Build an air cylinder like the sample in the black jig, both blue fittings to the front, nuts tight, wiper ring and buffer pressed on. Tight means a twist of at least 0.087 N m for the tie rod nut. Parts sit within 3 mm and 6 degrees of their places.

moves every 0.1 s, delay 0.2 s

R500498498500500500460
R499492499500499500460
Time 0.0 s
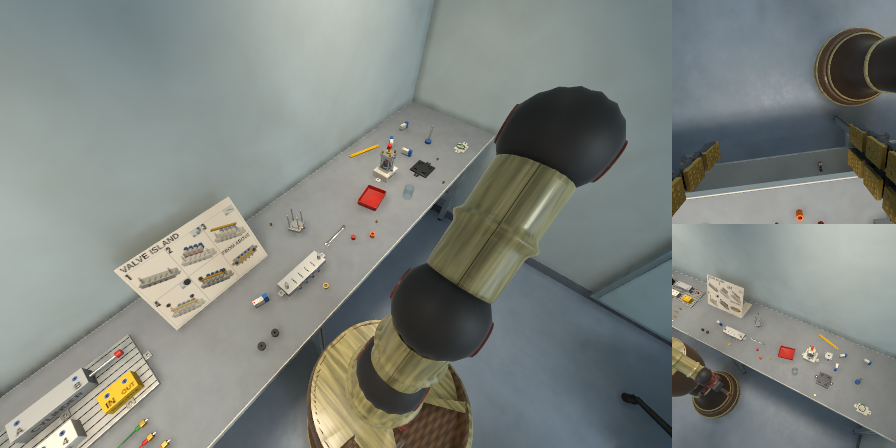C553 R605690371501600500427501432132e557547313

R497483500500499500460
R487479504500497500500
R473482510500495500500
R457489518500494500500
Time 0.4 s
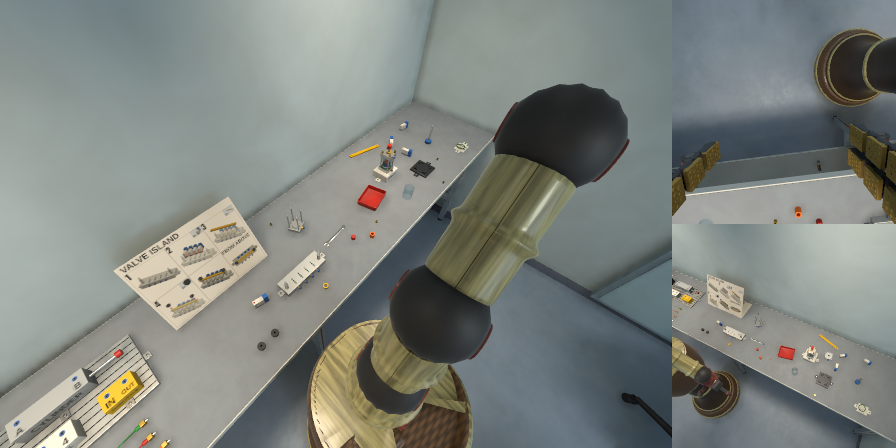C553 R604686371501600500427501431132e555546312

R446494524500493500460
R440499527500493501460
R438502528500493501466
R438505527501494501500
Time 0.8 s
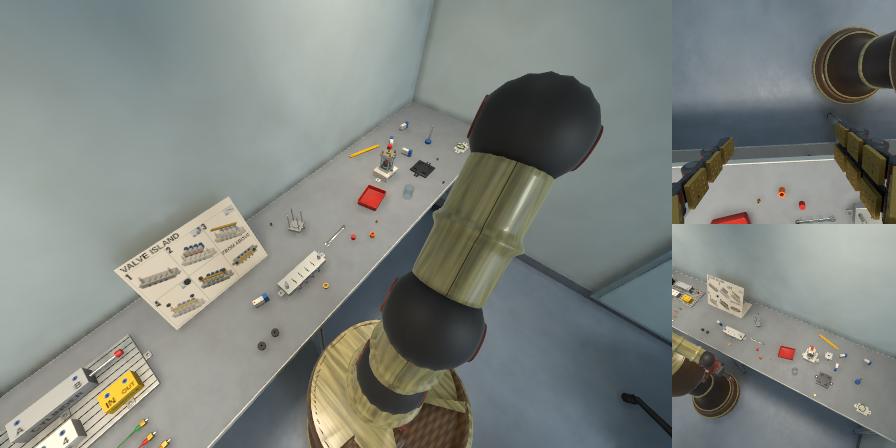C553 R589682378501600500433501426110e547543312

R439506526501494501500
R439507526501494501500
R438508527500494502500
R438509527500494502500
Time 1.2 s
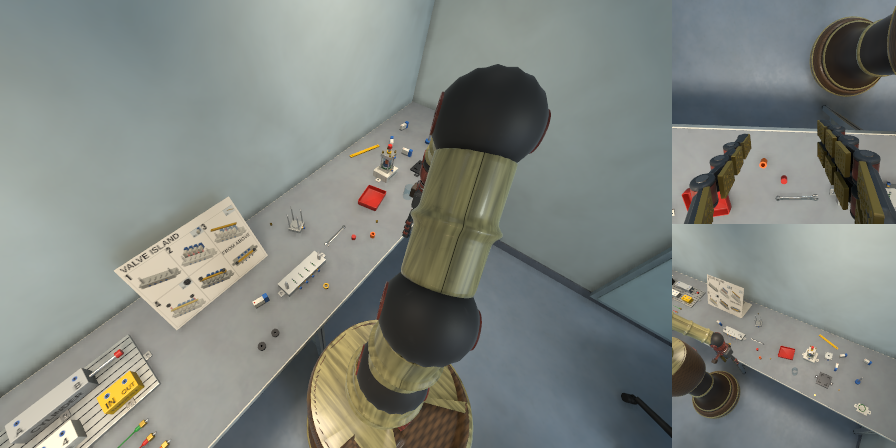C553 R560684391502600500441501419076e538544316

R438510527501494501500
R439510527501494501500
R439511526501494501500
R439511526501495502500
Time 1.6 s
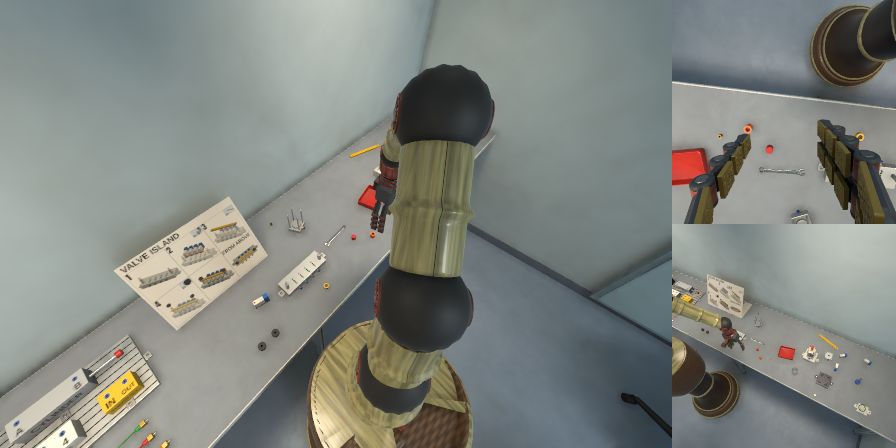C553 R535689402502600500448501415076e529547325

R439512526501495502500
R439512527501494501500
R439513527501494501500
R439513527500494501500
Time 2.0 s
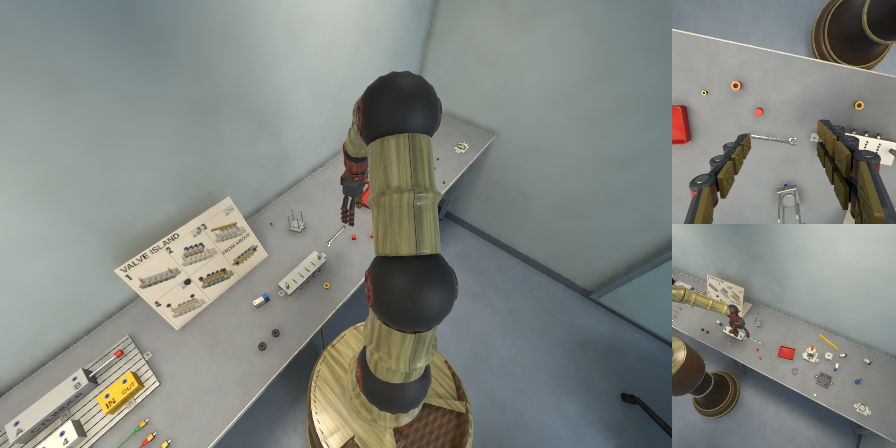C553 R510694413501600500455500411076e519553334

R440514526500494501500
R440515527501494501500
R440516527501494501500
R442516526501494502500
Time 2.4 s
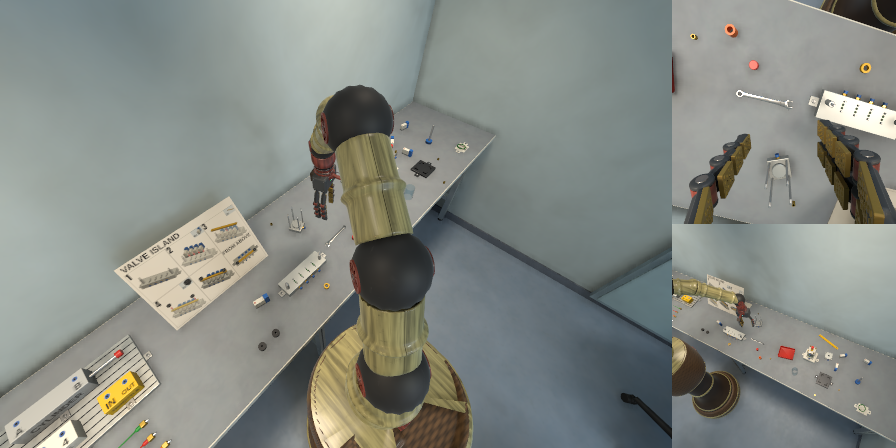C553 R485700424501600499462500407076e507563344

R445515524501494502500
R453515520501494501500
R461513517501494501500
R472512512501495501500
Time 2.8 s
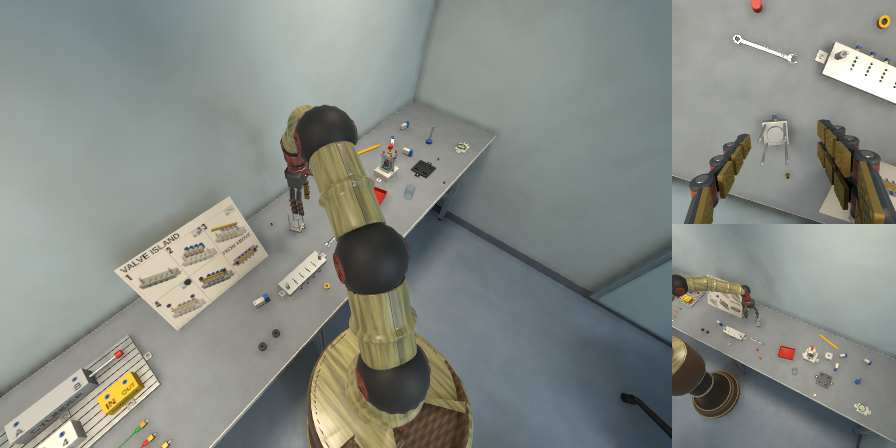C553 R462707434501600499470499404076e494576353

R481510508501496501500
R490507503
R497502500501499501500
hold
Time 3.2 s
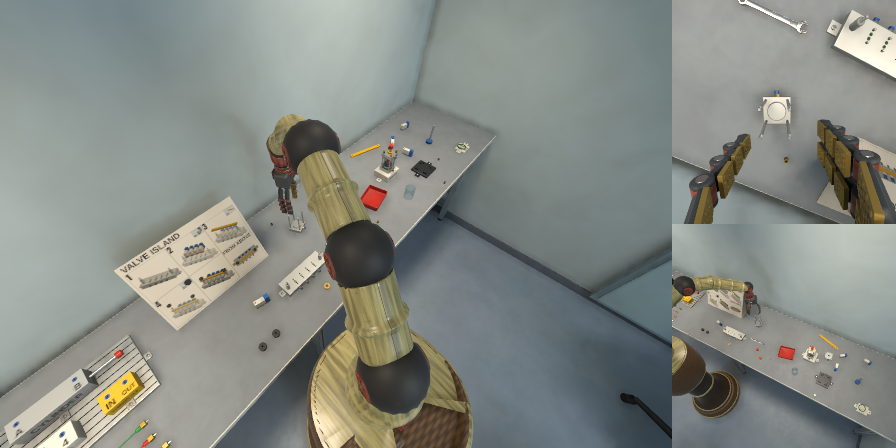C553 R451712439501600499477499403076e487585357

hold
hold
hold
hold
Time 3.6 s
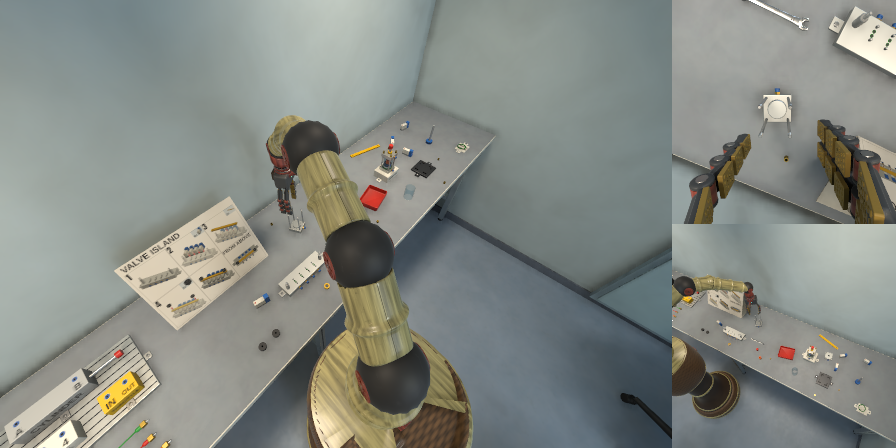C553 R450712439500600500477500403076e487586358

R500497498
hold
hold
hold
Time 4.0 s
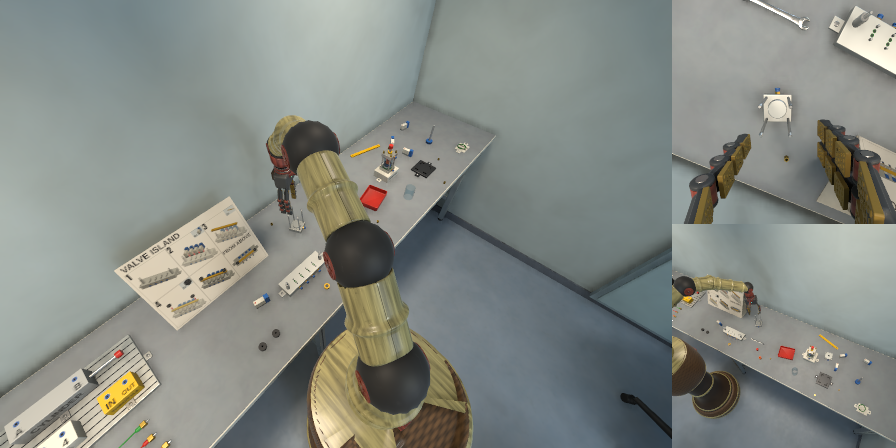C553 R450712439500600500477500403076e487586358

hold
R502507501500501500500
R504516503500503500500
R506527505500504500500
R505532506501503500500
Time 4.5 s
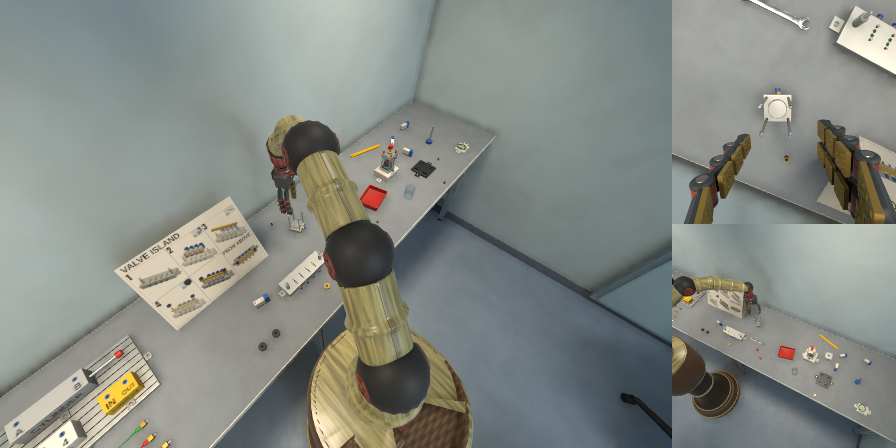C553 R450712439500600500477500403076e487587358

R504537502
R502539499501501500500
R500539498
R500539497
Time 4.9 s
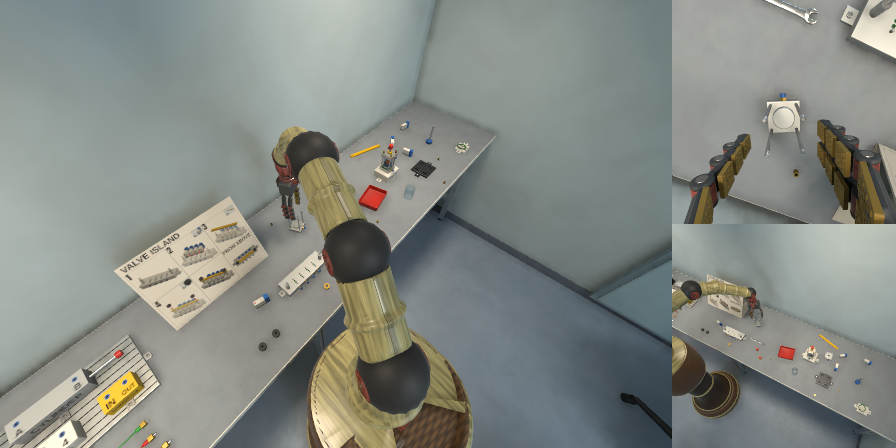C553 R453727442500600500473500404076e486596363

R500535498
R500530498
R500521499
R500514498
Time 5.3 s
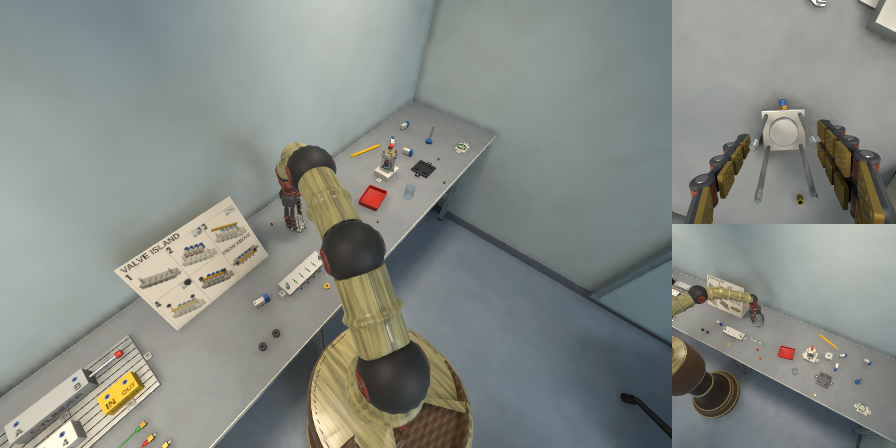C553 R453744442500600500472500404076e485608366

R500506498
hold
hold
R500498498500500500477
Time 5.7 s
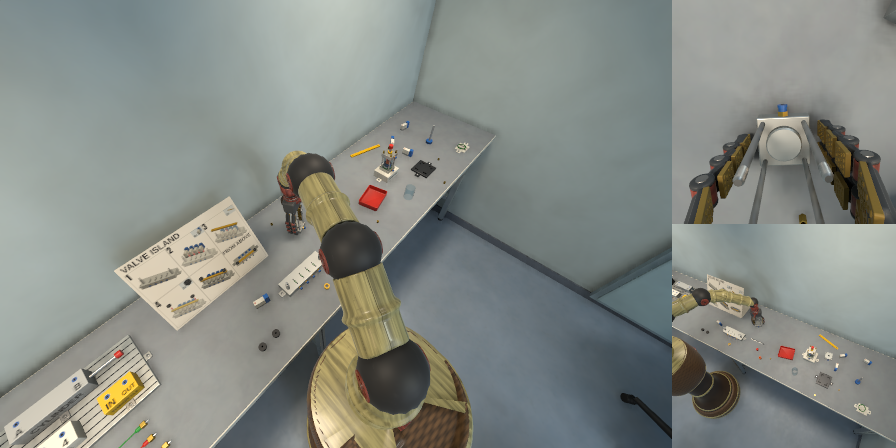C553 R453751442500600500472500404076e484613368

hold
hold
hold
hold
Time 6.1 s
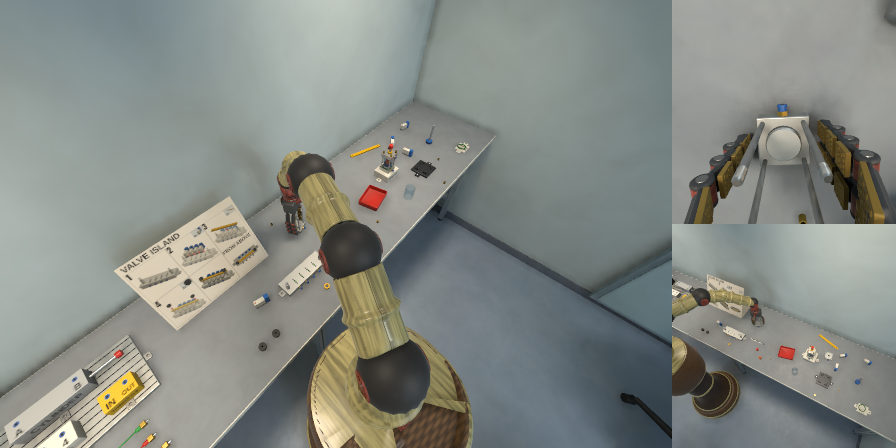C553 R453751442500600500472500404076e484613368

hold
hold
hold
hold
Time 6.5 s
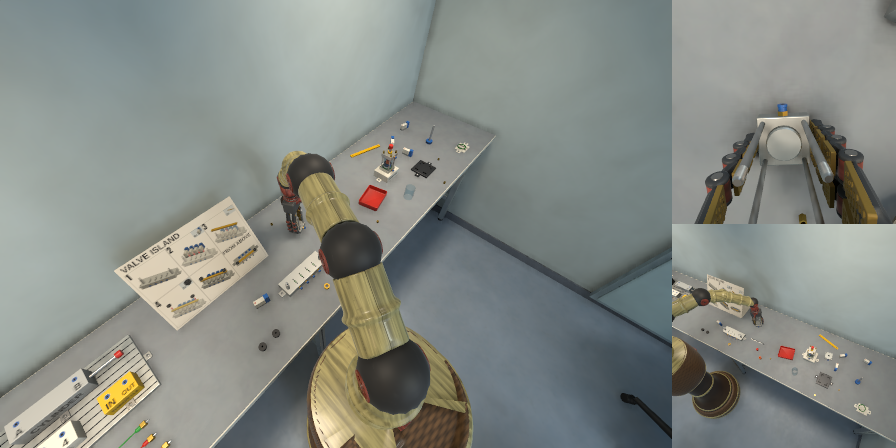C553 R453751442500600500472500404058e484613368

hold
hold
hold
R501497498
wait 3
R500488499
R500478498
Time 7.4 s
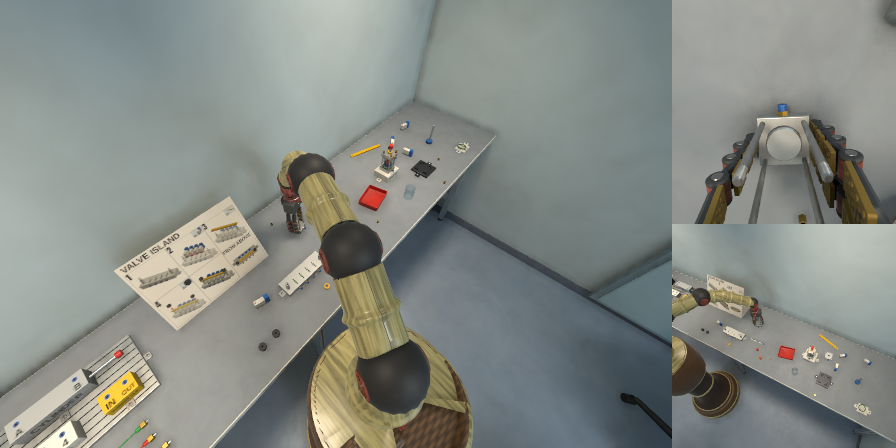C553 R453751442500600500472500404058e484613368

R501464494500502500500
R504457485500505500500
R507455474500508500500
R510460463499509500500
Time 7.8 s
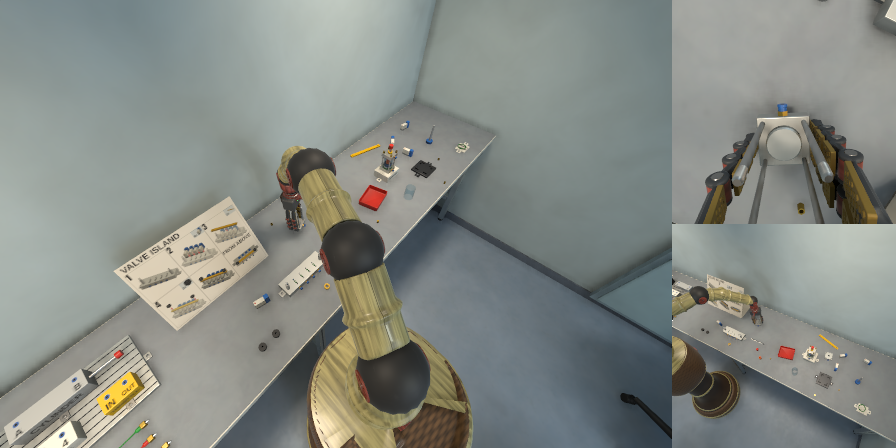C553 R453744440500600500471500404058e485607365

R512468454499510499500
R514474451499510499500
R515481448499511499500
R516486447499511500500
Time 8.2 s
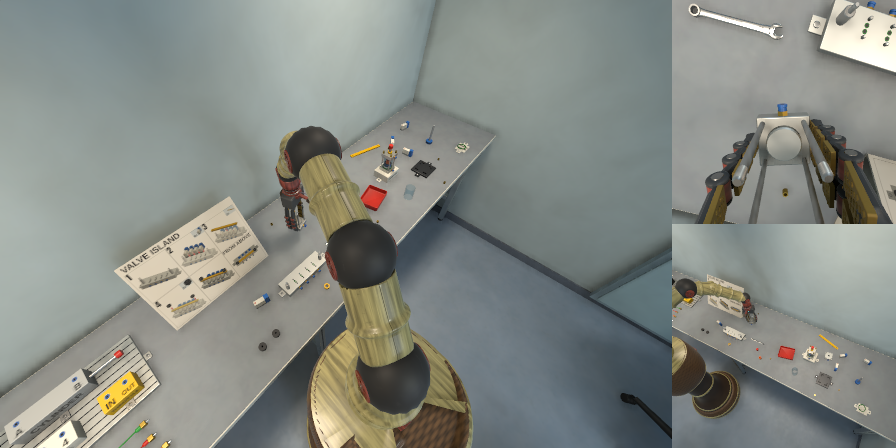C553 R457728428500600501460501408058e488587356

R515491447499511500500
R515494449499511500500
R513498455499510499500
R510501463499508499500
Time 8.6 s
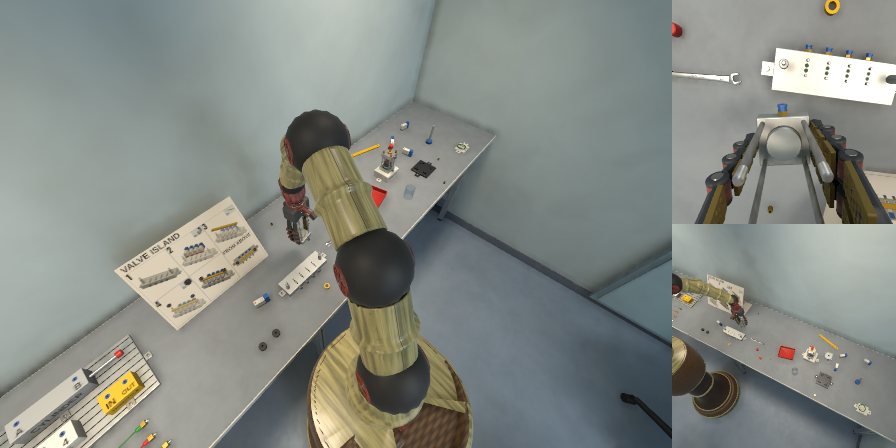C553 R463723410500600501448501415058e491573345

R507505475499507500500
R505506485499506500500
R503503493
hold
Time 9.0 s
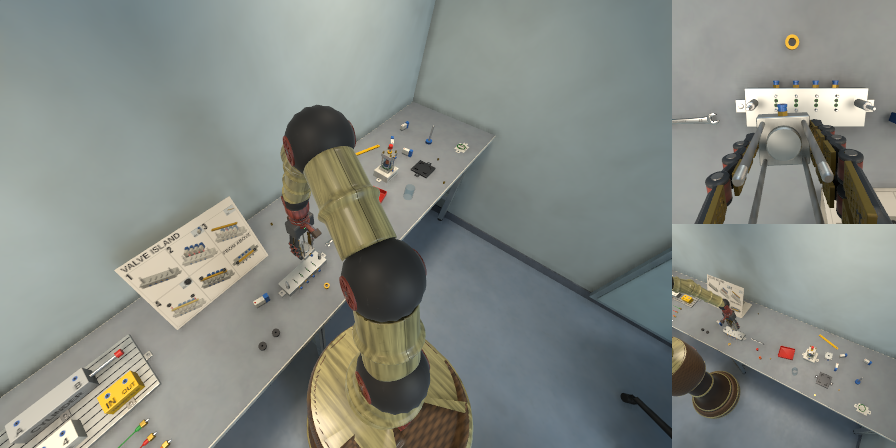C553 R467724393500600501436501423058e493568340

hold
hold
B500499500
B500495500
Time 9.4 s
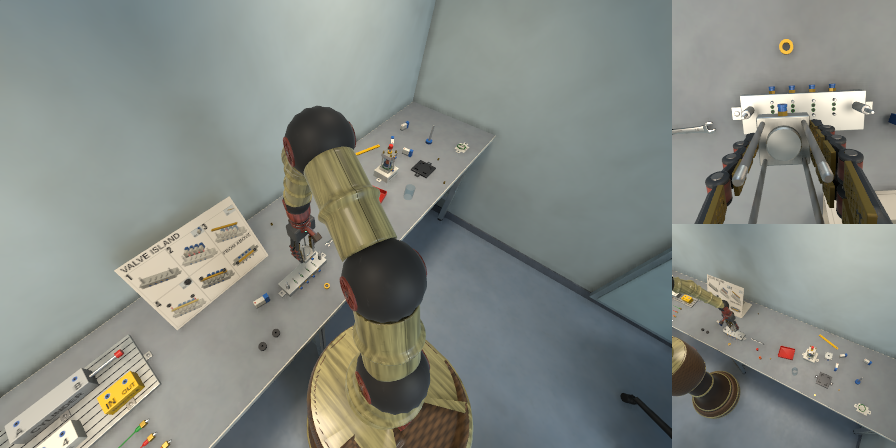C553 R468726391500600500434500425058e493568339

B501490500
B501484500
B501479500
B501473500
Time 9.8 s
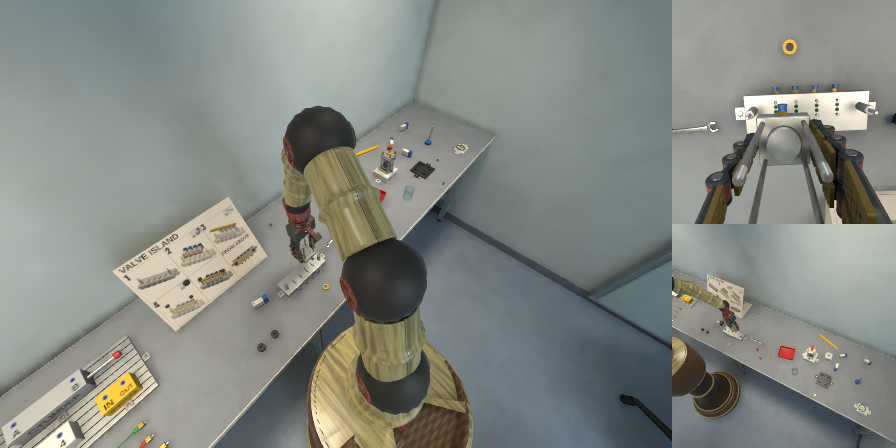C553 R469725391500600500434500425058e493568340

B502468500
B502463500
B502458500
B502453500
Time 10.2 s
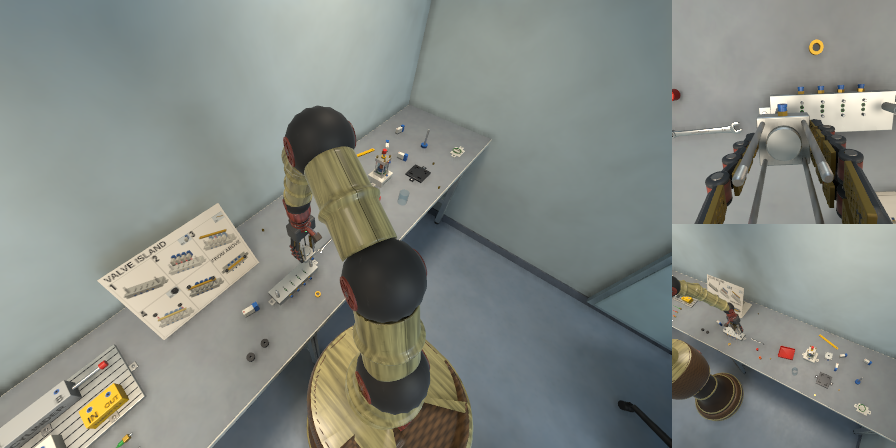C553 R468725391500600500434500425058e492568339

B503449501
B503445501
B503441500
B503438500
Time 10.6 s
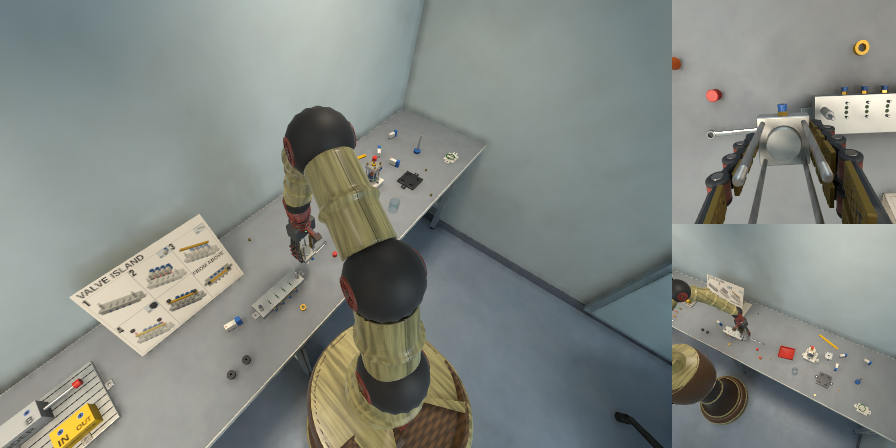C553 R468725391500600500434500425058e491568338

B503435500
R501498499 B503432500
B503430500
B504428500
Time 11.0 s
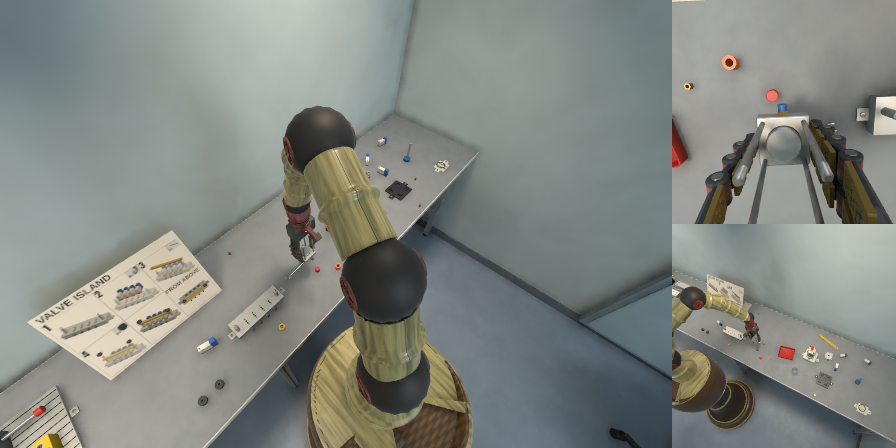C553 R468726391500600500434500425058e490568337

B504427501
B504426501
B503425500
B503425500
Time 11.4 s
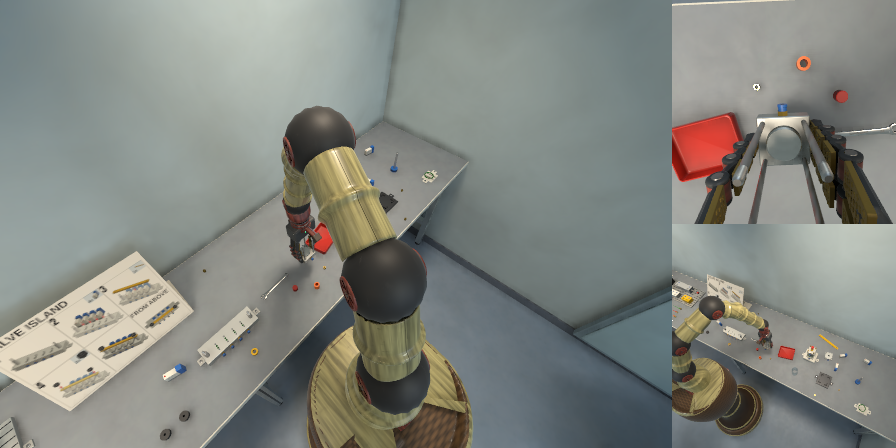C553 R468726391500600500434500425058e490568337

B504425500
B504426500
B504427500
B503429501
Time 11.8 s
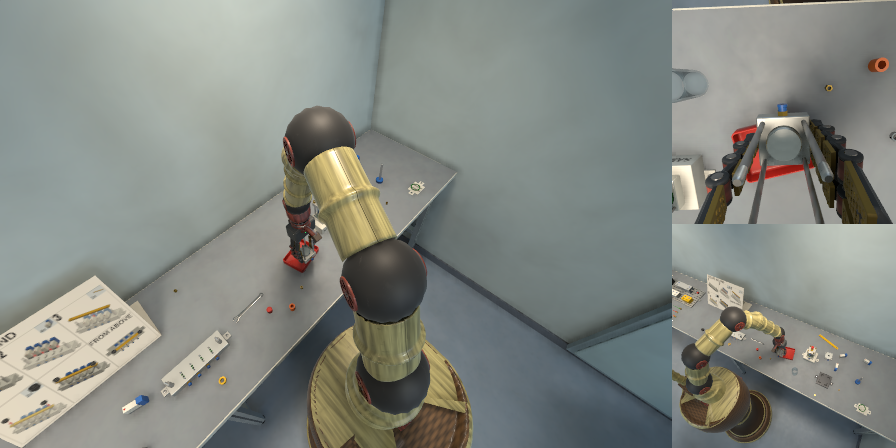C553 R468726391500600500434500425058e490568337

B503431501
B503434500
B503436500
B503439500
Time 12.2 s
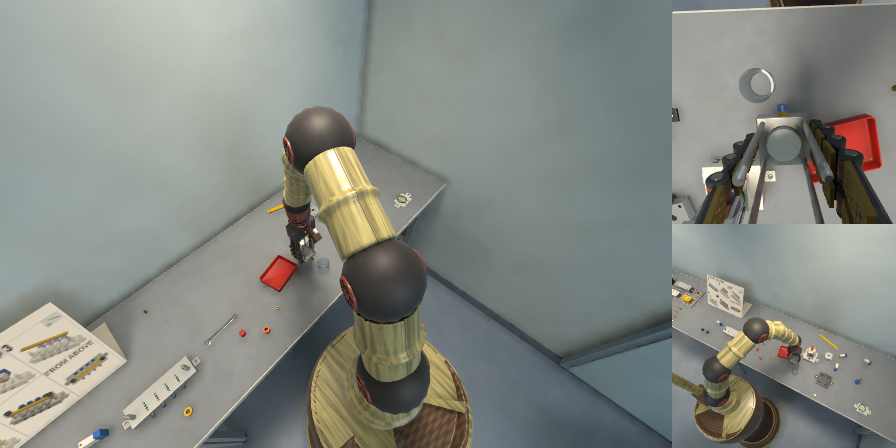C553 R468726390500600500434500425058e490568337

B503443500
B503447500
B503451501
B502455501
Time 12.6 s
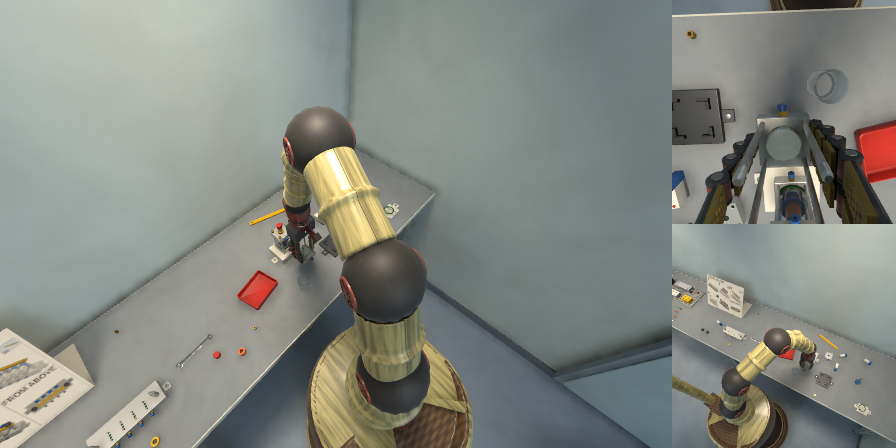C553 R468726390500600500434500425058e490568337

B502460500
B502465500
B502470500
B501475500
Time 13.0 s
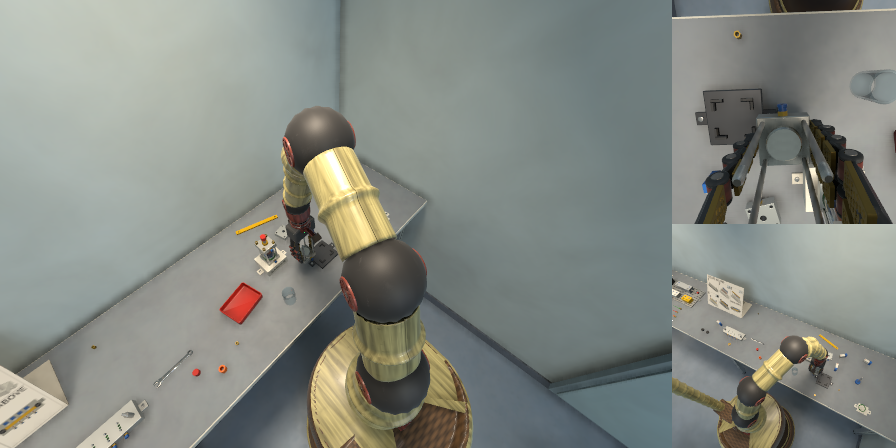C553 R468726390500600500434500425058e491568337

B501481500
B500487500
B500492500
hold
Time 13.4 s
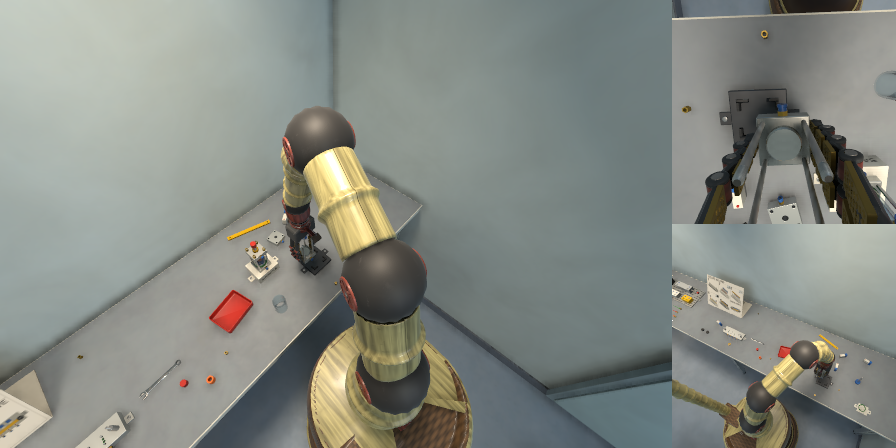C553 R468726390500600500434500425058e491568338

hold
hold
R505508503
R510519507
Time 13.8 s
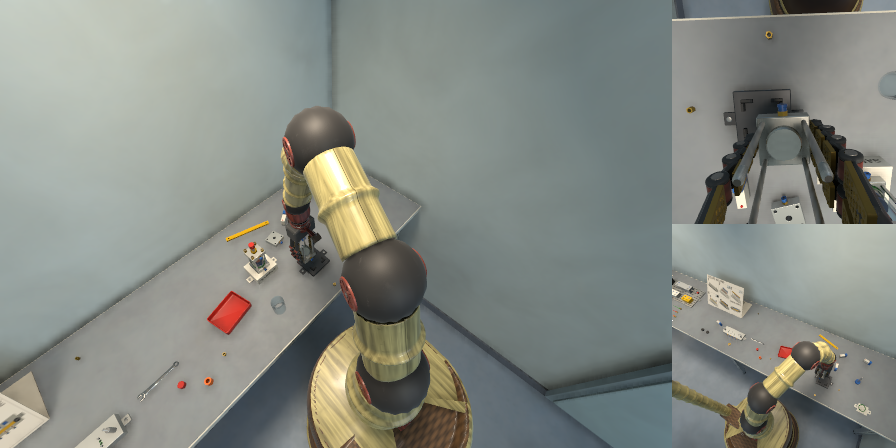C553 R468726390500600500434500425058e492568339

R513527509
R512525511
R510520508501501500500
R507513505
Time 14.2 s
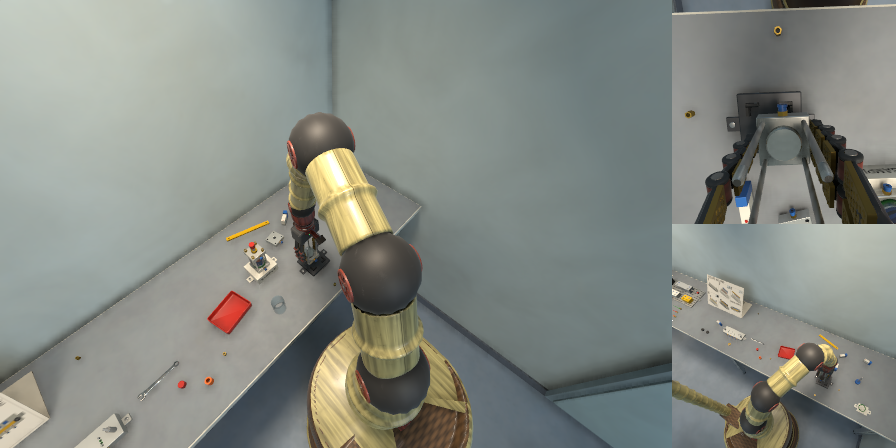C553 R472734394500600499434500425058e493574344

hold
R501499499
hold
hold
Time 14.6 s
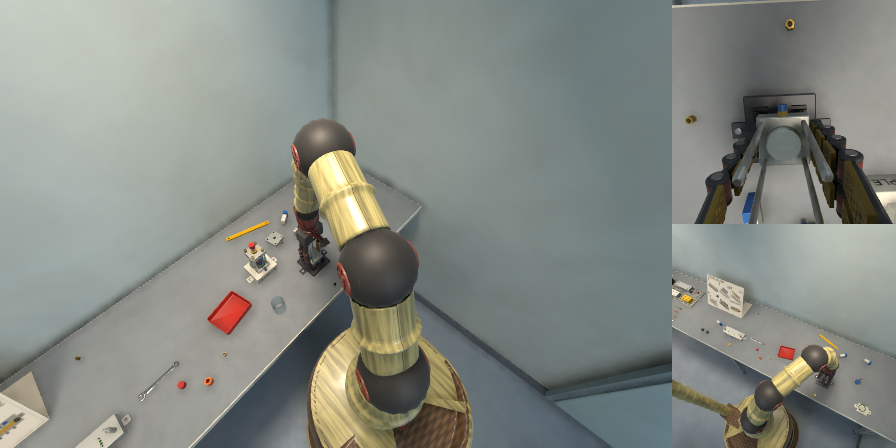C553 R474740396500600500433500426058e493579348

R500498499
hold
hold
R501498499
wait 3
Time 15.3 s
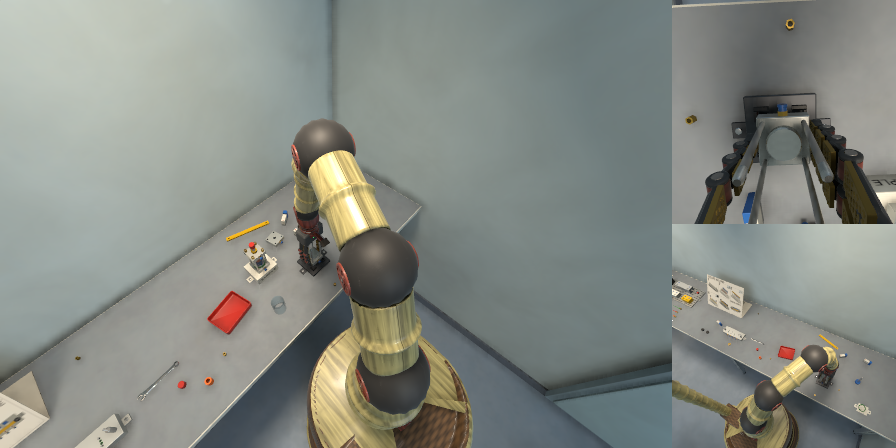C553 R474740396500600500433500426058e493579349

R500499499
R500501500
R500502500
R500502500
R500503500
R500503500
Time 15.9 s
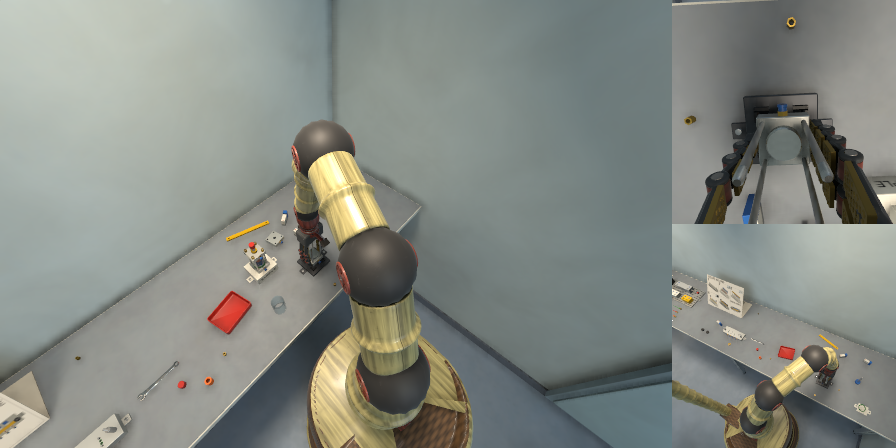C553 R474741396500600500433500426058e493580349

R500503500
R499502501
R500503500
R500502500
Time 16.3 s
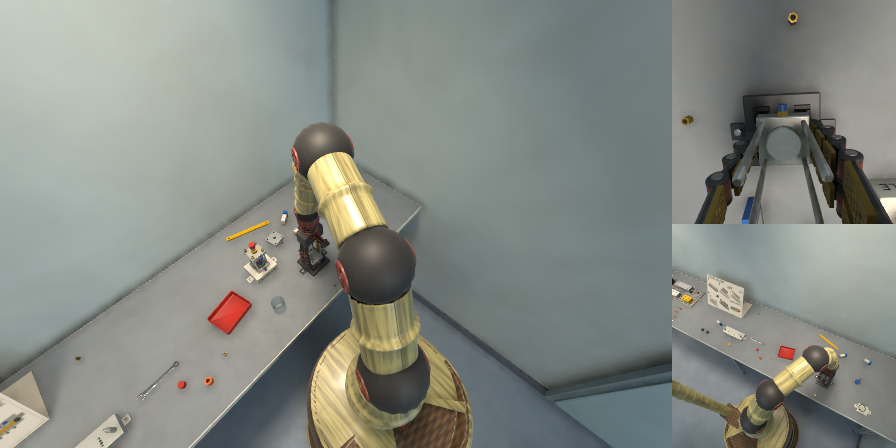C553 R474744397500600500433500426058e493582351

R500503499
R500502500
R500503499
R500503499
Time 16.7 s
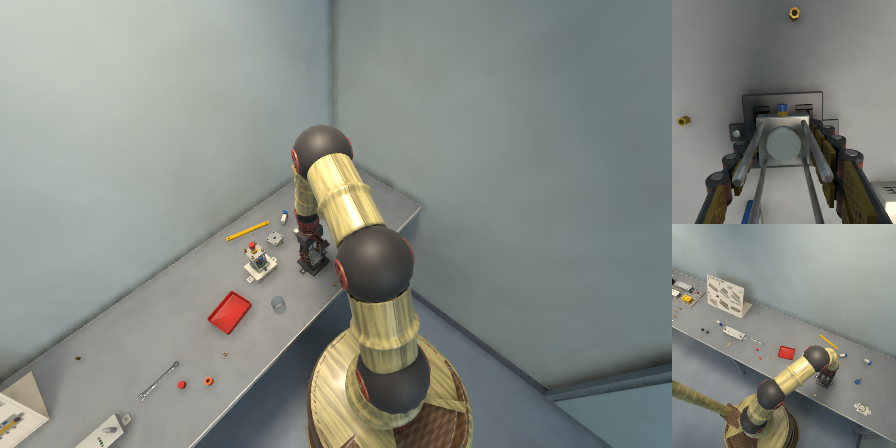C553 R474746397500600500433500426058e492584352

R500504498500500500500
R499506499
R499502499
R500497499
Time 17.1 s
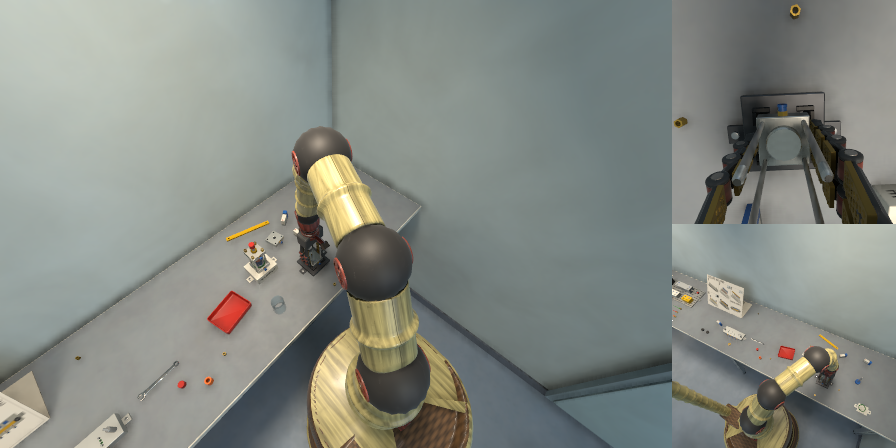C553 R474747398500600500433500426058e492586353

hold
hold
hold
hold
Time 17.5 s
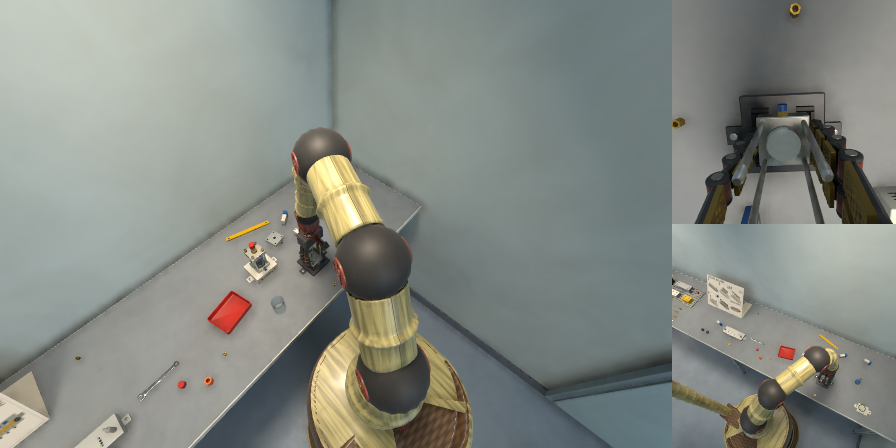C553 R474748398500600500433500426058e492586353

hold
R500498499500500500512
hold
hold
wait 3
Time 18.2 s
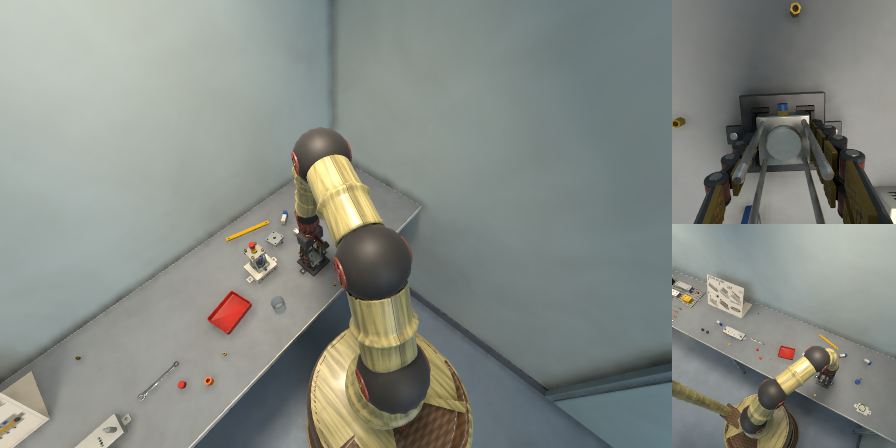C553 R474748398500600500433500426062e492586353

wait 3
R500497499
R500485499
R500471499
R500455499
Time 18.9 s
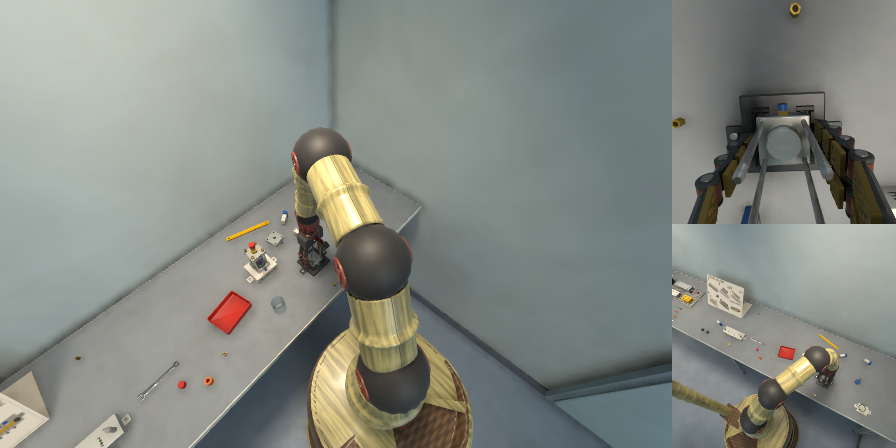C553 R474748398500600500433500426070e492586353

R501447499
R500445499
R501450500500500500490
R506459505
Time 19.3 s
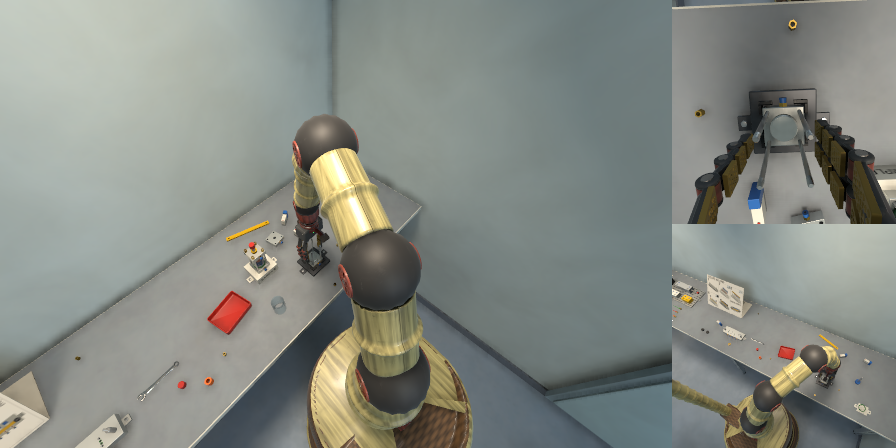C553 R474732398500600500433500425070e495574346

R515469511
R529482521
R540493529
R547503534
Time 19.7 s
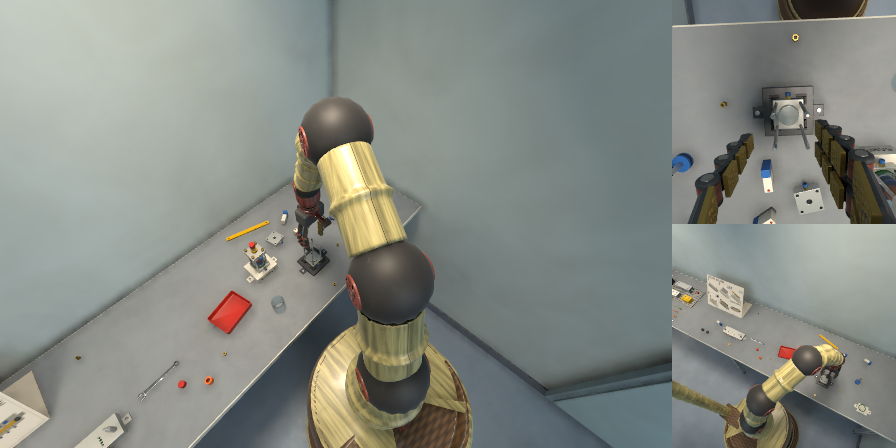C553 R477715400500600501433500425070e500564340

R548508535
R548513533
R547515533
R546517532
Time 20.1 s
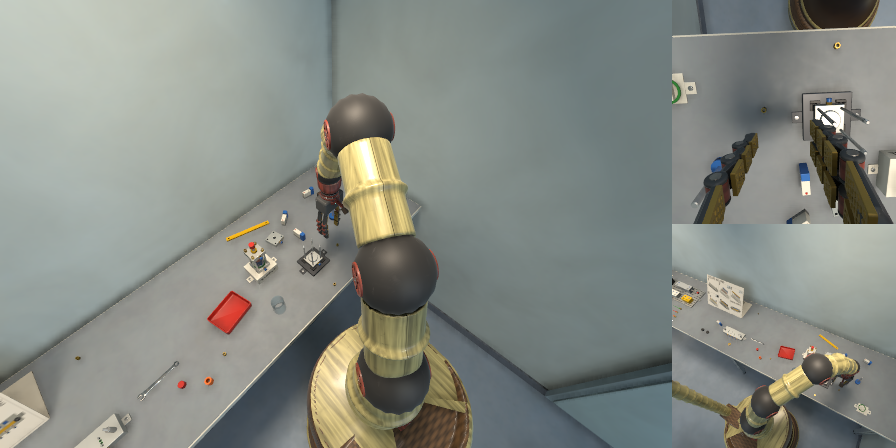C553 R494716413499600499433499425060e509567346

R545519532
R545521532
R544522532
R543523531
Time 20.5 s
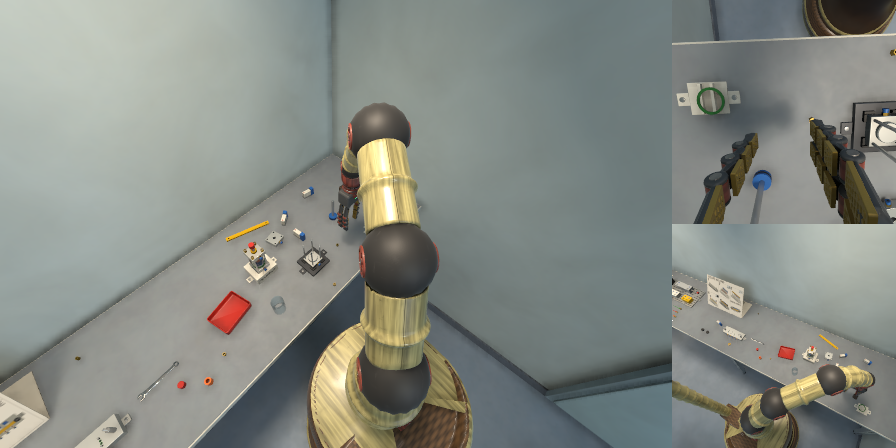C553 R513723427499600499433499426060e518577356

R541524529
R536523525
R529521520
R519517513
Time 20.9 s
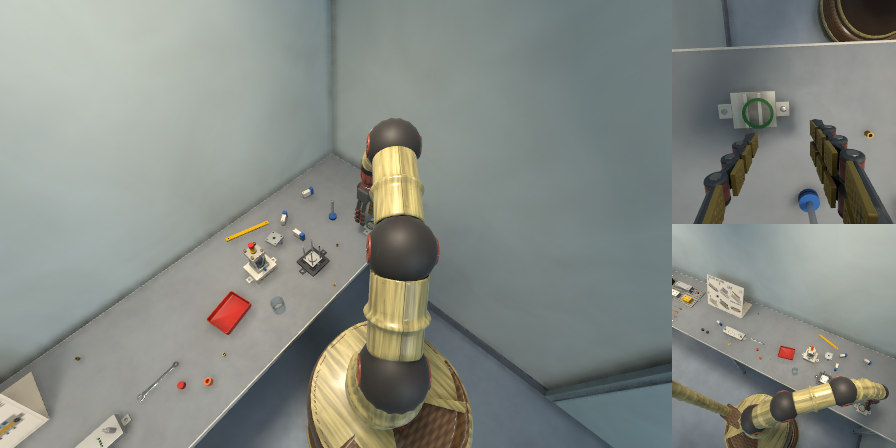C553 R530733441499600499433499425060e528591366

R510513507
R504506502
R501502499
hold
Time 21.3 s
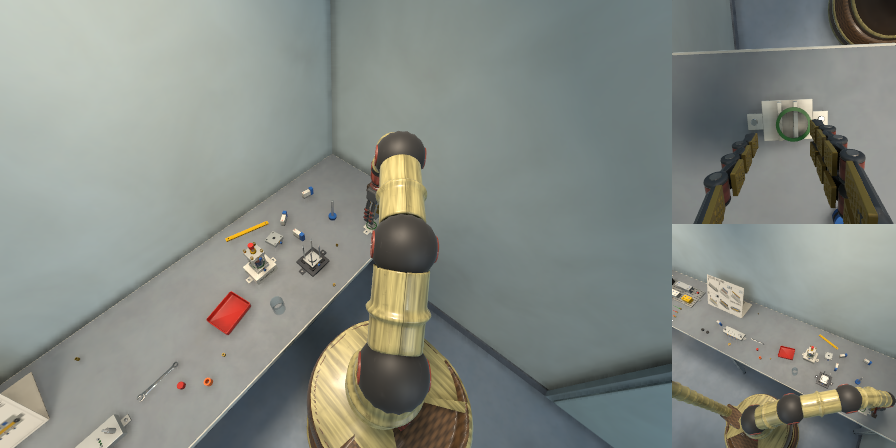C553 R539741447500600499433499425060e532600370

hold
hold
hold
hold
R499497498
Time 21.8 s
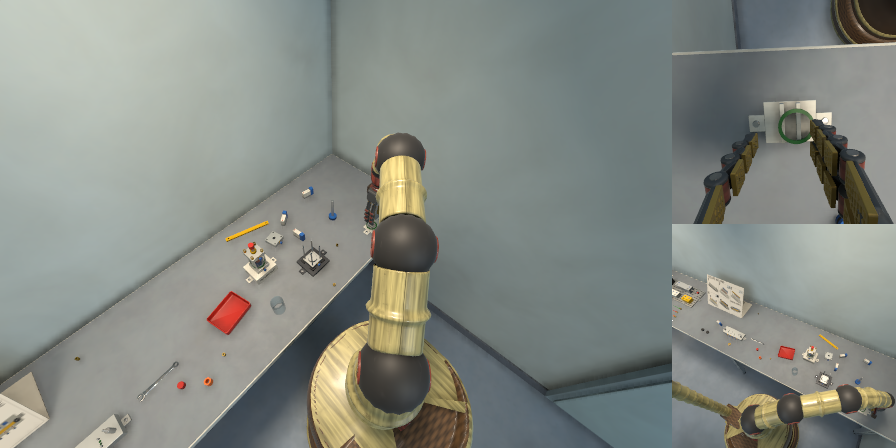C553 R540742448500600500433500425060e533601371

hold
hold
hold
R497508492
R494517487
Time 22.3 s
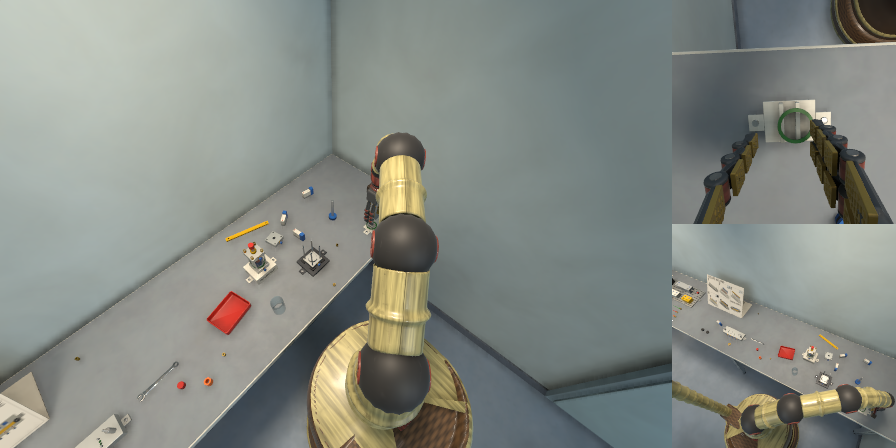C553 R539742448500600500433500425060e532601371

R494521487
R497516494
R499509497
hold
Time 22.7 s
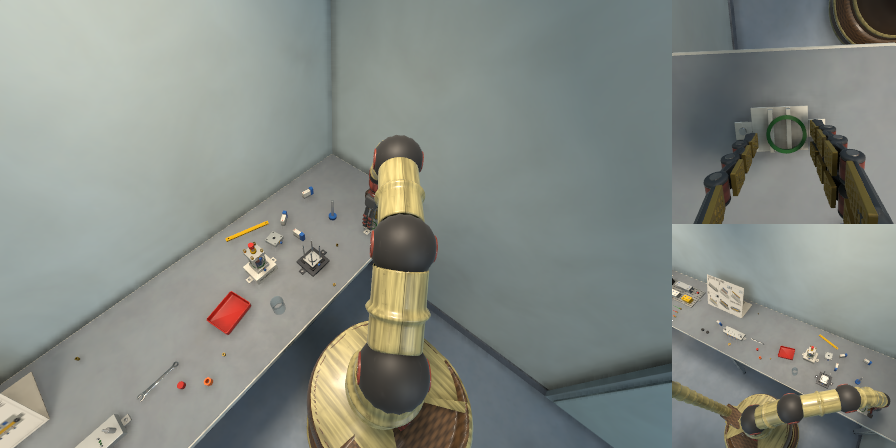C553 R538747445500600500433500425060e532603371

hold
R500498498500500500486
hold
hold
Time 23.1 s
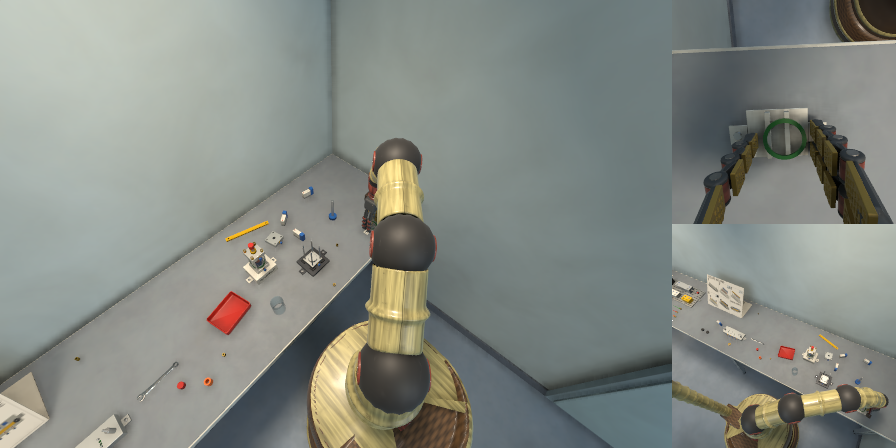C553 R538751444500600500433500425060e532605371

hold
hold
hold
hold
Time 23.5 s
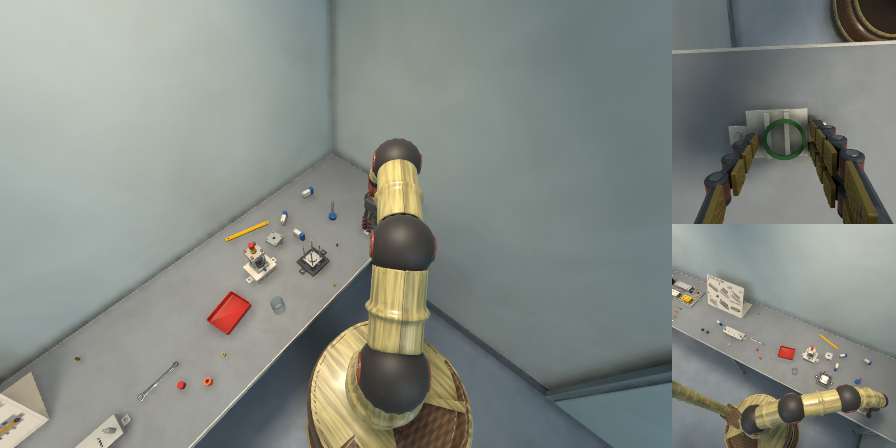C553 R538751444500600500433500425059e532605372

hold
hold
hold
R499486497
R496473495
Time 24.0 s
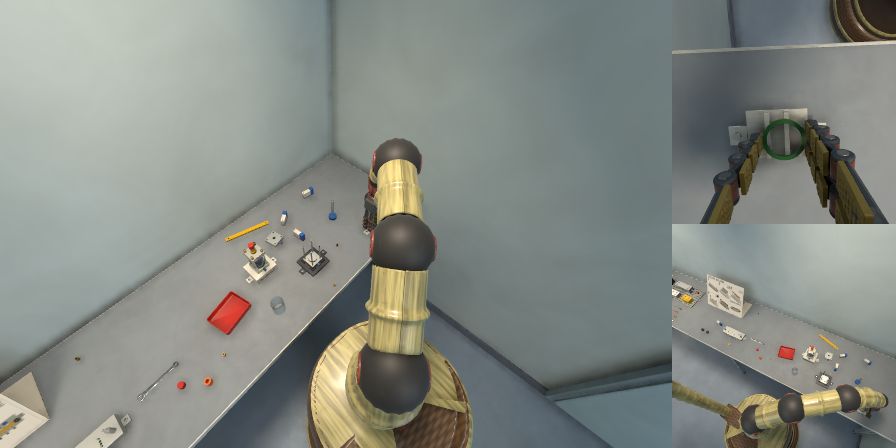C553 R538751444500600500433500425048e532605372

R486462490
R476461481
R467462476
R463465473
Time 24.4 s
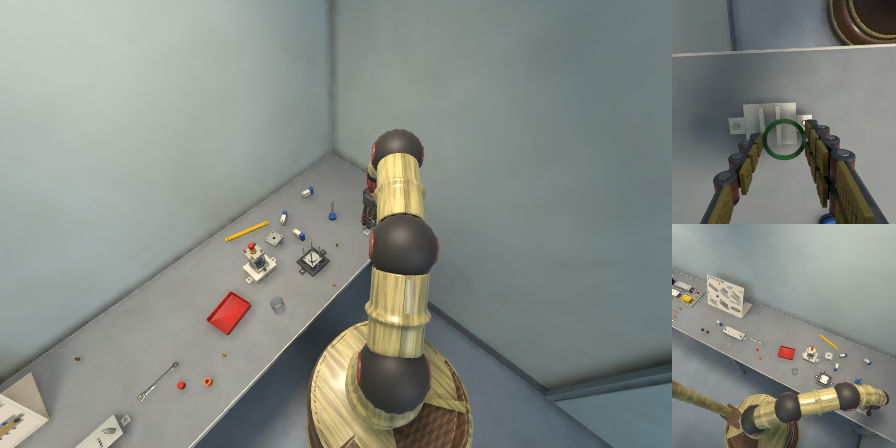C553 R534741441500600500433500426048e530597368

R460470471
R459472470
R459475469
R458476468
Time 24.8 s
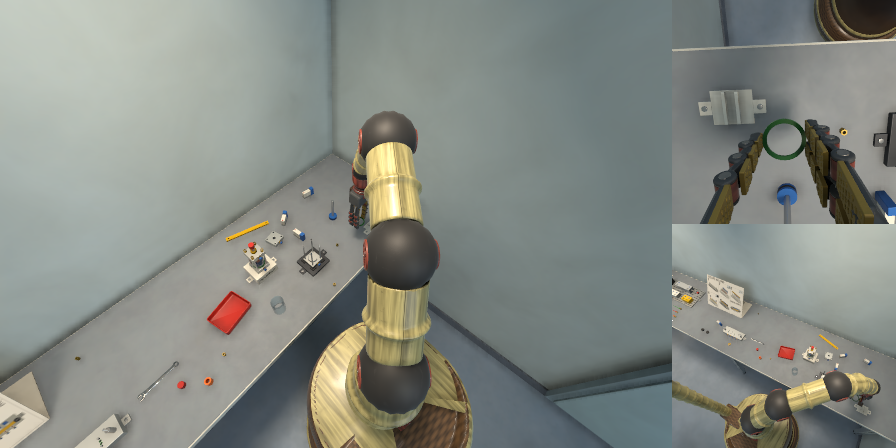C553 R519727431501600501433501426048e522582360

R457478468
R456480468
R455483467
R455486467
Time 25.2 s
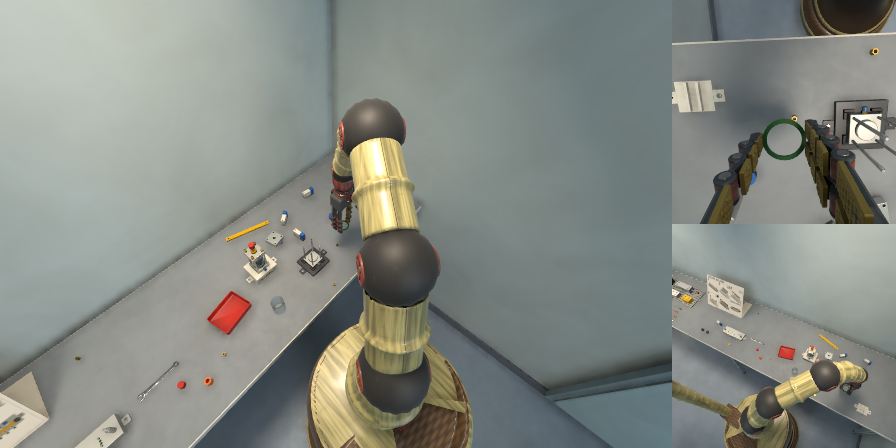C553 R502718418501600501433501426048e513571350

R455490467
R457495468
R463502472
R472509478
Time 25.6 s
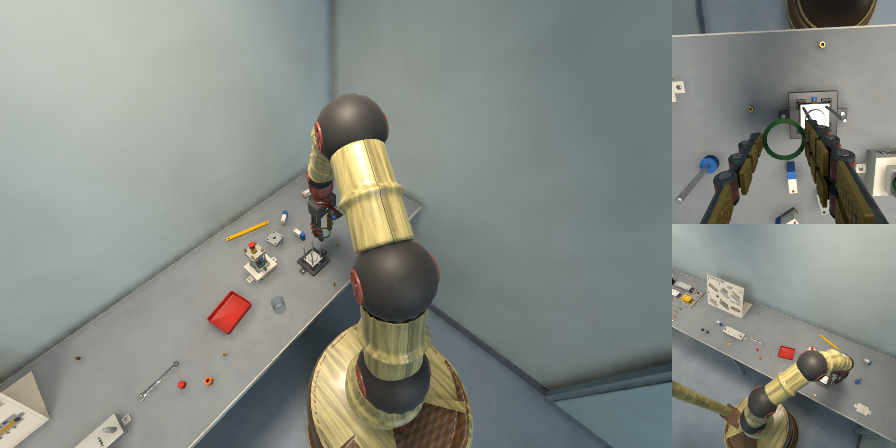C553 R484714405501600501433501426048e504564341

R483513486
R492513494
R498507498
hold
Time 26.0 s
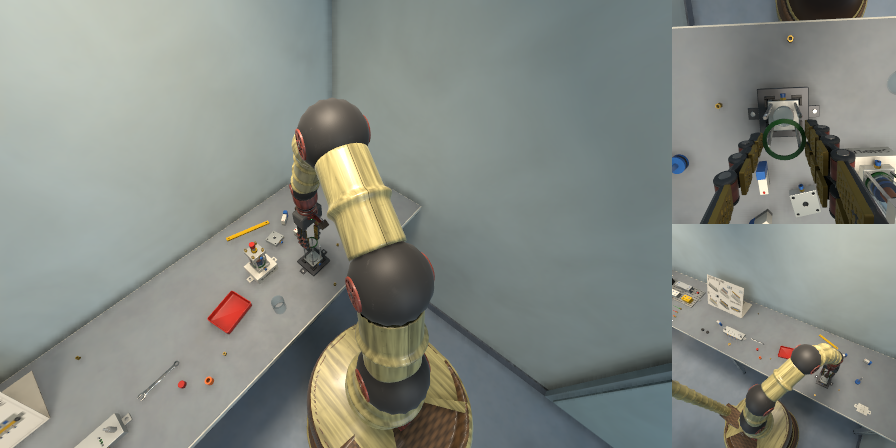C553 R474718397501600500433501425048e498564339

hold
hold
R501510499
R501522499
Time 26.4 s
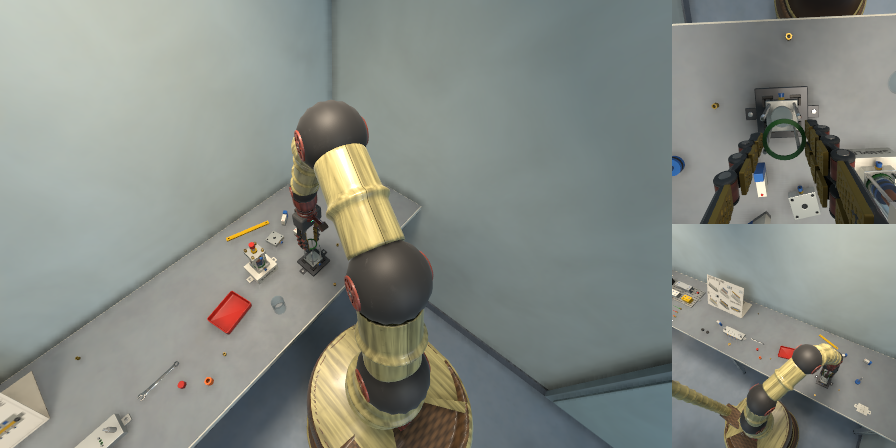C553 R473719397500600500433500425048e497566339

R501532499501500499500
R500534500
R500533499
R501530498501500499500
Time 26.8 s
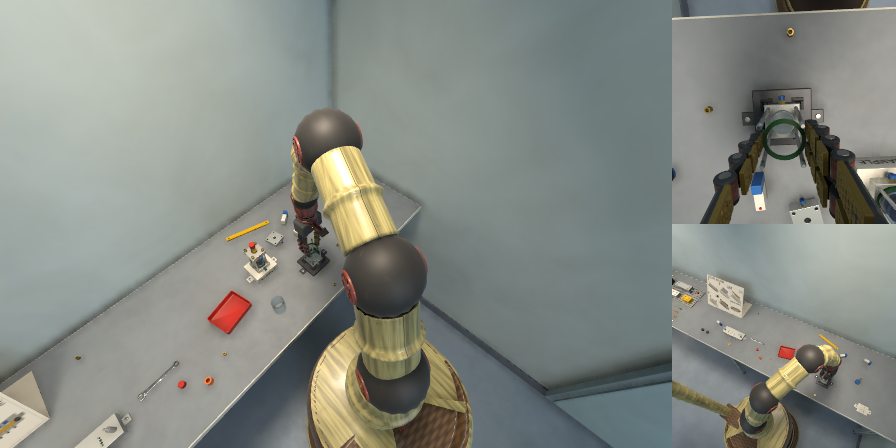C553 R473729397501600500433501426048e495571343

R501522498
R500515498502500500500
R500506499
R500502498
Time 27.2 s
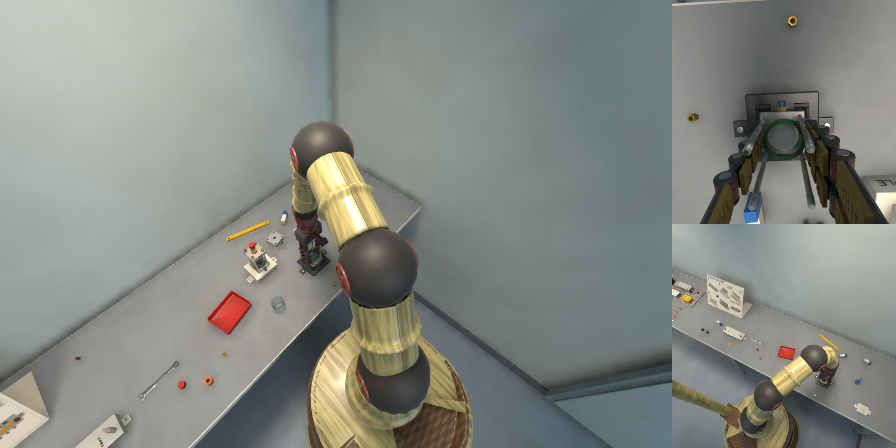C553 R474741397502600501433502426048e493580348

hold
hold
R500499499
R501501499
R501503499
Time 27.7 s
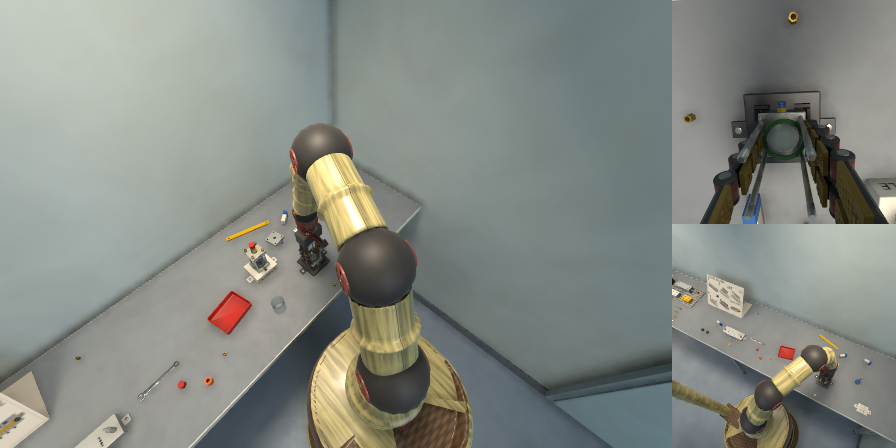C553 R474743397502600502433503426048e492582349

R501504499
R500503499
R500502499
R500502499
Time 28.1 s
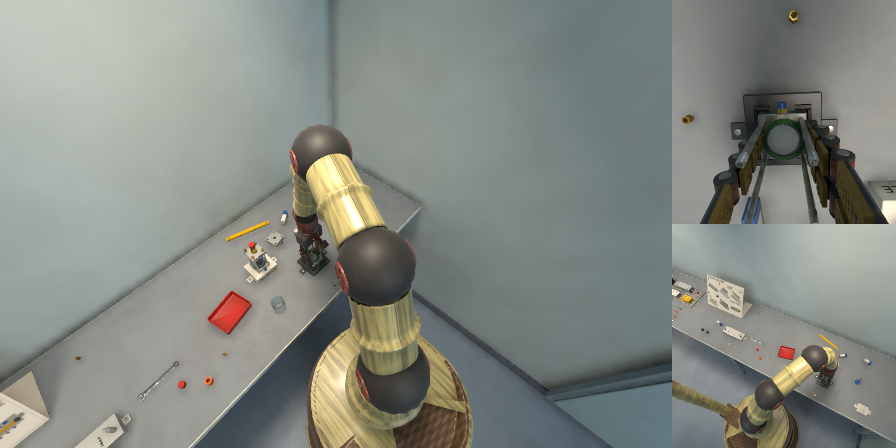C553 R474744397502600502433503426048e492583350

hold
R500498499
hold
hold
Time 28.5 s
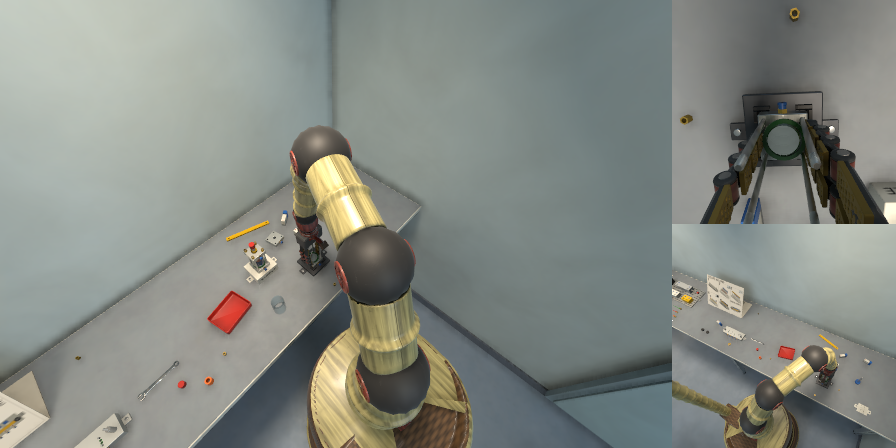C553 R473745398501600502433503426048e492584351

hold
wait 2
R501499499500500500508
hold
hold
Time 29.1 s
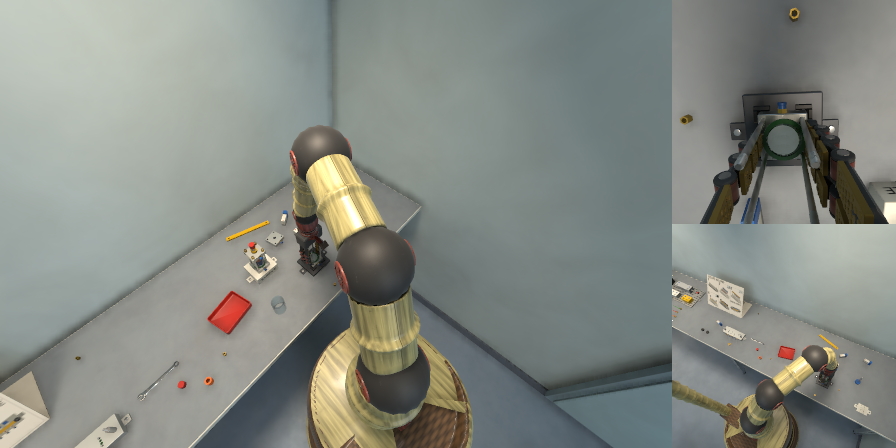C553 R474745397502600502433503426048e492583350

R500498498
hold
hold
hold
hold
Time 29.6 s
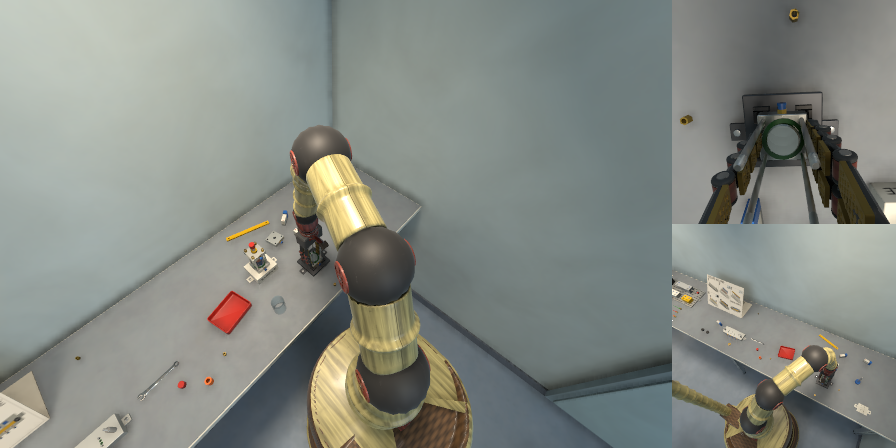C553 R474745397502600502433503426054e492583350

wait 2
R500486499
R500473499
R500457500
R501451498
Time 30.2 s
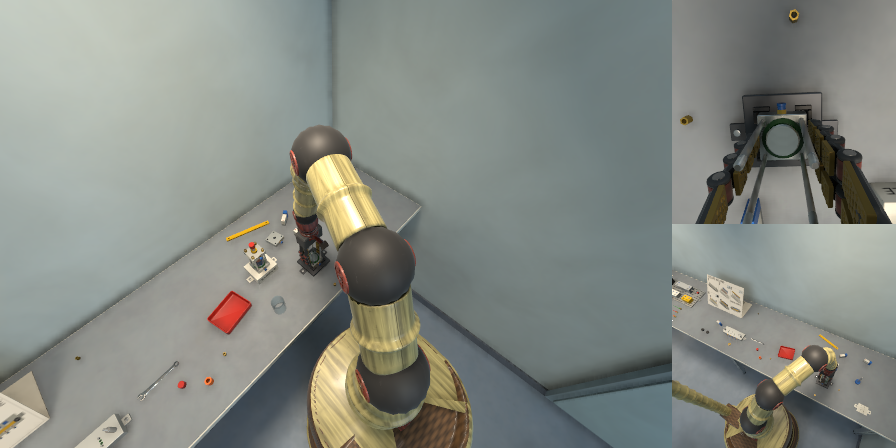C553 R474744397502600502433502426056e492582349

R500450500
R499457498499500499506
R496467493
R491476485
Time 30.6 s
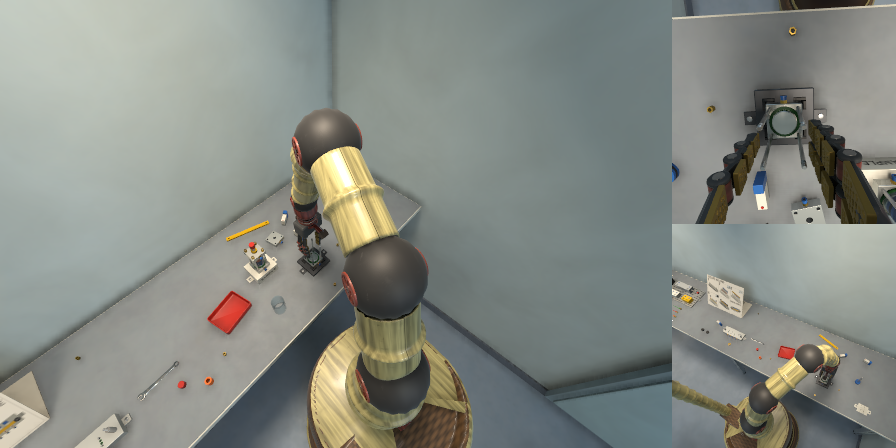C553 R474725397501600503433503426056e496569341

R483485470
R477491458499500501500
R473498451
R472503450
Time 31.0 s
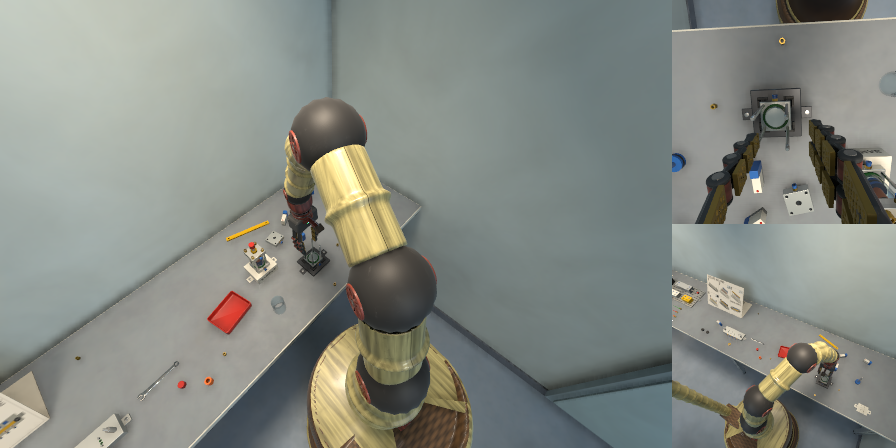C553 R470715391502600502433503426059e495562333

R472508450
R473512451499500501500
R474516453
R476518456
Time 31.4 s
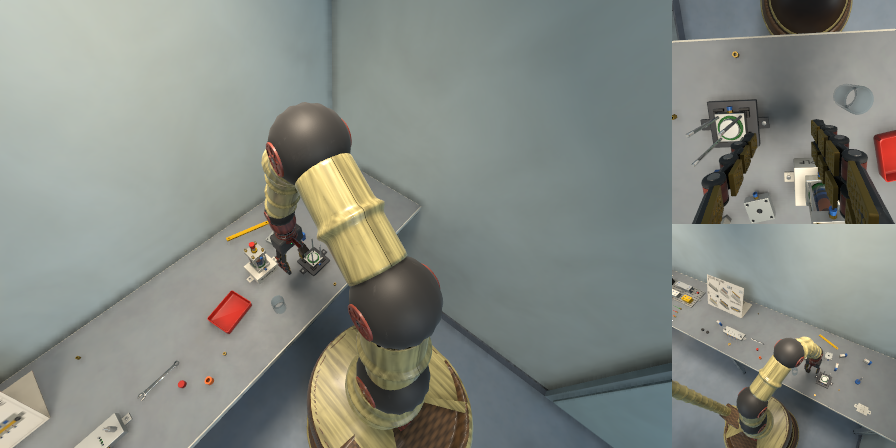C553 R459716372502600502433502426062e489559324

R480519463
R485520472
R492518483498500502500
R496514491
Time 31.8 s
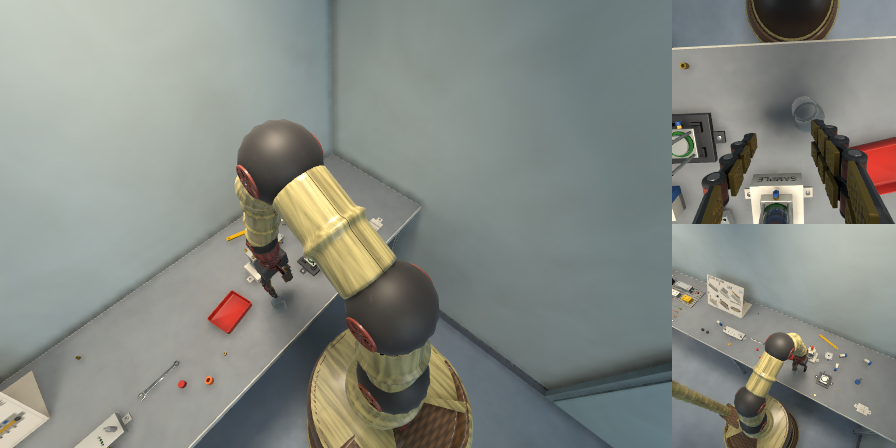C553 R449724354501600502433502426062e481561319

R500508497499500501500
R501502499
hold
hold
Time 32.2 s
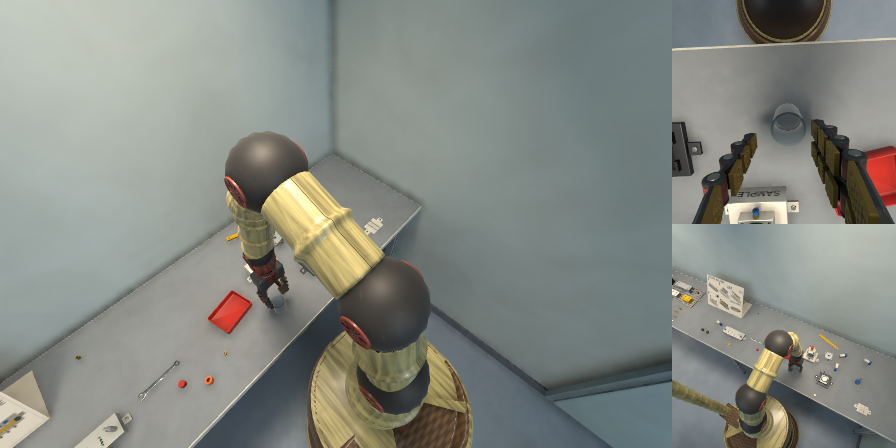C553 R446731349500600500433500426062e476566319

hold
hold
R502499501
R503499501
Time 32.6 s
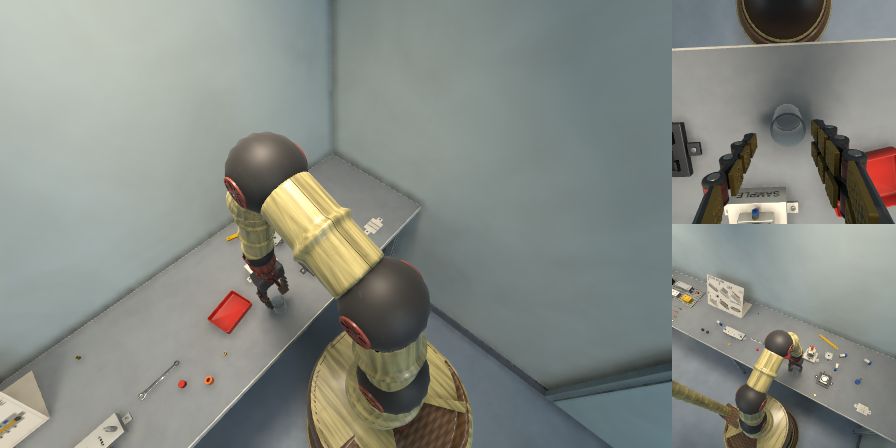C553 R446731349500600500433500426062e476566320

hold
hold
hold
R499510497
R498520494
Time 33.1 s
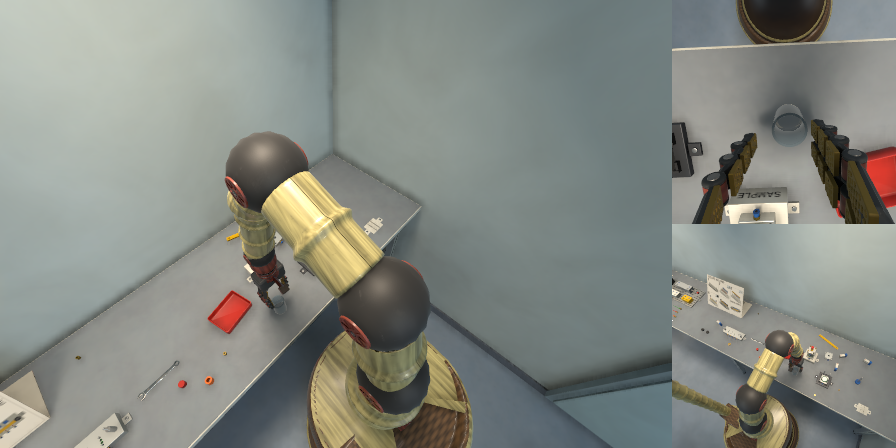C553 R446731349500600500433500426062e476566320

R499522494
R500515498
R502507500
hold
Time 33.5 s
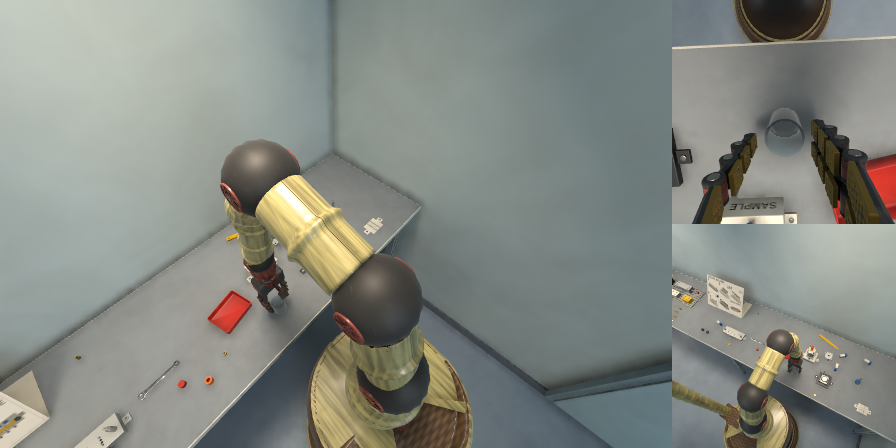C553 R445736347501600500433500426062e472571322

hold
R502498499500500500481
R501499500
hold
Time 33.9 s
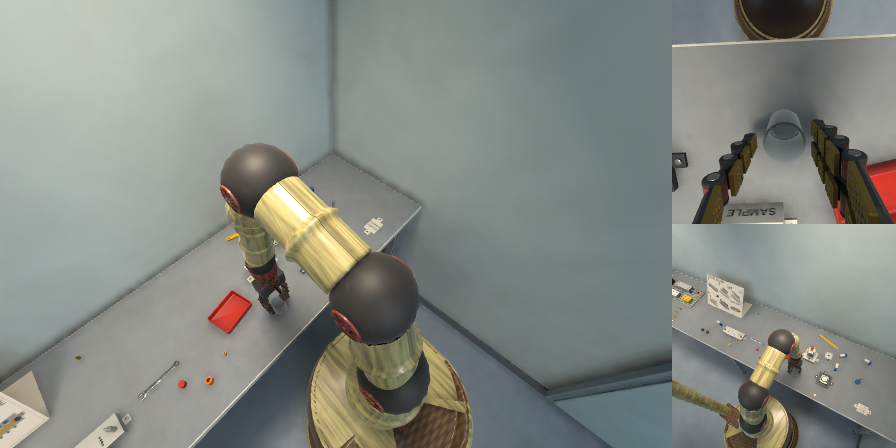C553 R446739347500600500433500426062e472572323

hold
hold
hold
hold
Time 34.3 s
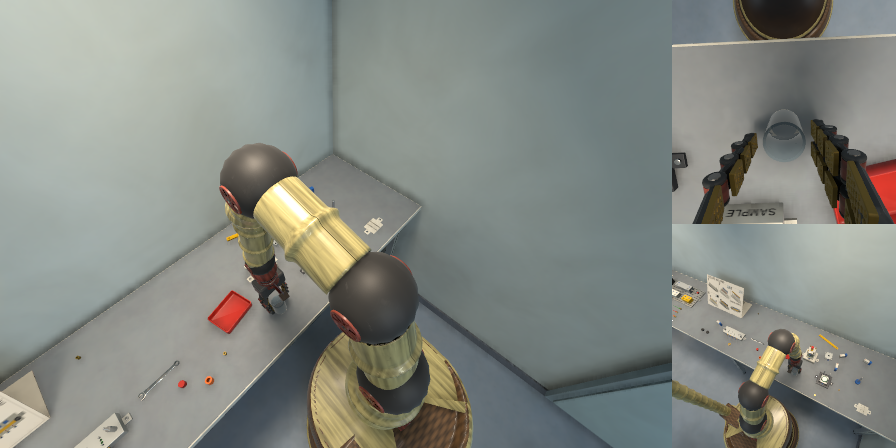C553 R446740347501600500433500426061e472572323

hold
hold
hold
R501489500
R502478501
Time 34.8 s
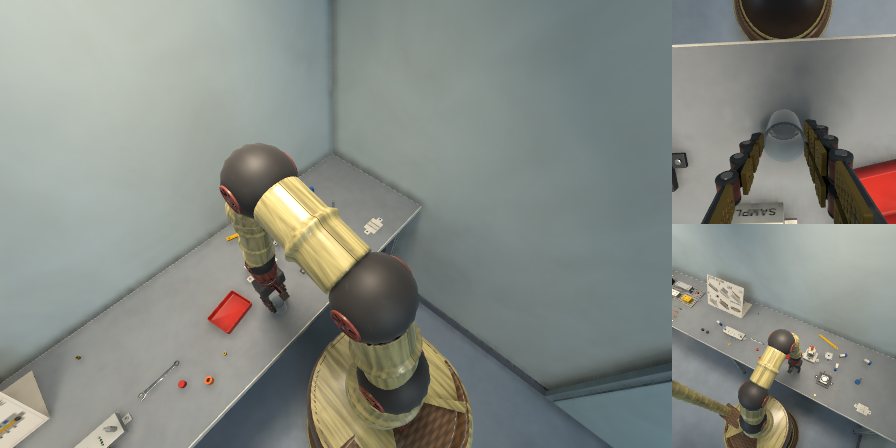C553 R446739347501600500433500426046e472572323

R505465507
R509458514
R514455524501500500500
R518458531
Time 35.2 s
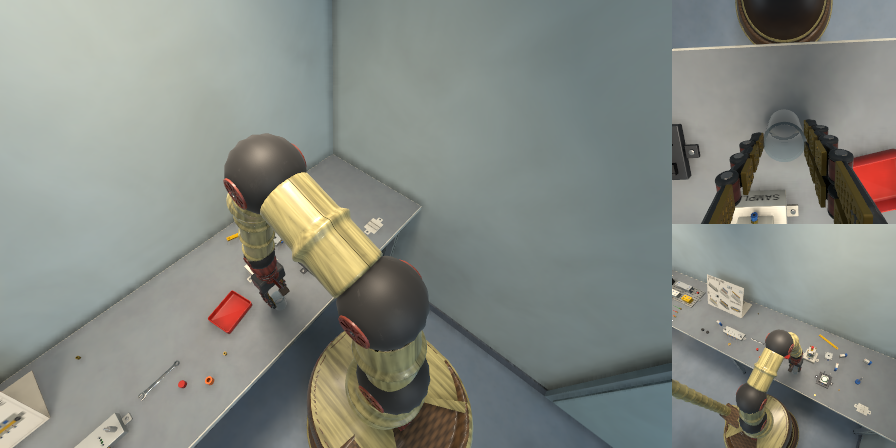C553 R447732348500600500433500426046e476566320

R521462536
R522465539500500498500
R524468541501500498500
R525471542
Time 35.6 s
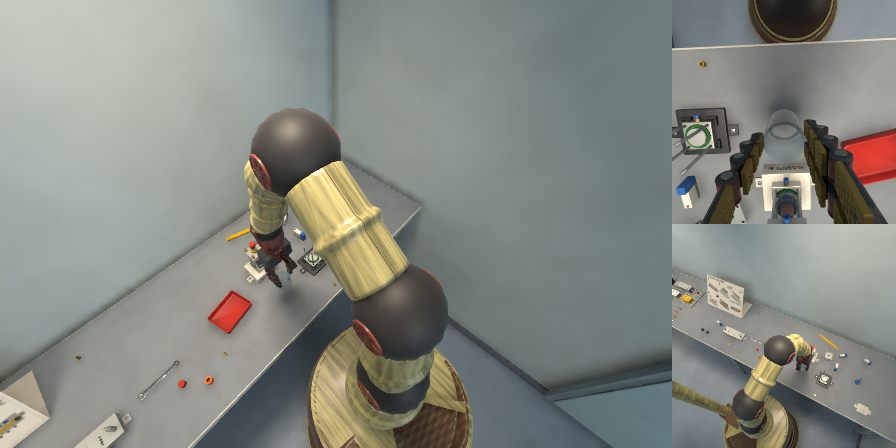C553 R453713362500600501433501426046e487556318

R526474543502500499500
R526477545502501498500
R526485543
R524492541
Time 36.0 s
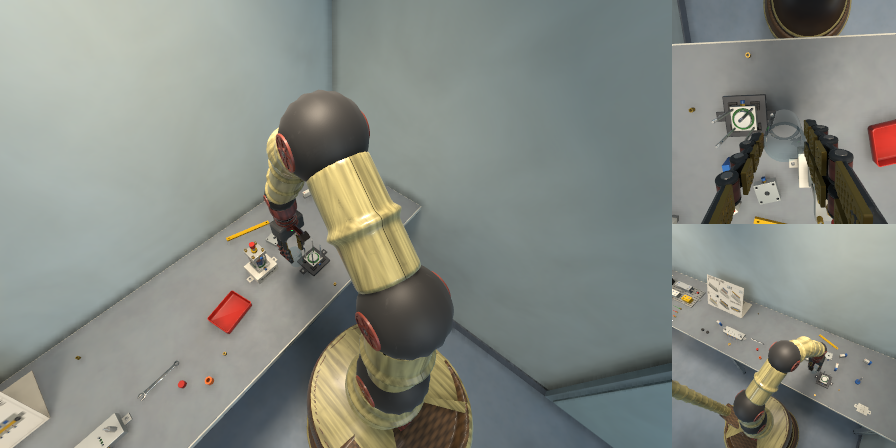C553 R463702379501600502433503426046e495552320

R520503533501500499500
R515510525
R509514514502500499500
R504512505
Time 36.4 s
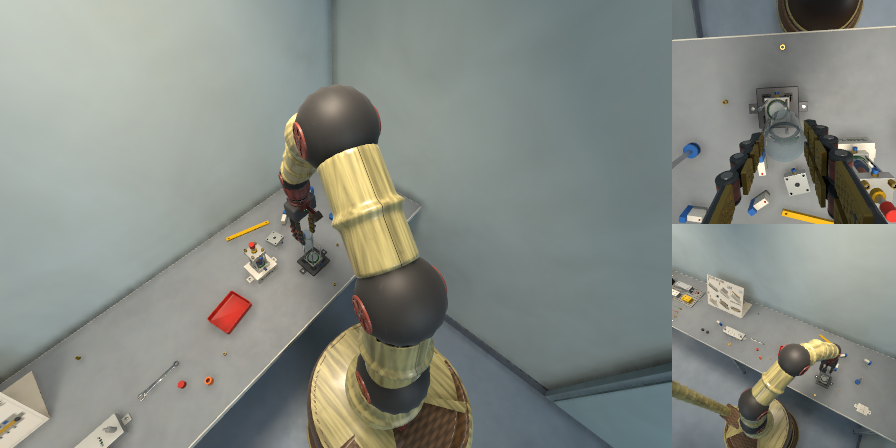C553 R472701394503600502433503426046e499554327

R502507500
hold
hold
R500498498
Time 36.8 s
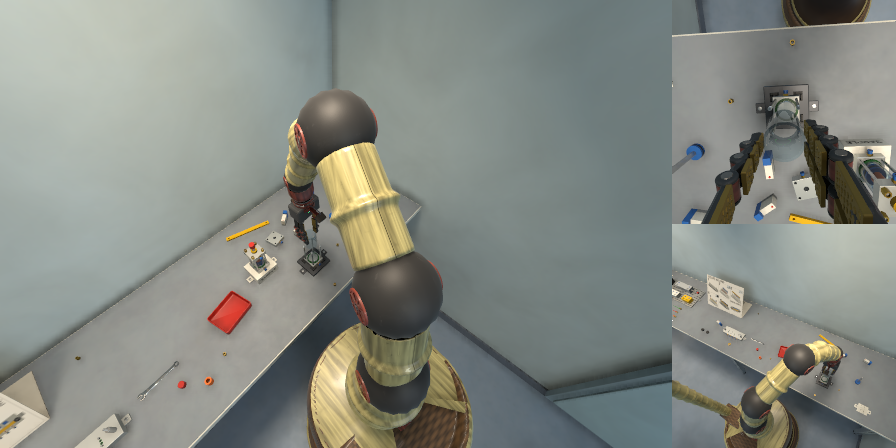C553 R474706397503600504433505426046e499557331

hold
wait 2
R499498498
hold
R500498498
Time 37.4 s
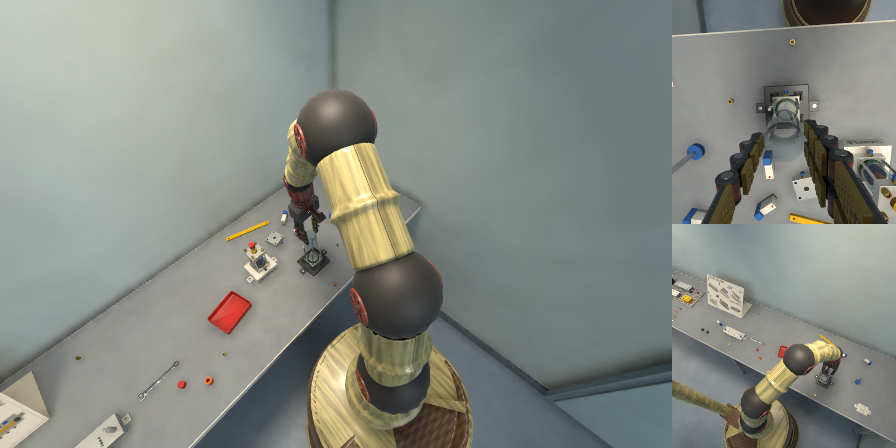C553 R473706397503600504433505426046e499557331

hold
hold
R501510499500499500500
R501521499
R501531499
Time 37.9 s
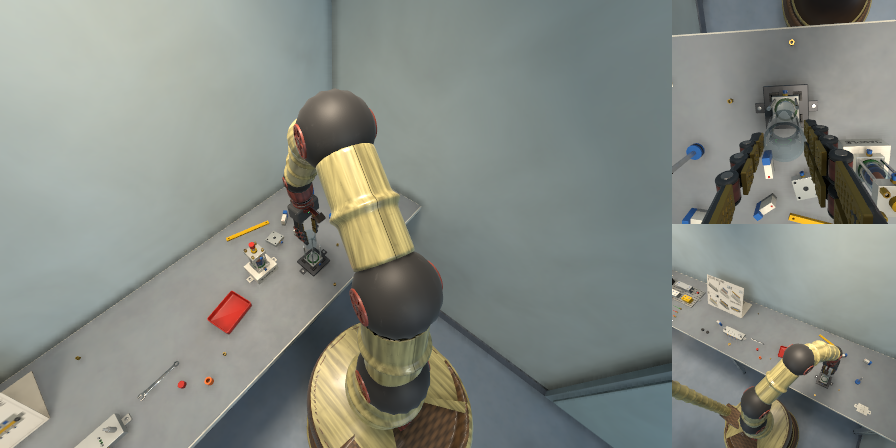C553 R473706397503600504433505426046e499557331

R500532500
R501532498
R501529498
R501522498
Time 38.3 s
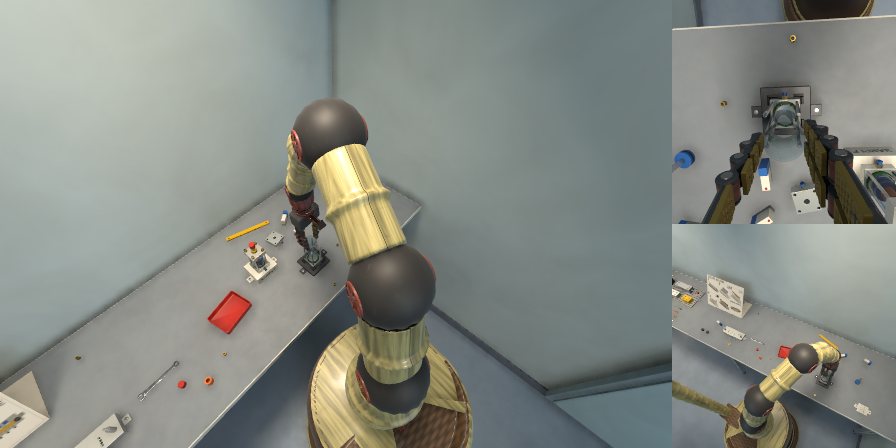C553 R473717397504600504433505426046e496564337

R501514498
R501506498
hold
hold
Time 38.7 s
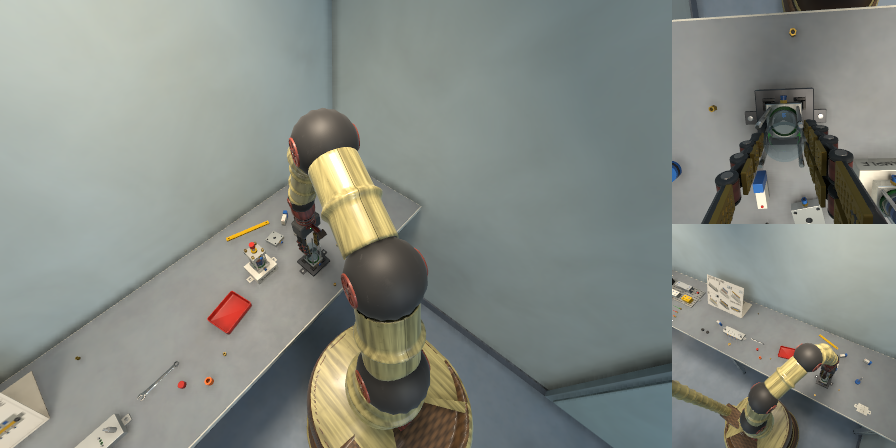C553 R473727397504600504433505426046e494571341

hold
R500500499
R500502500
R501504500
R501504500
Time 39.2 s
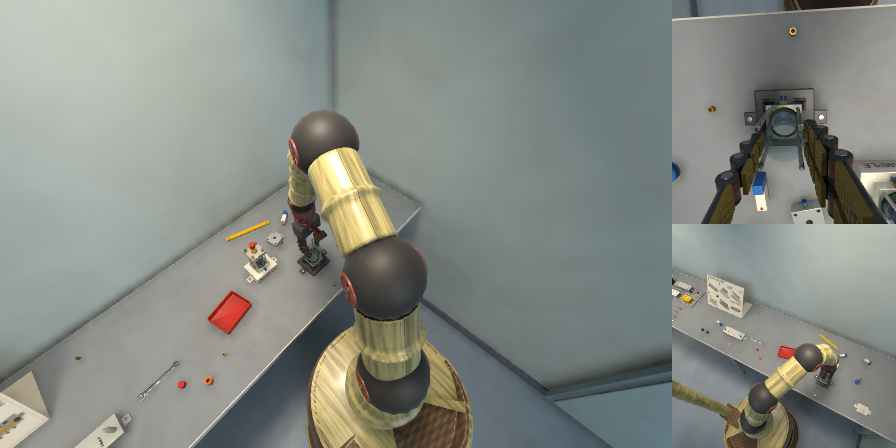C553 R473728397503600504433505426046e494571342

R501504499
R500504499
R500503498
R500498499
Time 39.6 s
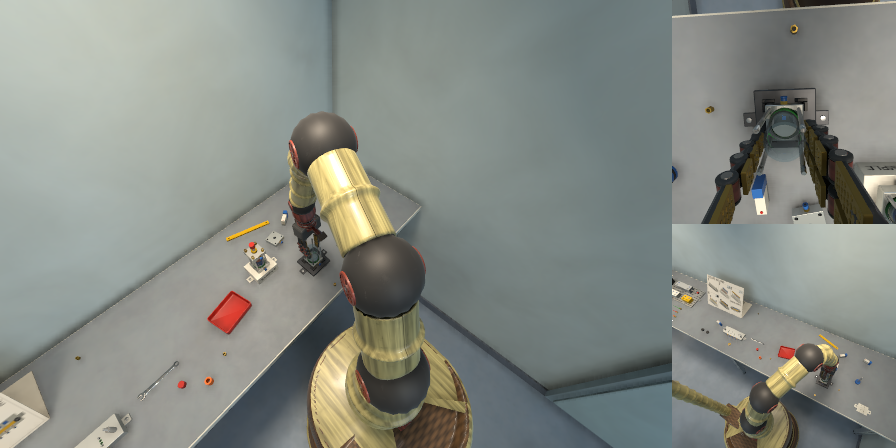C553 R474730397503600504433505426046e494573343

hold
R500498499
hold
hold
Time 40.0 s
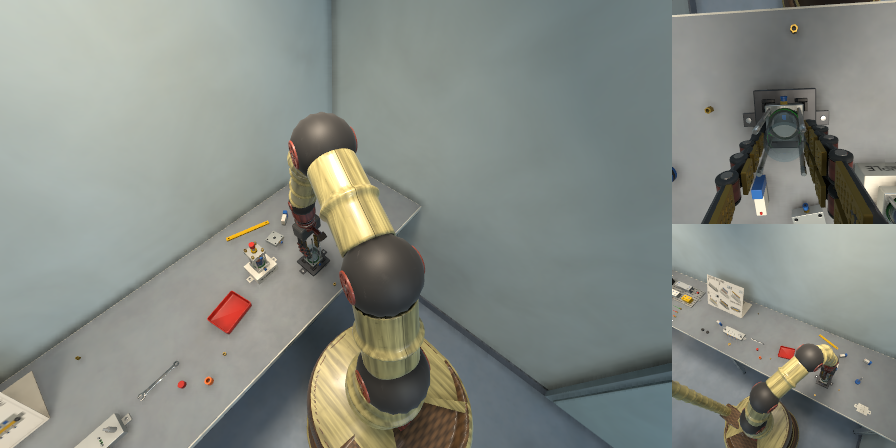C553 R473731397503600504433505425046e493573344

hold
hold
R501498499500500500510
hold
hold
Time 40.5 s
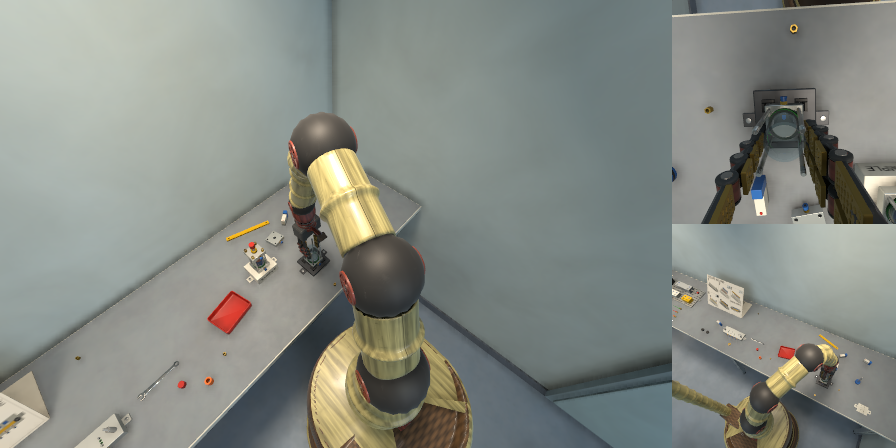C553 R473731397503600504433505426046e493573343

hold
hold
hold
hold
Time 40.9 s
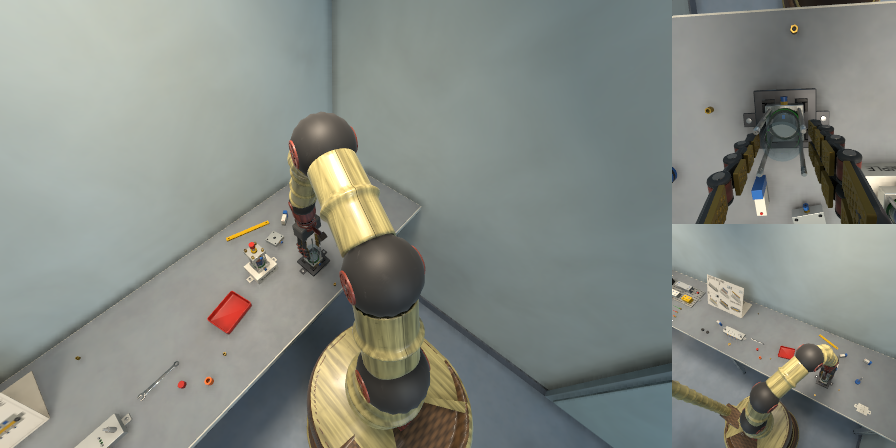C553 R474731397503600504433505426056e494573343

hold
R500489499
R500478499
R500470499
R499469497500500500482
R495472491
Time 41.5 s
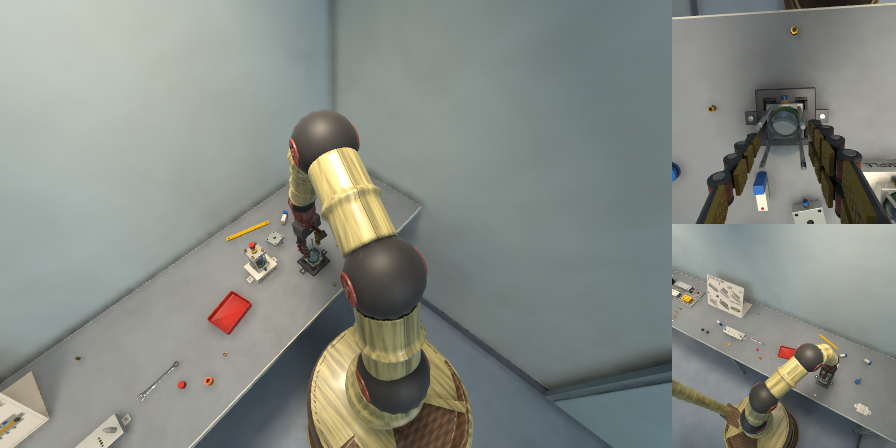C553 R474727397503600504433505425056e495570341

R488476483
R479484469
R470491458499500500500
R466497451
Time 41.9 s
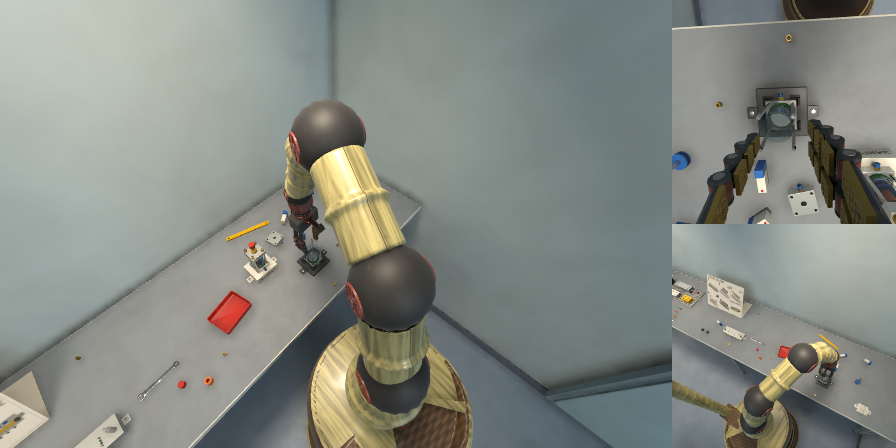C553 R471716394503600504434505426054e495563334

R466500450
R467503450499500501500
R467505451
R467506452
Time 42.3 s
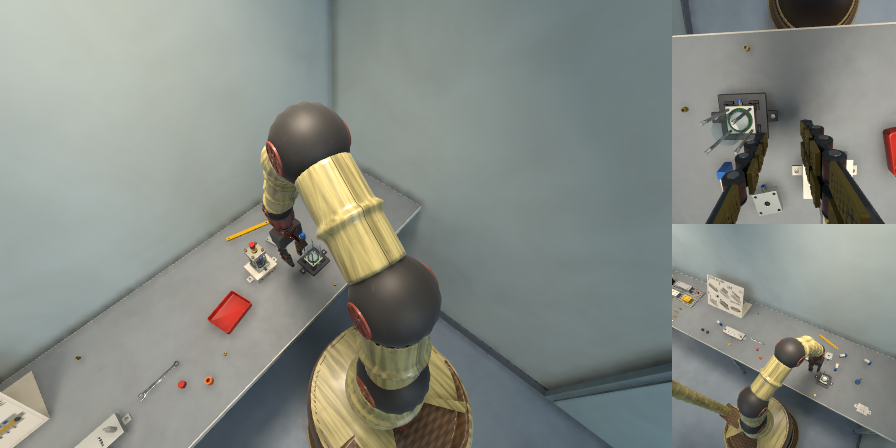C553 R459714376504600504433505426038e489559324

R467507452
R468508451498500501500
R468509451498500502500
R468510452
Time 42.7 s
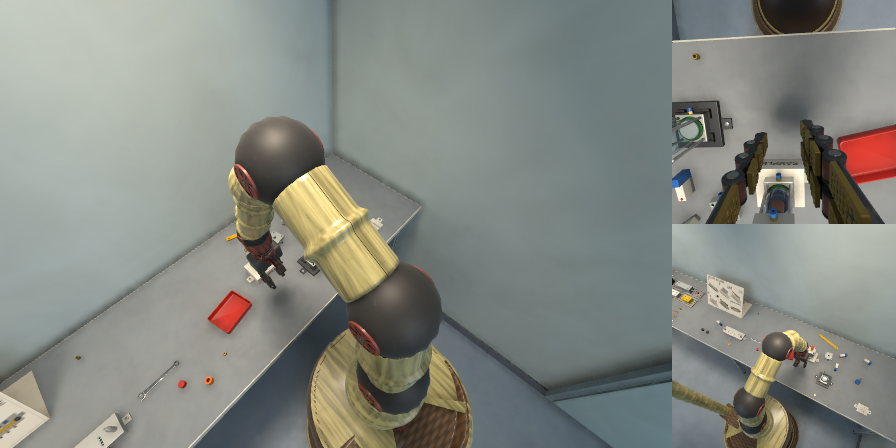C553 R445717356503600504433505426038e481558315

R468510452
R468511452
R468512452498500501500
R468512453
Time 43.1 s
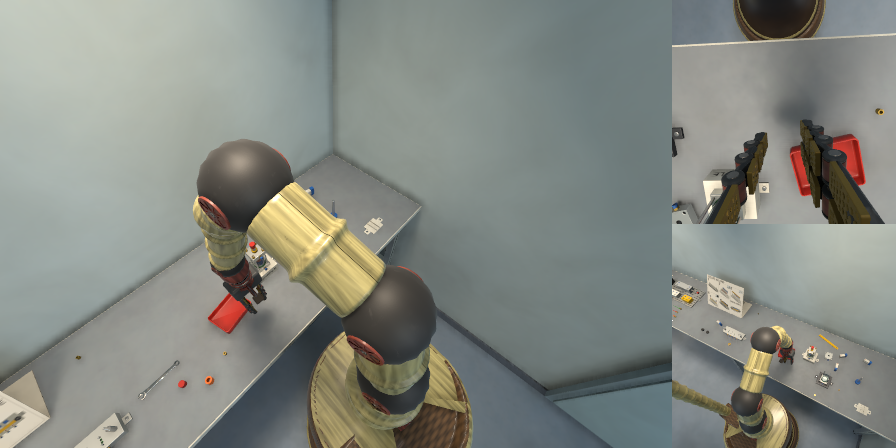C553 R433721339502600503433504425038e472560307

R467512453498500502500
R468513453
R468514453
R468515454
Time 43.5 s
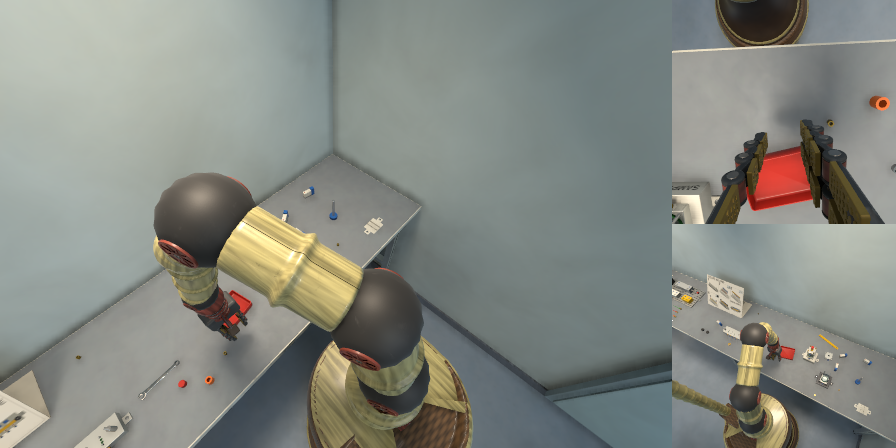C553 R418727317502600502433503425038e462565298

R469516456
R474515462498500502500
R479514468
R486512478
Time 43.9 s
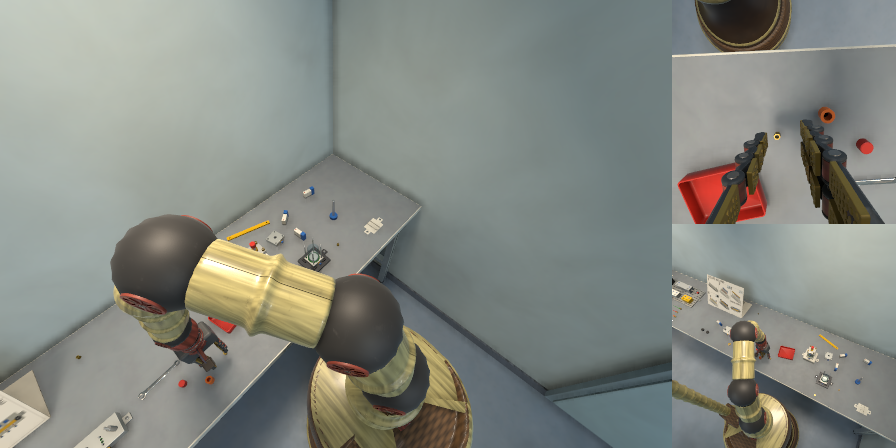C552 R405733298502600501433502425038e452572287

R491510487
R496505495
hold
hold
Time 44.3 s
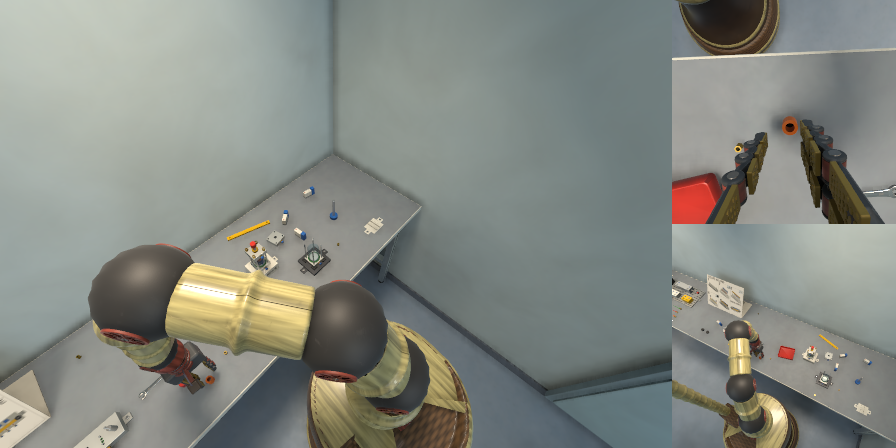C552 R399738288501600500433501425038e447577282

hold
hold
hold
R502498500
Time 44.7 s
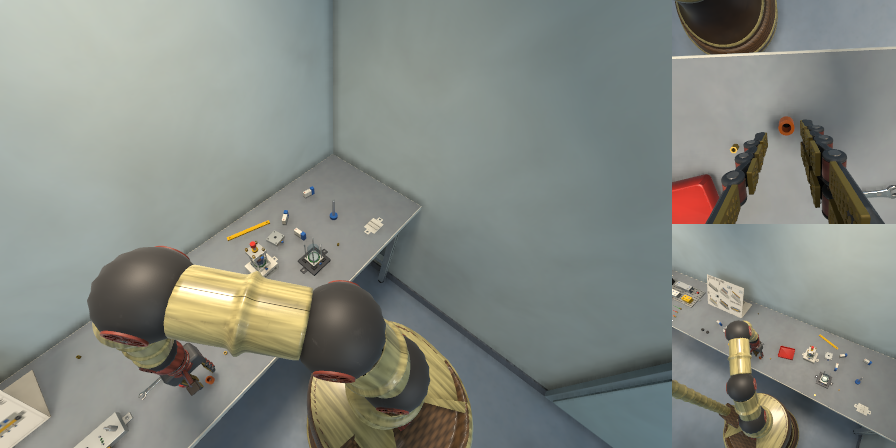C552 R398740287500600500433500425038e446578282

hold
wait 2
R501507499
R501515498
R502519498
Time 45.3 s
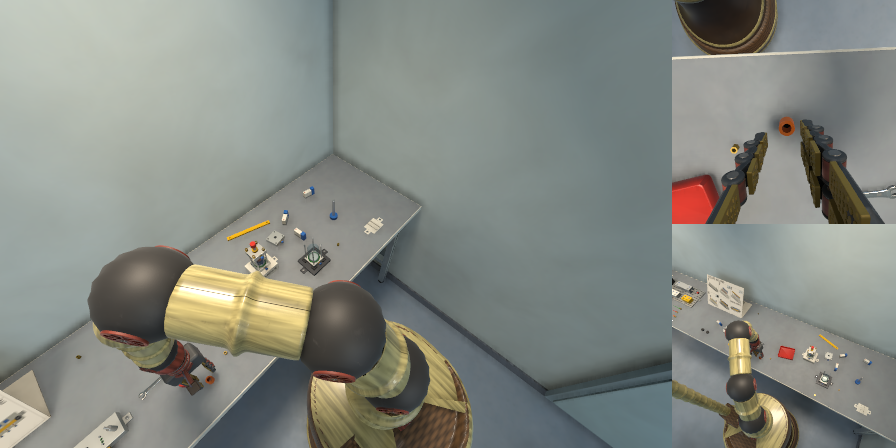C552 R398739287500600500433500425038e447578282

R500518498
R501517499
R502515499
R502508500
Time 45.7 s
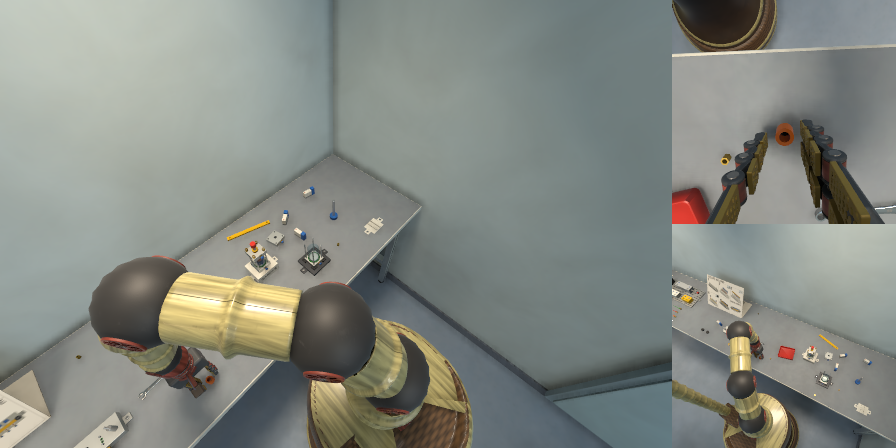C552 R398747287501600500433500425038e443583282

R502502500
hold
R502498500500500500480
hold
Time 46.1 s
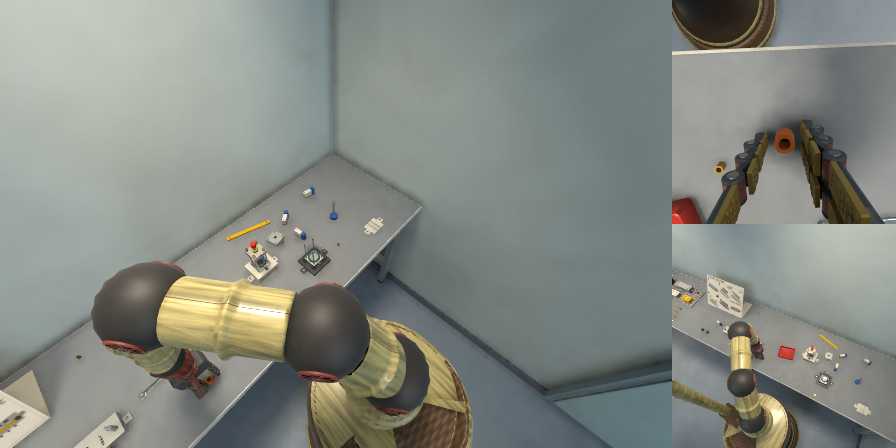C552 R398752287500600500433500425038e441587282

hold
R501499500
hold
hold
hold
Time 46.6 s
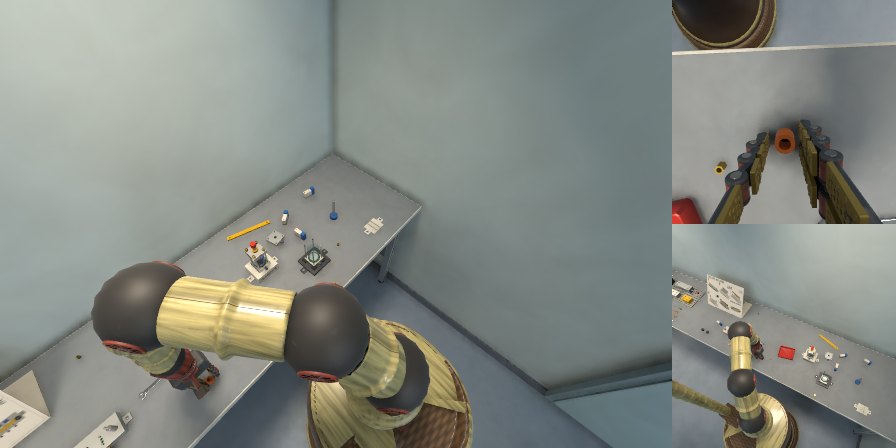C552 R398752287501600500433500425030e441587282

hold
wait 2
R501488500
R502476501
R505467508
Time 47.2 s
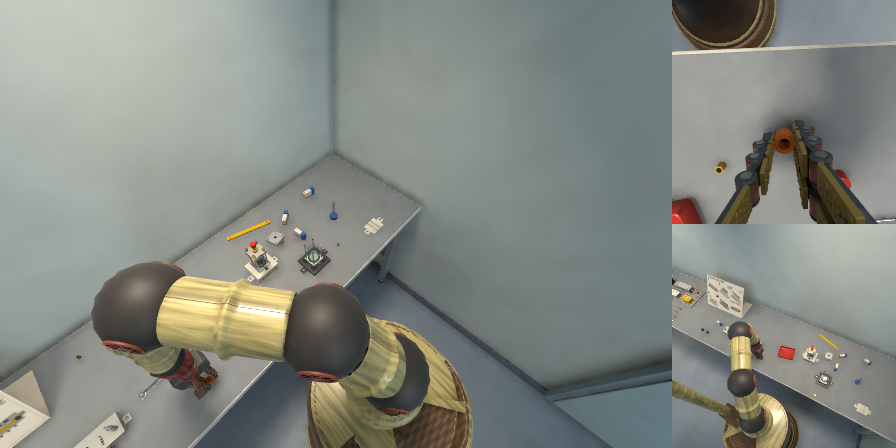C552 R398752287501600500433500425020e441587282

R513466519
R520467534
R526470545500500500500
R529474552
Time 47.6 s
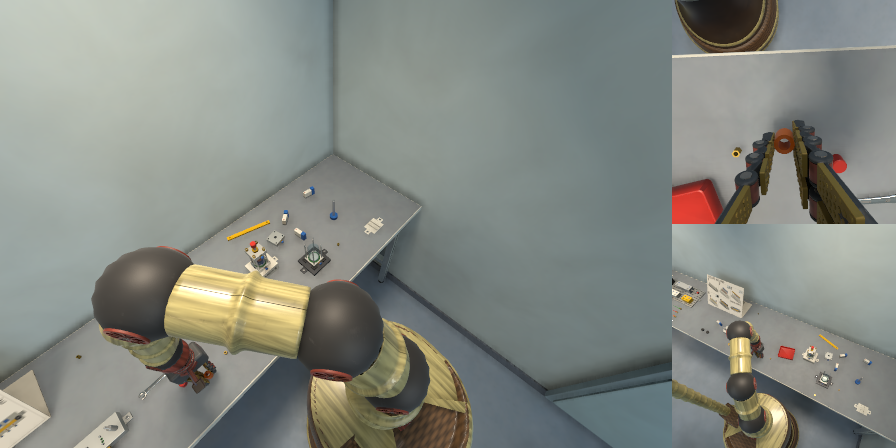C552 R399743289500600500433500425020e447578284

R531477554
R532480555
R532482555
R532484556
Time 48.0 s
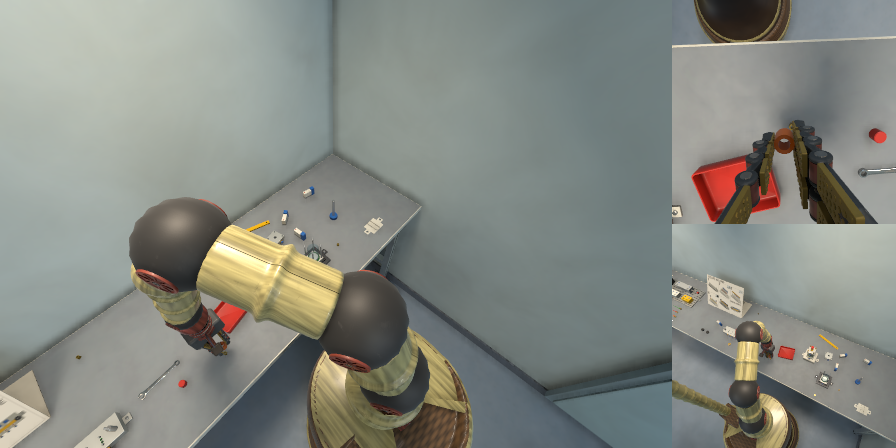C552 R409731307499600499434499425020e458568295

R532484557
R533486557
R533487556
R533488557
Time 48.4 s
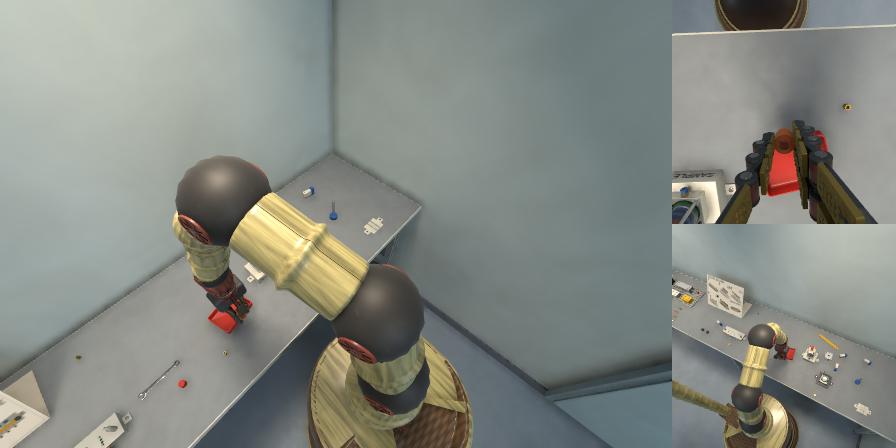C553 R423724333499600499434499425020e468564307

R533488557
R533489558
R532490558
R533491557
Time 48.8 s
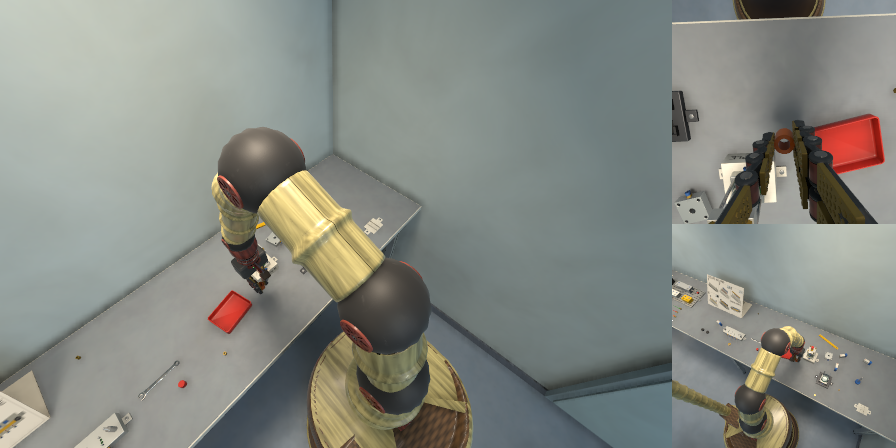C553 R435719356500600499434499425020e477562318

R533492558
R533492558
R533493558
R533493558501500500500
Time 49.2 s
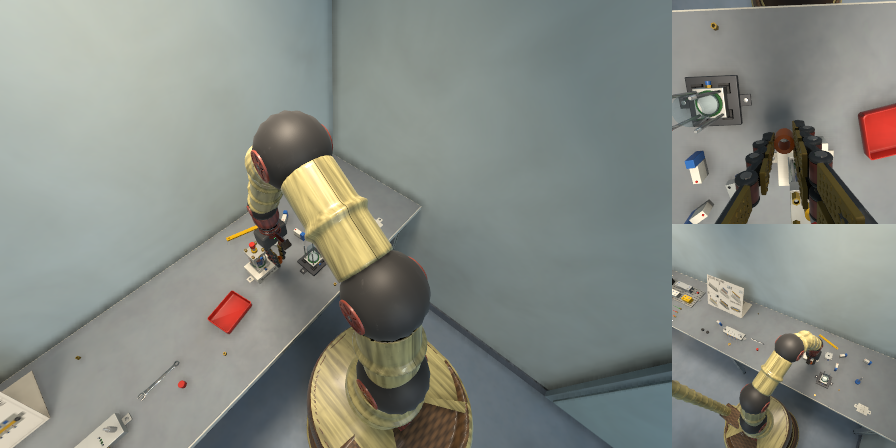C553 R448715380500600499434499425020e485563328

R533494558
R533495558
R532495557
R532496557
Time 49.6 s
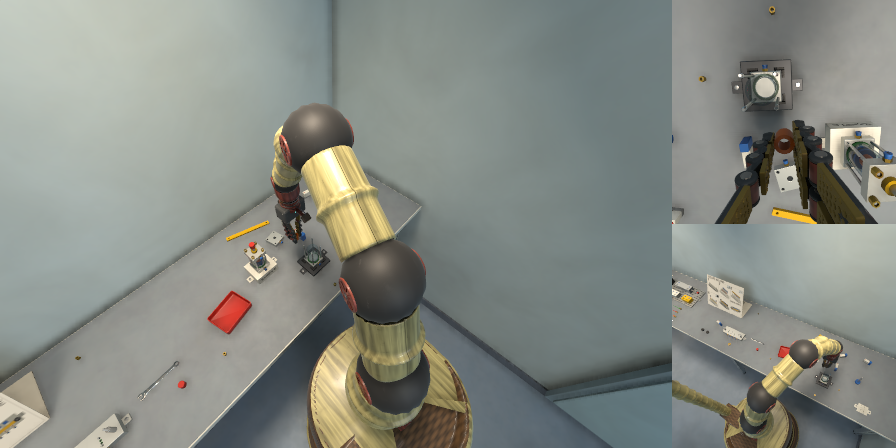C553 R461713404499600499433499425020e493567340

R532497557
R532499557
R532500557
R530502553
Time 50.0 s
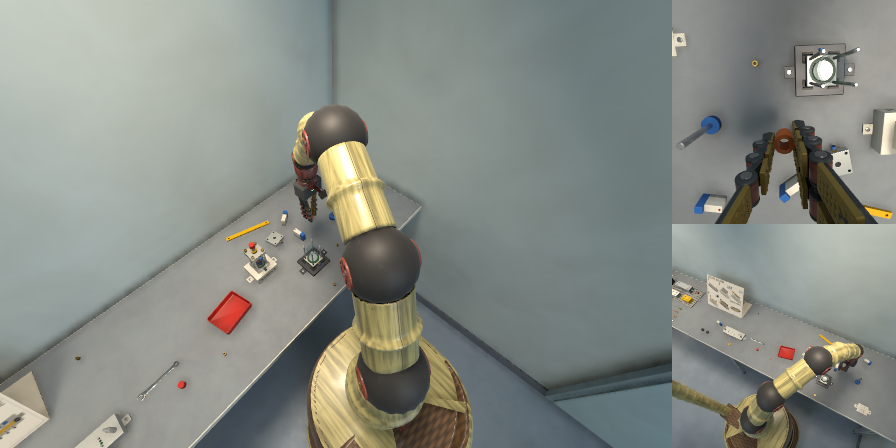C553 R472712425500600499433499425020e499575351

R527504548
R522506539
R518508530
R511509519
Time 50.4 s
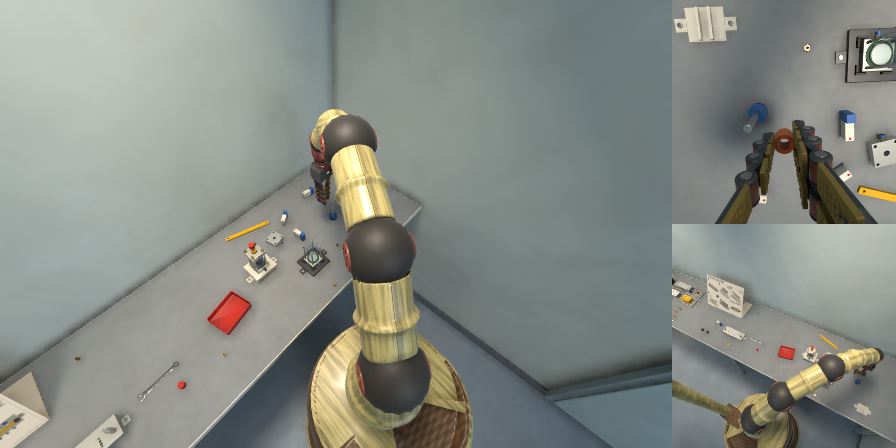C553 R486713450500600499434499425020e505587363

R506509510
R501505503
hold
hold
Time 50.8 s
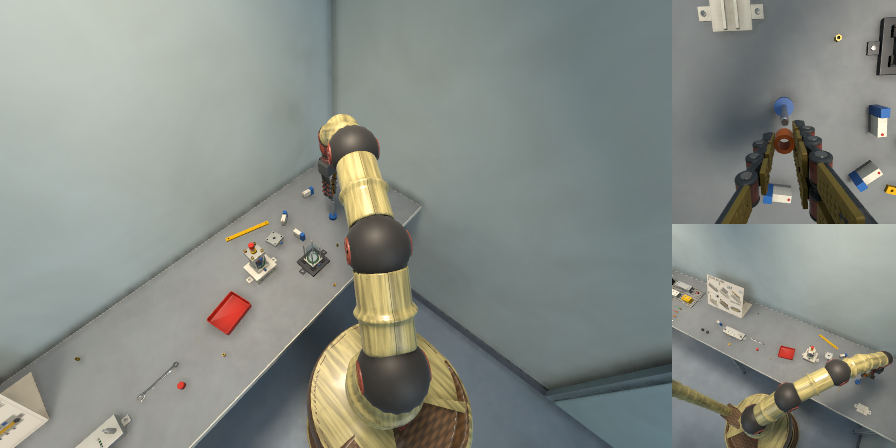C553 R491717459500600499433499425020e507596369

hold
hold
hold
hold
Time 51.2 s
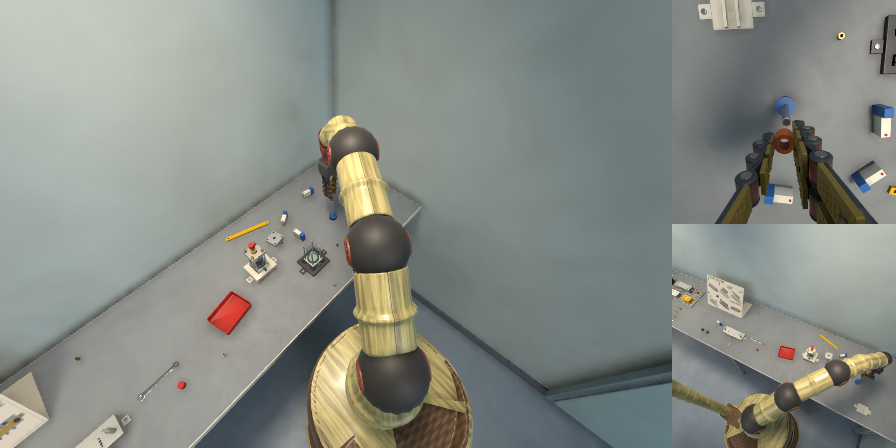C553 R491718460500600500433500425020e507596369

R499498497
hold
hold
hold
hold
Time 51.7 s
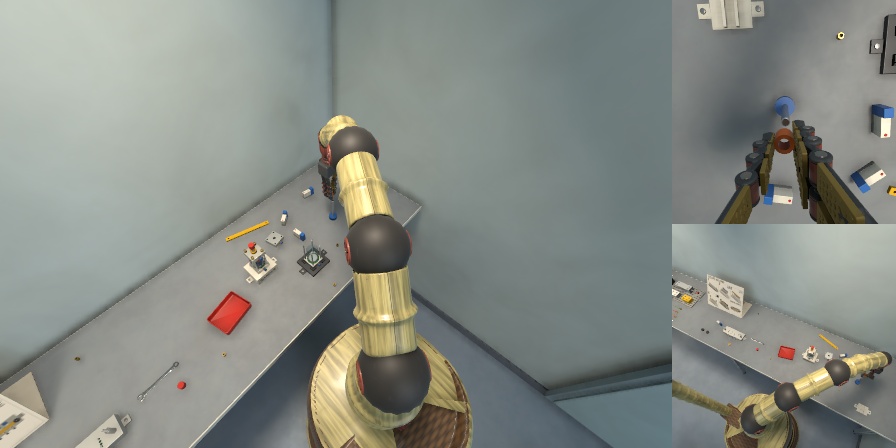C553 R491718460500600500433500425020e507596369

R501499497
R502500496
R503500495
R503500495
R503500495
R503500495
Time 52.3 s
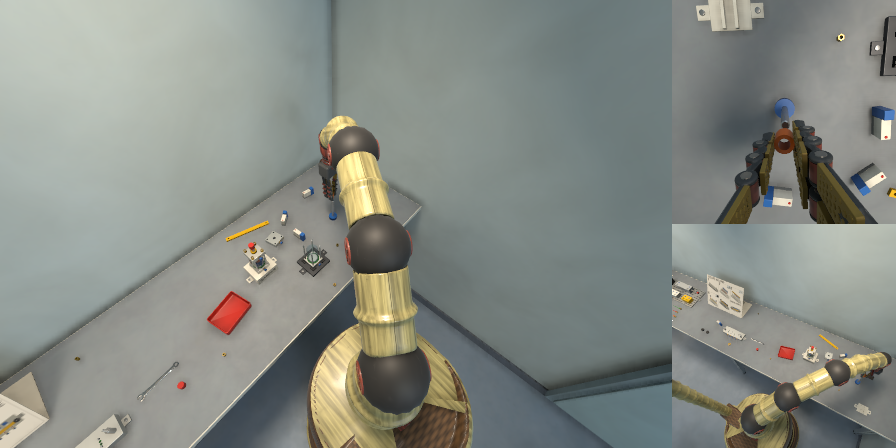C553 R492719459500600500433500425020e507596369

R503501495
R503502495
R502503496
R501503498
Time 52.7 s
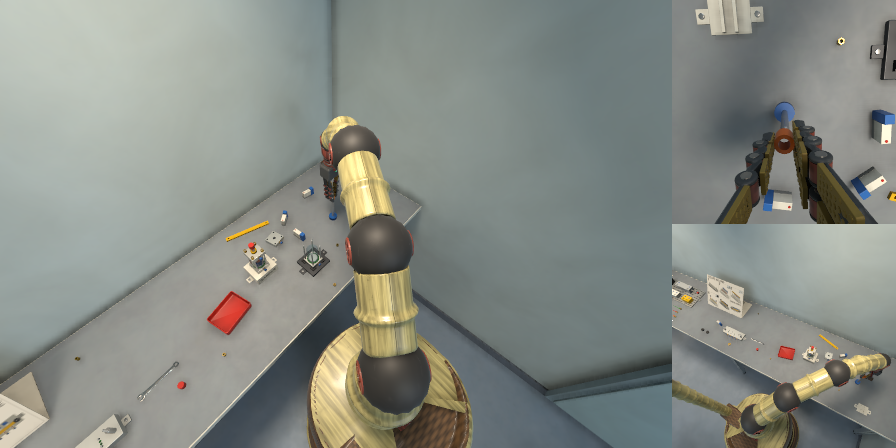C553 R493720458500600500433500425020e508595368

R500503498
R500503498
R500503498
R500503498
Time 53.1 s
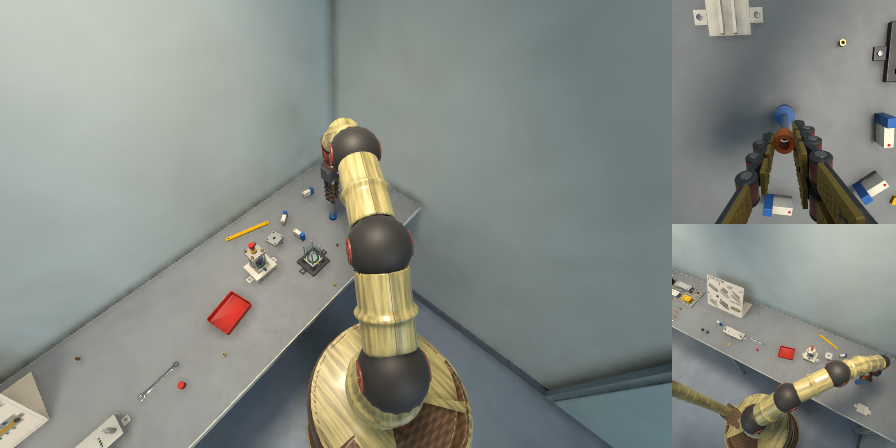C553 R494722457500600500433500425020e508596369

hold
hold
hold
hold
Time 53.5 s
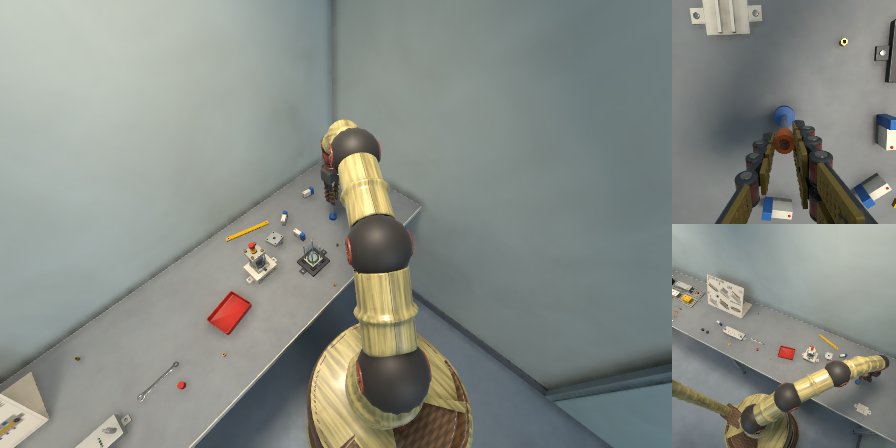C553 R494724457500600500433500425020e508597369

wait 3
R500509498
R500521498
R500532498
R500533499
R500533498
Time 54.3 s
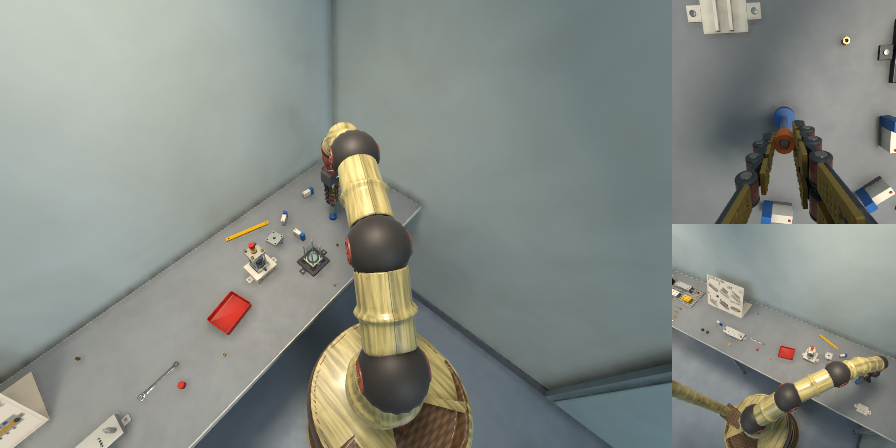C553 R494728457500600500433500425020e508600371

R500529498
R500522498
R500515498
R500506498
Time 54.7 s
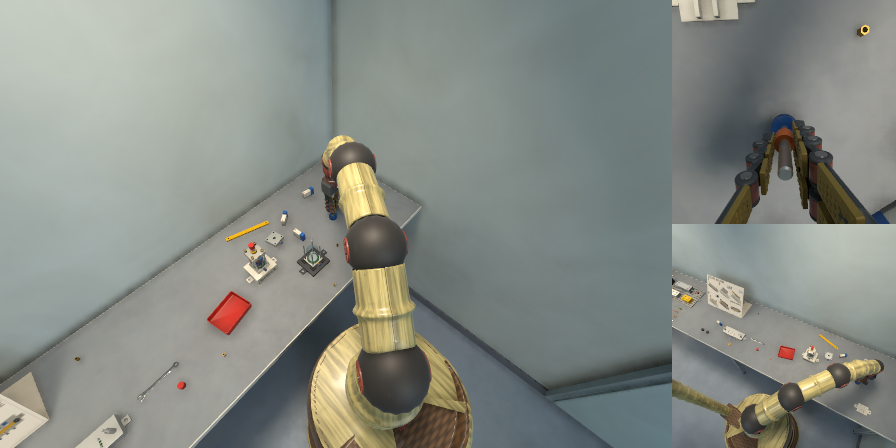C553 R494742457500600500433500425020e507610373

hold
hold
R500498499500500500510
hold
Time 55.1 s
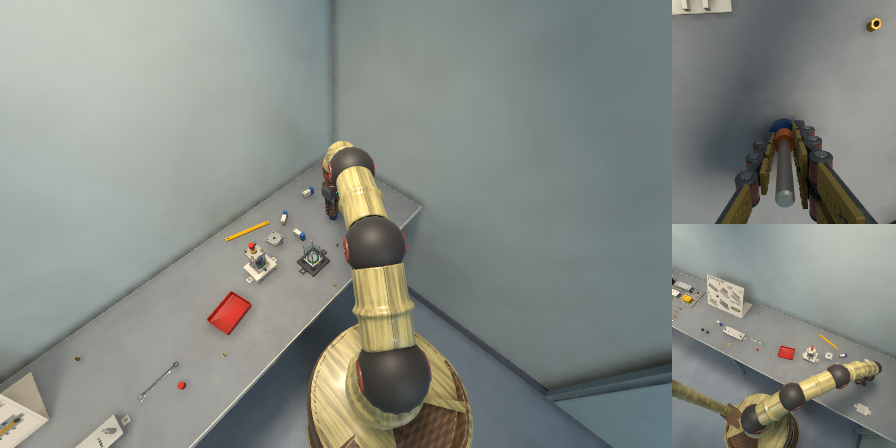C553 R494747457500600500433500425020e507613374

hold
hold
R500497498
hold
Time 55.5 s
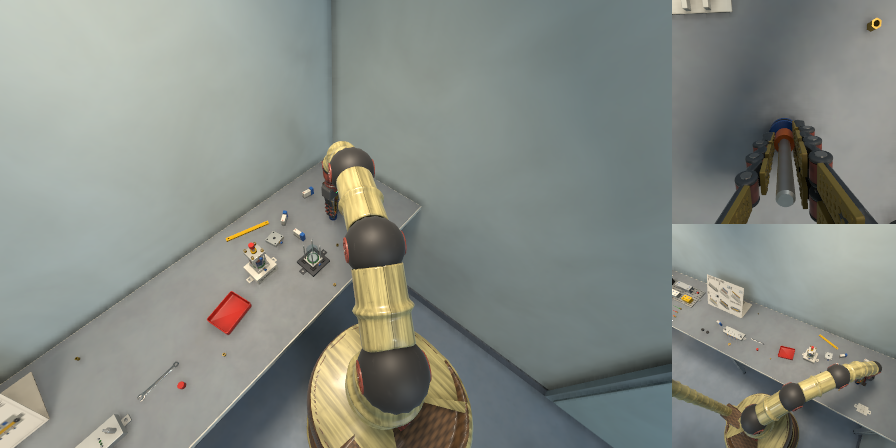C553 R494747457500600500433500425020e507614374

hold
hold
R500485499500500500492
R500472499
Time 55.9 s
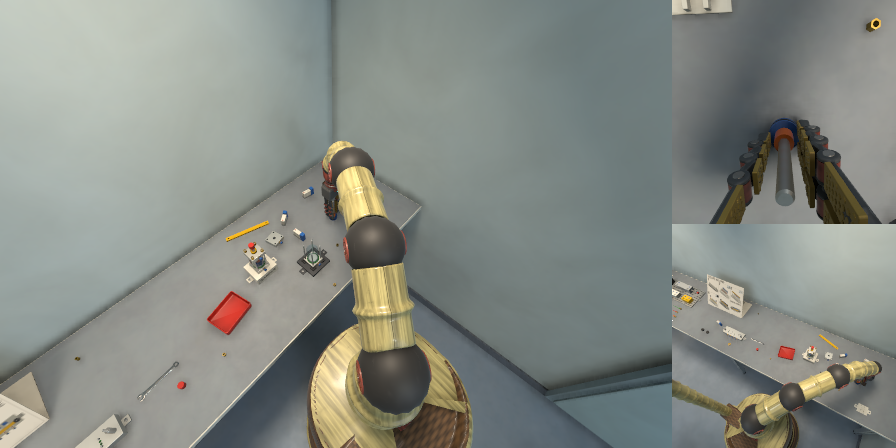C553 R494747457500600500433500425030e507613374

R500463500
R501465497
R500470499
R500479499
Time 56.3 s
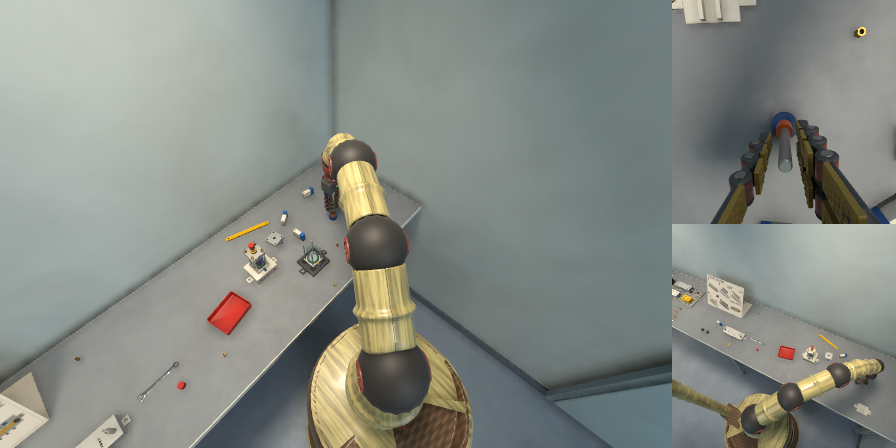C553 R494737457500600500433500425025e507607372

R500490499
hold
R500498498
R500497498500500500486
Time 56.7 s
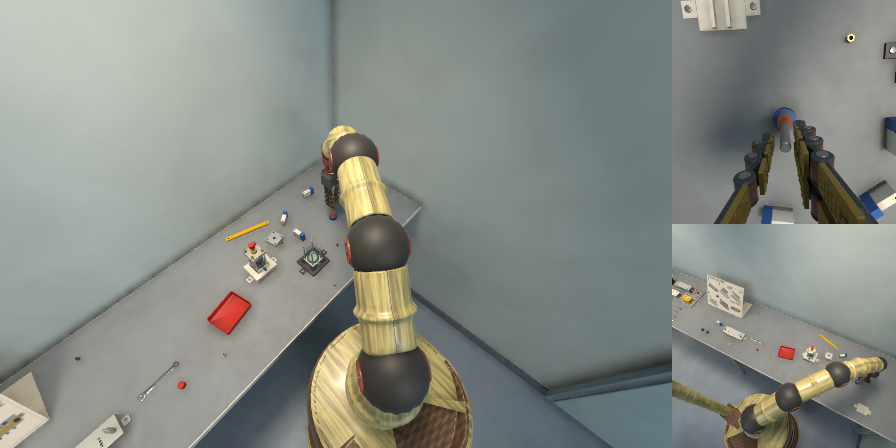C553 R494730457500600500433500425023e508602371

hold
hold
hold
hold
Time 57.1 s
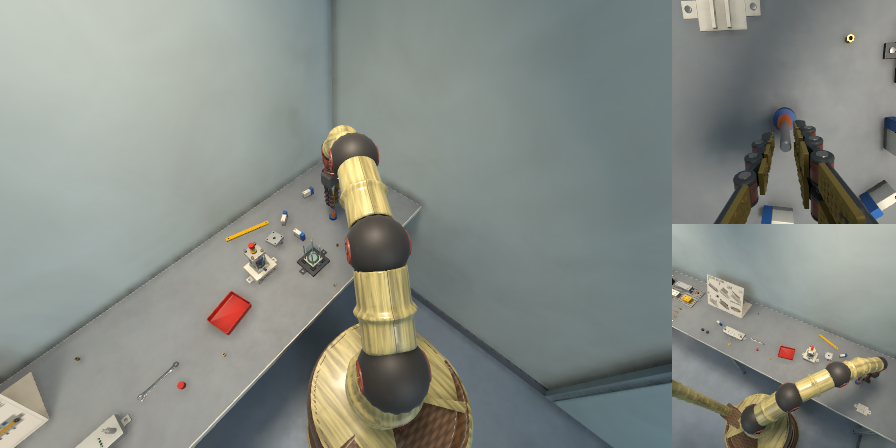C553 R494730457500600500433500425021e508601371

hold
hold
R500498498500500500497
hold
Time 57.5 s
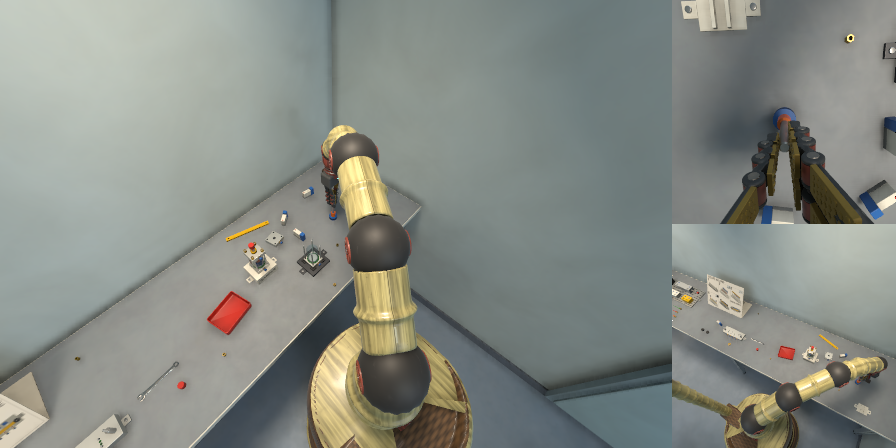C553 R494730457500600500433500425010e508601371

hold
hold
hold
hold
hold
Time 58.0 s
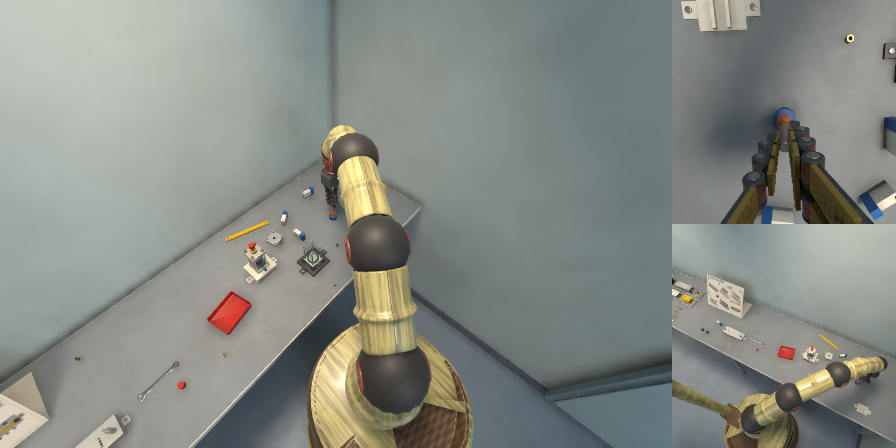C553 R494730457500600500433500425010e508601371

R500489498
R499479497
R497467492
R495461483
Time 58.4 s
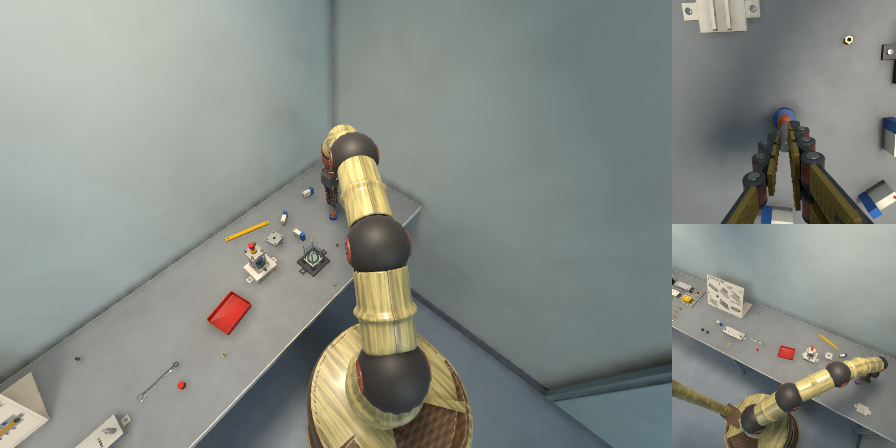C553 R494728457500600499433500425010e508601370

R491459472
R488460464
R486463458
R485465457
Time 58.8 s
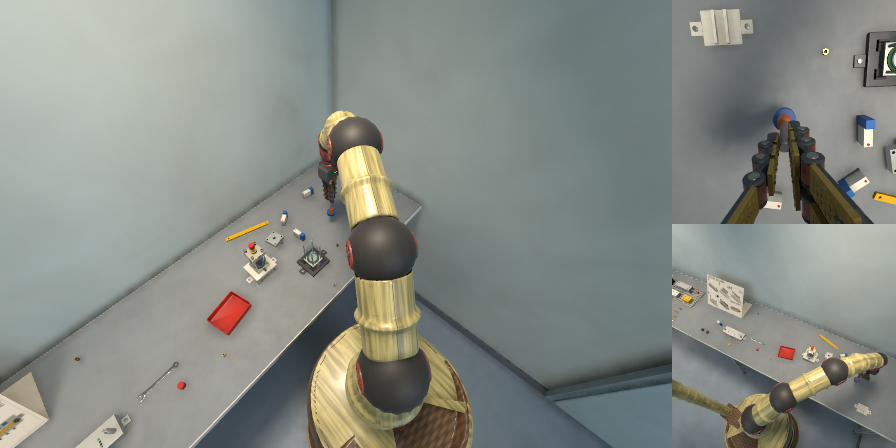C553 R491713449500600500433500425010e507588363

R485468456
R484470455
R485473453
R484475452
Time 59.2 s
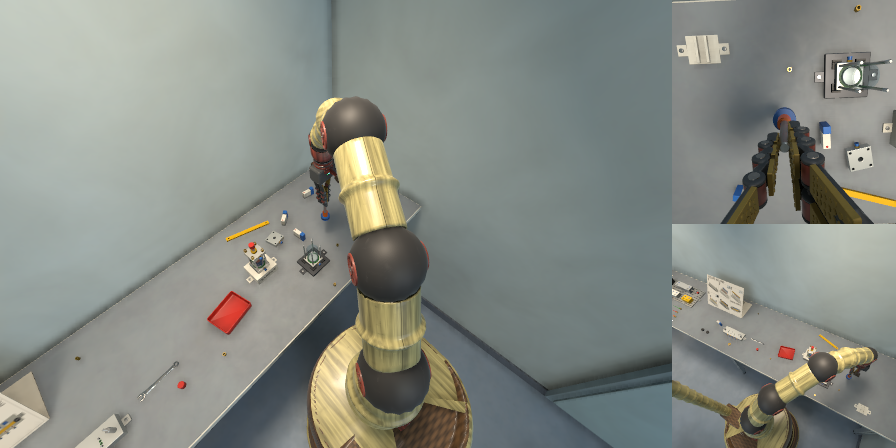C553 R486701434500600501433501425010e506571351

R484479450
R483483450
R484490455
R487499461
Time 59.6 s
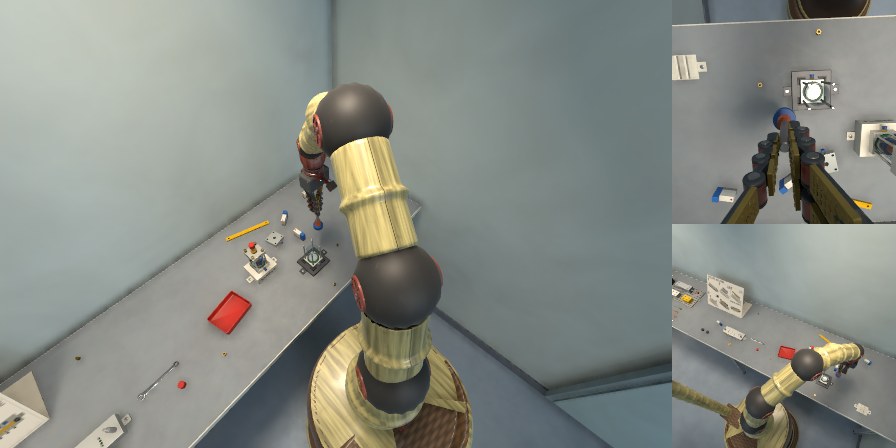C553 R479691413500600501433501425010e505558336

R491511472
R495520482
R498523491
R500521496
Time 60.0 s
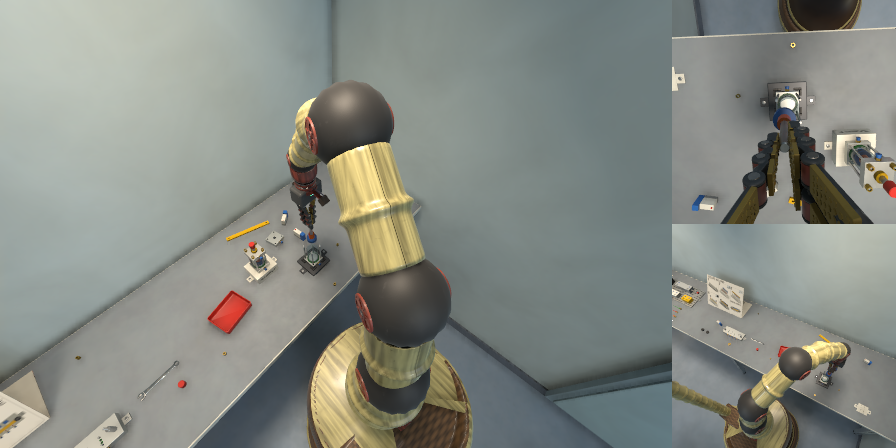C553 R474693400500600500433500425010e503553328

R500515499
R501510498
R501503499
hold
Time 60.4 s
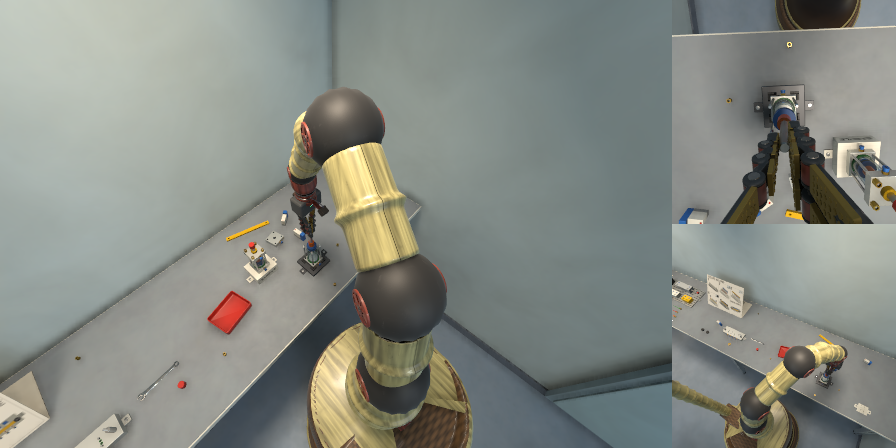C553 R474701398500600499433500425010e501557330

R500498498
hold
hold
hold
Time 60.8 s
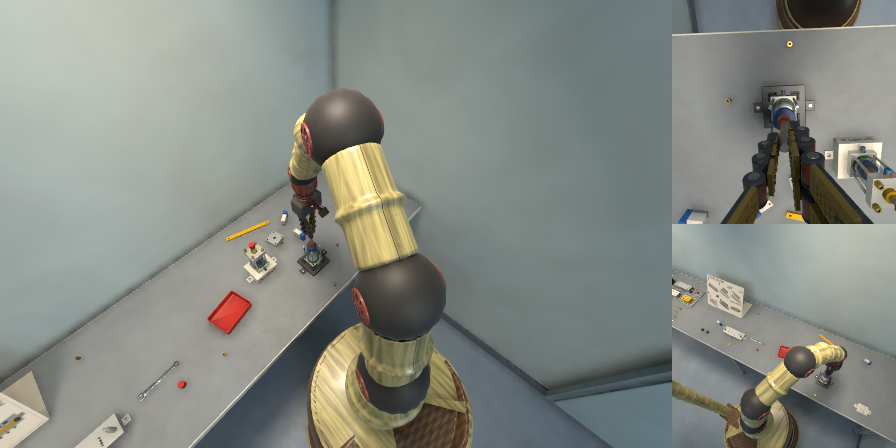C553 R474703398500600500433500425010e501557331

hold
R500498499
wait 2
R501499499
R501501499
R501503499
R501503499
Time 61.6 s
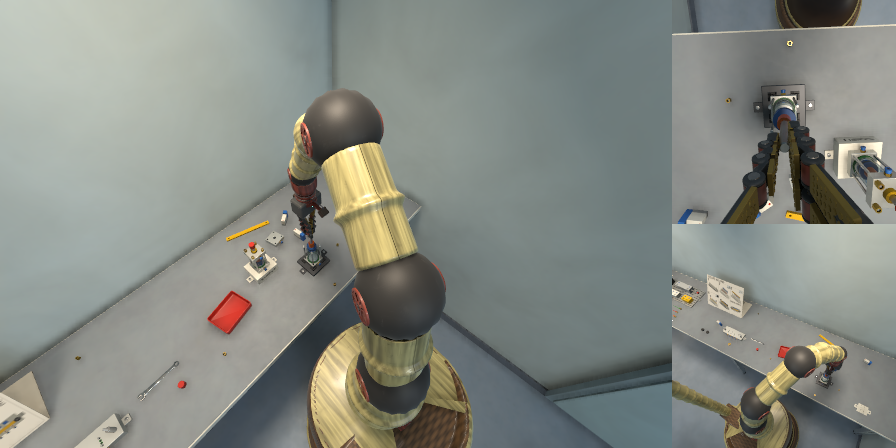C553 R474703398500600500433500425010e501558331

R501503499
R500503499
R500503499
R500502499
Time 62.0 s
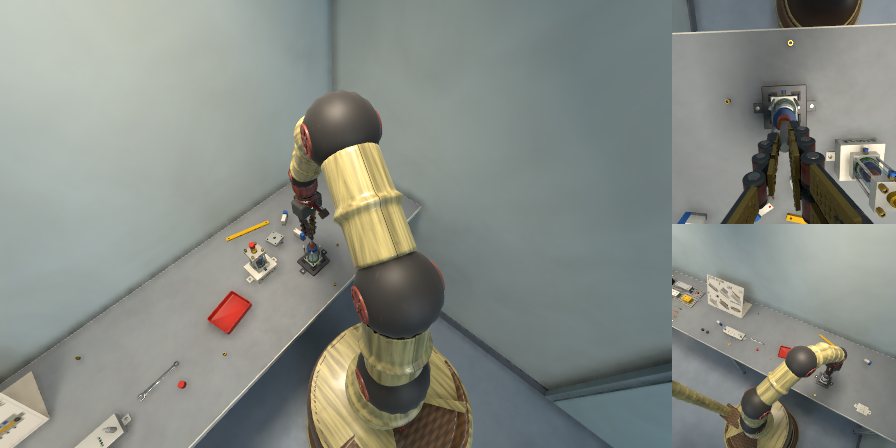C553 R474705398500600499433500425010e501559332

R500501498
hold
hold
hold
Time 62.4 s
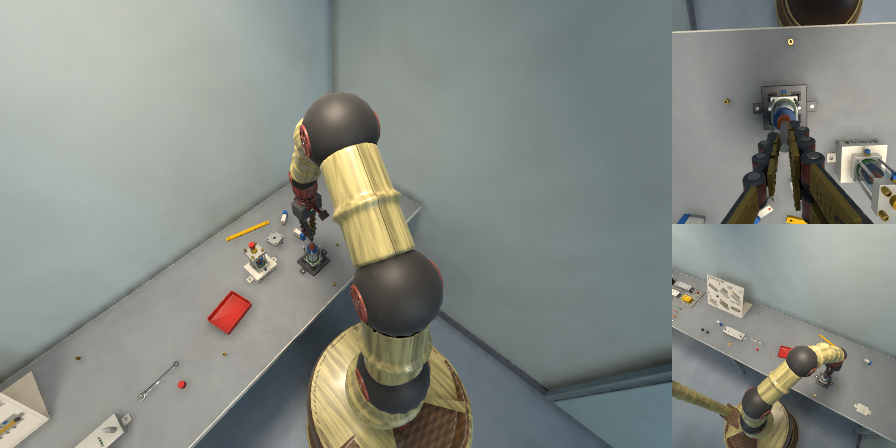C553 R474707398500600499433500425010e500560333

R501508499
R501518499
R501525498
R500524499
R500519498501500500500
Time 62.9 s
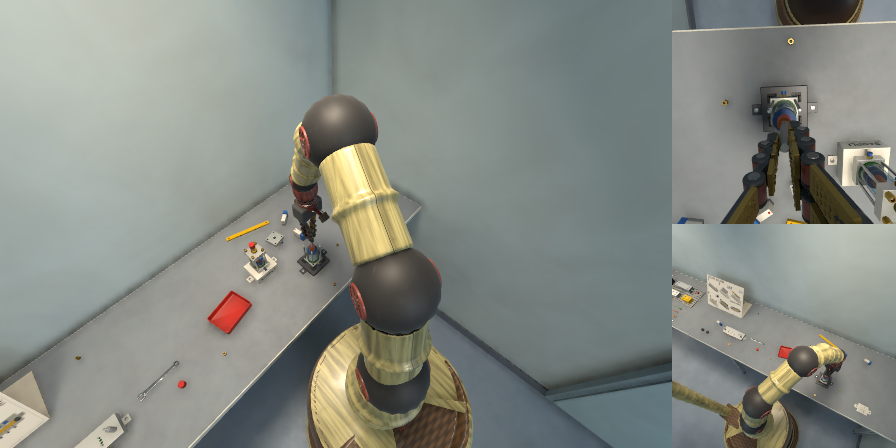C553 R474711398500600499433500425010e499562336

R500513498
R500505498
hold
hold
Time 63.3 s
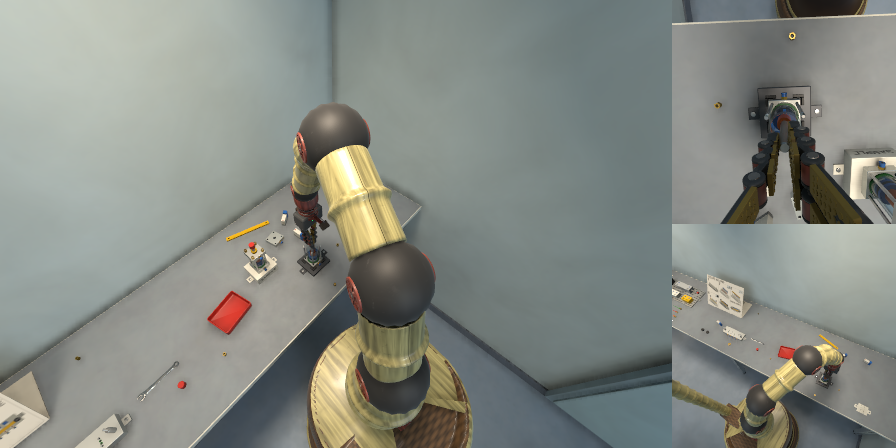C553 R474720398500600500433500425010e498567339

R501499499500500500514
hold
hold
hold
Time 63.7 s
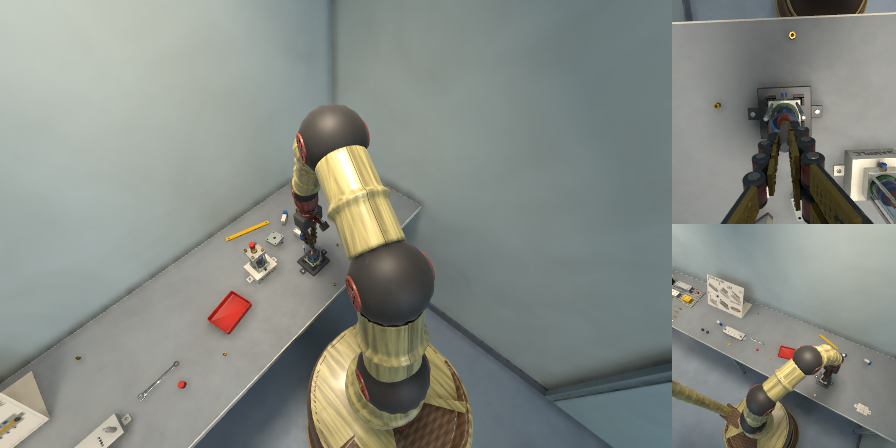C553 R474720398500600500433500425010e498567340

R500499498
hold
hold
hold
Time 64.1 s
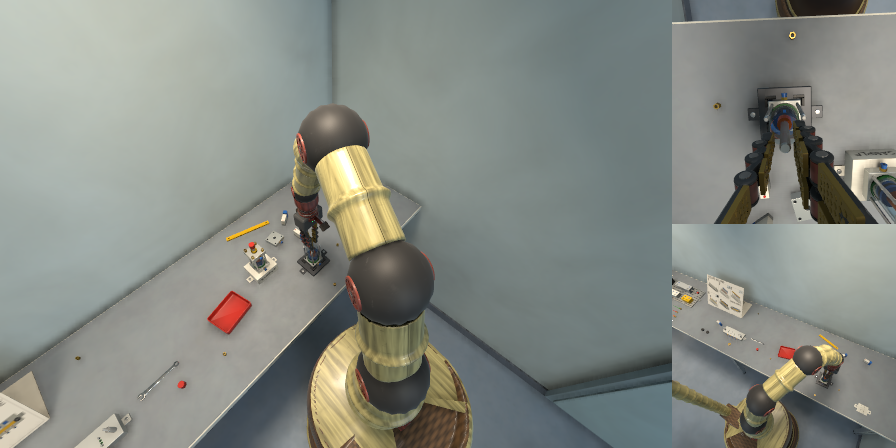C553 R474721398500600500433500425022e498567340

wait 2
R500482499
R499468500500500500540
R494463503500499500540
R488473506500497500540
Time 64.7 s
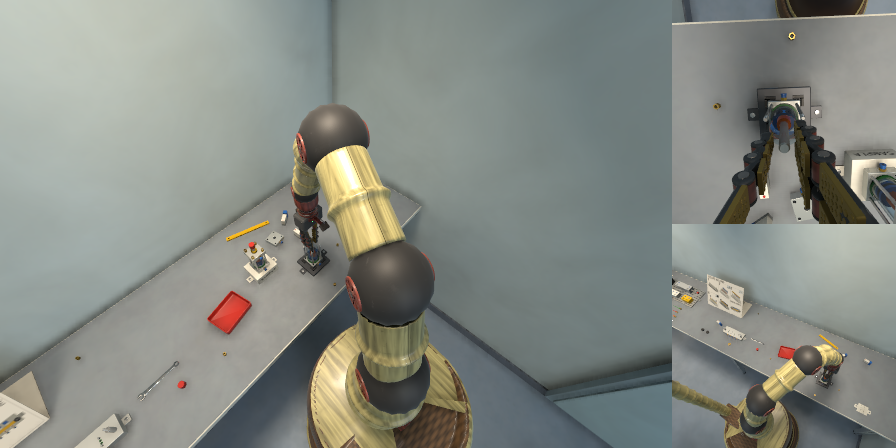C553 R474719398500600500433500425024e498566338

R474487515500496500540
R463503521500496500540
R455517526500496500540
R454524526500495500500
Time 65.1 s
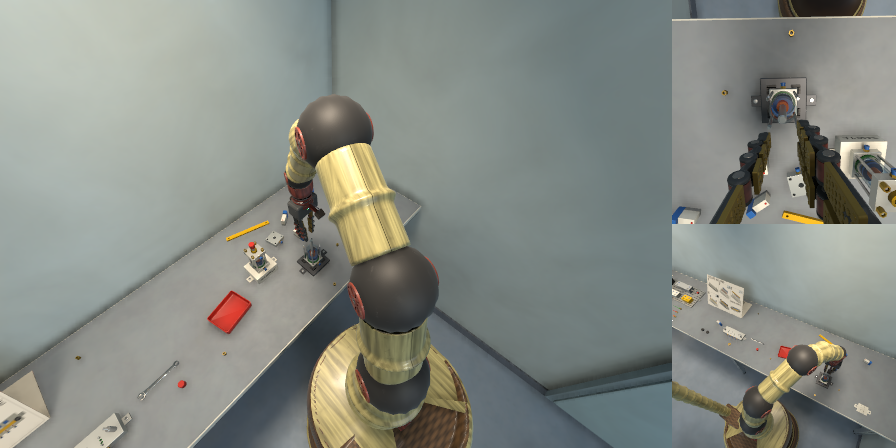C553 R468708402500600500436500423034e496562337

R456529525500496500500
R458531524501496501500
R460534522501496501500
R462534521501496501500
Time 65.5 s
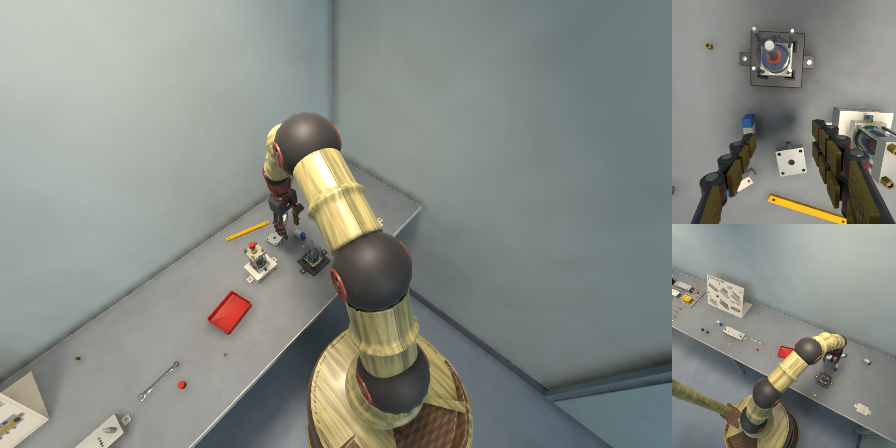C553 R450717412501600499441500419069e486575345

R467533518501496501500
R474530515502497502500
R484523509502498502500
R492516504501498501500
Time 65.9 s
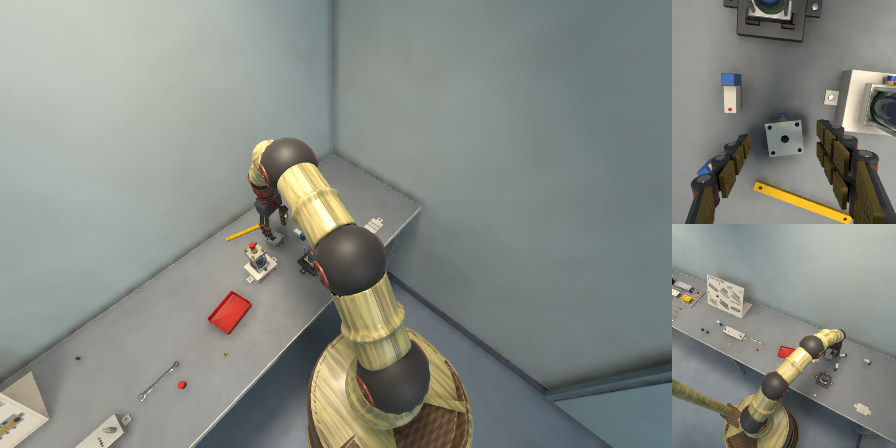C553 R435732421501600498446500416074e475594353

R497507501
hold
hold
hold
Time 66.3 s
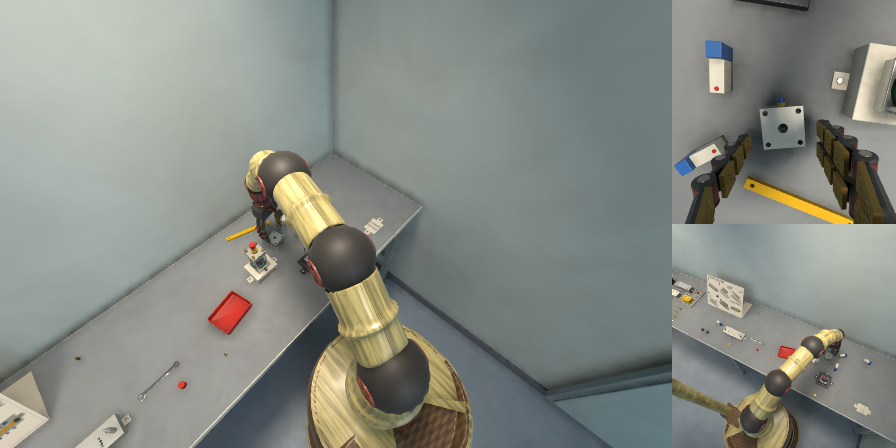C553 R430740423501600499448500415074e472602356

R502505499501499500500
R503512499501497500500
R504516498500497500500
R503516499
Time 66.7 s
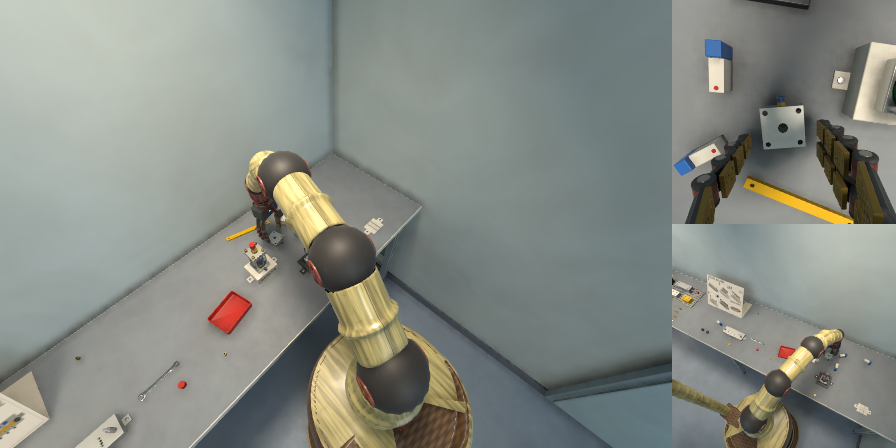C553 R430740424500600500448500414074e472602356

R502517499
R501517498
R501511498
hold
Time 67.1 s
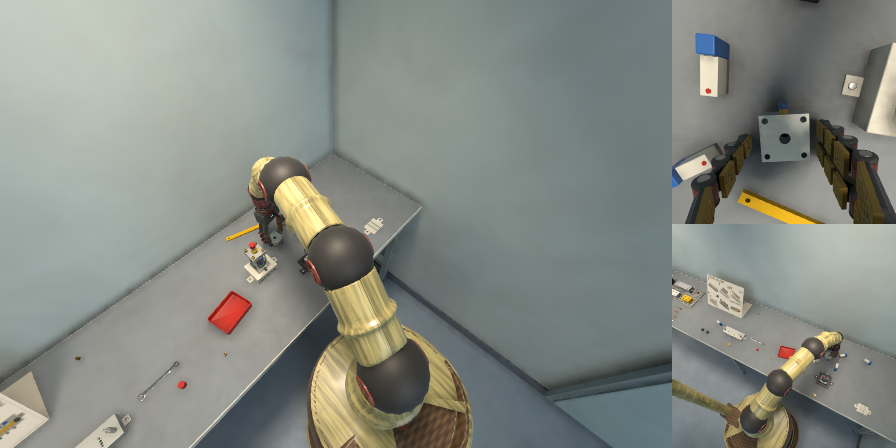C553 R430747424500600500451500413074e471607357

hold
R501497499500499501479
R500498499
R500498499500500500500
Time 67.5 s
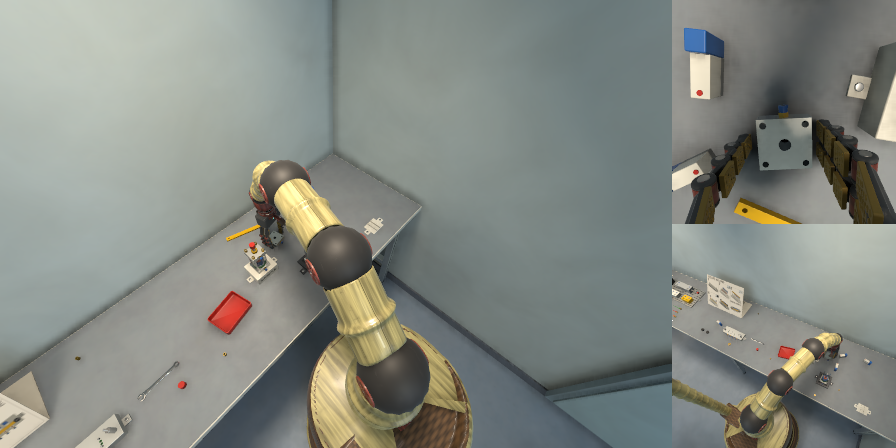C553 R431751423500600500451500413074e471610358

hold
hold
hold
hold
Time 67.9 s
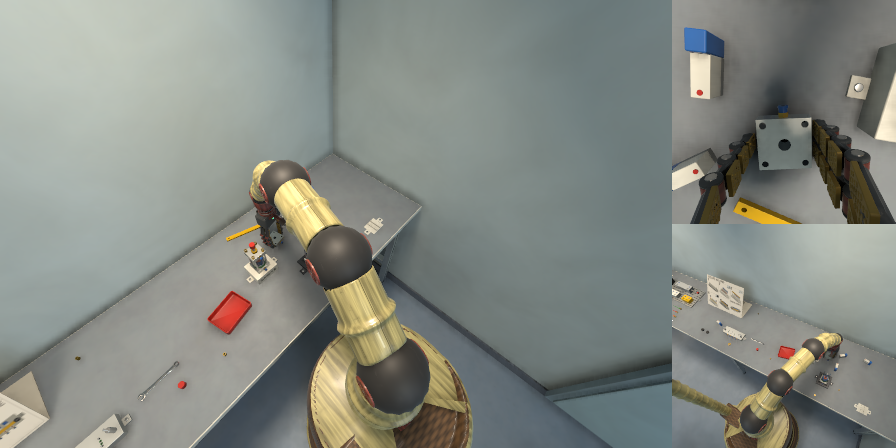C553 R430751423500600500451500413065e471610358

hold
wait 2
R501490499
R501479499
R503462498500501500500
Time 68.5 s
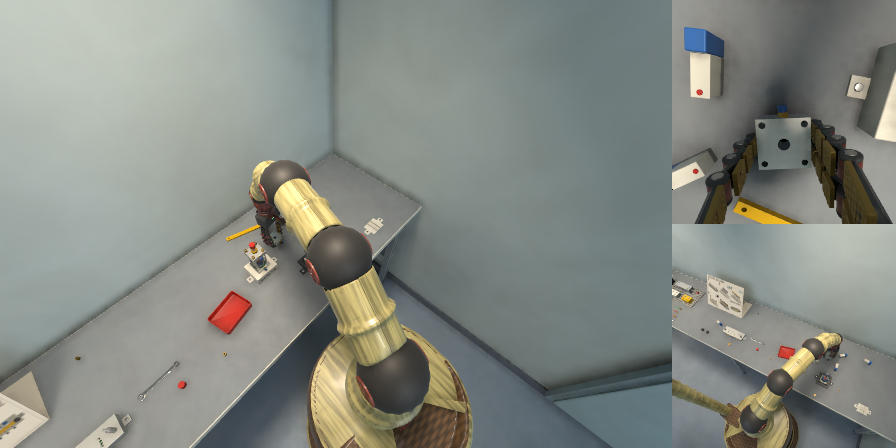C553 R430751423500600500451500413058e471610358

R508452494500502500500
R515447491500503500500
R521448487500503500500
R526452484499504500500
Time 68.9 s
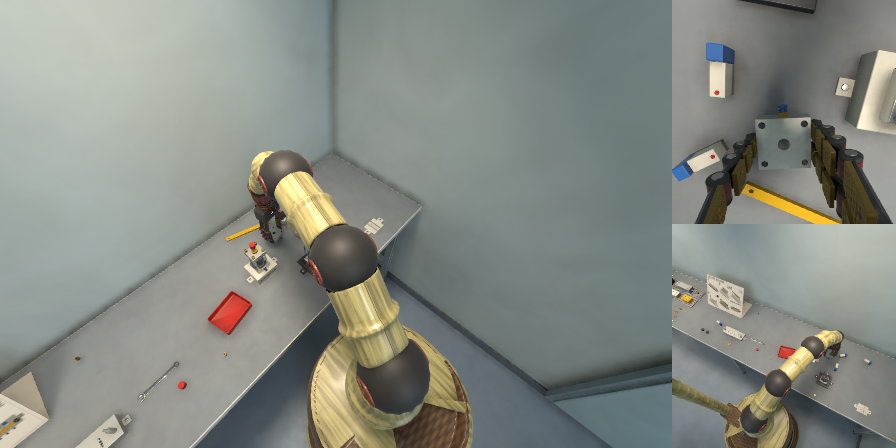C553 R432739422500600500450500413058e474599355

R531457482499504499500
R535462479499504499500
R538464477499504499500
R541469475499505499500
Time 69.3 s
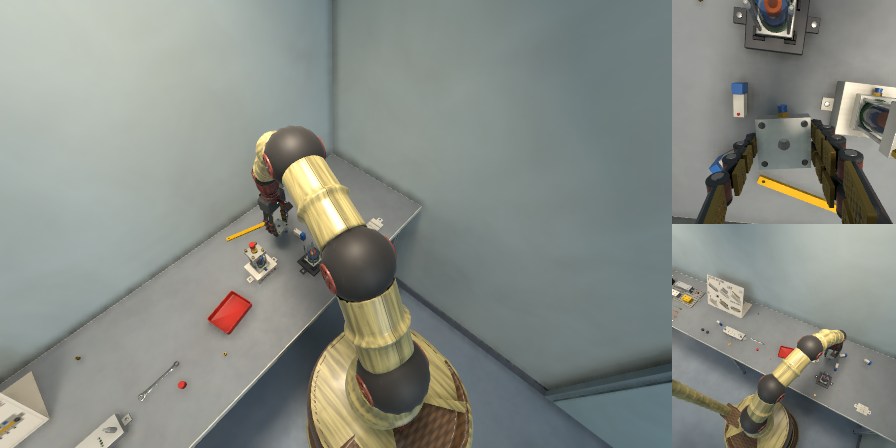C553 R440722418499600501446500416058e482581348

R543473474499505499500
R543481474499506499500
R541488475499506500500
R535499479499505500500
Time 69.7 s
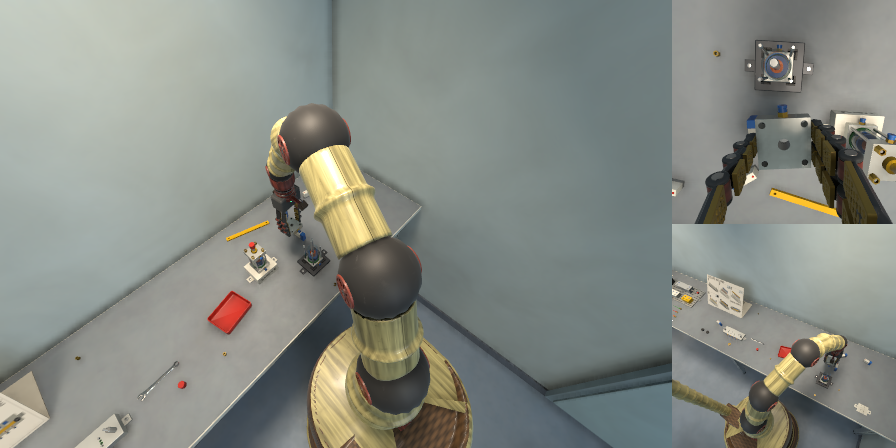C553 R458708407500600501440500420058e492566338

R527508483500504499500
R516512490
R508512494500502499500
hold
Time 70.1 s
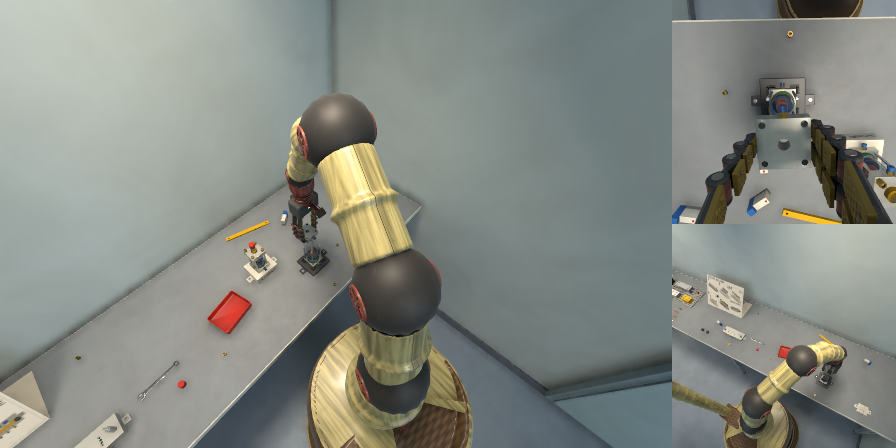C553 R472707400499600500435500424058e499560334

R501501498
hold
hold
hold
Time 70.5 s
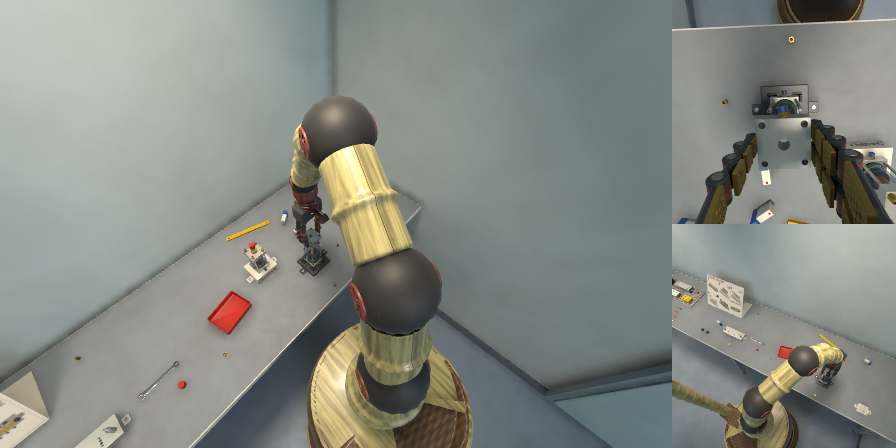C553 R474711398500600500433500425058e500561334

hold
R500500499
R499501499
R500502499
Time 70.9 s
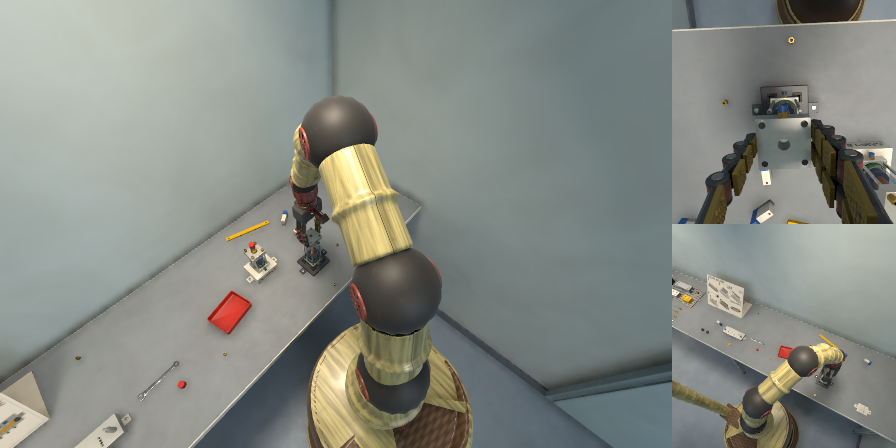C553 R474711398500600500433500425058e499562335

R500501499
R500502498
R500502498
R500503498
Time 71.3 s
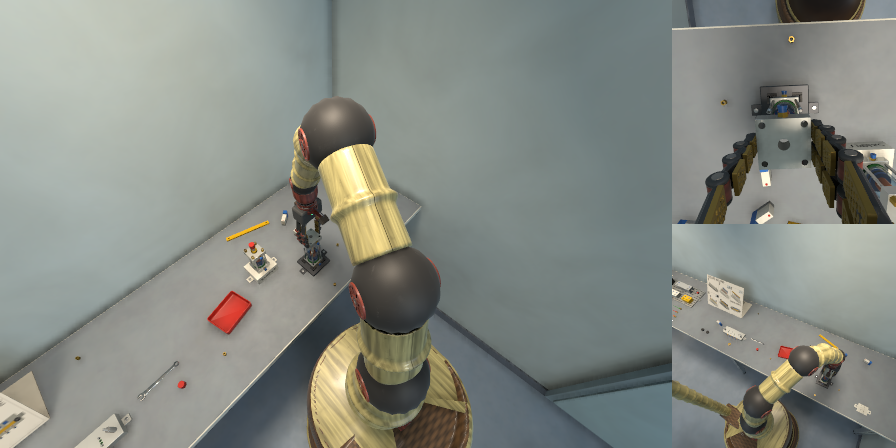C553 R474712398500600500433500425058e499562335

R500503499
R500503499
R500503499
R501503499
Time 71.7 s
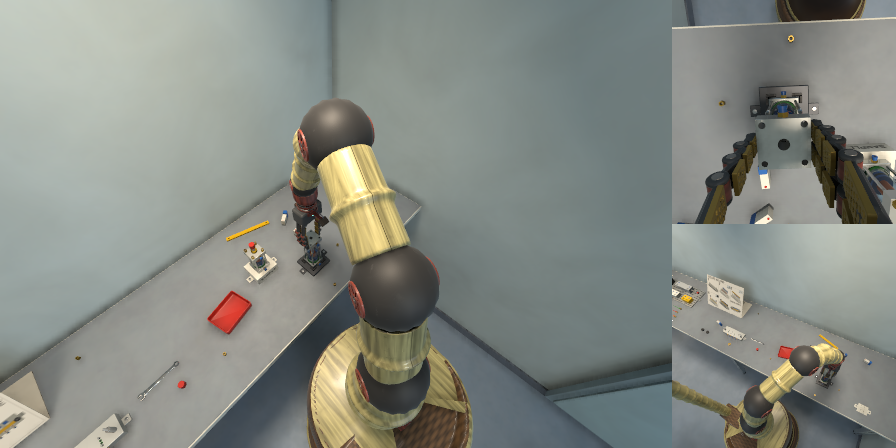C553 R474714398500600500433500425058e499564336

R501504498
R501504498
R500504498
R500503499
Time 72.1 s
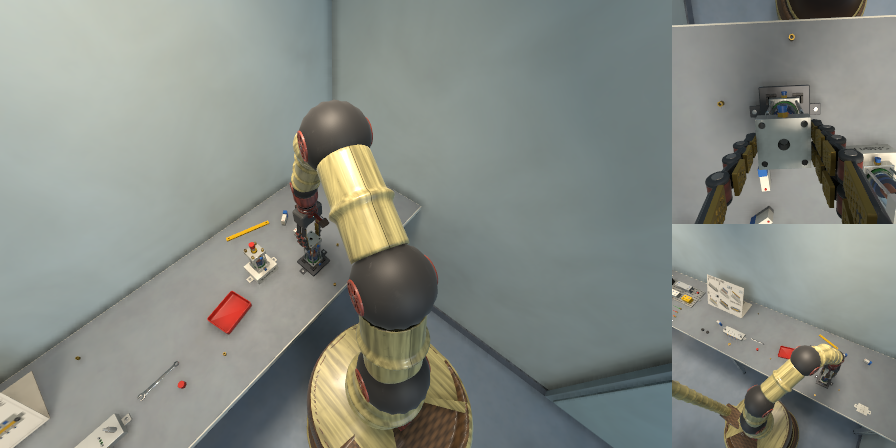C553 R474716398500600500433500425058e498565337

R500503499
R500504499
R500504499
R500504499
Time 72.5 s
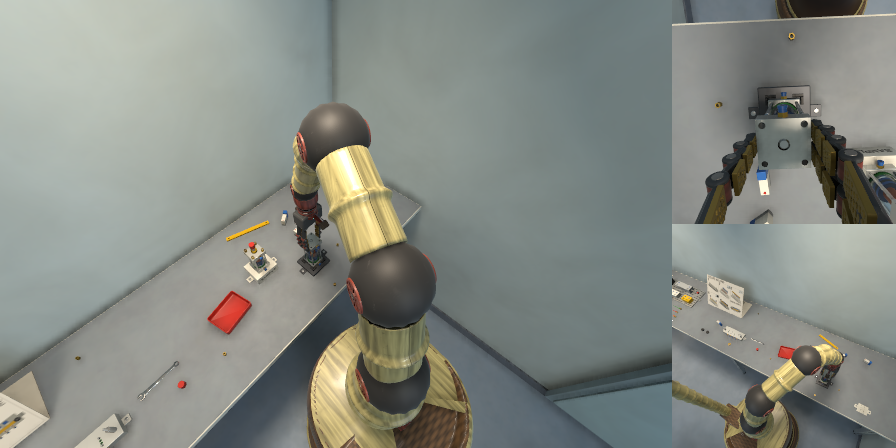C553 R474719398500600500433500425058e498566339

R500503499
R501503498
R501504498
R501506498
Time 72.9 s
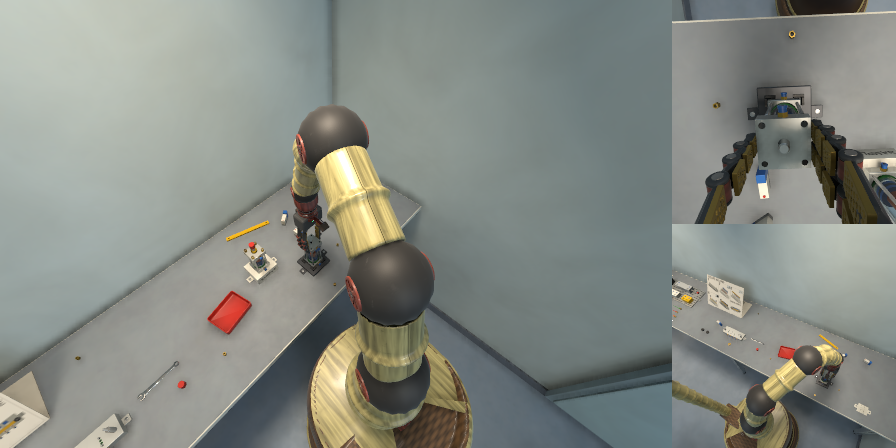C553 R474721398500600500433500425058e497568340

R500498499
hold
R500498499
hold
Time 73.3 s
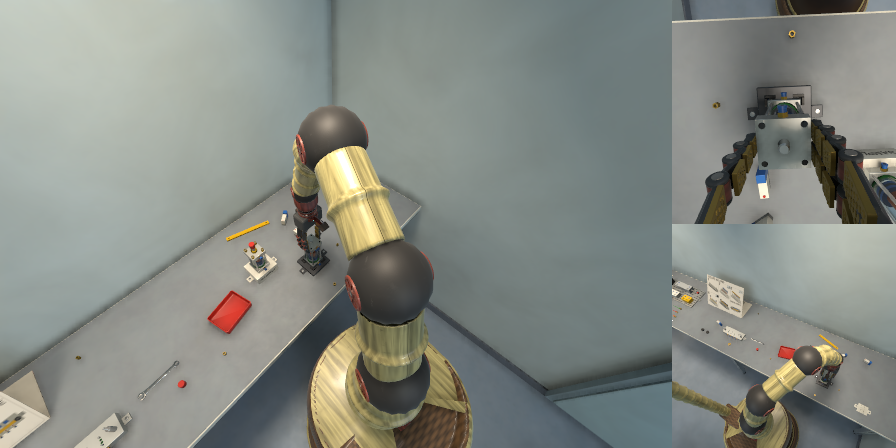C553 R474721399500600500433500425058e497568341

hold
R501498498
R501498498
R501499498
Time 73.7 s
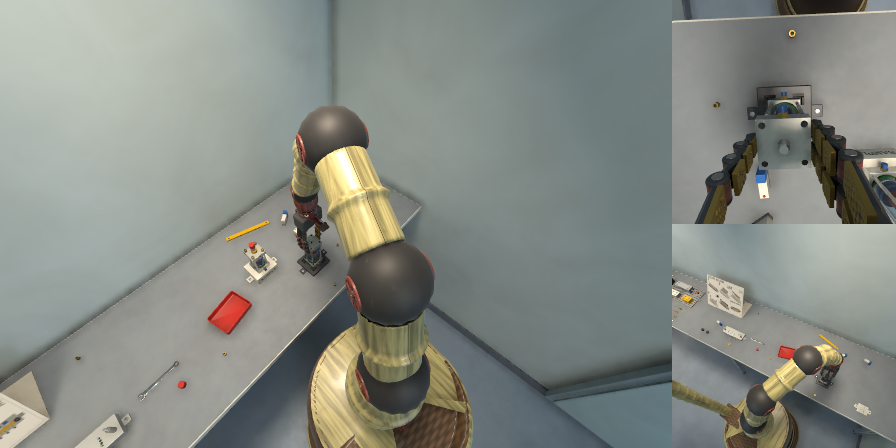C553 R474721398500600500433500425058e497568340

R501500498
R501502498
R501504498
R501506499
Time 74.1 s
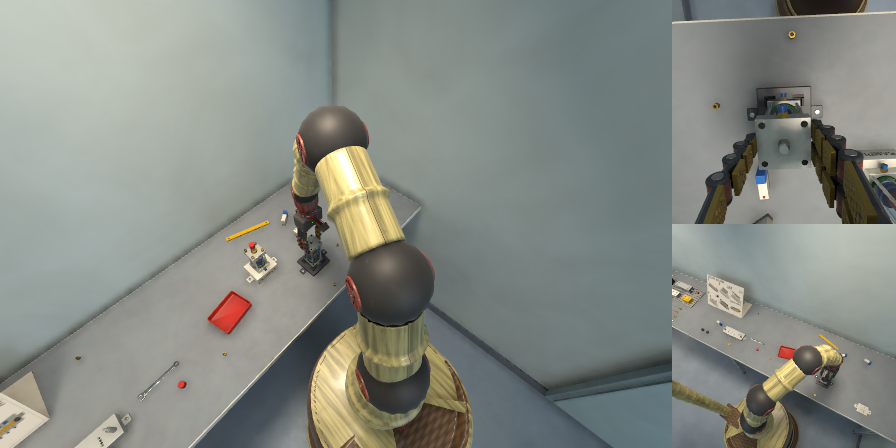C553 R474721398500600500433500425058e497568340

R500504500
R500503499
R500503499
R501503499
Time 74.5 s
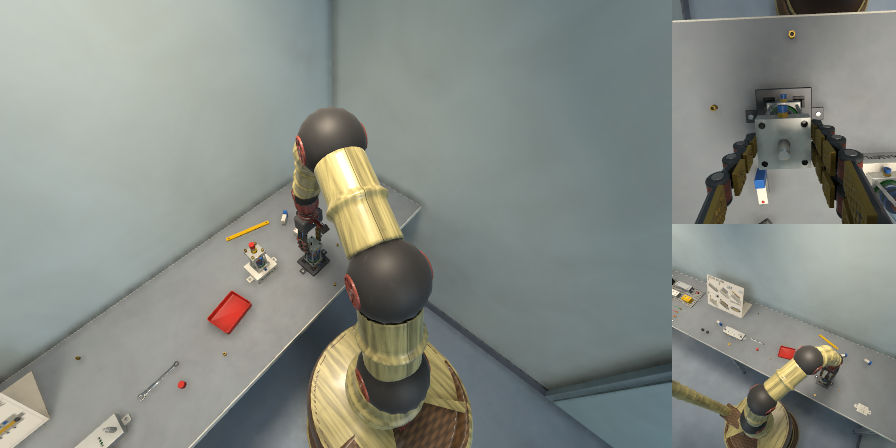C553 R474724398500600500433500425058e497569341

R501504499
R501504499
R500504499
R500504499
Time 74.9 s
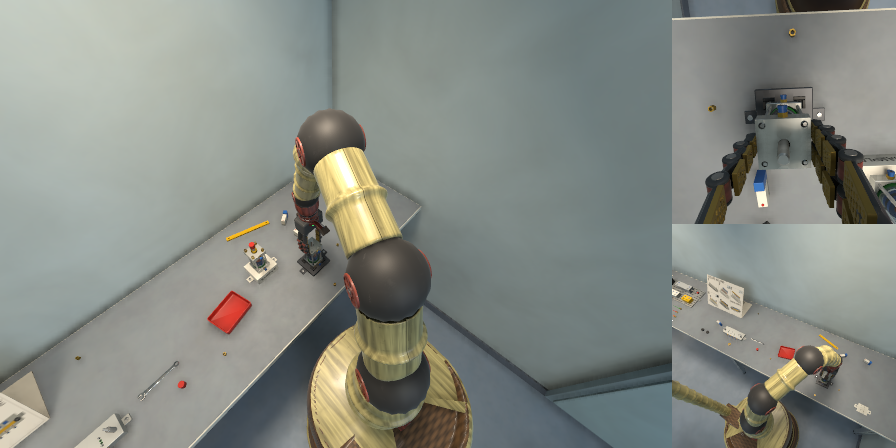C553 R474726398500600500433500425058e497571342

R501503499
hold
hold
R500498499
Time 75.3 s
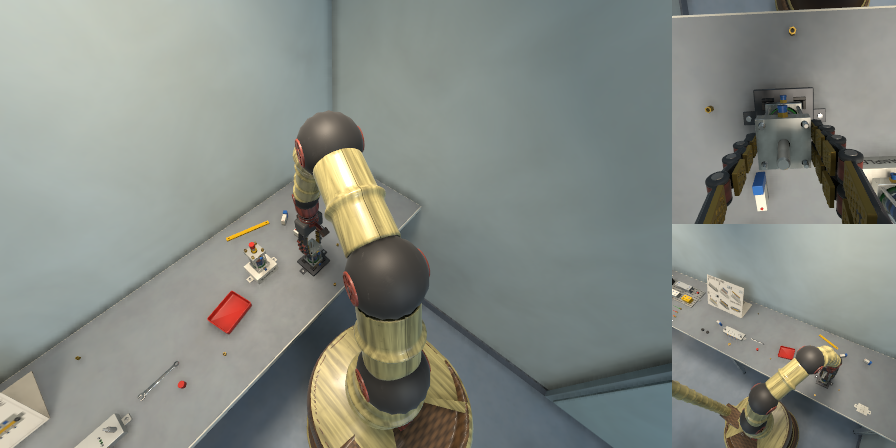C553 R474728398500600500433500425058e496572343

hold
hold
hold
hold
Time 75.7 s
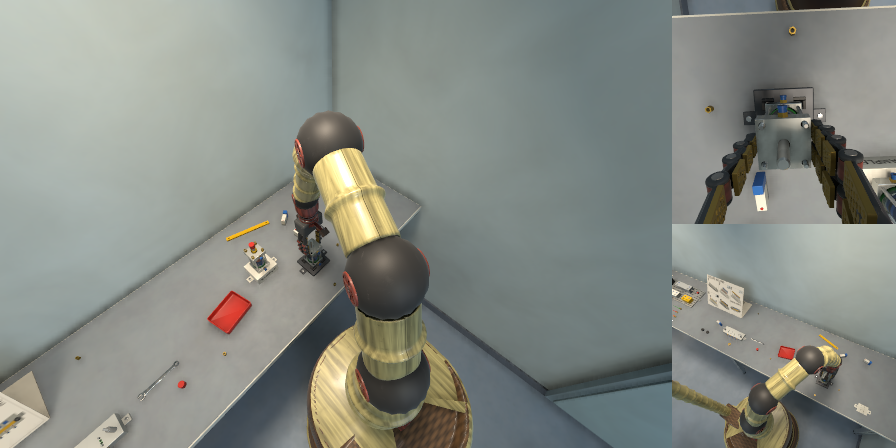C553 R474728398500600500433500425058e496572343

hold
hold
hold
R500498499500500500514
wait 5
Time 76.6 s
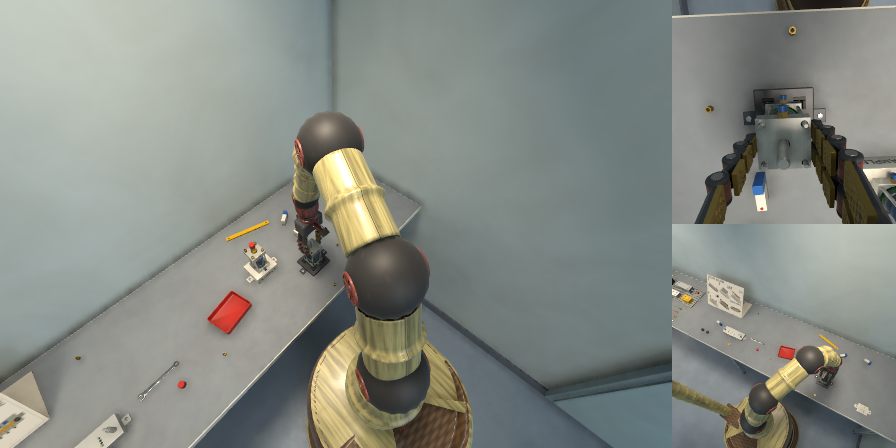C553 R474728398500600500433500425060e496572343

hold
hold
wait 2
R501486498
R501473498
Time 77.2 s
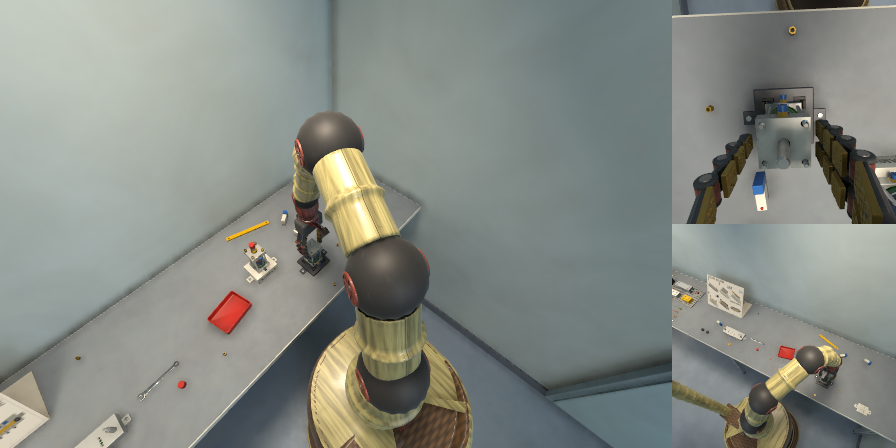C553 R474728398500600500433500425072e496572343

R501460499
R502458500500499500460
R507462505500495500460
R514471511499491500460
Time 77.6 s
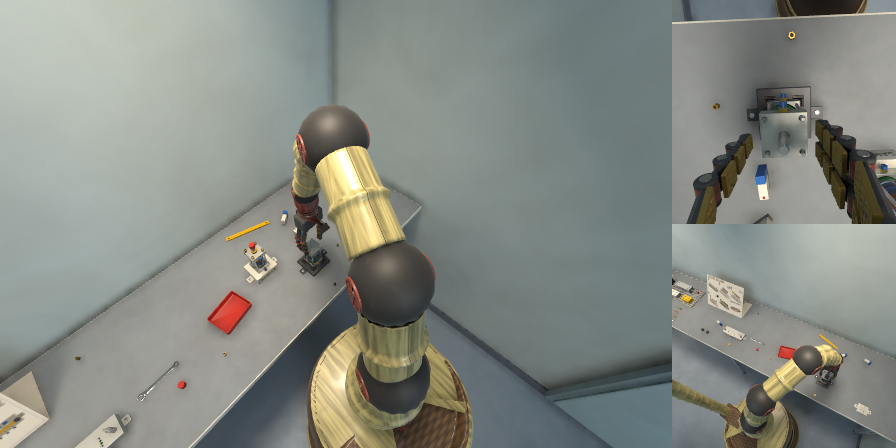C553 R474719397500600500433500425072e498566338

R525482520499488500500
R534492527500487500460
R538507528500486500464
R536520527500487500500
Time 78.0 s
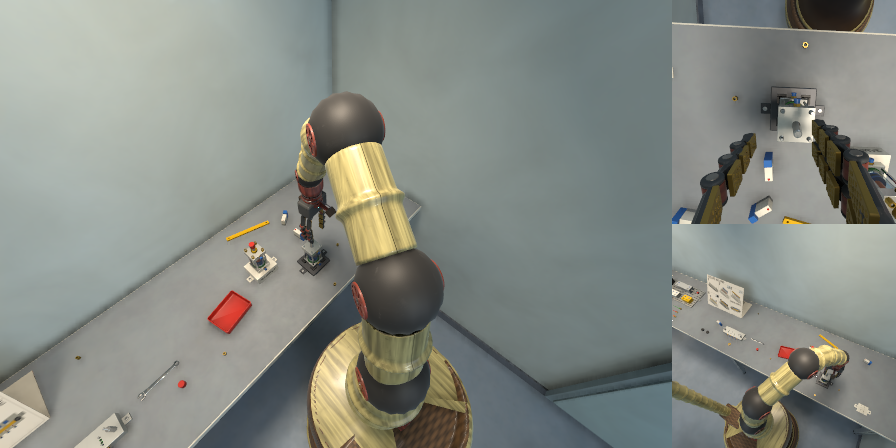C553 R478707401500600500440500420064e503560336

R529534522500489499500
R522543516501491499500
R514548509501492499500
R510548506502494500500
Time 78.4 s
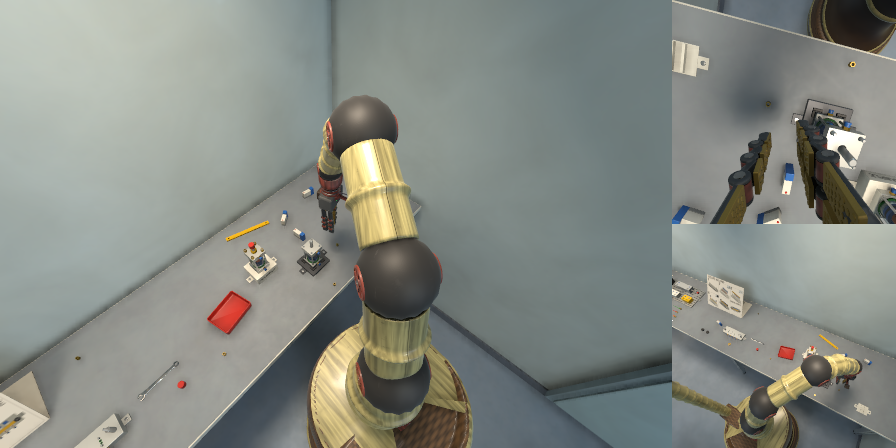C553 R492712413499600499456499410029e509568345

R506543502
R503536500501498500500
R500525499
R500517498
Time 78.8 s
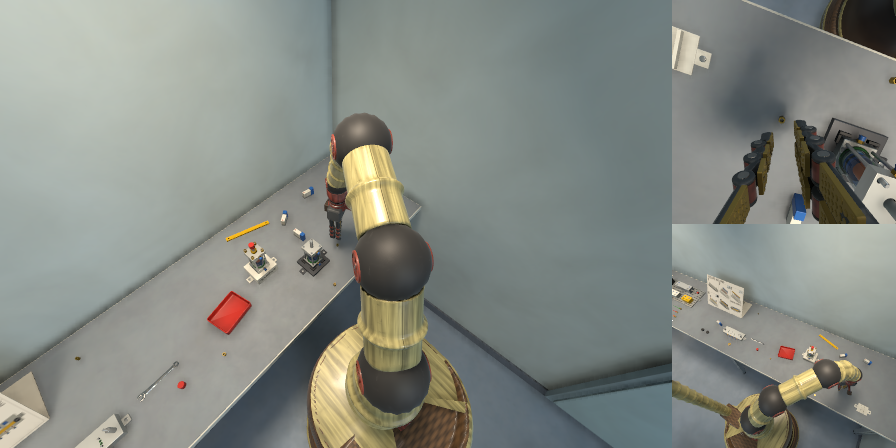C553 R499734417500600499466499406024e510581355

R500507498
hold
hold
hold
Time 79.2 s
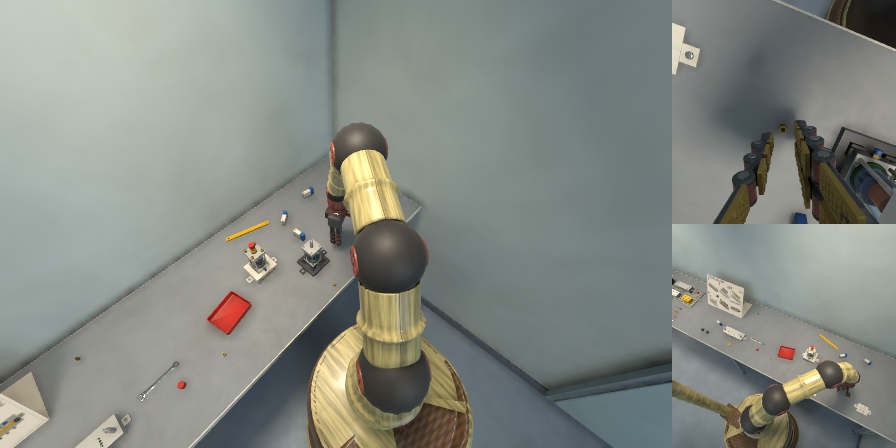C553 R499743417500600499467499406024e509587358

hold
R499503499500506500500
R499507499500514500500
R500510499500520500500
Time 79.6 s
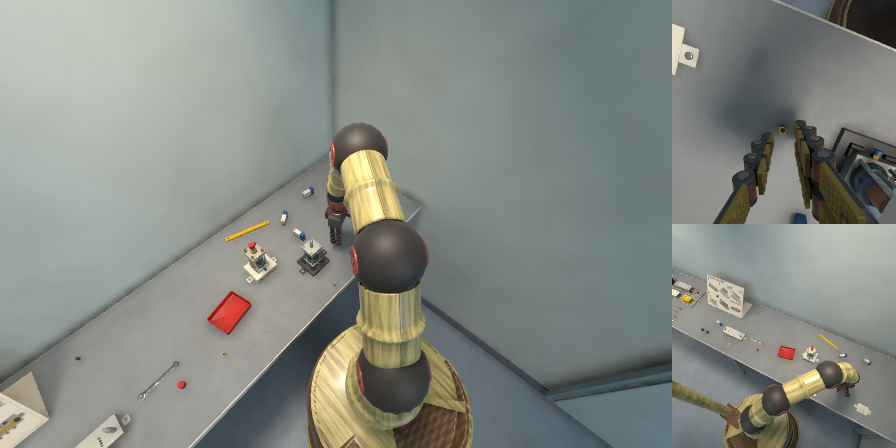C553 R499743418500600500467500406024e509587359

R500510500501522500500
R500512499501518499500
R500513499500512499500
R500512499500506500500
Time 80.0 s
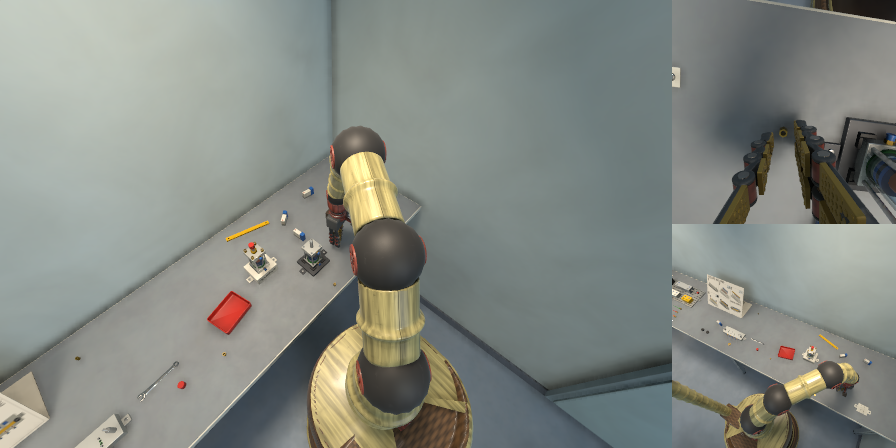C553 R499746418500600499448499415024e509591360

R500509499501502501483
R500505498
hold
R500498499
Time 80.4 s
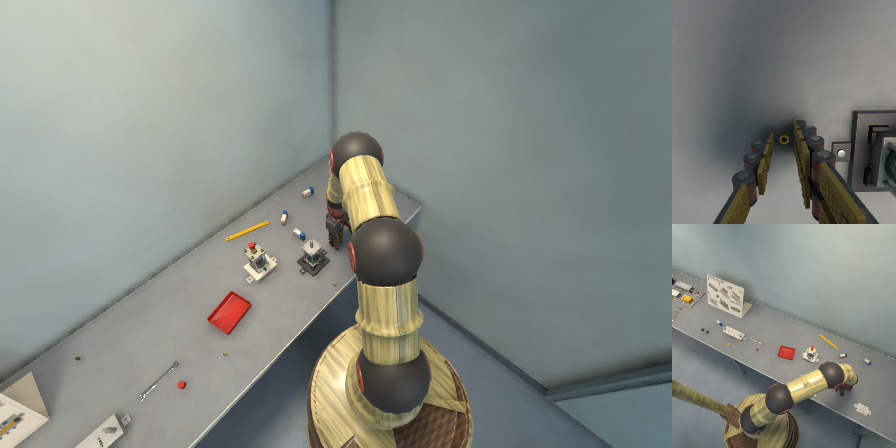C553 R499753418500600500435500424024e509595362

hold
hold
hold
hold
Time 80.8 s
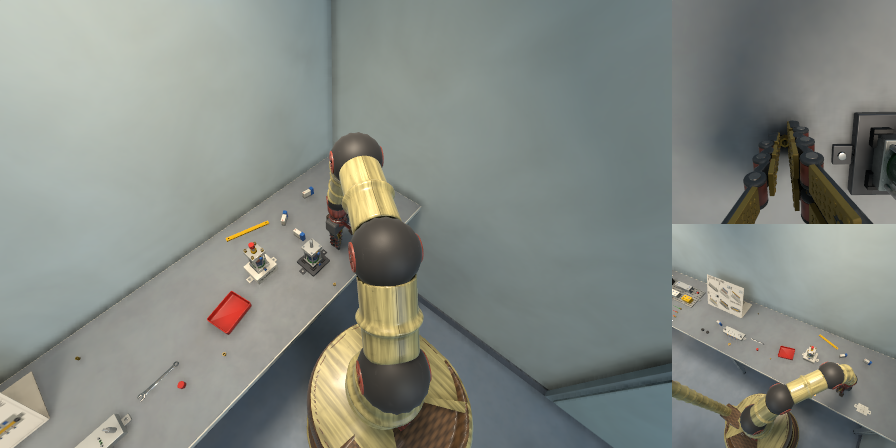C553 R499753418500600500436500424009e509595362

hold
hold
R500489499
R500478499
R499460498500498500500
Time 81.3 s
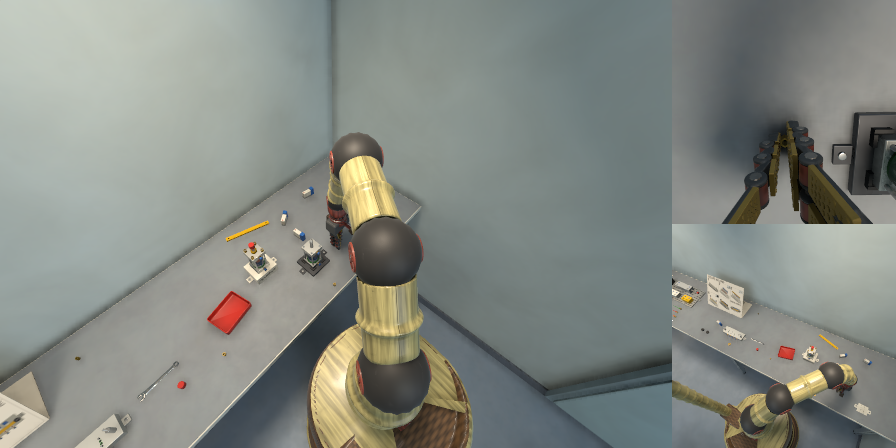C553 R499753418500600500436500424007e509595362

R497448495500495500500
R491440494500492500500
R486440490499489499500
R479443487499486499500
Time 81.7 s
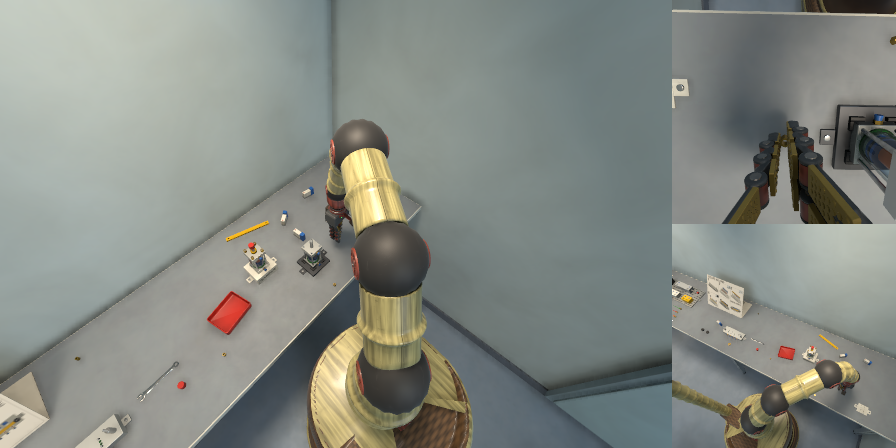C553 R498736417499600501439500421007e509584357

R472448483499483500500
R464457477499479500500
R458466472499476500500
R454481470499474500500
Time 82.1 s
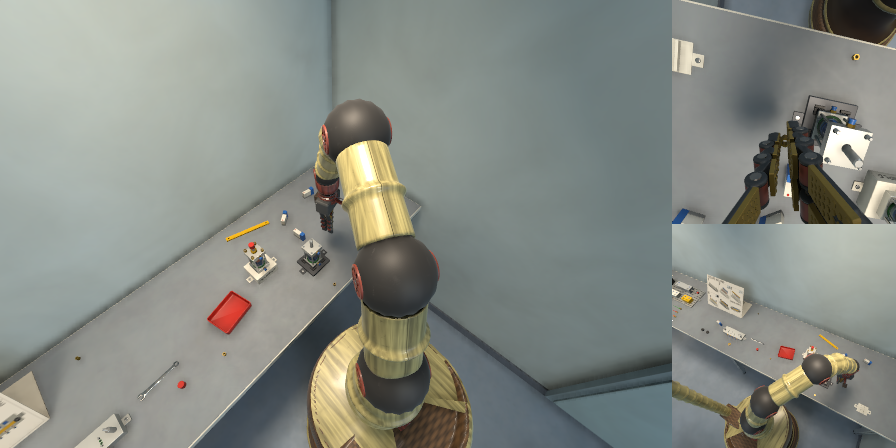C553 R489714412500600501457501410007e507568345

R455494471499474500500
R464508476499476500500
R475516484499481501500
R488522491499489501500
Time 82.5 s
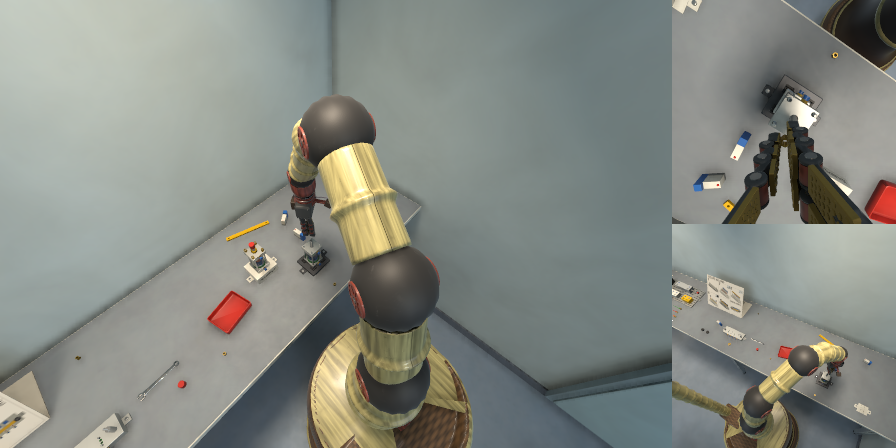C553 R471708401501600501492501400007e499562336

R497521496
R501516499500499501500
R501509499
R501504498
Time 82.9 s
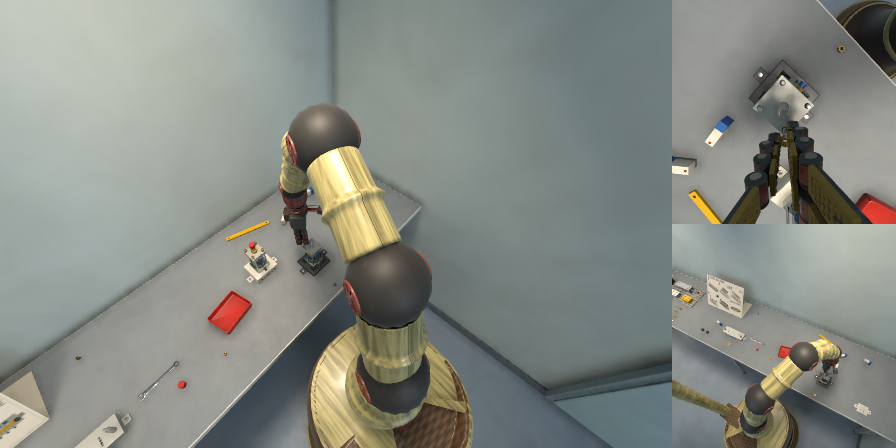C553 R466717397501600500506500400007e494566337

hold
hold
hold
R500499499
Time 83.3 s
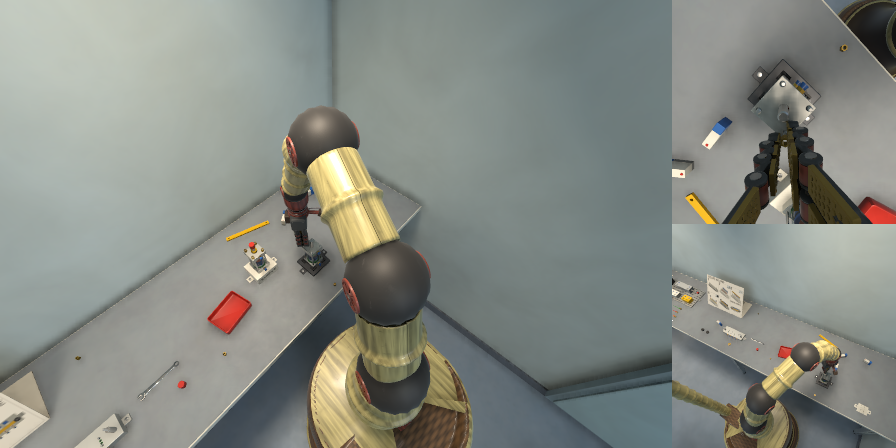C553 R466719398500600500506500400007e494568339

R500501499
R500502500
R500503499
R500503499
R500503499
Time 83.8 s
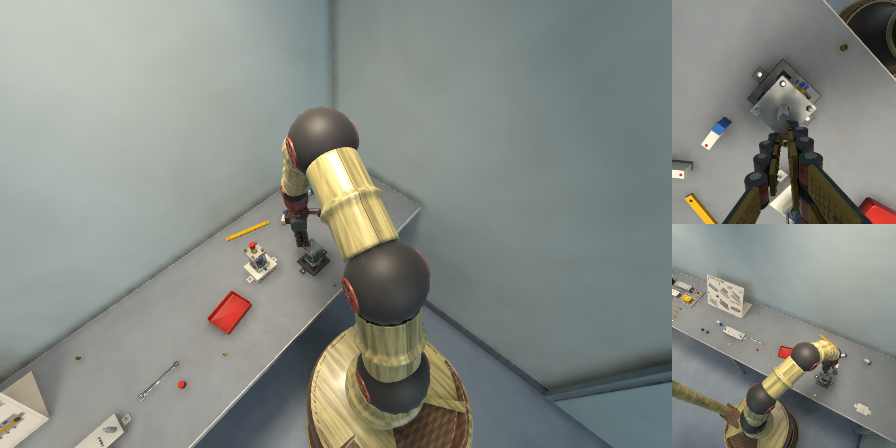C553 R466720398500600500506500400007e494568339

R500503499
R500504499
R500498499
hold
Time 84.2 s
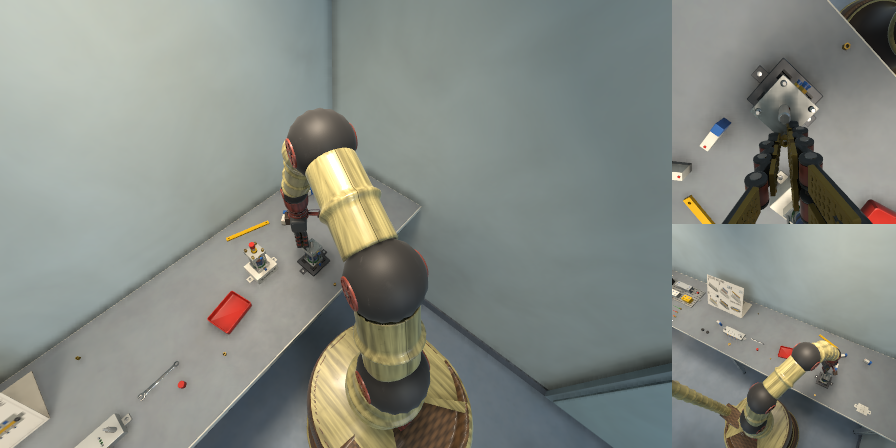C553 R466722398500600500506500400007e493569340

hold
R501499499
hold
hold
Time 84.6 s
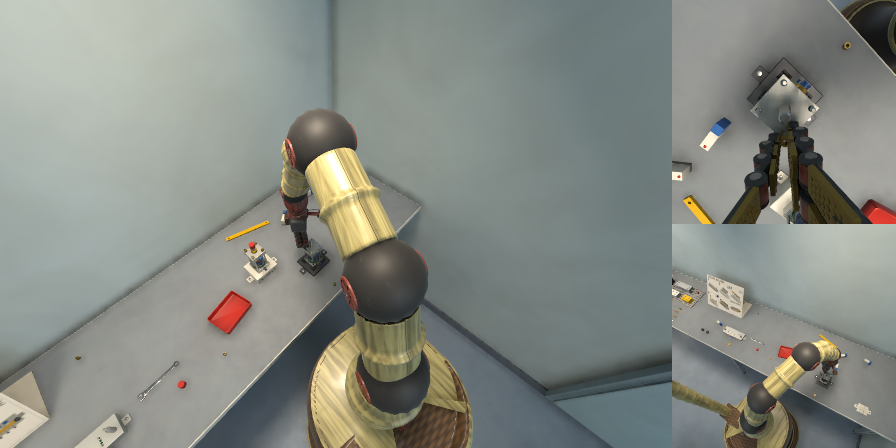C553 R466722398500600500506500400007e493569340

R500499499
R500500499
hold
R500500498
R500500497
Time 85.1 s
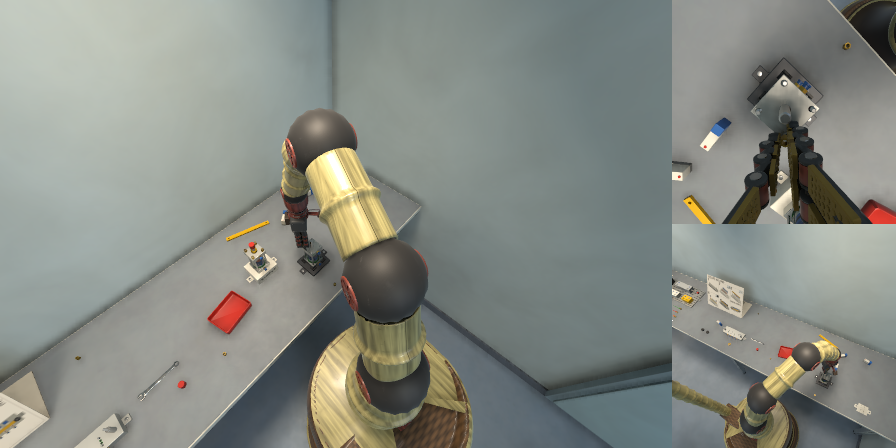C553 R466722398500600500506500400007e493569340

hold
R501500497
R502500497
hold
R502501498
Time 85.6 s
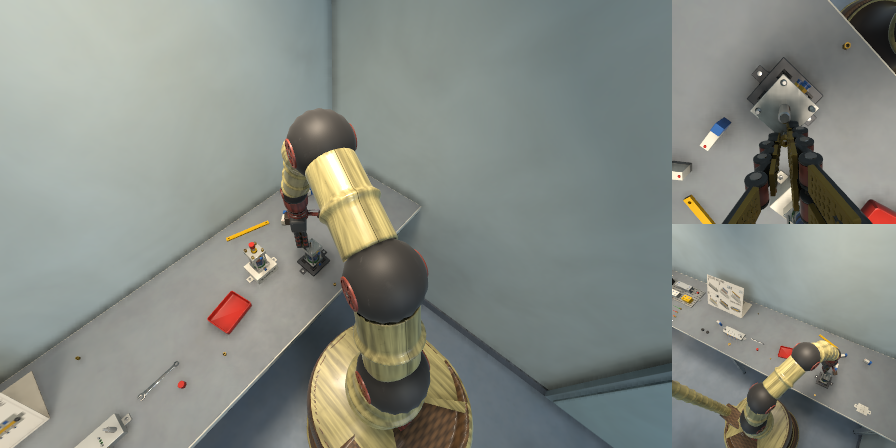C553 R466722398500600500506500400007e493569340

R502500500
R501498501
hold
R499498500
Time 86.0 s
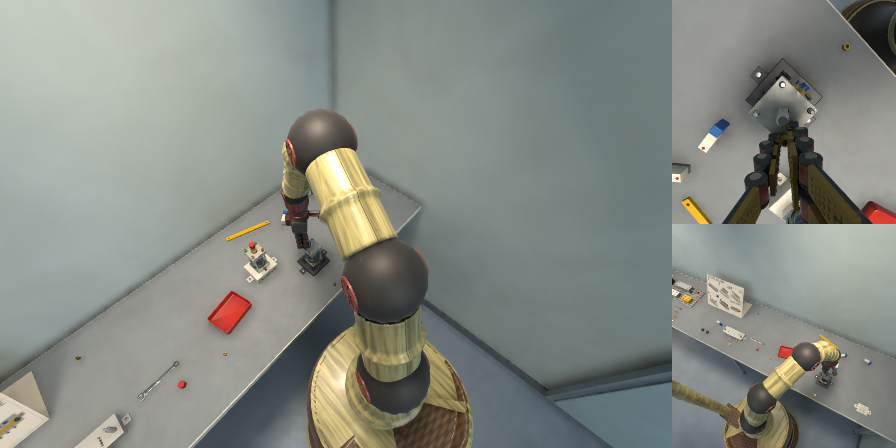C553 R466722398500600500506500400007e493570340

hold
R499499500
hold
R499499499
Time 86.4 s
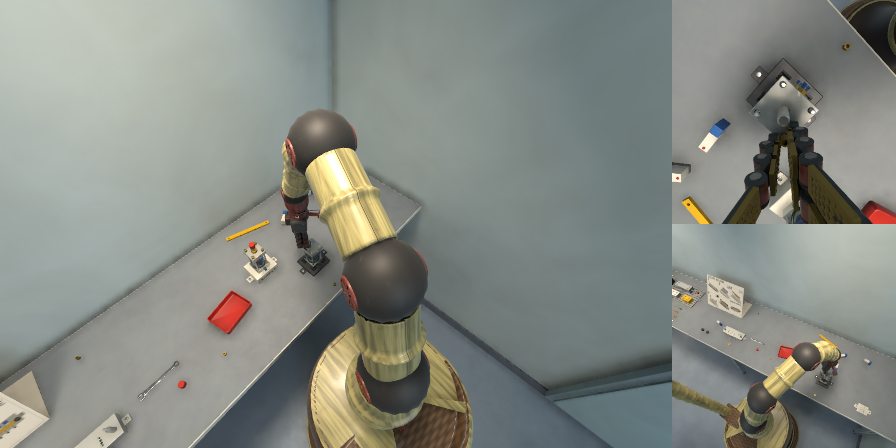C553 R466722398500600500506500400007e493570340

R500498499
R501498498
hold
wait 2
R500500499
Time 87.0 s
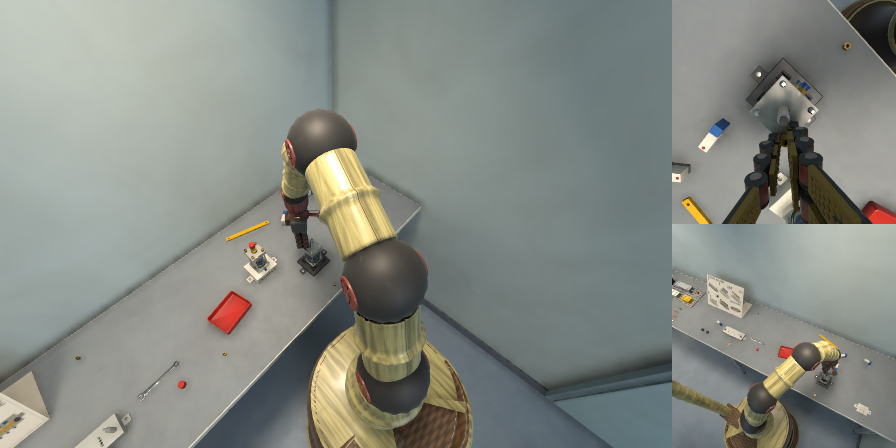C553 R466722398500600500506500400007e493570340

R500502499
R500503499
R501503500
R500498499
hold
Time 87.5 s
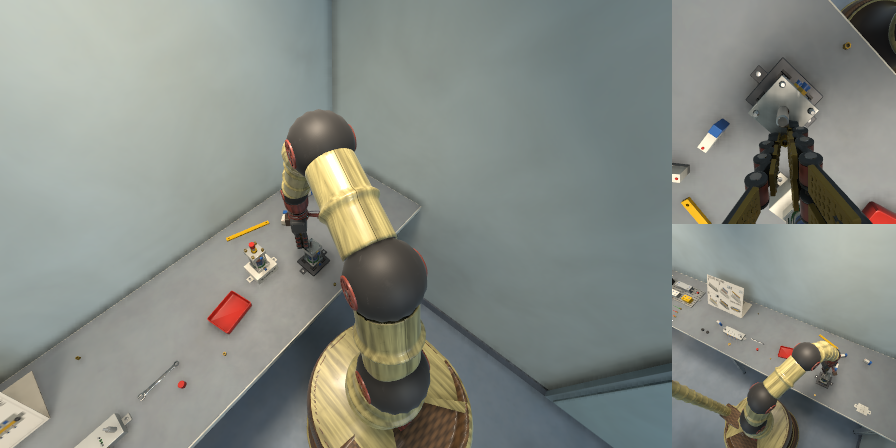C553 R466723398500600500506500400007e493570341

hold
R501498499
hold
hold
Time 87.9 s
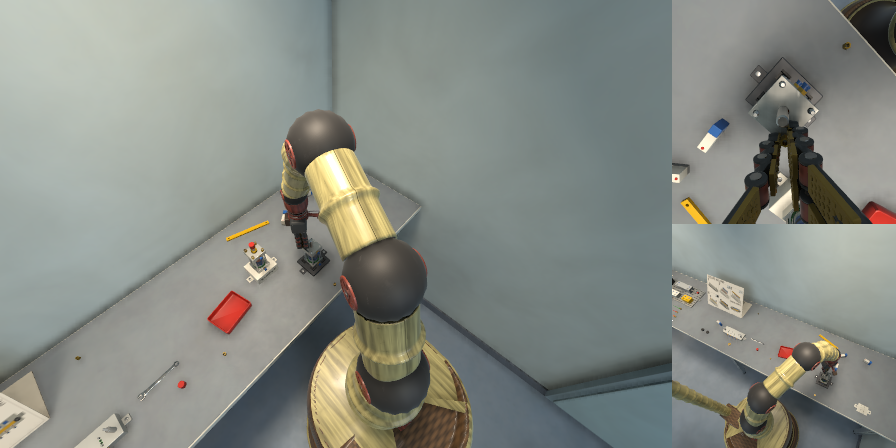C553 R466723398500600500506500400007e493570340

R501499499500522500500
R501499499500543500500
R501499499500553499500
R501499499500554499500
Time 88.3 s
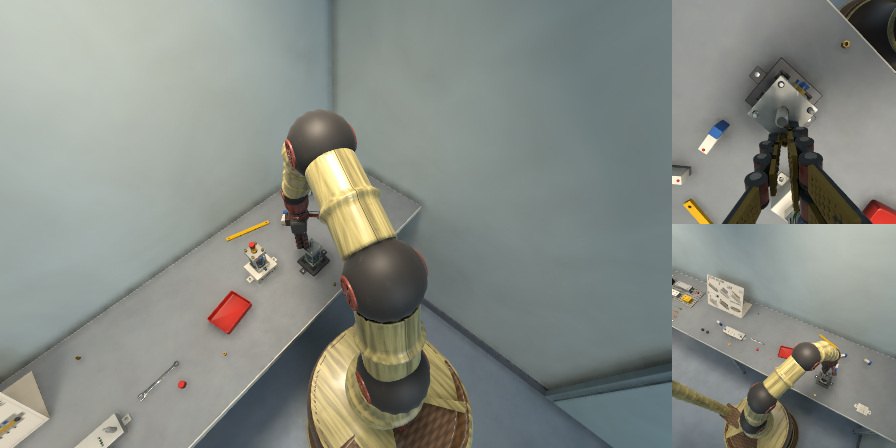C553 R466723398500600500496500400007e493570341

R501499500500554500500
R501499499500554500500
R501499499501554500500
R501499500501554499500
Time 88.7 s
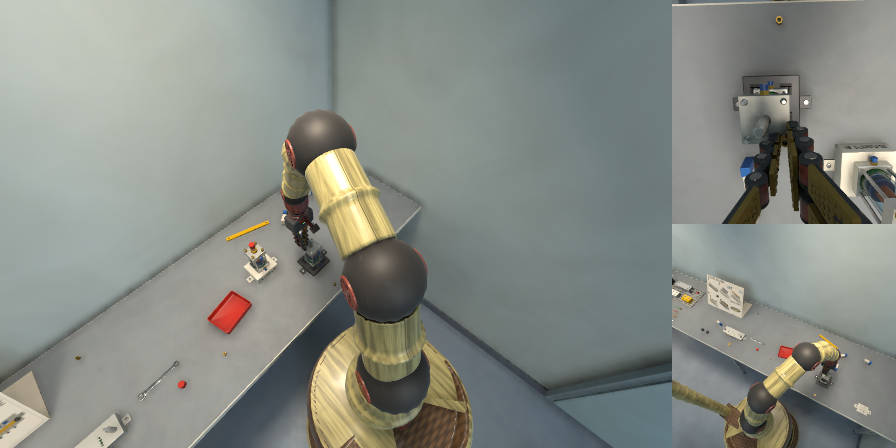C553 R466723398500600500427500431007e493570341

R501499500500554500500
R501499500500554500500
R501499499501554500500
R501499499501554500500
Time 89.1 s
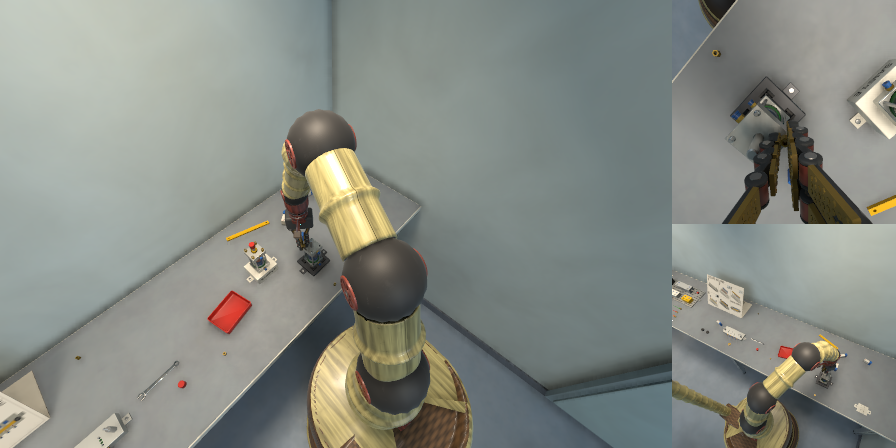C553 R466723398500600500400500492007e493570341

R501499499500554500500
R500499500500554500500
R500499500500554499500
R500499499501551499506
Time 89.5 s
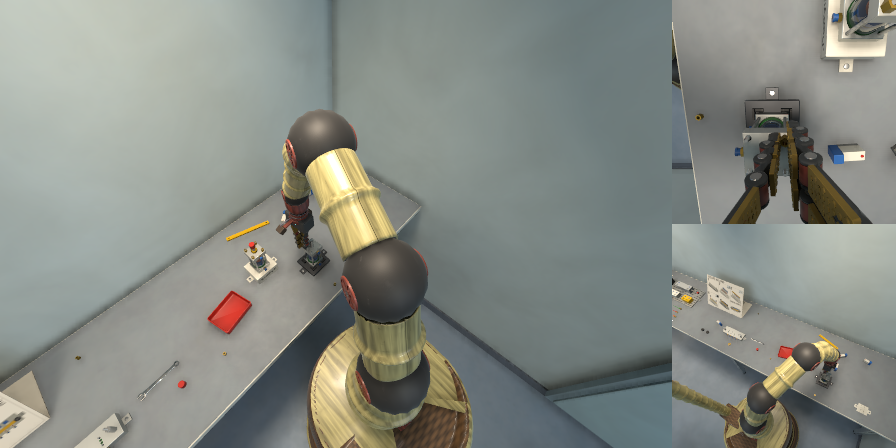C553 R467723397500600500423500564007e493570341

R501499499501535500500
R501499499501518500500
R501499500
hold
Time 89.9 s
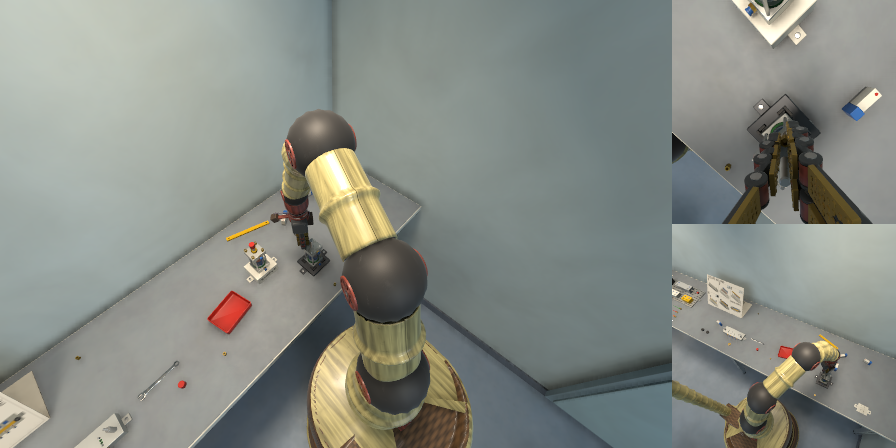C553 R466723397500600500489500599008e493570341

R501499498500500500500
R501498498
hold
hold
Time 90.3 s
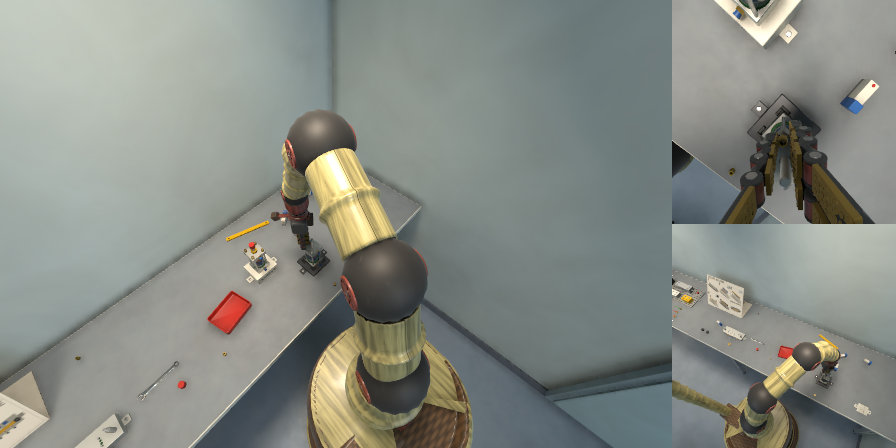C553 R466723397500600500495500600013e493570340

hold
R500498499500478500500
R500498498500456500500
R500497498500446501500
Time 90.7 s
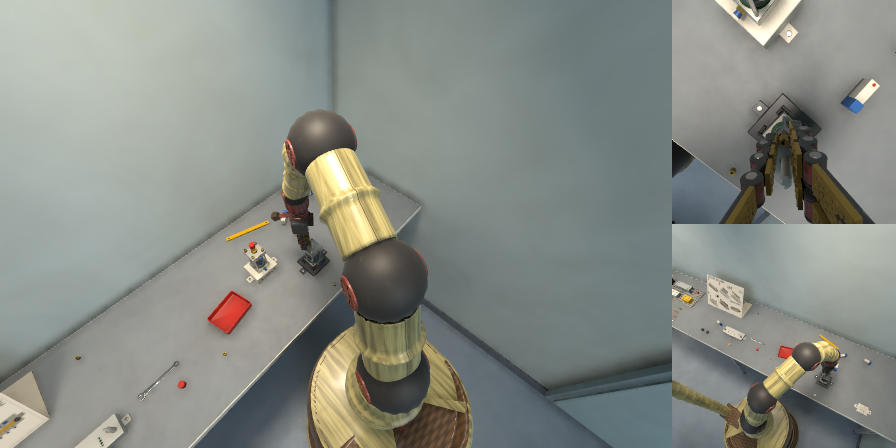C553 R467723397500600500493500600013e493570340

R500497498500446501500
R500497499500445500500
R500498499500445500500
R500498499500445500500
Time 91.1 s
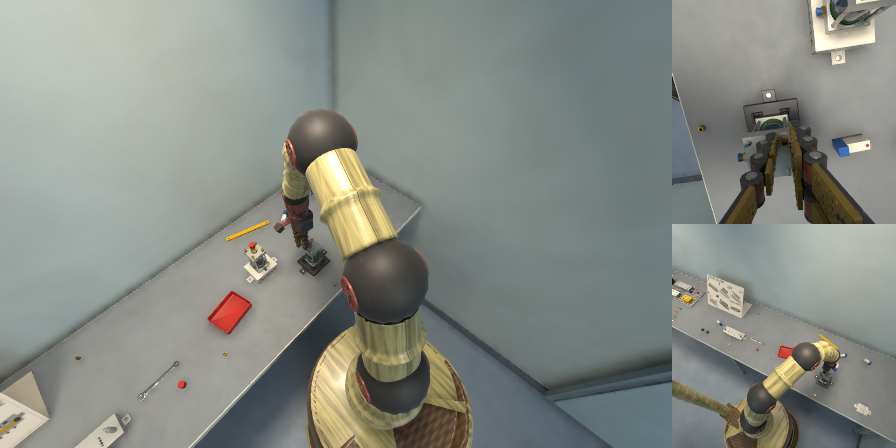C553 R466723397500600500433500574013e493569340

R500498499500445500500
R500498499500445500500
R500499499500445500500
R500499499500446500500
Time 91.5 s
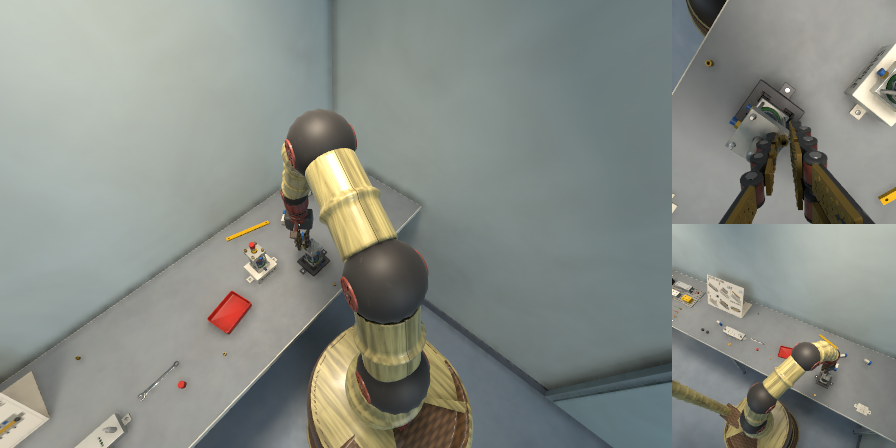C553 R466723397500600500400500494013e493569340

R500499499499446500500
R501499498499445501500
R501499498500445501500
R500500499500445501500
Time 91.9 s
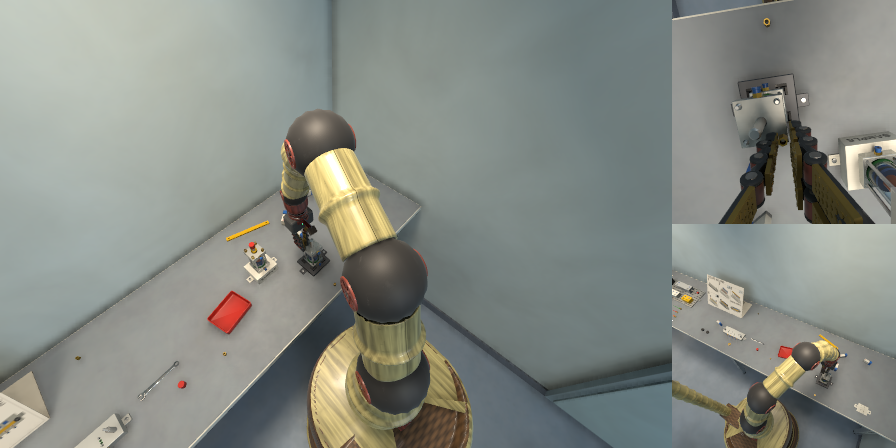C553 R466723397500600500433500426013e493570340

R500500499500449500500
R500500499500467500500
hold
hold
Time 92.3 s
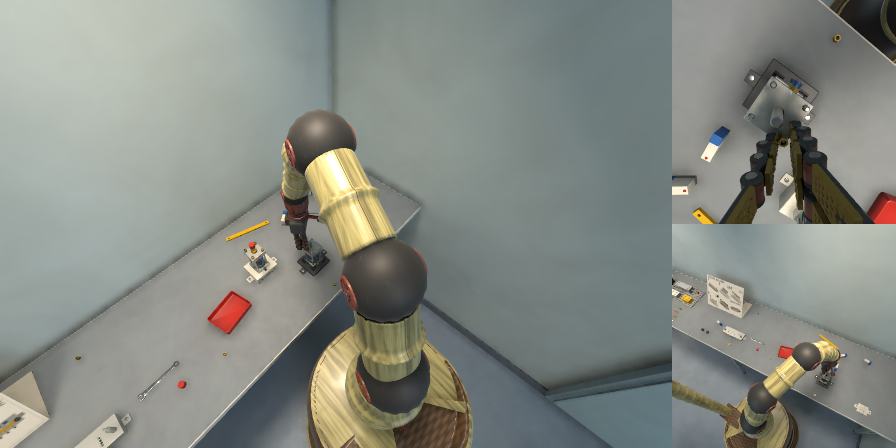C553 R466723397500600500501500400013e493570340

R501498499501500500494
hold
R500498498500500500500
hold
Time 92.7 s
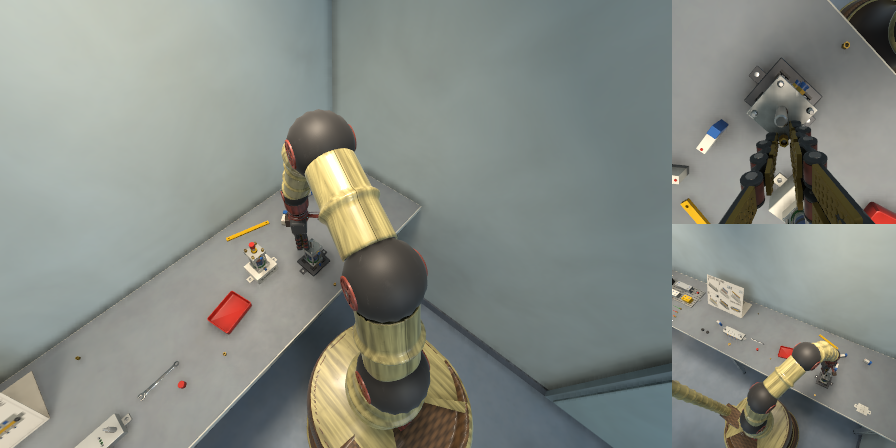C553 R466723397500600500505500400013e493570340

hold
hold
R500498499500504500497
R500498499500523500500
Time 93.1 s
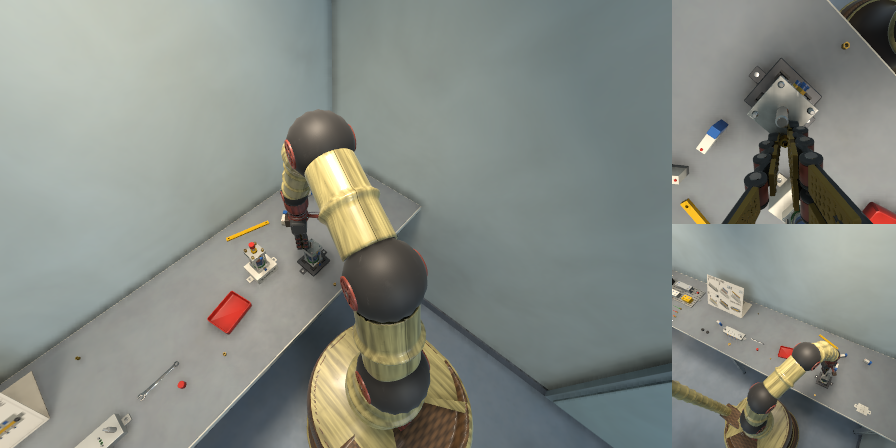C553 R466723397500600500505500400008e493570340

R500498499500544500500
R500498499500556500500
R500498499500559500500
R500498499500559500500
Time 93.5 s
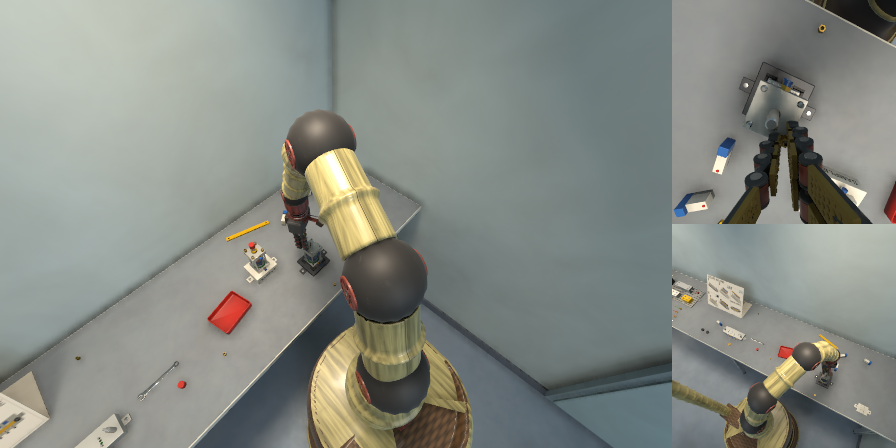C553 R466724397500600500465500406007e493570340

R501498499500558500500
R501498499500558499500
R501498499500559499500
R500498499501559500500
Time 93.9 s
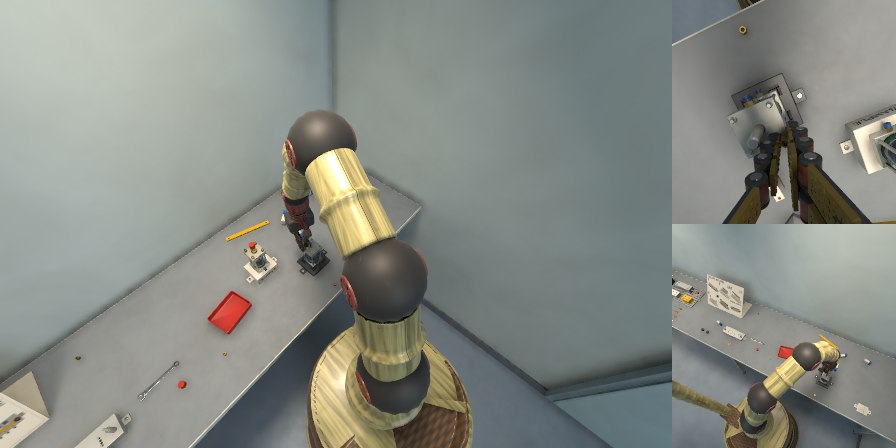C553 R466724397500600500407500464007e493570341

R501498499501558500500
R501498499500558500500
R501498499500559499500
R500498499500559499500
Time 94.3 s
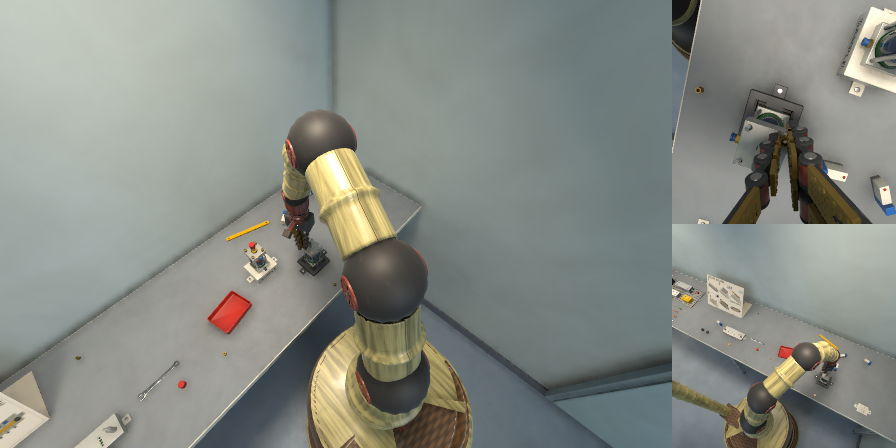C553 R467724397500600500411500545007e493570341

R500499498501556499507
R500498498501547500500
R500498498500534500500
R501498499500519500500
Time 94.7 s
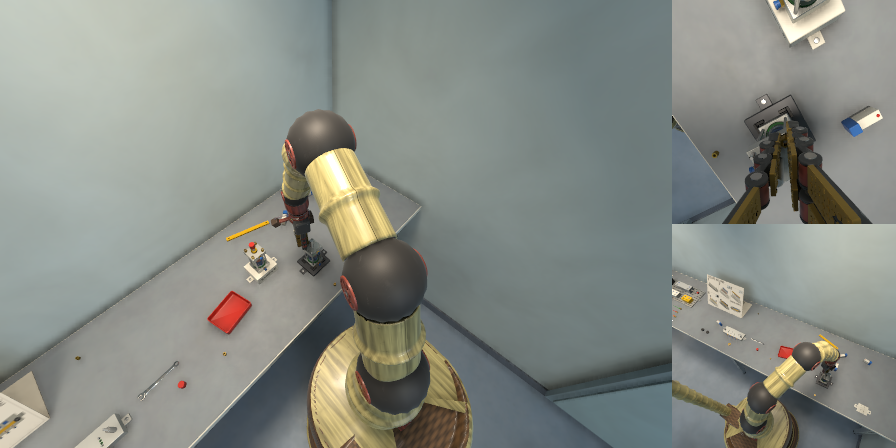C553 R466724397500600500471500596007e493570340

hold
hold
hold
hold
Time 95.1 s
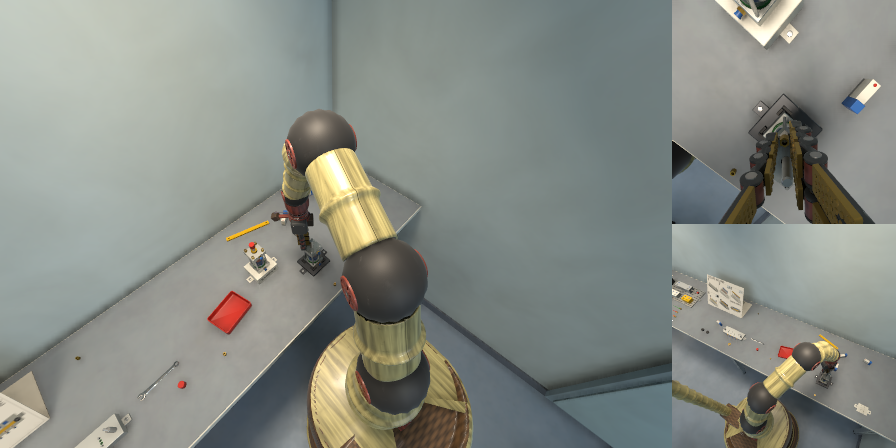C553 R467723397500600500495500600014e493570340

hold
R500498499500478500500
R500497499500456500500
R500496499500446500500
R500496499500446501500
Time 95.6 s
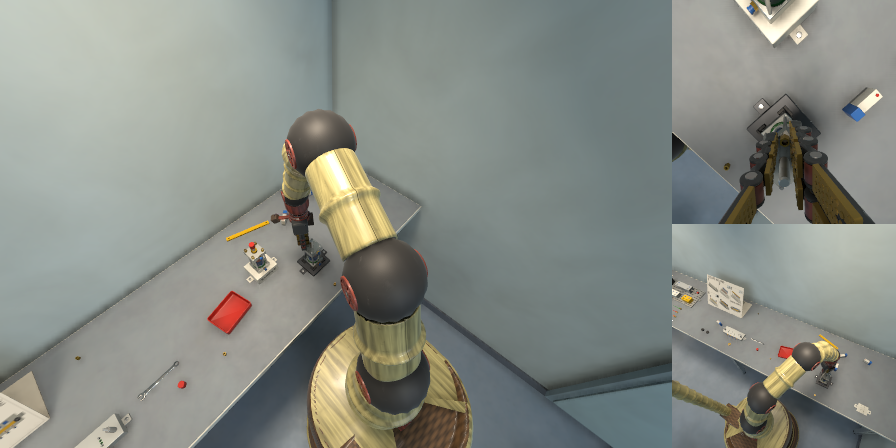C553 R466723397500600500484500599014e493570340

R500497499500445501500
R500498499500445500500
R500499499500445500500
R500499499500445500500
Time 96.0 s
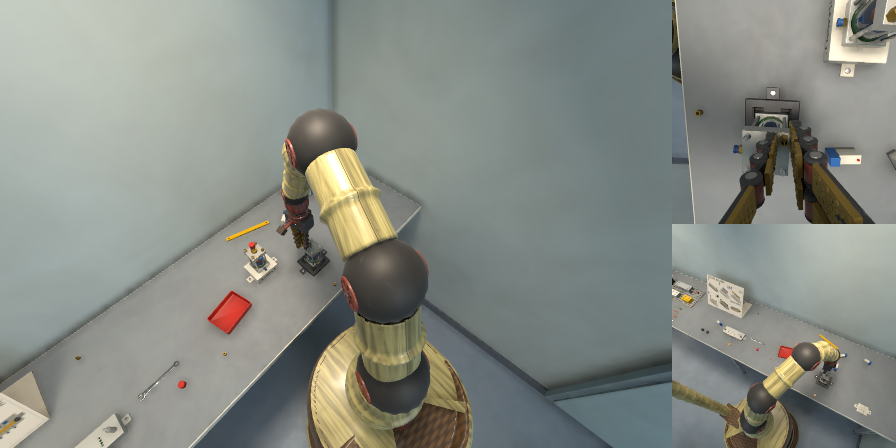C553 R466723397500600500414500551014e493569340

R501498499500445500500
R500498499500446500500
R500498499500446500500
R500499499500445500500
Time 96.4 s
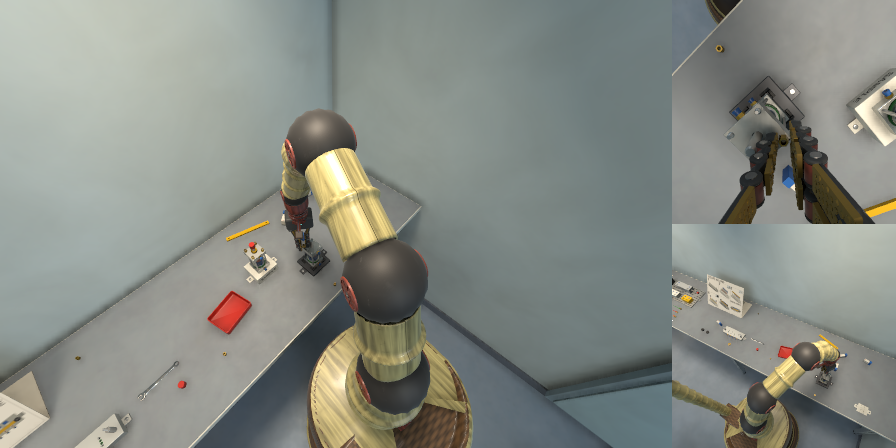C553 R466723397500600500401500484014e493569340

R501499498499445500500
R501500498499445501500
R500500499500445501500
R500500499500449501500
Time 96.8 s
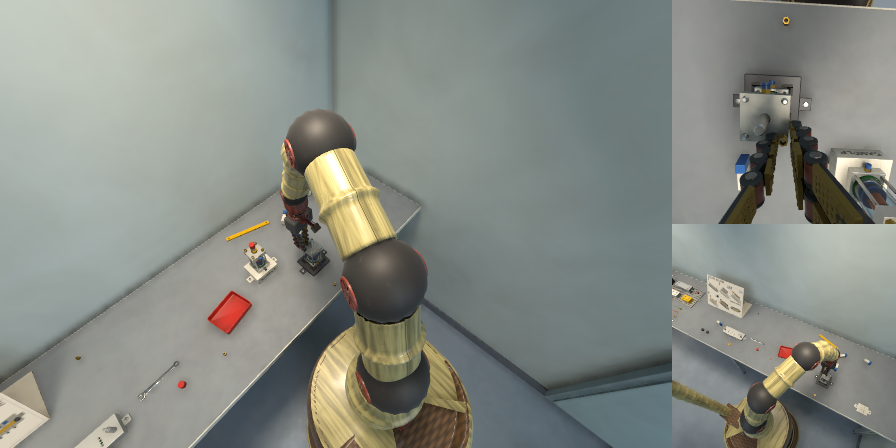C553 R466723397500600500441500419014e493570340

R500499499500467500500
hold
R500499499501498500500
R500499499501500500493
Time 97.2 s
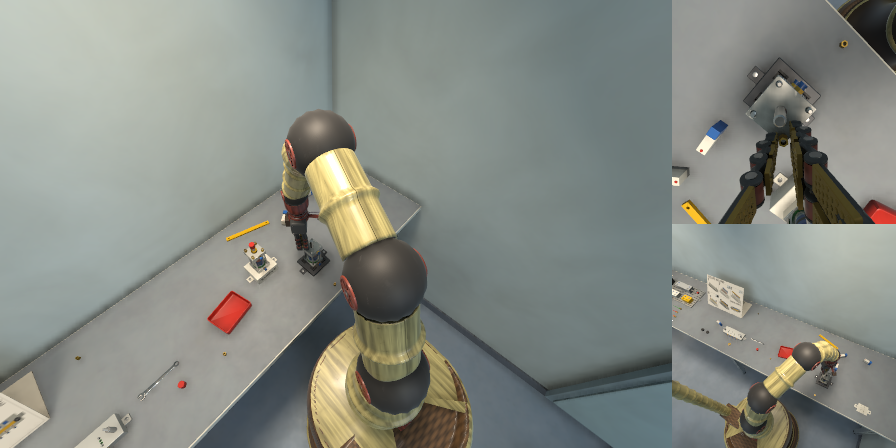C553 R466723397500600500505500400014e493570340

hold
hold
R501498499
hold
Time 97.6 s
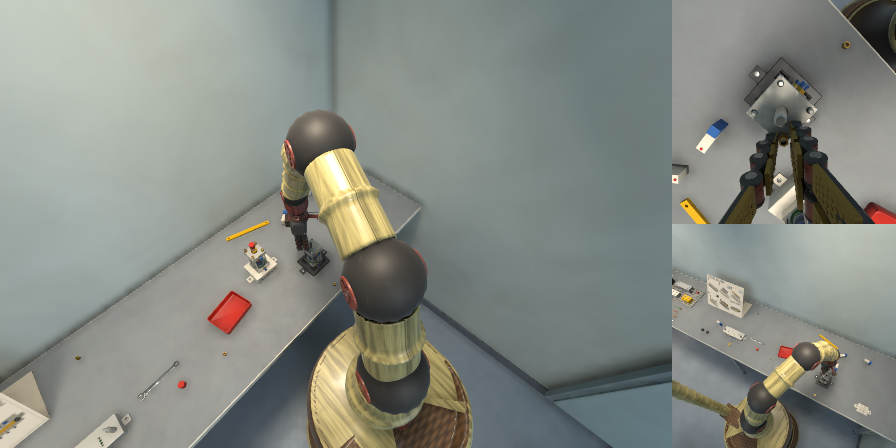C553 R466724397500600500506500400014e493570340

hold
hold
hold
R501498499500504500500
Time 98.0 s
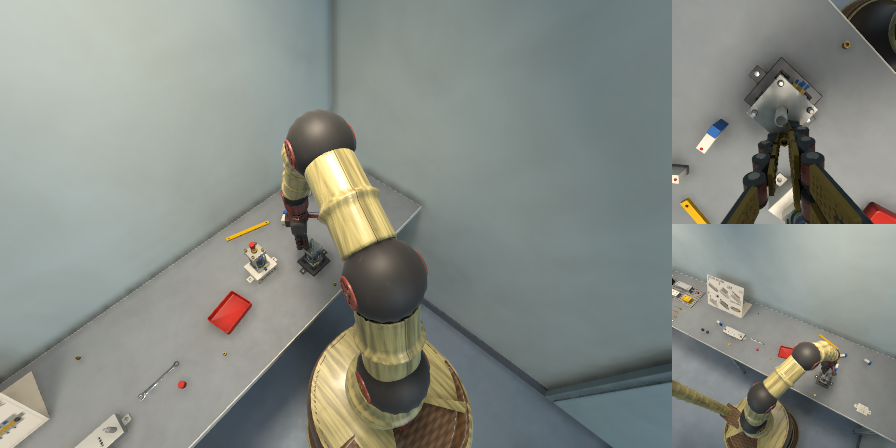C553 R466724397500600500505500400009e493570340

R501498499500523500500
R501498499500545500500
R501498499500556500500
R501498499500558499500
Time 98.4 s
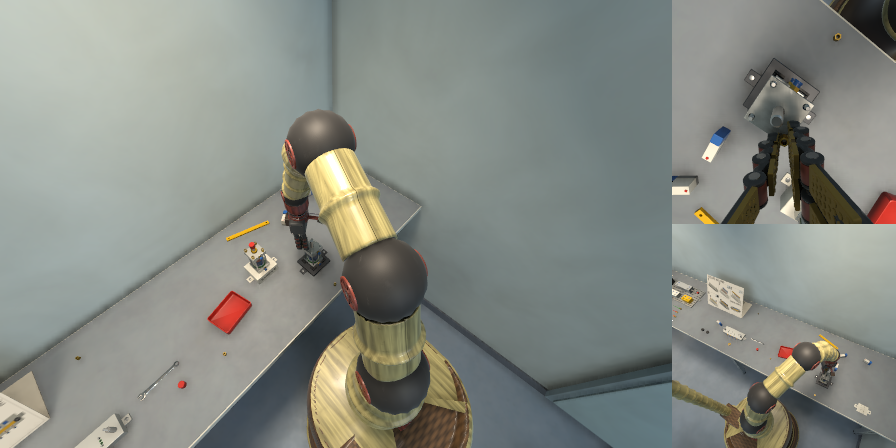C553 R466724397500600500484500401009e493570340

R501498499500558499500
R501498499500559500500
R501498498500559500500
R501498498500559500500
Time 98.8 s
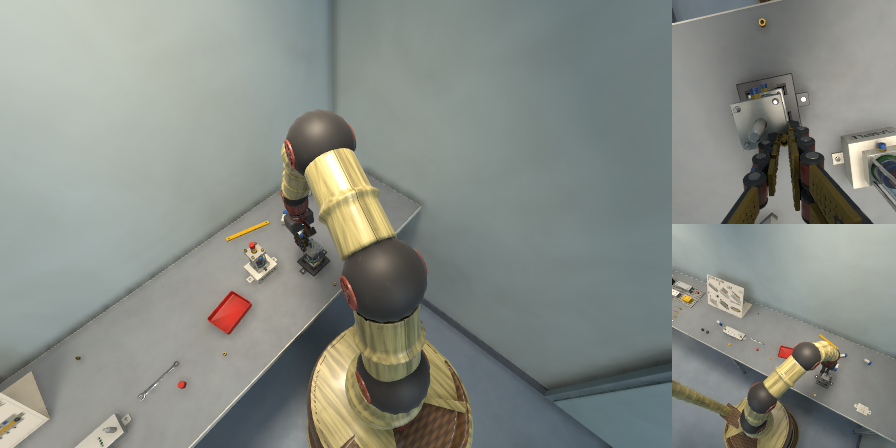C553 R466724397500600500416500445009e493570340

R501498498500558500500
R501498498500558499500
R500498498500558499500
R500498498500559499500
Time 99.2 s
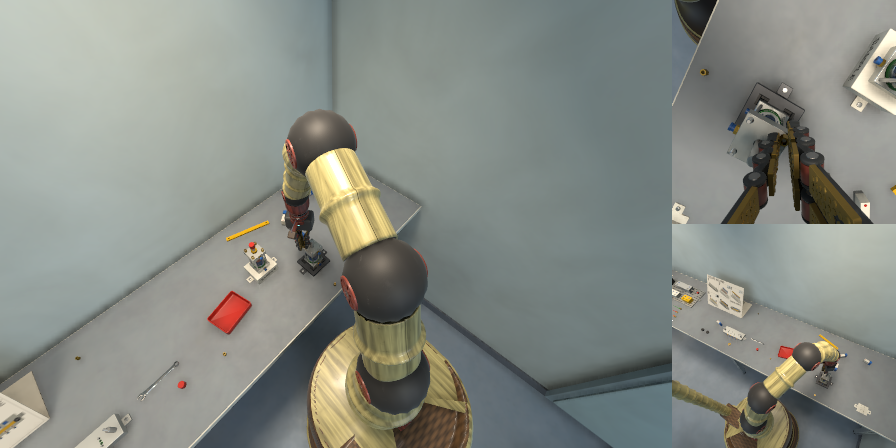C553 R467724397500600500403500526009e493570340

R500498498501559500500
R500498498501556500504
R500498498500547500500
R500498498500534500500
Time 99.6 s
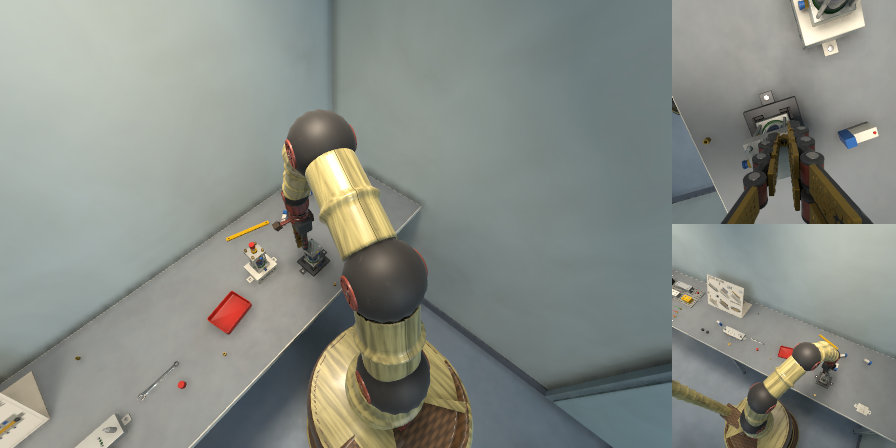C553 R467724397500600500454500589009e493570340

R500498499500519500500
R500498499
hold
hold
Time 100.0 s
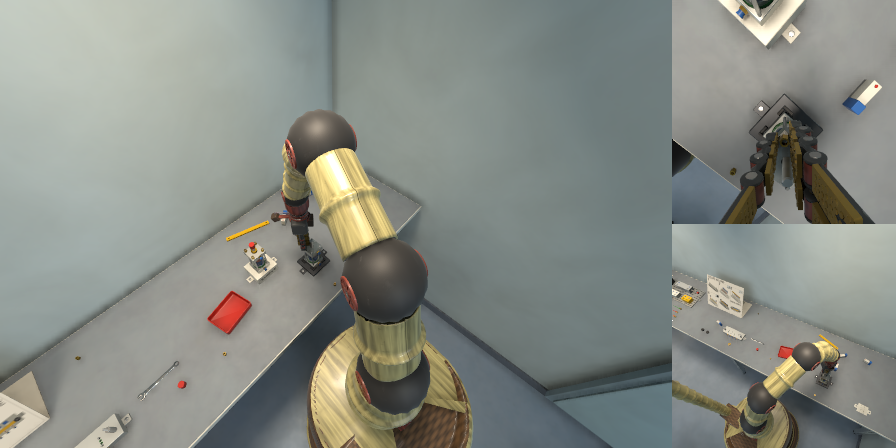C553 R466724397500600500495500600013e493570340

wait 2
R500498499500478500500
R500497499500456500500
R500496499500446500500
R500496499500446500500
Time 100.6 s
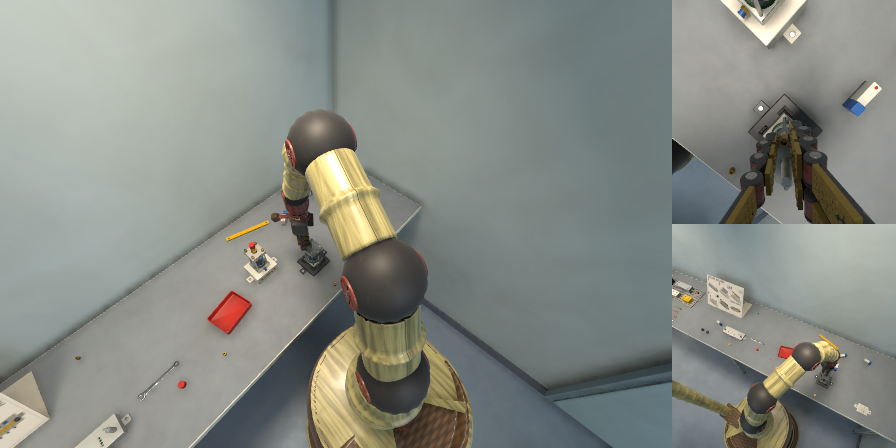C553 R466724397500600500484500599013e493570340

R500497499500445501500
R500498499500445501500
R501498499500445500500
R501498499500445500500
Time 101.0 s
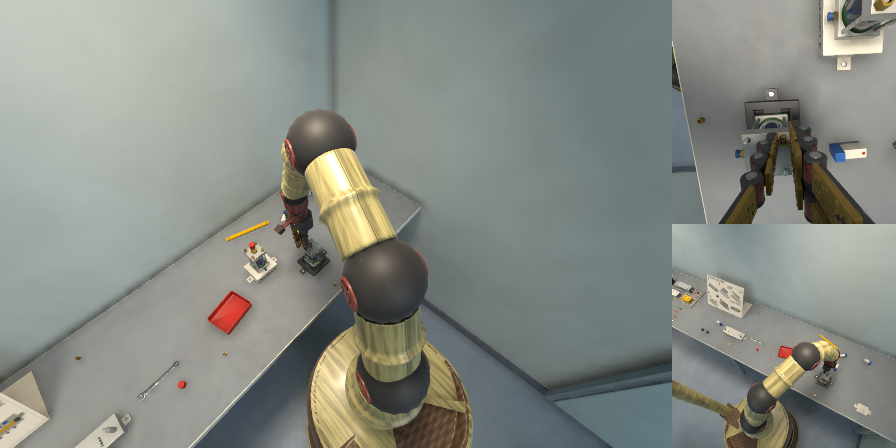C553 R466723397500600500426500567013e493569340

R500498499500445500500
R500499499500446500500
R500499498500446500500
R500499498500445500500
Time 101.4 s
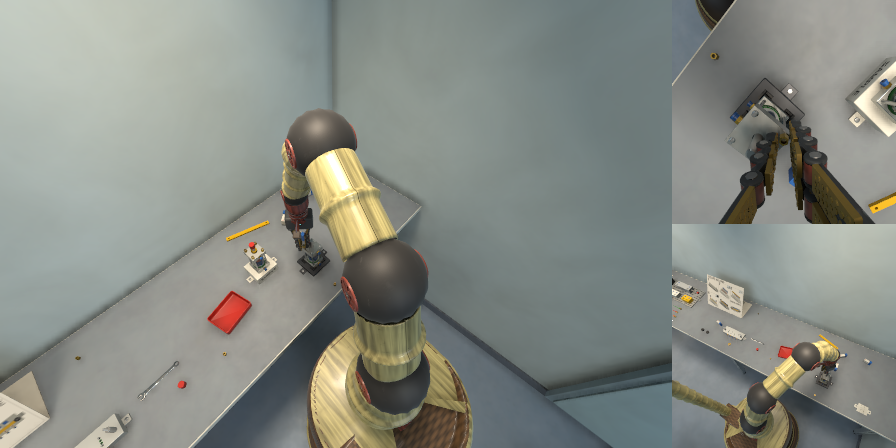C553 R466723397500600500401500485013e493569340

R500499498500445501500
R500499499500445501500
R501500499500445500500
R500500500500449500500
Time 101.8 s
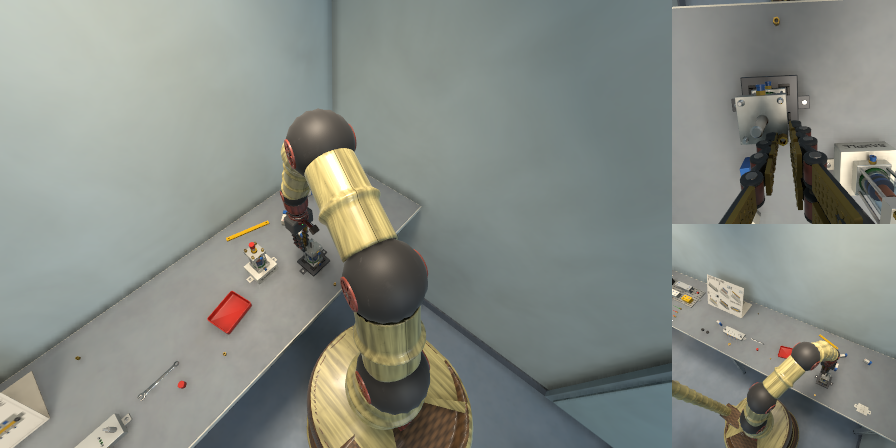C553 R466723397500600500441500419013e493569340

R500500499500467500500
R500499499500487500500
hold
R501498499500500500494
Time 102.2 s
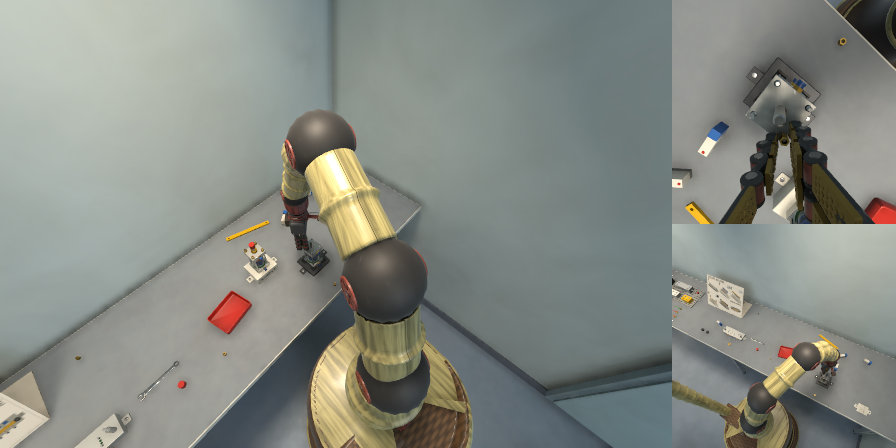C553 R466723397500600500504500400013e493570340

hold
hold
hold
hold
hold
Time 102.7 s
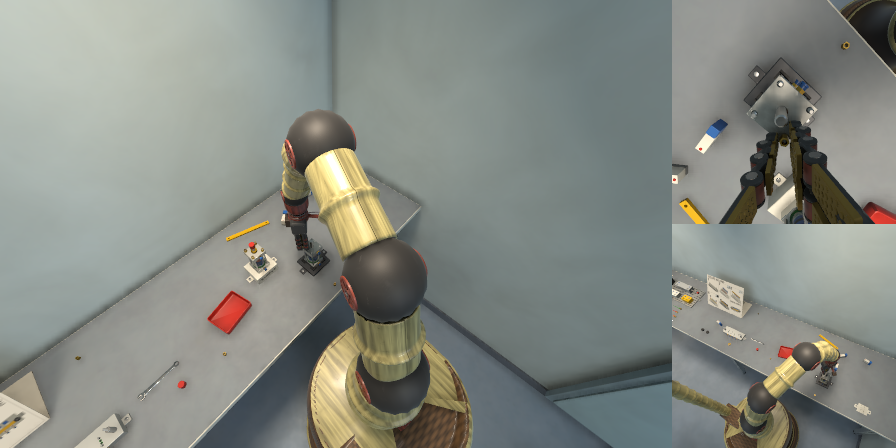C553 R466723397500600500506500400011e493570340

hold
R500498498500500500497
R500498498500504500500
R500498498500524500500
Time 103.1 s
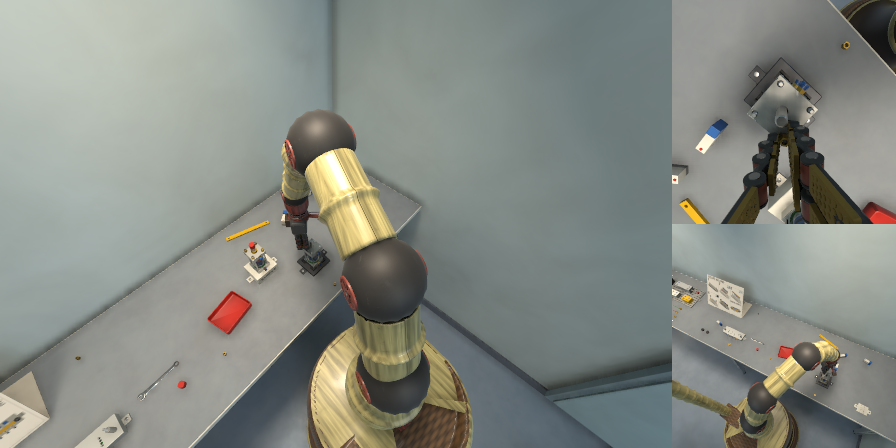C553 R466724397500600500506500400009e493570340

R501498499500545500500
R501498499500556500500
R501498499500558499500
R501498498500558499500
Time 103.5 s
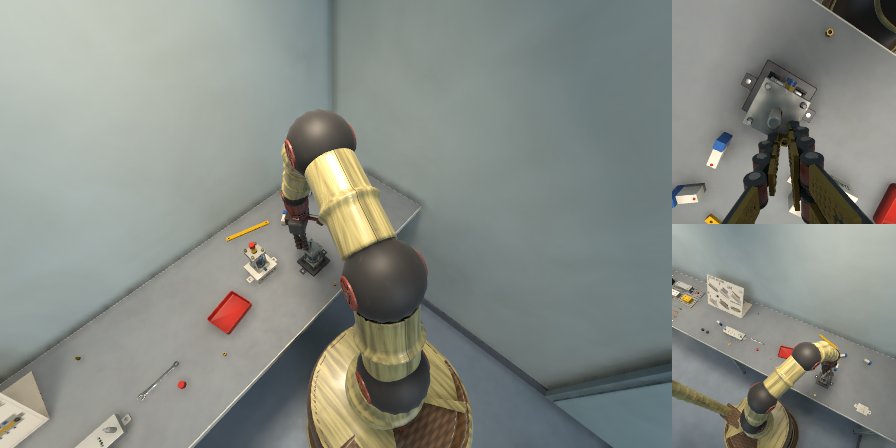C553 R466724397500600500484500401009e493570340

R500498498500558500500
R500498498500559500500
R500498498500559500500
R500498498500559500500
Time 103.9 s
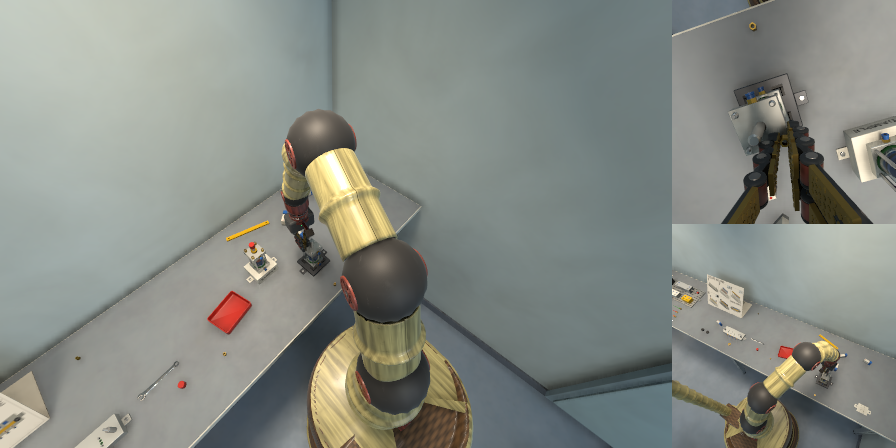C553 R466724397500600500411500454009e493570340

R500498499500558499500
R500498499500558499500
R500498498501558500500
R500498498501559500500
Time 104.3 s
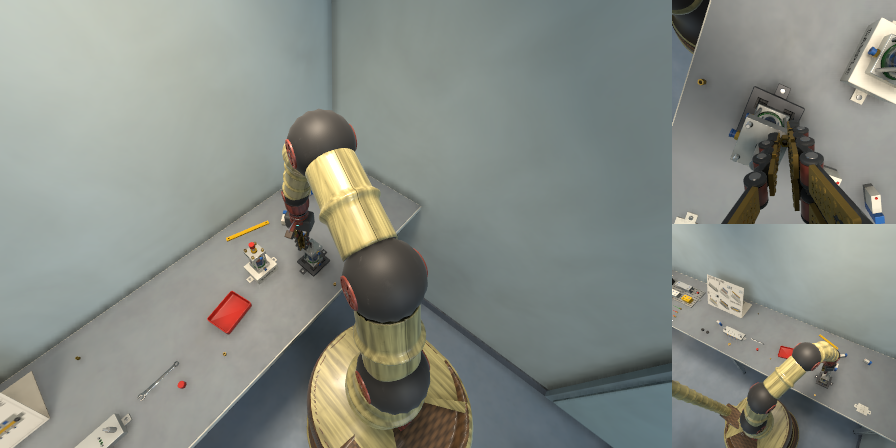C553 R466724397500600500407500536008e493570340

R500498498500557500505
R500498499500547500500
R501498499500534499500
R501498499500518499500
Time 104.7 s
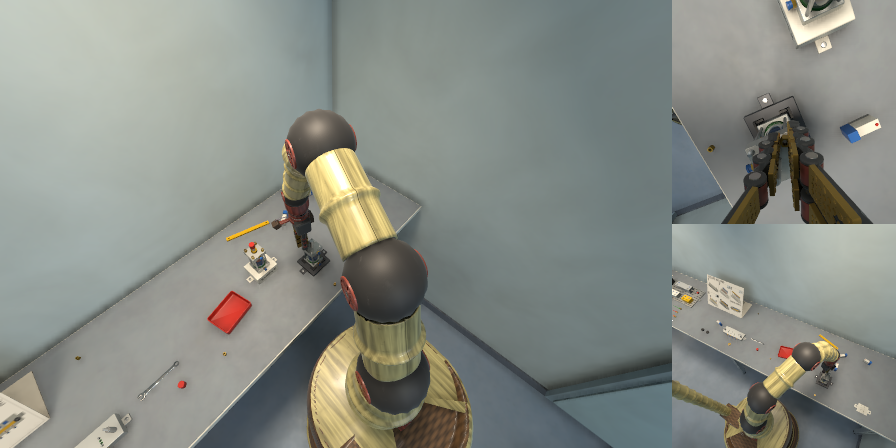C553 R466724397500600500463500593008e493570340

R500498499500507500500
hold
hold
hold
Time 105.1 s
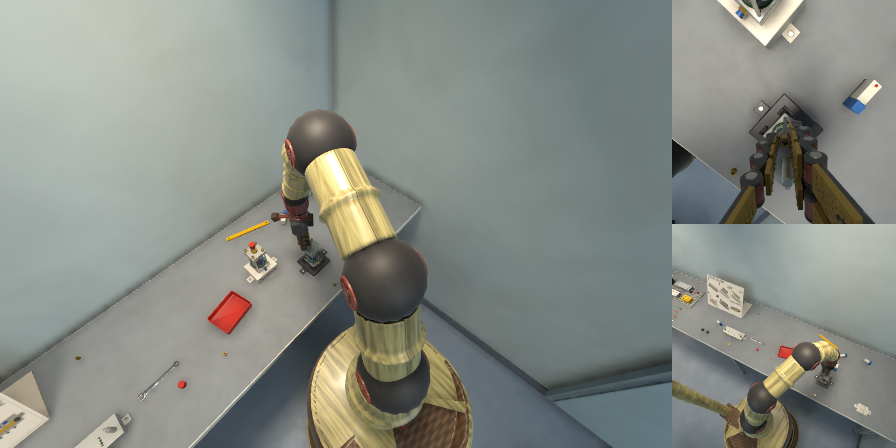C553 R466724397500600500495500600014e493570340

hold
R501498499500478500500
R501497499500456500500
R500496499500446500500
R500496499500445501500
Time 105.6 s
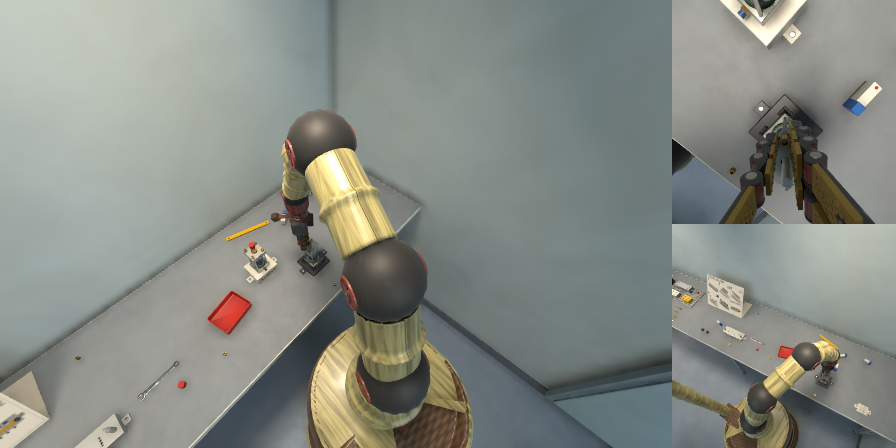C553 R466724397500600500485500599014e493570340

R500497499500445501500
R500498499500445500500
R500498499500445500500
R500498499500445500500
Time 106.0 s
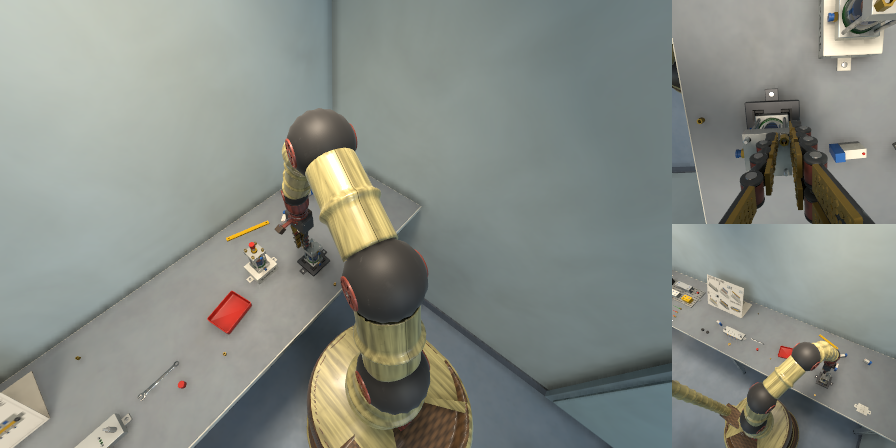C553 R466723397500600500419500559014e493569340

R501499499500446501500
R500499499500446501500
R500498499500445500500
R500498499500445500500
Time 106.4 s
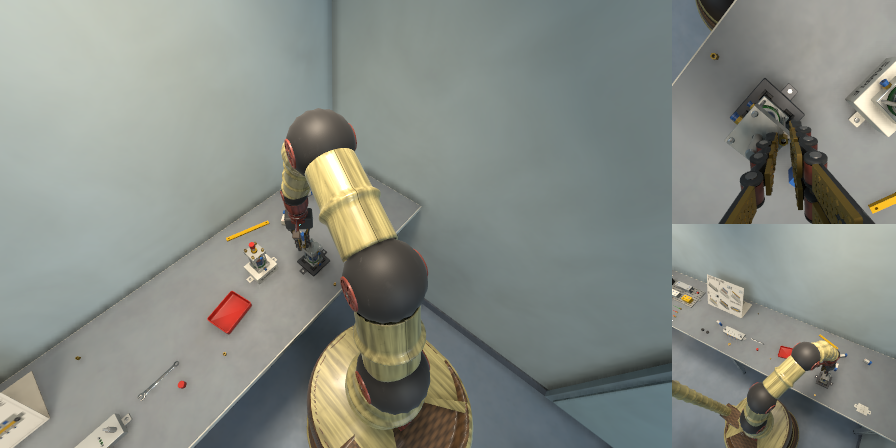C553 R466723397500600500401500485014e493569340

R500499498500445500500
R500500498500445500500
R501500498500445500500
R501500499500449500500
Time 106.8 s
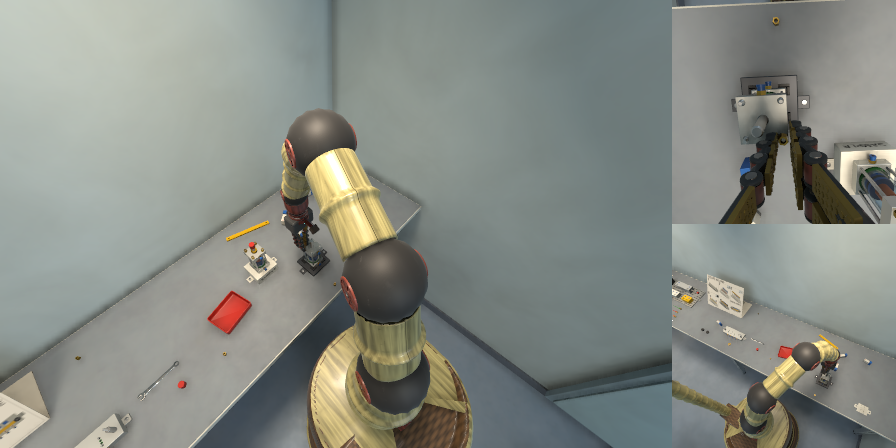C553 R466723397500600500433500426014e493569340

R501500499500467500500
hold
hold
R500498499500500500493
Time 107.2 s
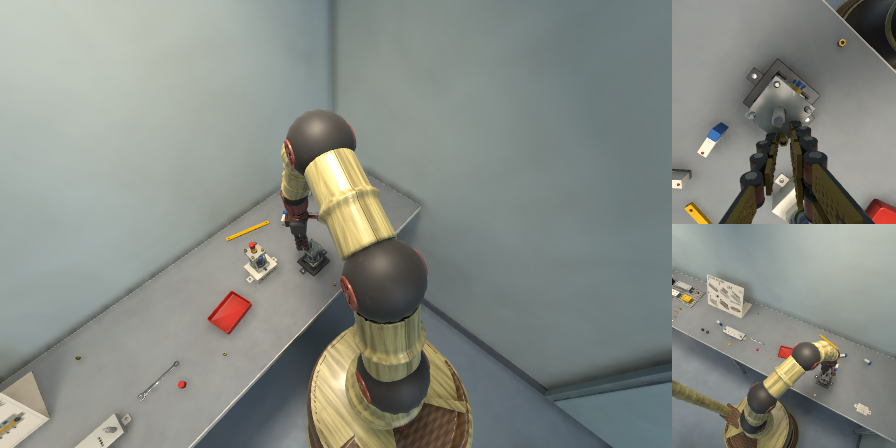C553 R466723397500600500504500400014e493570340

hold
hold
hold
hold
hold
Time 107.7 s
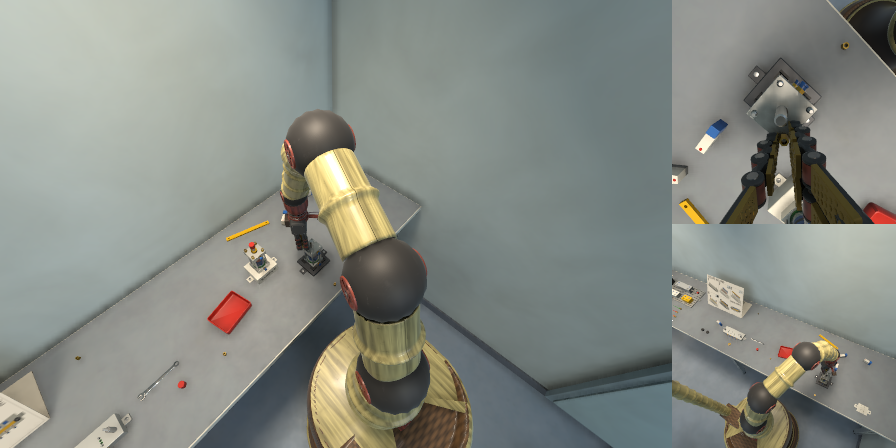C553 R466723397500600500506500400010e493570340

R501498498500504500500
R501498498500523500500
R501498498500545500500
R501498498500556500500
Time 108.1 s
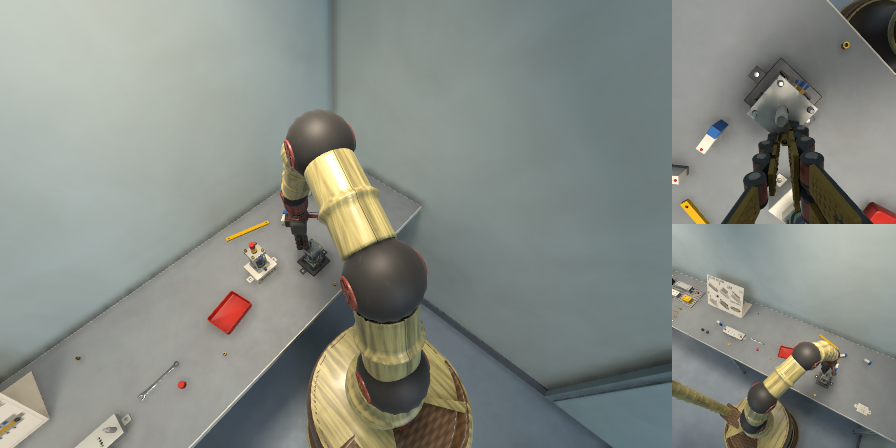C553 R466723397500600500504500400009e493570340

R500498499500558500500
R500498499500559500500
R500498499500559500500
R500498498500558500500
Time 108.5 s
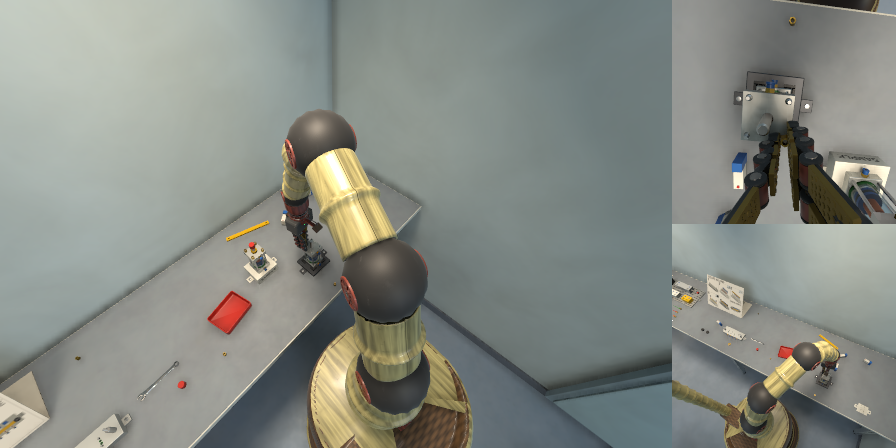C553 R466724397500600500437500422008e493570340

R500498498500558500500
R500498499500559499500
R500498499500559499500
R500498498500558500500
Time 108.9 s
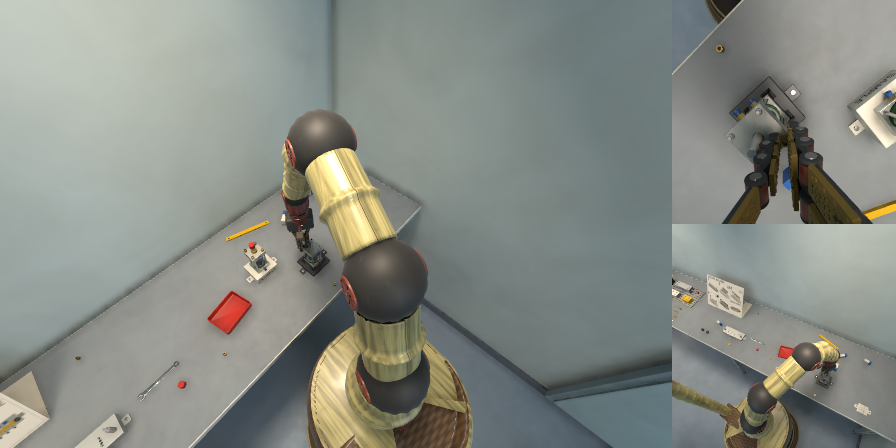C553 R466724397500600500400500494007e493570340

R500498498501558500500
R500498498501558500500
R500498498500557500506
R501498498500547500500
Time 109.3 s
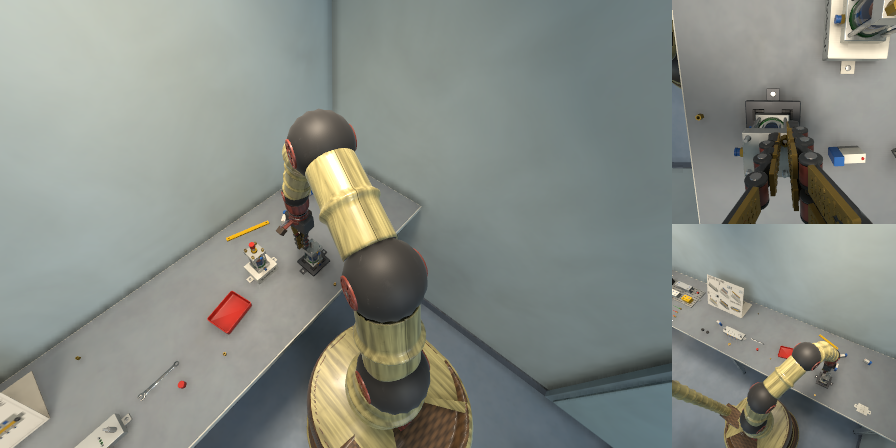C553 R466724397500600500429500570007e493570340

R501498499500534499500
R501498499500519499500
hold
hold
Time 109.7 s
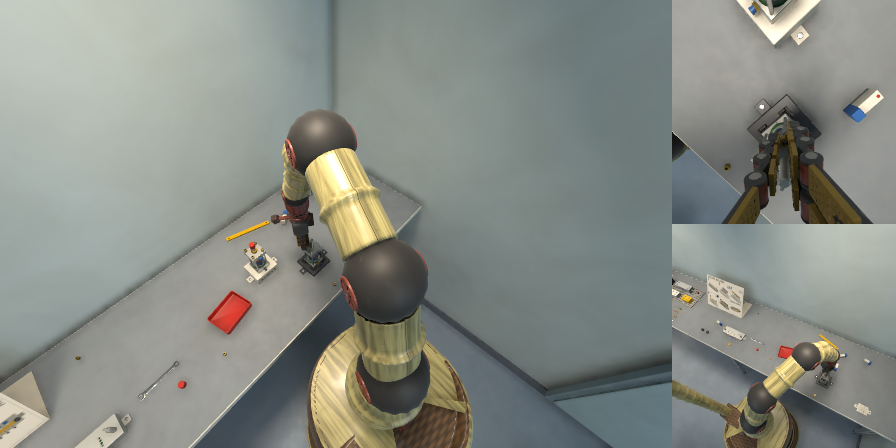C553 R467724396500600500488500599010e493570340

hold
hold
hold
R500498499500478501500
R500497499500456501500
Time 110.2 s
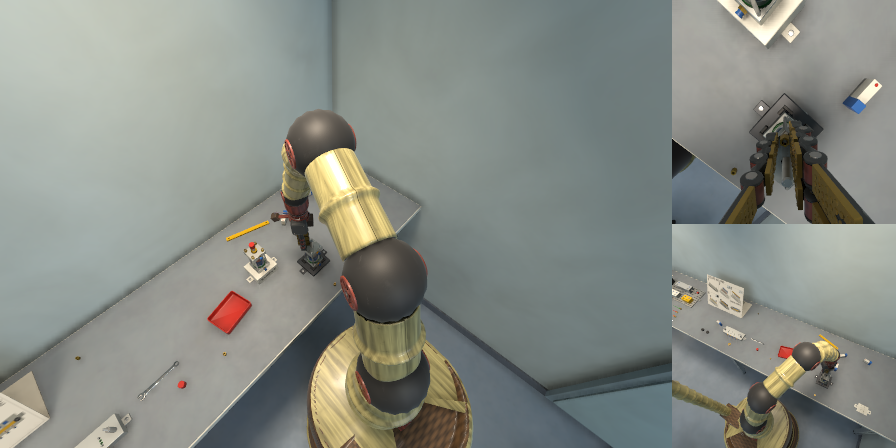C553 R467724397500600500495500600013e493570340

R500496499500446501500
R500496499500446500500
R500497499500445500500
R500498499500445500500
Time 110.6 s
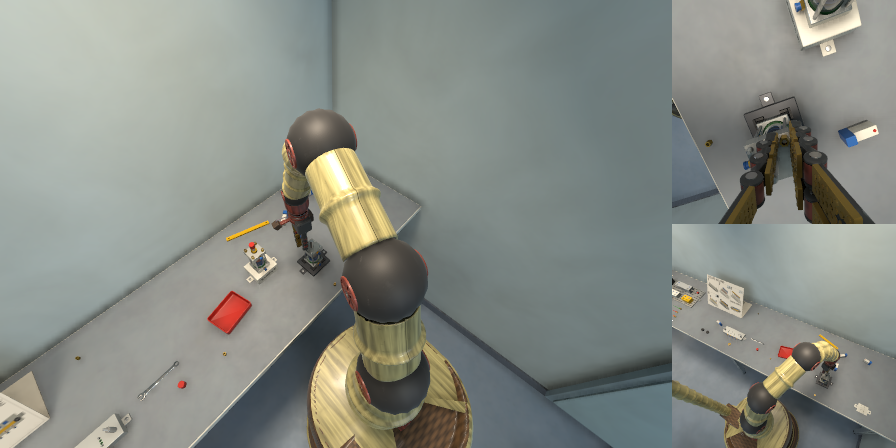C553 R466723397500600500440500580013e493570340

R500498499500445501500
R500498499500445501500
R501498499500445500500
R500498499500445500500
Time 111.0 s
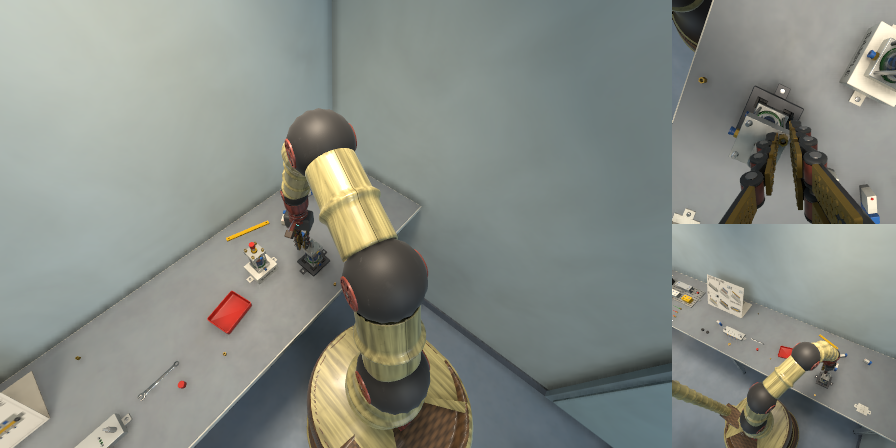C553 R466723397500600500401500514013e493569340

R500499499500446500500
R500499499500446501500
R500499498500445501500
R501500498500445500500
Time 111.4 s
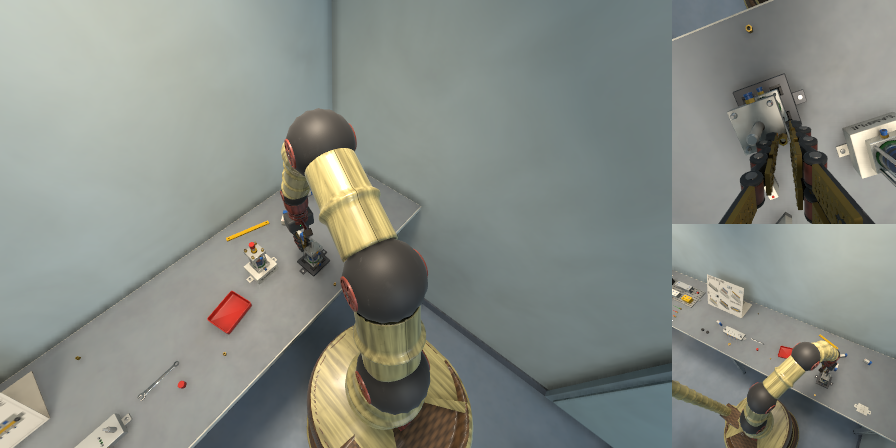C553 R466723397500600500420500440013e493569340

R500500499500445500500
R500500499500449500500
R500500499500467500500
R501499498500487500500
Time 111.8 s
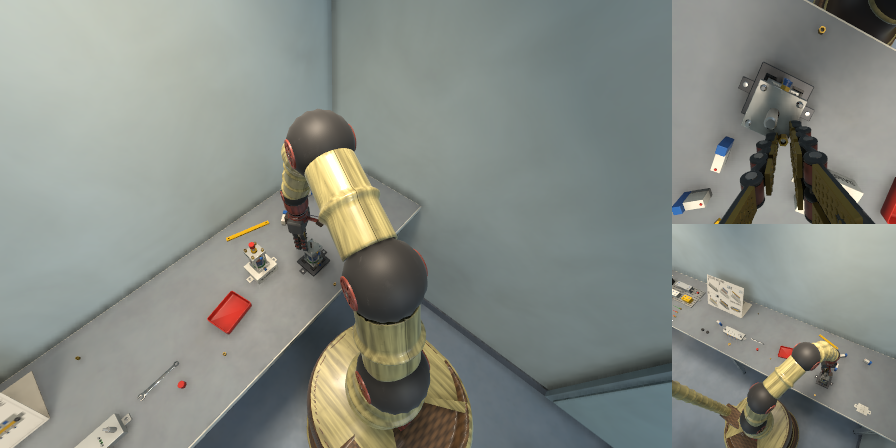C553 R466723397500600500486500401013e493570340

R500498499
R500498499500500500494
hold
hold
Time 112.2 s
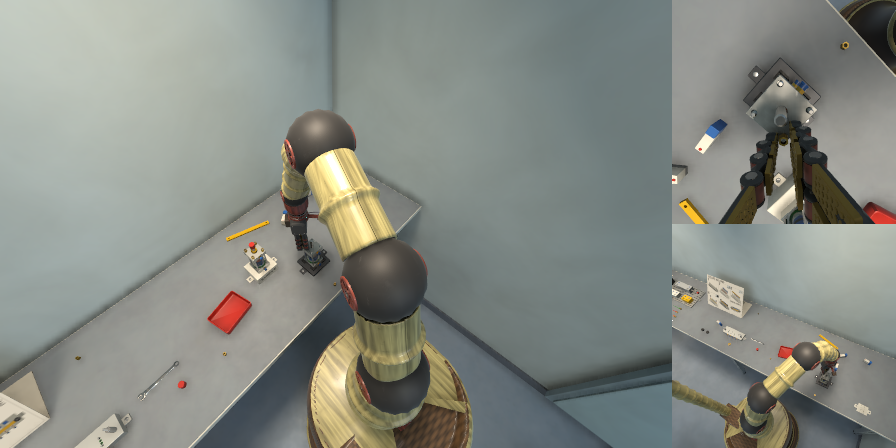C553 R466723397500600500506500400013e493570340

hold
R501498499
hold
hold
R501498499500500500497
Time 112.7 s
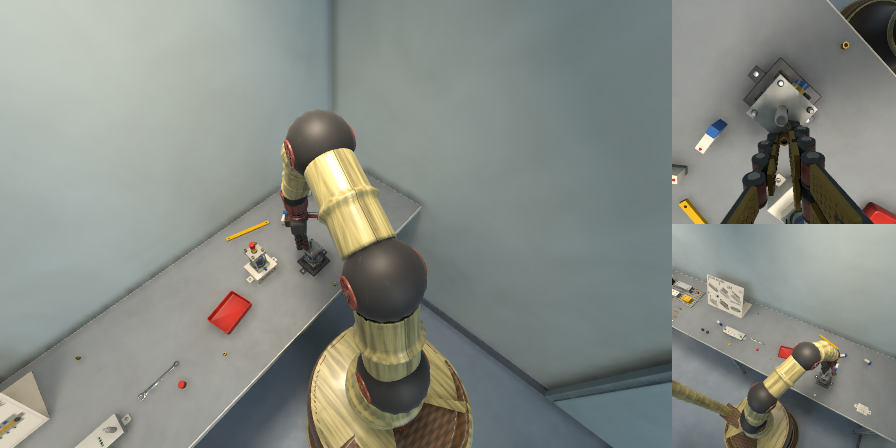C553 R466724397500600500506500400010e493570340

R501498499500504500500
R501498499500523500500
R501498499501545500500
R501498499501556500500
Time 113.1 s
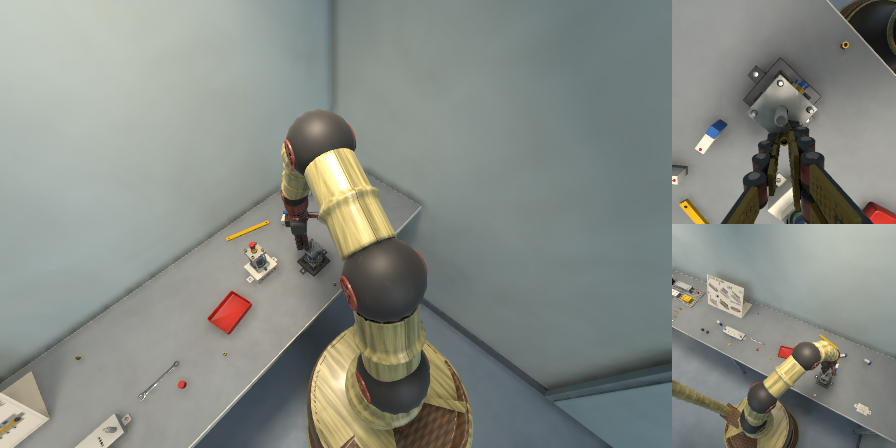C553 R466724397500600500505500400009e493570340

R501498499500558500500
R501498499500559500500
R501498498500559499500
R501498498500558499500
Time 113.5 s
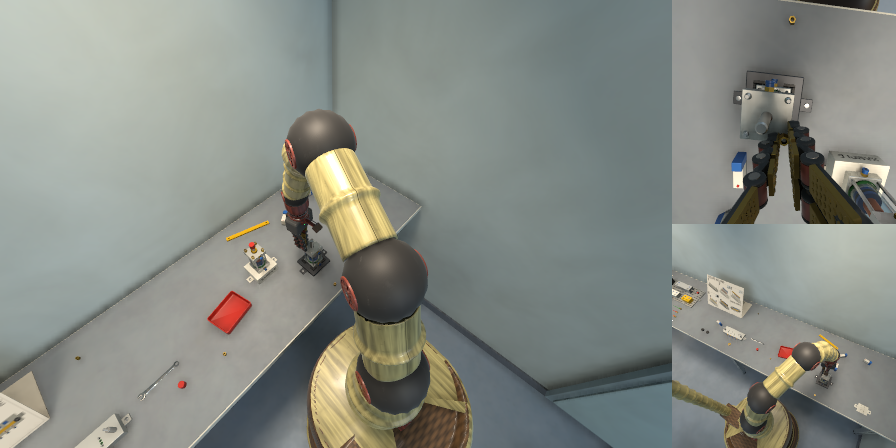C553 R466724397500600500437500422009e493570340

R501498498500558500500
R501498498500559500500
R501498498500559500500
R500498498500558499500
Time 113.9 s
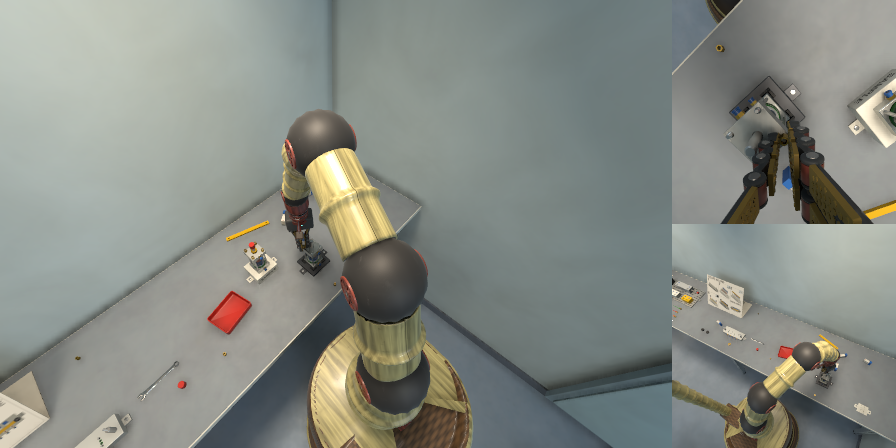C553 R467724397500600500400500494009e493570340

R500498498500558499500
R500498497500558500500
R500498497500557500504
R500498498500547500500
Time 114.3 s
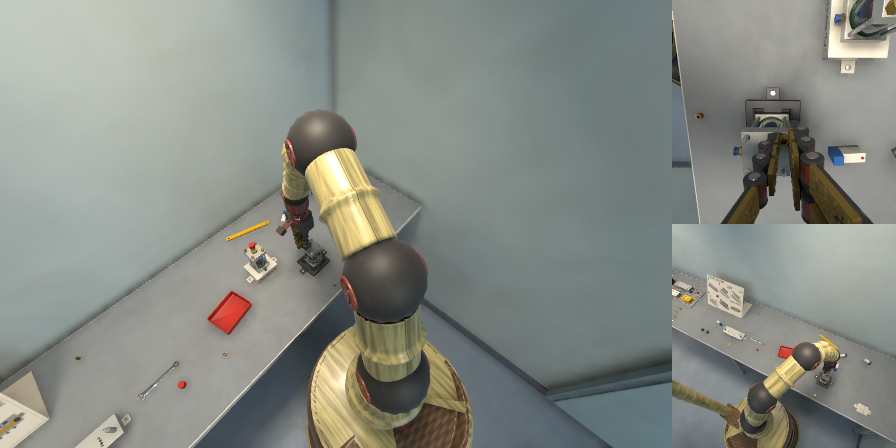C553 R467724397500600500429500570009e493570340

R500498498500534499500
R500498498500519500500
R500498498500507500500
hold
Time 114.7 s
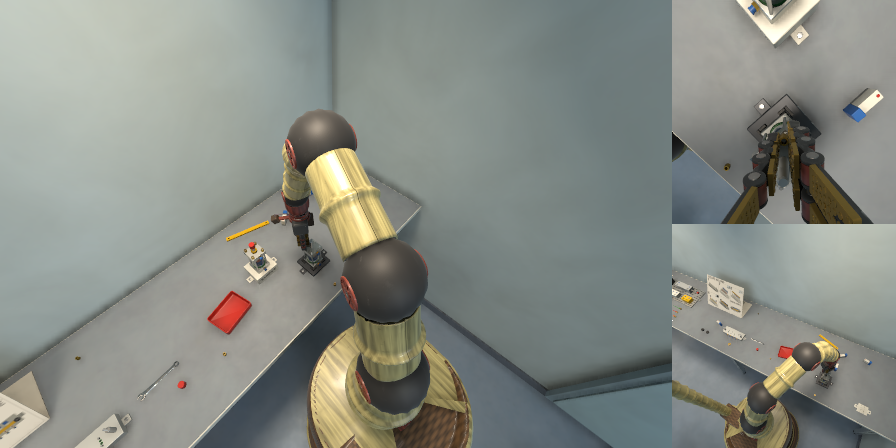C553 R467724396500600500489500599011e493570340

hold
hold
hold
R500498500500478500500
R500497500500456500500
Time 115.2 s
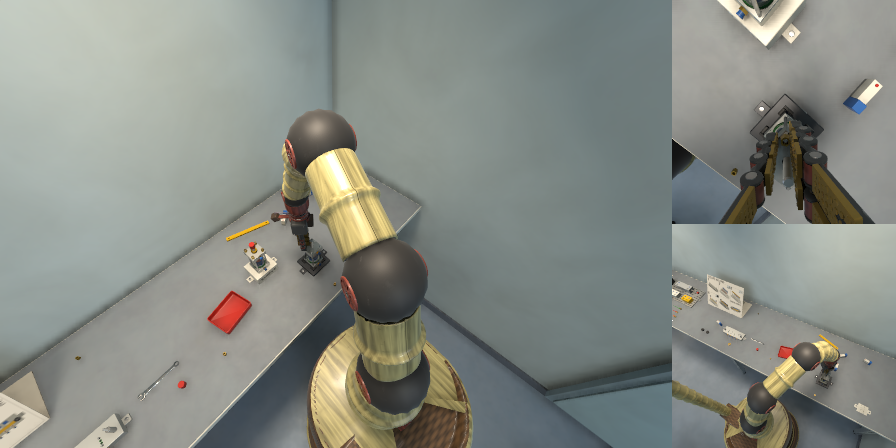C553 R466724396500600500495500600013e493570340

R500496500500446500500
R500496499500446501500
R500497499500445501500
R501498499500445500500
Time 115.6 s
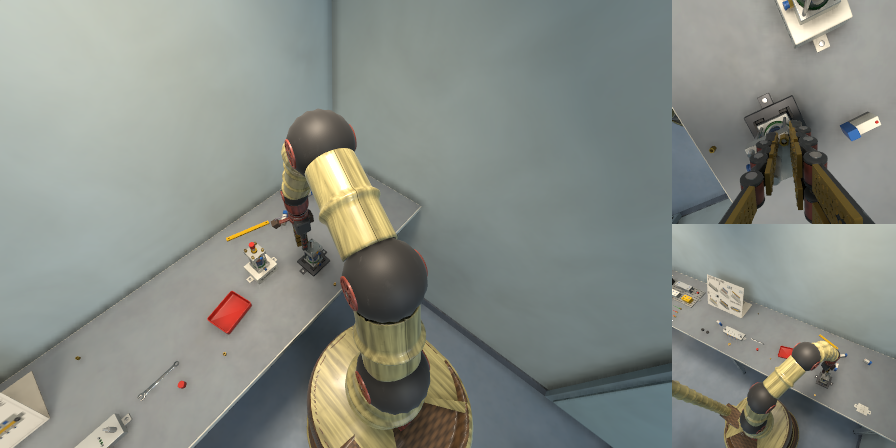C553 R466723397500600500457500590013e493570340

R500498499500445500500
R500499499500445500500
R500499499500445501500
R500499498500445501500
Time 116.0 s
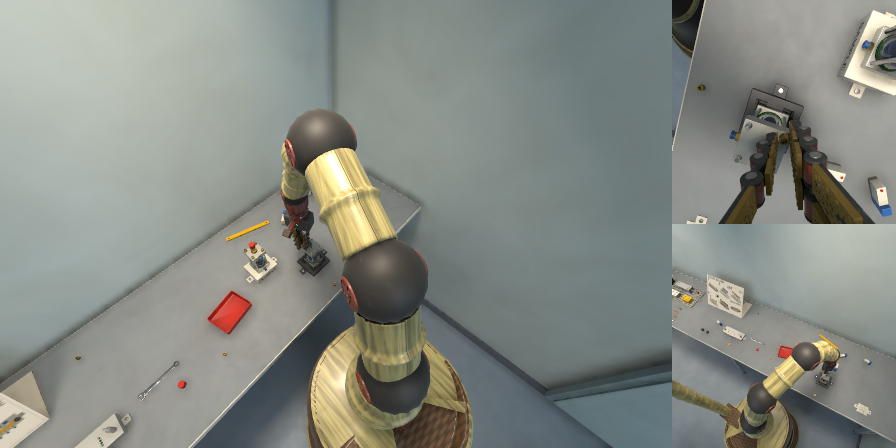C553 R466723397500600500406500533013e493569340

R500498498500446500500
R500498499500446500500
R500499499500445500500
R501500499500445500500
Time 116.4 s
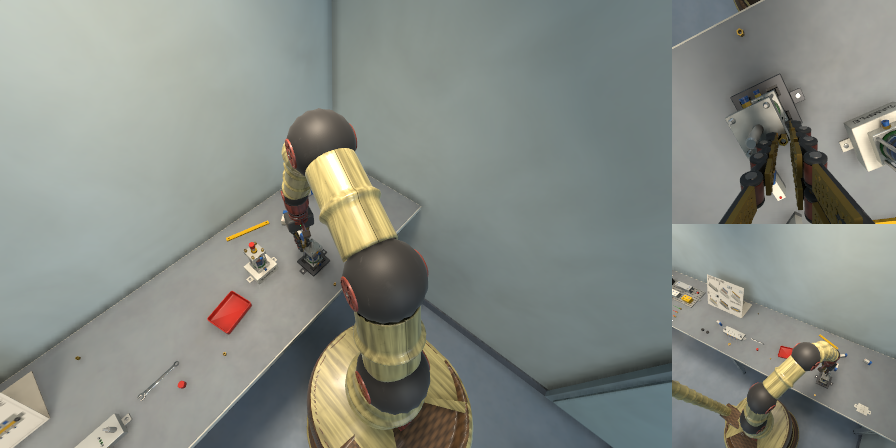C553 R466723397500600500414500448013e493569340

R501500498500445500500
R500500499500449501500
R500499499500467500500
R501499499500487500500
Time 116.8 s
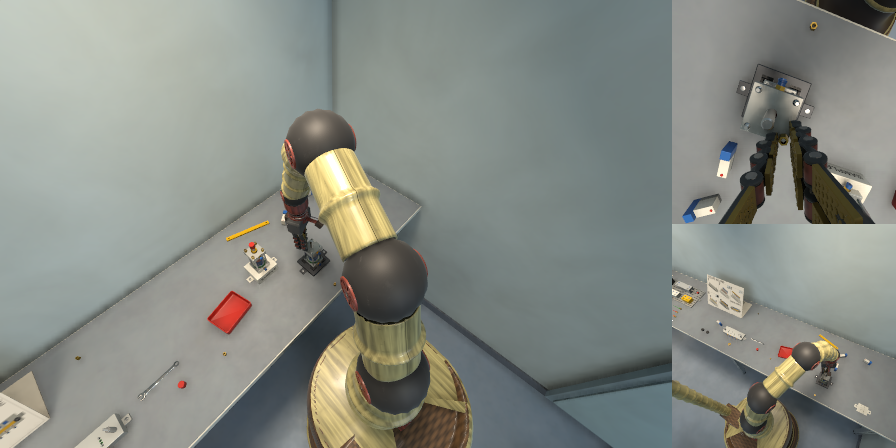C553 R466723397500600500476500403013e493570340

hold
R501498499500500500494
R500498499
hold
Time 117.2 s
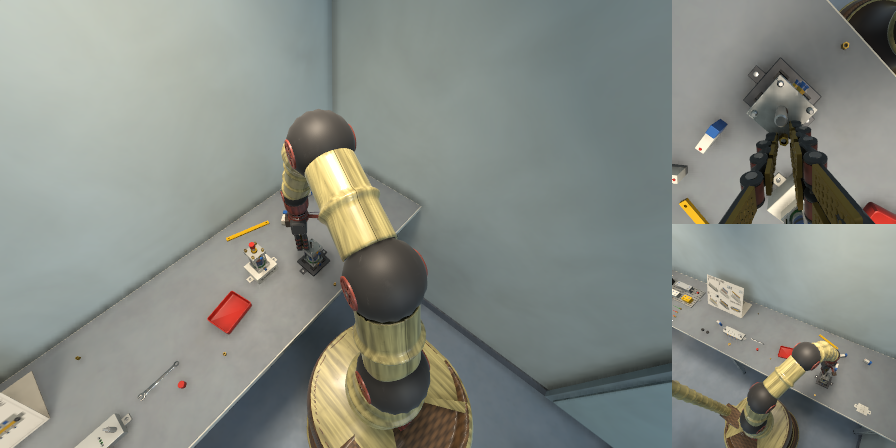C553 R466724397500600500506500400013e493570340

hold
hold
hold
R500498498500504500497
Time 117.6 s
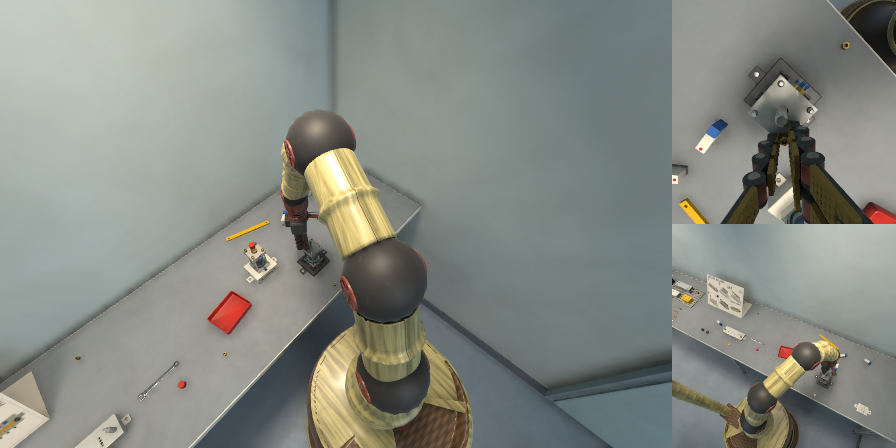C553 R466723397500600500506500400010e493570340

R501498498500523500500
R501498499500545500500
R501498499500556500500
R501499498500558500500
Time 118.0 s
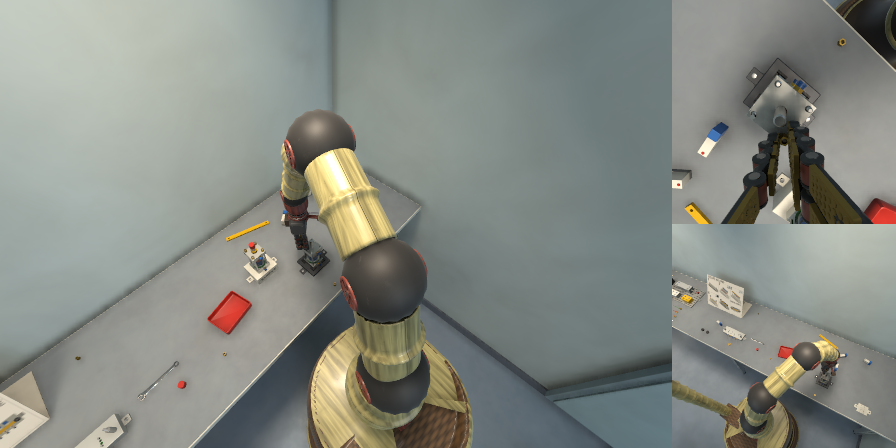C553 R466723397500600500493500400009e493570340

R501498498500559500500
R501498498500559499500
R501499498500558499500
R500499498500558499500
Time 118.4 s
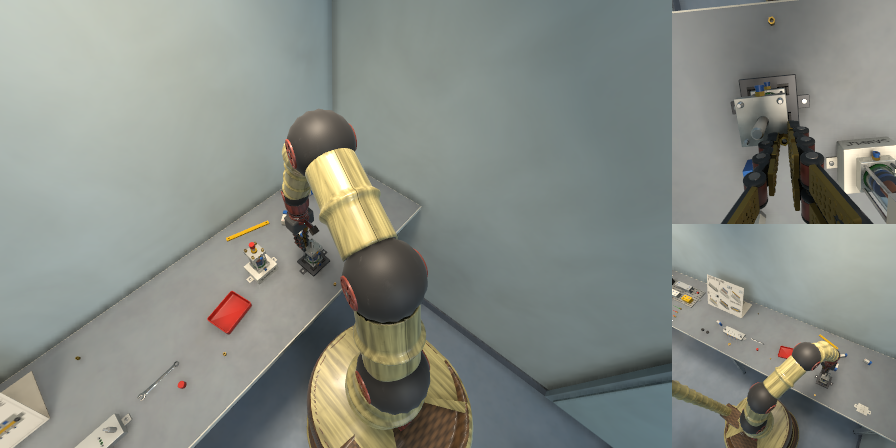C553 R466723397500600500422500437009e493570340

R501498498500559500500
R501498498500559500500
R501498498500558500500
R500499498500558499500
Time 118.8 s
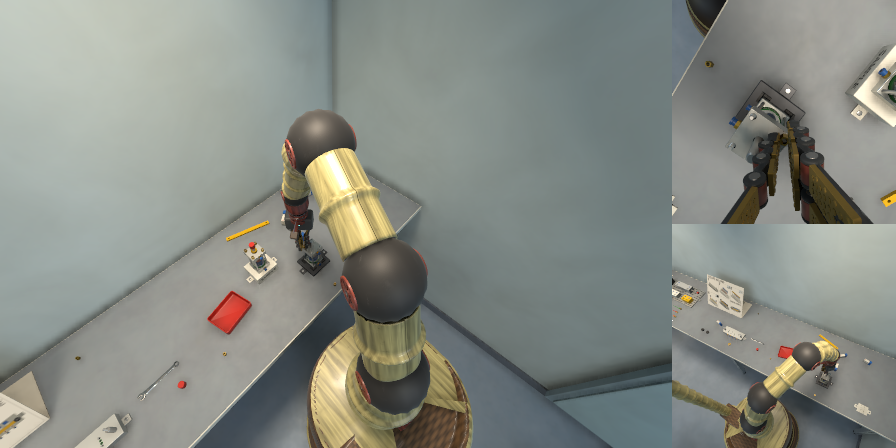C553 R466723397500600500401500515009e493570340

R500498497500558499500
R500498497500557499505
R500498498501547500500
R500498498501534500500
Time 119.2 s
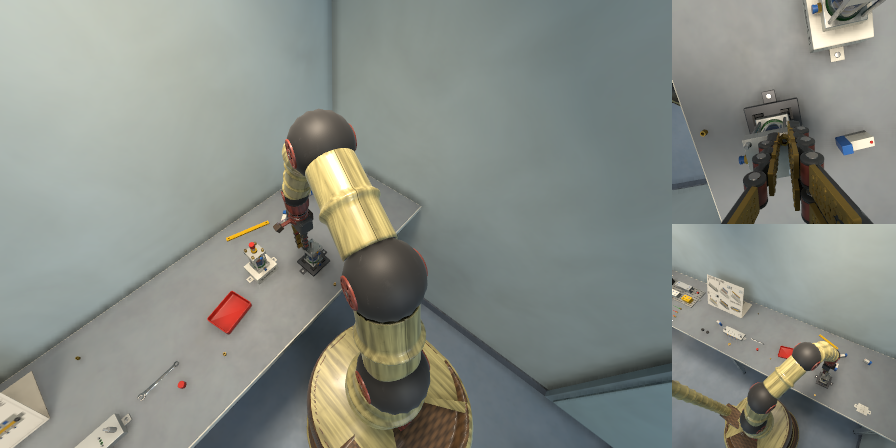C553 R467724397500600500445500584009e493570340

R500498498500519500500
hold
hold
hold
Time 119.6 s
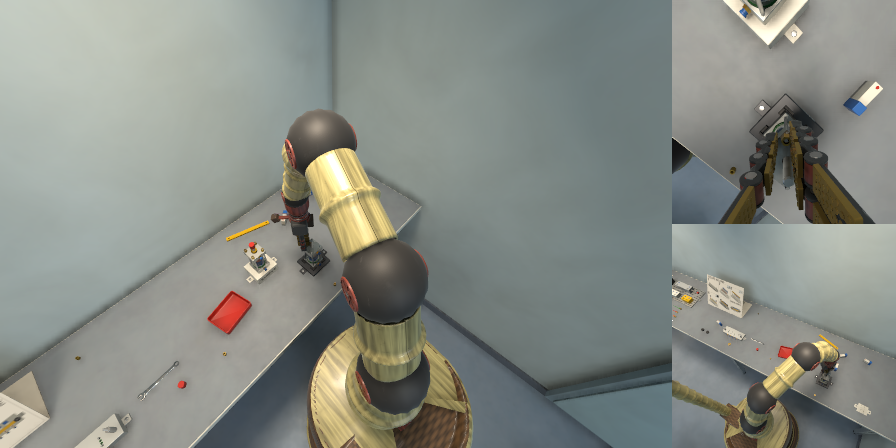C553 R467723396500600500494500600014e493570340

hold
hold
R501498499500478500500
R500497500500456500500
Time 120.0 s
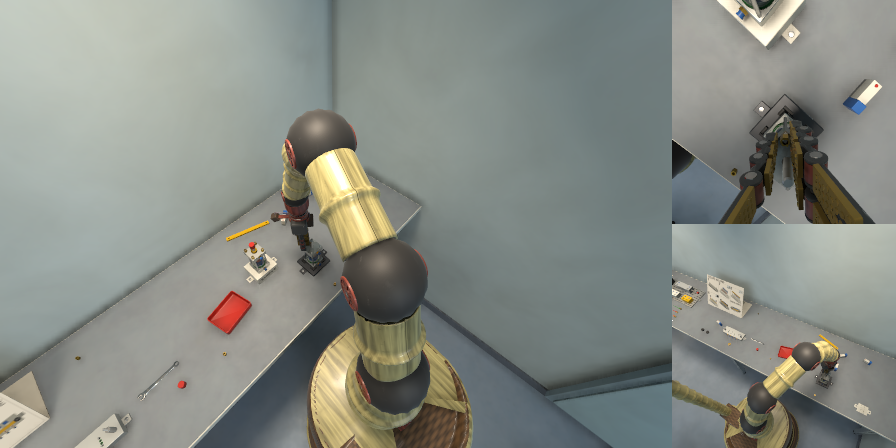C553 R466723396500600500495500600014e493570340

R500496500500446500500
R500497499500446501500
R500498499500445501500
R500498499500445500500
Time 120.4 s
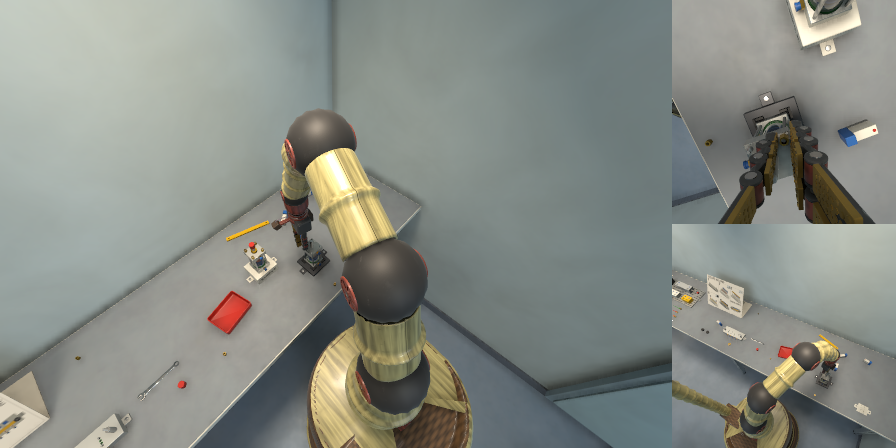C553 R466723397500600500440500580014e493569340

R500498499500445500500
R500498499500445500500
R501498499500445500500
R500498498500446500500
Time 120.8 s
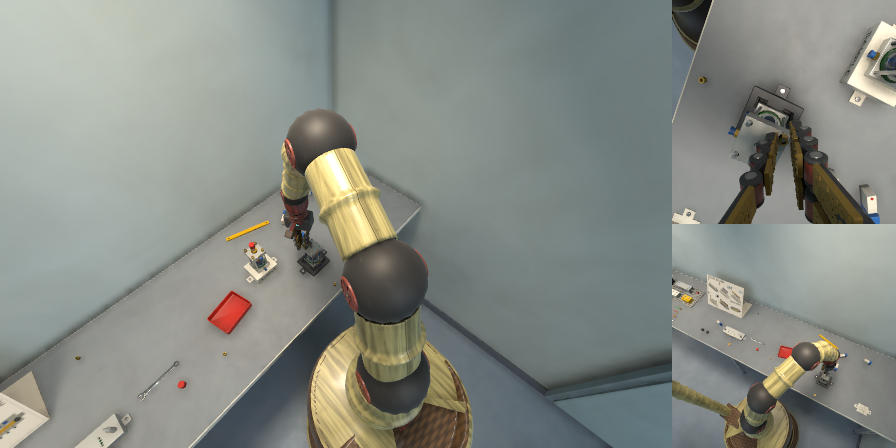C553 R466723397500600500401500514014e493569340

R500498498500446501500
R500499499500445501500
R500499499500445500500
R500500499500445500500
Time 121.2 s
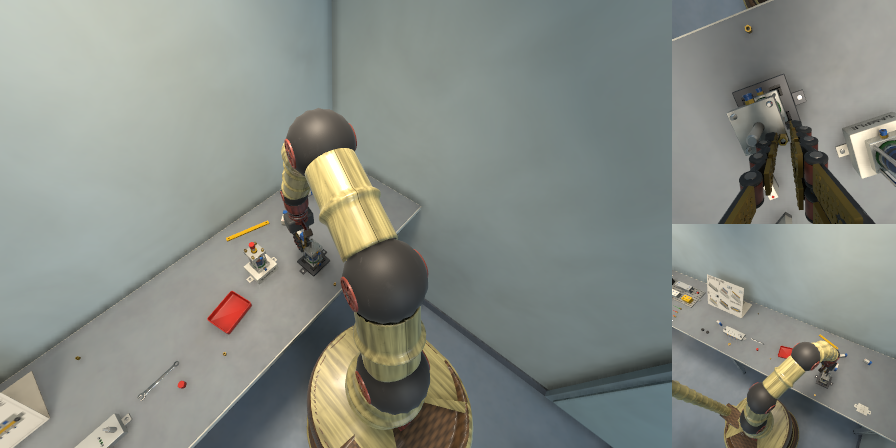C553 R466723397500600500420500440014e493569340

R500500499500445500500
R501500499500449500500
R501499499500467500500
hold
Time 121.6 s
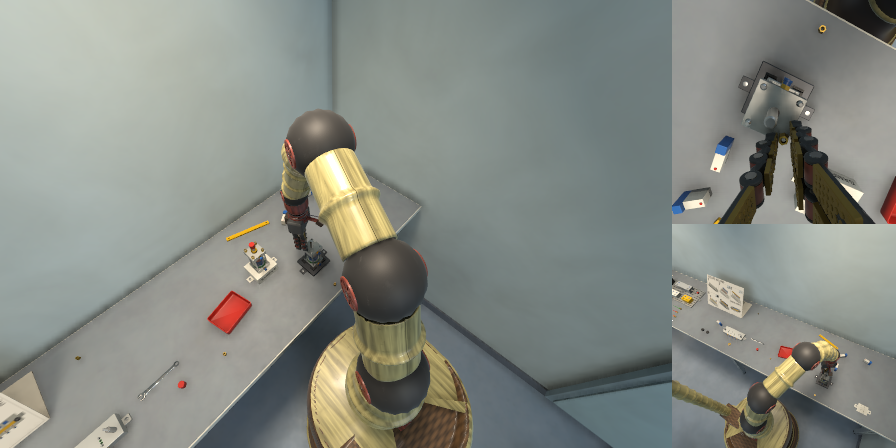C553 R466723397500600500486500401014e493570340

hold
R500499498500500500493
hold
hold
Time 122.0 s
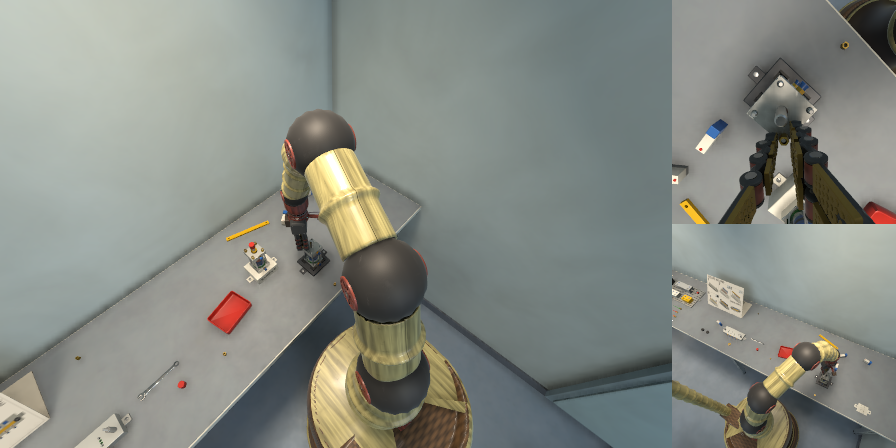C553 R466723397500600500505500400014e493570340

hold
hold
hold
R501498498
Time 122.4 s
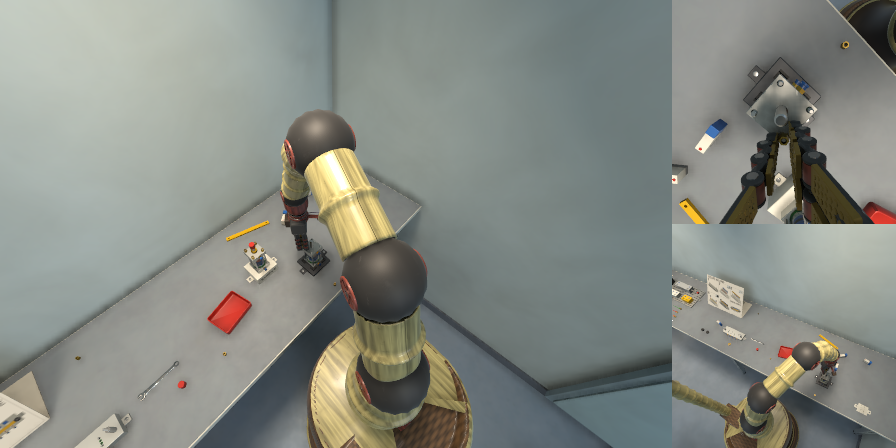C553 R466723397500600500506500400012e493570340

hold
R501498498500504500500
R501498498500522500500
R501498499500542500500
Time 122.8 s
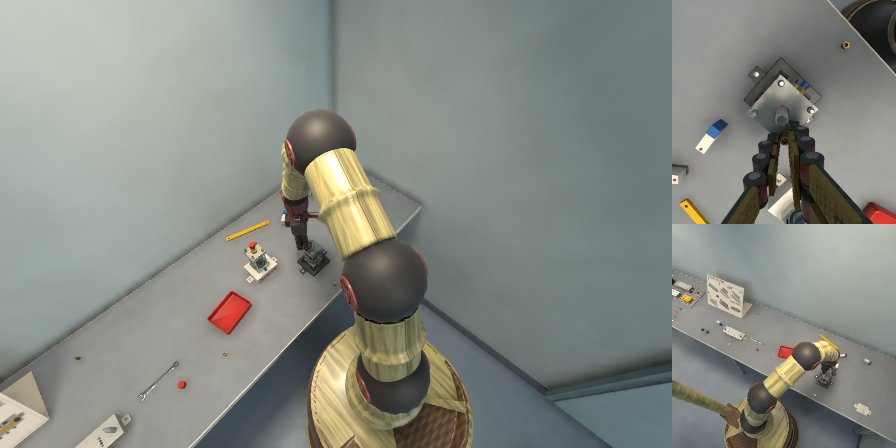C553 R466723397500600500505500400009e493570340

R501498499500553500500
R500498499500556500500
R500498498500556499500
R500498498500555499500
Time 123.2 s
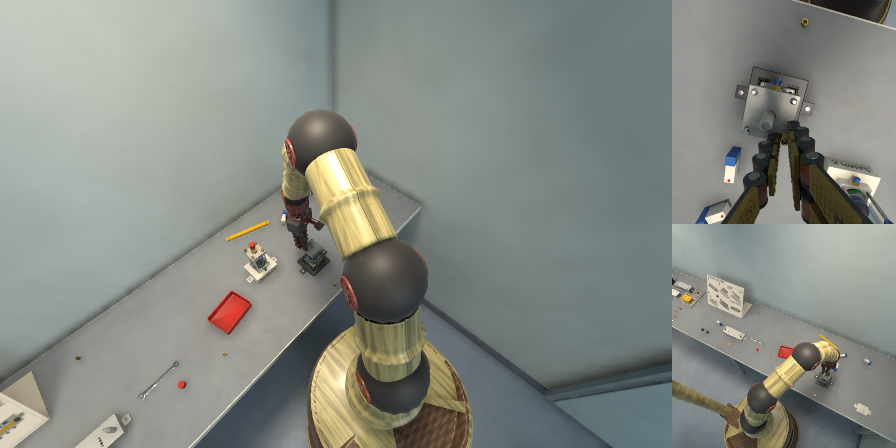C553 R466723397500600500448500414009e493570340

R500498498500555500500
R501498498500556500500
R501498498500556500500
R500498498500555500500
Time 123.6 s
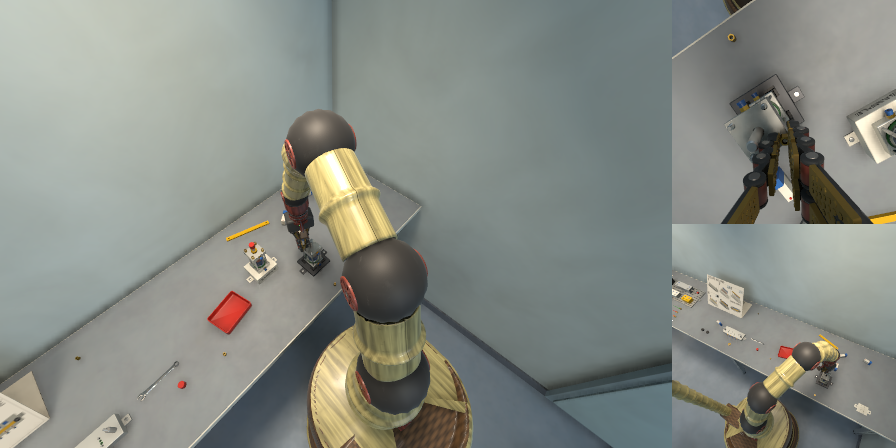C553 R466724397500600500406500467009e493570340

R500498498500555500500
R500498498500552500505
R500498498500537500500
R500498499500519500500
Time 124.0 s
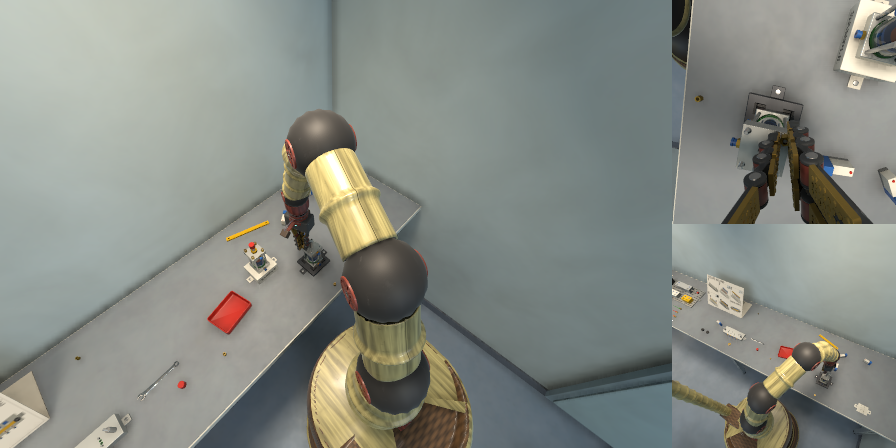C553 R466724396500600500415500553008e493570340

hold
hold
hold
hold
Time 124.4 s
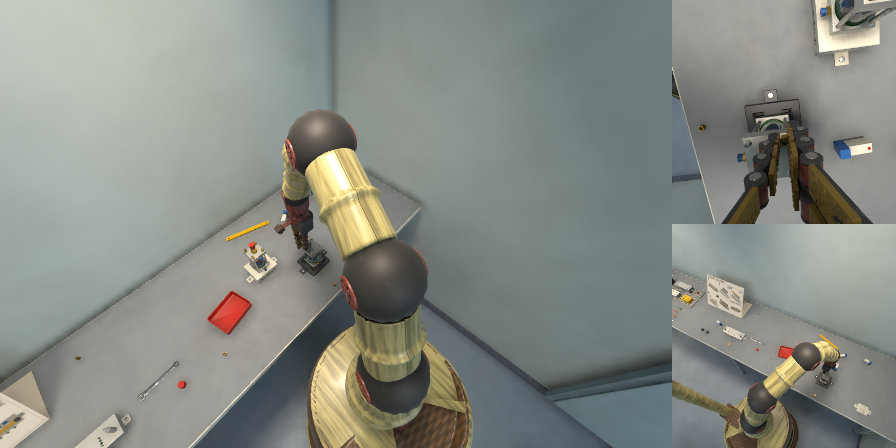C553 R467724396500600500431500573008e493570340

R500498498
hold
hold
hold
R501490499
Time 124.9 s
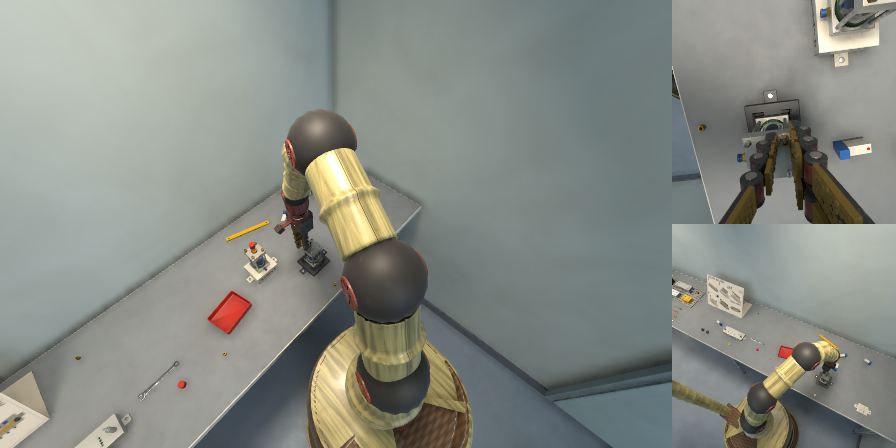C553 R466723396500600500431500572014e493570340

R501480499500499500511
R502464498500493500500
R504455495500485500500
R509456491500475500500
R515466487500468500500
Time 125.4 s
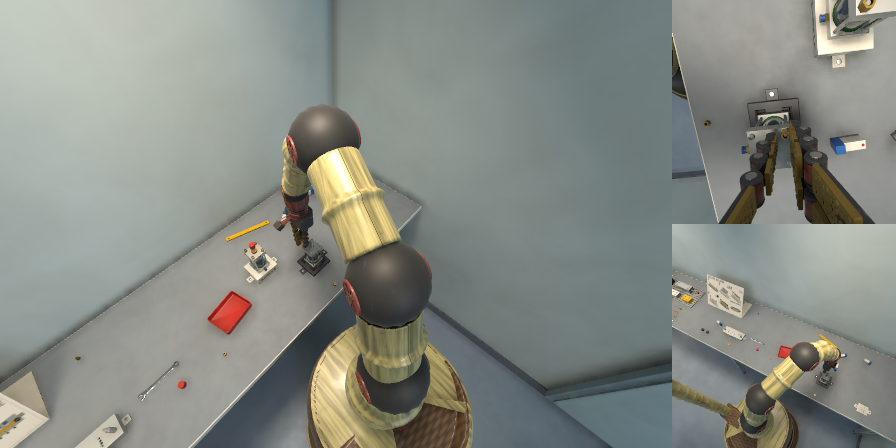C553 R467716396500600500428500570014e495565336

R519482484500463500500
R522495482499461500500
R524508480499460499500
R524516480500460500500
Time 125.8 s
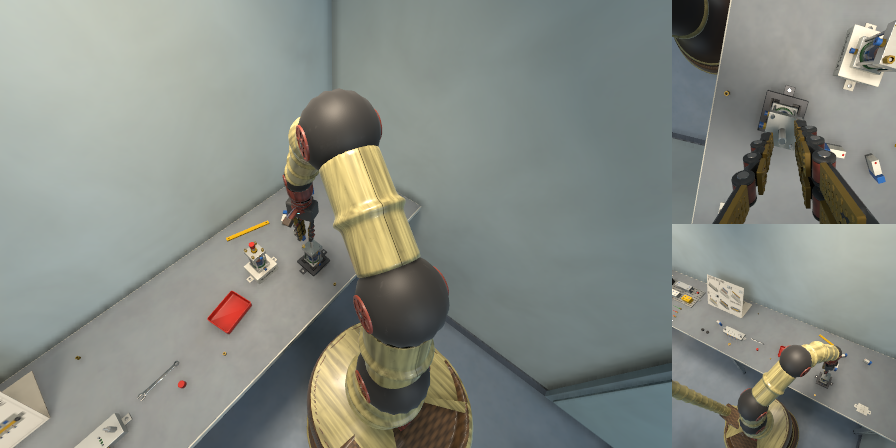C553 R471703393499600501409499541025e501555328

R524524479500460500500
R525530478500461500500
R525535478500460500500
R524538479500460500500
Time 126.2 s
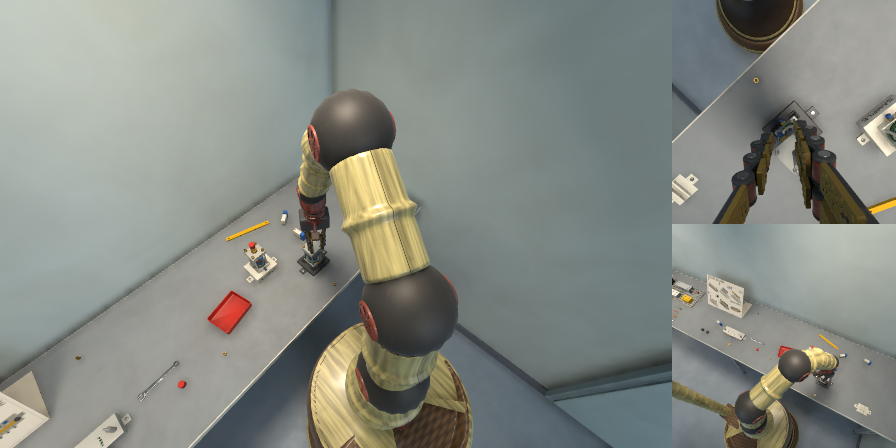C553 R480708385499600500401499485025e504555327

R522542480500461499500
R520543482500463499500
R516540486501468500500
R511533490501474501500
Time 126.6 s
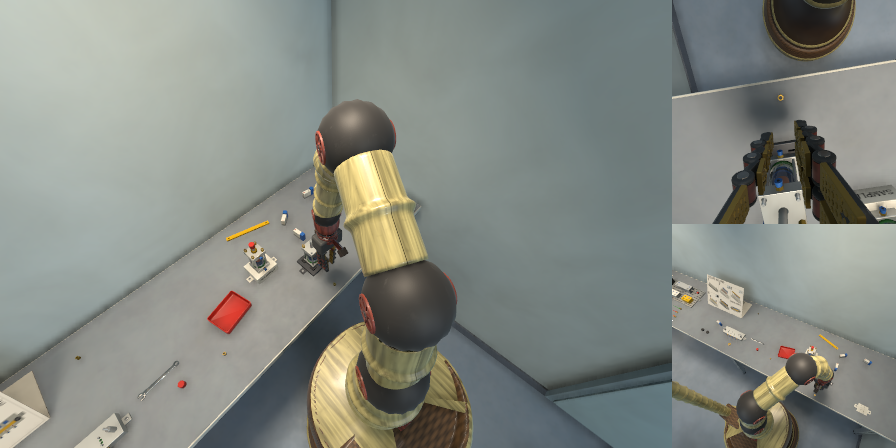C553 R491726377500600500430499429025e505563333

R507524492501481500500
R503516496501487500500
R501508498
R500502499500498500500
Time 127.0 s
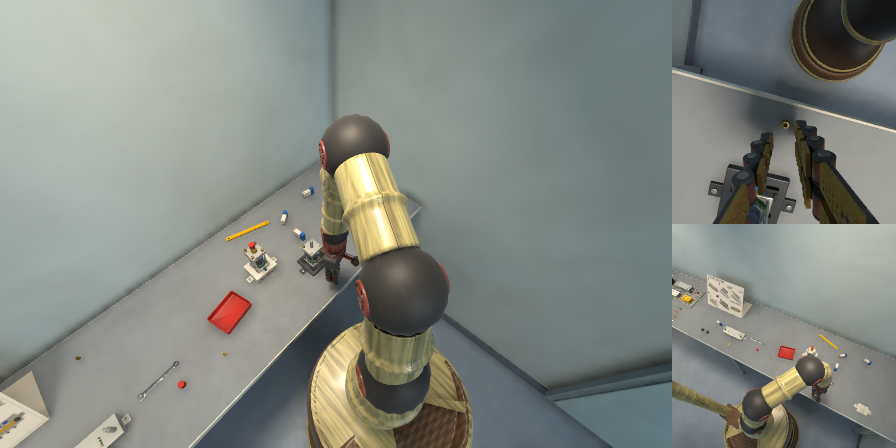C553 R496741372500600500462500408025e505572340

hold
hold
R500501499500494500500
R500505499500487500500
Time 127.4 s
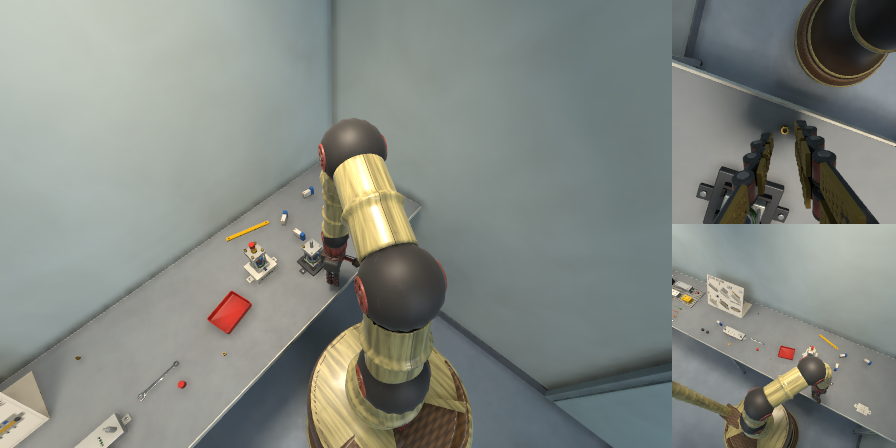C553 R497743372500600500467500405025e505574342

R499510498500482500500
R499511498501481500500
R500512498501484500500
R500512498500490500500
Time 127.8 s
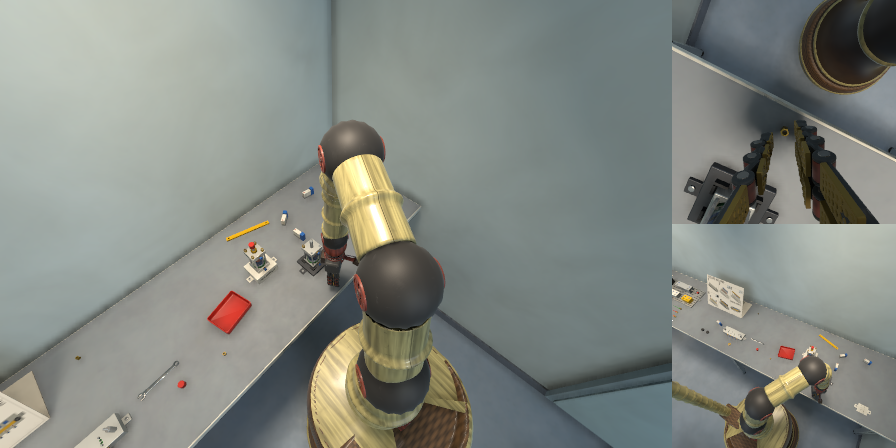C553 R496746372500600500482500402025e505577343

R500512499500495500500
R500510499500498500482
R500505499
hold
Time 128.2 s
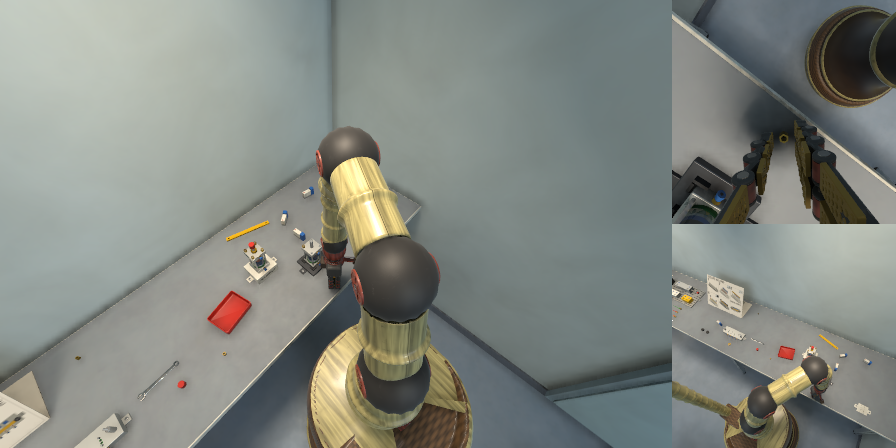C553 R496751372500600500499500400025e503581346

hold
hold
hold
hold
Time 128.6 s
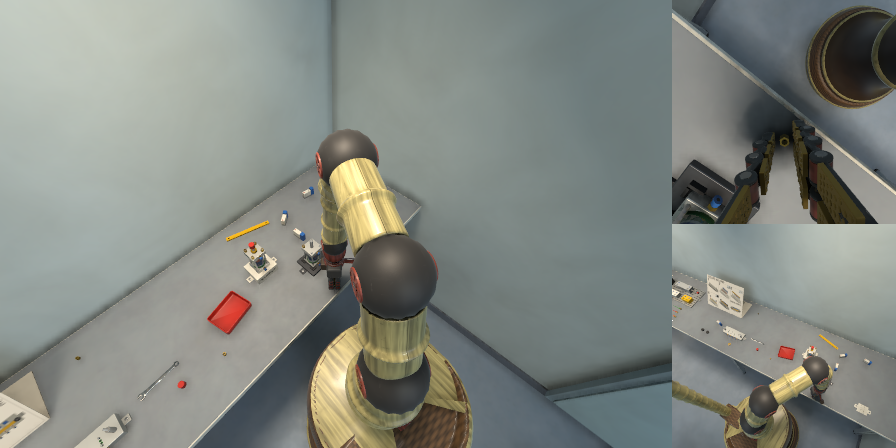C553 R496753372500600500499500400018e503583347

hold
hold
hold
R500489499
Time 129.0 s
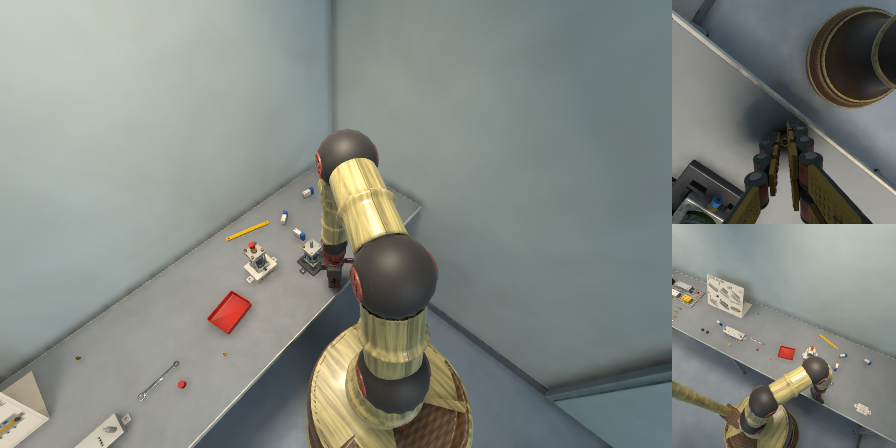C553 R496753372500600500499500400007e503583347

R500477499500499500500
R499462501501492500500
R497452504500484500500
R494447510500475500500
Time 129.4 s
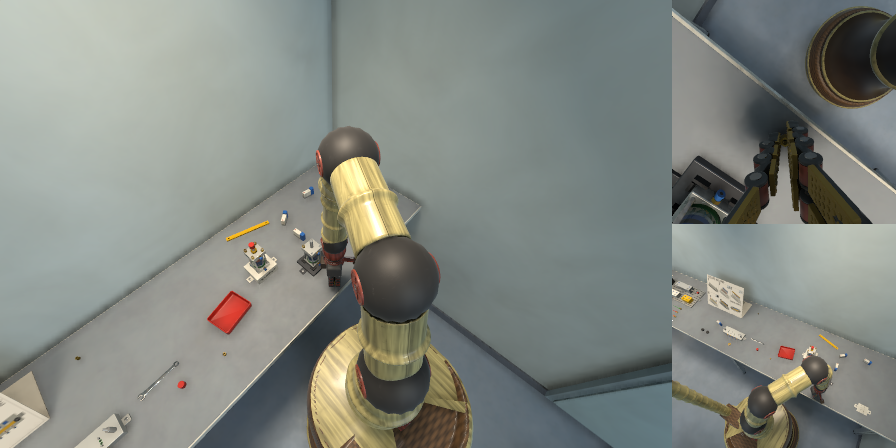C553 R496749371500600500500500400007e504579345

R491448516500468500500
R489454520499464500500
R487460523499462500500
R487467524499460500500
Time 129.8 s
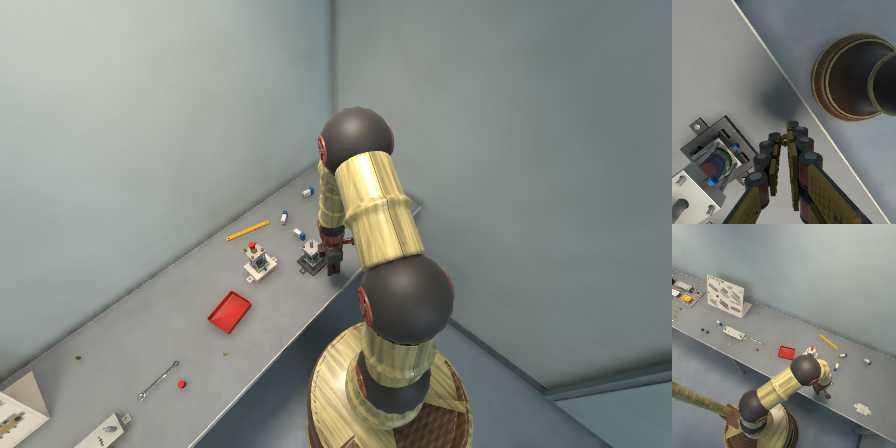C553 R494729376500600501531501405007e506564335

R486473525500460500500
R486479525500461500500
R487483524499461500500
R488488523500461501500
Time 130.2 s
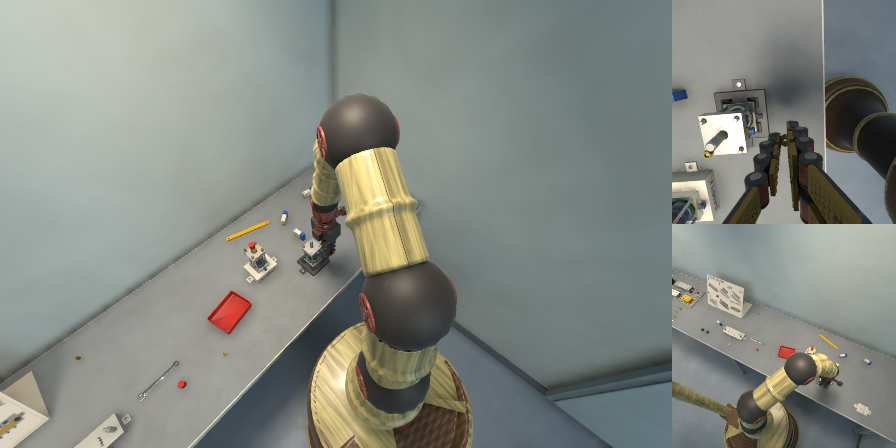C553 R489716384500600500572500431007e506558331

R489493521500462501500
R491501515500465501500
R494507510500470500500
R497513504501482500500
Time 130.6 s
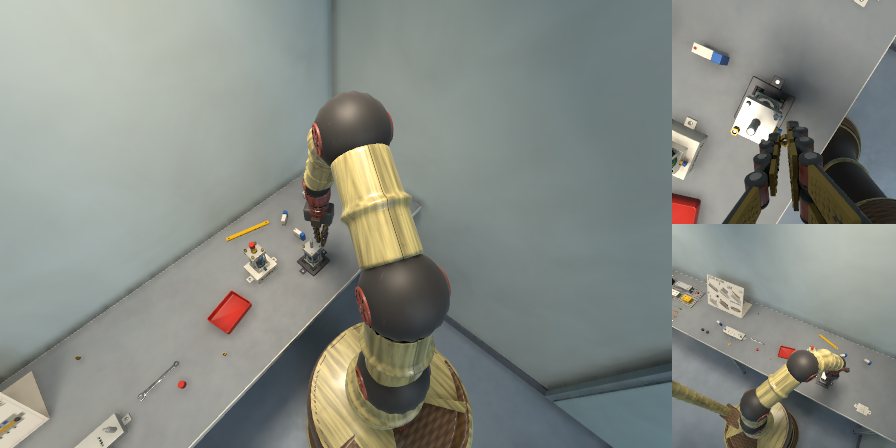C553 R484711394500600500598500480007e504559333

R499516501
R500514498
R500510498
hold
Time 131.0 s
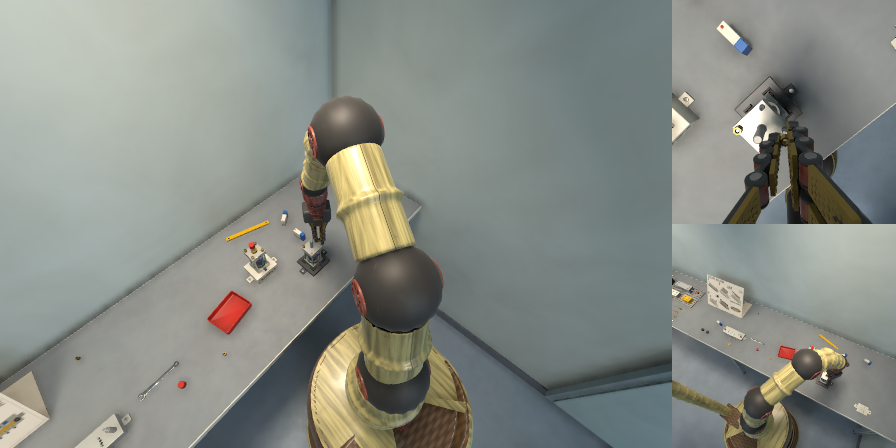C553 R482716398500600500599500515007e502564338

hold
hold
hold
R501499498
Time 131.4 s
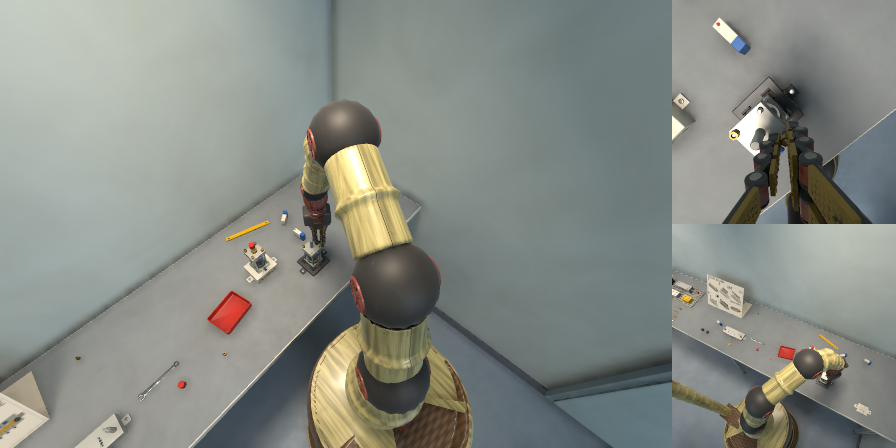C553 R481719398500600500599500514007e502565339

R500501498
R500502497
R500503497
R500503498
R500503498
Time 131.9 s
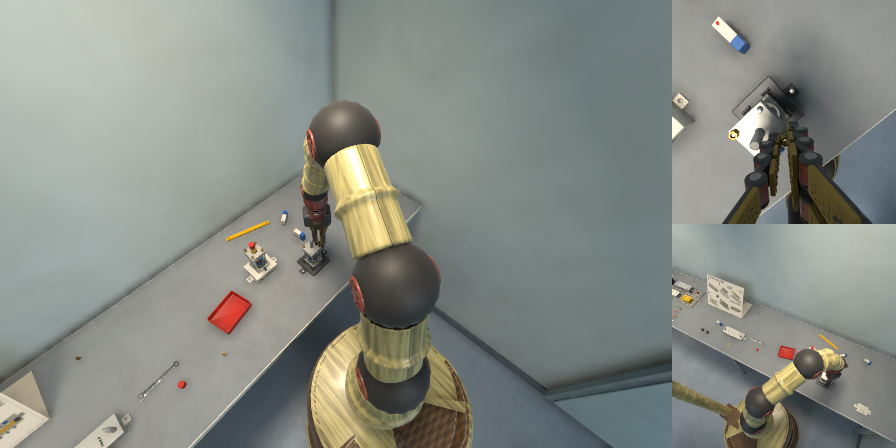C553 R481720398500600500599500514007e501566339

R500503499
R500504499
R500504499
R500503498
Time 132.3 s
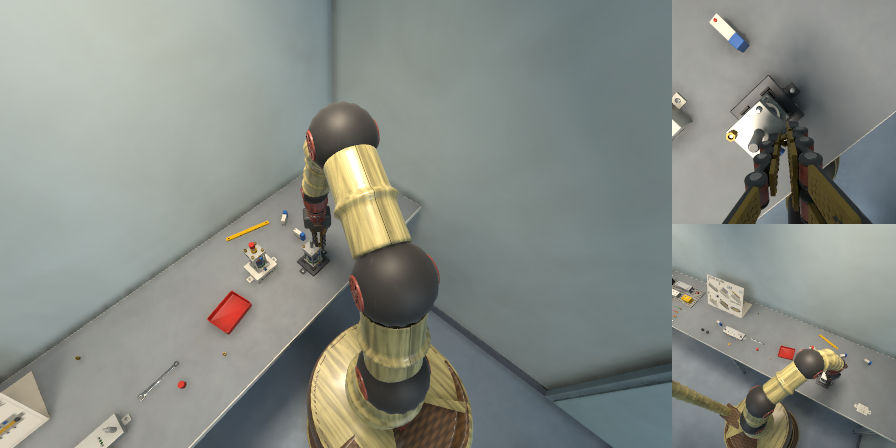C553 R481722398500600500599500514007e501567340

R500498499
hold
hold
hold
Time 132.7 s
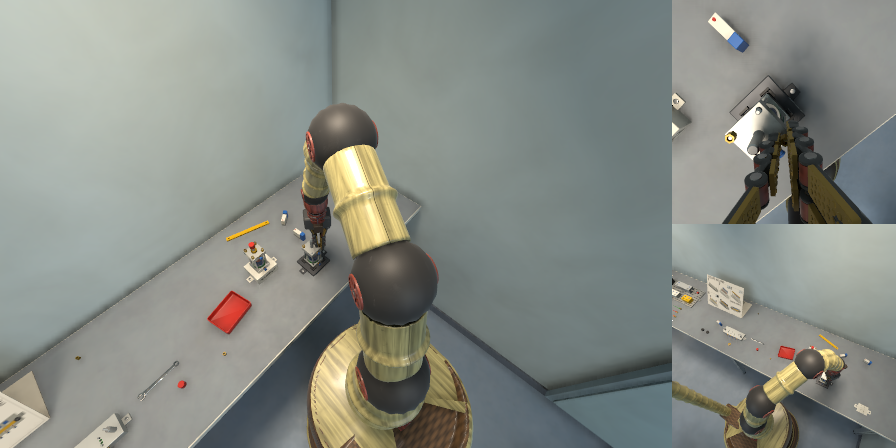C553 R481723398500600500599500514007e501568341

hold
hold
R500499499500520500500
R500499499500541500500
R500499499500551500500
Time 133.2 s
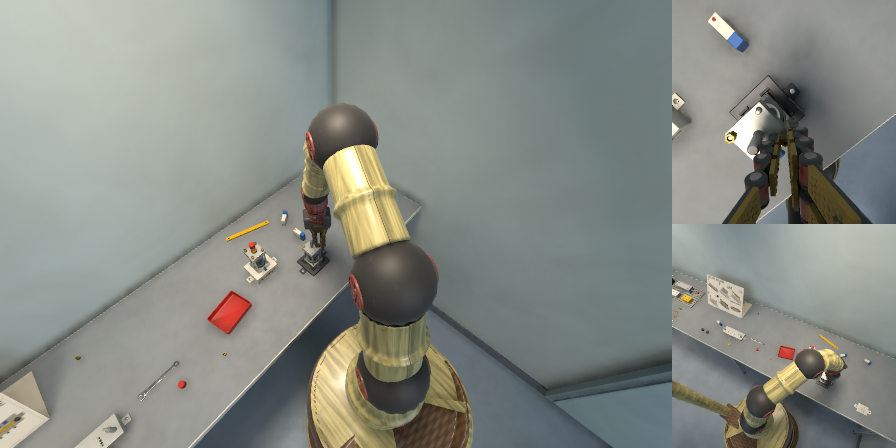C553 R481723398500600500599500512007e501568341

R500499499500552500500
R500499499500552500500
R499499499500552499500
R499499499500552499500
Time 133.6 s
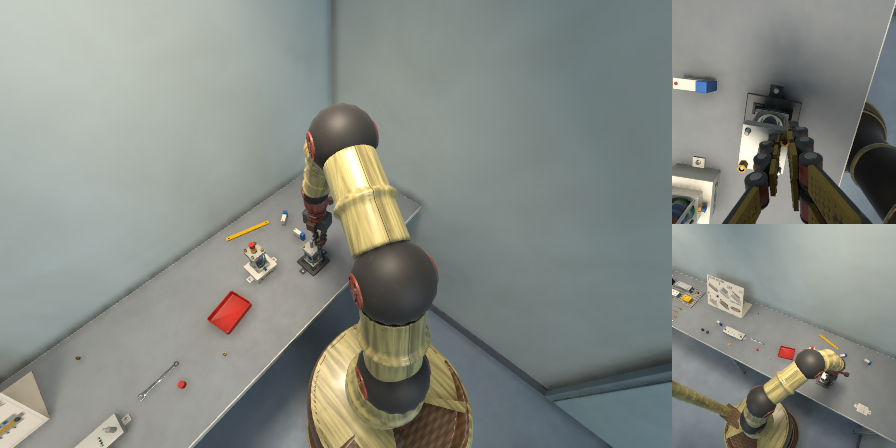C553 R481723398500600500583500444007e501568341

R499499499500552500500
R500499499501552500500
R500499499500550500506
R500499499500535500500
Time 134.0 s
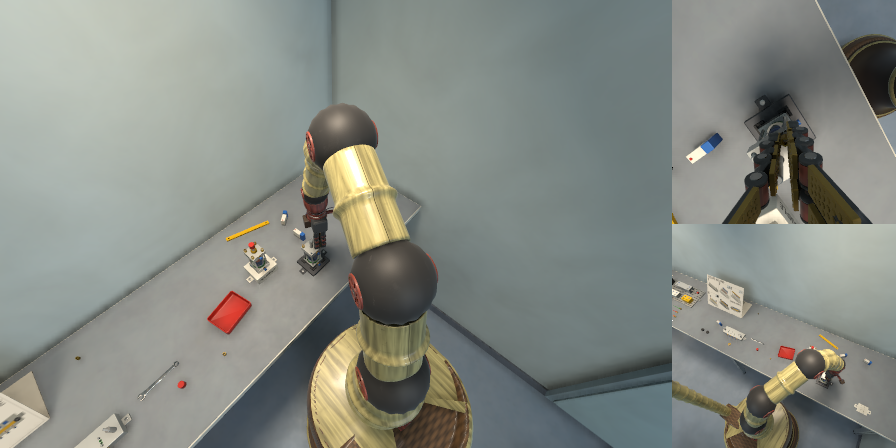C553 R481723398500600500532500405007e501568341

R500499498500517500500
R500499498500506500500
hold
R500498499
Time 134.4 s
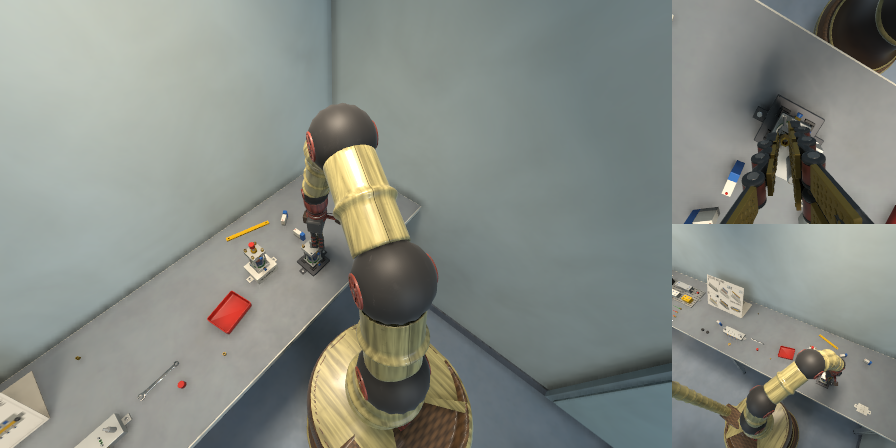C553 R481723398500600500481500402011e501568341

hold
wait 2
R500498498500478500500
R500498498500457500500
R500497498500447500500
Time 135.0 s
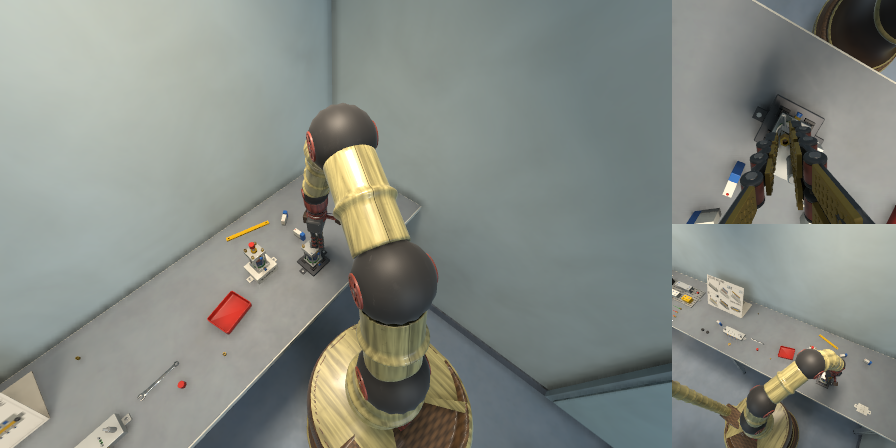C553 R481723398500600500480500402013e501568341

R501497498500447500500
R500497498500446501500
R500498498500446501500
R500498499500447501500
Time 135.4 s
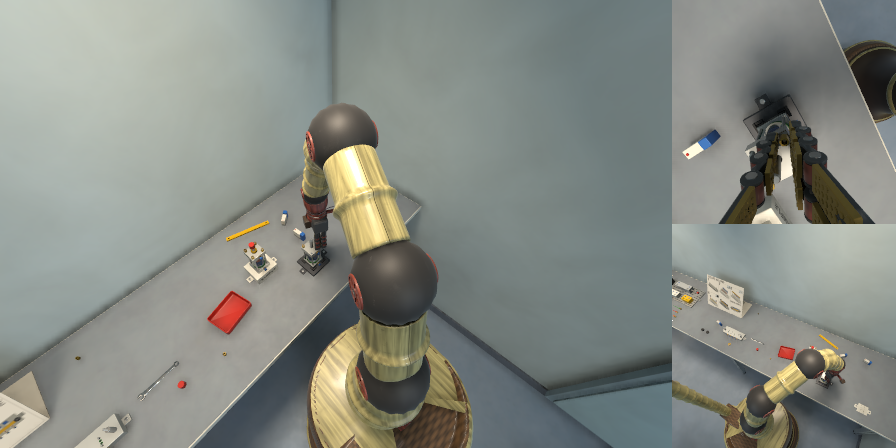C553 R482723398500600500545500411013e501568341

R501499498500447500500
R500500498501446500500
R500500498501450501500
R500500498500468501500
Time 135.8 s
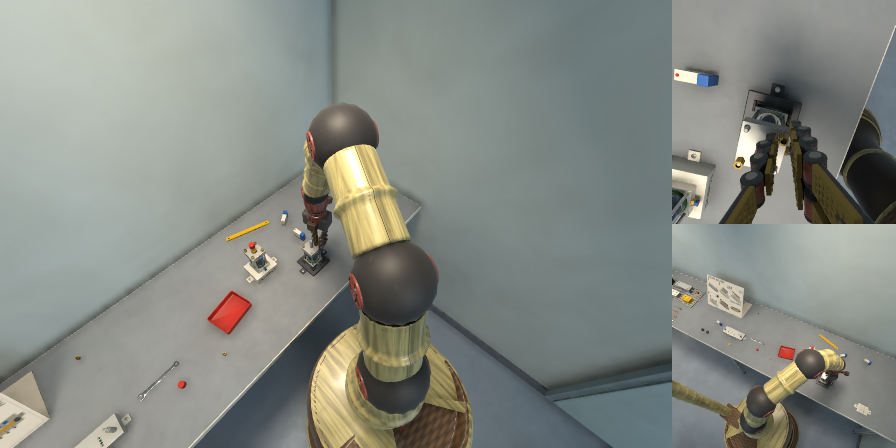C553 R481722398500600500591500458013e501568341

R500499499500487500500
hold
R500498499500500500494
R500498498
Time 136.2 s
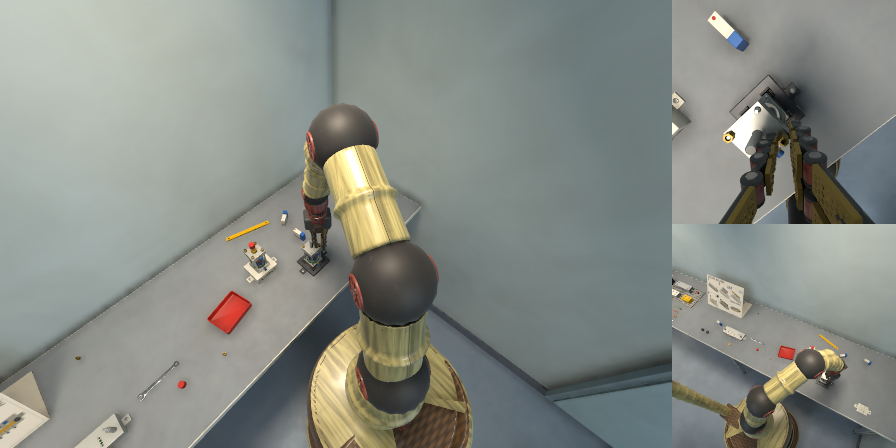C553 R481723398500600500599500515013e501568341

hold
hold
hold
hold
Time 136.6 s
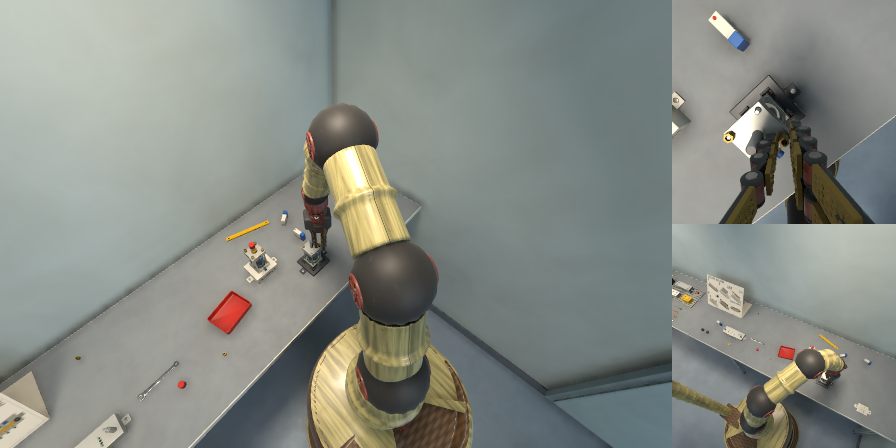C553 R481723398500600500599500515012e501568341

hold
R500498498500500500497
R500498499500504500500
R500498499500521500500
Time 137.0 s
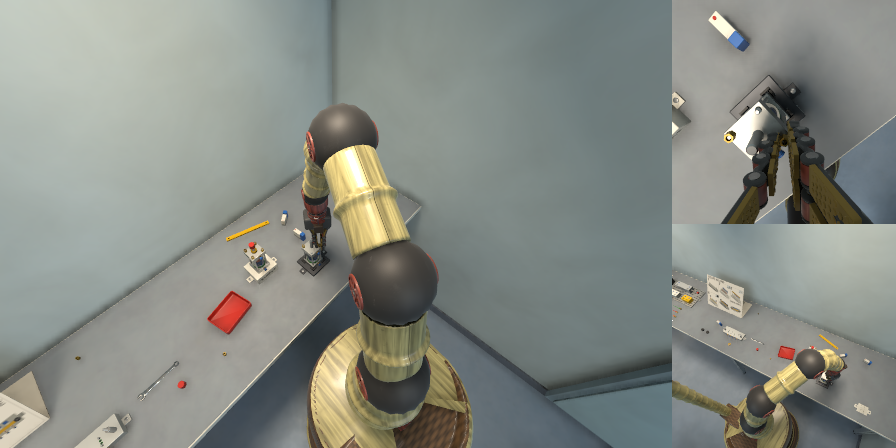C553 R481723398500600500599500515009e501568341

R500498499500540500500
R500498499500550499500
R500498499500552499500
R500498499500552499500
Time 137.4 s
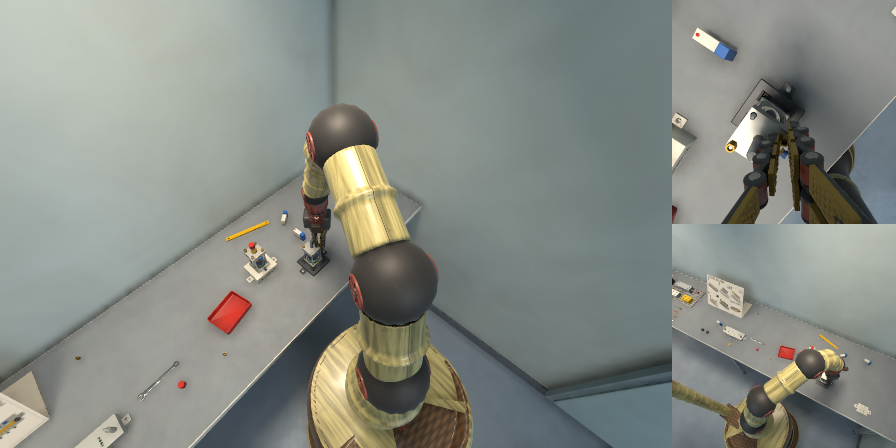C553 R481723398500600500600500496009e501568341

R500498499501552500500
R500498499501552500500
R500498499500552500500
R500498499500552500500
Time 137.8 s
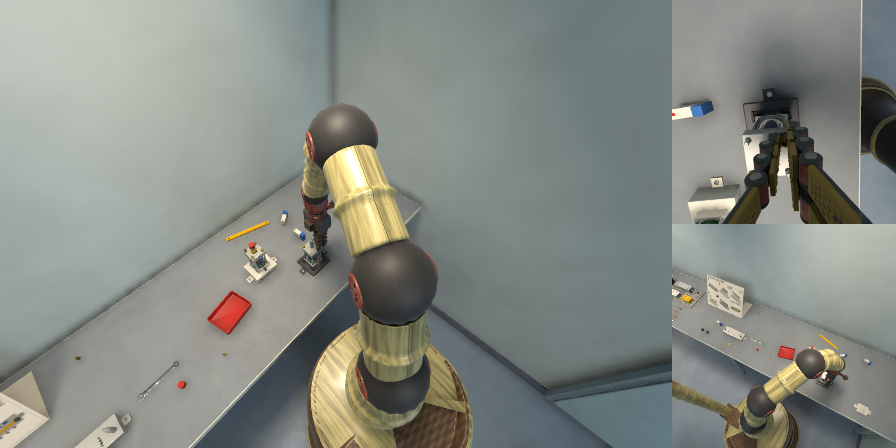C553 R481723398500600500564500423007e501568341

R500498499500549500506
R500498499500534500500
R500498499500518500500
hold
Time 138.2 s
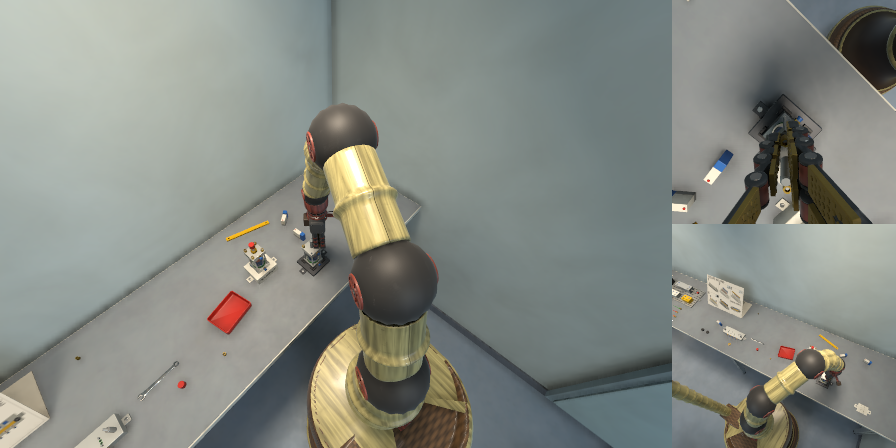C553 R481723398500600500496500400007e501568341

hold
R500498498500500500500
hold
hold
R500499499
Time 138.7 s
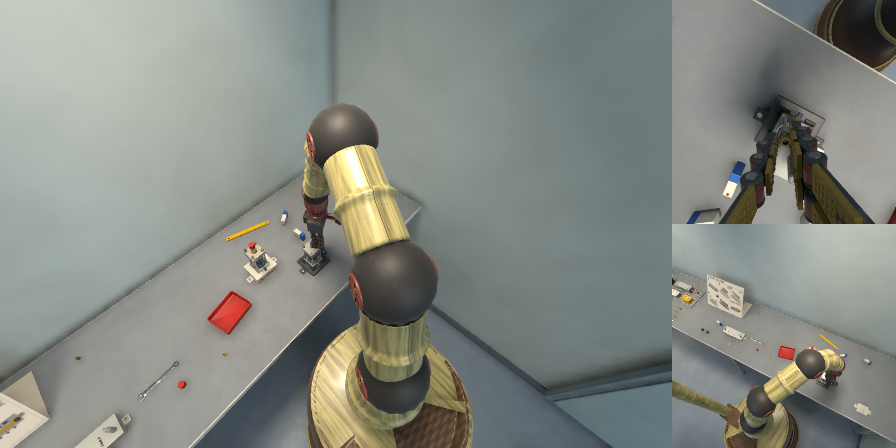C553 R482723398500600500480500402013e501568341

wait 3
R500497498500479500500
R500497498500457500500
R500496498500447500500
R500496497500447500500
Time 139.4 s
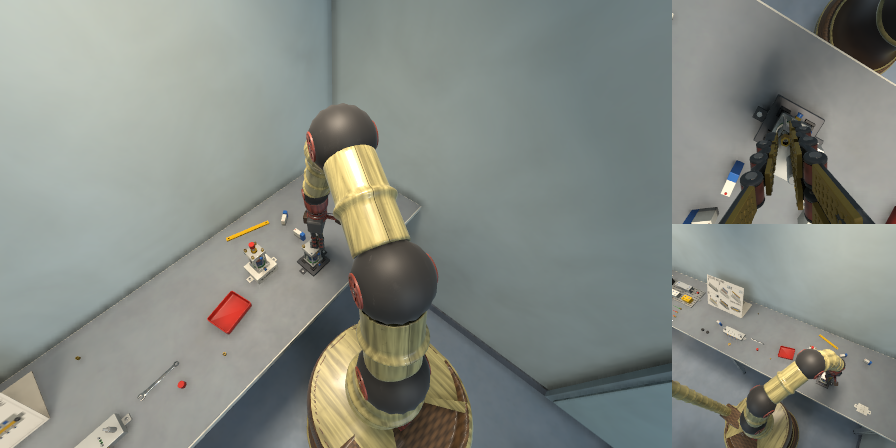C553 R482723398500600500490500401013e501568341

R500497498500446500500
R500498498500446501500
R500499499500446501500
R501499499500447501500
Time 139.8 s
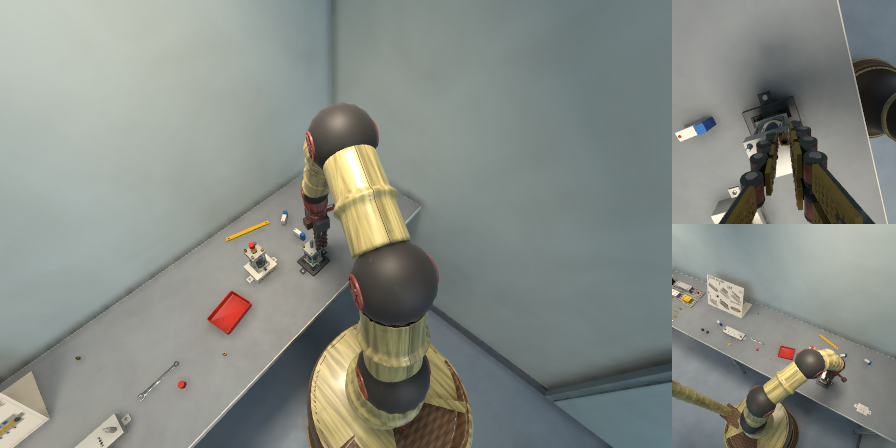C553 R482722398500600500562500421013e501567341

R500500498500447500500
R500500498500450500500
R500500498500467500500
hold
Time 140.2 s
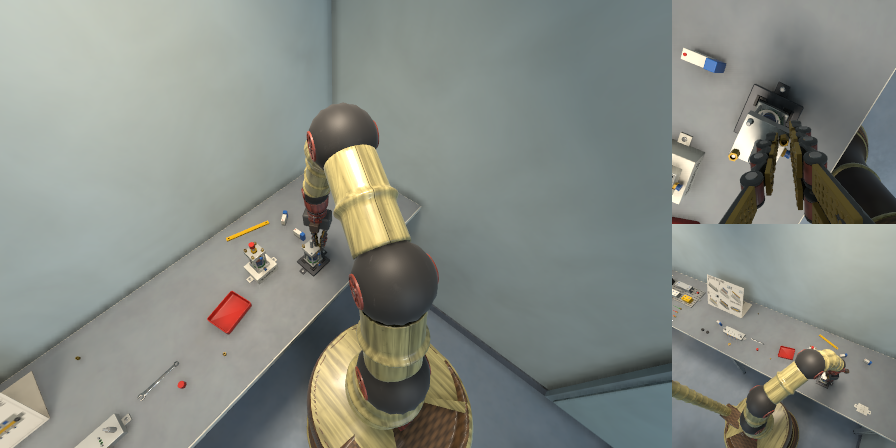C553 R482723398500600500599500486013e501568341

hold
R500498499501500500494
hold
hold
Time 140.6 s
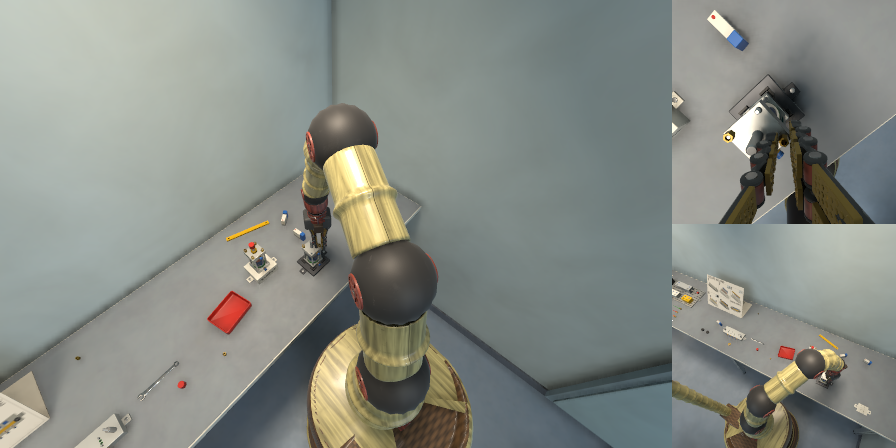C553 R482723398500600500599500515013e501568341

hold
hold
R500498498
hold
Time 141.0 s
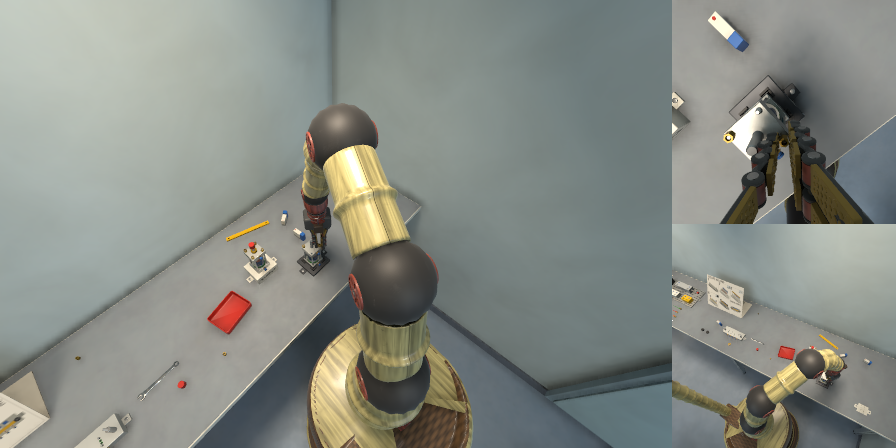C553 R482723398500600500599500515009e501568341

R500498498500500500497
R500498498500504500500
R500498498500521500500
R500498499500540500500
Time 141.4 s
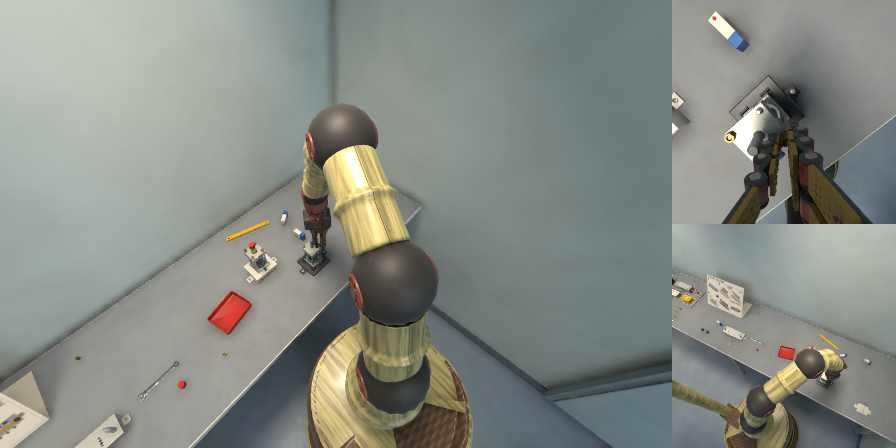C553 R481723398500600500599500515008e501568341

R500498499500550500500
R500498499500552500500
R500498499500552500500
R500498499500552500500
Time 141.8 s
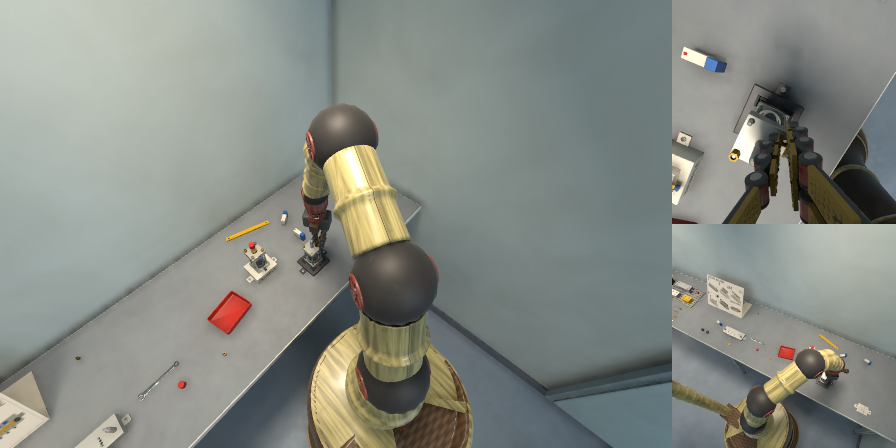C553 R481723398500600500595500469007e501568341

R500498499500552500500
R500498499500552499500
R500498499500552499500
R500498499500549500507
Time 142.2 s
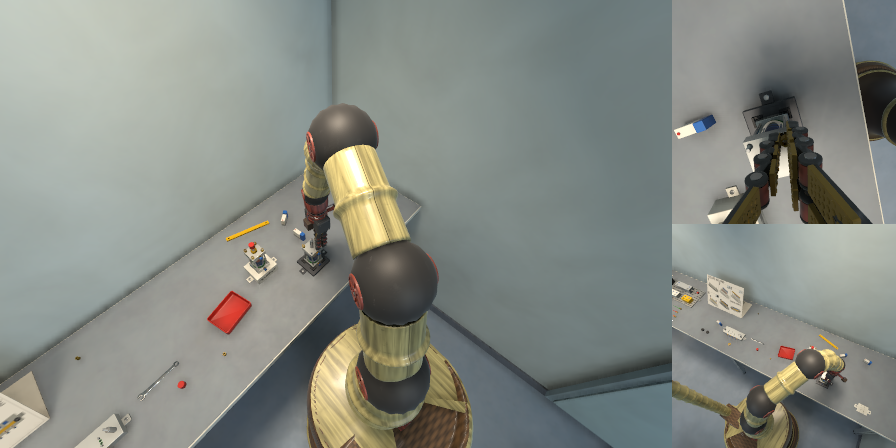C553 R481723398500600500549500413007e501568341

R500498499500535500500
R500498499500518500500
R500498499500506500500
hold
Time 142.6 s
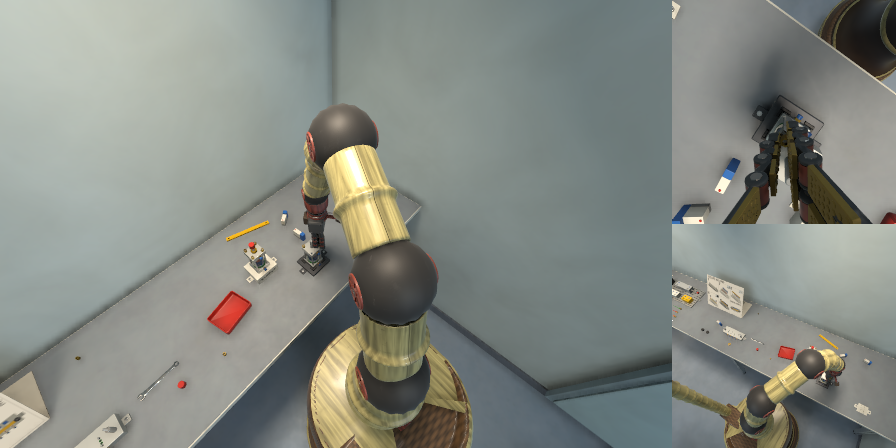C553 R482723398500600500485500401007e501568341

hold
hold
hold
R500497498500479500500
R500497497500457500500
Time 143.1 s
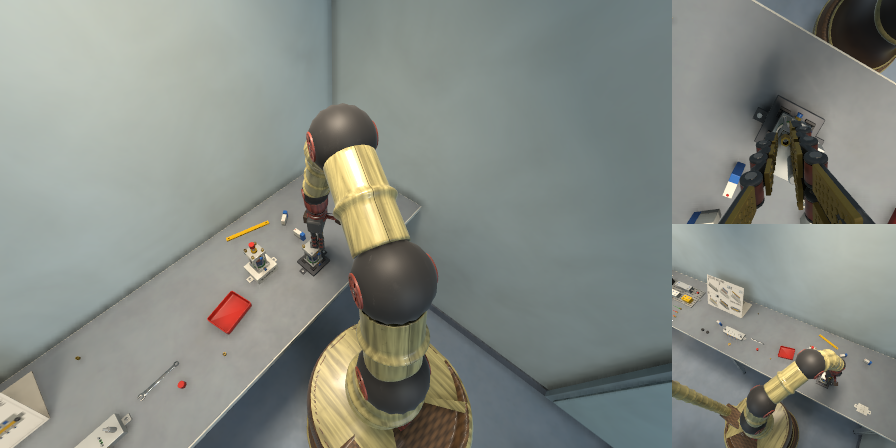C553 R482723398500600500480500402014e501568341

R500496497500447501500
R500497498500446501500
R500497499500446500500
R500498499500446500500
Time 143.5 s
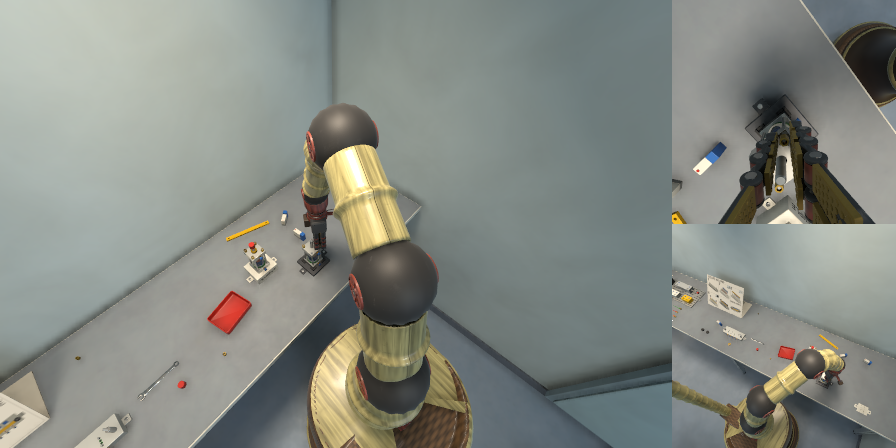C553 R482723398500600500528500404014e501568341

R500498498500447501500
R500499498500447501500
R500500498501447500500
R499500498501450500500
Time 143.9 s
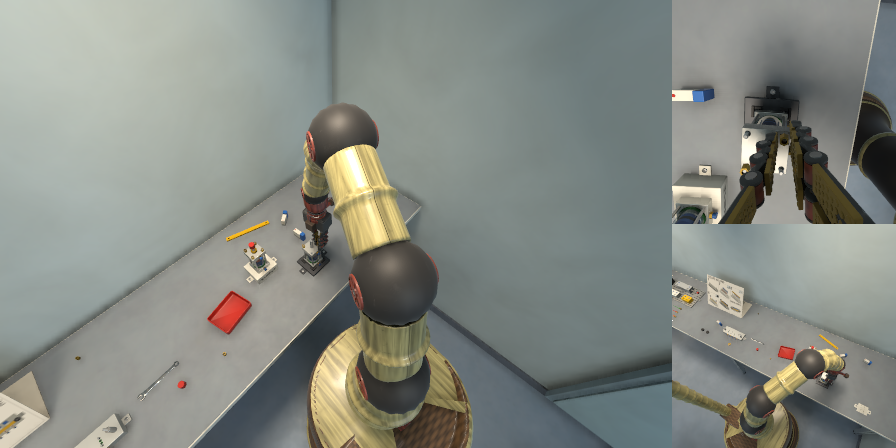C553 R482722398500600500587500450014e501568341

R499500498500467500500
hold
hold
R500498499500500500493
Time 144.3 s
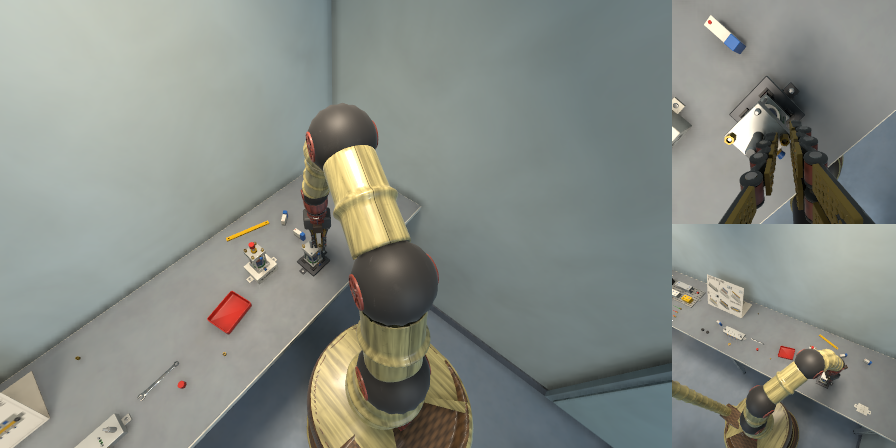C553 R481723398500600500599500513014e501568341

hold
hold
hold
hold
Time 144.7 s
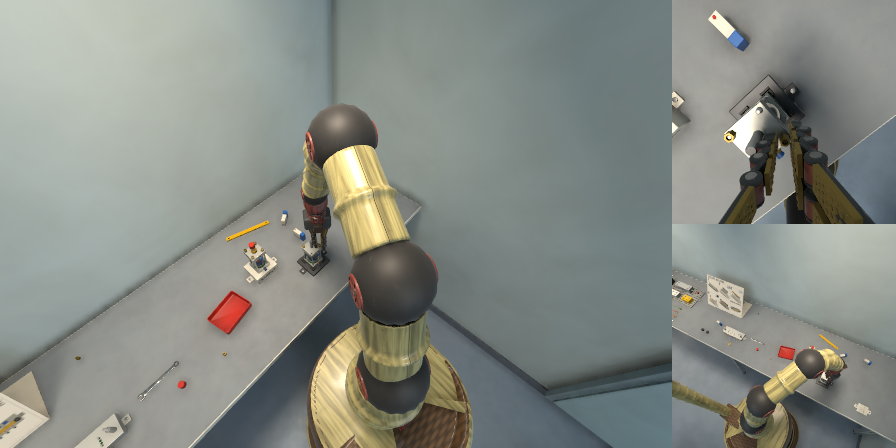C553 R481723398500600500599500516014e501568341

hold
R500498498500504500500
R500498498500521500500
R500498499500540500500
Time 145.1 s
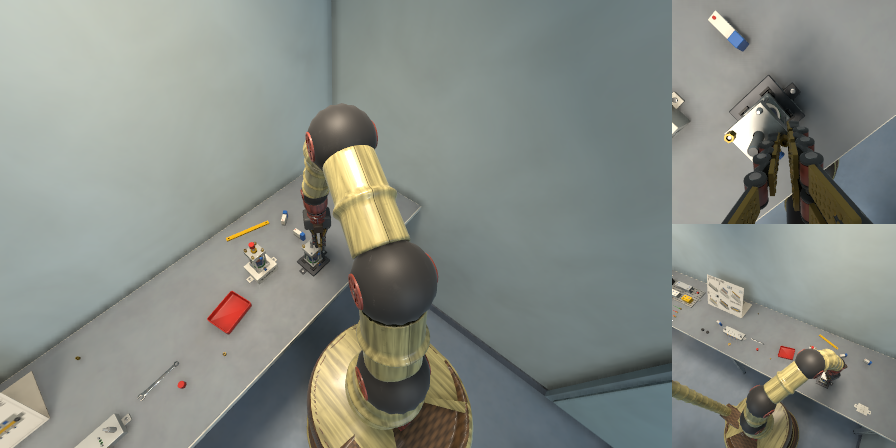C553 R481723398500600500599500515008e501568341

R500498499500550500500
R500498499501552500500
R500498499501552500500
R500498499500552500500
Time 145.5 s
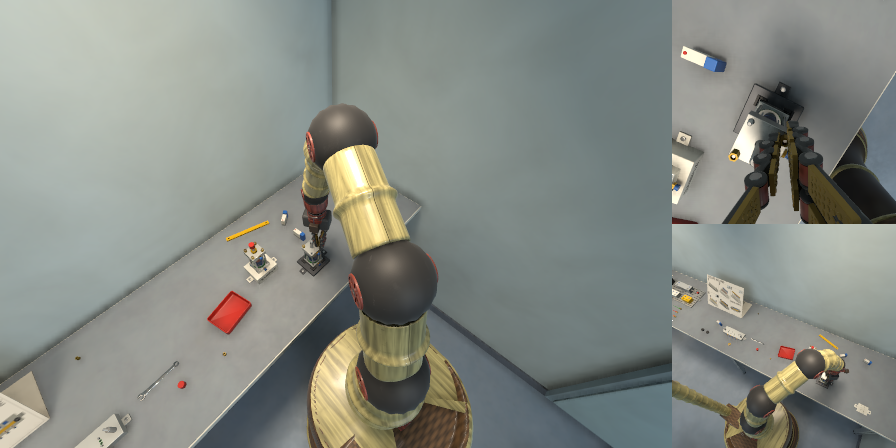C553 R481723398500600500597500478007e501568341

R500498499500552500500
R500498499500552499500
R500498499500552499500
R500498499500549500506
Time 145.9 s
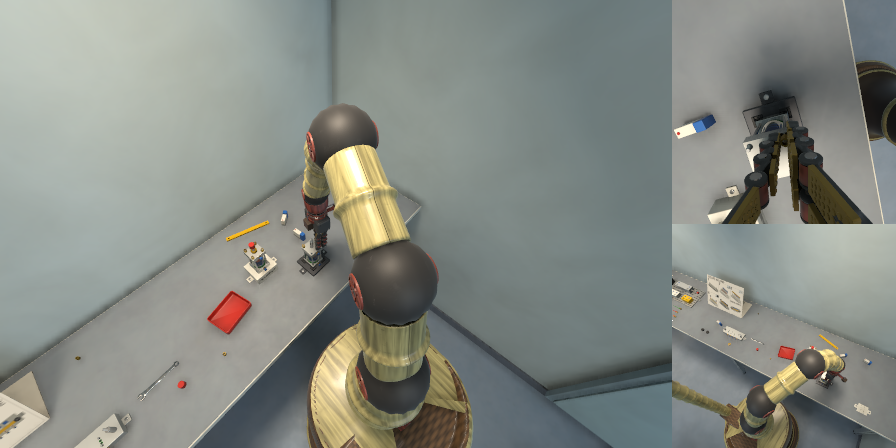C553 R481723398500600500549500413007e501568341

R501498499500535500500
R500498499500518500500
R500498499500506500500
hold
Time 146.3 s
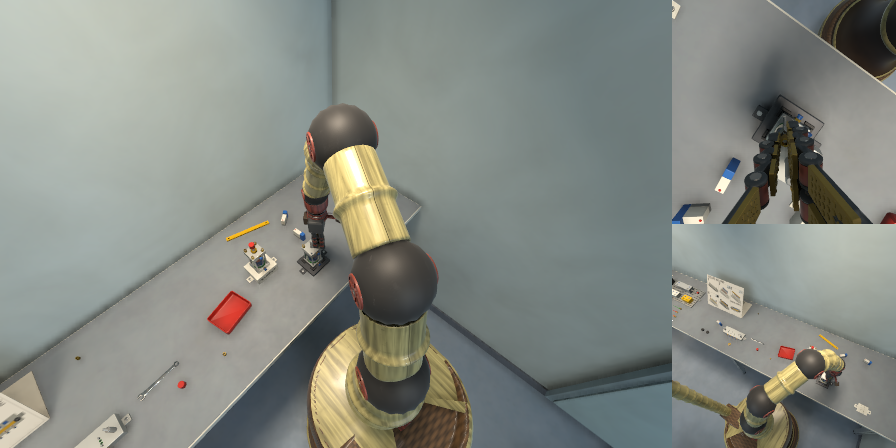C553 R482723398500600500485500401007e501568341

hold
R500498498
hold
hold
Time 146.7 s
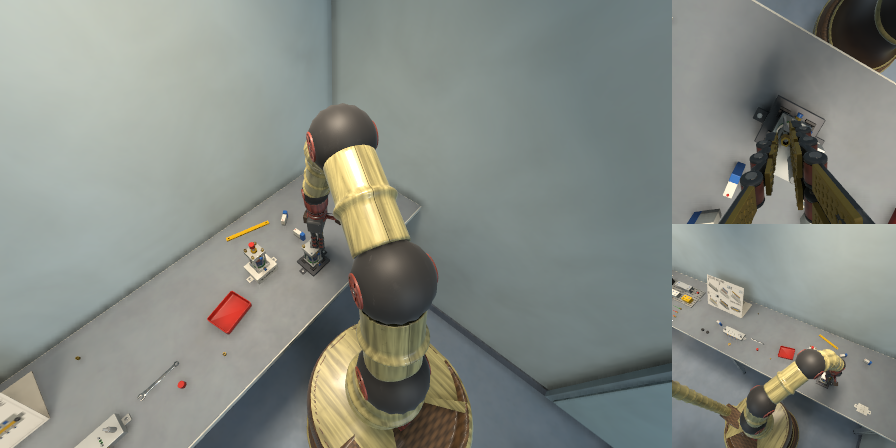C553 R482723398500600500480500402013e501568341

hold
R500498498500479500500
R500497498500457500500
R500496498500447500500
R500496498500447501500
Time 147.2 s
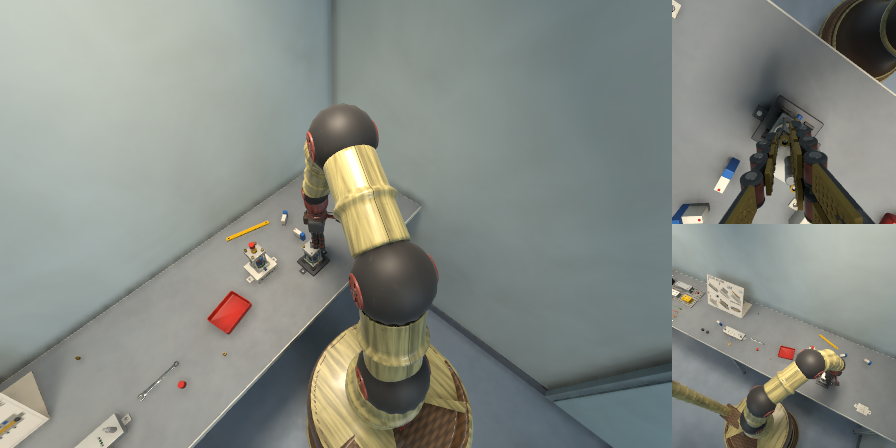C553 R482723398500600500490500400013e501568341

R500497498500447501500
R500498498500446500500
R500499498500446500500
R500500499500446501500
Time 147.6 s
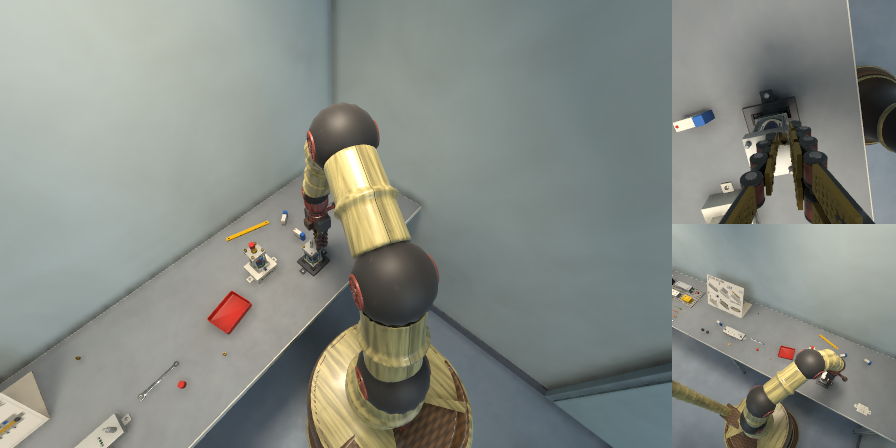C553 R482722398500600500569500427013e501567341

R500500499500447501500
R500500498500450500500
R499499498500468500500
R499499498500487500500
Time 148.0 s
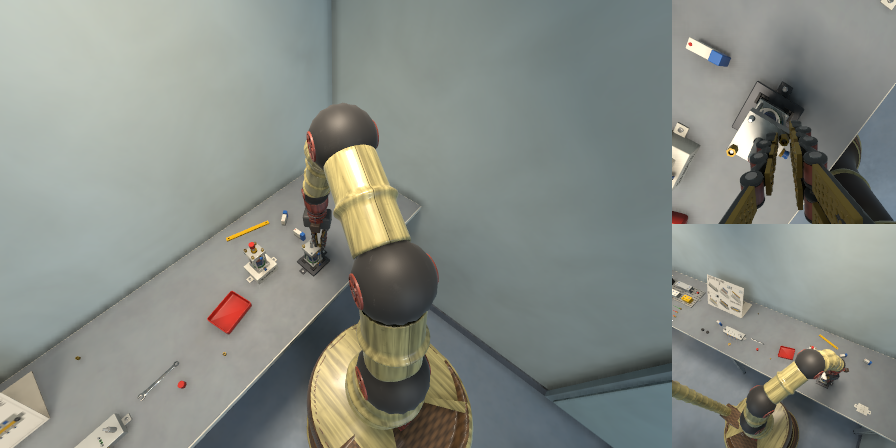C553 R482723398500600500600500495013e501568341

hold
R500498498501500500494
hold
hold
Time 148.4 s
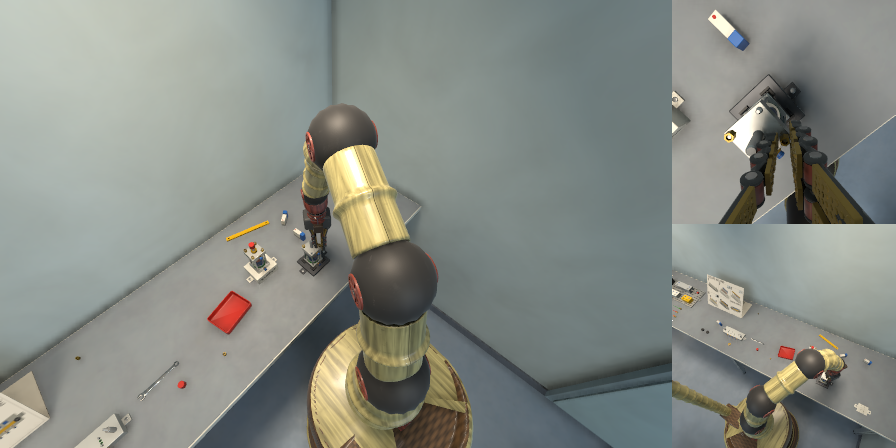C553 R481723398500600500599500515013e501568341

hold
hold
hold
hold
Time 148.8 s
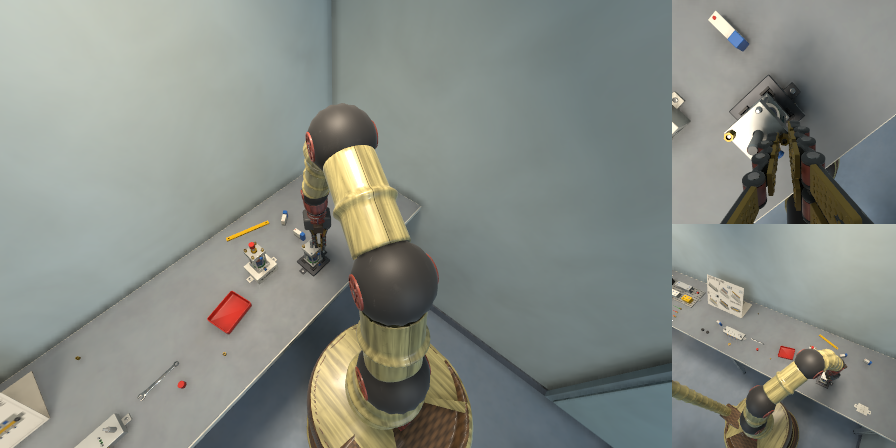C553 R481723398500600500599500515010e501568341

R500498499500500500497
R500498499500504500500
R500498499500521500500
R500498500500539500500
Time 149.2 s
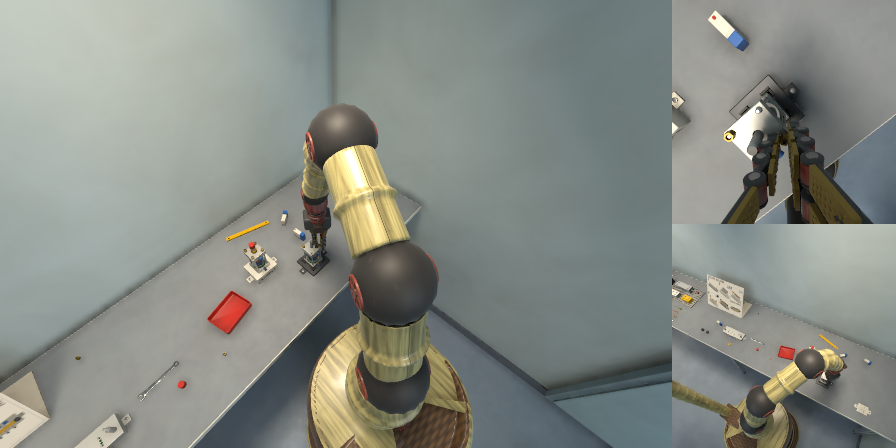C553 R481723398500600500599500515009e501568341

R500498500500550500500
R500498500500552500500
R500498499500552500500
R500498499501552499500
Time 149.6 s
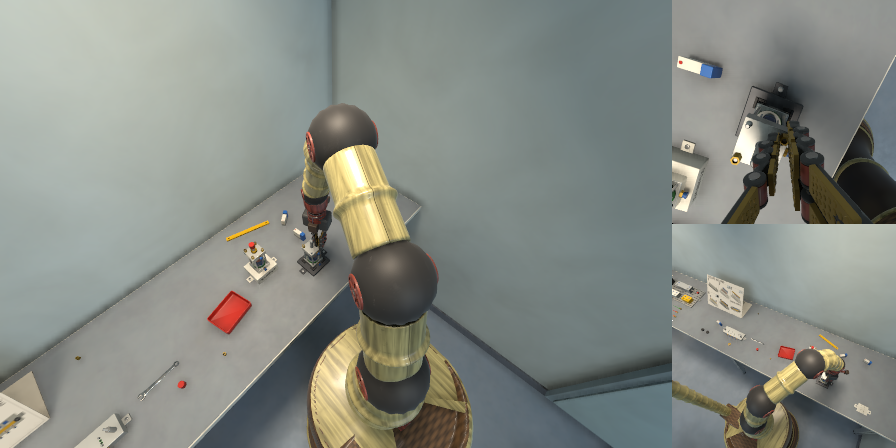C553 R481723398500600500592500460009e501568341

R501498499500552499500
R501498499500552500500
R501498499500552500500
R501498499500549500505
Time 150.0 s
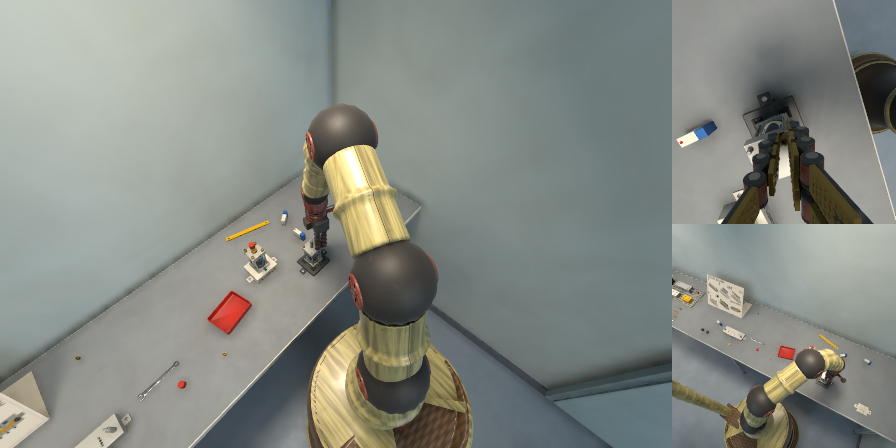C553 R482723398500600500540500408009e501568341

R501498499500535499500
R501498499500518499500
R500498499500506500500
R500499498
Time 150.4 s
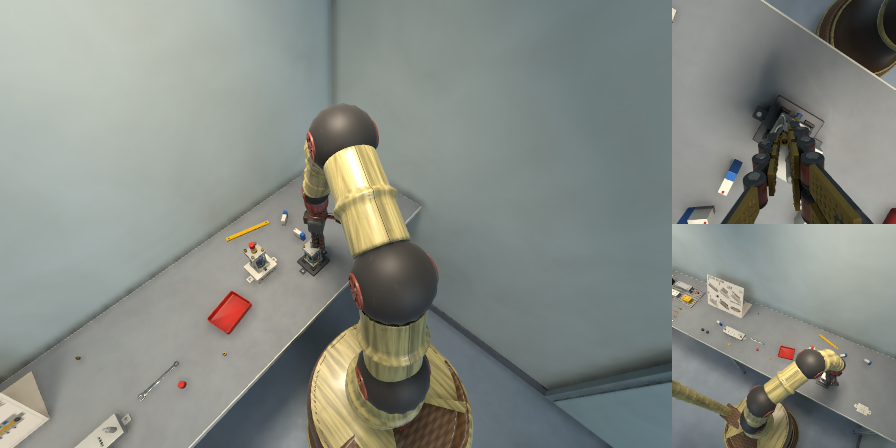C553 R482723398500600500483500402011e501568341

hold
hold
R500498499
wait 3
R500498498500479500500
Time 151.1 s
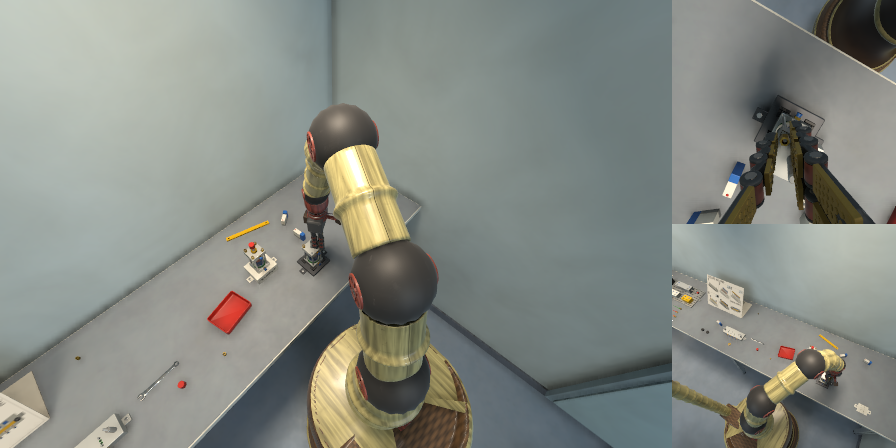C553 R482723398500600500480500402014e501568341

R500497498500457500500
R500496498500447500500
R500496498501447501500
R500497498500446501500
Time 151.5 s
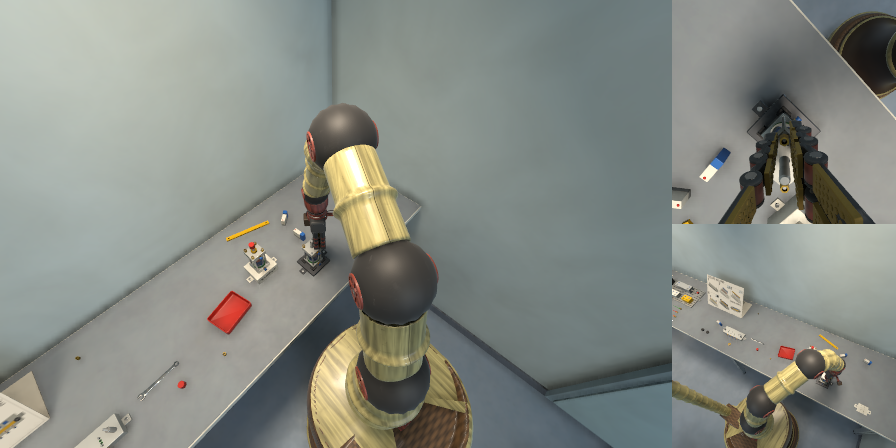C553 R482723398500600500509500400014e501568341

R500498498500446500500
R500499499500446500500
R499500498500447500500
R500500498500447501500
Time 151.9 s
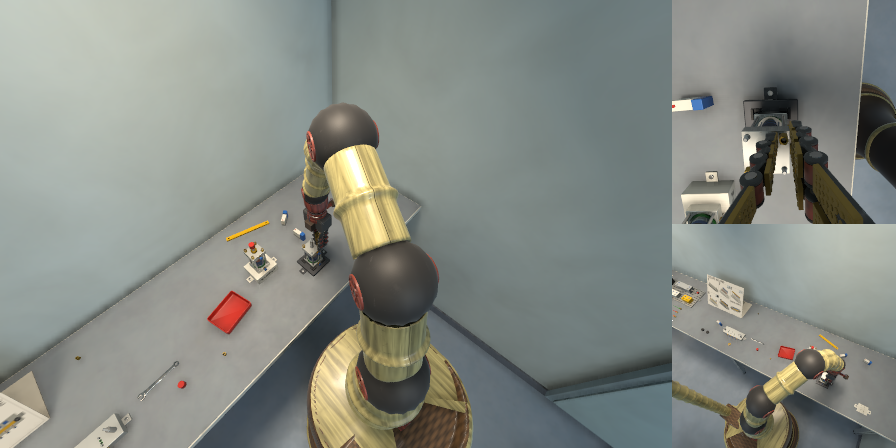C553 R482722398500600500576500435014e501568341

R500500498500450501500
R500499498500468500500
R500499498500487500500
hold
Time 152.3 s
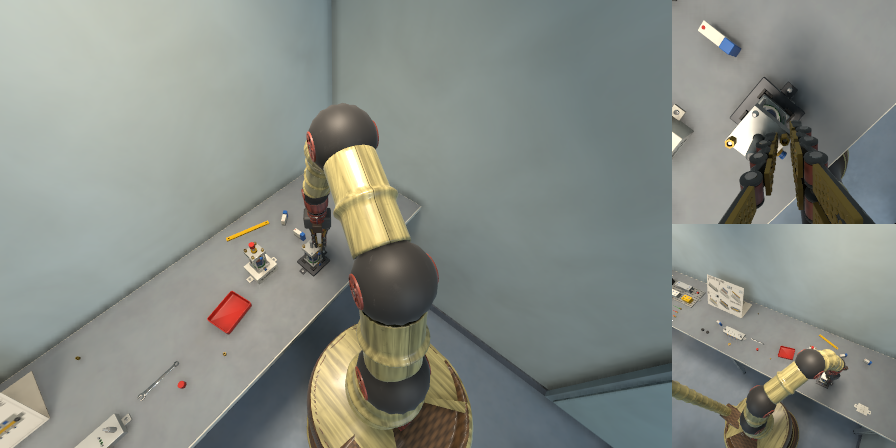C553 R482723398500600500599500510014e501568341

R500498498501500500493
hold
hold
hold
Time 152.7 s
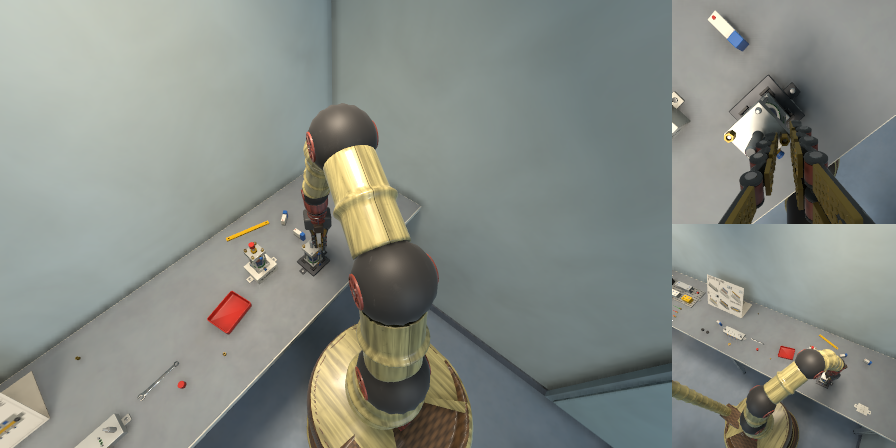C553 R482723398500600500599500515014e501568341

hold
hold
hold
hold
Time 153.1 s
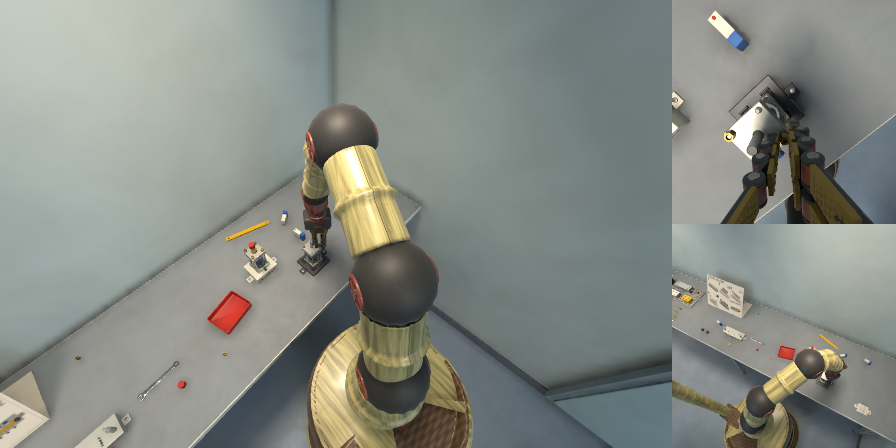C553 R482723398500600500599500515010e501568341

R500498499500504500500
R499498499500521500500
R499498500500539500500
R500498499500550500500
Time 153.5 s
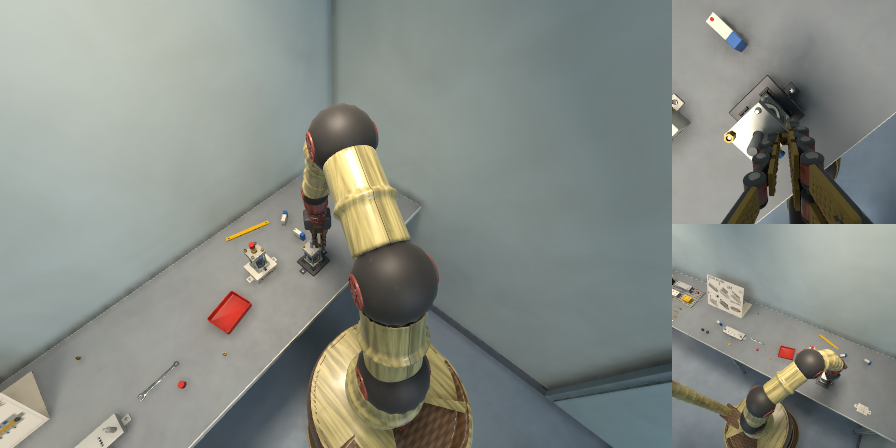C553 R482723398500600500599500513009e501568341

R500498499500552500500
R500498499500552500500
R500498499500552499500
R500498499500552499500
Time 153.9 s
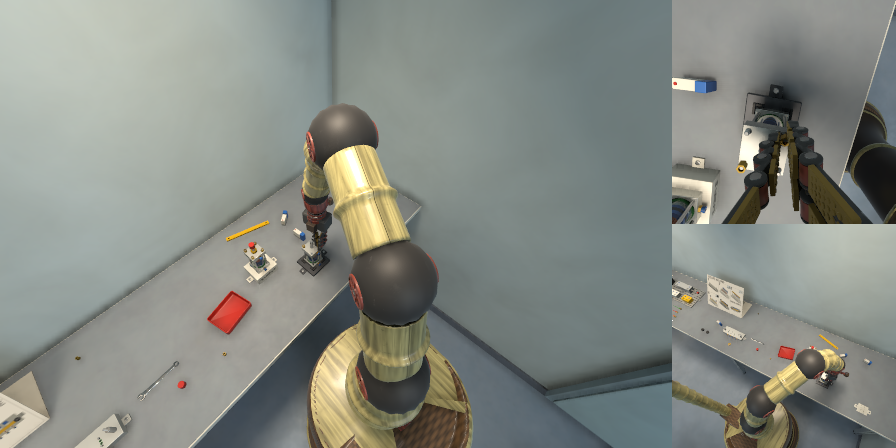C553 R481723398500600500583500444008e501568341

R500498499500552500500
R501498499501552500500
R501498499500549500506
R501498499500535500500
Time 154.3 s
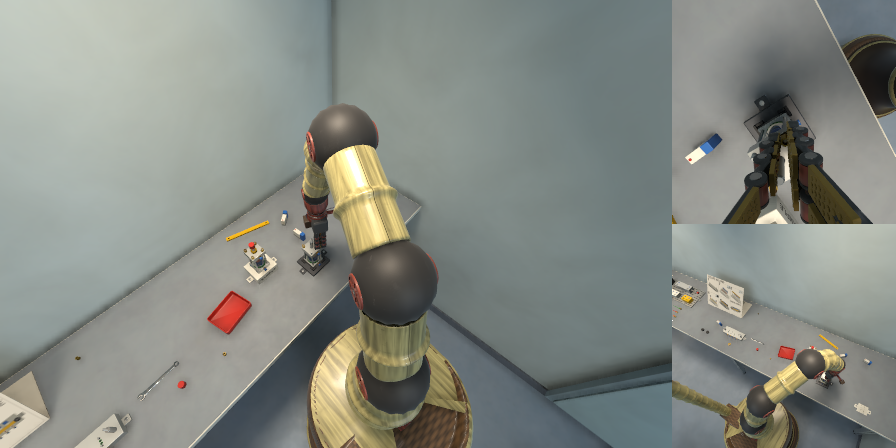C553 R482723398500600500523500403007e501568341

R500498499500518500500
hold
R500498499500501500500
hold
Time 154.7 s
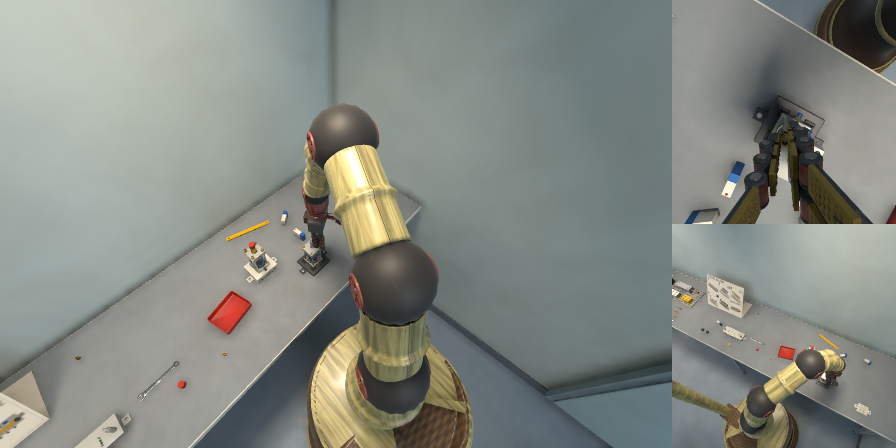C553 R482723398500600500481500402008e501568341

hold
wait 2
R500498498500479500500
R500497497500458500500
R500496497500447500500
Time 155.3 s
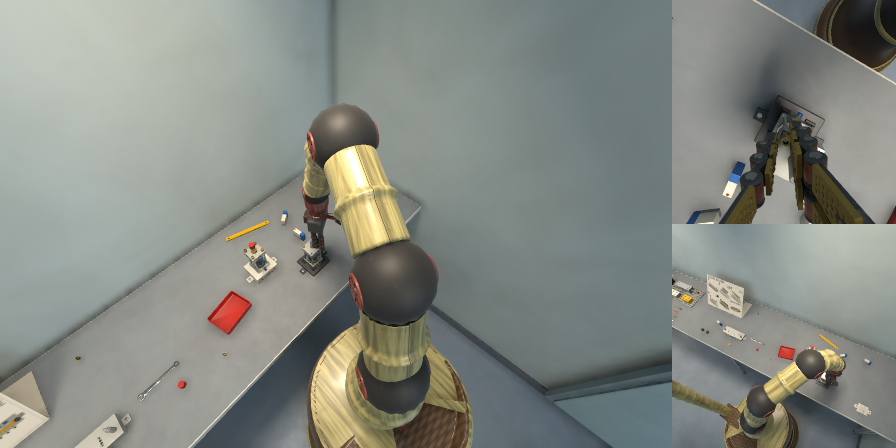C553 R482723398500600500480500402014e501568341

R500496498500446500500
R499497499500446500500
R499498499500447501500
R500499498500447501500
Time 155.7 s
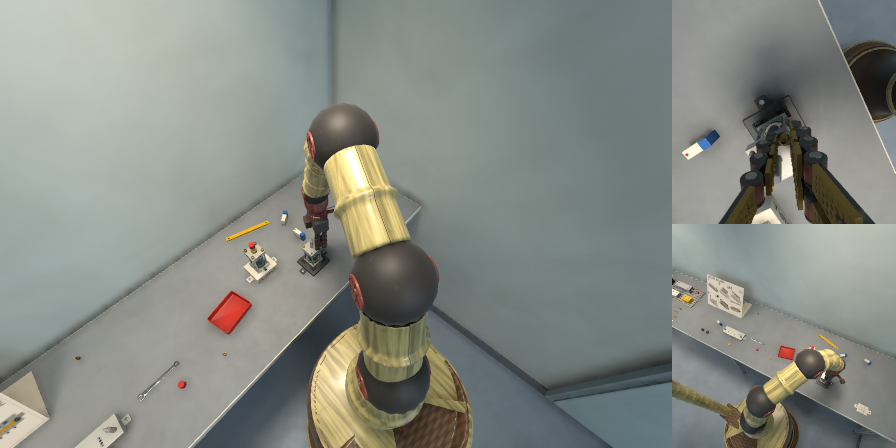C553 R482722398500600500546500411014e501568341

R500500498500446501500
R500500498501446500500
R500500498501450500500
R500499498500468500500
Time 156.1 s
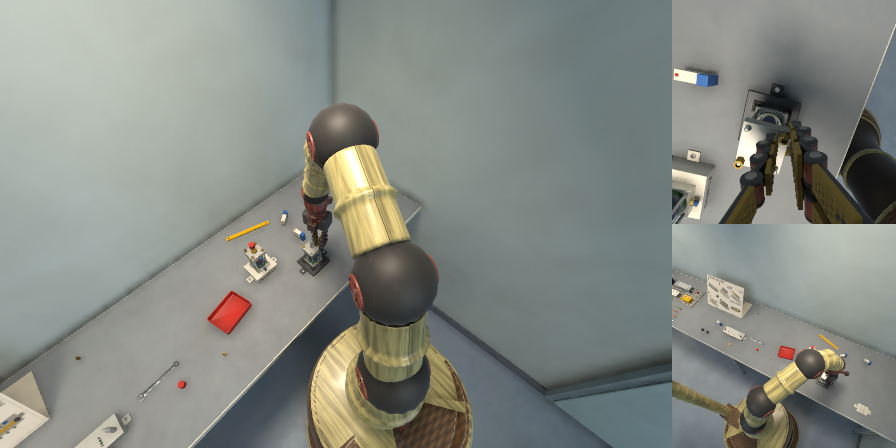C553 R482723398500600500595500468014e501568341

hold
R500498499500498500500
R500498498500500500493
hold
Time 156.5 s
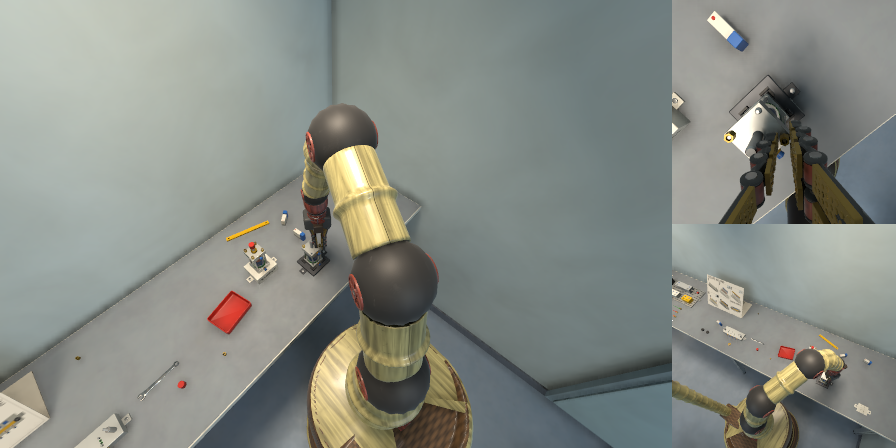C553 R482723398500600500599500515014e501568341

hold
hold
hold
hold
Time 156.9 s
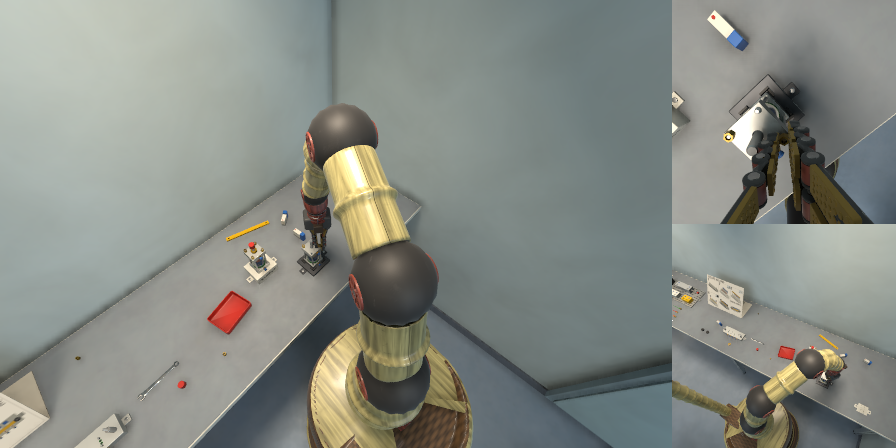C553 R482723397500600500599500515010e501568341

R500498499500503500500
R499499499500521500500
R499499499500540500500
R500498499500550500500
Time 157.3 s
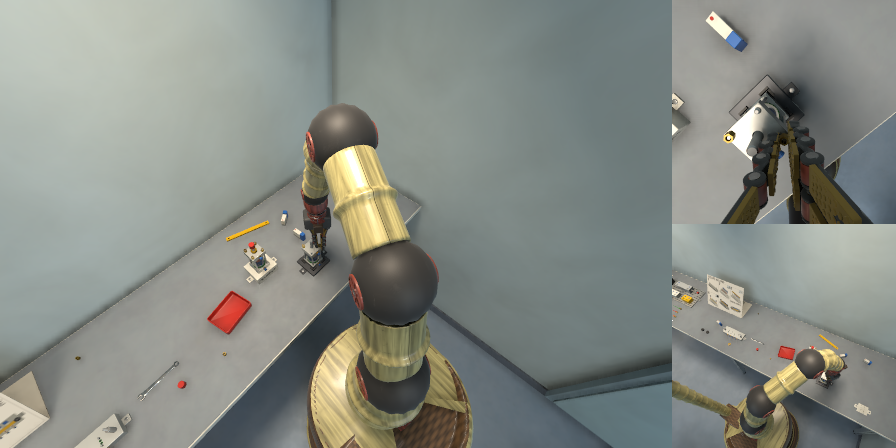C553 R481723398500600500599500511008e501568341

R500498499501552500500
R500498499501552500500
R500498499500552500500
R500498499500552500500
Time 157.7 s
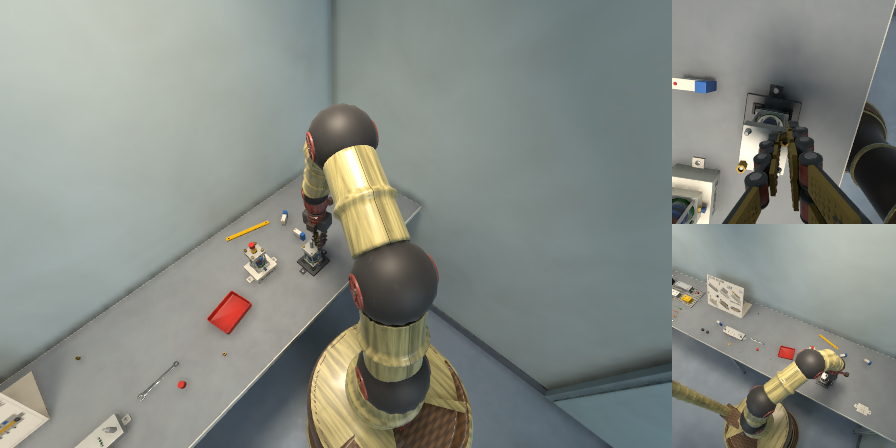C553 R481723398500600500583500444007e501568341

R501498499500552499500
R501498499500552499500
R501498499500549500506
R501498499500534500500
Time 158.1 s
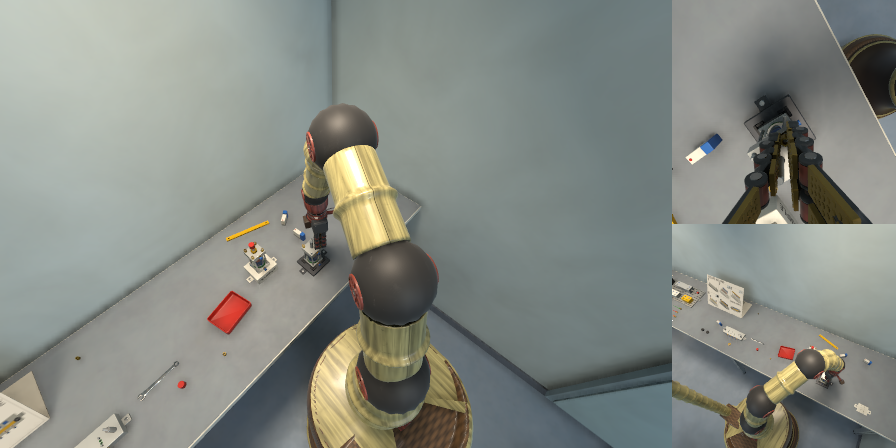C553 R482723398500600500523500403007e501568341

R500498499500518500500
hold
hold
R500498499500500500500
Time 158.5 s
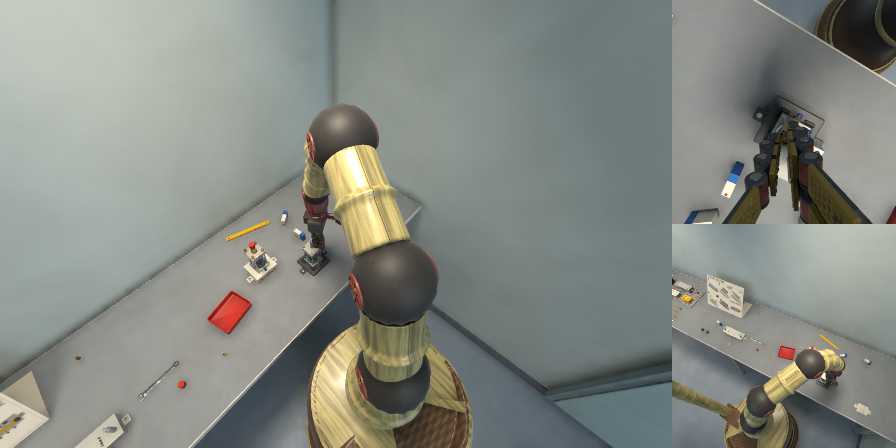C553 R482723398500600500480500402008e501568341

hold
hold
hold
R500498498500479500500
R500497497500457500500
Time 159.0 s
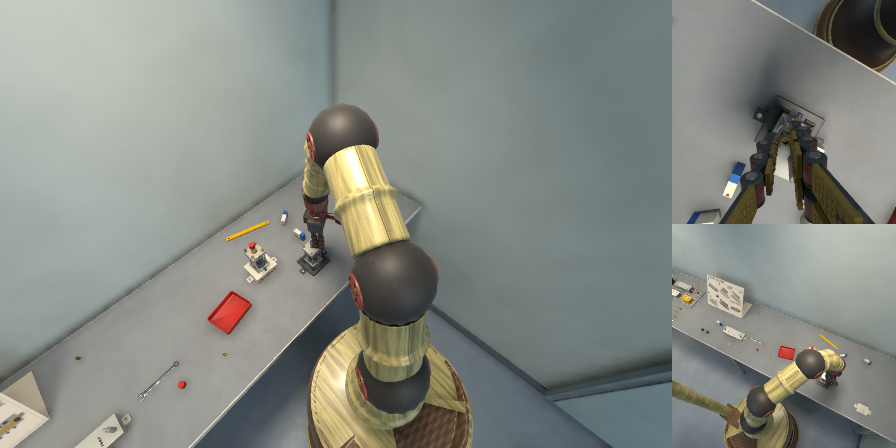C553 R482723398500600500480500402013e501568341

R500497497500447500500
R500497498500447501500
R500497499500446501500
R500497499500446500500
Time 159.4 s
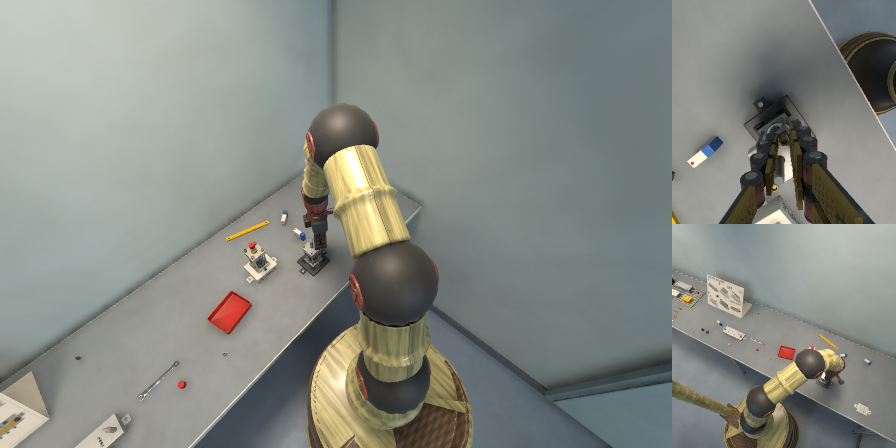C553 R482723398500600500537500407013e501568341

R500499498500446500500
R499500498500447501500
R500500498500447501500
R500500498500450500500
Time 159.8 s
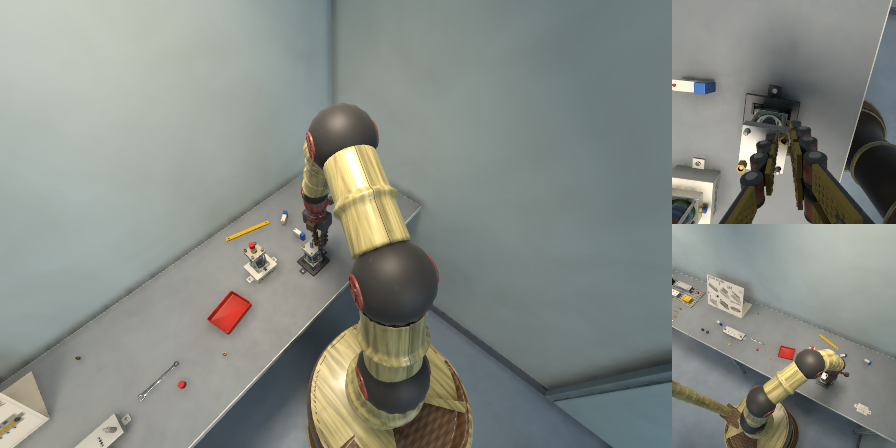C553 R482723398500600500591500459013e501568341

R500499498500467500500
hold
hold
R500498499501500500494
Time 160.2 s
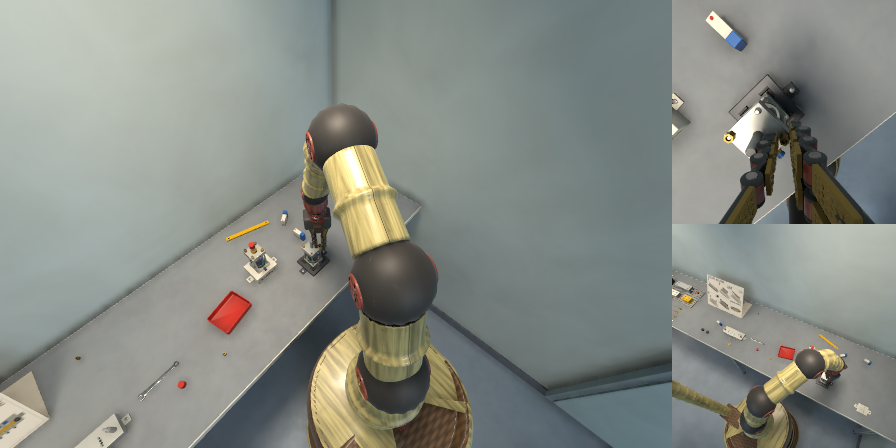C553 R482723398500600500599500515013e501568341

hold
hold
hold
hold
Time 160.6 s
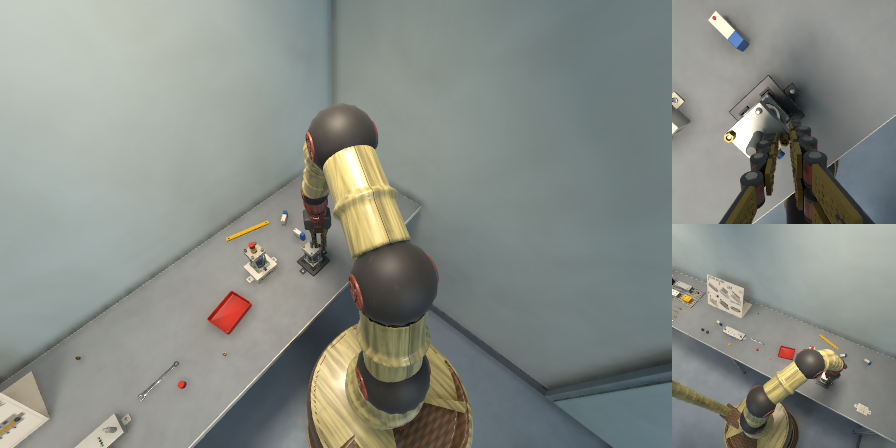C553 R481723398500600500599500515013e501568341

hold
hold
hold
R500498498500504500500
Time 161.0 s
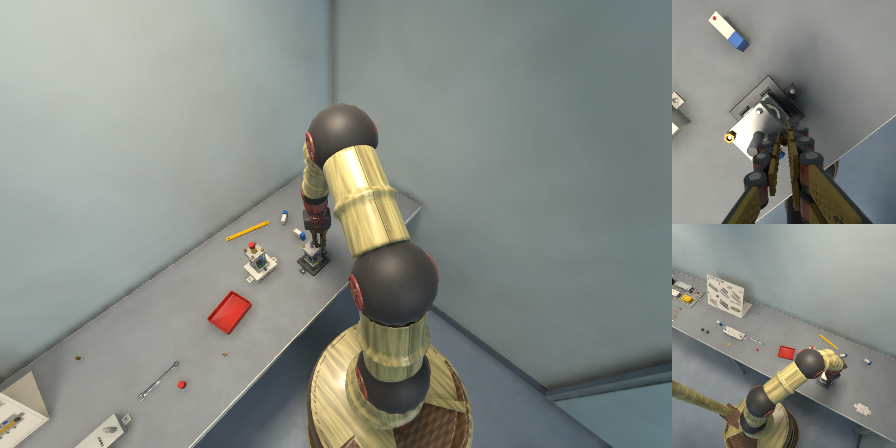C553 R481723398500600500599500515008e501568341

R500498498500521500500
R500498499500540500500
R500498499500550500500
R500498499500552500500
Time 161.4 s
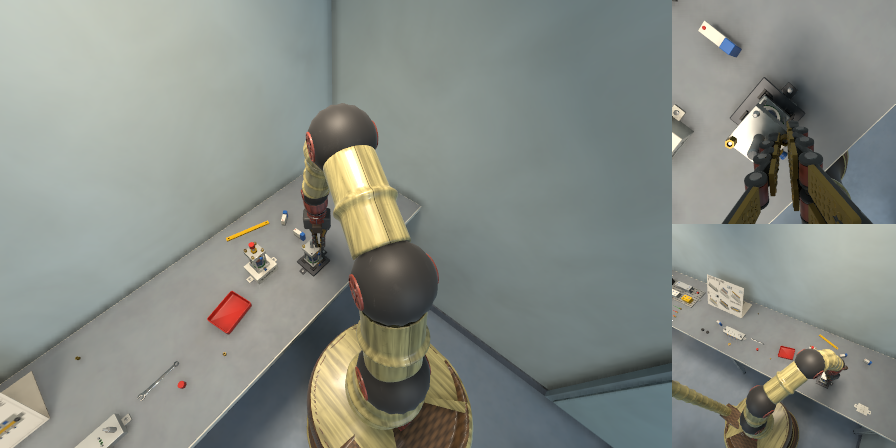C553 R481723398500600500600500496007e501568340

R500498499500552500500
R500498499500552500500
R500498499500552499500
R500498499500552499500
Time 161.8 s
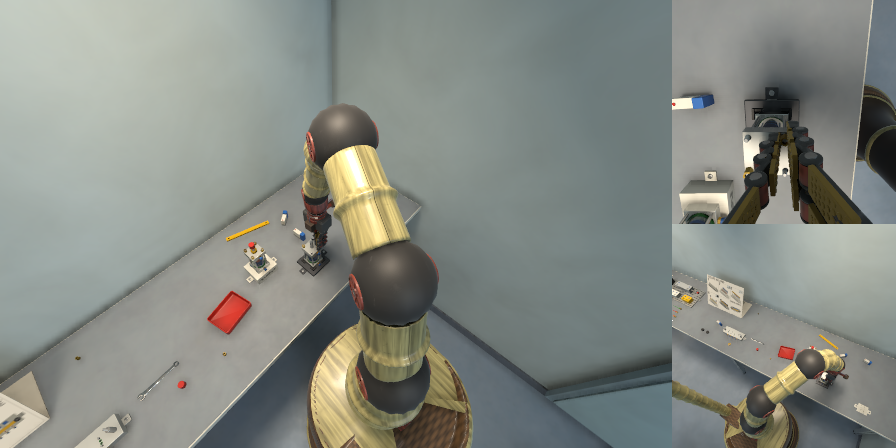C553 R481723398500600500571500429007e501568341

R501498499500552500500
R501498499500549500506
R500498499500535500500
R500498499500518500500
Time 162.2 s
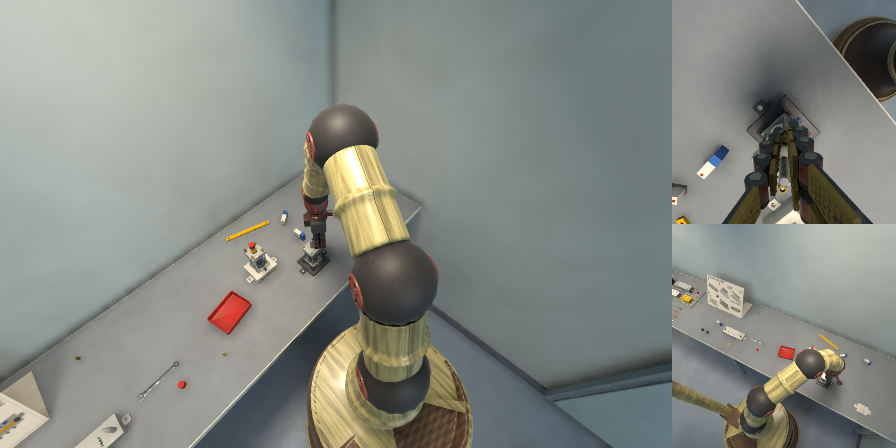C553 R482723398500600500504500400007e501568341

hold
hold
hold
hold
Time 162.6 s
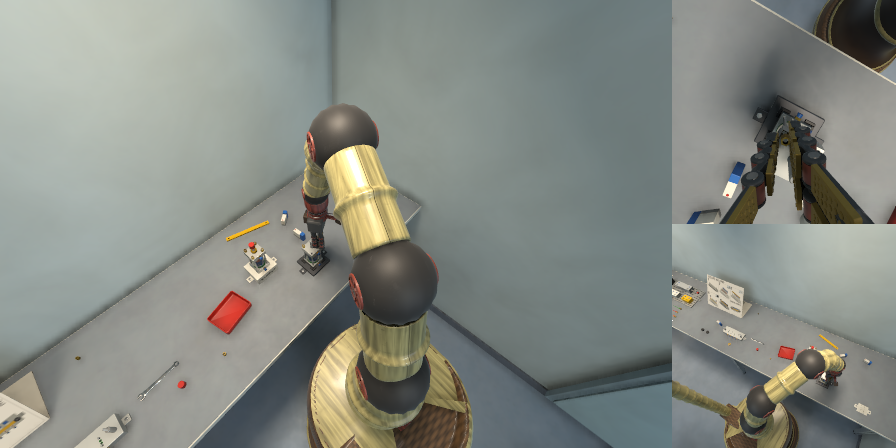C553 R482723398500600500480500402012e501568341

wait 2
R500498498500479500500
R500497497500458500500
R500497498500447500500
R500496498500446501500
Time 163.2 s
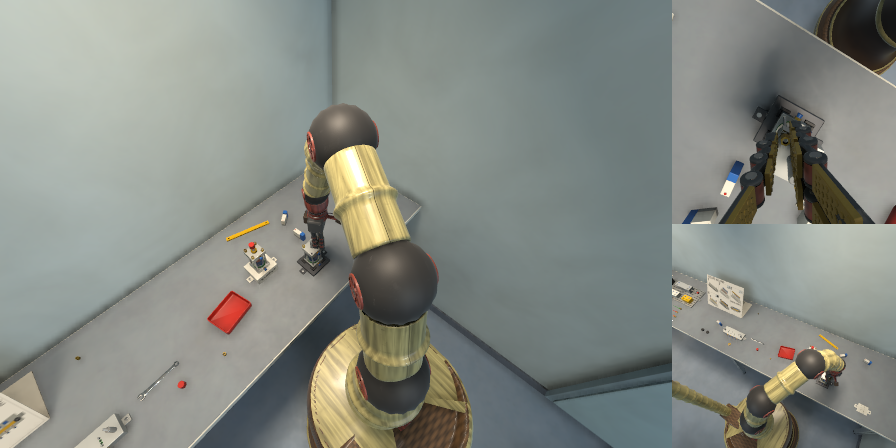C553 R482723398500600500490500400013e501568341

R500497498500446501500
R500498498501447500500
R500499498501447500500
R499499498500447500500
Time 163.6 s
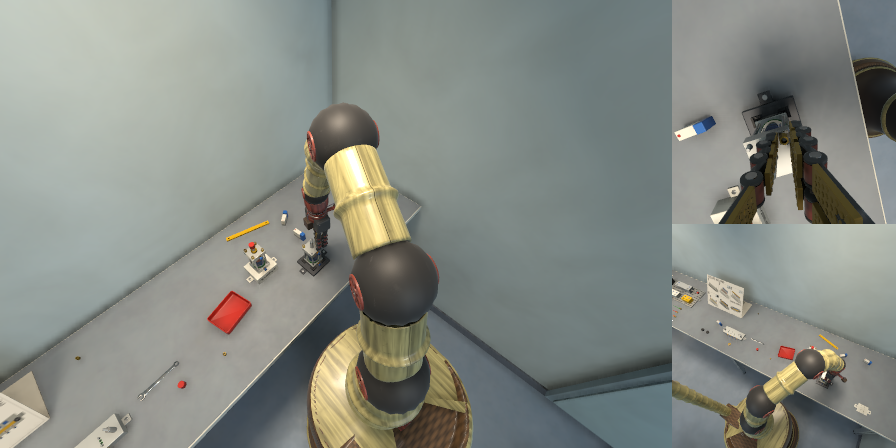C553 R482722398500600500562500421013e501568341

R500500498500446500500
R500500499500450501500
R500499498500468501500
R500499498500487500500
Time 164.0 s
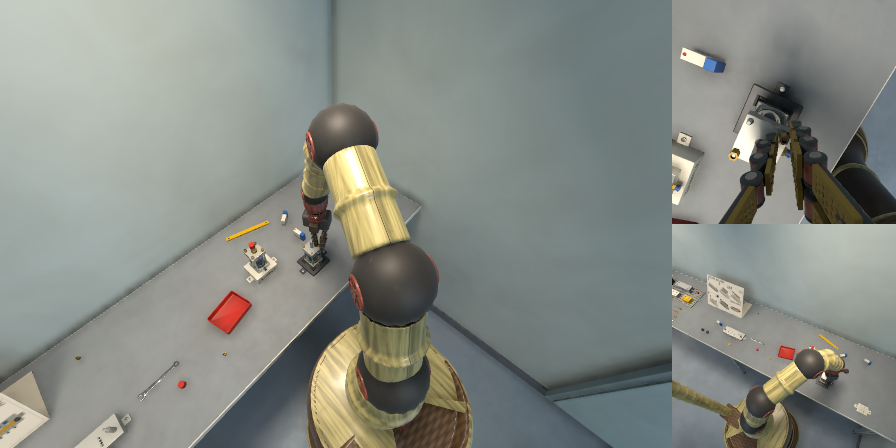C553 R482723398500600500599500486013e501568341

R500499498
R500498499500500500494
hold
R500498499
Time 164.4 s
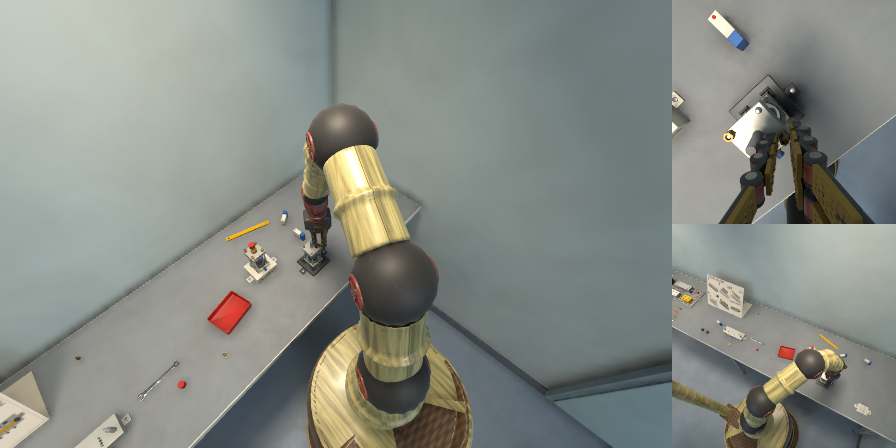C553 R482723397500600500599500515013e501568341

hold
hold
hold
R500498498500504500500
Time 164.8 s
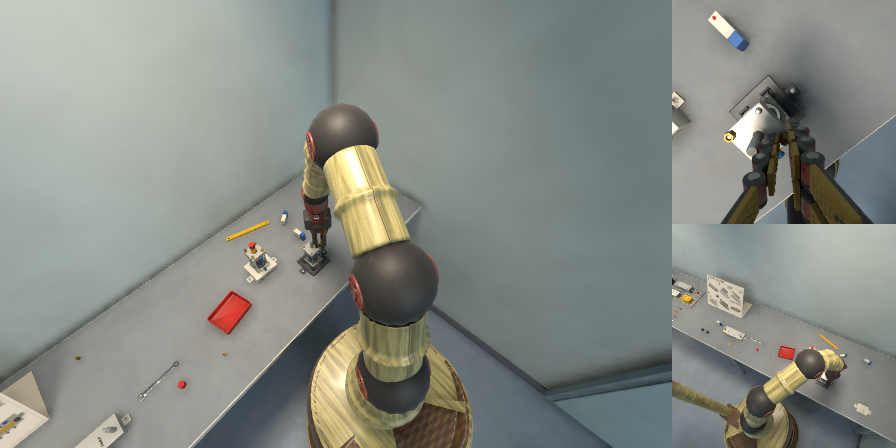C553 R482723398500600500599500515010e501568341

R500498498500521500500
R500498498500540500497
R500498499500550499500
R500498499500552499500
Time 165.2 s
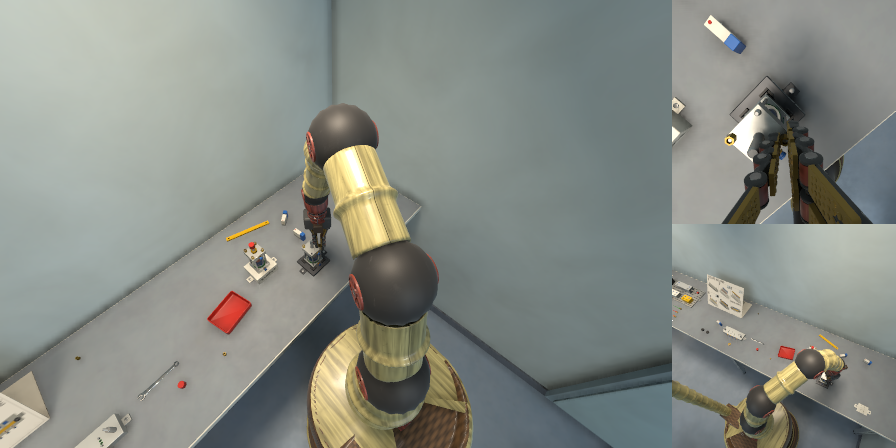C553 R481723398500600500600500504008e501568341

R500498499500552500500
R500498499500552500500
R500498499500552500500
R500498499500552499500
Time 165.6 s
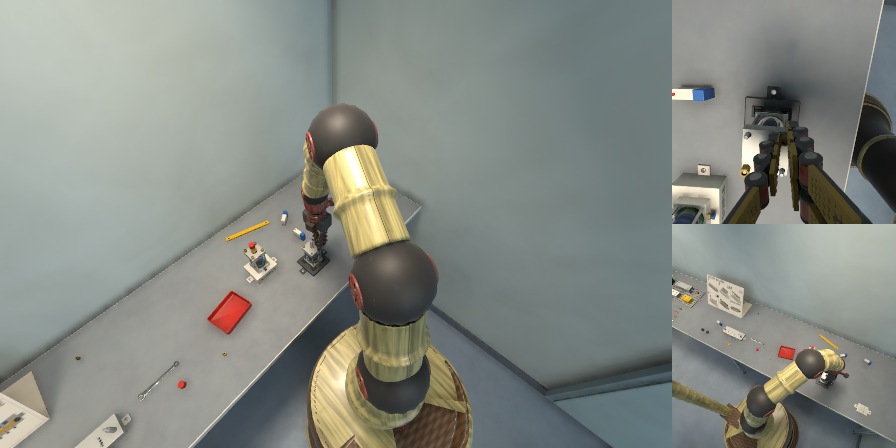C553 R482723398500600500577500436007e501568341

R501498499500552499500
R501498499500549500507
R500498498500534500500
R500498498500518500500
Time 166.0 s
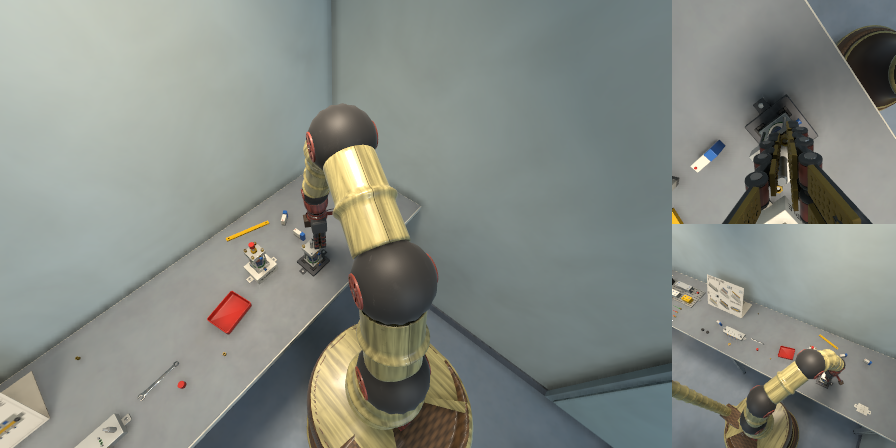C553 R482723398500600500513500401007e501568341

hold
hold
hold
hold
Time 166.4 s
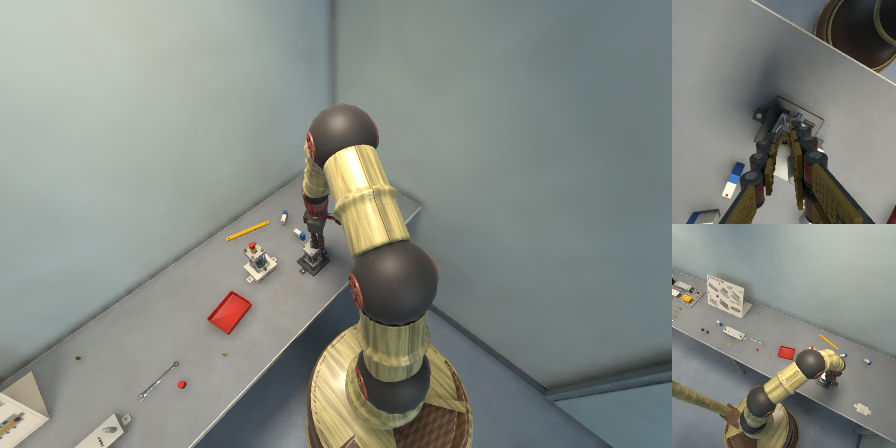C553 R482723398500600500480500402014e501568341

hold
R500498499501479500500
R500497498501458500500
R500496498500447500500
R500496498500446500500
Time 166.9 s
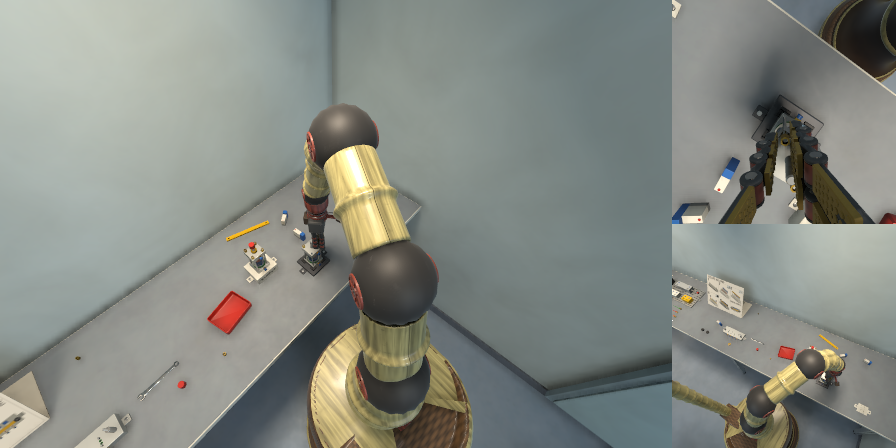C553 R482723398500600500499500400014e501568341

R500497498500446500500
R500498498500447500500
R500499498500447500500
R499500499500446501500
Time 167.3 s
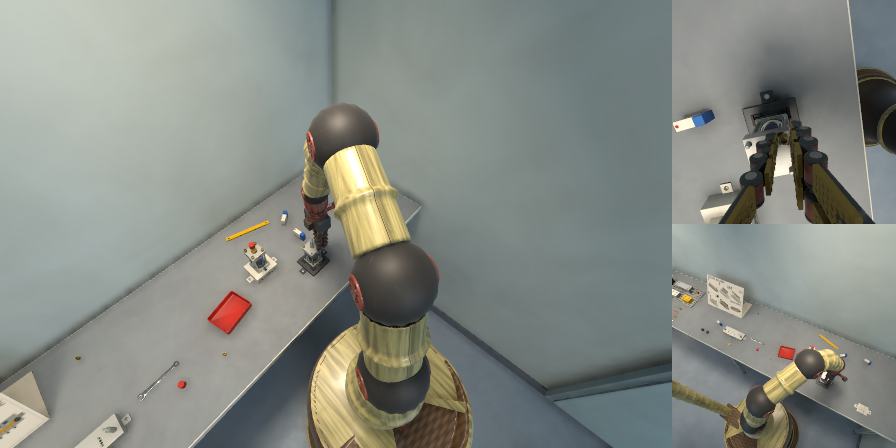C553 R482722398500600500569500428014e501567340

R499500498500446501500
R500500498500450500500
R500499498500468500500
hold
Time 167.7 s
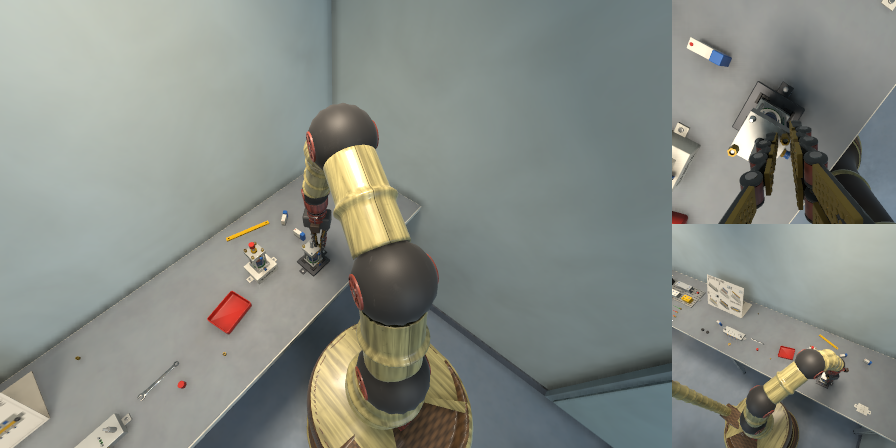C553 R481723398500600500600500496014e501568341

R500498498500498500500
R500498498500500500493
hold
hold
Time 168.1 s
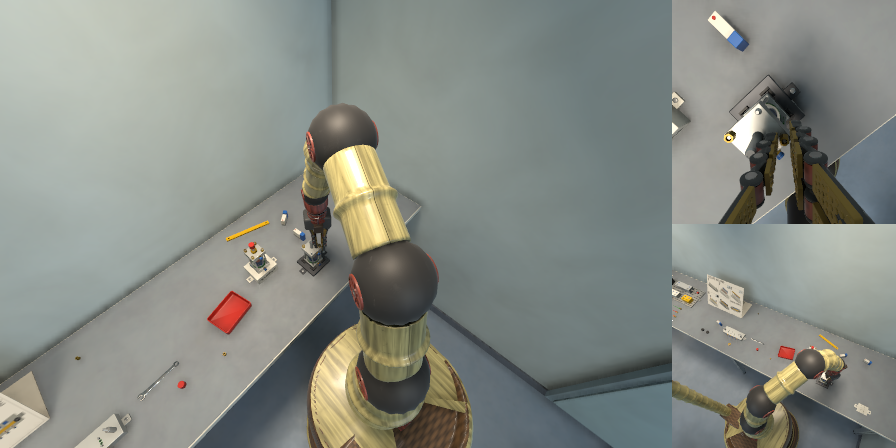C553 R481723398500600500599500515014e501568341

hold
hold
hold
hold
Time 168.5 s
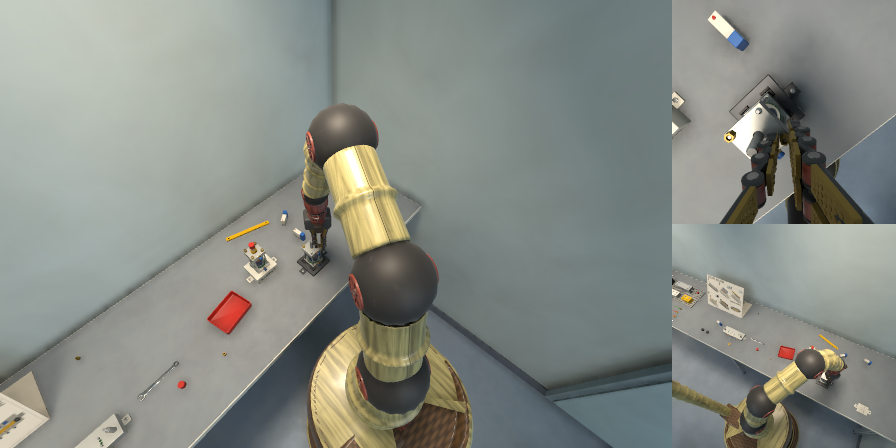C553 R481723398500600500599500515010e501568341

hold
R500498499500503500500
R500498499500521500500
R500498499500540500500
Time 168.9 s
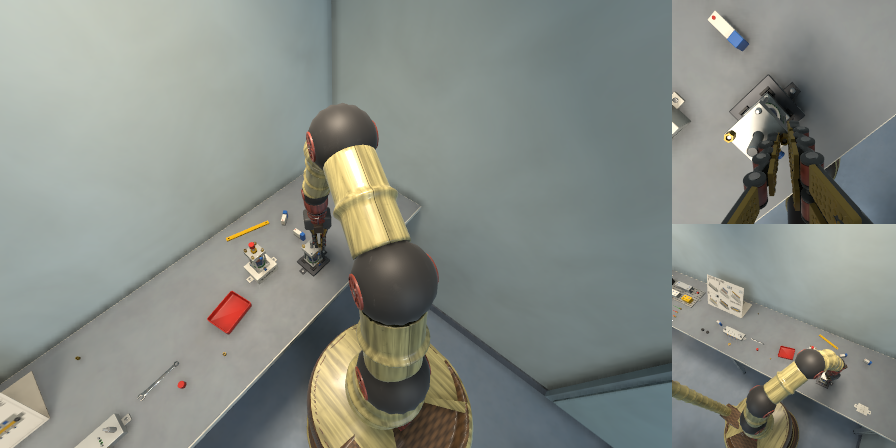C553 R481723398500600500599500515009e501568341

R500498499501550499500
R500498500501552499500
R500498500500552500500
R500498499500552500500
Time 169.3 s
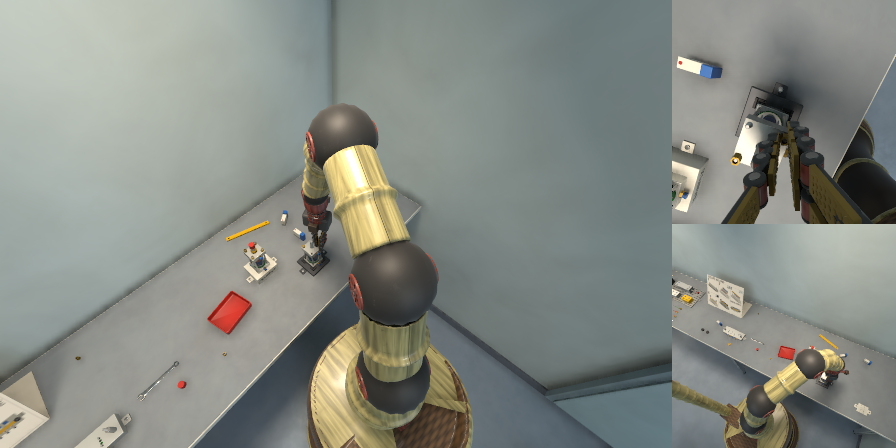C553 R481723398500600500592500460009e501568341

R500498499500552500500
R500498499500552499500
R501498499500552499500
R501498499500549500505
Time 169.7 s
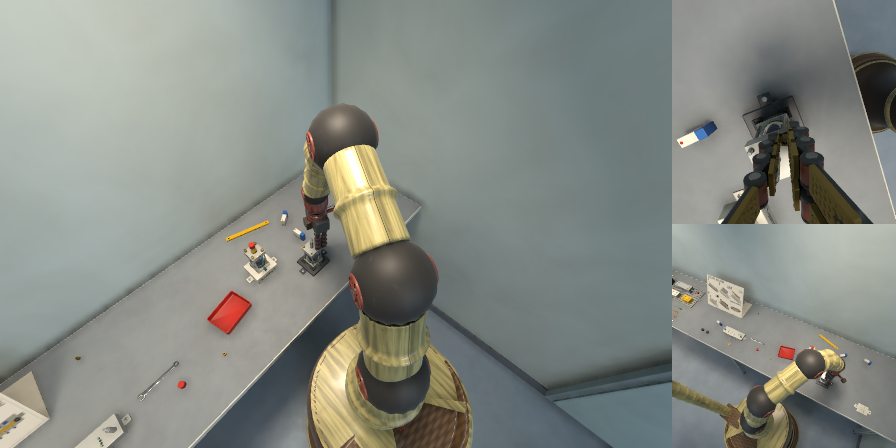C553 R481723398500600500548500413009e501568341

R501498499501534500500
R500498499501518500500
hold
hold
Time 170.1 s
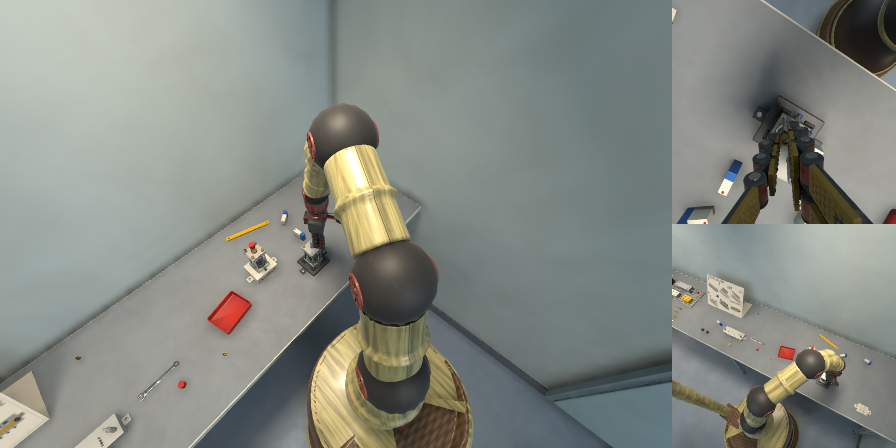C553 R482723398500600500486500401009e501568341

R500499498500500500500
hold
hold
hold
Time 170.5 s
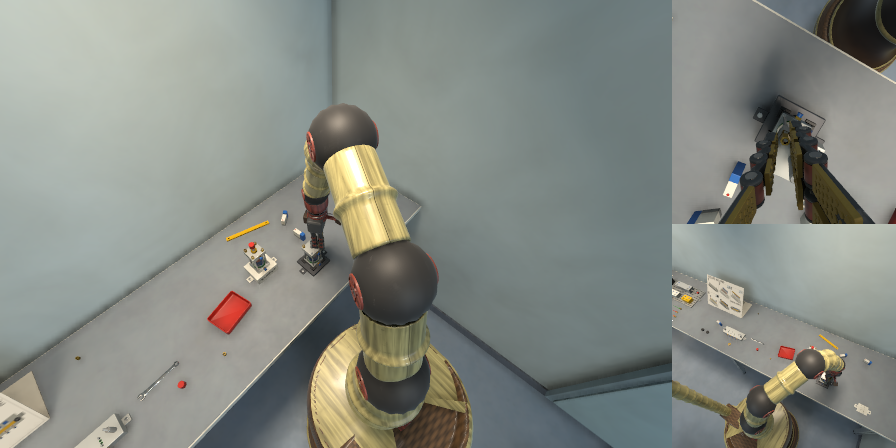C553 R482723398500600500480500402014e501568341

R500497498500479500500
R500496498500457500500
R500496498500447500500
R500497498500446500500
R500497498500446500500
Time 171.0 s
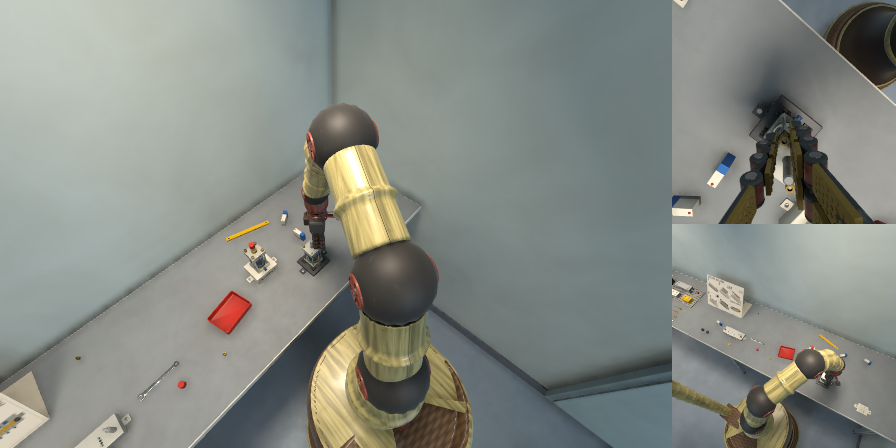C553 R482723398500600500509500400014e501568341

R500497499500446500500
R500498499500447501500
R500500498500447501500
R500501498500447500500
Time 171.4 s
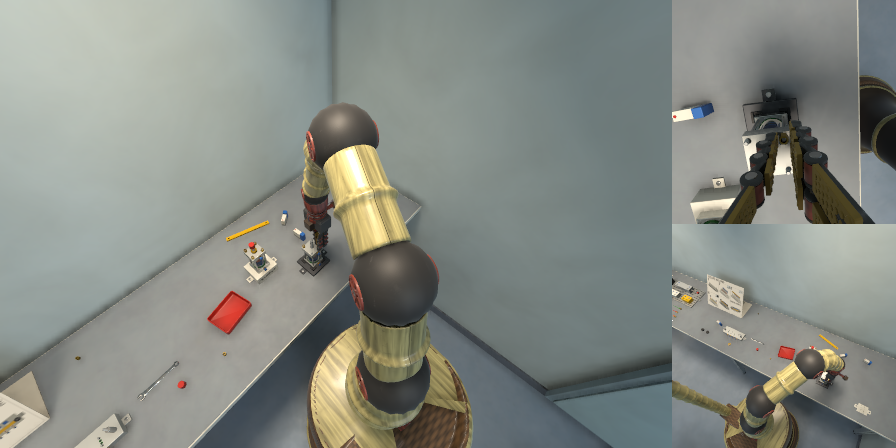C553 R482722398500600500569500428014e501567340

R499500498500450500500
R499499498500467500500
hold
hold
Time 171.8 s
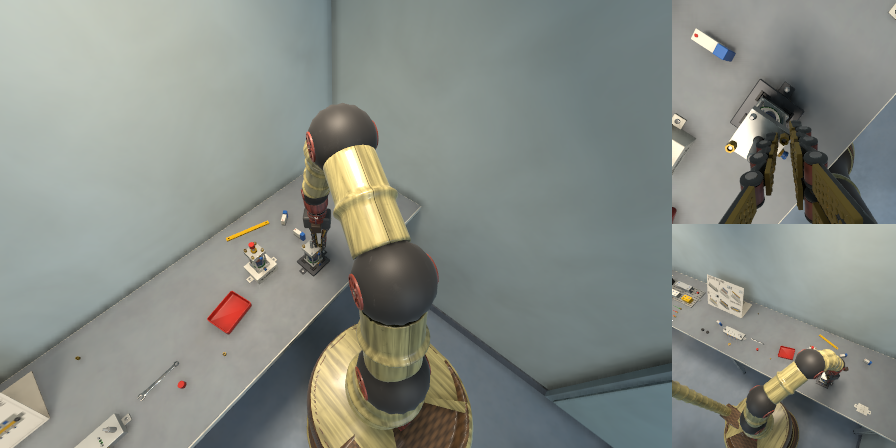C553 R481723398500600500600500503014e501568341

R500498498500500500493
hold
hold
hold
hold
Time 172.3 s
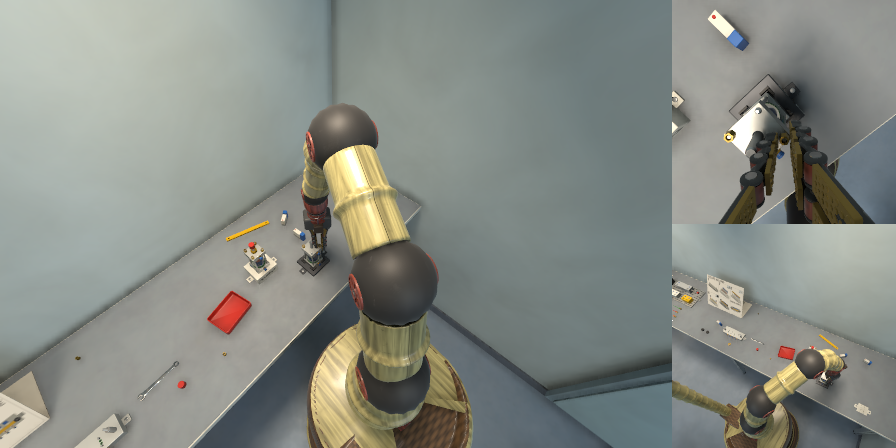C553 R481723397500600500599500515014e501568341

hold
hold
hold
R500498499500504500500
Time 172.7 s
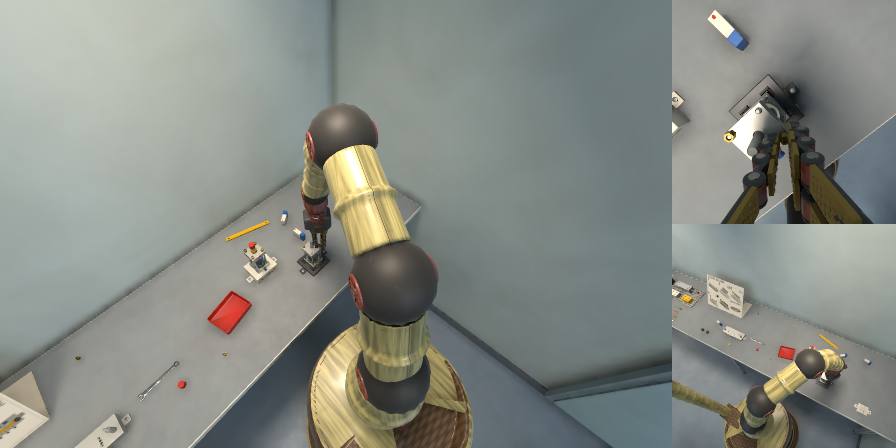C553 R482723397500600500599500515009e501568341

R500498499500521500500
R500498499500540500500
R500498499501550500500
R500498499501552499500
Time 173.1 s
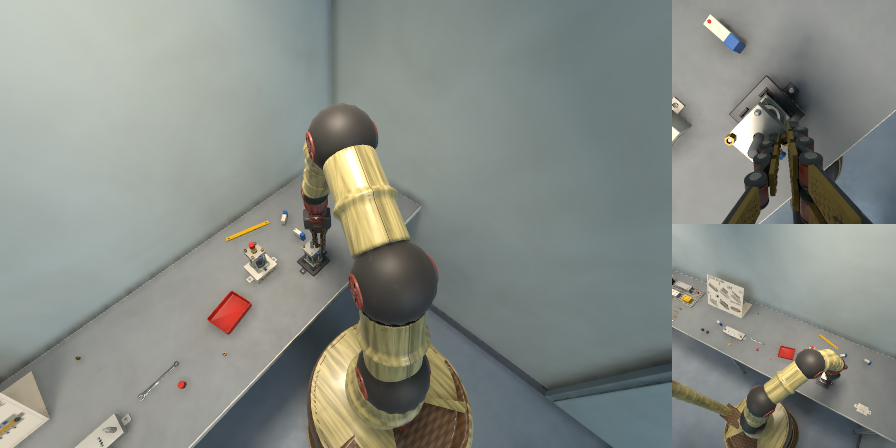C553 R482723398500600500600500504007e501568341

R500498499500552499500
R500498499500552500500
R500498499500552500500
R501498499500552500500
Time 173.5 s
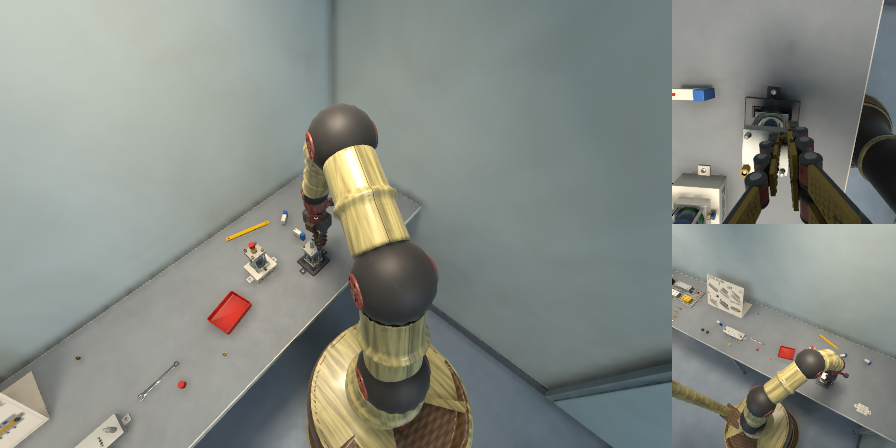C553 R481723398500600500577500436007e501568341

R501498499500552500500
R500498499500549500506
R500498499500534499500
R500498499500518499500
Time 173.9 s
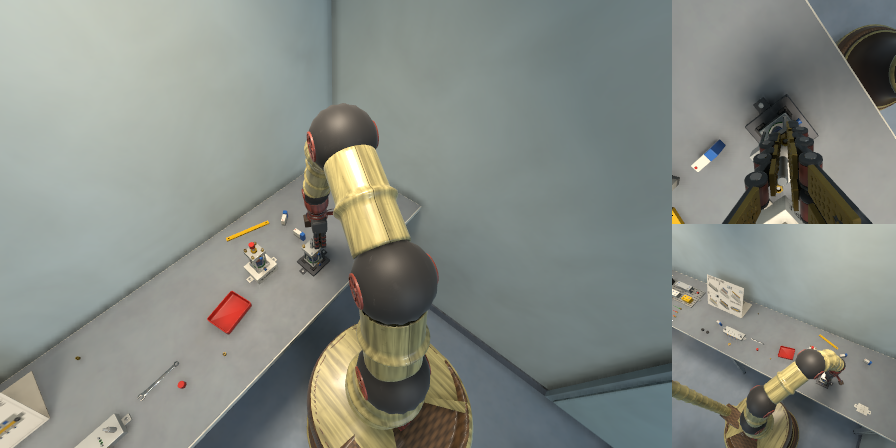C553 R482723398500600500513500401007e501568341

hold
hold
hold
hold
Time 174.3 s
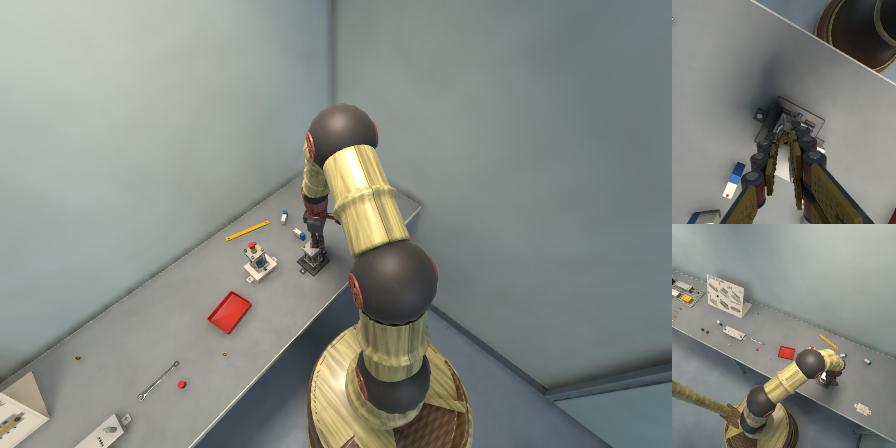C553 R482723398500600500480500402012e501568341

hold
R500498498500479501500
R500497497500458501500
R500496497500447500500
R500496498500446500500
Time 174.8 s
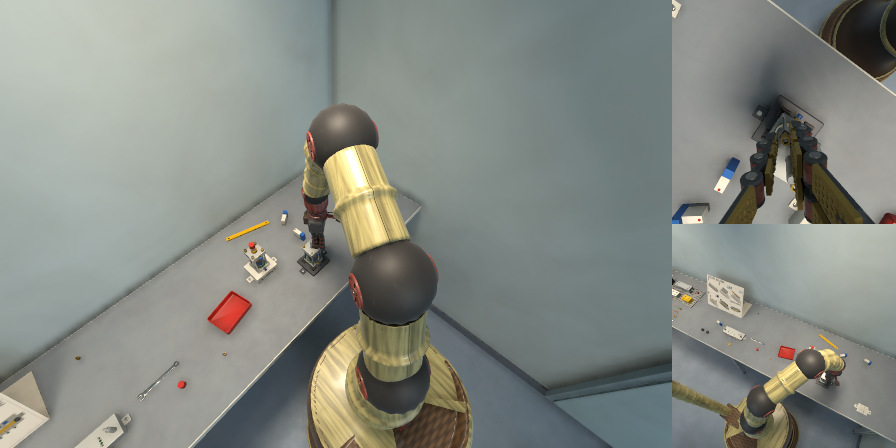C553 R482723398500600500490500400013e501568341

R500497498500446501500
R500498499500447501500
R500499499500447500500
R500500498500446500500
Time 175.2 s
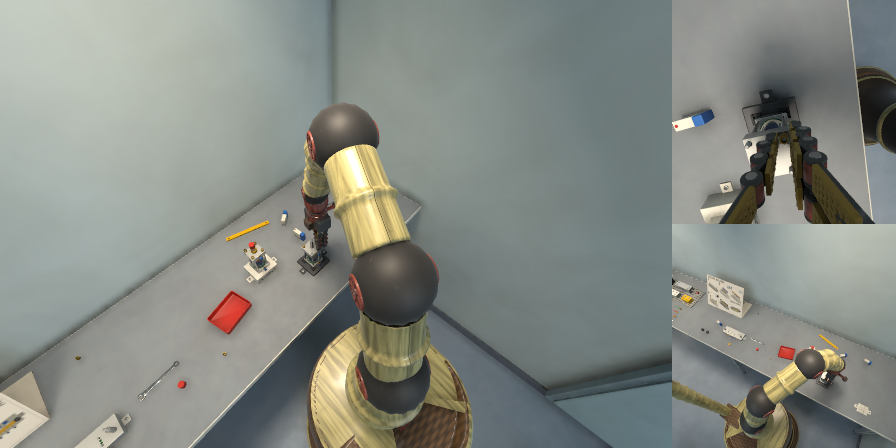C553 R482722398500600500562500421013e501567341

R499500498500446501500
R499500498500450501500
R500499498501468500500
R500499498501487500500
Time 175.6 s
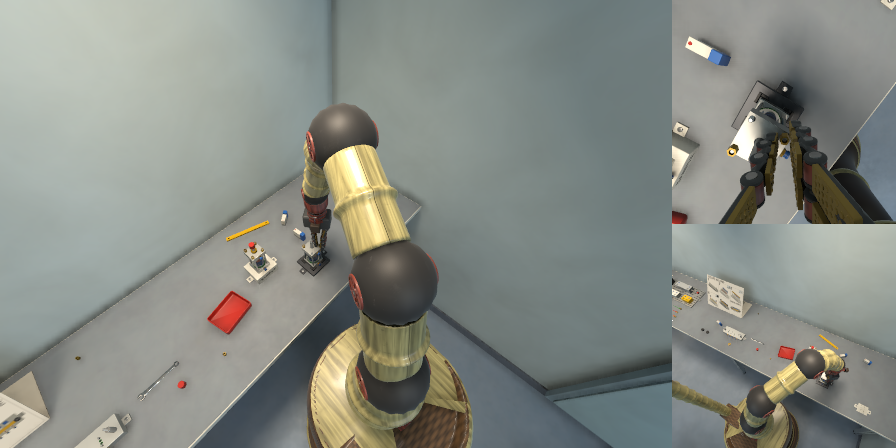C553 R482723398500600500600500496013e501568341

R500498498500498500500
hold
hold
R499499499500523500500
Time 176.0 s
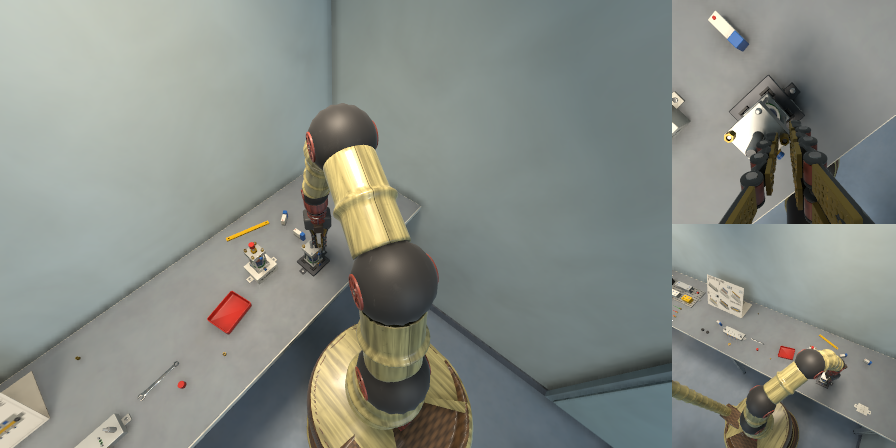C553 R482723398500600500599500515013e501568341

R499499499500546500500
R500498499501557500500
R500498499501553499500
R500498499500534500500
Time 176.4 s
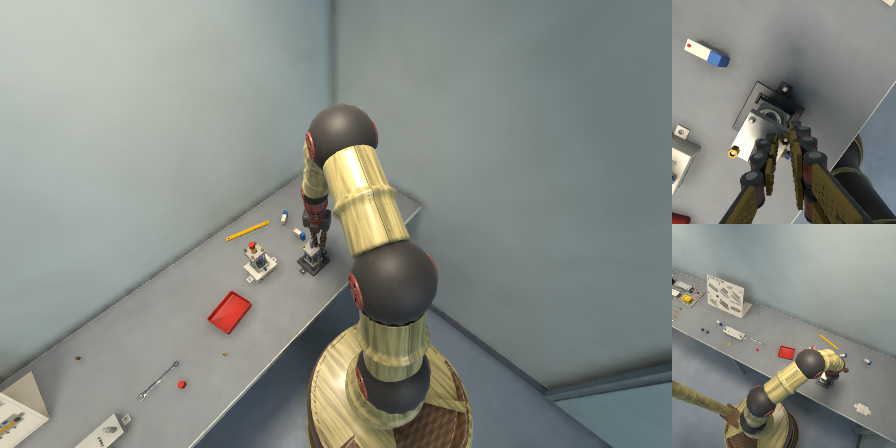C553 R481723398500600500599500484013e501568341

R500498499500514500500
hold
hold
hold
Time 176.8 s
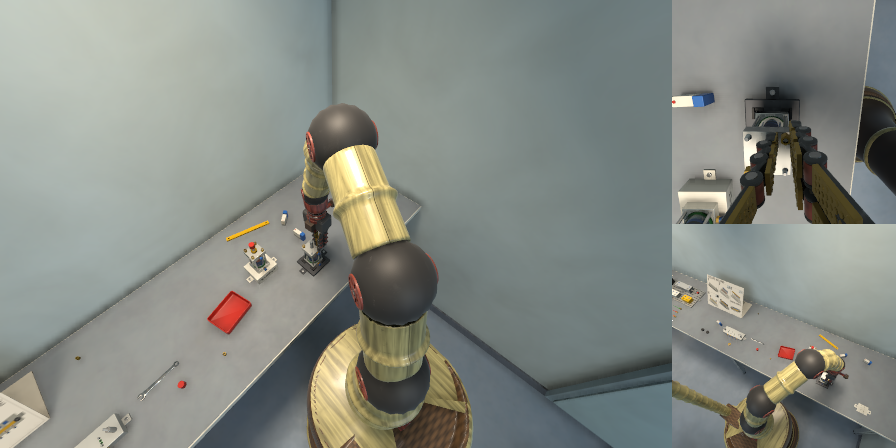C553 R481723398500600500578500437013e501568341

R500499498500500500487
hold
hold
hold
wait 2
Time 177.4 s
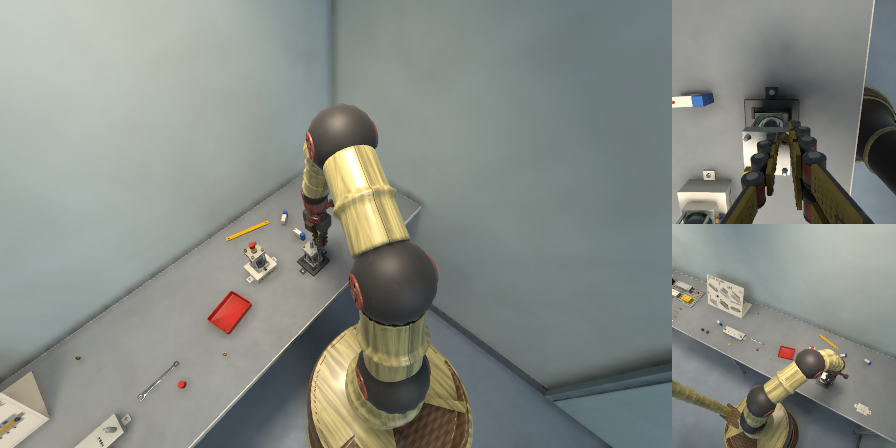C553 R481723398500600500578500437010e501568341

hold
hold
R500498498500503500500
R500498499500523500500
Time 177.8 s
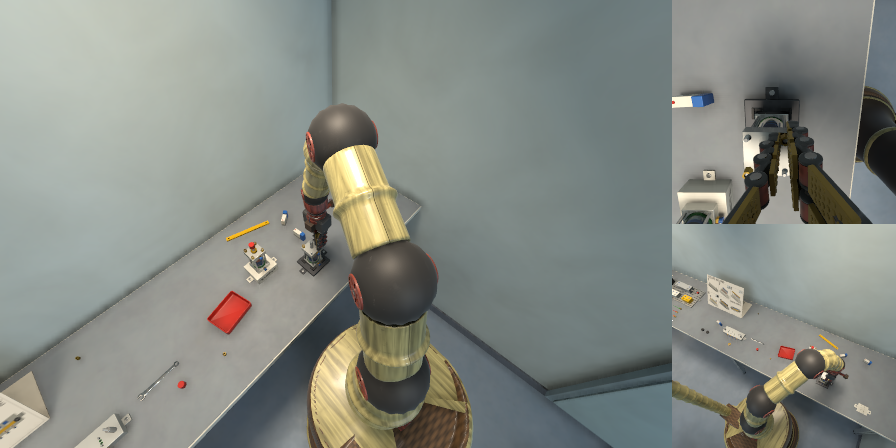C553 R481723398500600500578500437007e501568341

R500498499500543500500
R501498499500545500500
R501498499500537500500
R500498499500533499500
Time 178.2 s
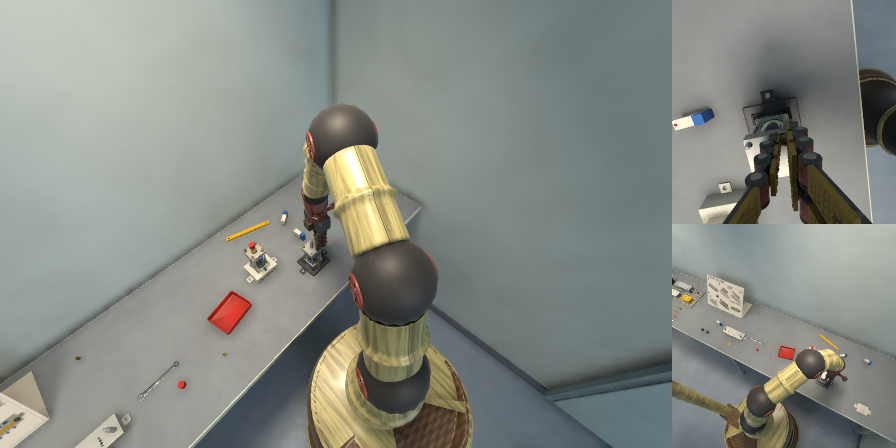C553 R481723398500600500555500417007e501568341

R500498499500532499500
R500498498500531500500
R501498498500529500500
R500498498500519500500
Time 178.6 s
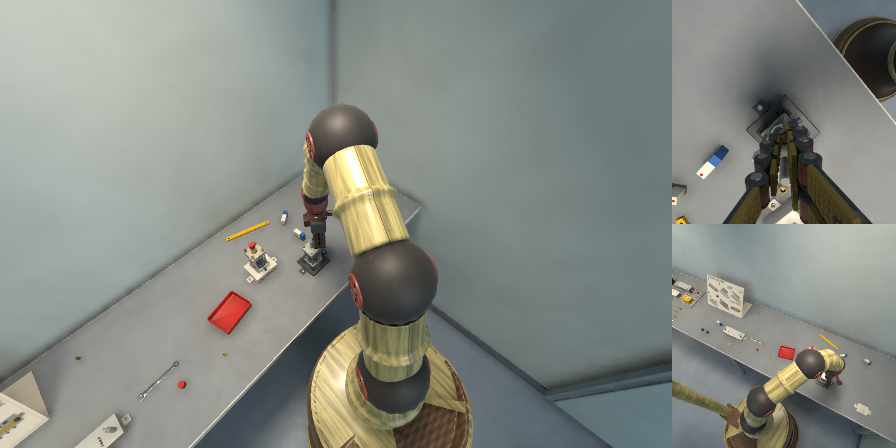C553 R482723398500600500508500400006e501568341

hold
hold
R500498499
R500498499500500500510
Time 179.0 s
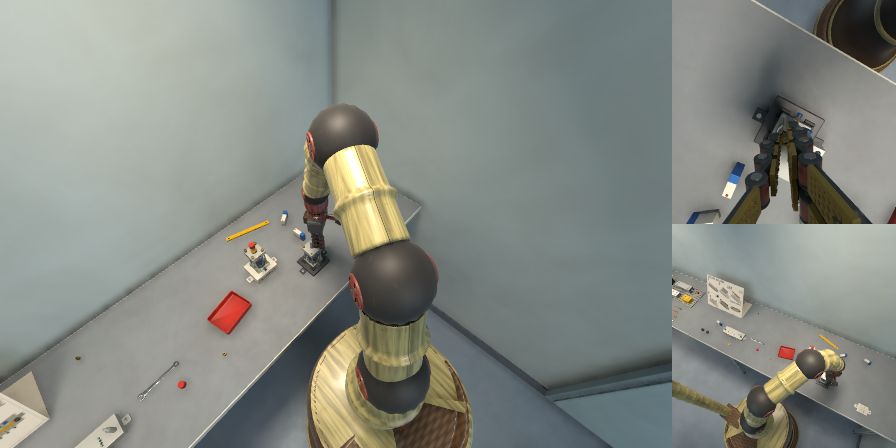C553 R482723398500600500480500402006e501568341

R500498499500500500507
hold
hold
hold
hold
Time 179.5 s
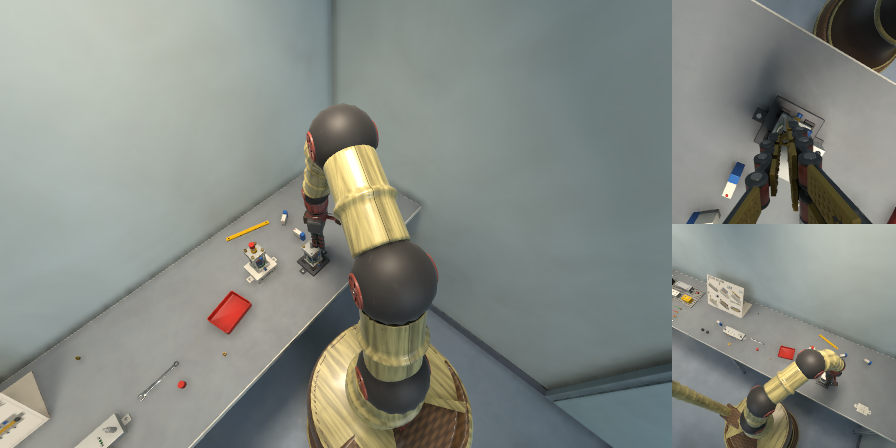C553 R482723398500600500480500402006e501568341

R500498498
hold
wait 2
R500498498500479500500
R500497498500457500500
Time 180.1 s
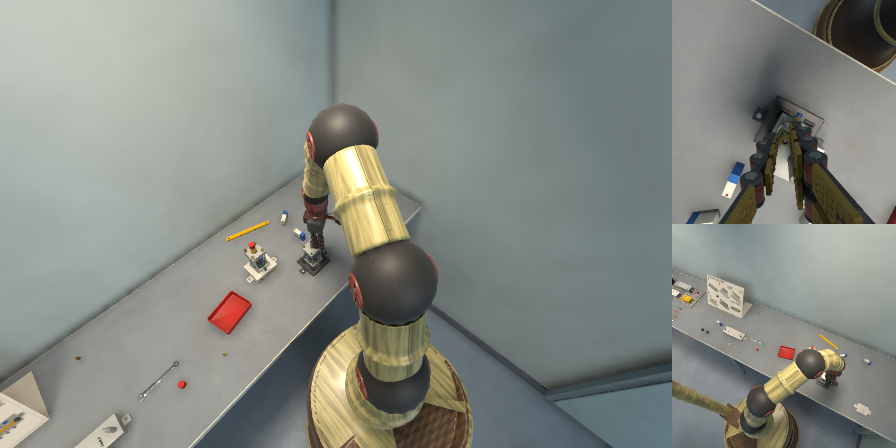C553 R482723398500600500480500402014e501568341

R500496498500447500500
R500496498500447501500
R499497498500447501500
R500498498500446501500
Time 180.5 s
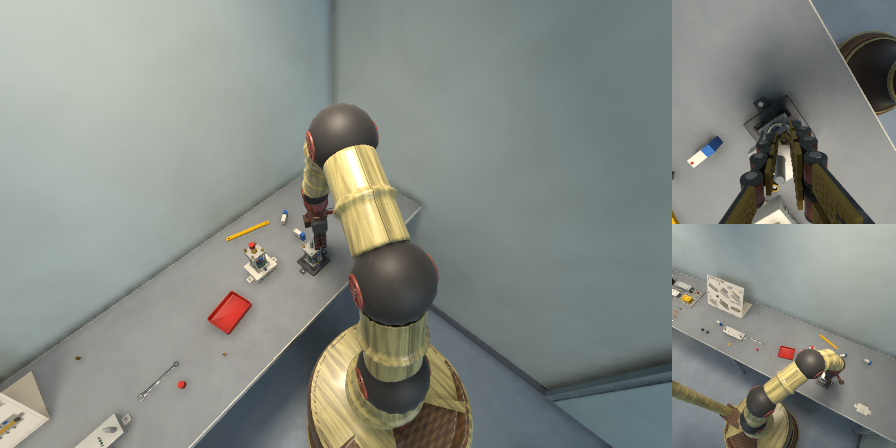C553 R482723398500600500537500407014e501568341

R500499499501446500500
R500500499501446500500
R499500498500446500500
R500500497500450500500
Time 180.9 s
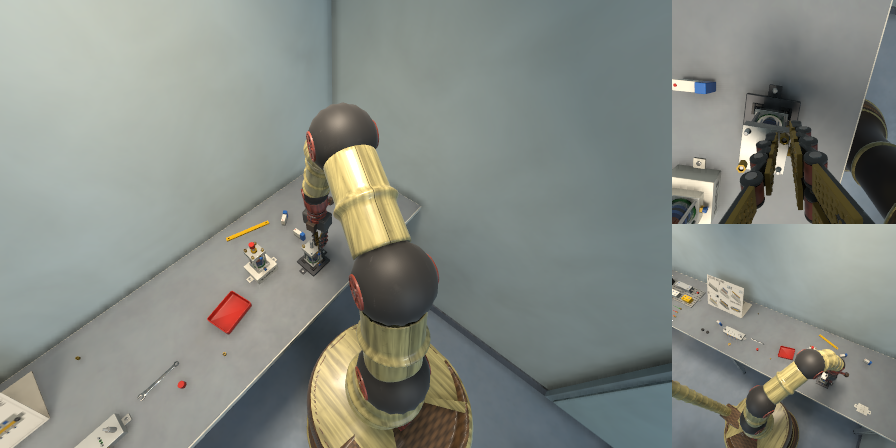C553 R481723398500600500591500459014e501568341

R500499498500468500500
hold
R500498498500498500500
hold
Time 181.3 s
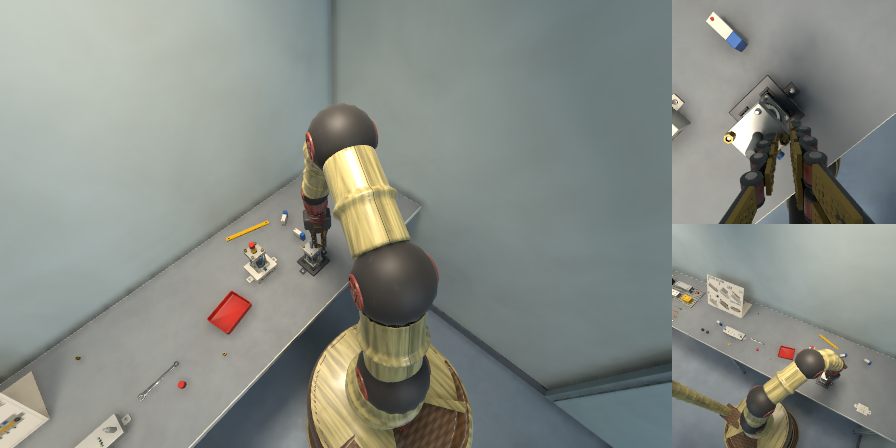C553 R481723397500600500599500515014e501568341

hold
R499498499500516500500
R498498499500532500500
R499498499500540500500
R500499499500540500500
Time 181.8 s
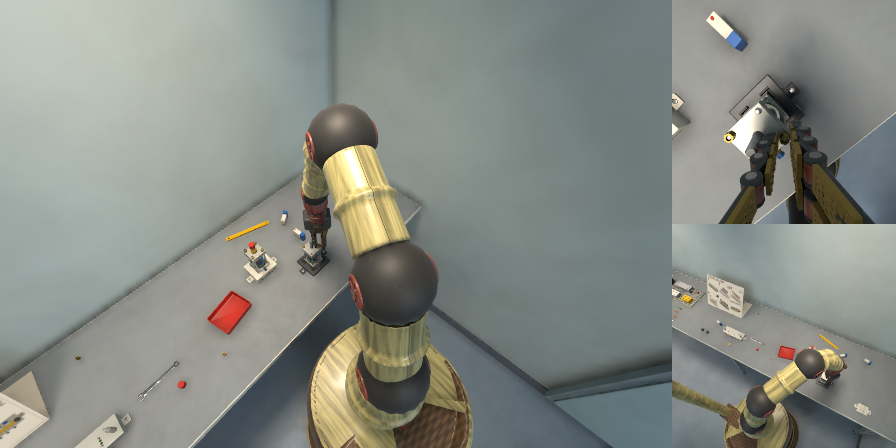C553 R481723397500600500600500508014e501568341

R500499500501540500500
R500498500501537500500
R500498499500524500500
hold
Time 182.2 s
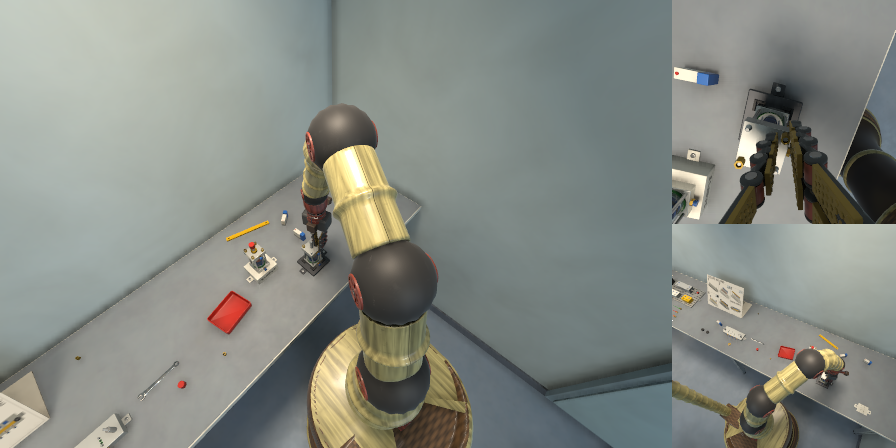C553 R481723398500600500588500452014e501568341

hold
R500498498500500500500
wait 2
R500498499500500500487
hold
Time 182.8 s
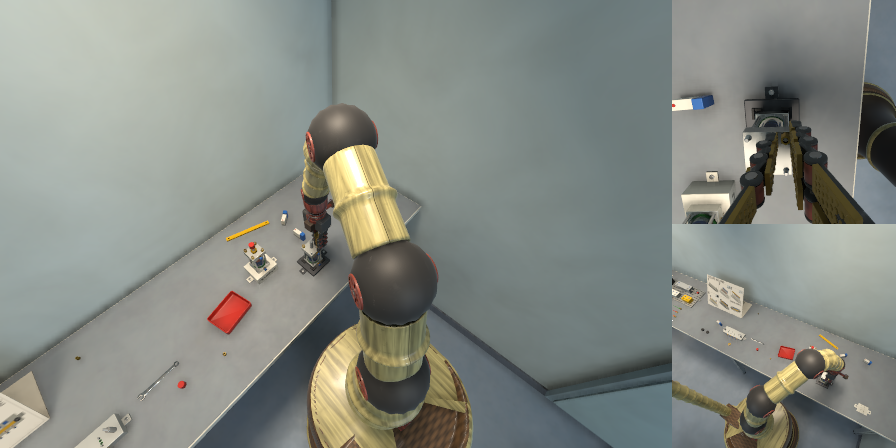C553 R481723398500600500576500435014e501568341

hold
hold
hold
hold
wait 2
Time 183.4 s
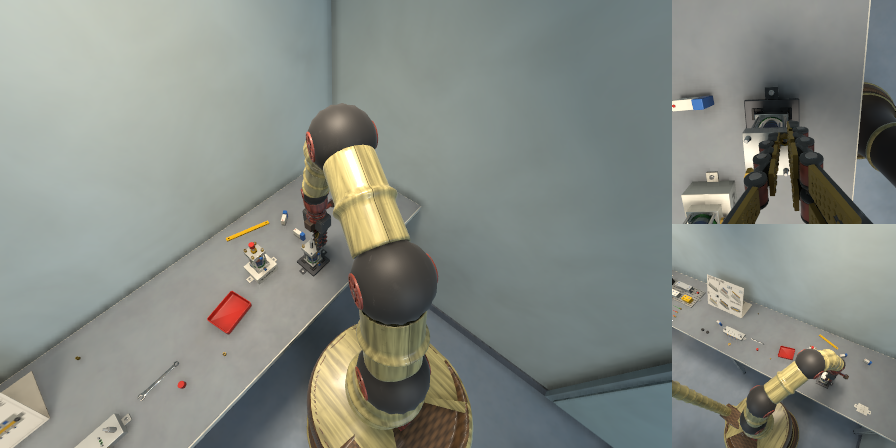C553 R481723398500600500576500435008e501568341

hold
hold
R500498498500502500500
R500499498500512500500
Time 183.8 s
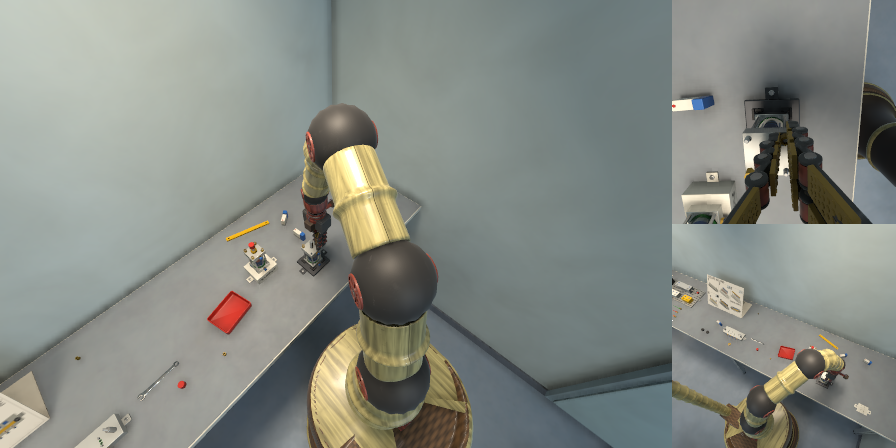C553 R481723398500600500576500435007e501568341

R500499498500522500500
R500499498500528500500
R500499498500529499500
R500499498500530499500
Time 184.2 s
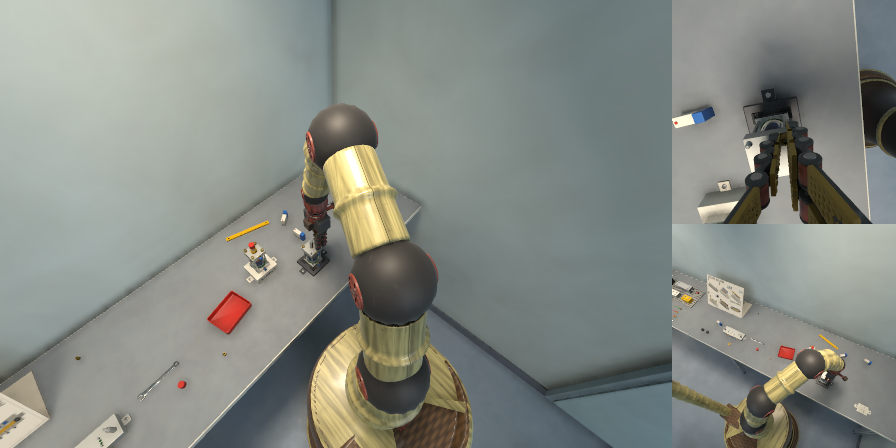C553 R481723398500600500560500420006e501568341

R500499498500529500500
R501499498500529500500
R501499498500529500500
R500499498500530500500
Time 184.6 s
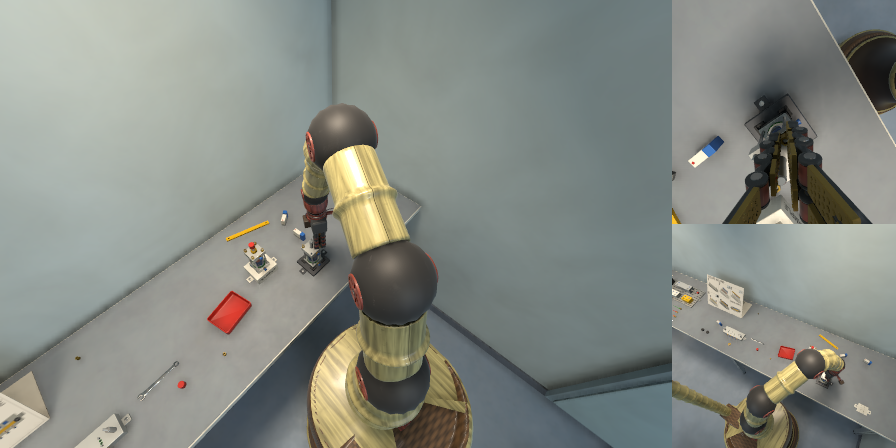C553 R481723398500600500522500403006e501568341

R500498498500528499500
R500498498500517499500
R500499498500506500500
R500499498500501500500
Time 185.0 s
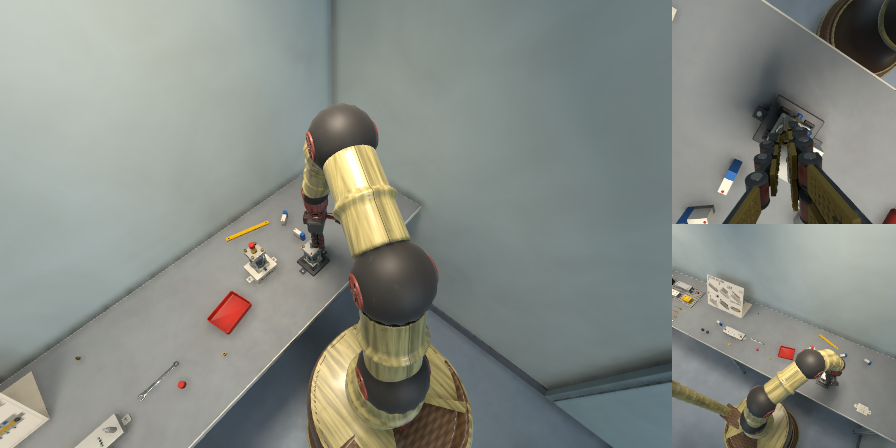C553 R481723398500600500482500402006e501568341

hold
hold
R500499498500500500510
R500498498500500500507
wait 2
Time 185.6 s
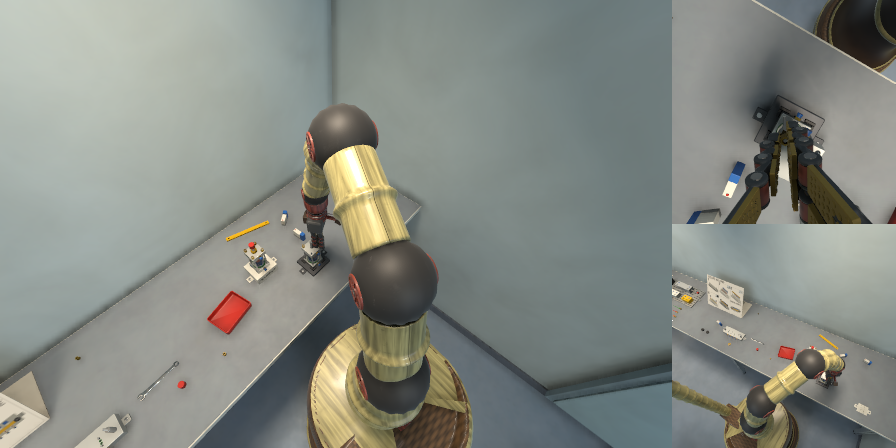C553 R481723398500600500480500402006e501568341

hold
hold
hold
hold
R500498499500479500500
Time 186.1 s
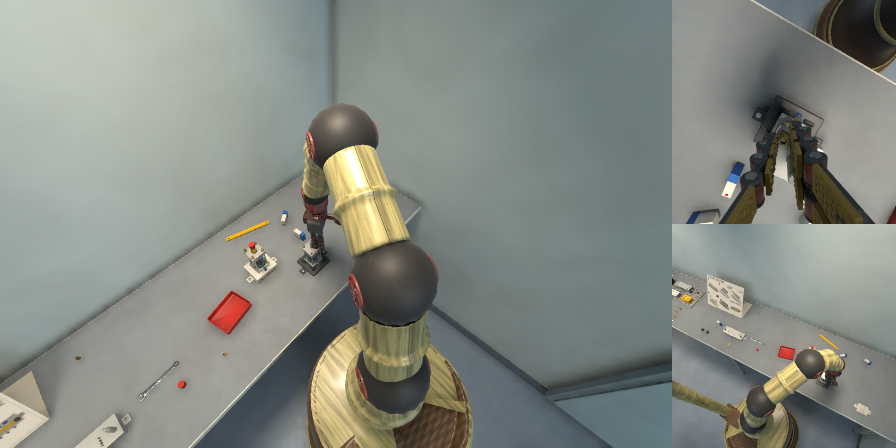C553 R482723398500600500480500402014e501568341

R500497498500457500500
R499497498500447500500
R499496498500446501500
R500497498500446501500
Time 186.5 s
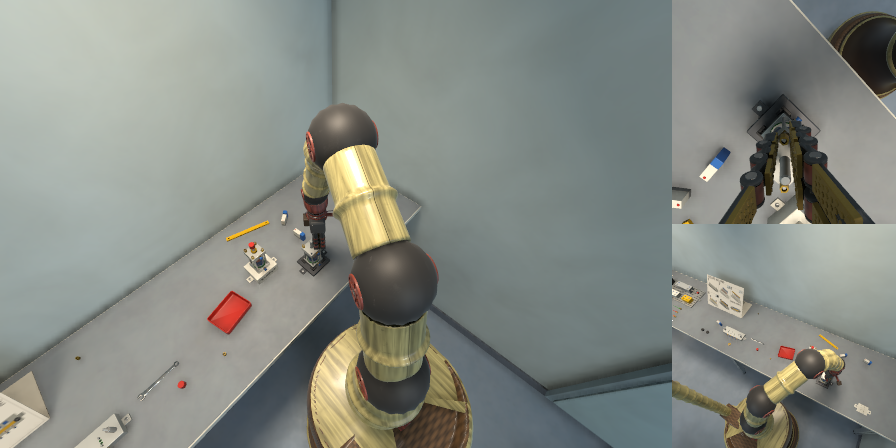C553 R482723398500600500509500400014e501568341

R500497499500447500500
R500499498500447500500
R500500499500446501500
R500501498500446501500
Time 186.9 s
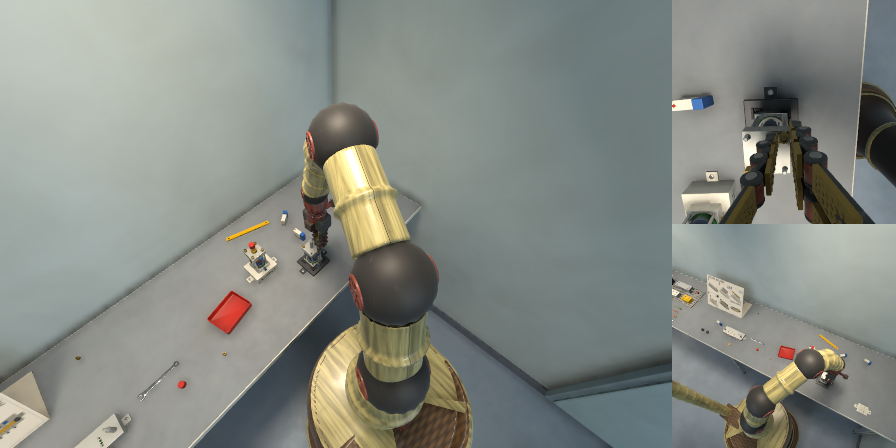C553 R481722398500600500581500442014e501567341

R500500498500450500500
R500499498500468500500
R500498498500487500500
hold
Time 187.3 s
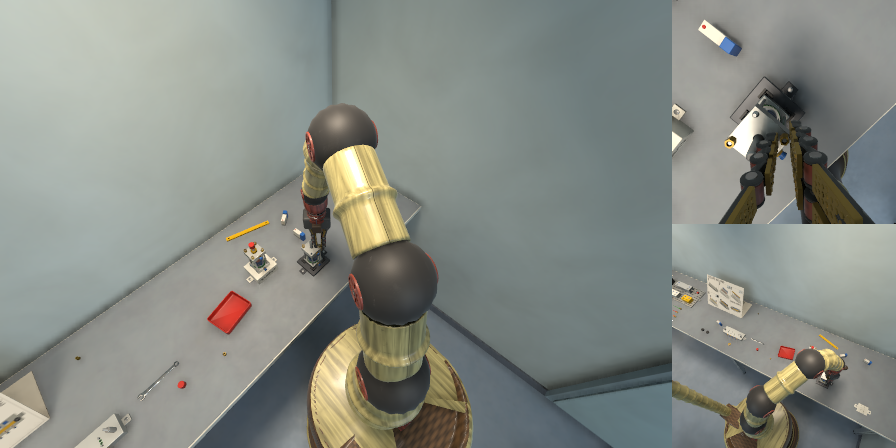C553 R481723397500600500599500510013e501568341

hold
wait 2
R499499499501522500500
R499499499501544500500
R499498499500554500500
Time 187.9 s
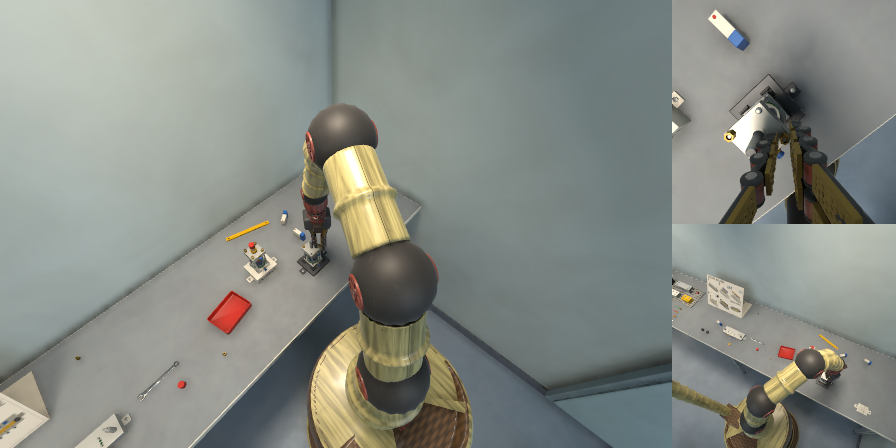C553 R481723397500600500599500515013e501568341

R500498499500551500500
R501498499500533500500
hold
R500498499500502500500
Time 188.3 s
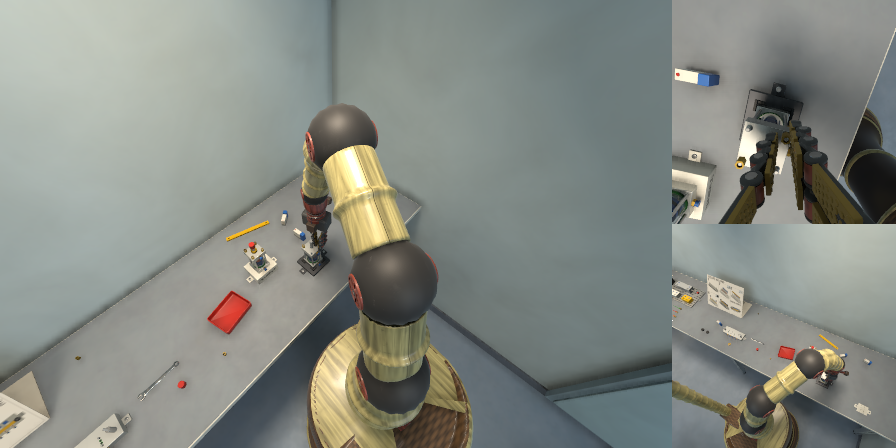C553 R481723398500600500591500458014e501568341

hold
hold
hold
R500499499500500500487
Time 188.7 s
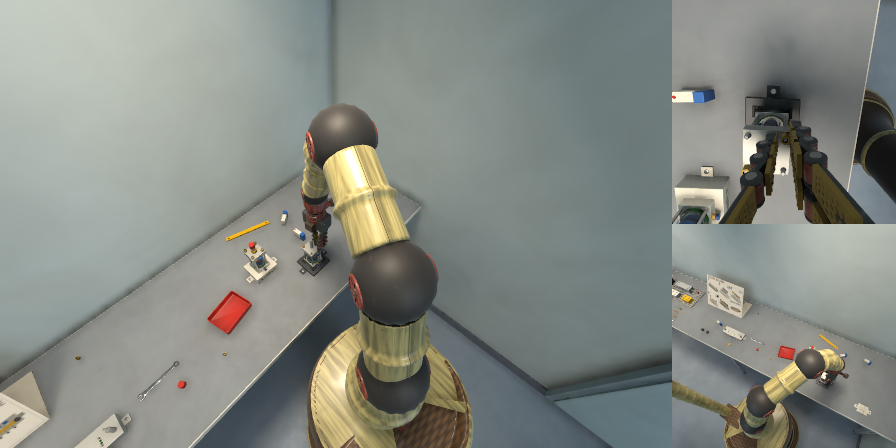C553 R481723398500600500581500441014e501568341

hold
hold
hold
hold
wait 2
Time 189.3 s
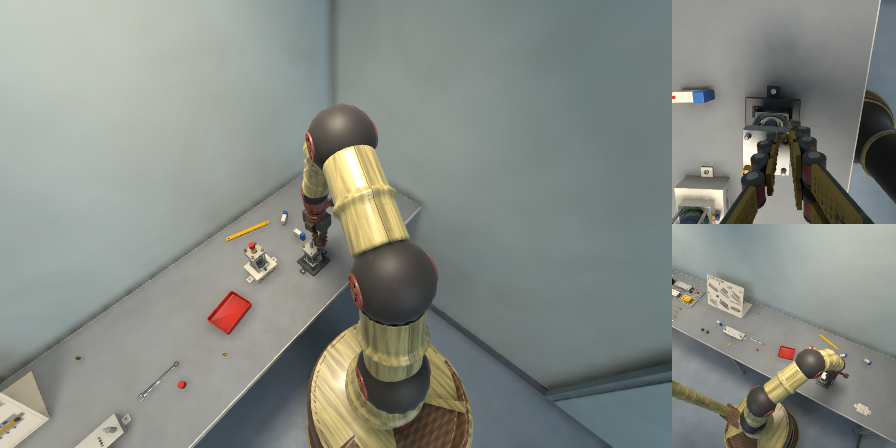C553 R481723398500600500581500441012e501568341

hold
hold
hold
R500498498500501500500
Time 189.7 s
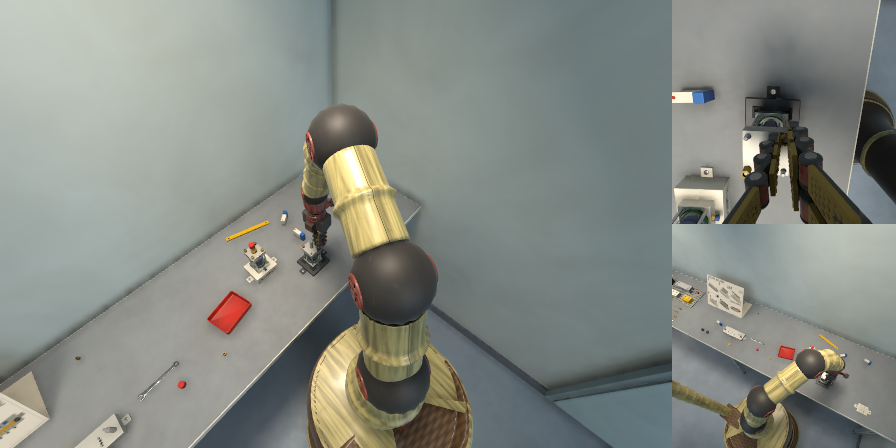C553 R481723398500600500581500441007e501568341

R500498498500510500500
R500498498500520500500
R500498499500526500500
R500498499500527500500
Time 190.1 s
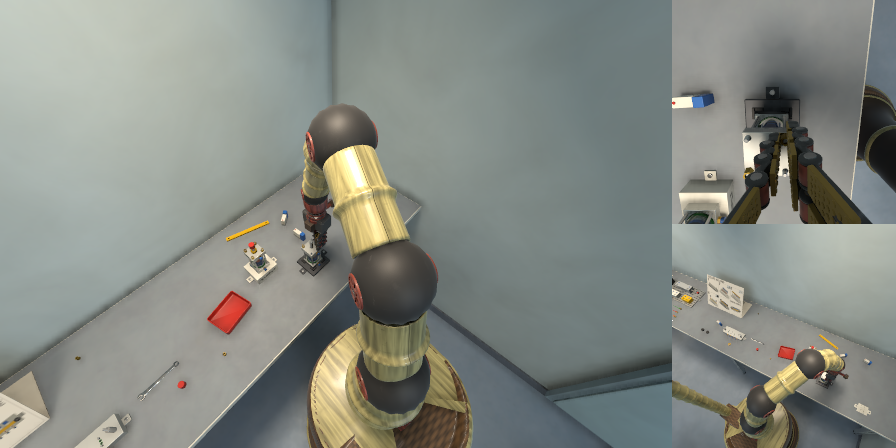C553 R481723398500600500575500434007e501568341

R500498499500526499500
R500498499500526499500
R500498498500526500500
R500498498500526500500
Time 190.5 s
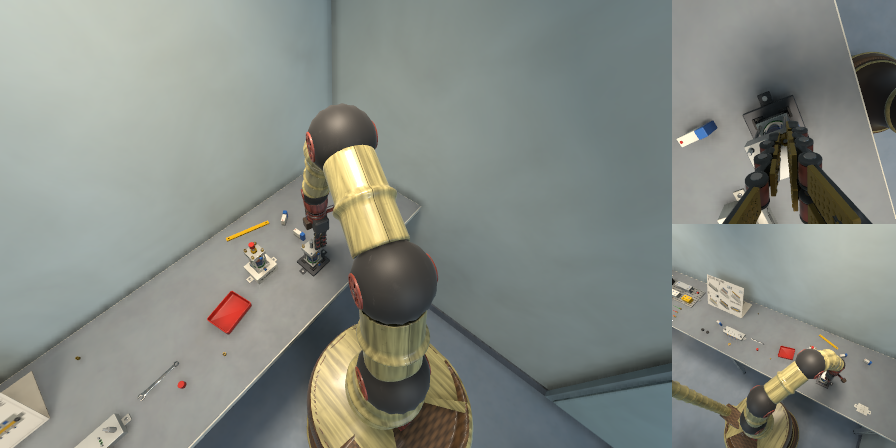C553 R481723398500600500545500411006e501568341

R500498498500526500500
R500498499500526500500
R501498499500526500500
R501498498500525500500
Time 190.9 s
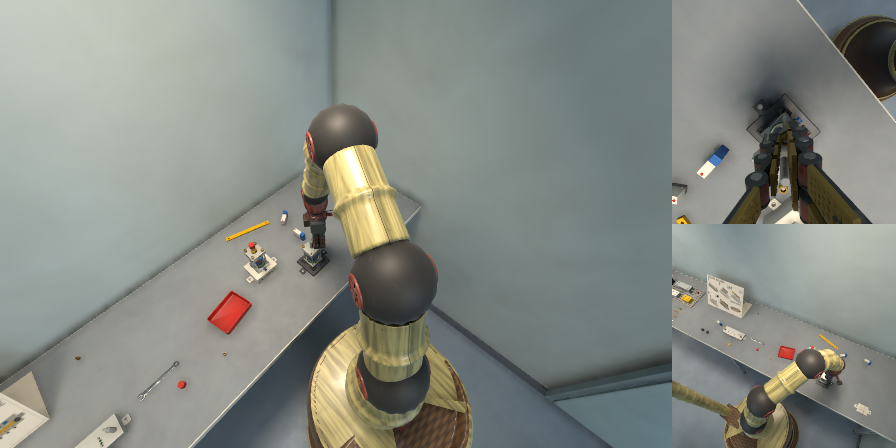C553 R481723398500600500508500400006e501568341

R500498498500516499500
R500498498500506499500
hold
hold
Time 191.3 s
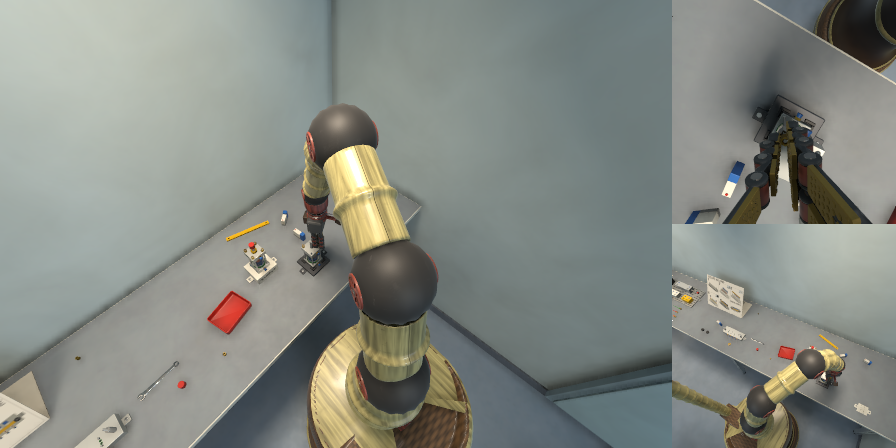C553 R481723398500600500481500402006e501568341

R500498498500500500510
R500498498500500500507
hold
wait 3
R500498499
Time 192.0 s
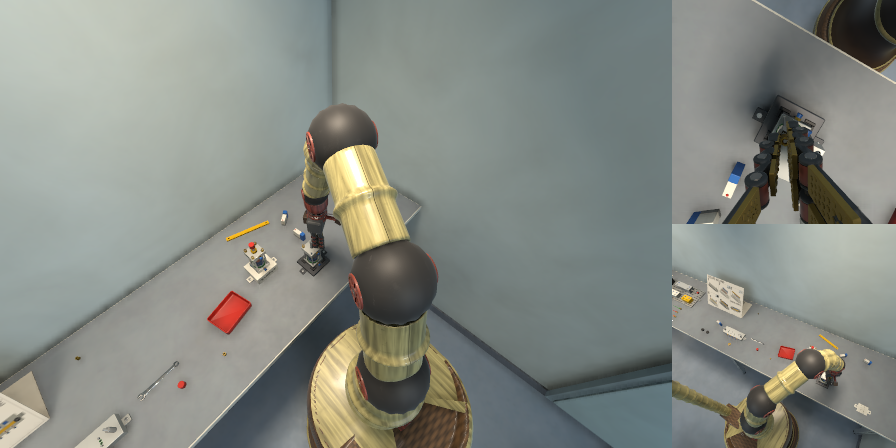C553 R482723398500600500480500402009e501568341

hold
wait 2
R500497498500479500500
R500497498500457500500
R499496498500447501500
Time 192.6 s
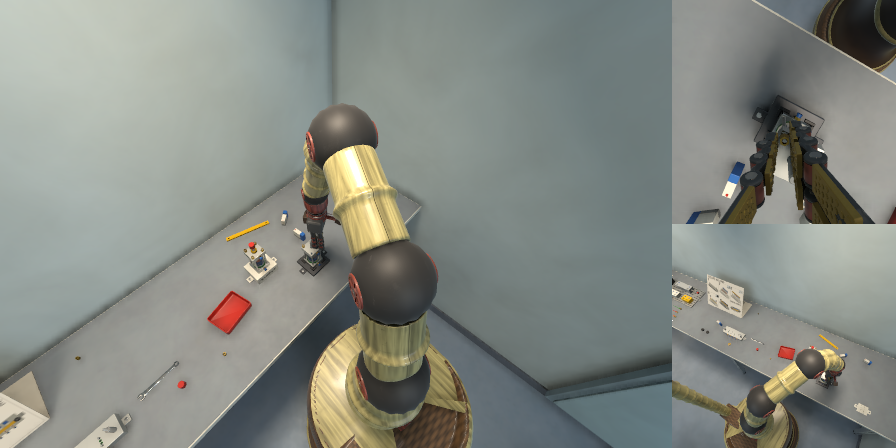C553 R482723398500600500480500402014e501568341

R499496498500447501500
R500496499500446500500
R500498498500446500500
R500499498500446501500
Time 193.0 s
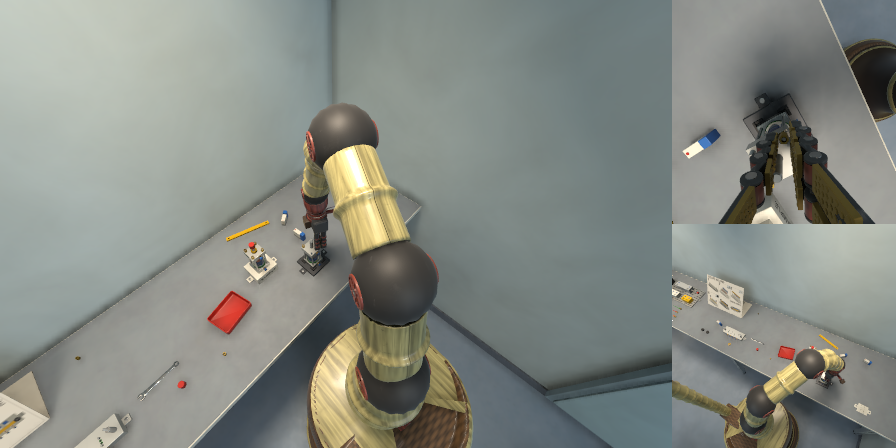C553 R481722398500600500545500411014e501568341

R500500498500447501500
R500500499501447500500
R500500498501450500500
R500499498500467500500
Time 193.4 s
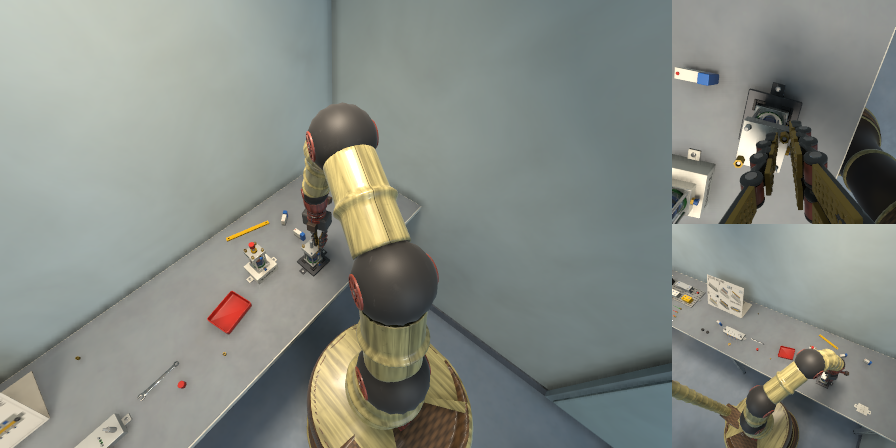C553 R481723398500600500591500459014e501568341

hold
hold
hold
R499499499500522500500
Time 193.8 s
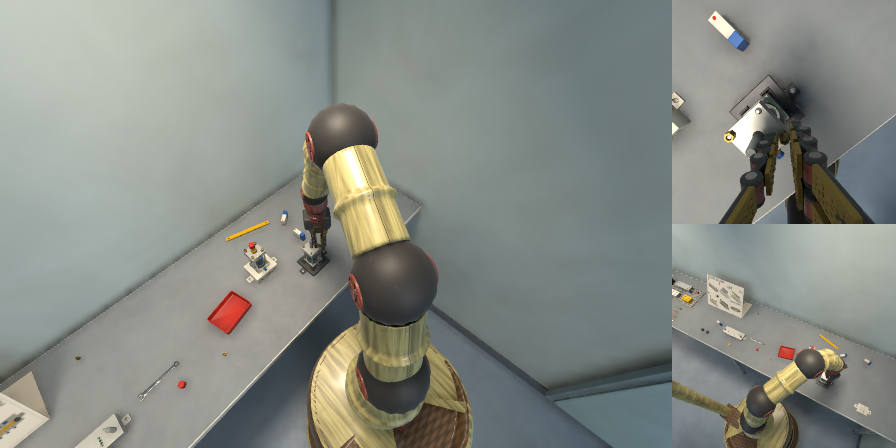C553 R481723398500600500599500515013e501568341

R499499499500543500500
R499498499500554500500
R500498499501551500500
R500498499501533500500
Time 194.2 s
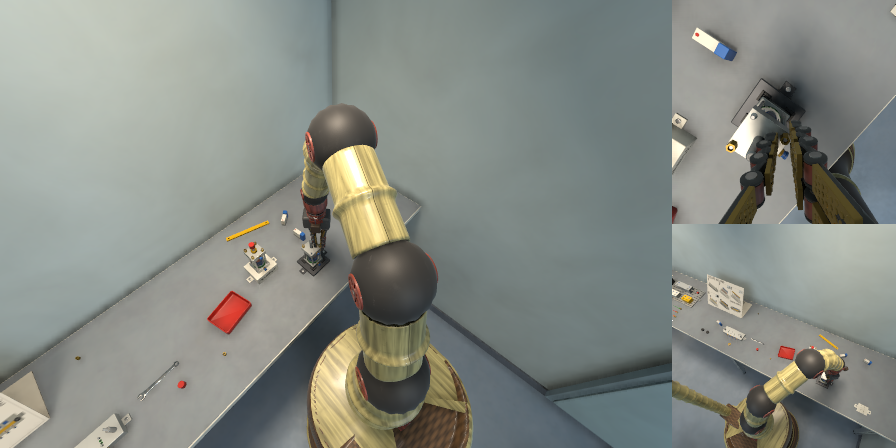C553 R481723398500600500600500495014e501568341

R500498499500513500500
R500498499
hold
hold
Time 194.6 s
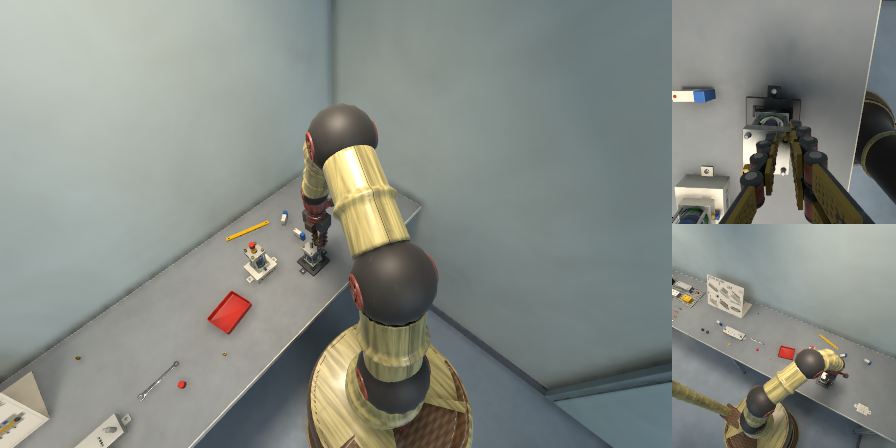C553 R481723398500600500581500441014e501568341

hold
R500498498500500500487
hold
hold
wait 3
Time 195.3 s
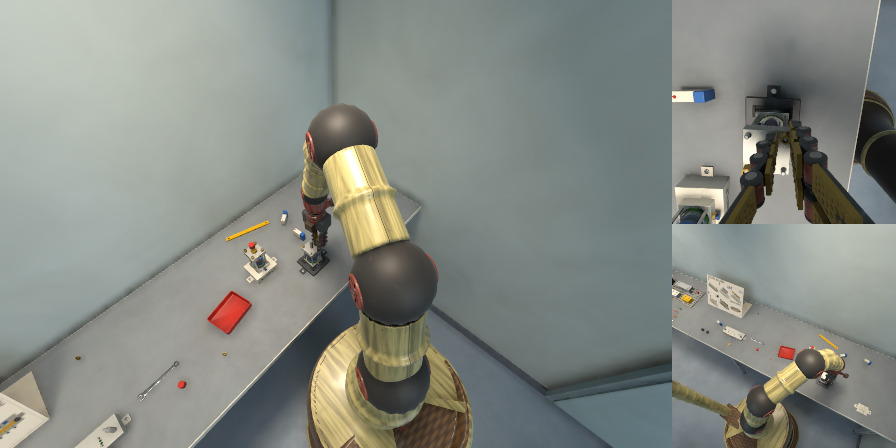C553 R481723398500600500581500441014e501568341

hold
hold
hold
hold
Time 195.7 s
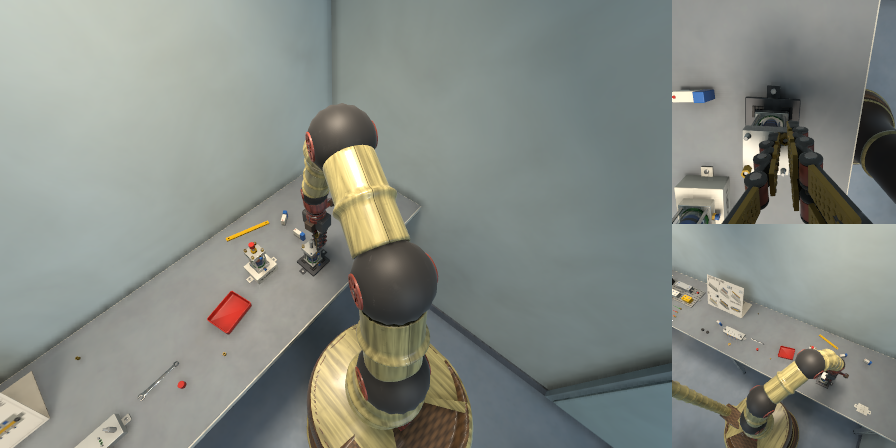C553 R481723398500600500581500441007e501568341

R500498499500502500500
R500499499500510500500
R500499499500520500500
R500499499500525500500
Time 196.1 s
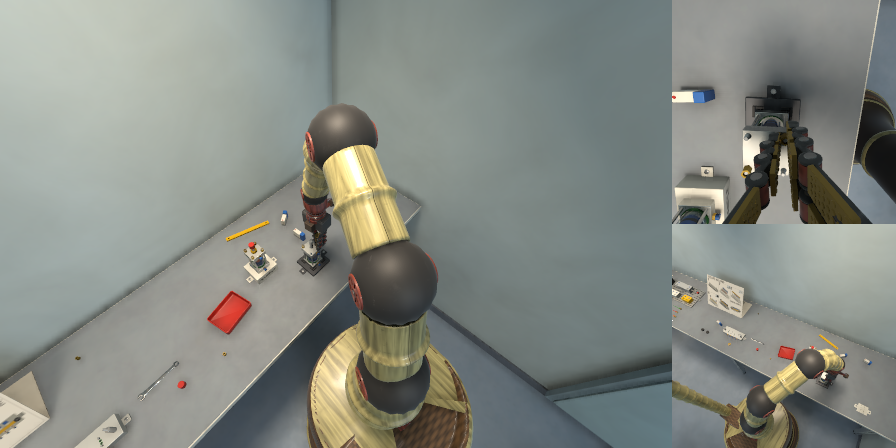C553 R481723398500600500580500440007e501568341

R500499499500526499500
R500498499500527499500
R500498498501527499500
R500498498501526500500
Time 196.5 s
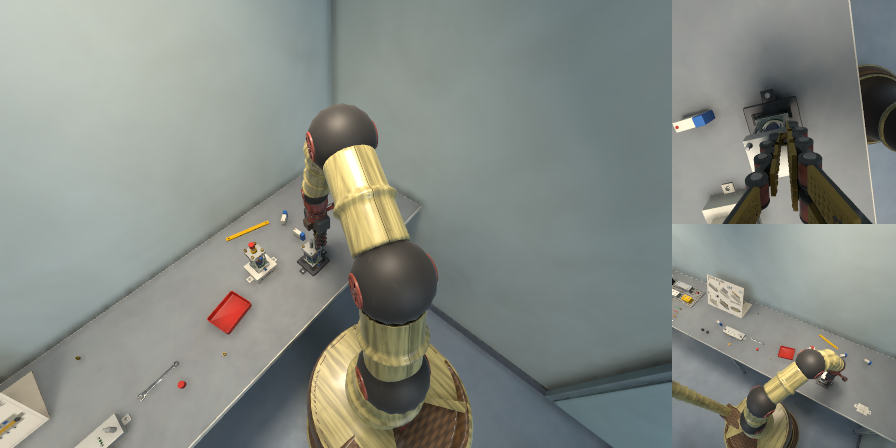C553 R481723398500600500557500418006e501568341

R500498498500526500500
R500498499500526500500
R500498499500526500500
R500498499500526500500
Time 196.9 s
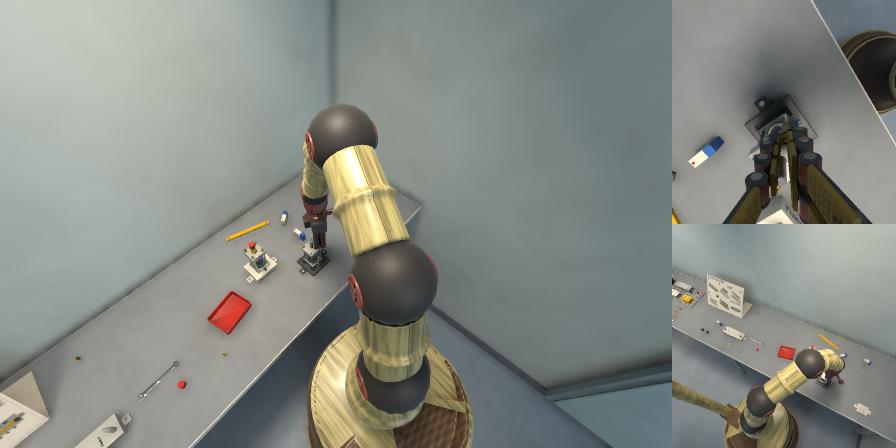C553 R481723398500600500522500403006e501568341

R500498499500525500500
R500498498500516500500
hold
hold
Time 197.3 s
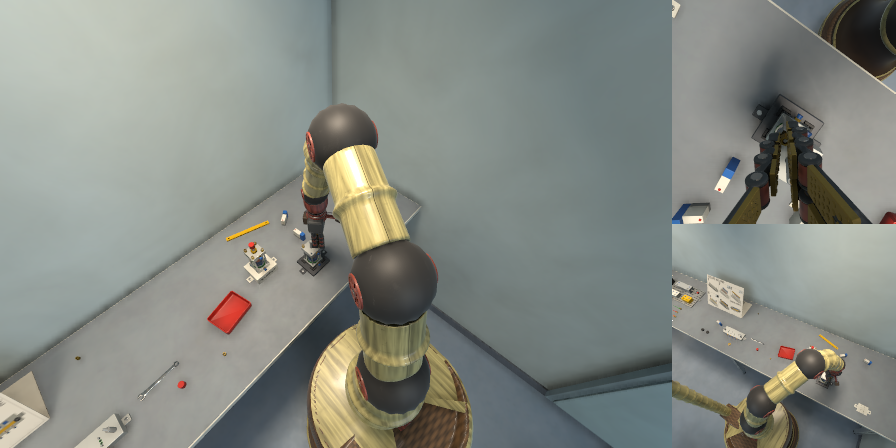C553 R481723398500600500485500401006e501568341

R500498498500500500510
R500498499500500500507
hold
hold
hold
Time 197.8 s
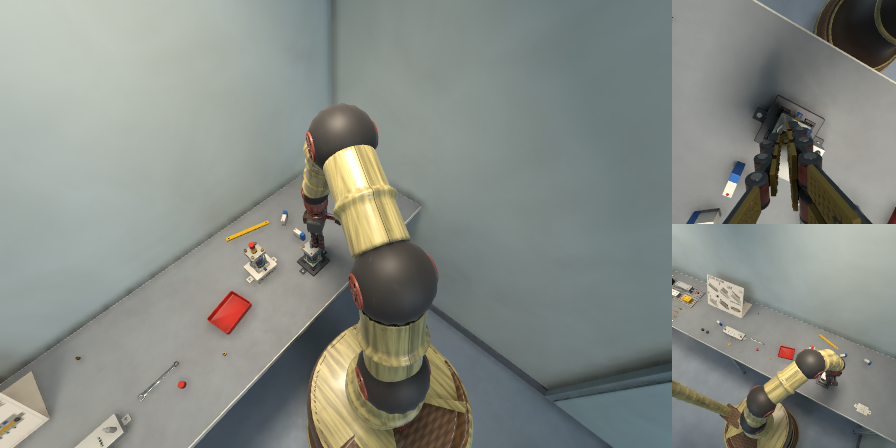C553 R481723398500600500480500402006e501568341

hold
R500499498
hold
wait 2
R500497498500479500500
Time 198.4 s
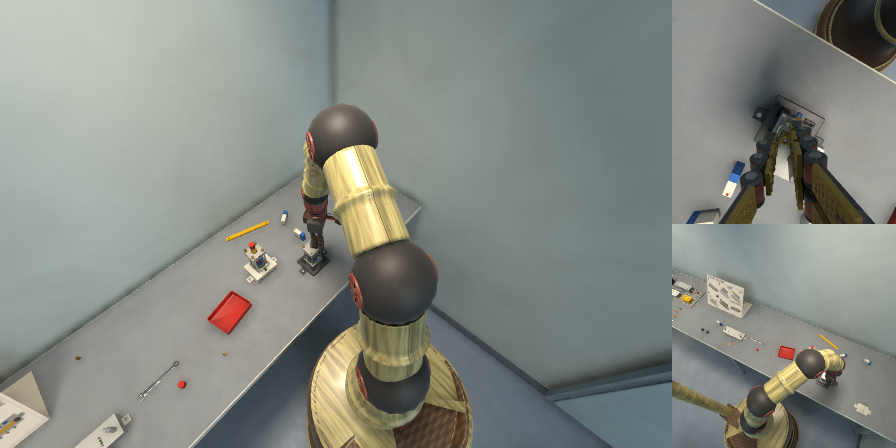C553 R481723398500600500480500402014e501568341

R499497498500457500500
R499496498500447500500
R499496498500447500500
R500497498500446501500
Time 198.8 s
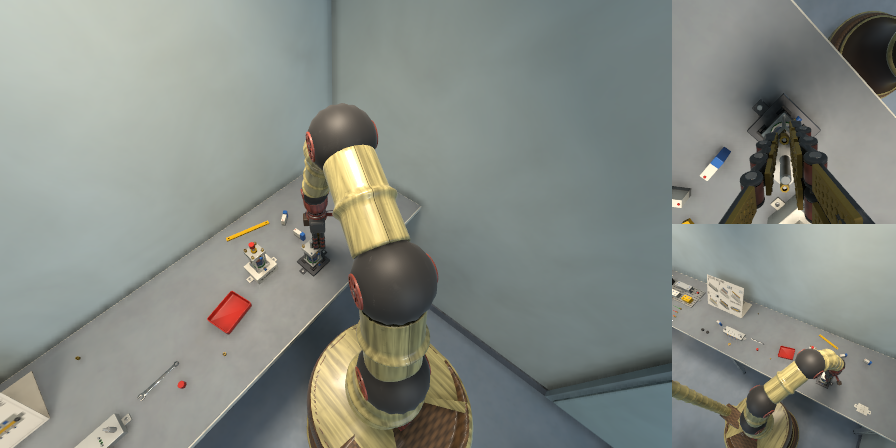C553 R481723398500600500518500402014e501568341

R500498498500446501500
R500499498500446500500
R500499499500447500500
R500500498500447501500
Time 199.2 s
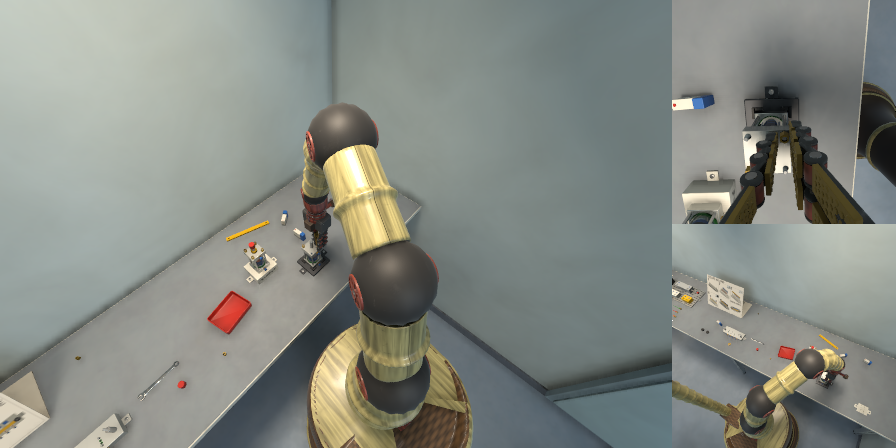C553 R481722398500600500582500442014e501568341

R500500498500450501500
R500500498500467500500
hold
hold
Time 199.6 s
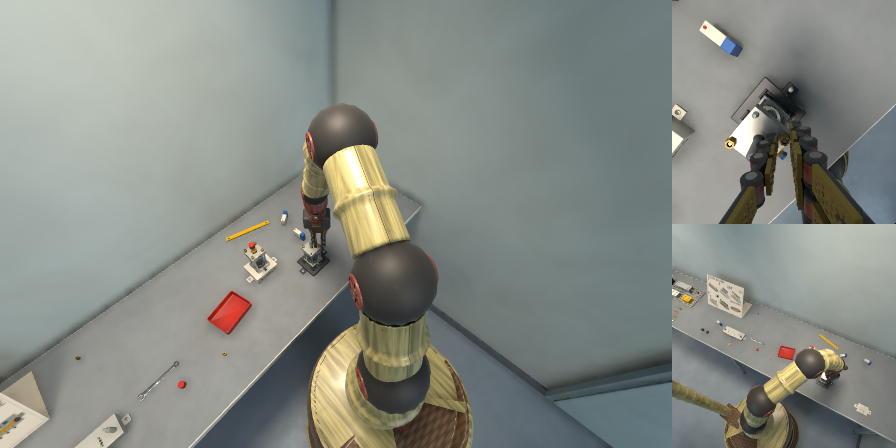C553 R481723398500600500600500504013e501568341

hold
hold
R499498498501521500500
R499498498501543500500
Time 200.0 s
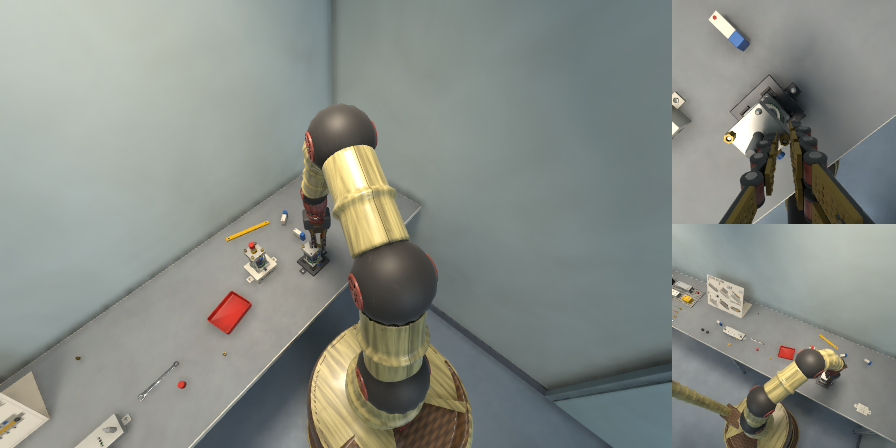C553 R481723398500600500599500515013e501568341

R499498499500553500500
R500498500500550500500
R500498499500533500500
hold
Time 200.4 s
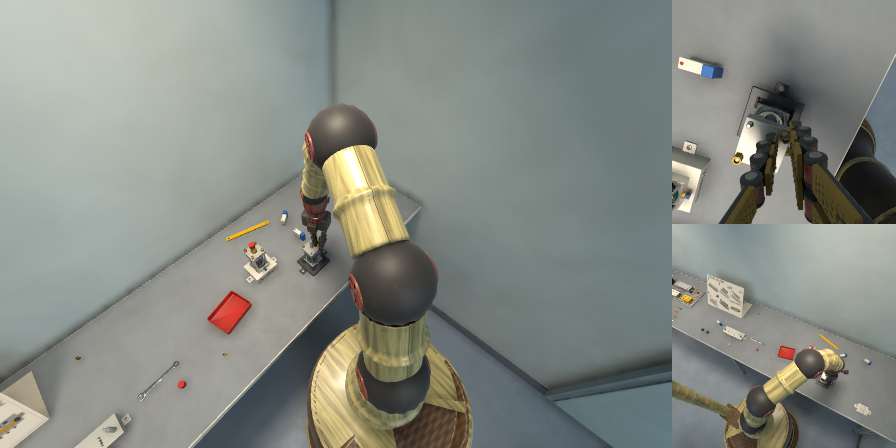C553 R481723398500600500595500467014e500568341

R500498498500502500500
hold
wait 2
R500499498500500500487
hold
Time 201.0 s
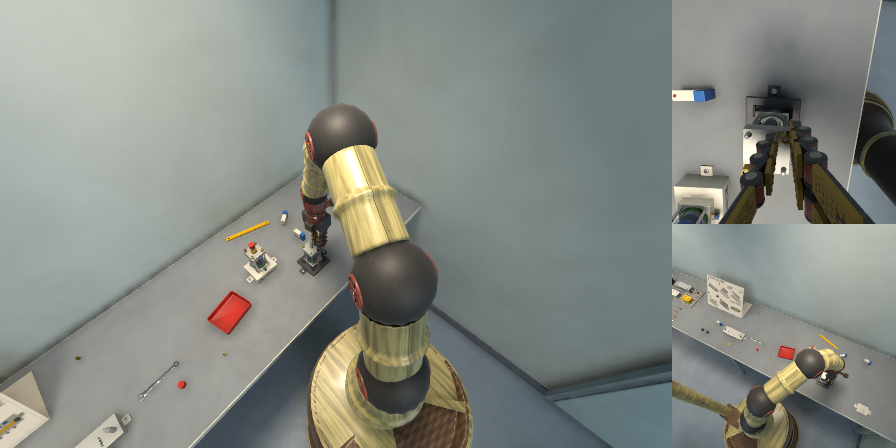C553 R481723398500600500581500442014e501568341

hold
hold
hold
hold
hold
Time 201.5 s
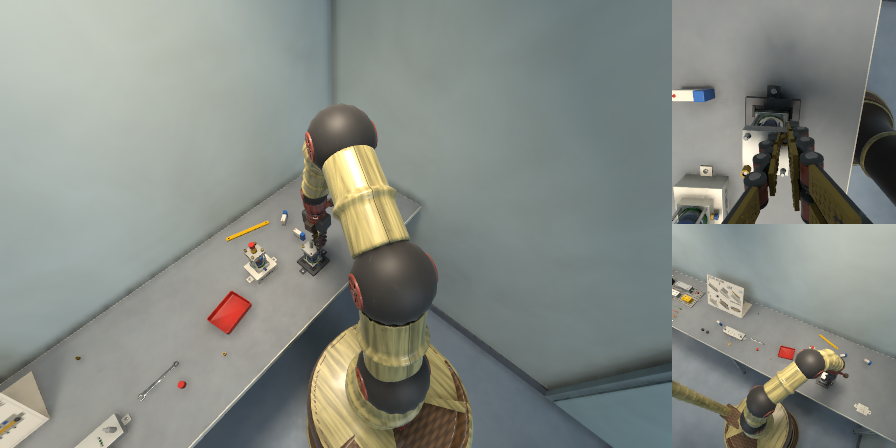C553 R481723398500600500581500442008e500568341

hold
R499498498500502500500
R500498498500511500500
R500498499500520500500
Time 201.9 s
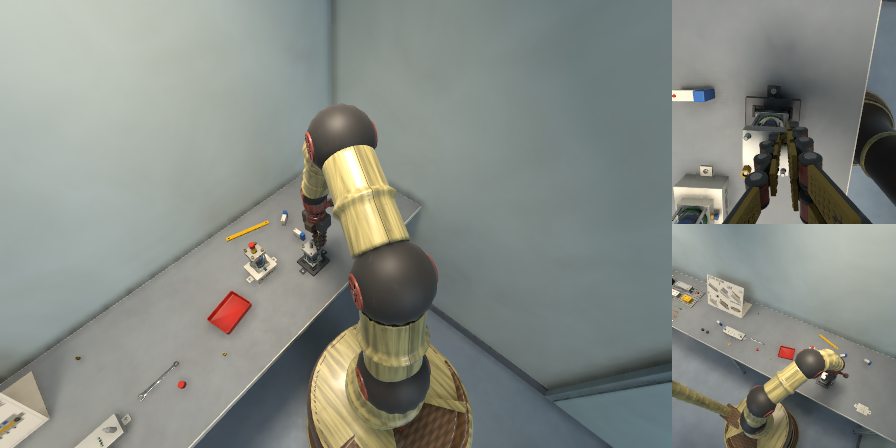C553 R481723398500600500581500441007e501568341

R500498499500525500500
R500498499500526500500
R500498499500527500500
R500498499500527500500
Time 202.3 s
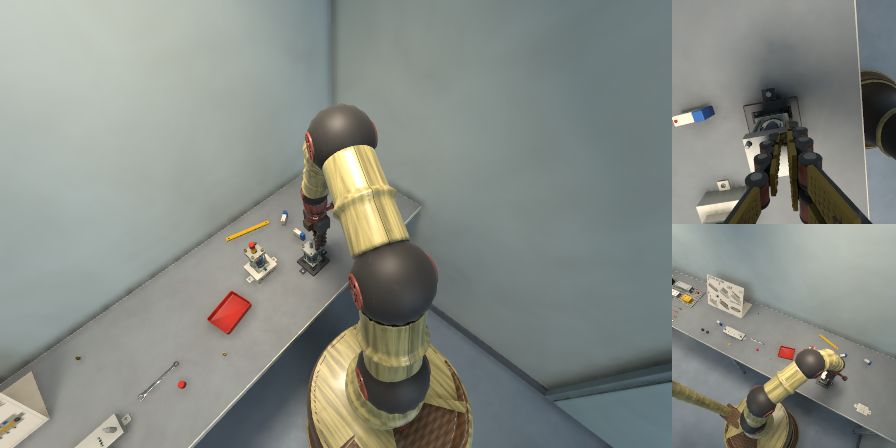C553 R481723398500600500562500421007e501568341

R500498498500527499500
R500498498500525499500
R500498498500519500500
R500498498500513500500
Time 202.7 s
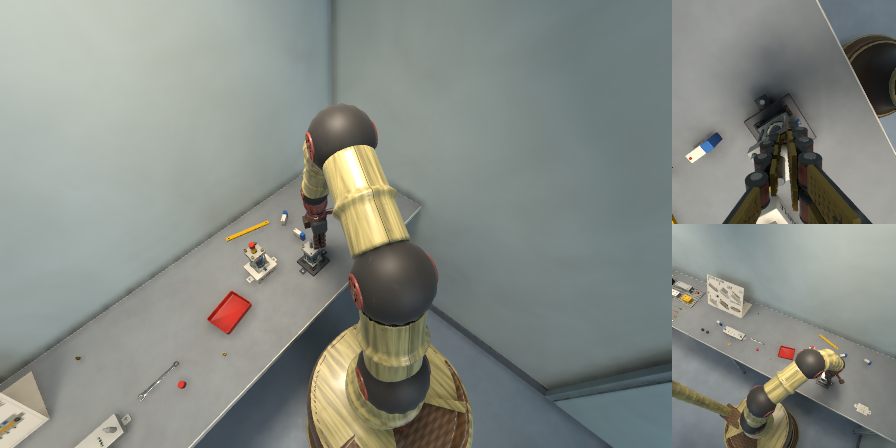C553 R481723398500600500527500404006e501568341

R500498498500500500500
hold
hold
hold
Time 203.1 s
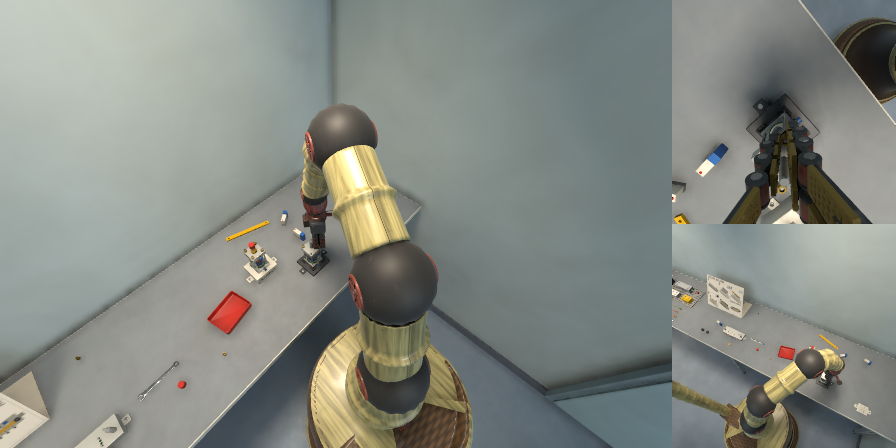C553 R481723398500600501517501401006e501568341

hold
R500498499500502500500
R500498499500511500500
R500498499499520500500
R500498499499517500500
hold
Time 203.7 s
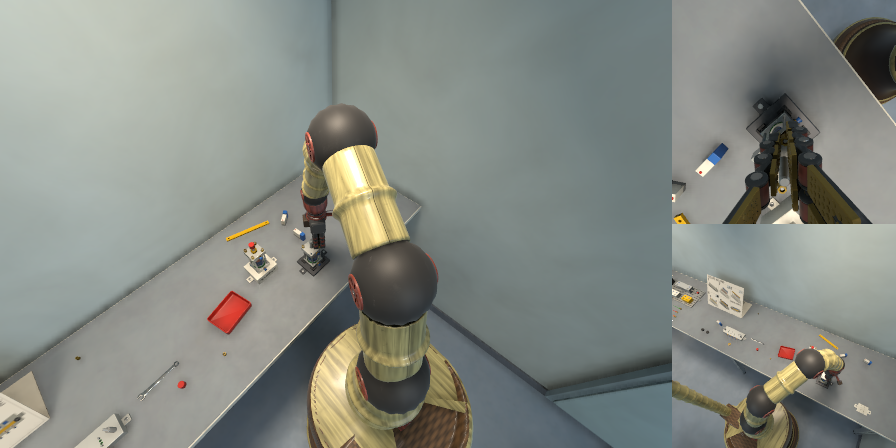C553 R481723398500600500512500401006e501568341

hold
hold
R500498498500501500510
R500498498500501500508
hold
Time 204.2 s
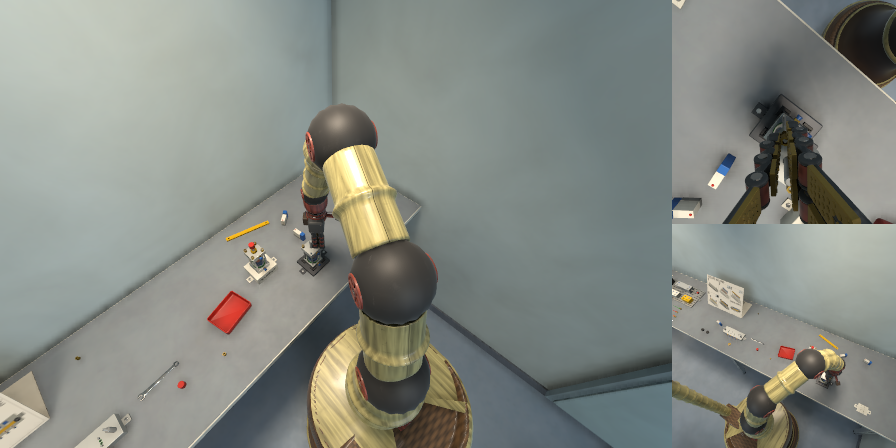C553 R481723398500600500497500400006e501568341

hold
hold
hold
hold
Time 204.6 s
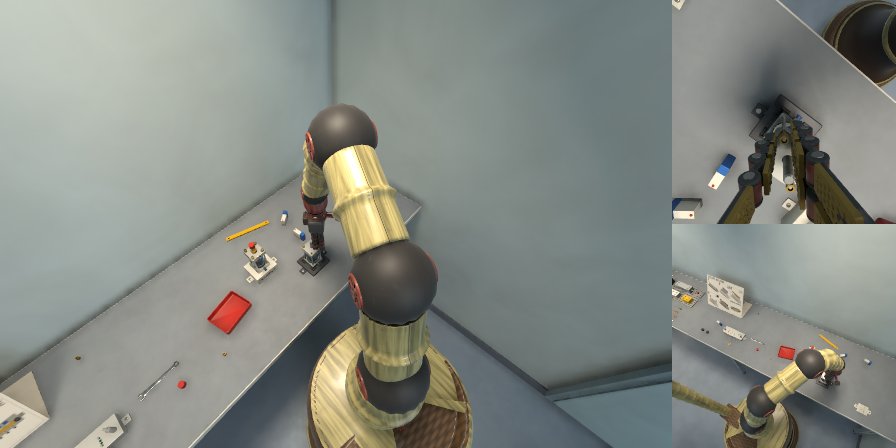C553 R481723398500600500496500400016e501568341

hold
R500489499
R500479499
R500471499
R499470496500499500510
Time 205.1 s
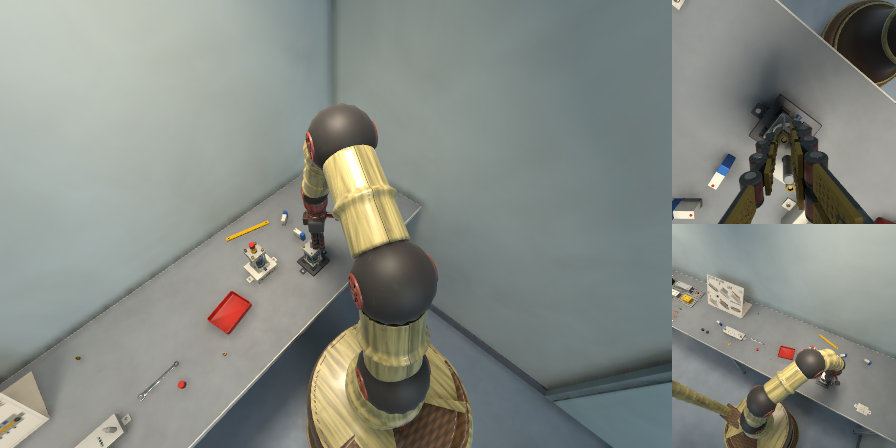C553 R481722398500600499496499400015e501567340

R494473492500496500500
R487478484500493500500
R476487472500490500500
R467494461500488500500
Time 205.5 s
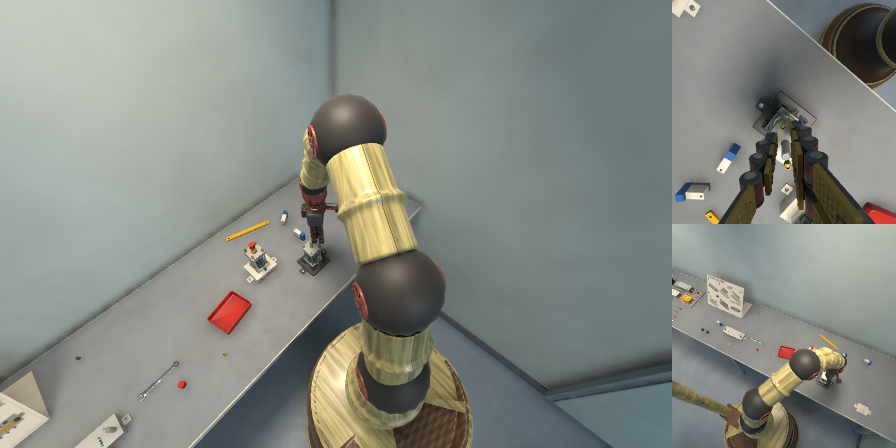C553 R480711397500600500499500400015e502561334

R462501455500488500500
R462505454500489500500
R463509453499489500500
R463510454499489501500
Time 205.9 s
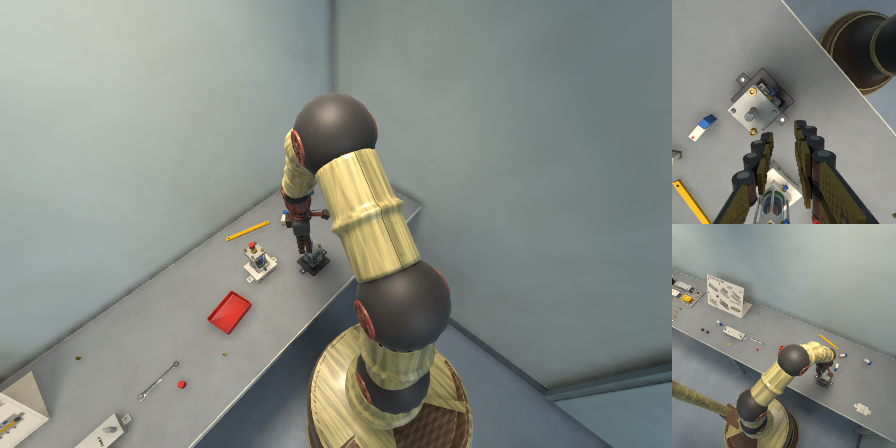C553 R468708383500600501514501401024e497556325

R463512455499490501500
R463513455499490501500
R463514456499490501500
R463515456499490501500
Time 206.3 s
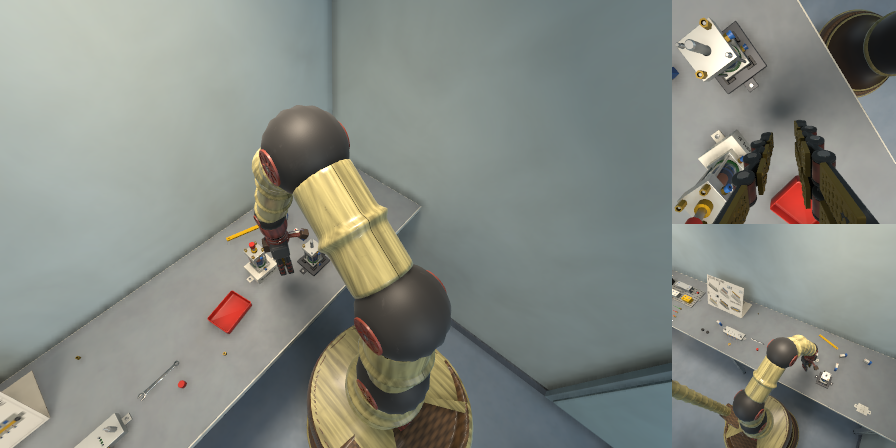C553 R453713364501600501529500404025e488557319

R464516456500491501500
R464517456500491501500
R464517457499490501500
R464518457499490501500
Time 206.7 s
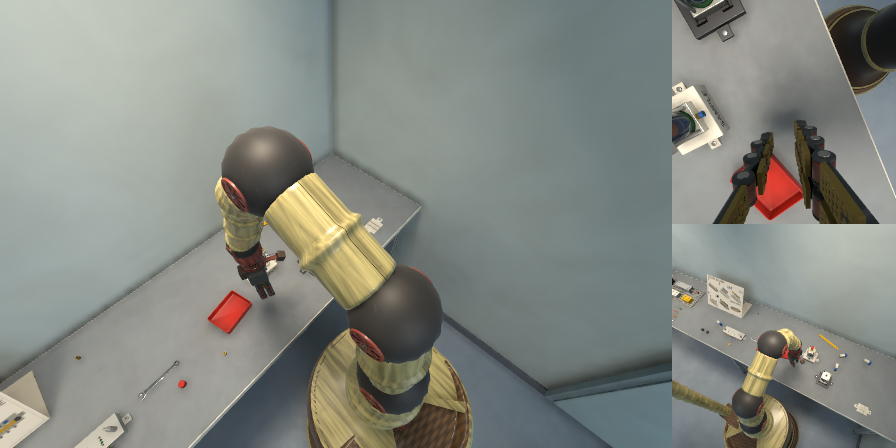C553 R439718349501600501541500409024e477560312

R465520457499490501500
R465521458499490501500
R465522459499490501500
R467522461499490502500
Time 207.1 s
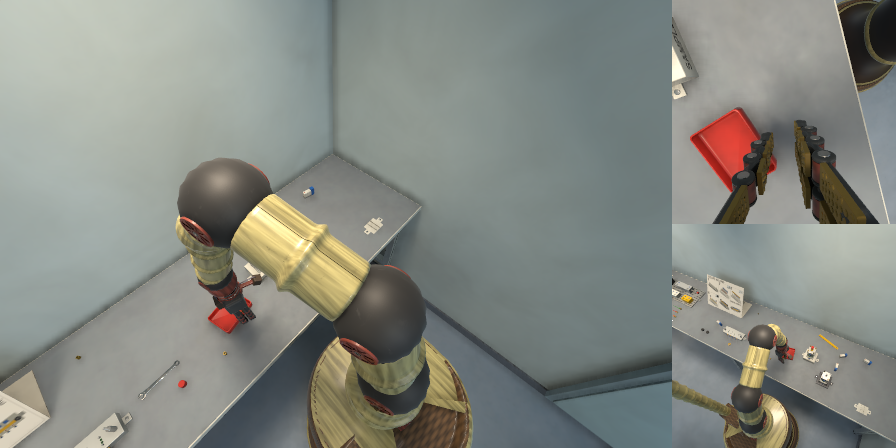C553 R422727328501600501554500416025e465566305

R472521465499490502500
R478519472499491501500
R485517482499493501500
R491513490499494501500
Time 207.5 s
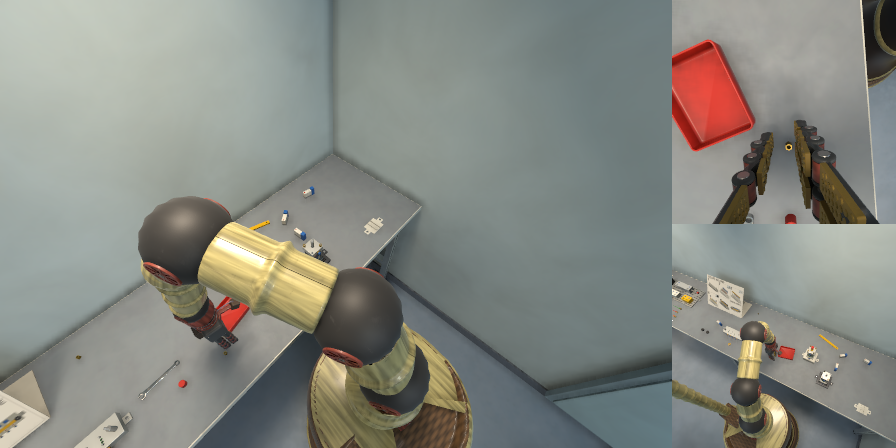C552 R410736314501600501565500424024e454574297

R497507496
hold
hold
hold
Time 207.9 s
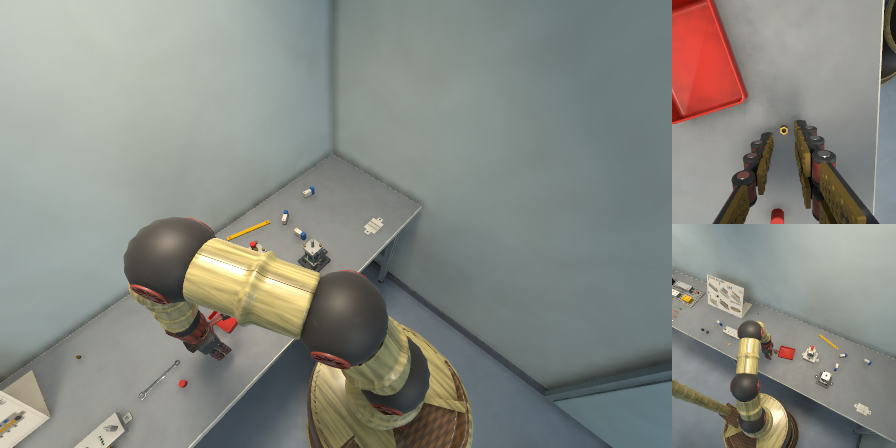C552 R405743307501600500572500431024e449579294

hold
hold
hold
R502498501
hold
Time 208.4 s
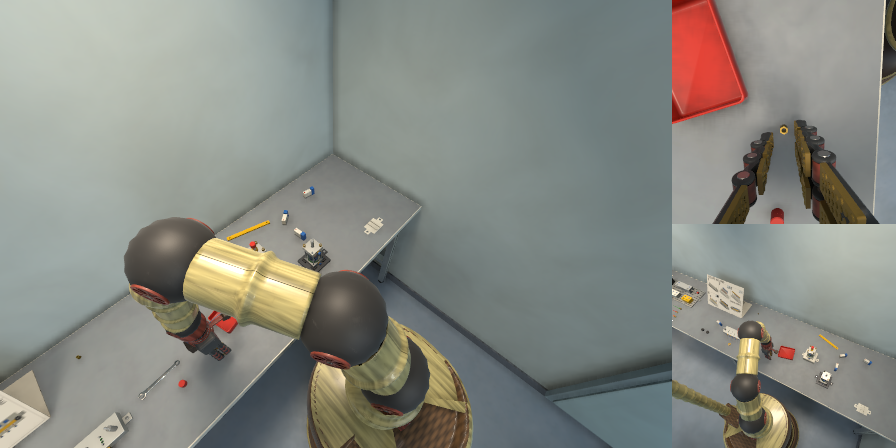C552 R404743307500600500572500431025e449579295

hold
hold
R501506499500502500500
R500514499500504500500
R501519498500505500500
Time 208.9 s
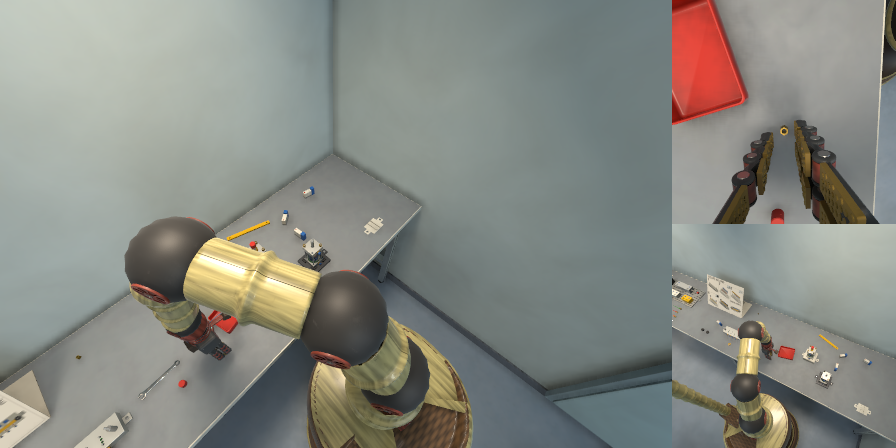C552 R404743307500600500572500431025e449579295

R500517499500504501500
R502514499
R502510500
R502505500
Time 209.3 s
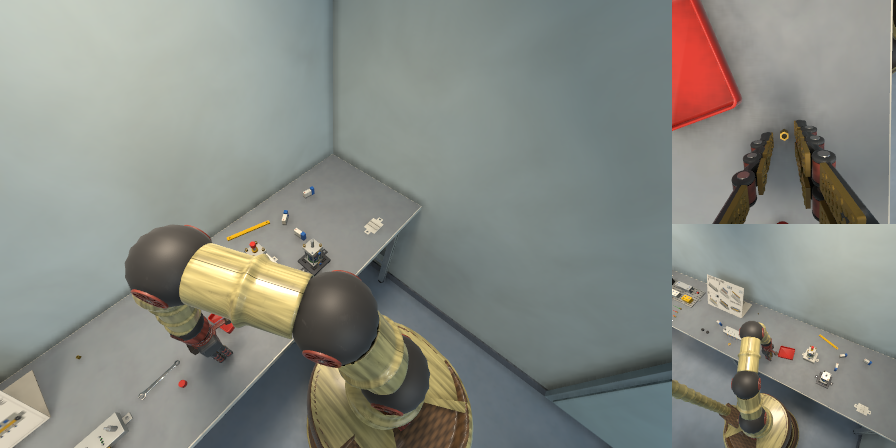C552 R404750307500600500568500427025e446585295

hold
hold
R501499500500500500483
hold
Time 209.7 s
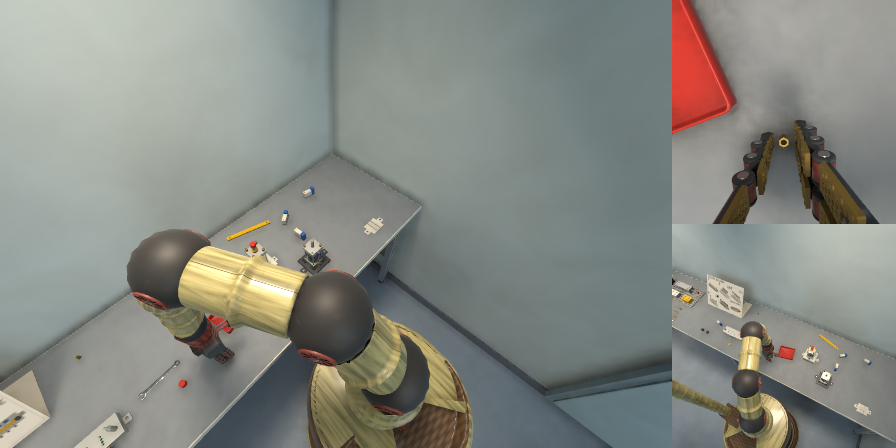C552 R404753307500600500568500426024e444588296

hold
hold
hold
hold
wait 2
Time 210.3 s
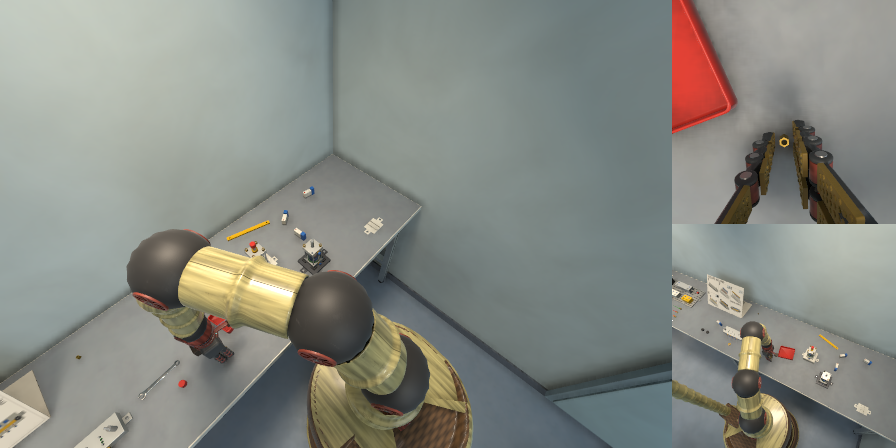C552 R404753307500600500568500426017e444588296

hold
hold
R501498500500500500497
hold
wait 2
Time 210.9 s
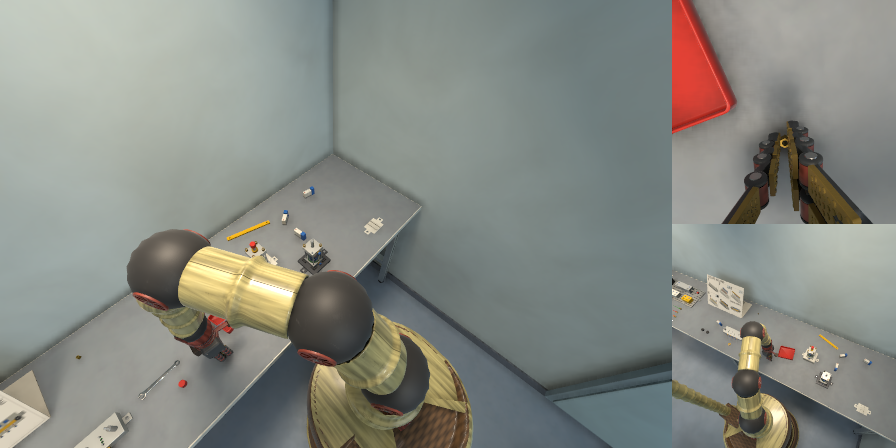C552 R404753307500600500568500426008e444588296

hold
hold
R502488500
R503477501
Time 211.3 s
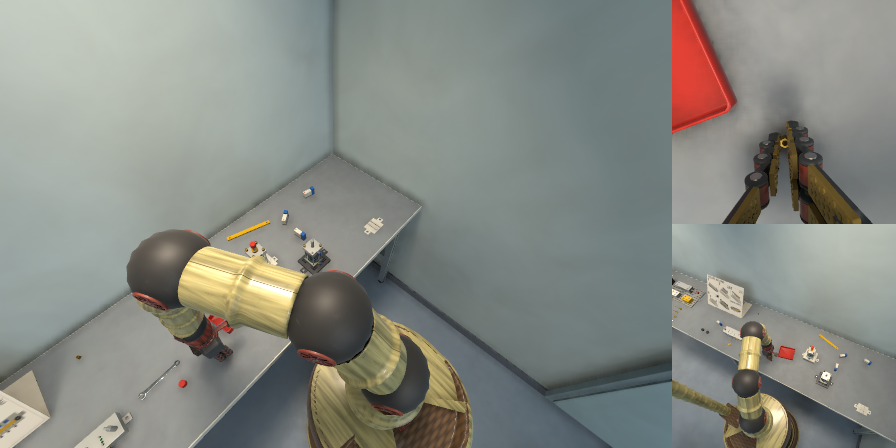C552 R404753307500600500568500426007e444588296

R507468507500496501500
R515465515500491500500
R523464526500488500500
R529465533500488499500
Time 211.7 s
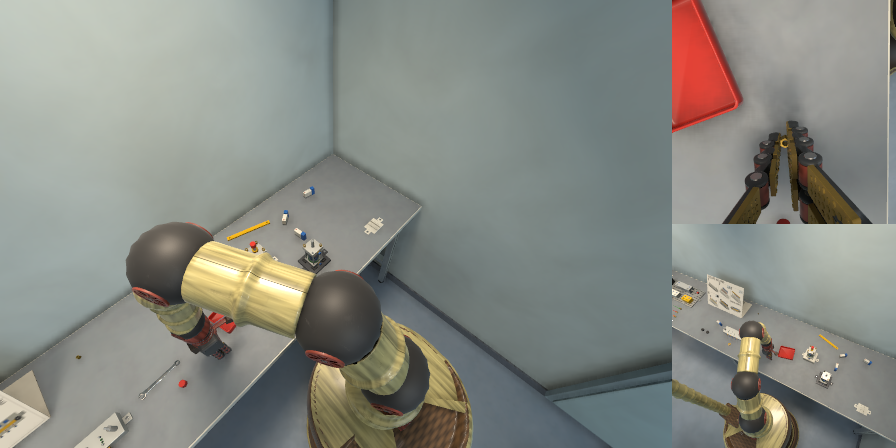C552 R405748307500600500568500427007e448582295

R534469538500488499500
R535471539500488499500
R536474540500489500500
R536475540501489500500
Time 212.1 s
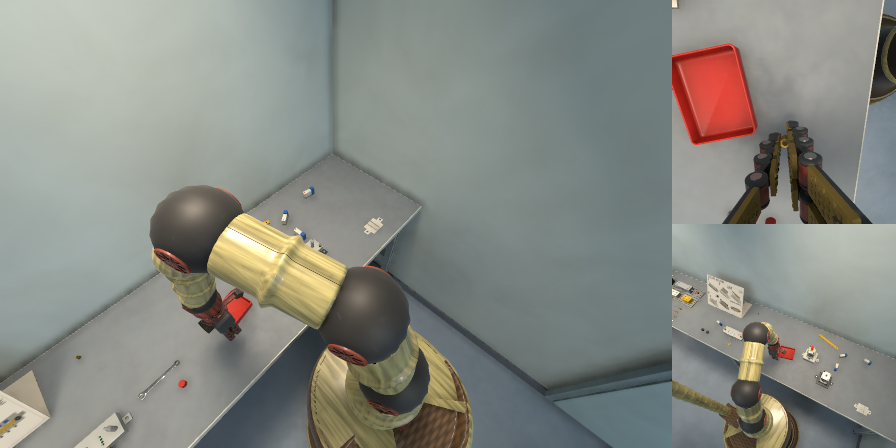C552 R415732320499600500580500440007e460570302

R537477541501489499500
R537477542501489499500
R538479542500489499500
R538480543500489499500
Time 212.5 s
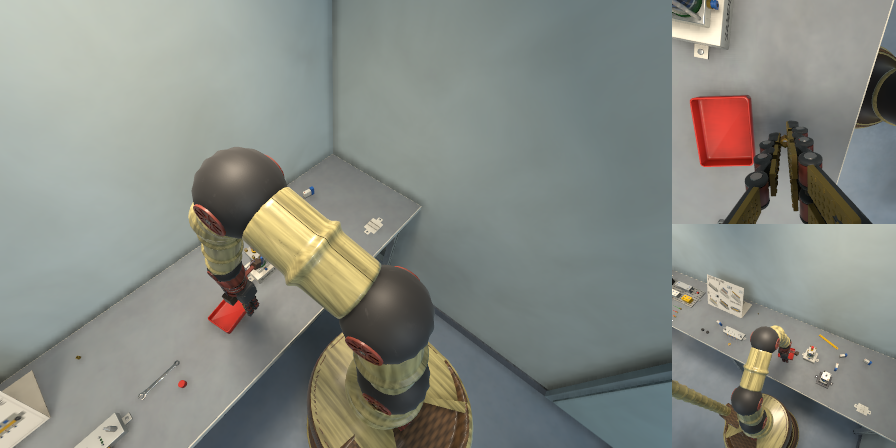C553 R430722337499600500589501454007e473562308

R538482543501488499500
R539483543501488499500
R539484543501488499500
R539485544500489499500
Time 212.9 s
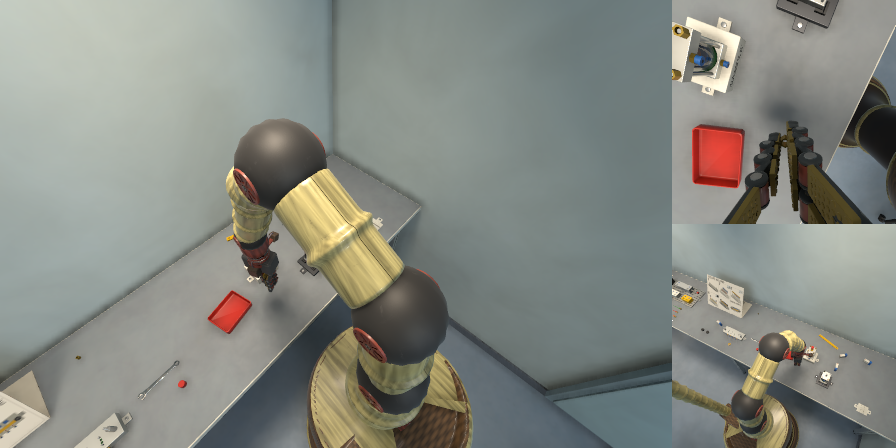C553 R444714355499600500595501469007e484557315

R539488544501488499500
R539491544501487499500
R537496542501487499500
R533500537500488499500
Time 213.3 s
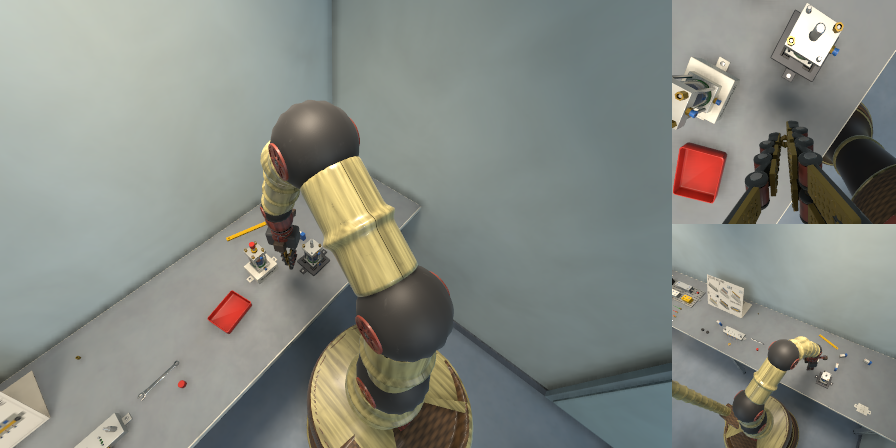C553 R460709372499600500599501485007e494555321

R525508528501489499500
R516515519501490499500
R508520507
R502519502501498500500
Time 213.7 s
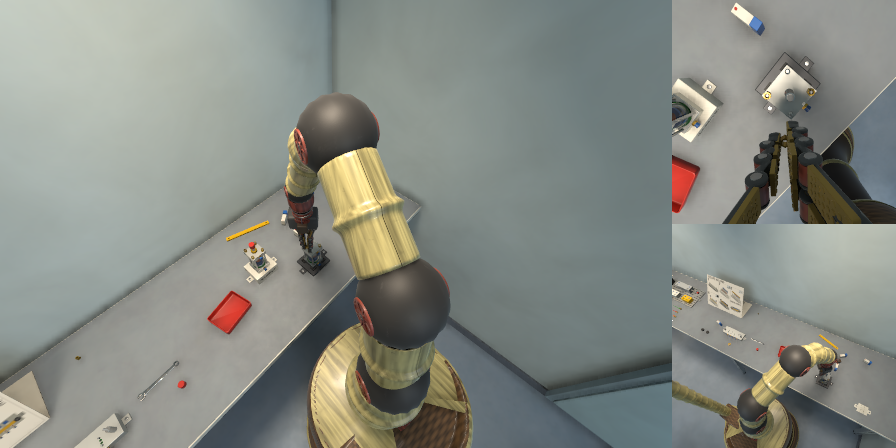C553 R472709388499600499600501502007e499558329

R500515499
R500511498
hold
hold
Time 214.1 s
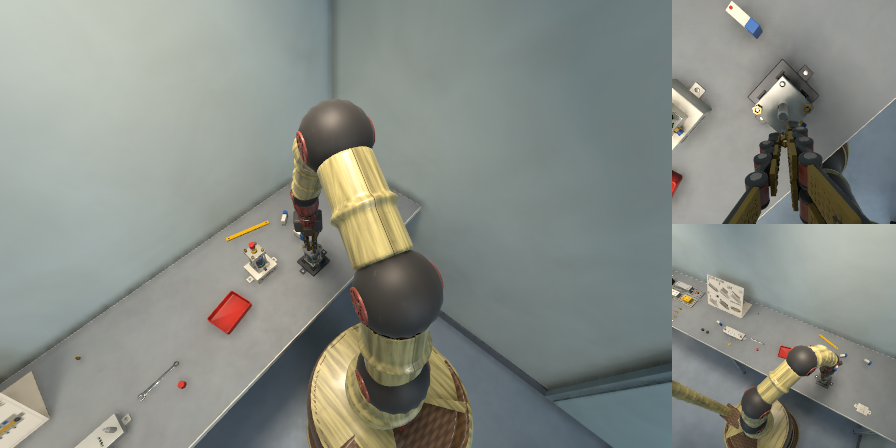C553 R475717390500600500600500508007e499563334

hold
hold
hold
hold
R500499499
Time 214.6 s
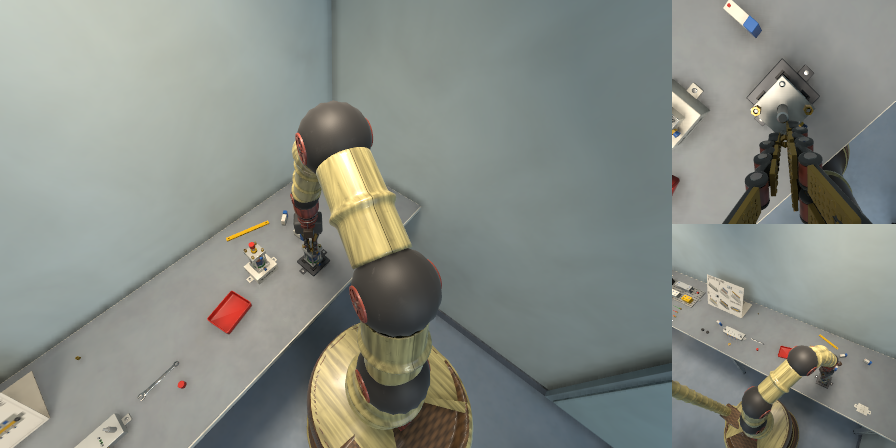C553 R475719390500600500600500508007e498564335

R500499498
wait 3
R500499499
R499501499
R499503499
R499503499
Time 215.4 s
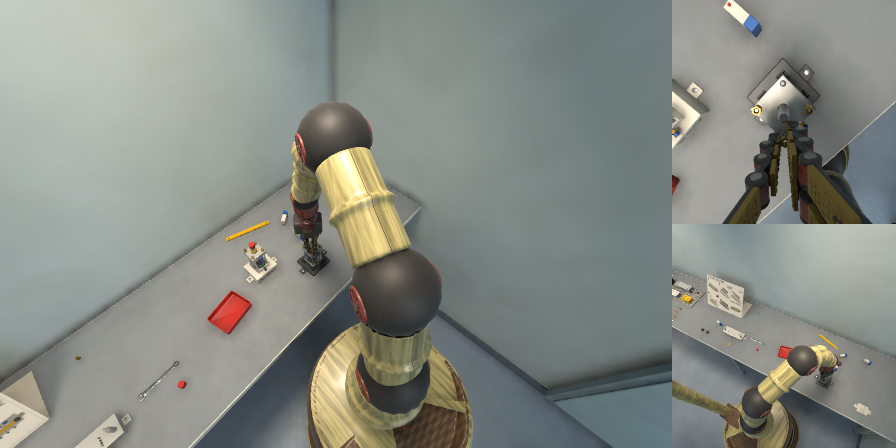C553 R474719390500600500600500508007e498564335

R499503499
R500504499
R500504499
R501504499
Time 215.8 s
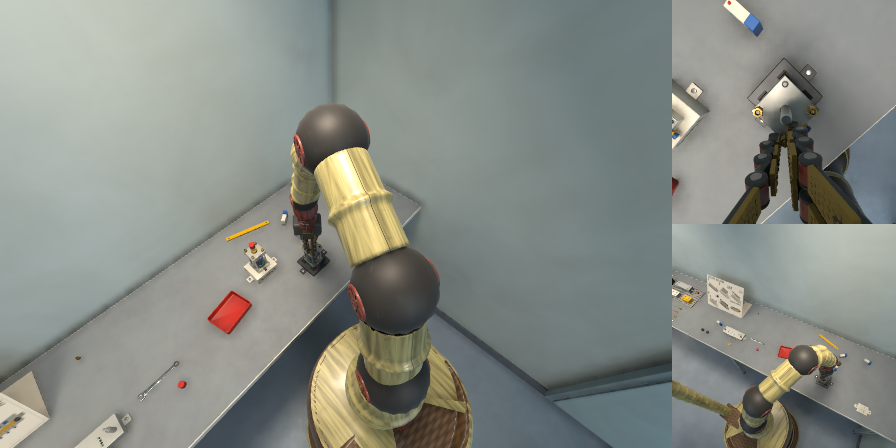C553 R474721390500600500600500508007e497565336

R500503499
R501503498
R500498499
R500498499
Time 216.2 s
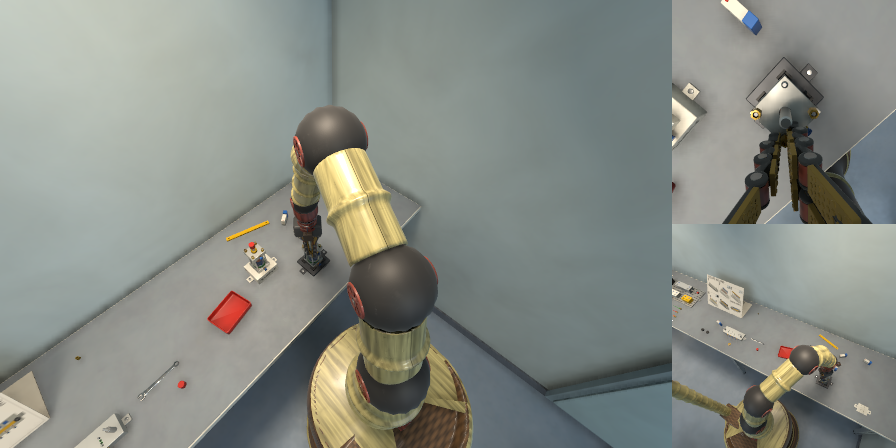C553 R474723390500600500600500508007e497566337

hold
hold
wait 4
R500499499500521500500
R500499499500543500500
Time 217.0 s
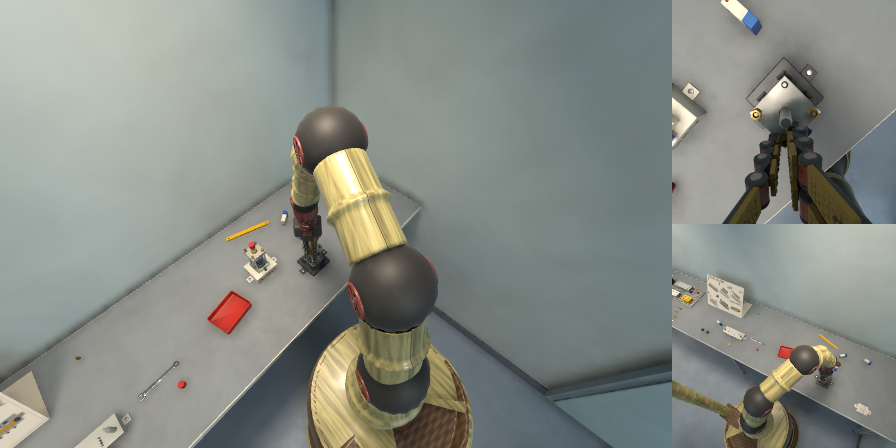C553 R474723390500600500600500508007e497566337

R500499500500554499500
R500499500500554499500
R500499499500554500500
R501499499500555500500
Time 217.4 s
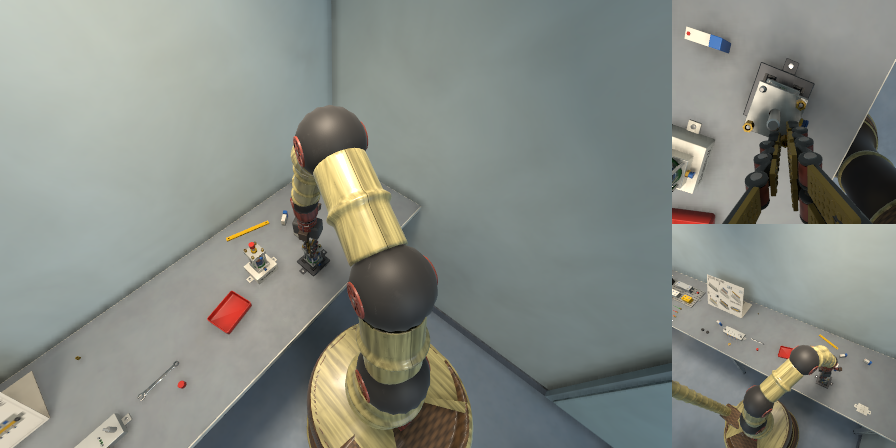C553 R474723390500600500592500460007e496567337

R501499499500555500500
R501499499500555499500
R501499499500554499500
R501499499500554500500
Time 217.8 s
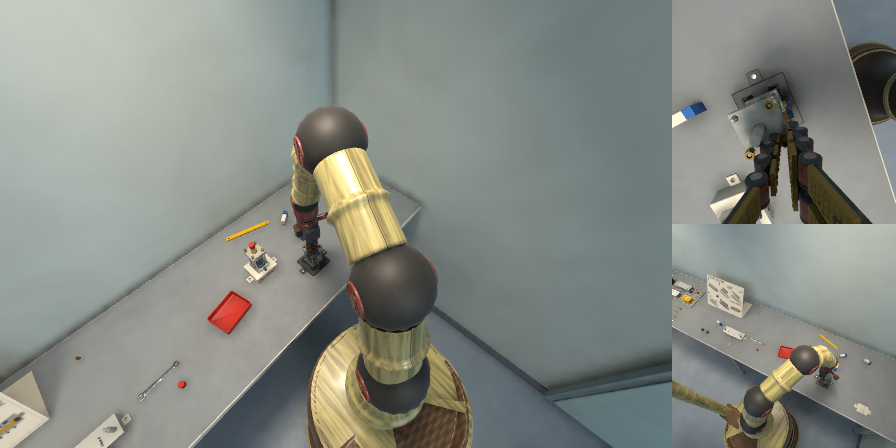C553 R474723390500600500546500411007e497567337

R501499498500555500500
R501499498500555500500
R501499498500554499500
R501499498500554499500
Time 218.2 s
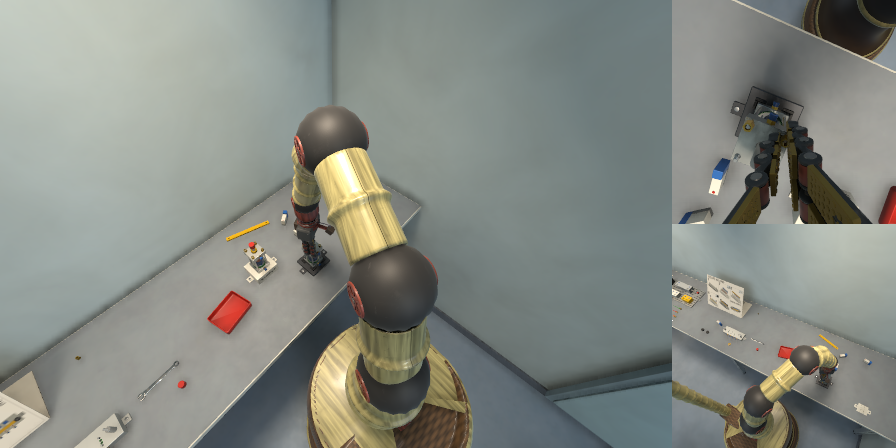C553 R474723390500600500461500408007e497567337

R500499498500555500500
R500499498500552500507
R500499498500536500500
R500499498500518500500
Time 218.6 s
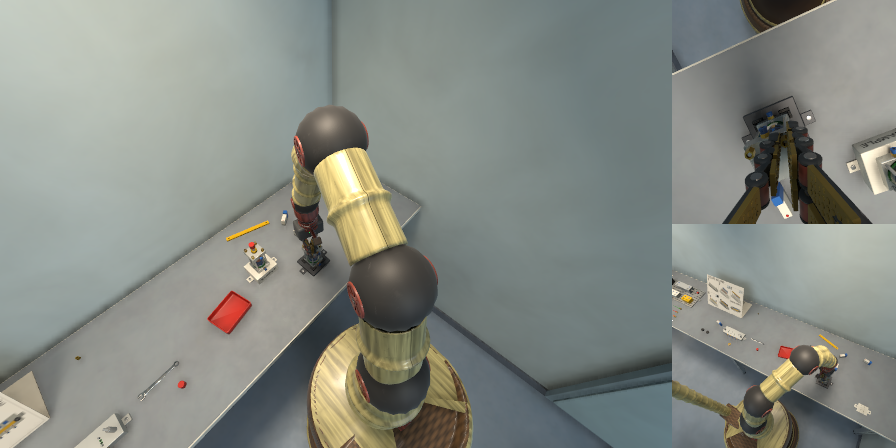C553 R475724390500600500407500462007e497566337

R500499499500506500500
hold
hold
R501498498
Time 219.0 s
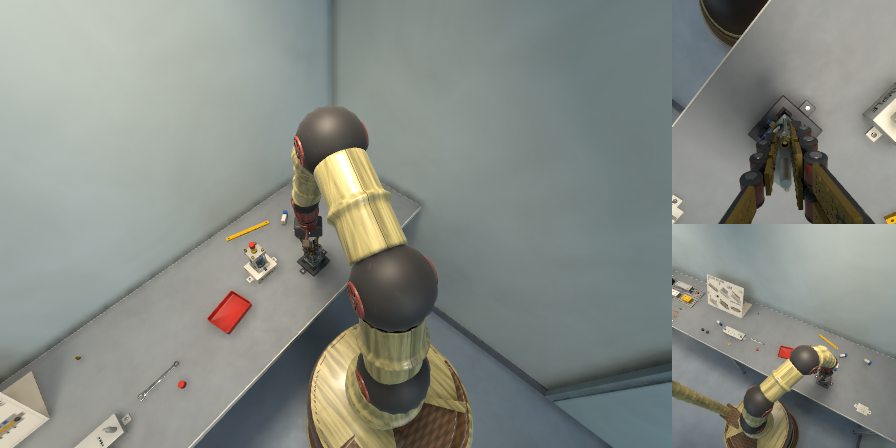C553 R474724390500600500400500496014e497567337

hold
hold
hold
R500498500500478500500
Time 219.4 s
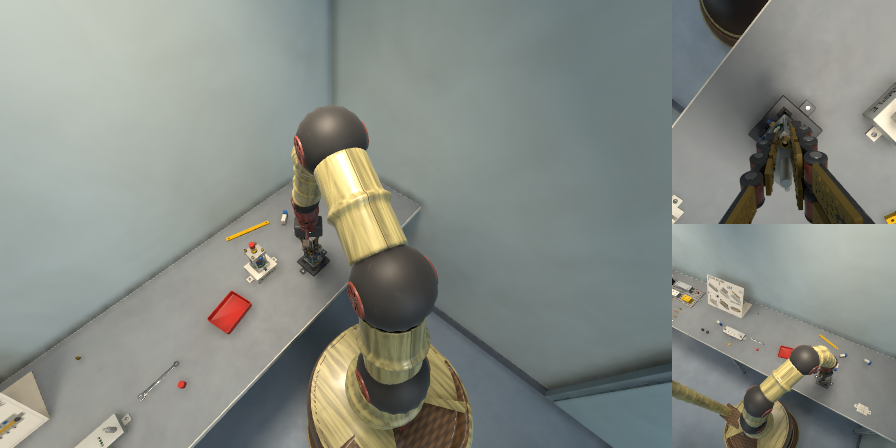C553 R475724389500600500400500496014e497566337

R499497501500456500500
R499497500500446500500
R500497499500446500500
R500497499500445501500
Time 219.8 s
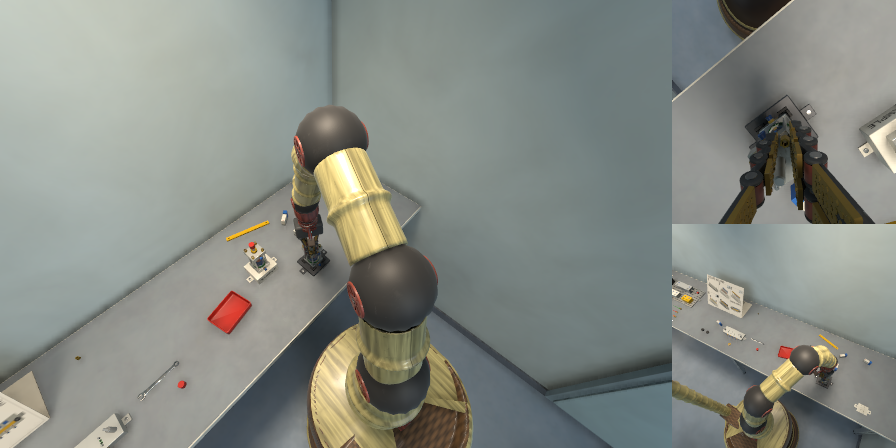C553 R474723390500600500406500467014e497566337

R500497499500445501500
R500498499500445500500
R500499499500445500500
R500499499500445500500
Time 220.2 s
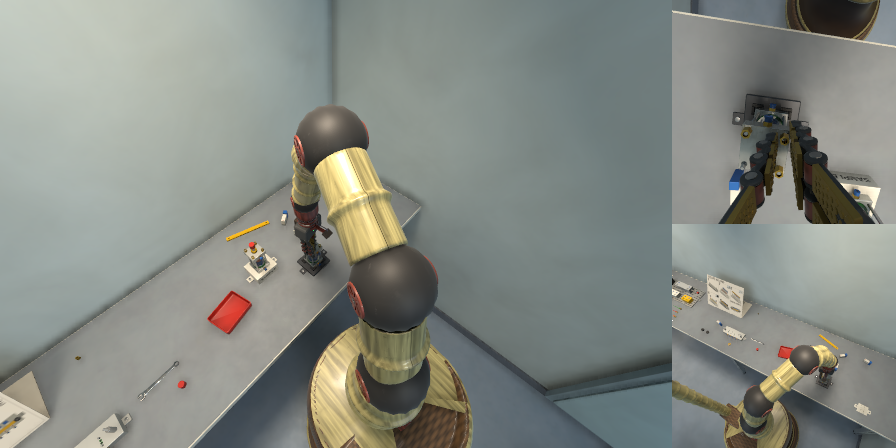C553 R474723390500600500457500410014e497566337

R500498499500446501500
R500498499500446501500
R500499498500445500500
R500499498501445500500
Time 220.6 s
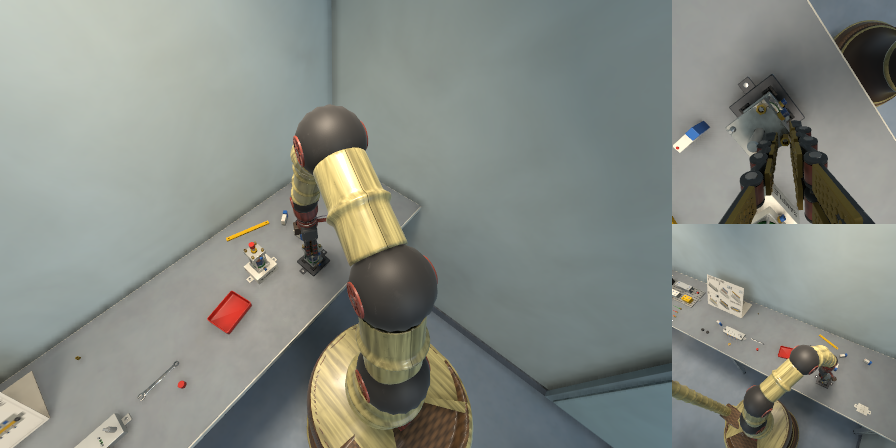C553 R474723390500600500533500406014e497566337

R500500498500445501500
R500500498500445501500
R500500499500449500500
R500499499500467500500
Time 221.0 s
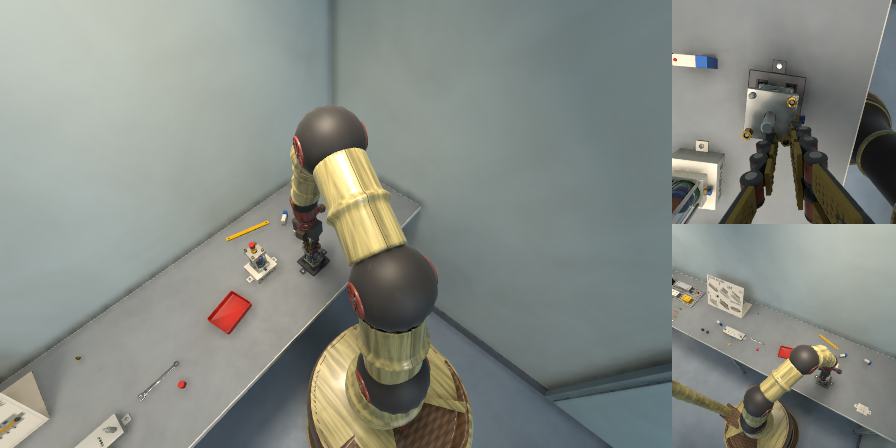C553 R474723390500600500590500457014e497566337

R500499499500487500500
hold
R501499498500500500493
hold
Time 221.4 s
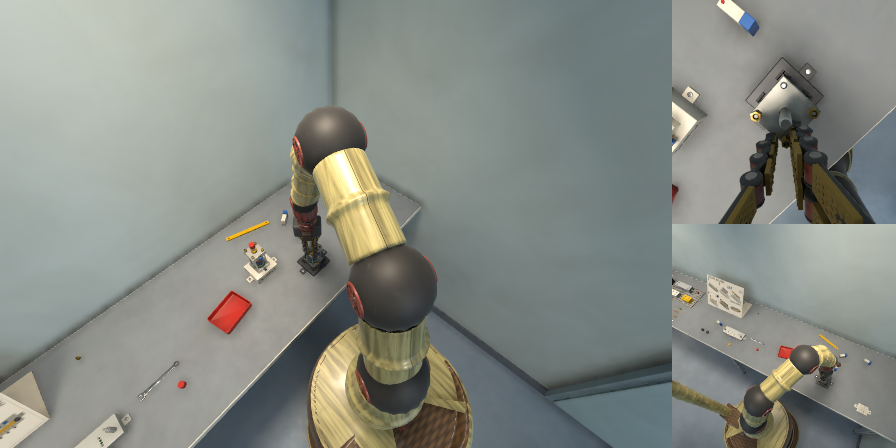C553 R474724390500600500600500505014e497567337

hold
R500498499
hold
hold
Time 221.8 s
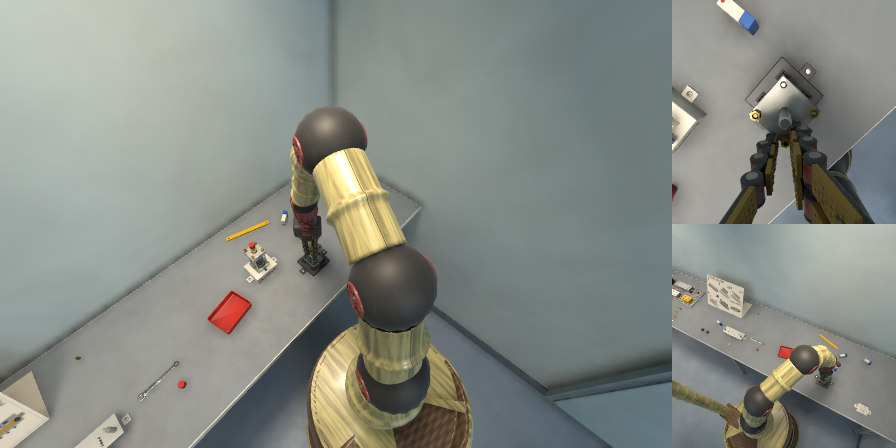C553 R474724390500600500600500505011e497567337

R500498499501504500500
R500498499501524500500
R500498499500545500500
R500498500500556500500
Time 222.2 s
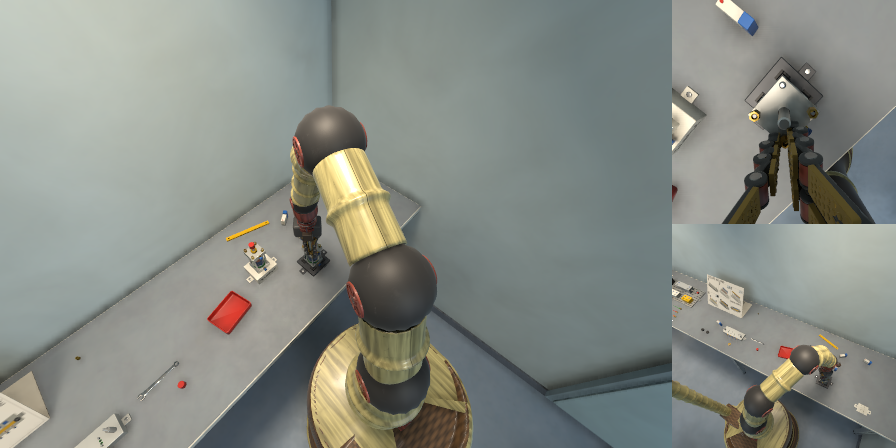C553 R474724390500600500600500504007e496567337

R500498500500558500500
R500498500500558500500
R500498500500559500500
R500498499500559499500
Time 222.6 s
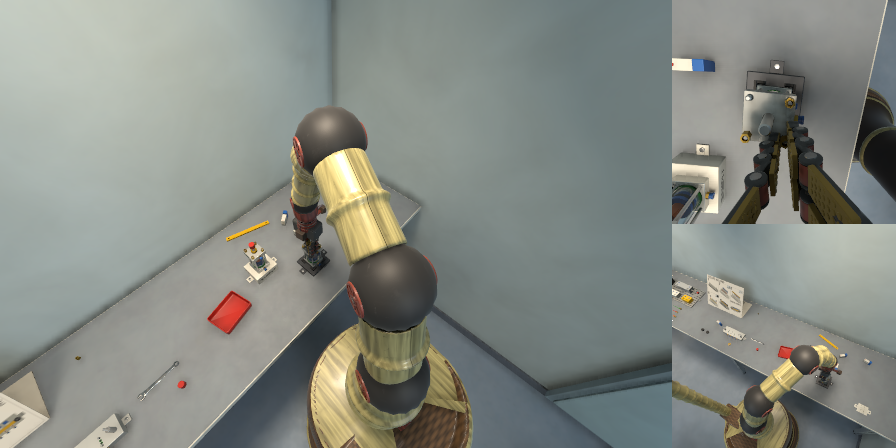C553 R474724390500600500577500436007e497567337

R501498499500558499500
R501498499500558500500
R501498499501559500500
R501498499500559500500
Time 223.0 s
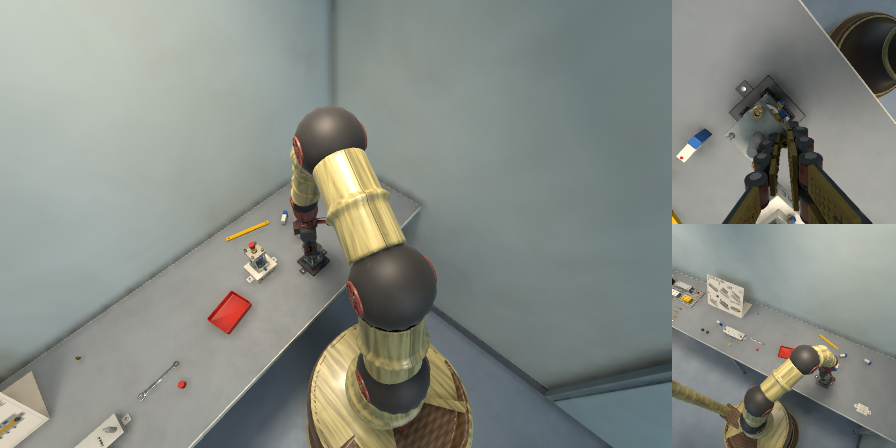C553 R474724390500600500504500400007e496567338

R501498499500558500500
R501498498500558500500
R501498498500556500506
R501498498500547500500
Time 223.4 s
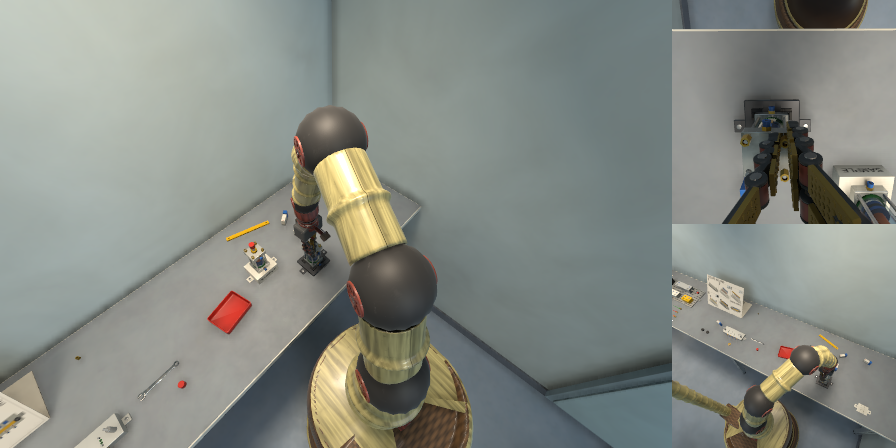C553 R474724390500600500429500430007e497567338

R501498499500535500500
R501498499500519500500
hold
hold
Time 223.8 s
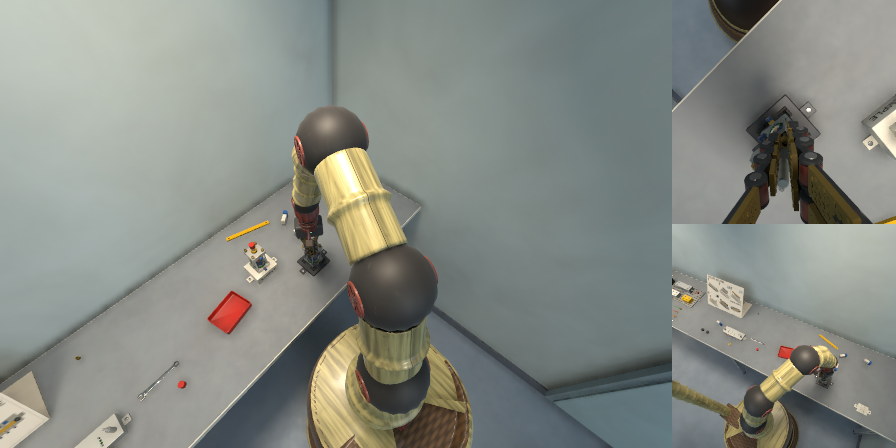C553 R475724390500600500401500490009e497567337

hold
R500498498
hold
hold
hold
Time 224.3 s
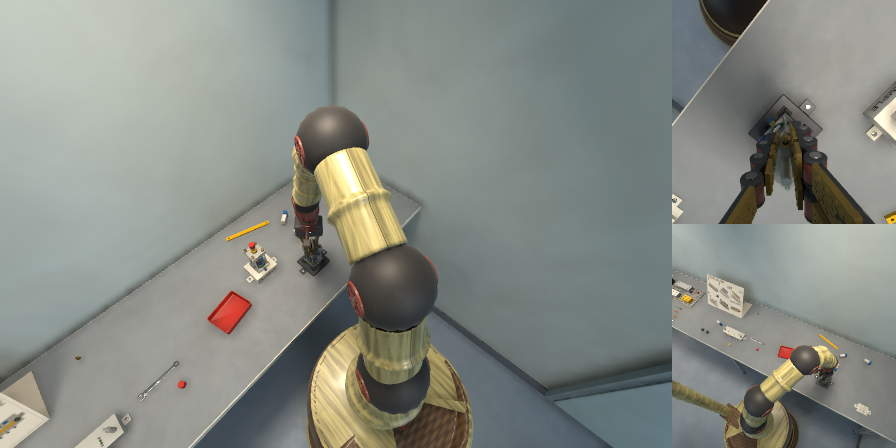C553 R475724390500600500400500496013e497567337

R500498499500479500500
R499497499500457500500
R499497499500446500500
R500496499500445500500
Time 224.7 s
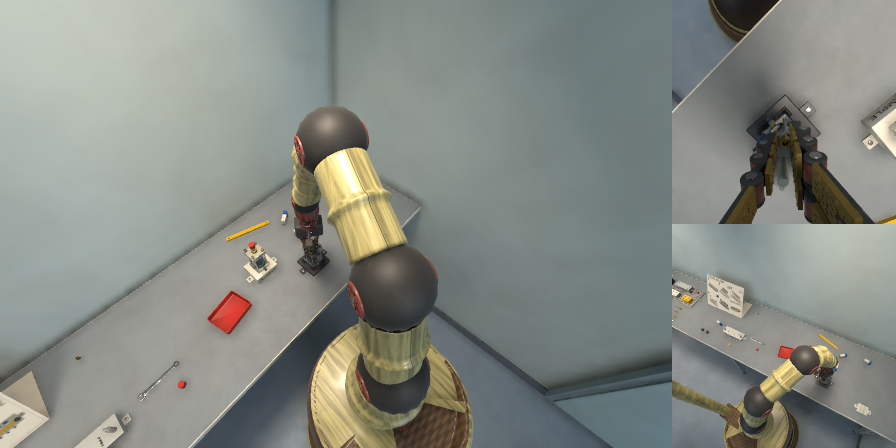C553 R475724390500600500403500476013e497567337

R500497499500445500500
R500498499500445501500
R500499499500445501500
R500498499500445500500
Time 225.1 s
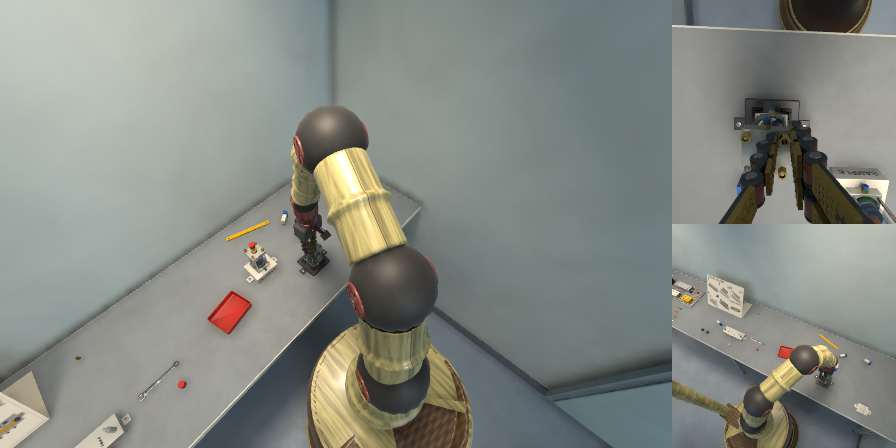C553 R474723390500600500448500415013e497566337

R500498499500445500500
R500498499500446500500
R500499499500446501500
R500499498500445501500
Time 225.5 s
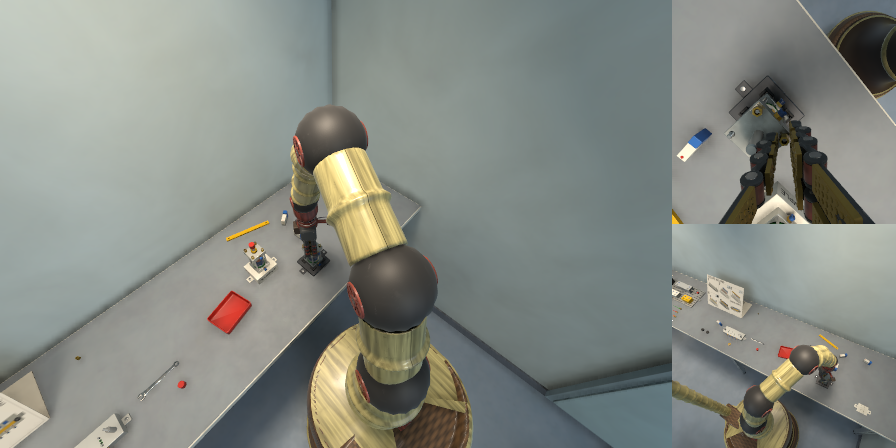C553 R474723390500600500524500403013e497566337

R500499498500445501500
R500499498500445500500
R500500499500445500500
R500500499500449500500
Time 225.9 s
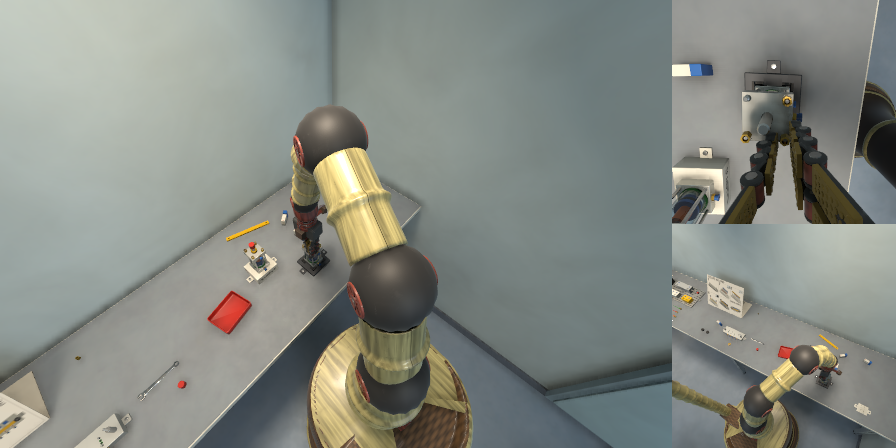C553 R474723390500600500585500448013e497566337

R500500499500467501500
hold
hold
R501498498501500500494
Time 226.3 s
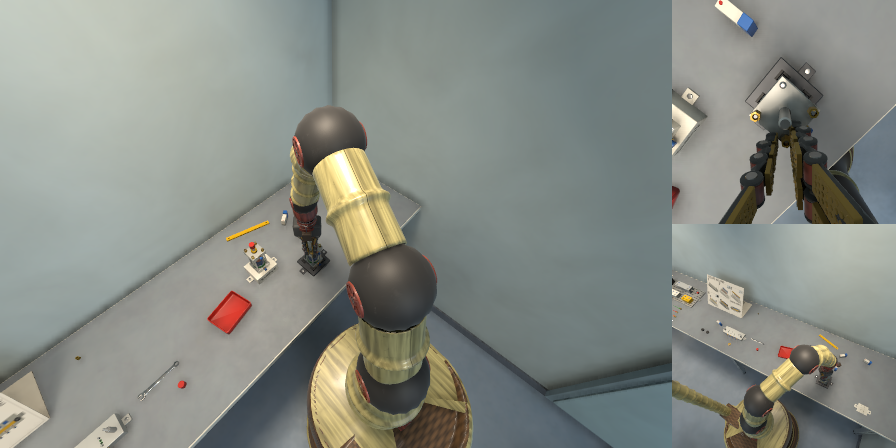C553 R474724390500600500600500504013e497567337

hold
hold
hold
hold
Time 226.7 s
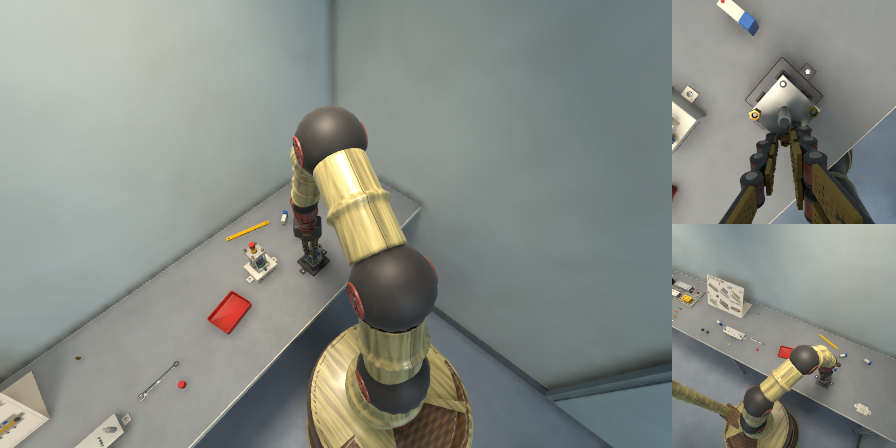C553 R474724390500600500600500505013e497567337

hold
hold
hold
hold
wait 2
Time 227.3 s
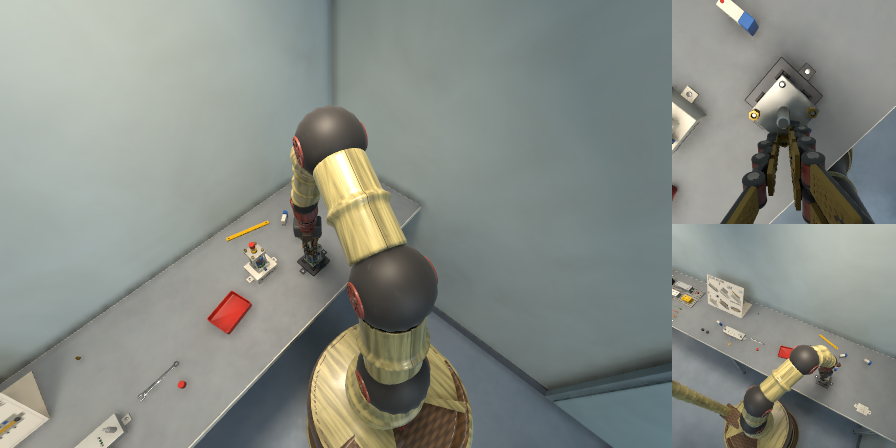C553 R474724390500600500600500504010e497567337

hold
R500498499500504500497
R500498499500523500500
R500498499500545500500
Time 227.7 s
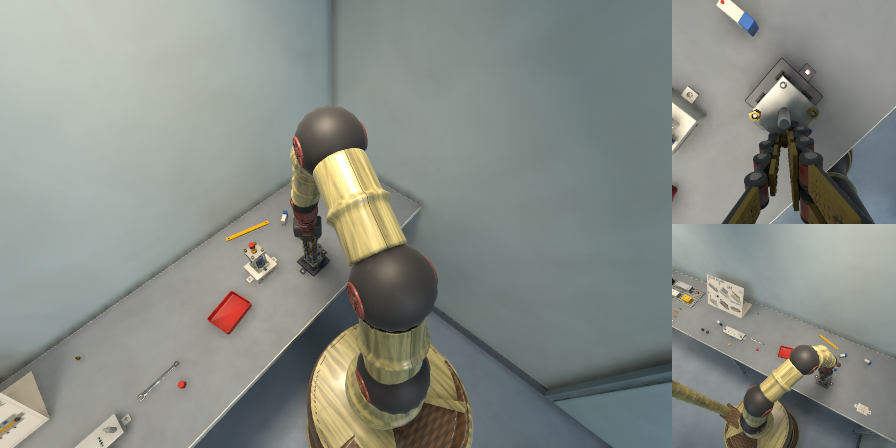C553 R474724390500600500600500504008e497567337

R500498499500556500500
R500498500500558500500
R500498500500559500500
R500498500500559500500
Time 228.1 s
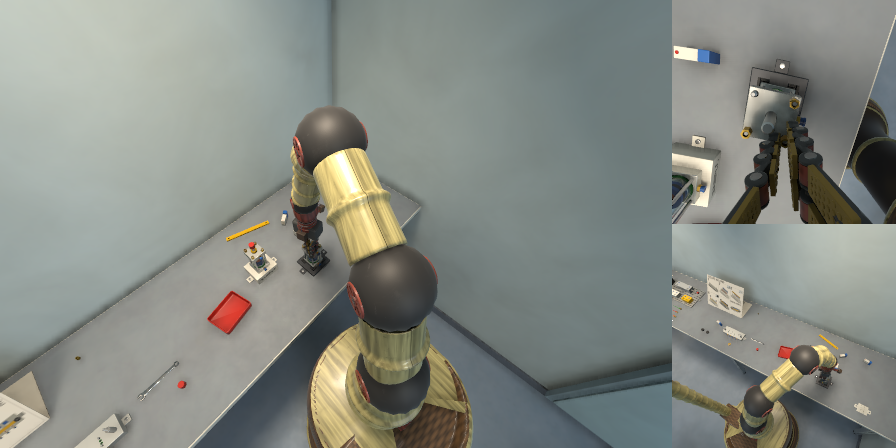C553 R474724390500600500584500445007e497567337

R500498499500558499500
R501498499500558499500
R501498499500559500500
R501498499500559500500
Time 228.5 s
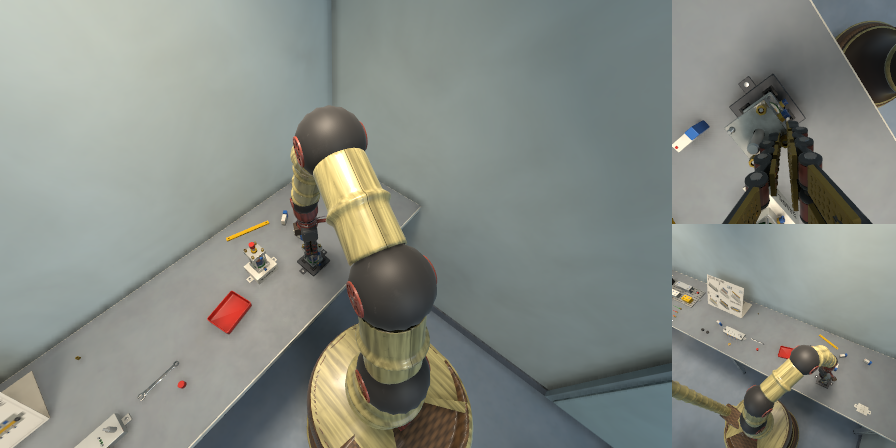C553 R474724390500600500515500401007e496567337

R501498499500558500500
R501498499500558500500
R501498498500559500500
R501498498500557500507
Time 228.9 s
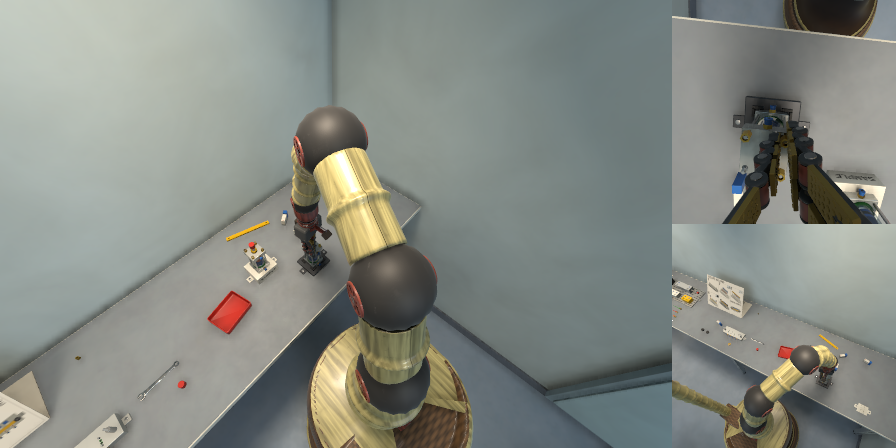C553 R474724390500600500437500423007e497567338

R501498498500547500500
R501498499500534500500
R500498499500518500500
R500498499500507500500
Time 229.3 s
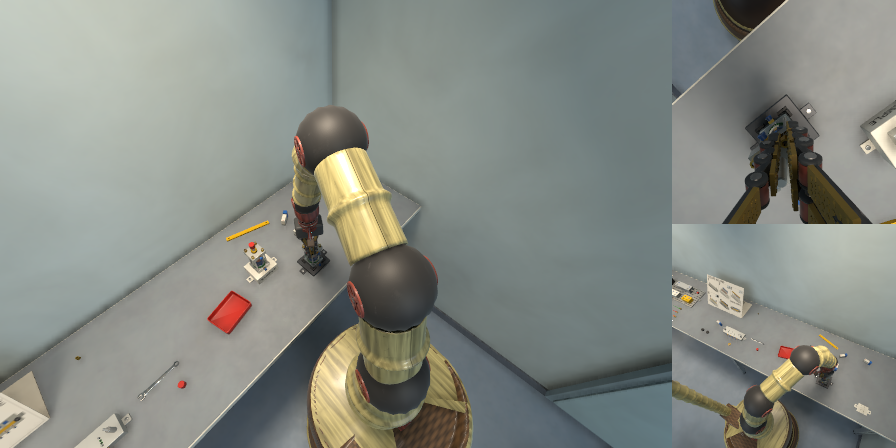C553 R475724390500600500401500485008e497567337

hold
hold
hold
hold
R500498499500478500500
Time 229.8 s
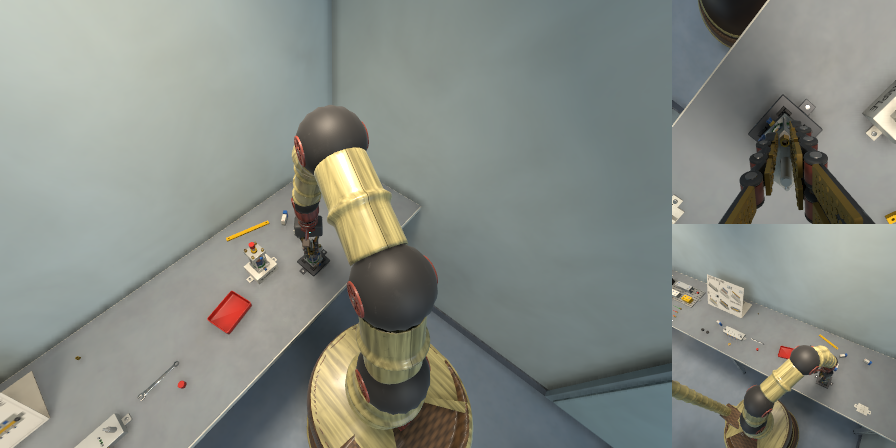C553 R475724390500600500400500496014e497567337

R500497499500456500500
R499496499500445500500
R499496499500445500500
R500497499500445500500
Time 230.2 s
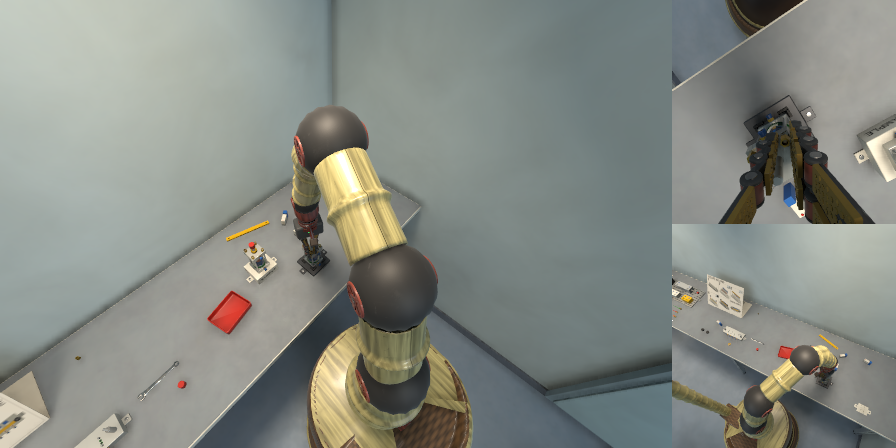C553 R474723390500600500409500458014e497567337

R500498499500446501500
R500499499500446501500
R500499499500445501500
R500498499500445500500
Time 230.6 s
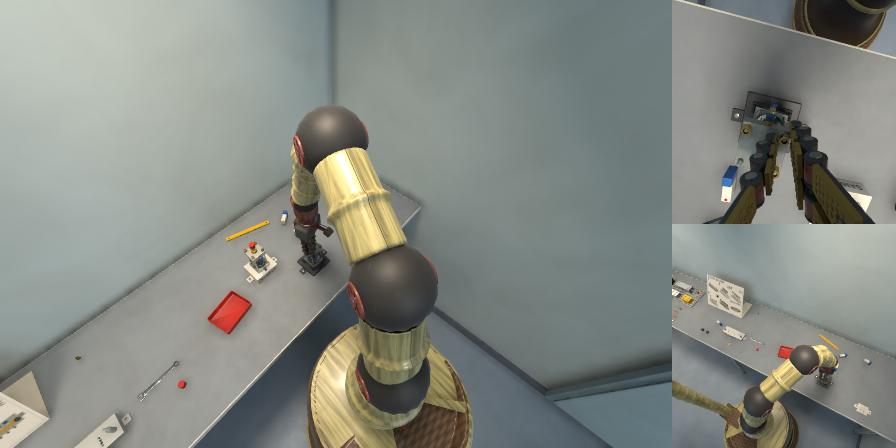C553 R474723390500600500457500410014e497566337

R500498499501445500500
R500498499501445500500
R500499498500445500500
R500499498500445500500
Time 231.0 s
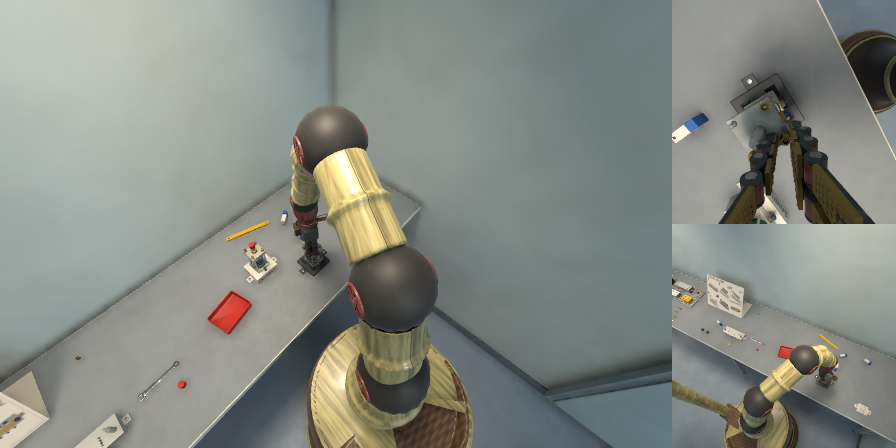C553 R474723390500600500533500406014e497566337

R500500498500445501500
R500500498499446501500
R500500499500449500500
R500499499500467500500
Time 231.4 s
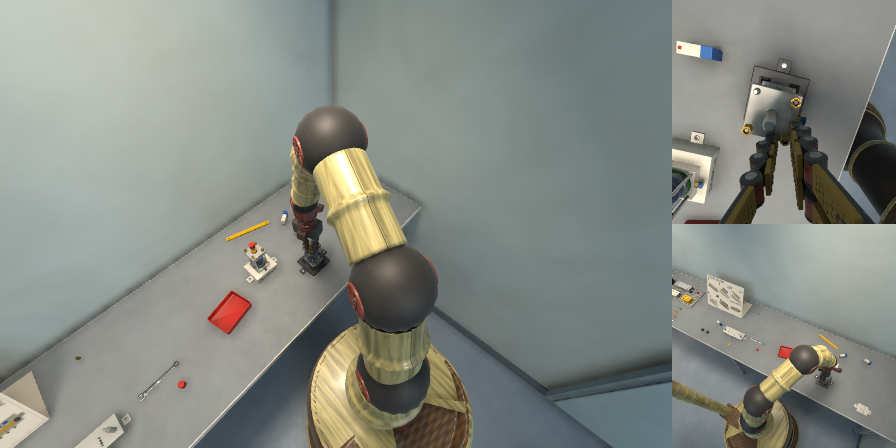C553 R474723390500600500594500466014e497566337

R501499498500487500500
R501498499
R501498499500500500493
R500498499
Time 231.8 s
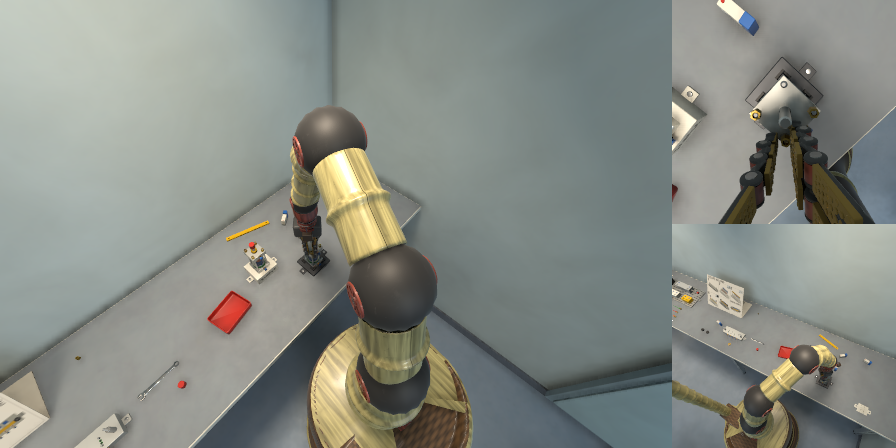C553 R474724390500600500600500505014e497567337

hold
hold
hold
hold
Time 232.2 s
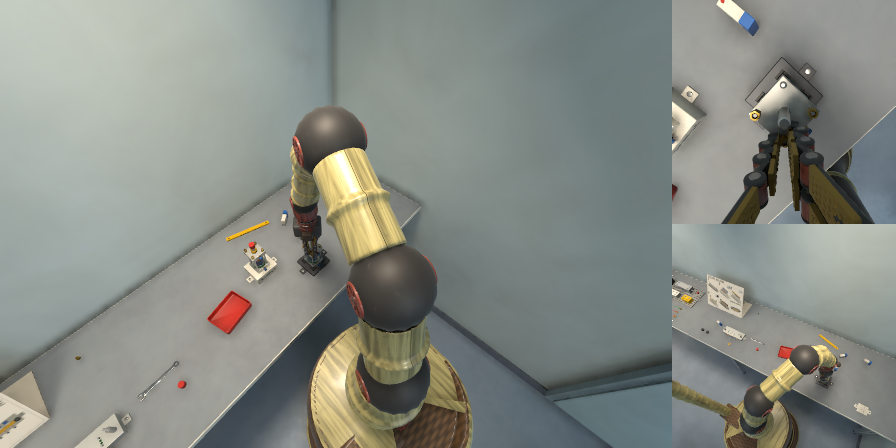C553 R474724390500600500600500505008e496567337

R500499498500504500500
R500499499500524500500
R500499499500545500500
R500499499500556500500
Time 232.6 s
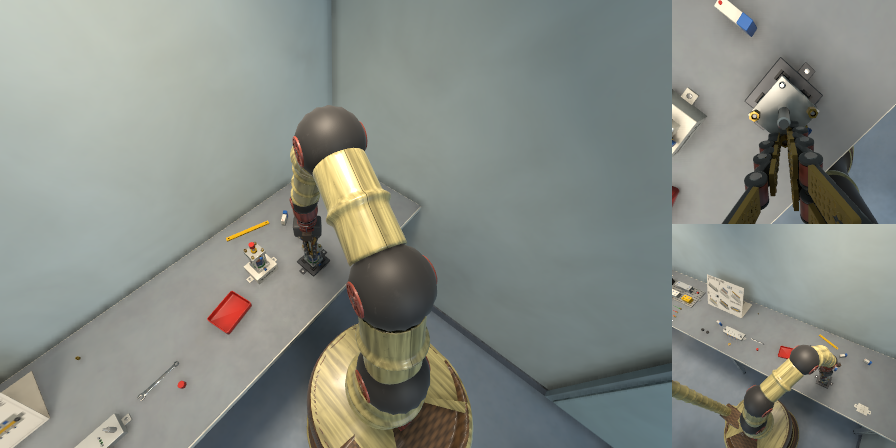C553 R474724390500600500600500499007e496567337

R500499499501558500500
R500499499500558499500
R500498499500558499500
R500498500500559500500
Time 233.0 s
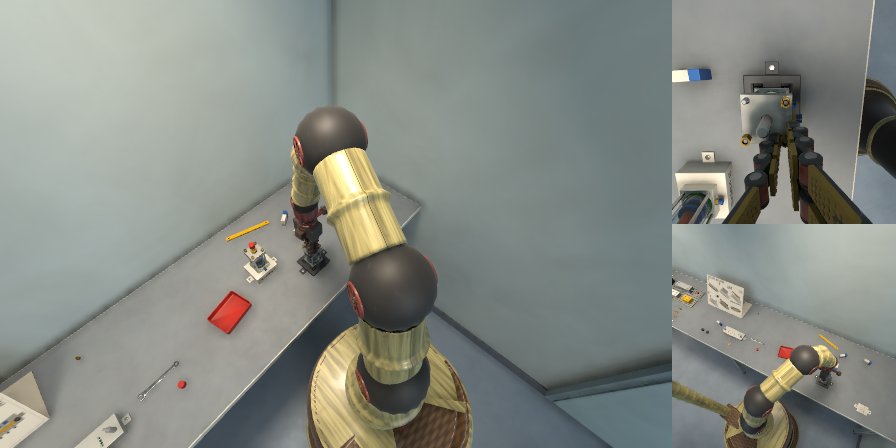C553 R474724390500600500570501429007e496567337

R501499499500559500500
R501499499500559500500
R501498499500558500500
R501498499500558499500
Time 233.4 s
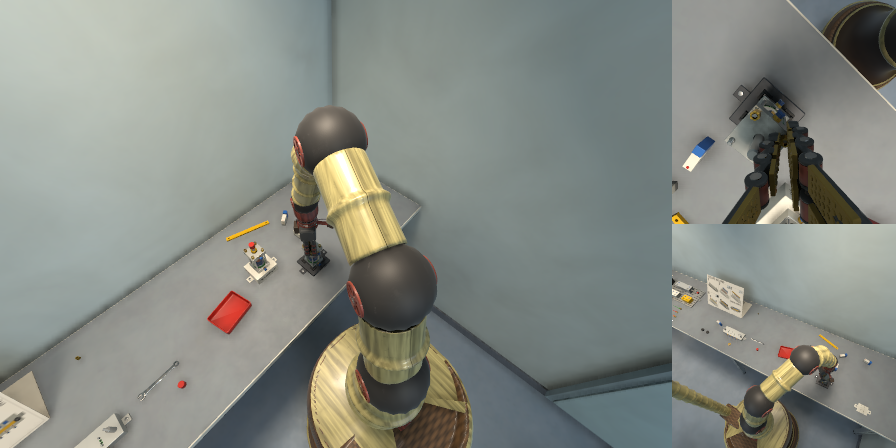C553 R474724390500600500494500400007e497567338

R501498499500558499500
R501498499501559500500
R501498499501557500506
R501498499500547500500
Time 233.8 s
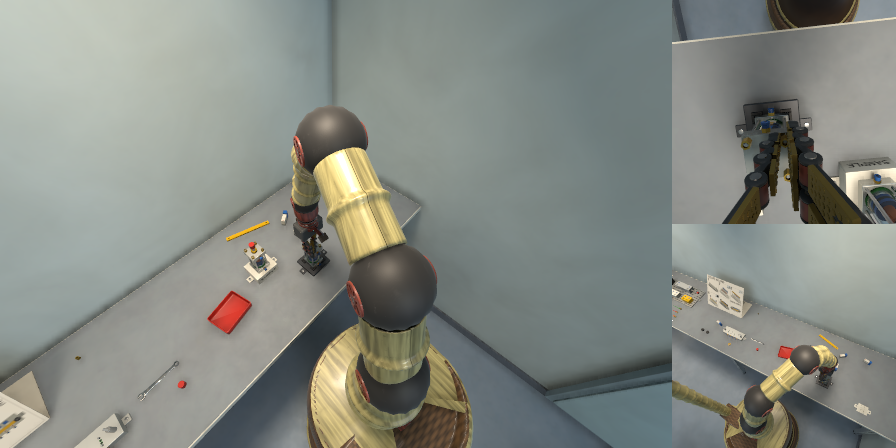C553 R474724390500600500429500430007e497567338

R500498499500534500500
R500498499500519500500
hold
hold
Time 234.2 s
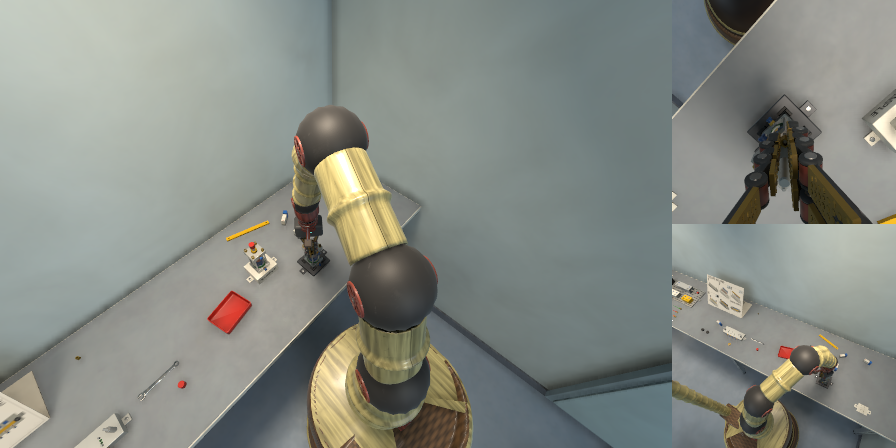C553 R475724390500600500400500493007e497567337

hold
hold
hold
R501499498
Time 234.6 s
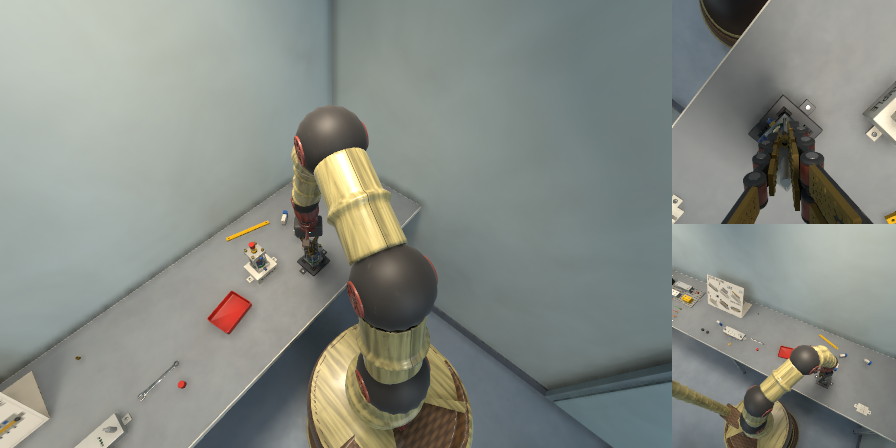C553 R475724390500600500400500496012e497567338

hold
hold
hold
R500498499500478500500
R499497499500456500500
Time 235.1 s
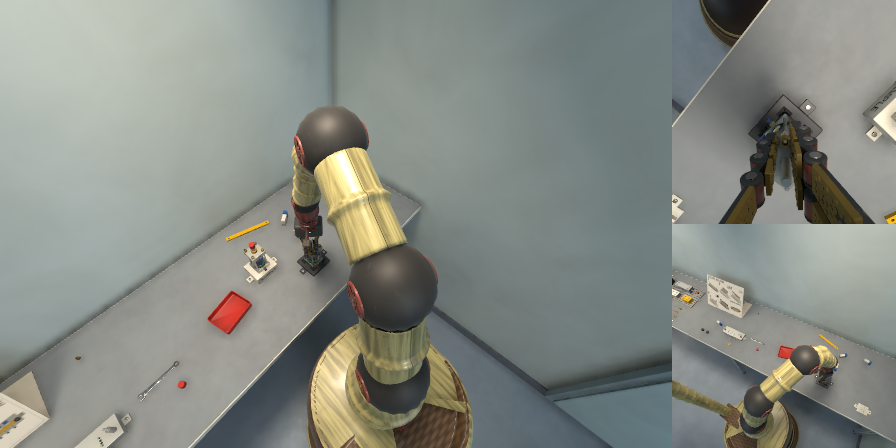C553 R475724390500600500400500496013e497567337

R499496499500446500500
R500496499500446500500
R500497499500445501500
R500498499500445501500
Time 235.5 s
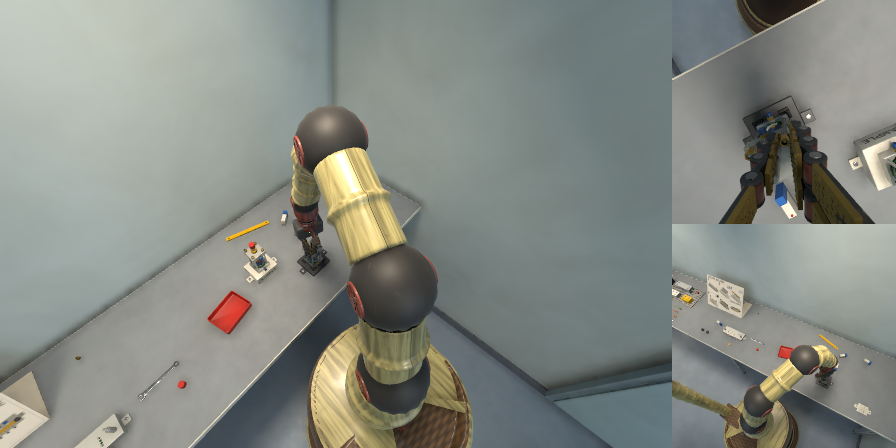C553 R474723390500600500414500449013e497566337

R500499499500445500500
R500499499500445500500
R500498499500445500500
R500498499500446501500
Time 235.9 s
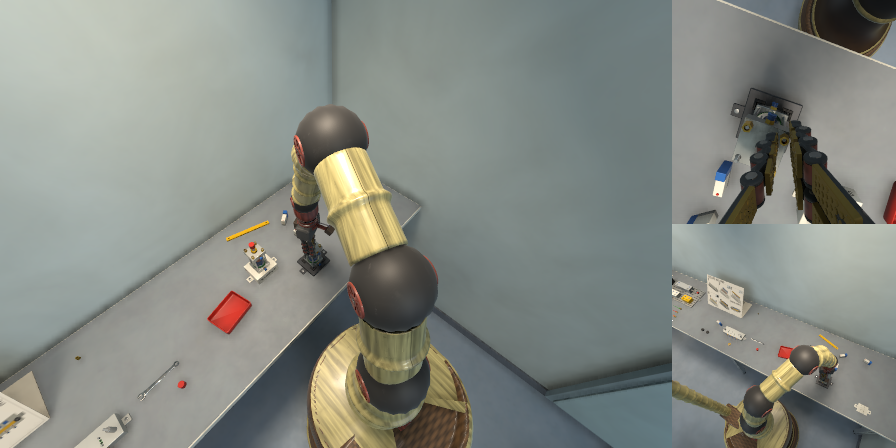C553 R474723390500600500475500403013e497566337

R500498499500446501500
R500499498500445500500
R500499498500445500500
R500500498500445501500
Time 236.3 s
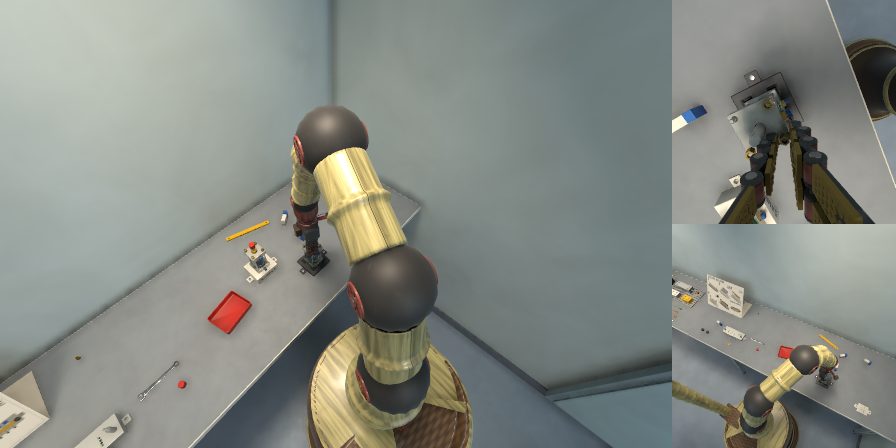C553 R474723390500600500551500414013e497566337

R500500499500445501500
R500500498500449500500
R500499498500467500500
hold
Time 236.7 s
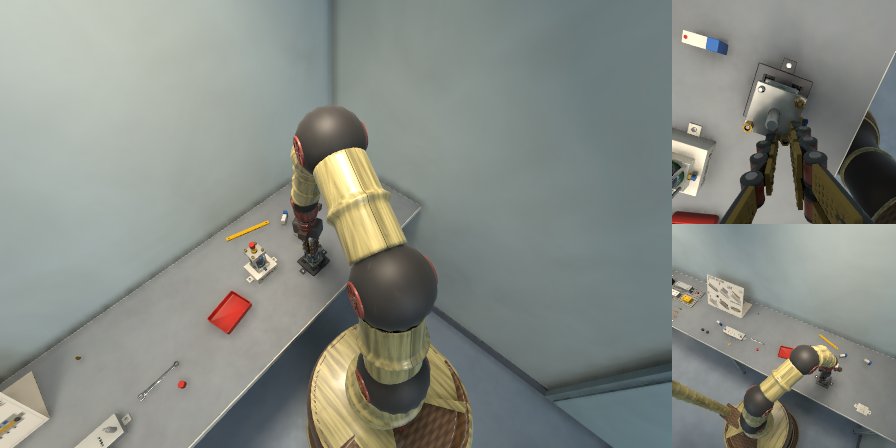C553 R474723390500600500597500475013e497566337

hold
R500499499500500500494
hold
hold
hold
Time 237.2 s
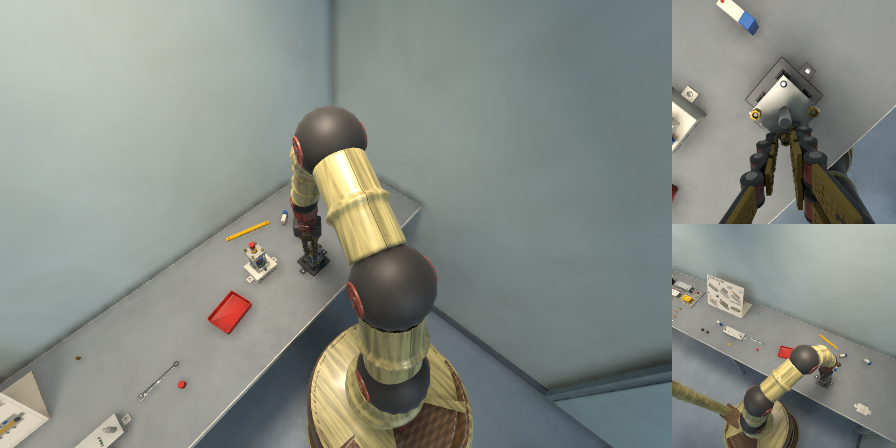C553 R474724390500600500600500504013e496567337

hold
hold
hold
R500498499501500500497
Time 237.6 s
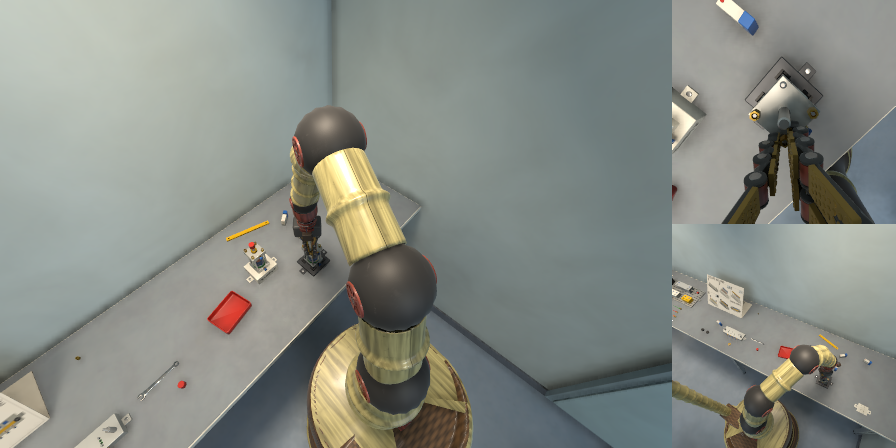C553 R474724390500600500600500505008e496567337

R500498499501504500500
R500498499500524500500
R500498499500545500500
R500498499500556500500
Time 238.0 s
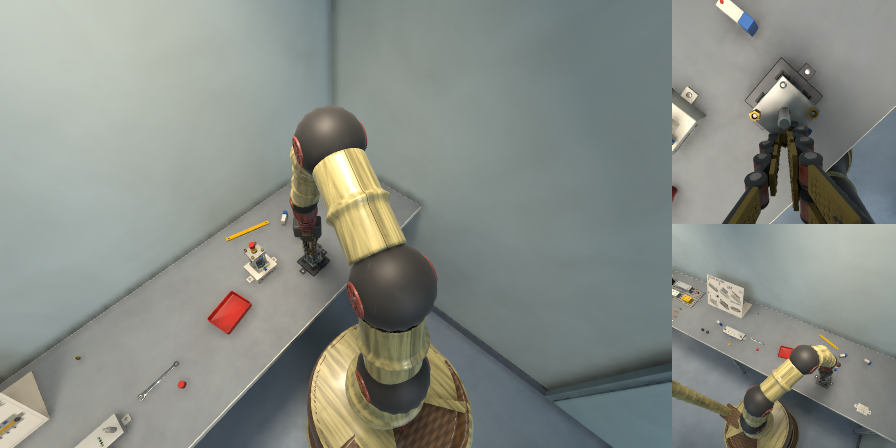C553 R474724390500600500600500504007e496567337

R500498499500558500500
R500498499500558500500
R500498499500558500500
R500498499500559499500
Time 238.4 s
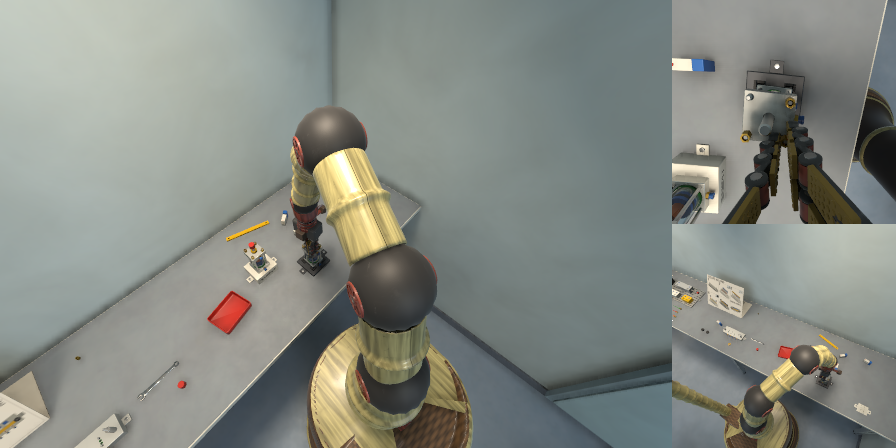C553 R474724390500600500583500445007e496567337

R501498499500559499500
R501498499500558500500
R501498499500558500500
R501498499500559500500
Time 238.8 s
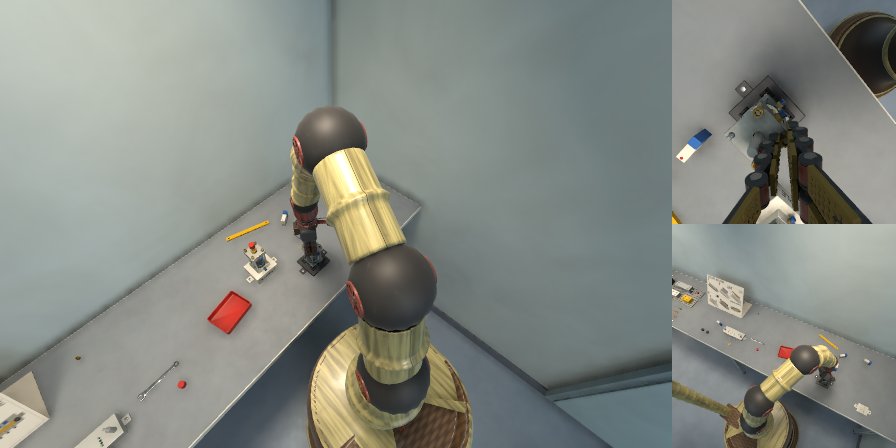C553 R474724390500600500504500400007e496567337

R501498499500559499500
R501498498500558499500
R501498498500556500507
R501498498501547500500
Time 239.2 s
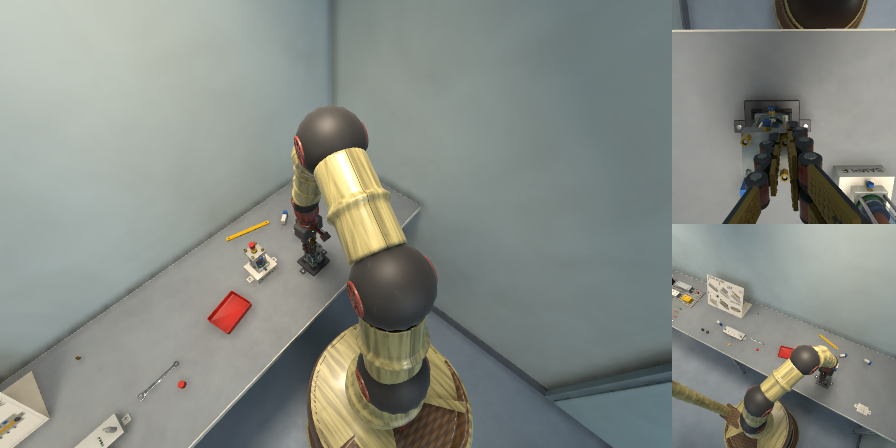C553 R474724390500600500428500430007e497567338

R501498499500535500500
R500498499500519500500
hold
hold
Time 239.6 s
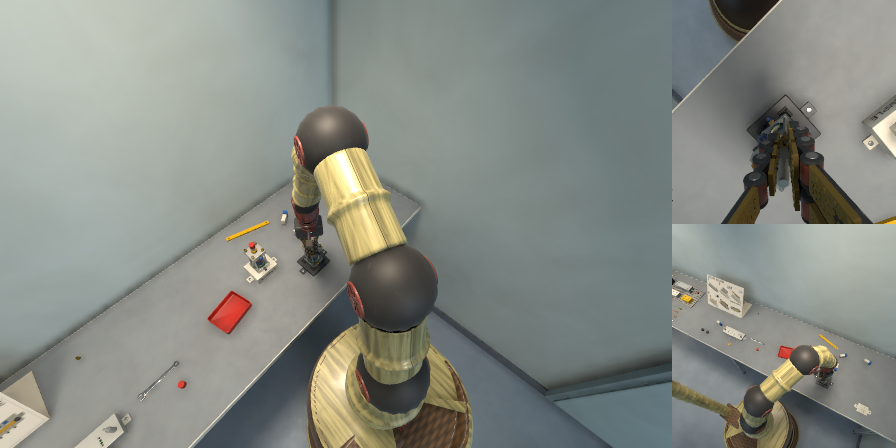C553 R475724390500600500401500490011e497567337

hold
hold
hold
R500497499500478500500
R500497499500456500500
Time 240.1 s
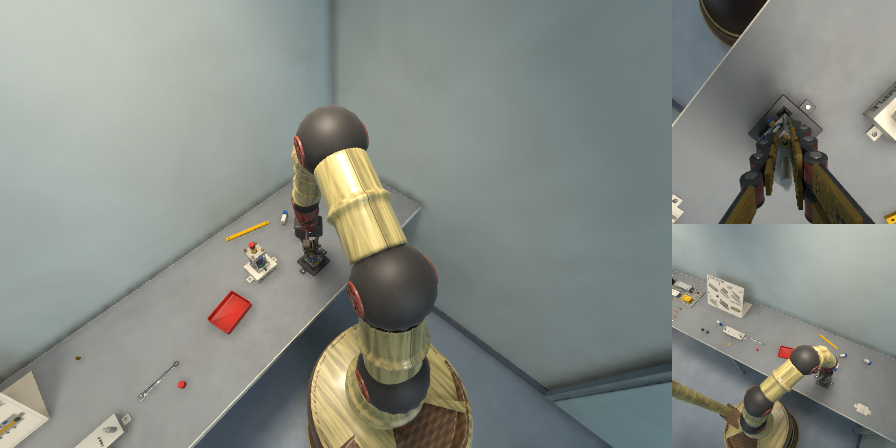C553 R475724390500600500400500496014e497567337

R499496499500446500500
R500496499500446500500
R500497499500445500500
R500498499500445500500
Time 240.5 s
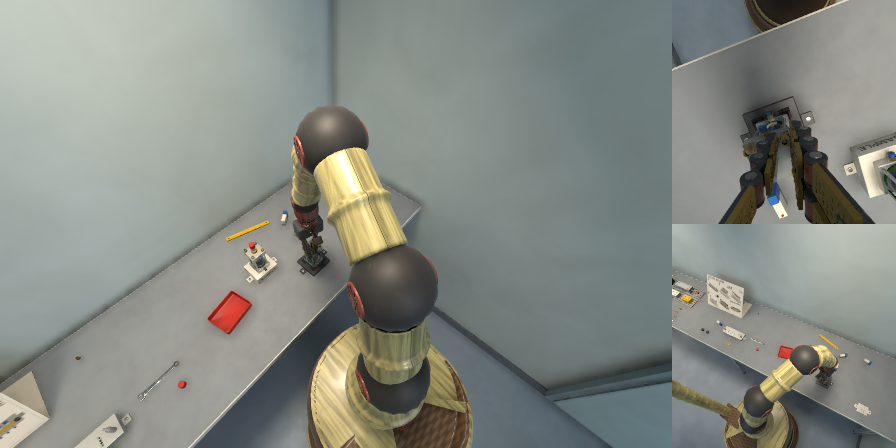C553 R474723390500600500414500449014e497566337

R499498499500445500500
R500498499500445501500
R500499499500445501500
R500499499500446500500
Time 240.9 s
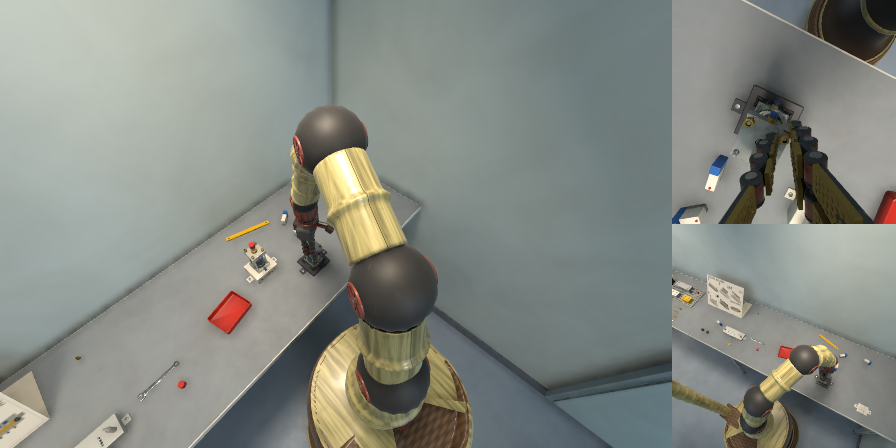C553 R474723390500600500475500403014e497566337

R500498499500445500500
R500498498500445500500
R500499498500445500500
R500500498500446500500
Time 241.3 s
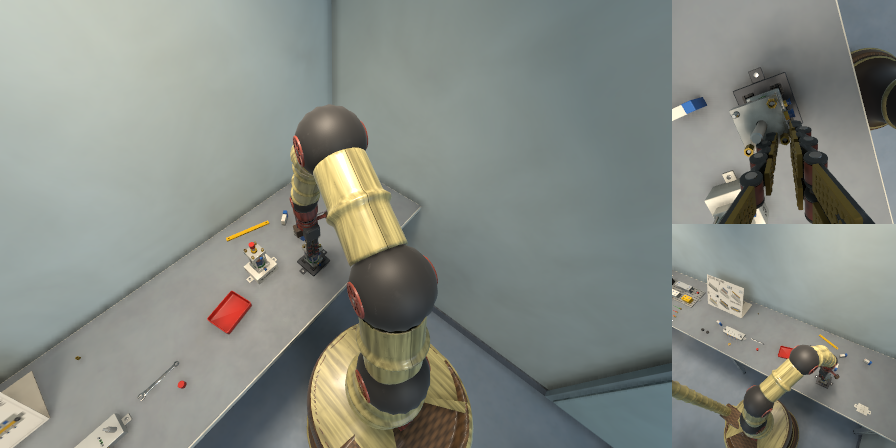C553 R474723390500600500559500420014e497566337

R500500498500446501500
R500500498500449501500
R501500499500467500500
R501499499500487500500
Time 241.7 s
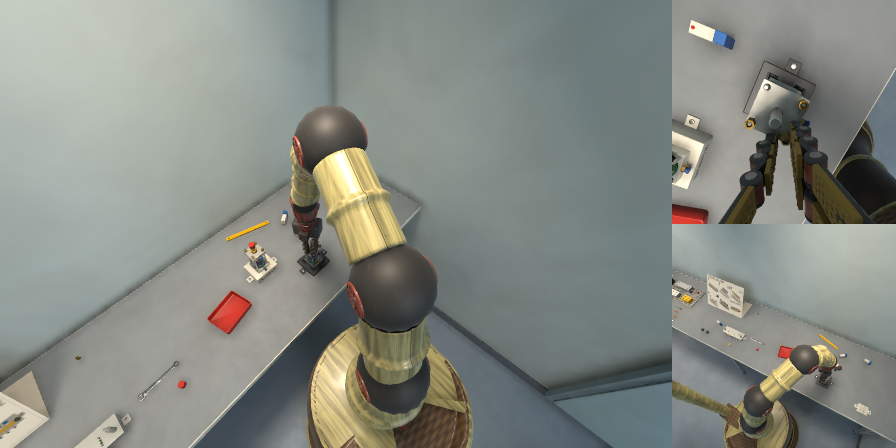C553 R474723390500600500597500475014e497566337

R500498499
R500498499500500500493
hold
hold
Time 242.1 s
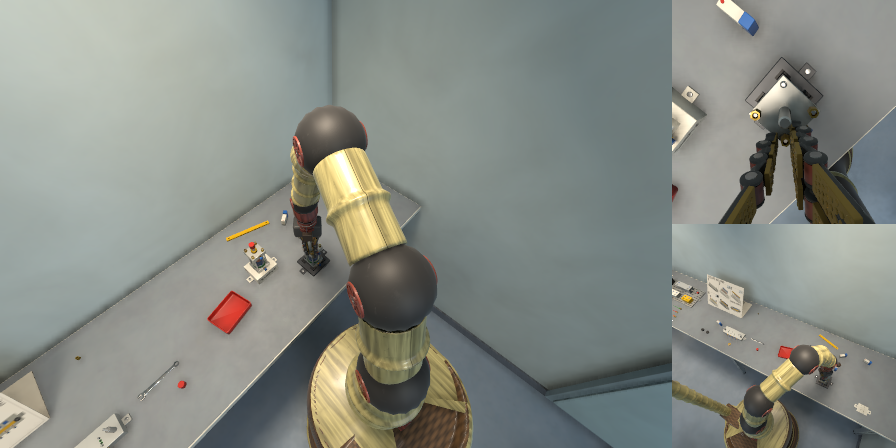C553 R474724390500600500600500504014e497566337

hold
hold
hold
hold
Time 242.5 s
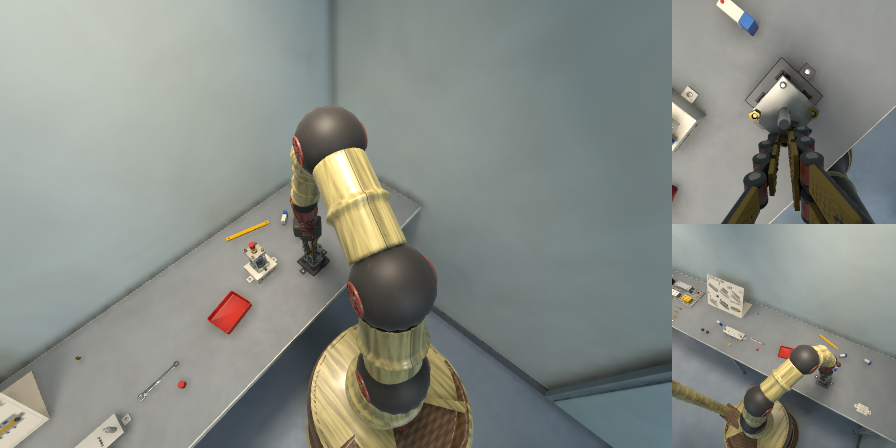C553 R474724390500600500600500504009e496567337

hold
R500498498500504500500
R500498499500523500500
R500498499500544500500
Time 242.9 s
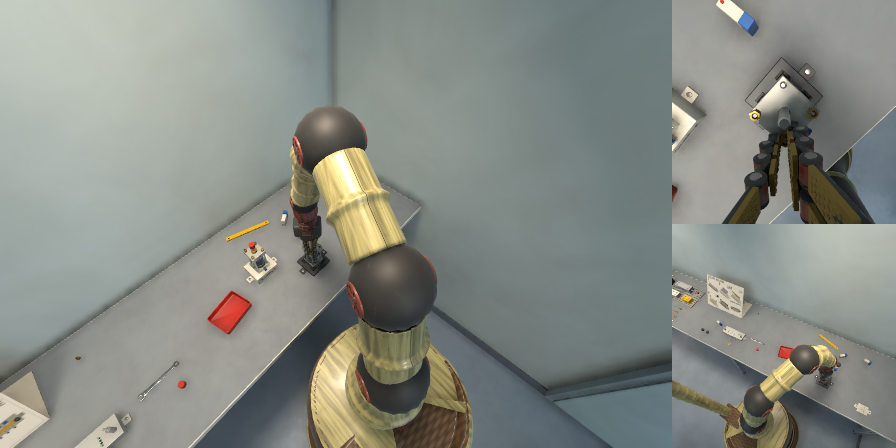C553 R474724390500600500600500504007e496567337

R500498499500556500500
R500498499500559500500
R500498499500559499500
R500498499500558499500
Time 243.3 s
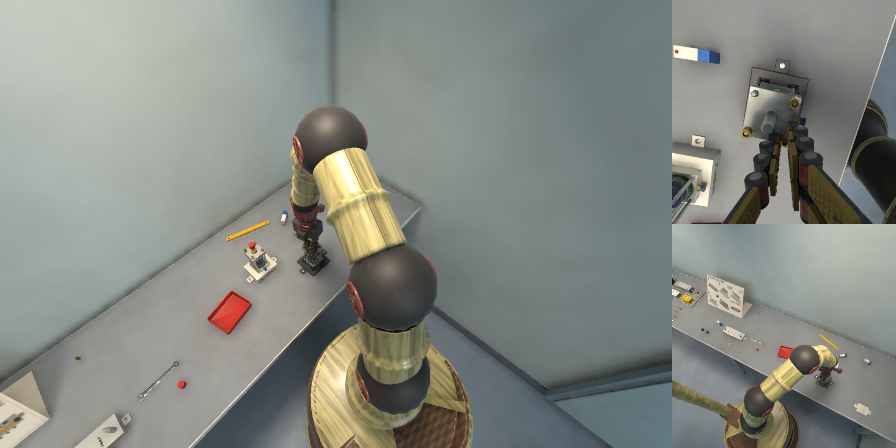C553 R474724390500600500583500445007e496567337

R500498499500558500500
R501498499501559500500
R501498499501559500500
R501498499500558500500
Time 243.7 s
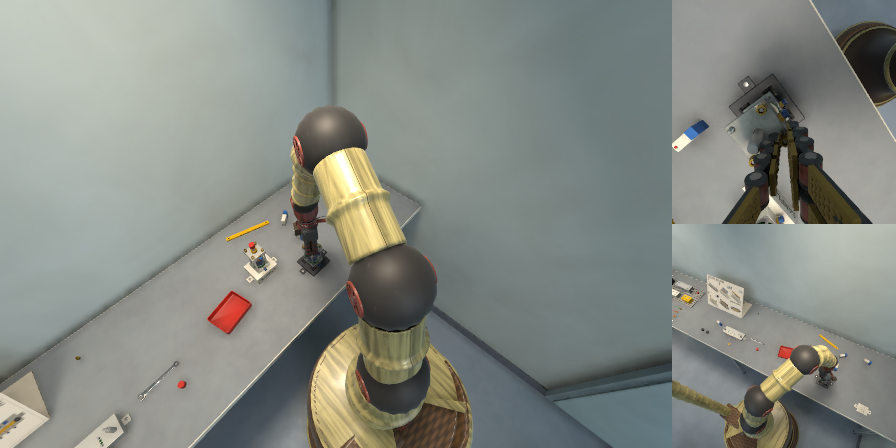C553 R474724390500600500515500401007e497567337

R501498499500558500500
R501498499500559500500
R501498499500559500500
R501498499500556500506
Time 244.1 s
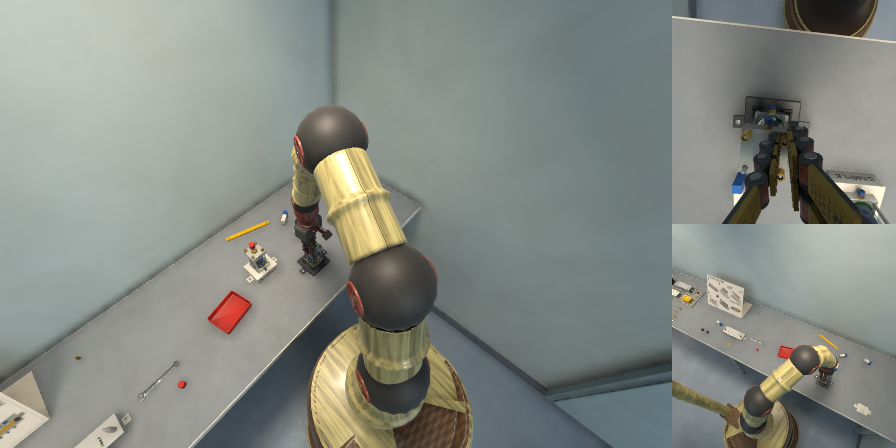C553 R474724390500600500445500417007e497567337

R501498499500546499500
R501498499500534499500
R500498499500519500500
hold
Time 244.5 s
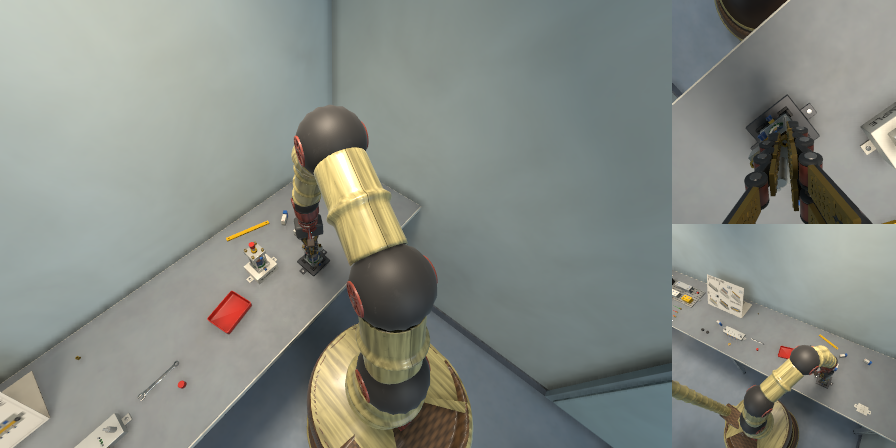C553 R475724390500600500401500485008e497567338

R501499498500501500500
hold
hold
hold
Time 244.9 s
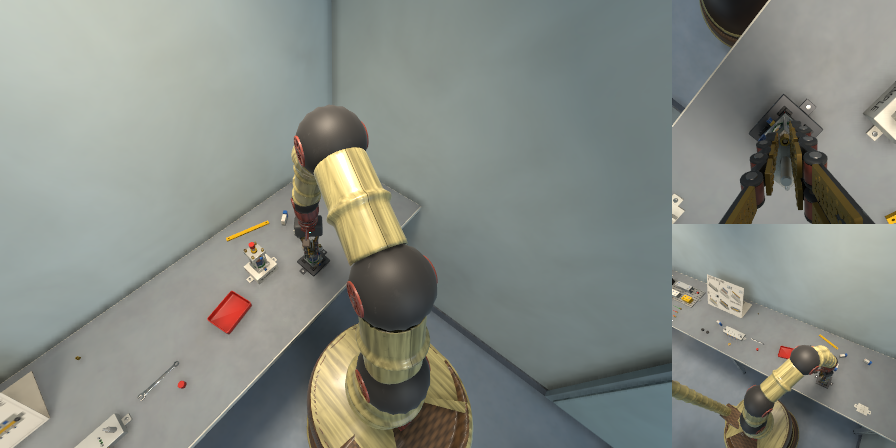C553 R475724390500600500400500496013e497567337

R499498499500478500500
R499497499500456500500
R499496499500446501500
R500496499500446501500
R500497499500445500500
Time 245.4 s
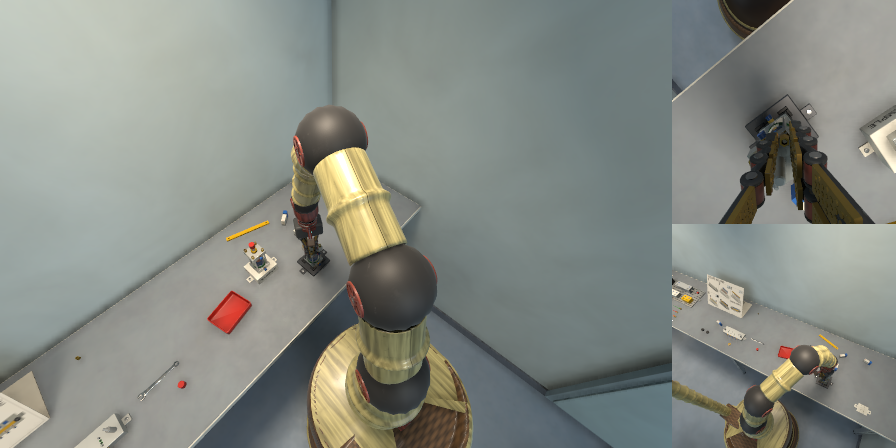C553 R474724390500600500406500467013e497566337

R500498499500445500500
R500498499500445500500
R500498499500445500500
R500499499500445501500
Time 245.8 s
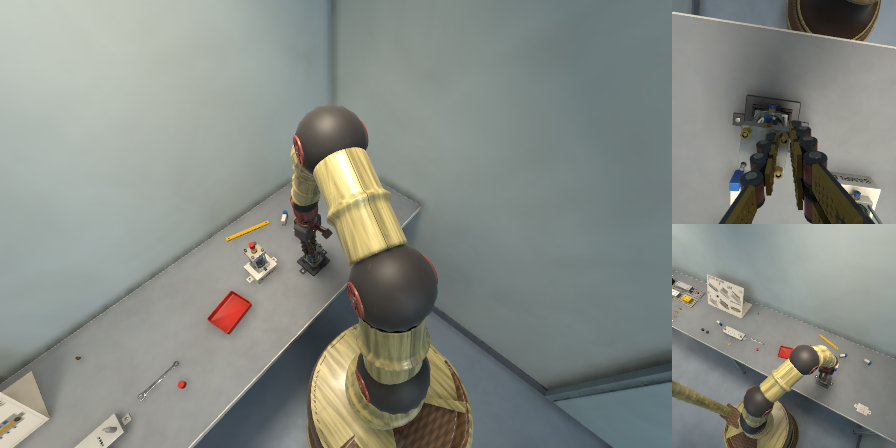C553 R474723390500600500457500410013e497566337

R500499499500446501500
R500498499500446500500
R500498498500445500500
R500499498500445500500
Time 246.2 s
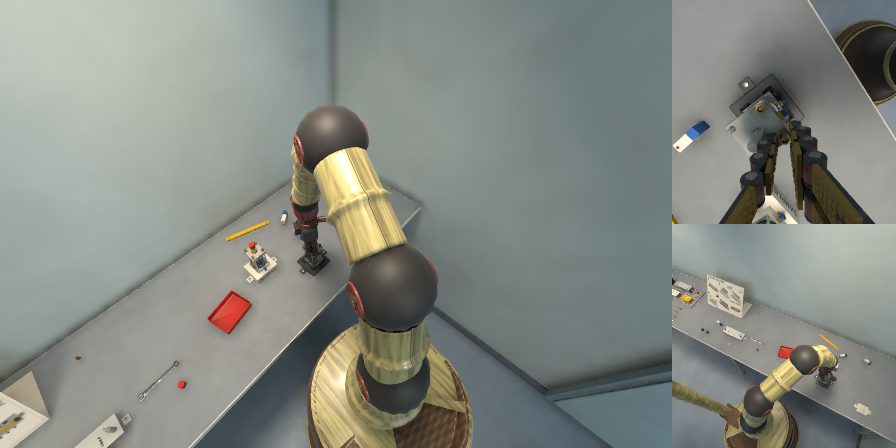C553 R474723390500600500533500406013e497566337

R500500498500445501500
R500500498500445501500
R500500498500449500500
R500500498500467500500
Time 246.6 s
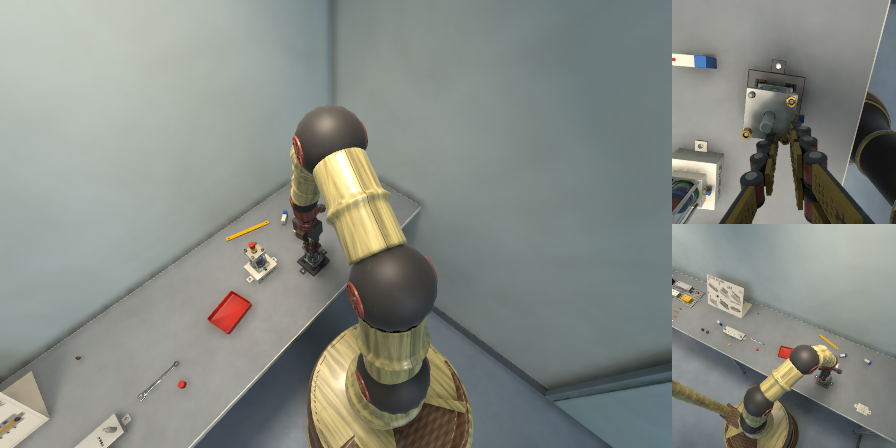C553 R474723390500600500590500457013e497566337

R500499499500487500500
hold
R500498499500500500494
hold
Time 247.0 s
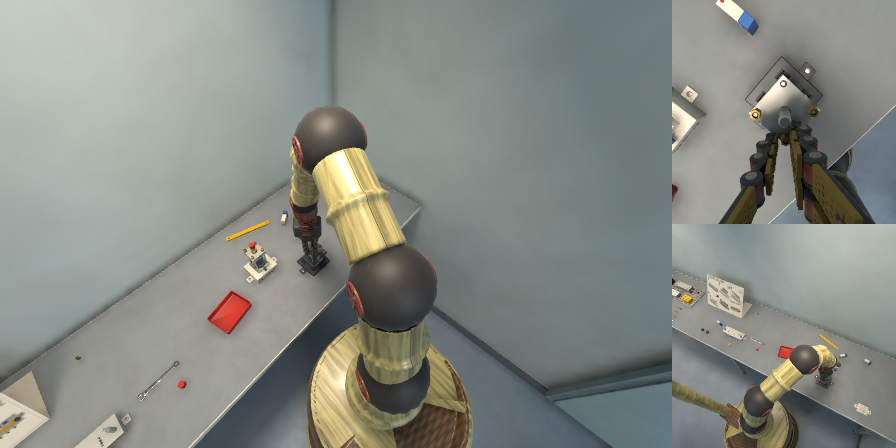C553 R474724390500600500600500505013e496567337

hold
hold
hold
hold
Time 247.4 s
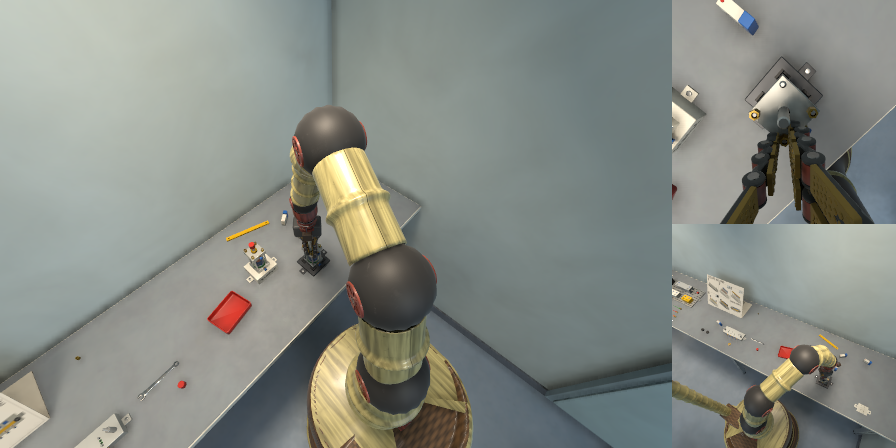C553 R474724389500600500600500505011e496567337

R500498499500504500500
R500498499501524500497
R500498499501545500500
R500498499500556500500
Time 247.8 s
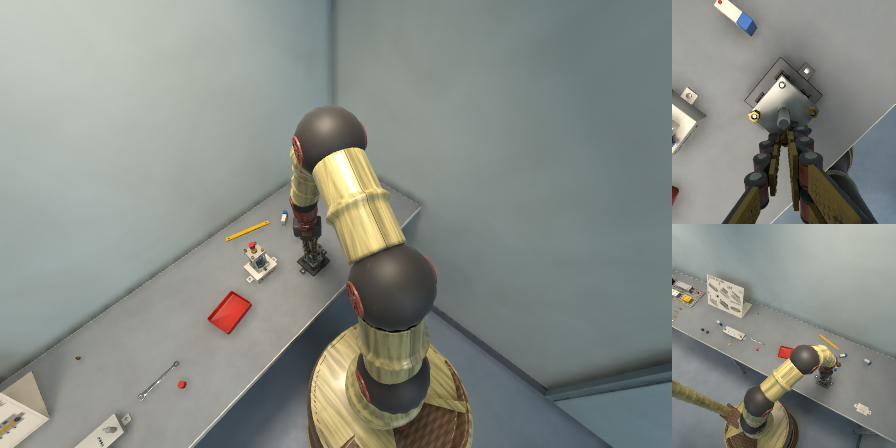C553 R474724390500600500600500499008e496567337

R500498500500558500500
R500498500500558500500
R500498499500558500500
R501498499500559500500
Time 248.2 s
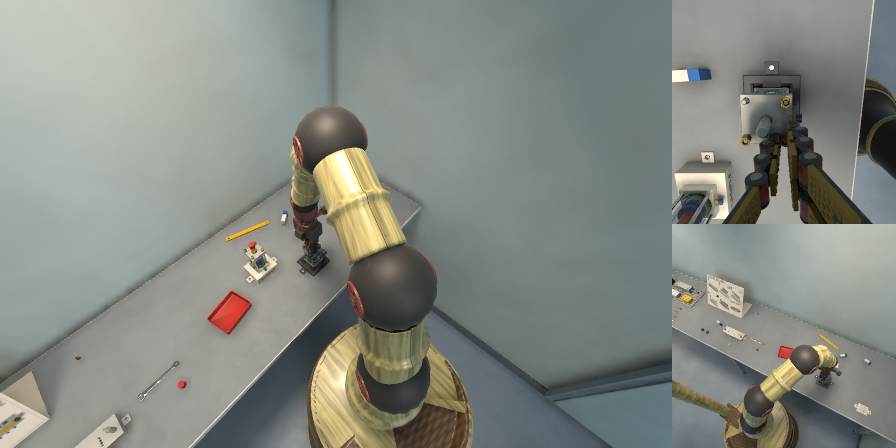C553 R474724390500600500570500429007e496567337

R501499499500559499500
R501498499500559499500
R501498499500558500500
R501498499501558500500
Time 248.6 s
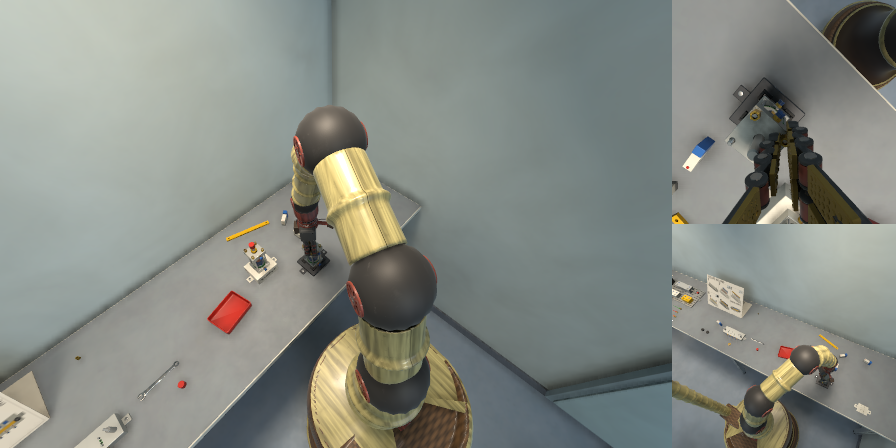C553 R474724390500600500494500400007e497567338

R501498499501558500500
R501498499500559500500
R501498499500557500507
R501498498500547500500
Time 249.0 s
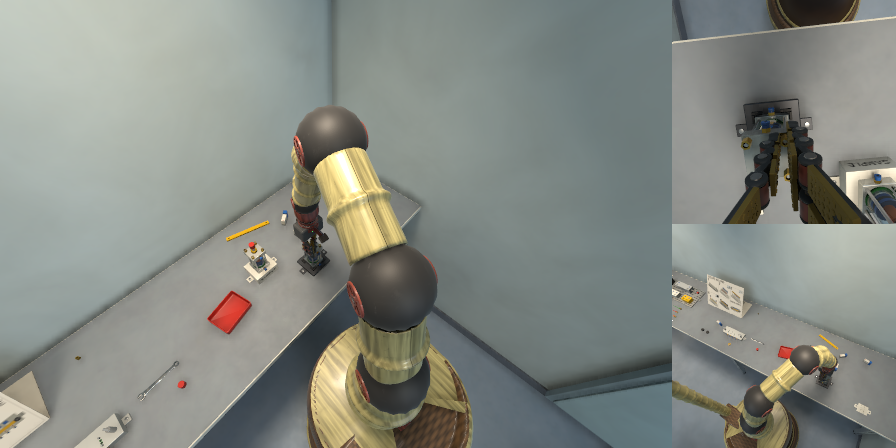C553 R474724390500600500429500430007e497567337

R500498498500534500500
R500498499500519500500
hold
hold
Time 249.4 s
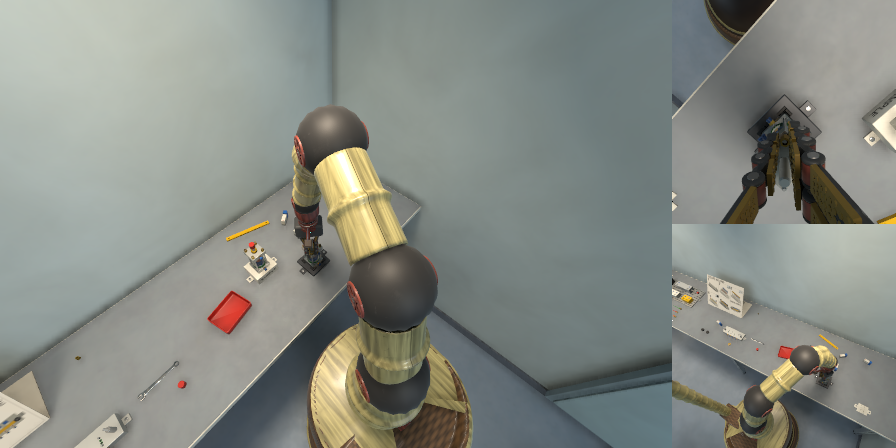C553 R475724390500600500400500494014e497566337

hold
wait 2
R500498498500478500500
R500497499500456500500
R500497499500446500500
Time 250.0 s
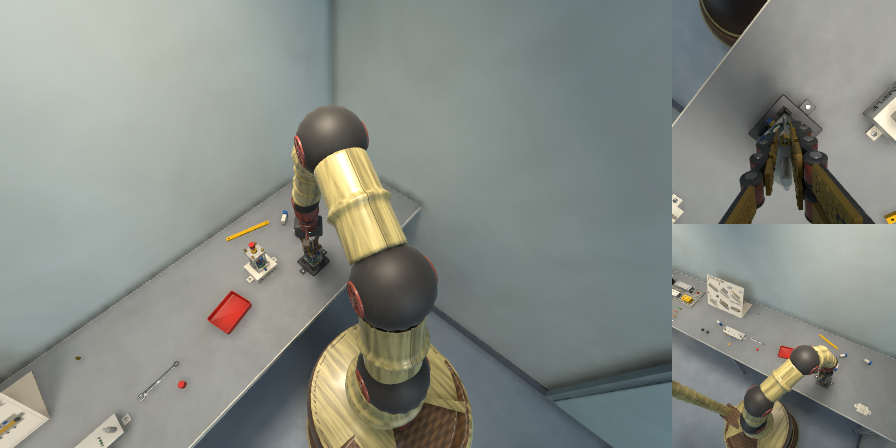C553 R475724390500600500400500496014e497567337

R500496499500446500500
R500497499500445500500
R499498499500445501500
R499499499500445501500
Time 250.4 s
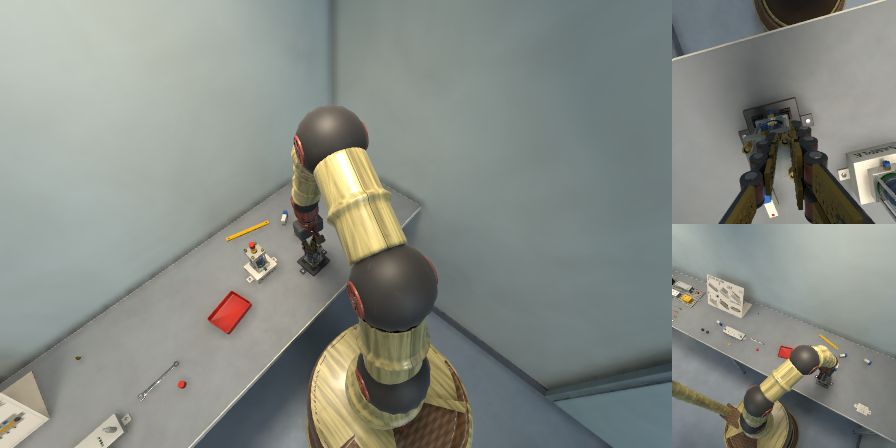C553 R474723390500600500425500433014e497566337

R500498499500445500500
R500498499500445500500
R500498499500445500500
R500498499500446500500
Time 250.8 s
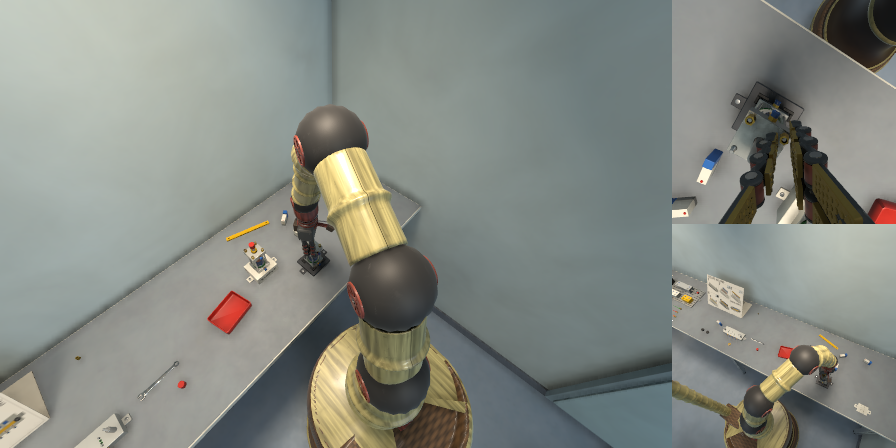C553 R474723390500600500495500400014e497566337

R500499498500446501500
R500499498500445501500
R501500498500445500500
R500500498500445500500
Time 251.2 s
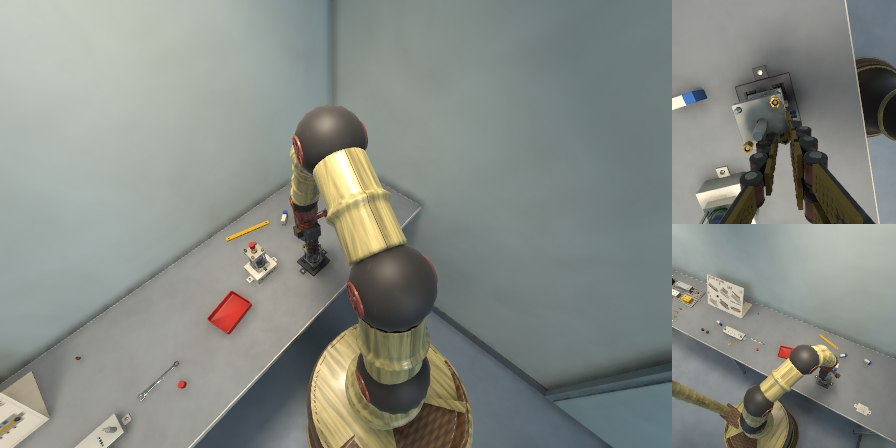C553 R474723390500600500559500419014e497566337

R500500498500449501500
R500499499500467501500
R501499499500487500500
hold
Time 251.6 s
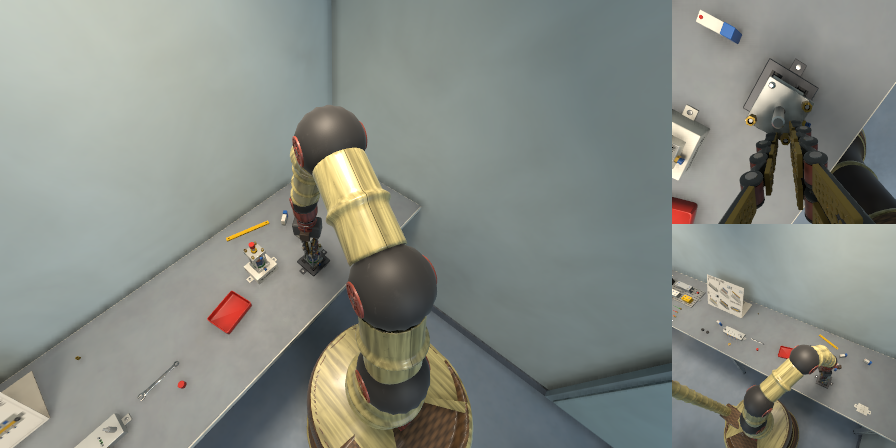C553 R474724390500600500600500493014e497566337

hold
hold
R500498498500500500486
hold
hold
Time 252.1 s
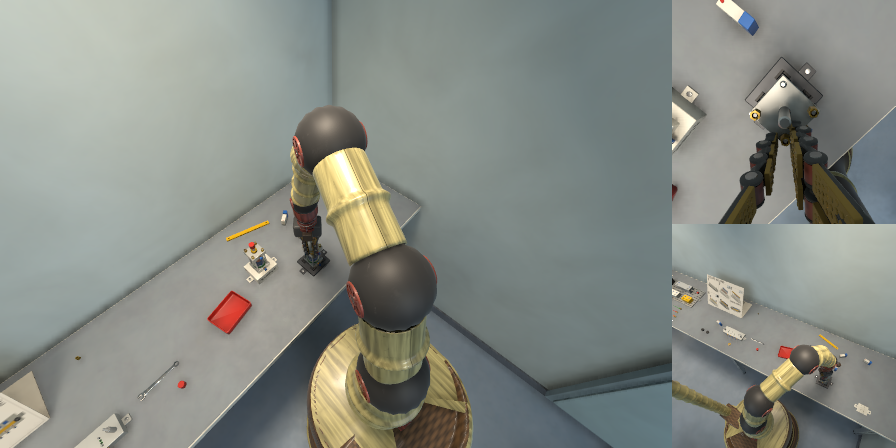C553 R474724390500600500600500504014e497567337

hold
hold
hold
hold
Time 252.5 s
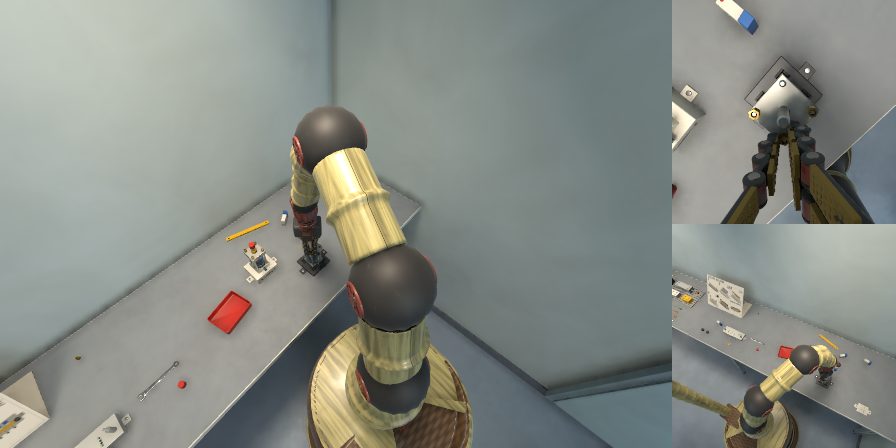C553 R474724389500600500600500505010e496567337

hold
R499498499501504500500
R499499499501523500500
R500499500501545500500
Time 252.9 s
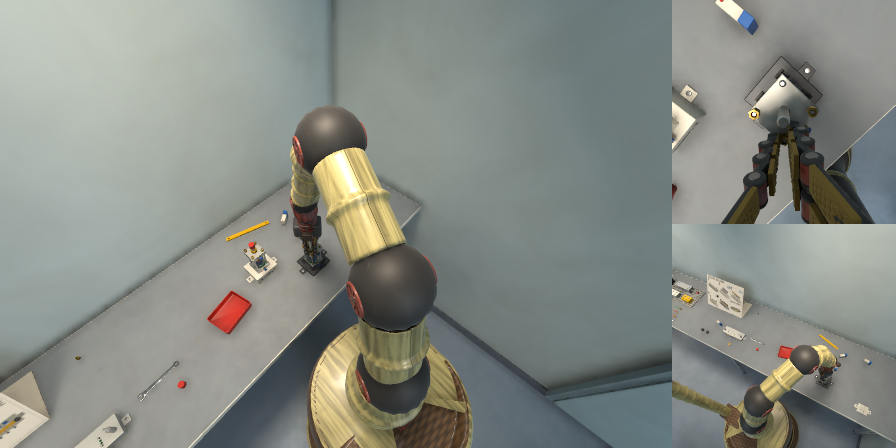C553 R474724389500600500600500504009e496567337

R500499500500556500500
R500499500500559500500
R501499500500559500500
R501499500501558500500
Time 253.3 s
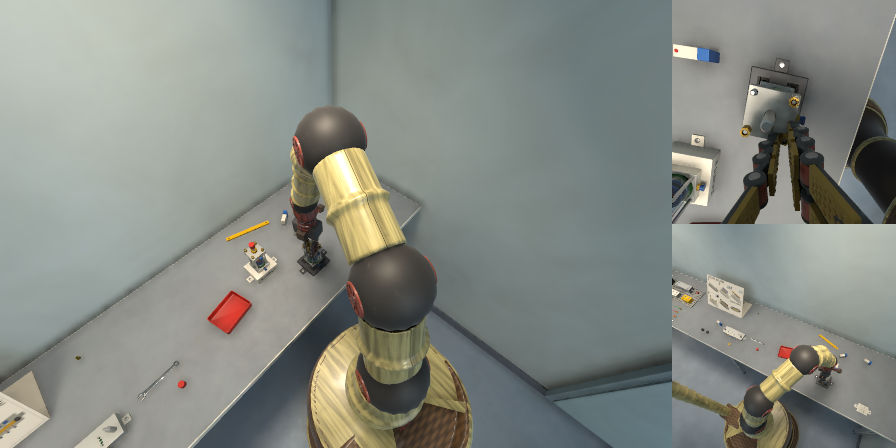C553 R474724390500600500584500445009e496567338

R501499500500558499500
R501498500500559499500
R502498500500559499500
R502498499501556500500
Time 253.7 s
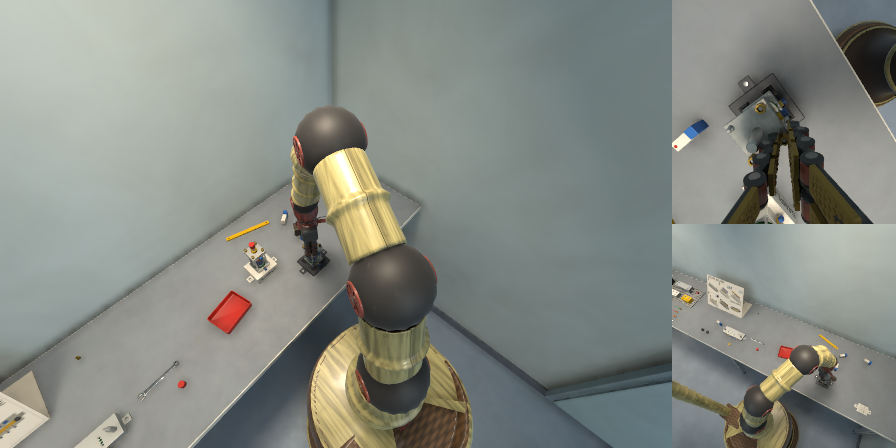C553 R474724390500600500515500401009e497567338

R502498499500547500500
R501498499500536500500
R501498499500530500500
R501498498500529499500
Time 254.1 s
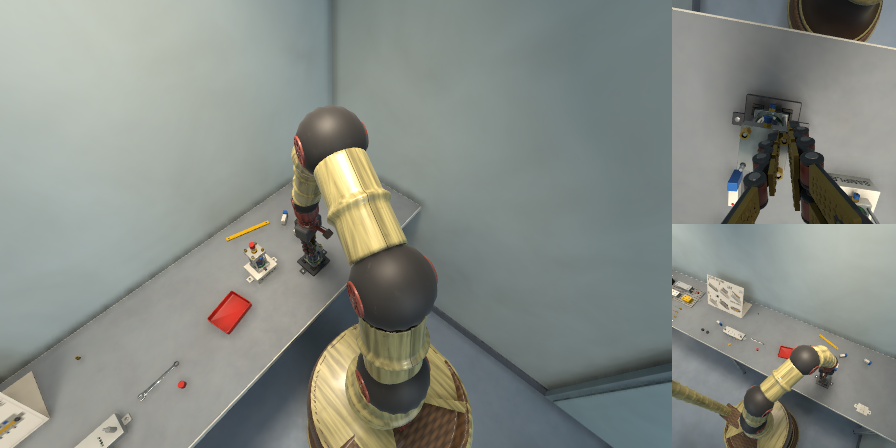C553 R474724390500600500445500417009e497567338

R501498498500529499500
R501498498500529500500
R501498498500529500500
R501498498500529500500
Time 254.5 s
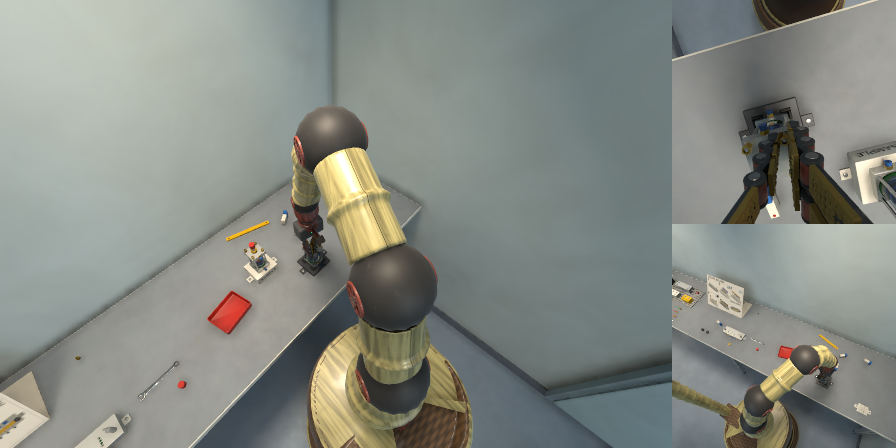C553 R475724390500600500416500446009e497567337

R501498498500529500500
R501498498500528500500
R500498498500518500500
R500498498
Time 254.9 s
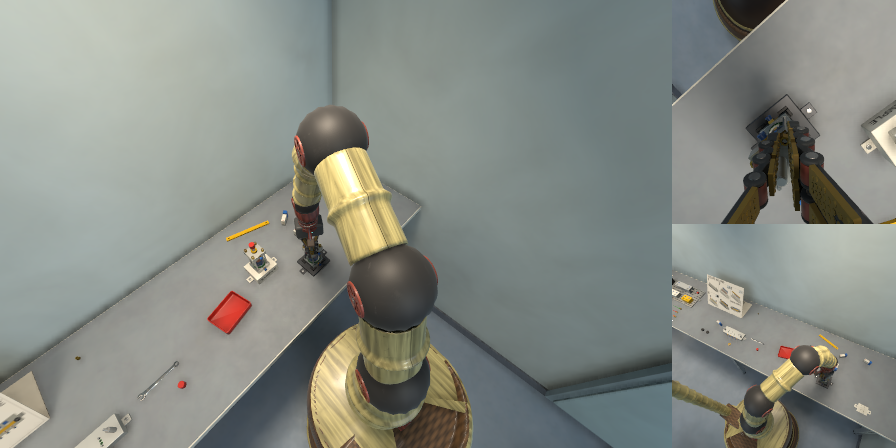C553 R475724390500600500401500485009e497567337

hold
hold
R500498499500500500510
R500498498500500500505
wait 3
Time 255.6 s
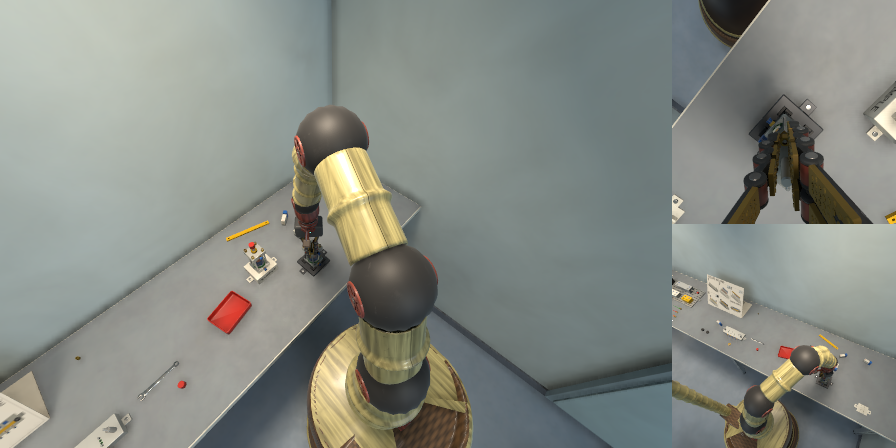C553 R475724390500600500400500496008e497567337

R500498499
hold
hold
hold
hold
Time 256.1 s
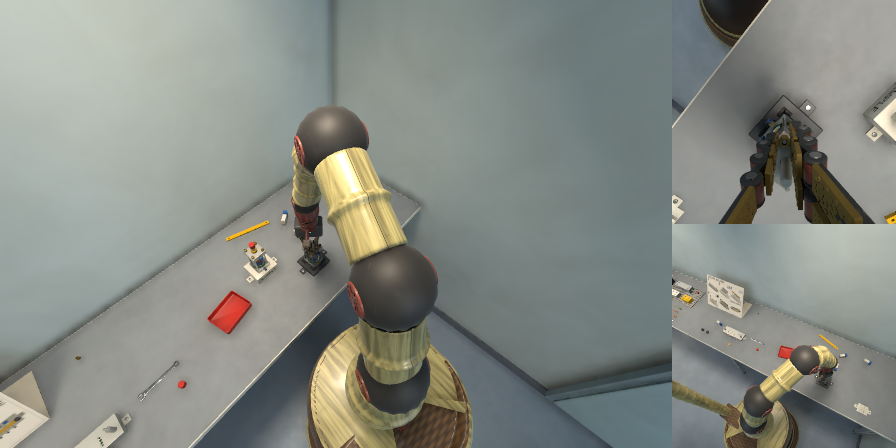C553 R475724390500600500400500496013e497566337

hold
R500498499500477500500
R499497499500453500500
R499496499500442500500
R500496499500442500500
R500497499500442501500
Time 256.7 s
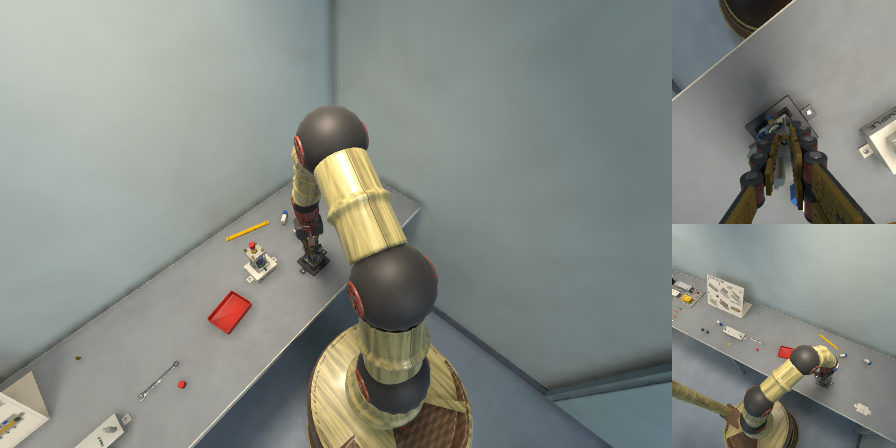C553 R475724390500600500406500465013e497566337

R500498499500441501500
R500499499500441500500
R500500499500442500500
R499500499500442500500
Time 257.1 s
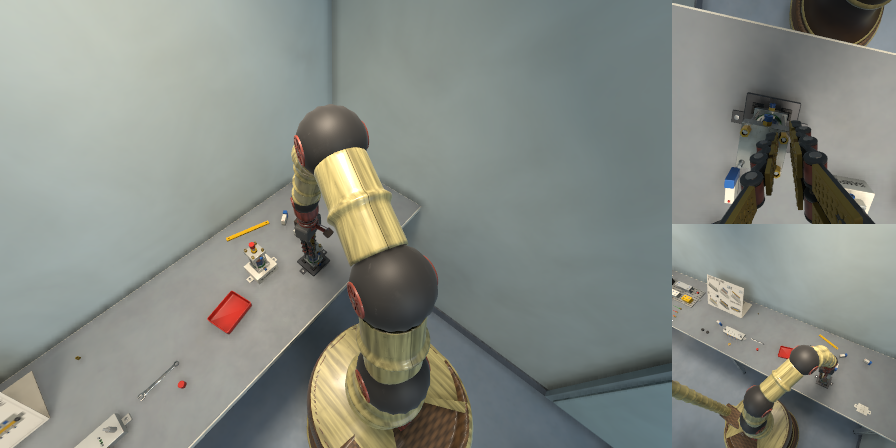C553 R474723390500600500463500407013e497566337

R499500499500445501500
R500500499500464500500
hold
hold
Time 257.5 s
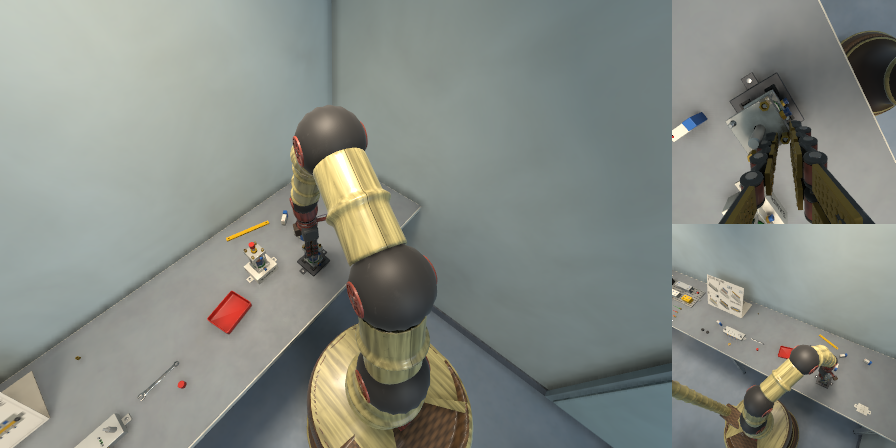C553 R474723390500600500543500410014e497567337

hold
hold
R501498499500500501487
hold
hold
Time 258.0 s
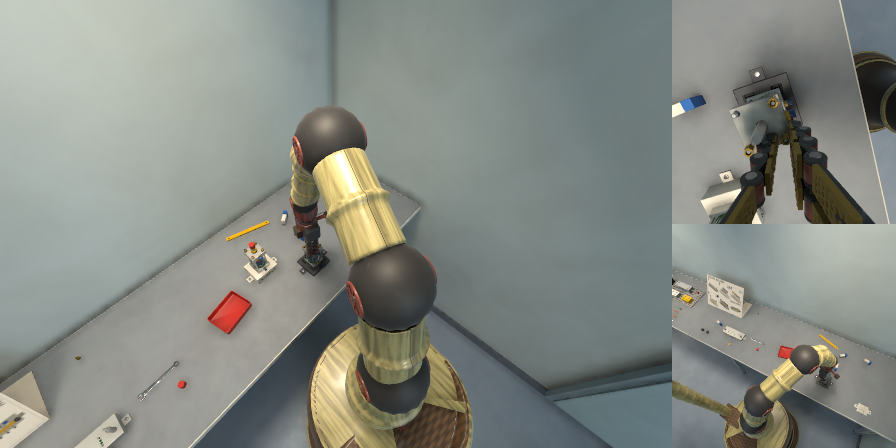C553 R474724390500600500554500416013e496567337

hold
hold
hold
hold
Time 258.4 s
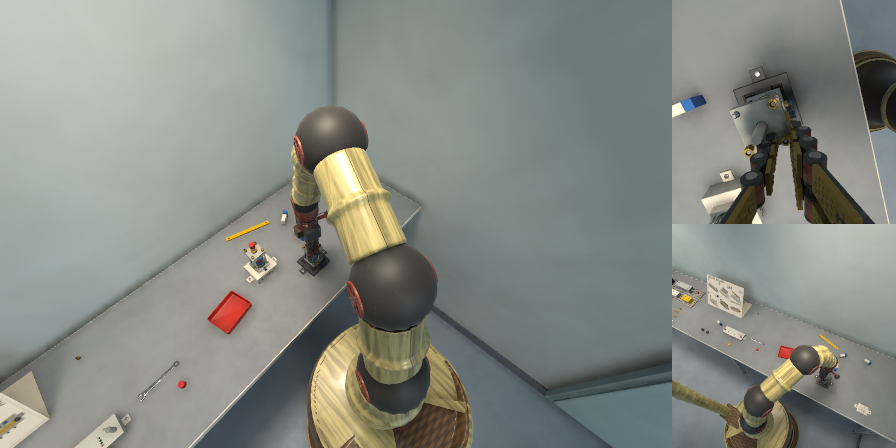C553 R474724390500600500554500416011e497567337

hold
hold
hold
R500498499500502500500
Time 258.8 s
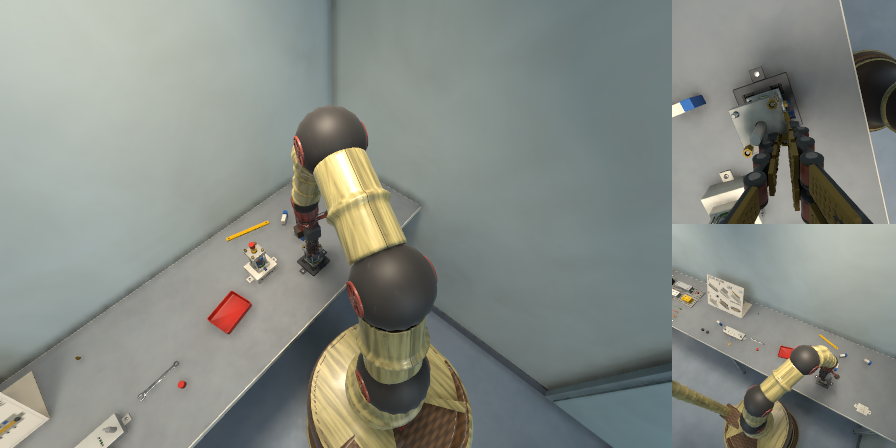C553 R474724390500600500554500416009e497567338

R500498499500511500500
R501498499501522500500
R501498499501528499500
R501498499500528499500
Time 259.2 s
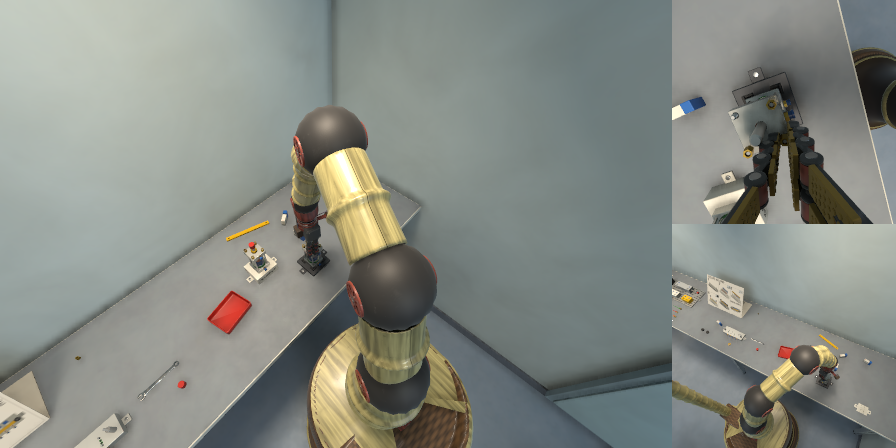C553 R474724390500600500551500414008e497567338

R501498499500522500500
R501498499500515500500
R501498499500511500500
R501498499500497500500
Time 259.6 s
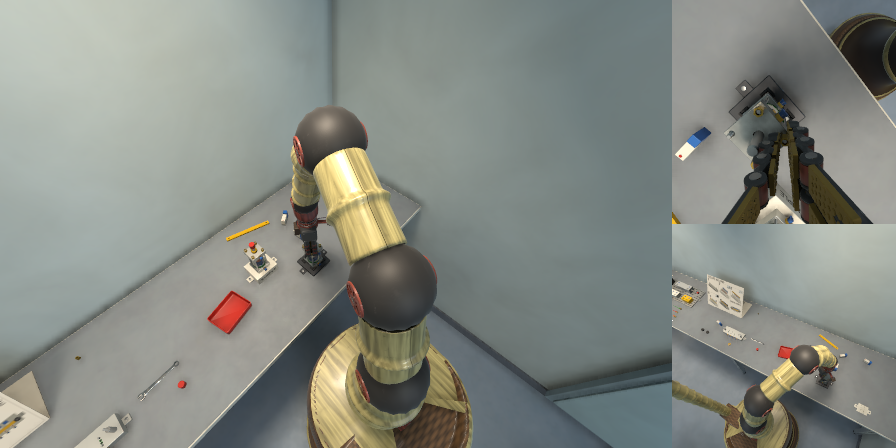C553 R474724390500600500514500401008e497567337

hold
hold
hold
hold
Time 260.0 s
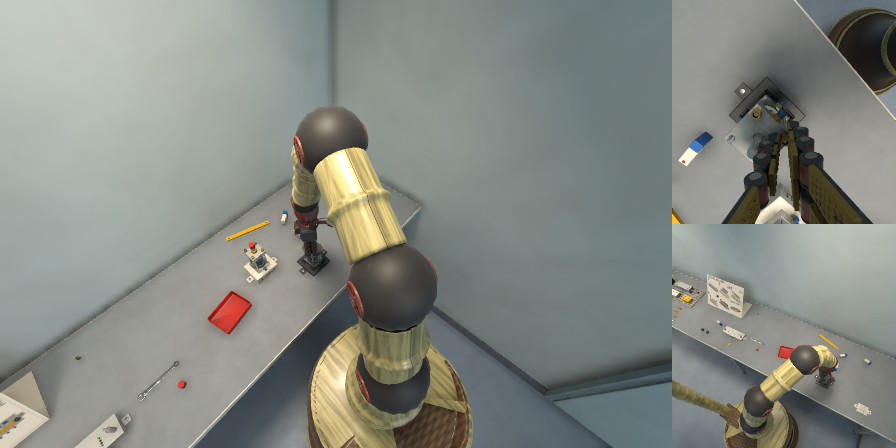C553 R474724390500600500512500401008e497567337

R500498499500511500500
R500498499500521500500
R500498498500517500500
R501498498500507500500
R501498499
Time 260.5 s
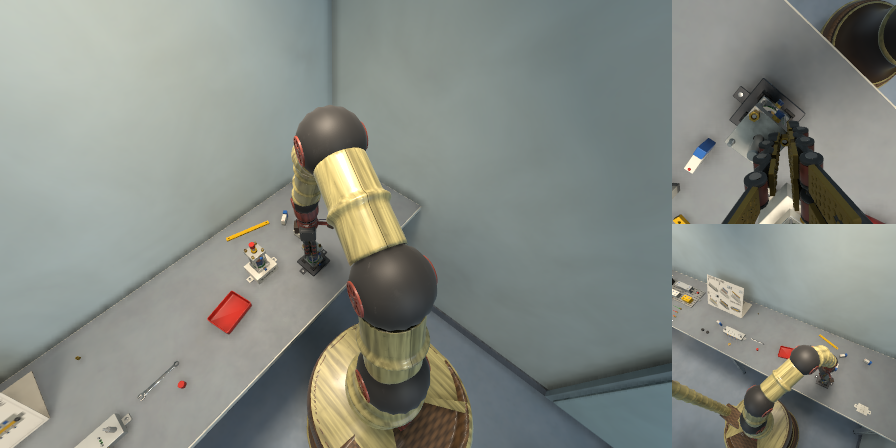C553 R474724390500600500498500400008e497567337

hold
R501498499500502500500
R501498499500507500500
R501498499500513500500
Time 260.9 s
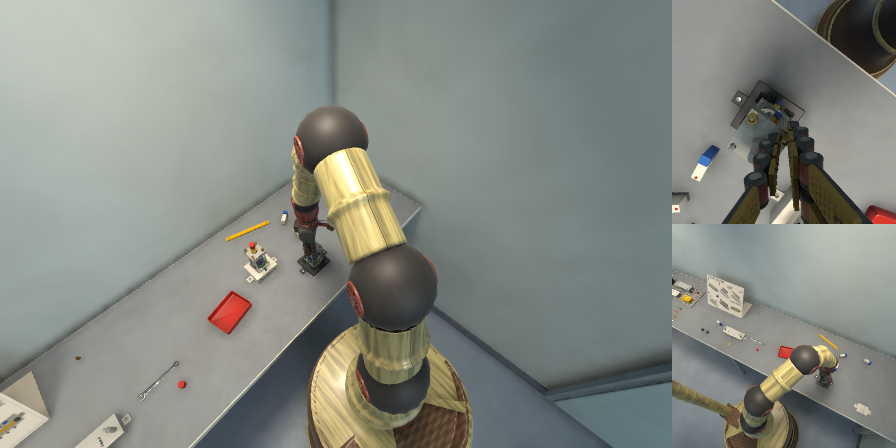C553 R474724390500600500492500400008e497567337

R501498499500516500500
R501498499500516499500
R501498499500510499500
R501498499501504500500
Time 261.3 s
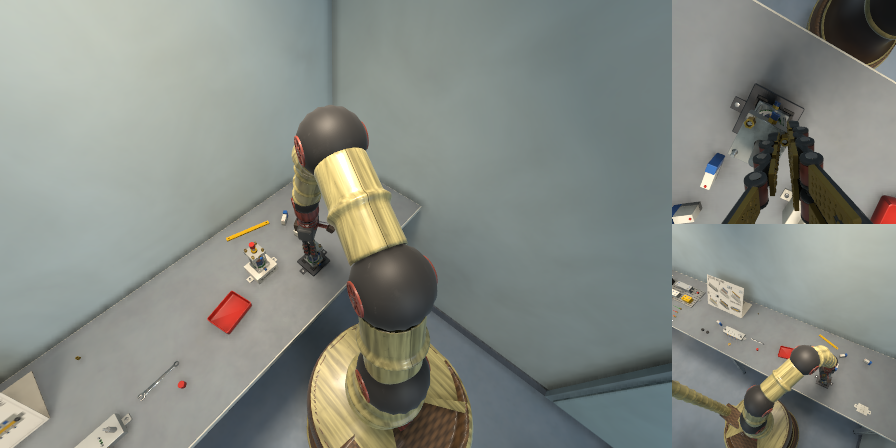C553 R475724390500600500477500403008e497567338

hold
R501498499500501500500
hold
hold
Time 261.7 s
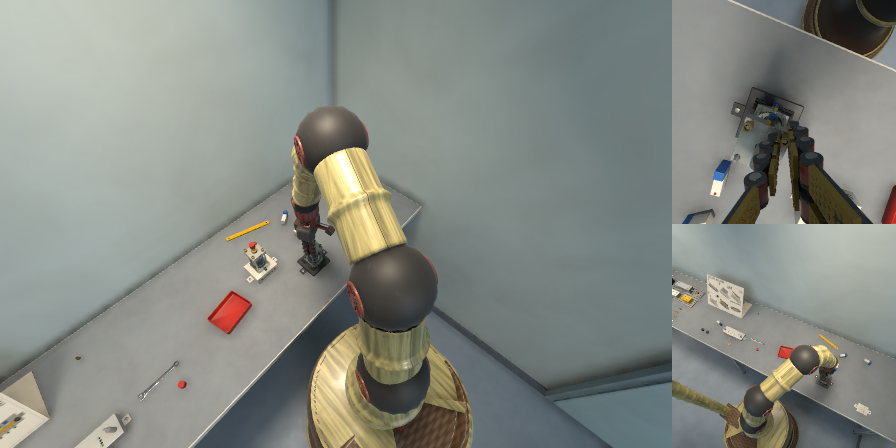C553 R475724390500600500469500405008e497566337

R501498498500510500500
R502499498500518500500
R502499498500514500500
hold
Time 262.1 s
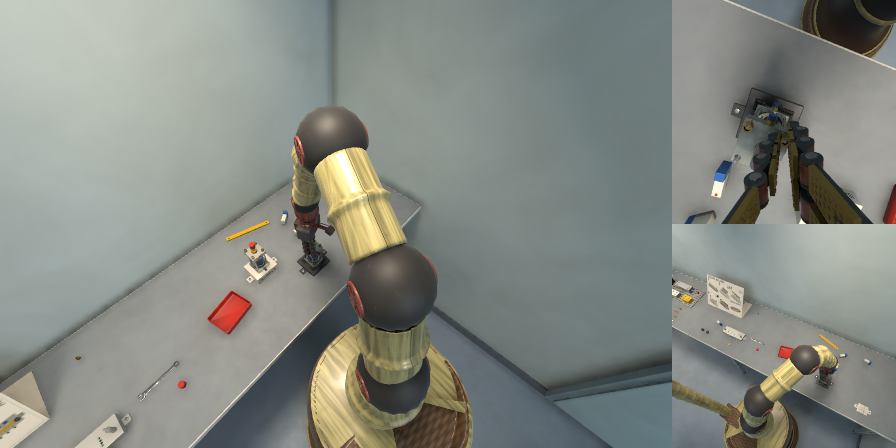C553 R475724390500600500464500407008e497567337

R501498499
hold
R501498499500502499500
R501498499500511499500
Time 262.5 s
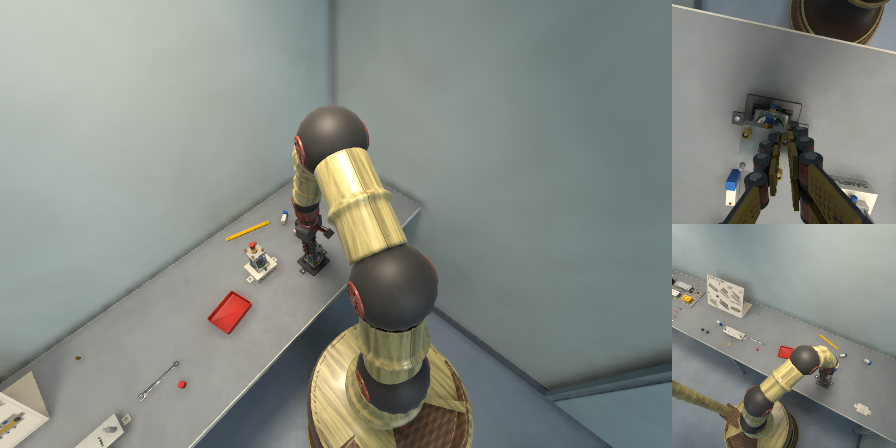C553 R475724390500600500453500412008e497567337

R501498499500522500500
R501498499500528500500
R501498499500529500500
R501498499500528500500
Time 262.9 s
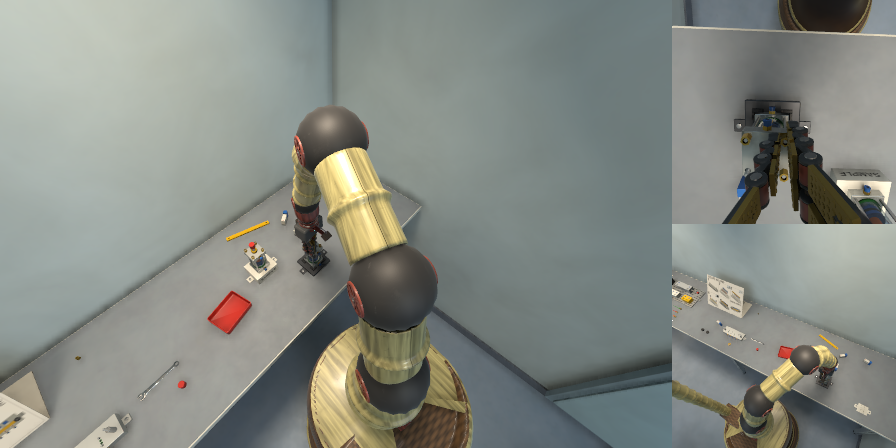C553 R475724390500600500435500424007e497567337

R500498499500499500500
hold
hold
hold
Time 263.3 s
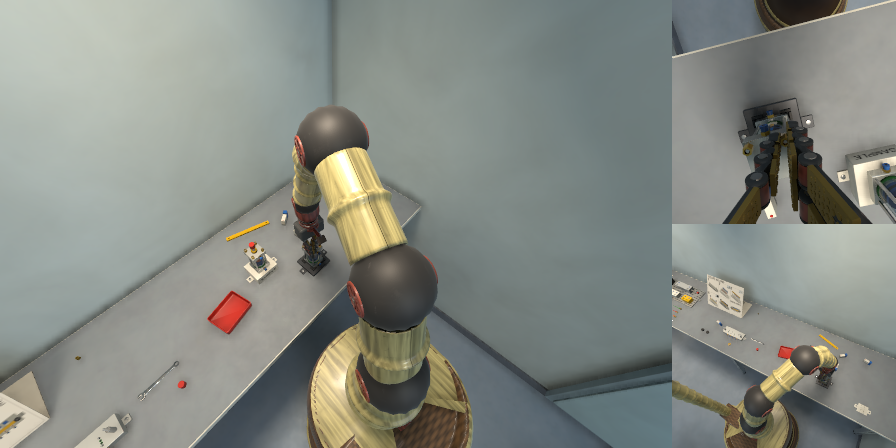C553 R475724390500600500424500435006e497567337

R500498499
hold
R500498499500508500500
R501498499500519500500
R501498498500518500500
R501498498501510500500
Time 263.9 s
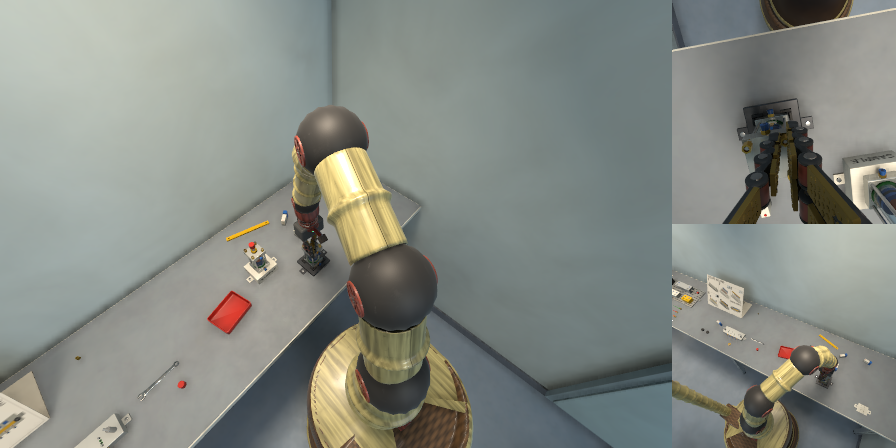C553 R475724390500600500422500437006e497567338

hold
hold
R501498499500501500510
R501498499500501499508
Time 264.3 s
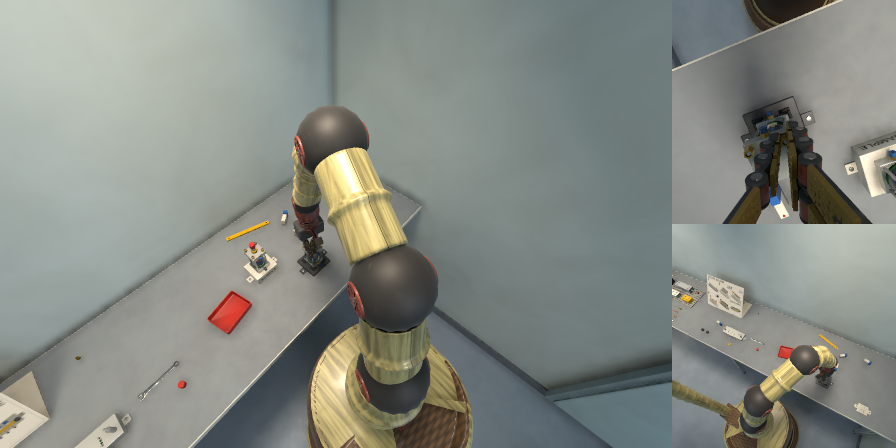C553 R475724390500600501413500450006e497566337

hold
hold
R501498499500500500500
hold
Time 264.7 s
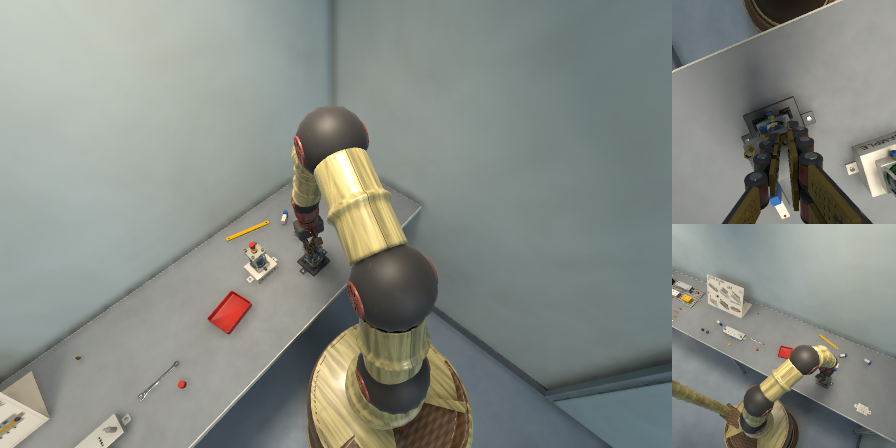C553 R475724390500600501413500451010e497566337

hold
hold
R500489499
R500478499500500500510
R495463498500501500500
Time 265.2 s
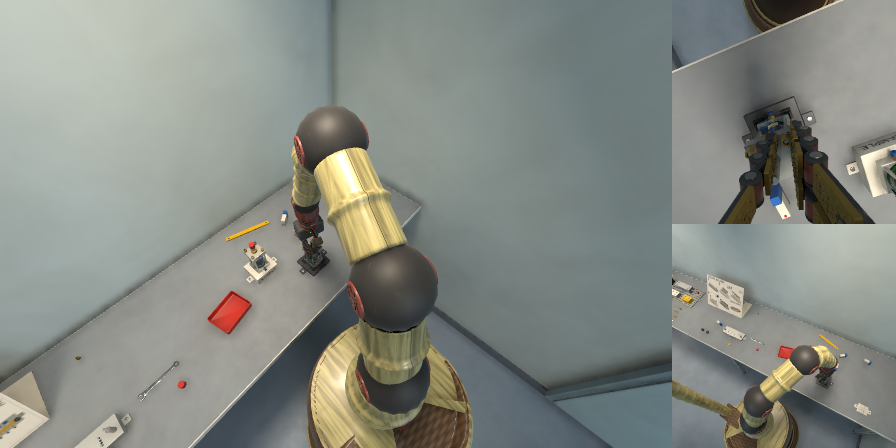C553 R475724390500600500413500451014e497566337

R489455496
R476453494500502500500
R464458491500503500500
R453467489499503500500
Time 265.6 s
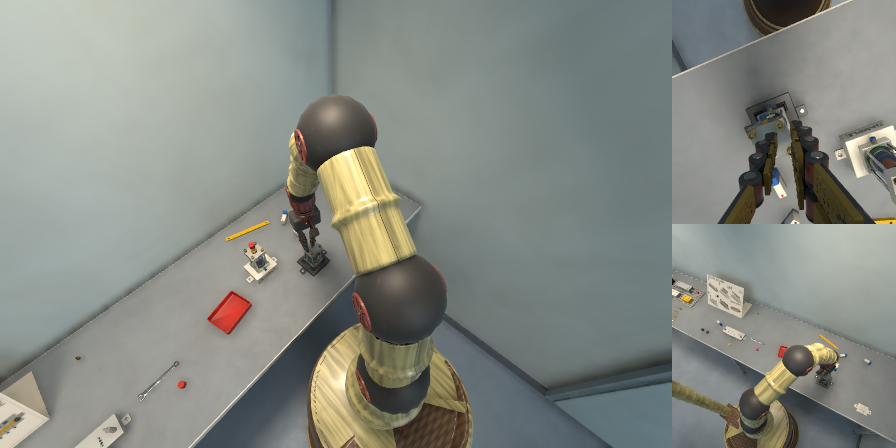C553 R472708389500600501412500452018e499559330

R447476489499502500500
R444485488499502500500
R443491487500503500500
R442496486500503501500
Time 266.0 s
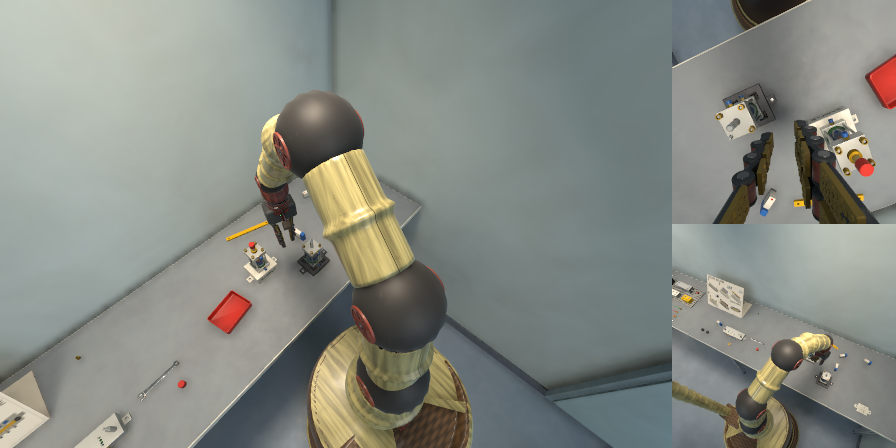C553 R455697386500600501411500455024e494554323

R442499486500503501500
R443504486
R443507487499502501500
R444510487499503501500
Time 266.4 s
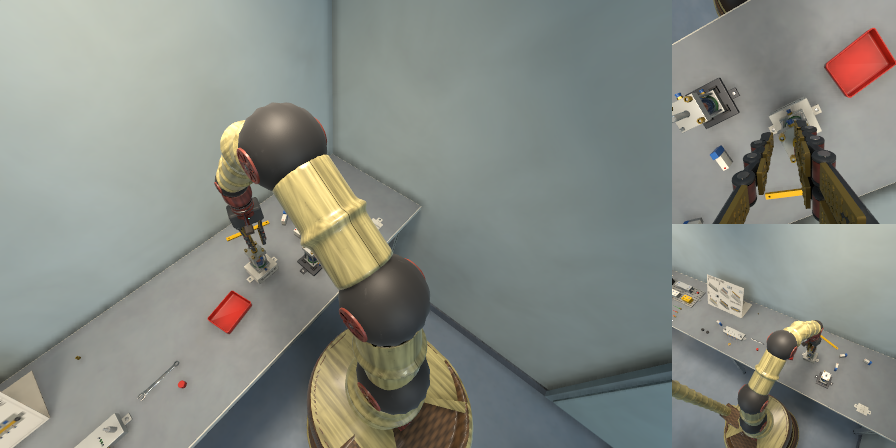C553 R429695380501600501409501459024e483556321

R444512487500503501500
R446514487500502501500
R446516488500502502500
R447519488500503502500
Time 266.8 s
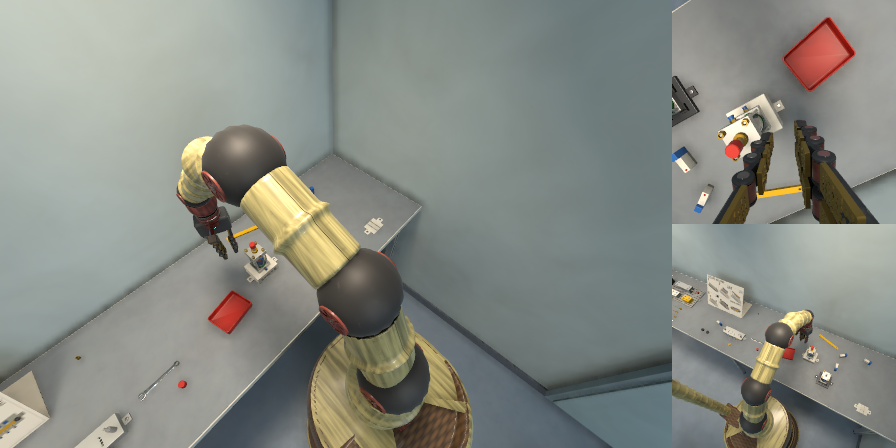C553 R405700374501600500407501462024e469564321

R448522488
R449525489500502501500
R451528489500502501500
R452531489500503501500
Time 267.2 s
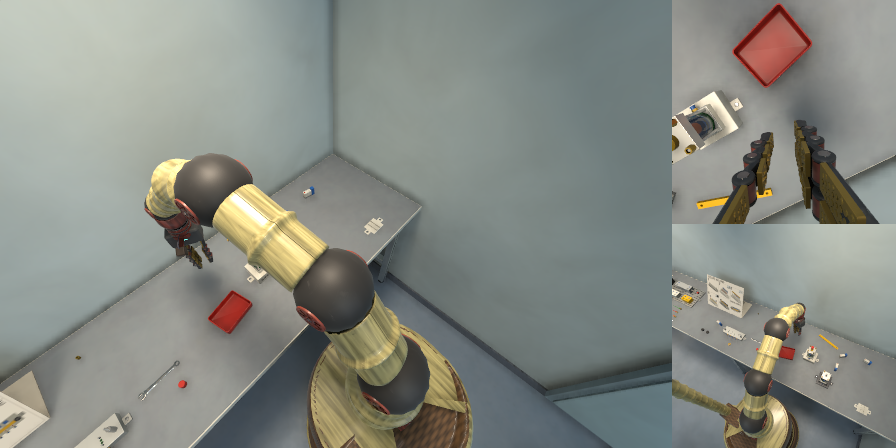C553 R383708369501600500406501465024e455576321

R455534489
R460539491501502502500
R466542492501502502500
R476541494500502502500
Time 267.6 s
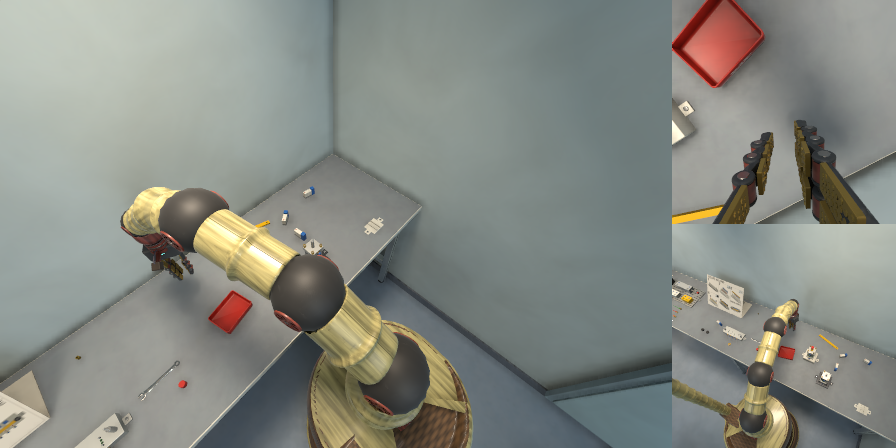C553 R365720365502600499405501468024e442593321

R485536496500502502500
R493528498
R498519499
R501509500
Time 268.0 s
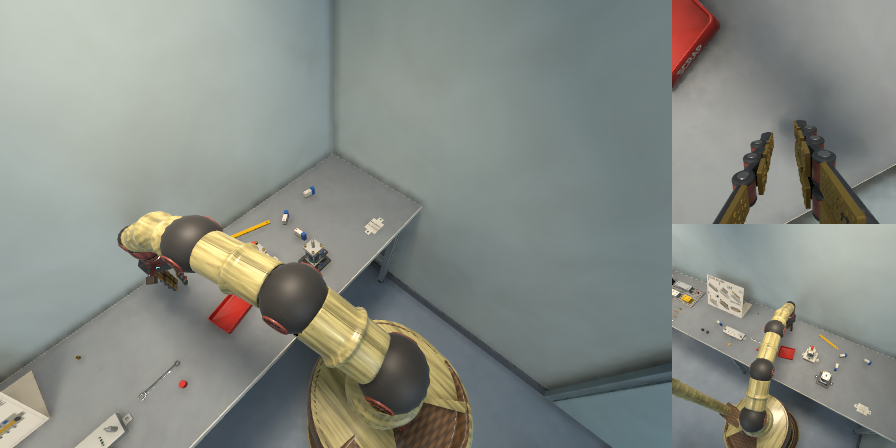C553 R354738362501600499404501471024e434611321

hold
hold
hold
hold
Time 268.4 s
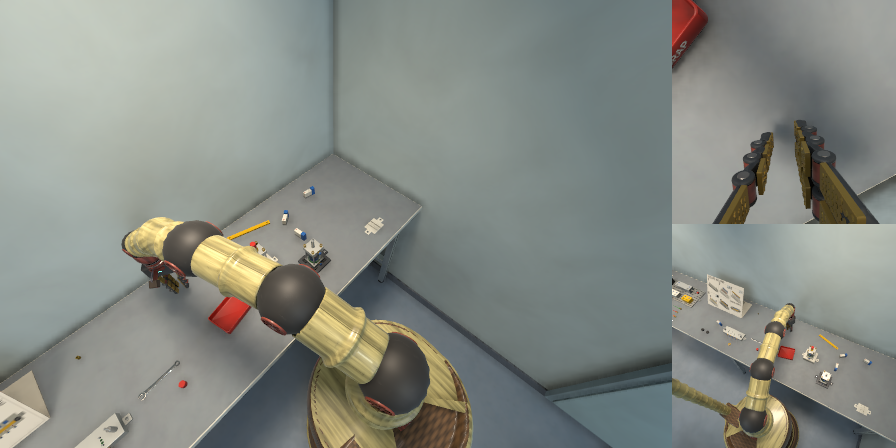C553 R353742362500600500404500471024e432616321

hold
R503498501
hold
hold
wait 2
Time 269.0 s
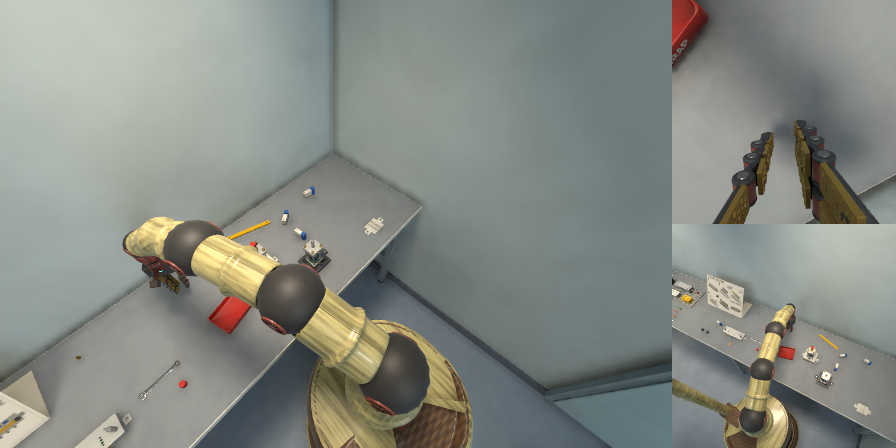C553 R353742362500600500404500471024e433616321

B500504500
B501512500
B501522500
B501531500
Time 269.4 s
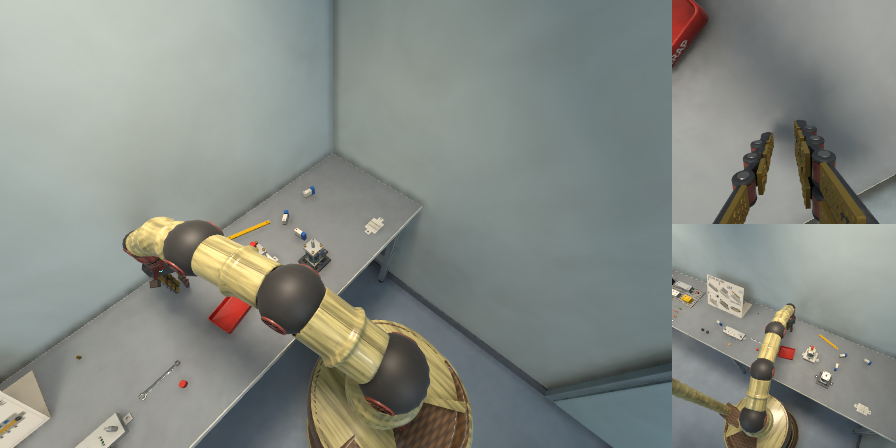C553 R353742362500600500404500471024e432616321

B502539500
B502546500
B503553500
B503558500
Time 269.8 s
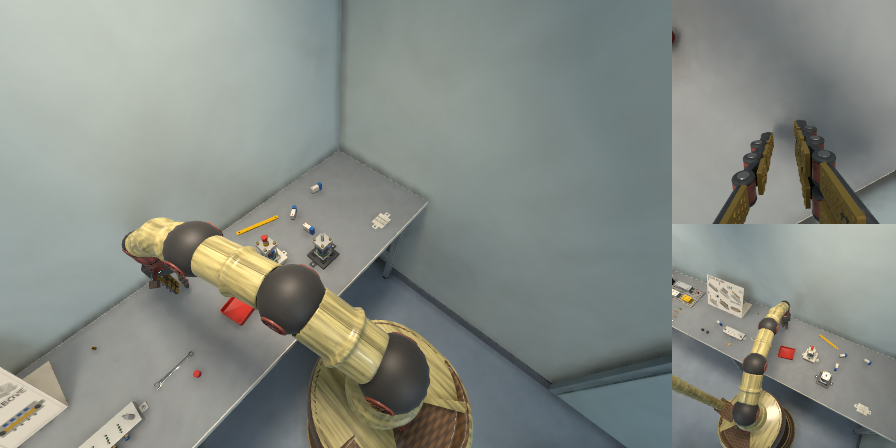C553 R352743362500600500404500471024e433616322

B503562501
B503564501
B503566500
B503566500
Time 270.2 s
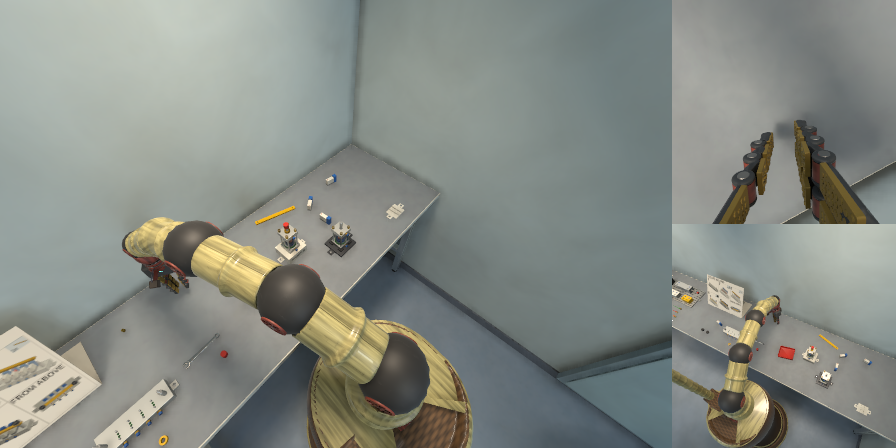C553 R353743362500600500404500471024e435616323

B503565500
B503562501
B503558500
B502552500
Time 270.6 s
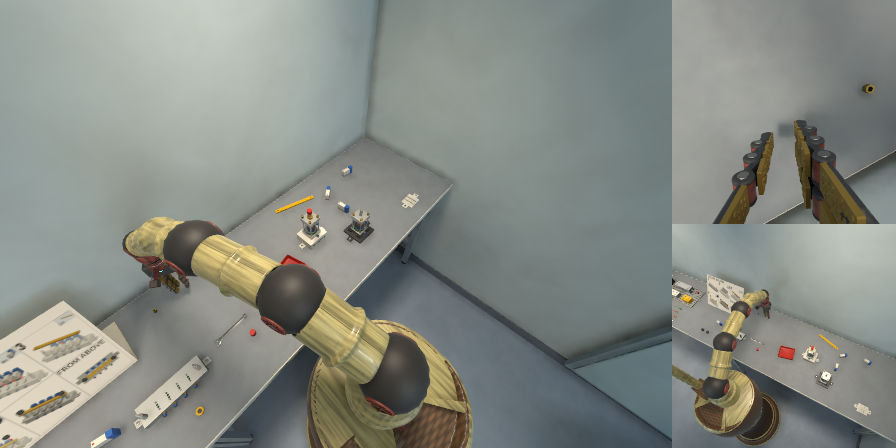C553 R353742362500600500404500471024e433616321

B502546500
B502539501
B501531500
B501522500
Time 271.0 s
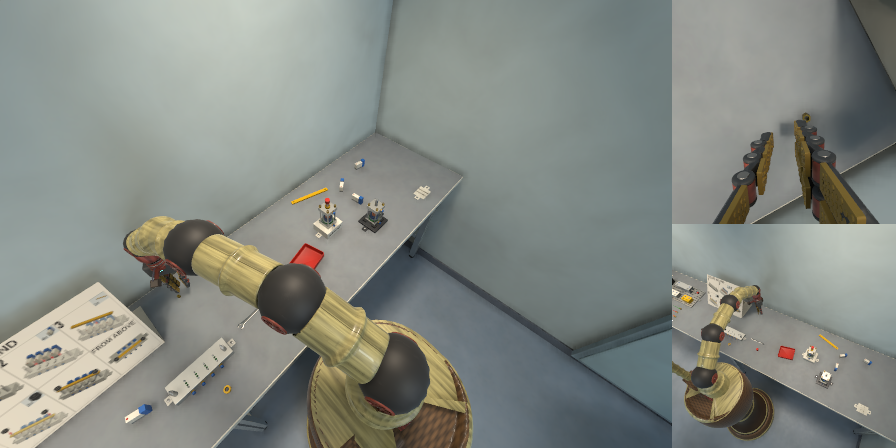C553 R354742363500600500404500471024e435615323

B501512500
hold
hold
hold
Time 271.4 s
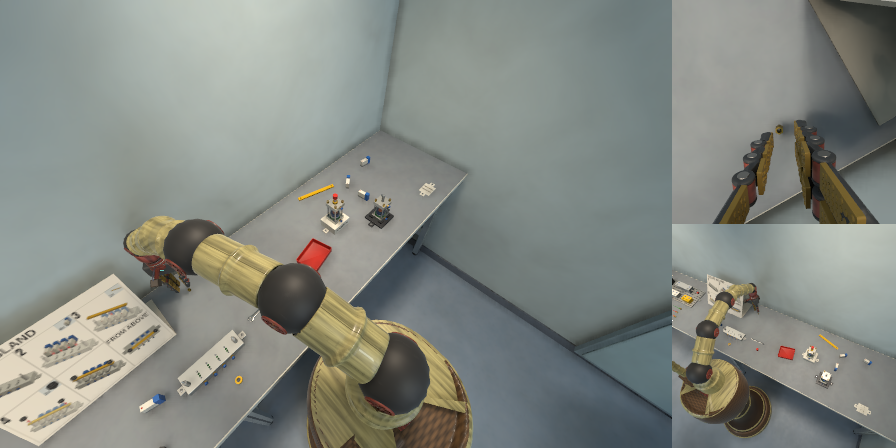C552 R354742363500600500404500471024e434615323

hold
hold
hold
hold
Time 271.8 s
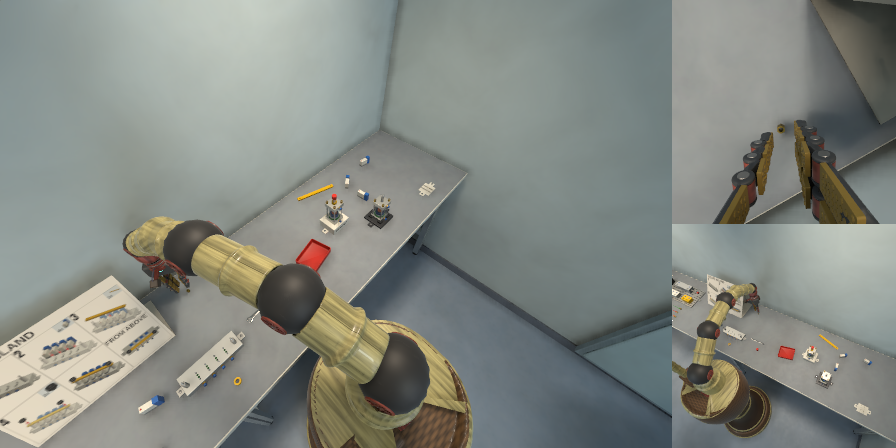C553 R353742362500600500404500471024e432616321

hold
R505505501500504500500
R506513501500508500500
R506518501500508500500
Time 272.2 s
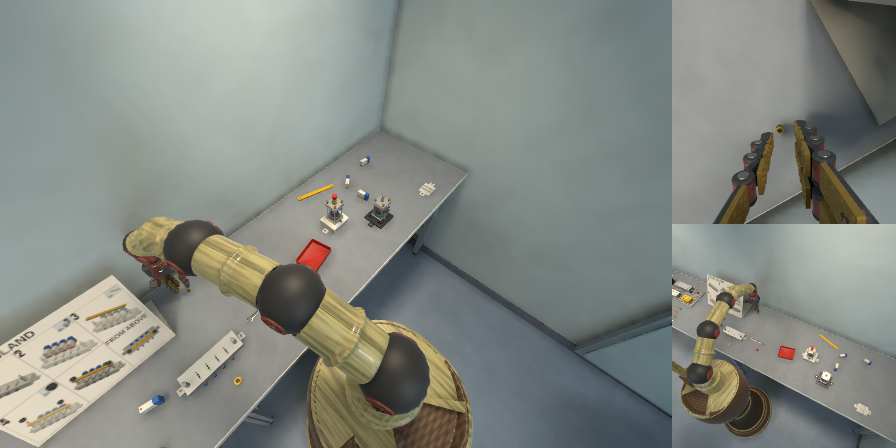C553 R353743362500600500404500471024e433616321

R503516501500506501500
R503513500
R503510499
R502504500
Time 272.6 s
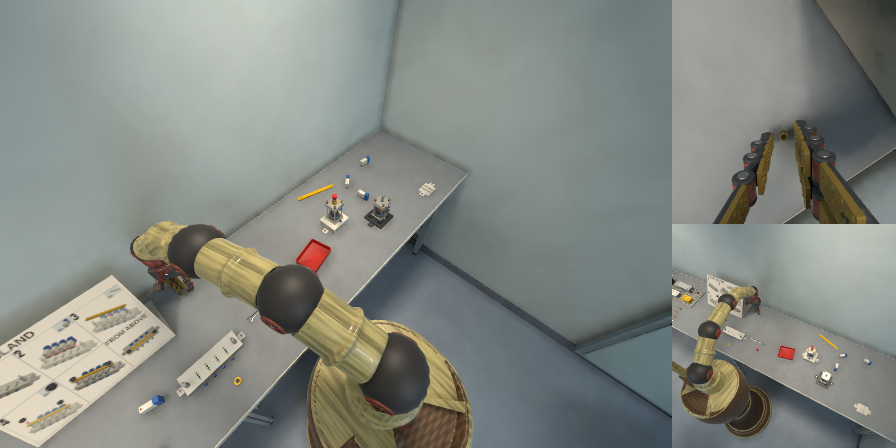C553 R355750363500600499402500481024e432620322

hold
hold
R502498499500500500483
hold
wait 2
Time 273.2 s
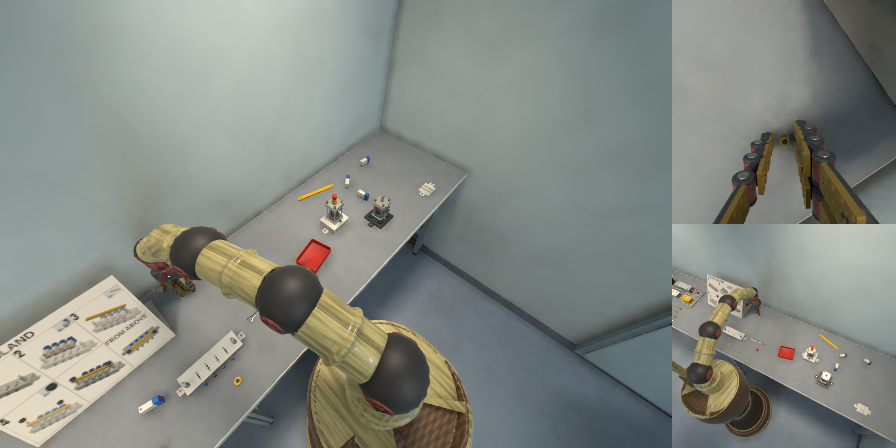C553 R355753363500600500402500481024e432622322

hold
hold
hold
hold
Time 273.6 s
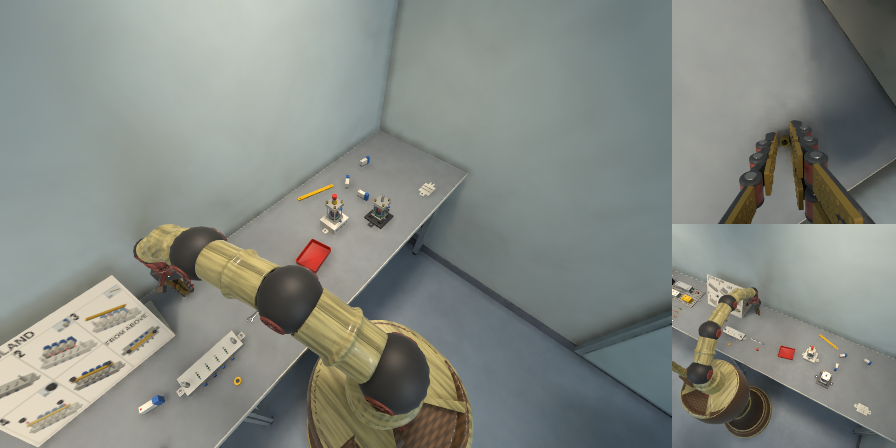C553 R355753363500600500402500481010e432622322

hold
R502497500500500500497
hold
hold
hold
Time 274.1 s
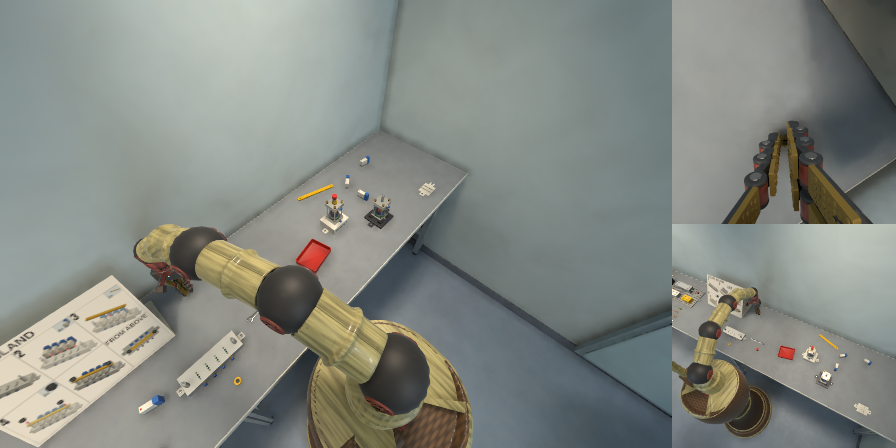C553 R355753363500600499402500481008e432622322

hold
hold
hold
hold
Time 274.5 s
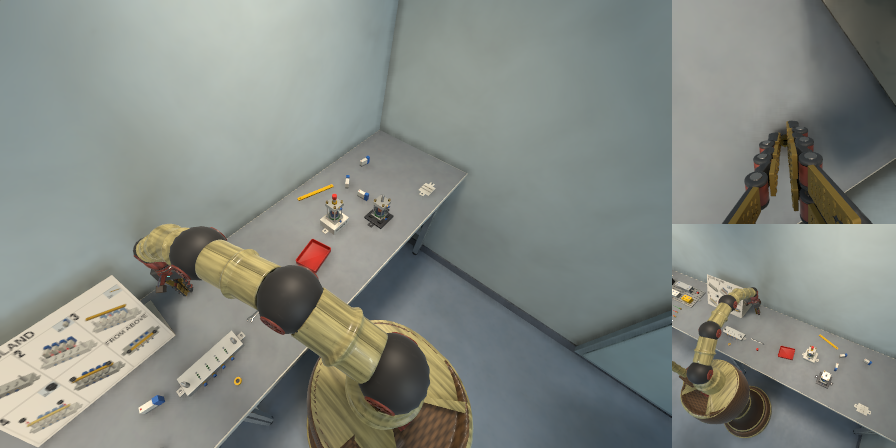C553 R355753363500600499402500481007e432622322

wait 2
R501488499
R503478500
R509469504
R520468509500501500500
R534467517
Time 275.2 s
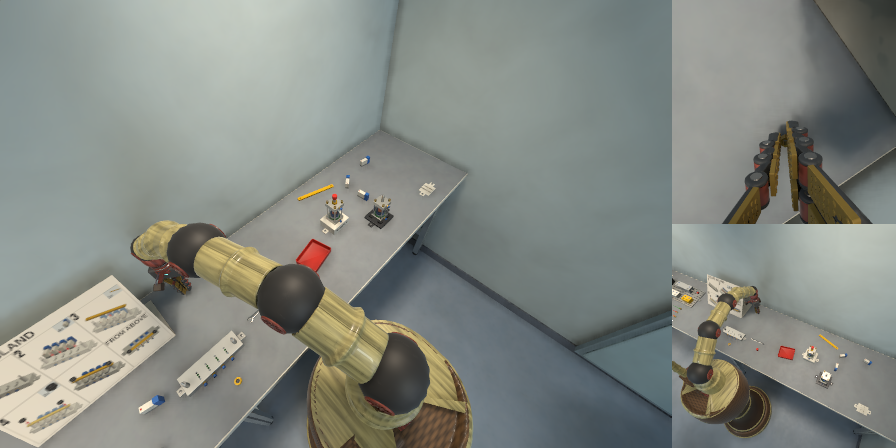C553 R356747363500600500402500481007e433619322

R546467524500501500500
R553469527500501500500
R555470528
R556473528500501499500
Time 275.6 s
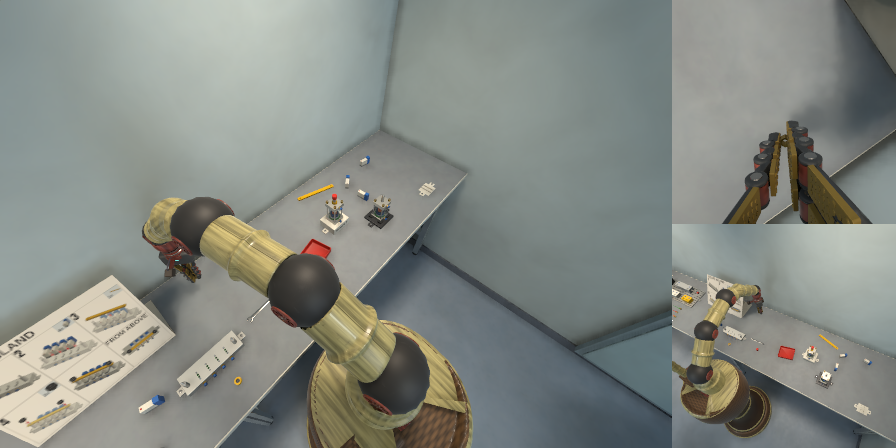C553 R367736369499600500402499482007e440603325

R556475529500502499500
R557477529
R557477529
R558478529500501499500
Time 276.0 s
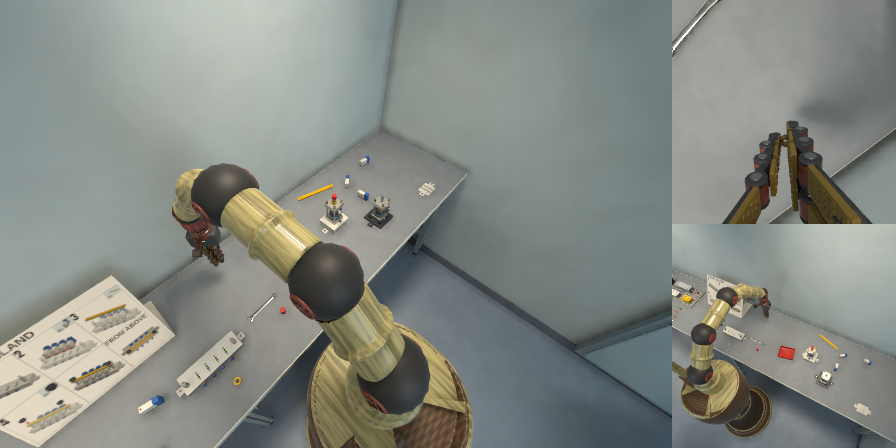C553 R392725383499600500401499485007e453588330

R558479529
R558480530500501499500
R558481530
R559482530499501499500
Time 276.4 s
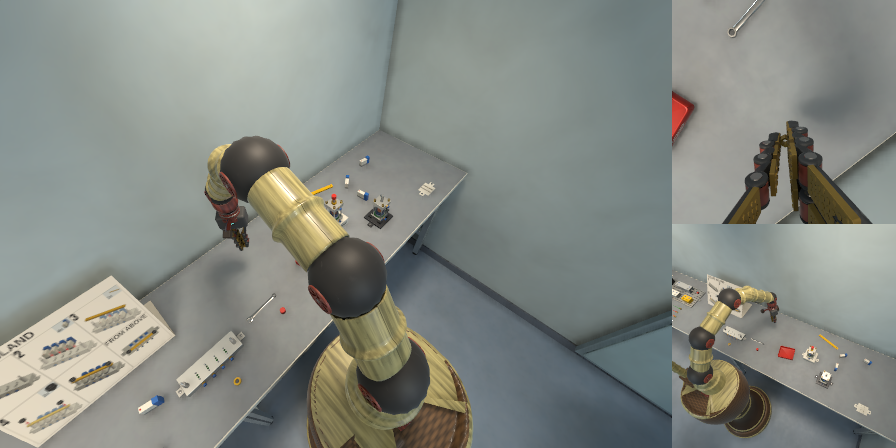C553 R415716394498600500401499486007e467578335

R558482531
R559483531500501499500
R559484530
R559484529500501499500
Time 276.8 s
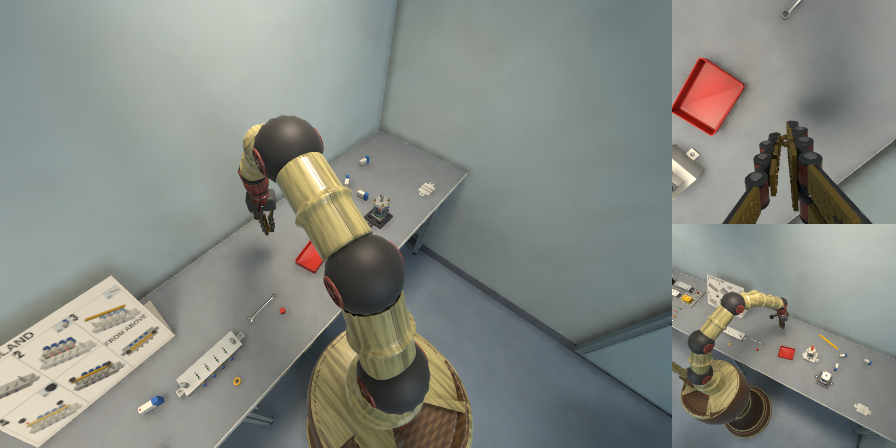C553 R438709407499600500401498487007e480572339

R558484530
R558486530501501499500
R558487530501502499500
R558488530
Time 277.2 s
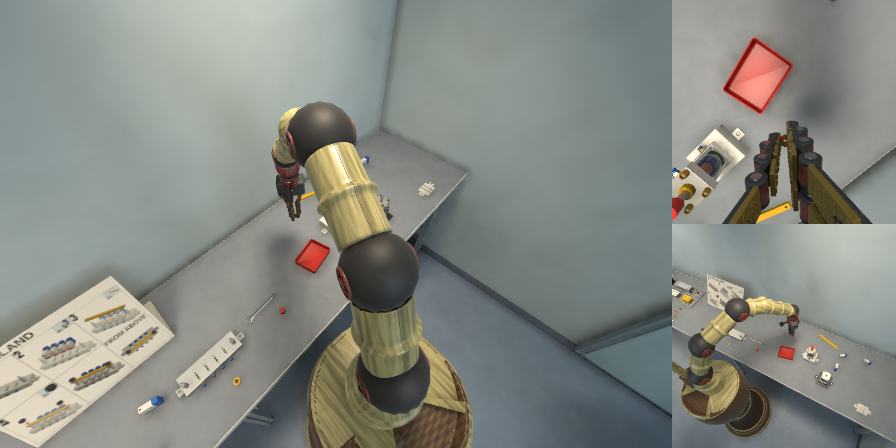C553 R461703420499600499401499488007e493569344

R558489530500501499500
R558490529
R558490530501501499500
R559492529
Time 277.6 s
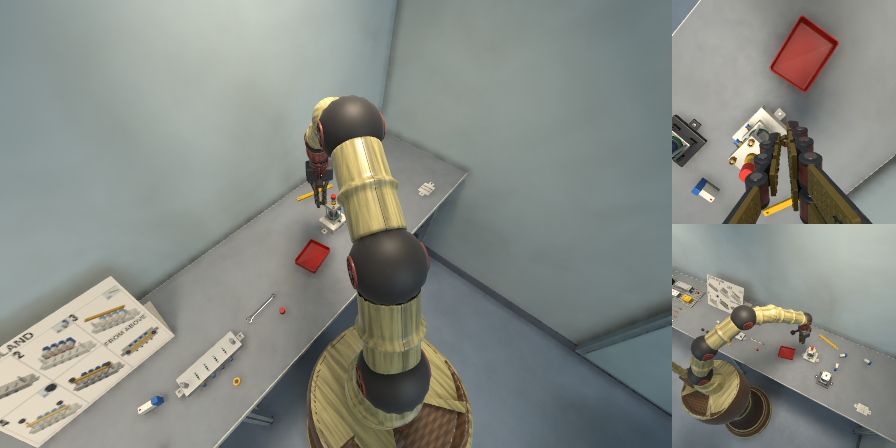C553 R485699433499600499401499490007e505569349

R559494528500501499500
R558496529
R558499529501501499500
R558502530501502500500
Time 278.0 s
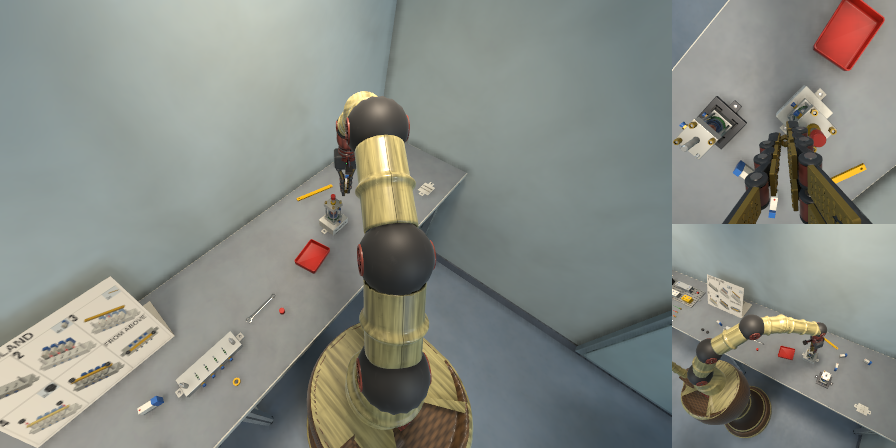C553 R509697446499600499400499491007e516573355

R557507528
R552513526501501499500
R545518522501501499500
R533523516
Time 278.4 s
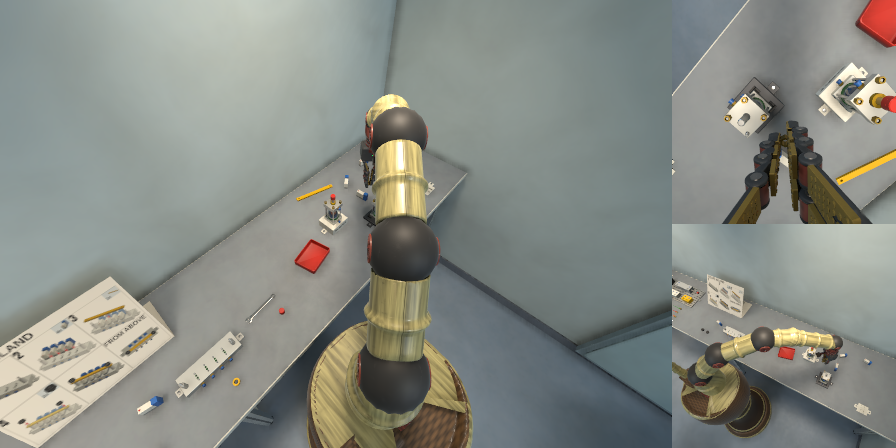C553 R533699458499600499400499493007e527582363

R522525510501501499500
R511522504
R504515500
R500507498
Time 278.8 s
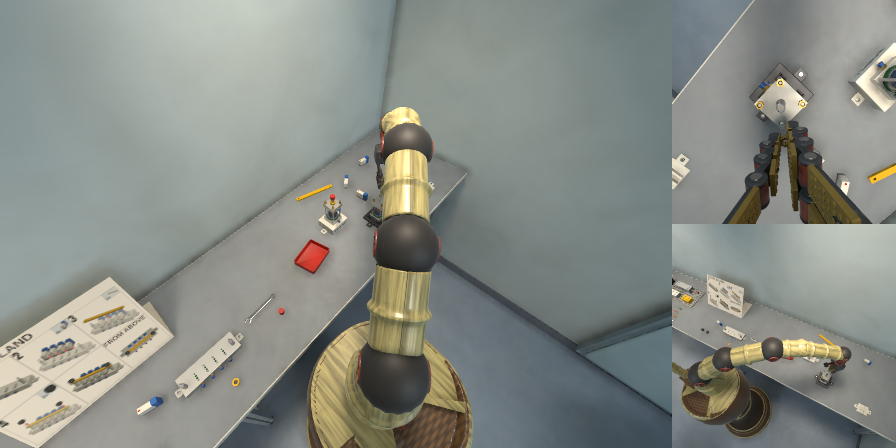C553 R545710465499600499400499495007e534595370

hold
hold
hold
hold
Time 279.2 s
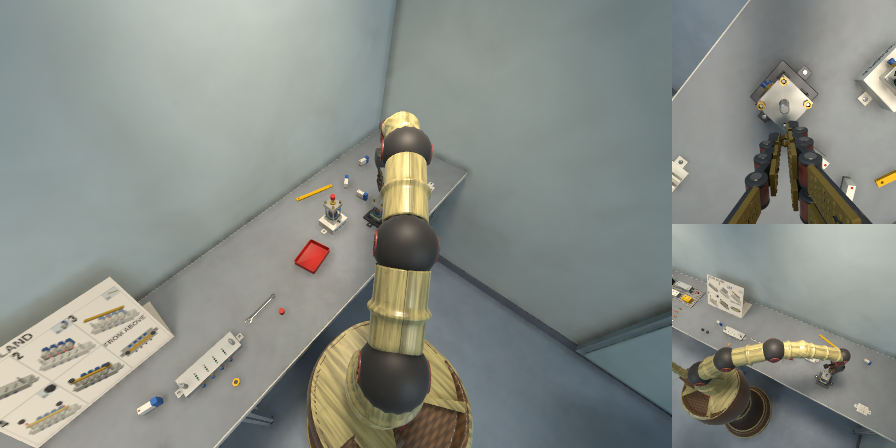C553 R546713465500600500400500495007e535597371

hold
R499498498
R498498497
R498498497
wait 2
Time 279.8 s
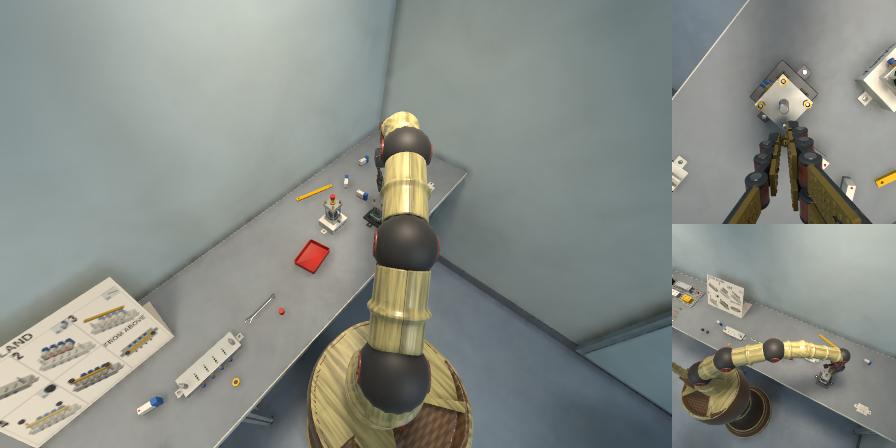C553 R546713465500600500400500495007e535597371

R500507498
R501515497
R501518497
R501512498
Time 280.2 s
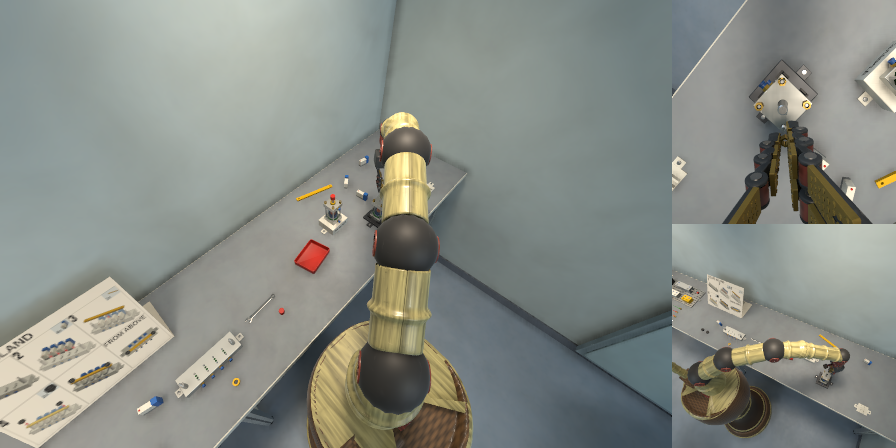C553 R546715465500600500400500495007e535598371

R500505498501500500500
hold
hold
R500497498
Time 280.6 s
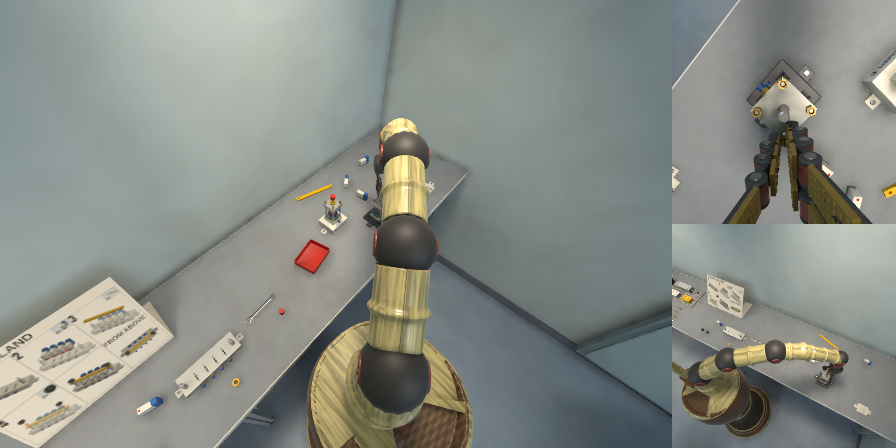C553 R546721465500600500400500495007e535601372

hold
R500499499
R500501499
R500503498
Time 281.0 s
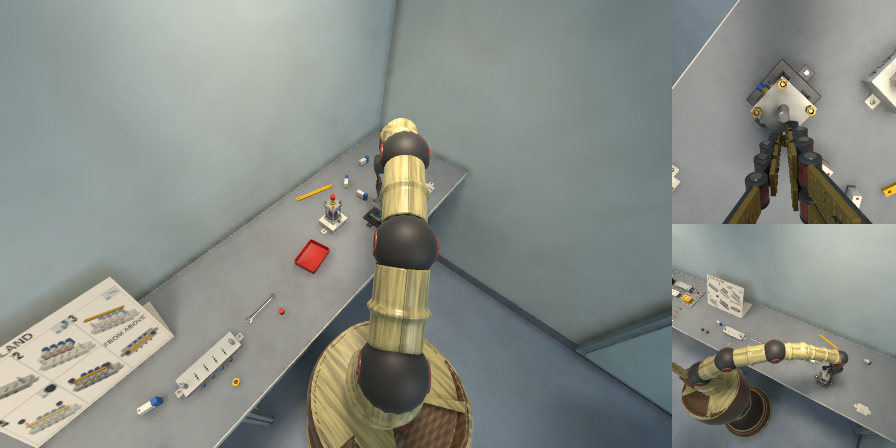C553 R546720465500600500400500495007e535601372

R500504498
R500504498
R500504498
R500503498
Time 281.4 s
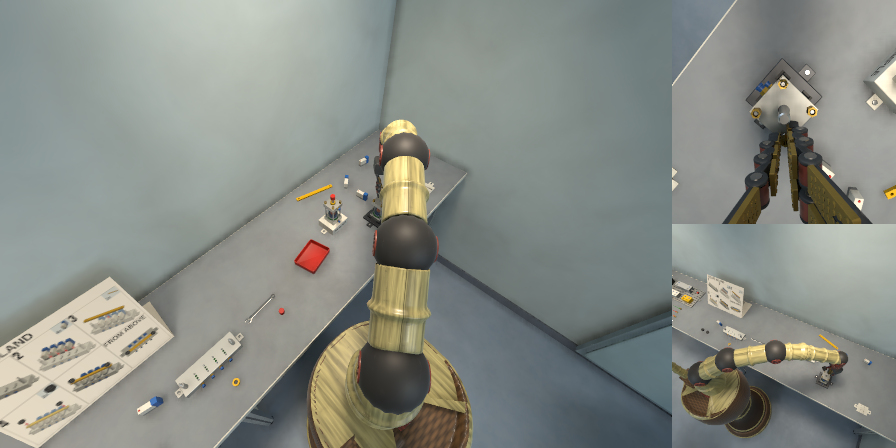C553 R546722465500600500400500495007e535602372

R500498498
hold
hold
hold
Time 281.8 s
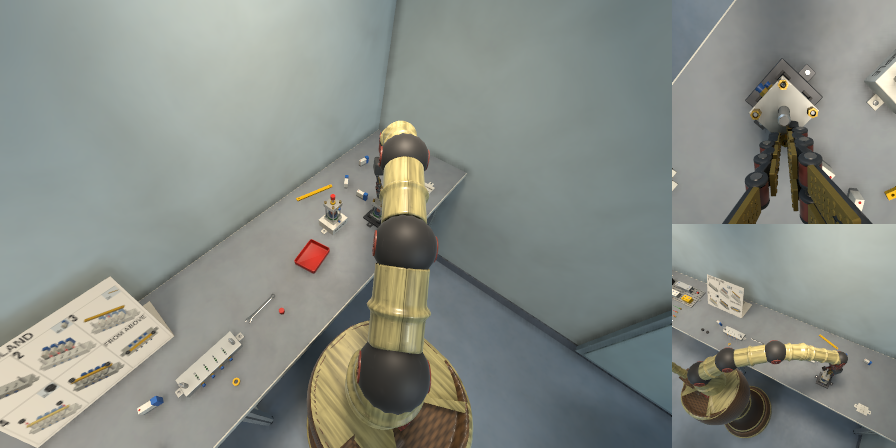C553 R546723465500600500400500495007e535603373

hold
hold
R500498498500523500500
R500499498500547500500
R500499497500558500500
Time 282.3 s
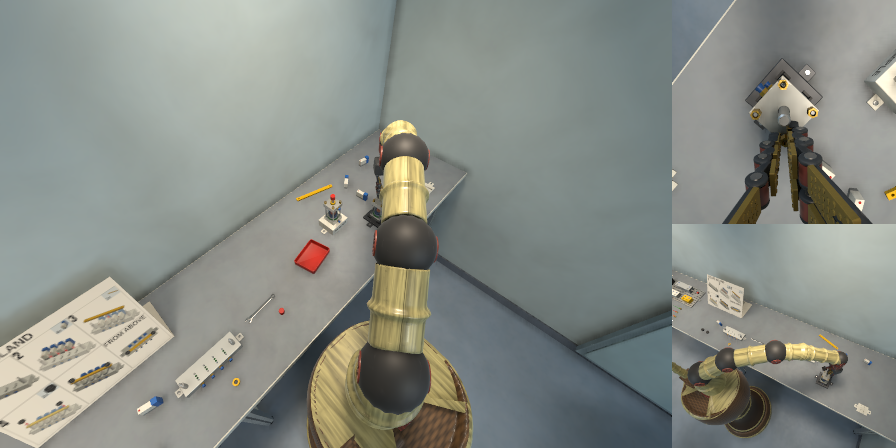C553 R546723465500600500400500497007e535603373

R500499497500558500500
R500499497500558500500
R499499497500559500500
R499499497499559500500
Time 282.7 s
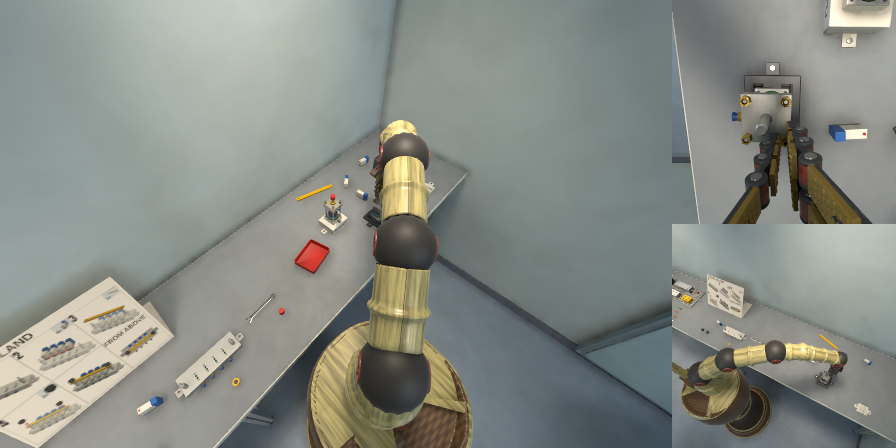C553 R546723465500600501429499570007e535602373

R499499497499559500500
R499499497500558500500
R499499497500558499500
R499499498499558500500
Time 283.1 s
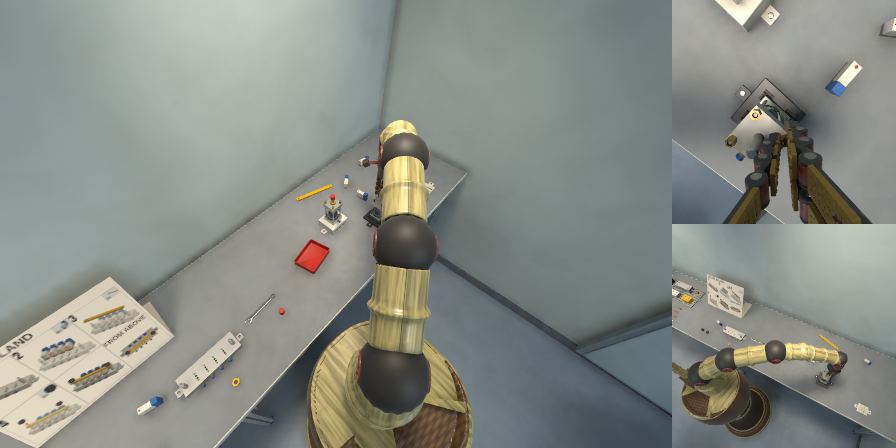C553 R546723464499600500505500600007e535602372

R498499498499559500500
R499499498500559500500
R499499498500556499507
R499499498500546500500
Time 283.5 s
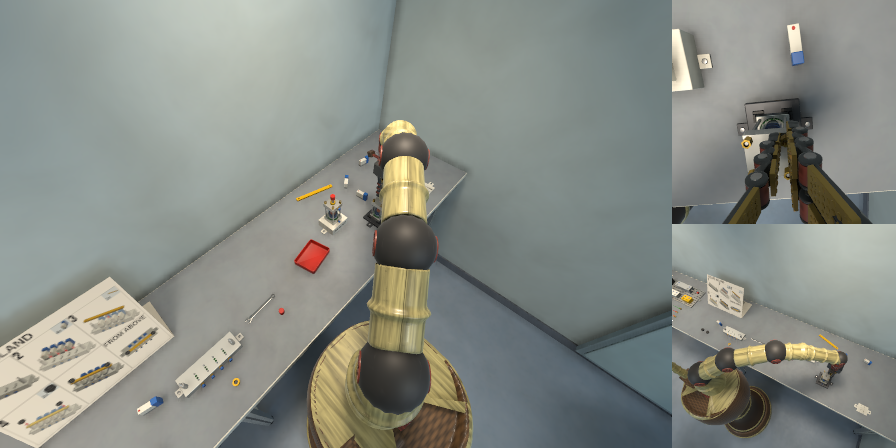C553 R545723465500600500578500563007e535602373

R499499498500534500500
R499499498500519500500
hold
hold
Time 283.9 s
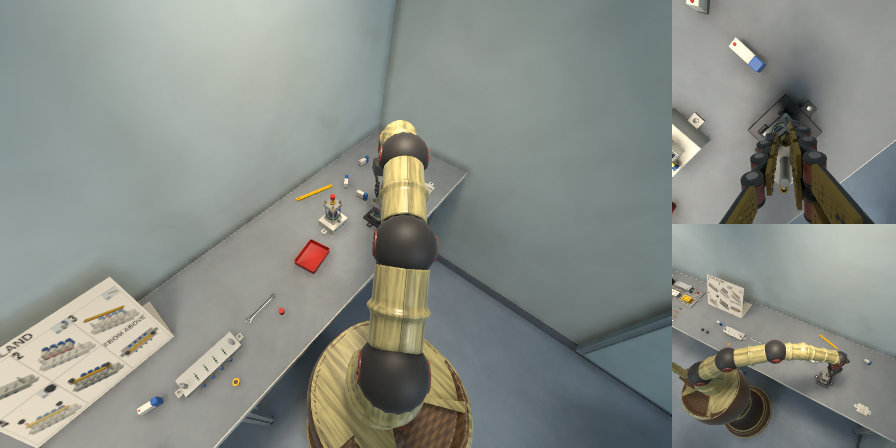C553 R545723465499600501600500508014e535602372

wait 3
R499497499500500500500
R500497499500496500500
R500497498500478500500
R501496498500458500500
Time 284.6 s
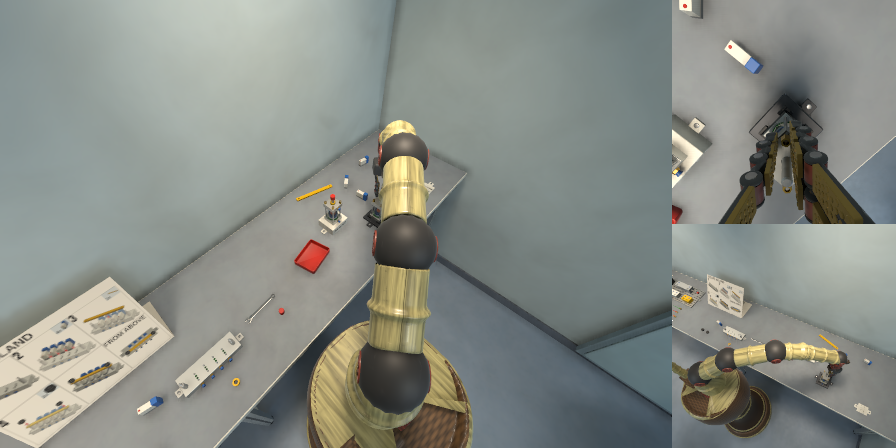C553 R545723465500600500600500506014e535602373

R501496498500448500500
R501496498500446500500
R501497497500445501500
R501497498500445501500
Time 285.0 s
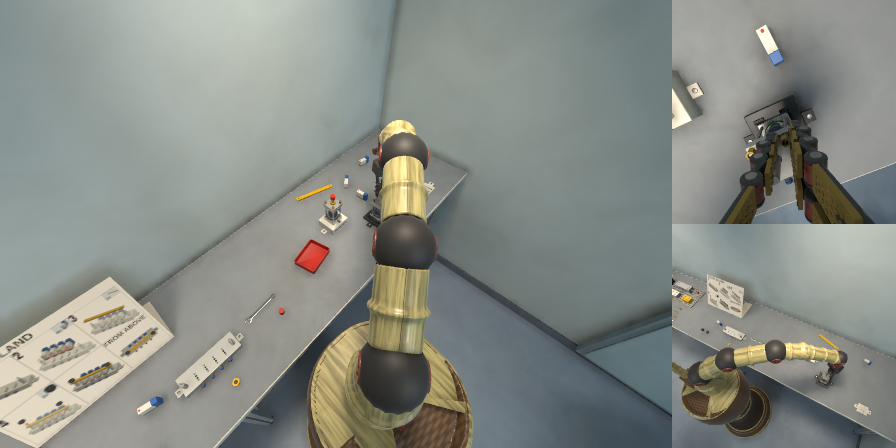C553 R545723465500600500585500552014e535602373

R501497498500445501500
R500498498501445500500
R500498498501445500500
R500498499500446500500
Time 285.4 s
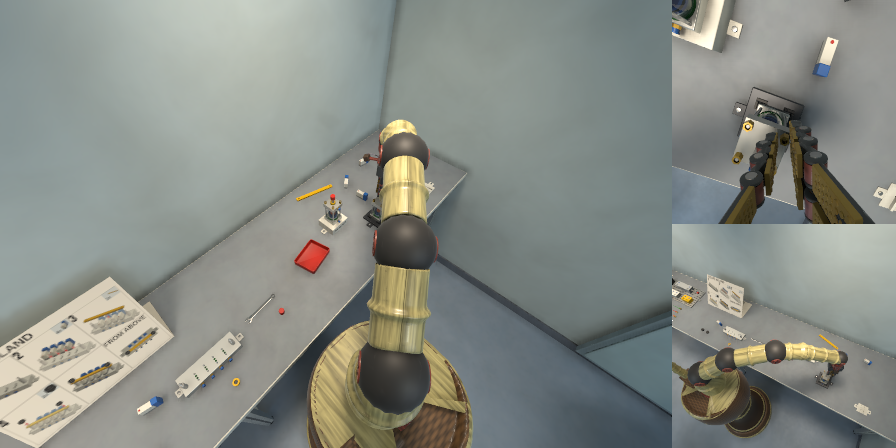C553 R546722465500600500523500597014e535602373

R501497499500446500500
R501498499500445501500
R500499498500445501500
R500500499500445500500
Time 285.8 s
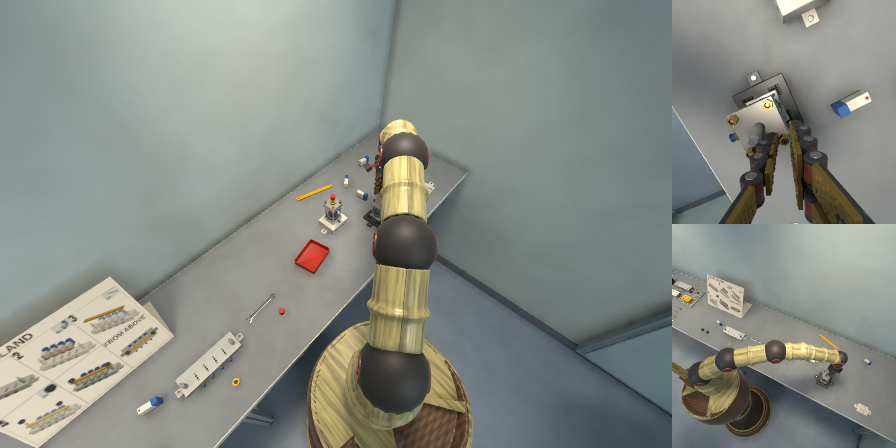C553 R546722465500600500448500585014e535602373

R500500499501445500500
R500499499501449500500
R500498498500467500500
R500498498500487500500
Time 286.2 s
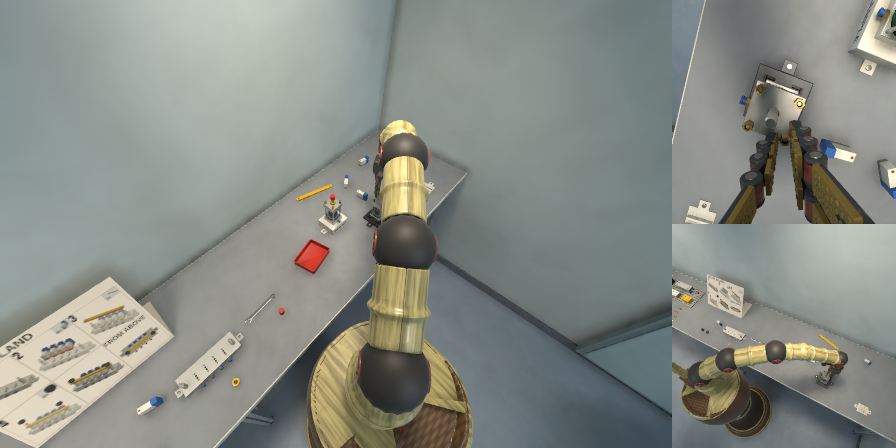C553 R546723465500600500403500523014e535603373

hold
R500498498500500500493
hold
hold
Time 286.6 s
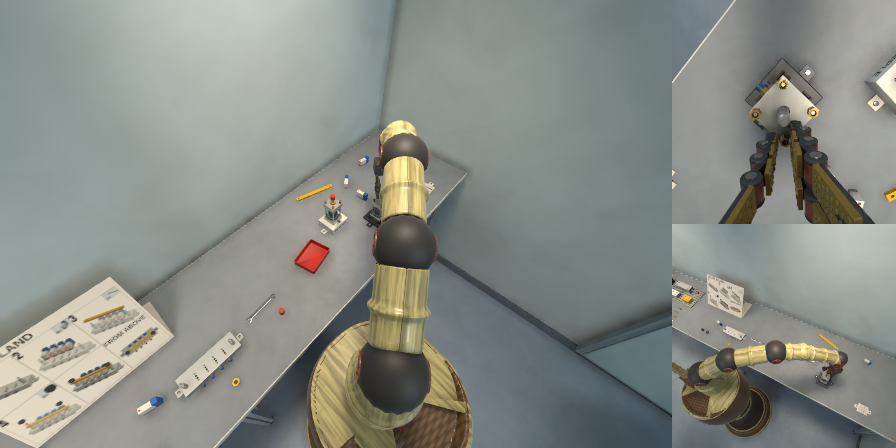C553 R546723465500600500400500494014e535603373

hold
hold
hold
R500497499500504500500
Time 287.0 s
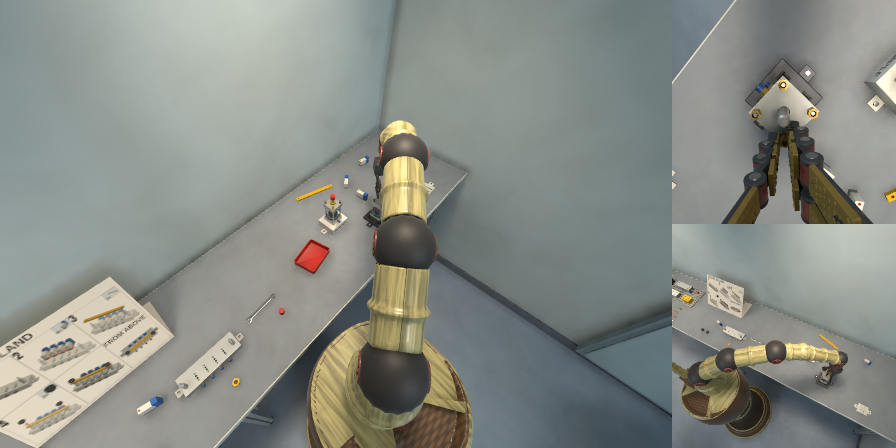C553 R546723465500600500400500494008e535603373

R500497498500524500500
R500497498500545500500
R500497498500556499500
R500497498500558499500
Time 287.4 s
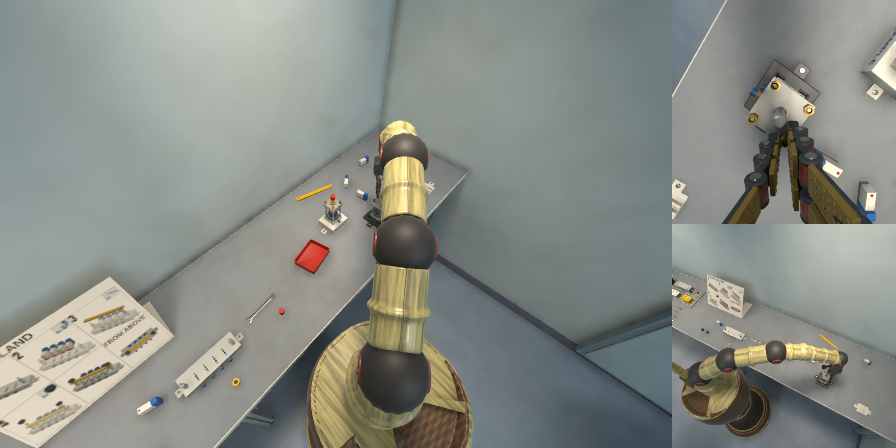C553 R546723465500600500401500516007e535603373

R500497497501558500500
R500497497501559500500
R500497497500559500500
R499497498500558499500
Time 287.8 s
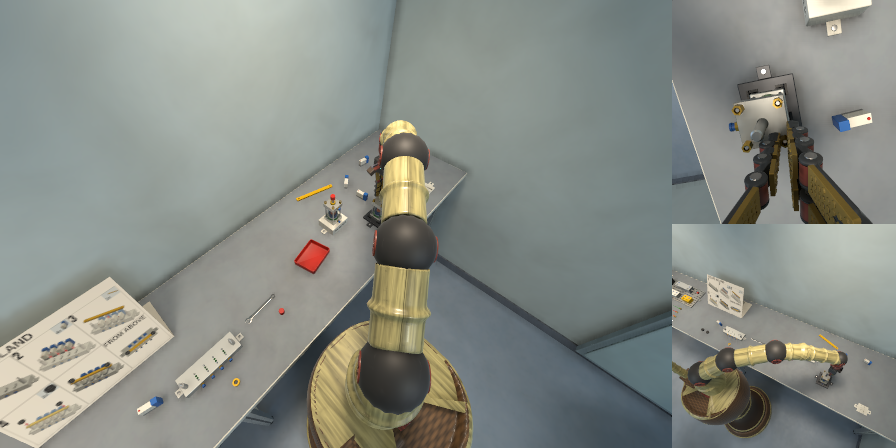C553 R546723464500600500445500583007e535603372

R499498498500558499500
R498497498500559500500
R499497498500559500500
R499497498500558500500
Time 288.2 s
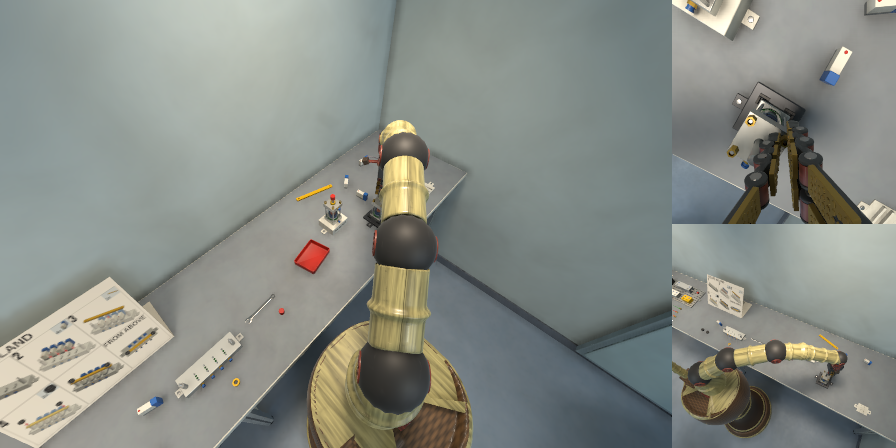C553 R546723464500600500515500599007e535602372

R499497498500558499500
R499497498500557499506
R499497499500547500500
R499498499500534500500
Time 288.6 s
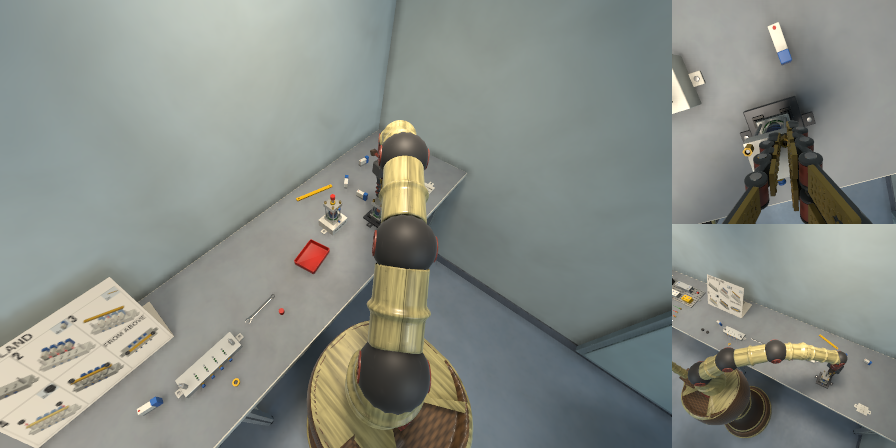C553 R545723464500600500589500546007e535602372

R500497498500519500500
hold
R500498498
hold
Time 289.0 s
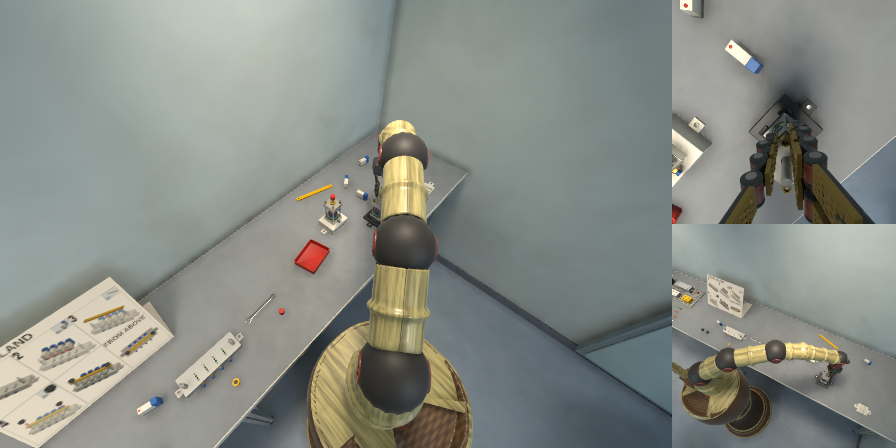C553 R545723464500600500600500505013e535602373

hold
hold
R500497498500478500500
R501496498500456500500
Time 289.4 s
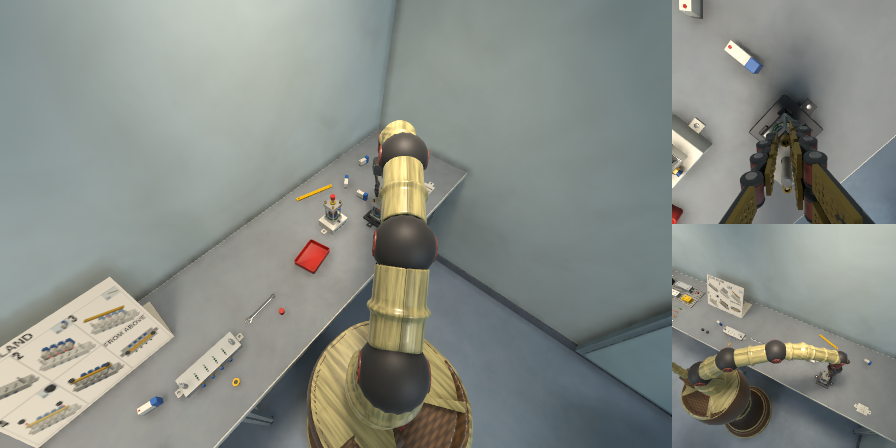C553 R545723465500600500600500506013e535602373

R501496498500446500500
R501496498500446500500
R500497498500445501500
R500497498500445501500
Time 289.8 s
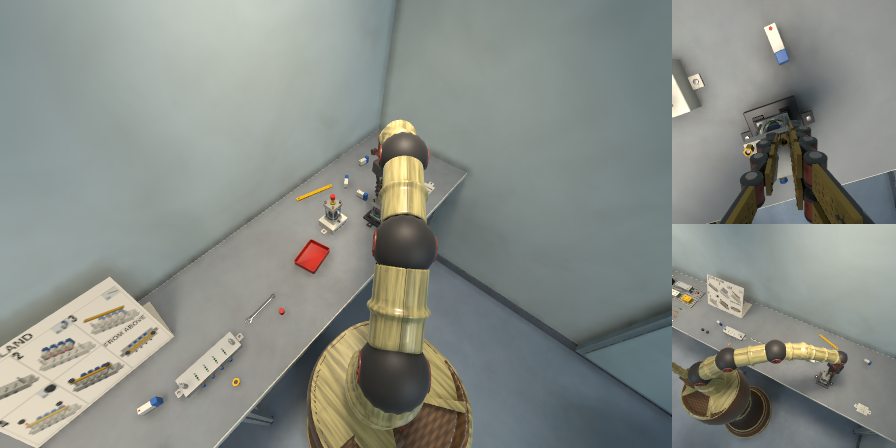C553 R545723465500600500580500560013e535602373

R501498498500445501500
R501498498501445500500
R501498498501445500500
R500498498500445500500
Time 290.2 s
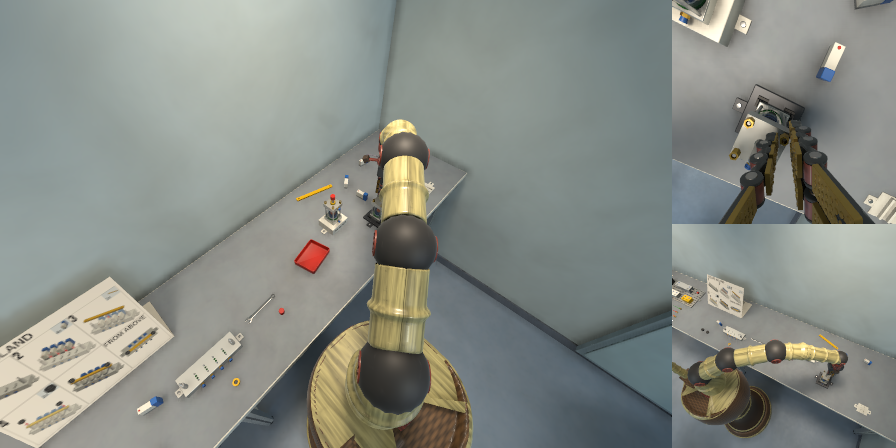C553 R546722465500600500514500599013e535602373

R500497499500446500500
R500498499500446501500
R500499499500445501500
R500500498500445500500
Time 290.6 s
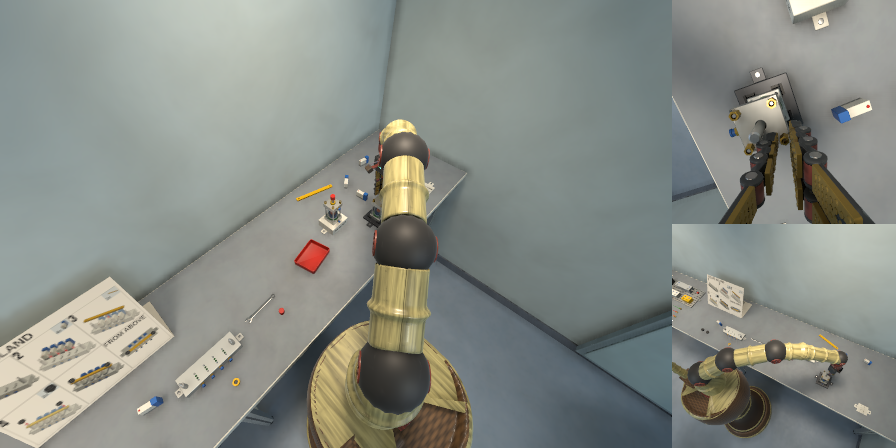C553 R546722465500600500440500580013e535602373

R500499498500445500500
R500499499500449500500
R501499499500467500500
hold
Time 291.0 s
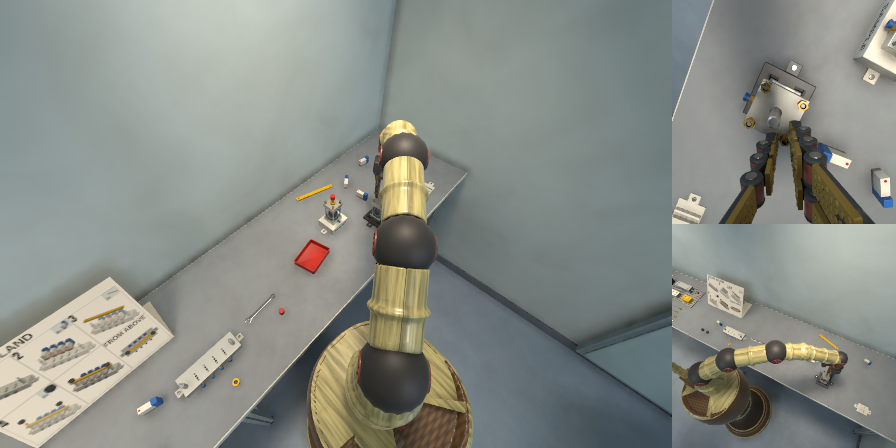C553 R546723465500600500401500514013e535603373

R500497498501498500500
R500497498501500500494
hold
hold
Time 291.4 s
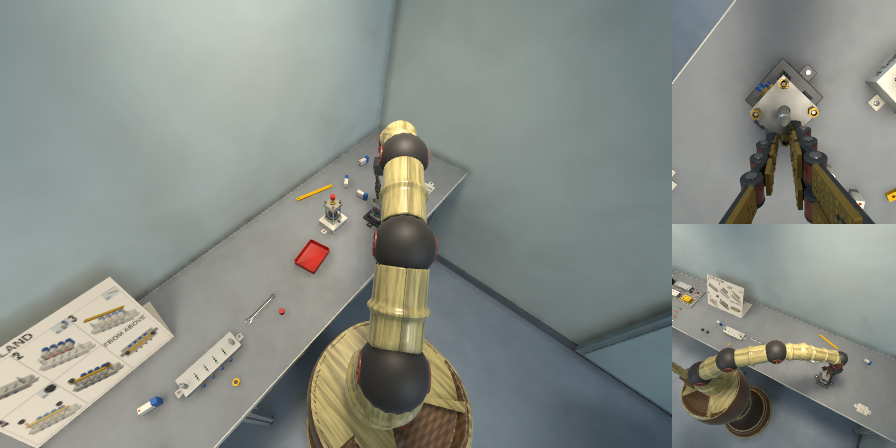C553 R546723465500600500400500494013e535603373

hold
hold
hold
hold
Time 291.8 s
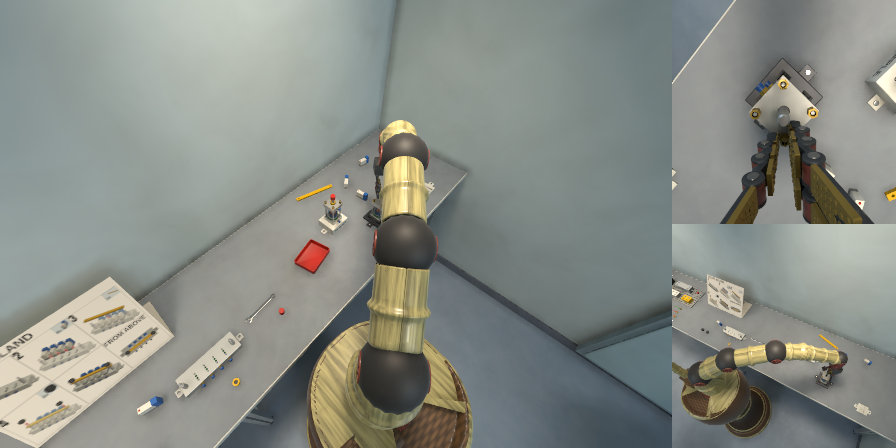C553 R546723465500600500400500494011e535603373

hold
R500498499500504500497
R500498498500523500500
R500498498500545500500
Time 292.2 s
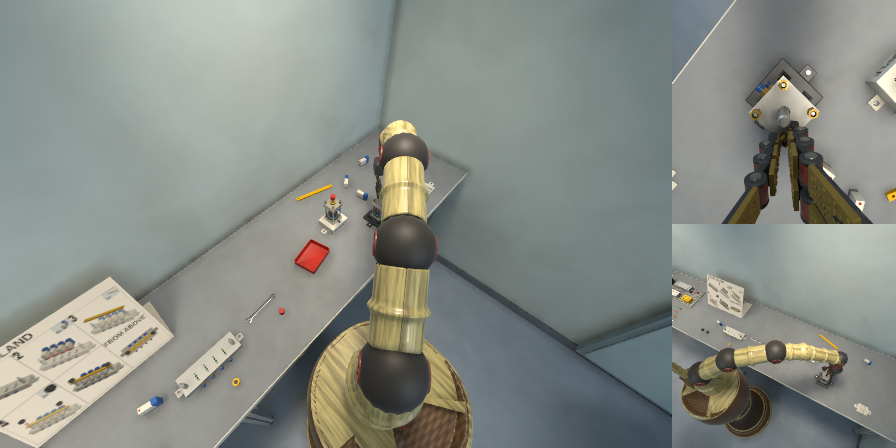C553 R546723465500600500400500495008e535603373

R500498497500556500500
R500498497500558500500
R500498497500558500500
R500498497500559499500
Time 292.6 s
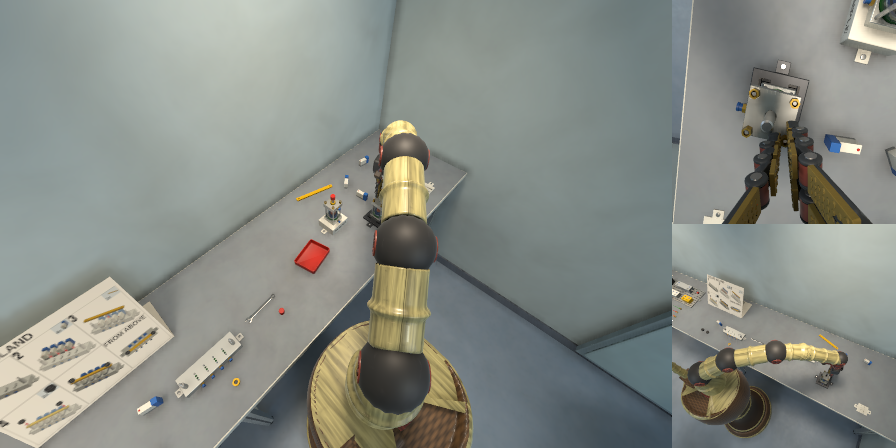C553 R546723465500600500411500545007e535603373

R499498497500559499500
R499498497500558500500
R499498498500558500500
R499498498500559500500
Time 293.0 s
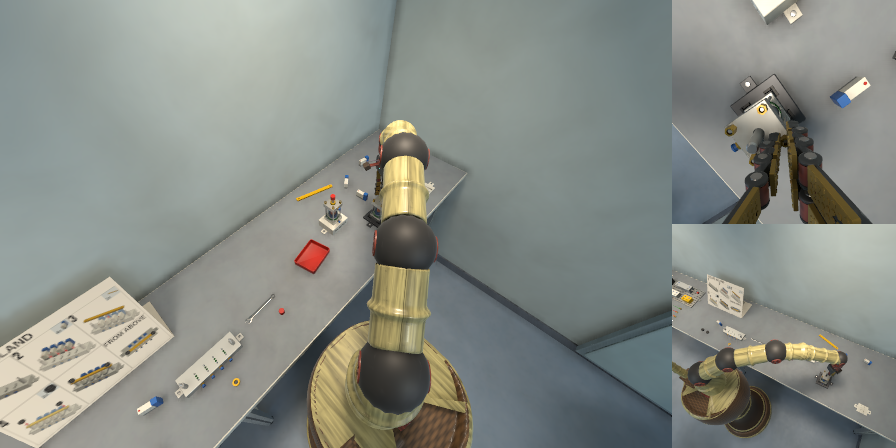C553 R546723464500600500474500596007e535602373

R499498498500559499500
R499498498500558499500
R499498498500558500500
R499498498500557500507
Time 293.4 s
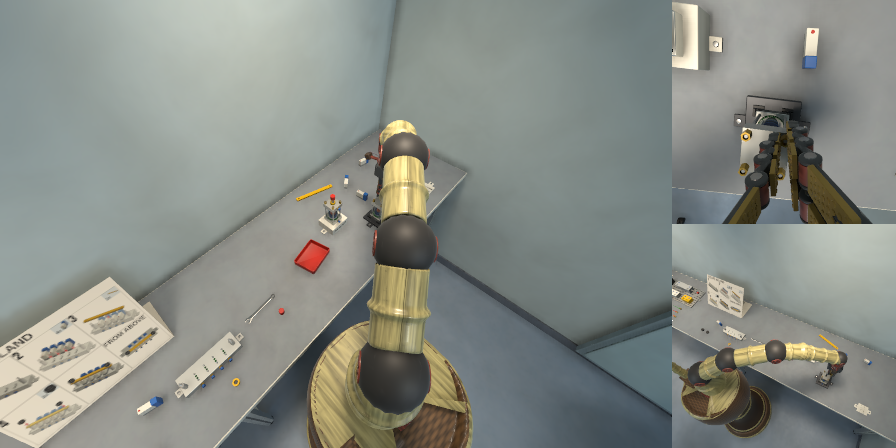C553 R545723464500600500563500578007e535602372

R499498498500547500500
R499498499500534500500
R499497498500519500500
hold
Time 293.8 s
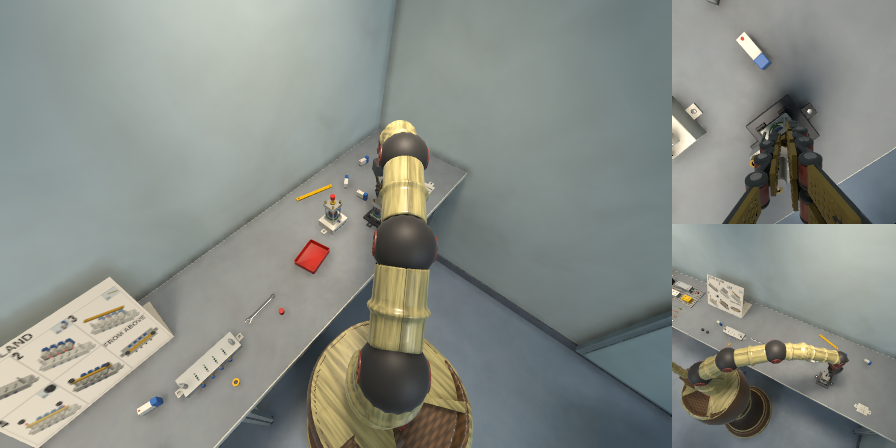C553 R545723465500600500599500517007e535602372

hold
R500498499
hold
hold
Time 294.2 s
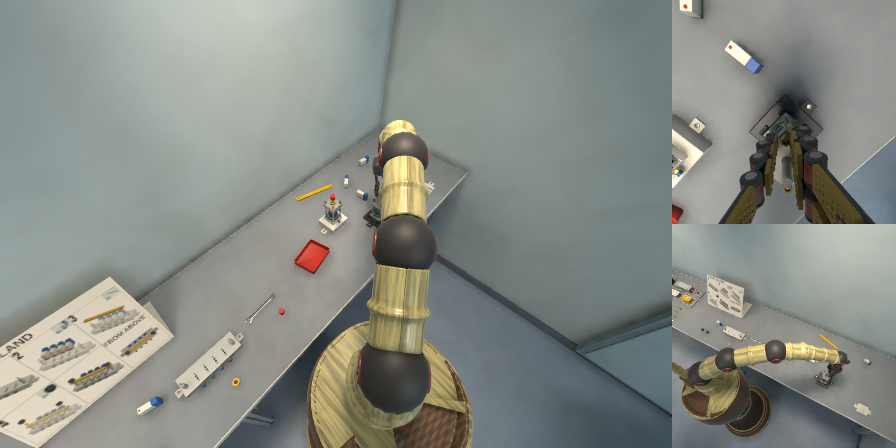C553 R545723465500600500600500506014e535602373

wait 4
R501497498
hold
hold
hold
R500498498500478500500
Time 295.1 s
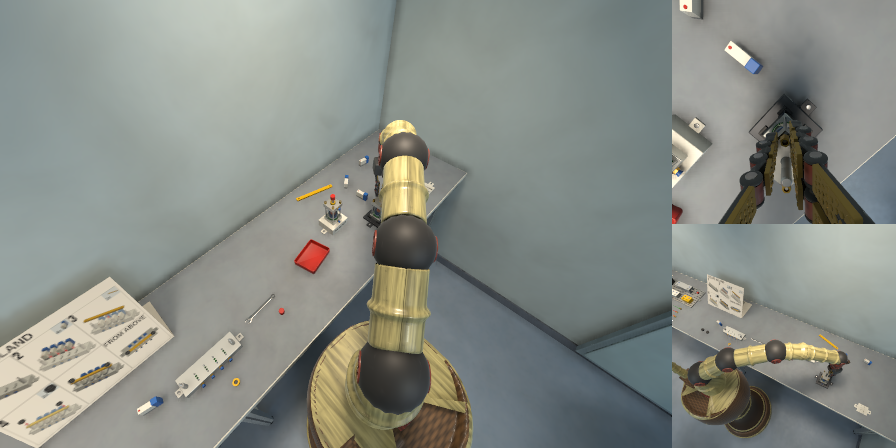C553 R545723465500600500600500506014e535602373

R501497498500457500500
R501496498500446500500
R501496498500445500500
R500497497500445500500
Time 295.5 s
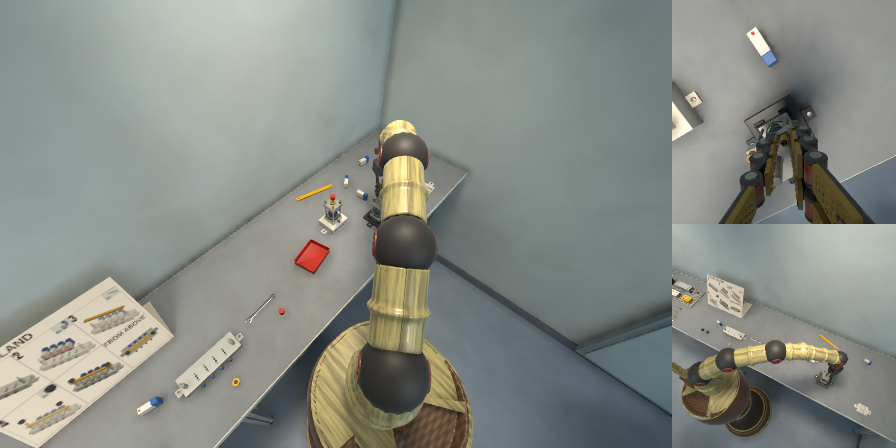C553 R545723465500600500594500535014e535602373

R500497497500445501500
R500498498500445501500
R501498499500446500500
R501498498500446500500
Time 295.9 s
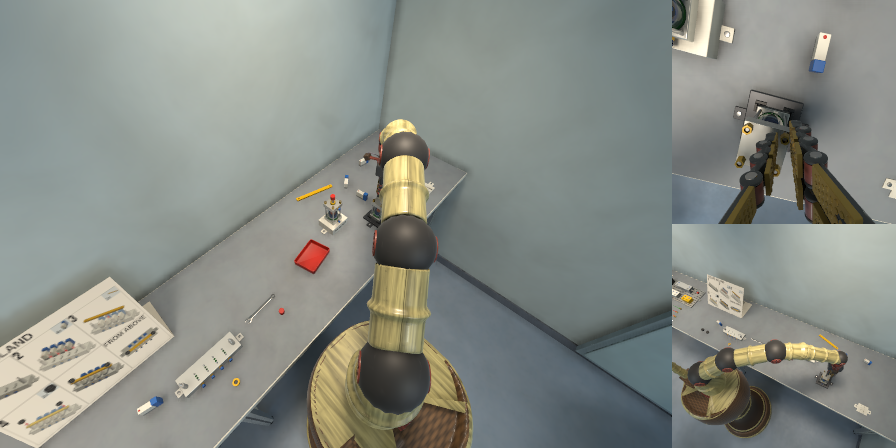C553 R546722464500600500542500591014e535602373

R500497499500445501500
R500498498500445501500
R500498498501445500500
R500499498501445500500
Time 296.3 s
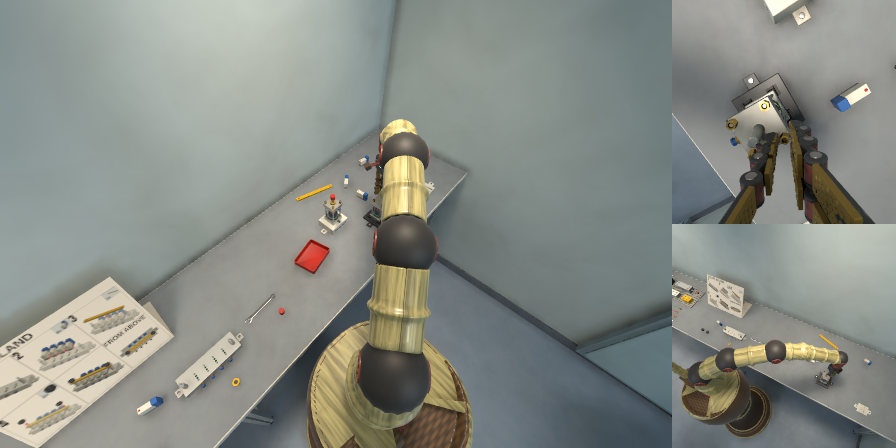C553 R546722465500600500456500590014e535602373

R500499499500445500500
R500500499500446501500
R500499500500449501500
R501499499500467500500
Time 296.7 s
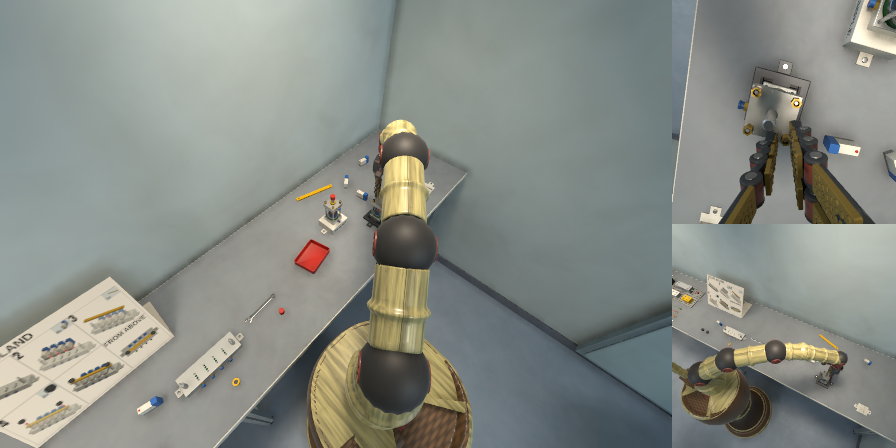C553 R546723465500600500409500542014e535602373

hold
R500498498500498500500
R500498498500500500493
hold
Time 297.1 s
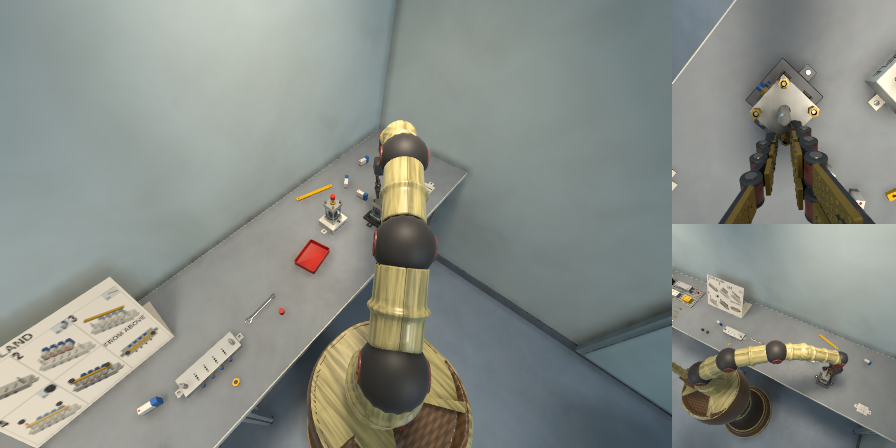C553 R546723465500600500400500494014e535603373

hold
hold
hold
hold
R501497498
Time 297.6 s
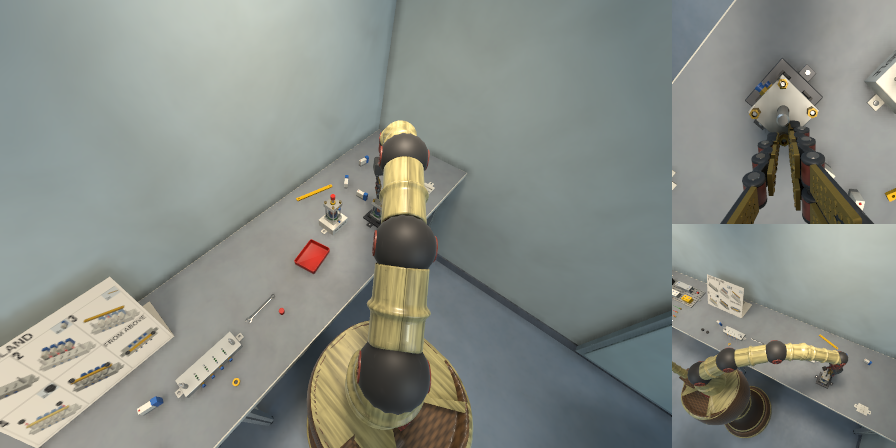C553 R546723465500600500400500494010e535603373

hold
R500497498501504500500
R500497498501523500500
R500497498500544500500
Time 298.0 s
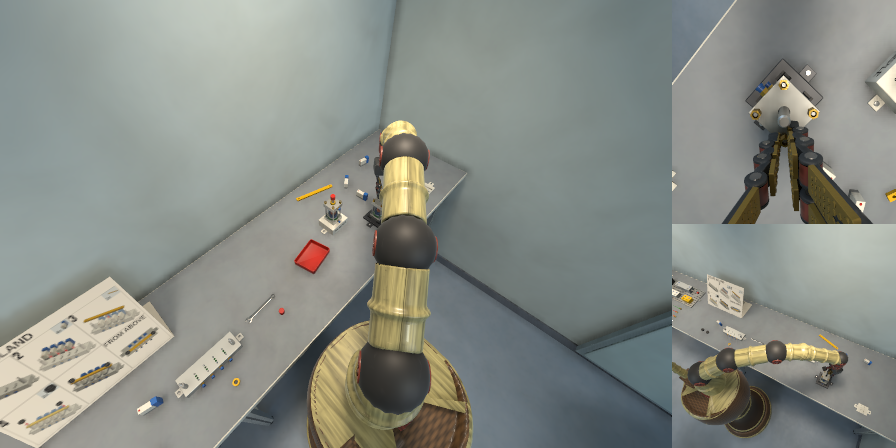C553 R546723465500600500400500494007e535603373

R500497498500556499500
R500497497500558499500
R500497497500559500500
R500497497500559500500
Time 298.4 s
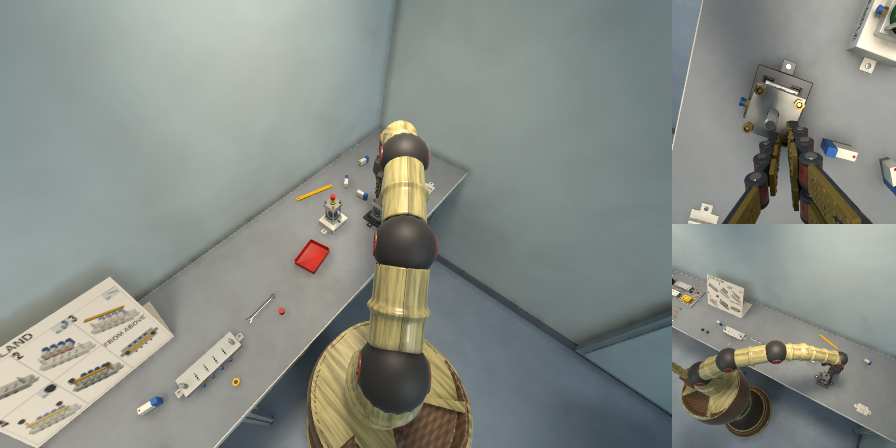C553 R546723465500600500411500545007e535603373

R500497497500559500500
R499497498500558499500
R499497498500558499500
R499497498500558499500
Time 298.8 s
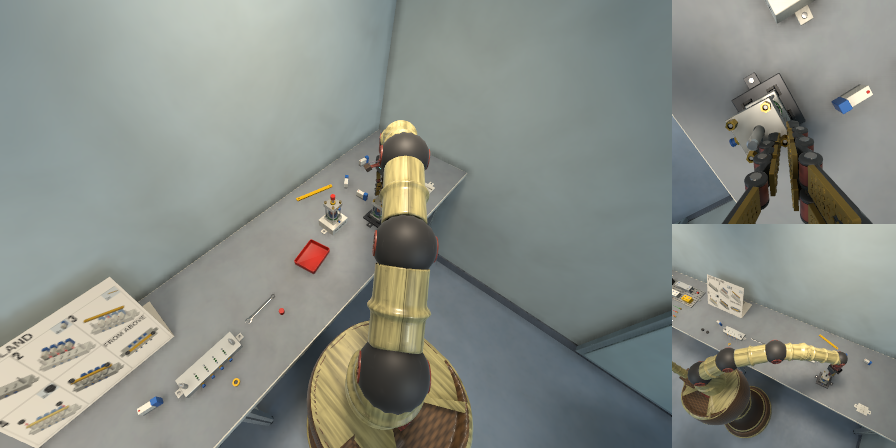C553 R546723464500600500474500597007e536602372

R499497498500559500500
R499497498500559500500
R499497498500558499500
R499497499500556499506
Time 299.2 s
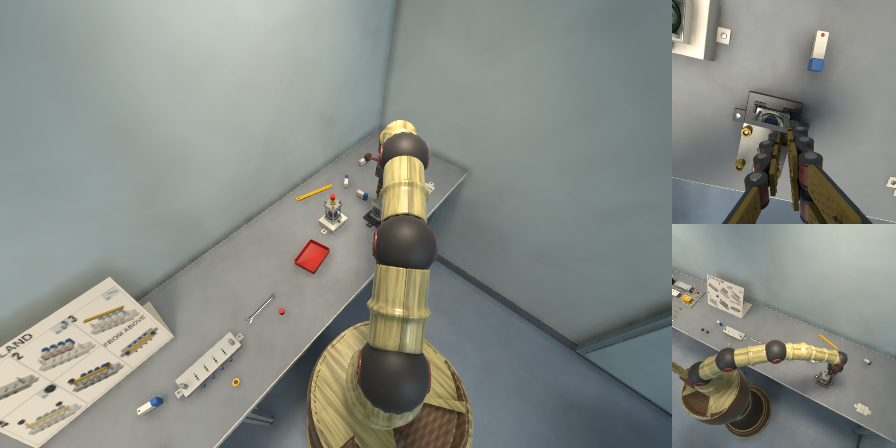C553 R546723464500600500554500584007e535602372

R499498499500547499500
R499497499500535500500
R499497498500519500500
hold
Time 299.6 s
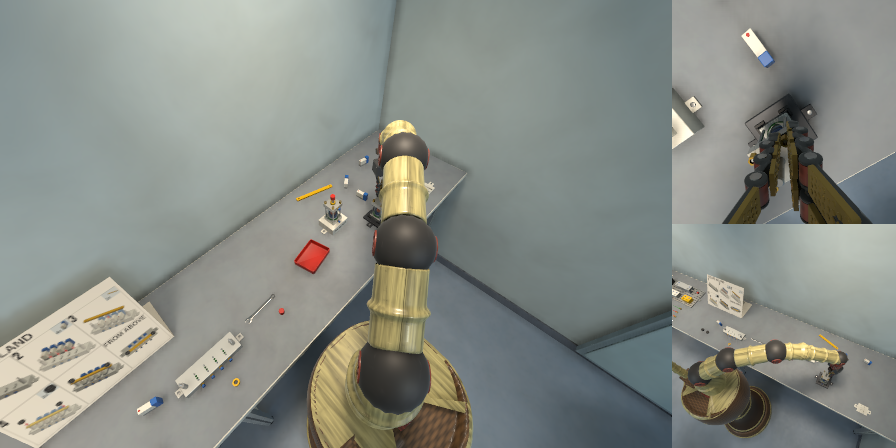C553 R545723464500600500596500529007e535602373

hold
hold
hold
hold
R501498498500478500500
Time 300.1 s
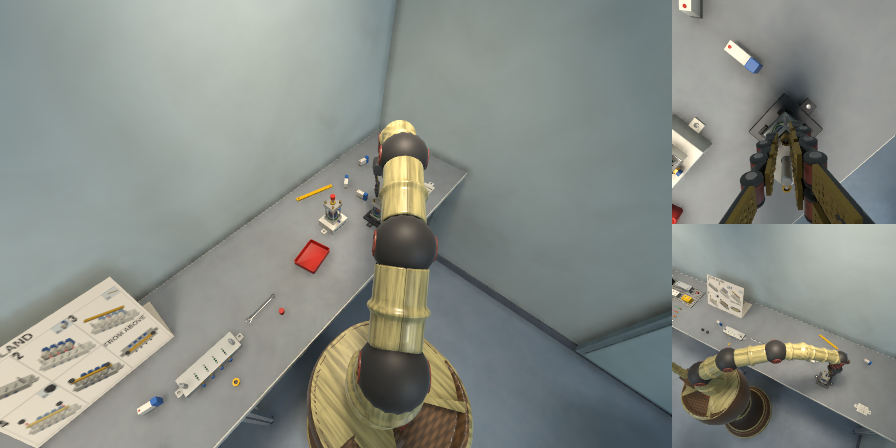C553 R545723465500600500600500506013e535602373

R501497498500456500500
R501496498501446500500
R501495498501446501500
R501496498500445501500
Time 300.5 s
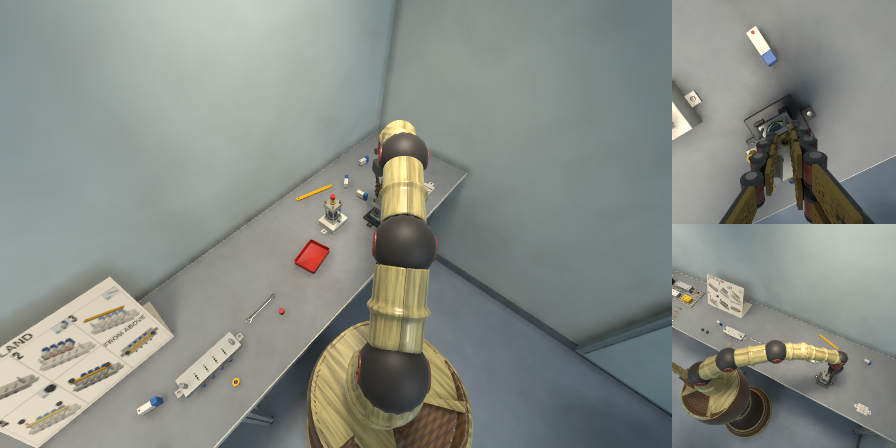C553 R545723465500600500590500544013e535603373

R501497498500445500500
R500499498500445500500
R500498498500445500500
R500498499500445500500
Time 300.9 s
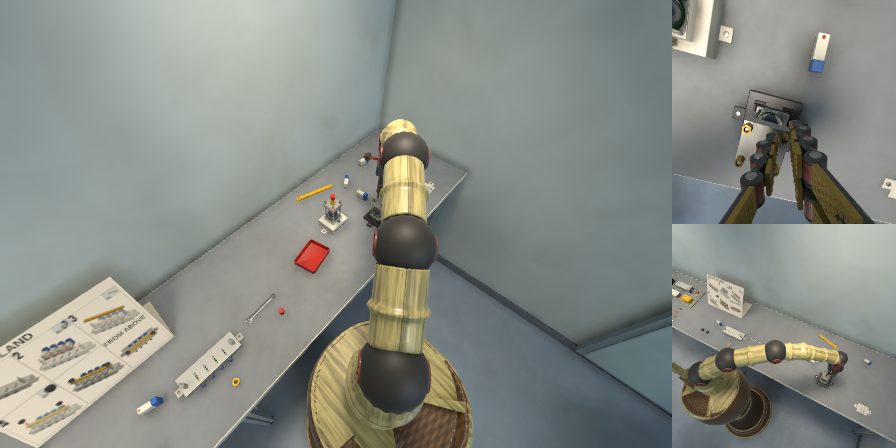C553 R546722465500600500533500594013e535602373

R500497499500446501500
R500498498500446501500
R501498498500445500500
R501499498500445500500
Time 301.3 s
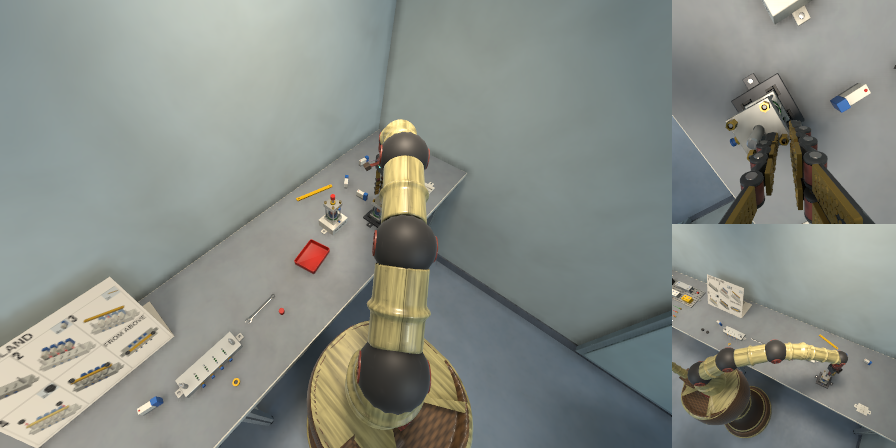C553 R546722465500600500457500590013e535602373

R500499499500445501500
R500500499500445501500
R500499499501449500500
R500499498501467500500
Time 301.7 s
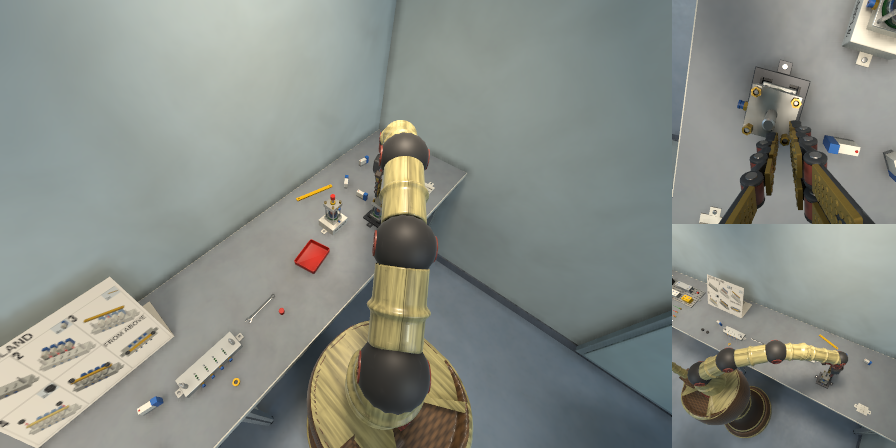C553 R546723465500600500409500542013e535603373

hold
R500498498500498500500
R500498499500500500494
hold
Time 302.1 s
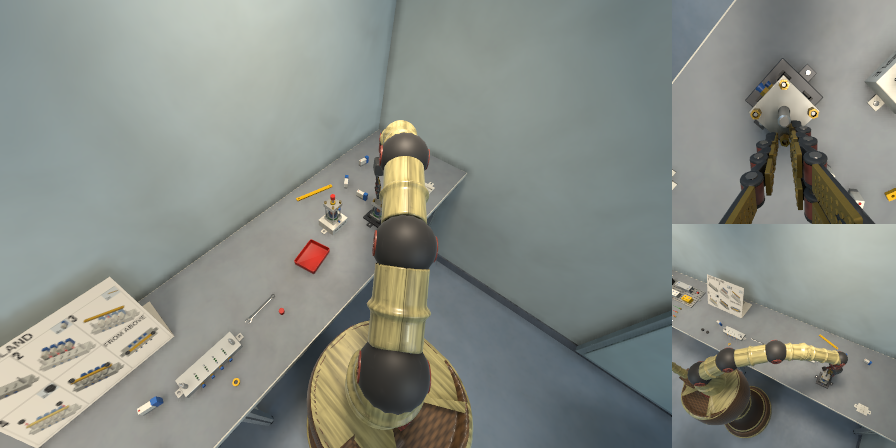C553 R546723465500600500400500494013e535603373

R500498498
hold
hold
hold
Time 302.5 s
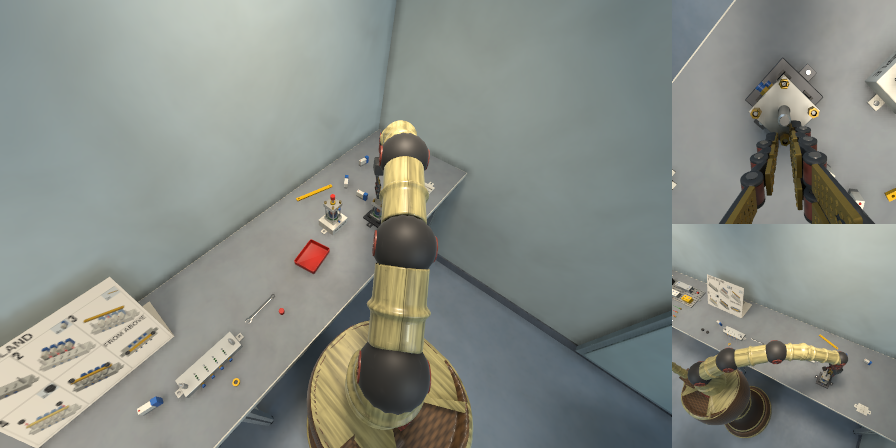C553 R546723465500600500400500494011e535603373

hold
R501497498500500500497
R501497498500504500500
R501497498500523500500
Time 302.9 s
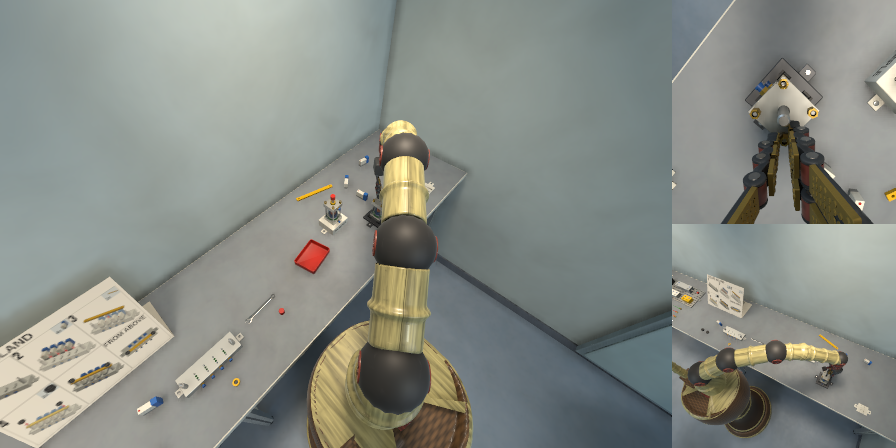C553 R546723465500600500400500494009e535603373

R500497497500545499500
R500497497500556499500
R500498497500558499500
R500498497500558500500
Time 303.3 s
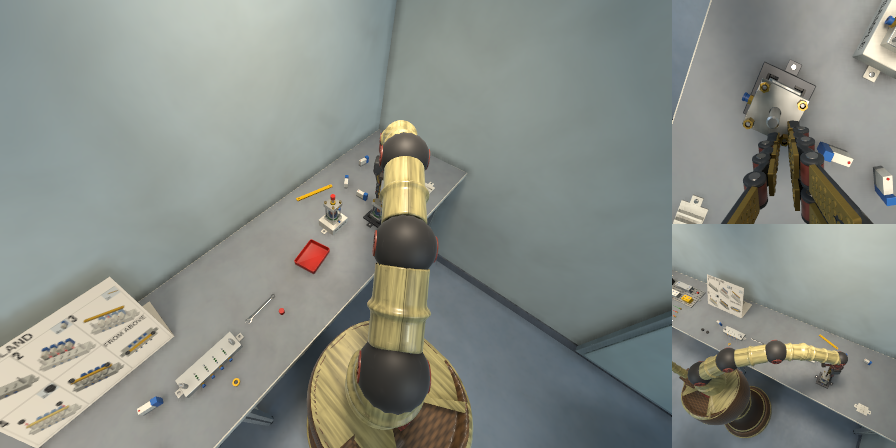C553 R546723465500600500406500535009e536603373

R499498497500559500500
R499498497500559500500
R499498497500558499500
R499497498500558499500
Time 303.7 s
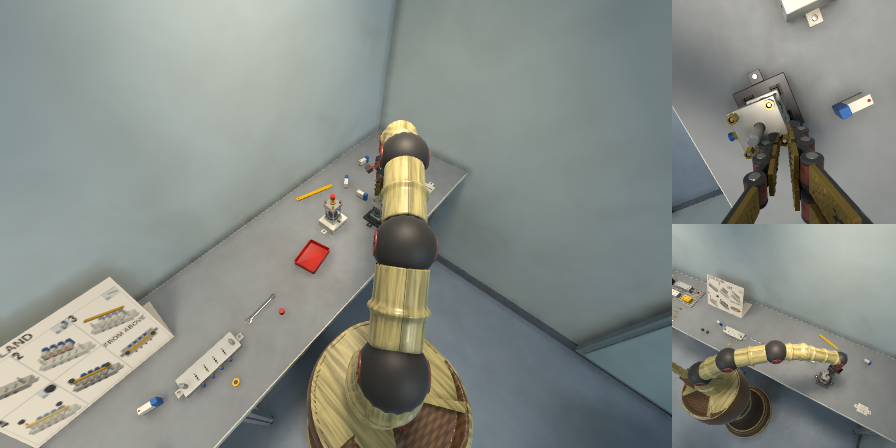C553 R546723464500600500464500593009e535602372

R499497498500559500500
R499497498500559500500
R499497498500558500500
R499497499500558500500
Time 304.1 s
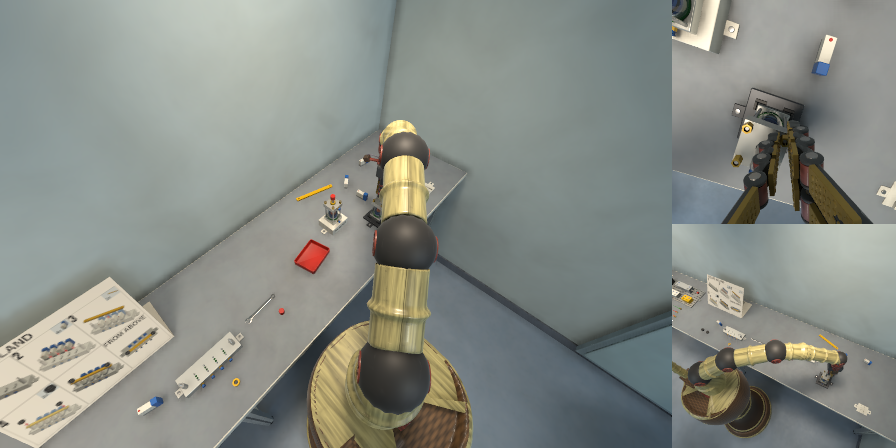C553 R546723464500600500535500594009e535602372

R499497499500557500505
R499497499500547499500
R499497499500534499500
R499497498500519500500
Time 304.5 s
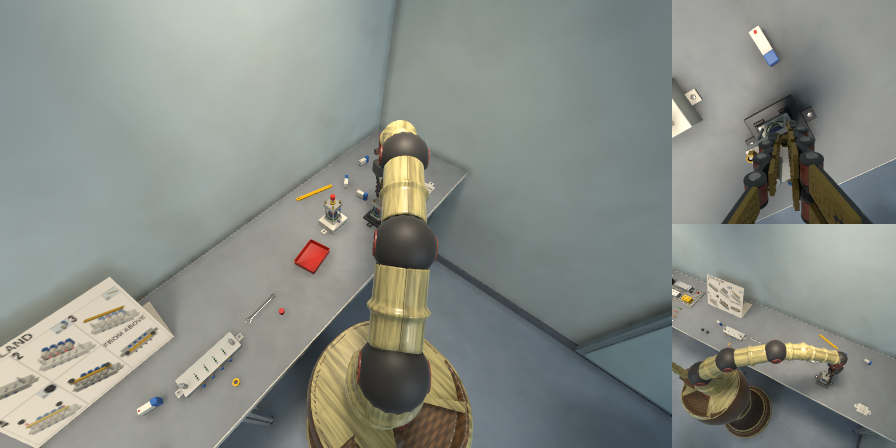C553 R545723464500600500596500529008e535602372

hold
hold
hold
hold
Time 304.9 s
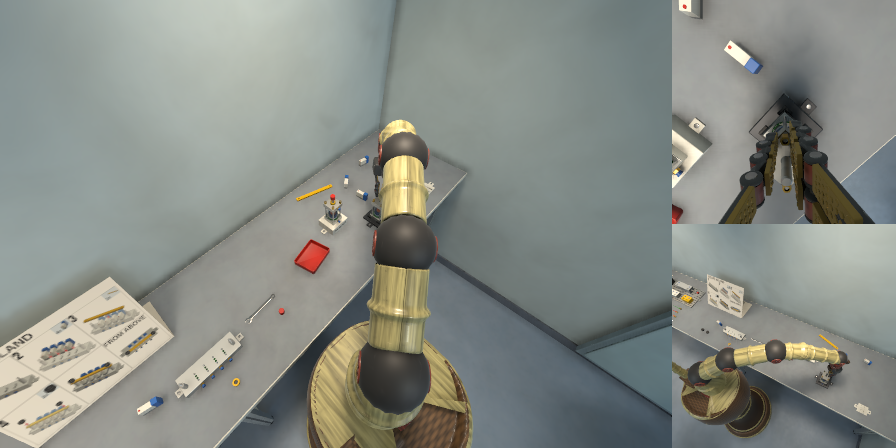C553 R545723465500600500600500505014e535602373

hold
hold
R501497498500478500500
R501496498500456500500
R501496498500446500500
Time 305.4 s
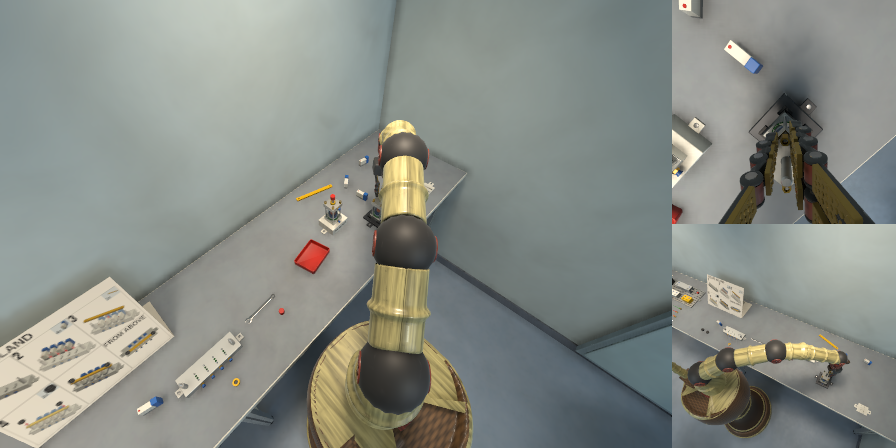C553 R545723465500600500600500506014e535602373

R501496498500446500500
R500497498500445501500
R500497498500445501500
R501498498500445501500
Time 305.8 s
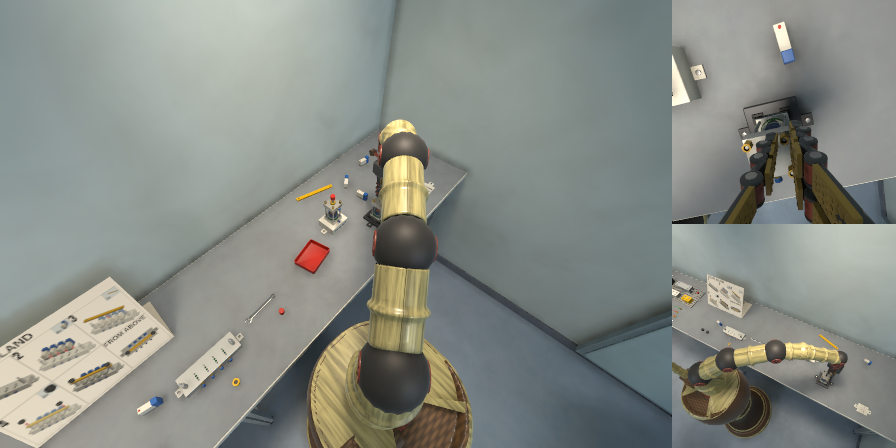C553 R545723465500600500580500560014e535602373

R501498498501445500500
R501498498501445500500
R500498498500446500500
R500498499500446500500
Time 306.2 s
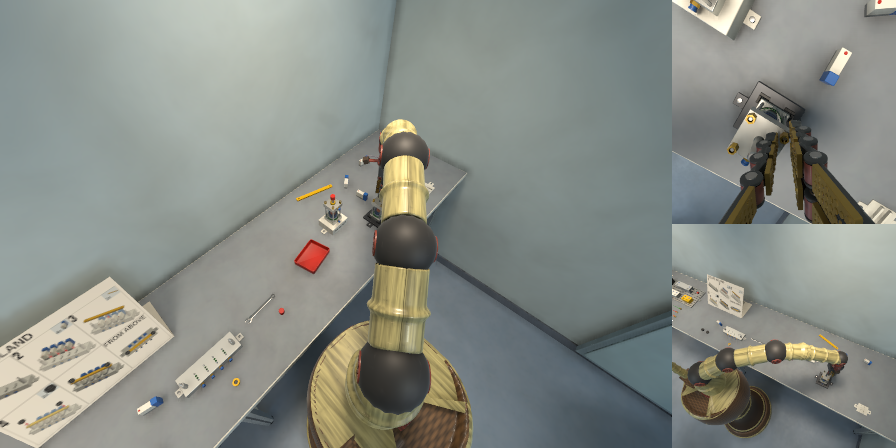C553 R546722465500600500504500600014e535602373

R500498499500445501500
R500498499500445501500
R500499499500445500500
R500500499500445500500
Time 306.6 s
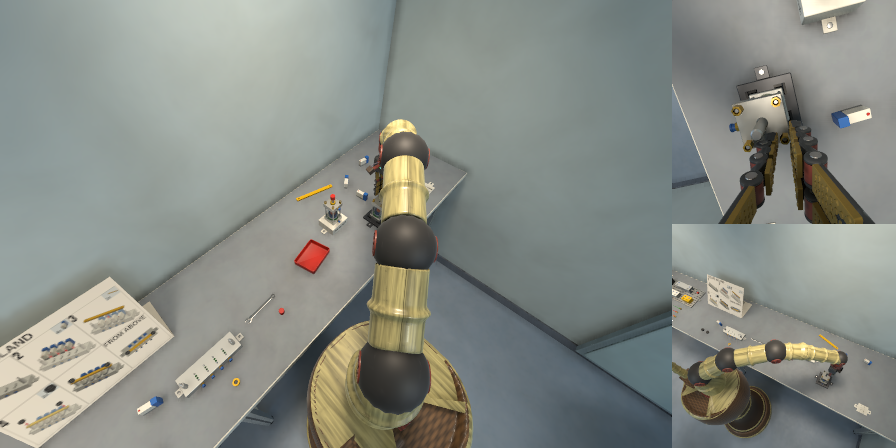C553 R546722465500600500432500573014e535602373

R500500498500449500500
R501499498500467500500
hold
hold
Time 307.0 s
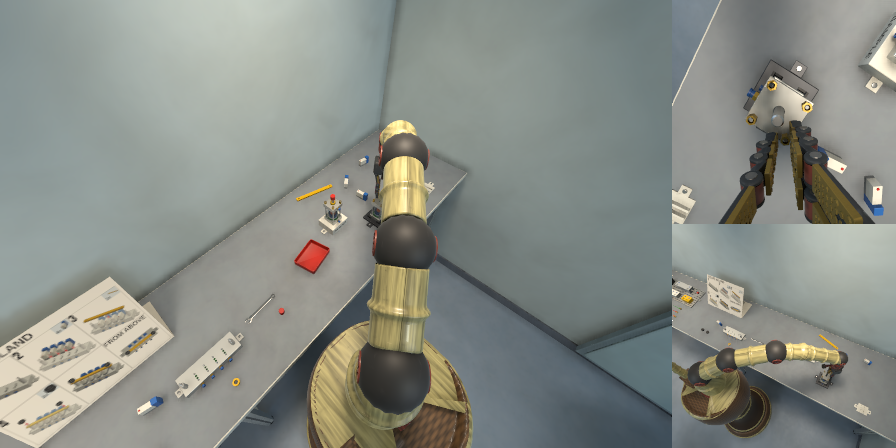C553 R546723465500600500400500506014e535603373

R500497498500500500493
hold
hold
hold
hold
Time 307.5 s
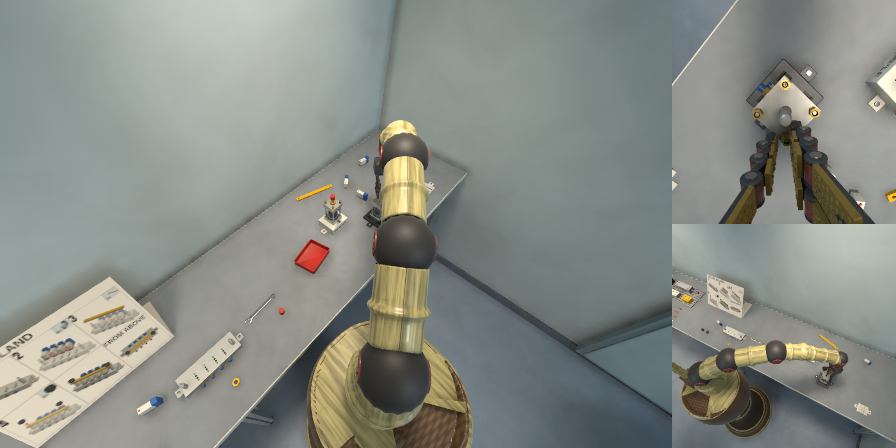C553 R546723465500600500400500494014e535603373

hold
R500498499
hold
R500498498501504500500
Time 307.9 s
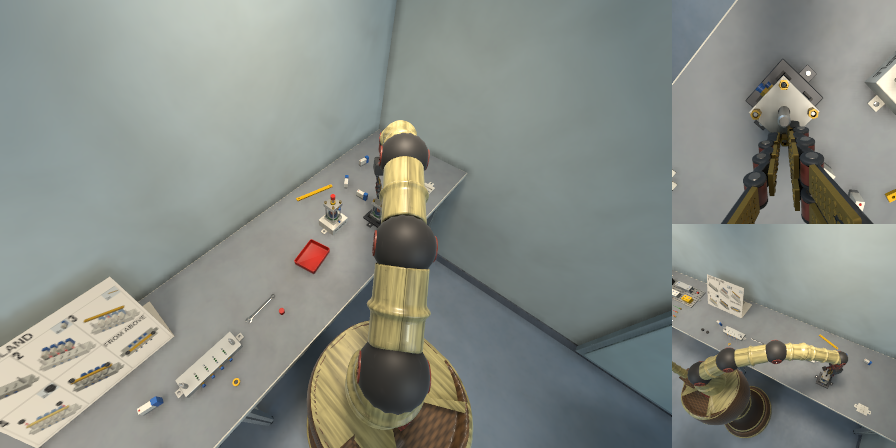C553 R546723465500600499400500494009e536603373

R500498498501523500500
R501498498500545500500
R500498498500556500500
R500498497500558499500
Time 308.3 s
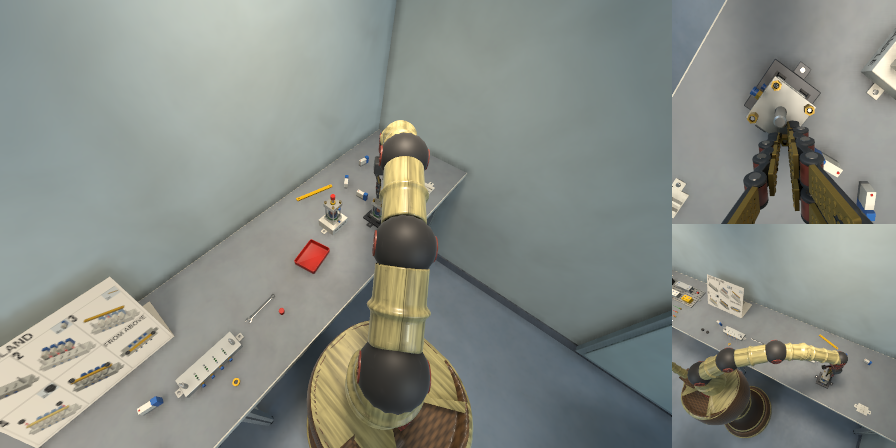C553 R546723465500600500401500515008e535603373

R500498497500559499500
R500498497500559499500
R500498497500558500500
R500498497500558500500
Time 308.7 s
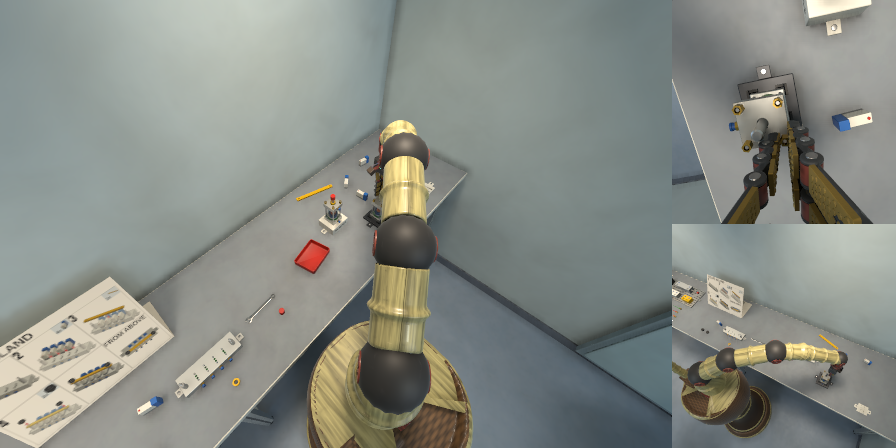C553 R546723465500600500445500584008e536603373

R499498497500559499500
R499498498500559499500
R499498498500558499500
R499498498500558500500
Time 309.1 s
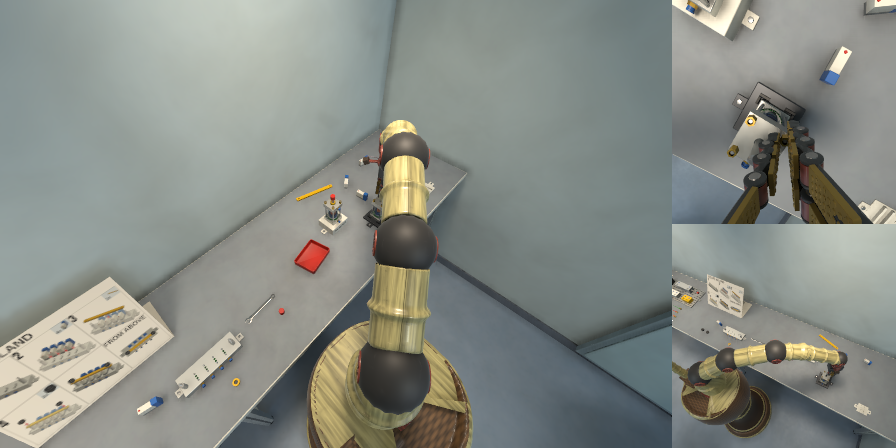C553 R546723464500600500515500599008e535602373

R499498498500558500500
R499498498500557499505
R499498498500547499500
R499498498500534500500
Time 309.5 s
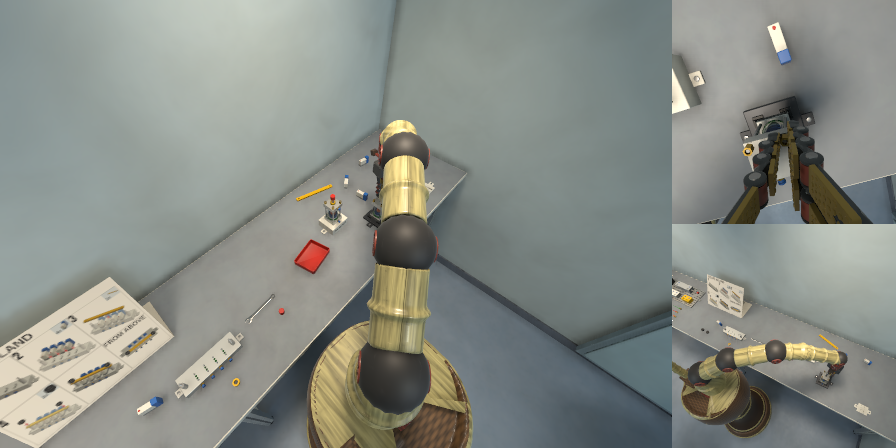C553 R545723464500600500589500546008e535602372

R499498498500519500500
hold
hold
R500498499
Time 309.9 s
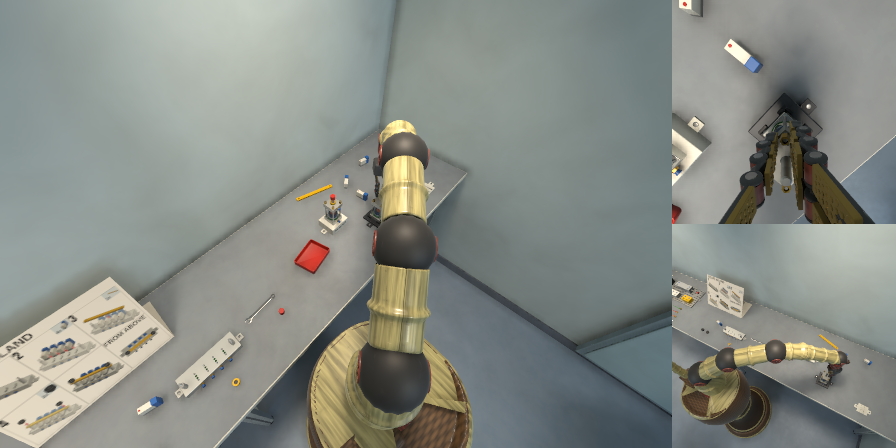C553 R545723464500600500600500506014e535602373

hold
hold
hold
R500497498500478500500
R501496498500456500500
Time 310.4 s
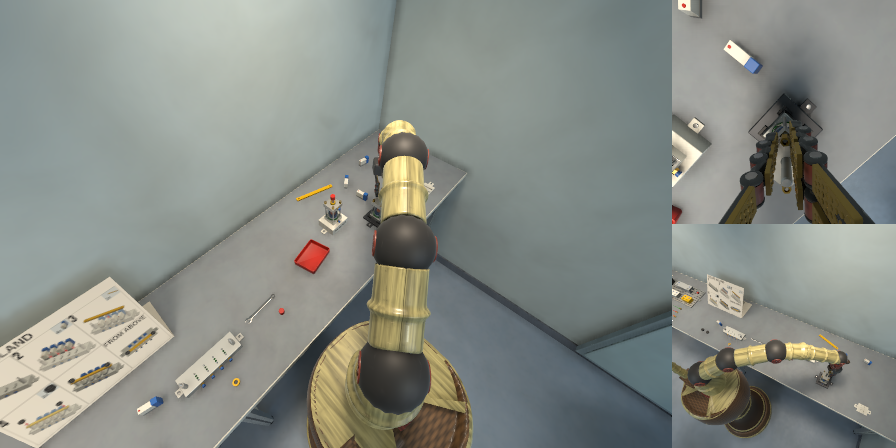C553 R545723465500600500600500506014e535602373

R501495498500446501500
R501496498500446501500
R501497498500445500500
R501497498500445500500
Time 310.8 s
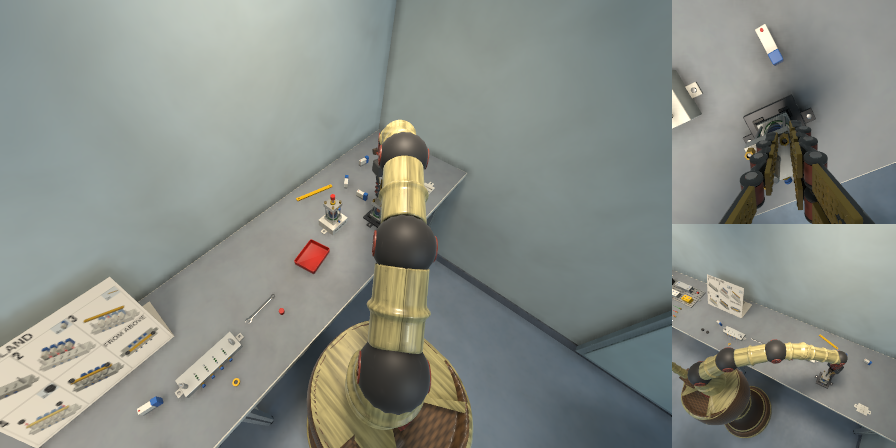C553 R545723465500600500585500552014e535602373

R500497498500445501500
R500498498500445501500
R500498498501445501500
R501498498501446500500
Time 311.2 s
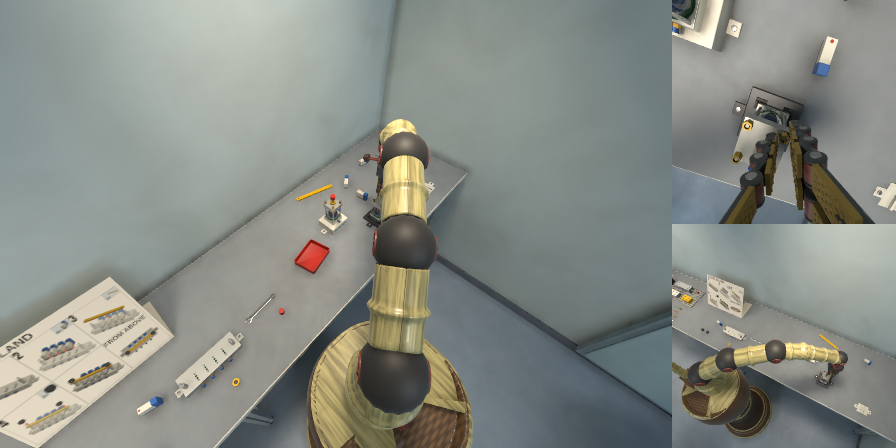C553 R546722465500600500523500597014e535602373

R501498499500446500500
R500498499500445500500
R500499499500445500500
R500499499500445500500
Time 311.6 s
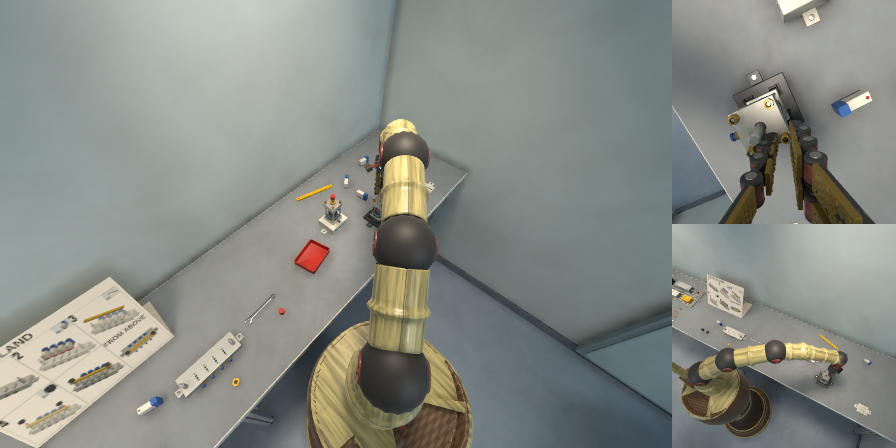C553 R546722465500600500448500585014e535602373

R500500498500445501500
R500499499500449501500
R501499498500467500500
hold
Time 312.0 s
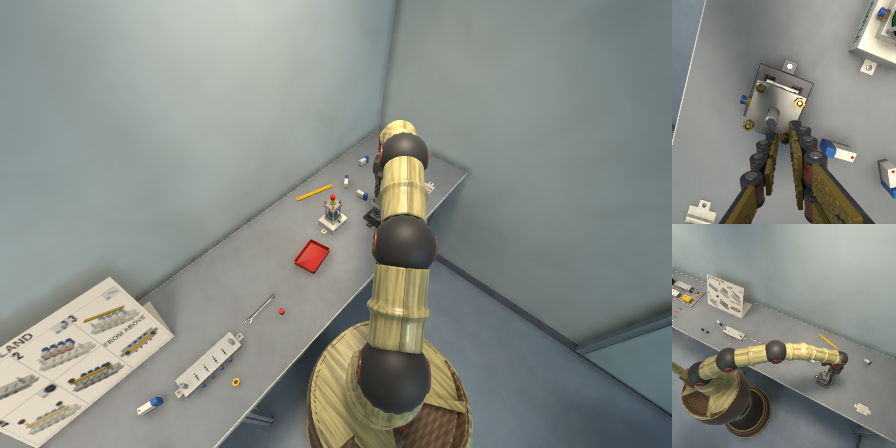C553 R546723465500600500403500523014e535603373

hold
R499497498501500500493
hold
hold
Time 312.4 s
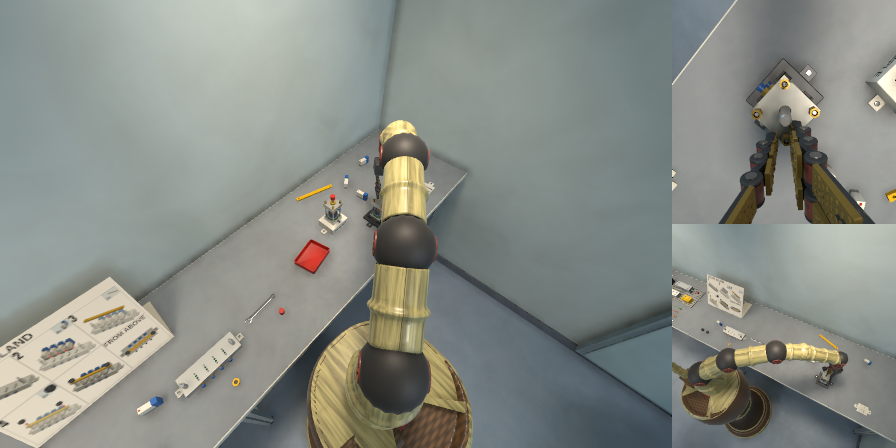C553 R546723465500600500400500494014e535603373

hold
hold
hold
R501498499500504500500
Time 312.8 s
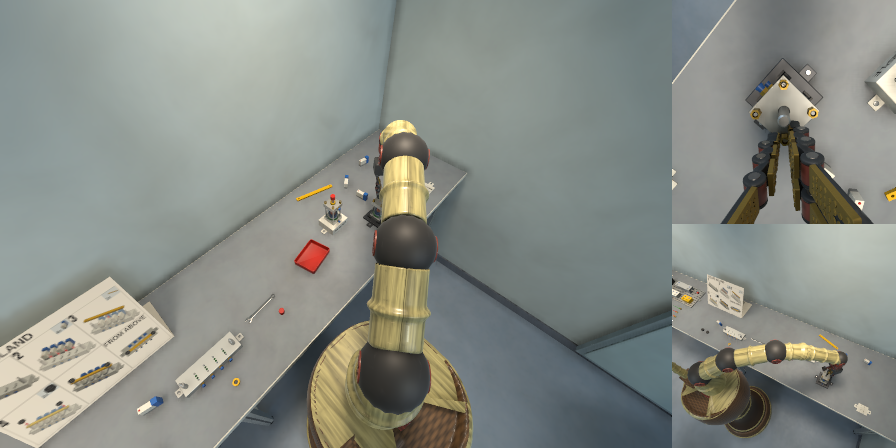C553 R546723465500600500400500494009e535602373

R501498498500523500500
R501498498500545500500
R500498497500556500500
R500498497500558500500
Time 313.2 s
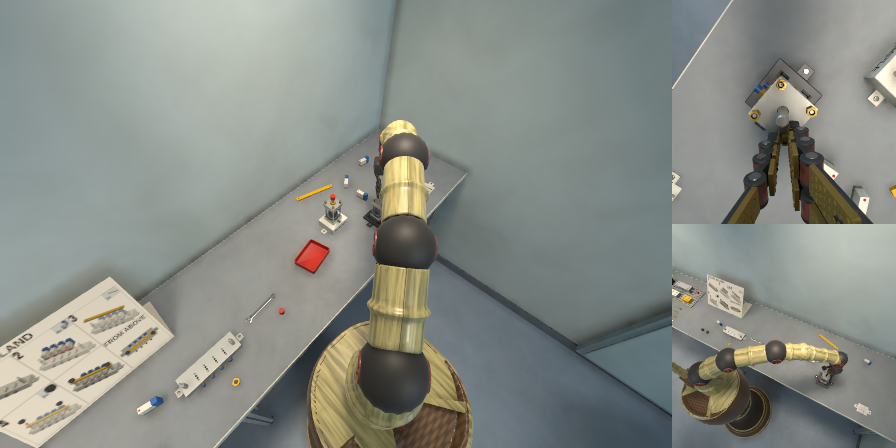C553 R546723465500600500400500506009e535603373

R500498497500559499500
R500498497500559499500
R499498497500559500500
R499498497500558500500
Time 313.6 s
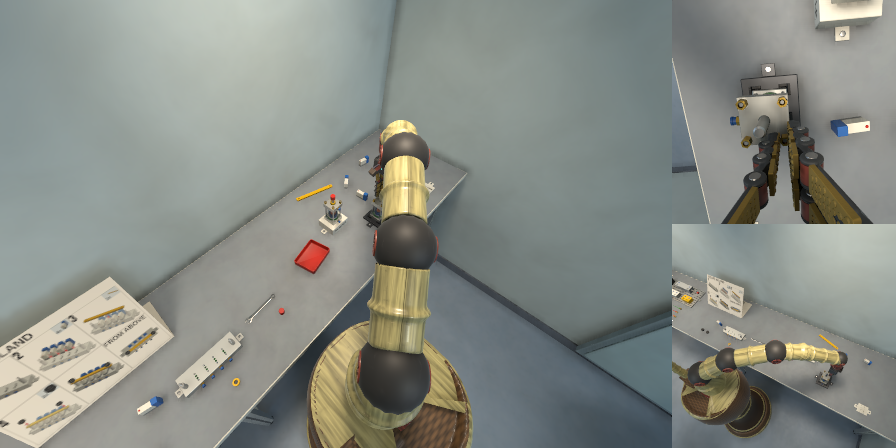C553 R546723465500600500437500577008e535602373

R499498498500558500500
R499498498500558499500
R499498498500559499500
R499498498500559500500
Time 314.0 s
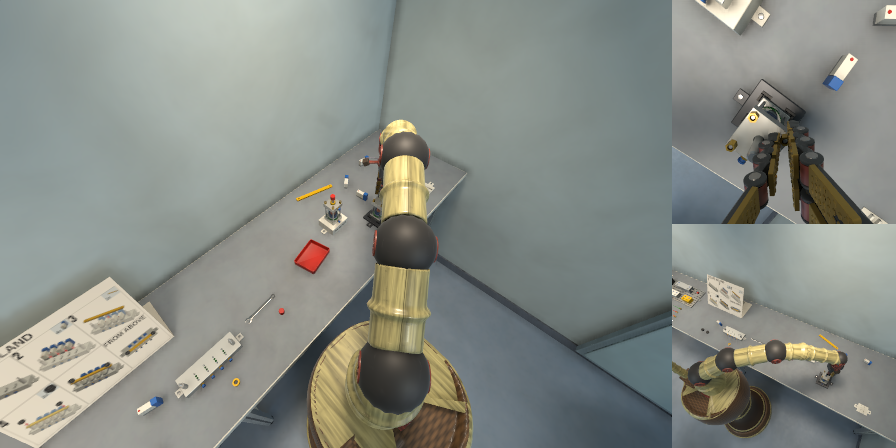C553 R546723464500600500515500599008e535602372

R499498498500558500500
R499498498500556500505
R499498498500547500500
R499498498500535500500
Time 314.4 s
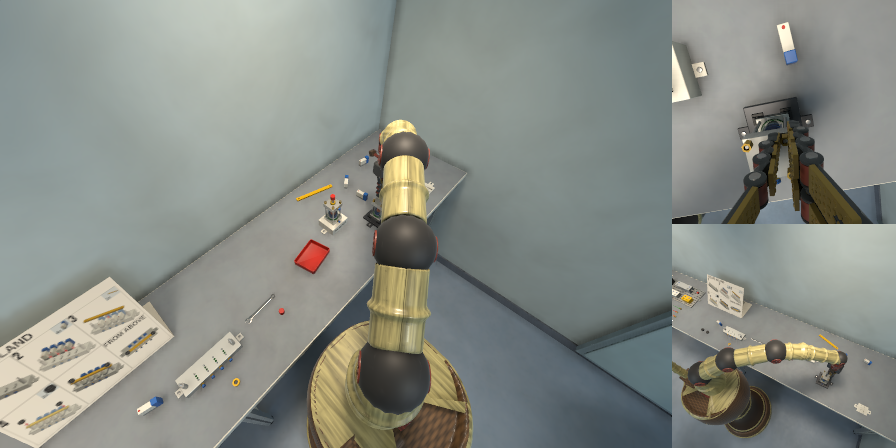C553 R545723464500600500583500555008e535602372

R499498498500519500500
hold
hold
hold
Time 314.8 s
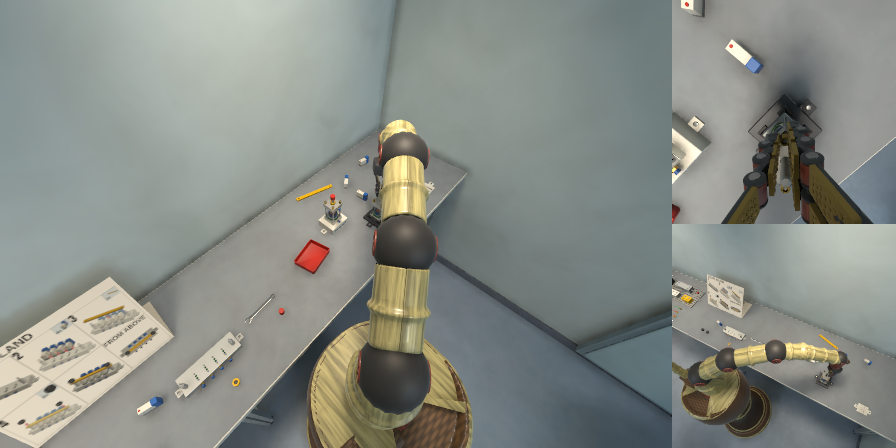C553 R545723465500600500600500506011e535602373

hold
hold
R501497499500478500500
R501496498500457500500
R501496498500446500500
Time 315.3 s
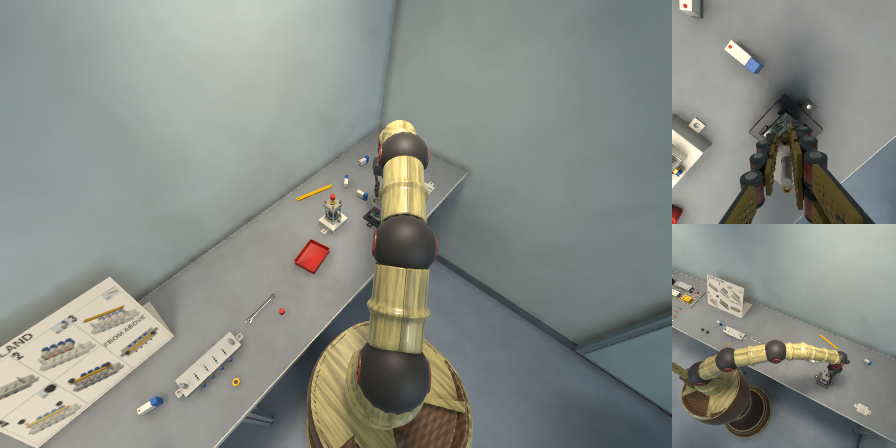C553 R545723465500600500600500508014e535602373

R501496498500445500500
R501497498500445500500
R500497498500445501500
R500498498500445501500
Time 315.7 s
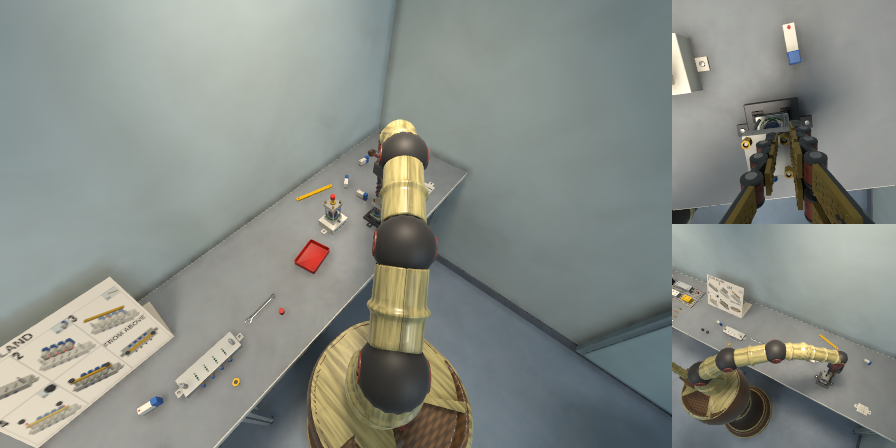C553 R546723465500600500573500568014e535602373

R501498498500446501500
R501498498501446500500
R500497499501445500500
R500497499500445500500
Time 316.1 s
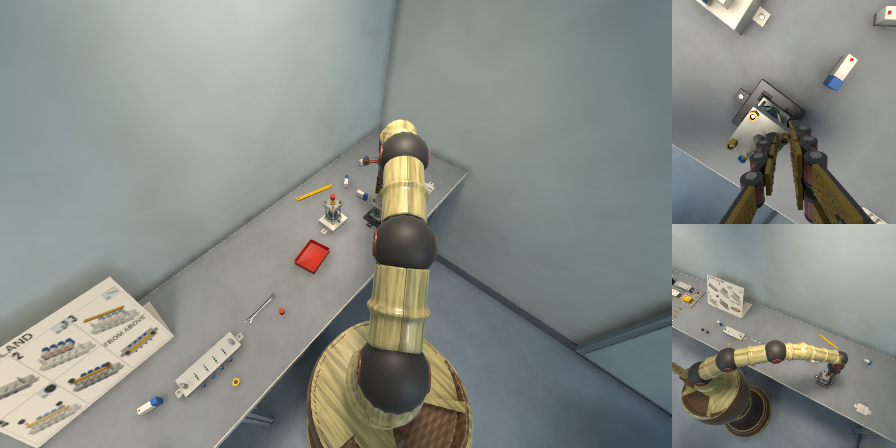C553 R546723465500600500495500600014e535602373

R500498499500445500500
R500499498500445501500
R500499498500445501500
R501500499500446500500
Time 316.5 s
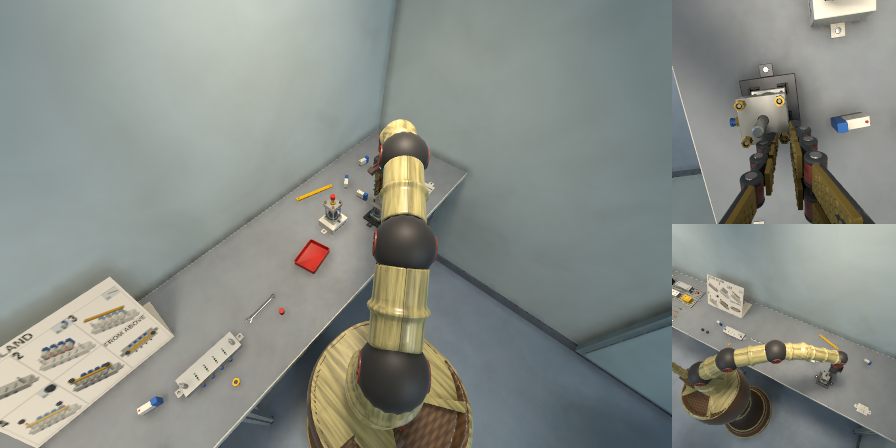C553 R546722465500600500425500566014e535602373

R501500499500449500500
R500499498500467500500
R500498498500487500500
hold
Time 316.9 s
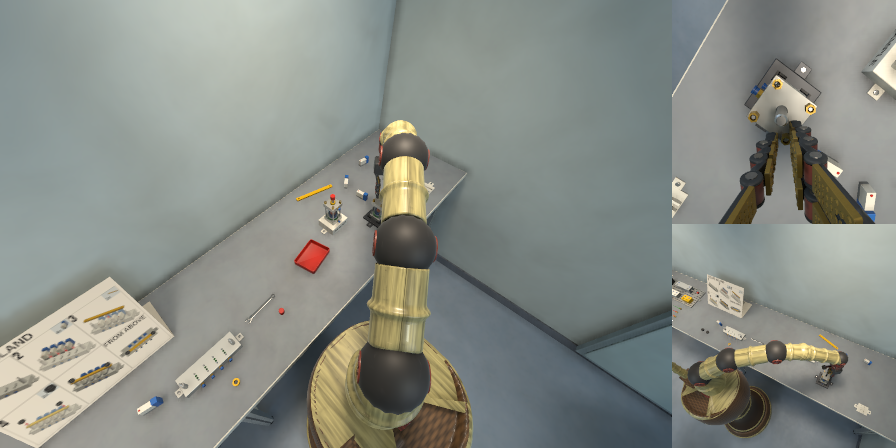C553 R546723465500600500400500499014e535603373

hold
R499498498501513500500
R499498498501526500500
R499497498500532500500
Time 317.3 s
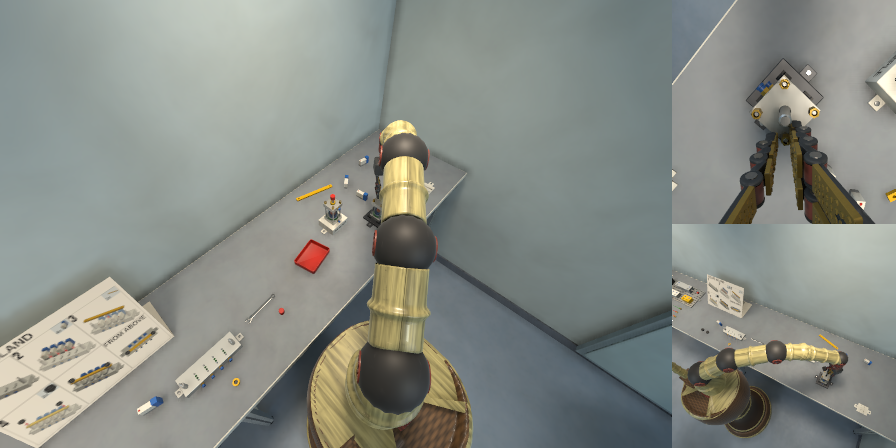C553 R546723465500600500400500495014e535603373

R500497498500530500500
R500498498500520500500
hold
hold
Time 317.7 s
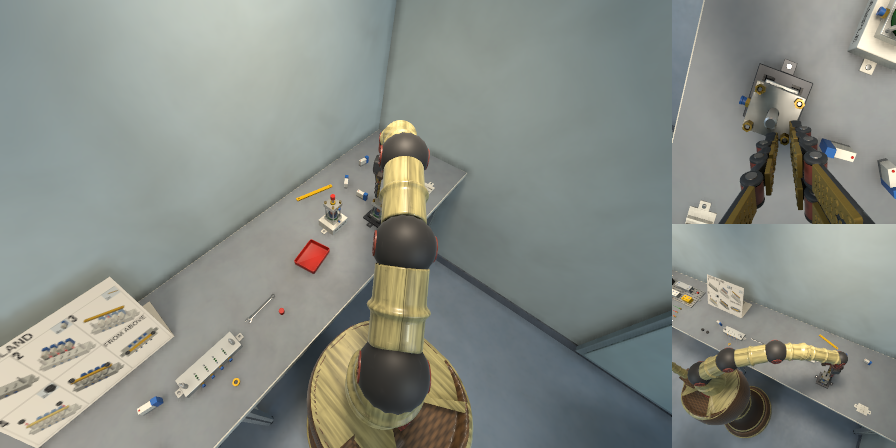C553 R546723465500600500407500537014e535603373

hold
hold
R500498498500500500487
hold
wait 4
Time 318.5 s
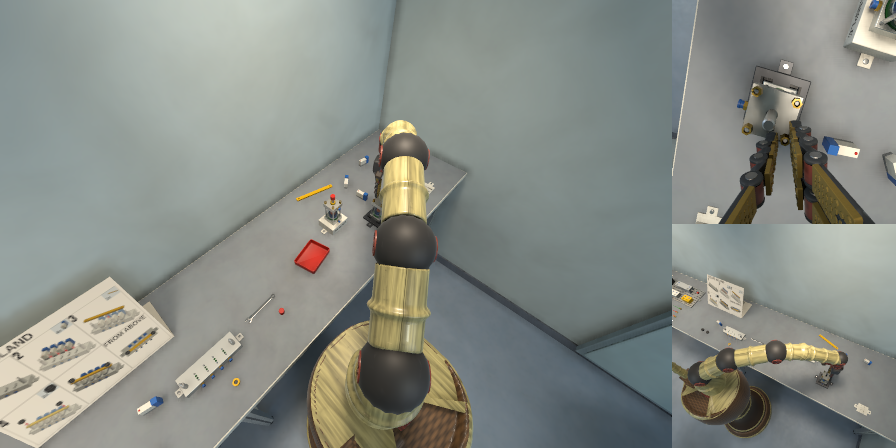C553 R546723465500600500408500540014e535603373

hold
hold
R500497499500503500500
R500497498500523500500
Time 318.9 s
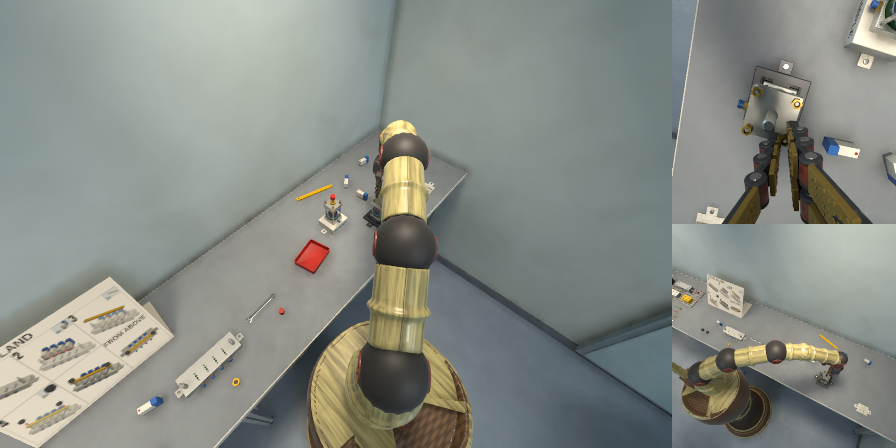C553 R546723465500600500408500540007e535603373

R499497498500545500500
R499497498501556499500
R499497498500558499500
R499497498500558500500
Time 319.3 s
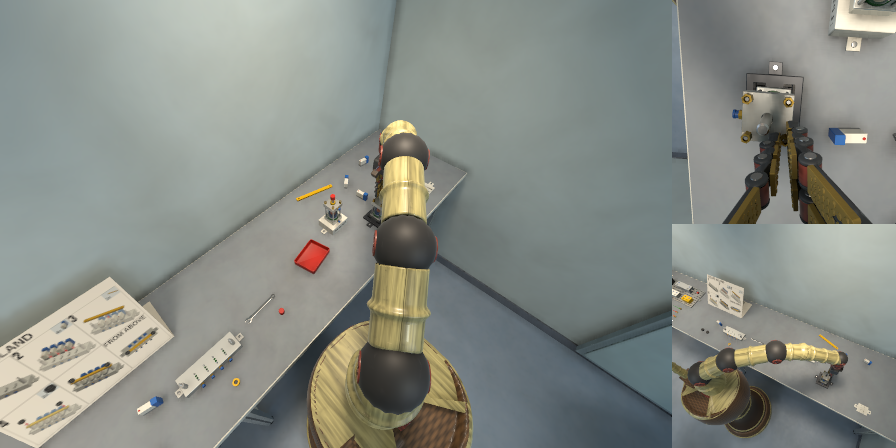C553 R546723465500600500425500566007e535603373

R499497498500558500500
R499497498500558499500
R499497498500559499500
R499497498500559499500
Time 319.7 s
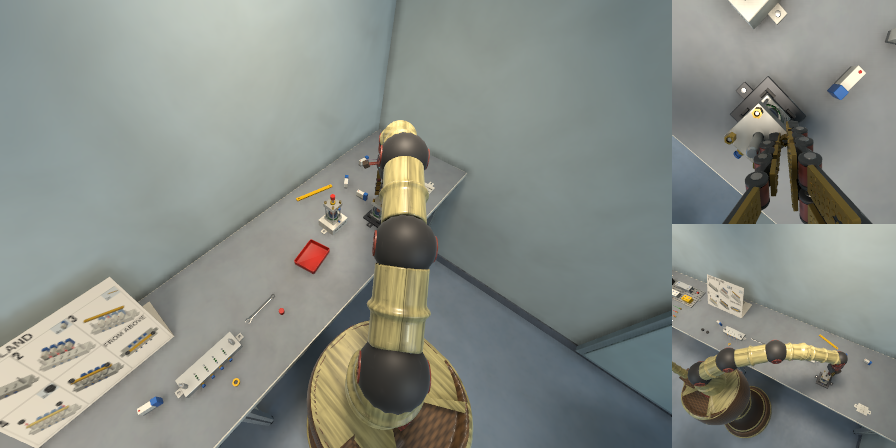C553 R546723464500600500498500600006e535602373

R499497498500556500500
R499497498500546500500
R499497498500535500500
R499497498500528499500
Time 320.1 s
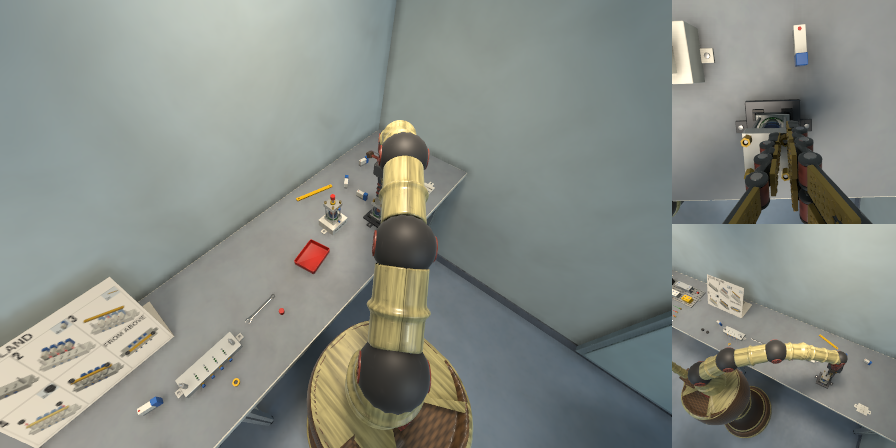C553 R545723464500600500573500569006e535602373

R499497498500527499500
R500497499500527500500
R500497499500525500500
R500497499500516500500
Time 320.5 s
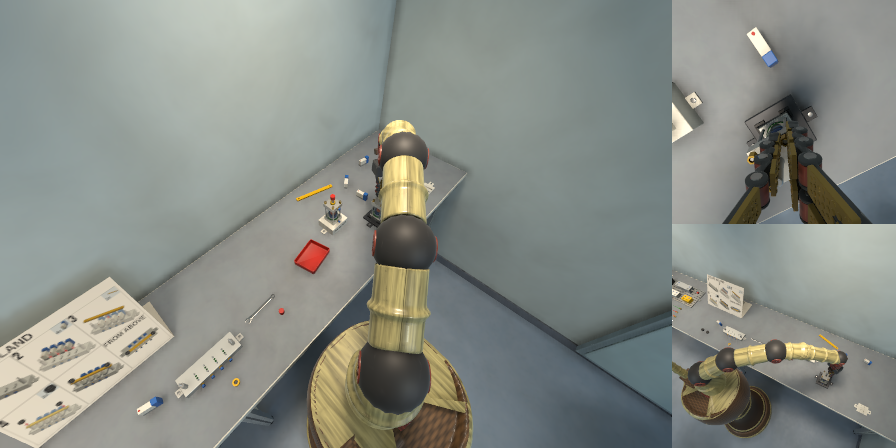C553 R545723464500600500594500534006e535602372

hold
hold
hold
hold
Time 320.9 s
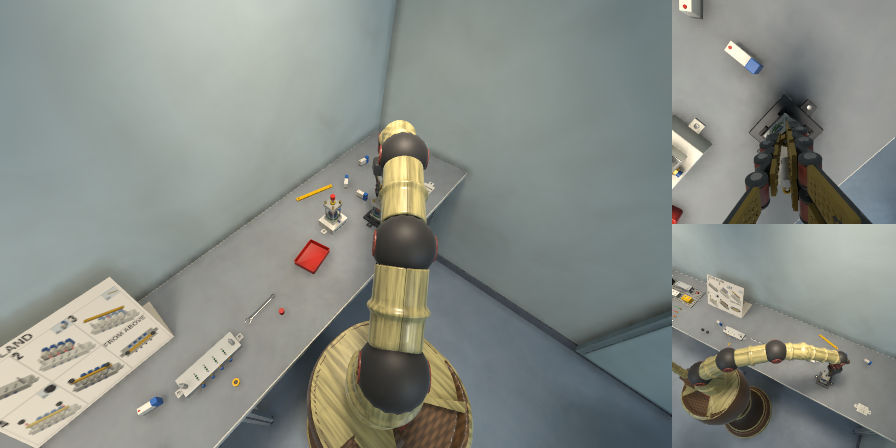C553 R545723465500600500600500506006e535602373

hold
hold
R500496498
hold
hold
R500496498500500500510
R500496498500500500507
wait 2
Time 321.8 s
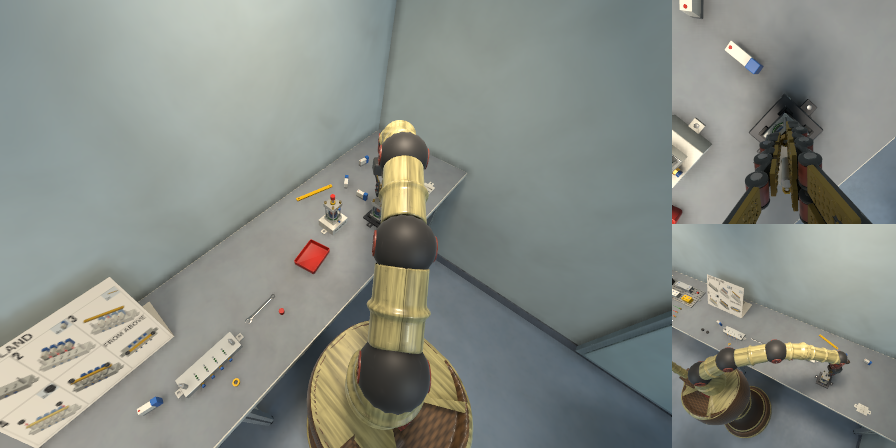C553 R545723465500600500600500506006e535602372

hold
hold
hold
hold
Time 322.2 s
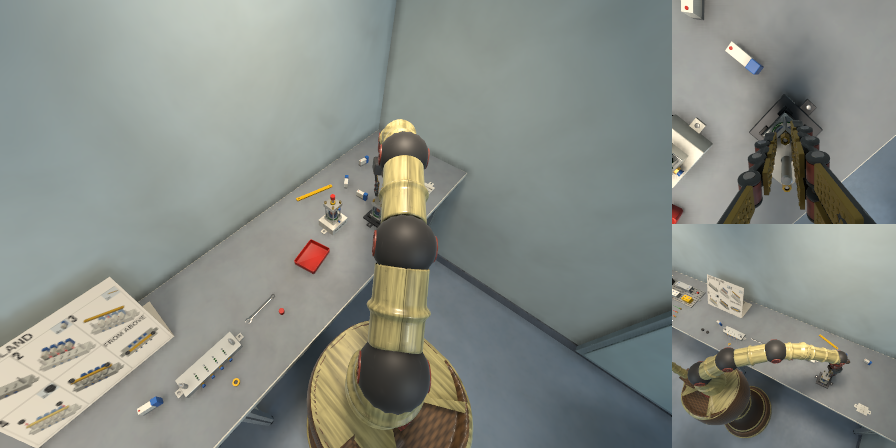C553 R545723465500600500600500506017e535602373

hold
hold
hold
hold
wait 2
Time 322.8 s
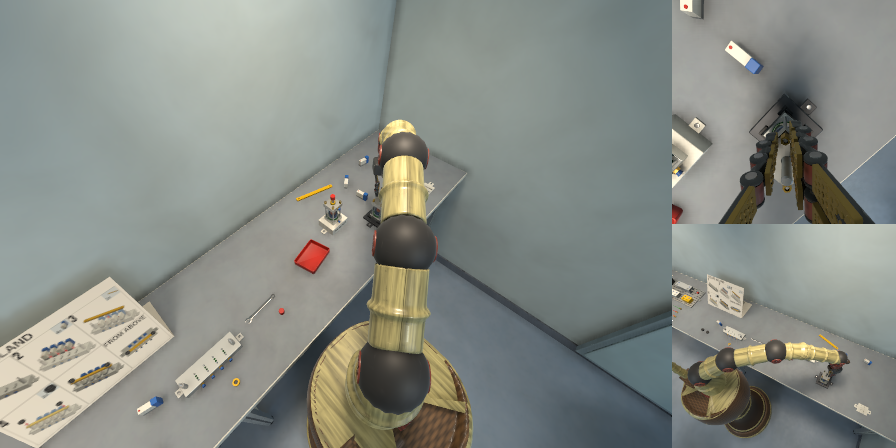C553 R545723465500600500600500506014e535602373

R500499498
hold
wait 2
R500497498500477500500
R500497498500454500500
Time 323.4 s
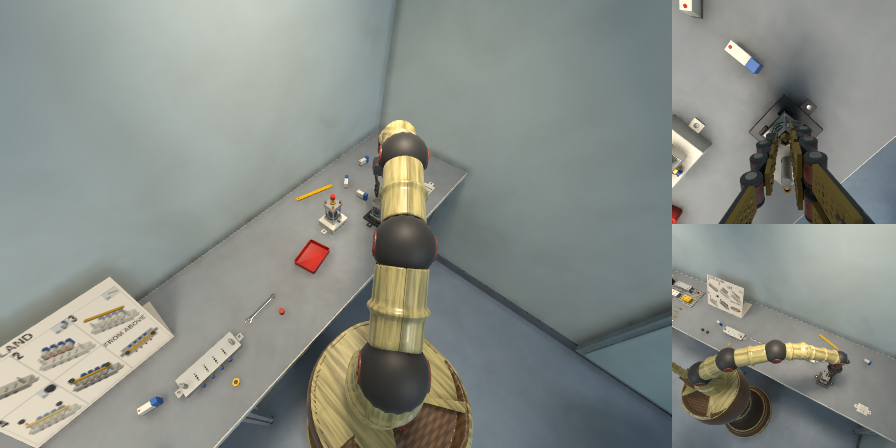C553 R545723465500600500600500506014e535602373

R501496498500442500500
R501496498500442500500
R501496498500442501500
R500497498500441501500
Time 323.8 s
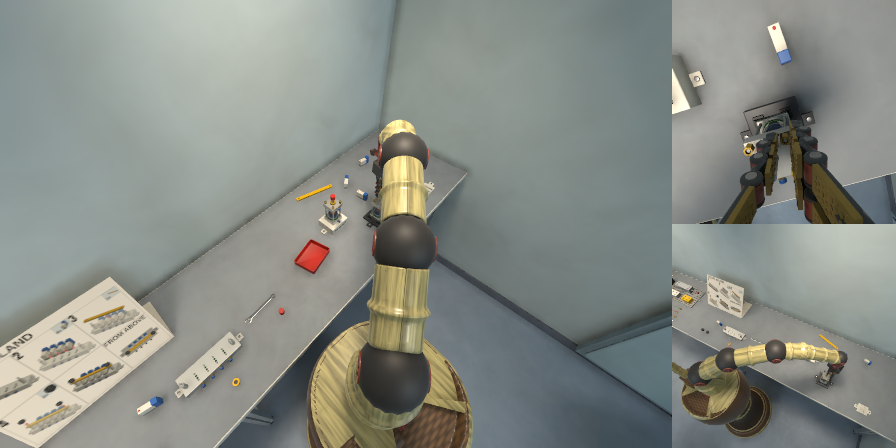C553 R545723465500600500577500563014e535602373

R500498498500441501500
R500499498501442500500
R501500498501442500500
R501500498500445500500
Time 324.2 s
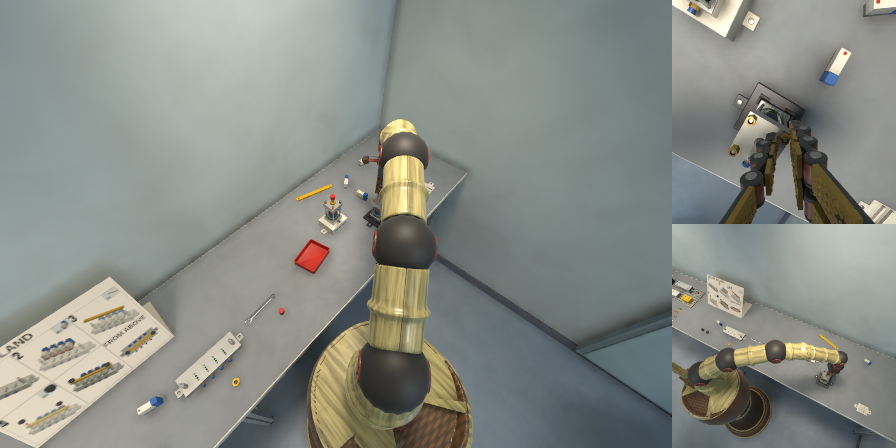C553 R545723465500600500505500600014e535602373

R501499498500465500500
R500498499500486500500
hold
R500498498
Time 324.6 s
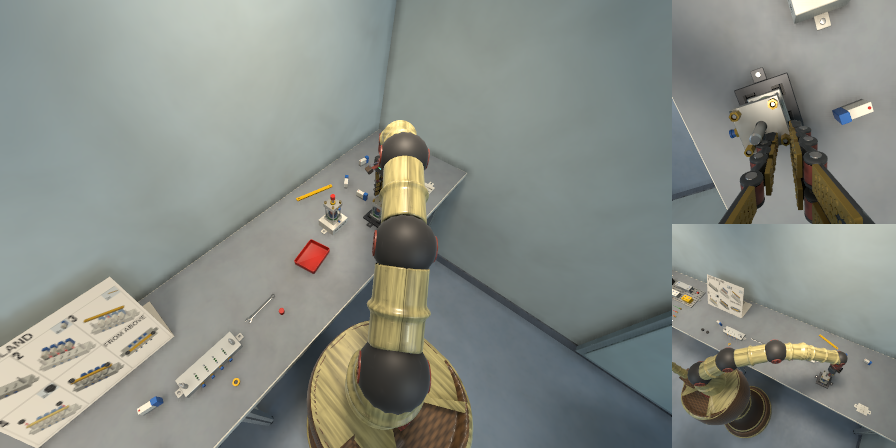C553 R546723465500600500446500584014e535602373

hold
R500498498
R500498498500500500487
hold
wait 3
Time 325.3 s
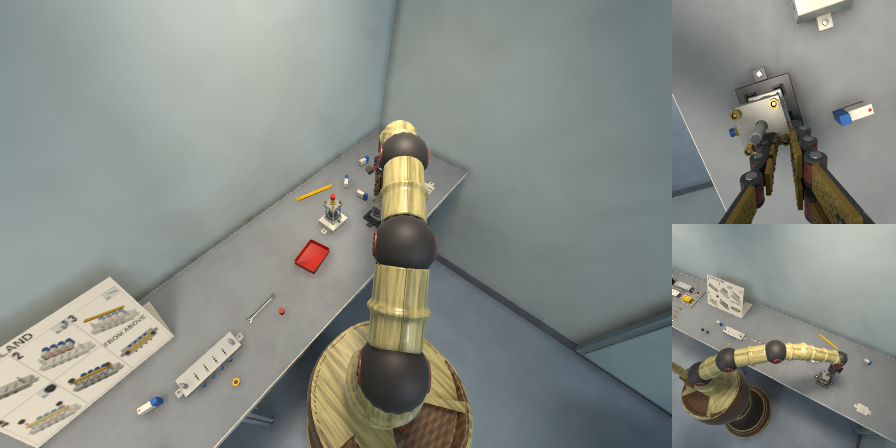C553 R546723465500600500445500583013e535602373

hold
R500497498
hold
R500497498500502500500
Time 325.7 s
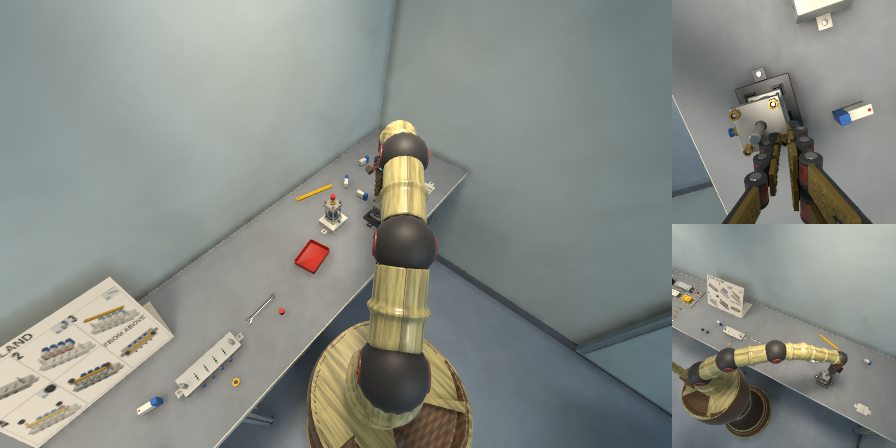C553 R546723465500600500445500583007e535602373

R500497498500512500500
R499497498500522500500
R499497498500528500500
R499497498500529500500
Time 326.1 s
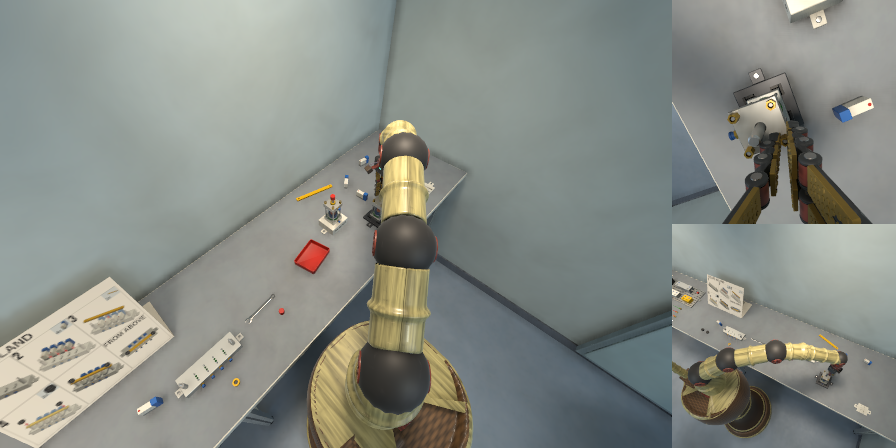C553 R546723464500600500451500587007e535602373

R499497498500529500500
R499497498500529500500
R499497498500529500500
R499497498500529500500
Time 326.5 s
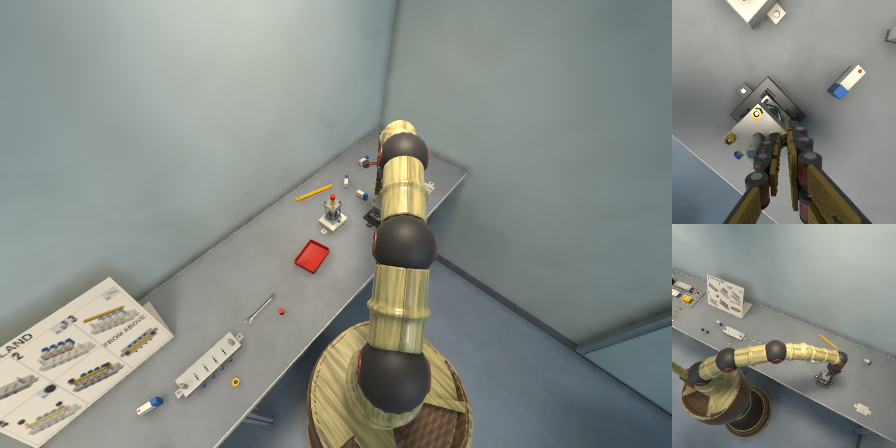C553 R545723464500600500489500599006e535602373

R499497498500529500500
R499497498500528500500
R499497498500521500500
R500498498500500500500
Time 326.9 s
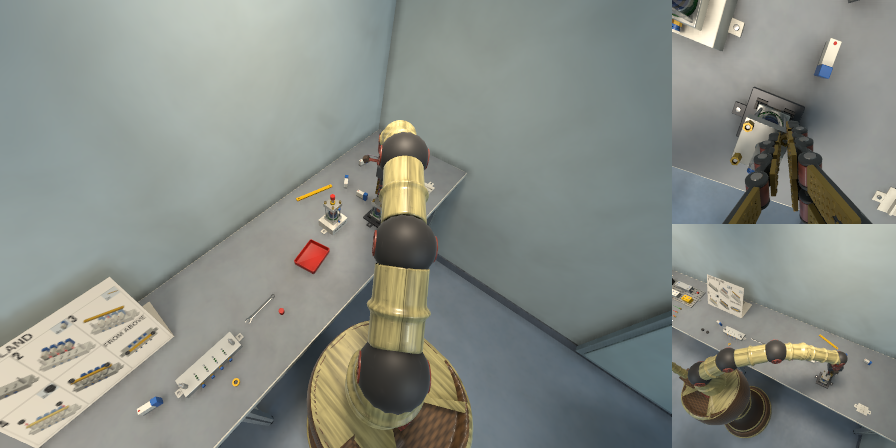C553 R545723464500600500535500594006e535602373

hold
hold
hold
hold
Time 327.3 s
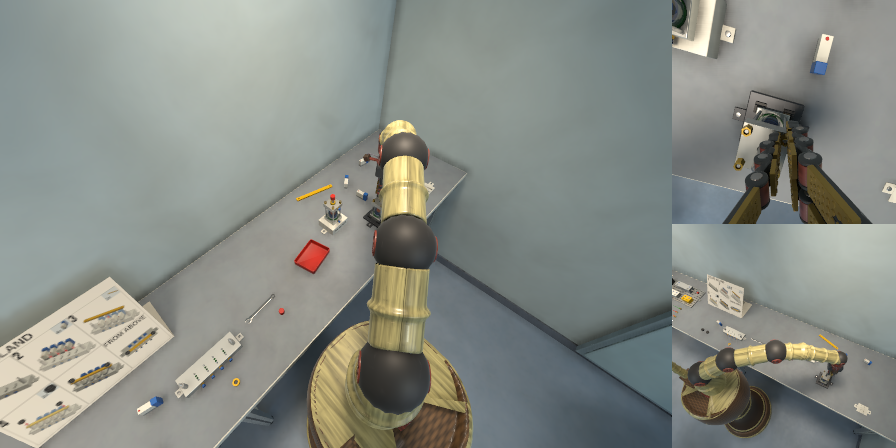C553 R545723464500600500540500592006e535602373

R500498498500502500500
R500497498500511500500
R500497498500520499500
R499497498501517499500
R499497498
hold
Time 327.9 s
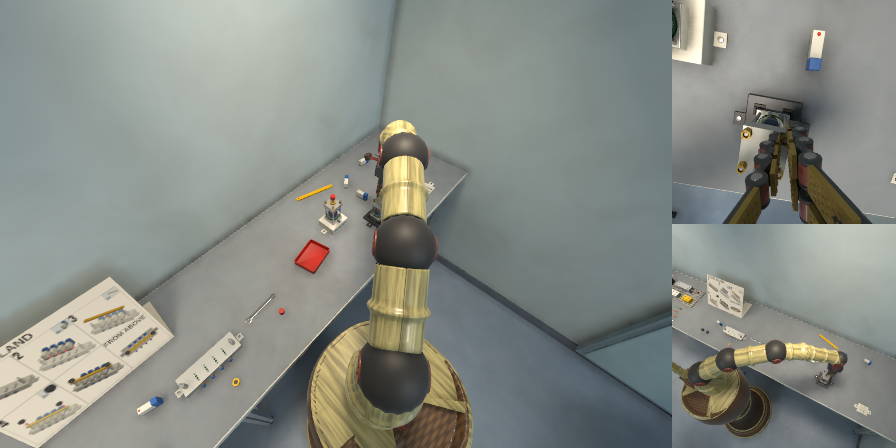C553 R545723464500600500552500585006e535602373

hold
R499497499500509501500
R499497499500519501500
R499497499500524500500
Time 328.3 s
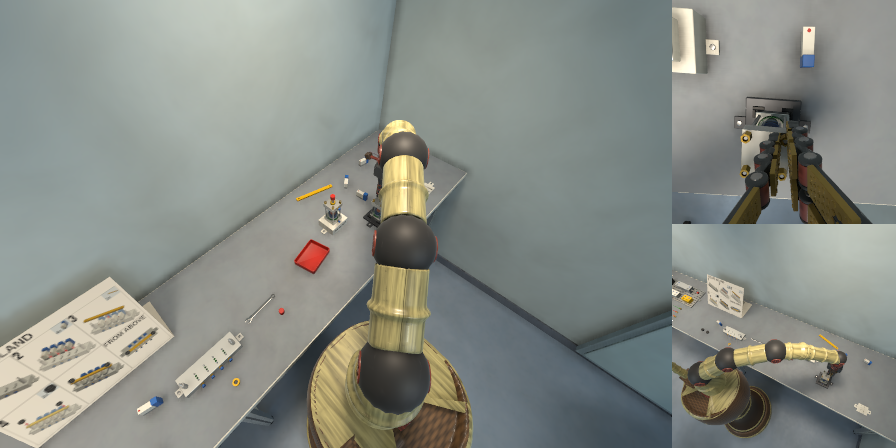C553 R545723464500600501558499582006e535602373

R499497499500522500500
R499497499500514500500
hold
hold
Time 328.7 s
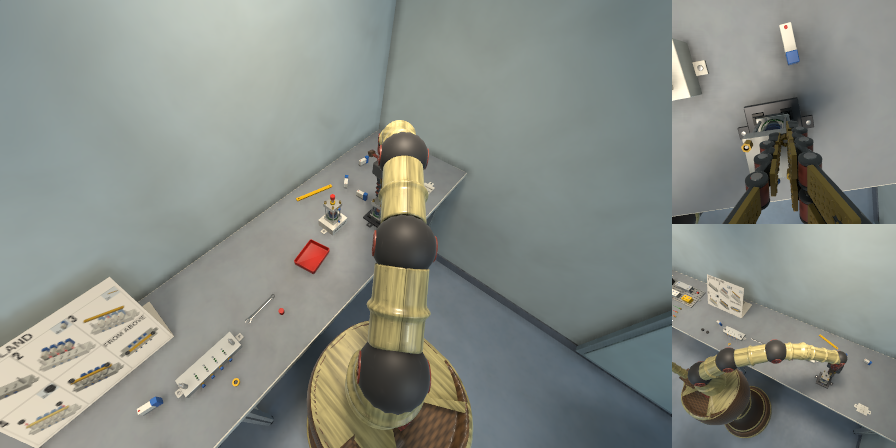C553 R545723465500600500578500562006e535602373

R499497498500501500510
R499497498500501500508
hold
hold
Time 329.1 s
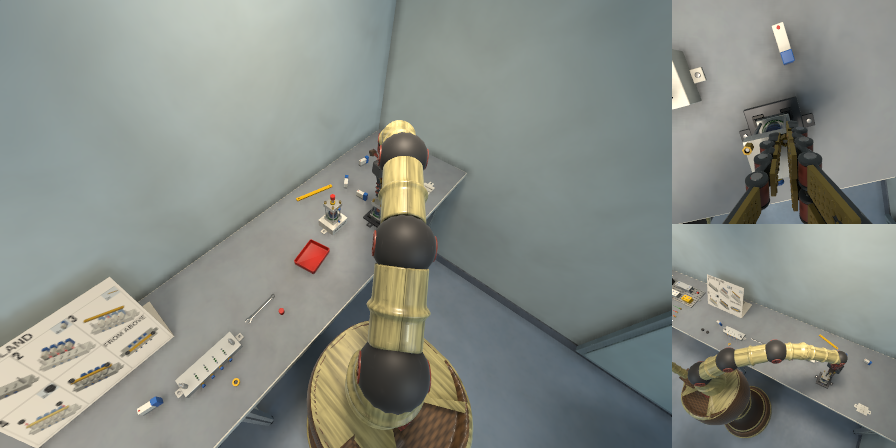C553 R545723465500600500581500559006e534603373

hold
hold
hold
hold
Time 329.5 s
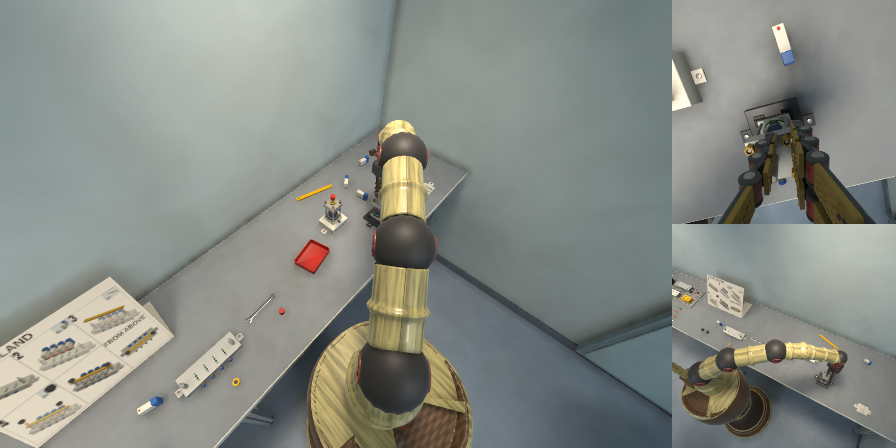C553 R545723465500600500582500558015e535602373

hold
R500490498
R500481498501498500500
R500467498501487500500
R499459496500474501500
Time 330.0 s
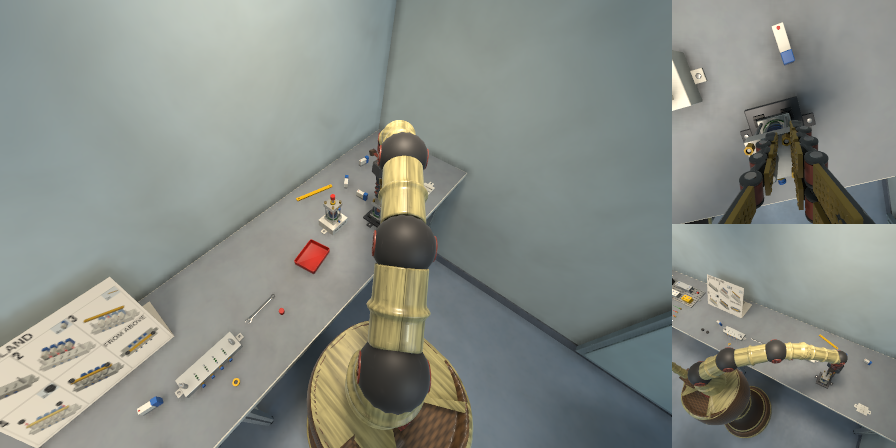C553 R545723464500600500582500558014e535602373

R498460496500466501500
R497470495500462500500
R497481495500460500500
R496486496500460500500
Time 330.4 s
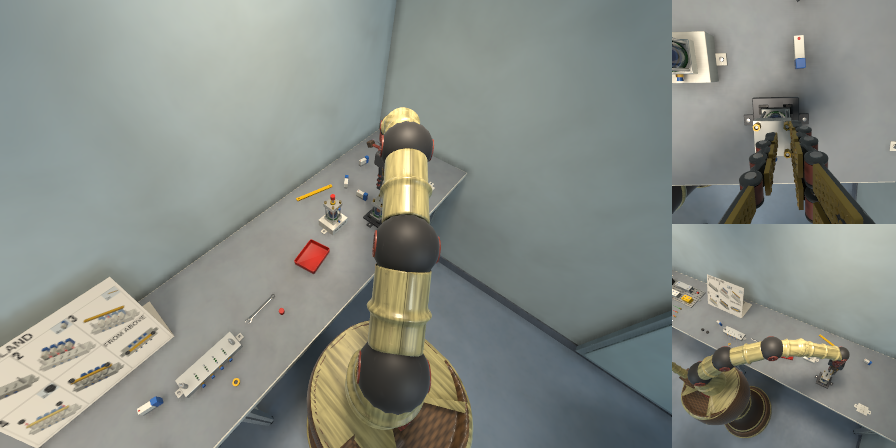C553 R545708464499600501560500580015e534593369

R496492494499460500500
R496494494500460500500
R496498493500461500500
R496499493500461500500
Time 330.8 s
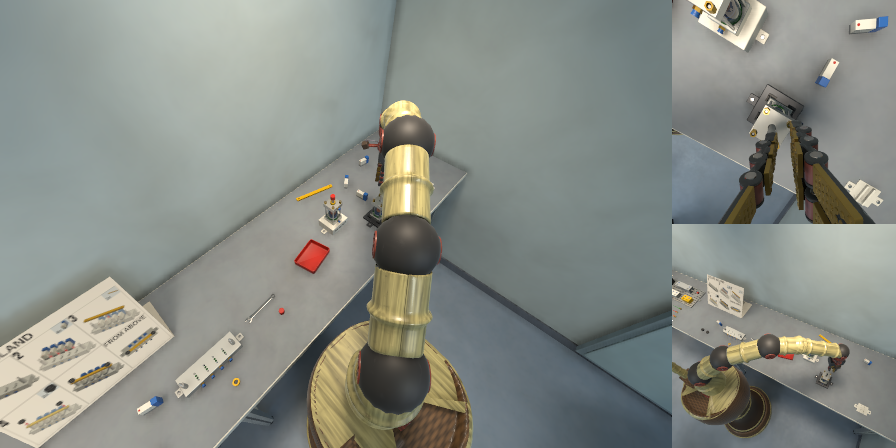C553 R543703463500600500507500600014e533589367

R496502493500460500500
R496504494500460500500
R496506494500460500500
R496506494500460501500
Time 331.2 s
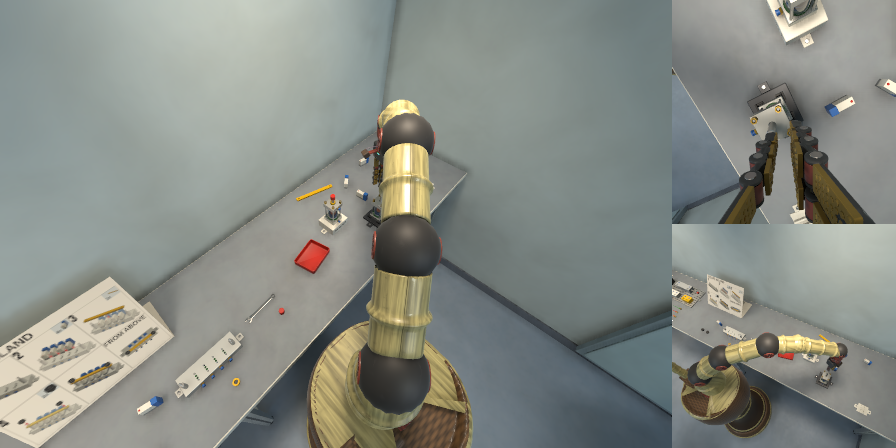C553 R542703461500600500452500588015e533587366

R496507494500461501500
R497508494500461500500
R497509494500460500500
R497509494500461500500
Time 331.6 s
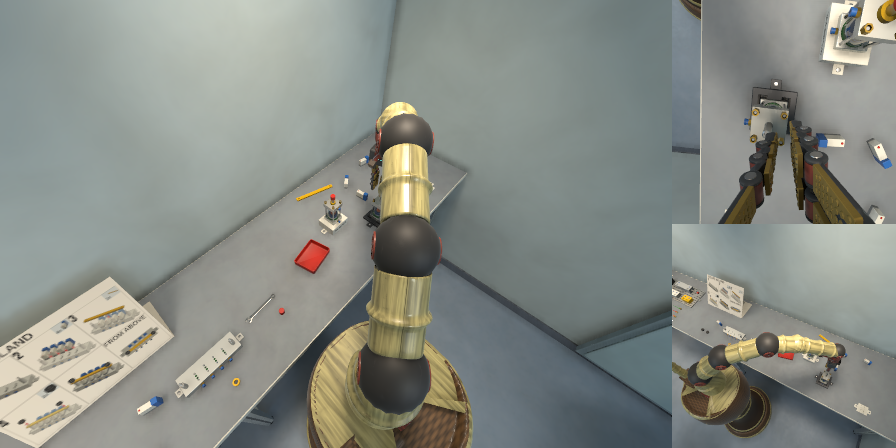C553 R540707459499600500412499548015e532587366

R497508495501463500500
R498508496501468500500
R499511497500480500500
R499516498
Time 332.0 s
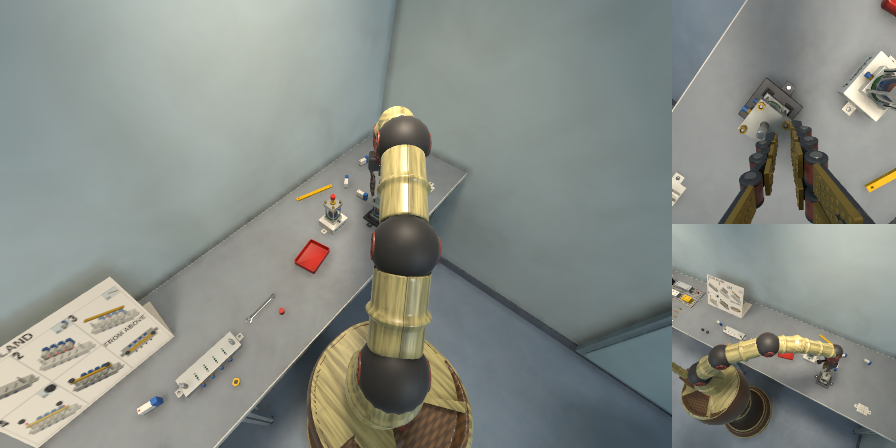C553 R539711457500600500400500494014e531589366

R500515499
R500509499
R500503498
hold
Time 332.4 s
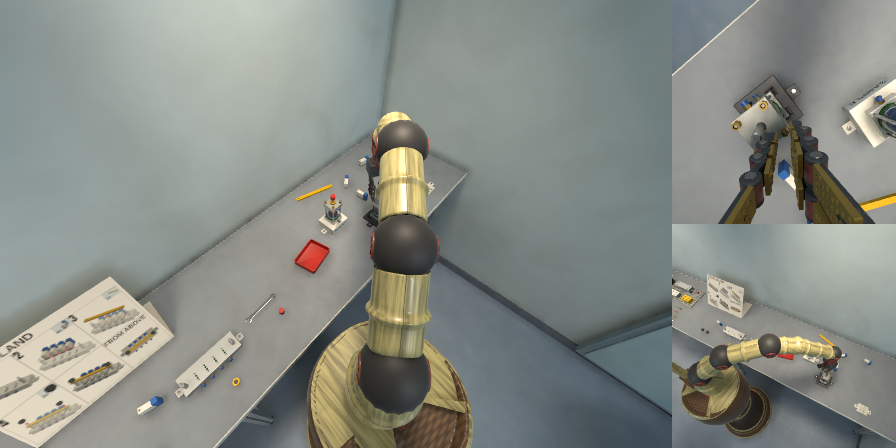C553 R538717457500600500403500477014e531592368

hold
R500498498
R500499498
R500504498
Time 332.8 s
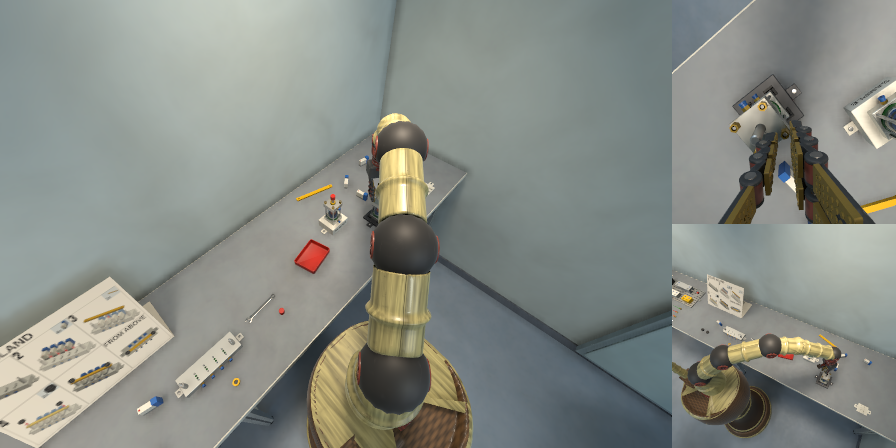C553 R538719457500600500403500477014e531593368

R500508498
R500510498
R500507499
hold
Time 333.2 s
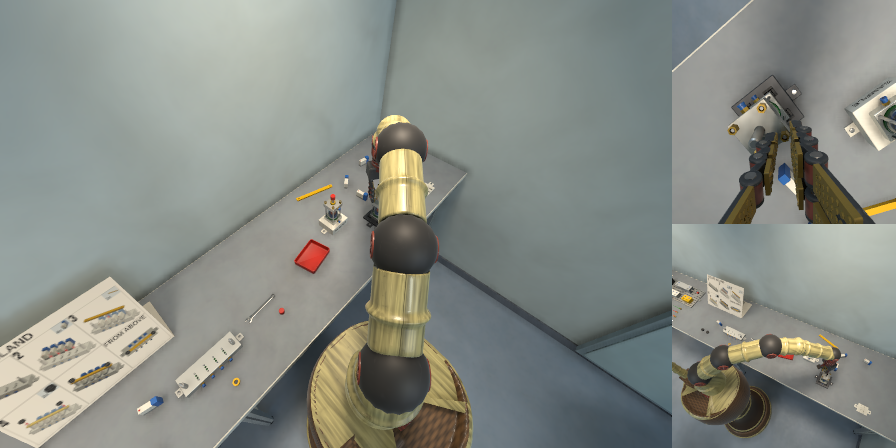C553 R538720457500600500403500477015e531594369

R500500498
hold
hold
R500498498500517500500
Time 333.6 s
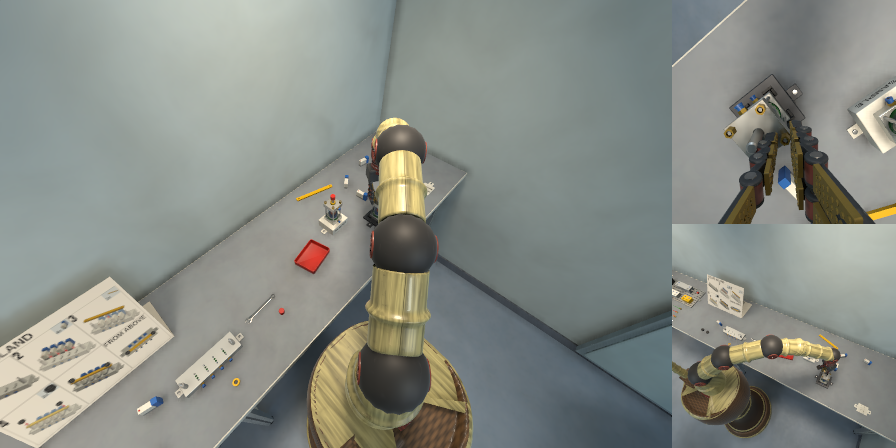C553 R538723457500600500403500477015e531596369

R500498498500532500500
R501498498500526500500
R501498497
hold
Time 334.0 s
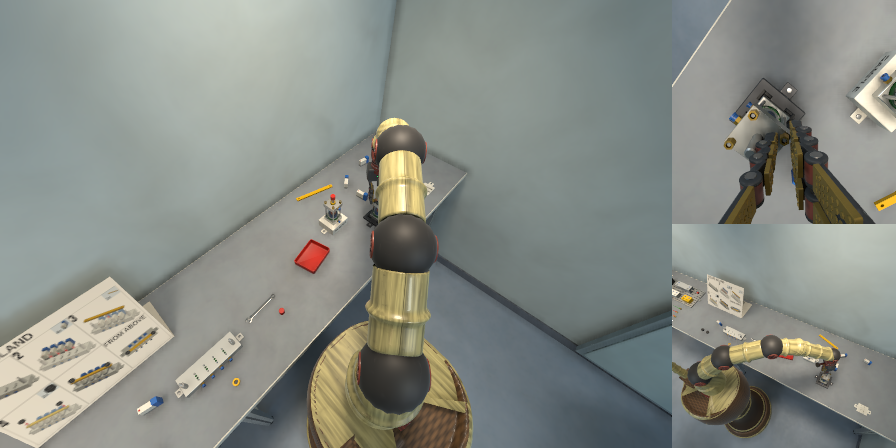C553 R538724457500600500400500504014e532596369

R500498498501500500500
hold
hold
hold
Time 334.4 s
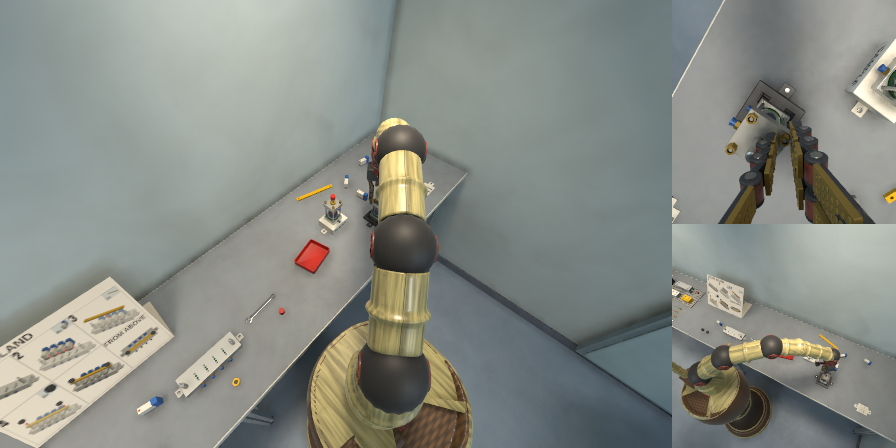C553 R539724457500600500400500508014e532595369

R500497498500500500486
hold
hold
hold
R500498499
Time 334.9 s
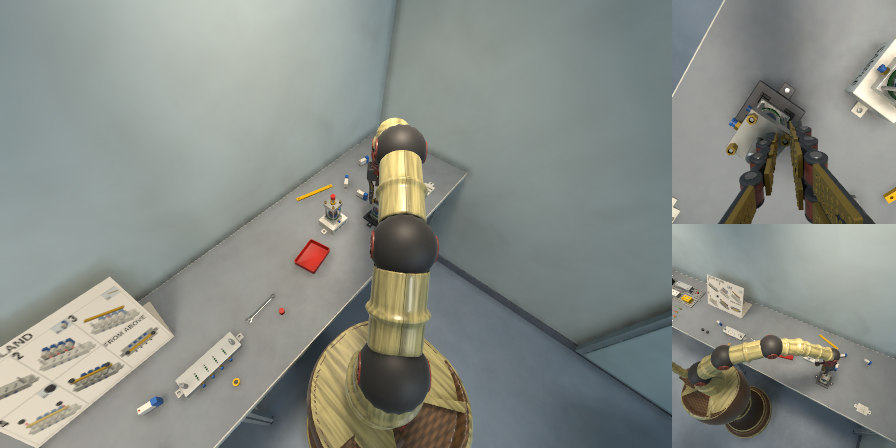C553 R539723457500600500400500508012e532595369

hold
hold
hold
R500498498500502500500
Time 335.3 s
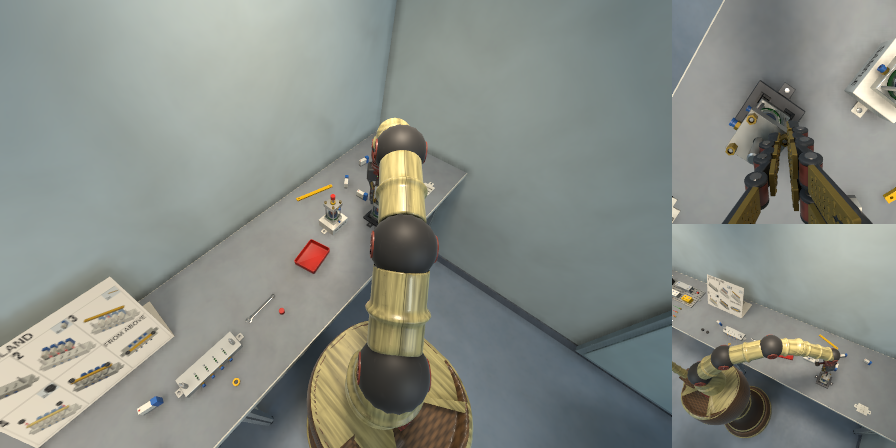C553 R539723457500600500400500508007e532595369

R500498498500512500500
R500498498500522500500
R500498498500527500500
R500498498500528500500
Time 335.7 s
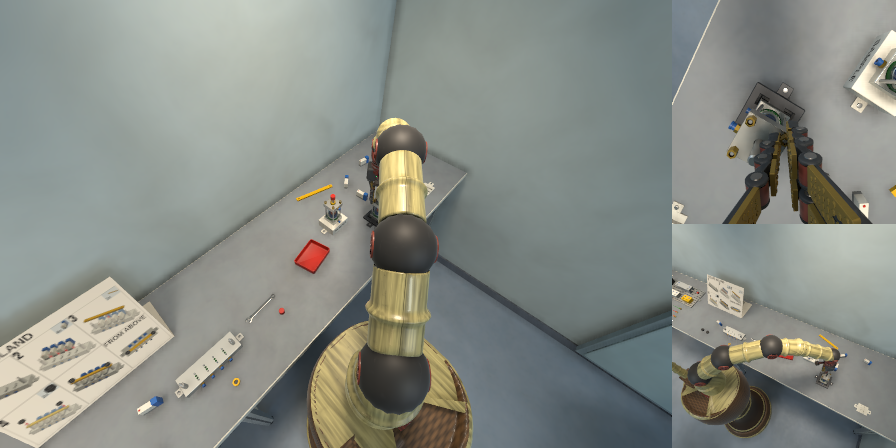C553 R539724457500600500402500519007e532595369

R500498498500529500500
R500498498500529500500
R500498498500528500500
R500498498500528500500
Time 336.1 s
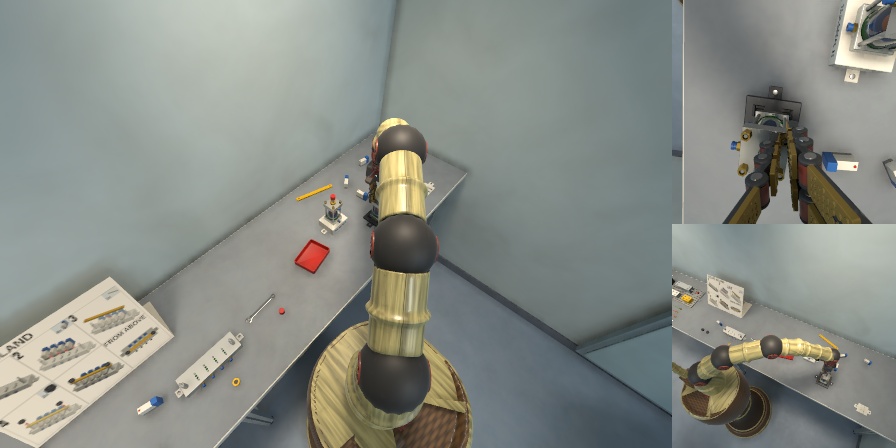C553 R539724457500600500418500557006e532595369

R500498497500528500500
R500498497500528500500
R500498498500529500500
R500498498500529500500
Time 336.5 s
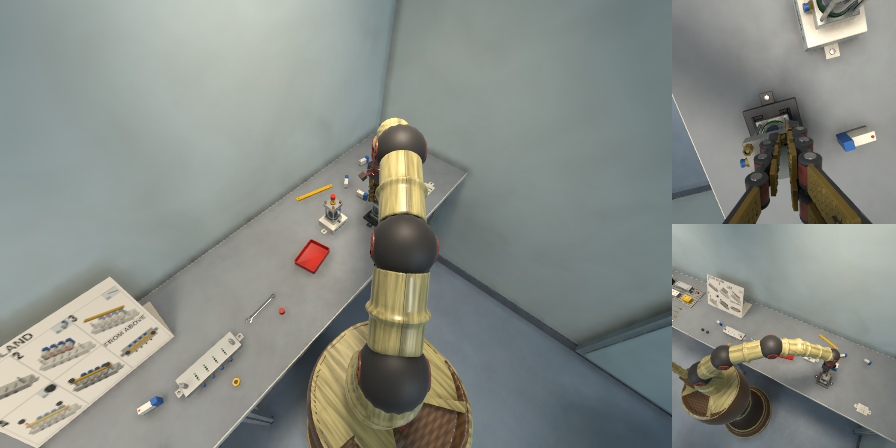C553 R539724457499600500446499584006e532595369

R500498498500528500500
R500498498500526500500
R500498498500517500500
hold
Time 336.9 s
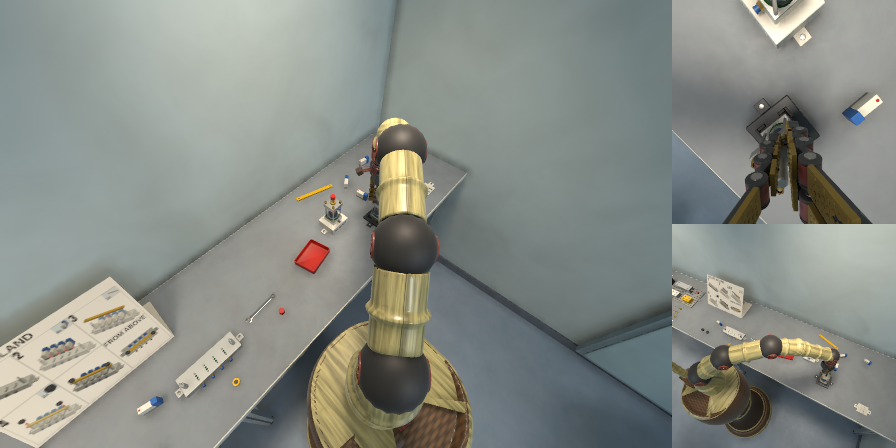C553 R538724456499600501485499599006e532595369

hold
hold
R500498498500500500510
R500498498500500500507
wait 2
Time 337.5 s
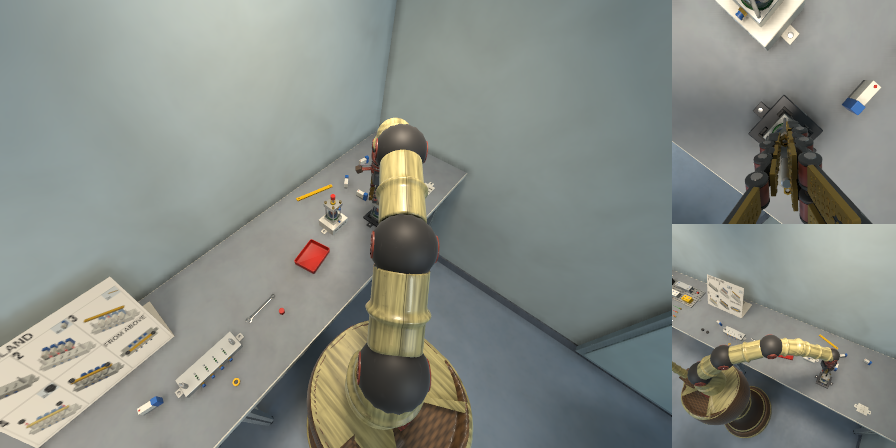C553 R538724456499600501495499600006e532595369

hold
hold
hold
hold
R500497499500477500500
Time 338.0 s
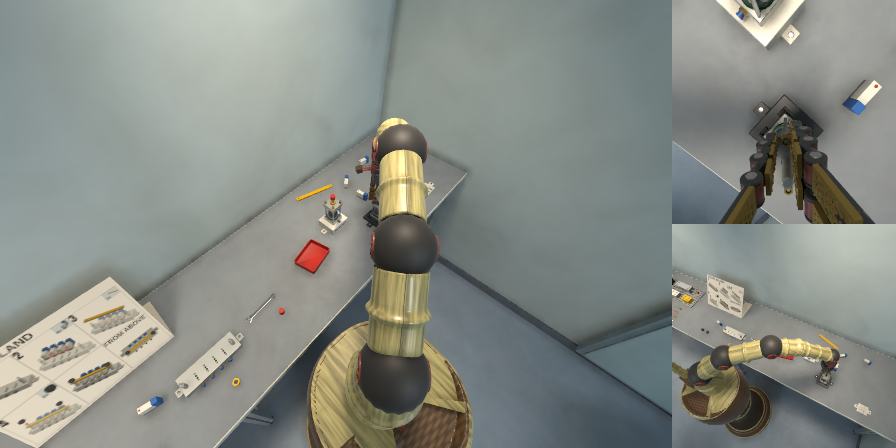C553 R538724456499600500495500600014e532595369

R500496500500454500500
R500496500500442500500
R500496499500442500500
R500497498500442500500
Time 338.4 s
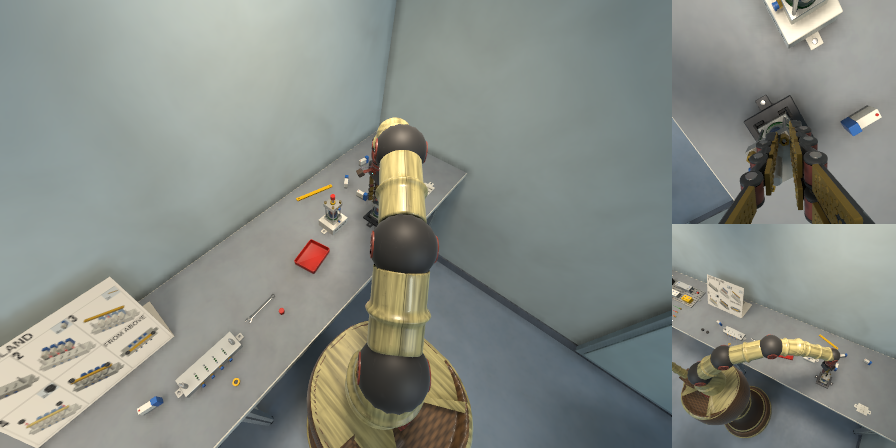C553 R538723457499600500455500589014e532595369

R500498498500441500500
R500499498500441500500
R500499499500442501500
R500500499501442501500
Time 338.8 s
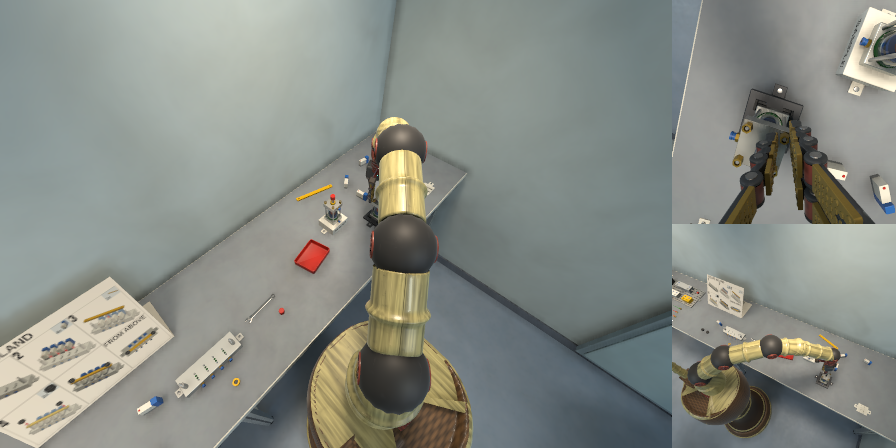C553 R538723457500600500403500526014e531595369

R500500499501445501500
R500499498500464500500
R500498499
hold
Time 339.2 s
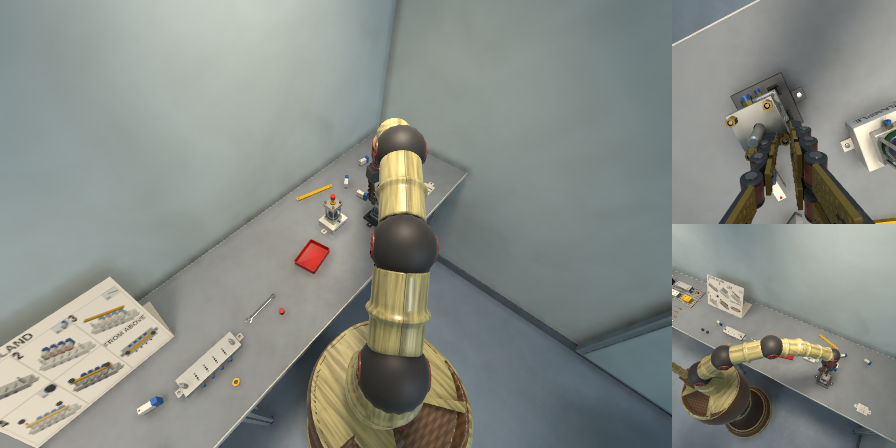C553 R538724457499600500414499450014e532595369

hold
R500498498
R500497497501500500487
hold
R500498498500500500500
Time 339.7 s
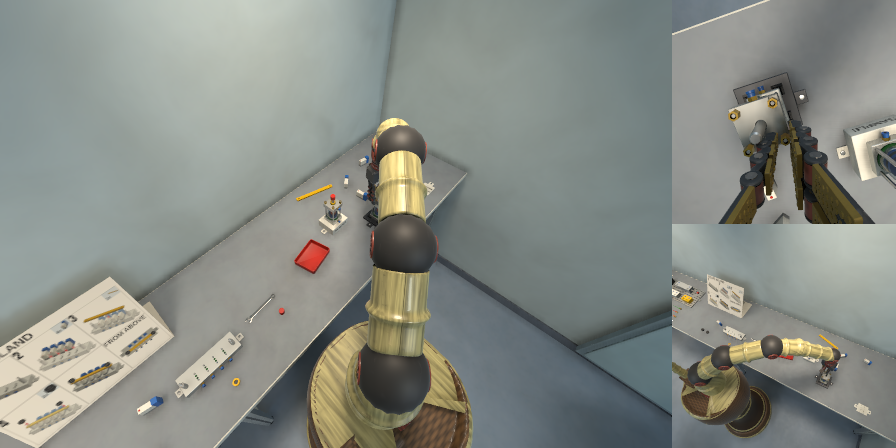C553 R538724457500600500416500446014e532596370

hold
R500498499
hold
hold
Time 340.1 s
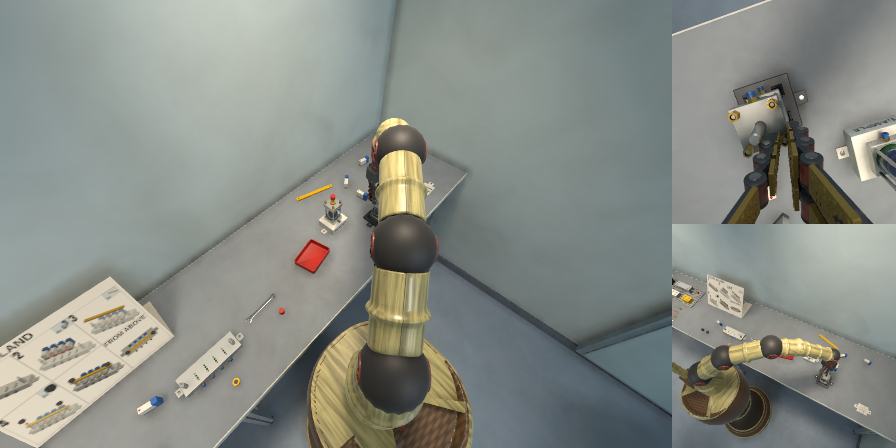C553 R538723457500600500416500446008e532596370

hold
R500498499500502500500
R500498498500512500500
R500498498500522500500
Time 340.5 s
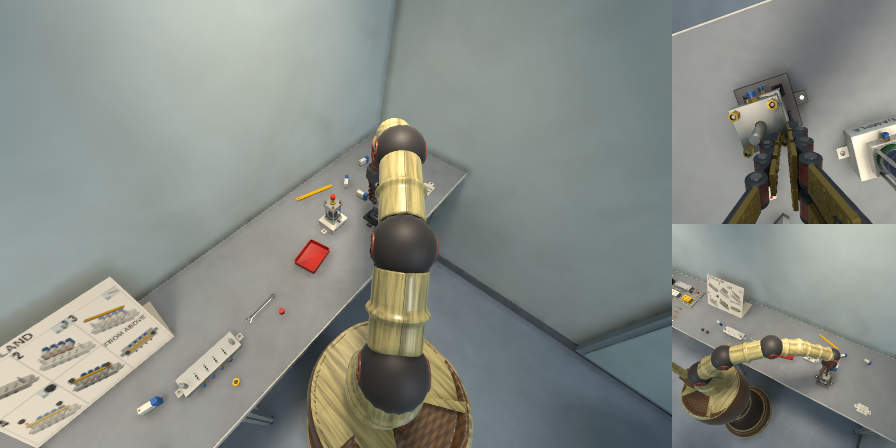C553 R538724457500600500416500446007e532596370

R500498498500528500500
R500498498500529500500
R500498498500529500500
R500498498500529500500
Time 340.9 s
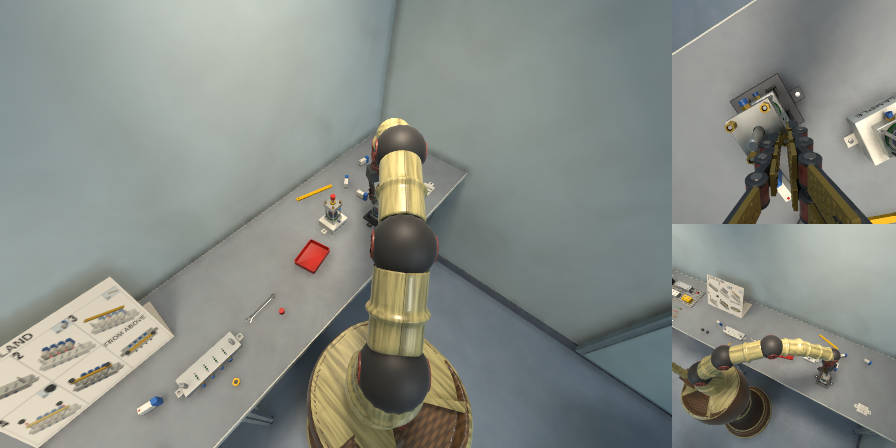C553 R539724457500600500405500469006e532596369

R500498498500529500500
R500498498500529499500
R500498497500529499500
R500498497500529500500
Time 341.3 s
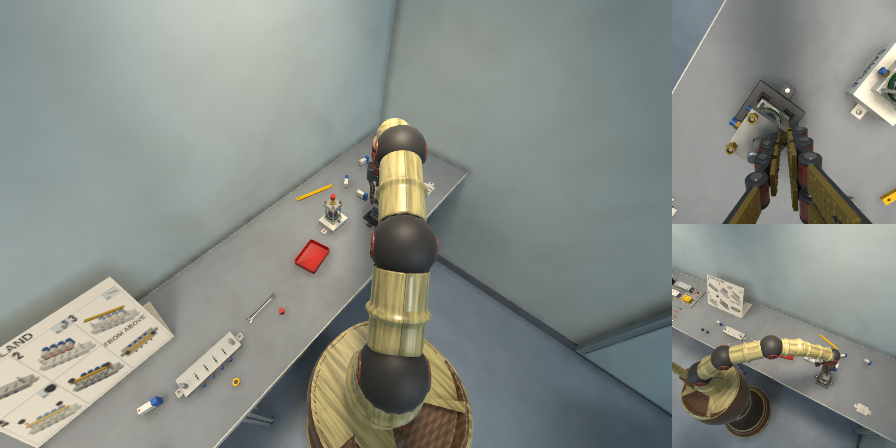C553 R539724457499600500400499506006e532595369

R500498497500529500500
R500498497500529500500
R500498497500529500500
R500498498500528500500
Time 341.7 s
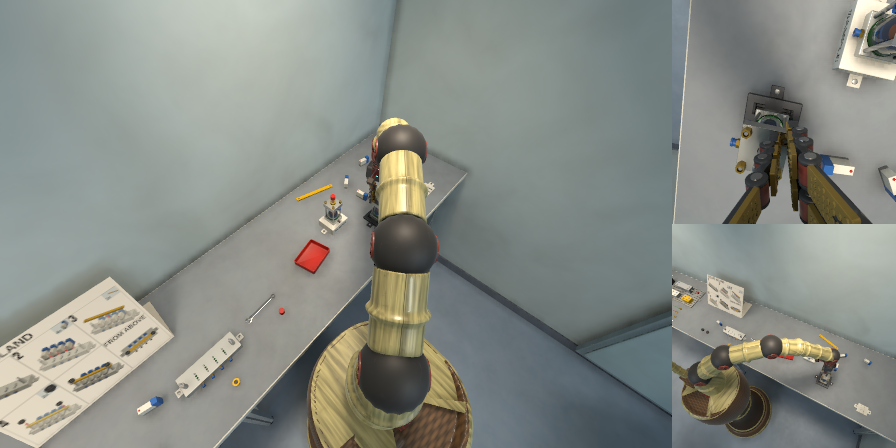C553 R539724457500600500411500546006e532595369

R500498498500499500500
hold
hold
hold
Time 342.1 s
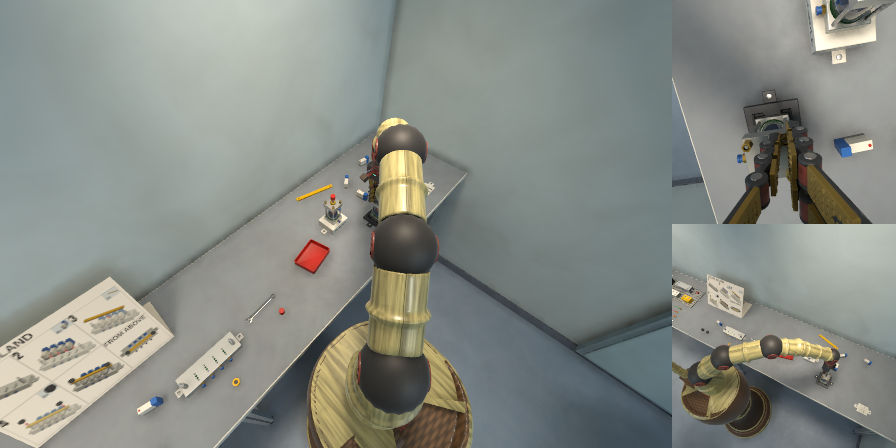C553 R539724456500600500430500571006e532595369

hold
R500498499500511500500
R500498498500521500500
R500498498500517500500
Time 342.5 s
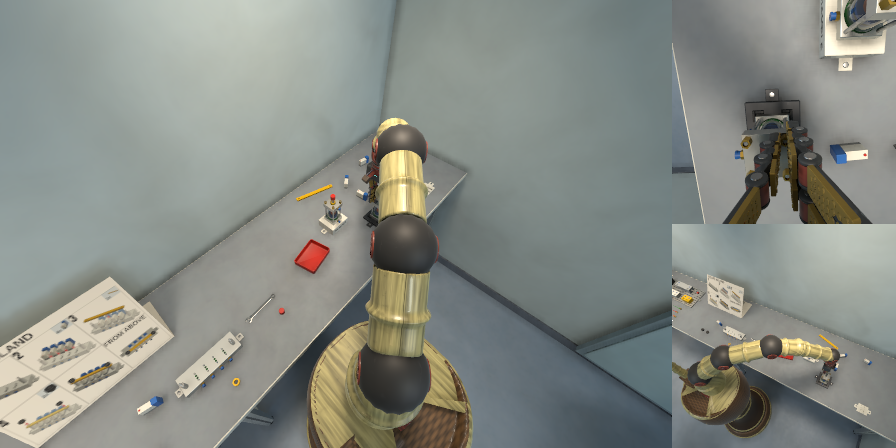C553 R539724456500600500426500567006e532595369

R500498497500507500500
hold
hold
R500498498500501500510
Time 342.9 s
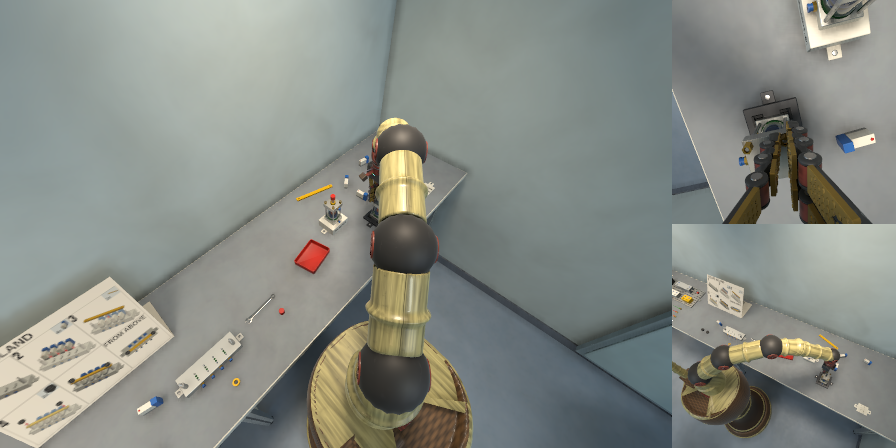C553 R539724456500600500440500580006e532595369

R500498498500501500508
hold
hold
hold
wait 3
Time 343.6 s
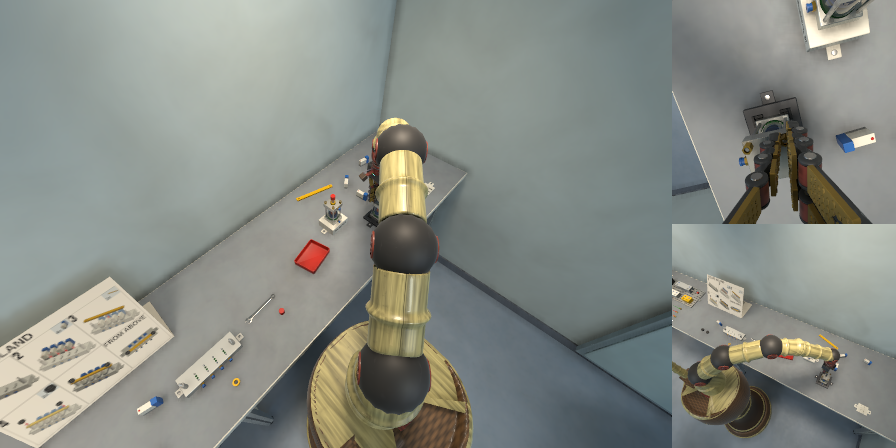C553 R539724456500600500440499580007e532595369

hold
hold
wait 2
R500489498
R499480497500499500524
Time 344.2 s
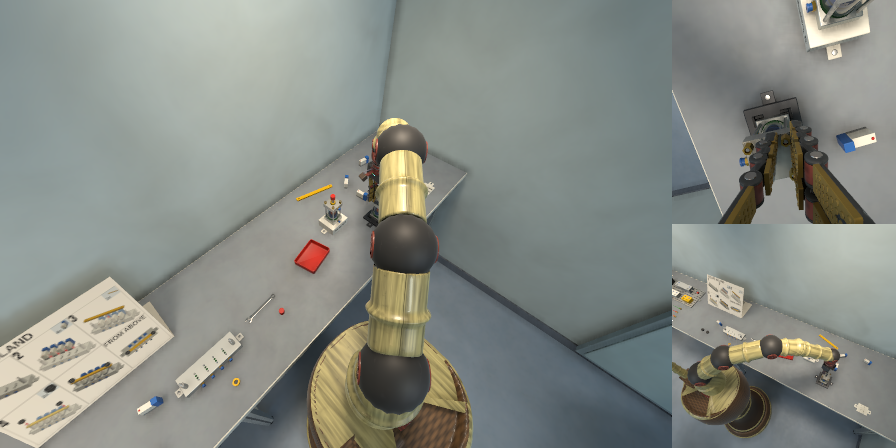C553 R539724456500600500441500580014e532595369

R494474491500496500500
R487476480500494500500
R476478466500492500500
R468479454500490500500
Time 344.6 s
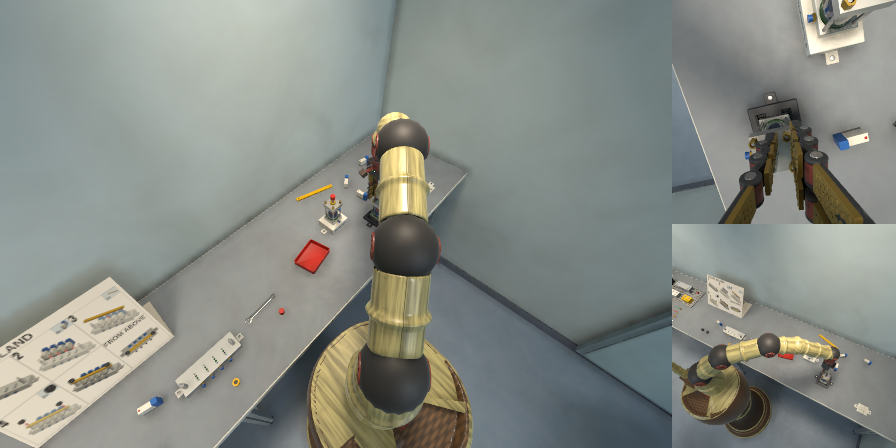C553 R537717454500600500438500578016e531590367

R463483447499490500500
R461487445499491500500
R461491444499491500500
R461492444499491500500
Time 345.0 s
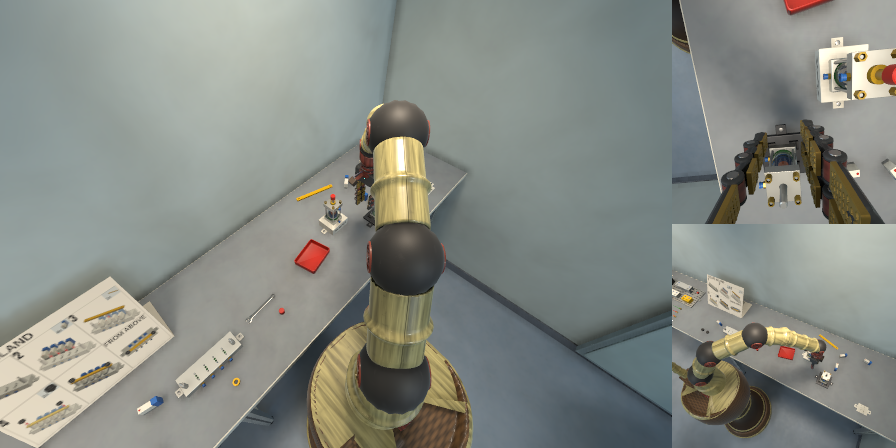C553 R524709436500600501428499570039e525575356

R461493444499492500500
R461494444499492501500
R460495444499492501500
R460496444499492501500
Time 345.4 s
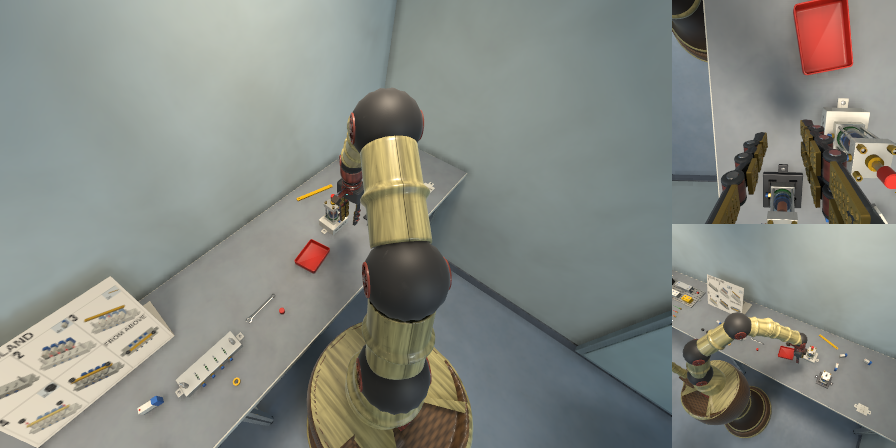C553 R510707417501600501421500561039e517563343

R460497444499493500500
R461499444499493500500
R461499444499492501500
R461500444499492501500
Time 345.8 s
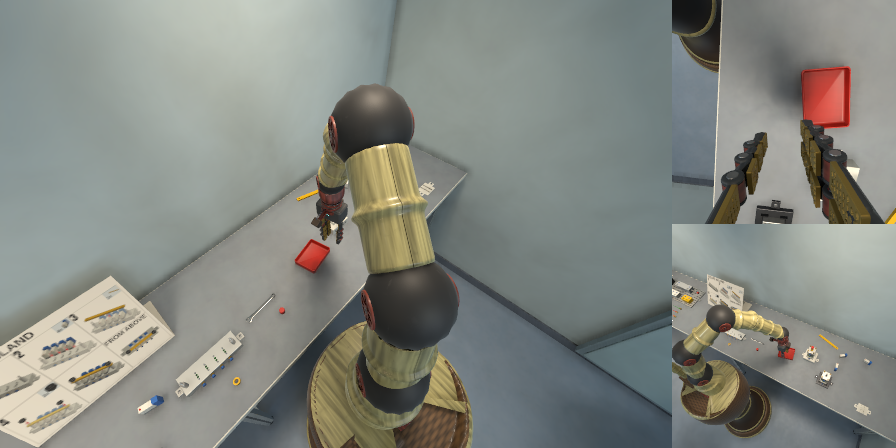C553 R492706391501600501414500551039e510555330

R461501444499493501500
R460502444499492500500
R460503445499492501500
R460504445499493501500
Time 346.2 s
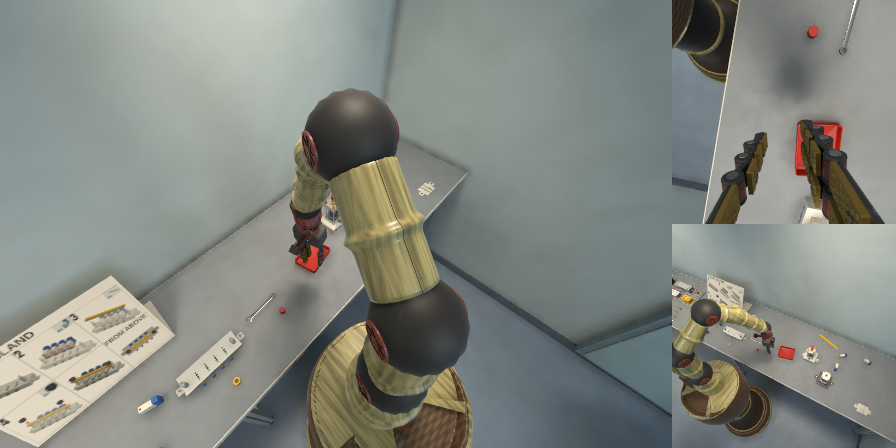C553 R476707369500600502409500541038e503551318

R461505445499493501500
R462507445498492501500
R461508446498492501500
R461509446499492501500
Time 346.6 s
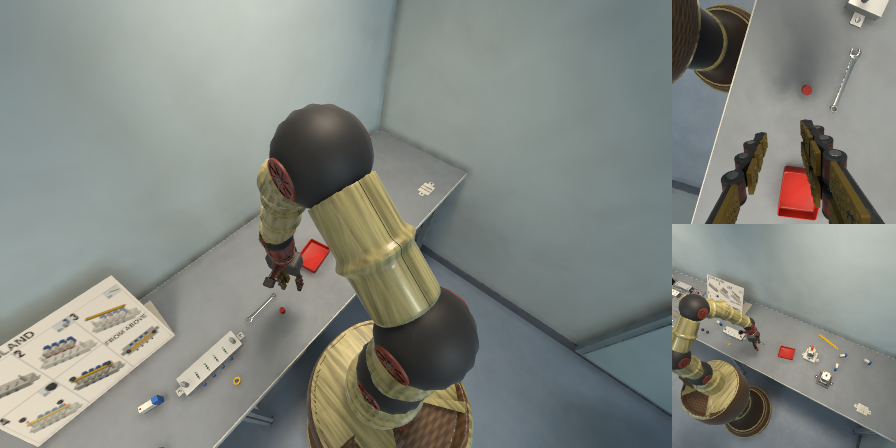C553 R460709346501600502405500531038e495549308

R461511447499492501500
R462513447499492502500
R463515447498492502500
R463518447498492501500
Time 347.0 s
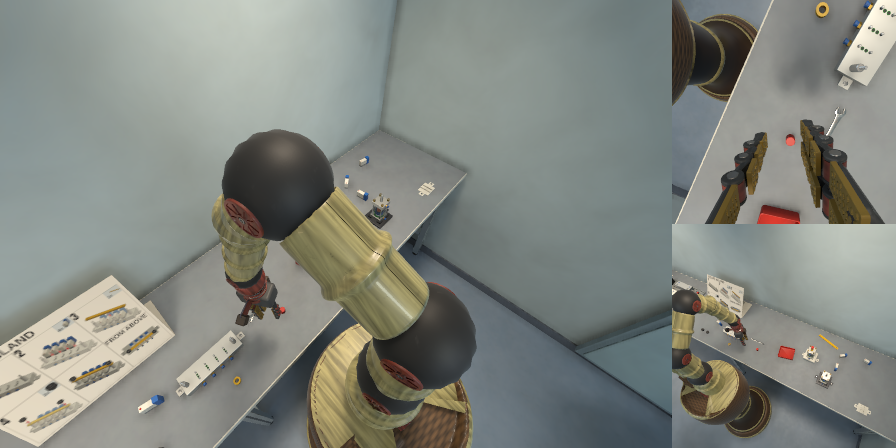C553 R444714324501600502402501520038e486551299

R463522449499492501500
R464526451499492501500
R468530455498492501500
R473533462498492502500
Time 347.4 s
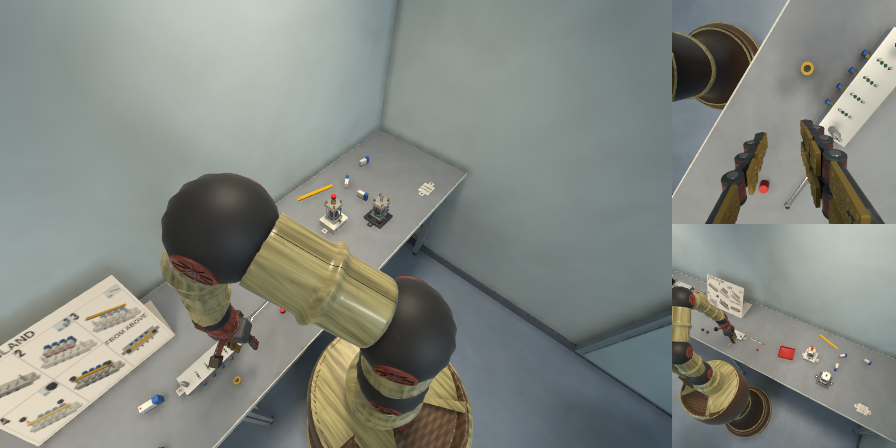C552 R429722303501600502400501508038e472557290

R481534473499493502500
R489532482499494502500
R495526491499496501500
R498518496499498501500
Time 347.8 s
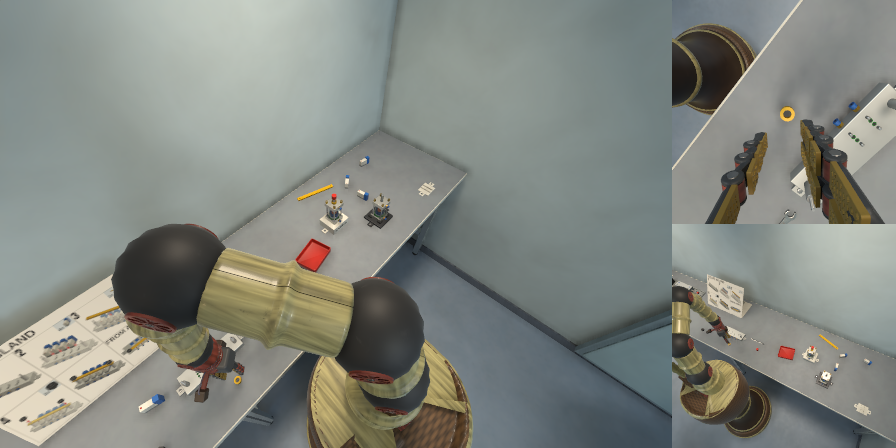C552 R420734290501600501400501498038e459568283

R499509499
hold
R501499500
hold
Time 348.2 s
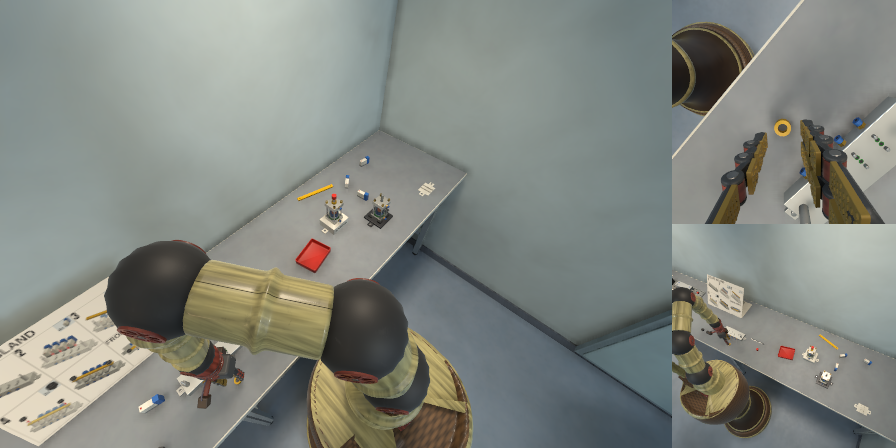C552 R418743287500600500400500495038e453575282

hold
hold
R502499501
R503499502
hold
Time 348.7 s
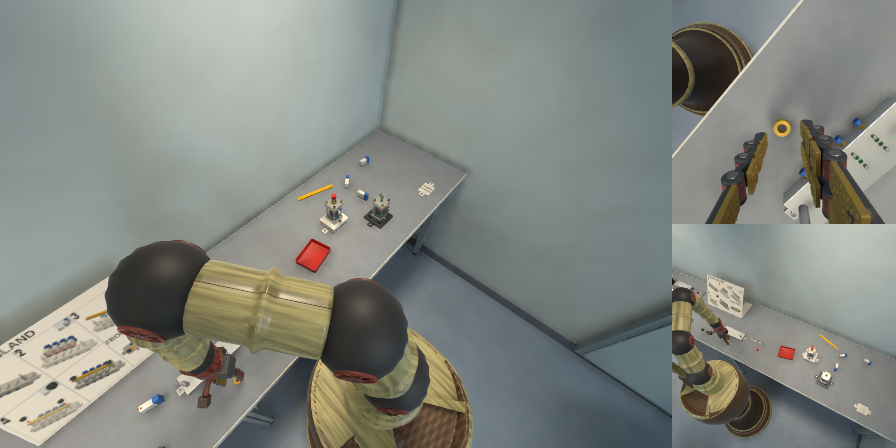C552 R418743287500600500400500495038e452575282

hold
hold
R502510498
R502520497
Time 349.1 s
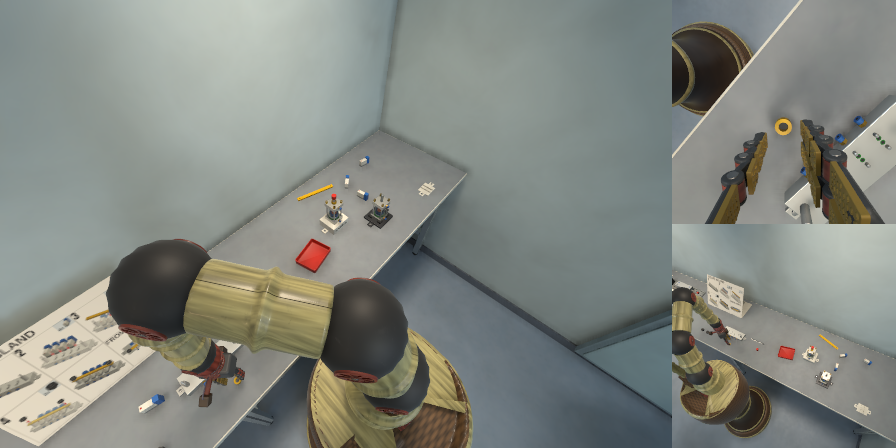C552 R419743288500600500400500495038e452575283

R503523498
R500517499
R502509500
hold
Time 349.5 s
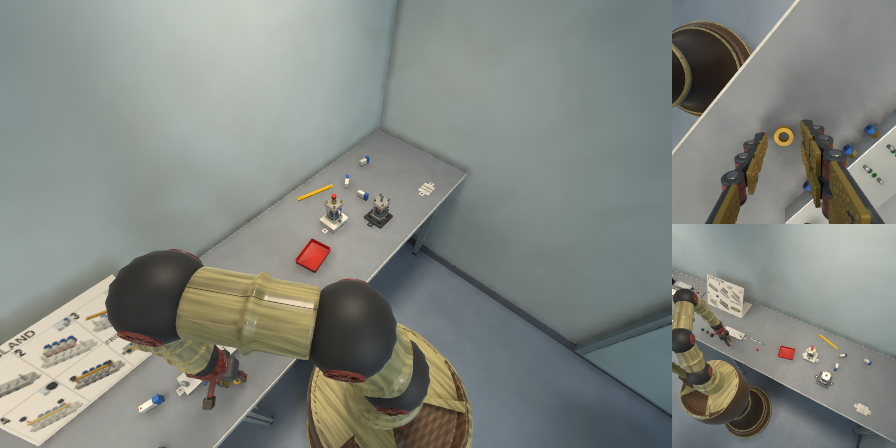C552 R419751287500600500400500495038e449581283

hold
R501498500500500501477
hold
hold
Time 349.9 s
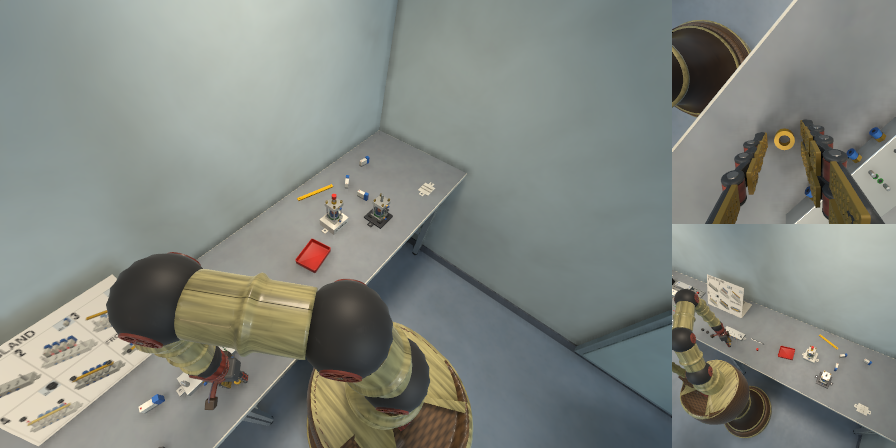C552 R419753287500600500400500495038e447583283

hold
hold
hold
hold
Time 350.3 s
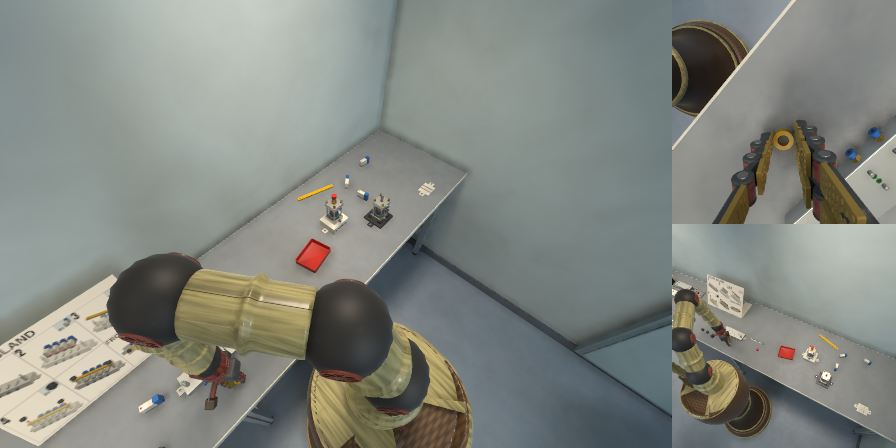C552 R419753287500600500400500495022e448583283

hold
hold
hold
R501487499
R502476500
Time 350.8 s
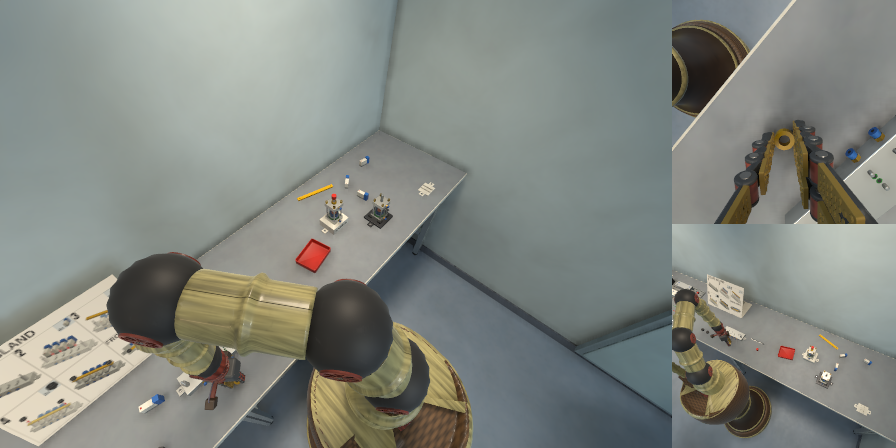C552 R419753287500600500400500495021e448583283

R505465506
R512462513
R520460525
R528463535
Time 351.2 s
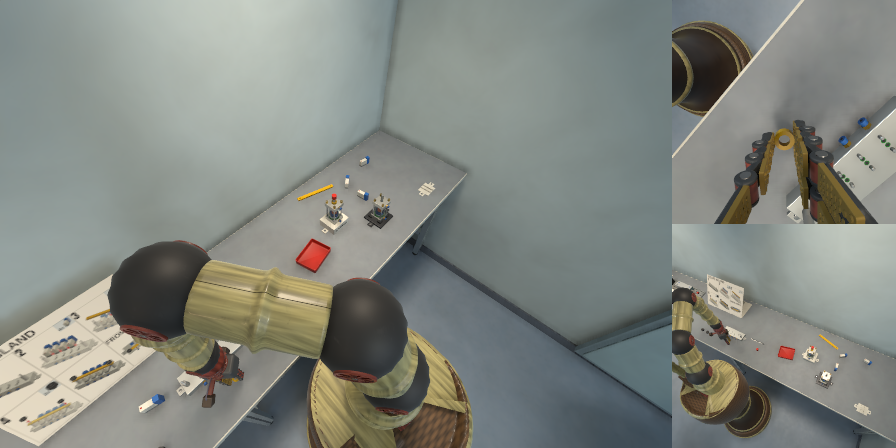C552 R420743288499600500400499495021e453576283

R535467544
R538471548
R539475550
R540478551
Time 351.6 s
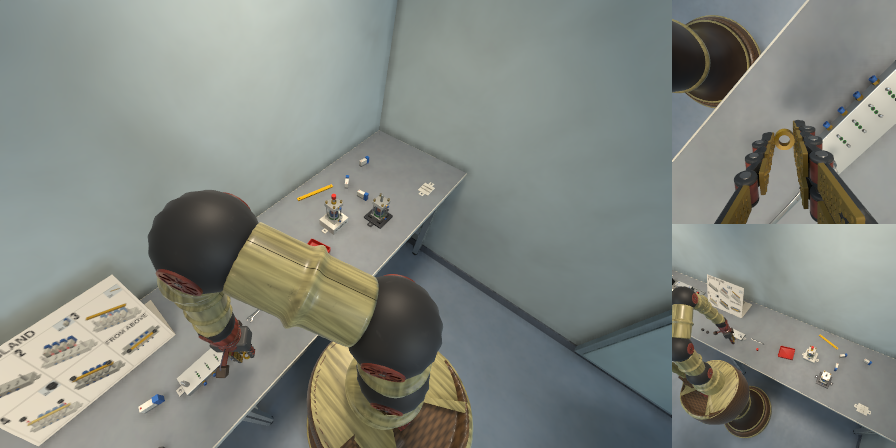C552 R431728303498600500400498495021e466563291

R541481552
R542483552
R542485552
R542486553
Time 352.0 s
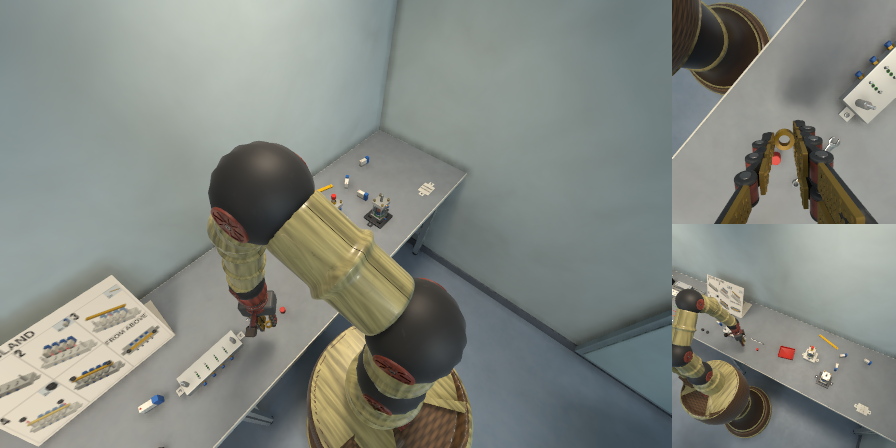C553 R447720324498600499400498495021e480555301

R541487554
R541487554
R542488554
R543490554
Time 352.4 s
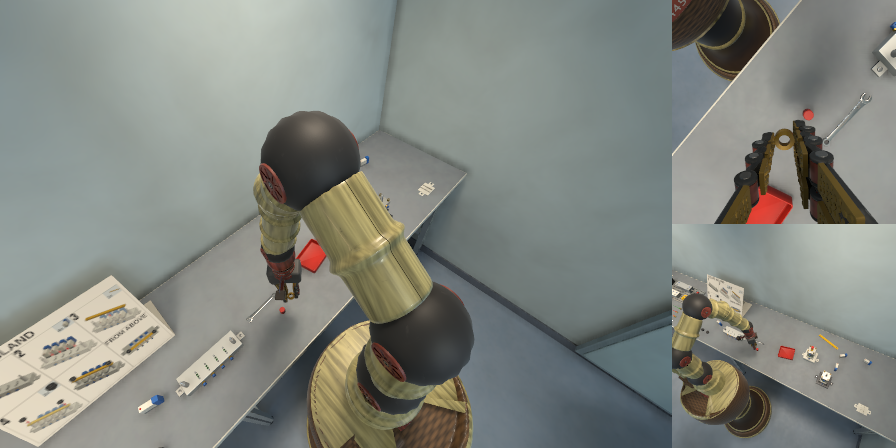C553 R463715346498600500400498495021e492552310

R543491554500500499500
R542491554
R542492554
R542493554
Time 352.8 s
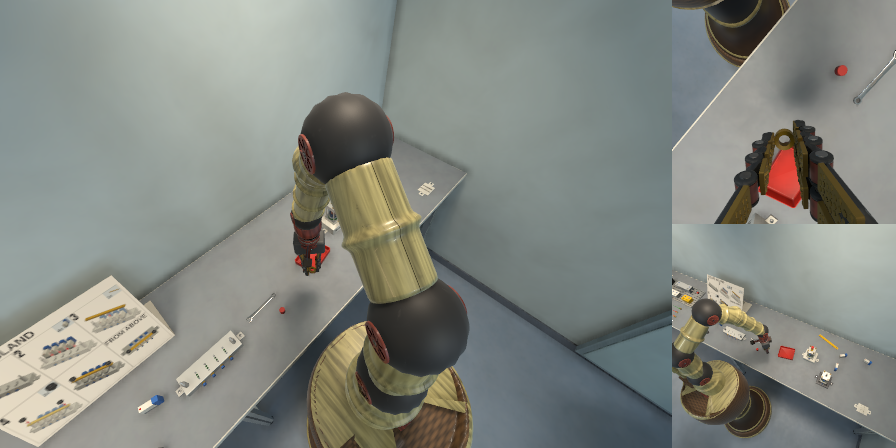C553 R479711368498600499400498495021e502552318

R542493554
R541494554
R541495554
R541495553
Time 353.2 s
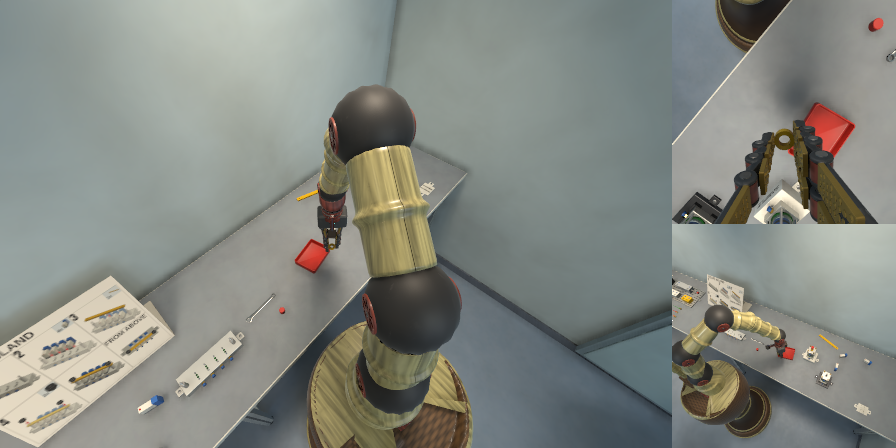C553 R496708390499600499400499495021e510555328

R542495553
R542496553
R541498554
R541498554
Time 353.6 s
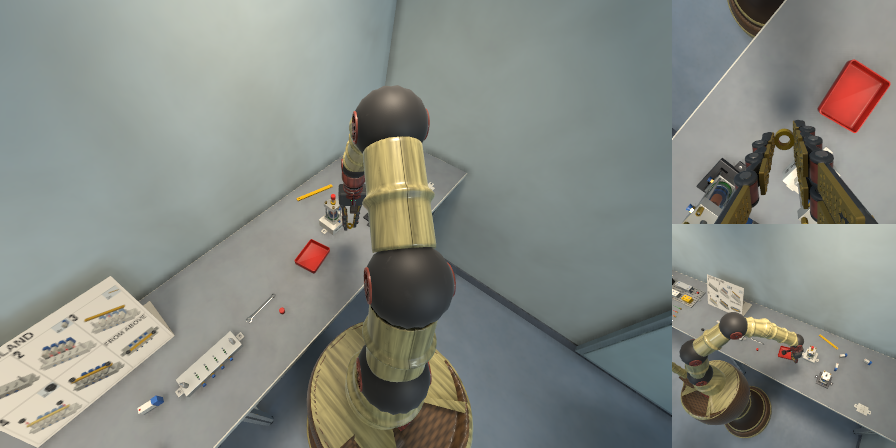C553 R513706413499600499400499495021e518560339

R541500553
R541500552
R539502550
R536503546
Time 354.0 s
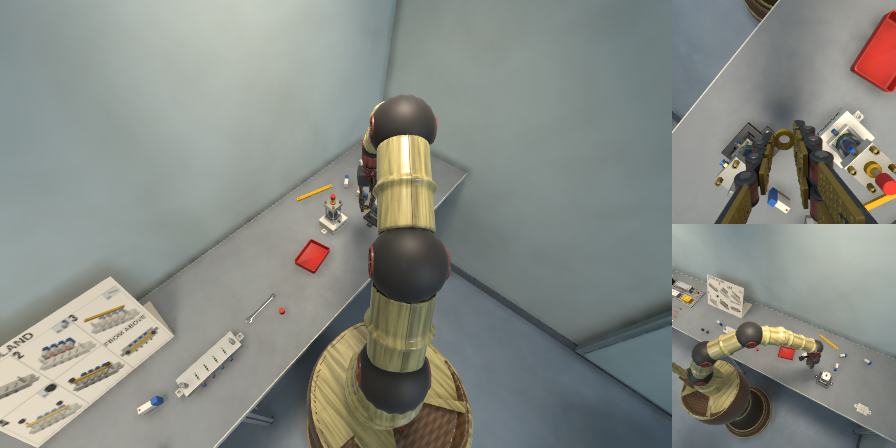C553 R529706435499600499400499495021e526570352

R530505539
R524506531
R516508520
R509508511
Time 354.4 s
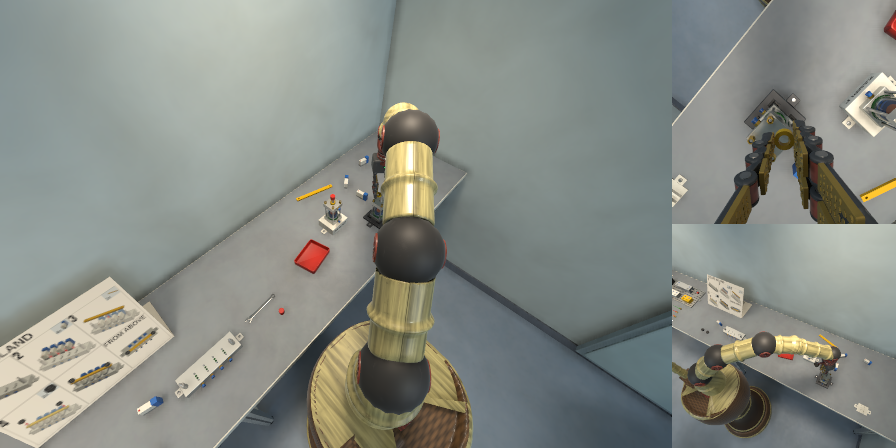C553 R542708453499600499400499495021e533583362

R504505504
hold
hold
hold
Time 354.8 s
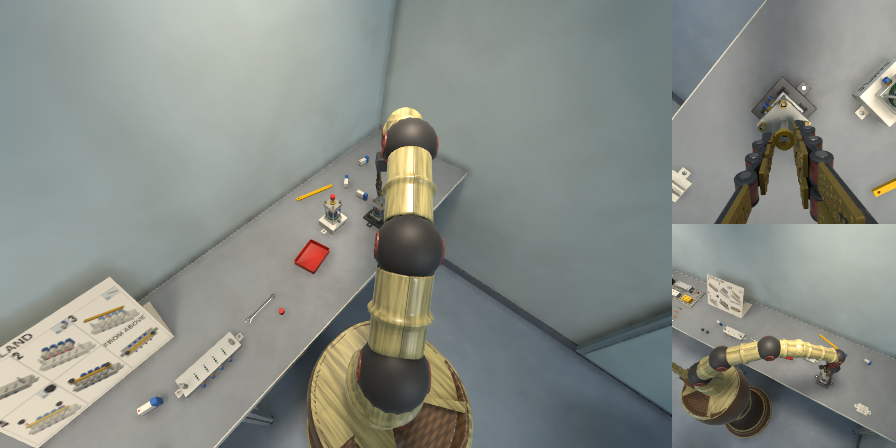C553 R546711458500600500400500495021e535590366

hold
hold
R499498498
R498497497
hold
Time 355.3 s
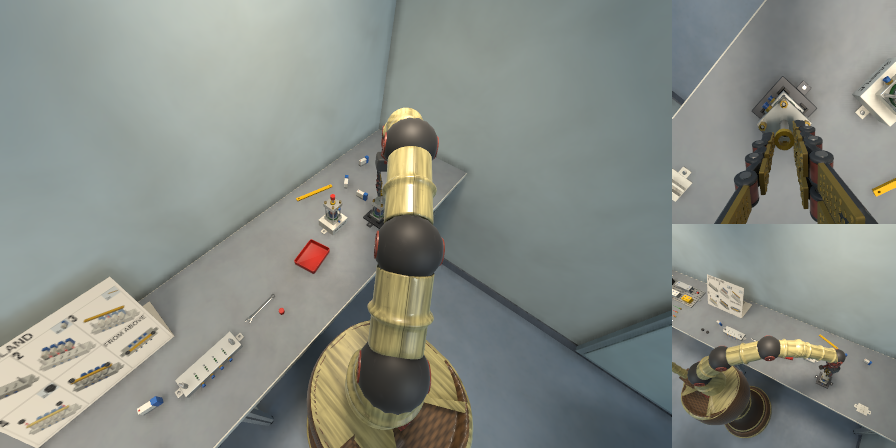C553 R546711458500600500400500495021e535590367

hold
hold
hold
R501499498
R501500498
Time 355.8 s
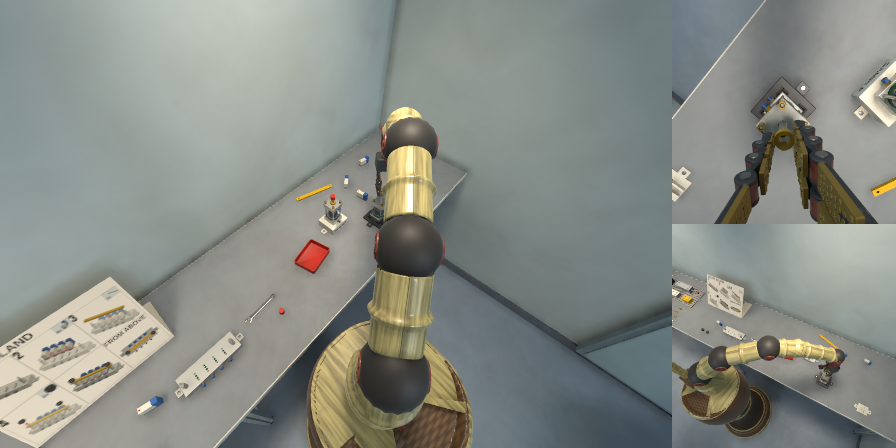C553 R546711458500600500400500495021e535589367

R501502497
R501502498
R501502498
R500503498
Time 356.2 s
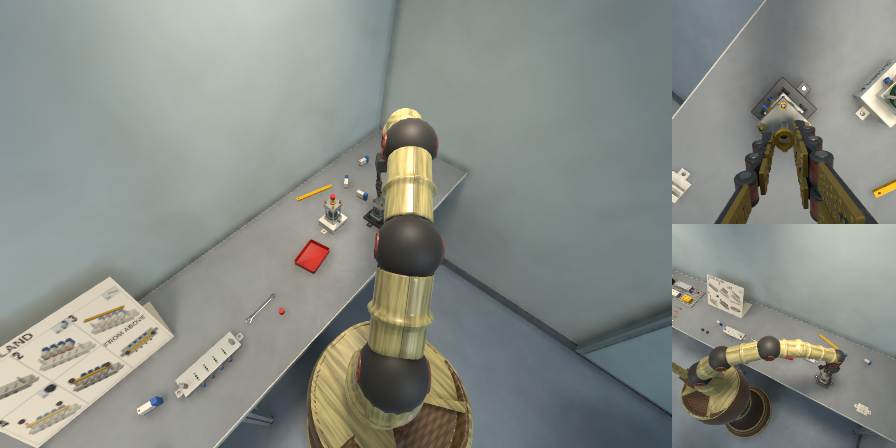C553 R546712457500600500400500495021e535590367

R500504498
R500504498
R500503498
R500504498
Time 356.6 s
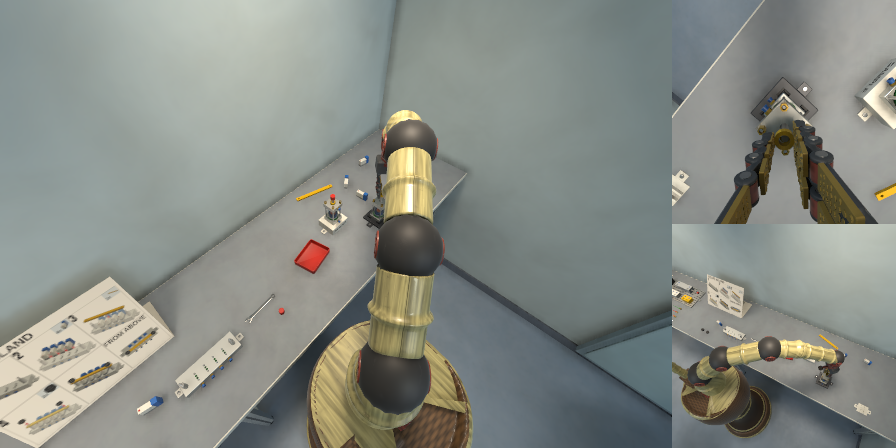C553 R546714457500600500400500495021e535591367

R500504498
R500504498
R500504498
R500504498
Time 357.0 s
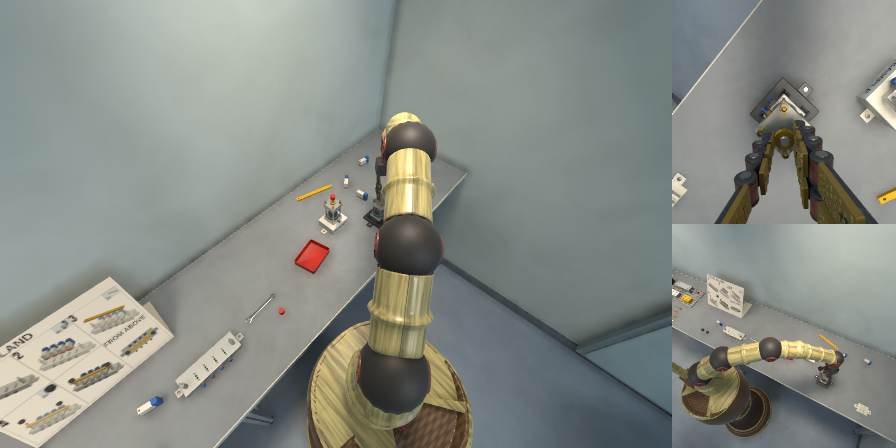C553 R546717457500600500400500495021e535592368

R500504498
R500503499
R500503498
R500503498
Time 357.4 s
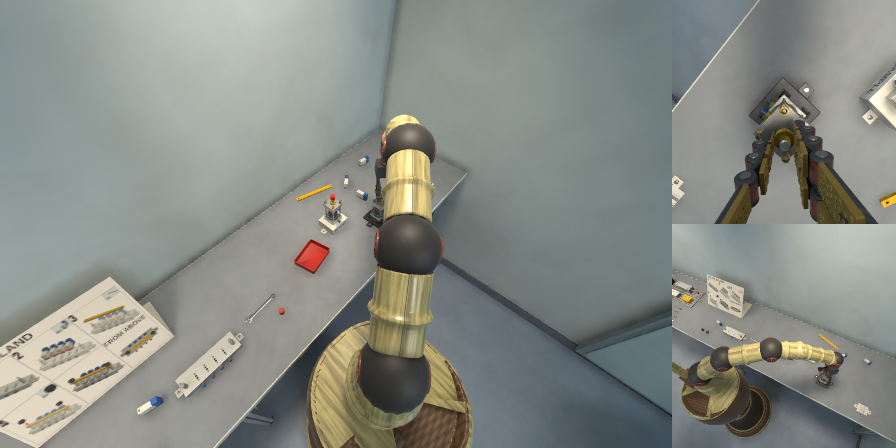C553 R546719457500600500400500495021e536594368

R500504498
R500504498
R500504498
R499504499
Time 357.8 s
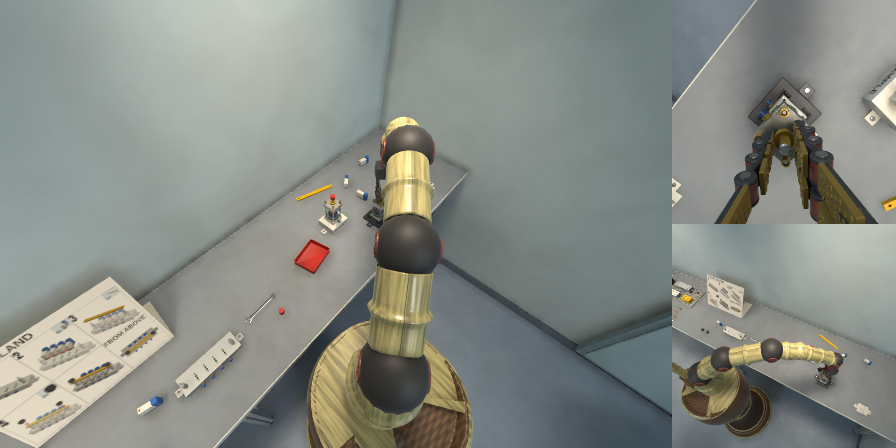C553 R546721457500600500400500495021e536595369

R500502499
R500498498
hold
hold
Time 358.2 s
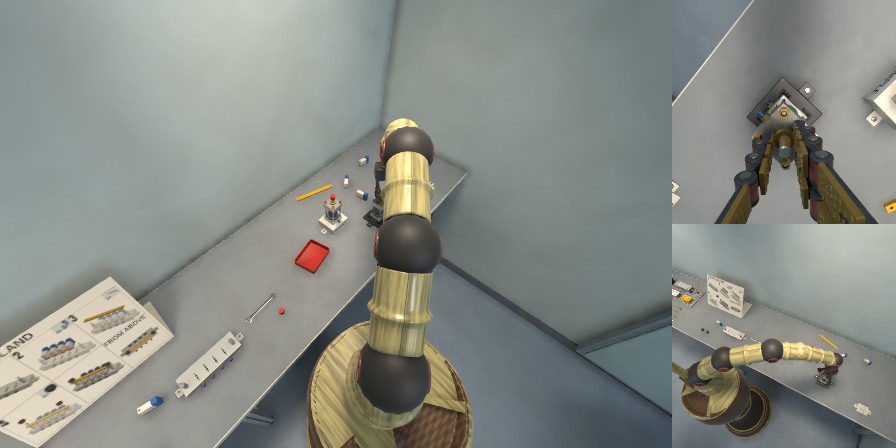C553 R546723458500600500400500495021e536596370

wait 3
R500500498
R500502498
R500504498
R500507498
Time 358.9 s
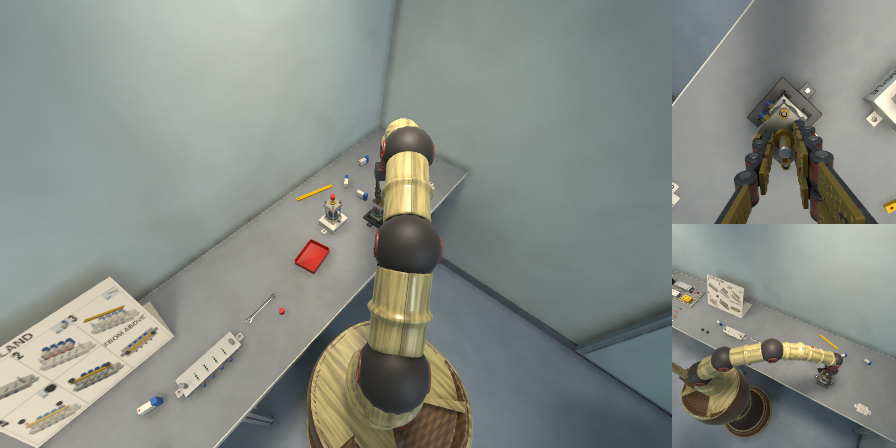C553 R546723457500600500400500495021e536596370

R500509498
R500510498
R500510498
R500509498
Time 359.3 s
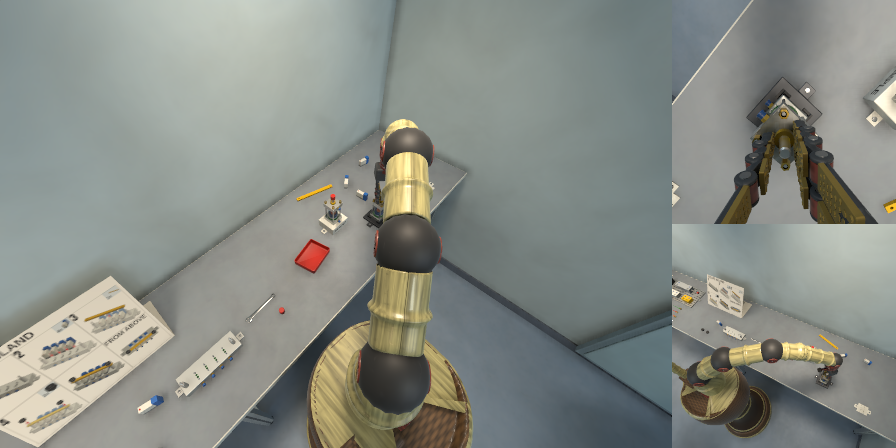C553 R546723459500600500400500495021e536597371

R500507498
R500503498
R500500498
R500497498
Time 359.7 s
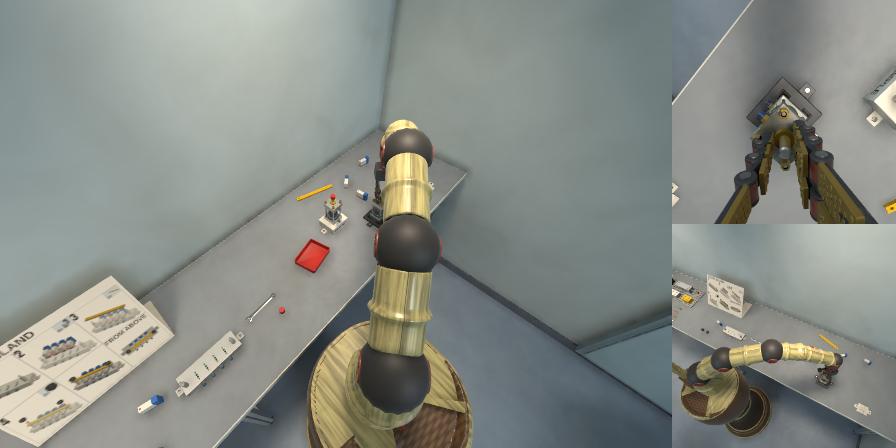C553 R546723459500600500400500495021e536598372

hold
hold
hold
R500498498500500500510
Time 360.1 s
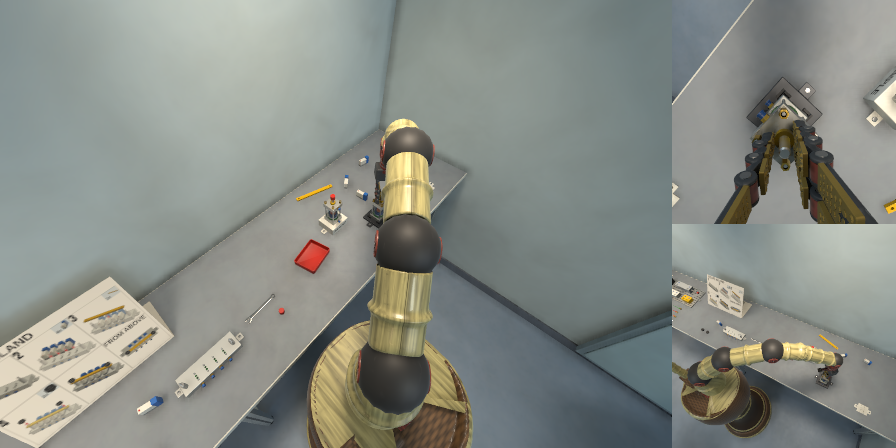C553 R546723458500600500400500495021e536597370

R500498498500500500504
hold
hold
hold
hold
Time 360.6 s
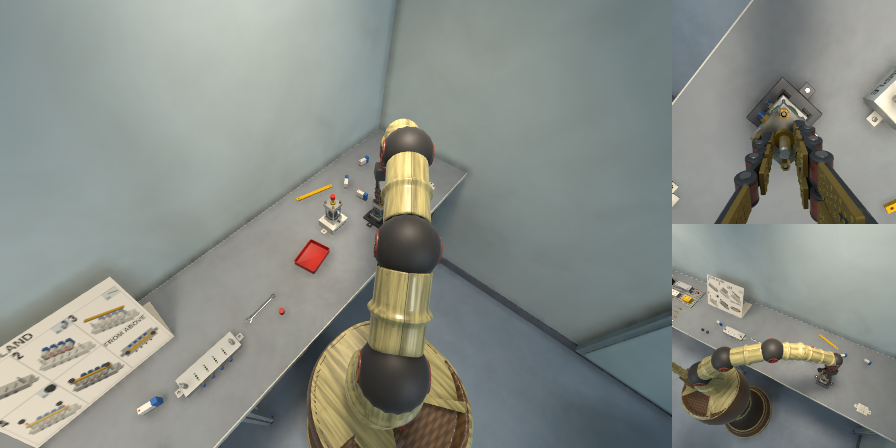C553 R546723457500600500400500495021e536596369

hold
hold
R500488498
R500478498
R500470499
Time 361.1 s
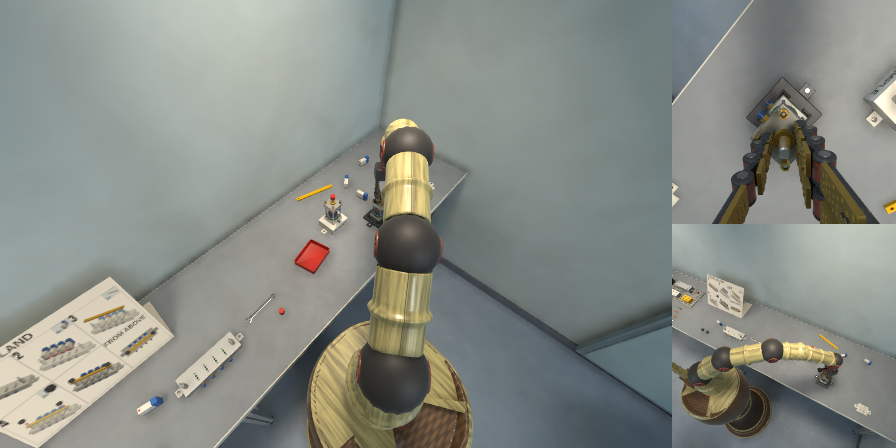C553 R546723457500600500400500495025e536597369

R499470496500500500511
R494473491
R486478483
R473486469
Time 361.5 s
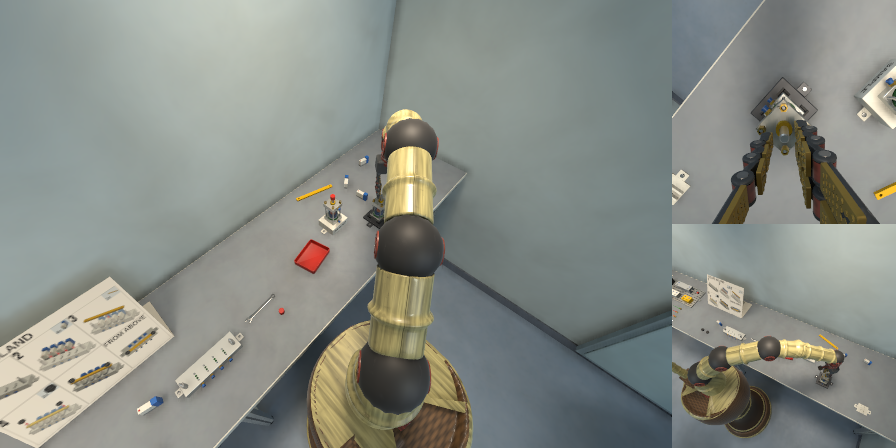C553 R546714457500600500400500495025e535590367

R462492458
R456498449
R455502447
R455506447
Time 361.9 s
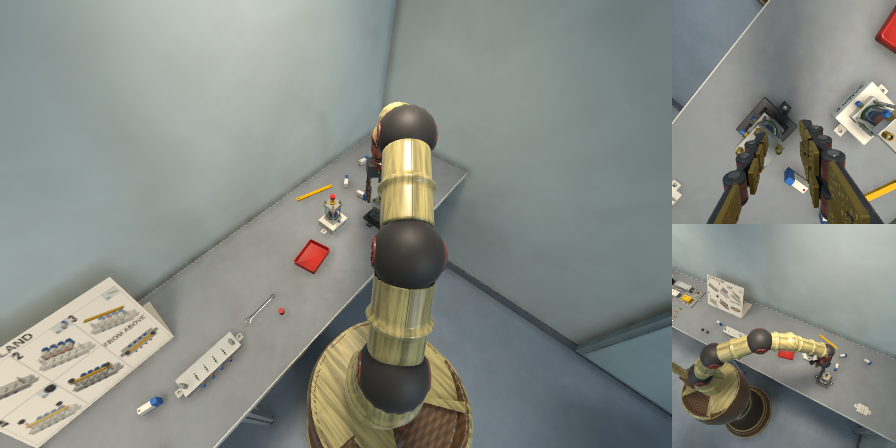C553 R534708443500600501400500495036e530579359

R455508448
R455510449
R455510448
R455511448
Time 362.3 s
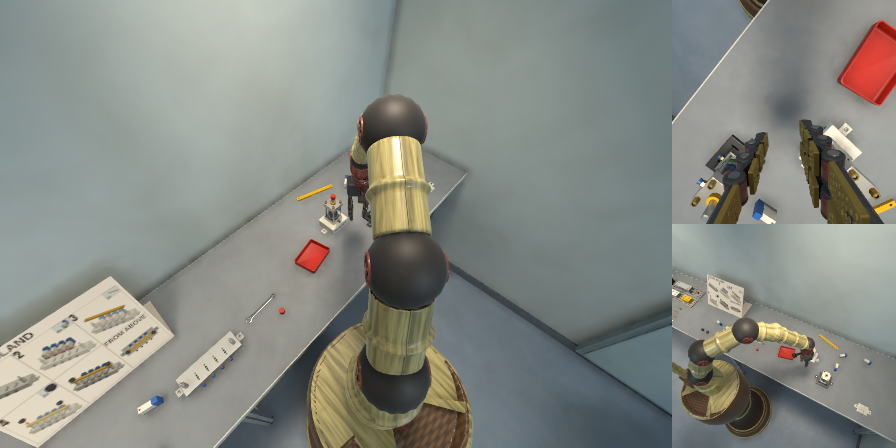C553 R516711423500600501400500495036e521569349

R455512448
R456513448
R456513448
R456514448
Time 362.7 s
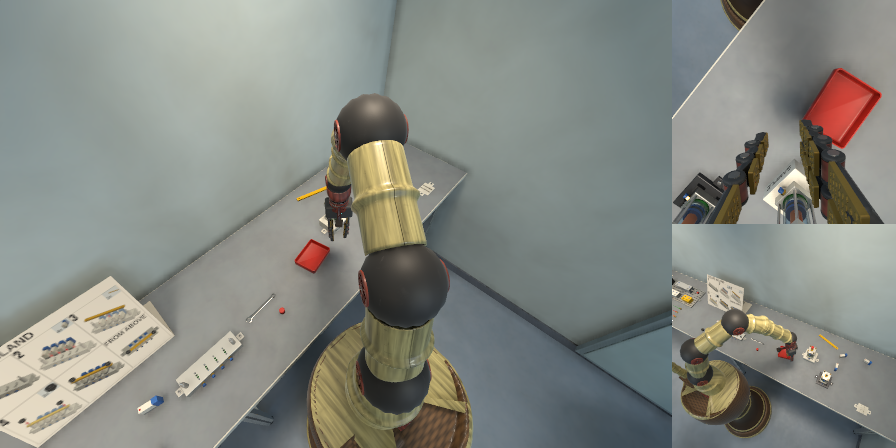C553 R497717402500600501400500495036e511564341

R455515449
R455516449
R456516449
R456517450
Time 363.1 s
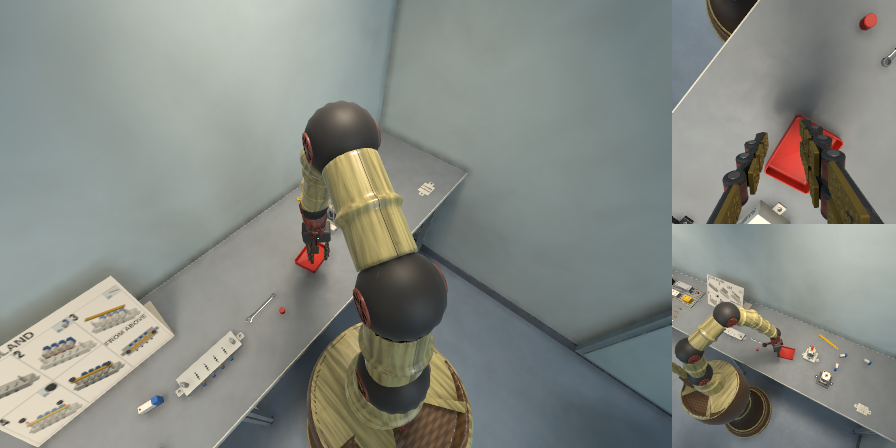C553 R482722384500600501400500495036e501563334

R457518450
R459518453
R462518456
R468517463
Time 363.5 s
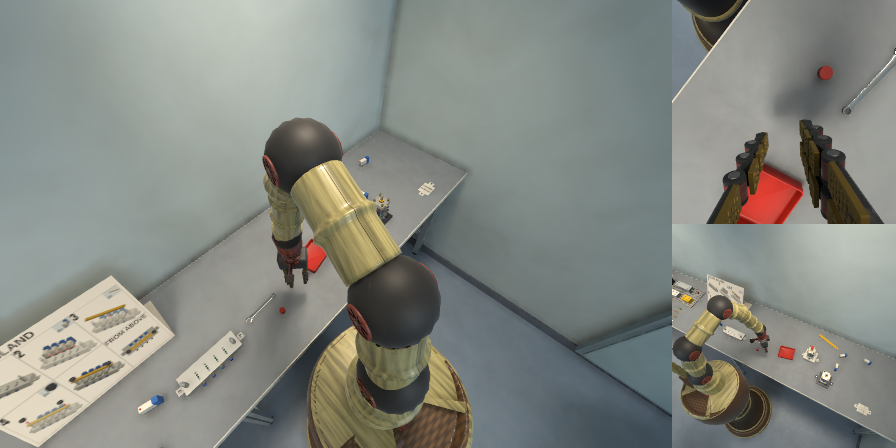C553 R462731361500600501400500495036e487565327

R474515471
R483512480
R490510488
R496505495500500501500
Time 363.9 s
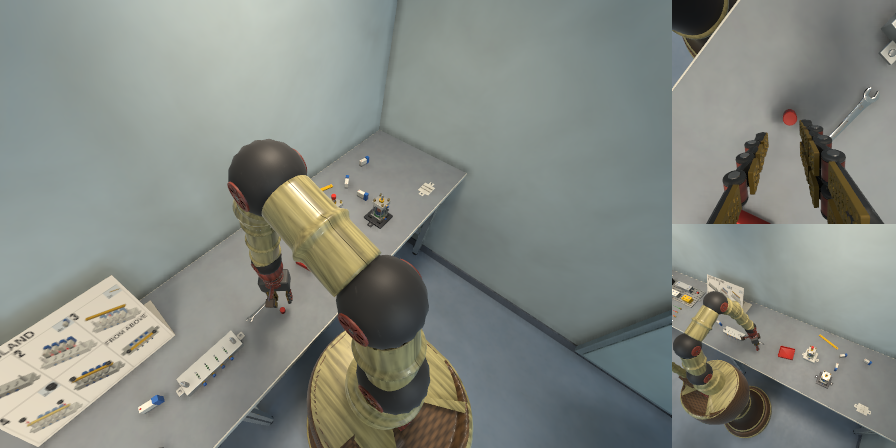C553 R449738346500600500400500495036e476570322

hold
hold
hold
hold
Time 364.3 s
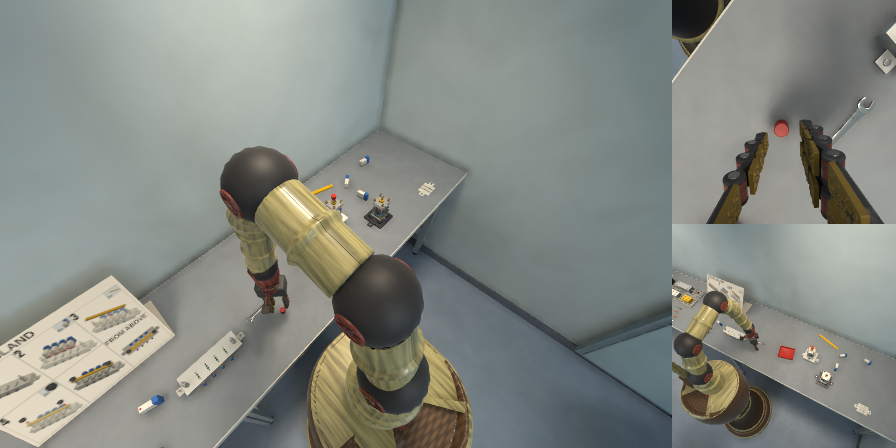C553 R447740344500600500400500495036e472572321

hold
R501499501
R502499502
hold
hold
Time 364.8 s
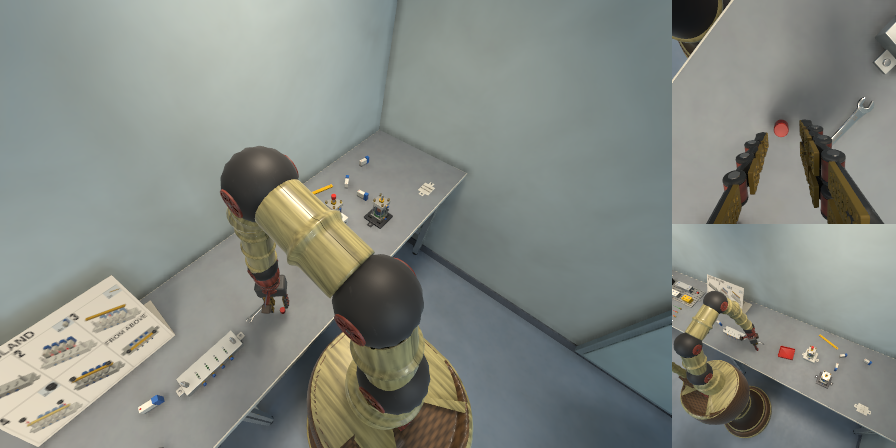C553 R447740344500600500400500495036e472572321

hold
R502506499
R503514499
R504519499
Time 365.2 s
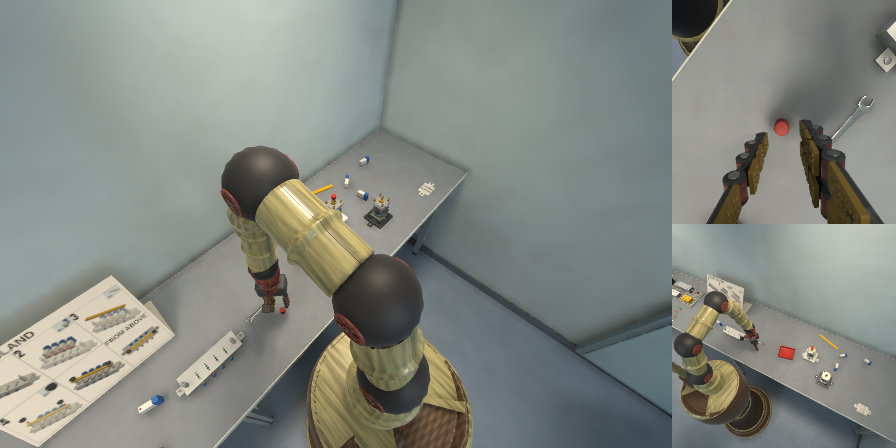C553 R447741344499600500400500495036e472572321

R503518500500500500500
R502517499
R501515500
R502509500
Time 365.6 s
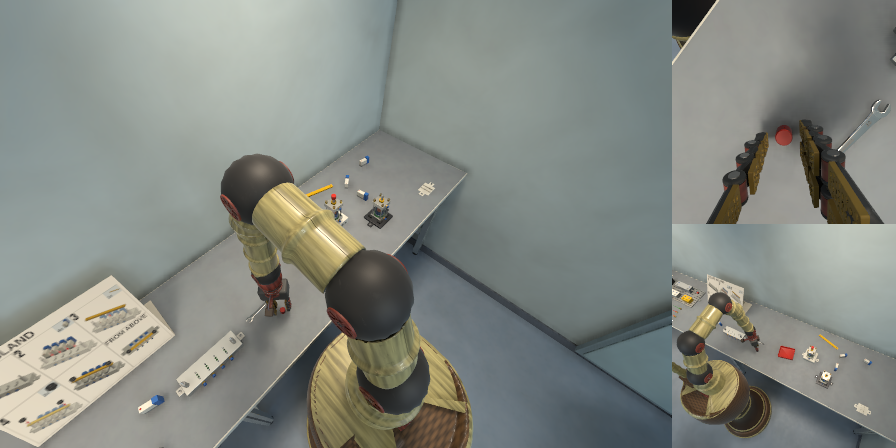C553 R448749344500600500400500495036e470578324

hold
hold
R501498499500500500477
hold
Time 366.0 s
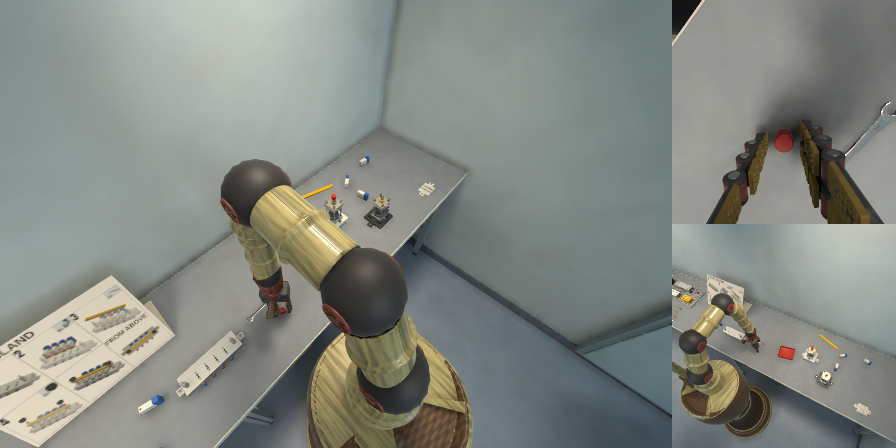C553 R448752344500600500400500495036e468582326

hold
hold
hold
hold
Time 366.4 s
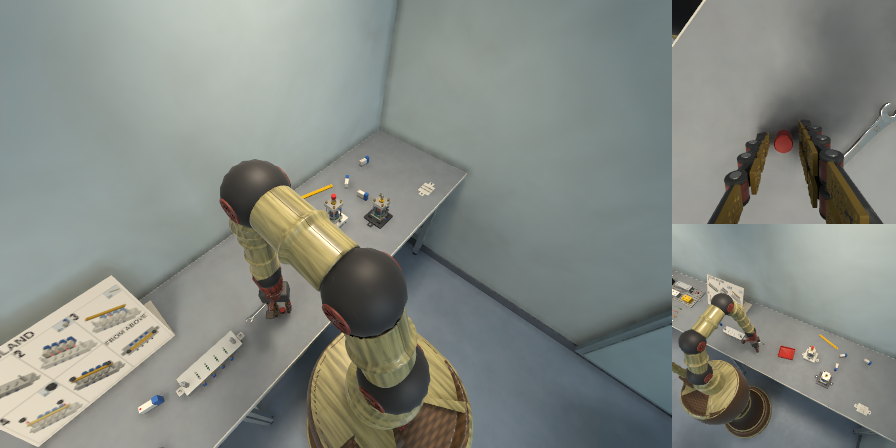C553 R448752344500600500400500495031e468582326

hold
hold
hold
hold
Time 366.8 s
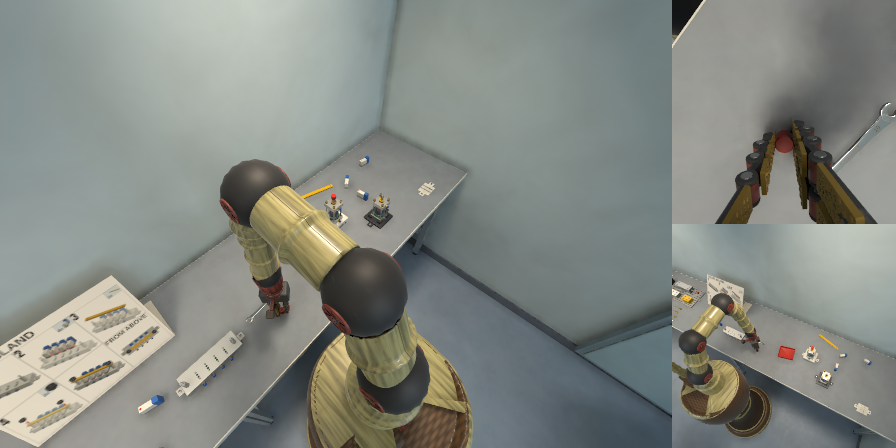C553 R448752344500600500400500495020e468582326

R502488500
R503477501
R507469508
R515467515
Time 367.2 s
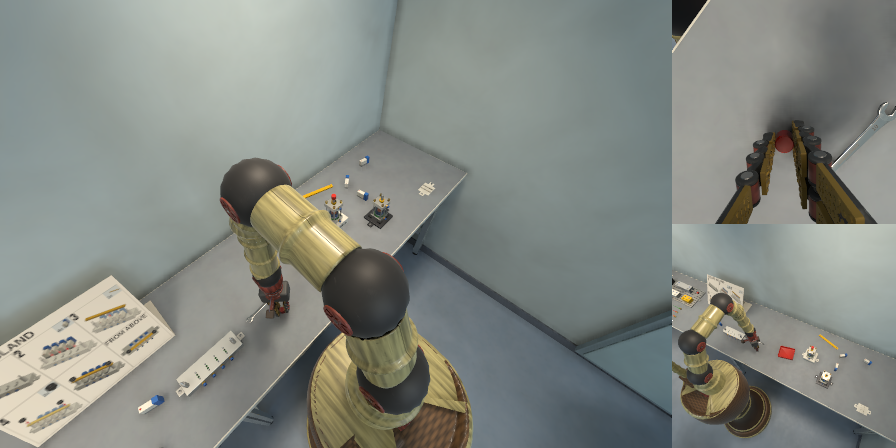C553 R448751344500600500400500495019e468581325

R526466529
R536468539
R542471546
R544474548
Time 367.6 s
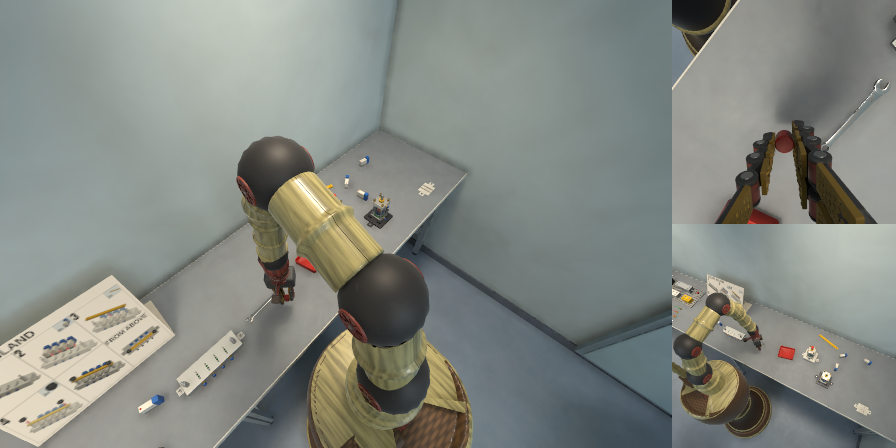C553 R456737353499600500400499495019e478571325

R544476549
R544477549
R545479549
R545481550
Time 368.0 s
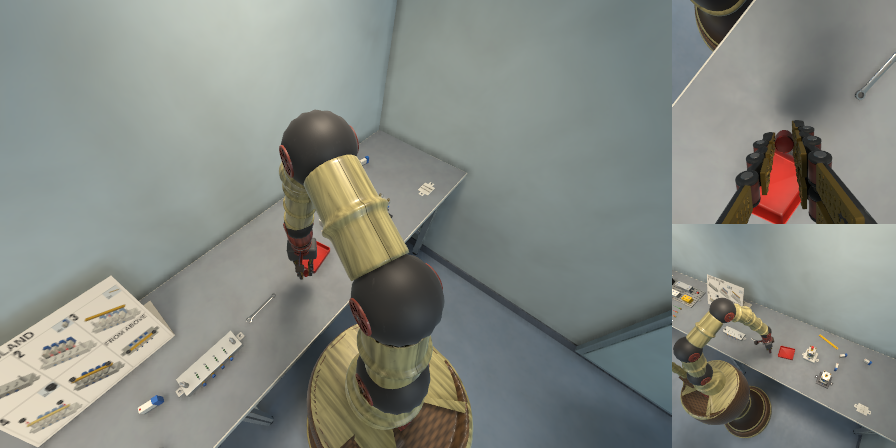C553 R472726372499600500400499495019e493564330

R546482550
R546483551
R545484551
R545485550
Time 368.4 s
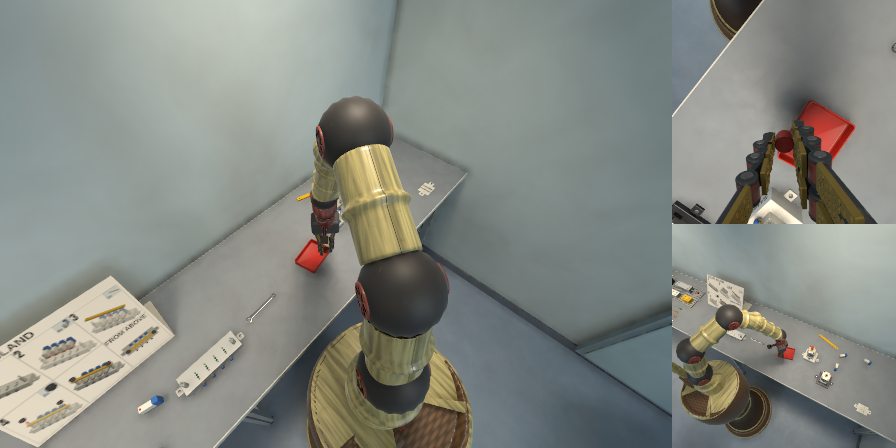C553 R491719393499600500400499495019e505563336

R545485550
R546486550
R546487550501500500500
R545489550
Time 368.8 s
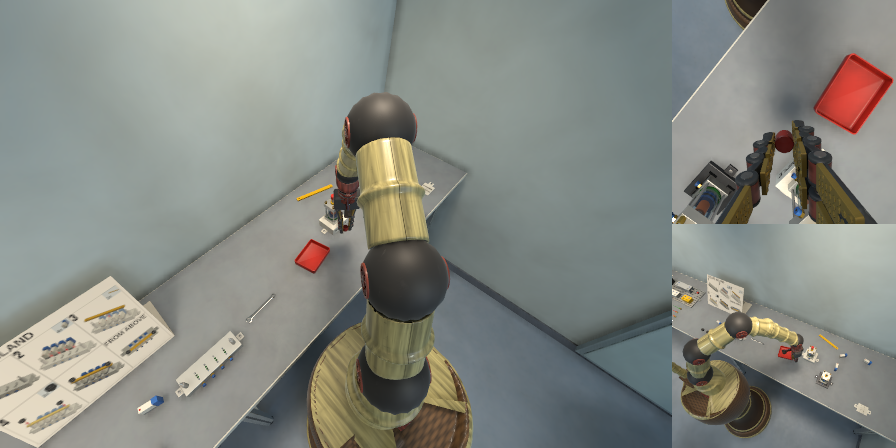C553 R509713414500600500400500495019e515565344

R545490551
R545491550
R543493548
R540496544
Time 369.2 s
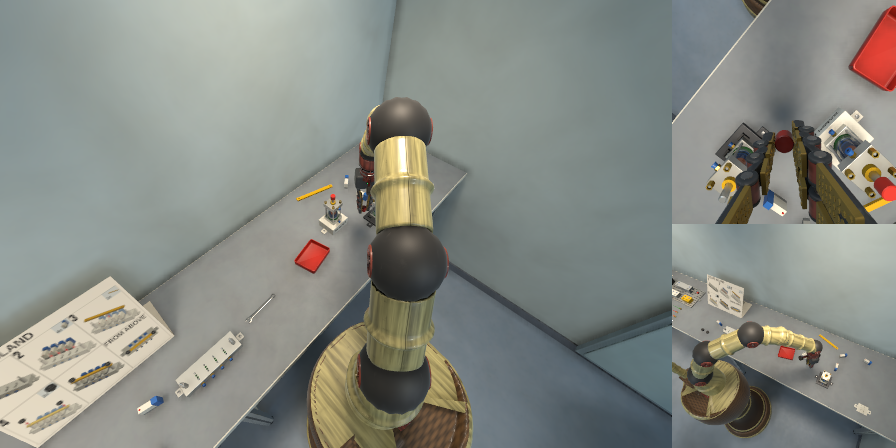C553 R527709435499600499400499495019e525572353

R534500537
R528503529
R518506519
R510507510
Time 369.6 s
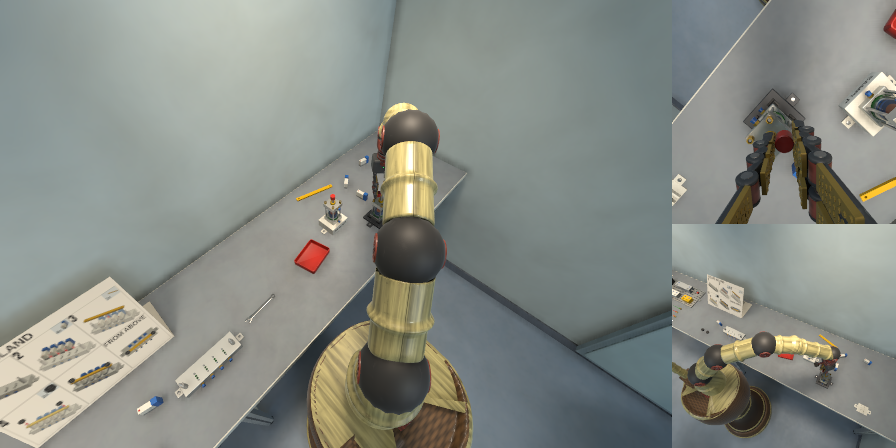C553 R542708453499600499400499495019e533583362

R504504503
hold
R500498498
hold
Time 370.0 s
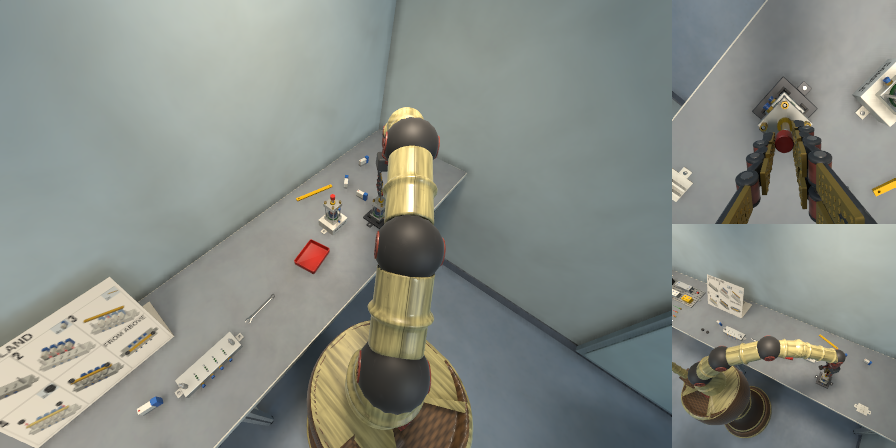C553 R547711457500600500400500495019e535589366

hold
hold
R499498498
R498497497
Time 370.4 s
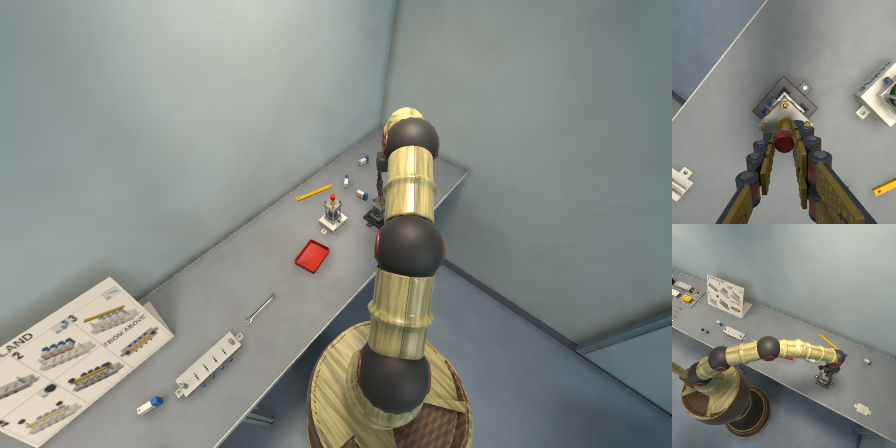C553 R547711458500600500400500495019e535589366

hold
hold
hold
hold
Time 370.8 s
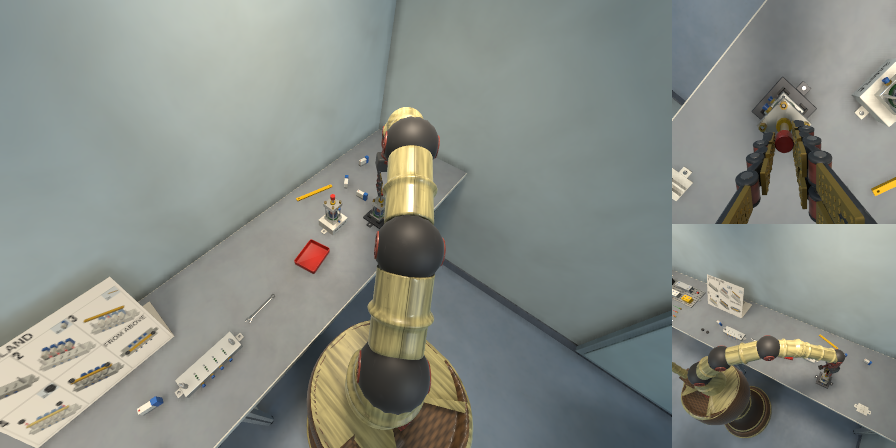C553 R546711457500600500400500495019e535589366

R500499498
R500501498
R500502498
R500502498
R500502498
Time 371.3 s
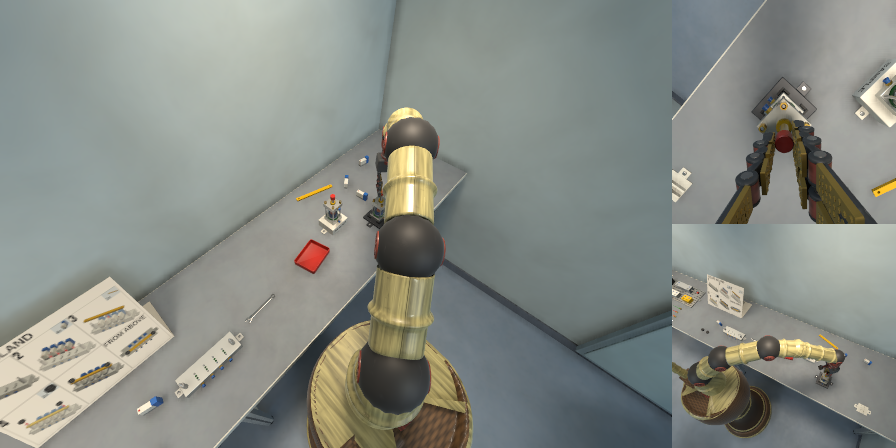C553 R546712457500600500400500495019e535589366

R500503498
R500504498
R500503499
R500503499
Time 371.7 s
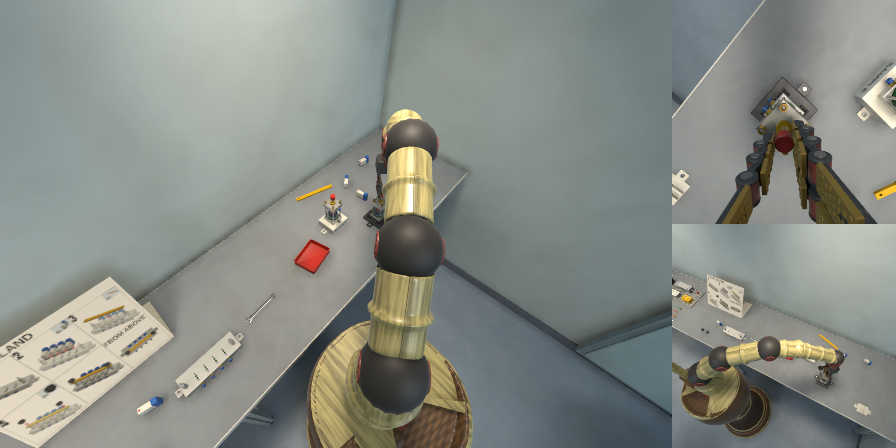C553 R546713457500600500400500495019e535590367

R500503498
R500503498
hold
hold
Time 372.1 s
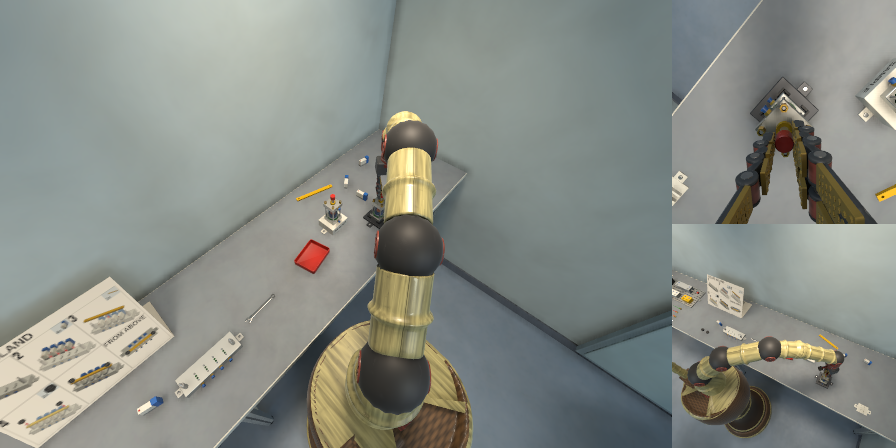C553 R546715457500600500400500495019e535592367

R500503498
R500505498
R500506498
R500508498
R500510498
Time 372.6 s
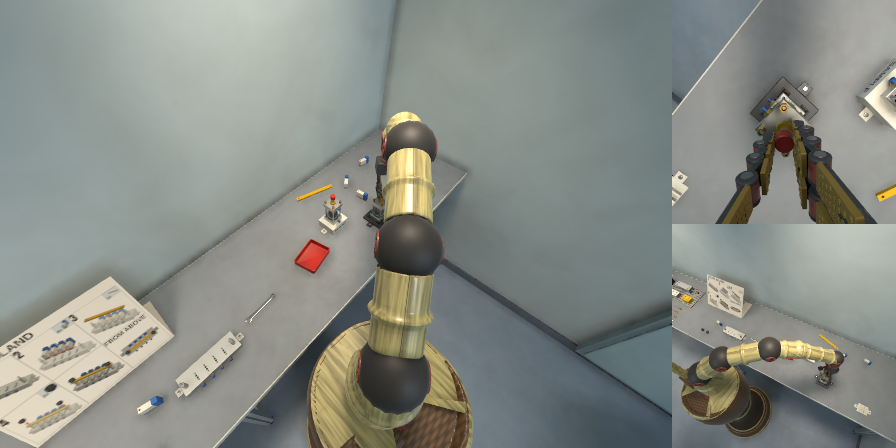C553 R546715458500600500400500495019e536592368

R500511497
hold
R500510498
R500507498
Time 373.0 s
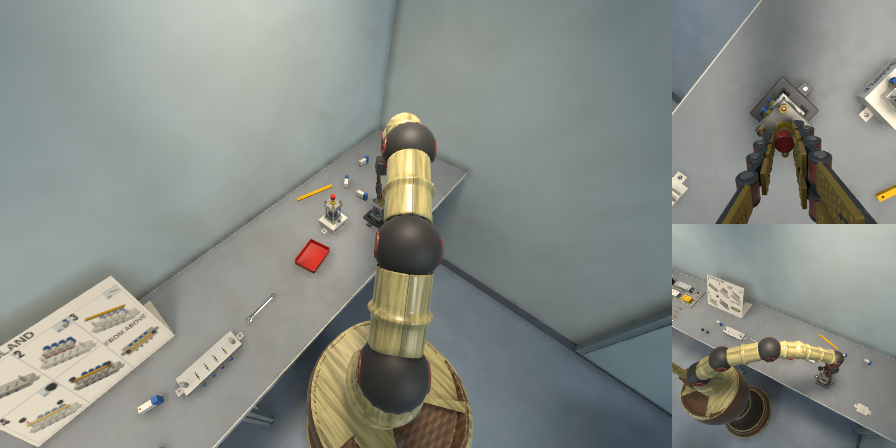C553 R546716459500600501400500495019e536593370

R500504498
R500500498
R500497497
R500497497
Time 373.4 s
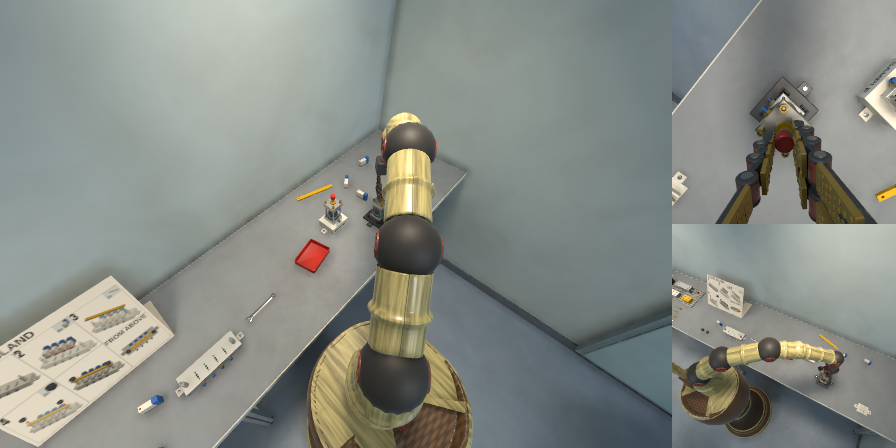C553 R546716459499600500400499495019e536593370

hold
hold
R500498498
R500500498500500500513
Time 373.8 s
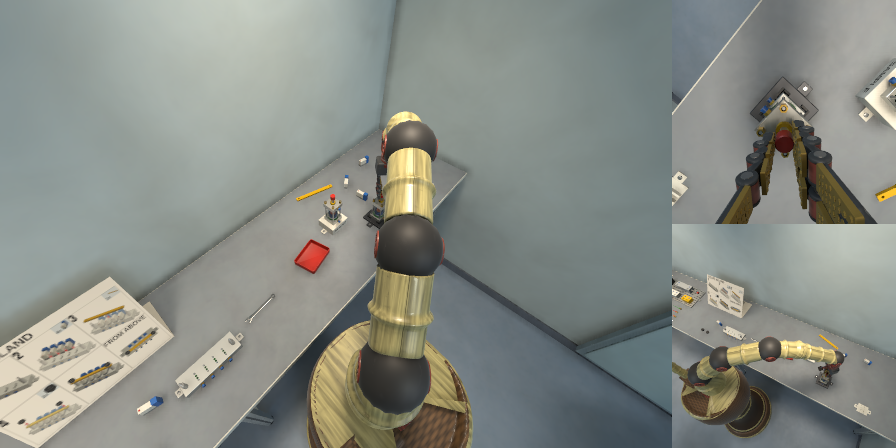C553 R546716457499600500400499495019e535592367

hold
hold
hold
hold
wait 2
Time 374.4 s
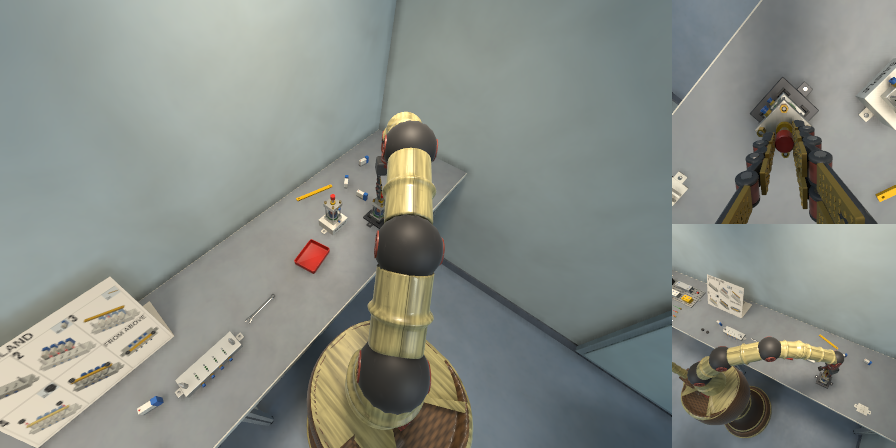C553 R546716457499600500400499495022e536592368

hold
hold
hold
R500487498
R500475498500500500540
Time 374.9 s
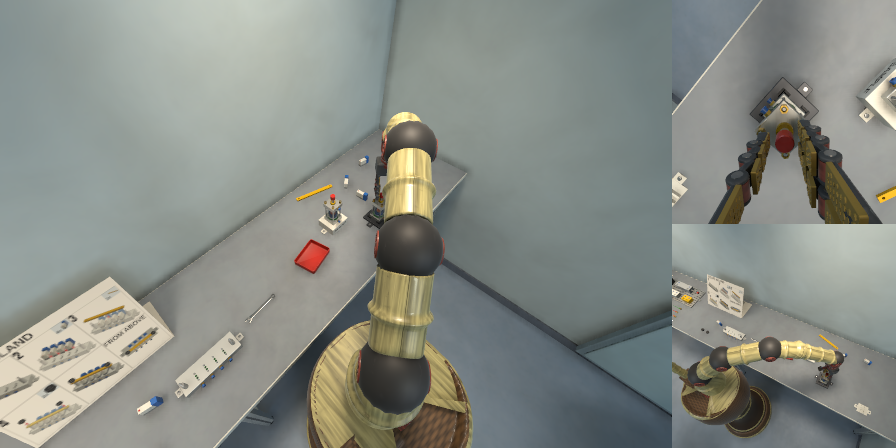C553 R546716457500600500400500495033e535592367

R499463494500500500540
R498461487500500500540
R497461479500500500540
R497464473500500500540
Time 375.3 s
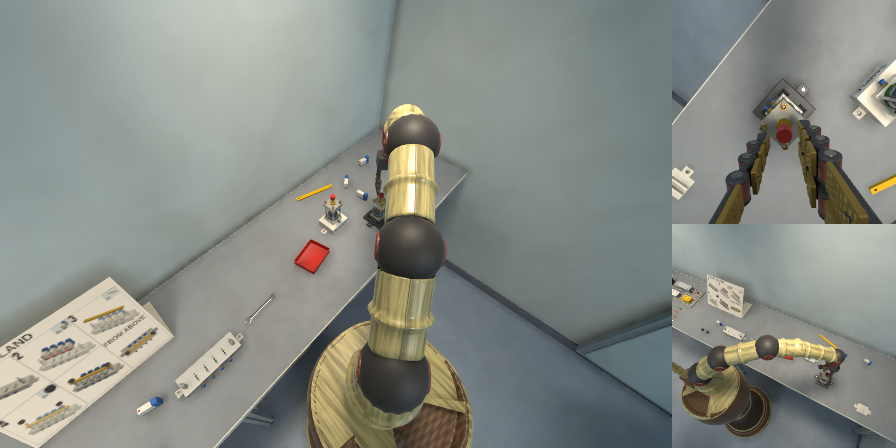C553 R546708456500600500400500495033e535587365

R497469473499500500540
R497474477499500500540
R498481483499500500539
R499487489
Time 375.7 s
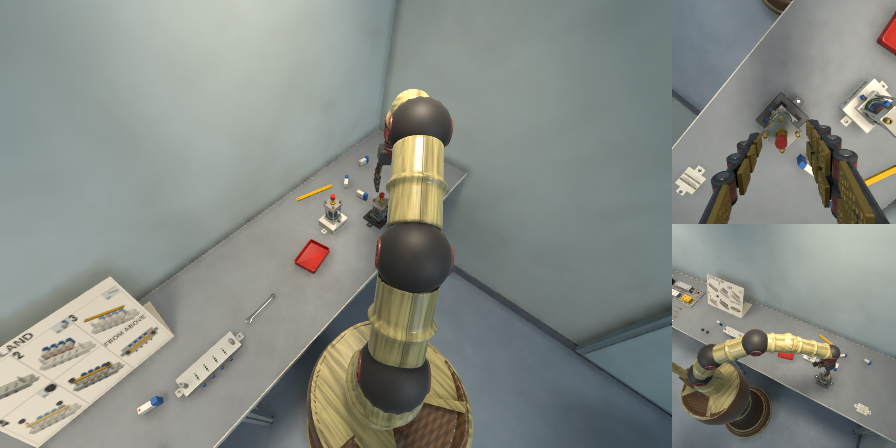C553 R545693447500600501400500495055e534573356

R500493493
hold
R500498498
hold
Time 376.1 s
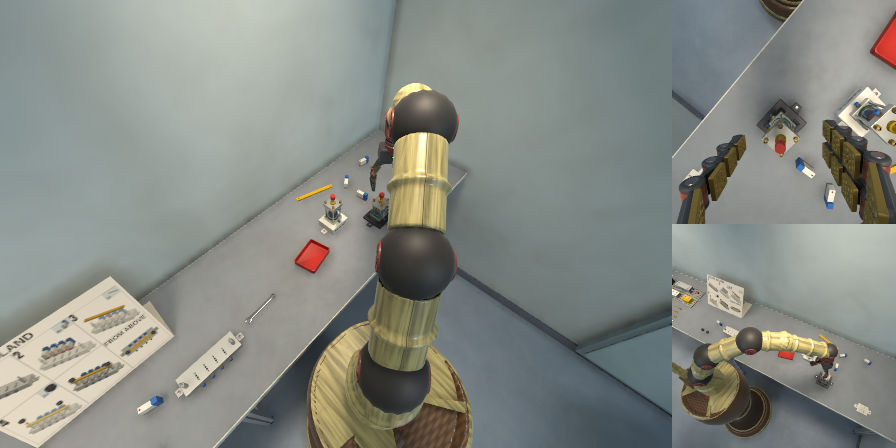C553 R545689443500600500400500495090e534568351

hold
hold
hold
hold
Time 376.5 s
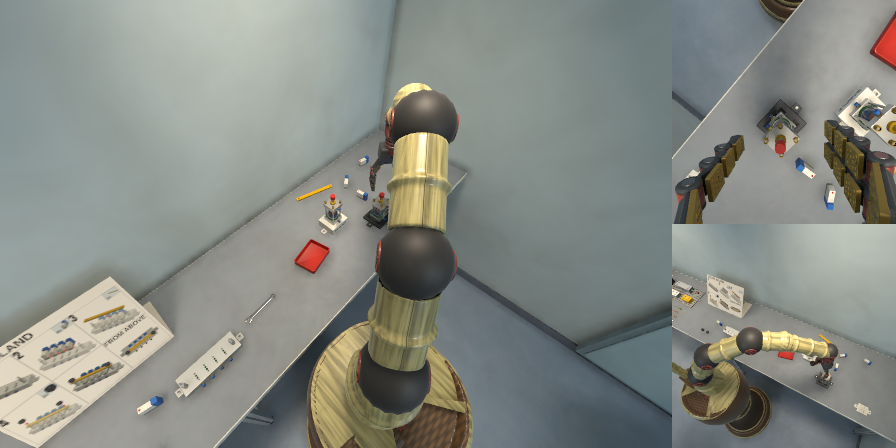C553 R545689443500600500400500495090e534568351

hold
hold
hold
hold
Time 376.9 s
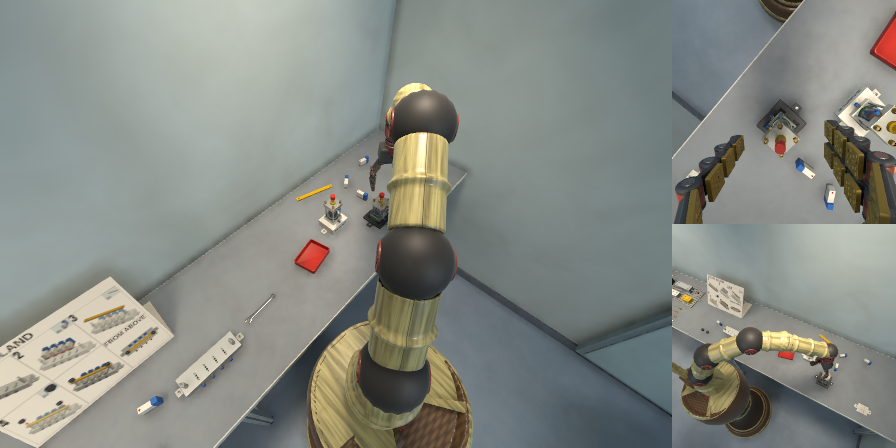C553 R545689443500600500400500495090e534568351

done
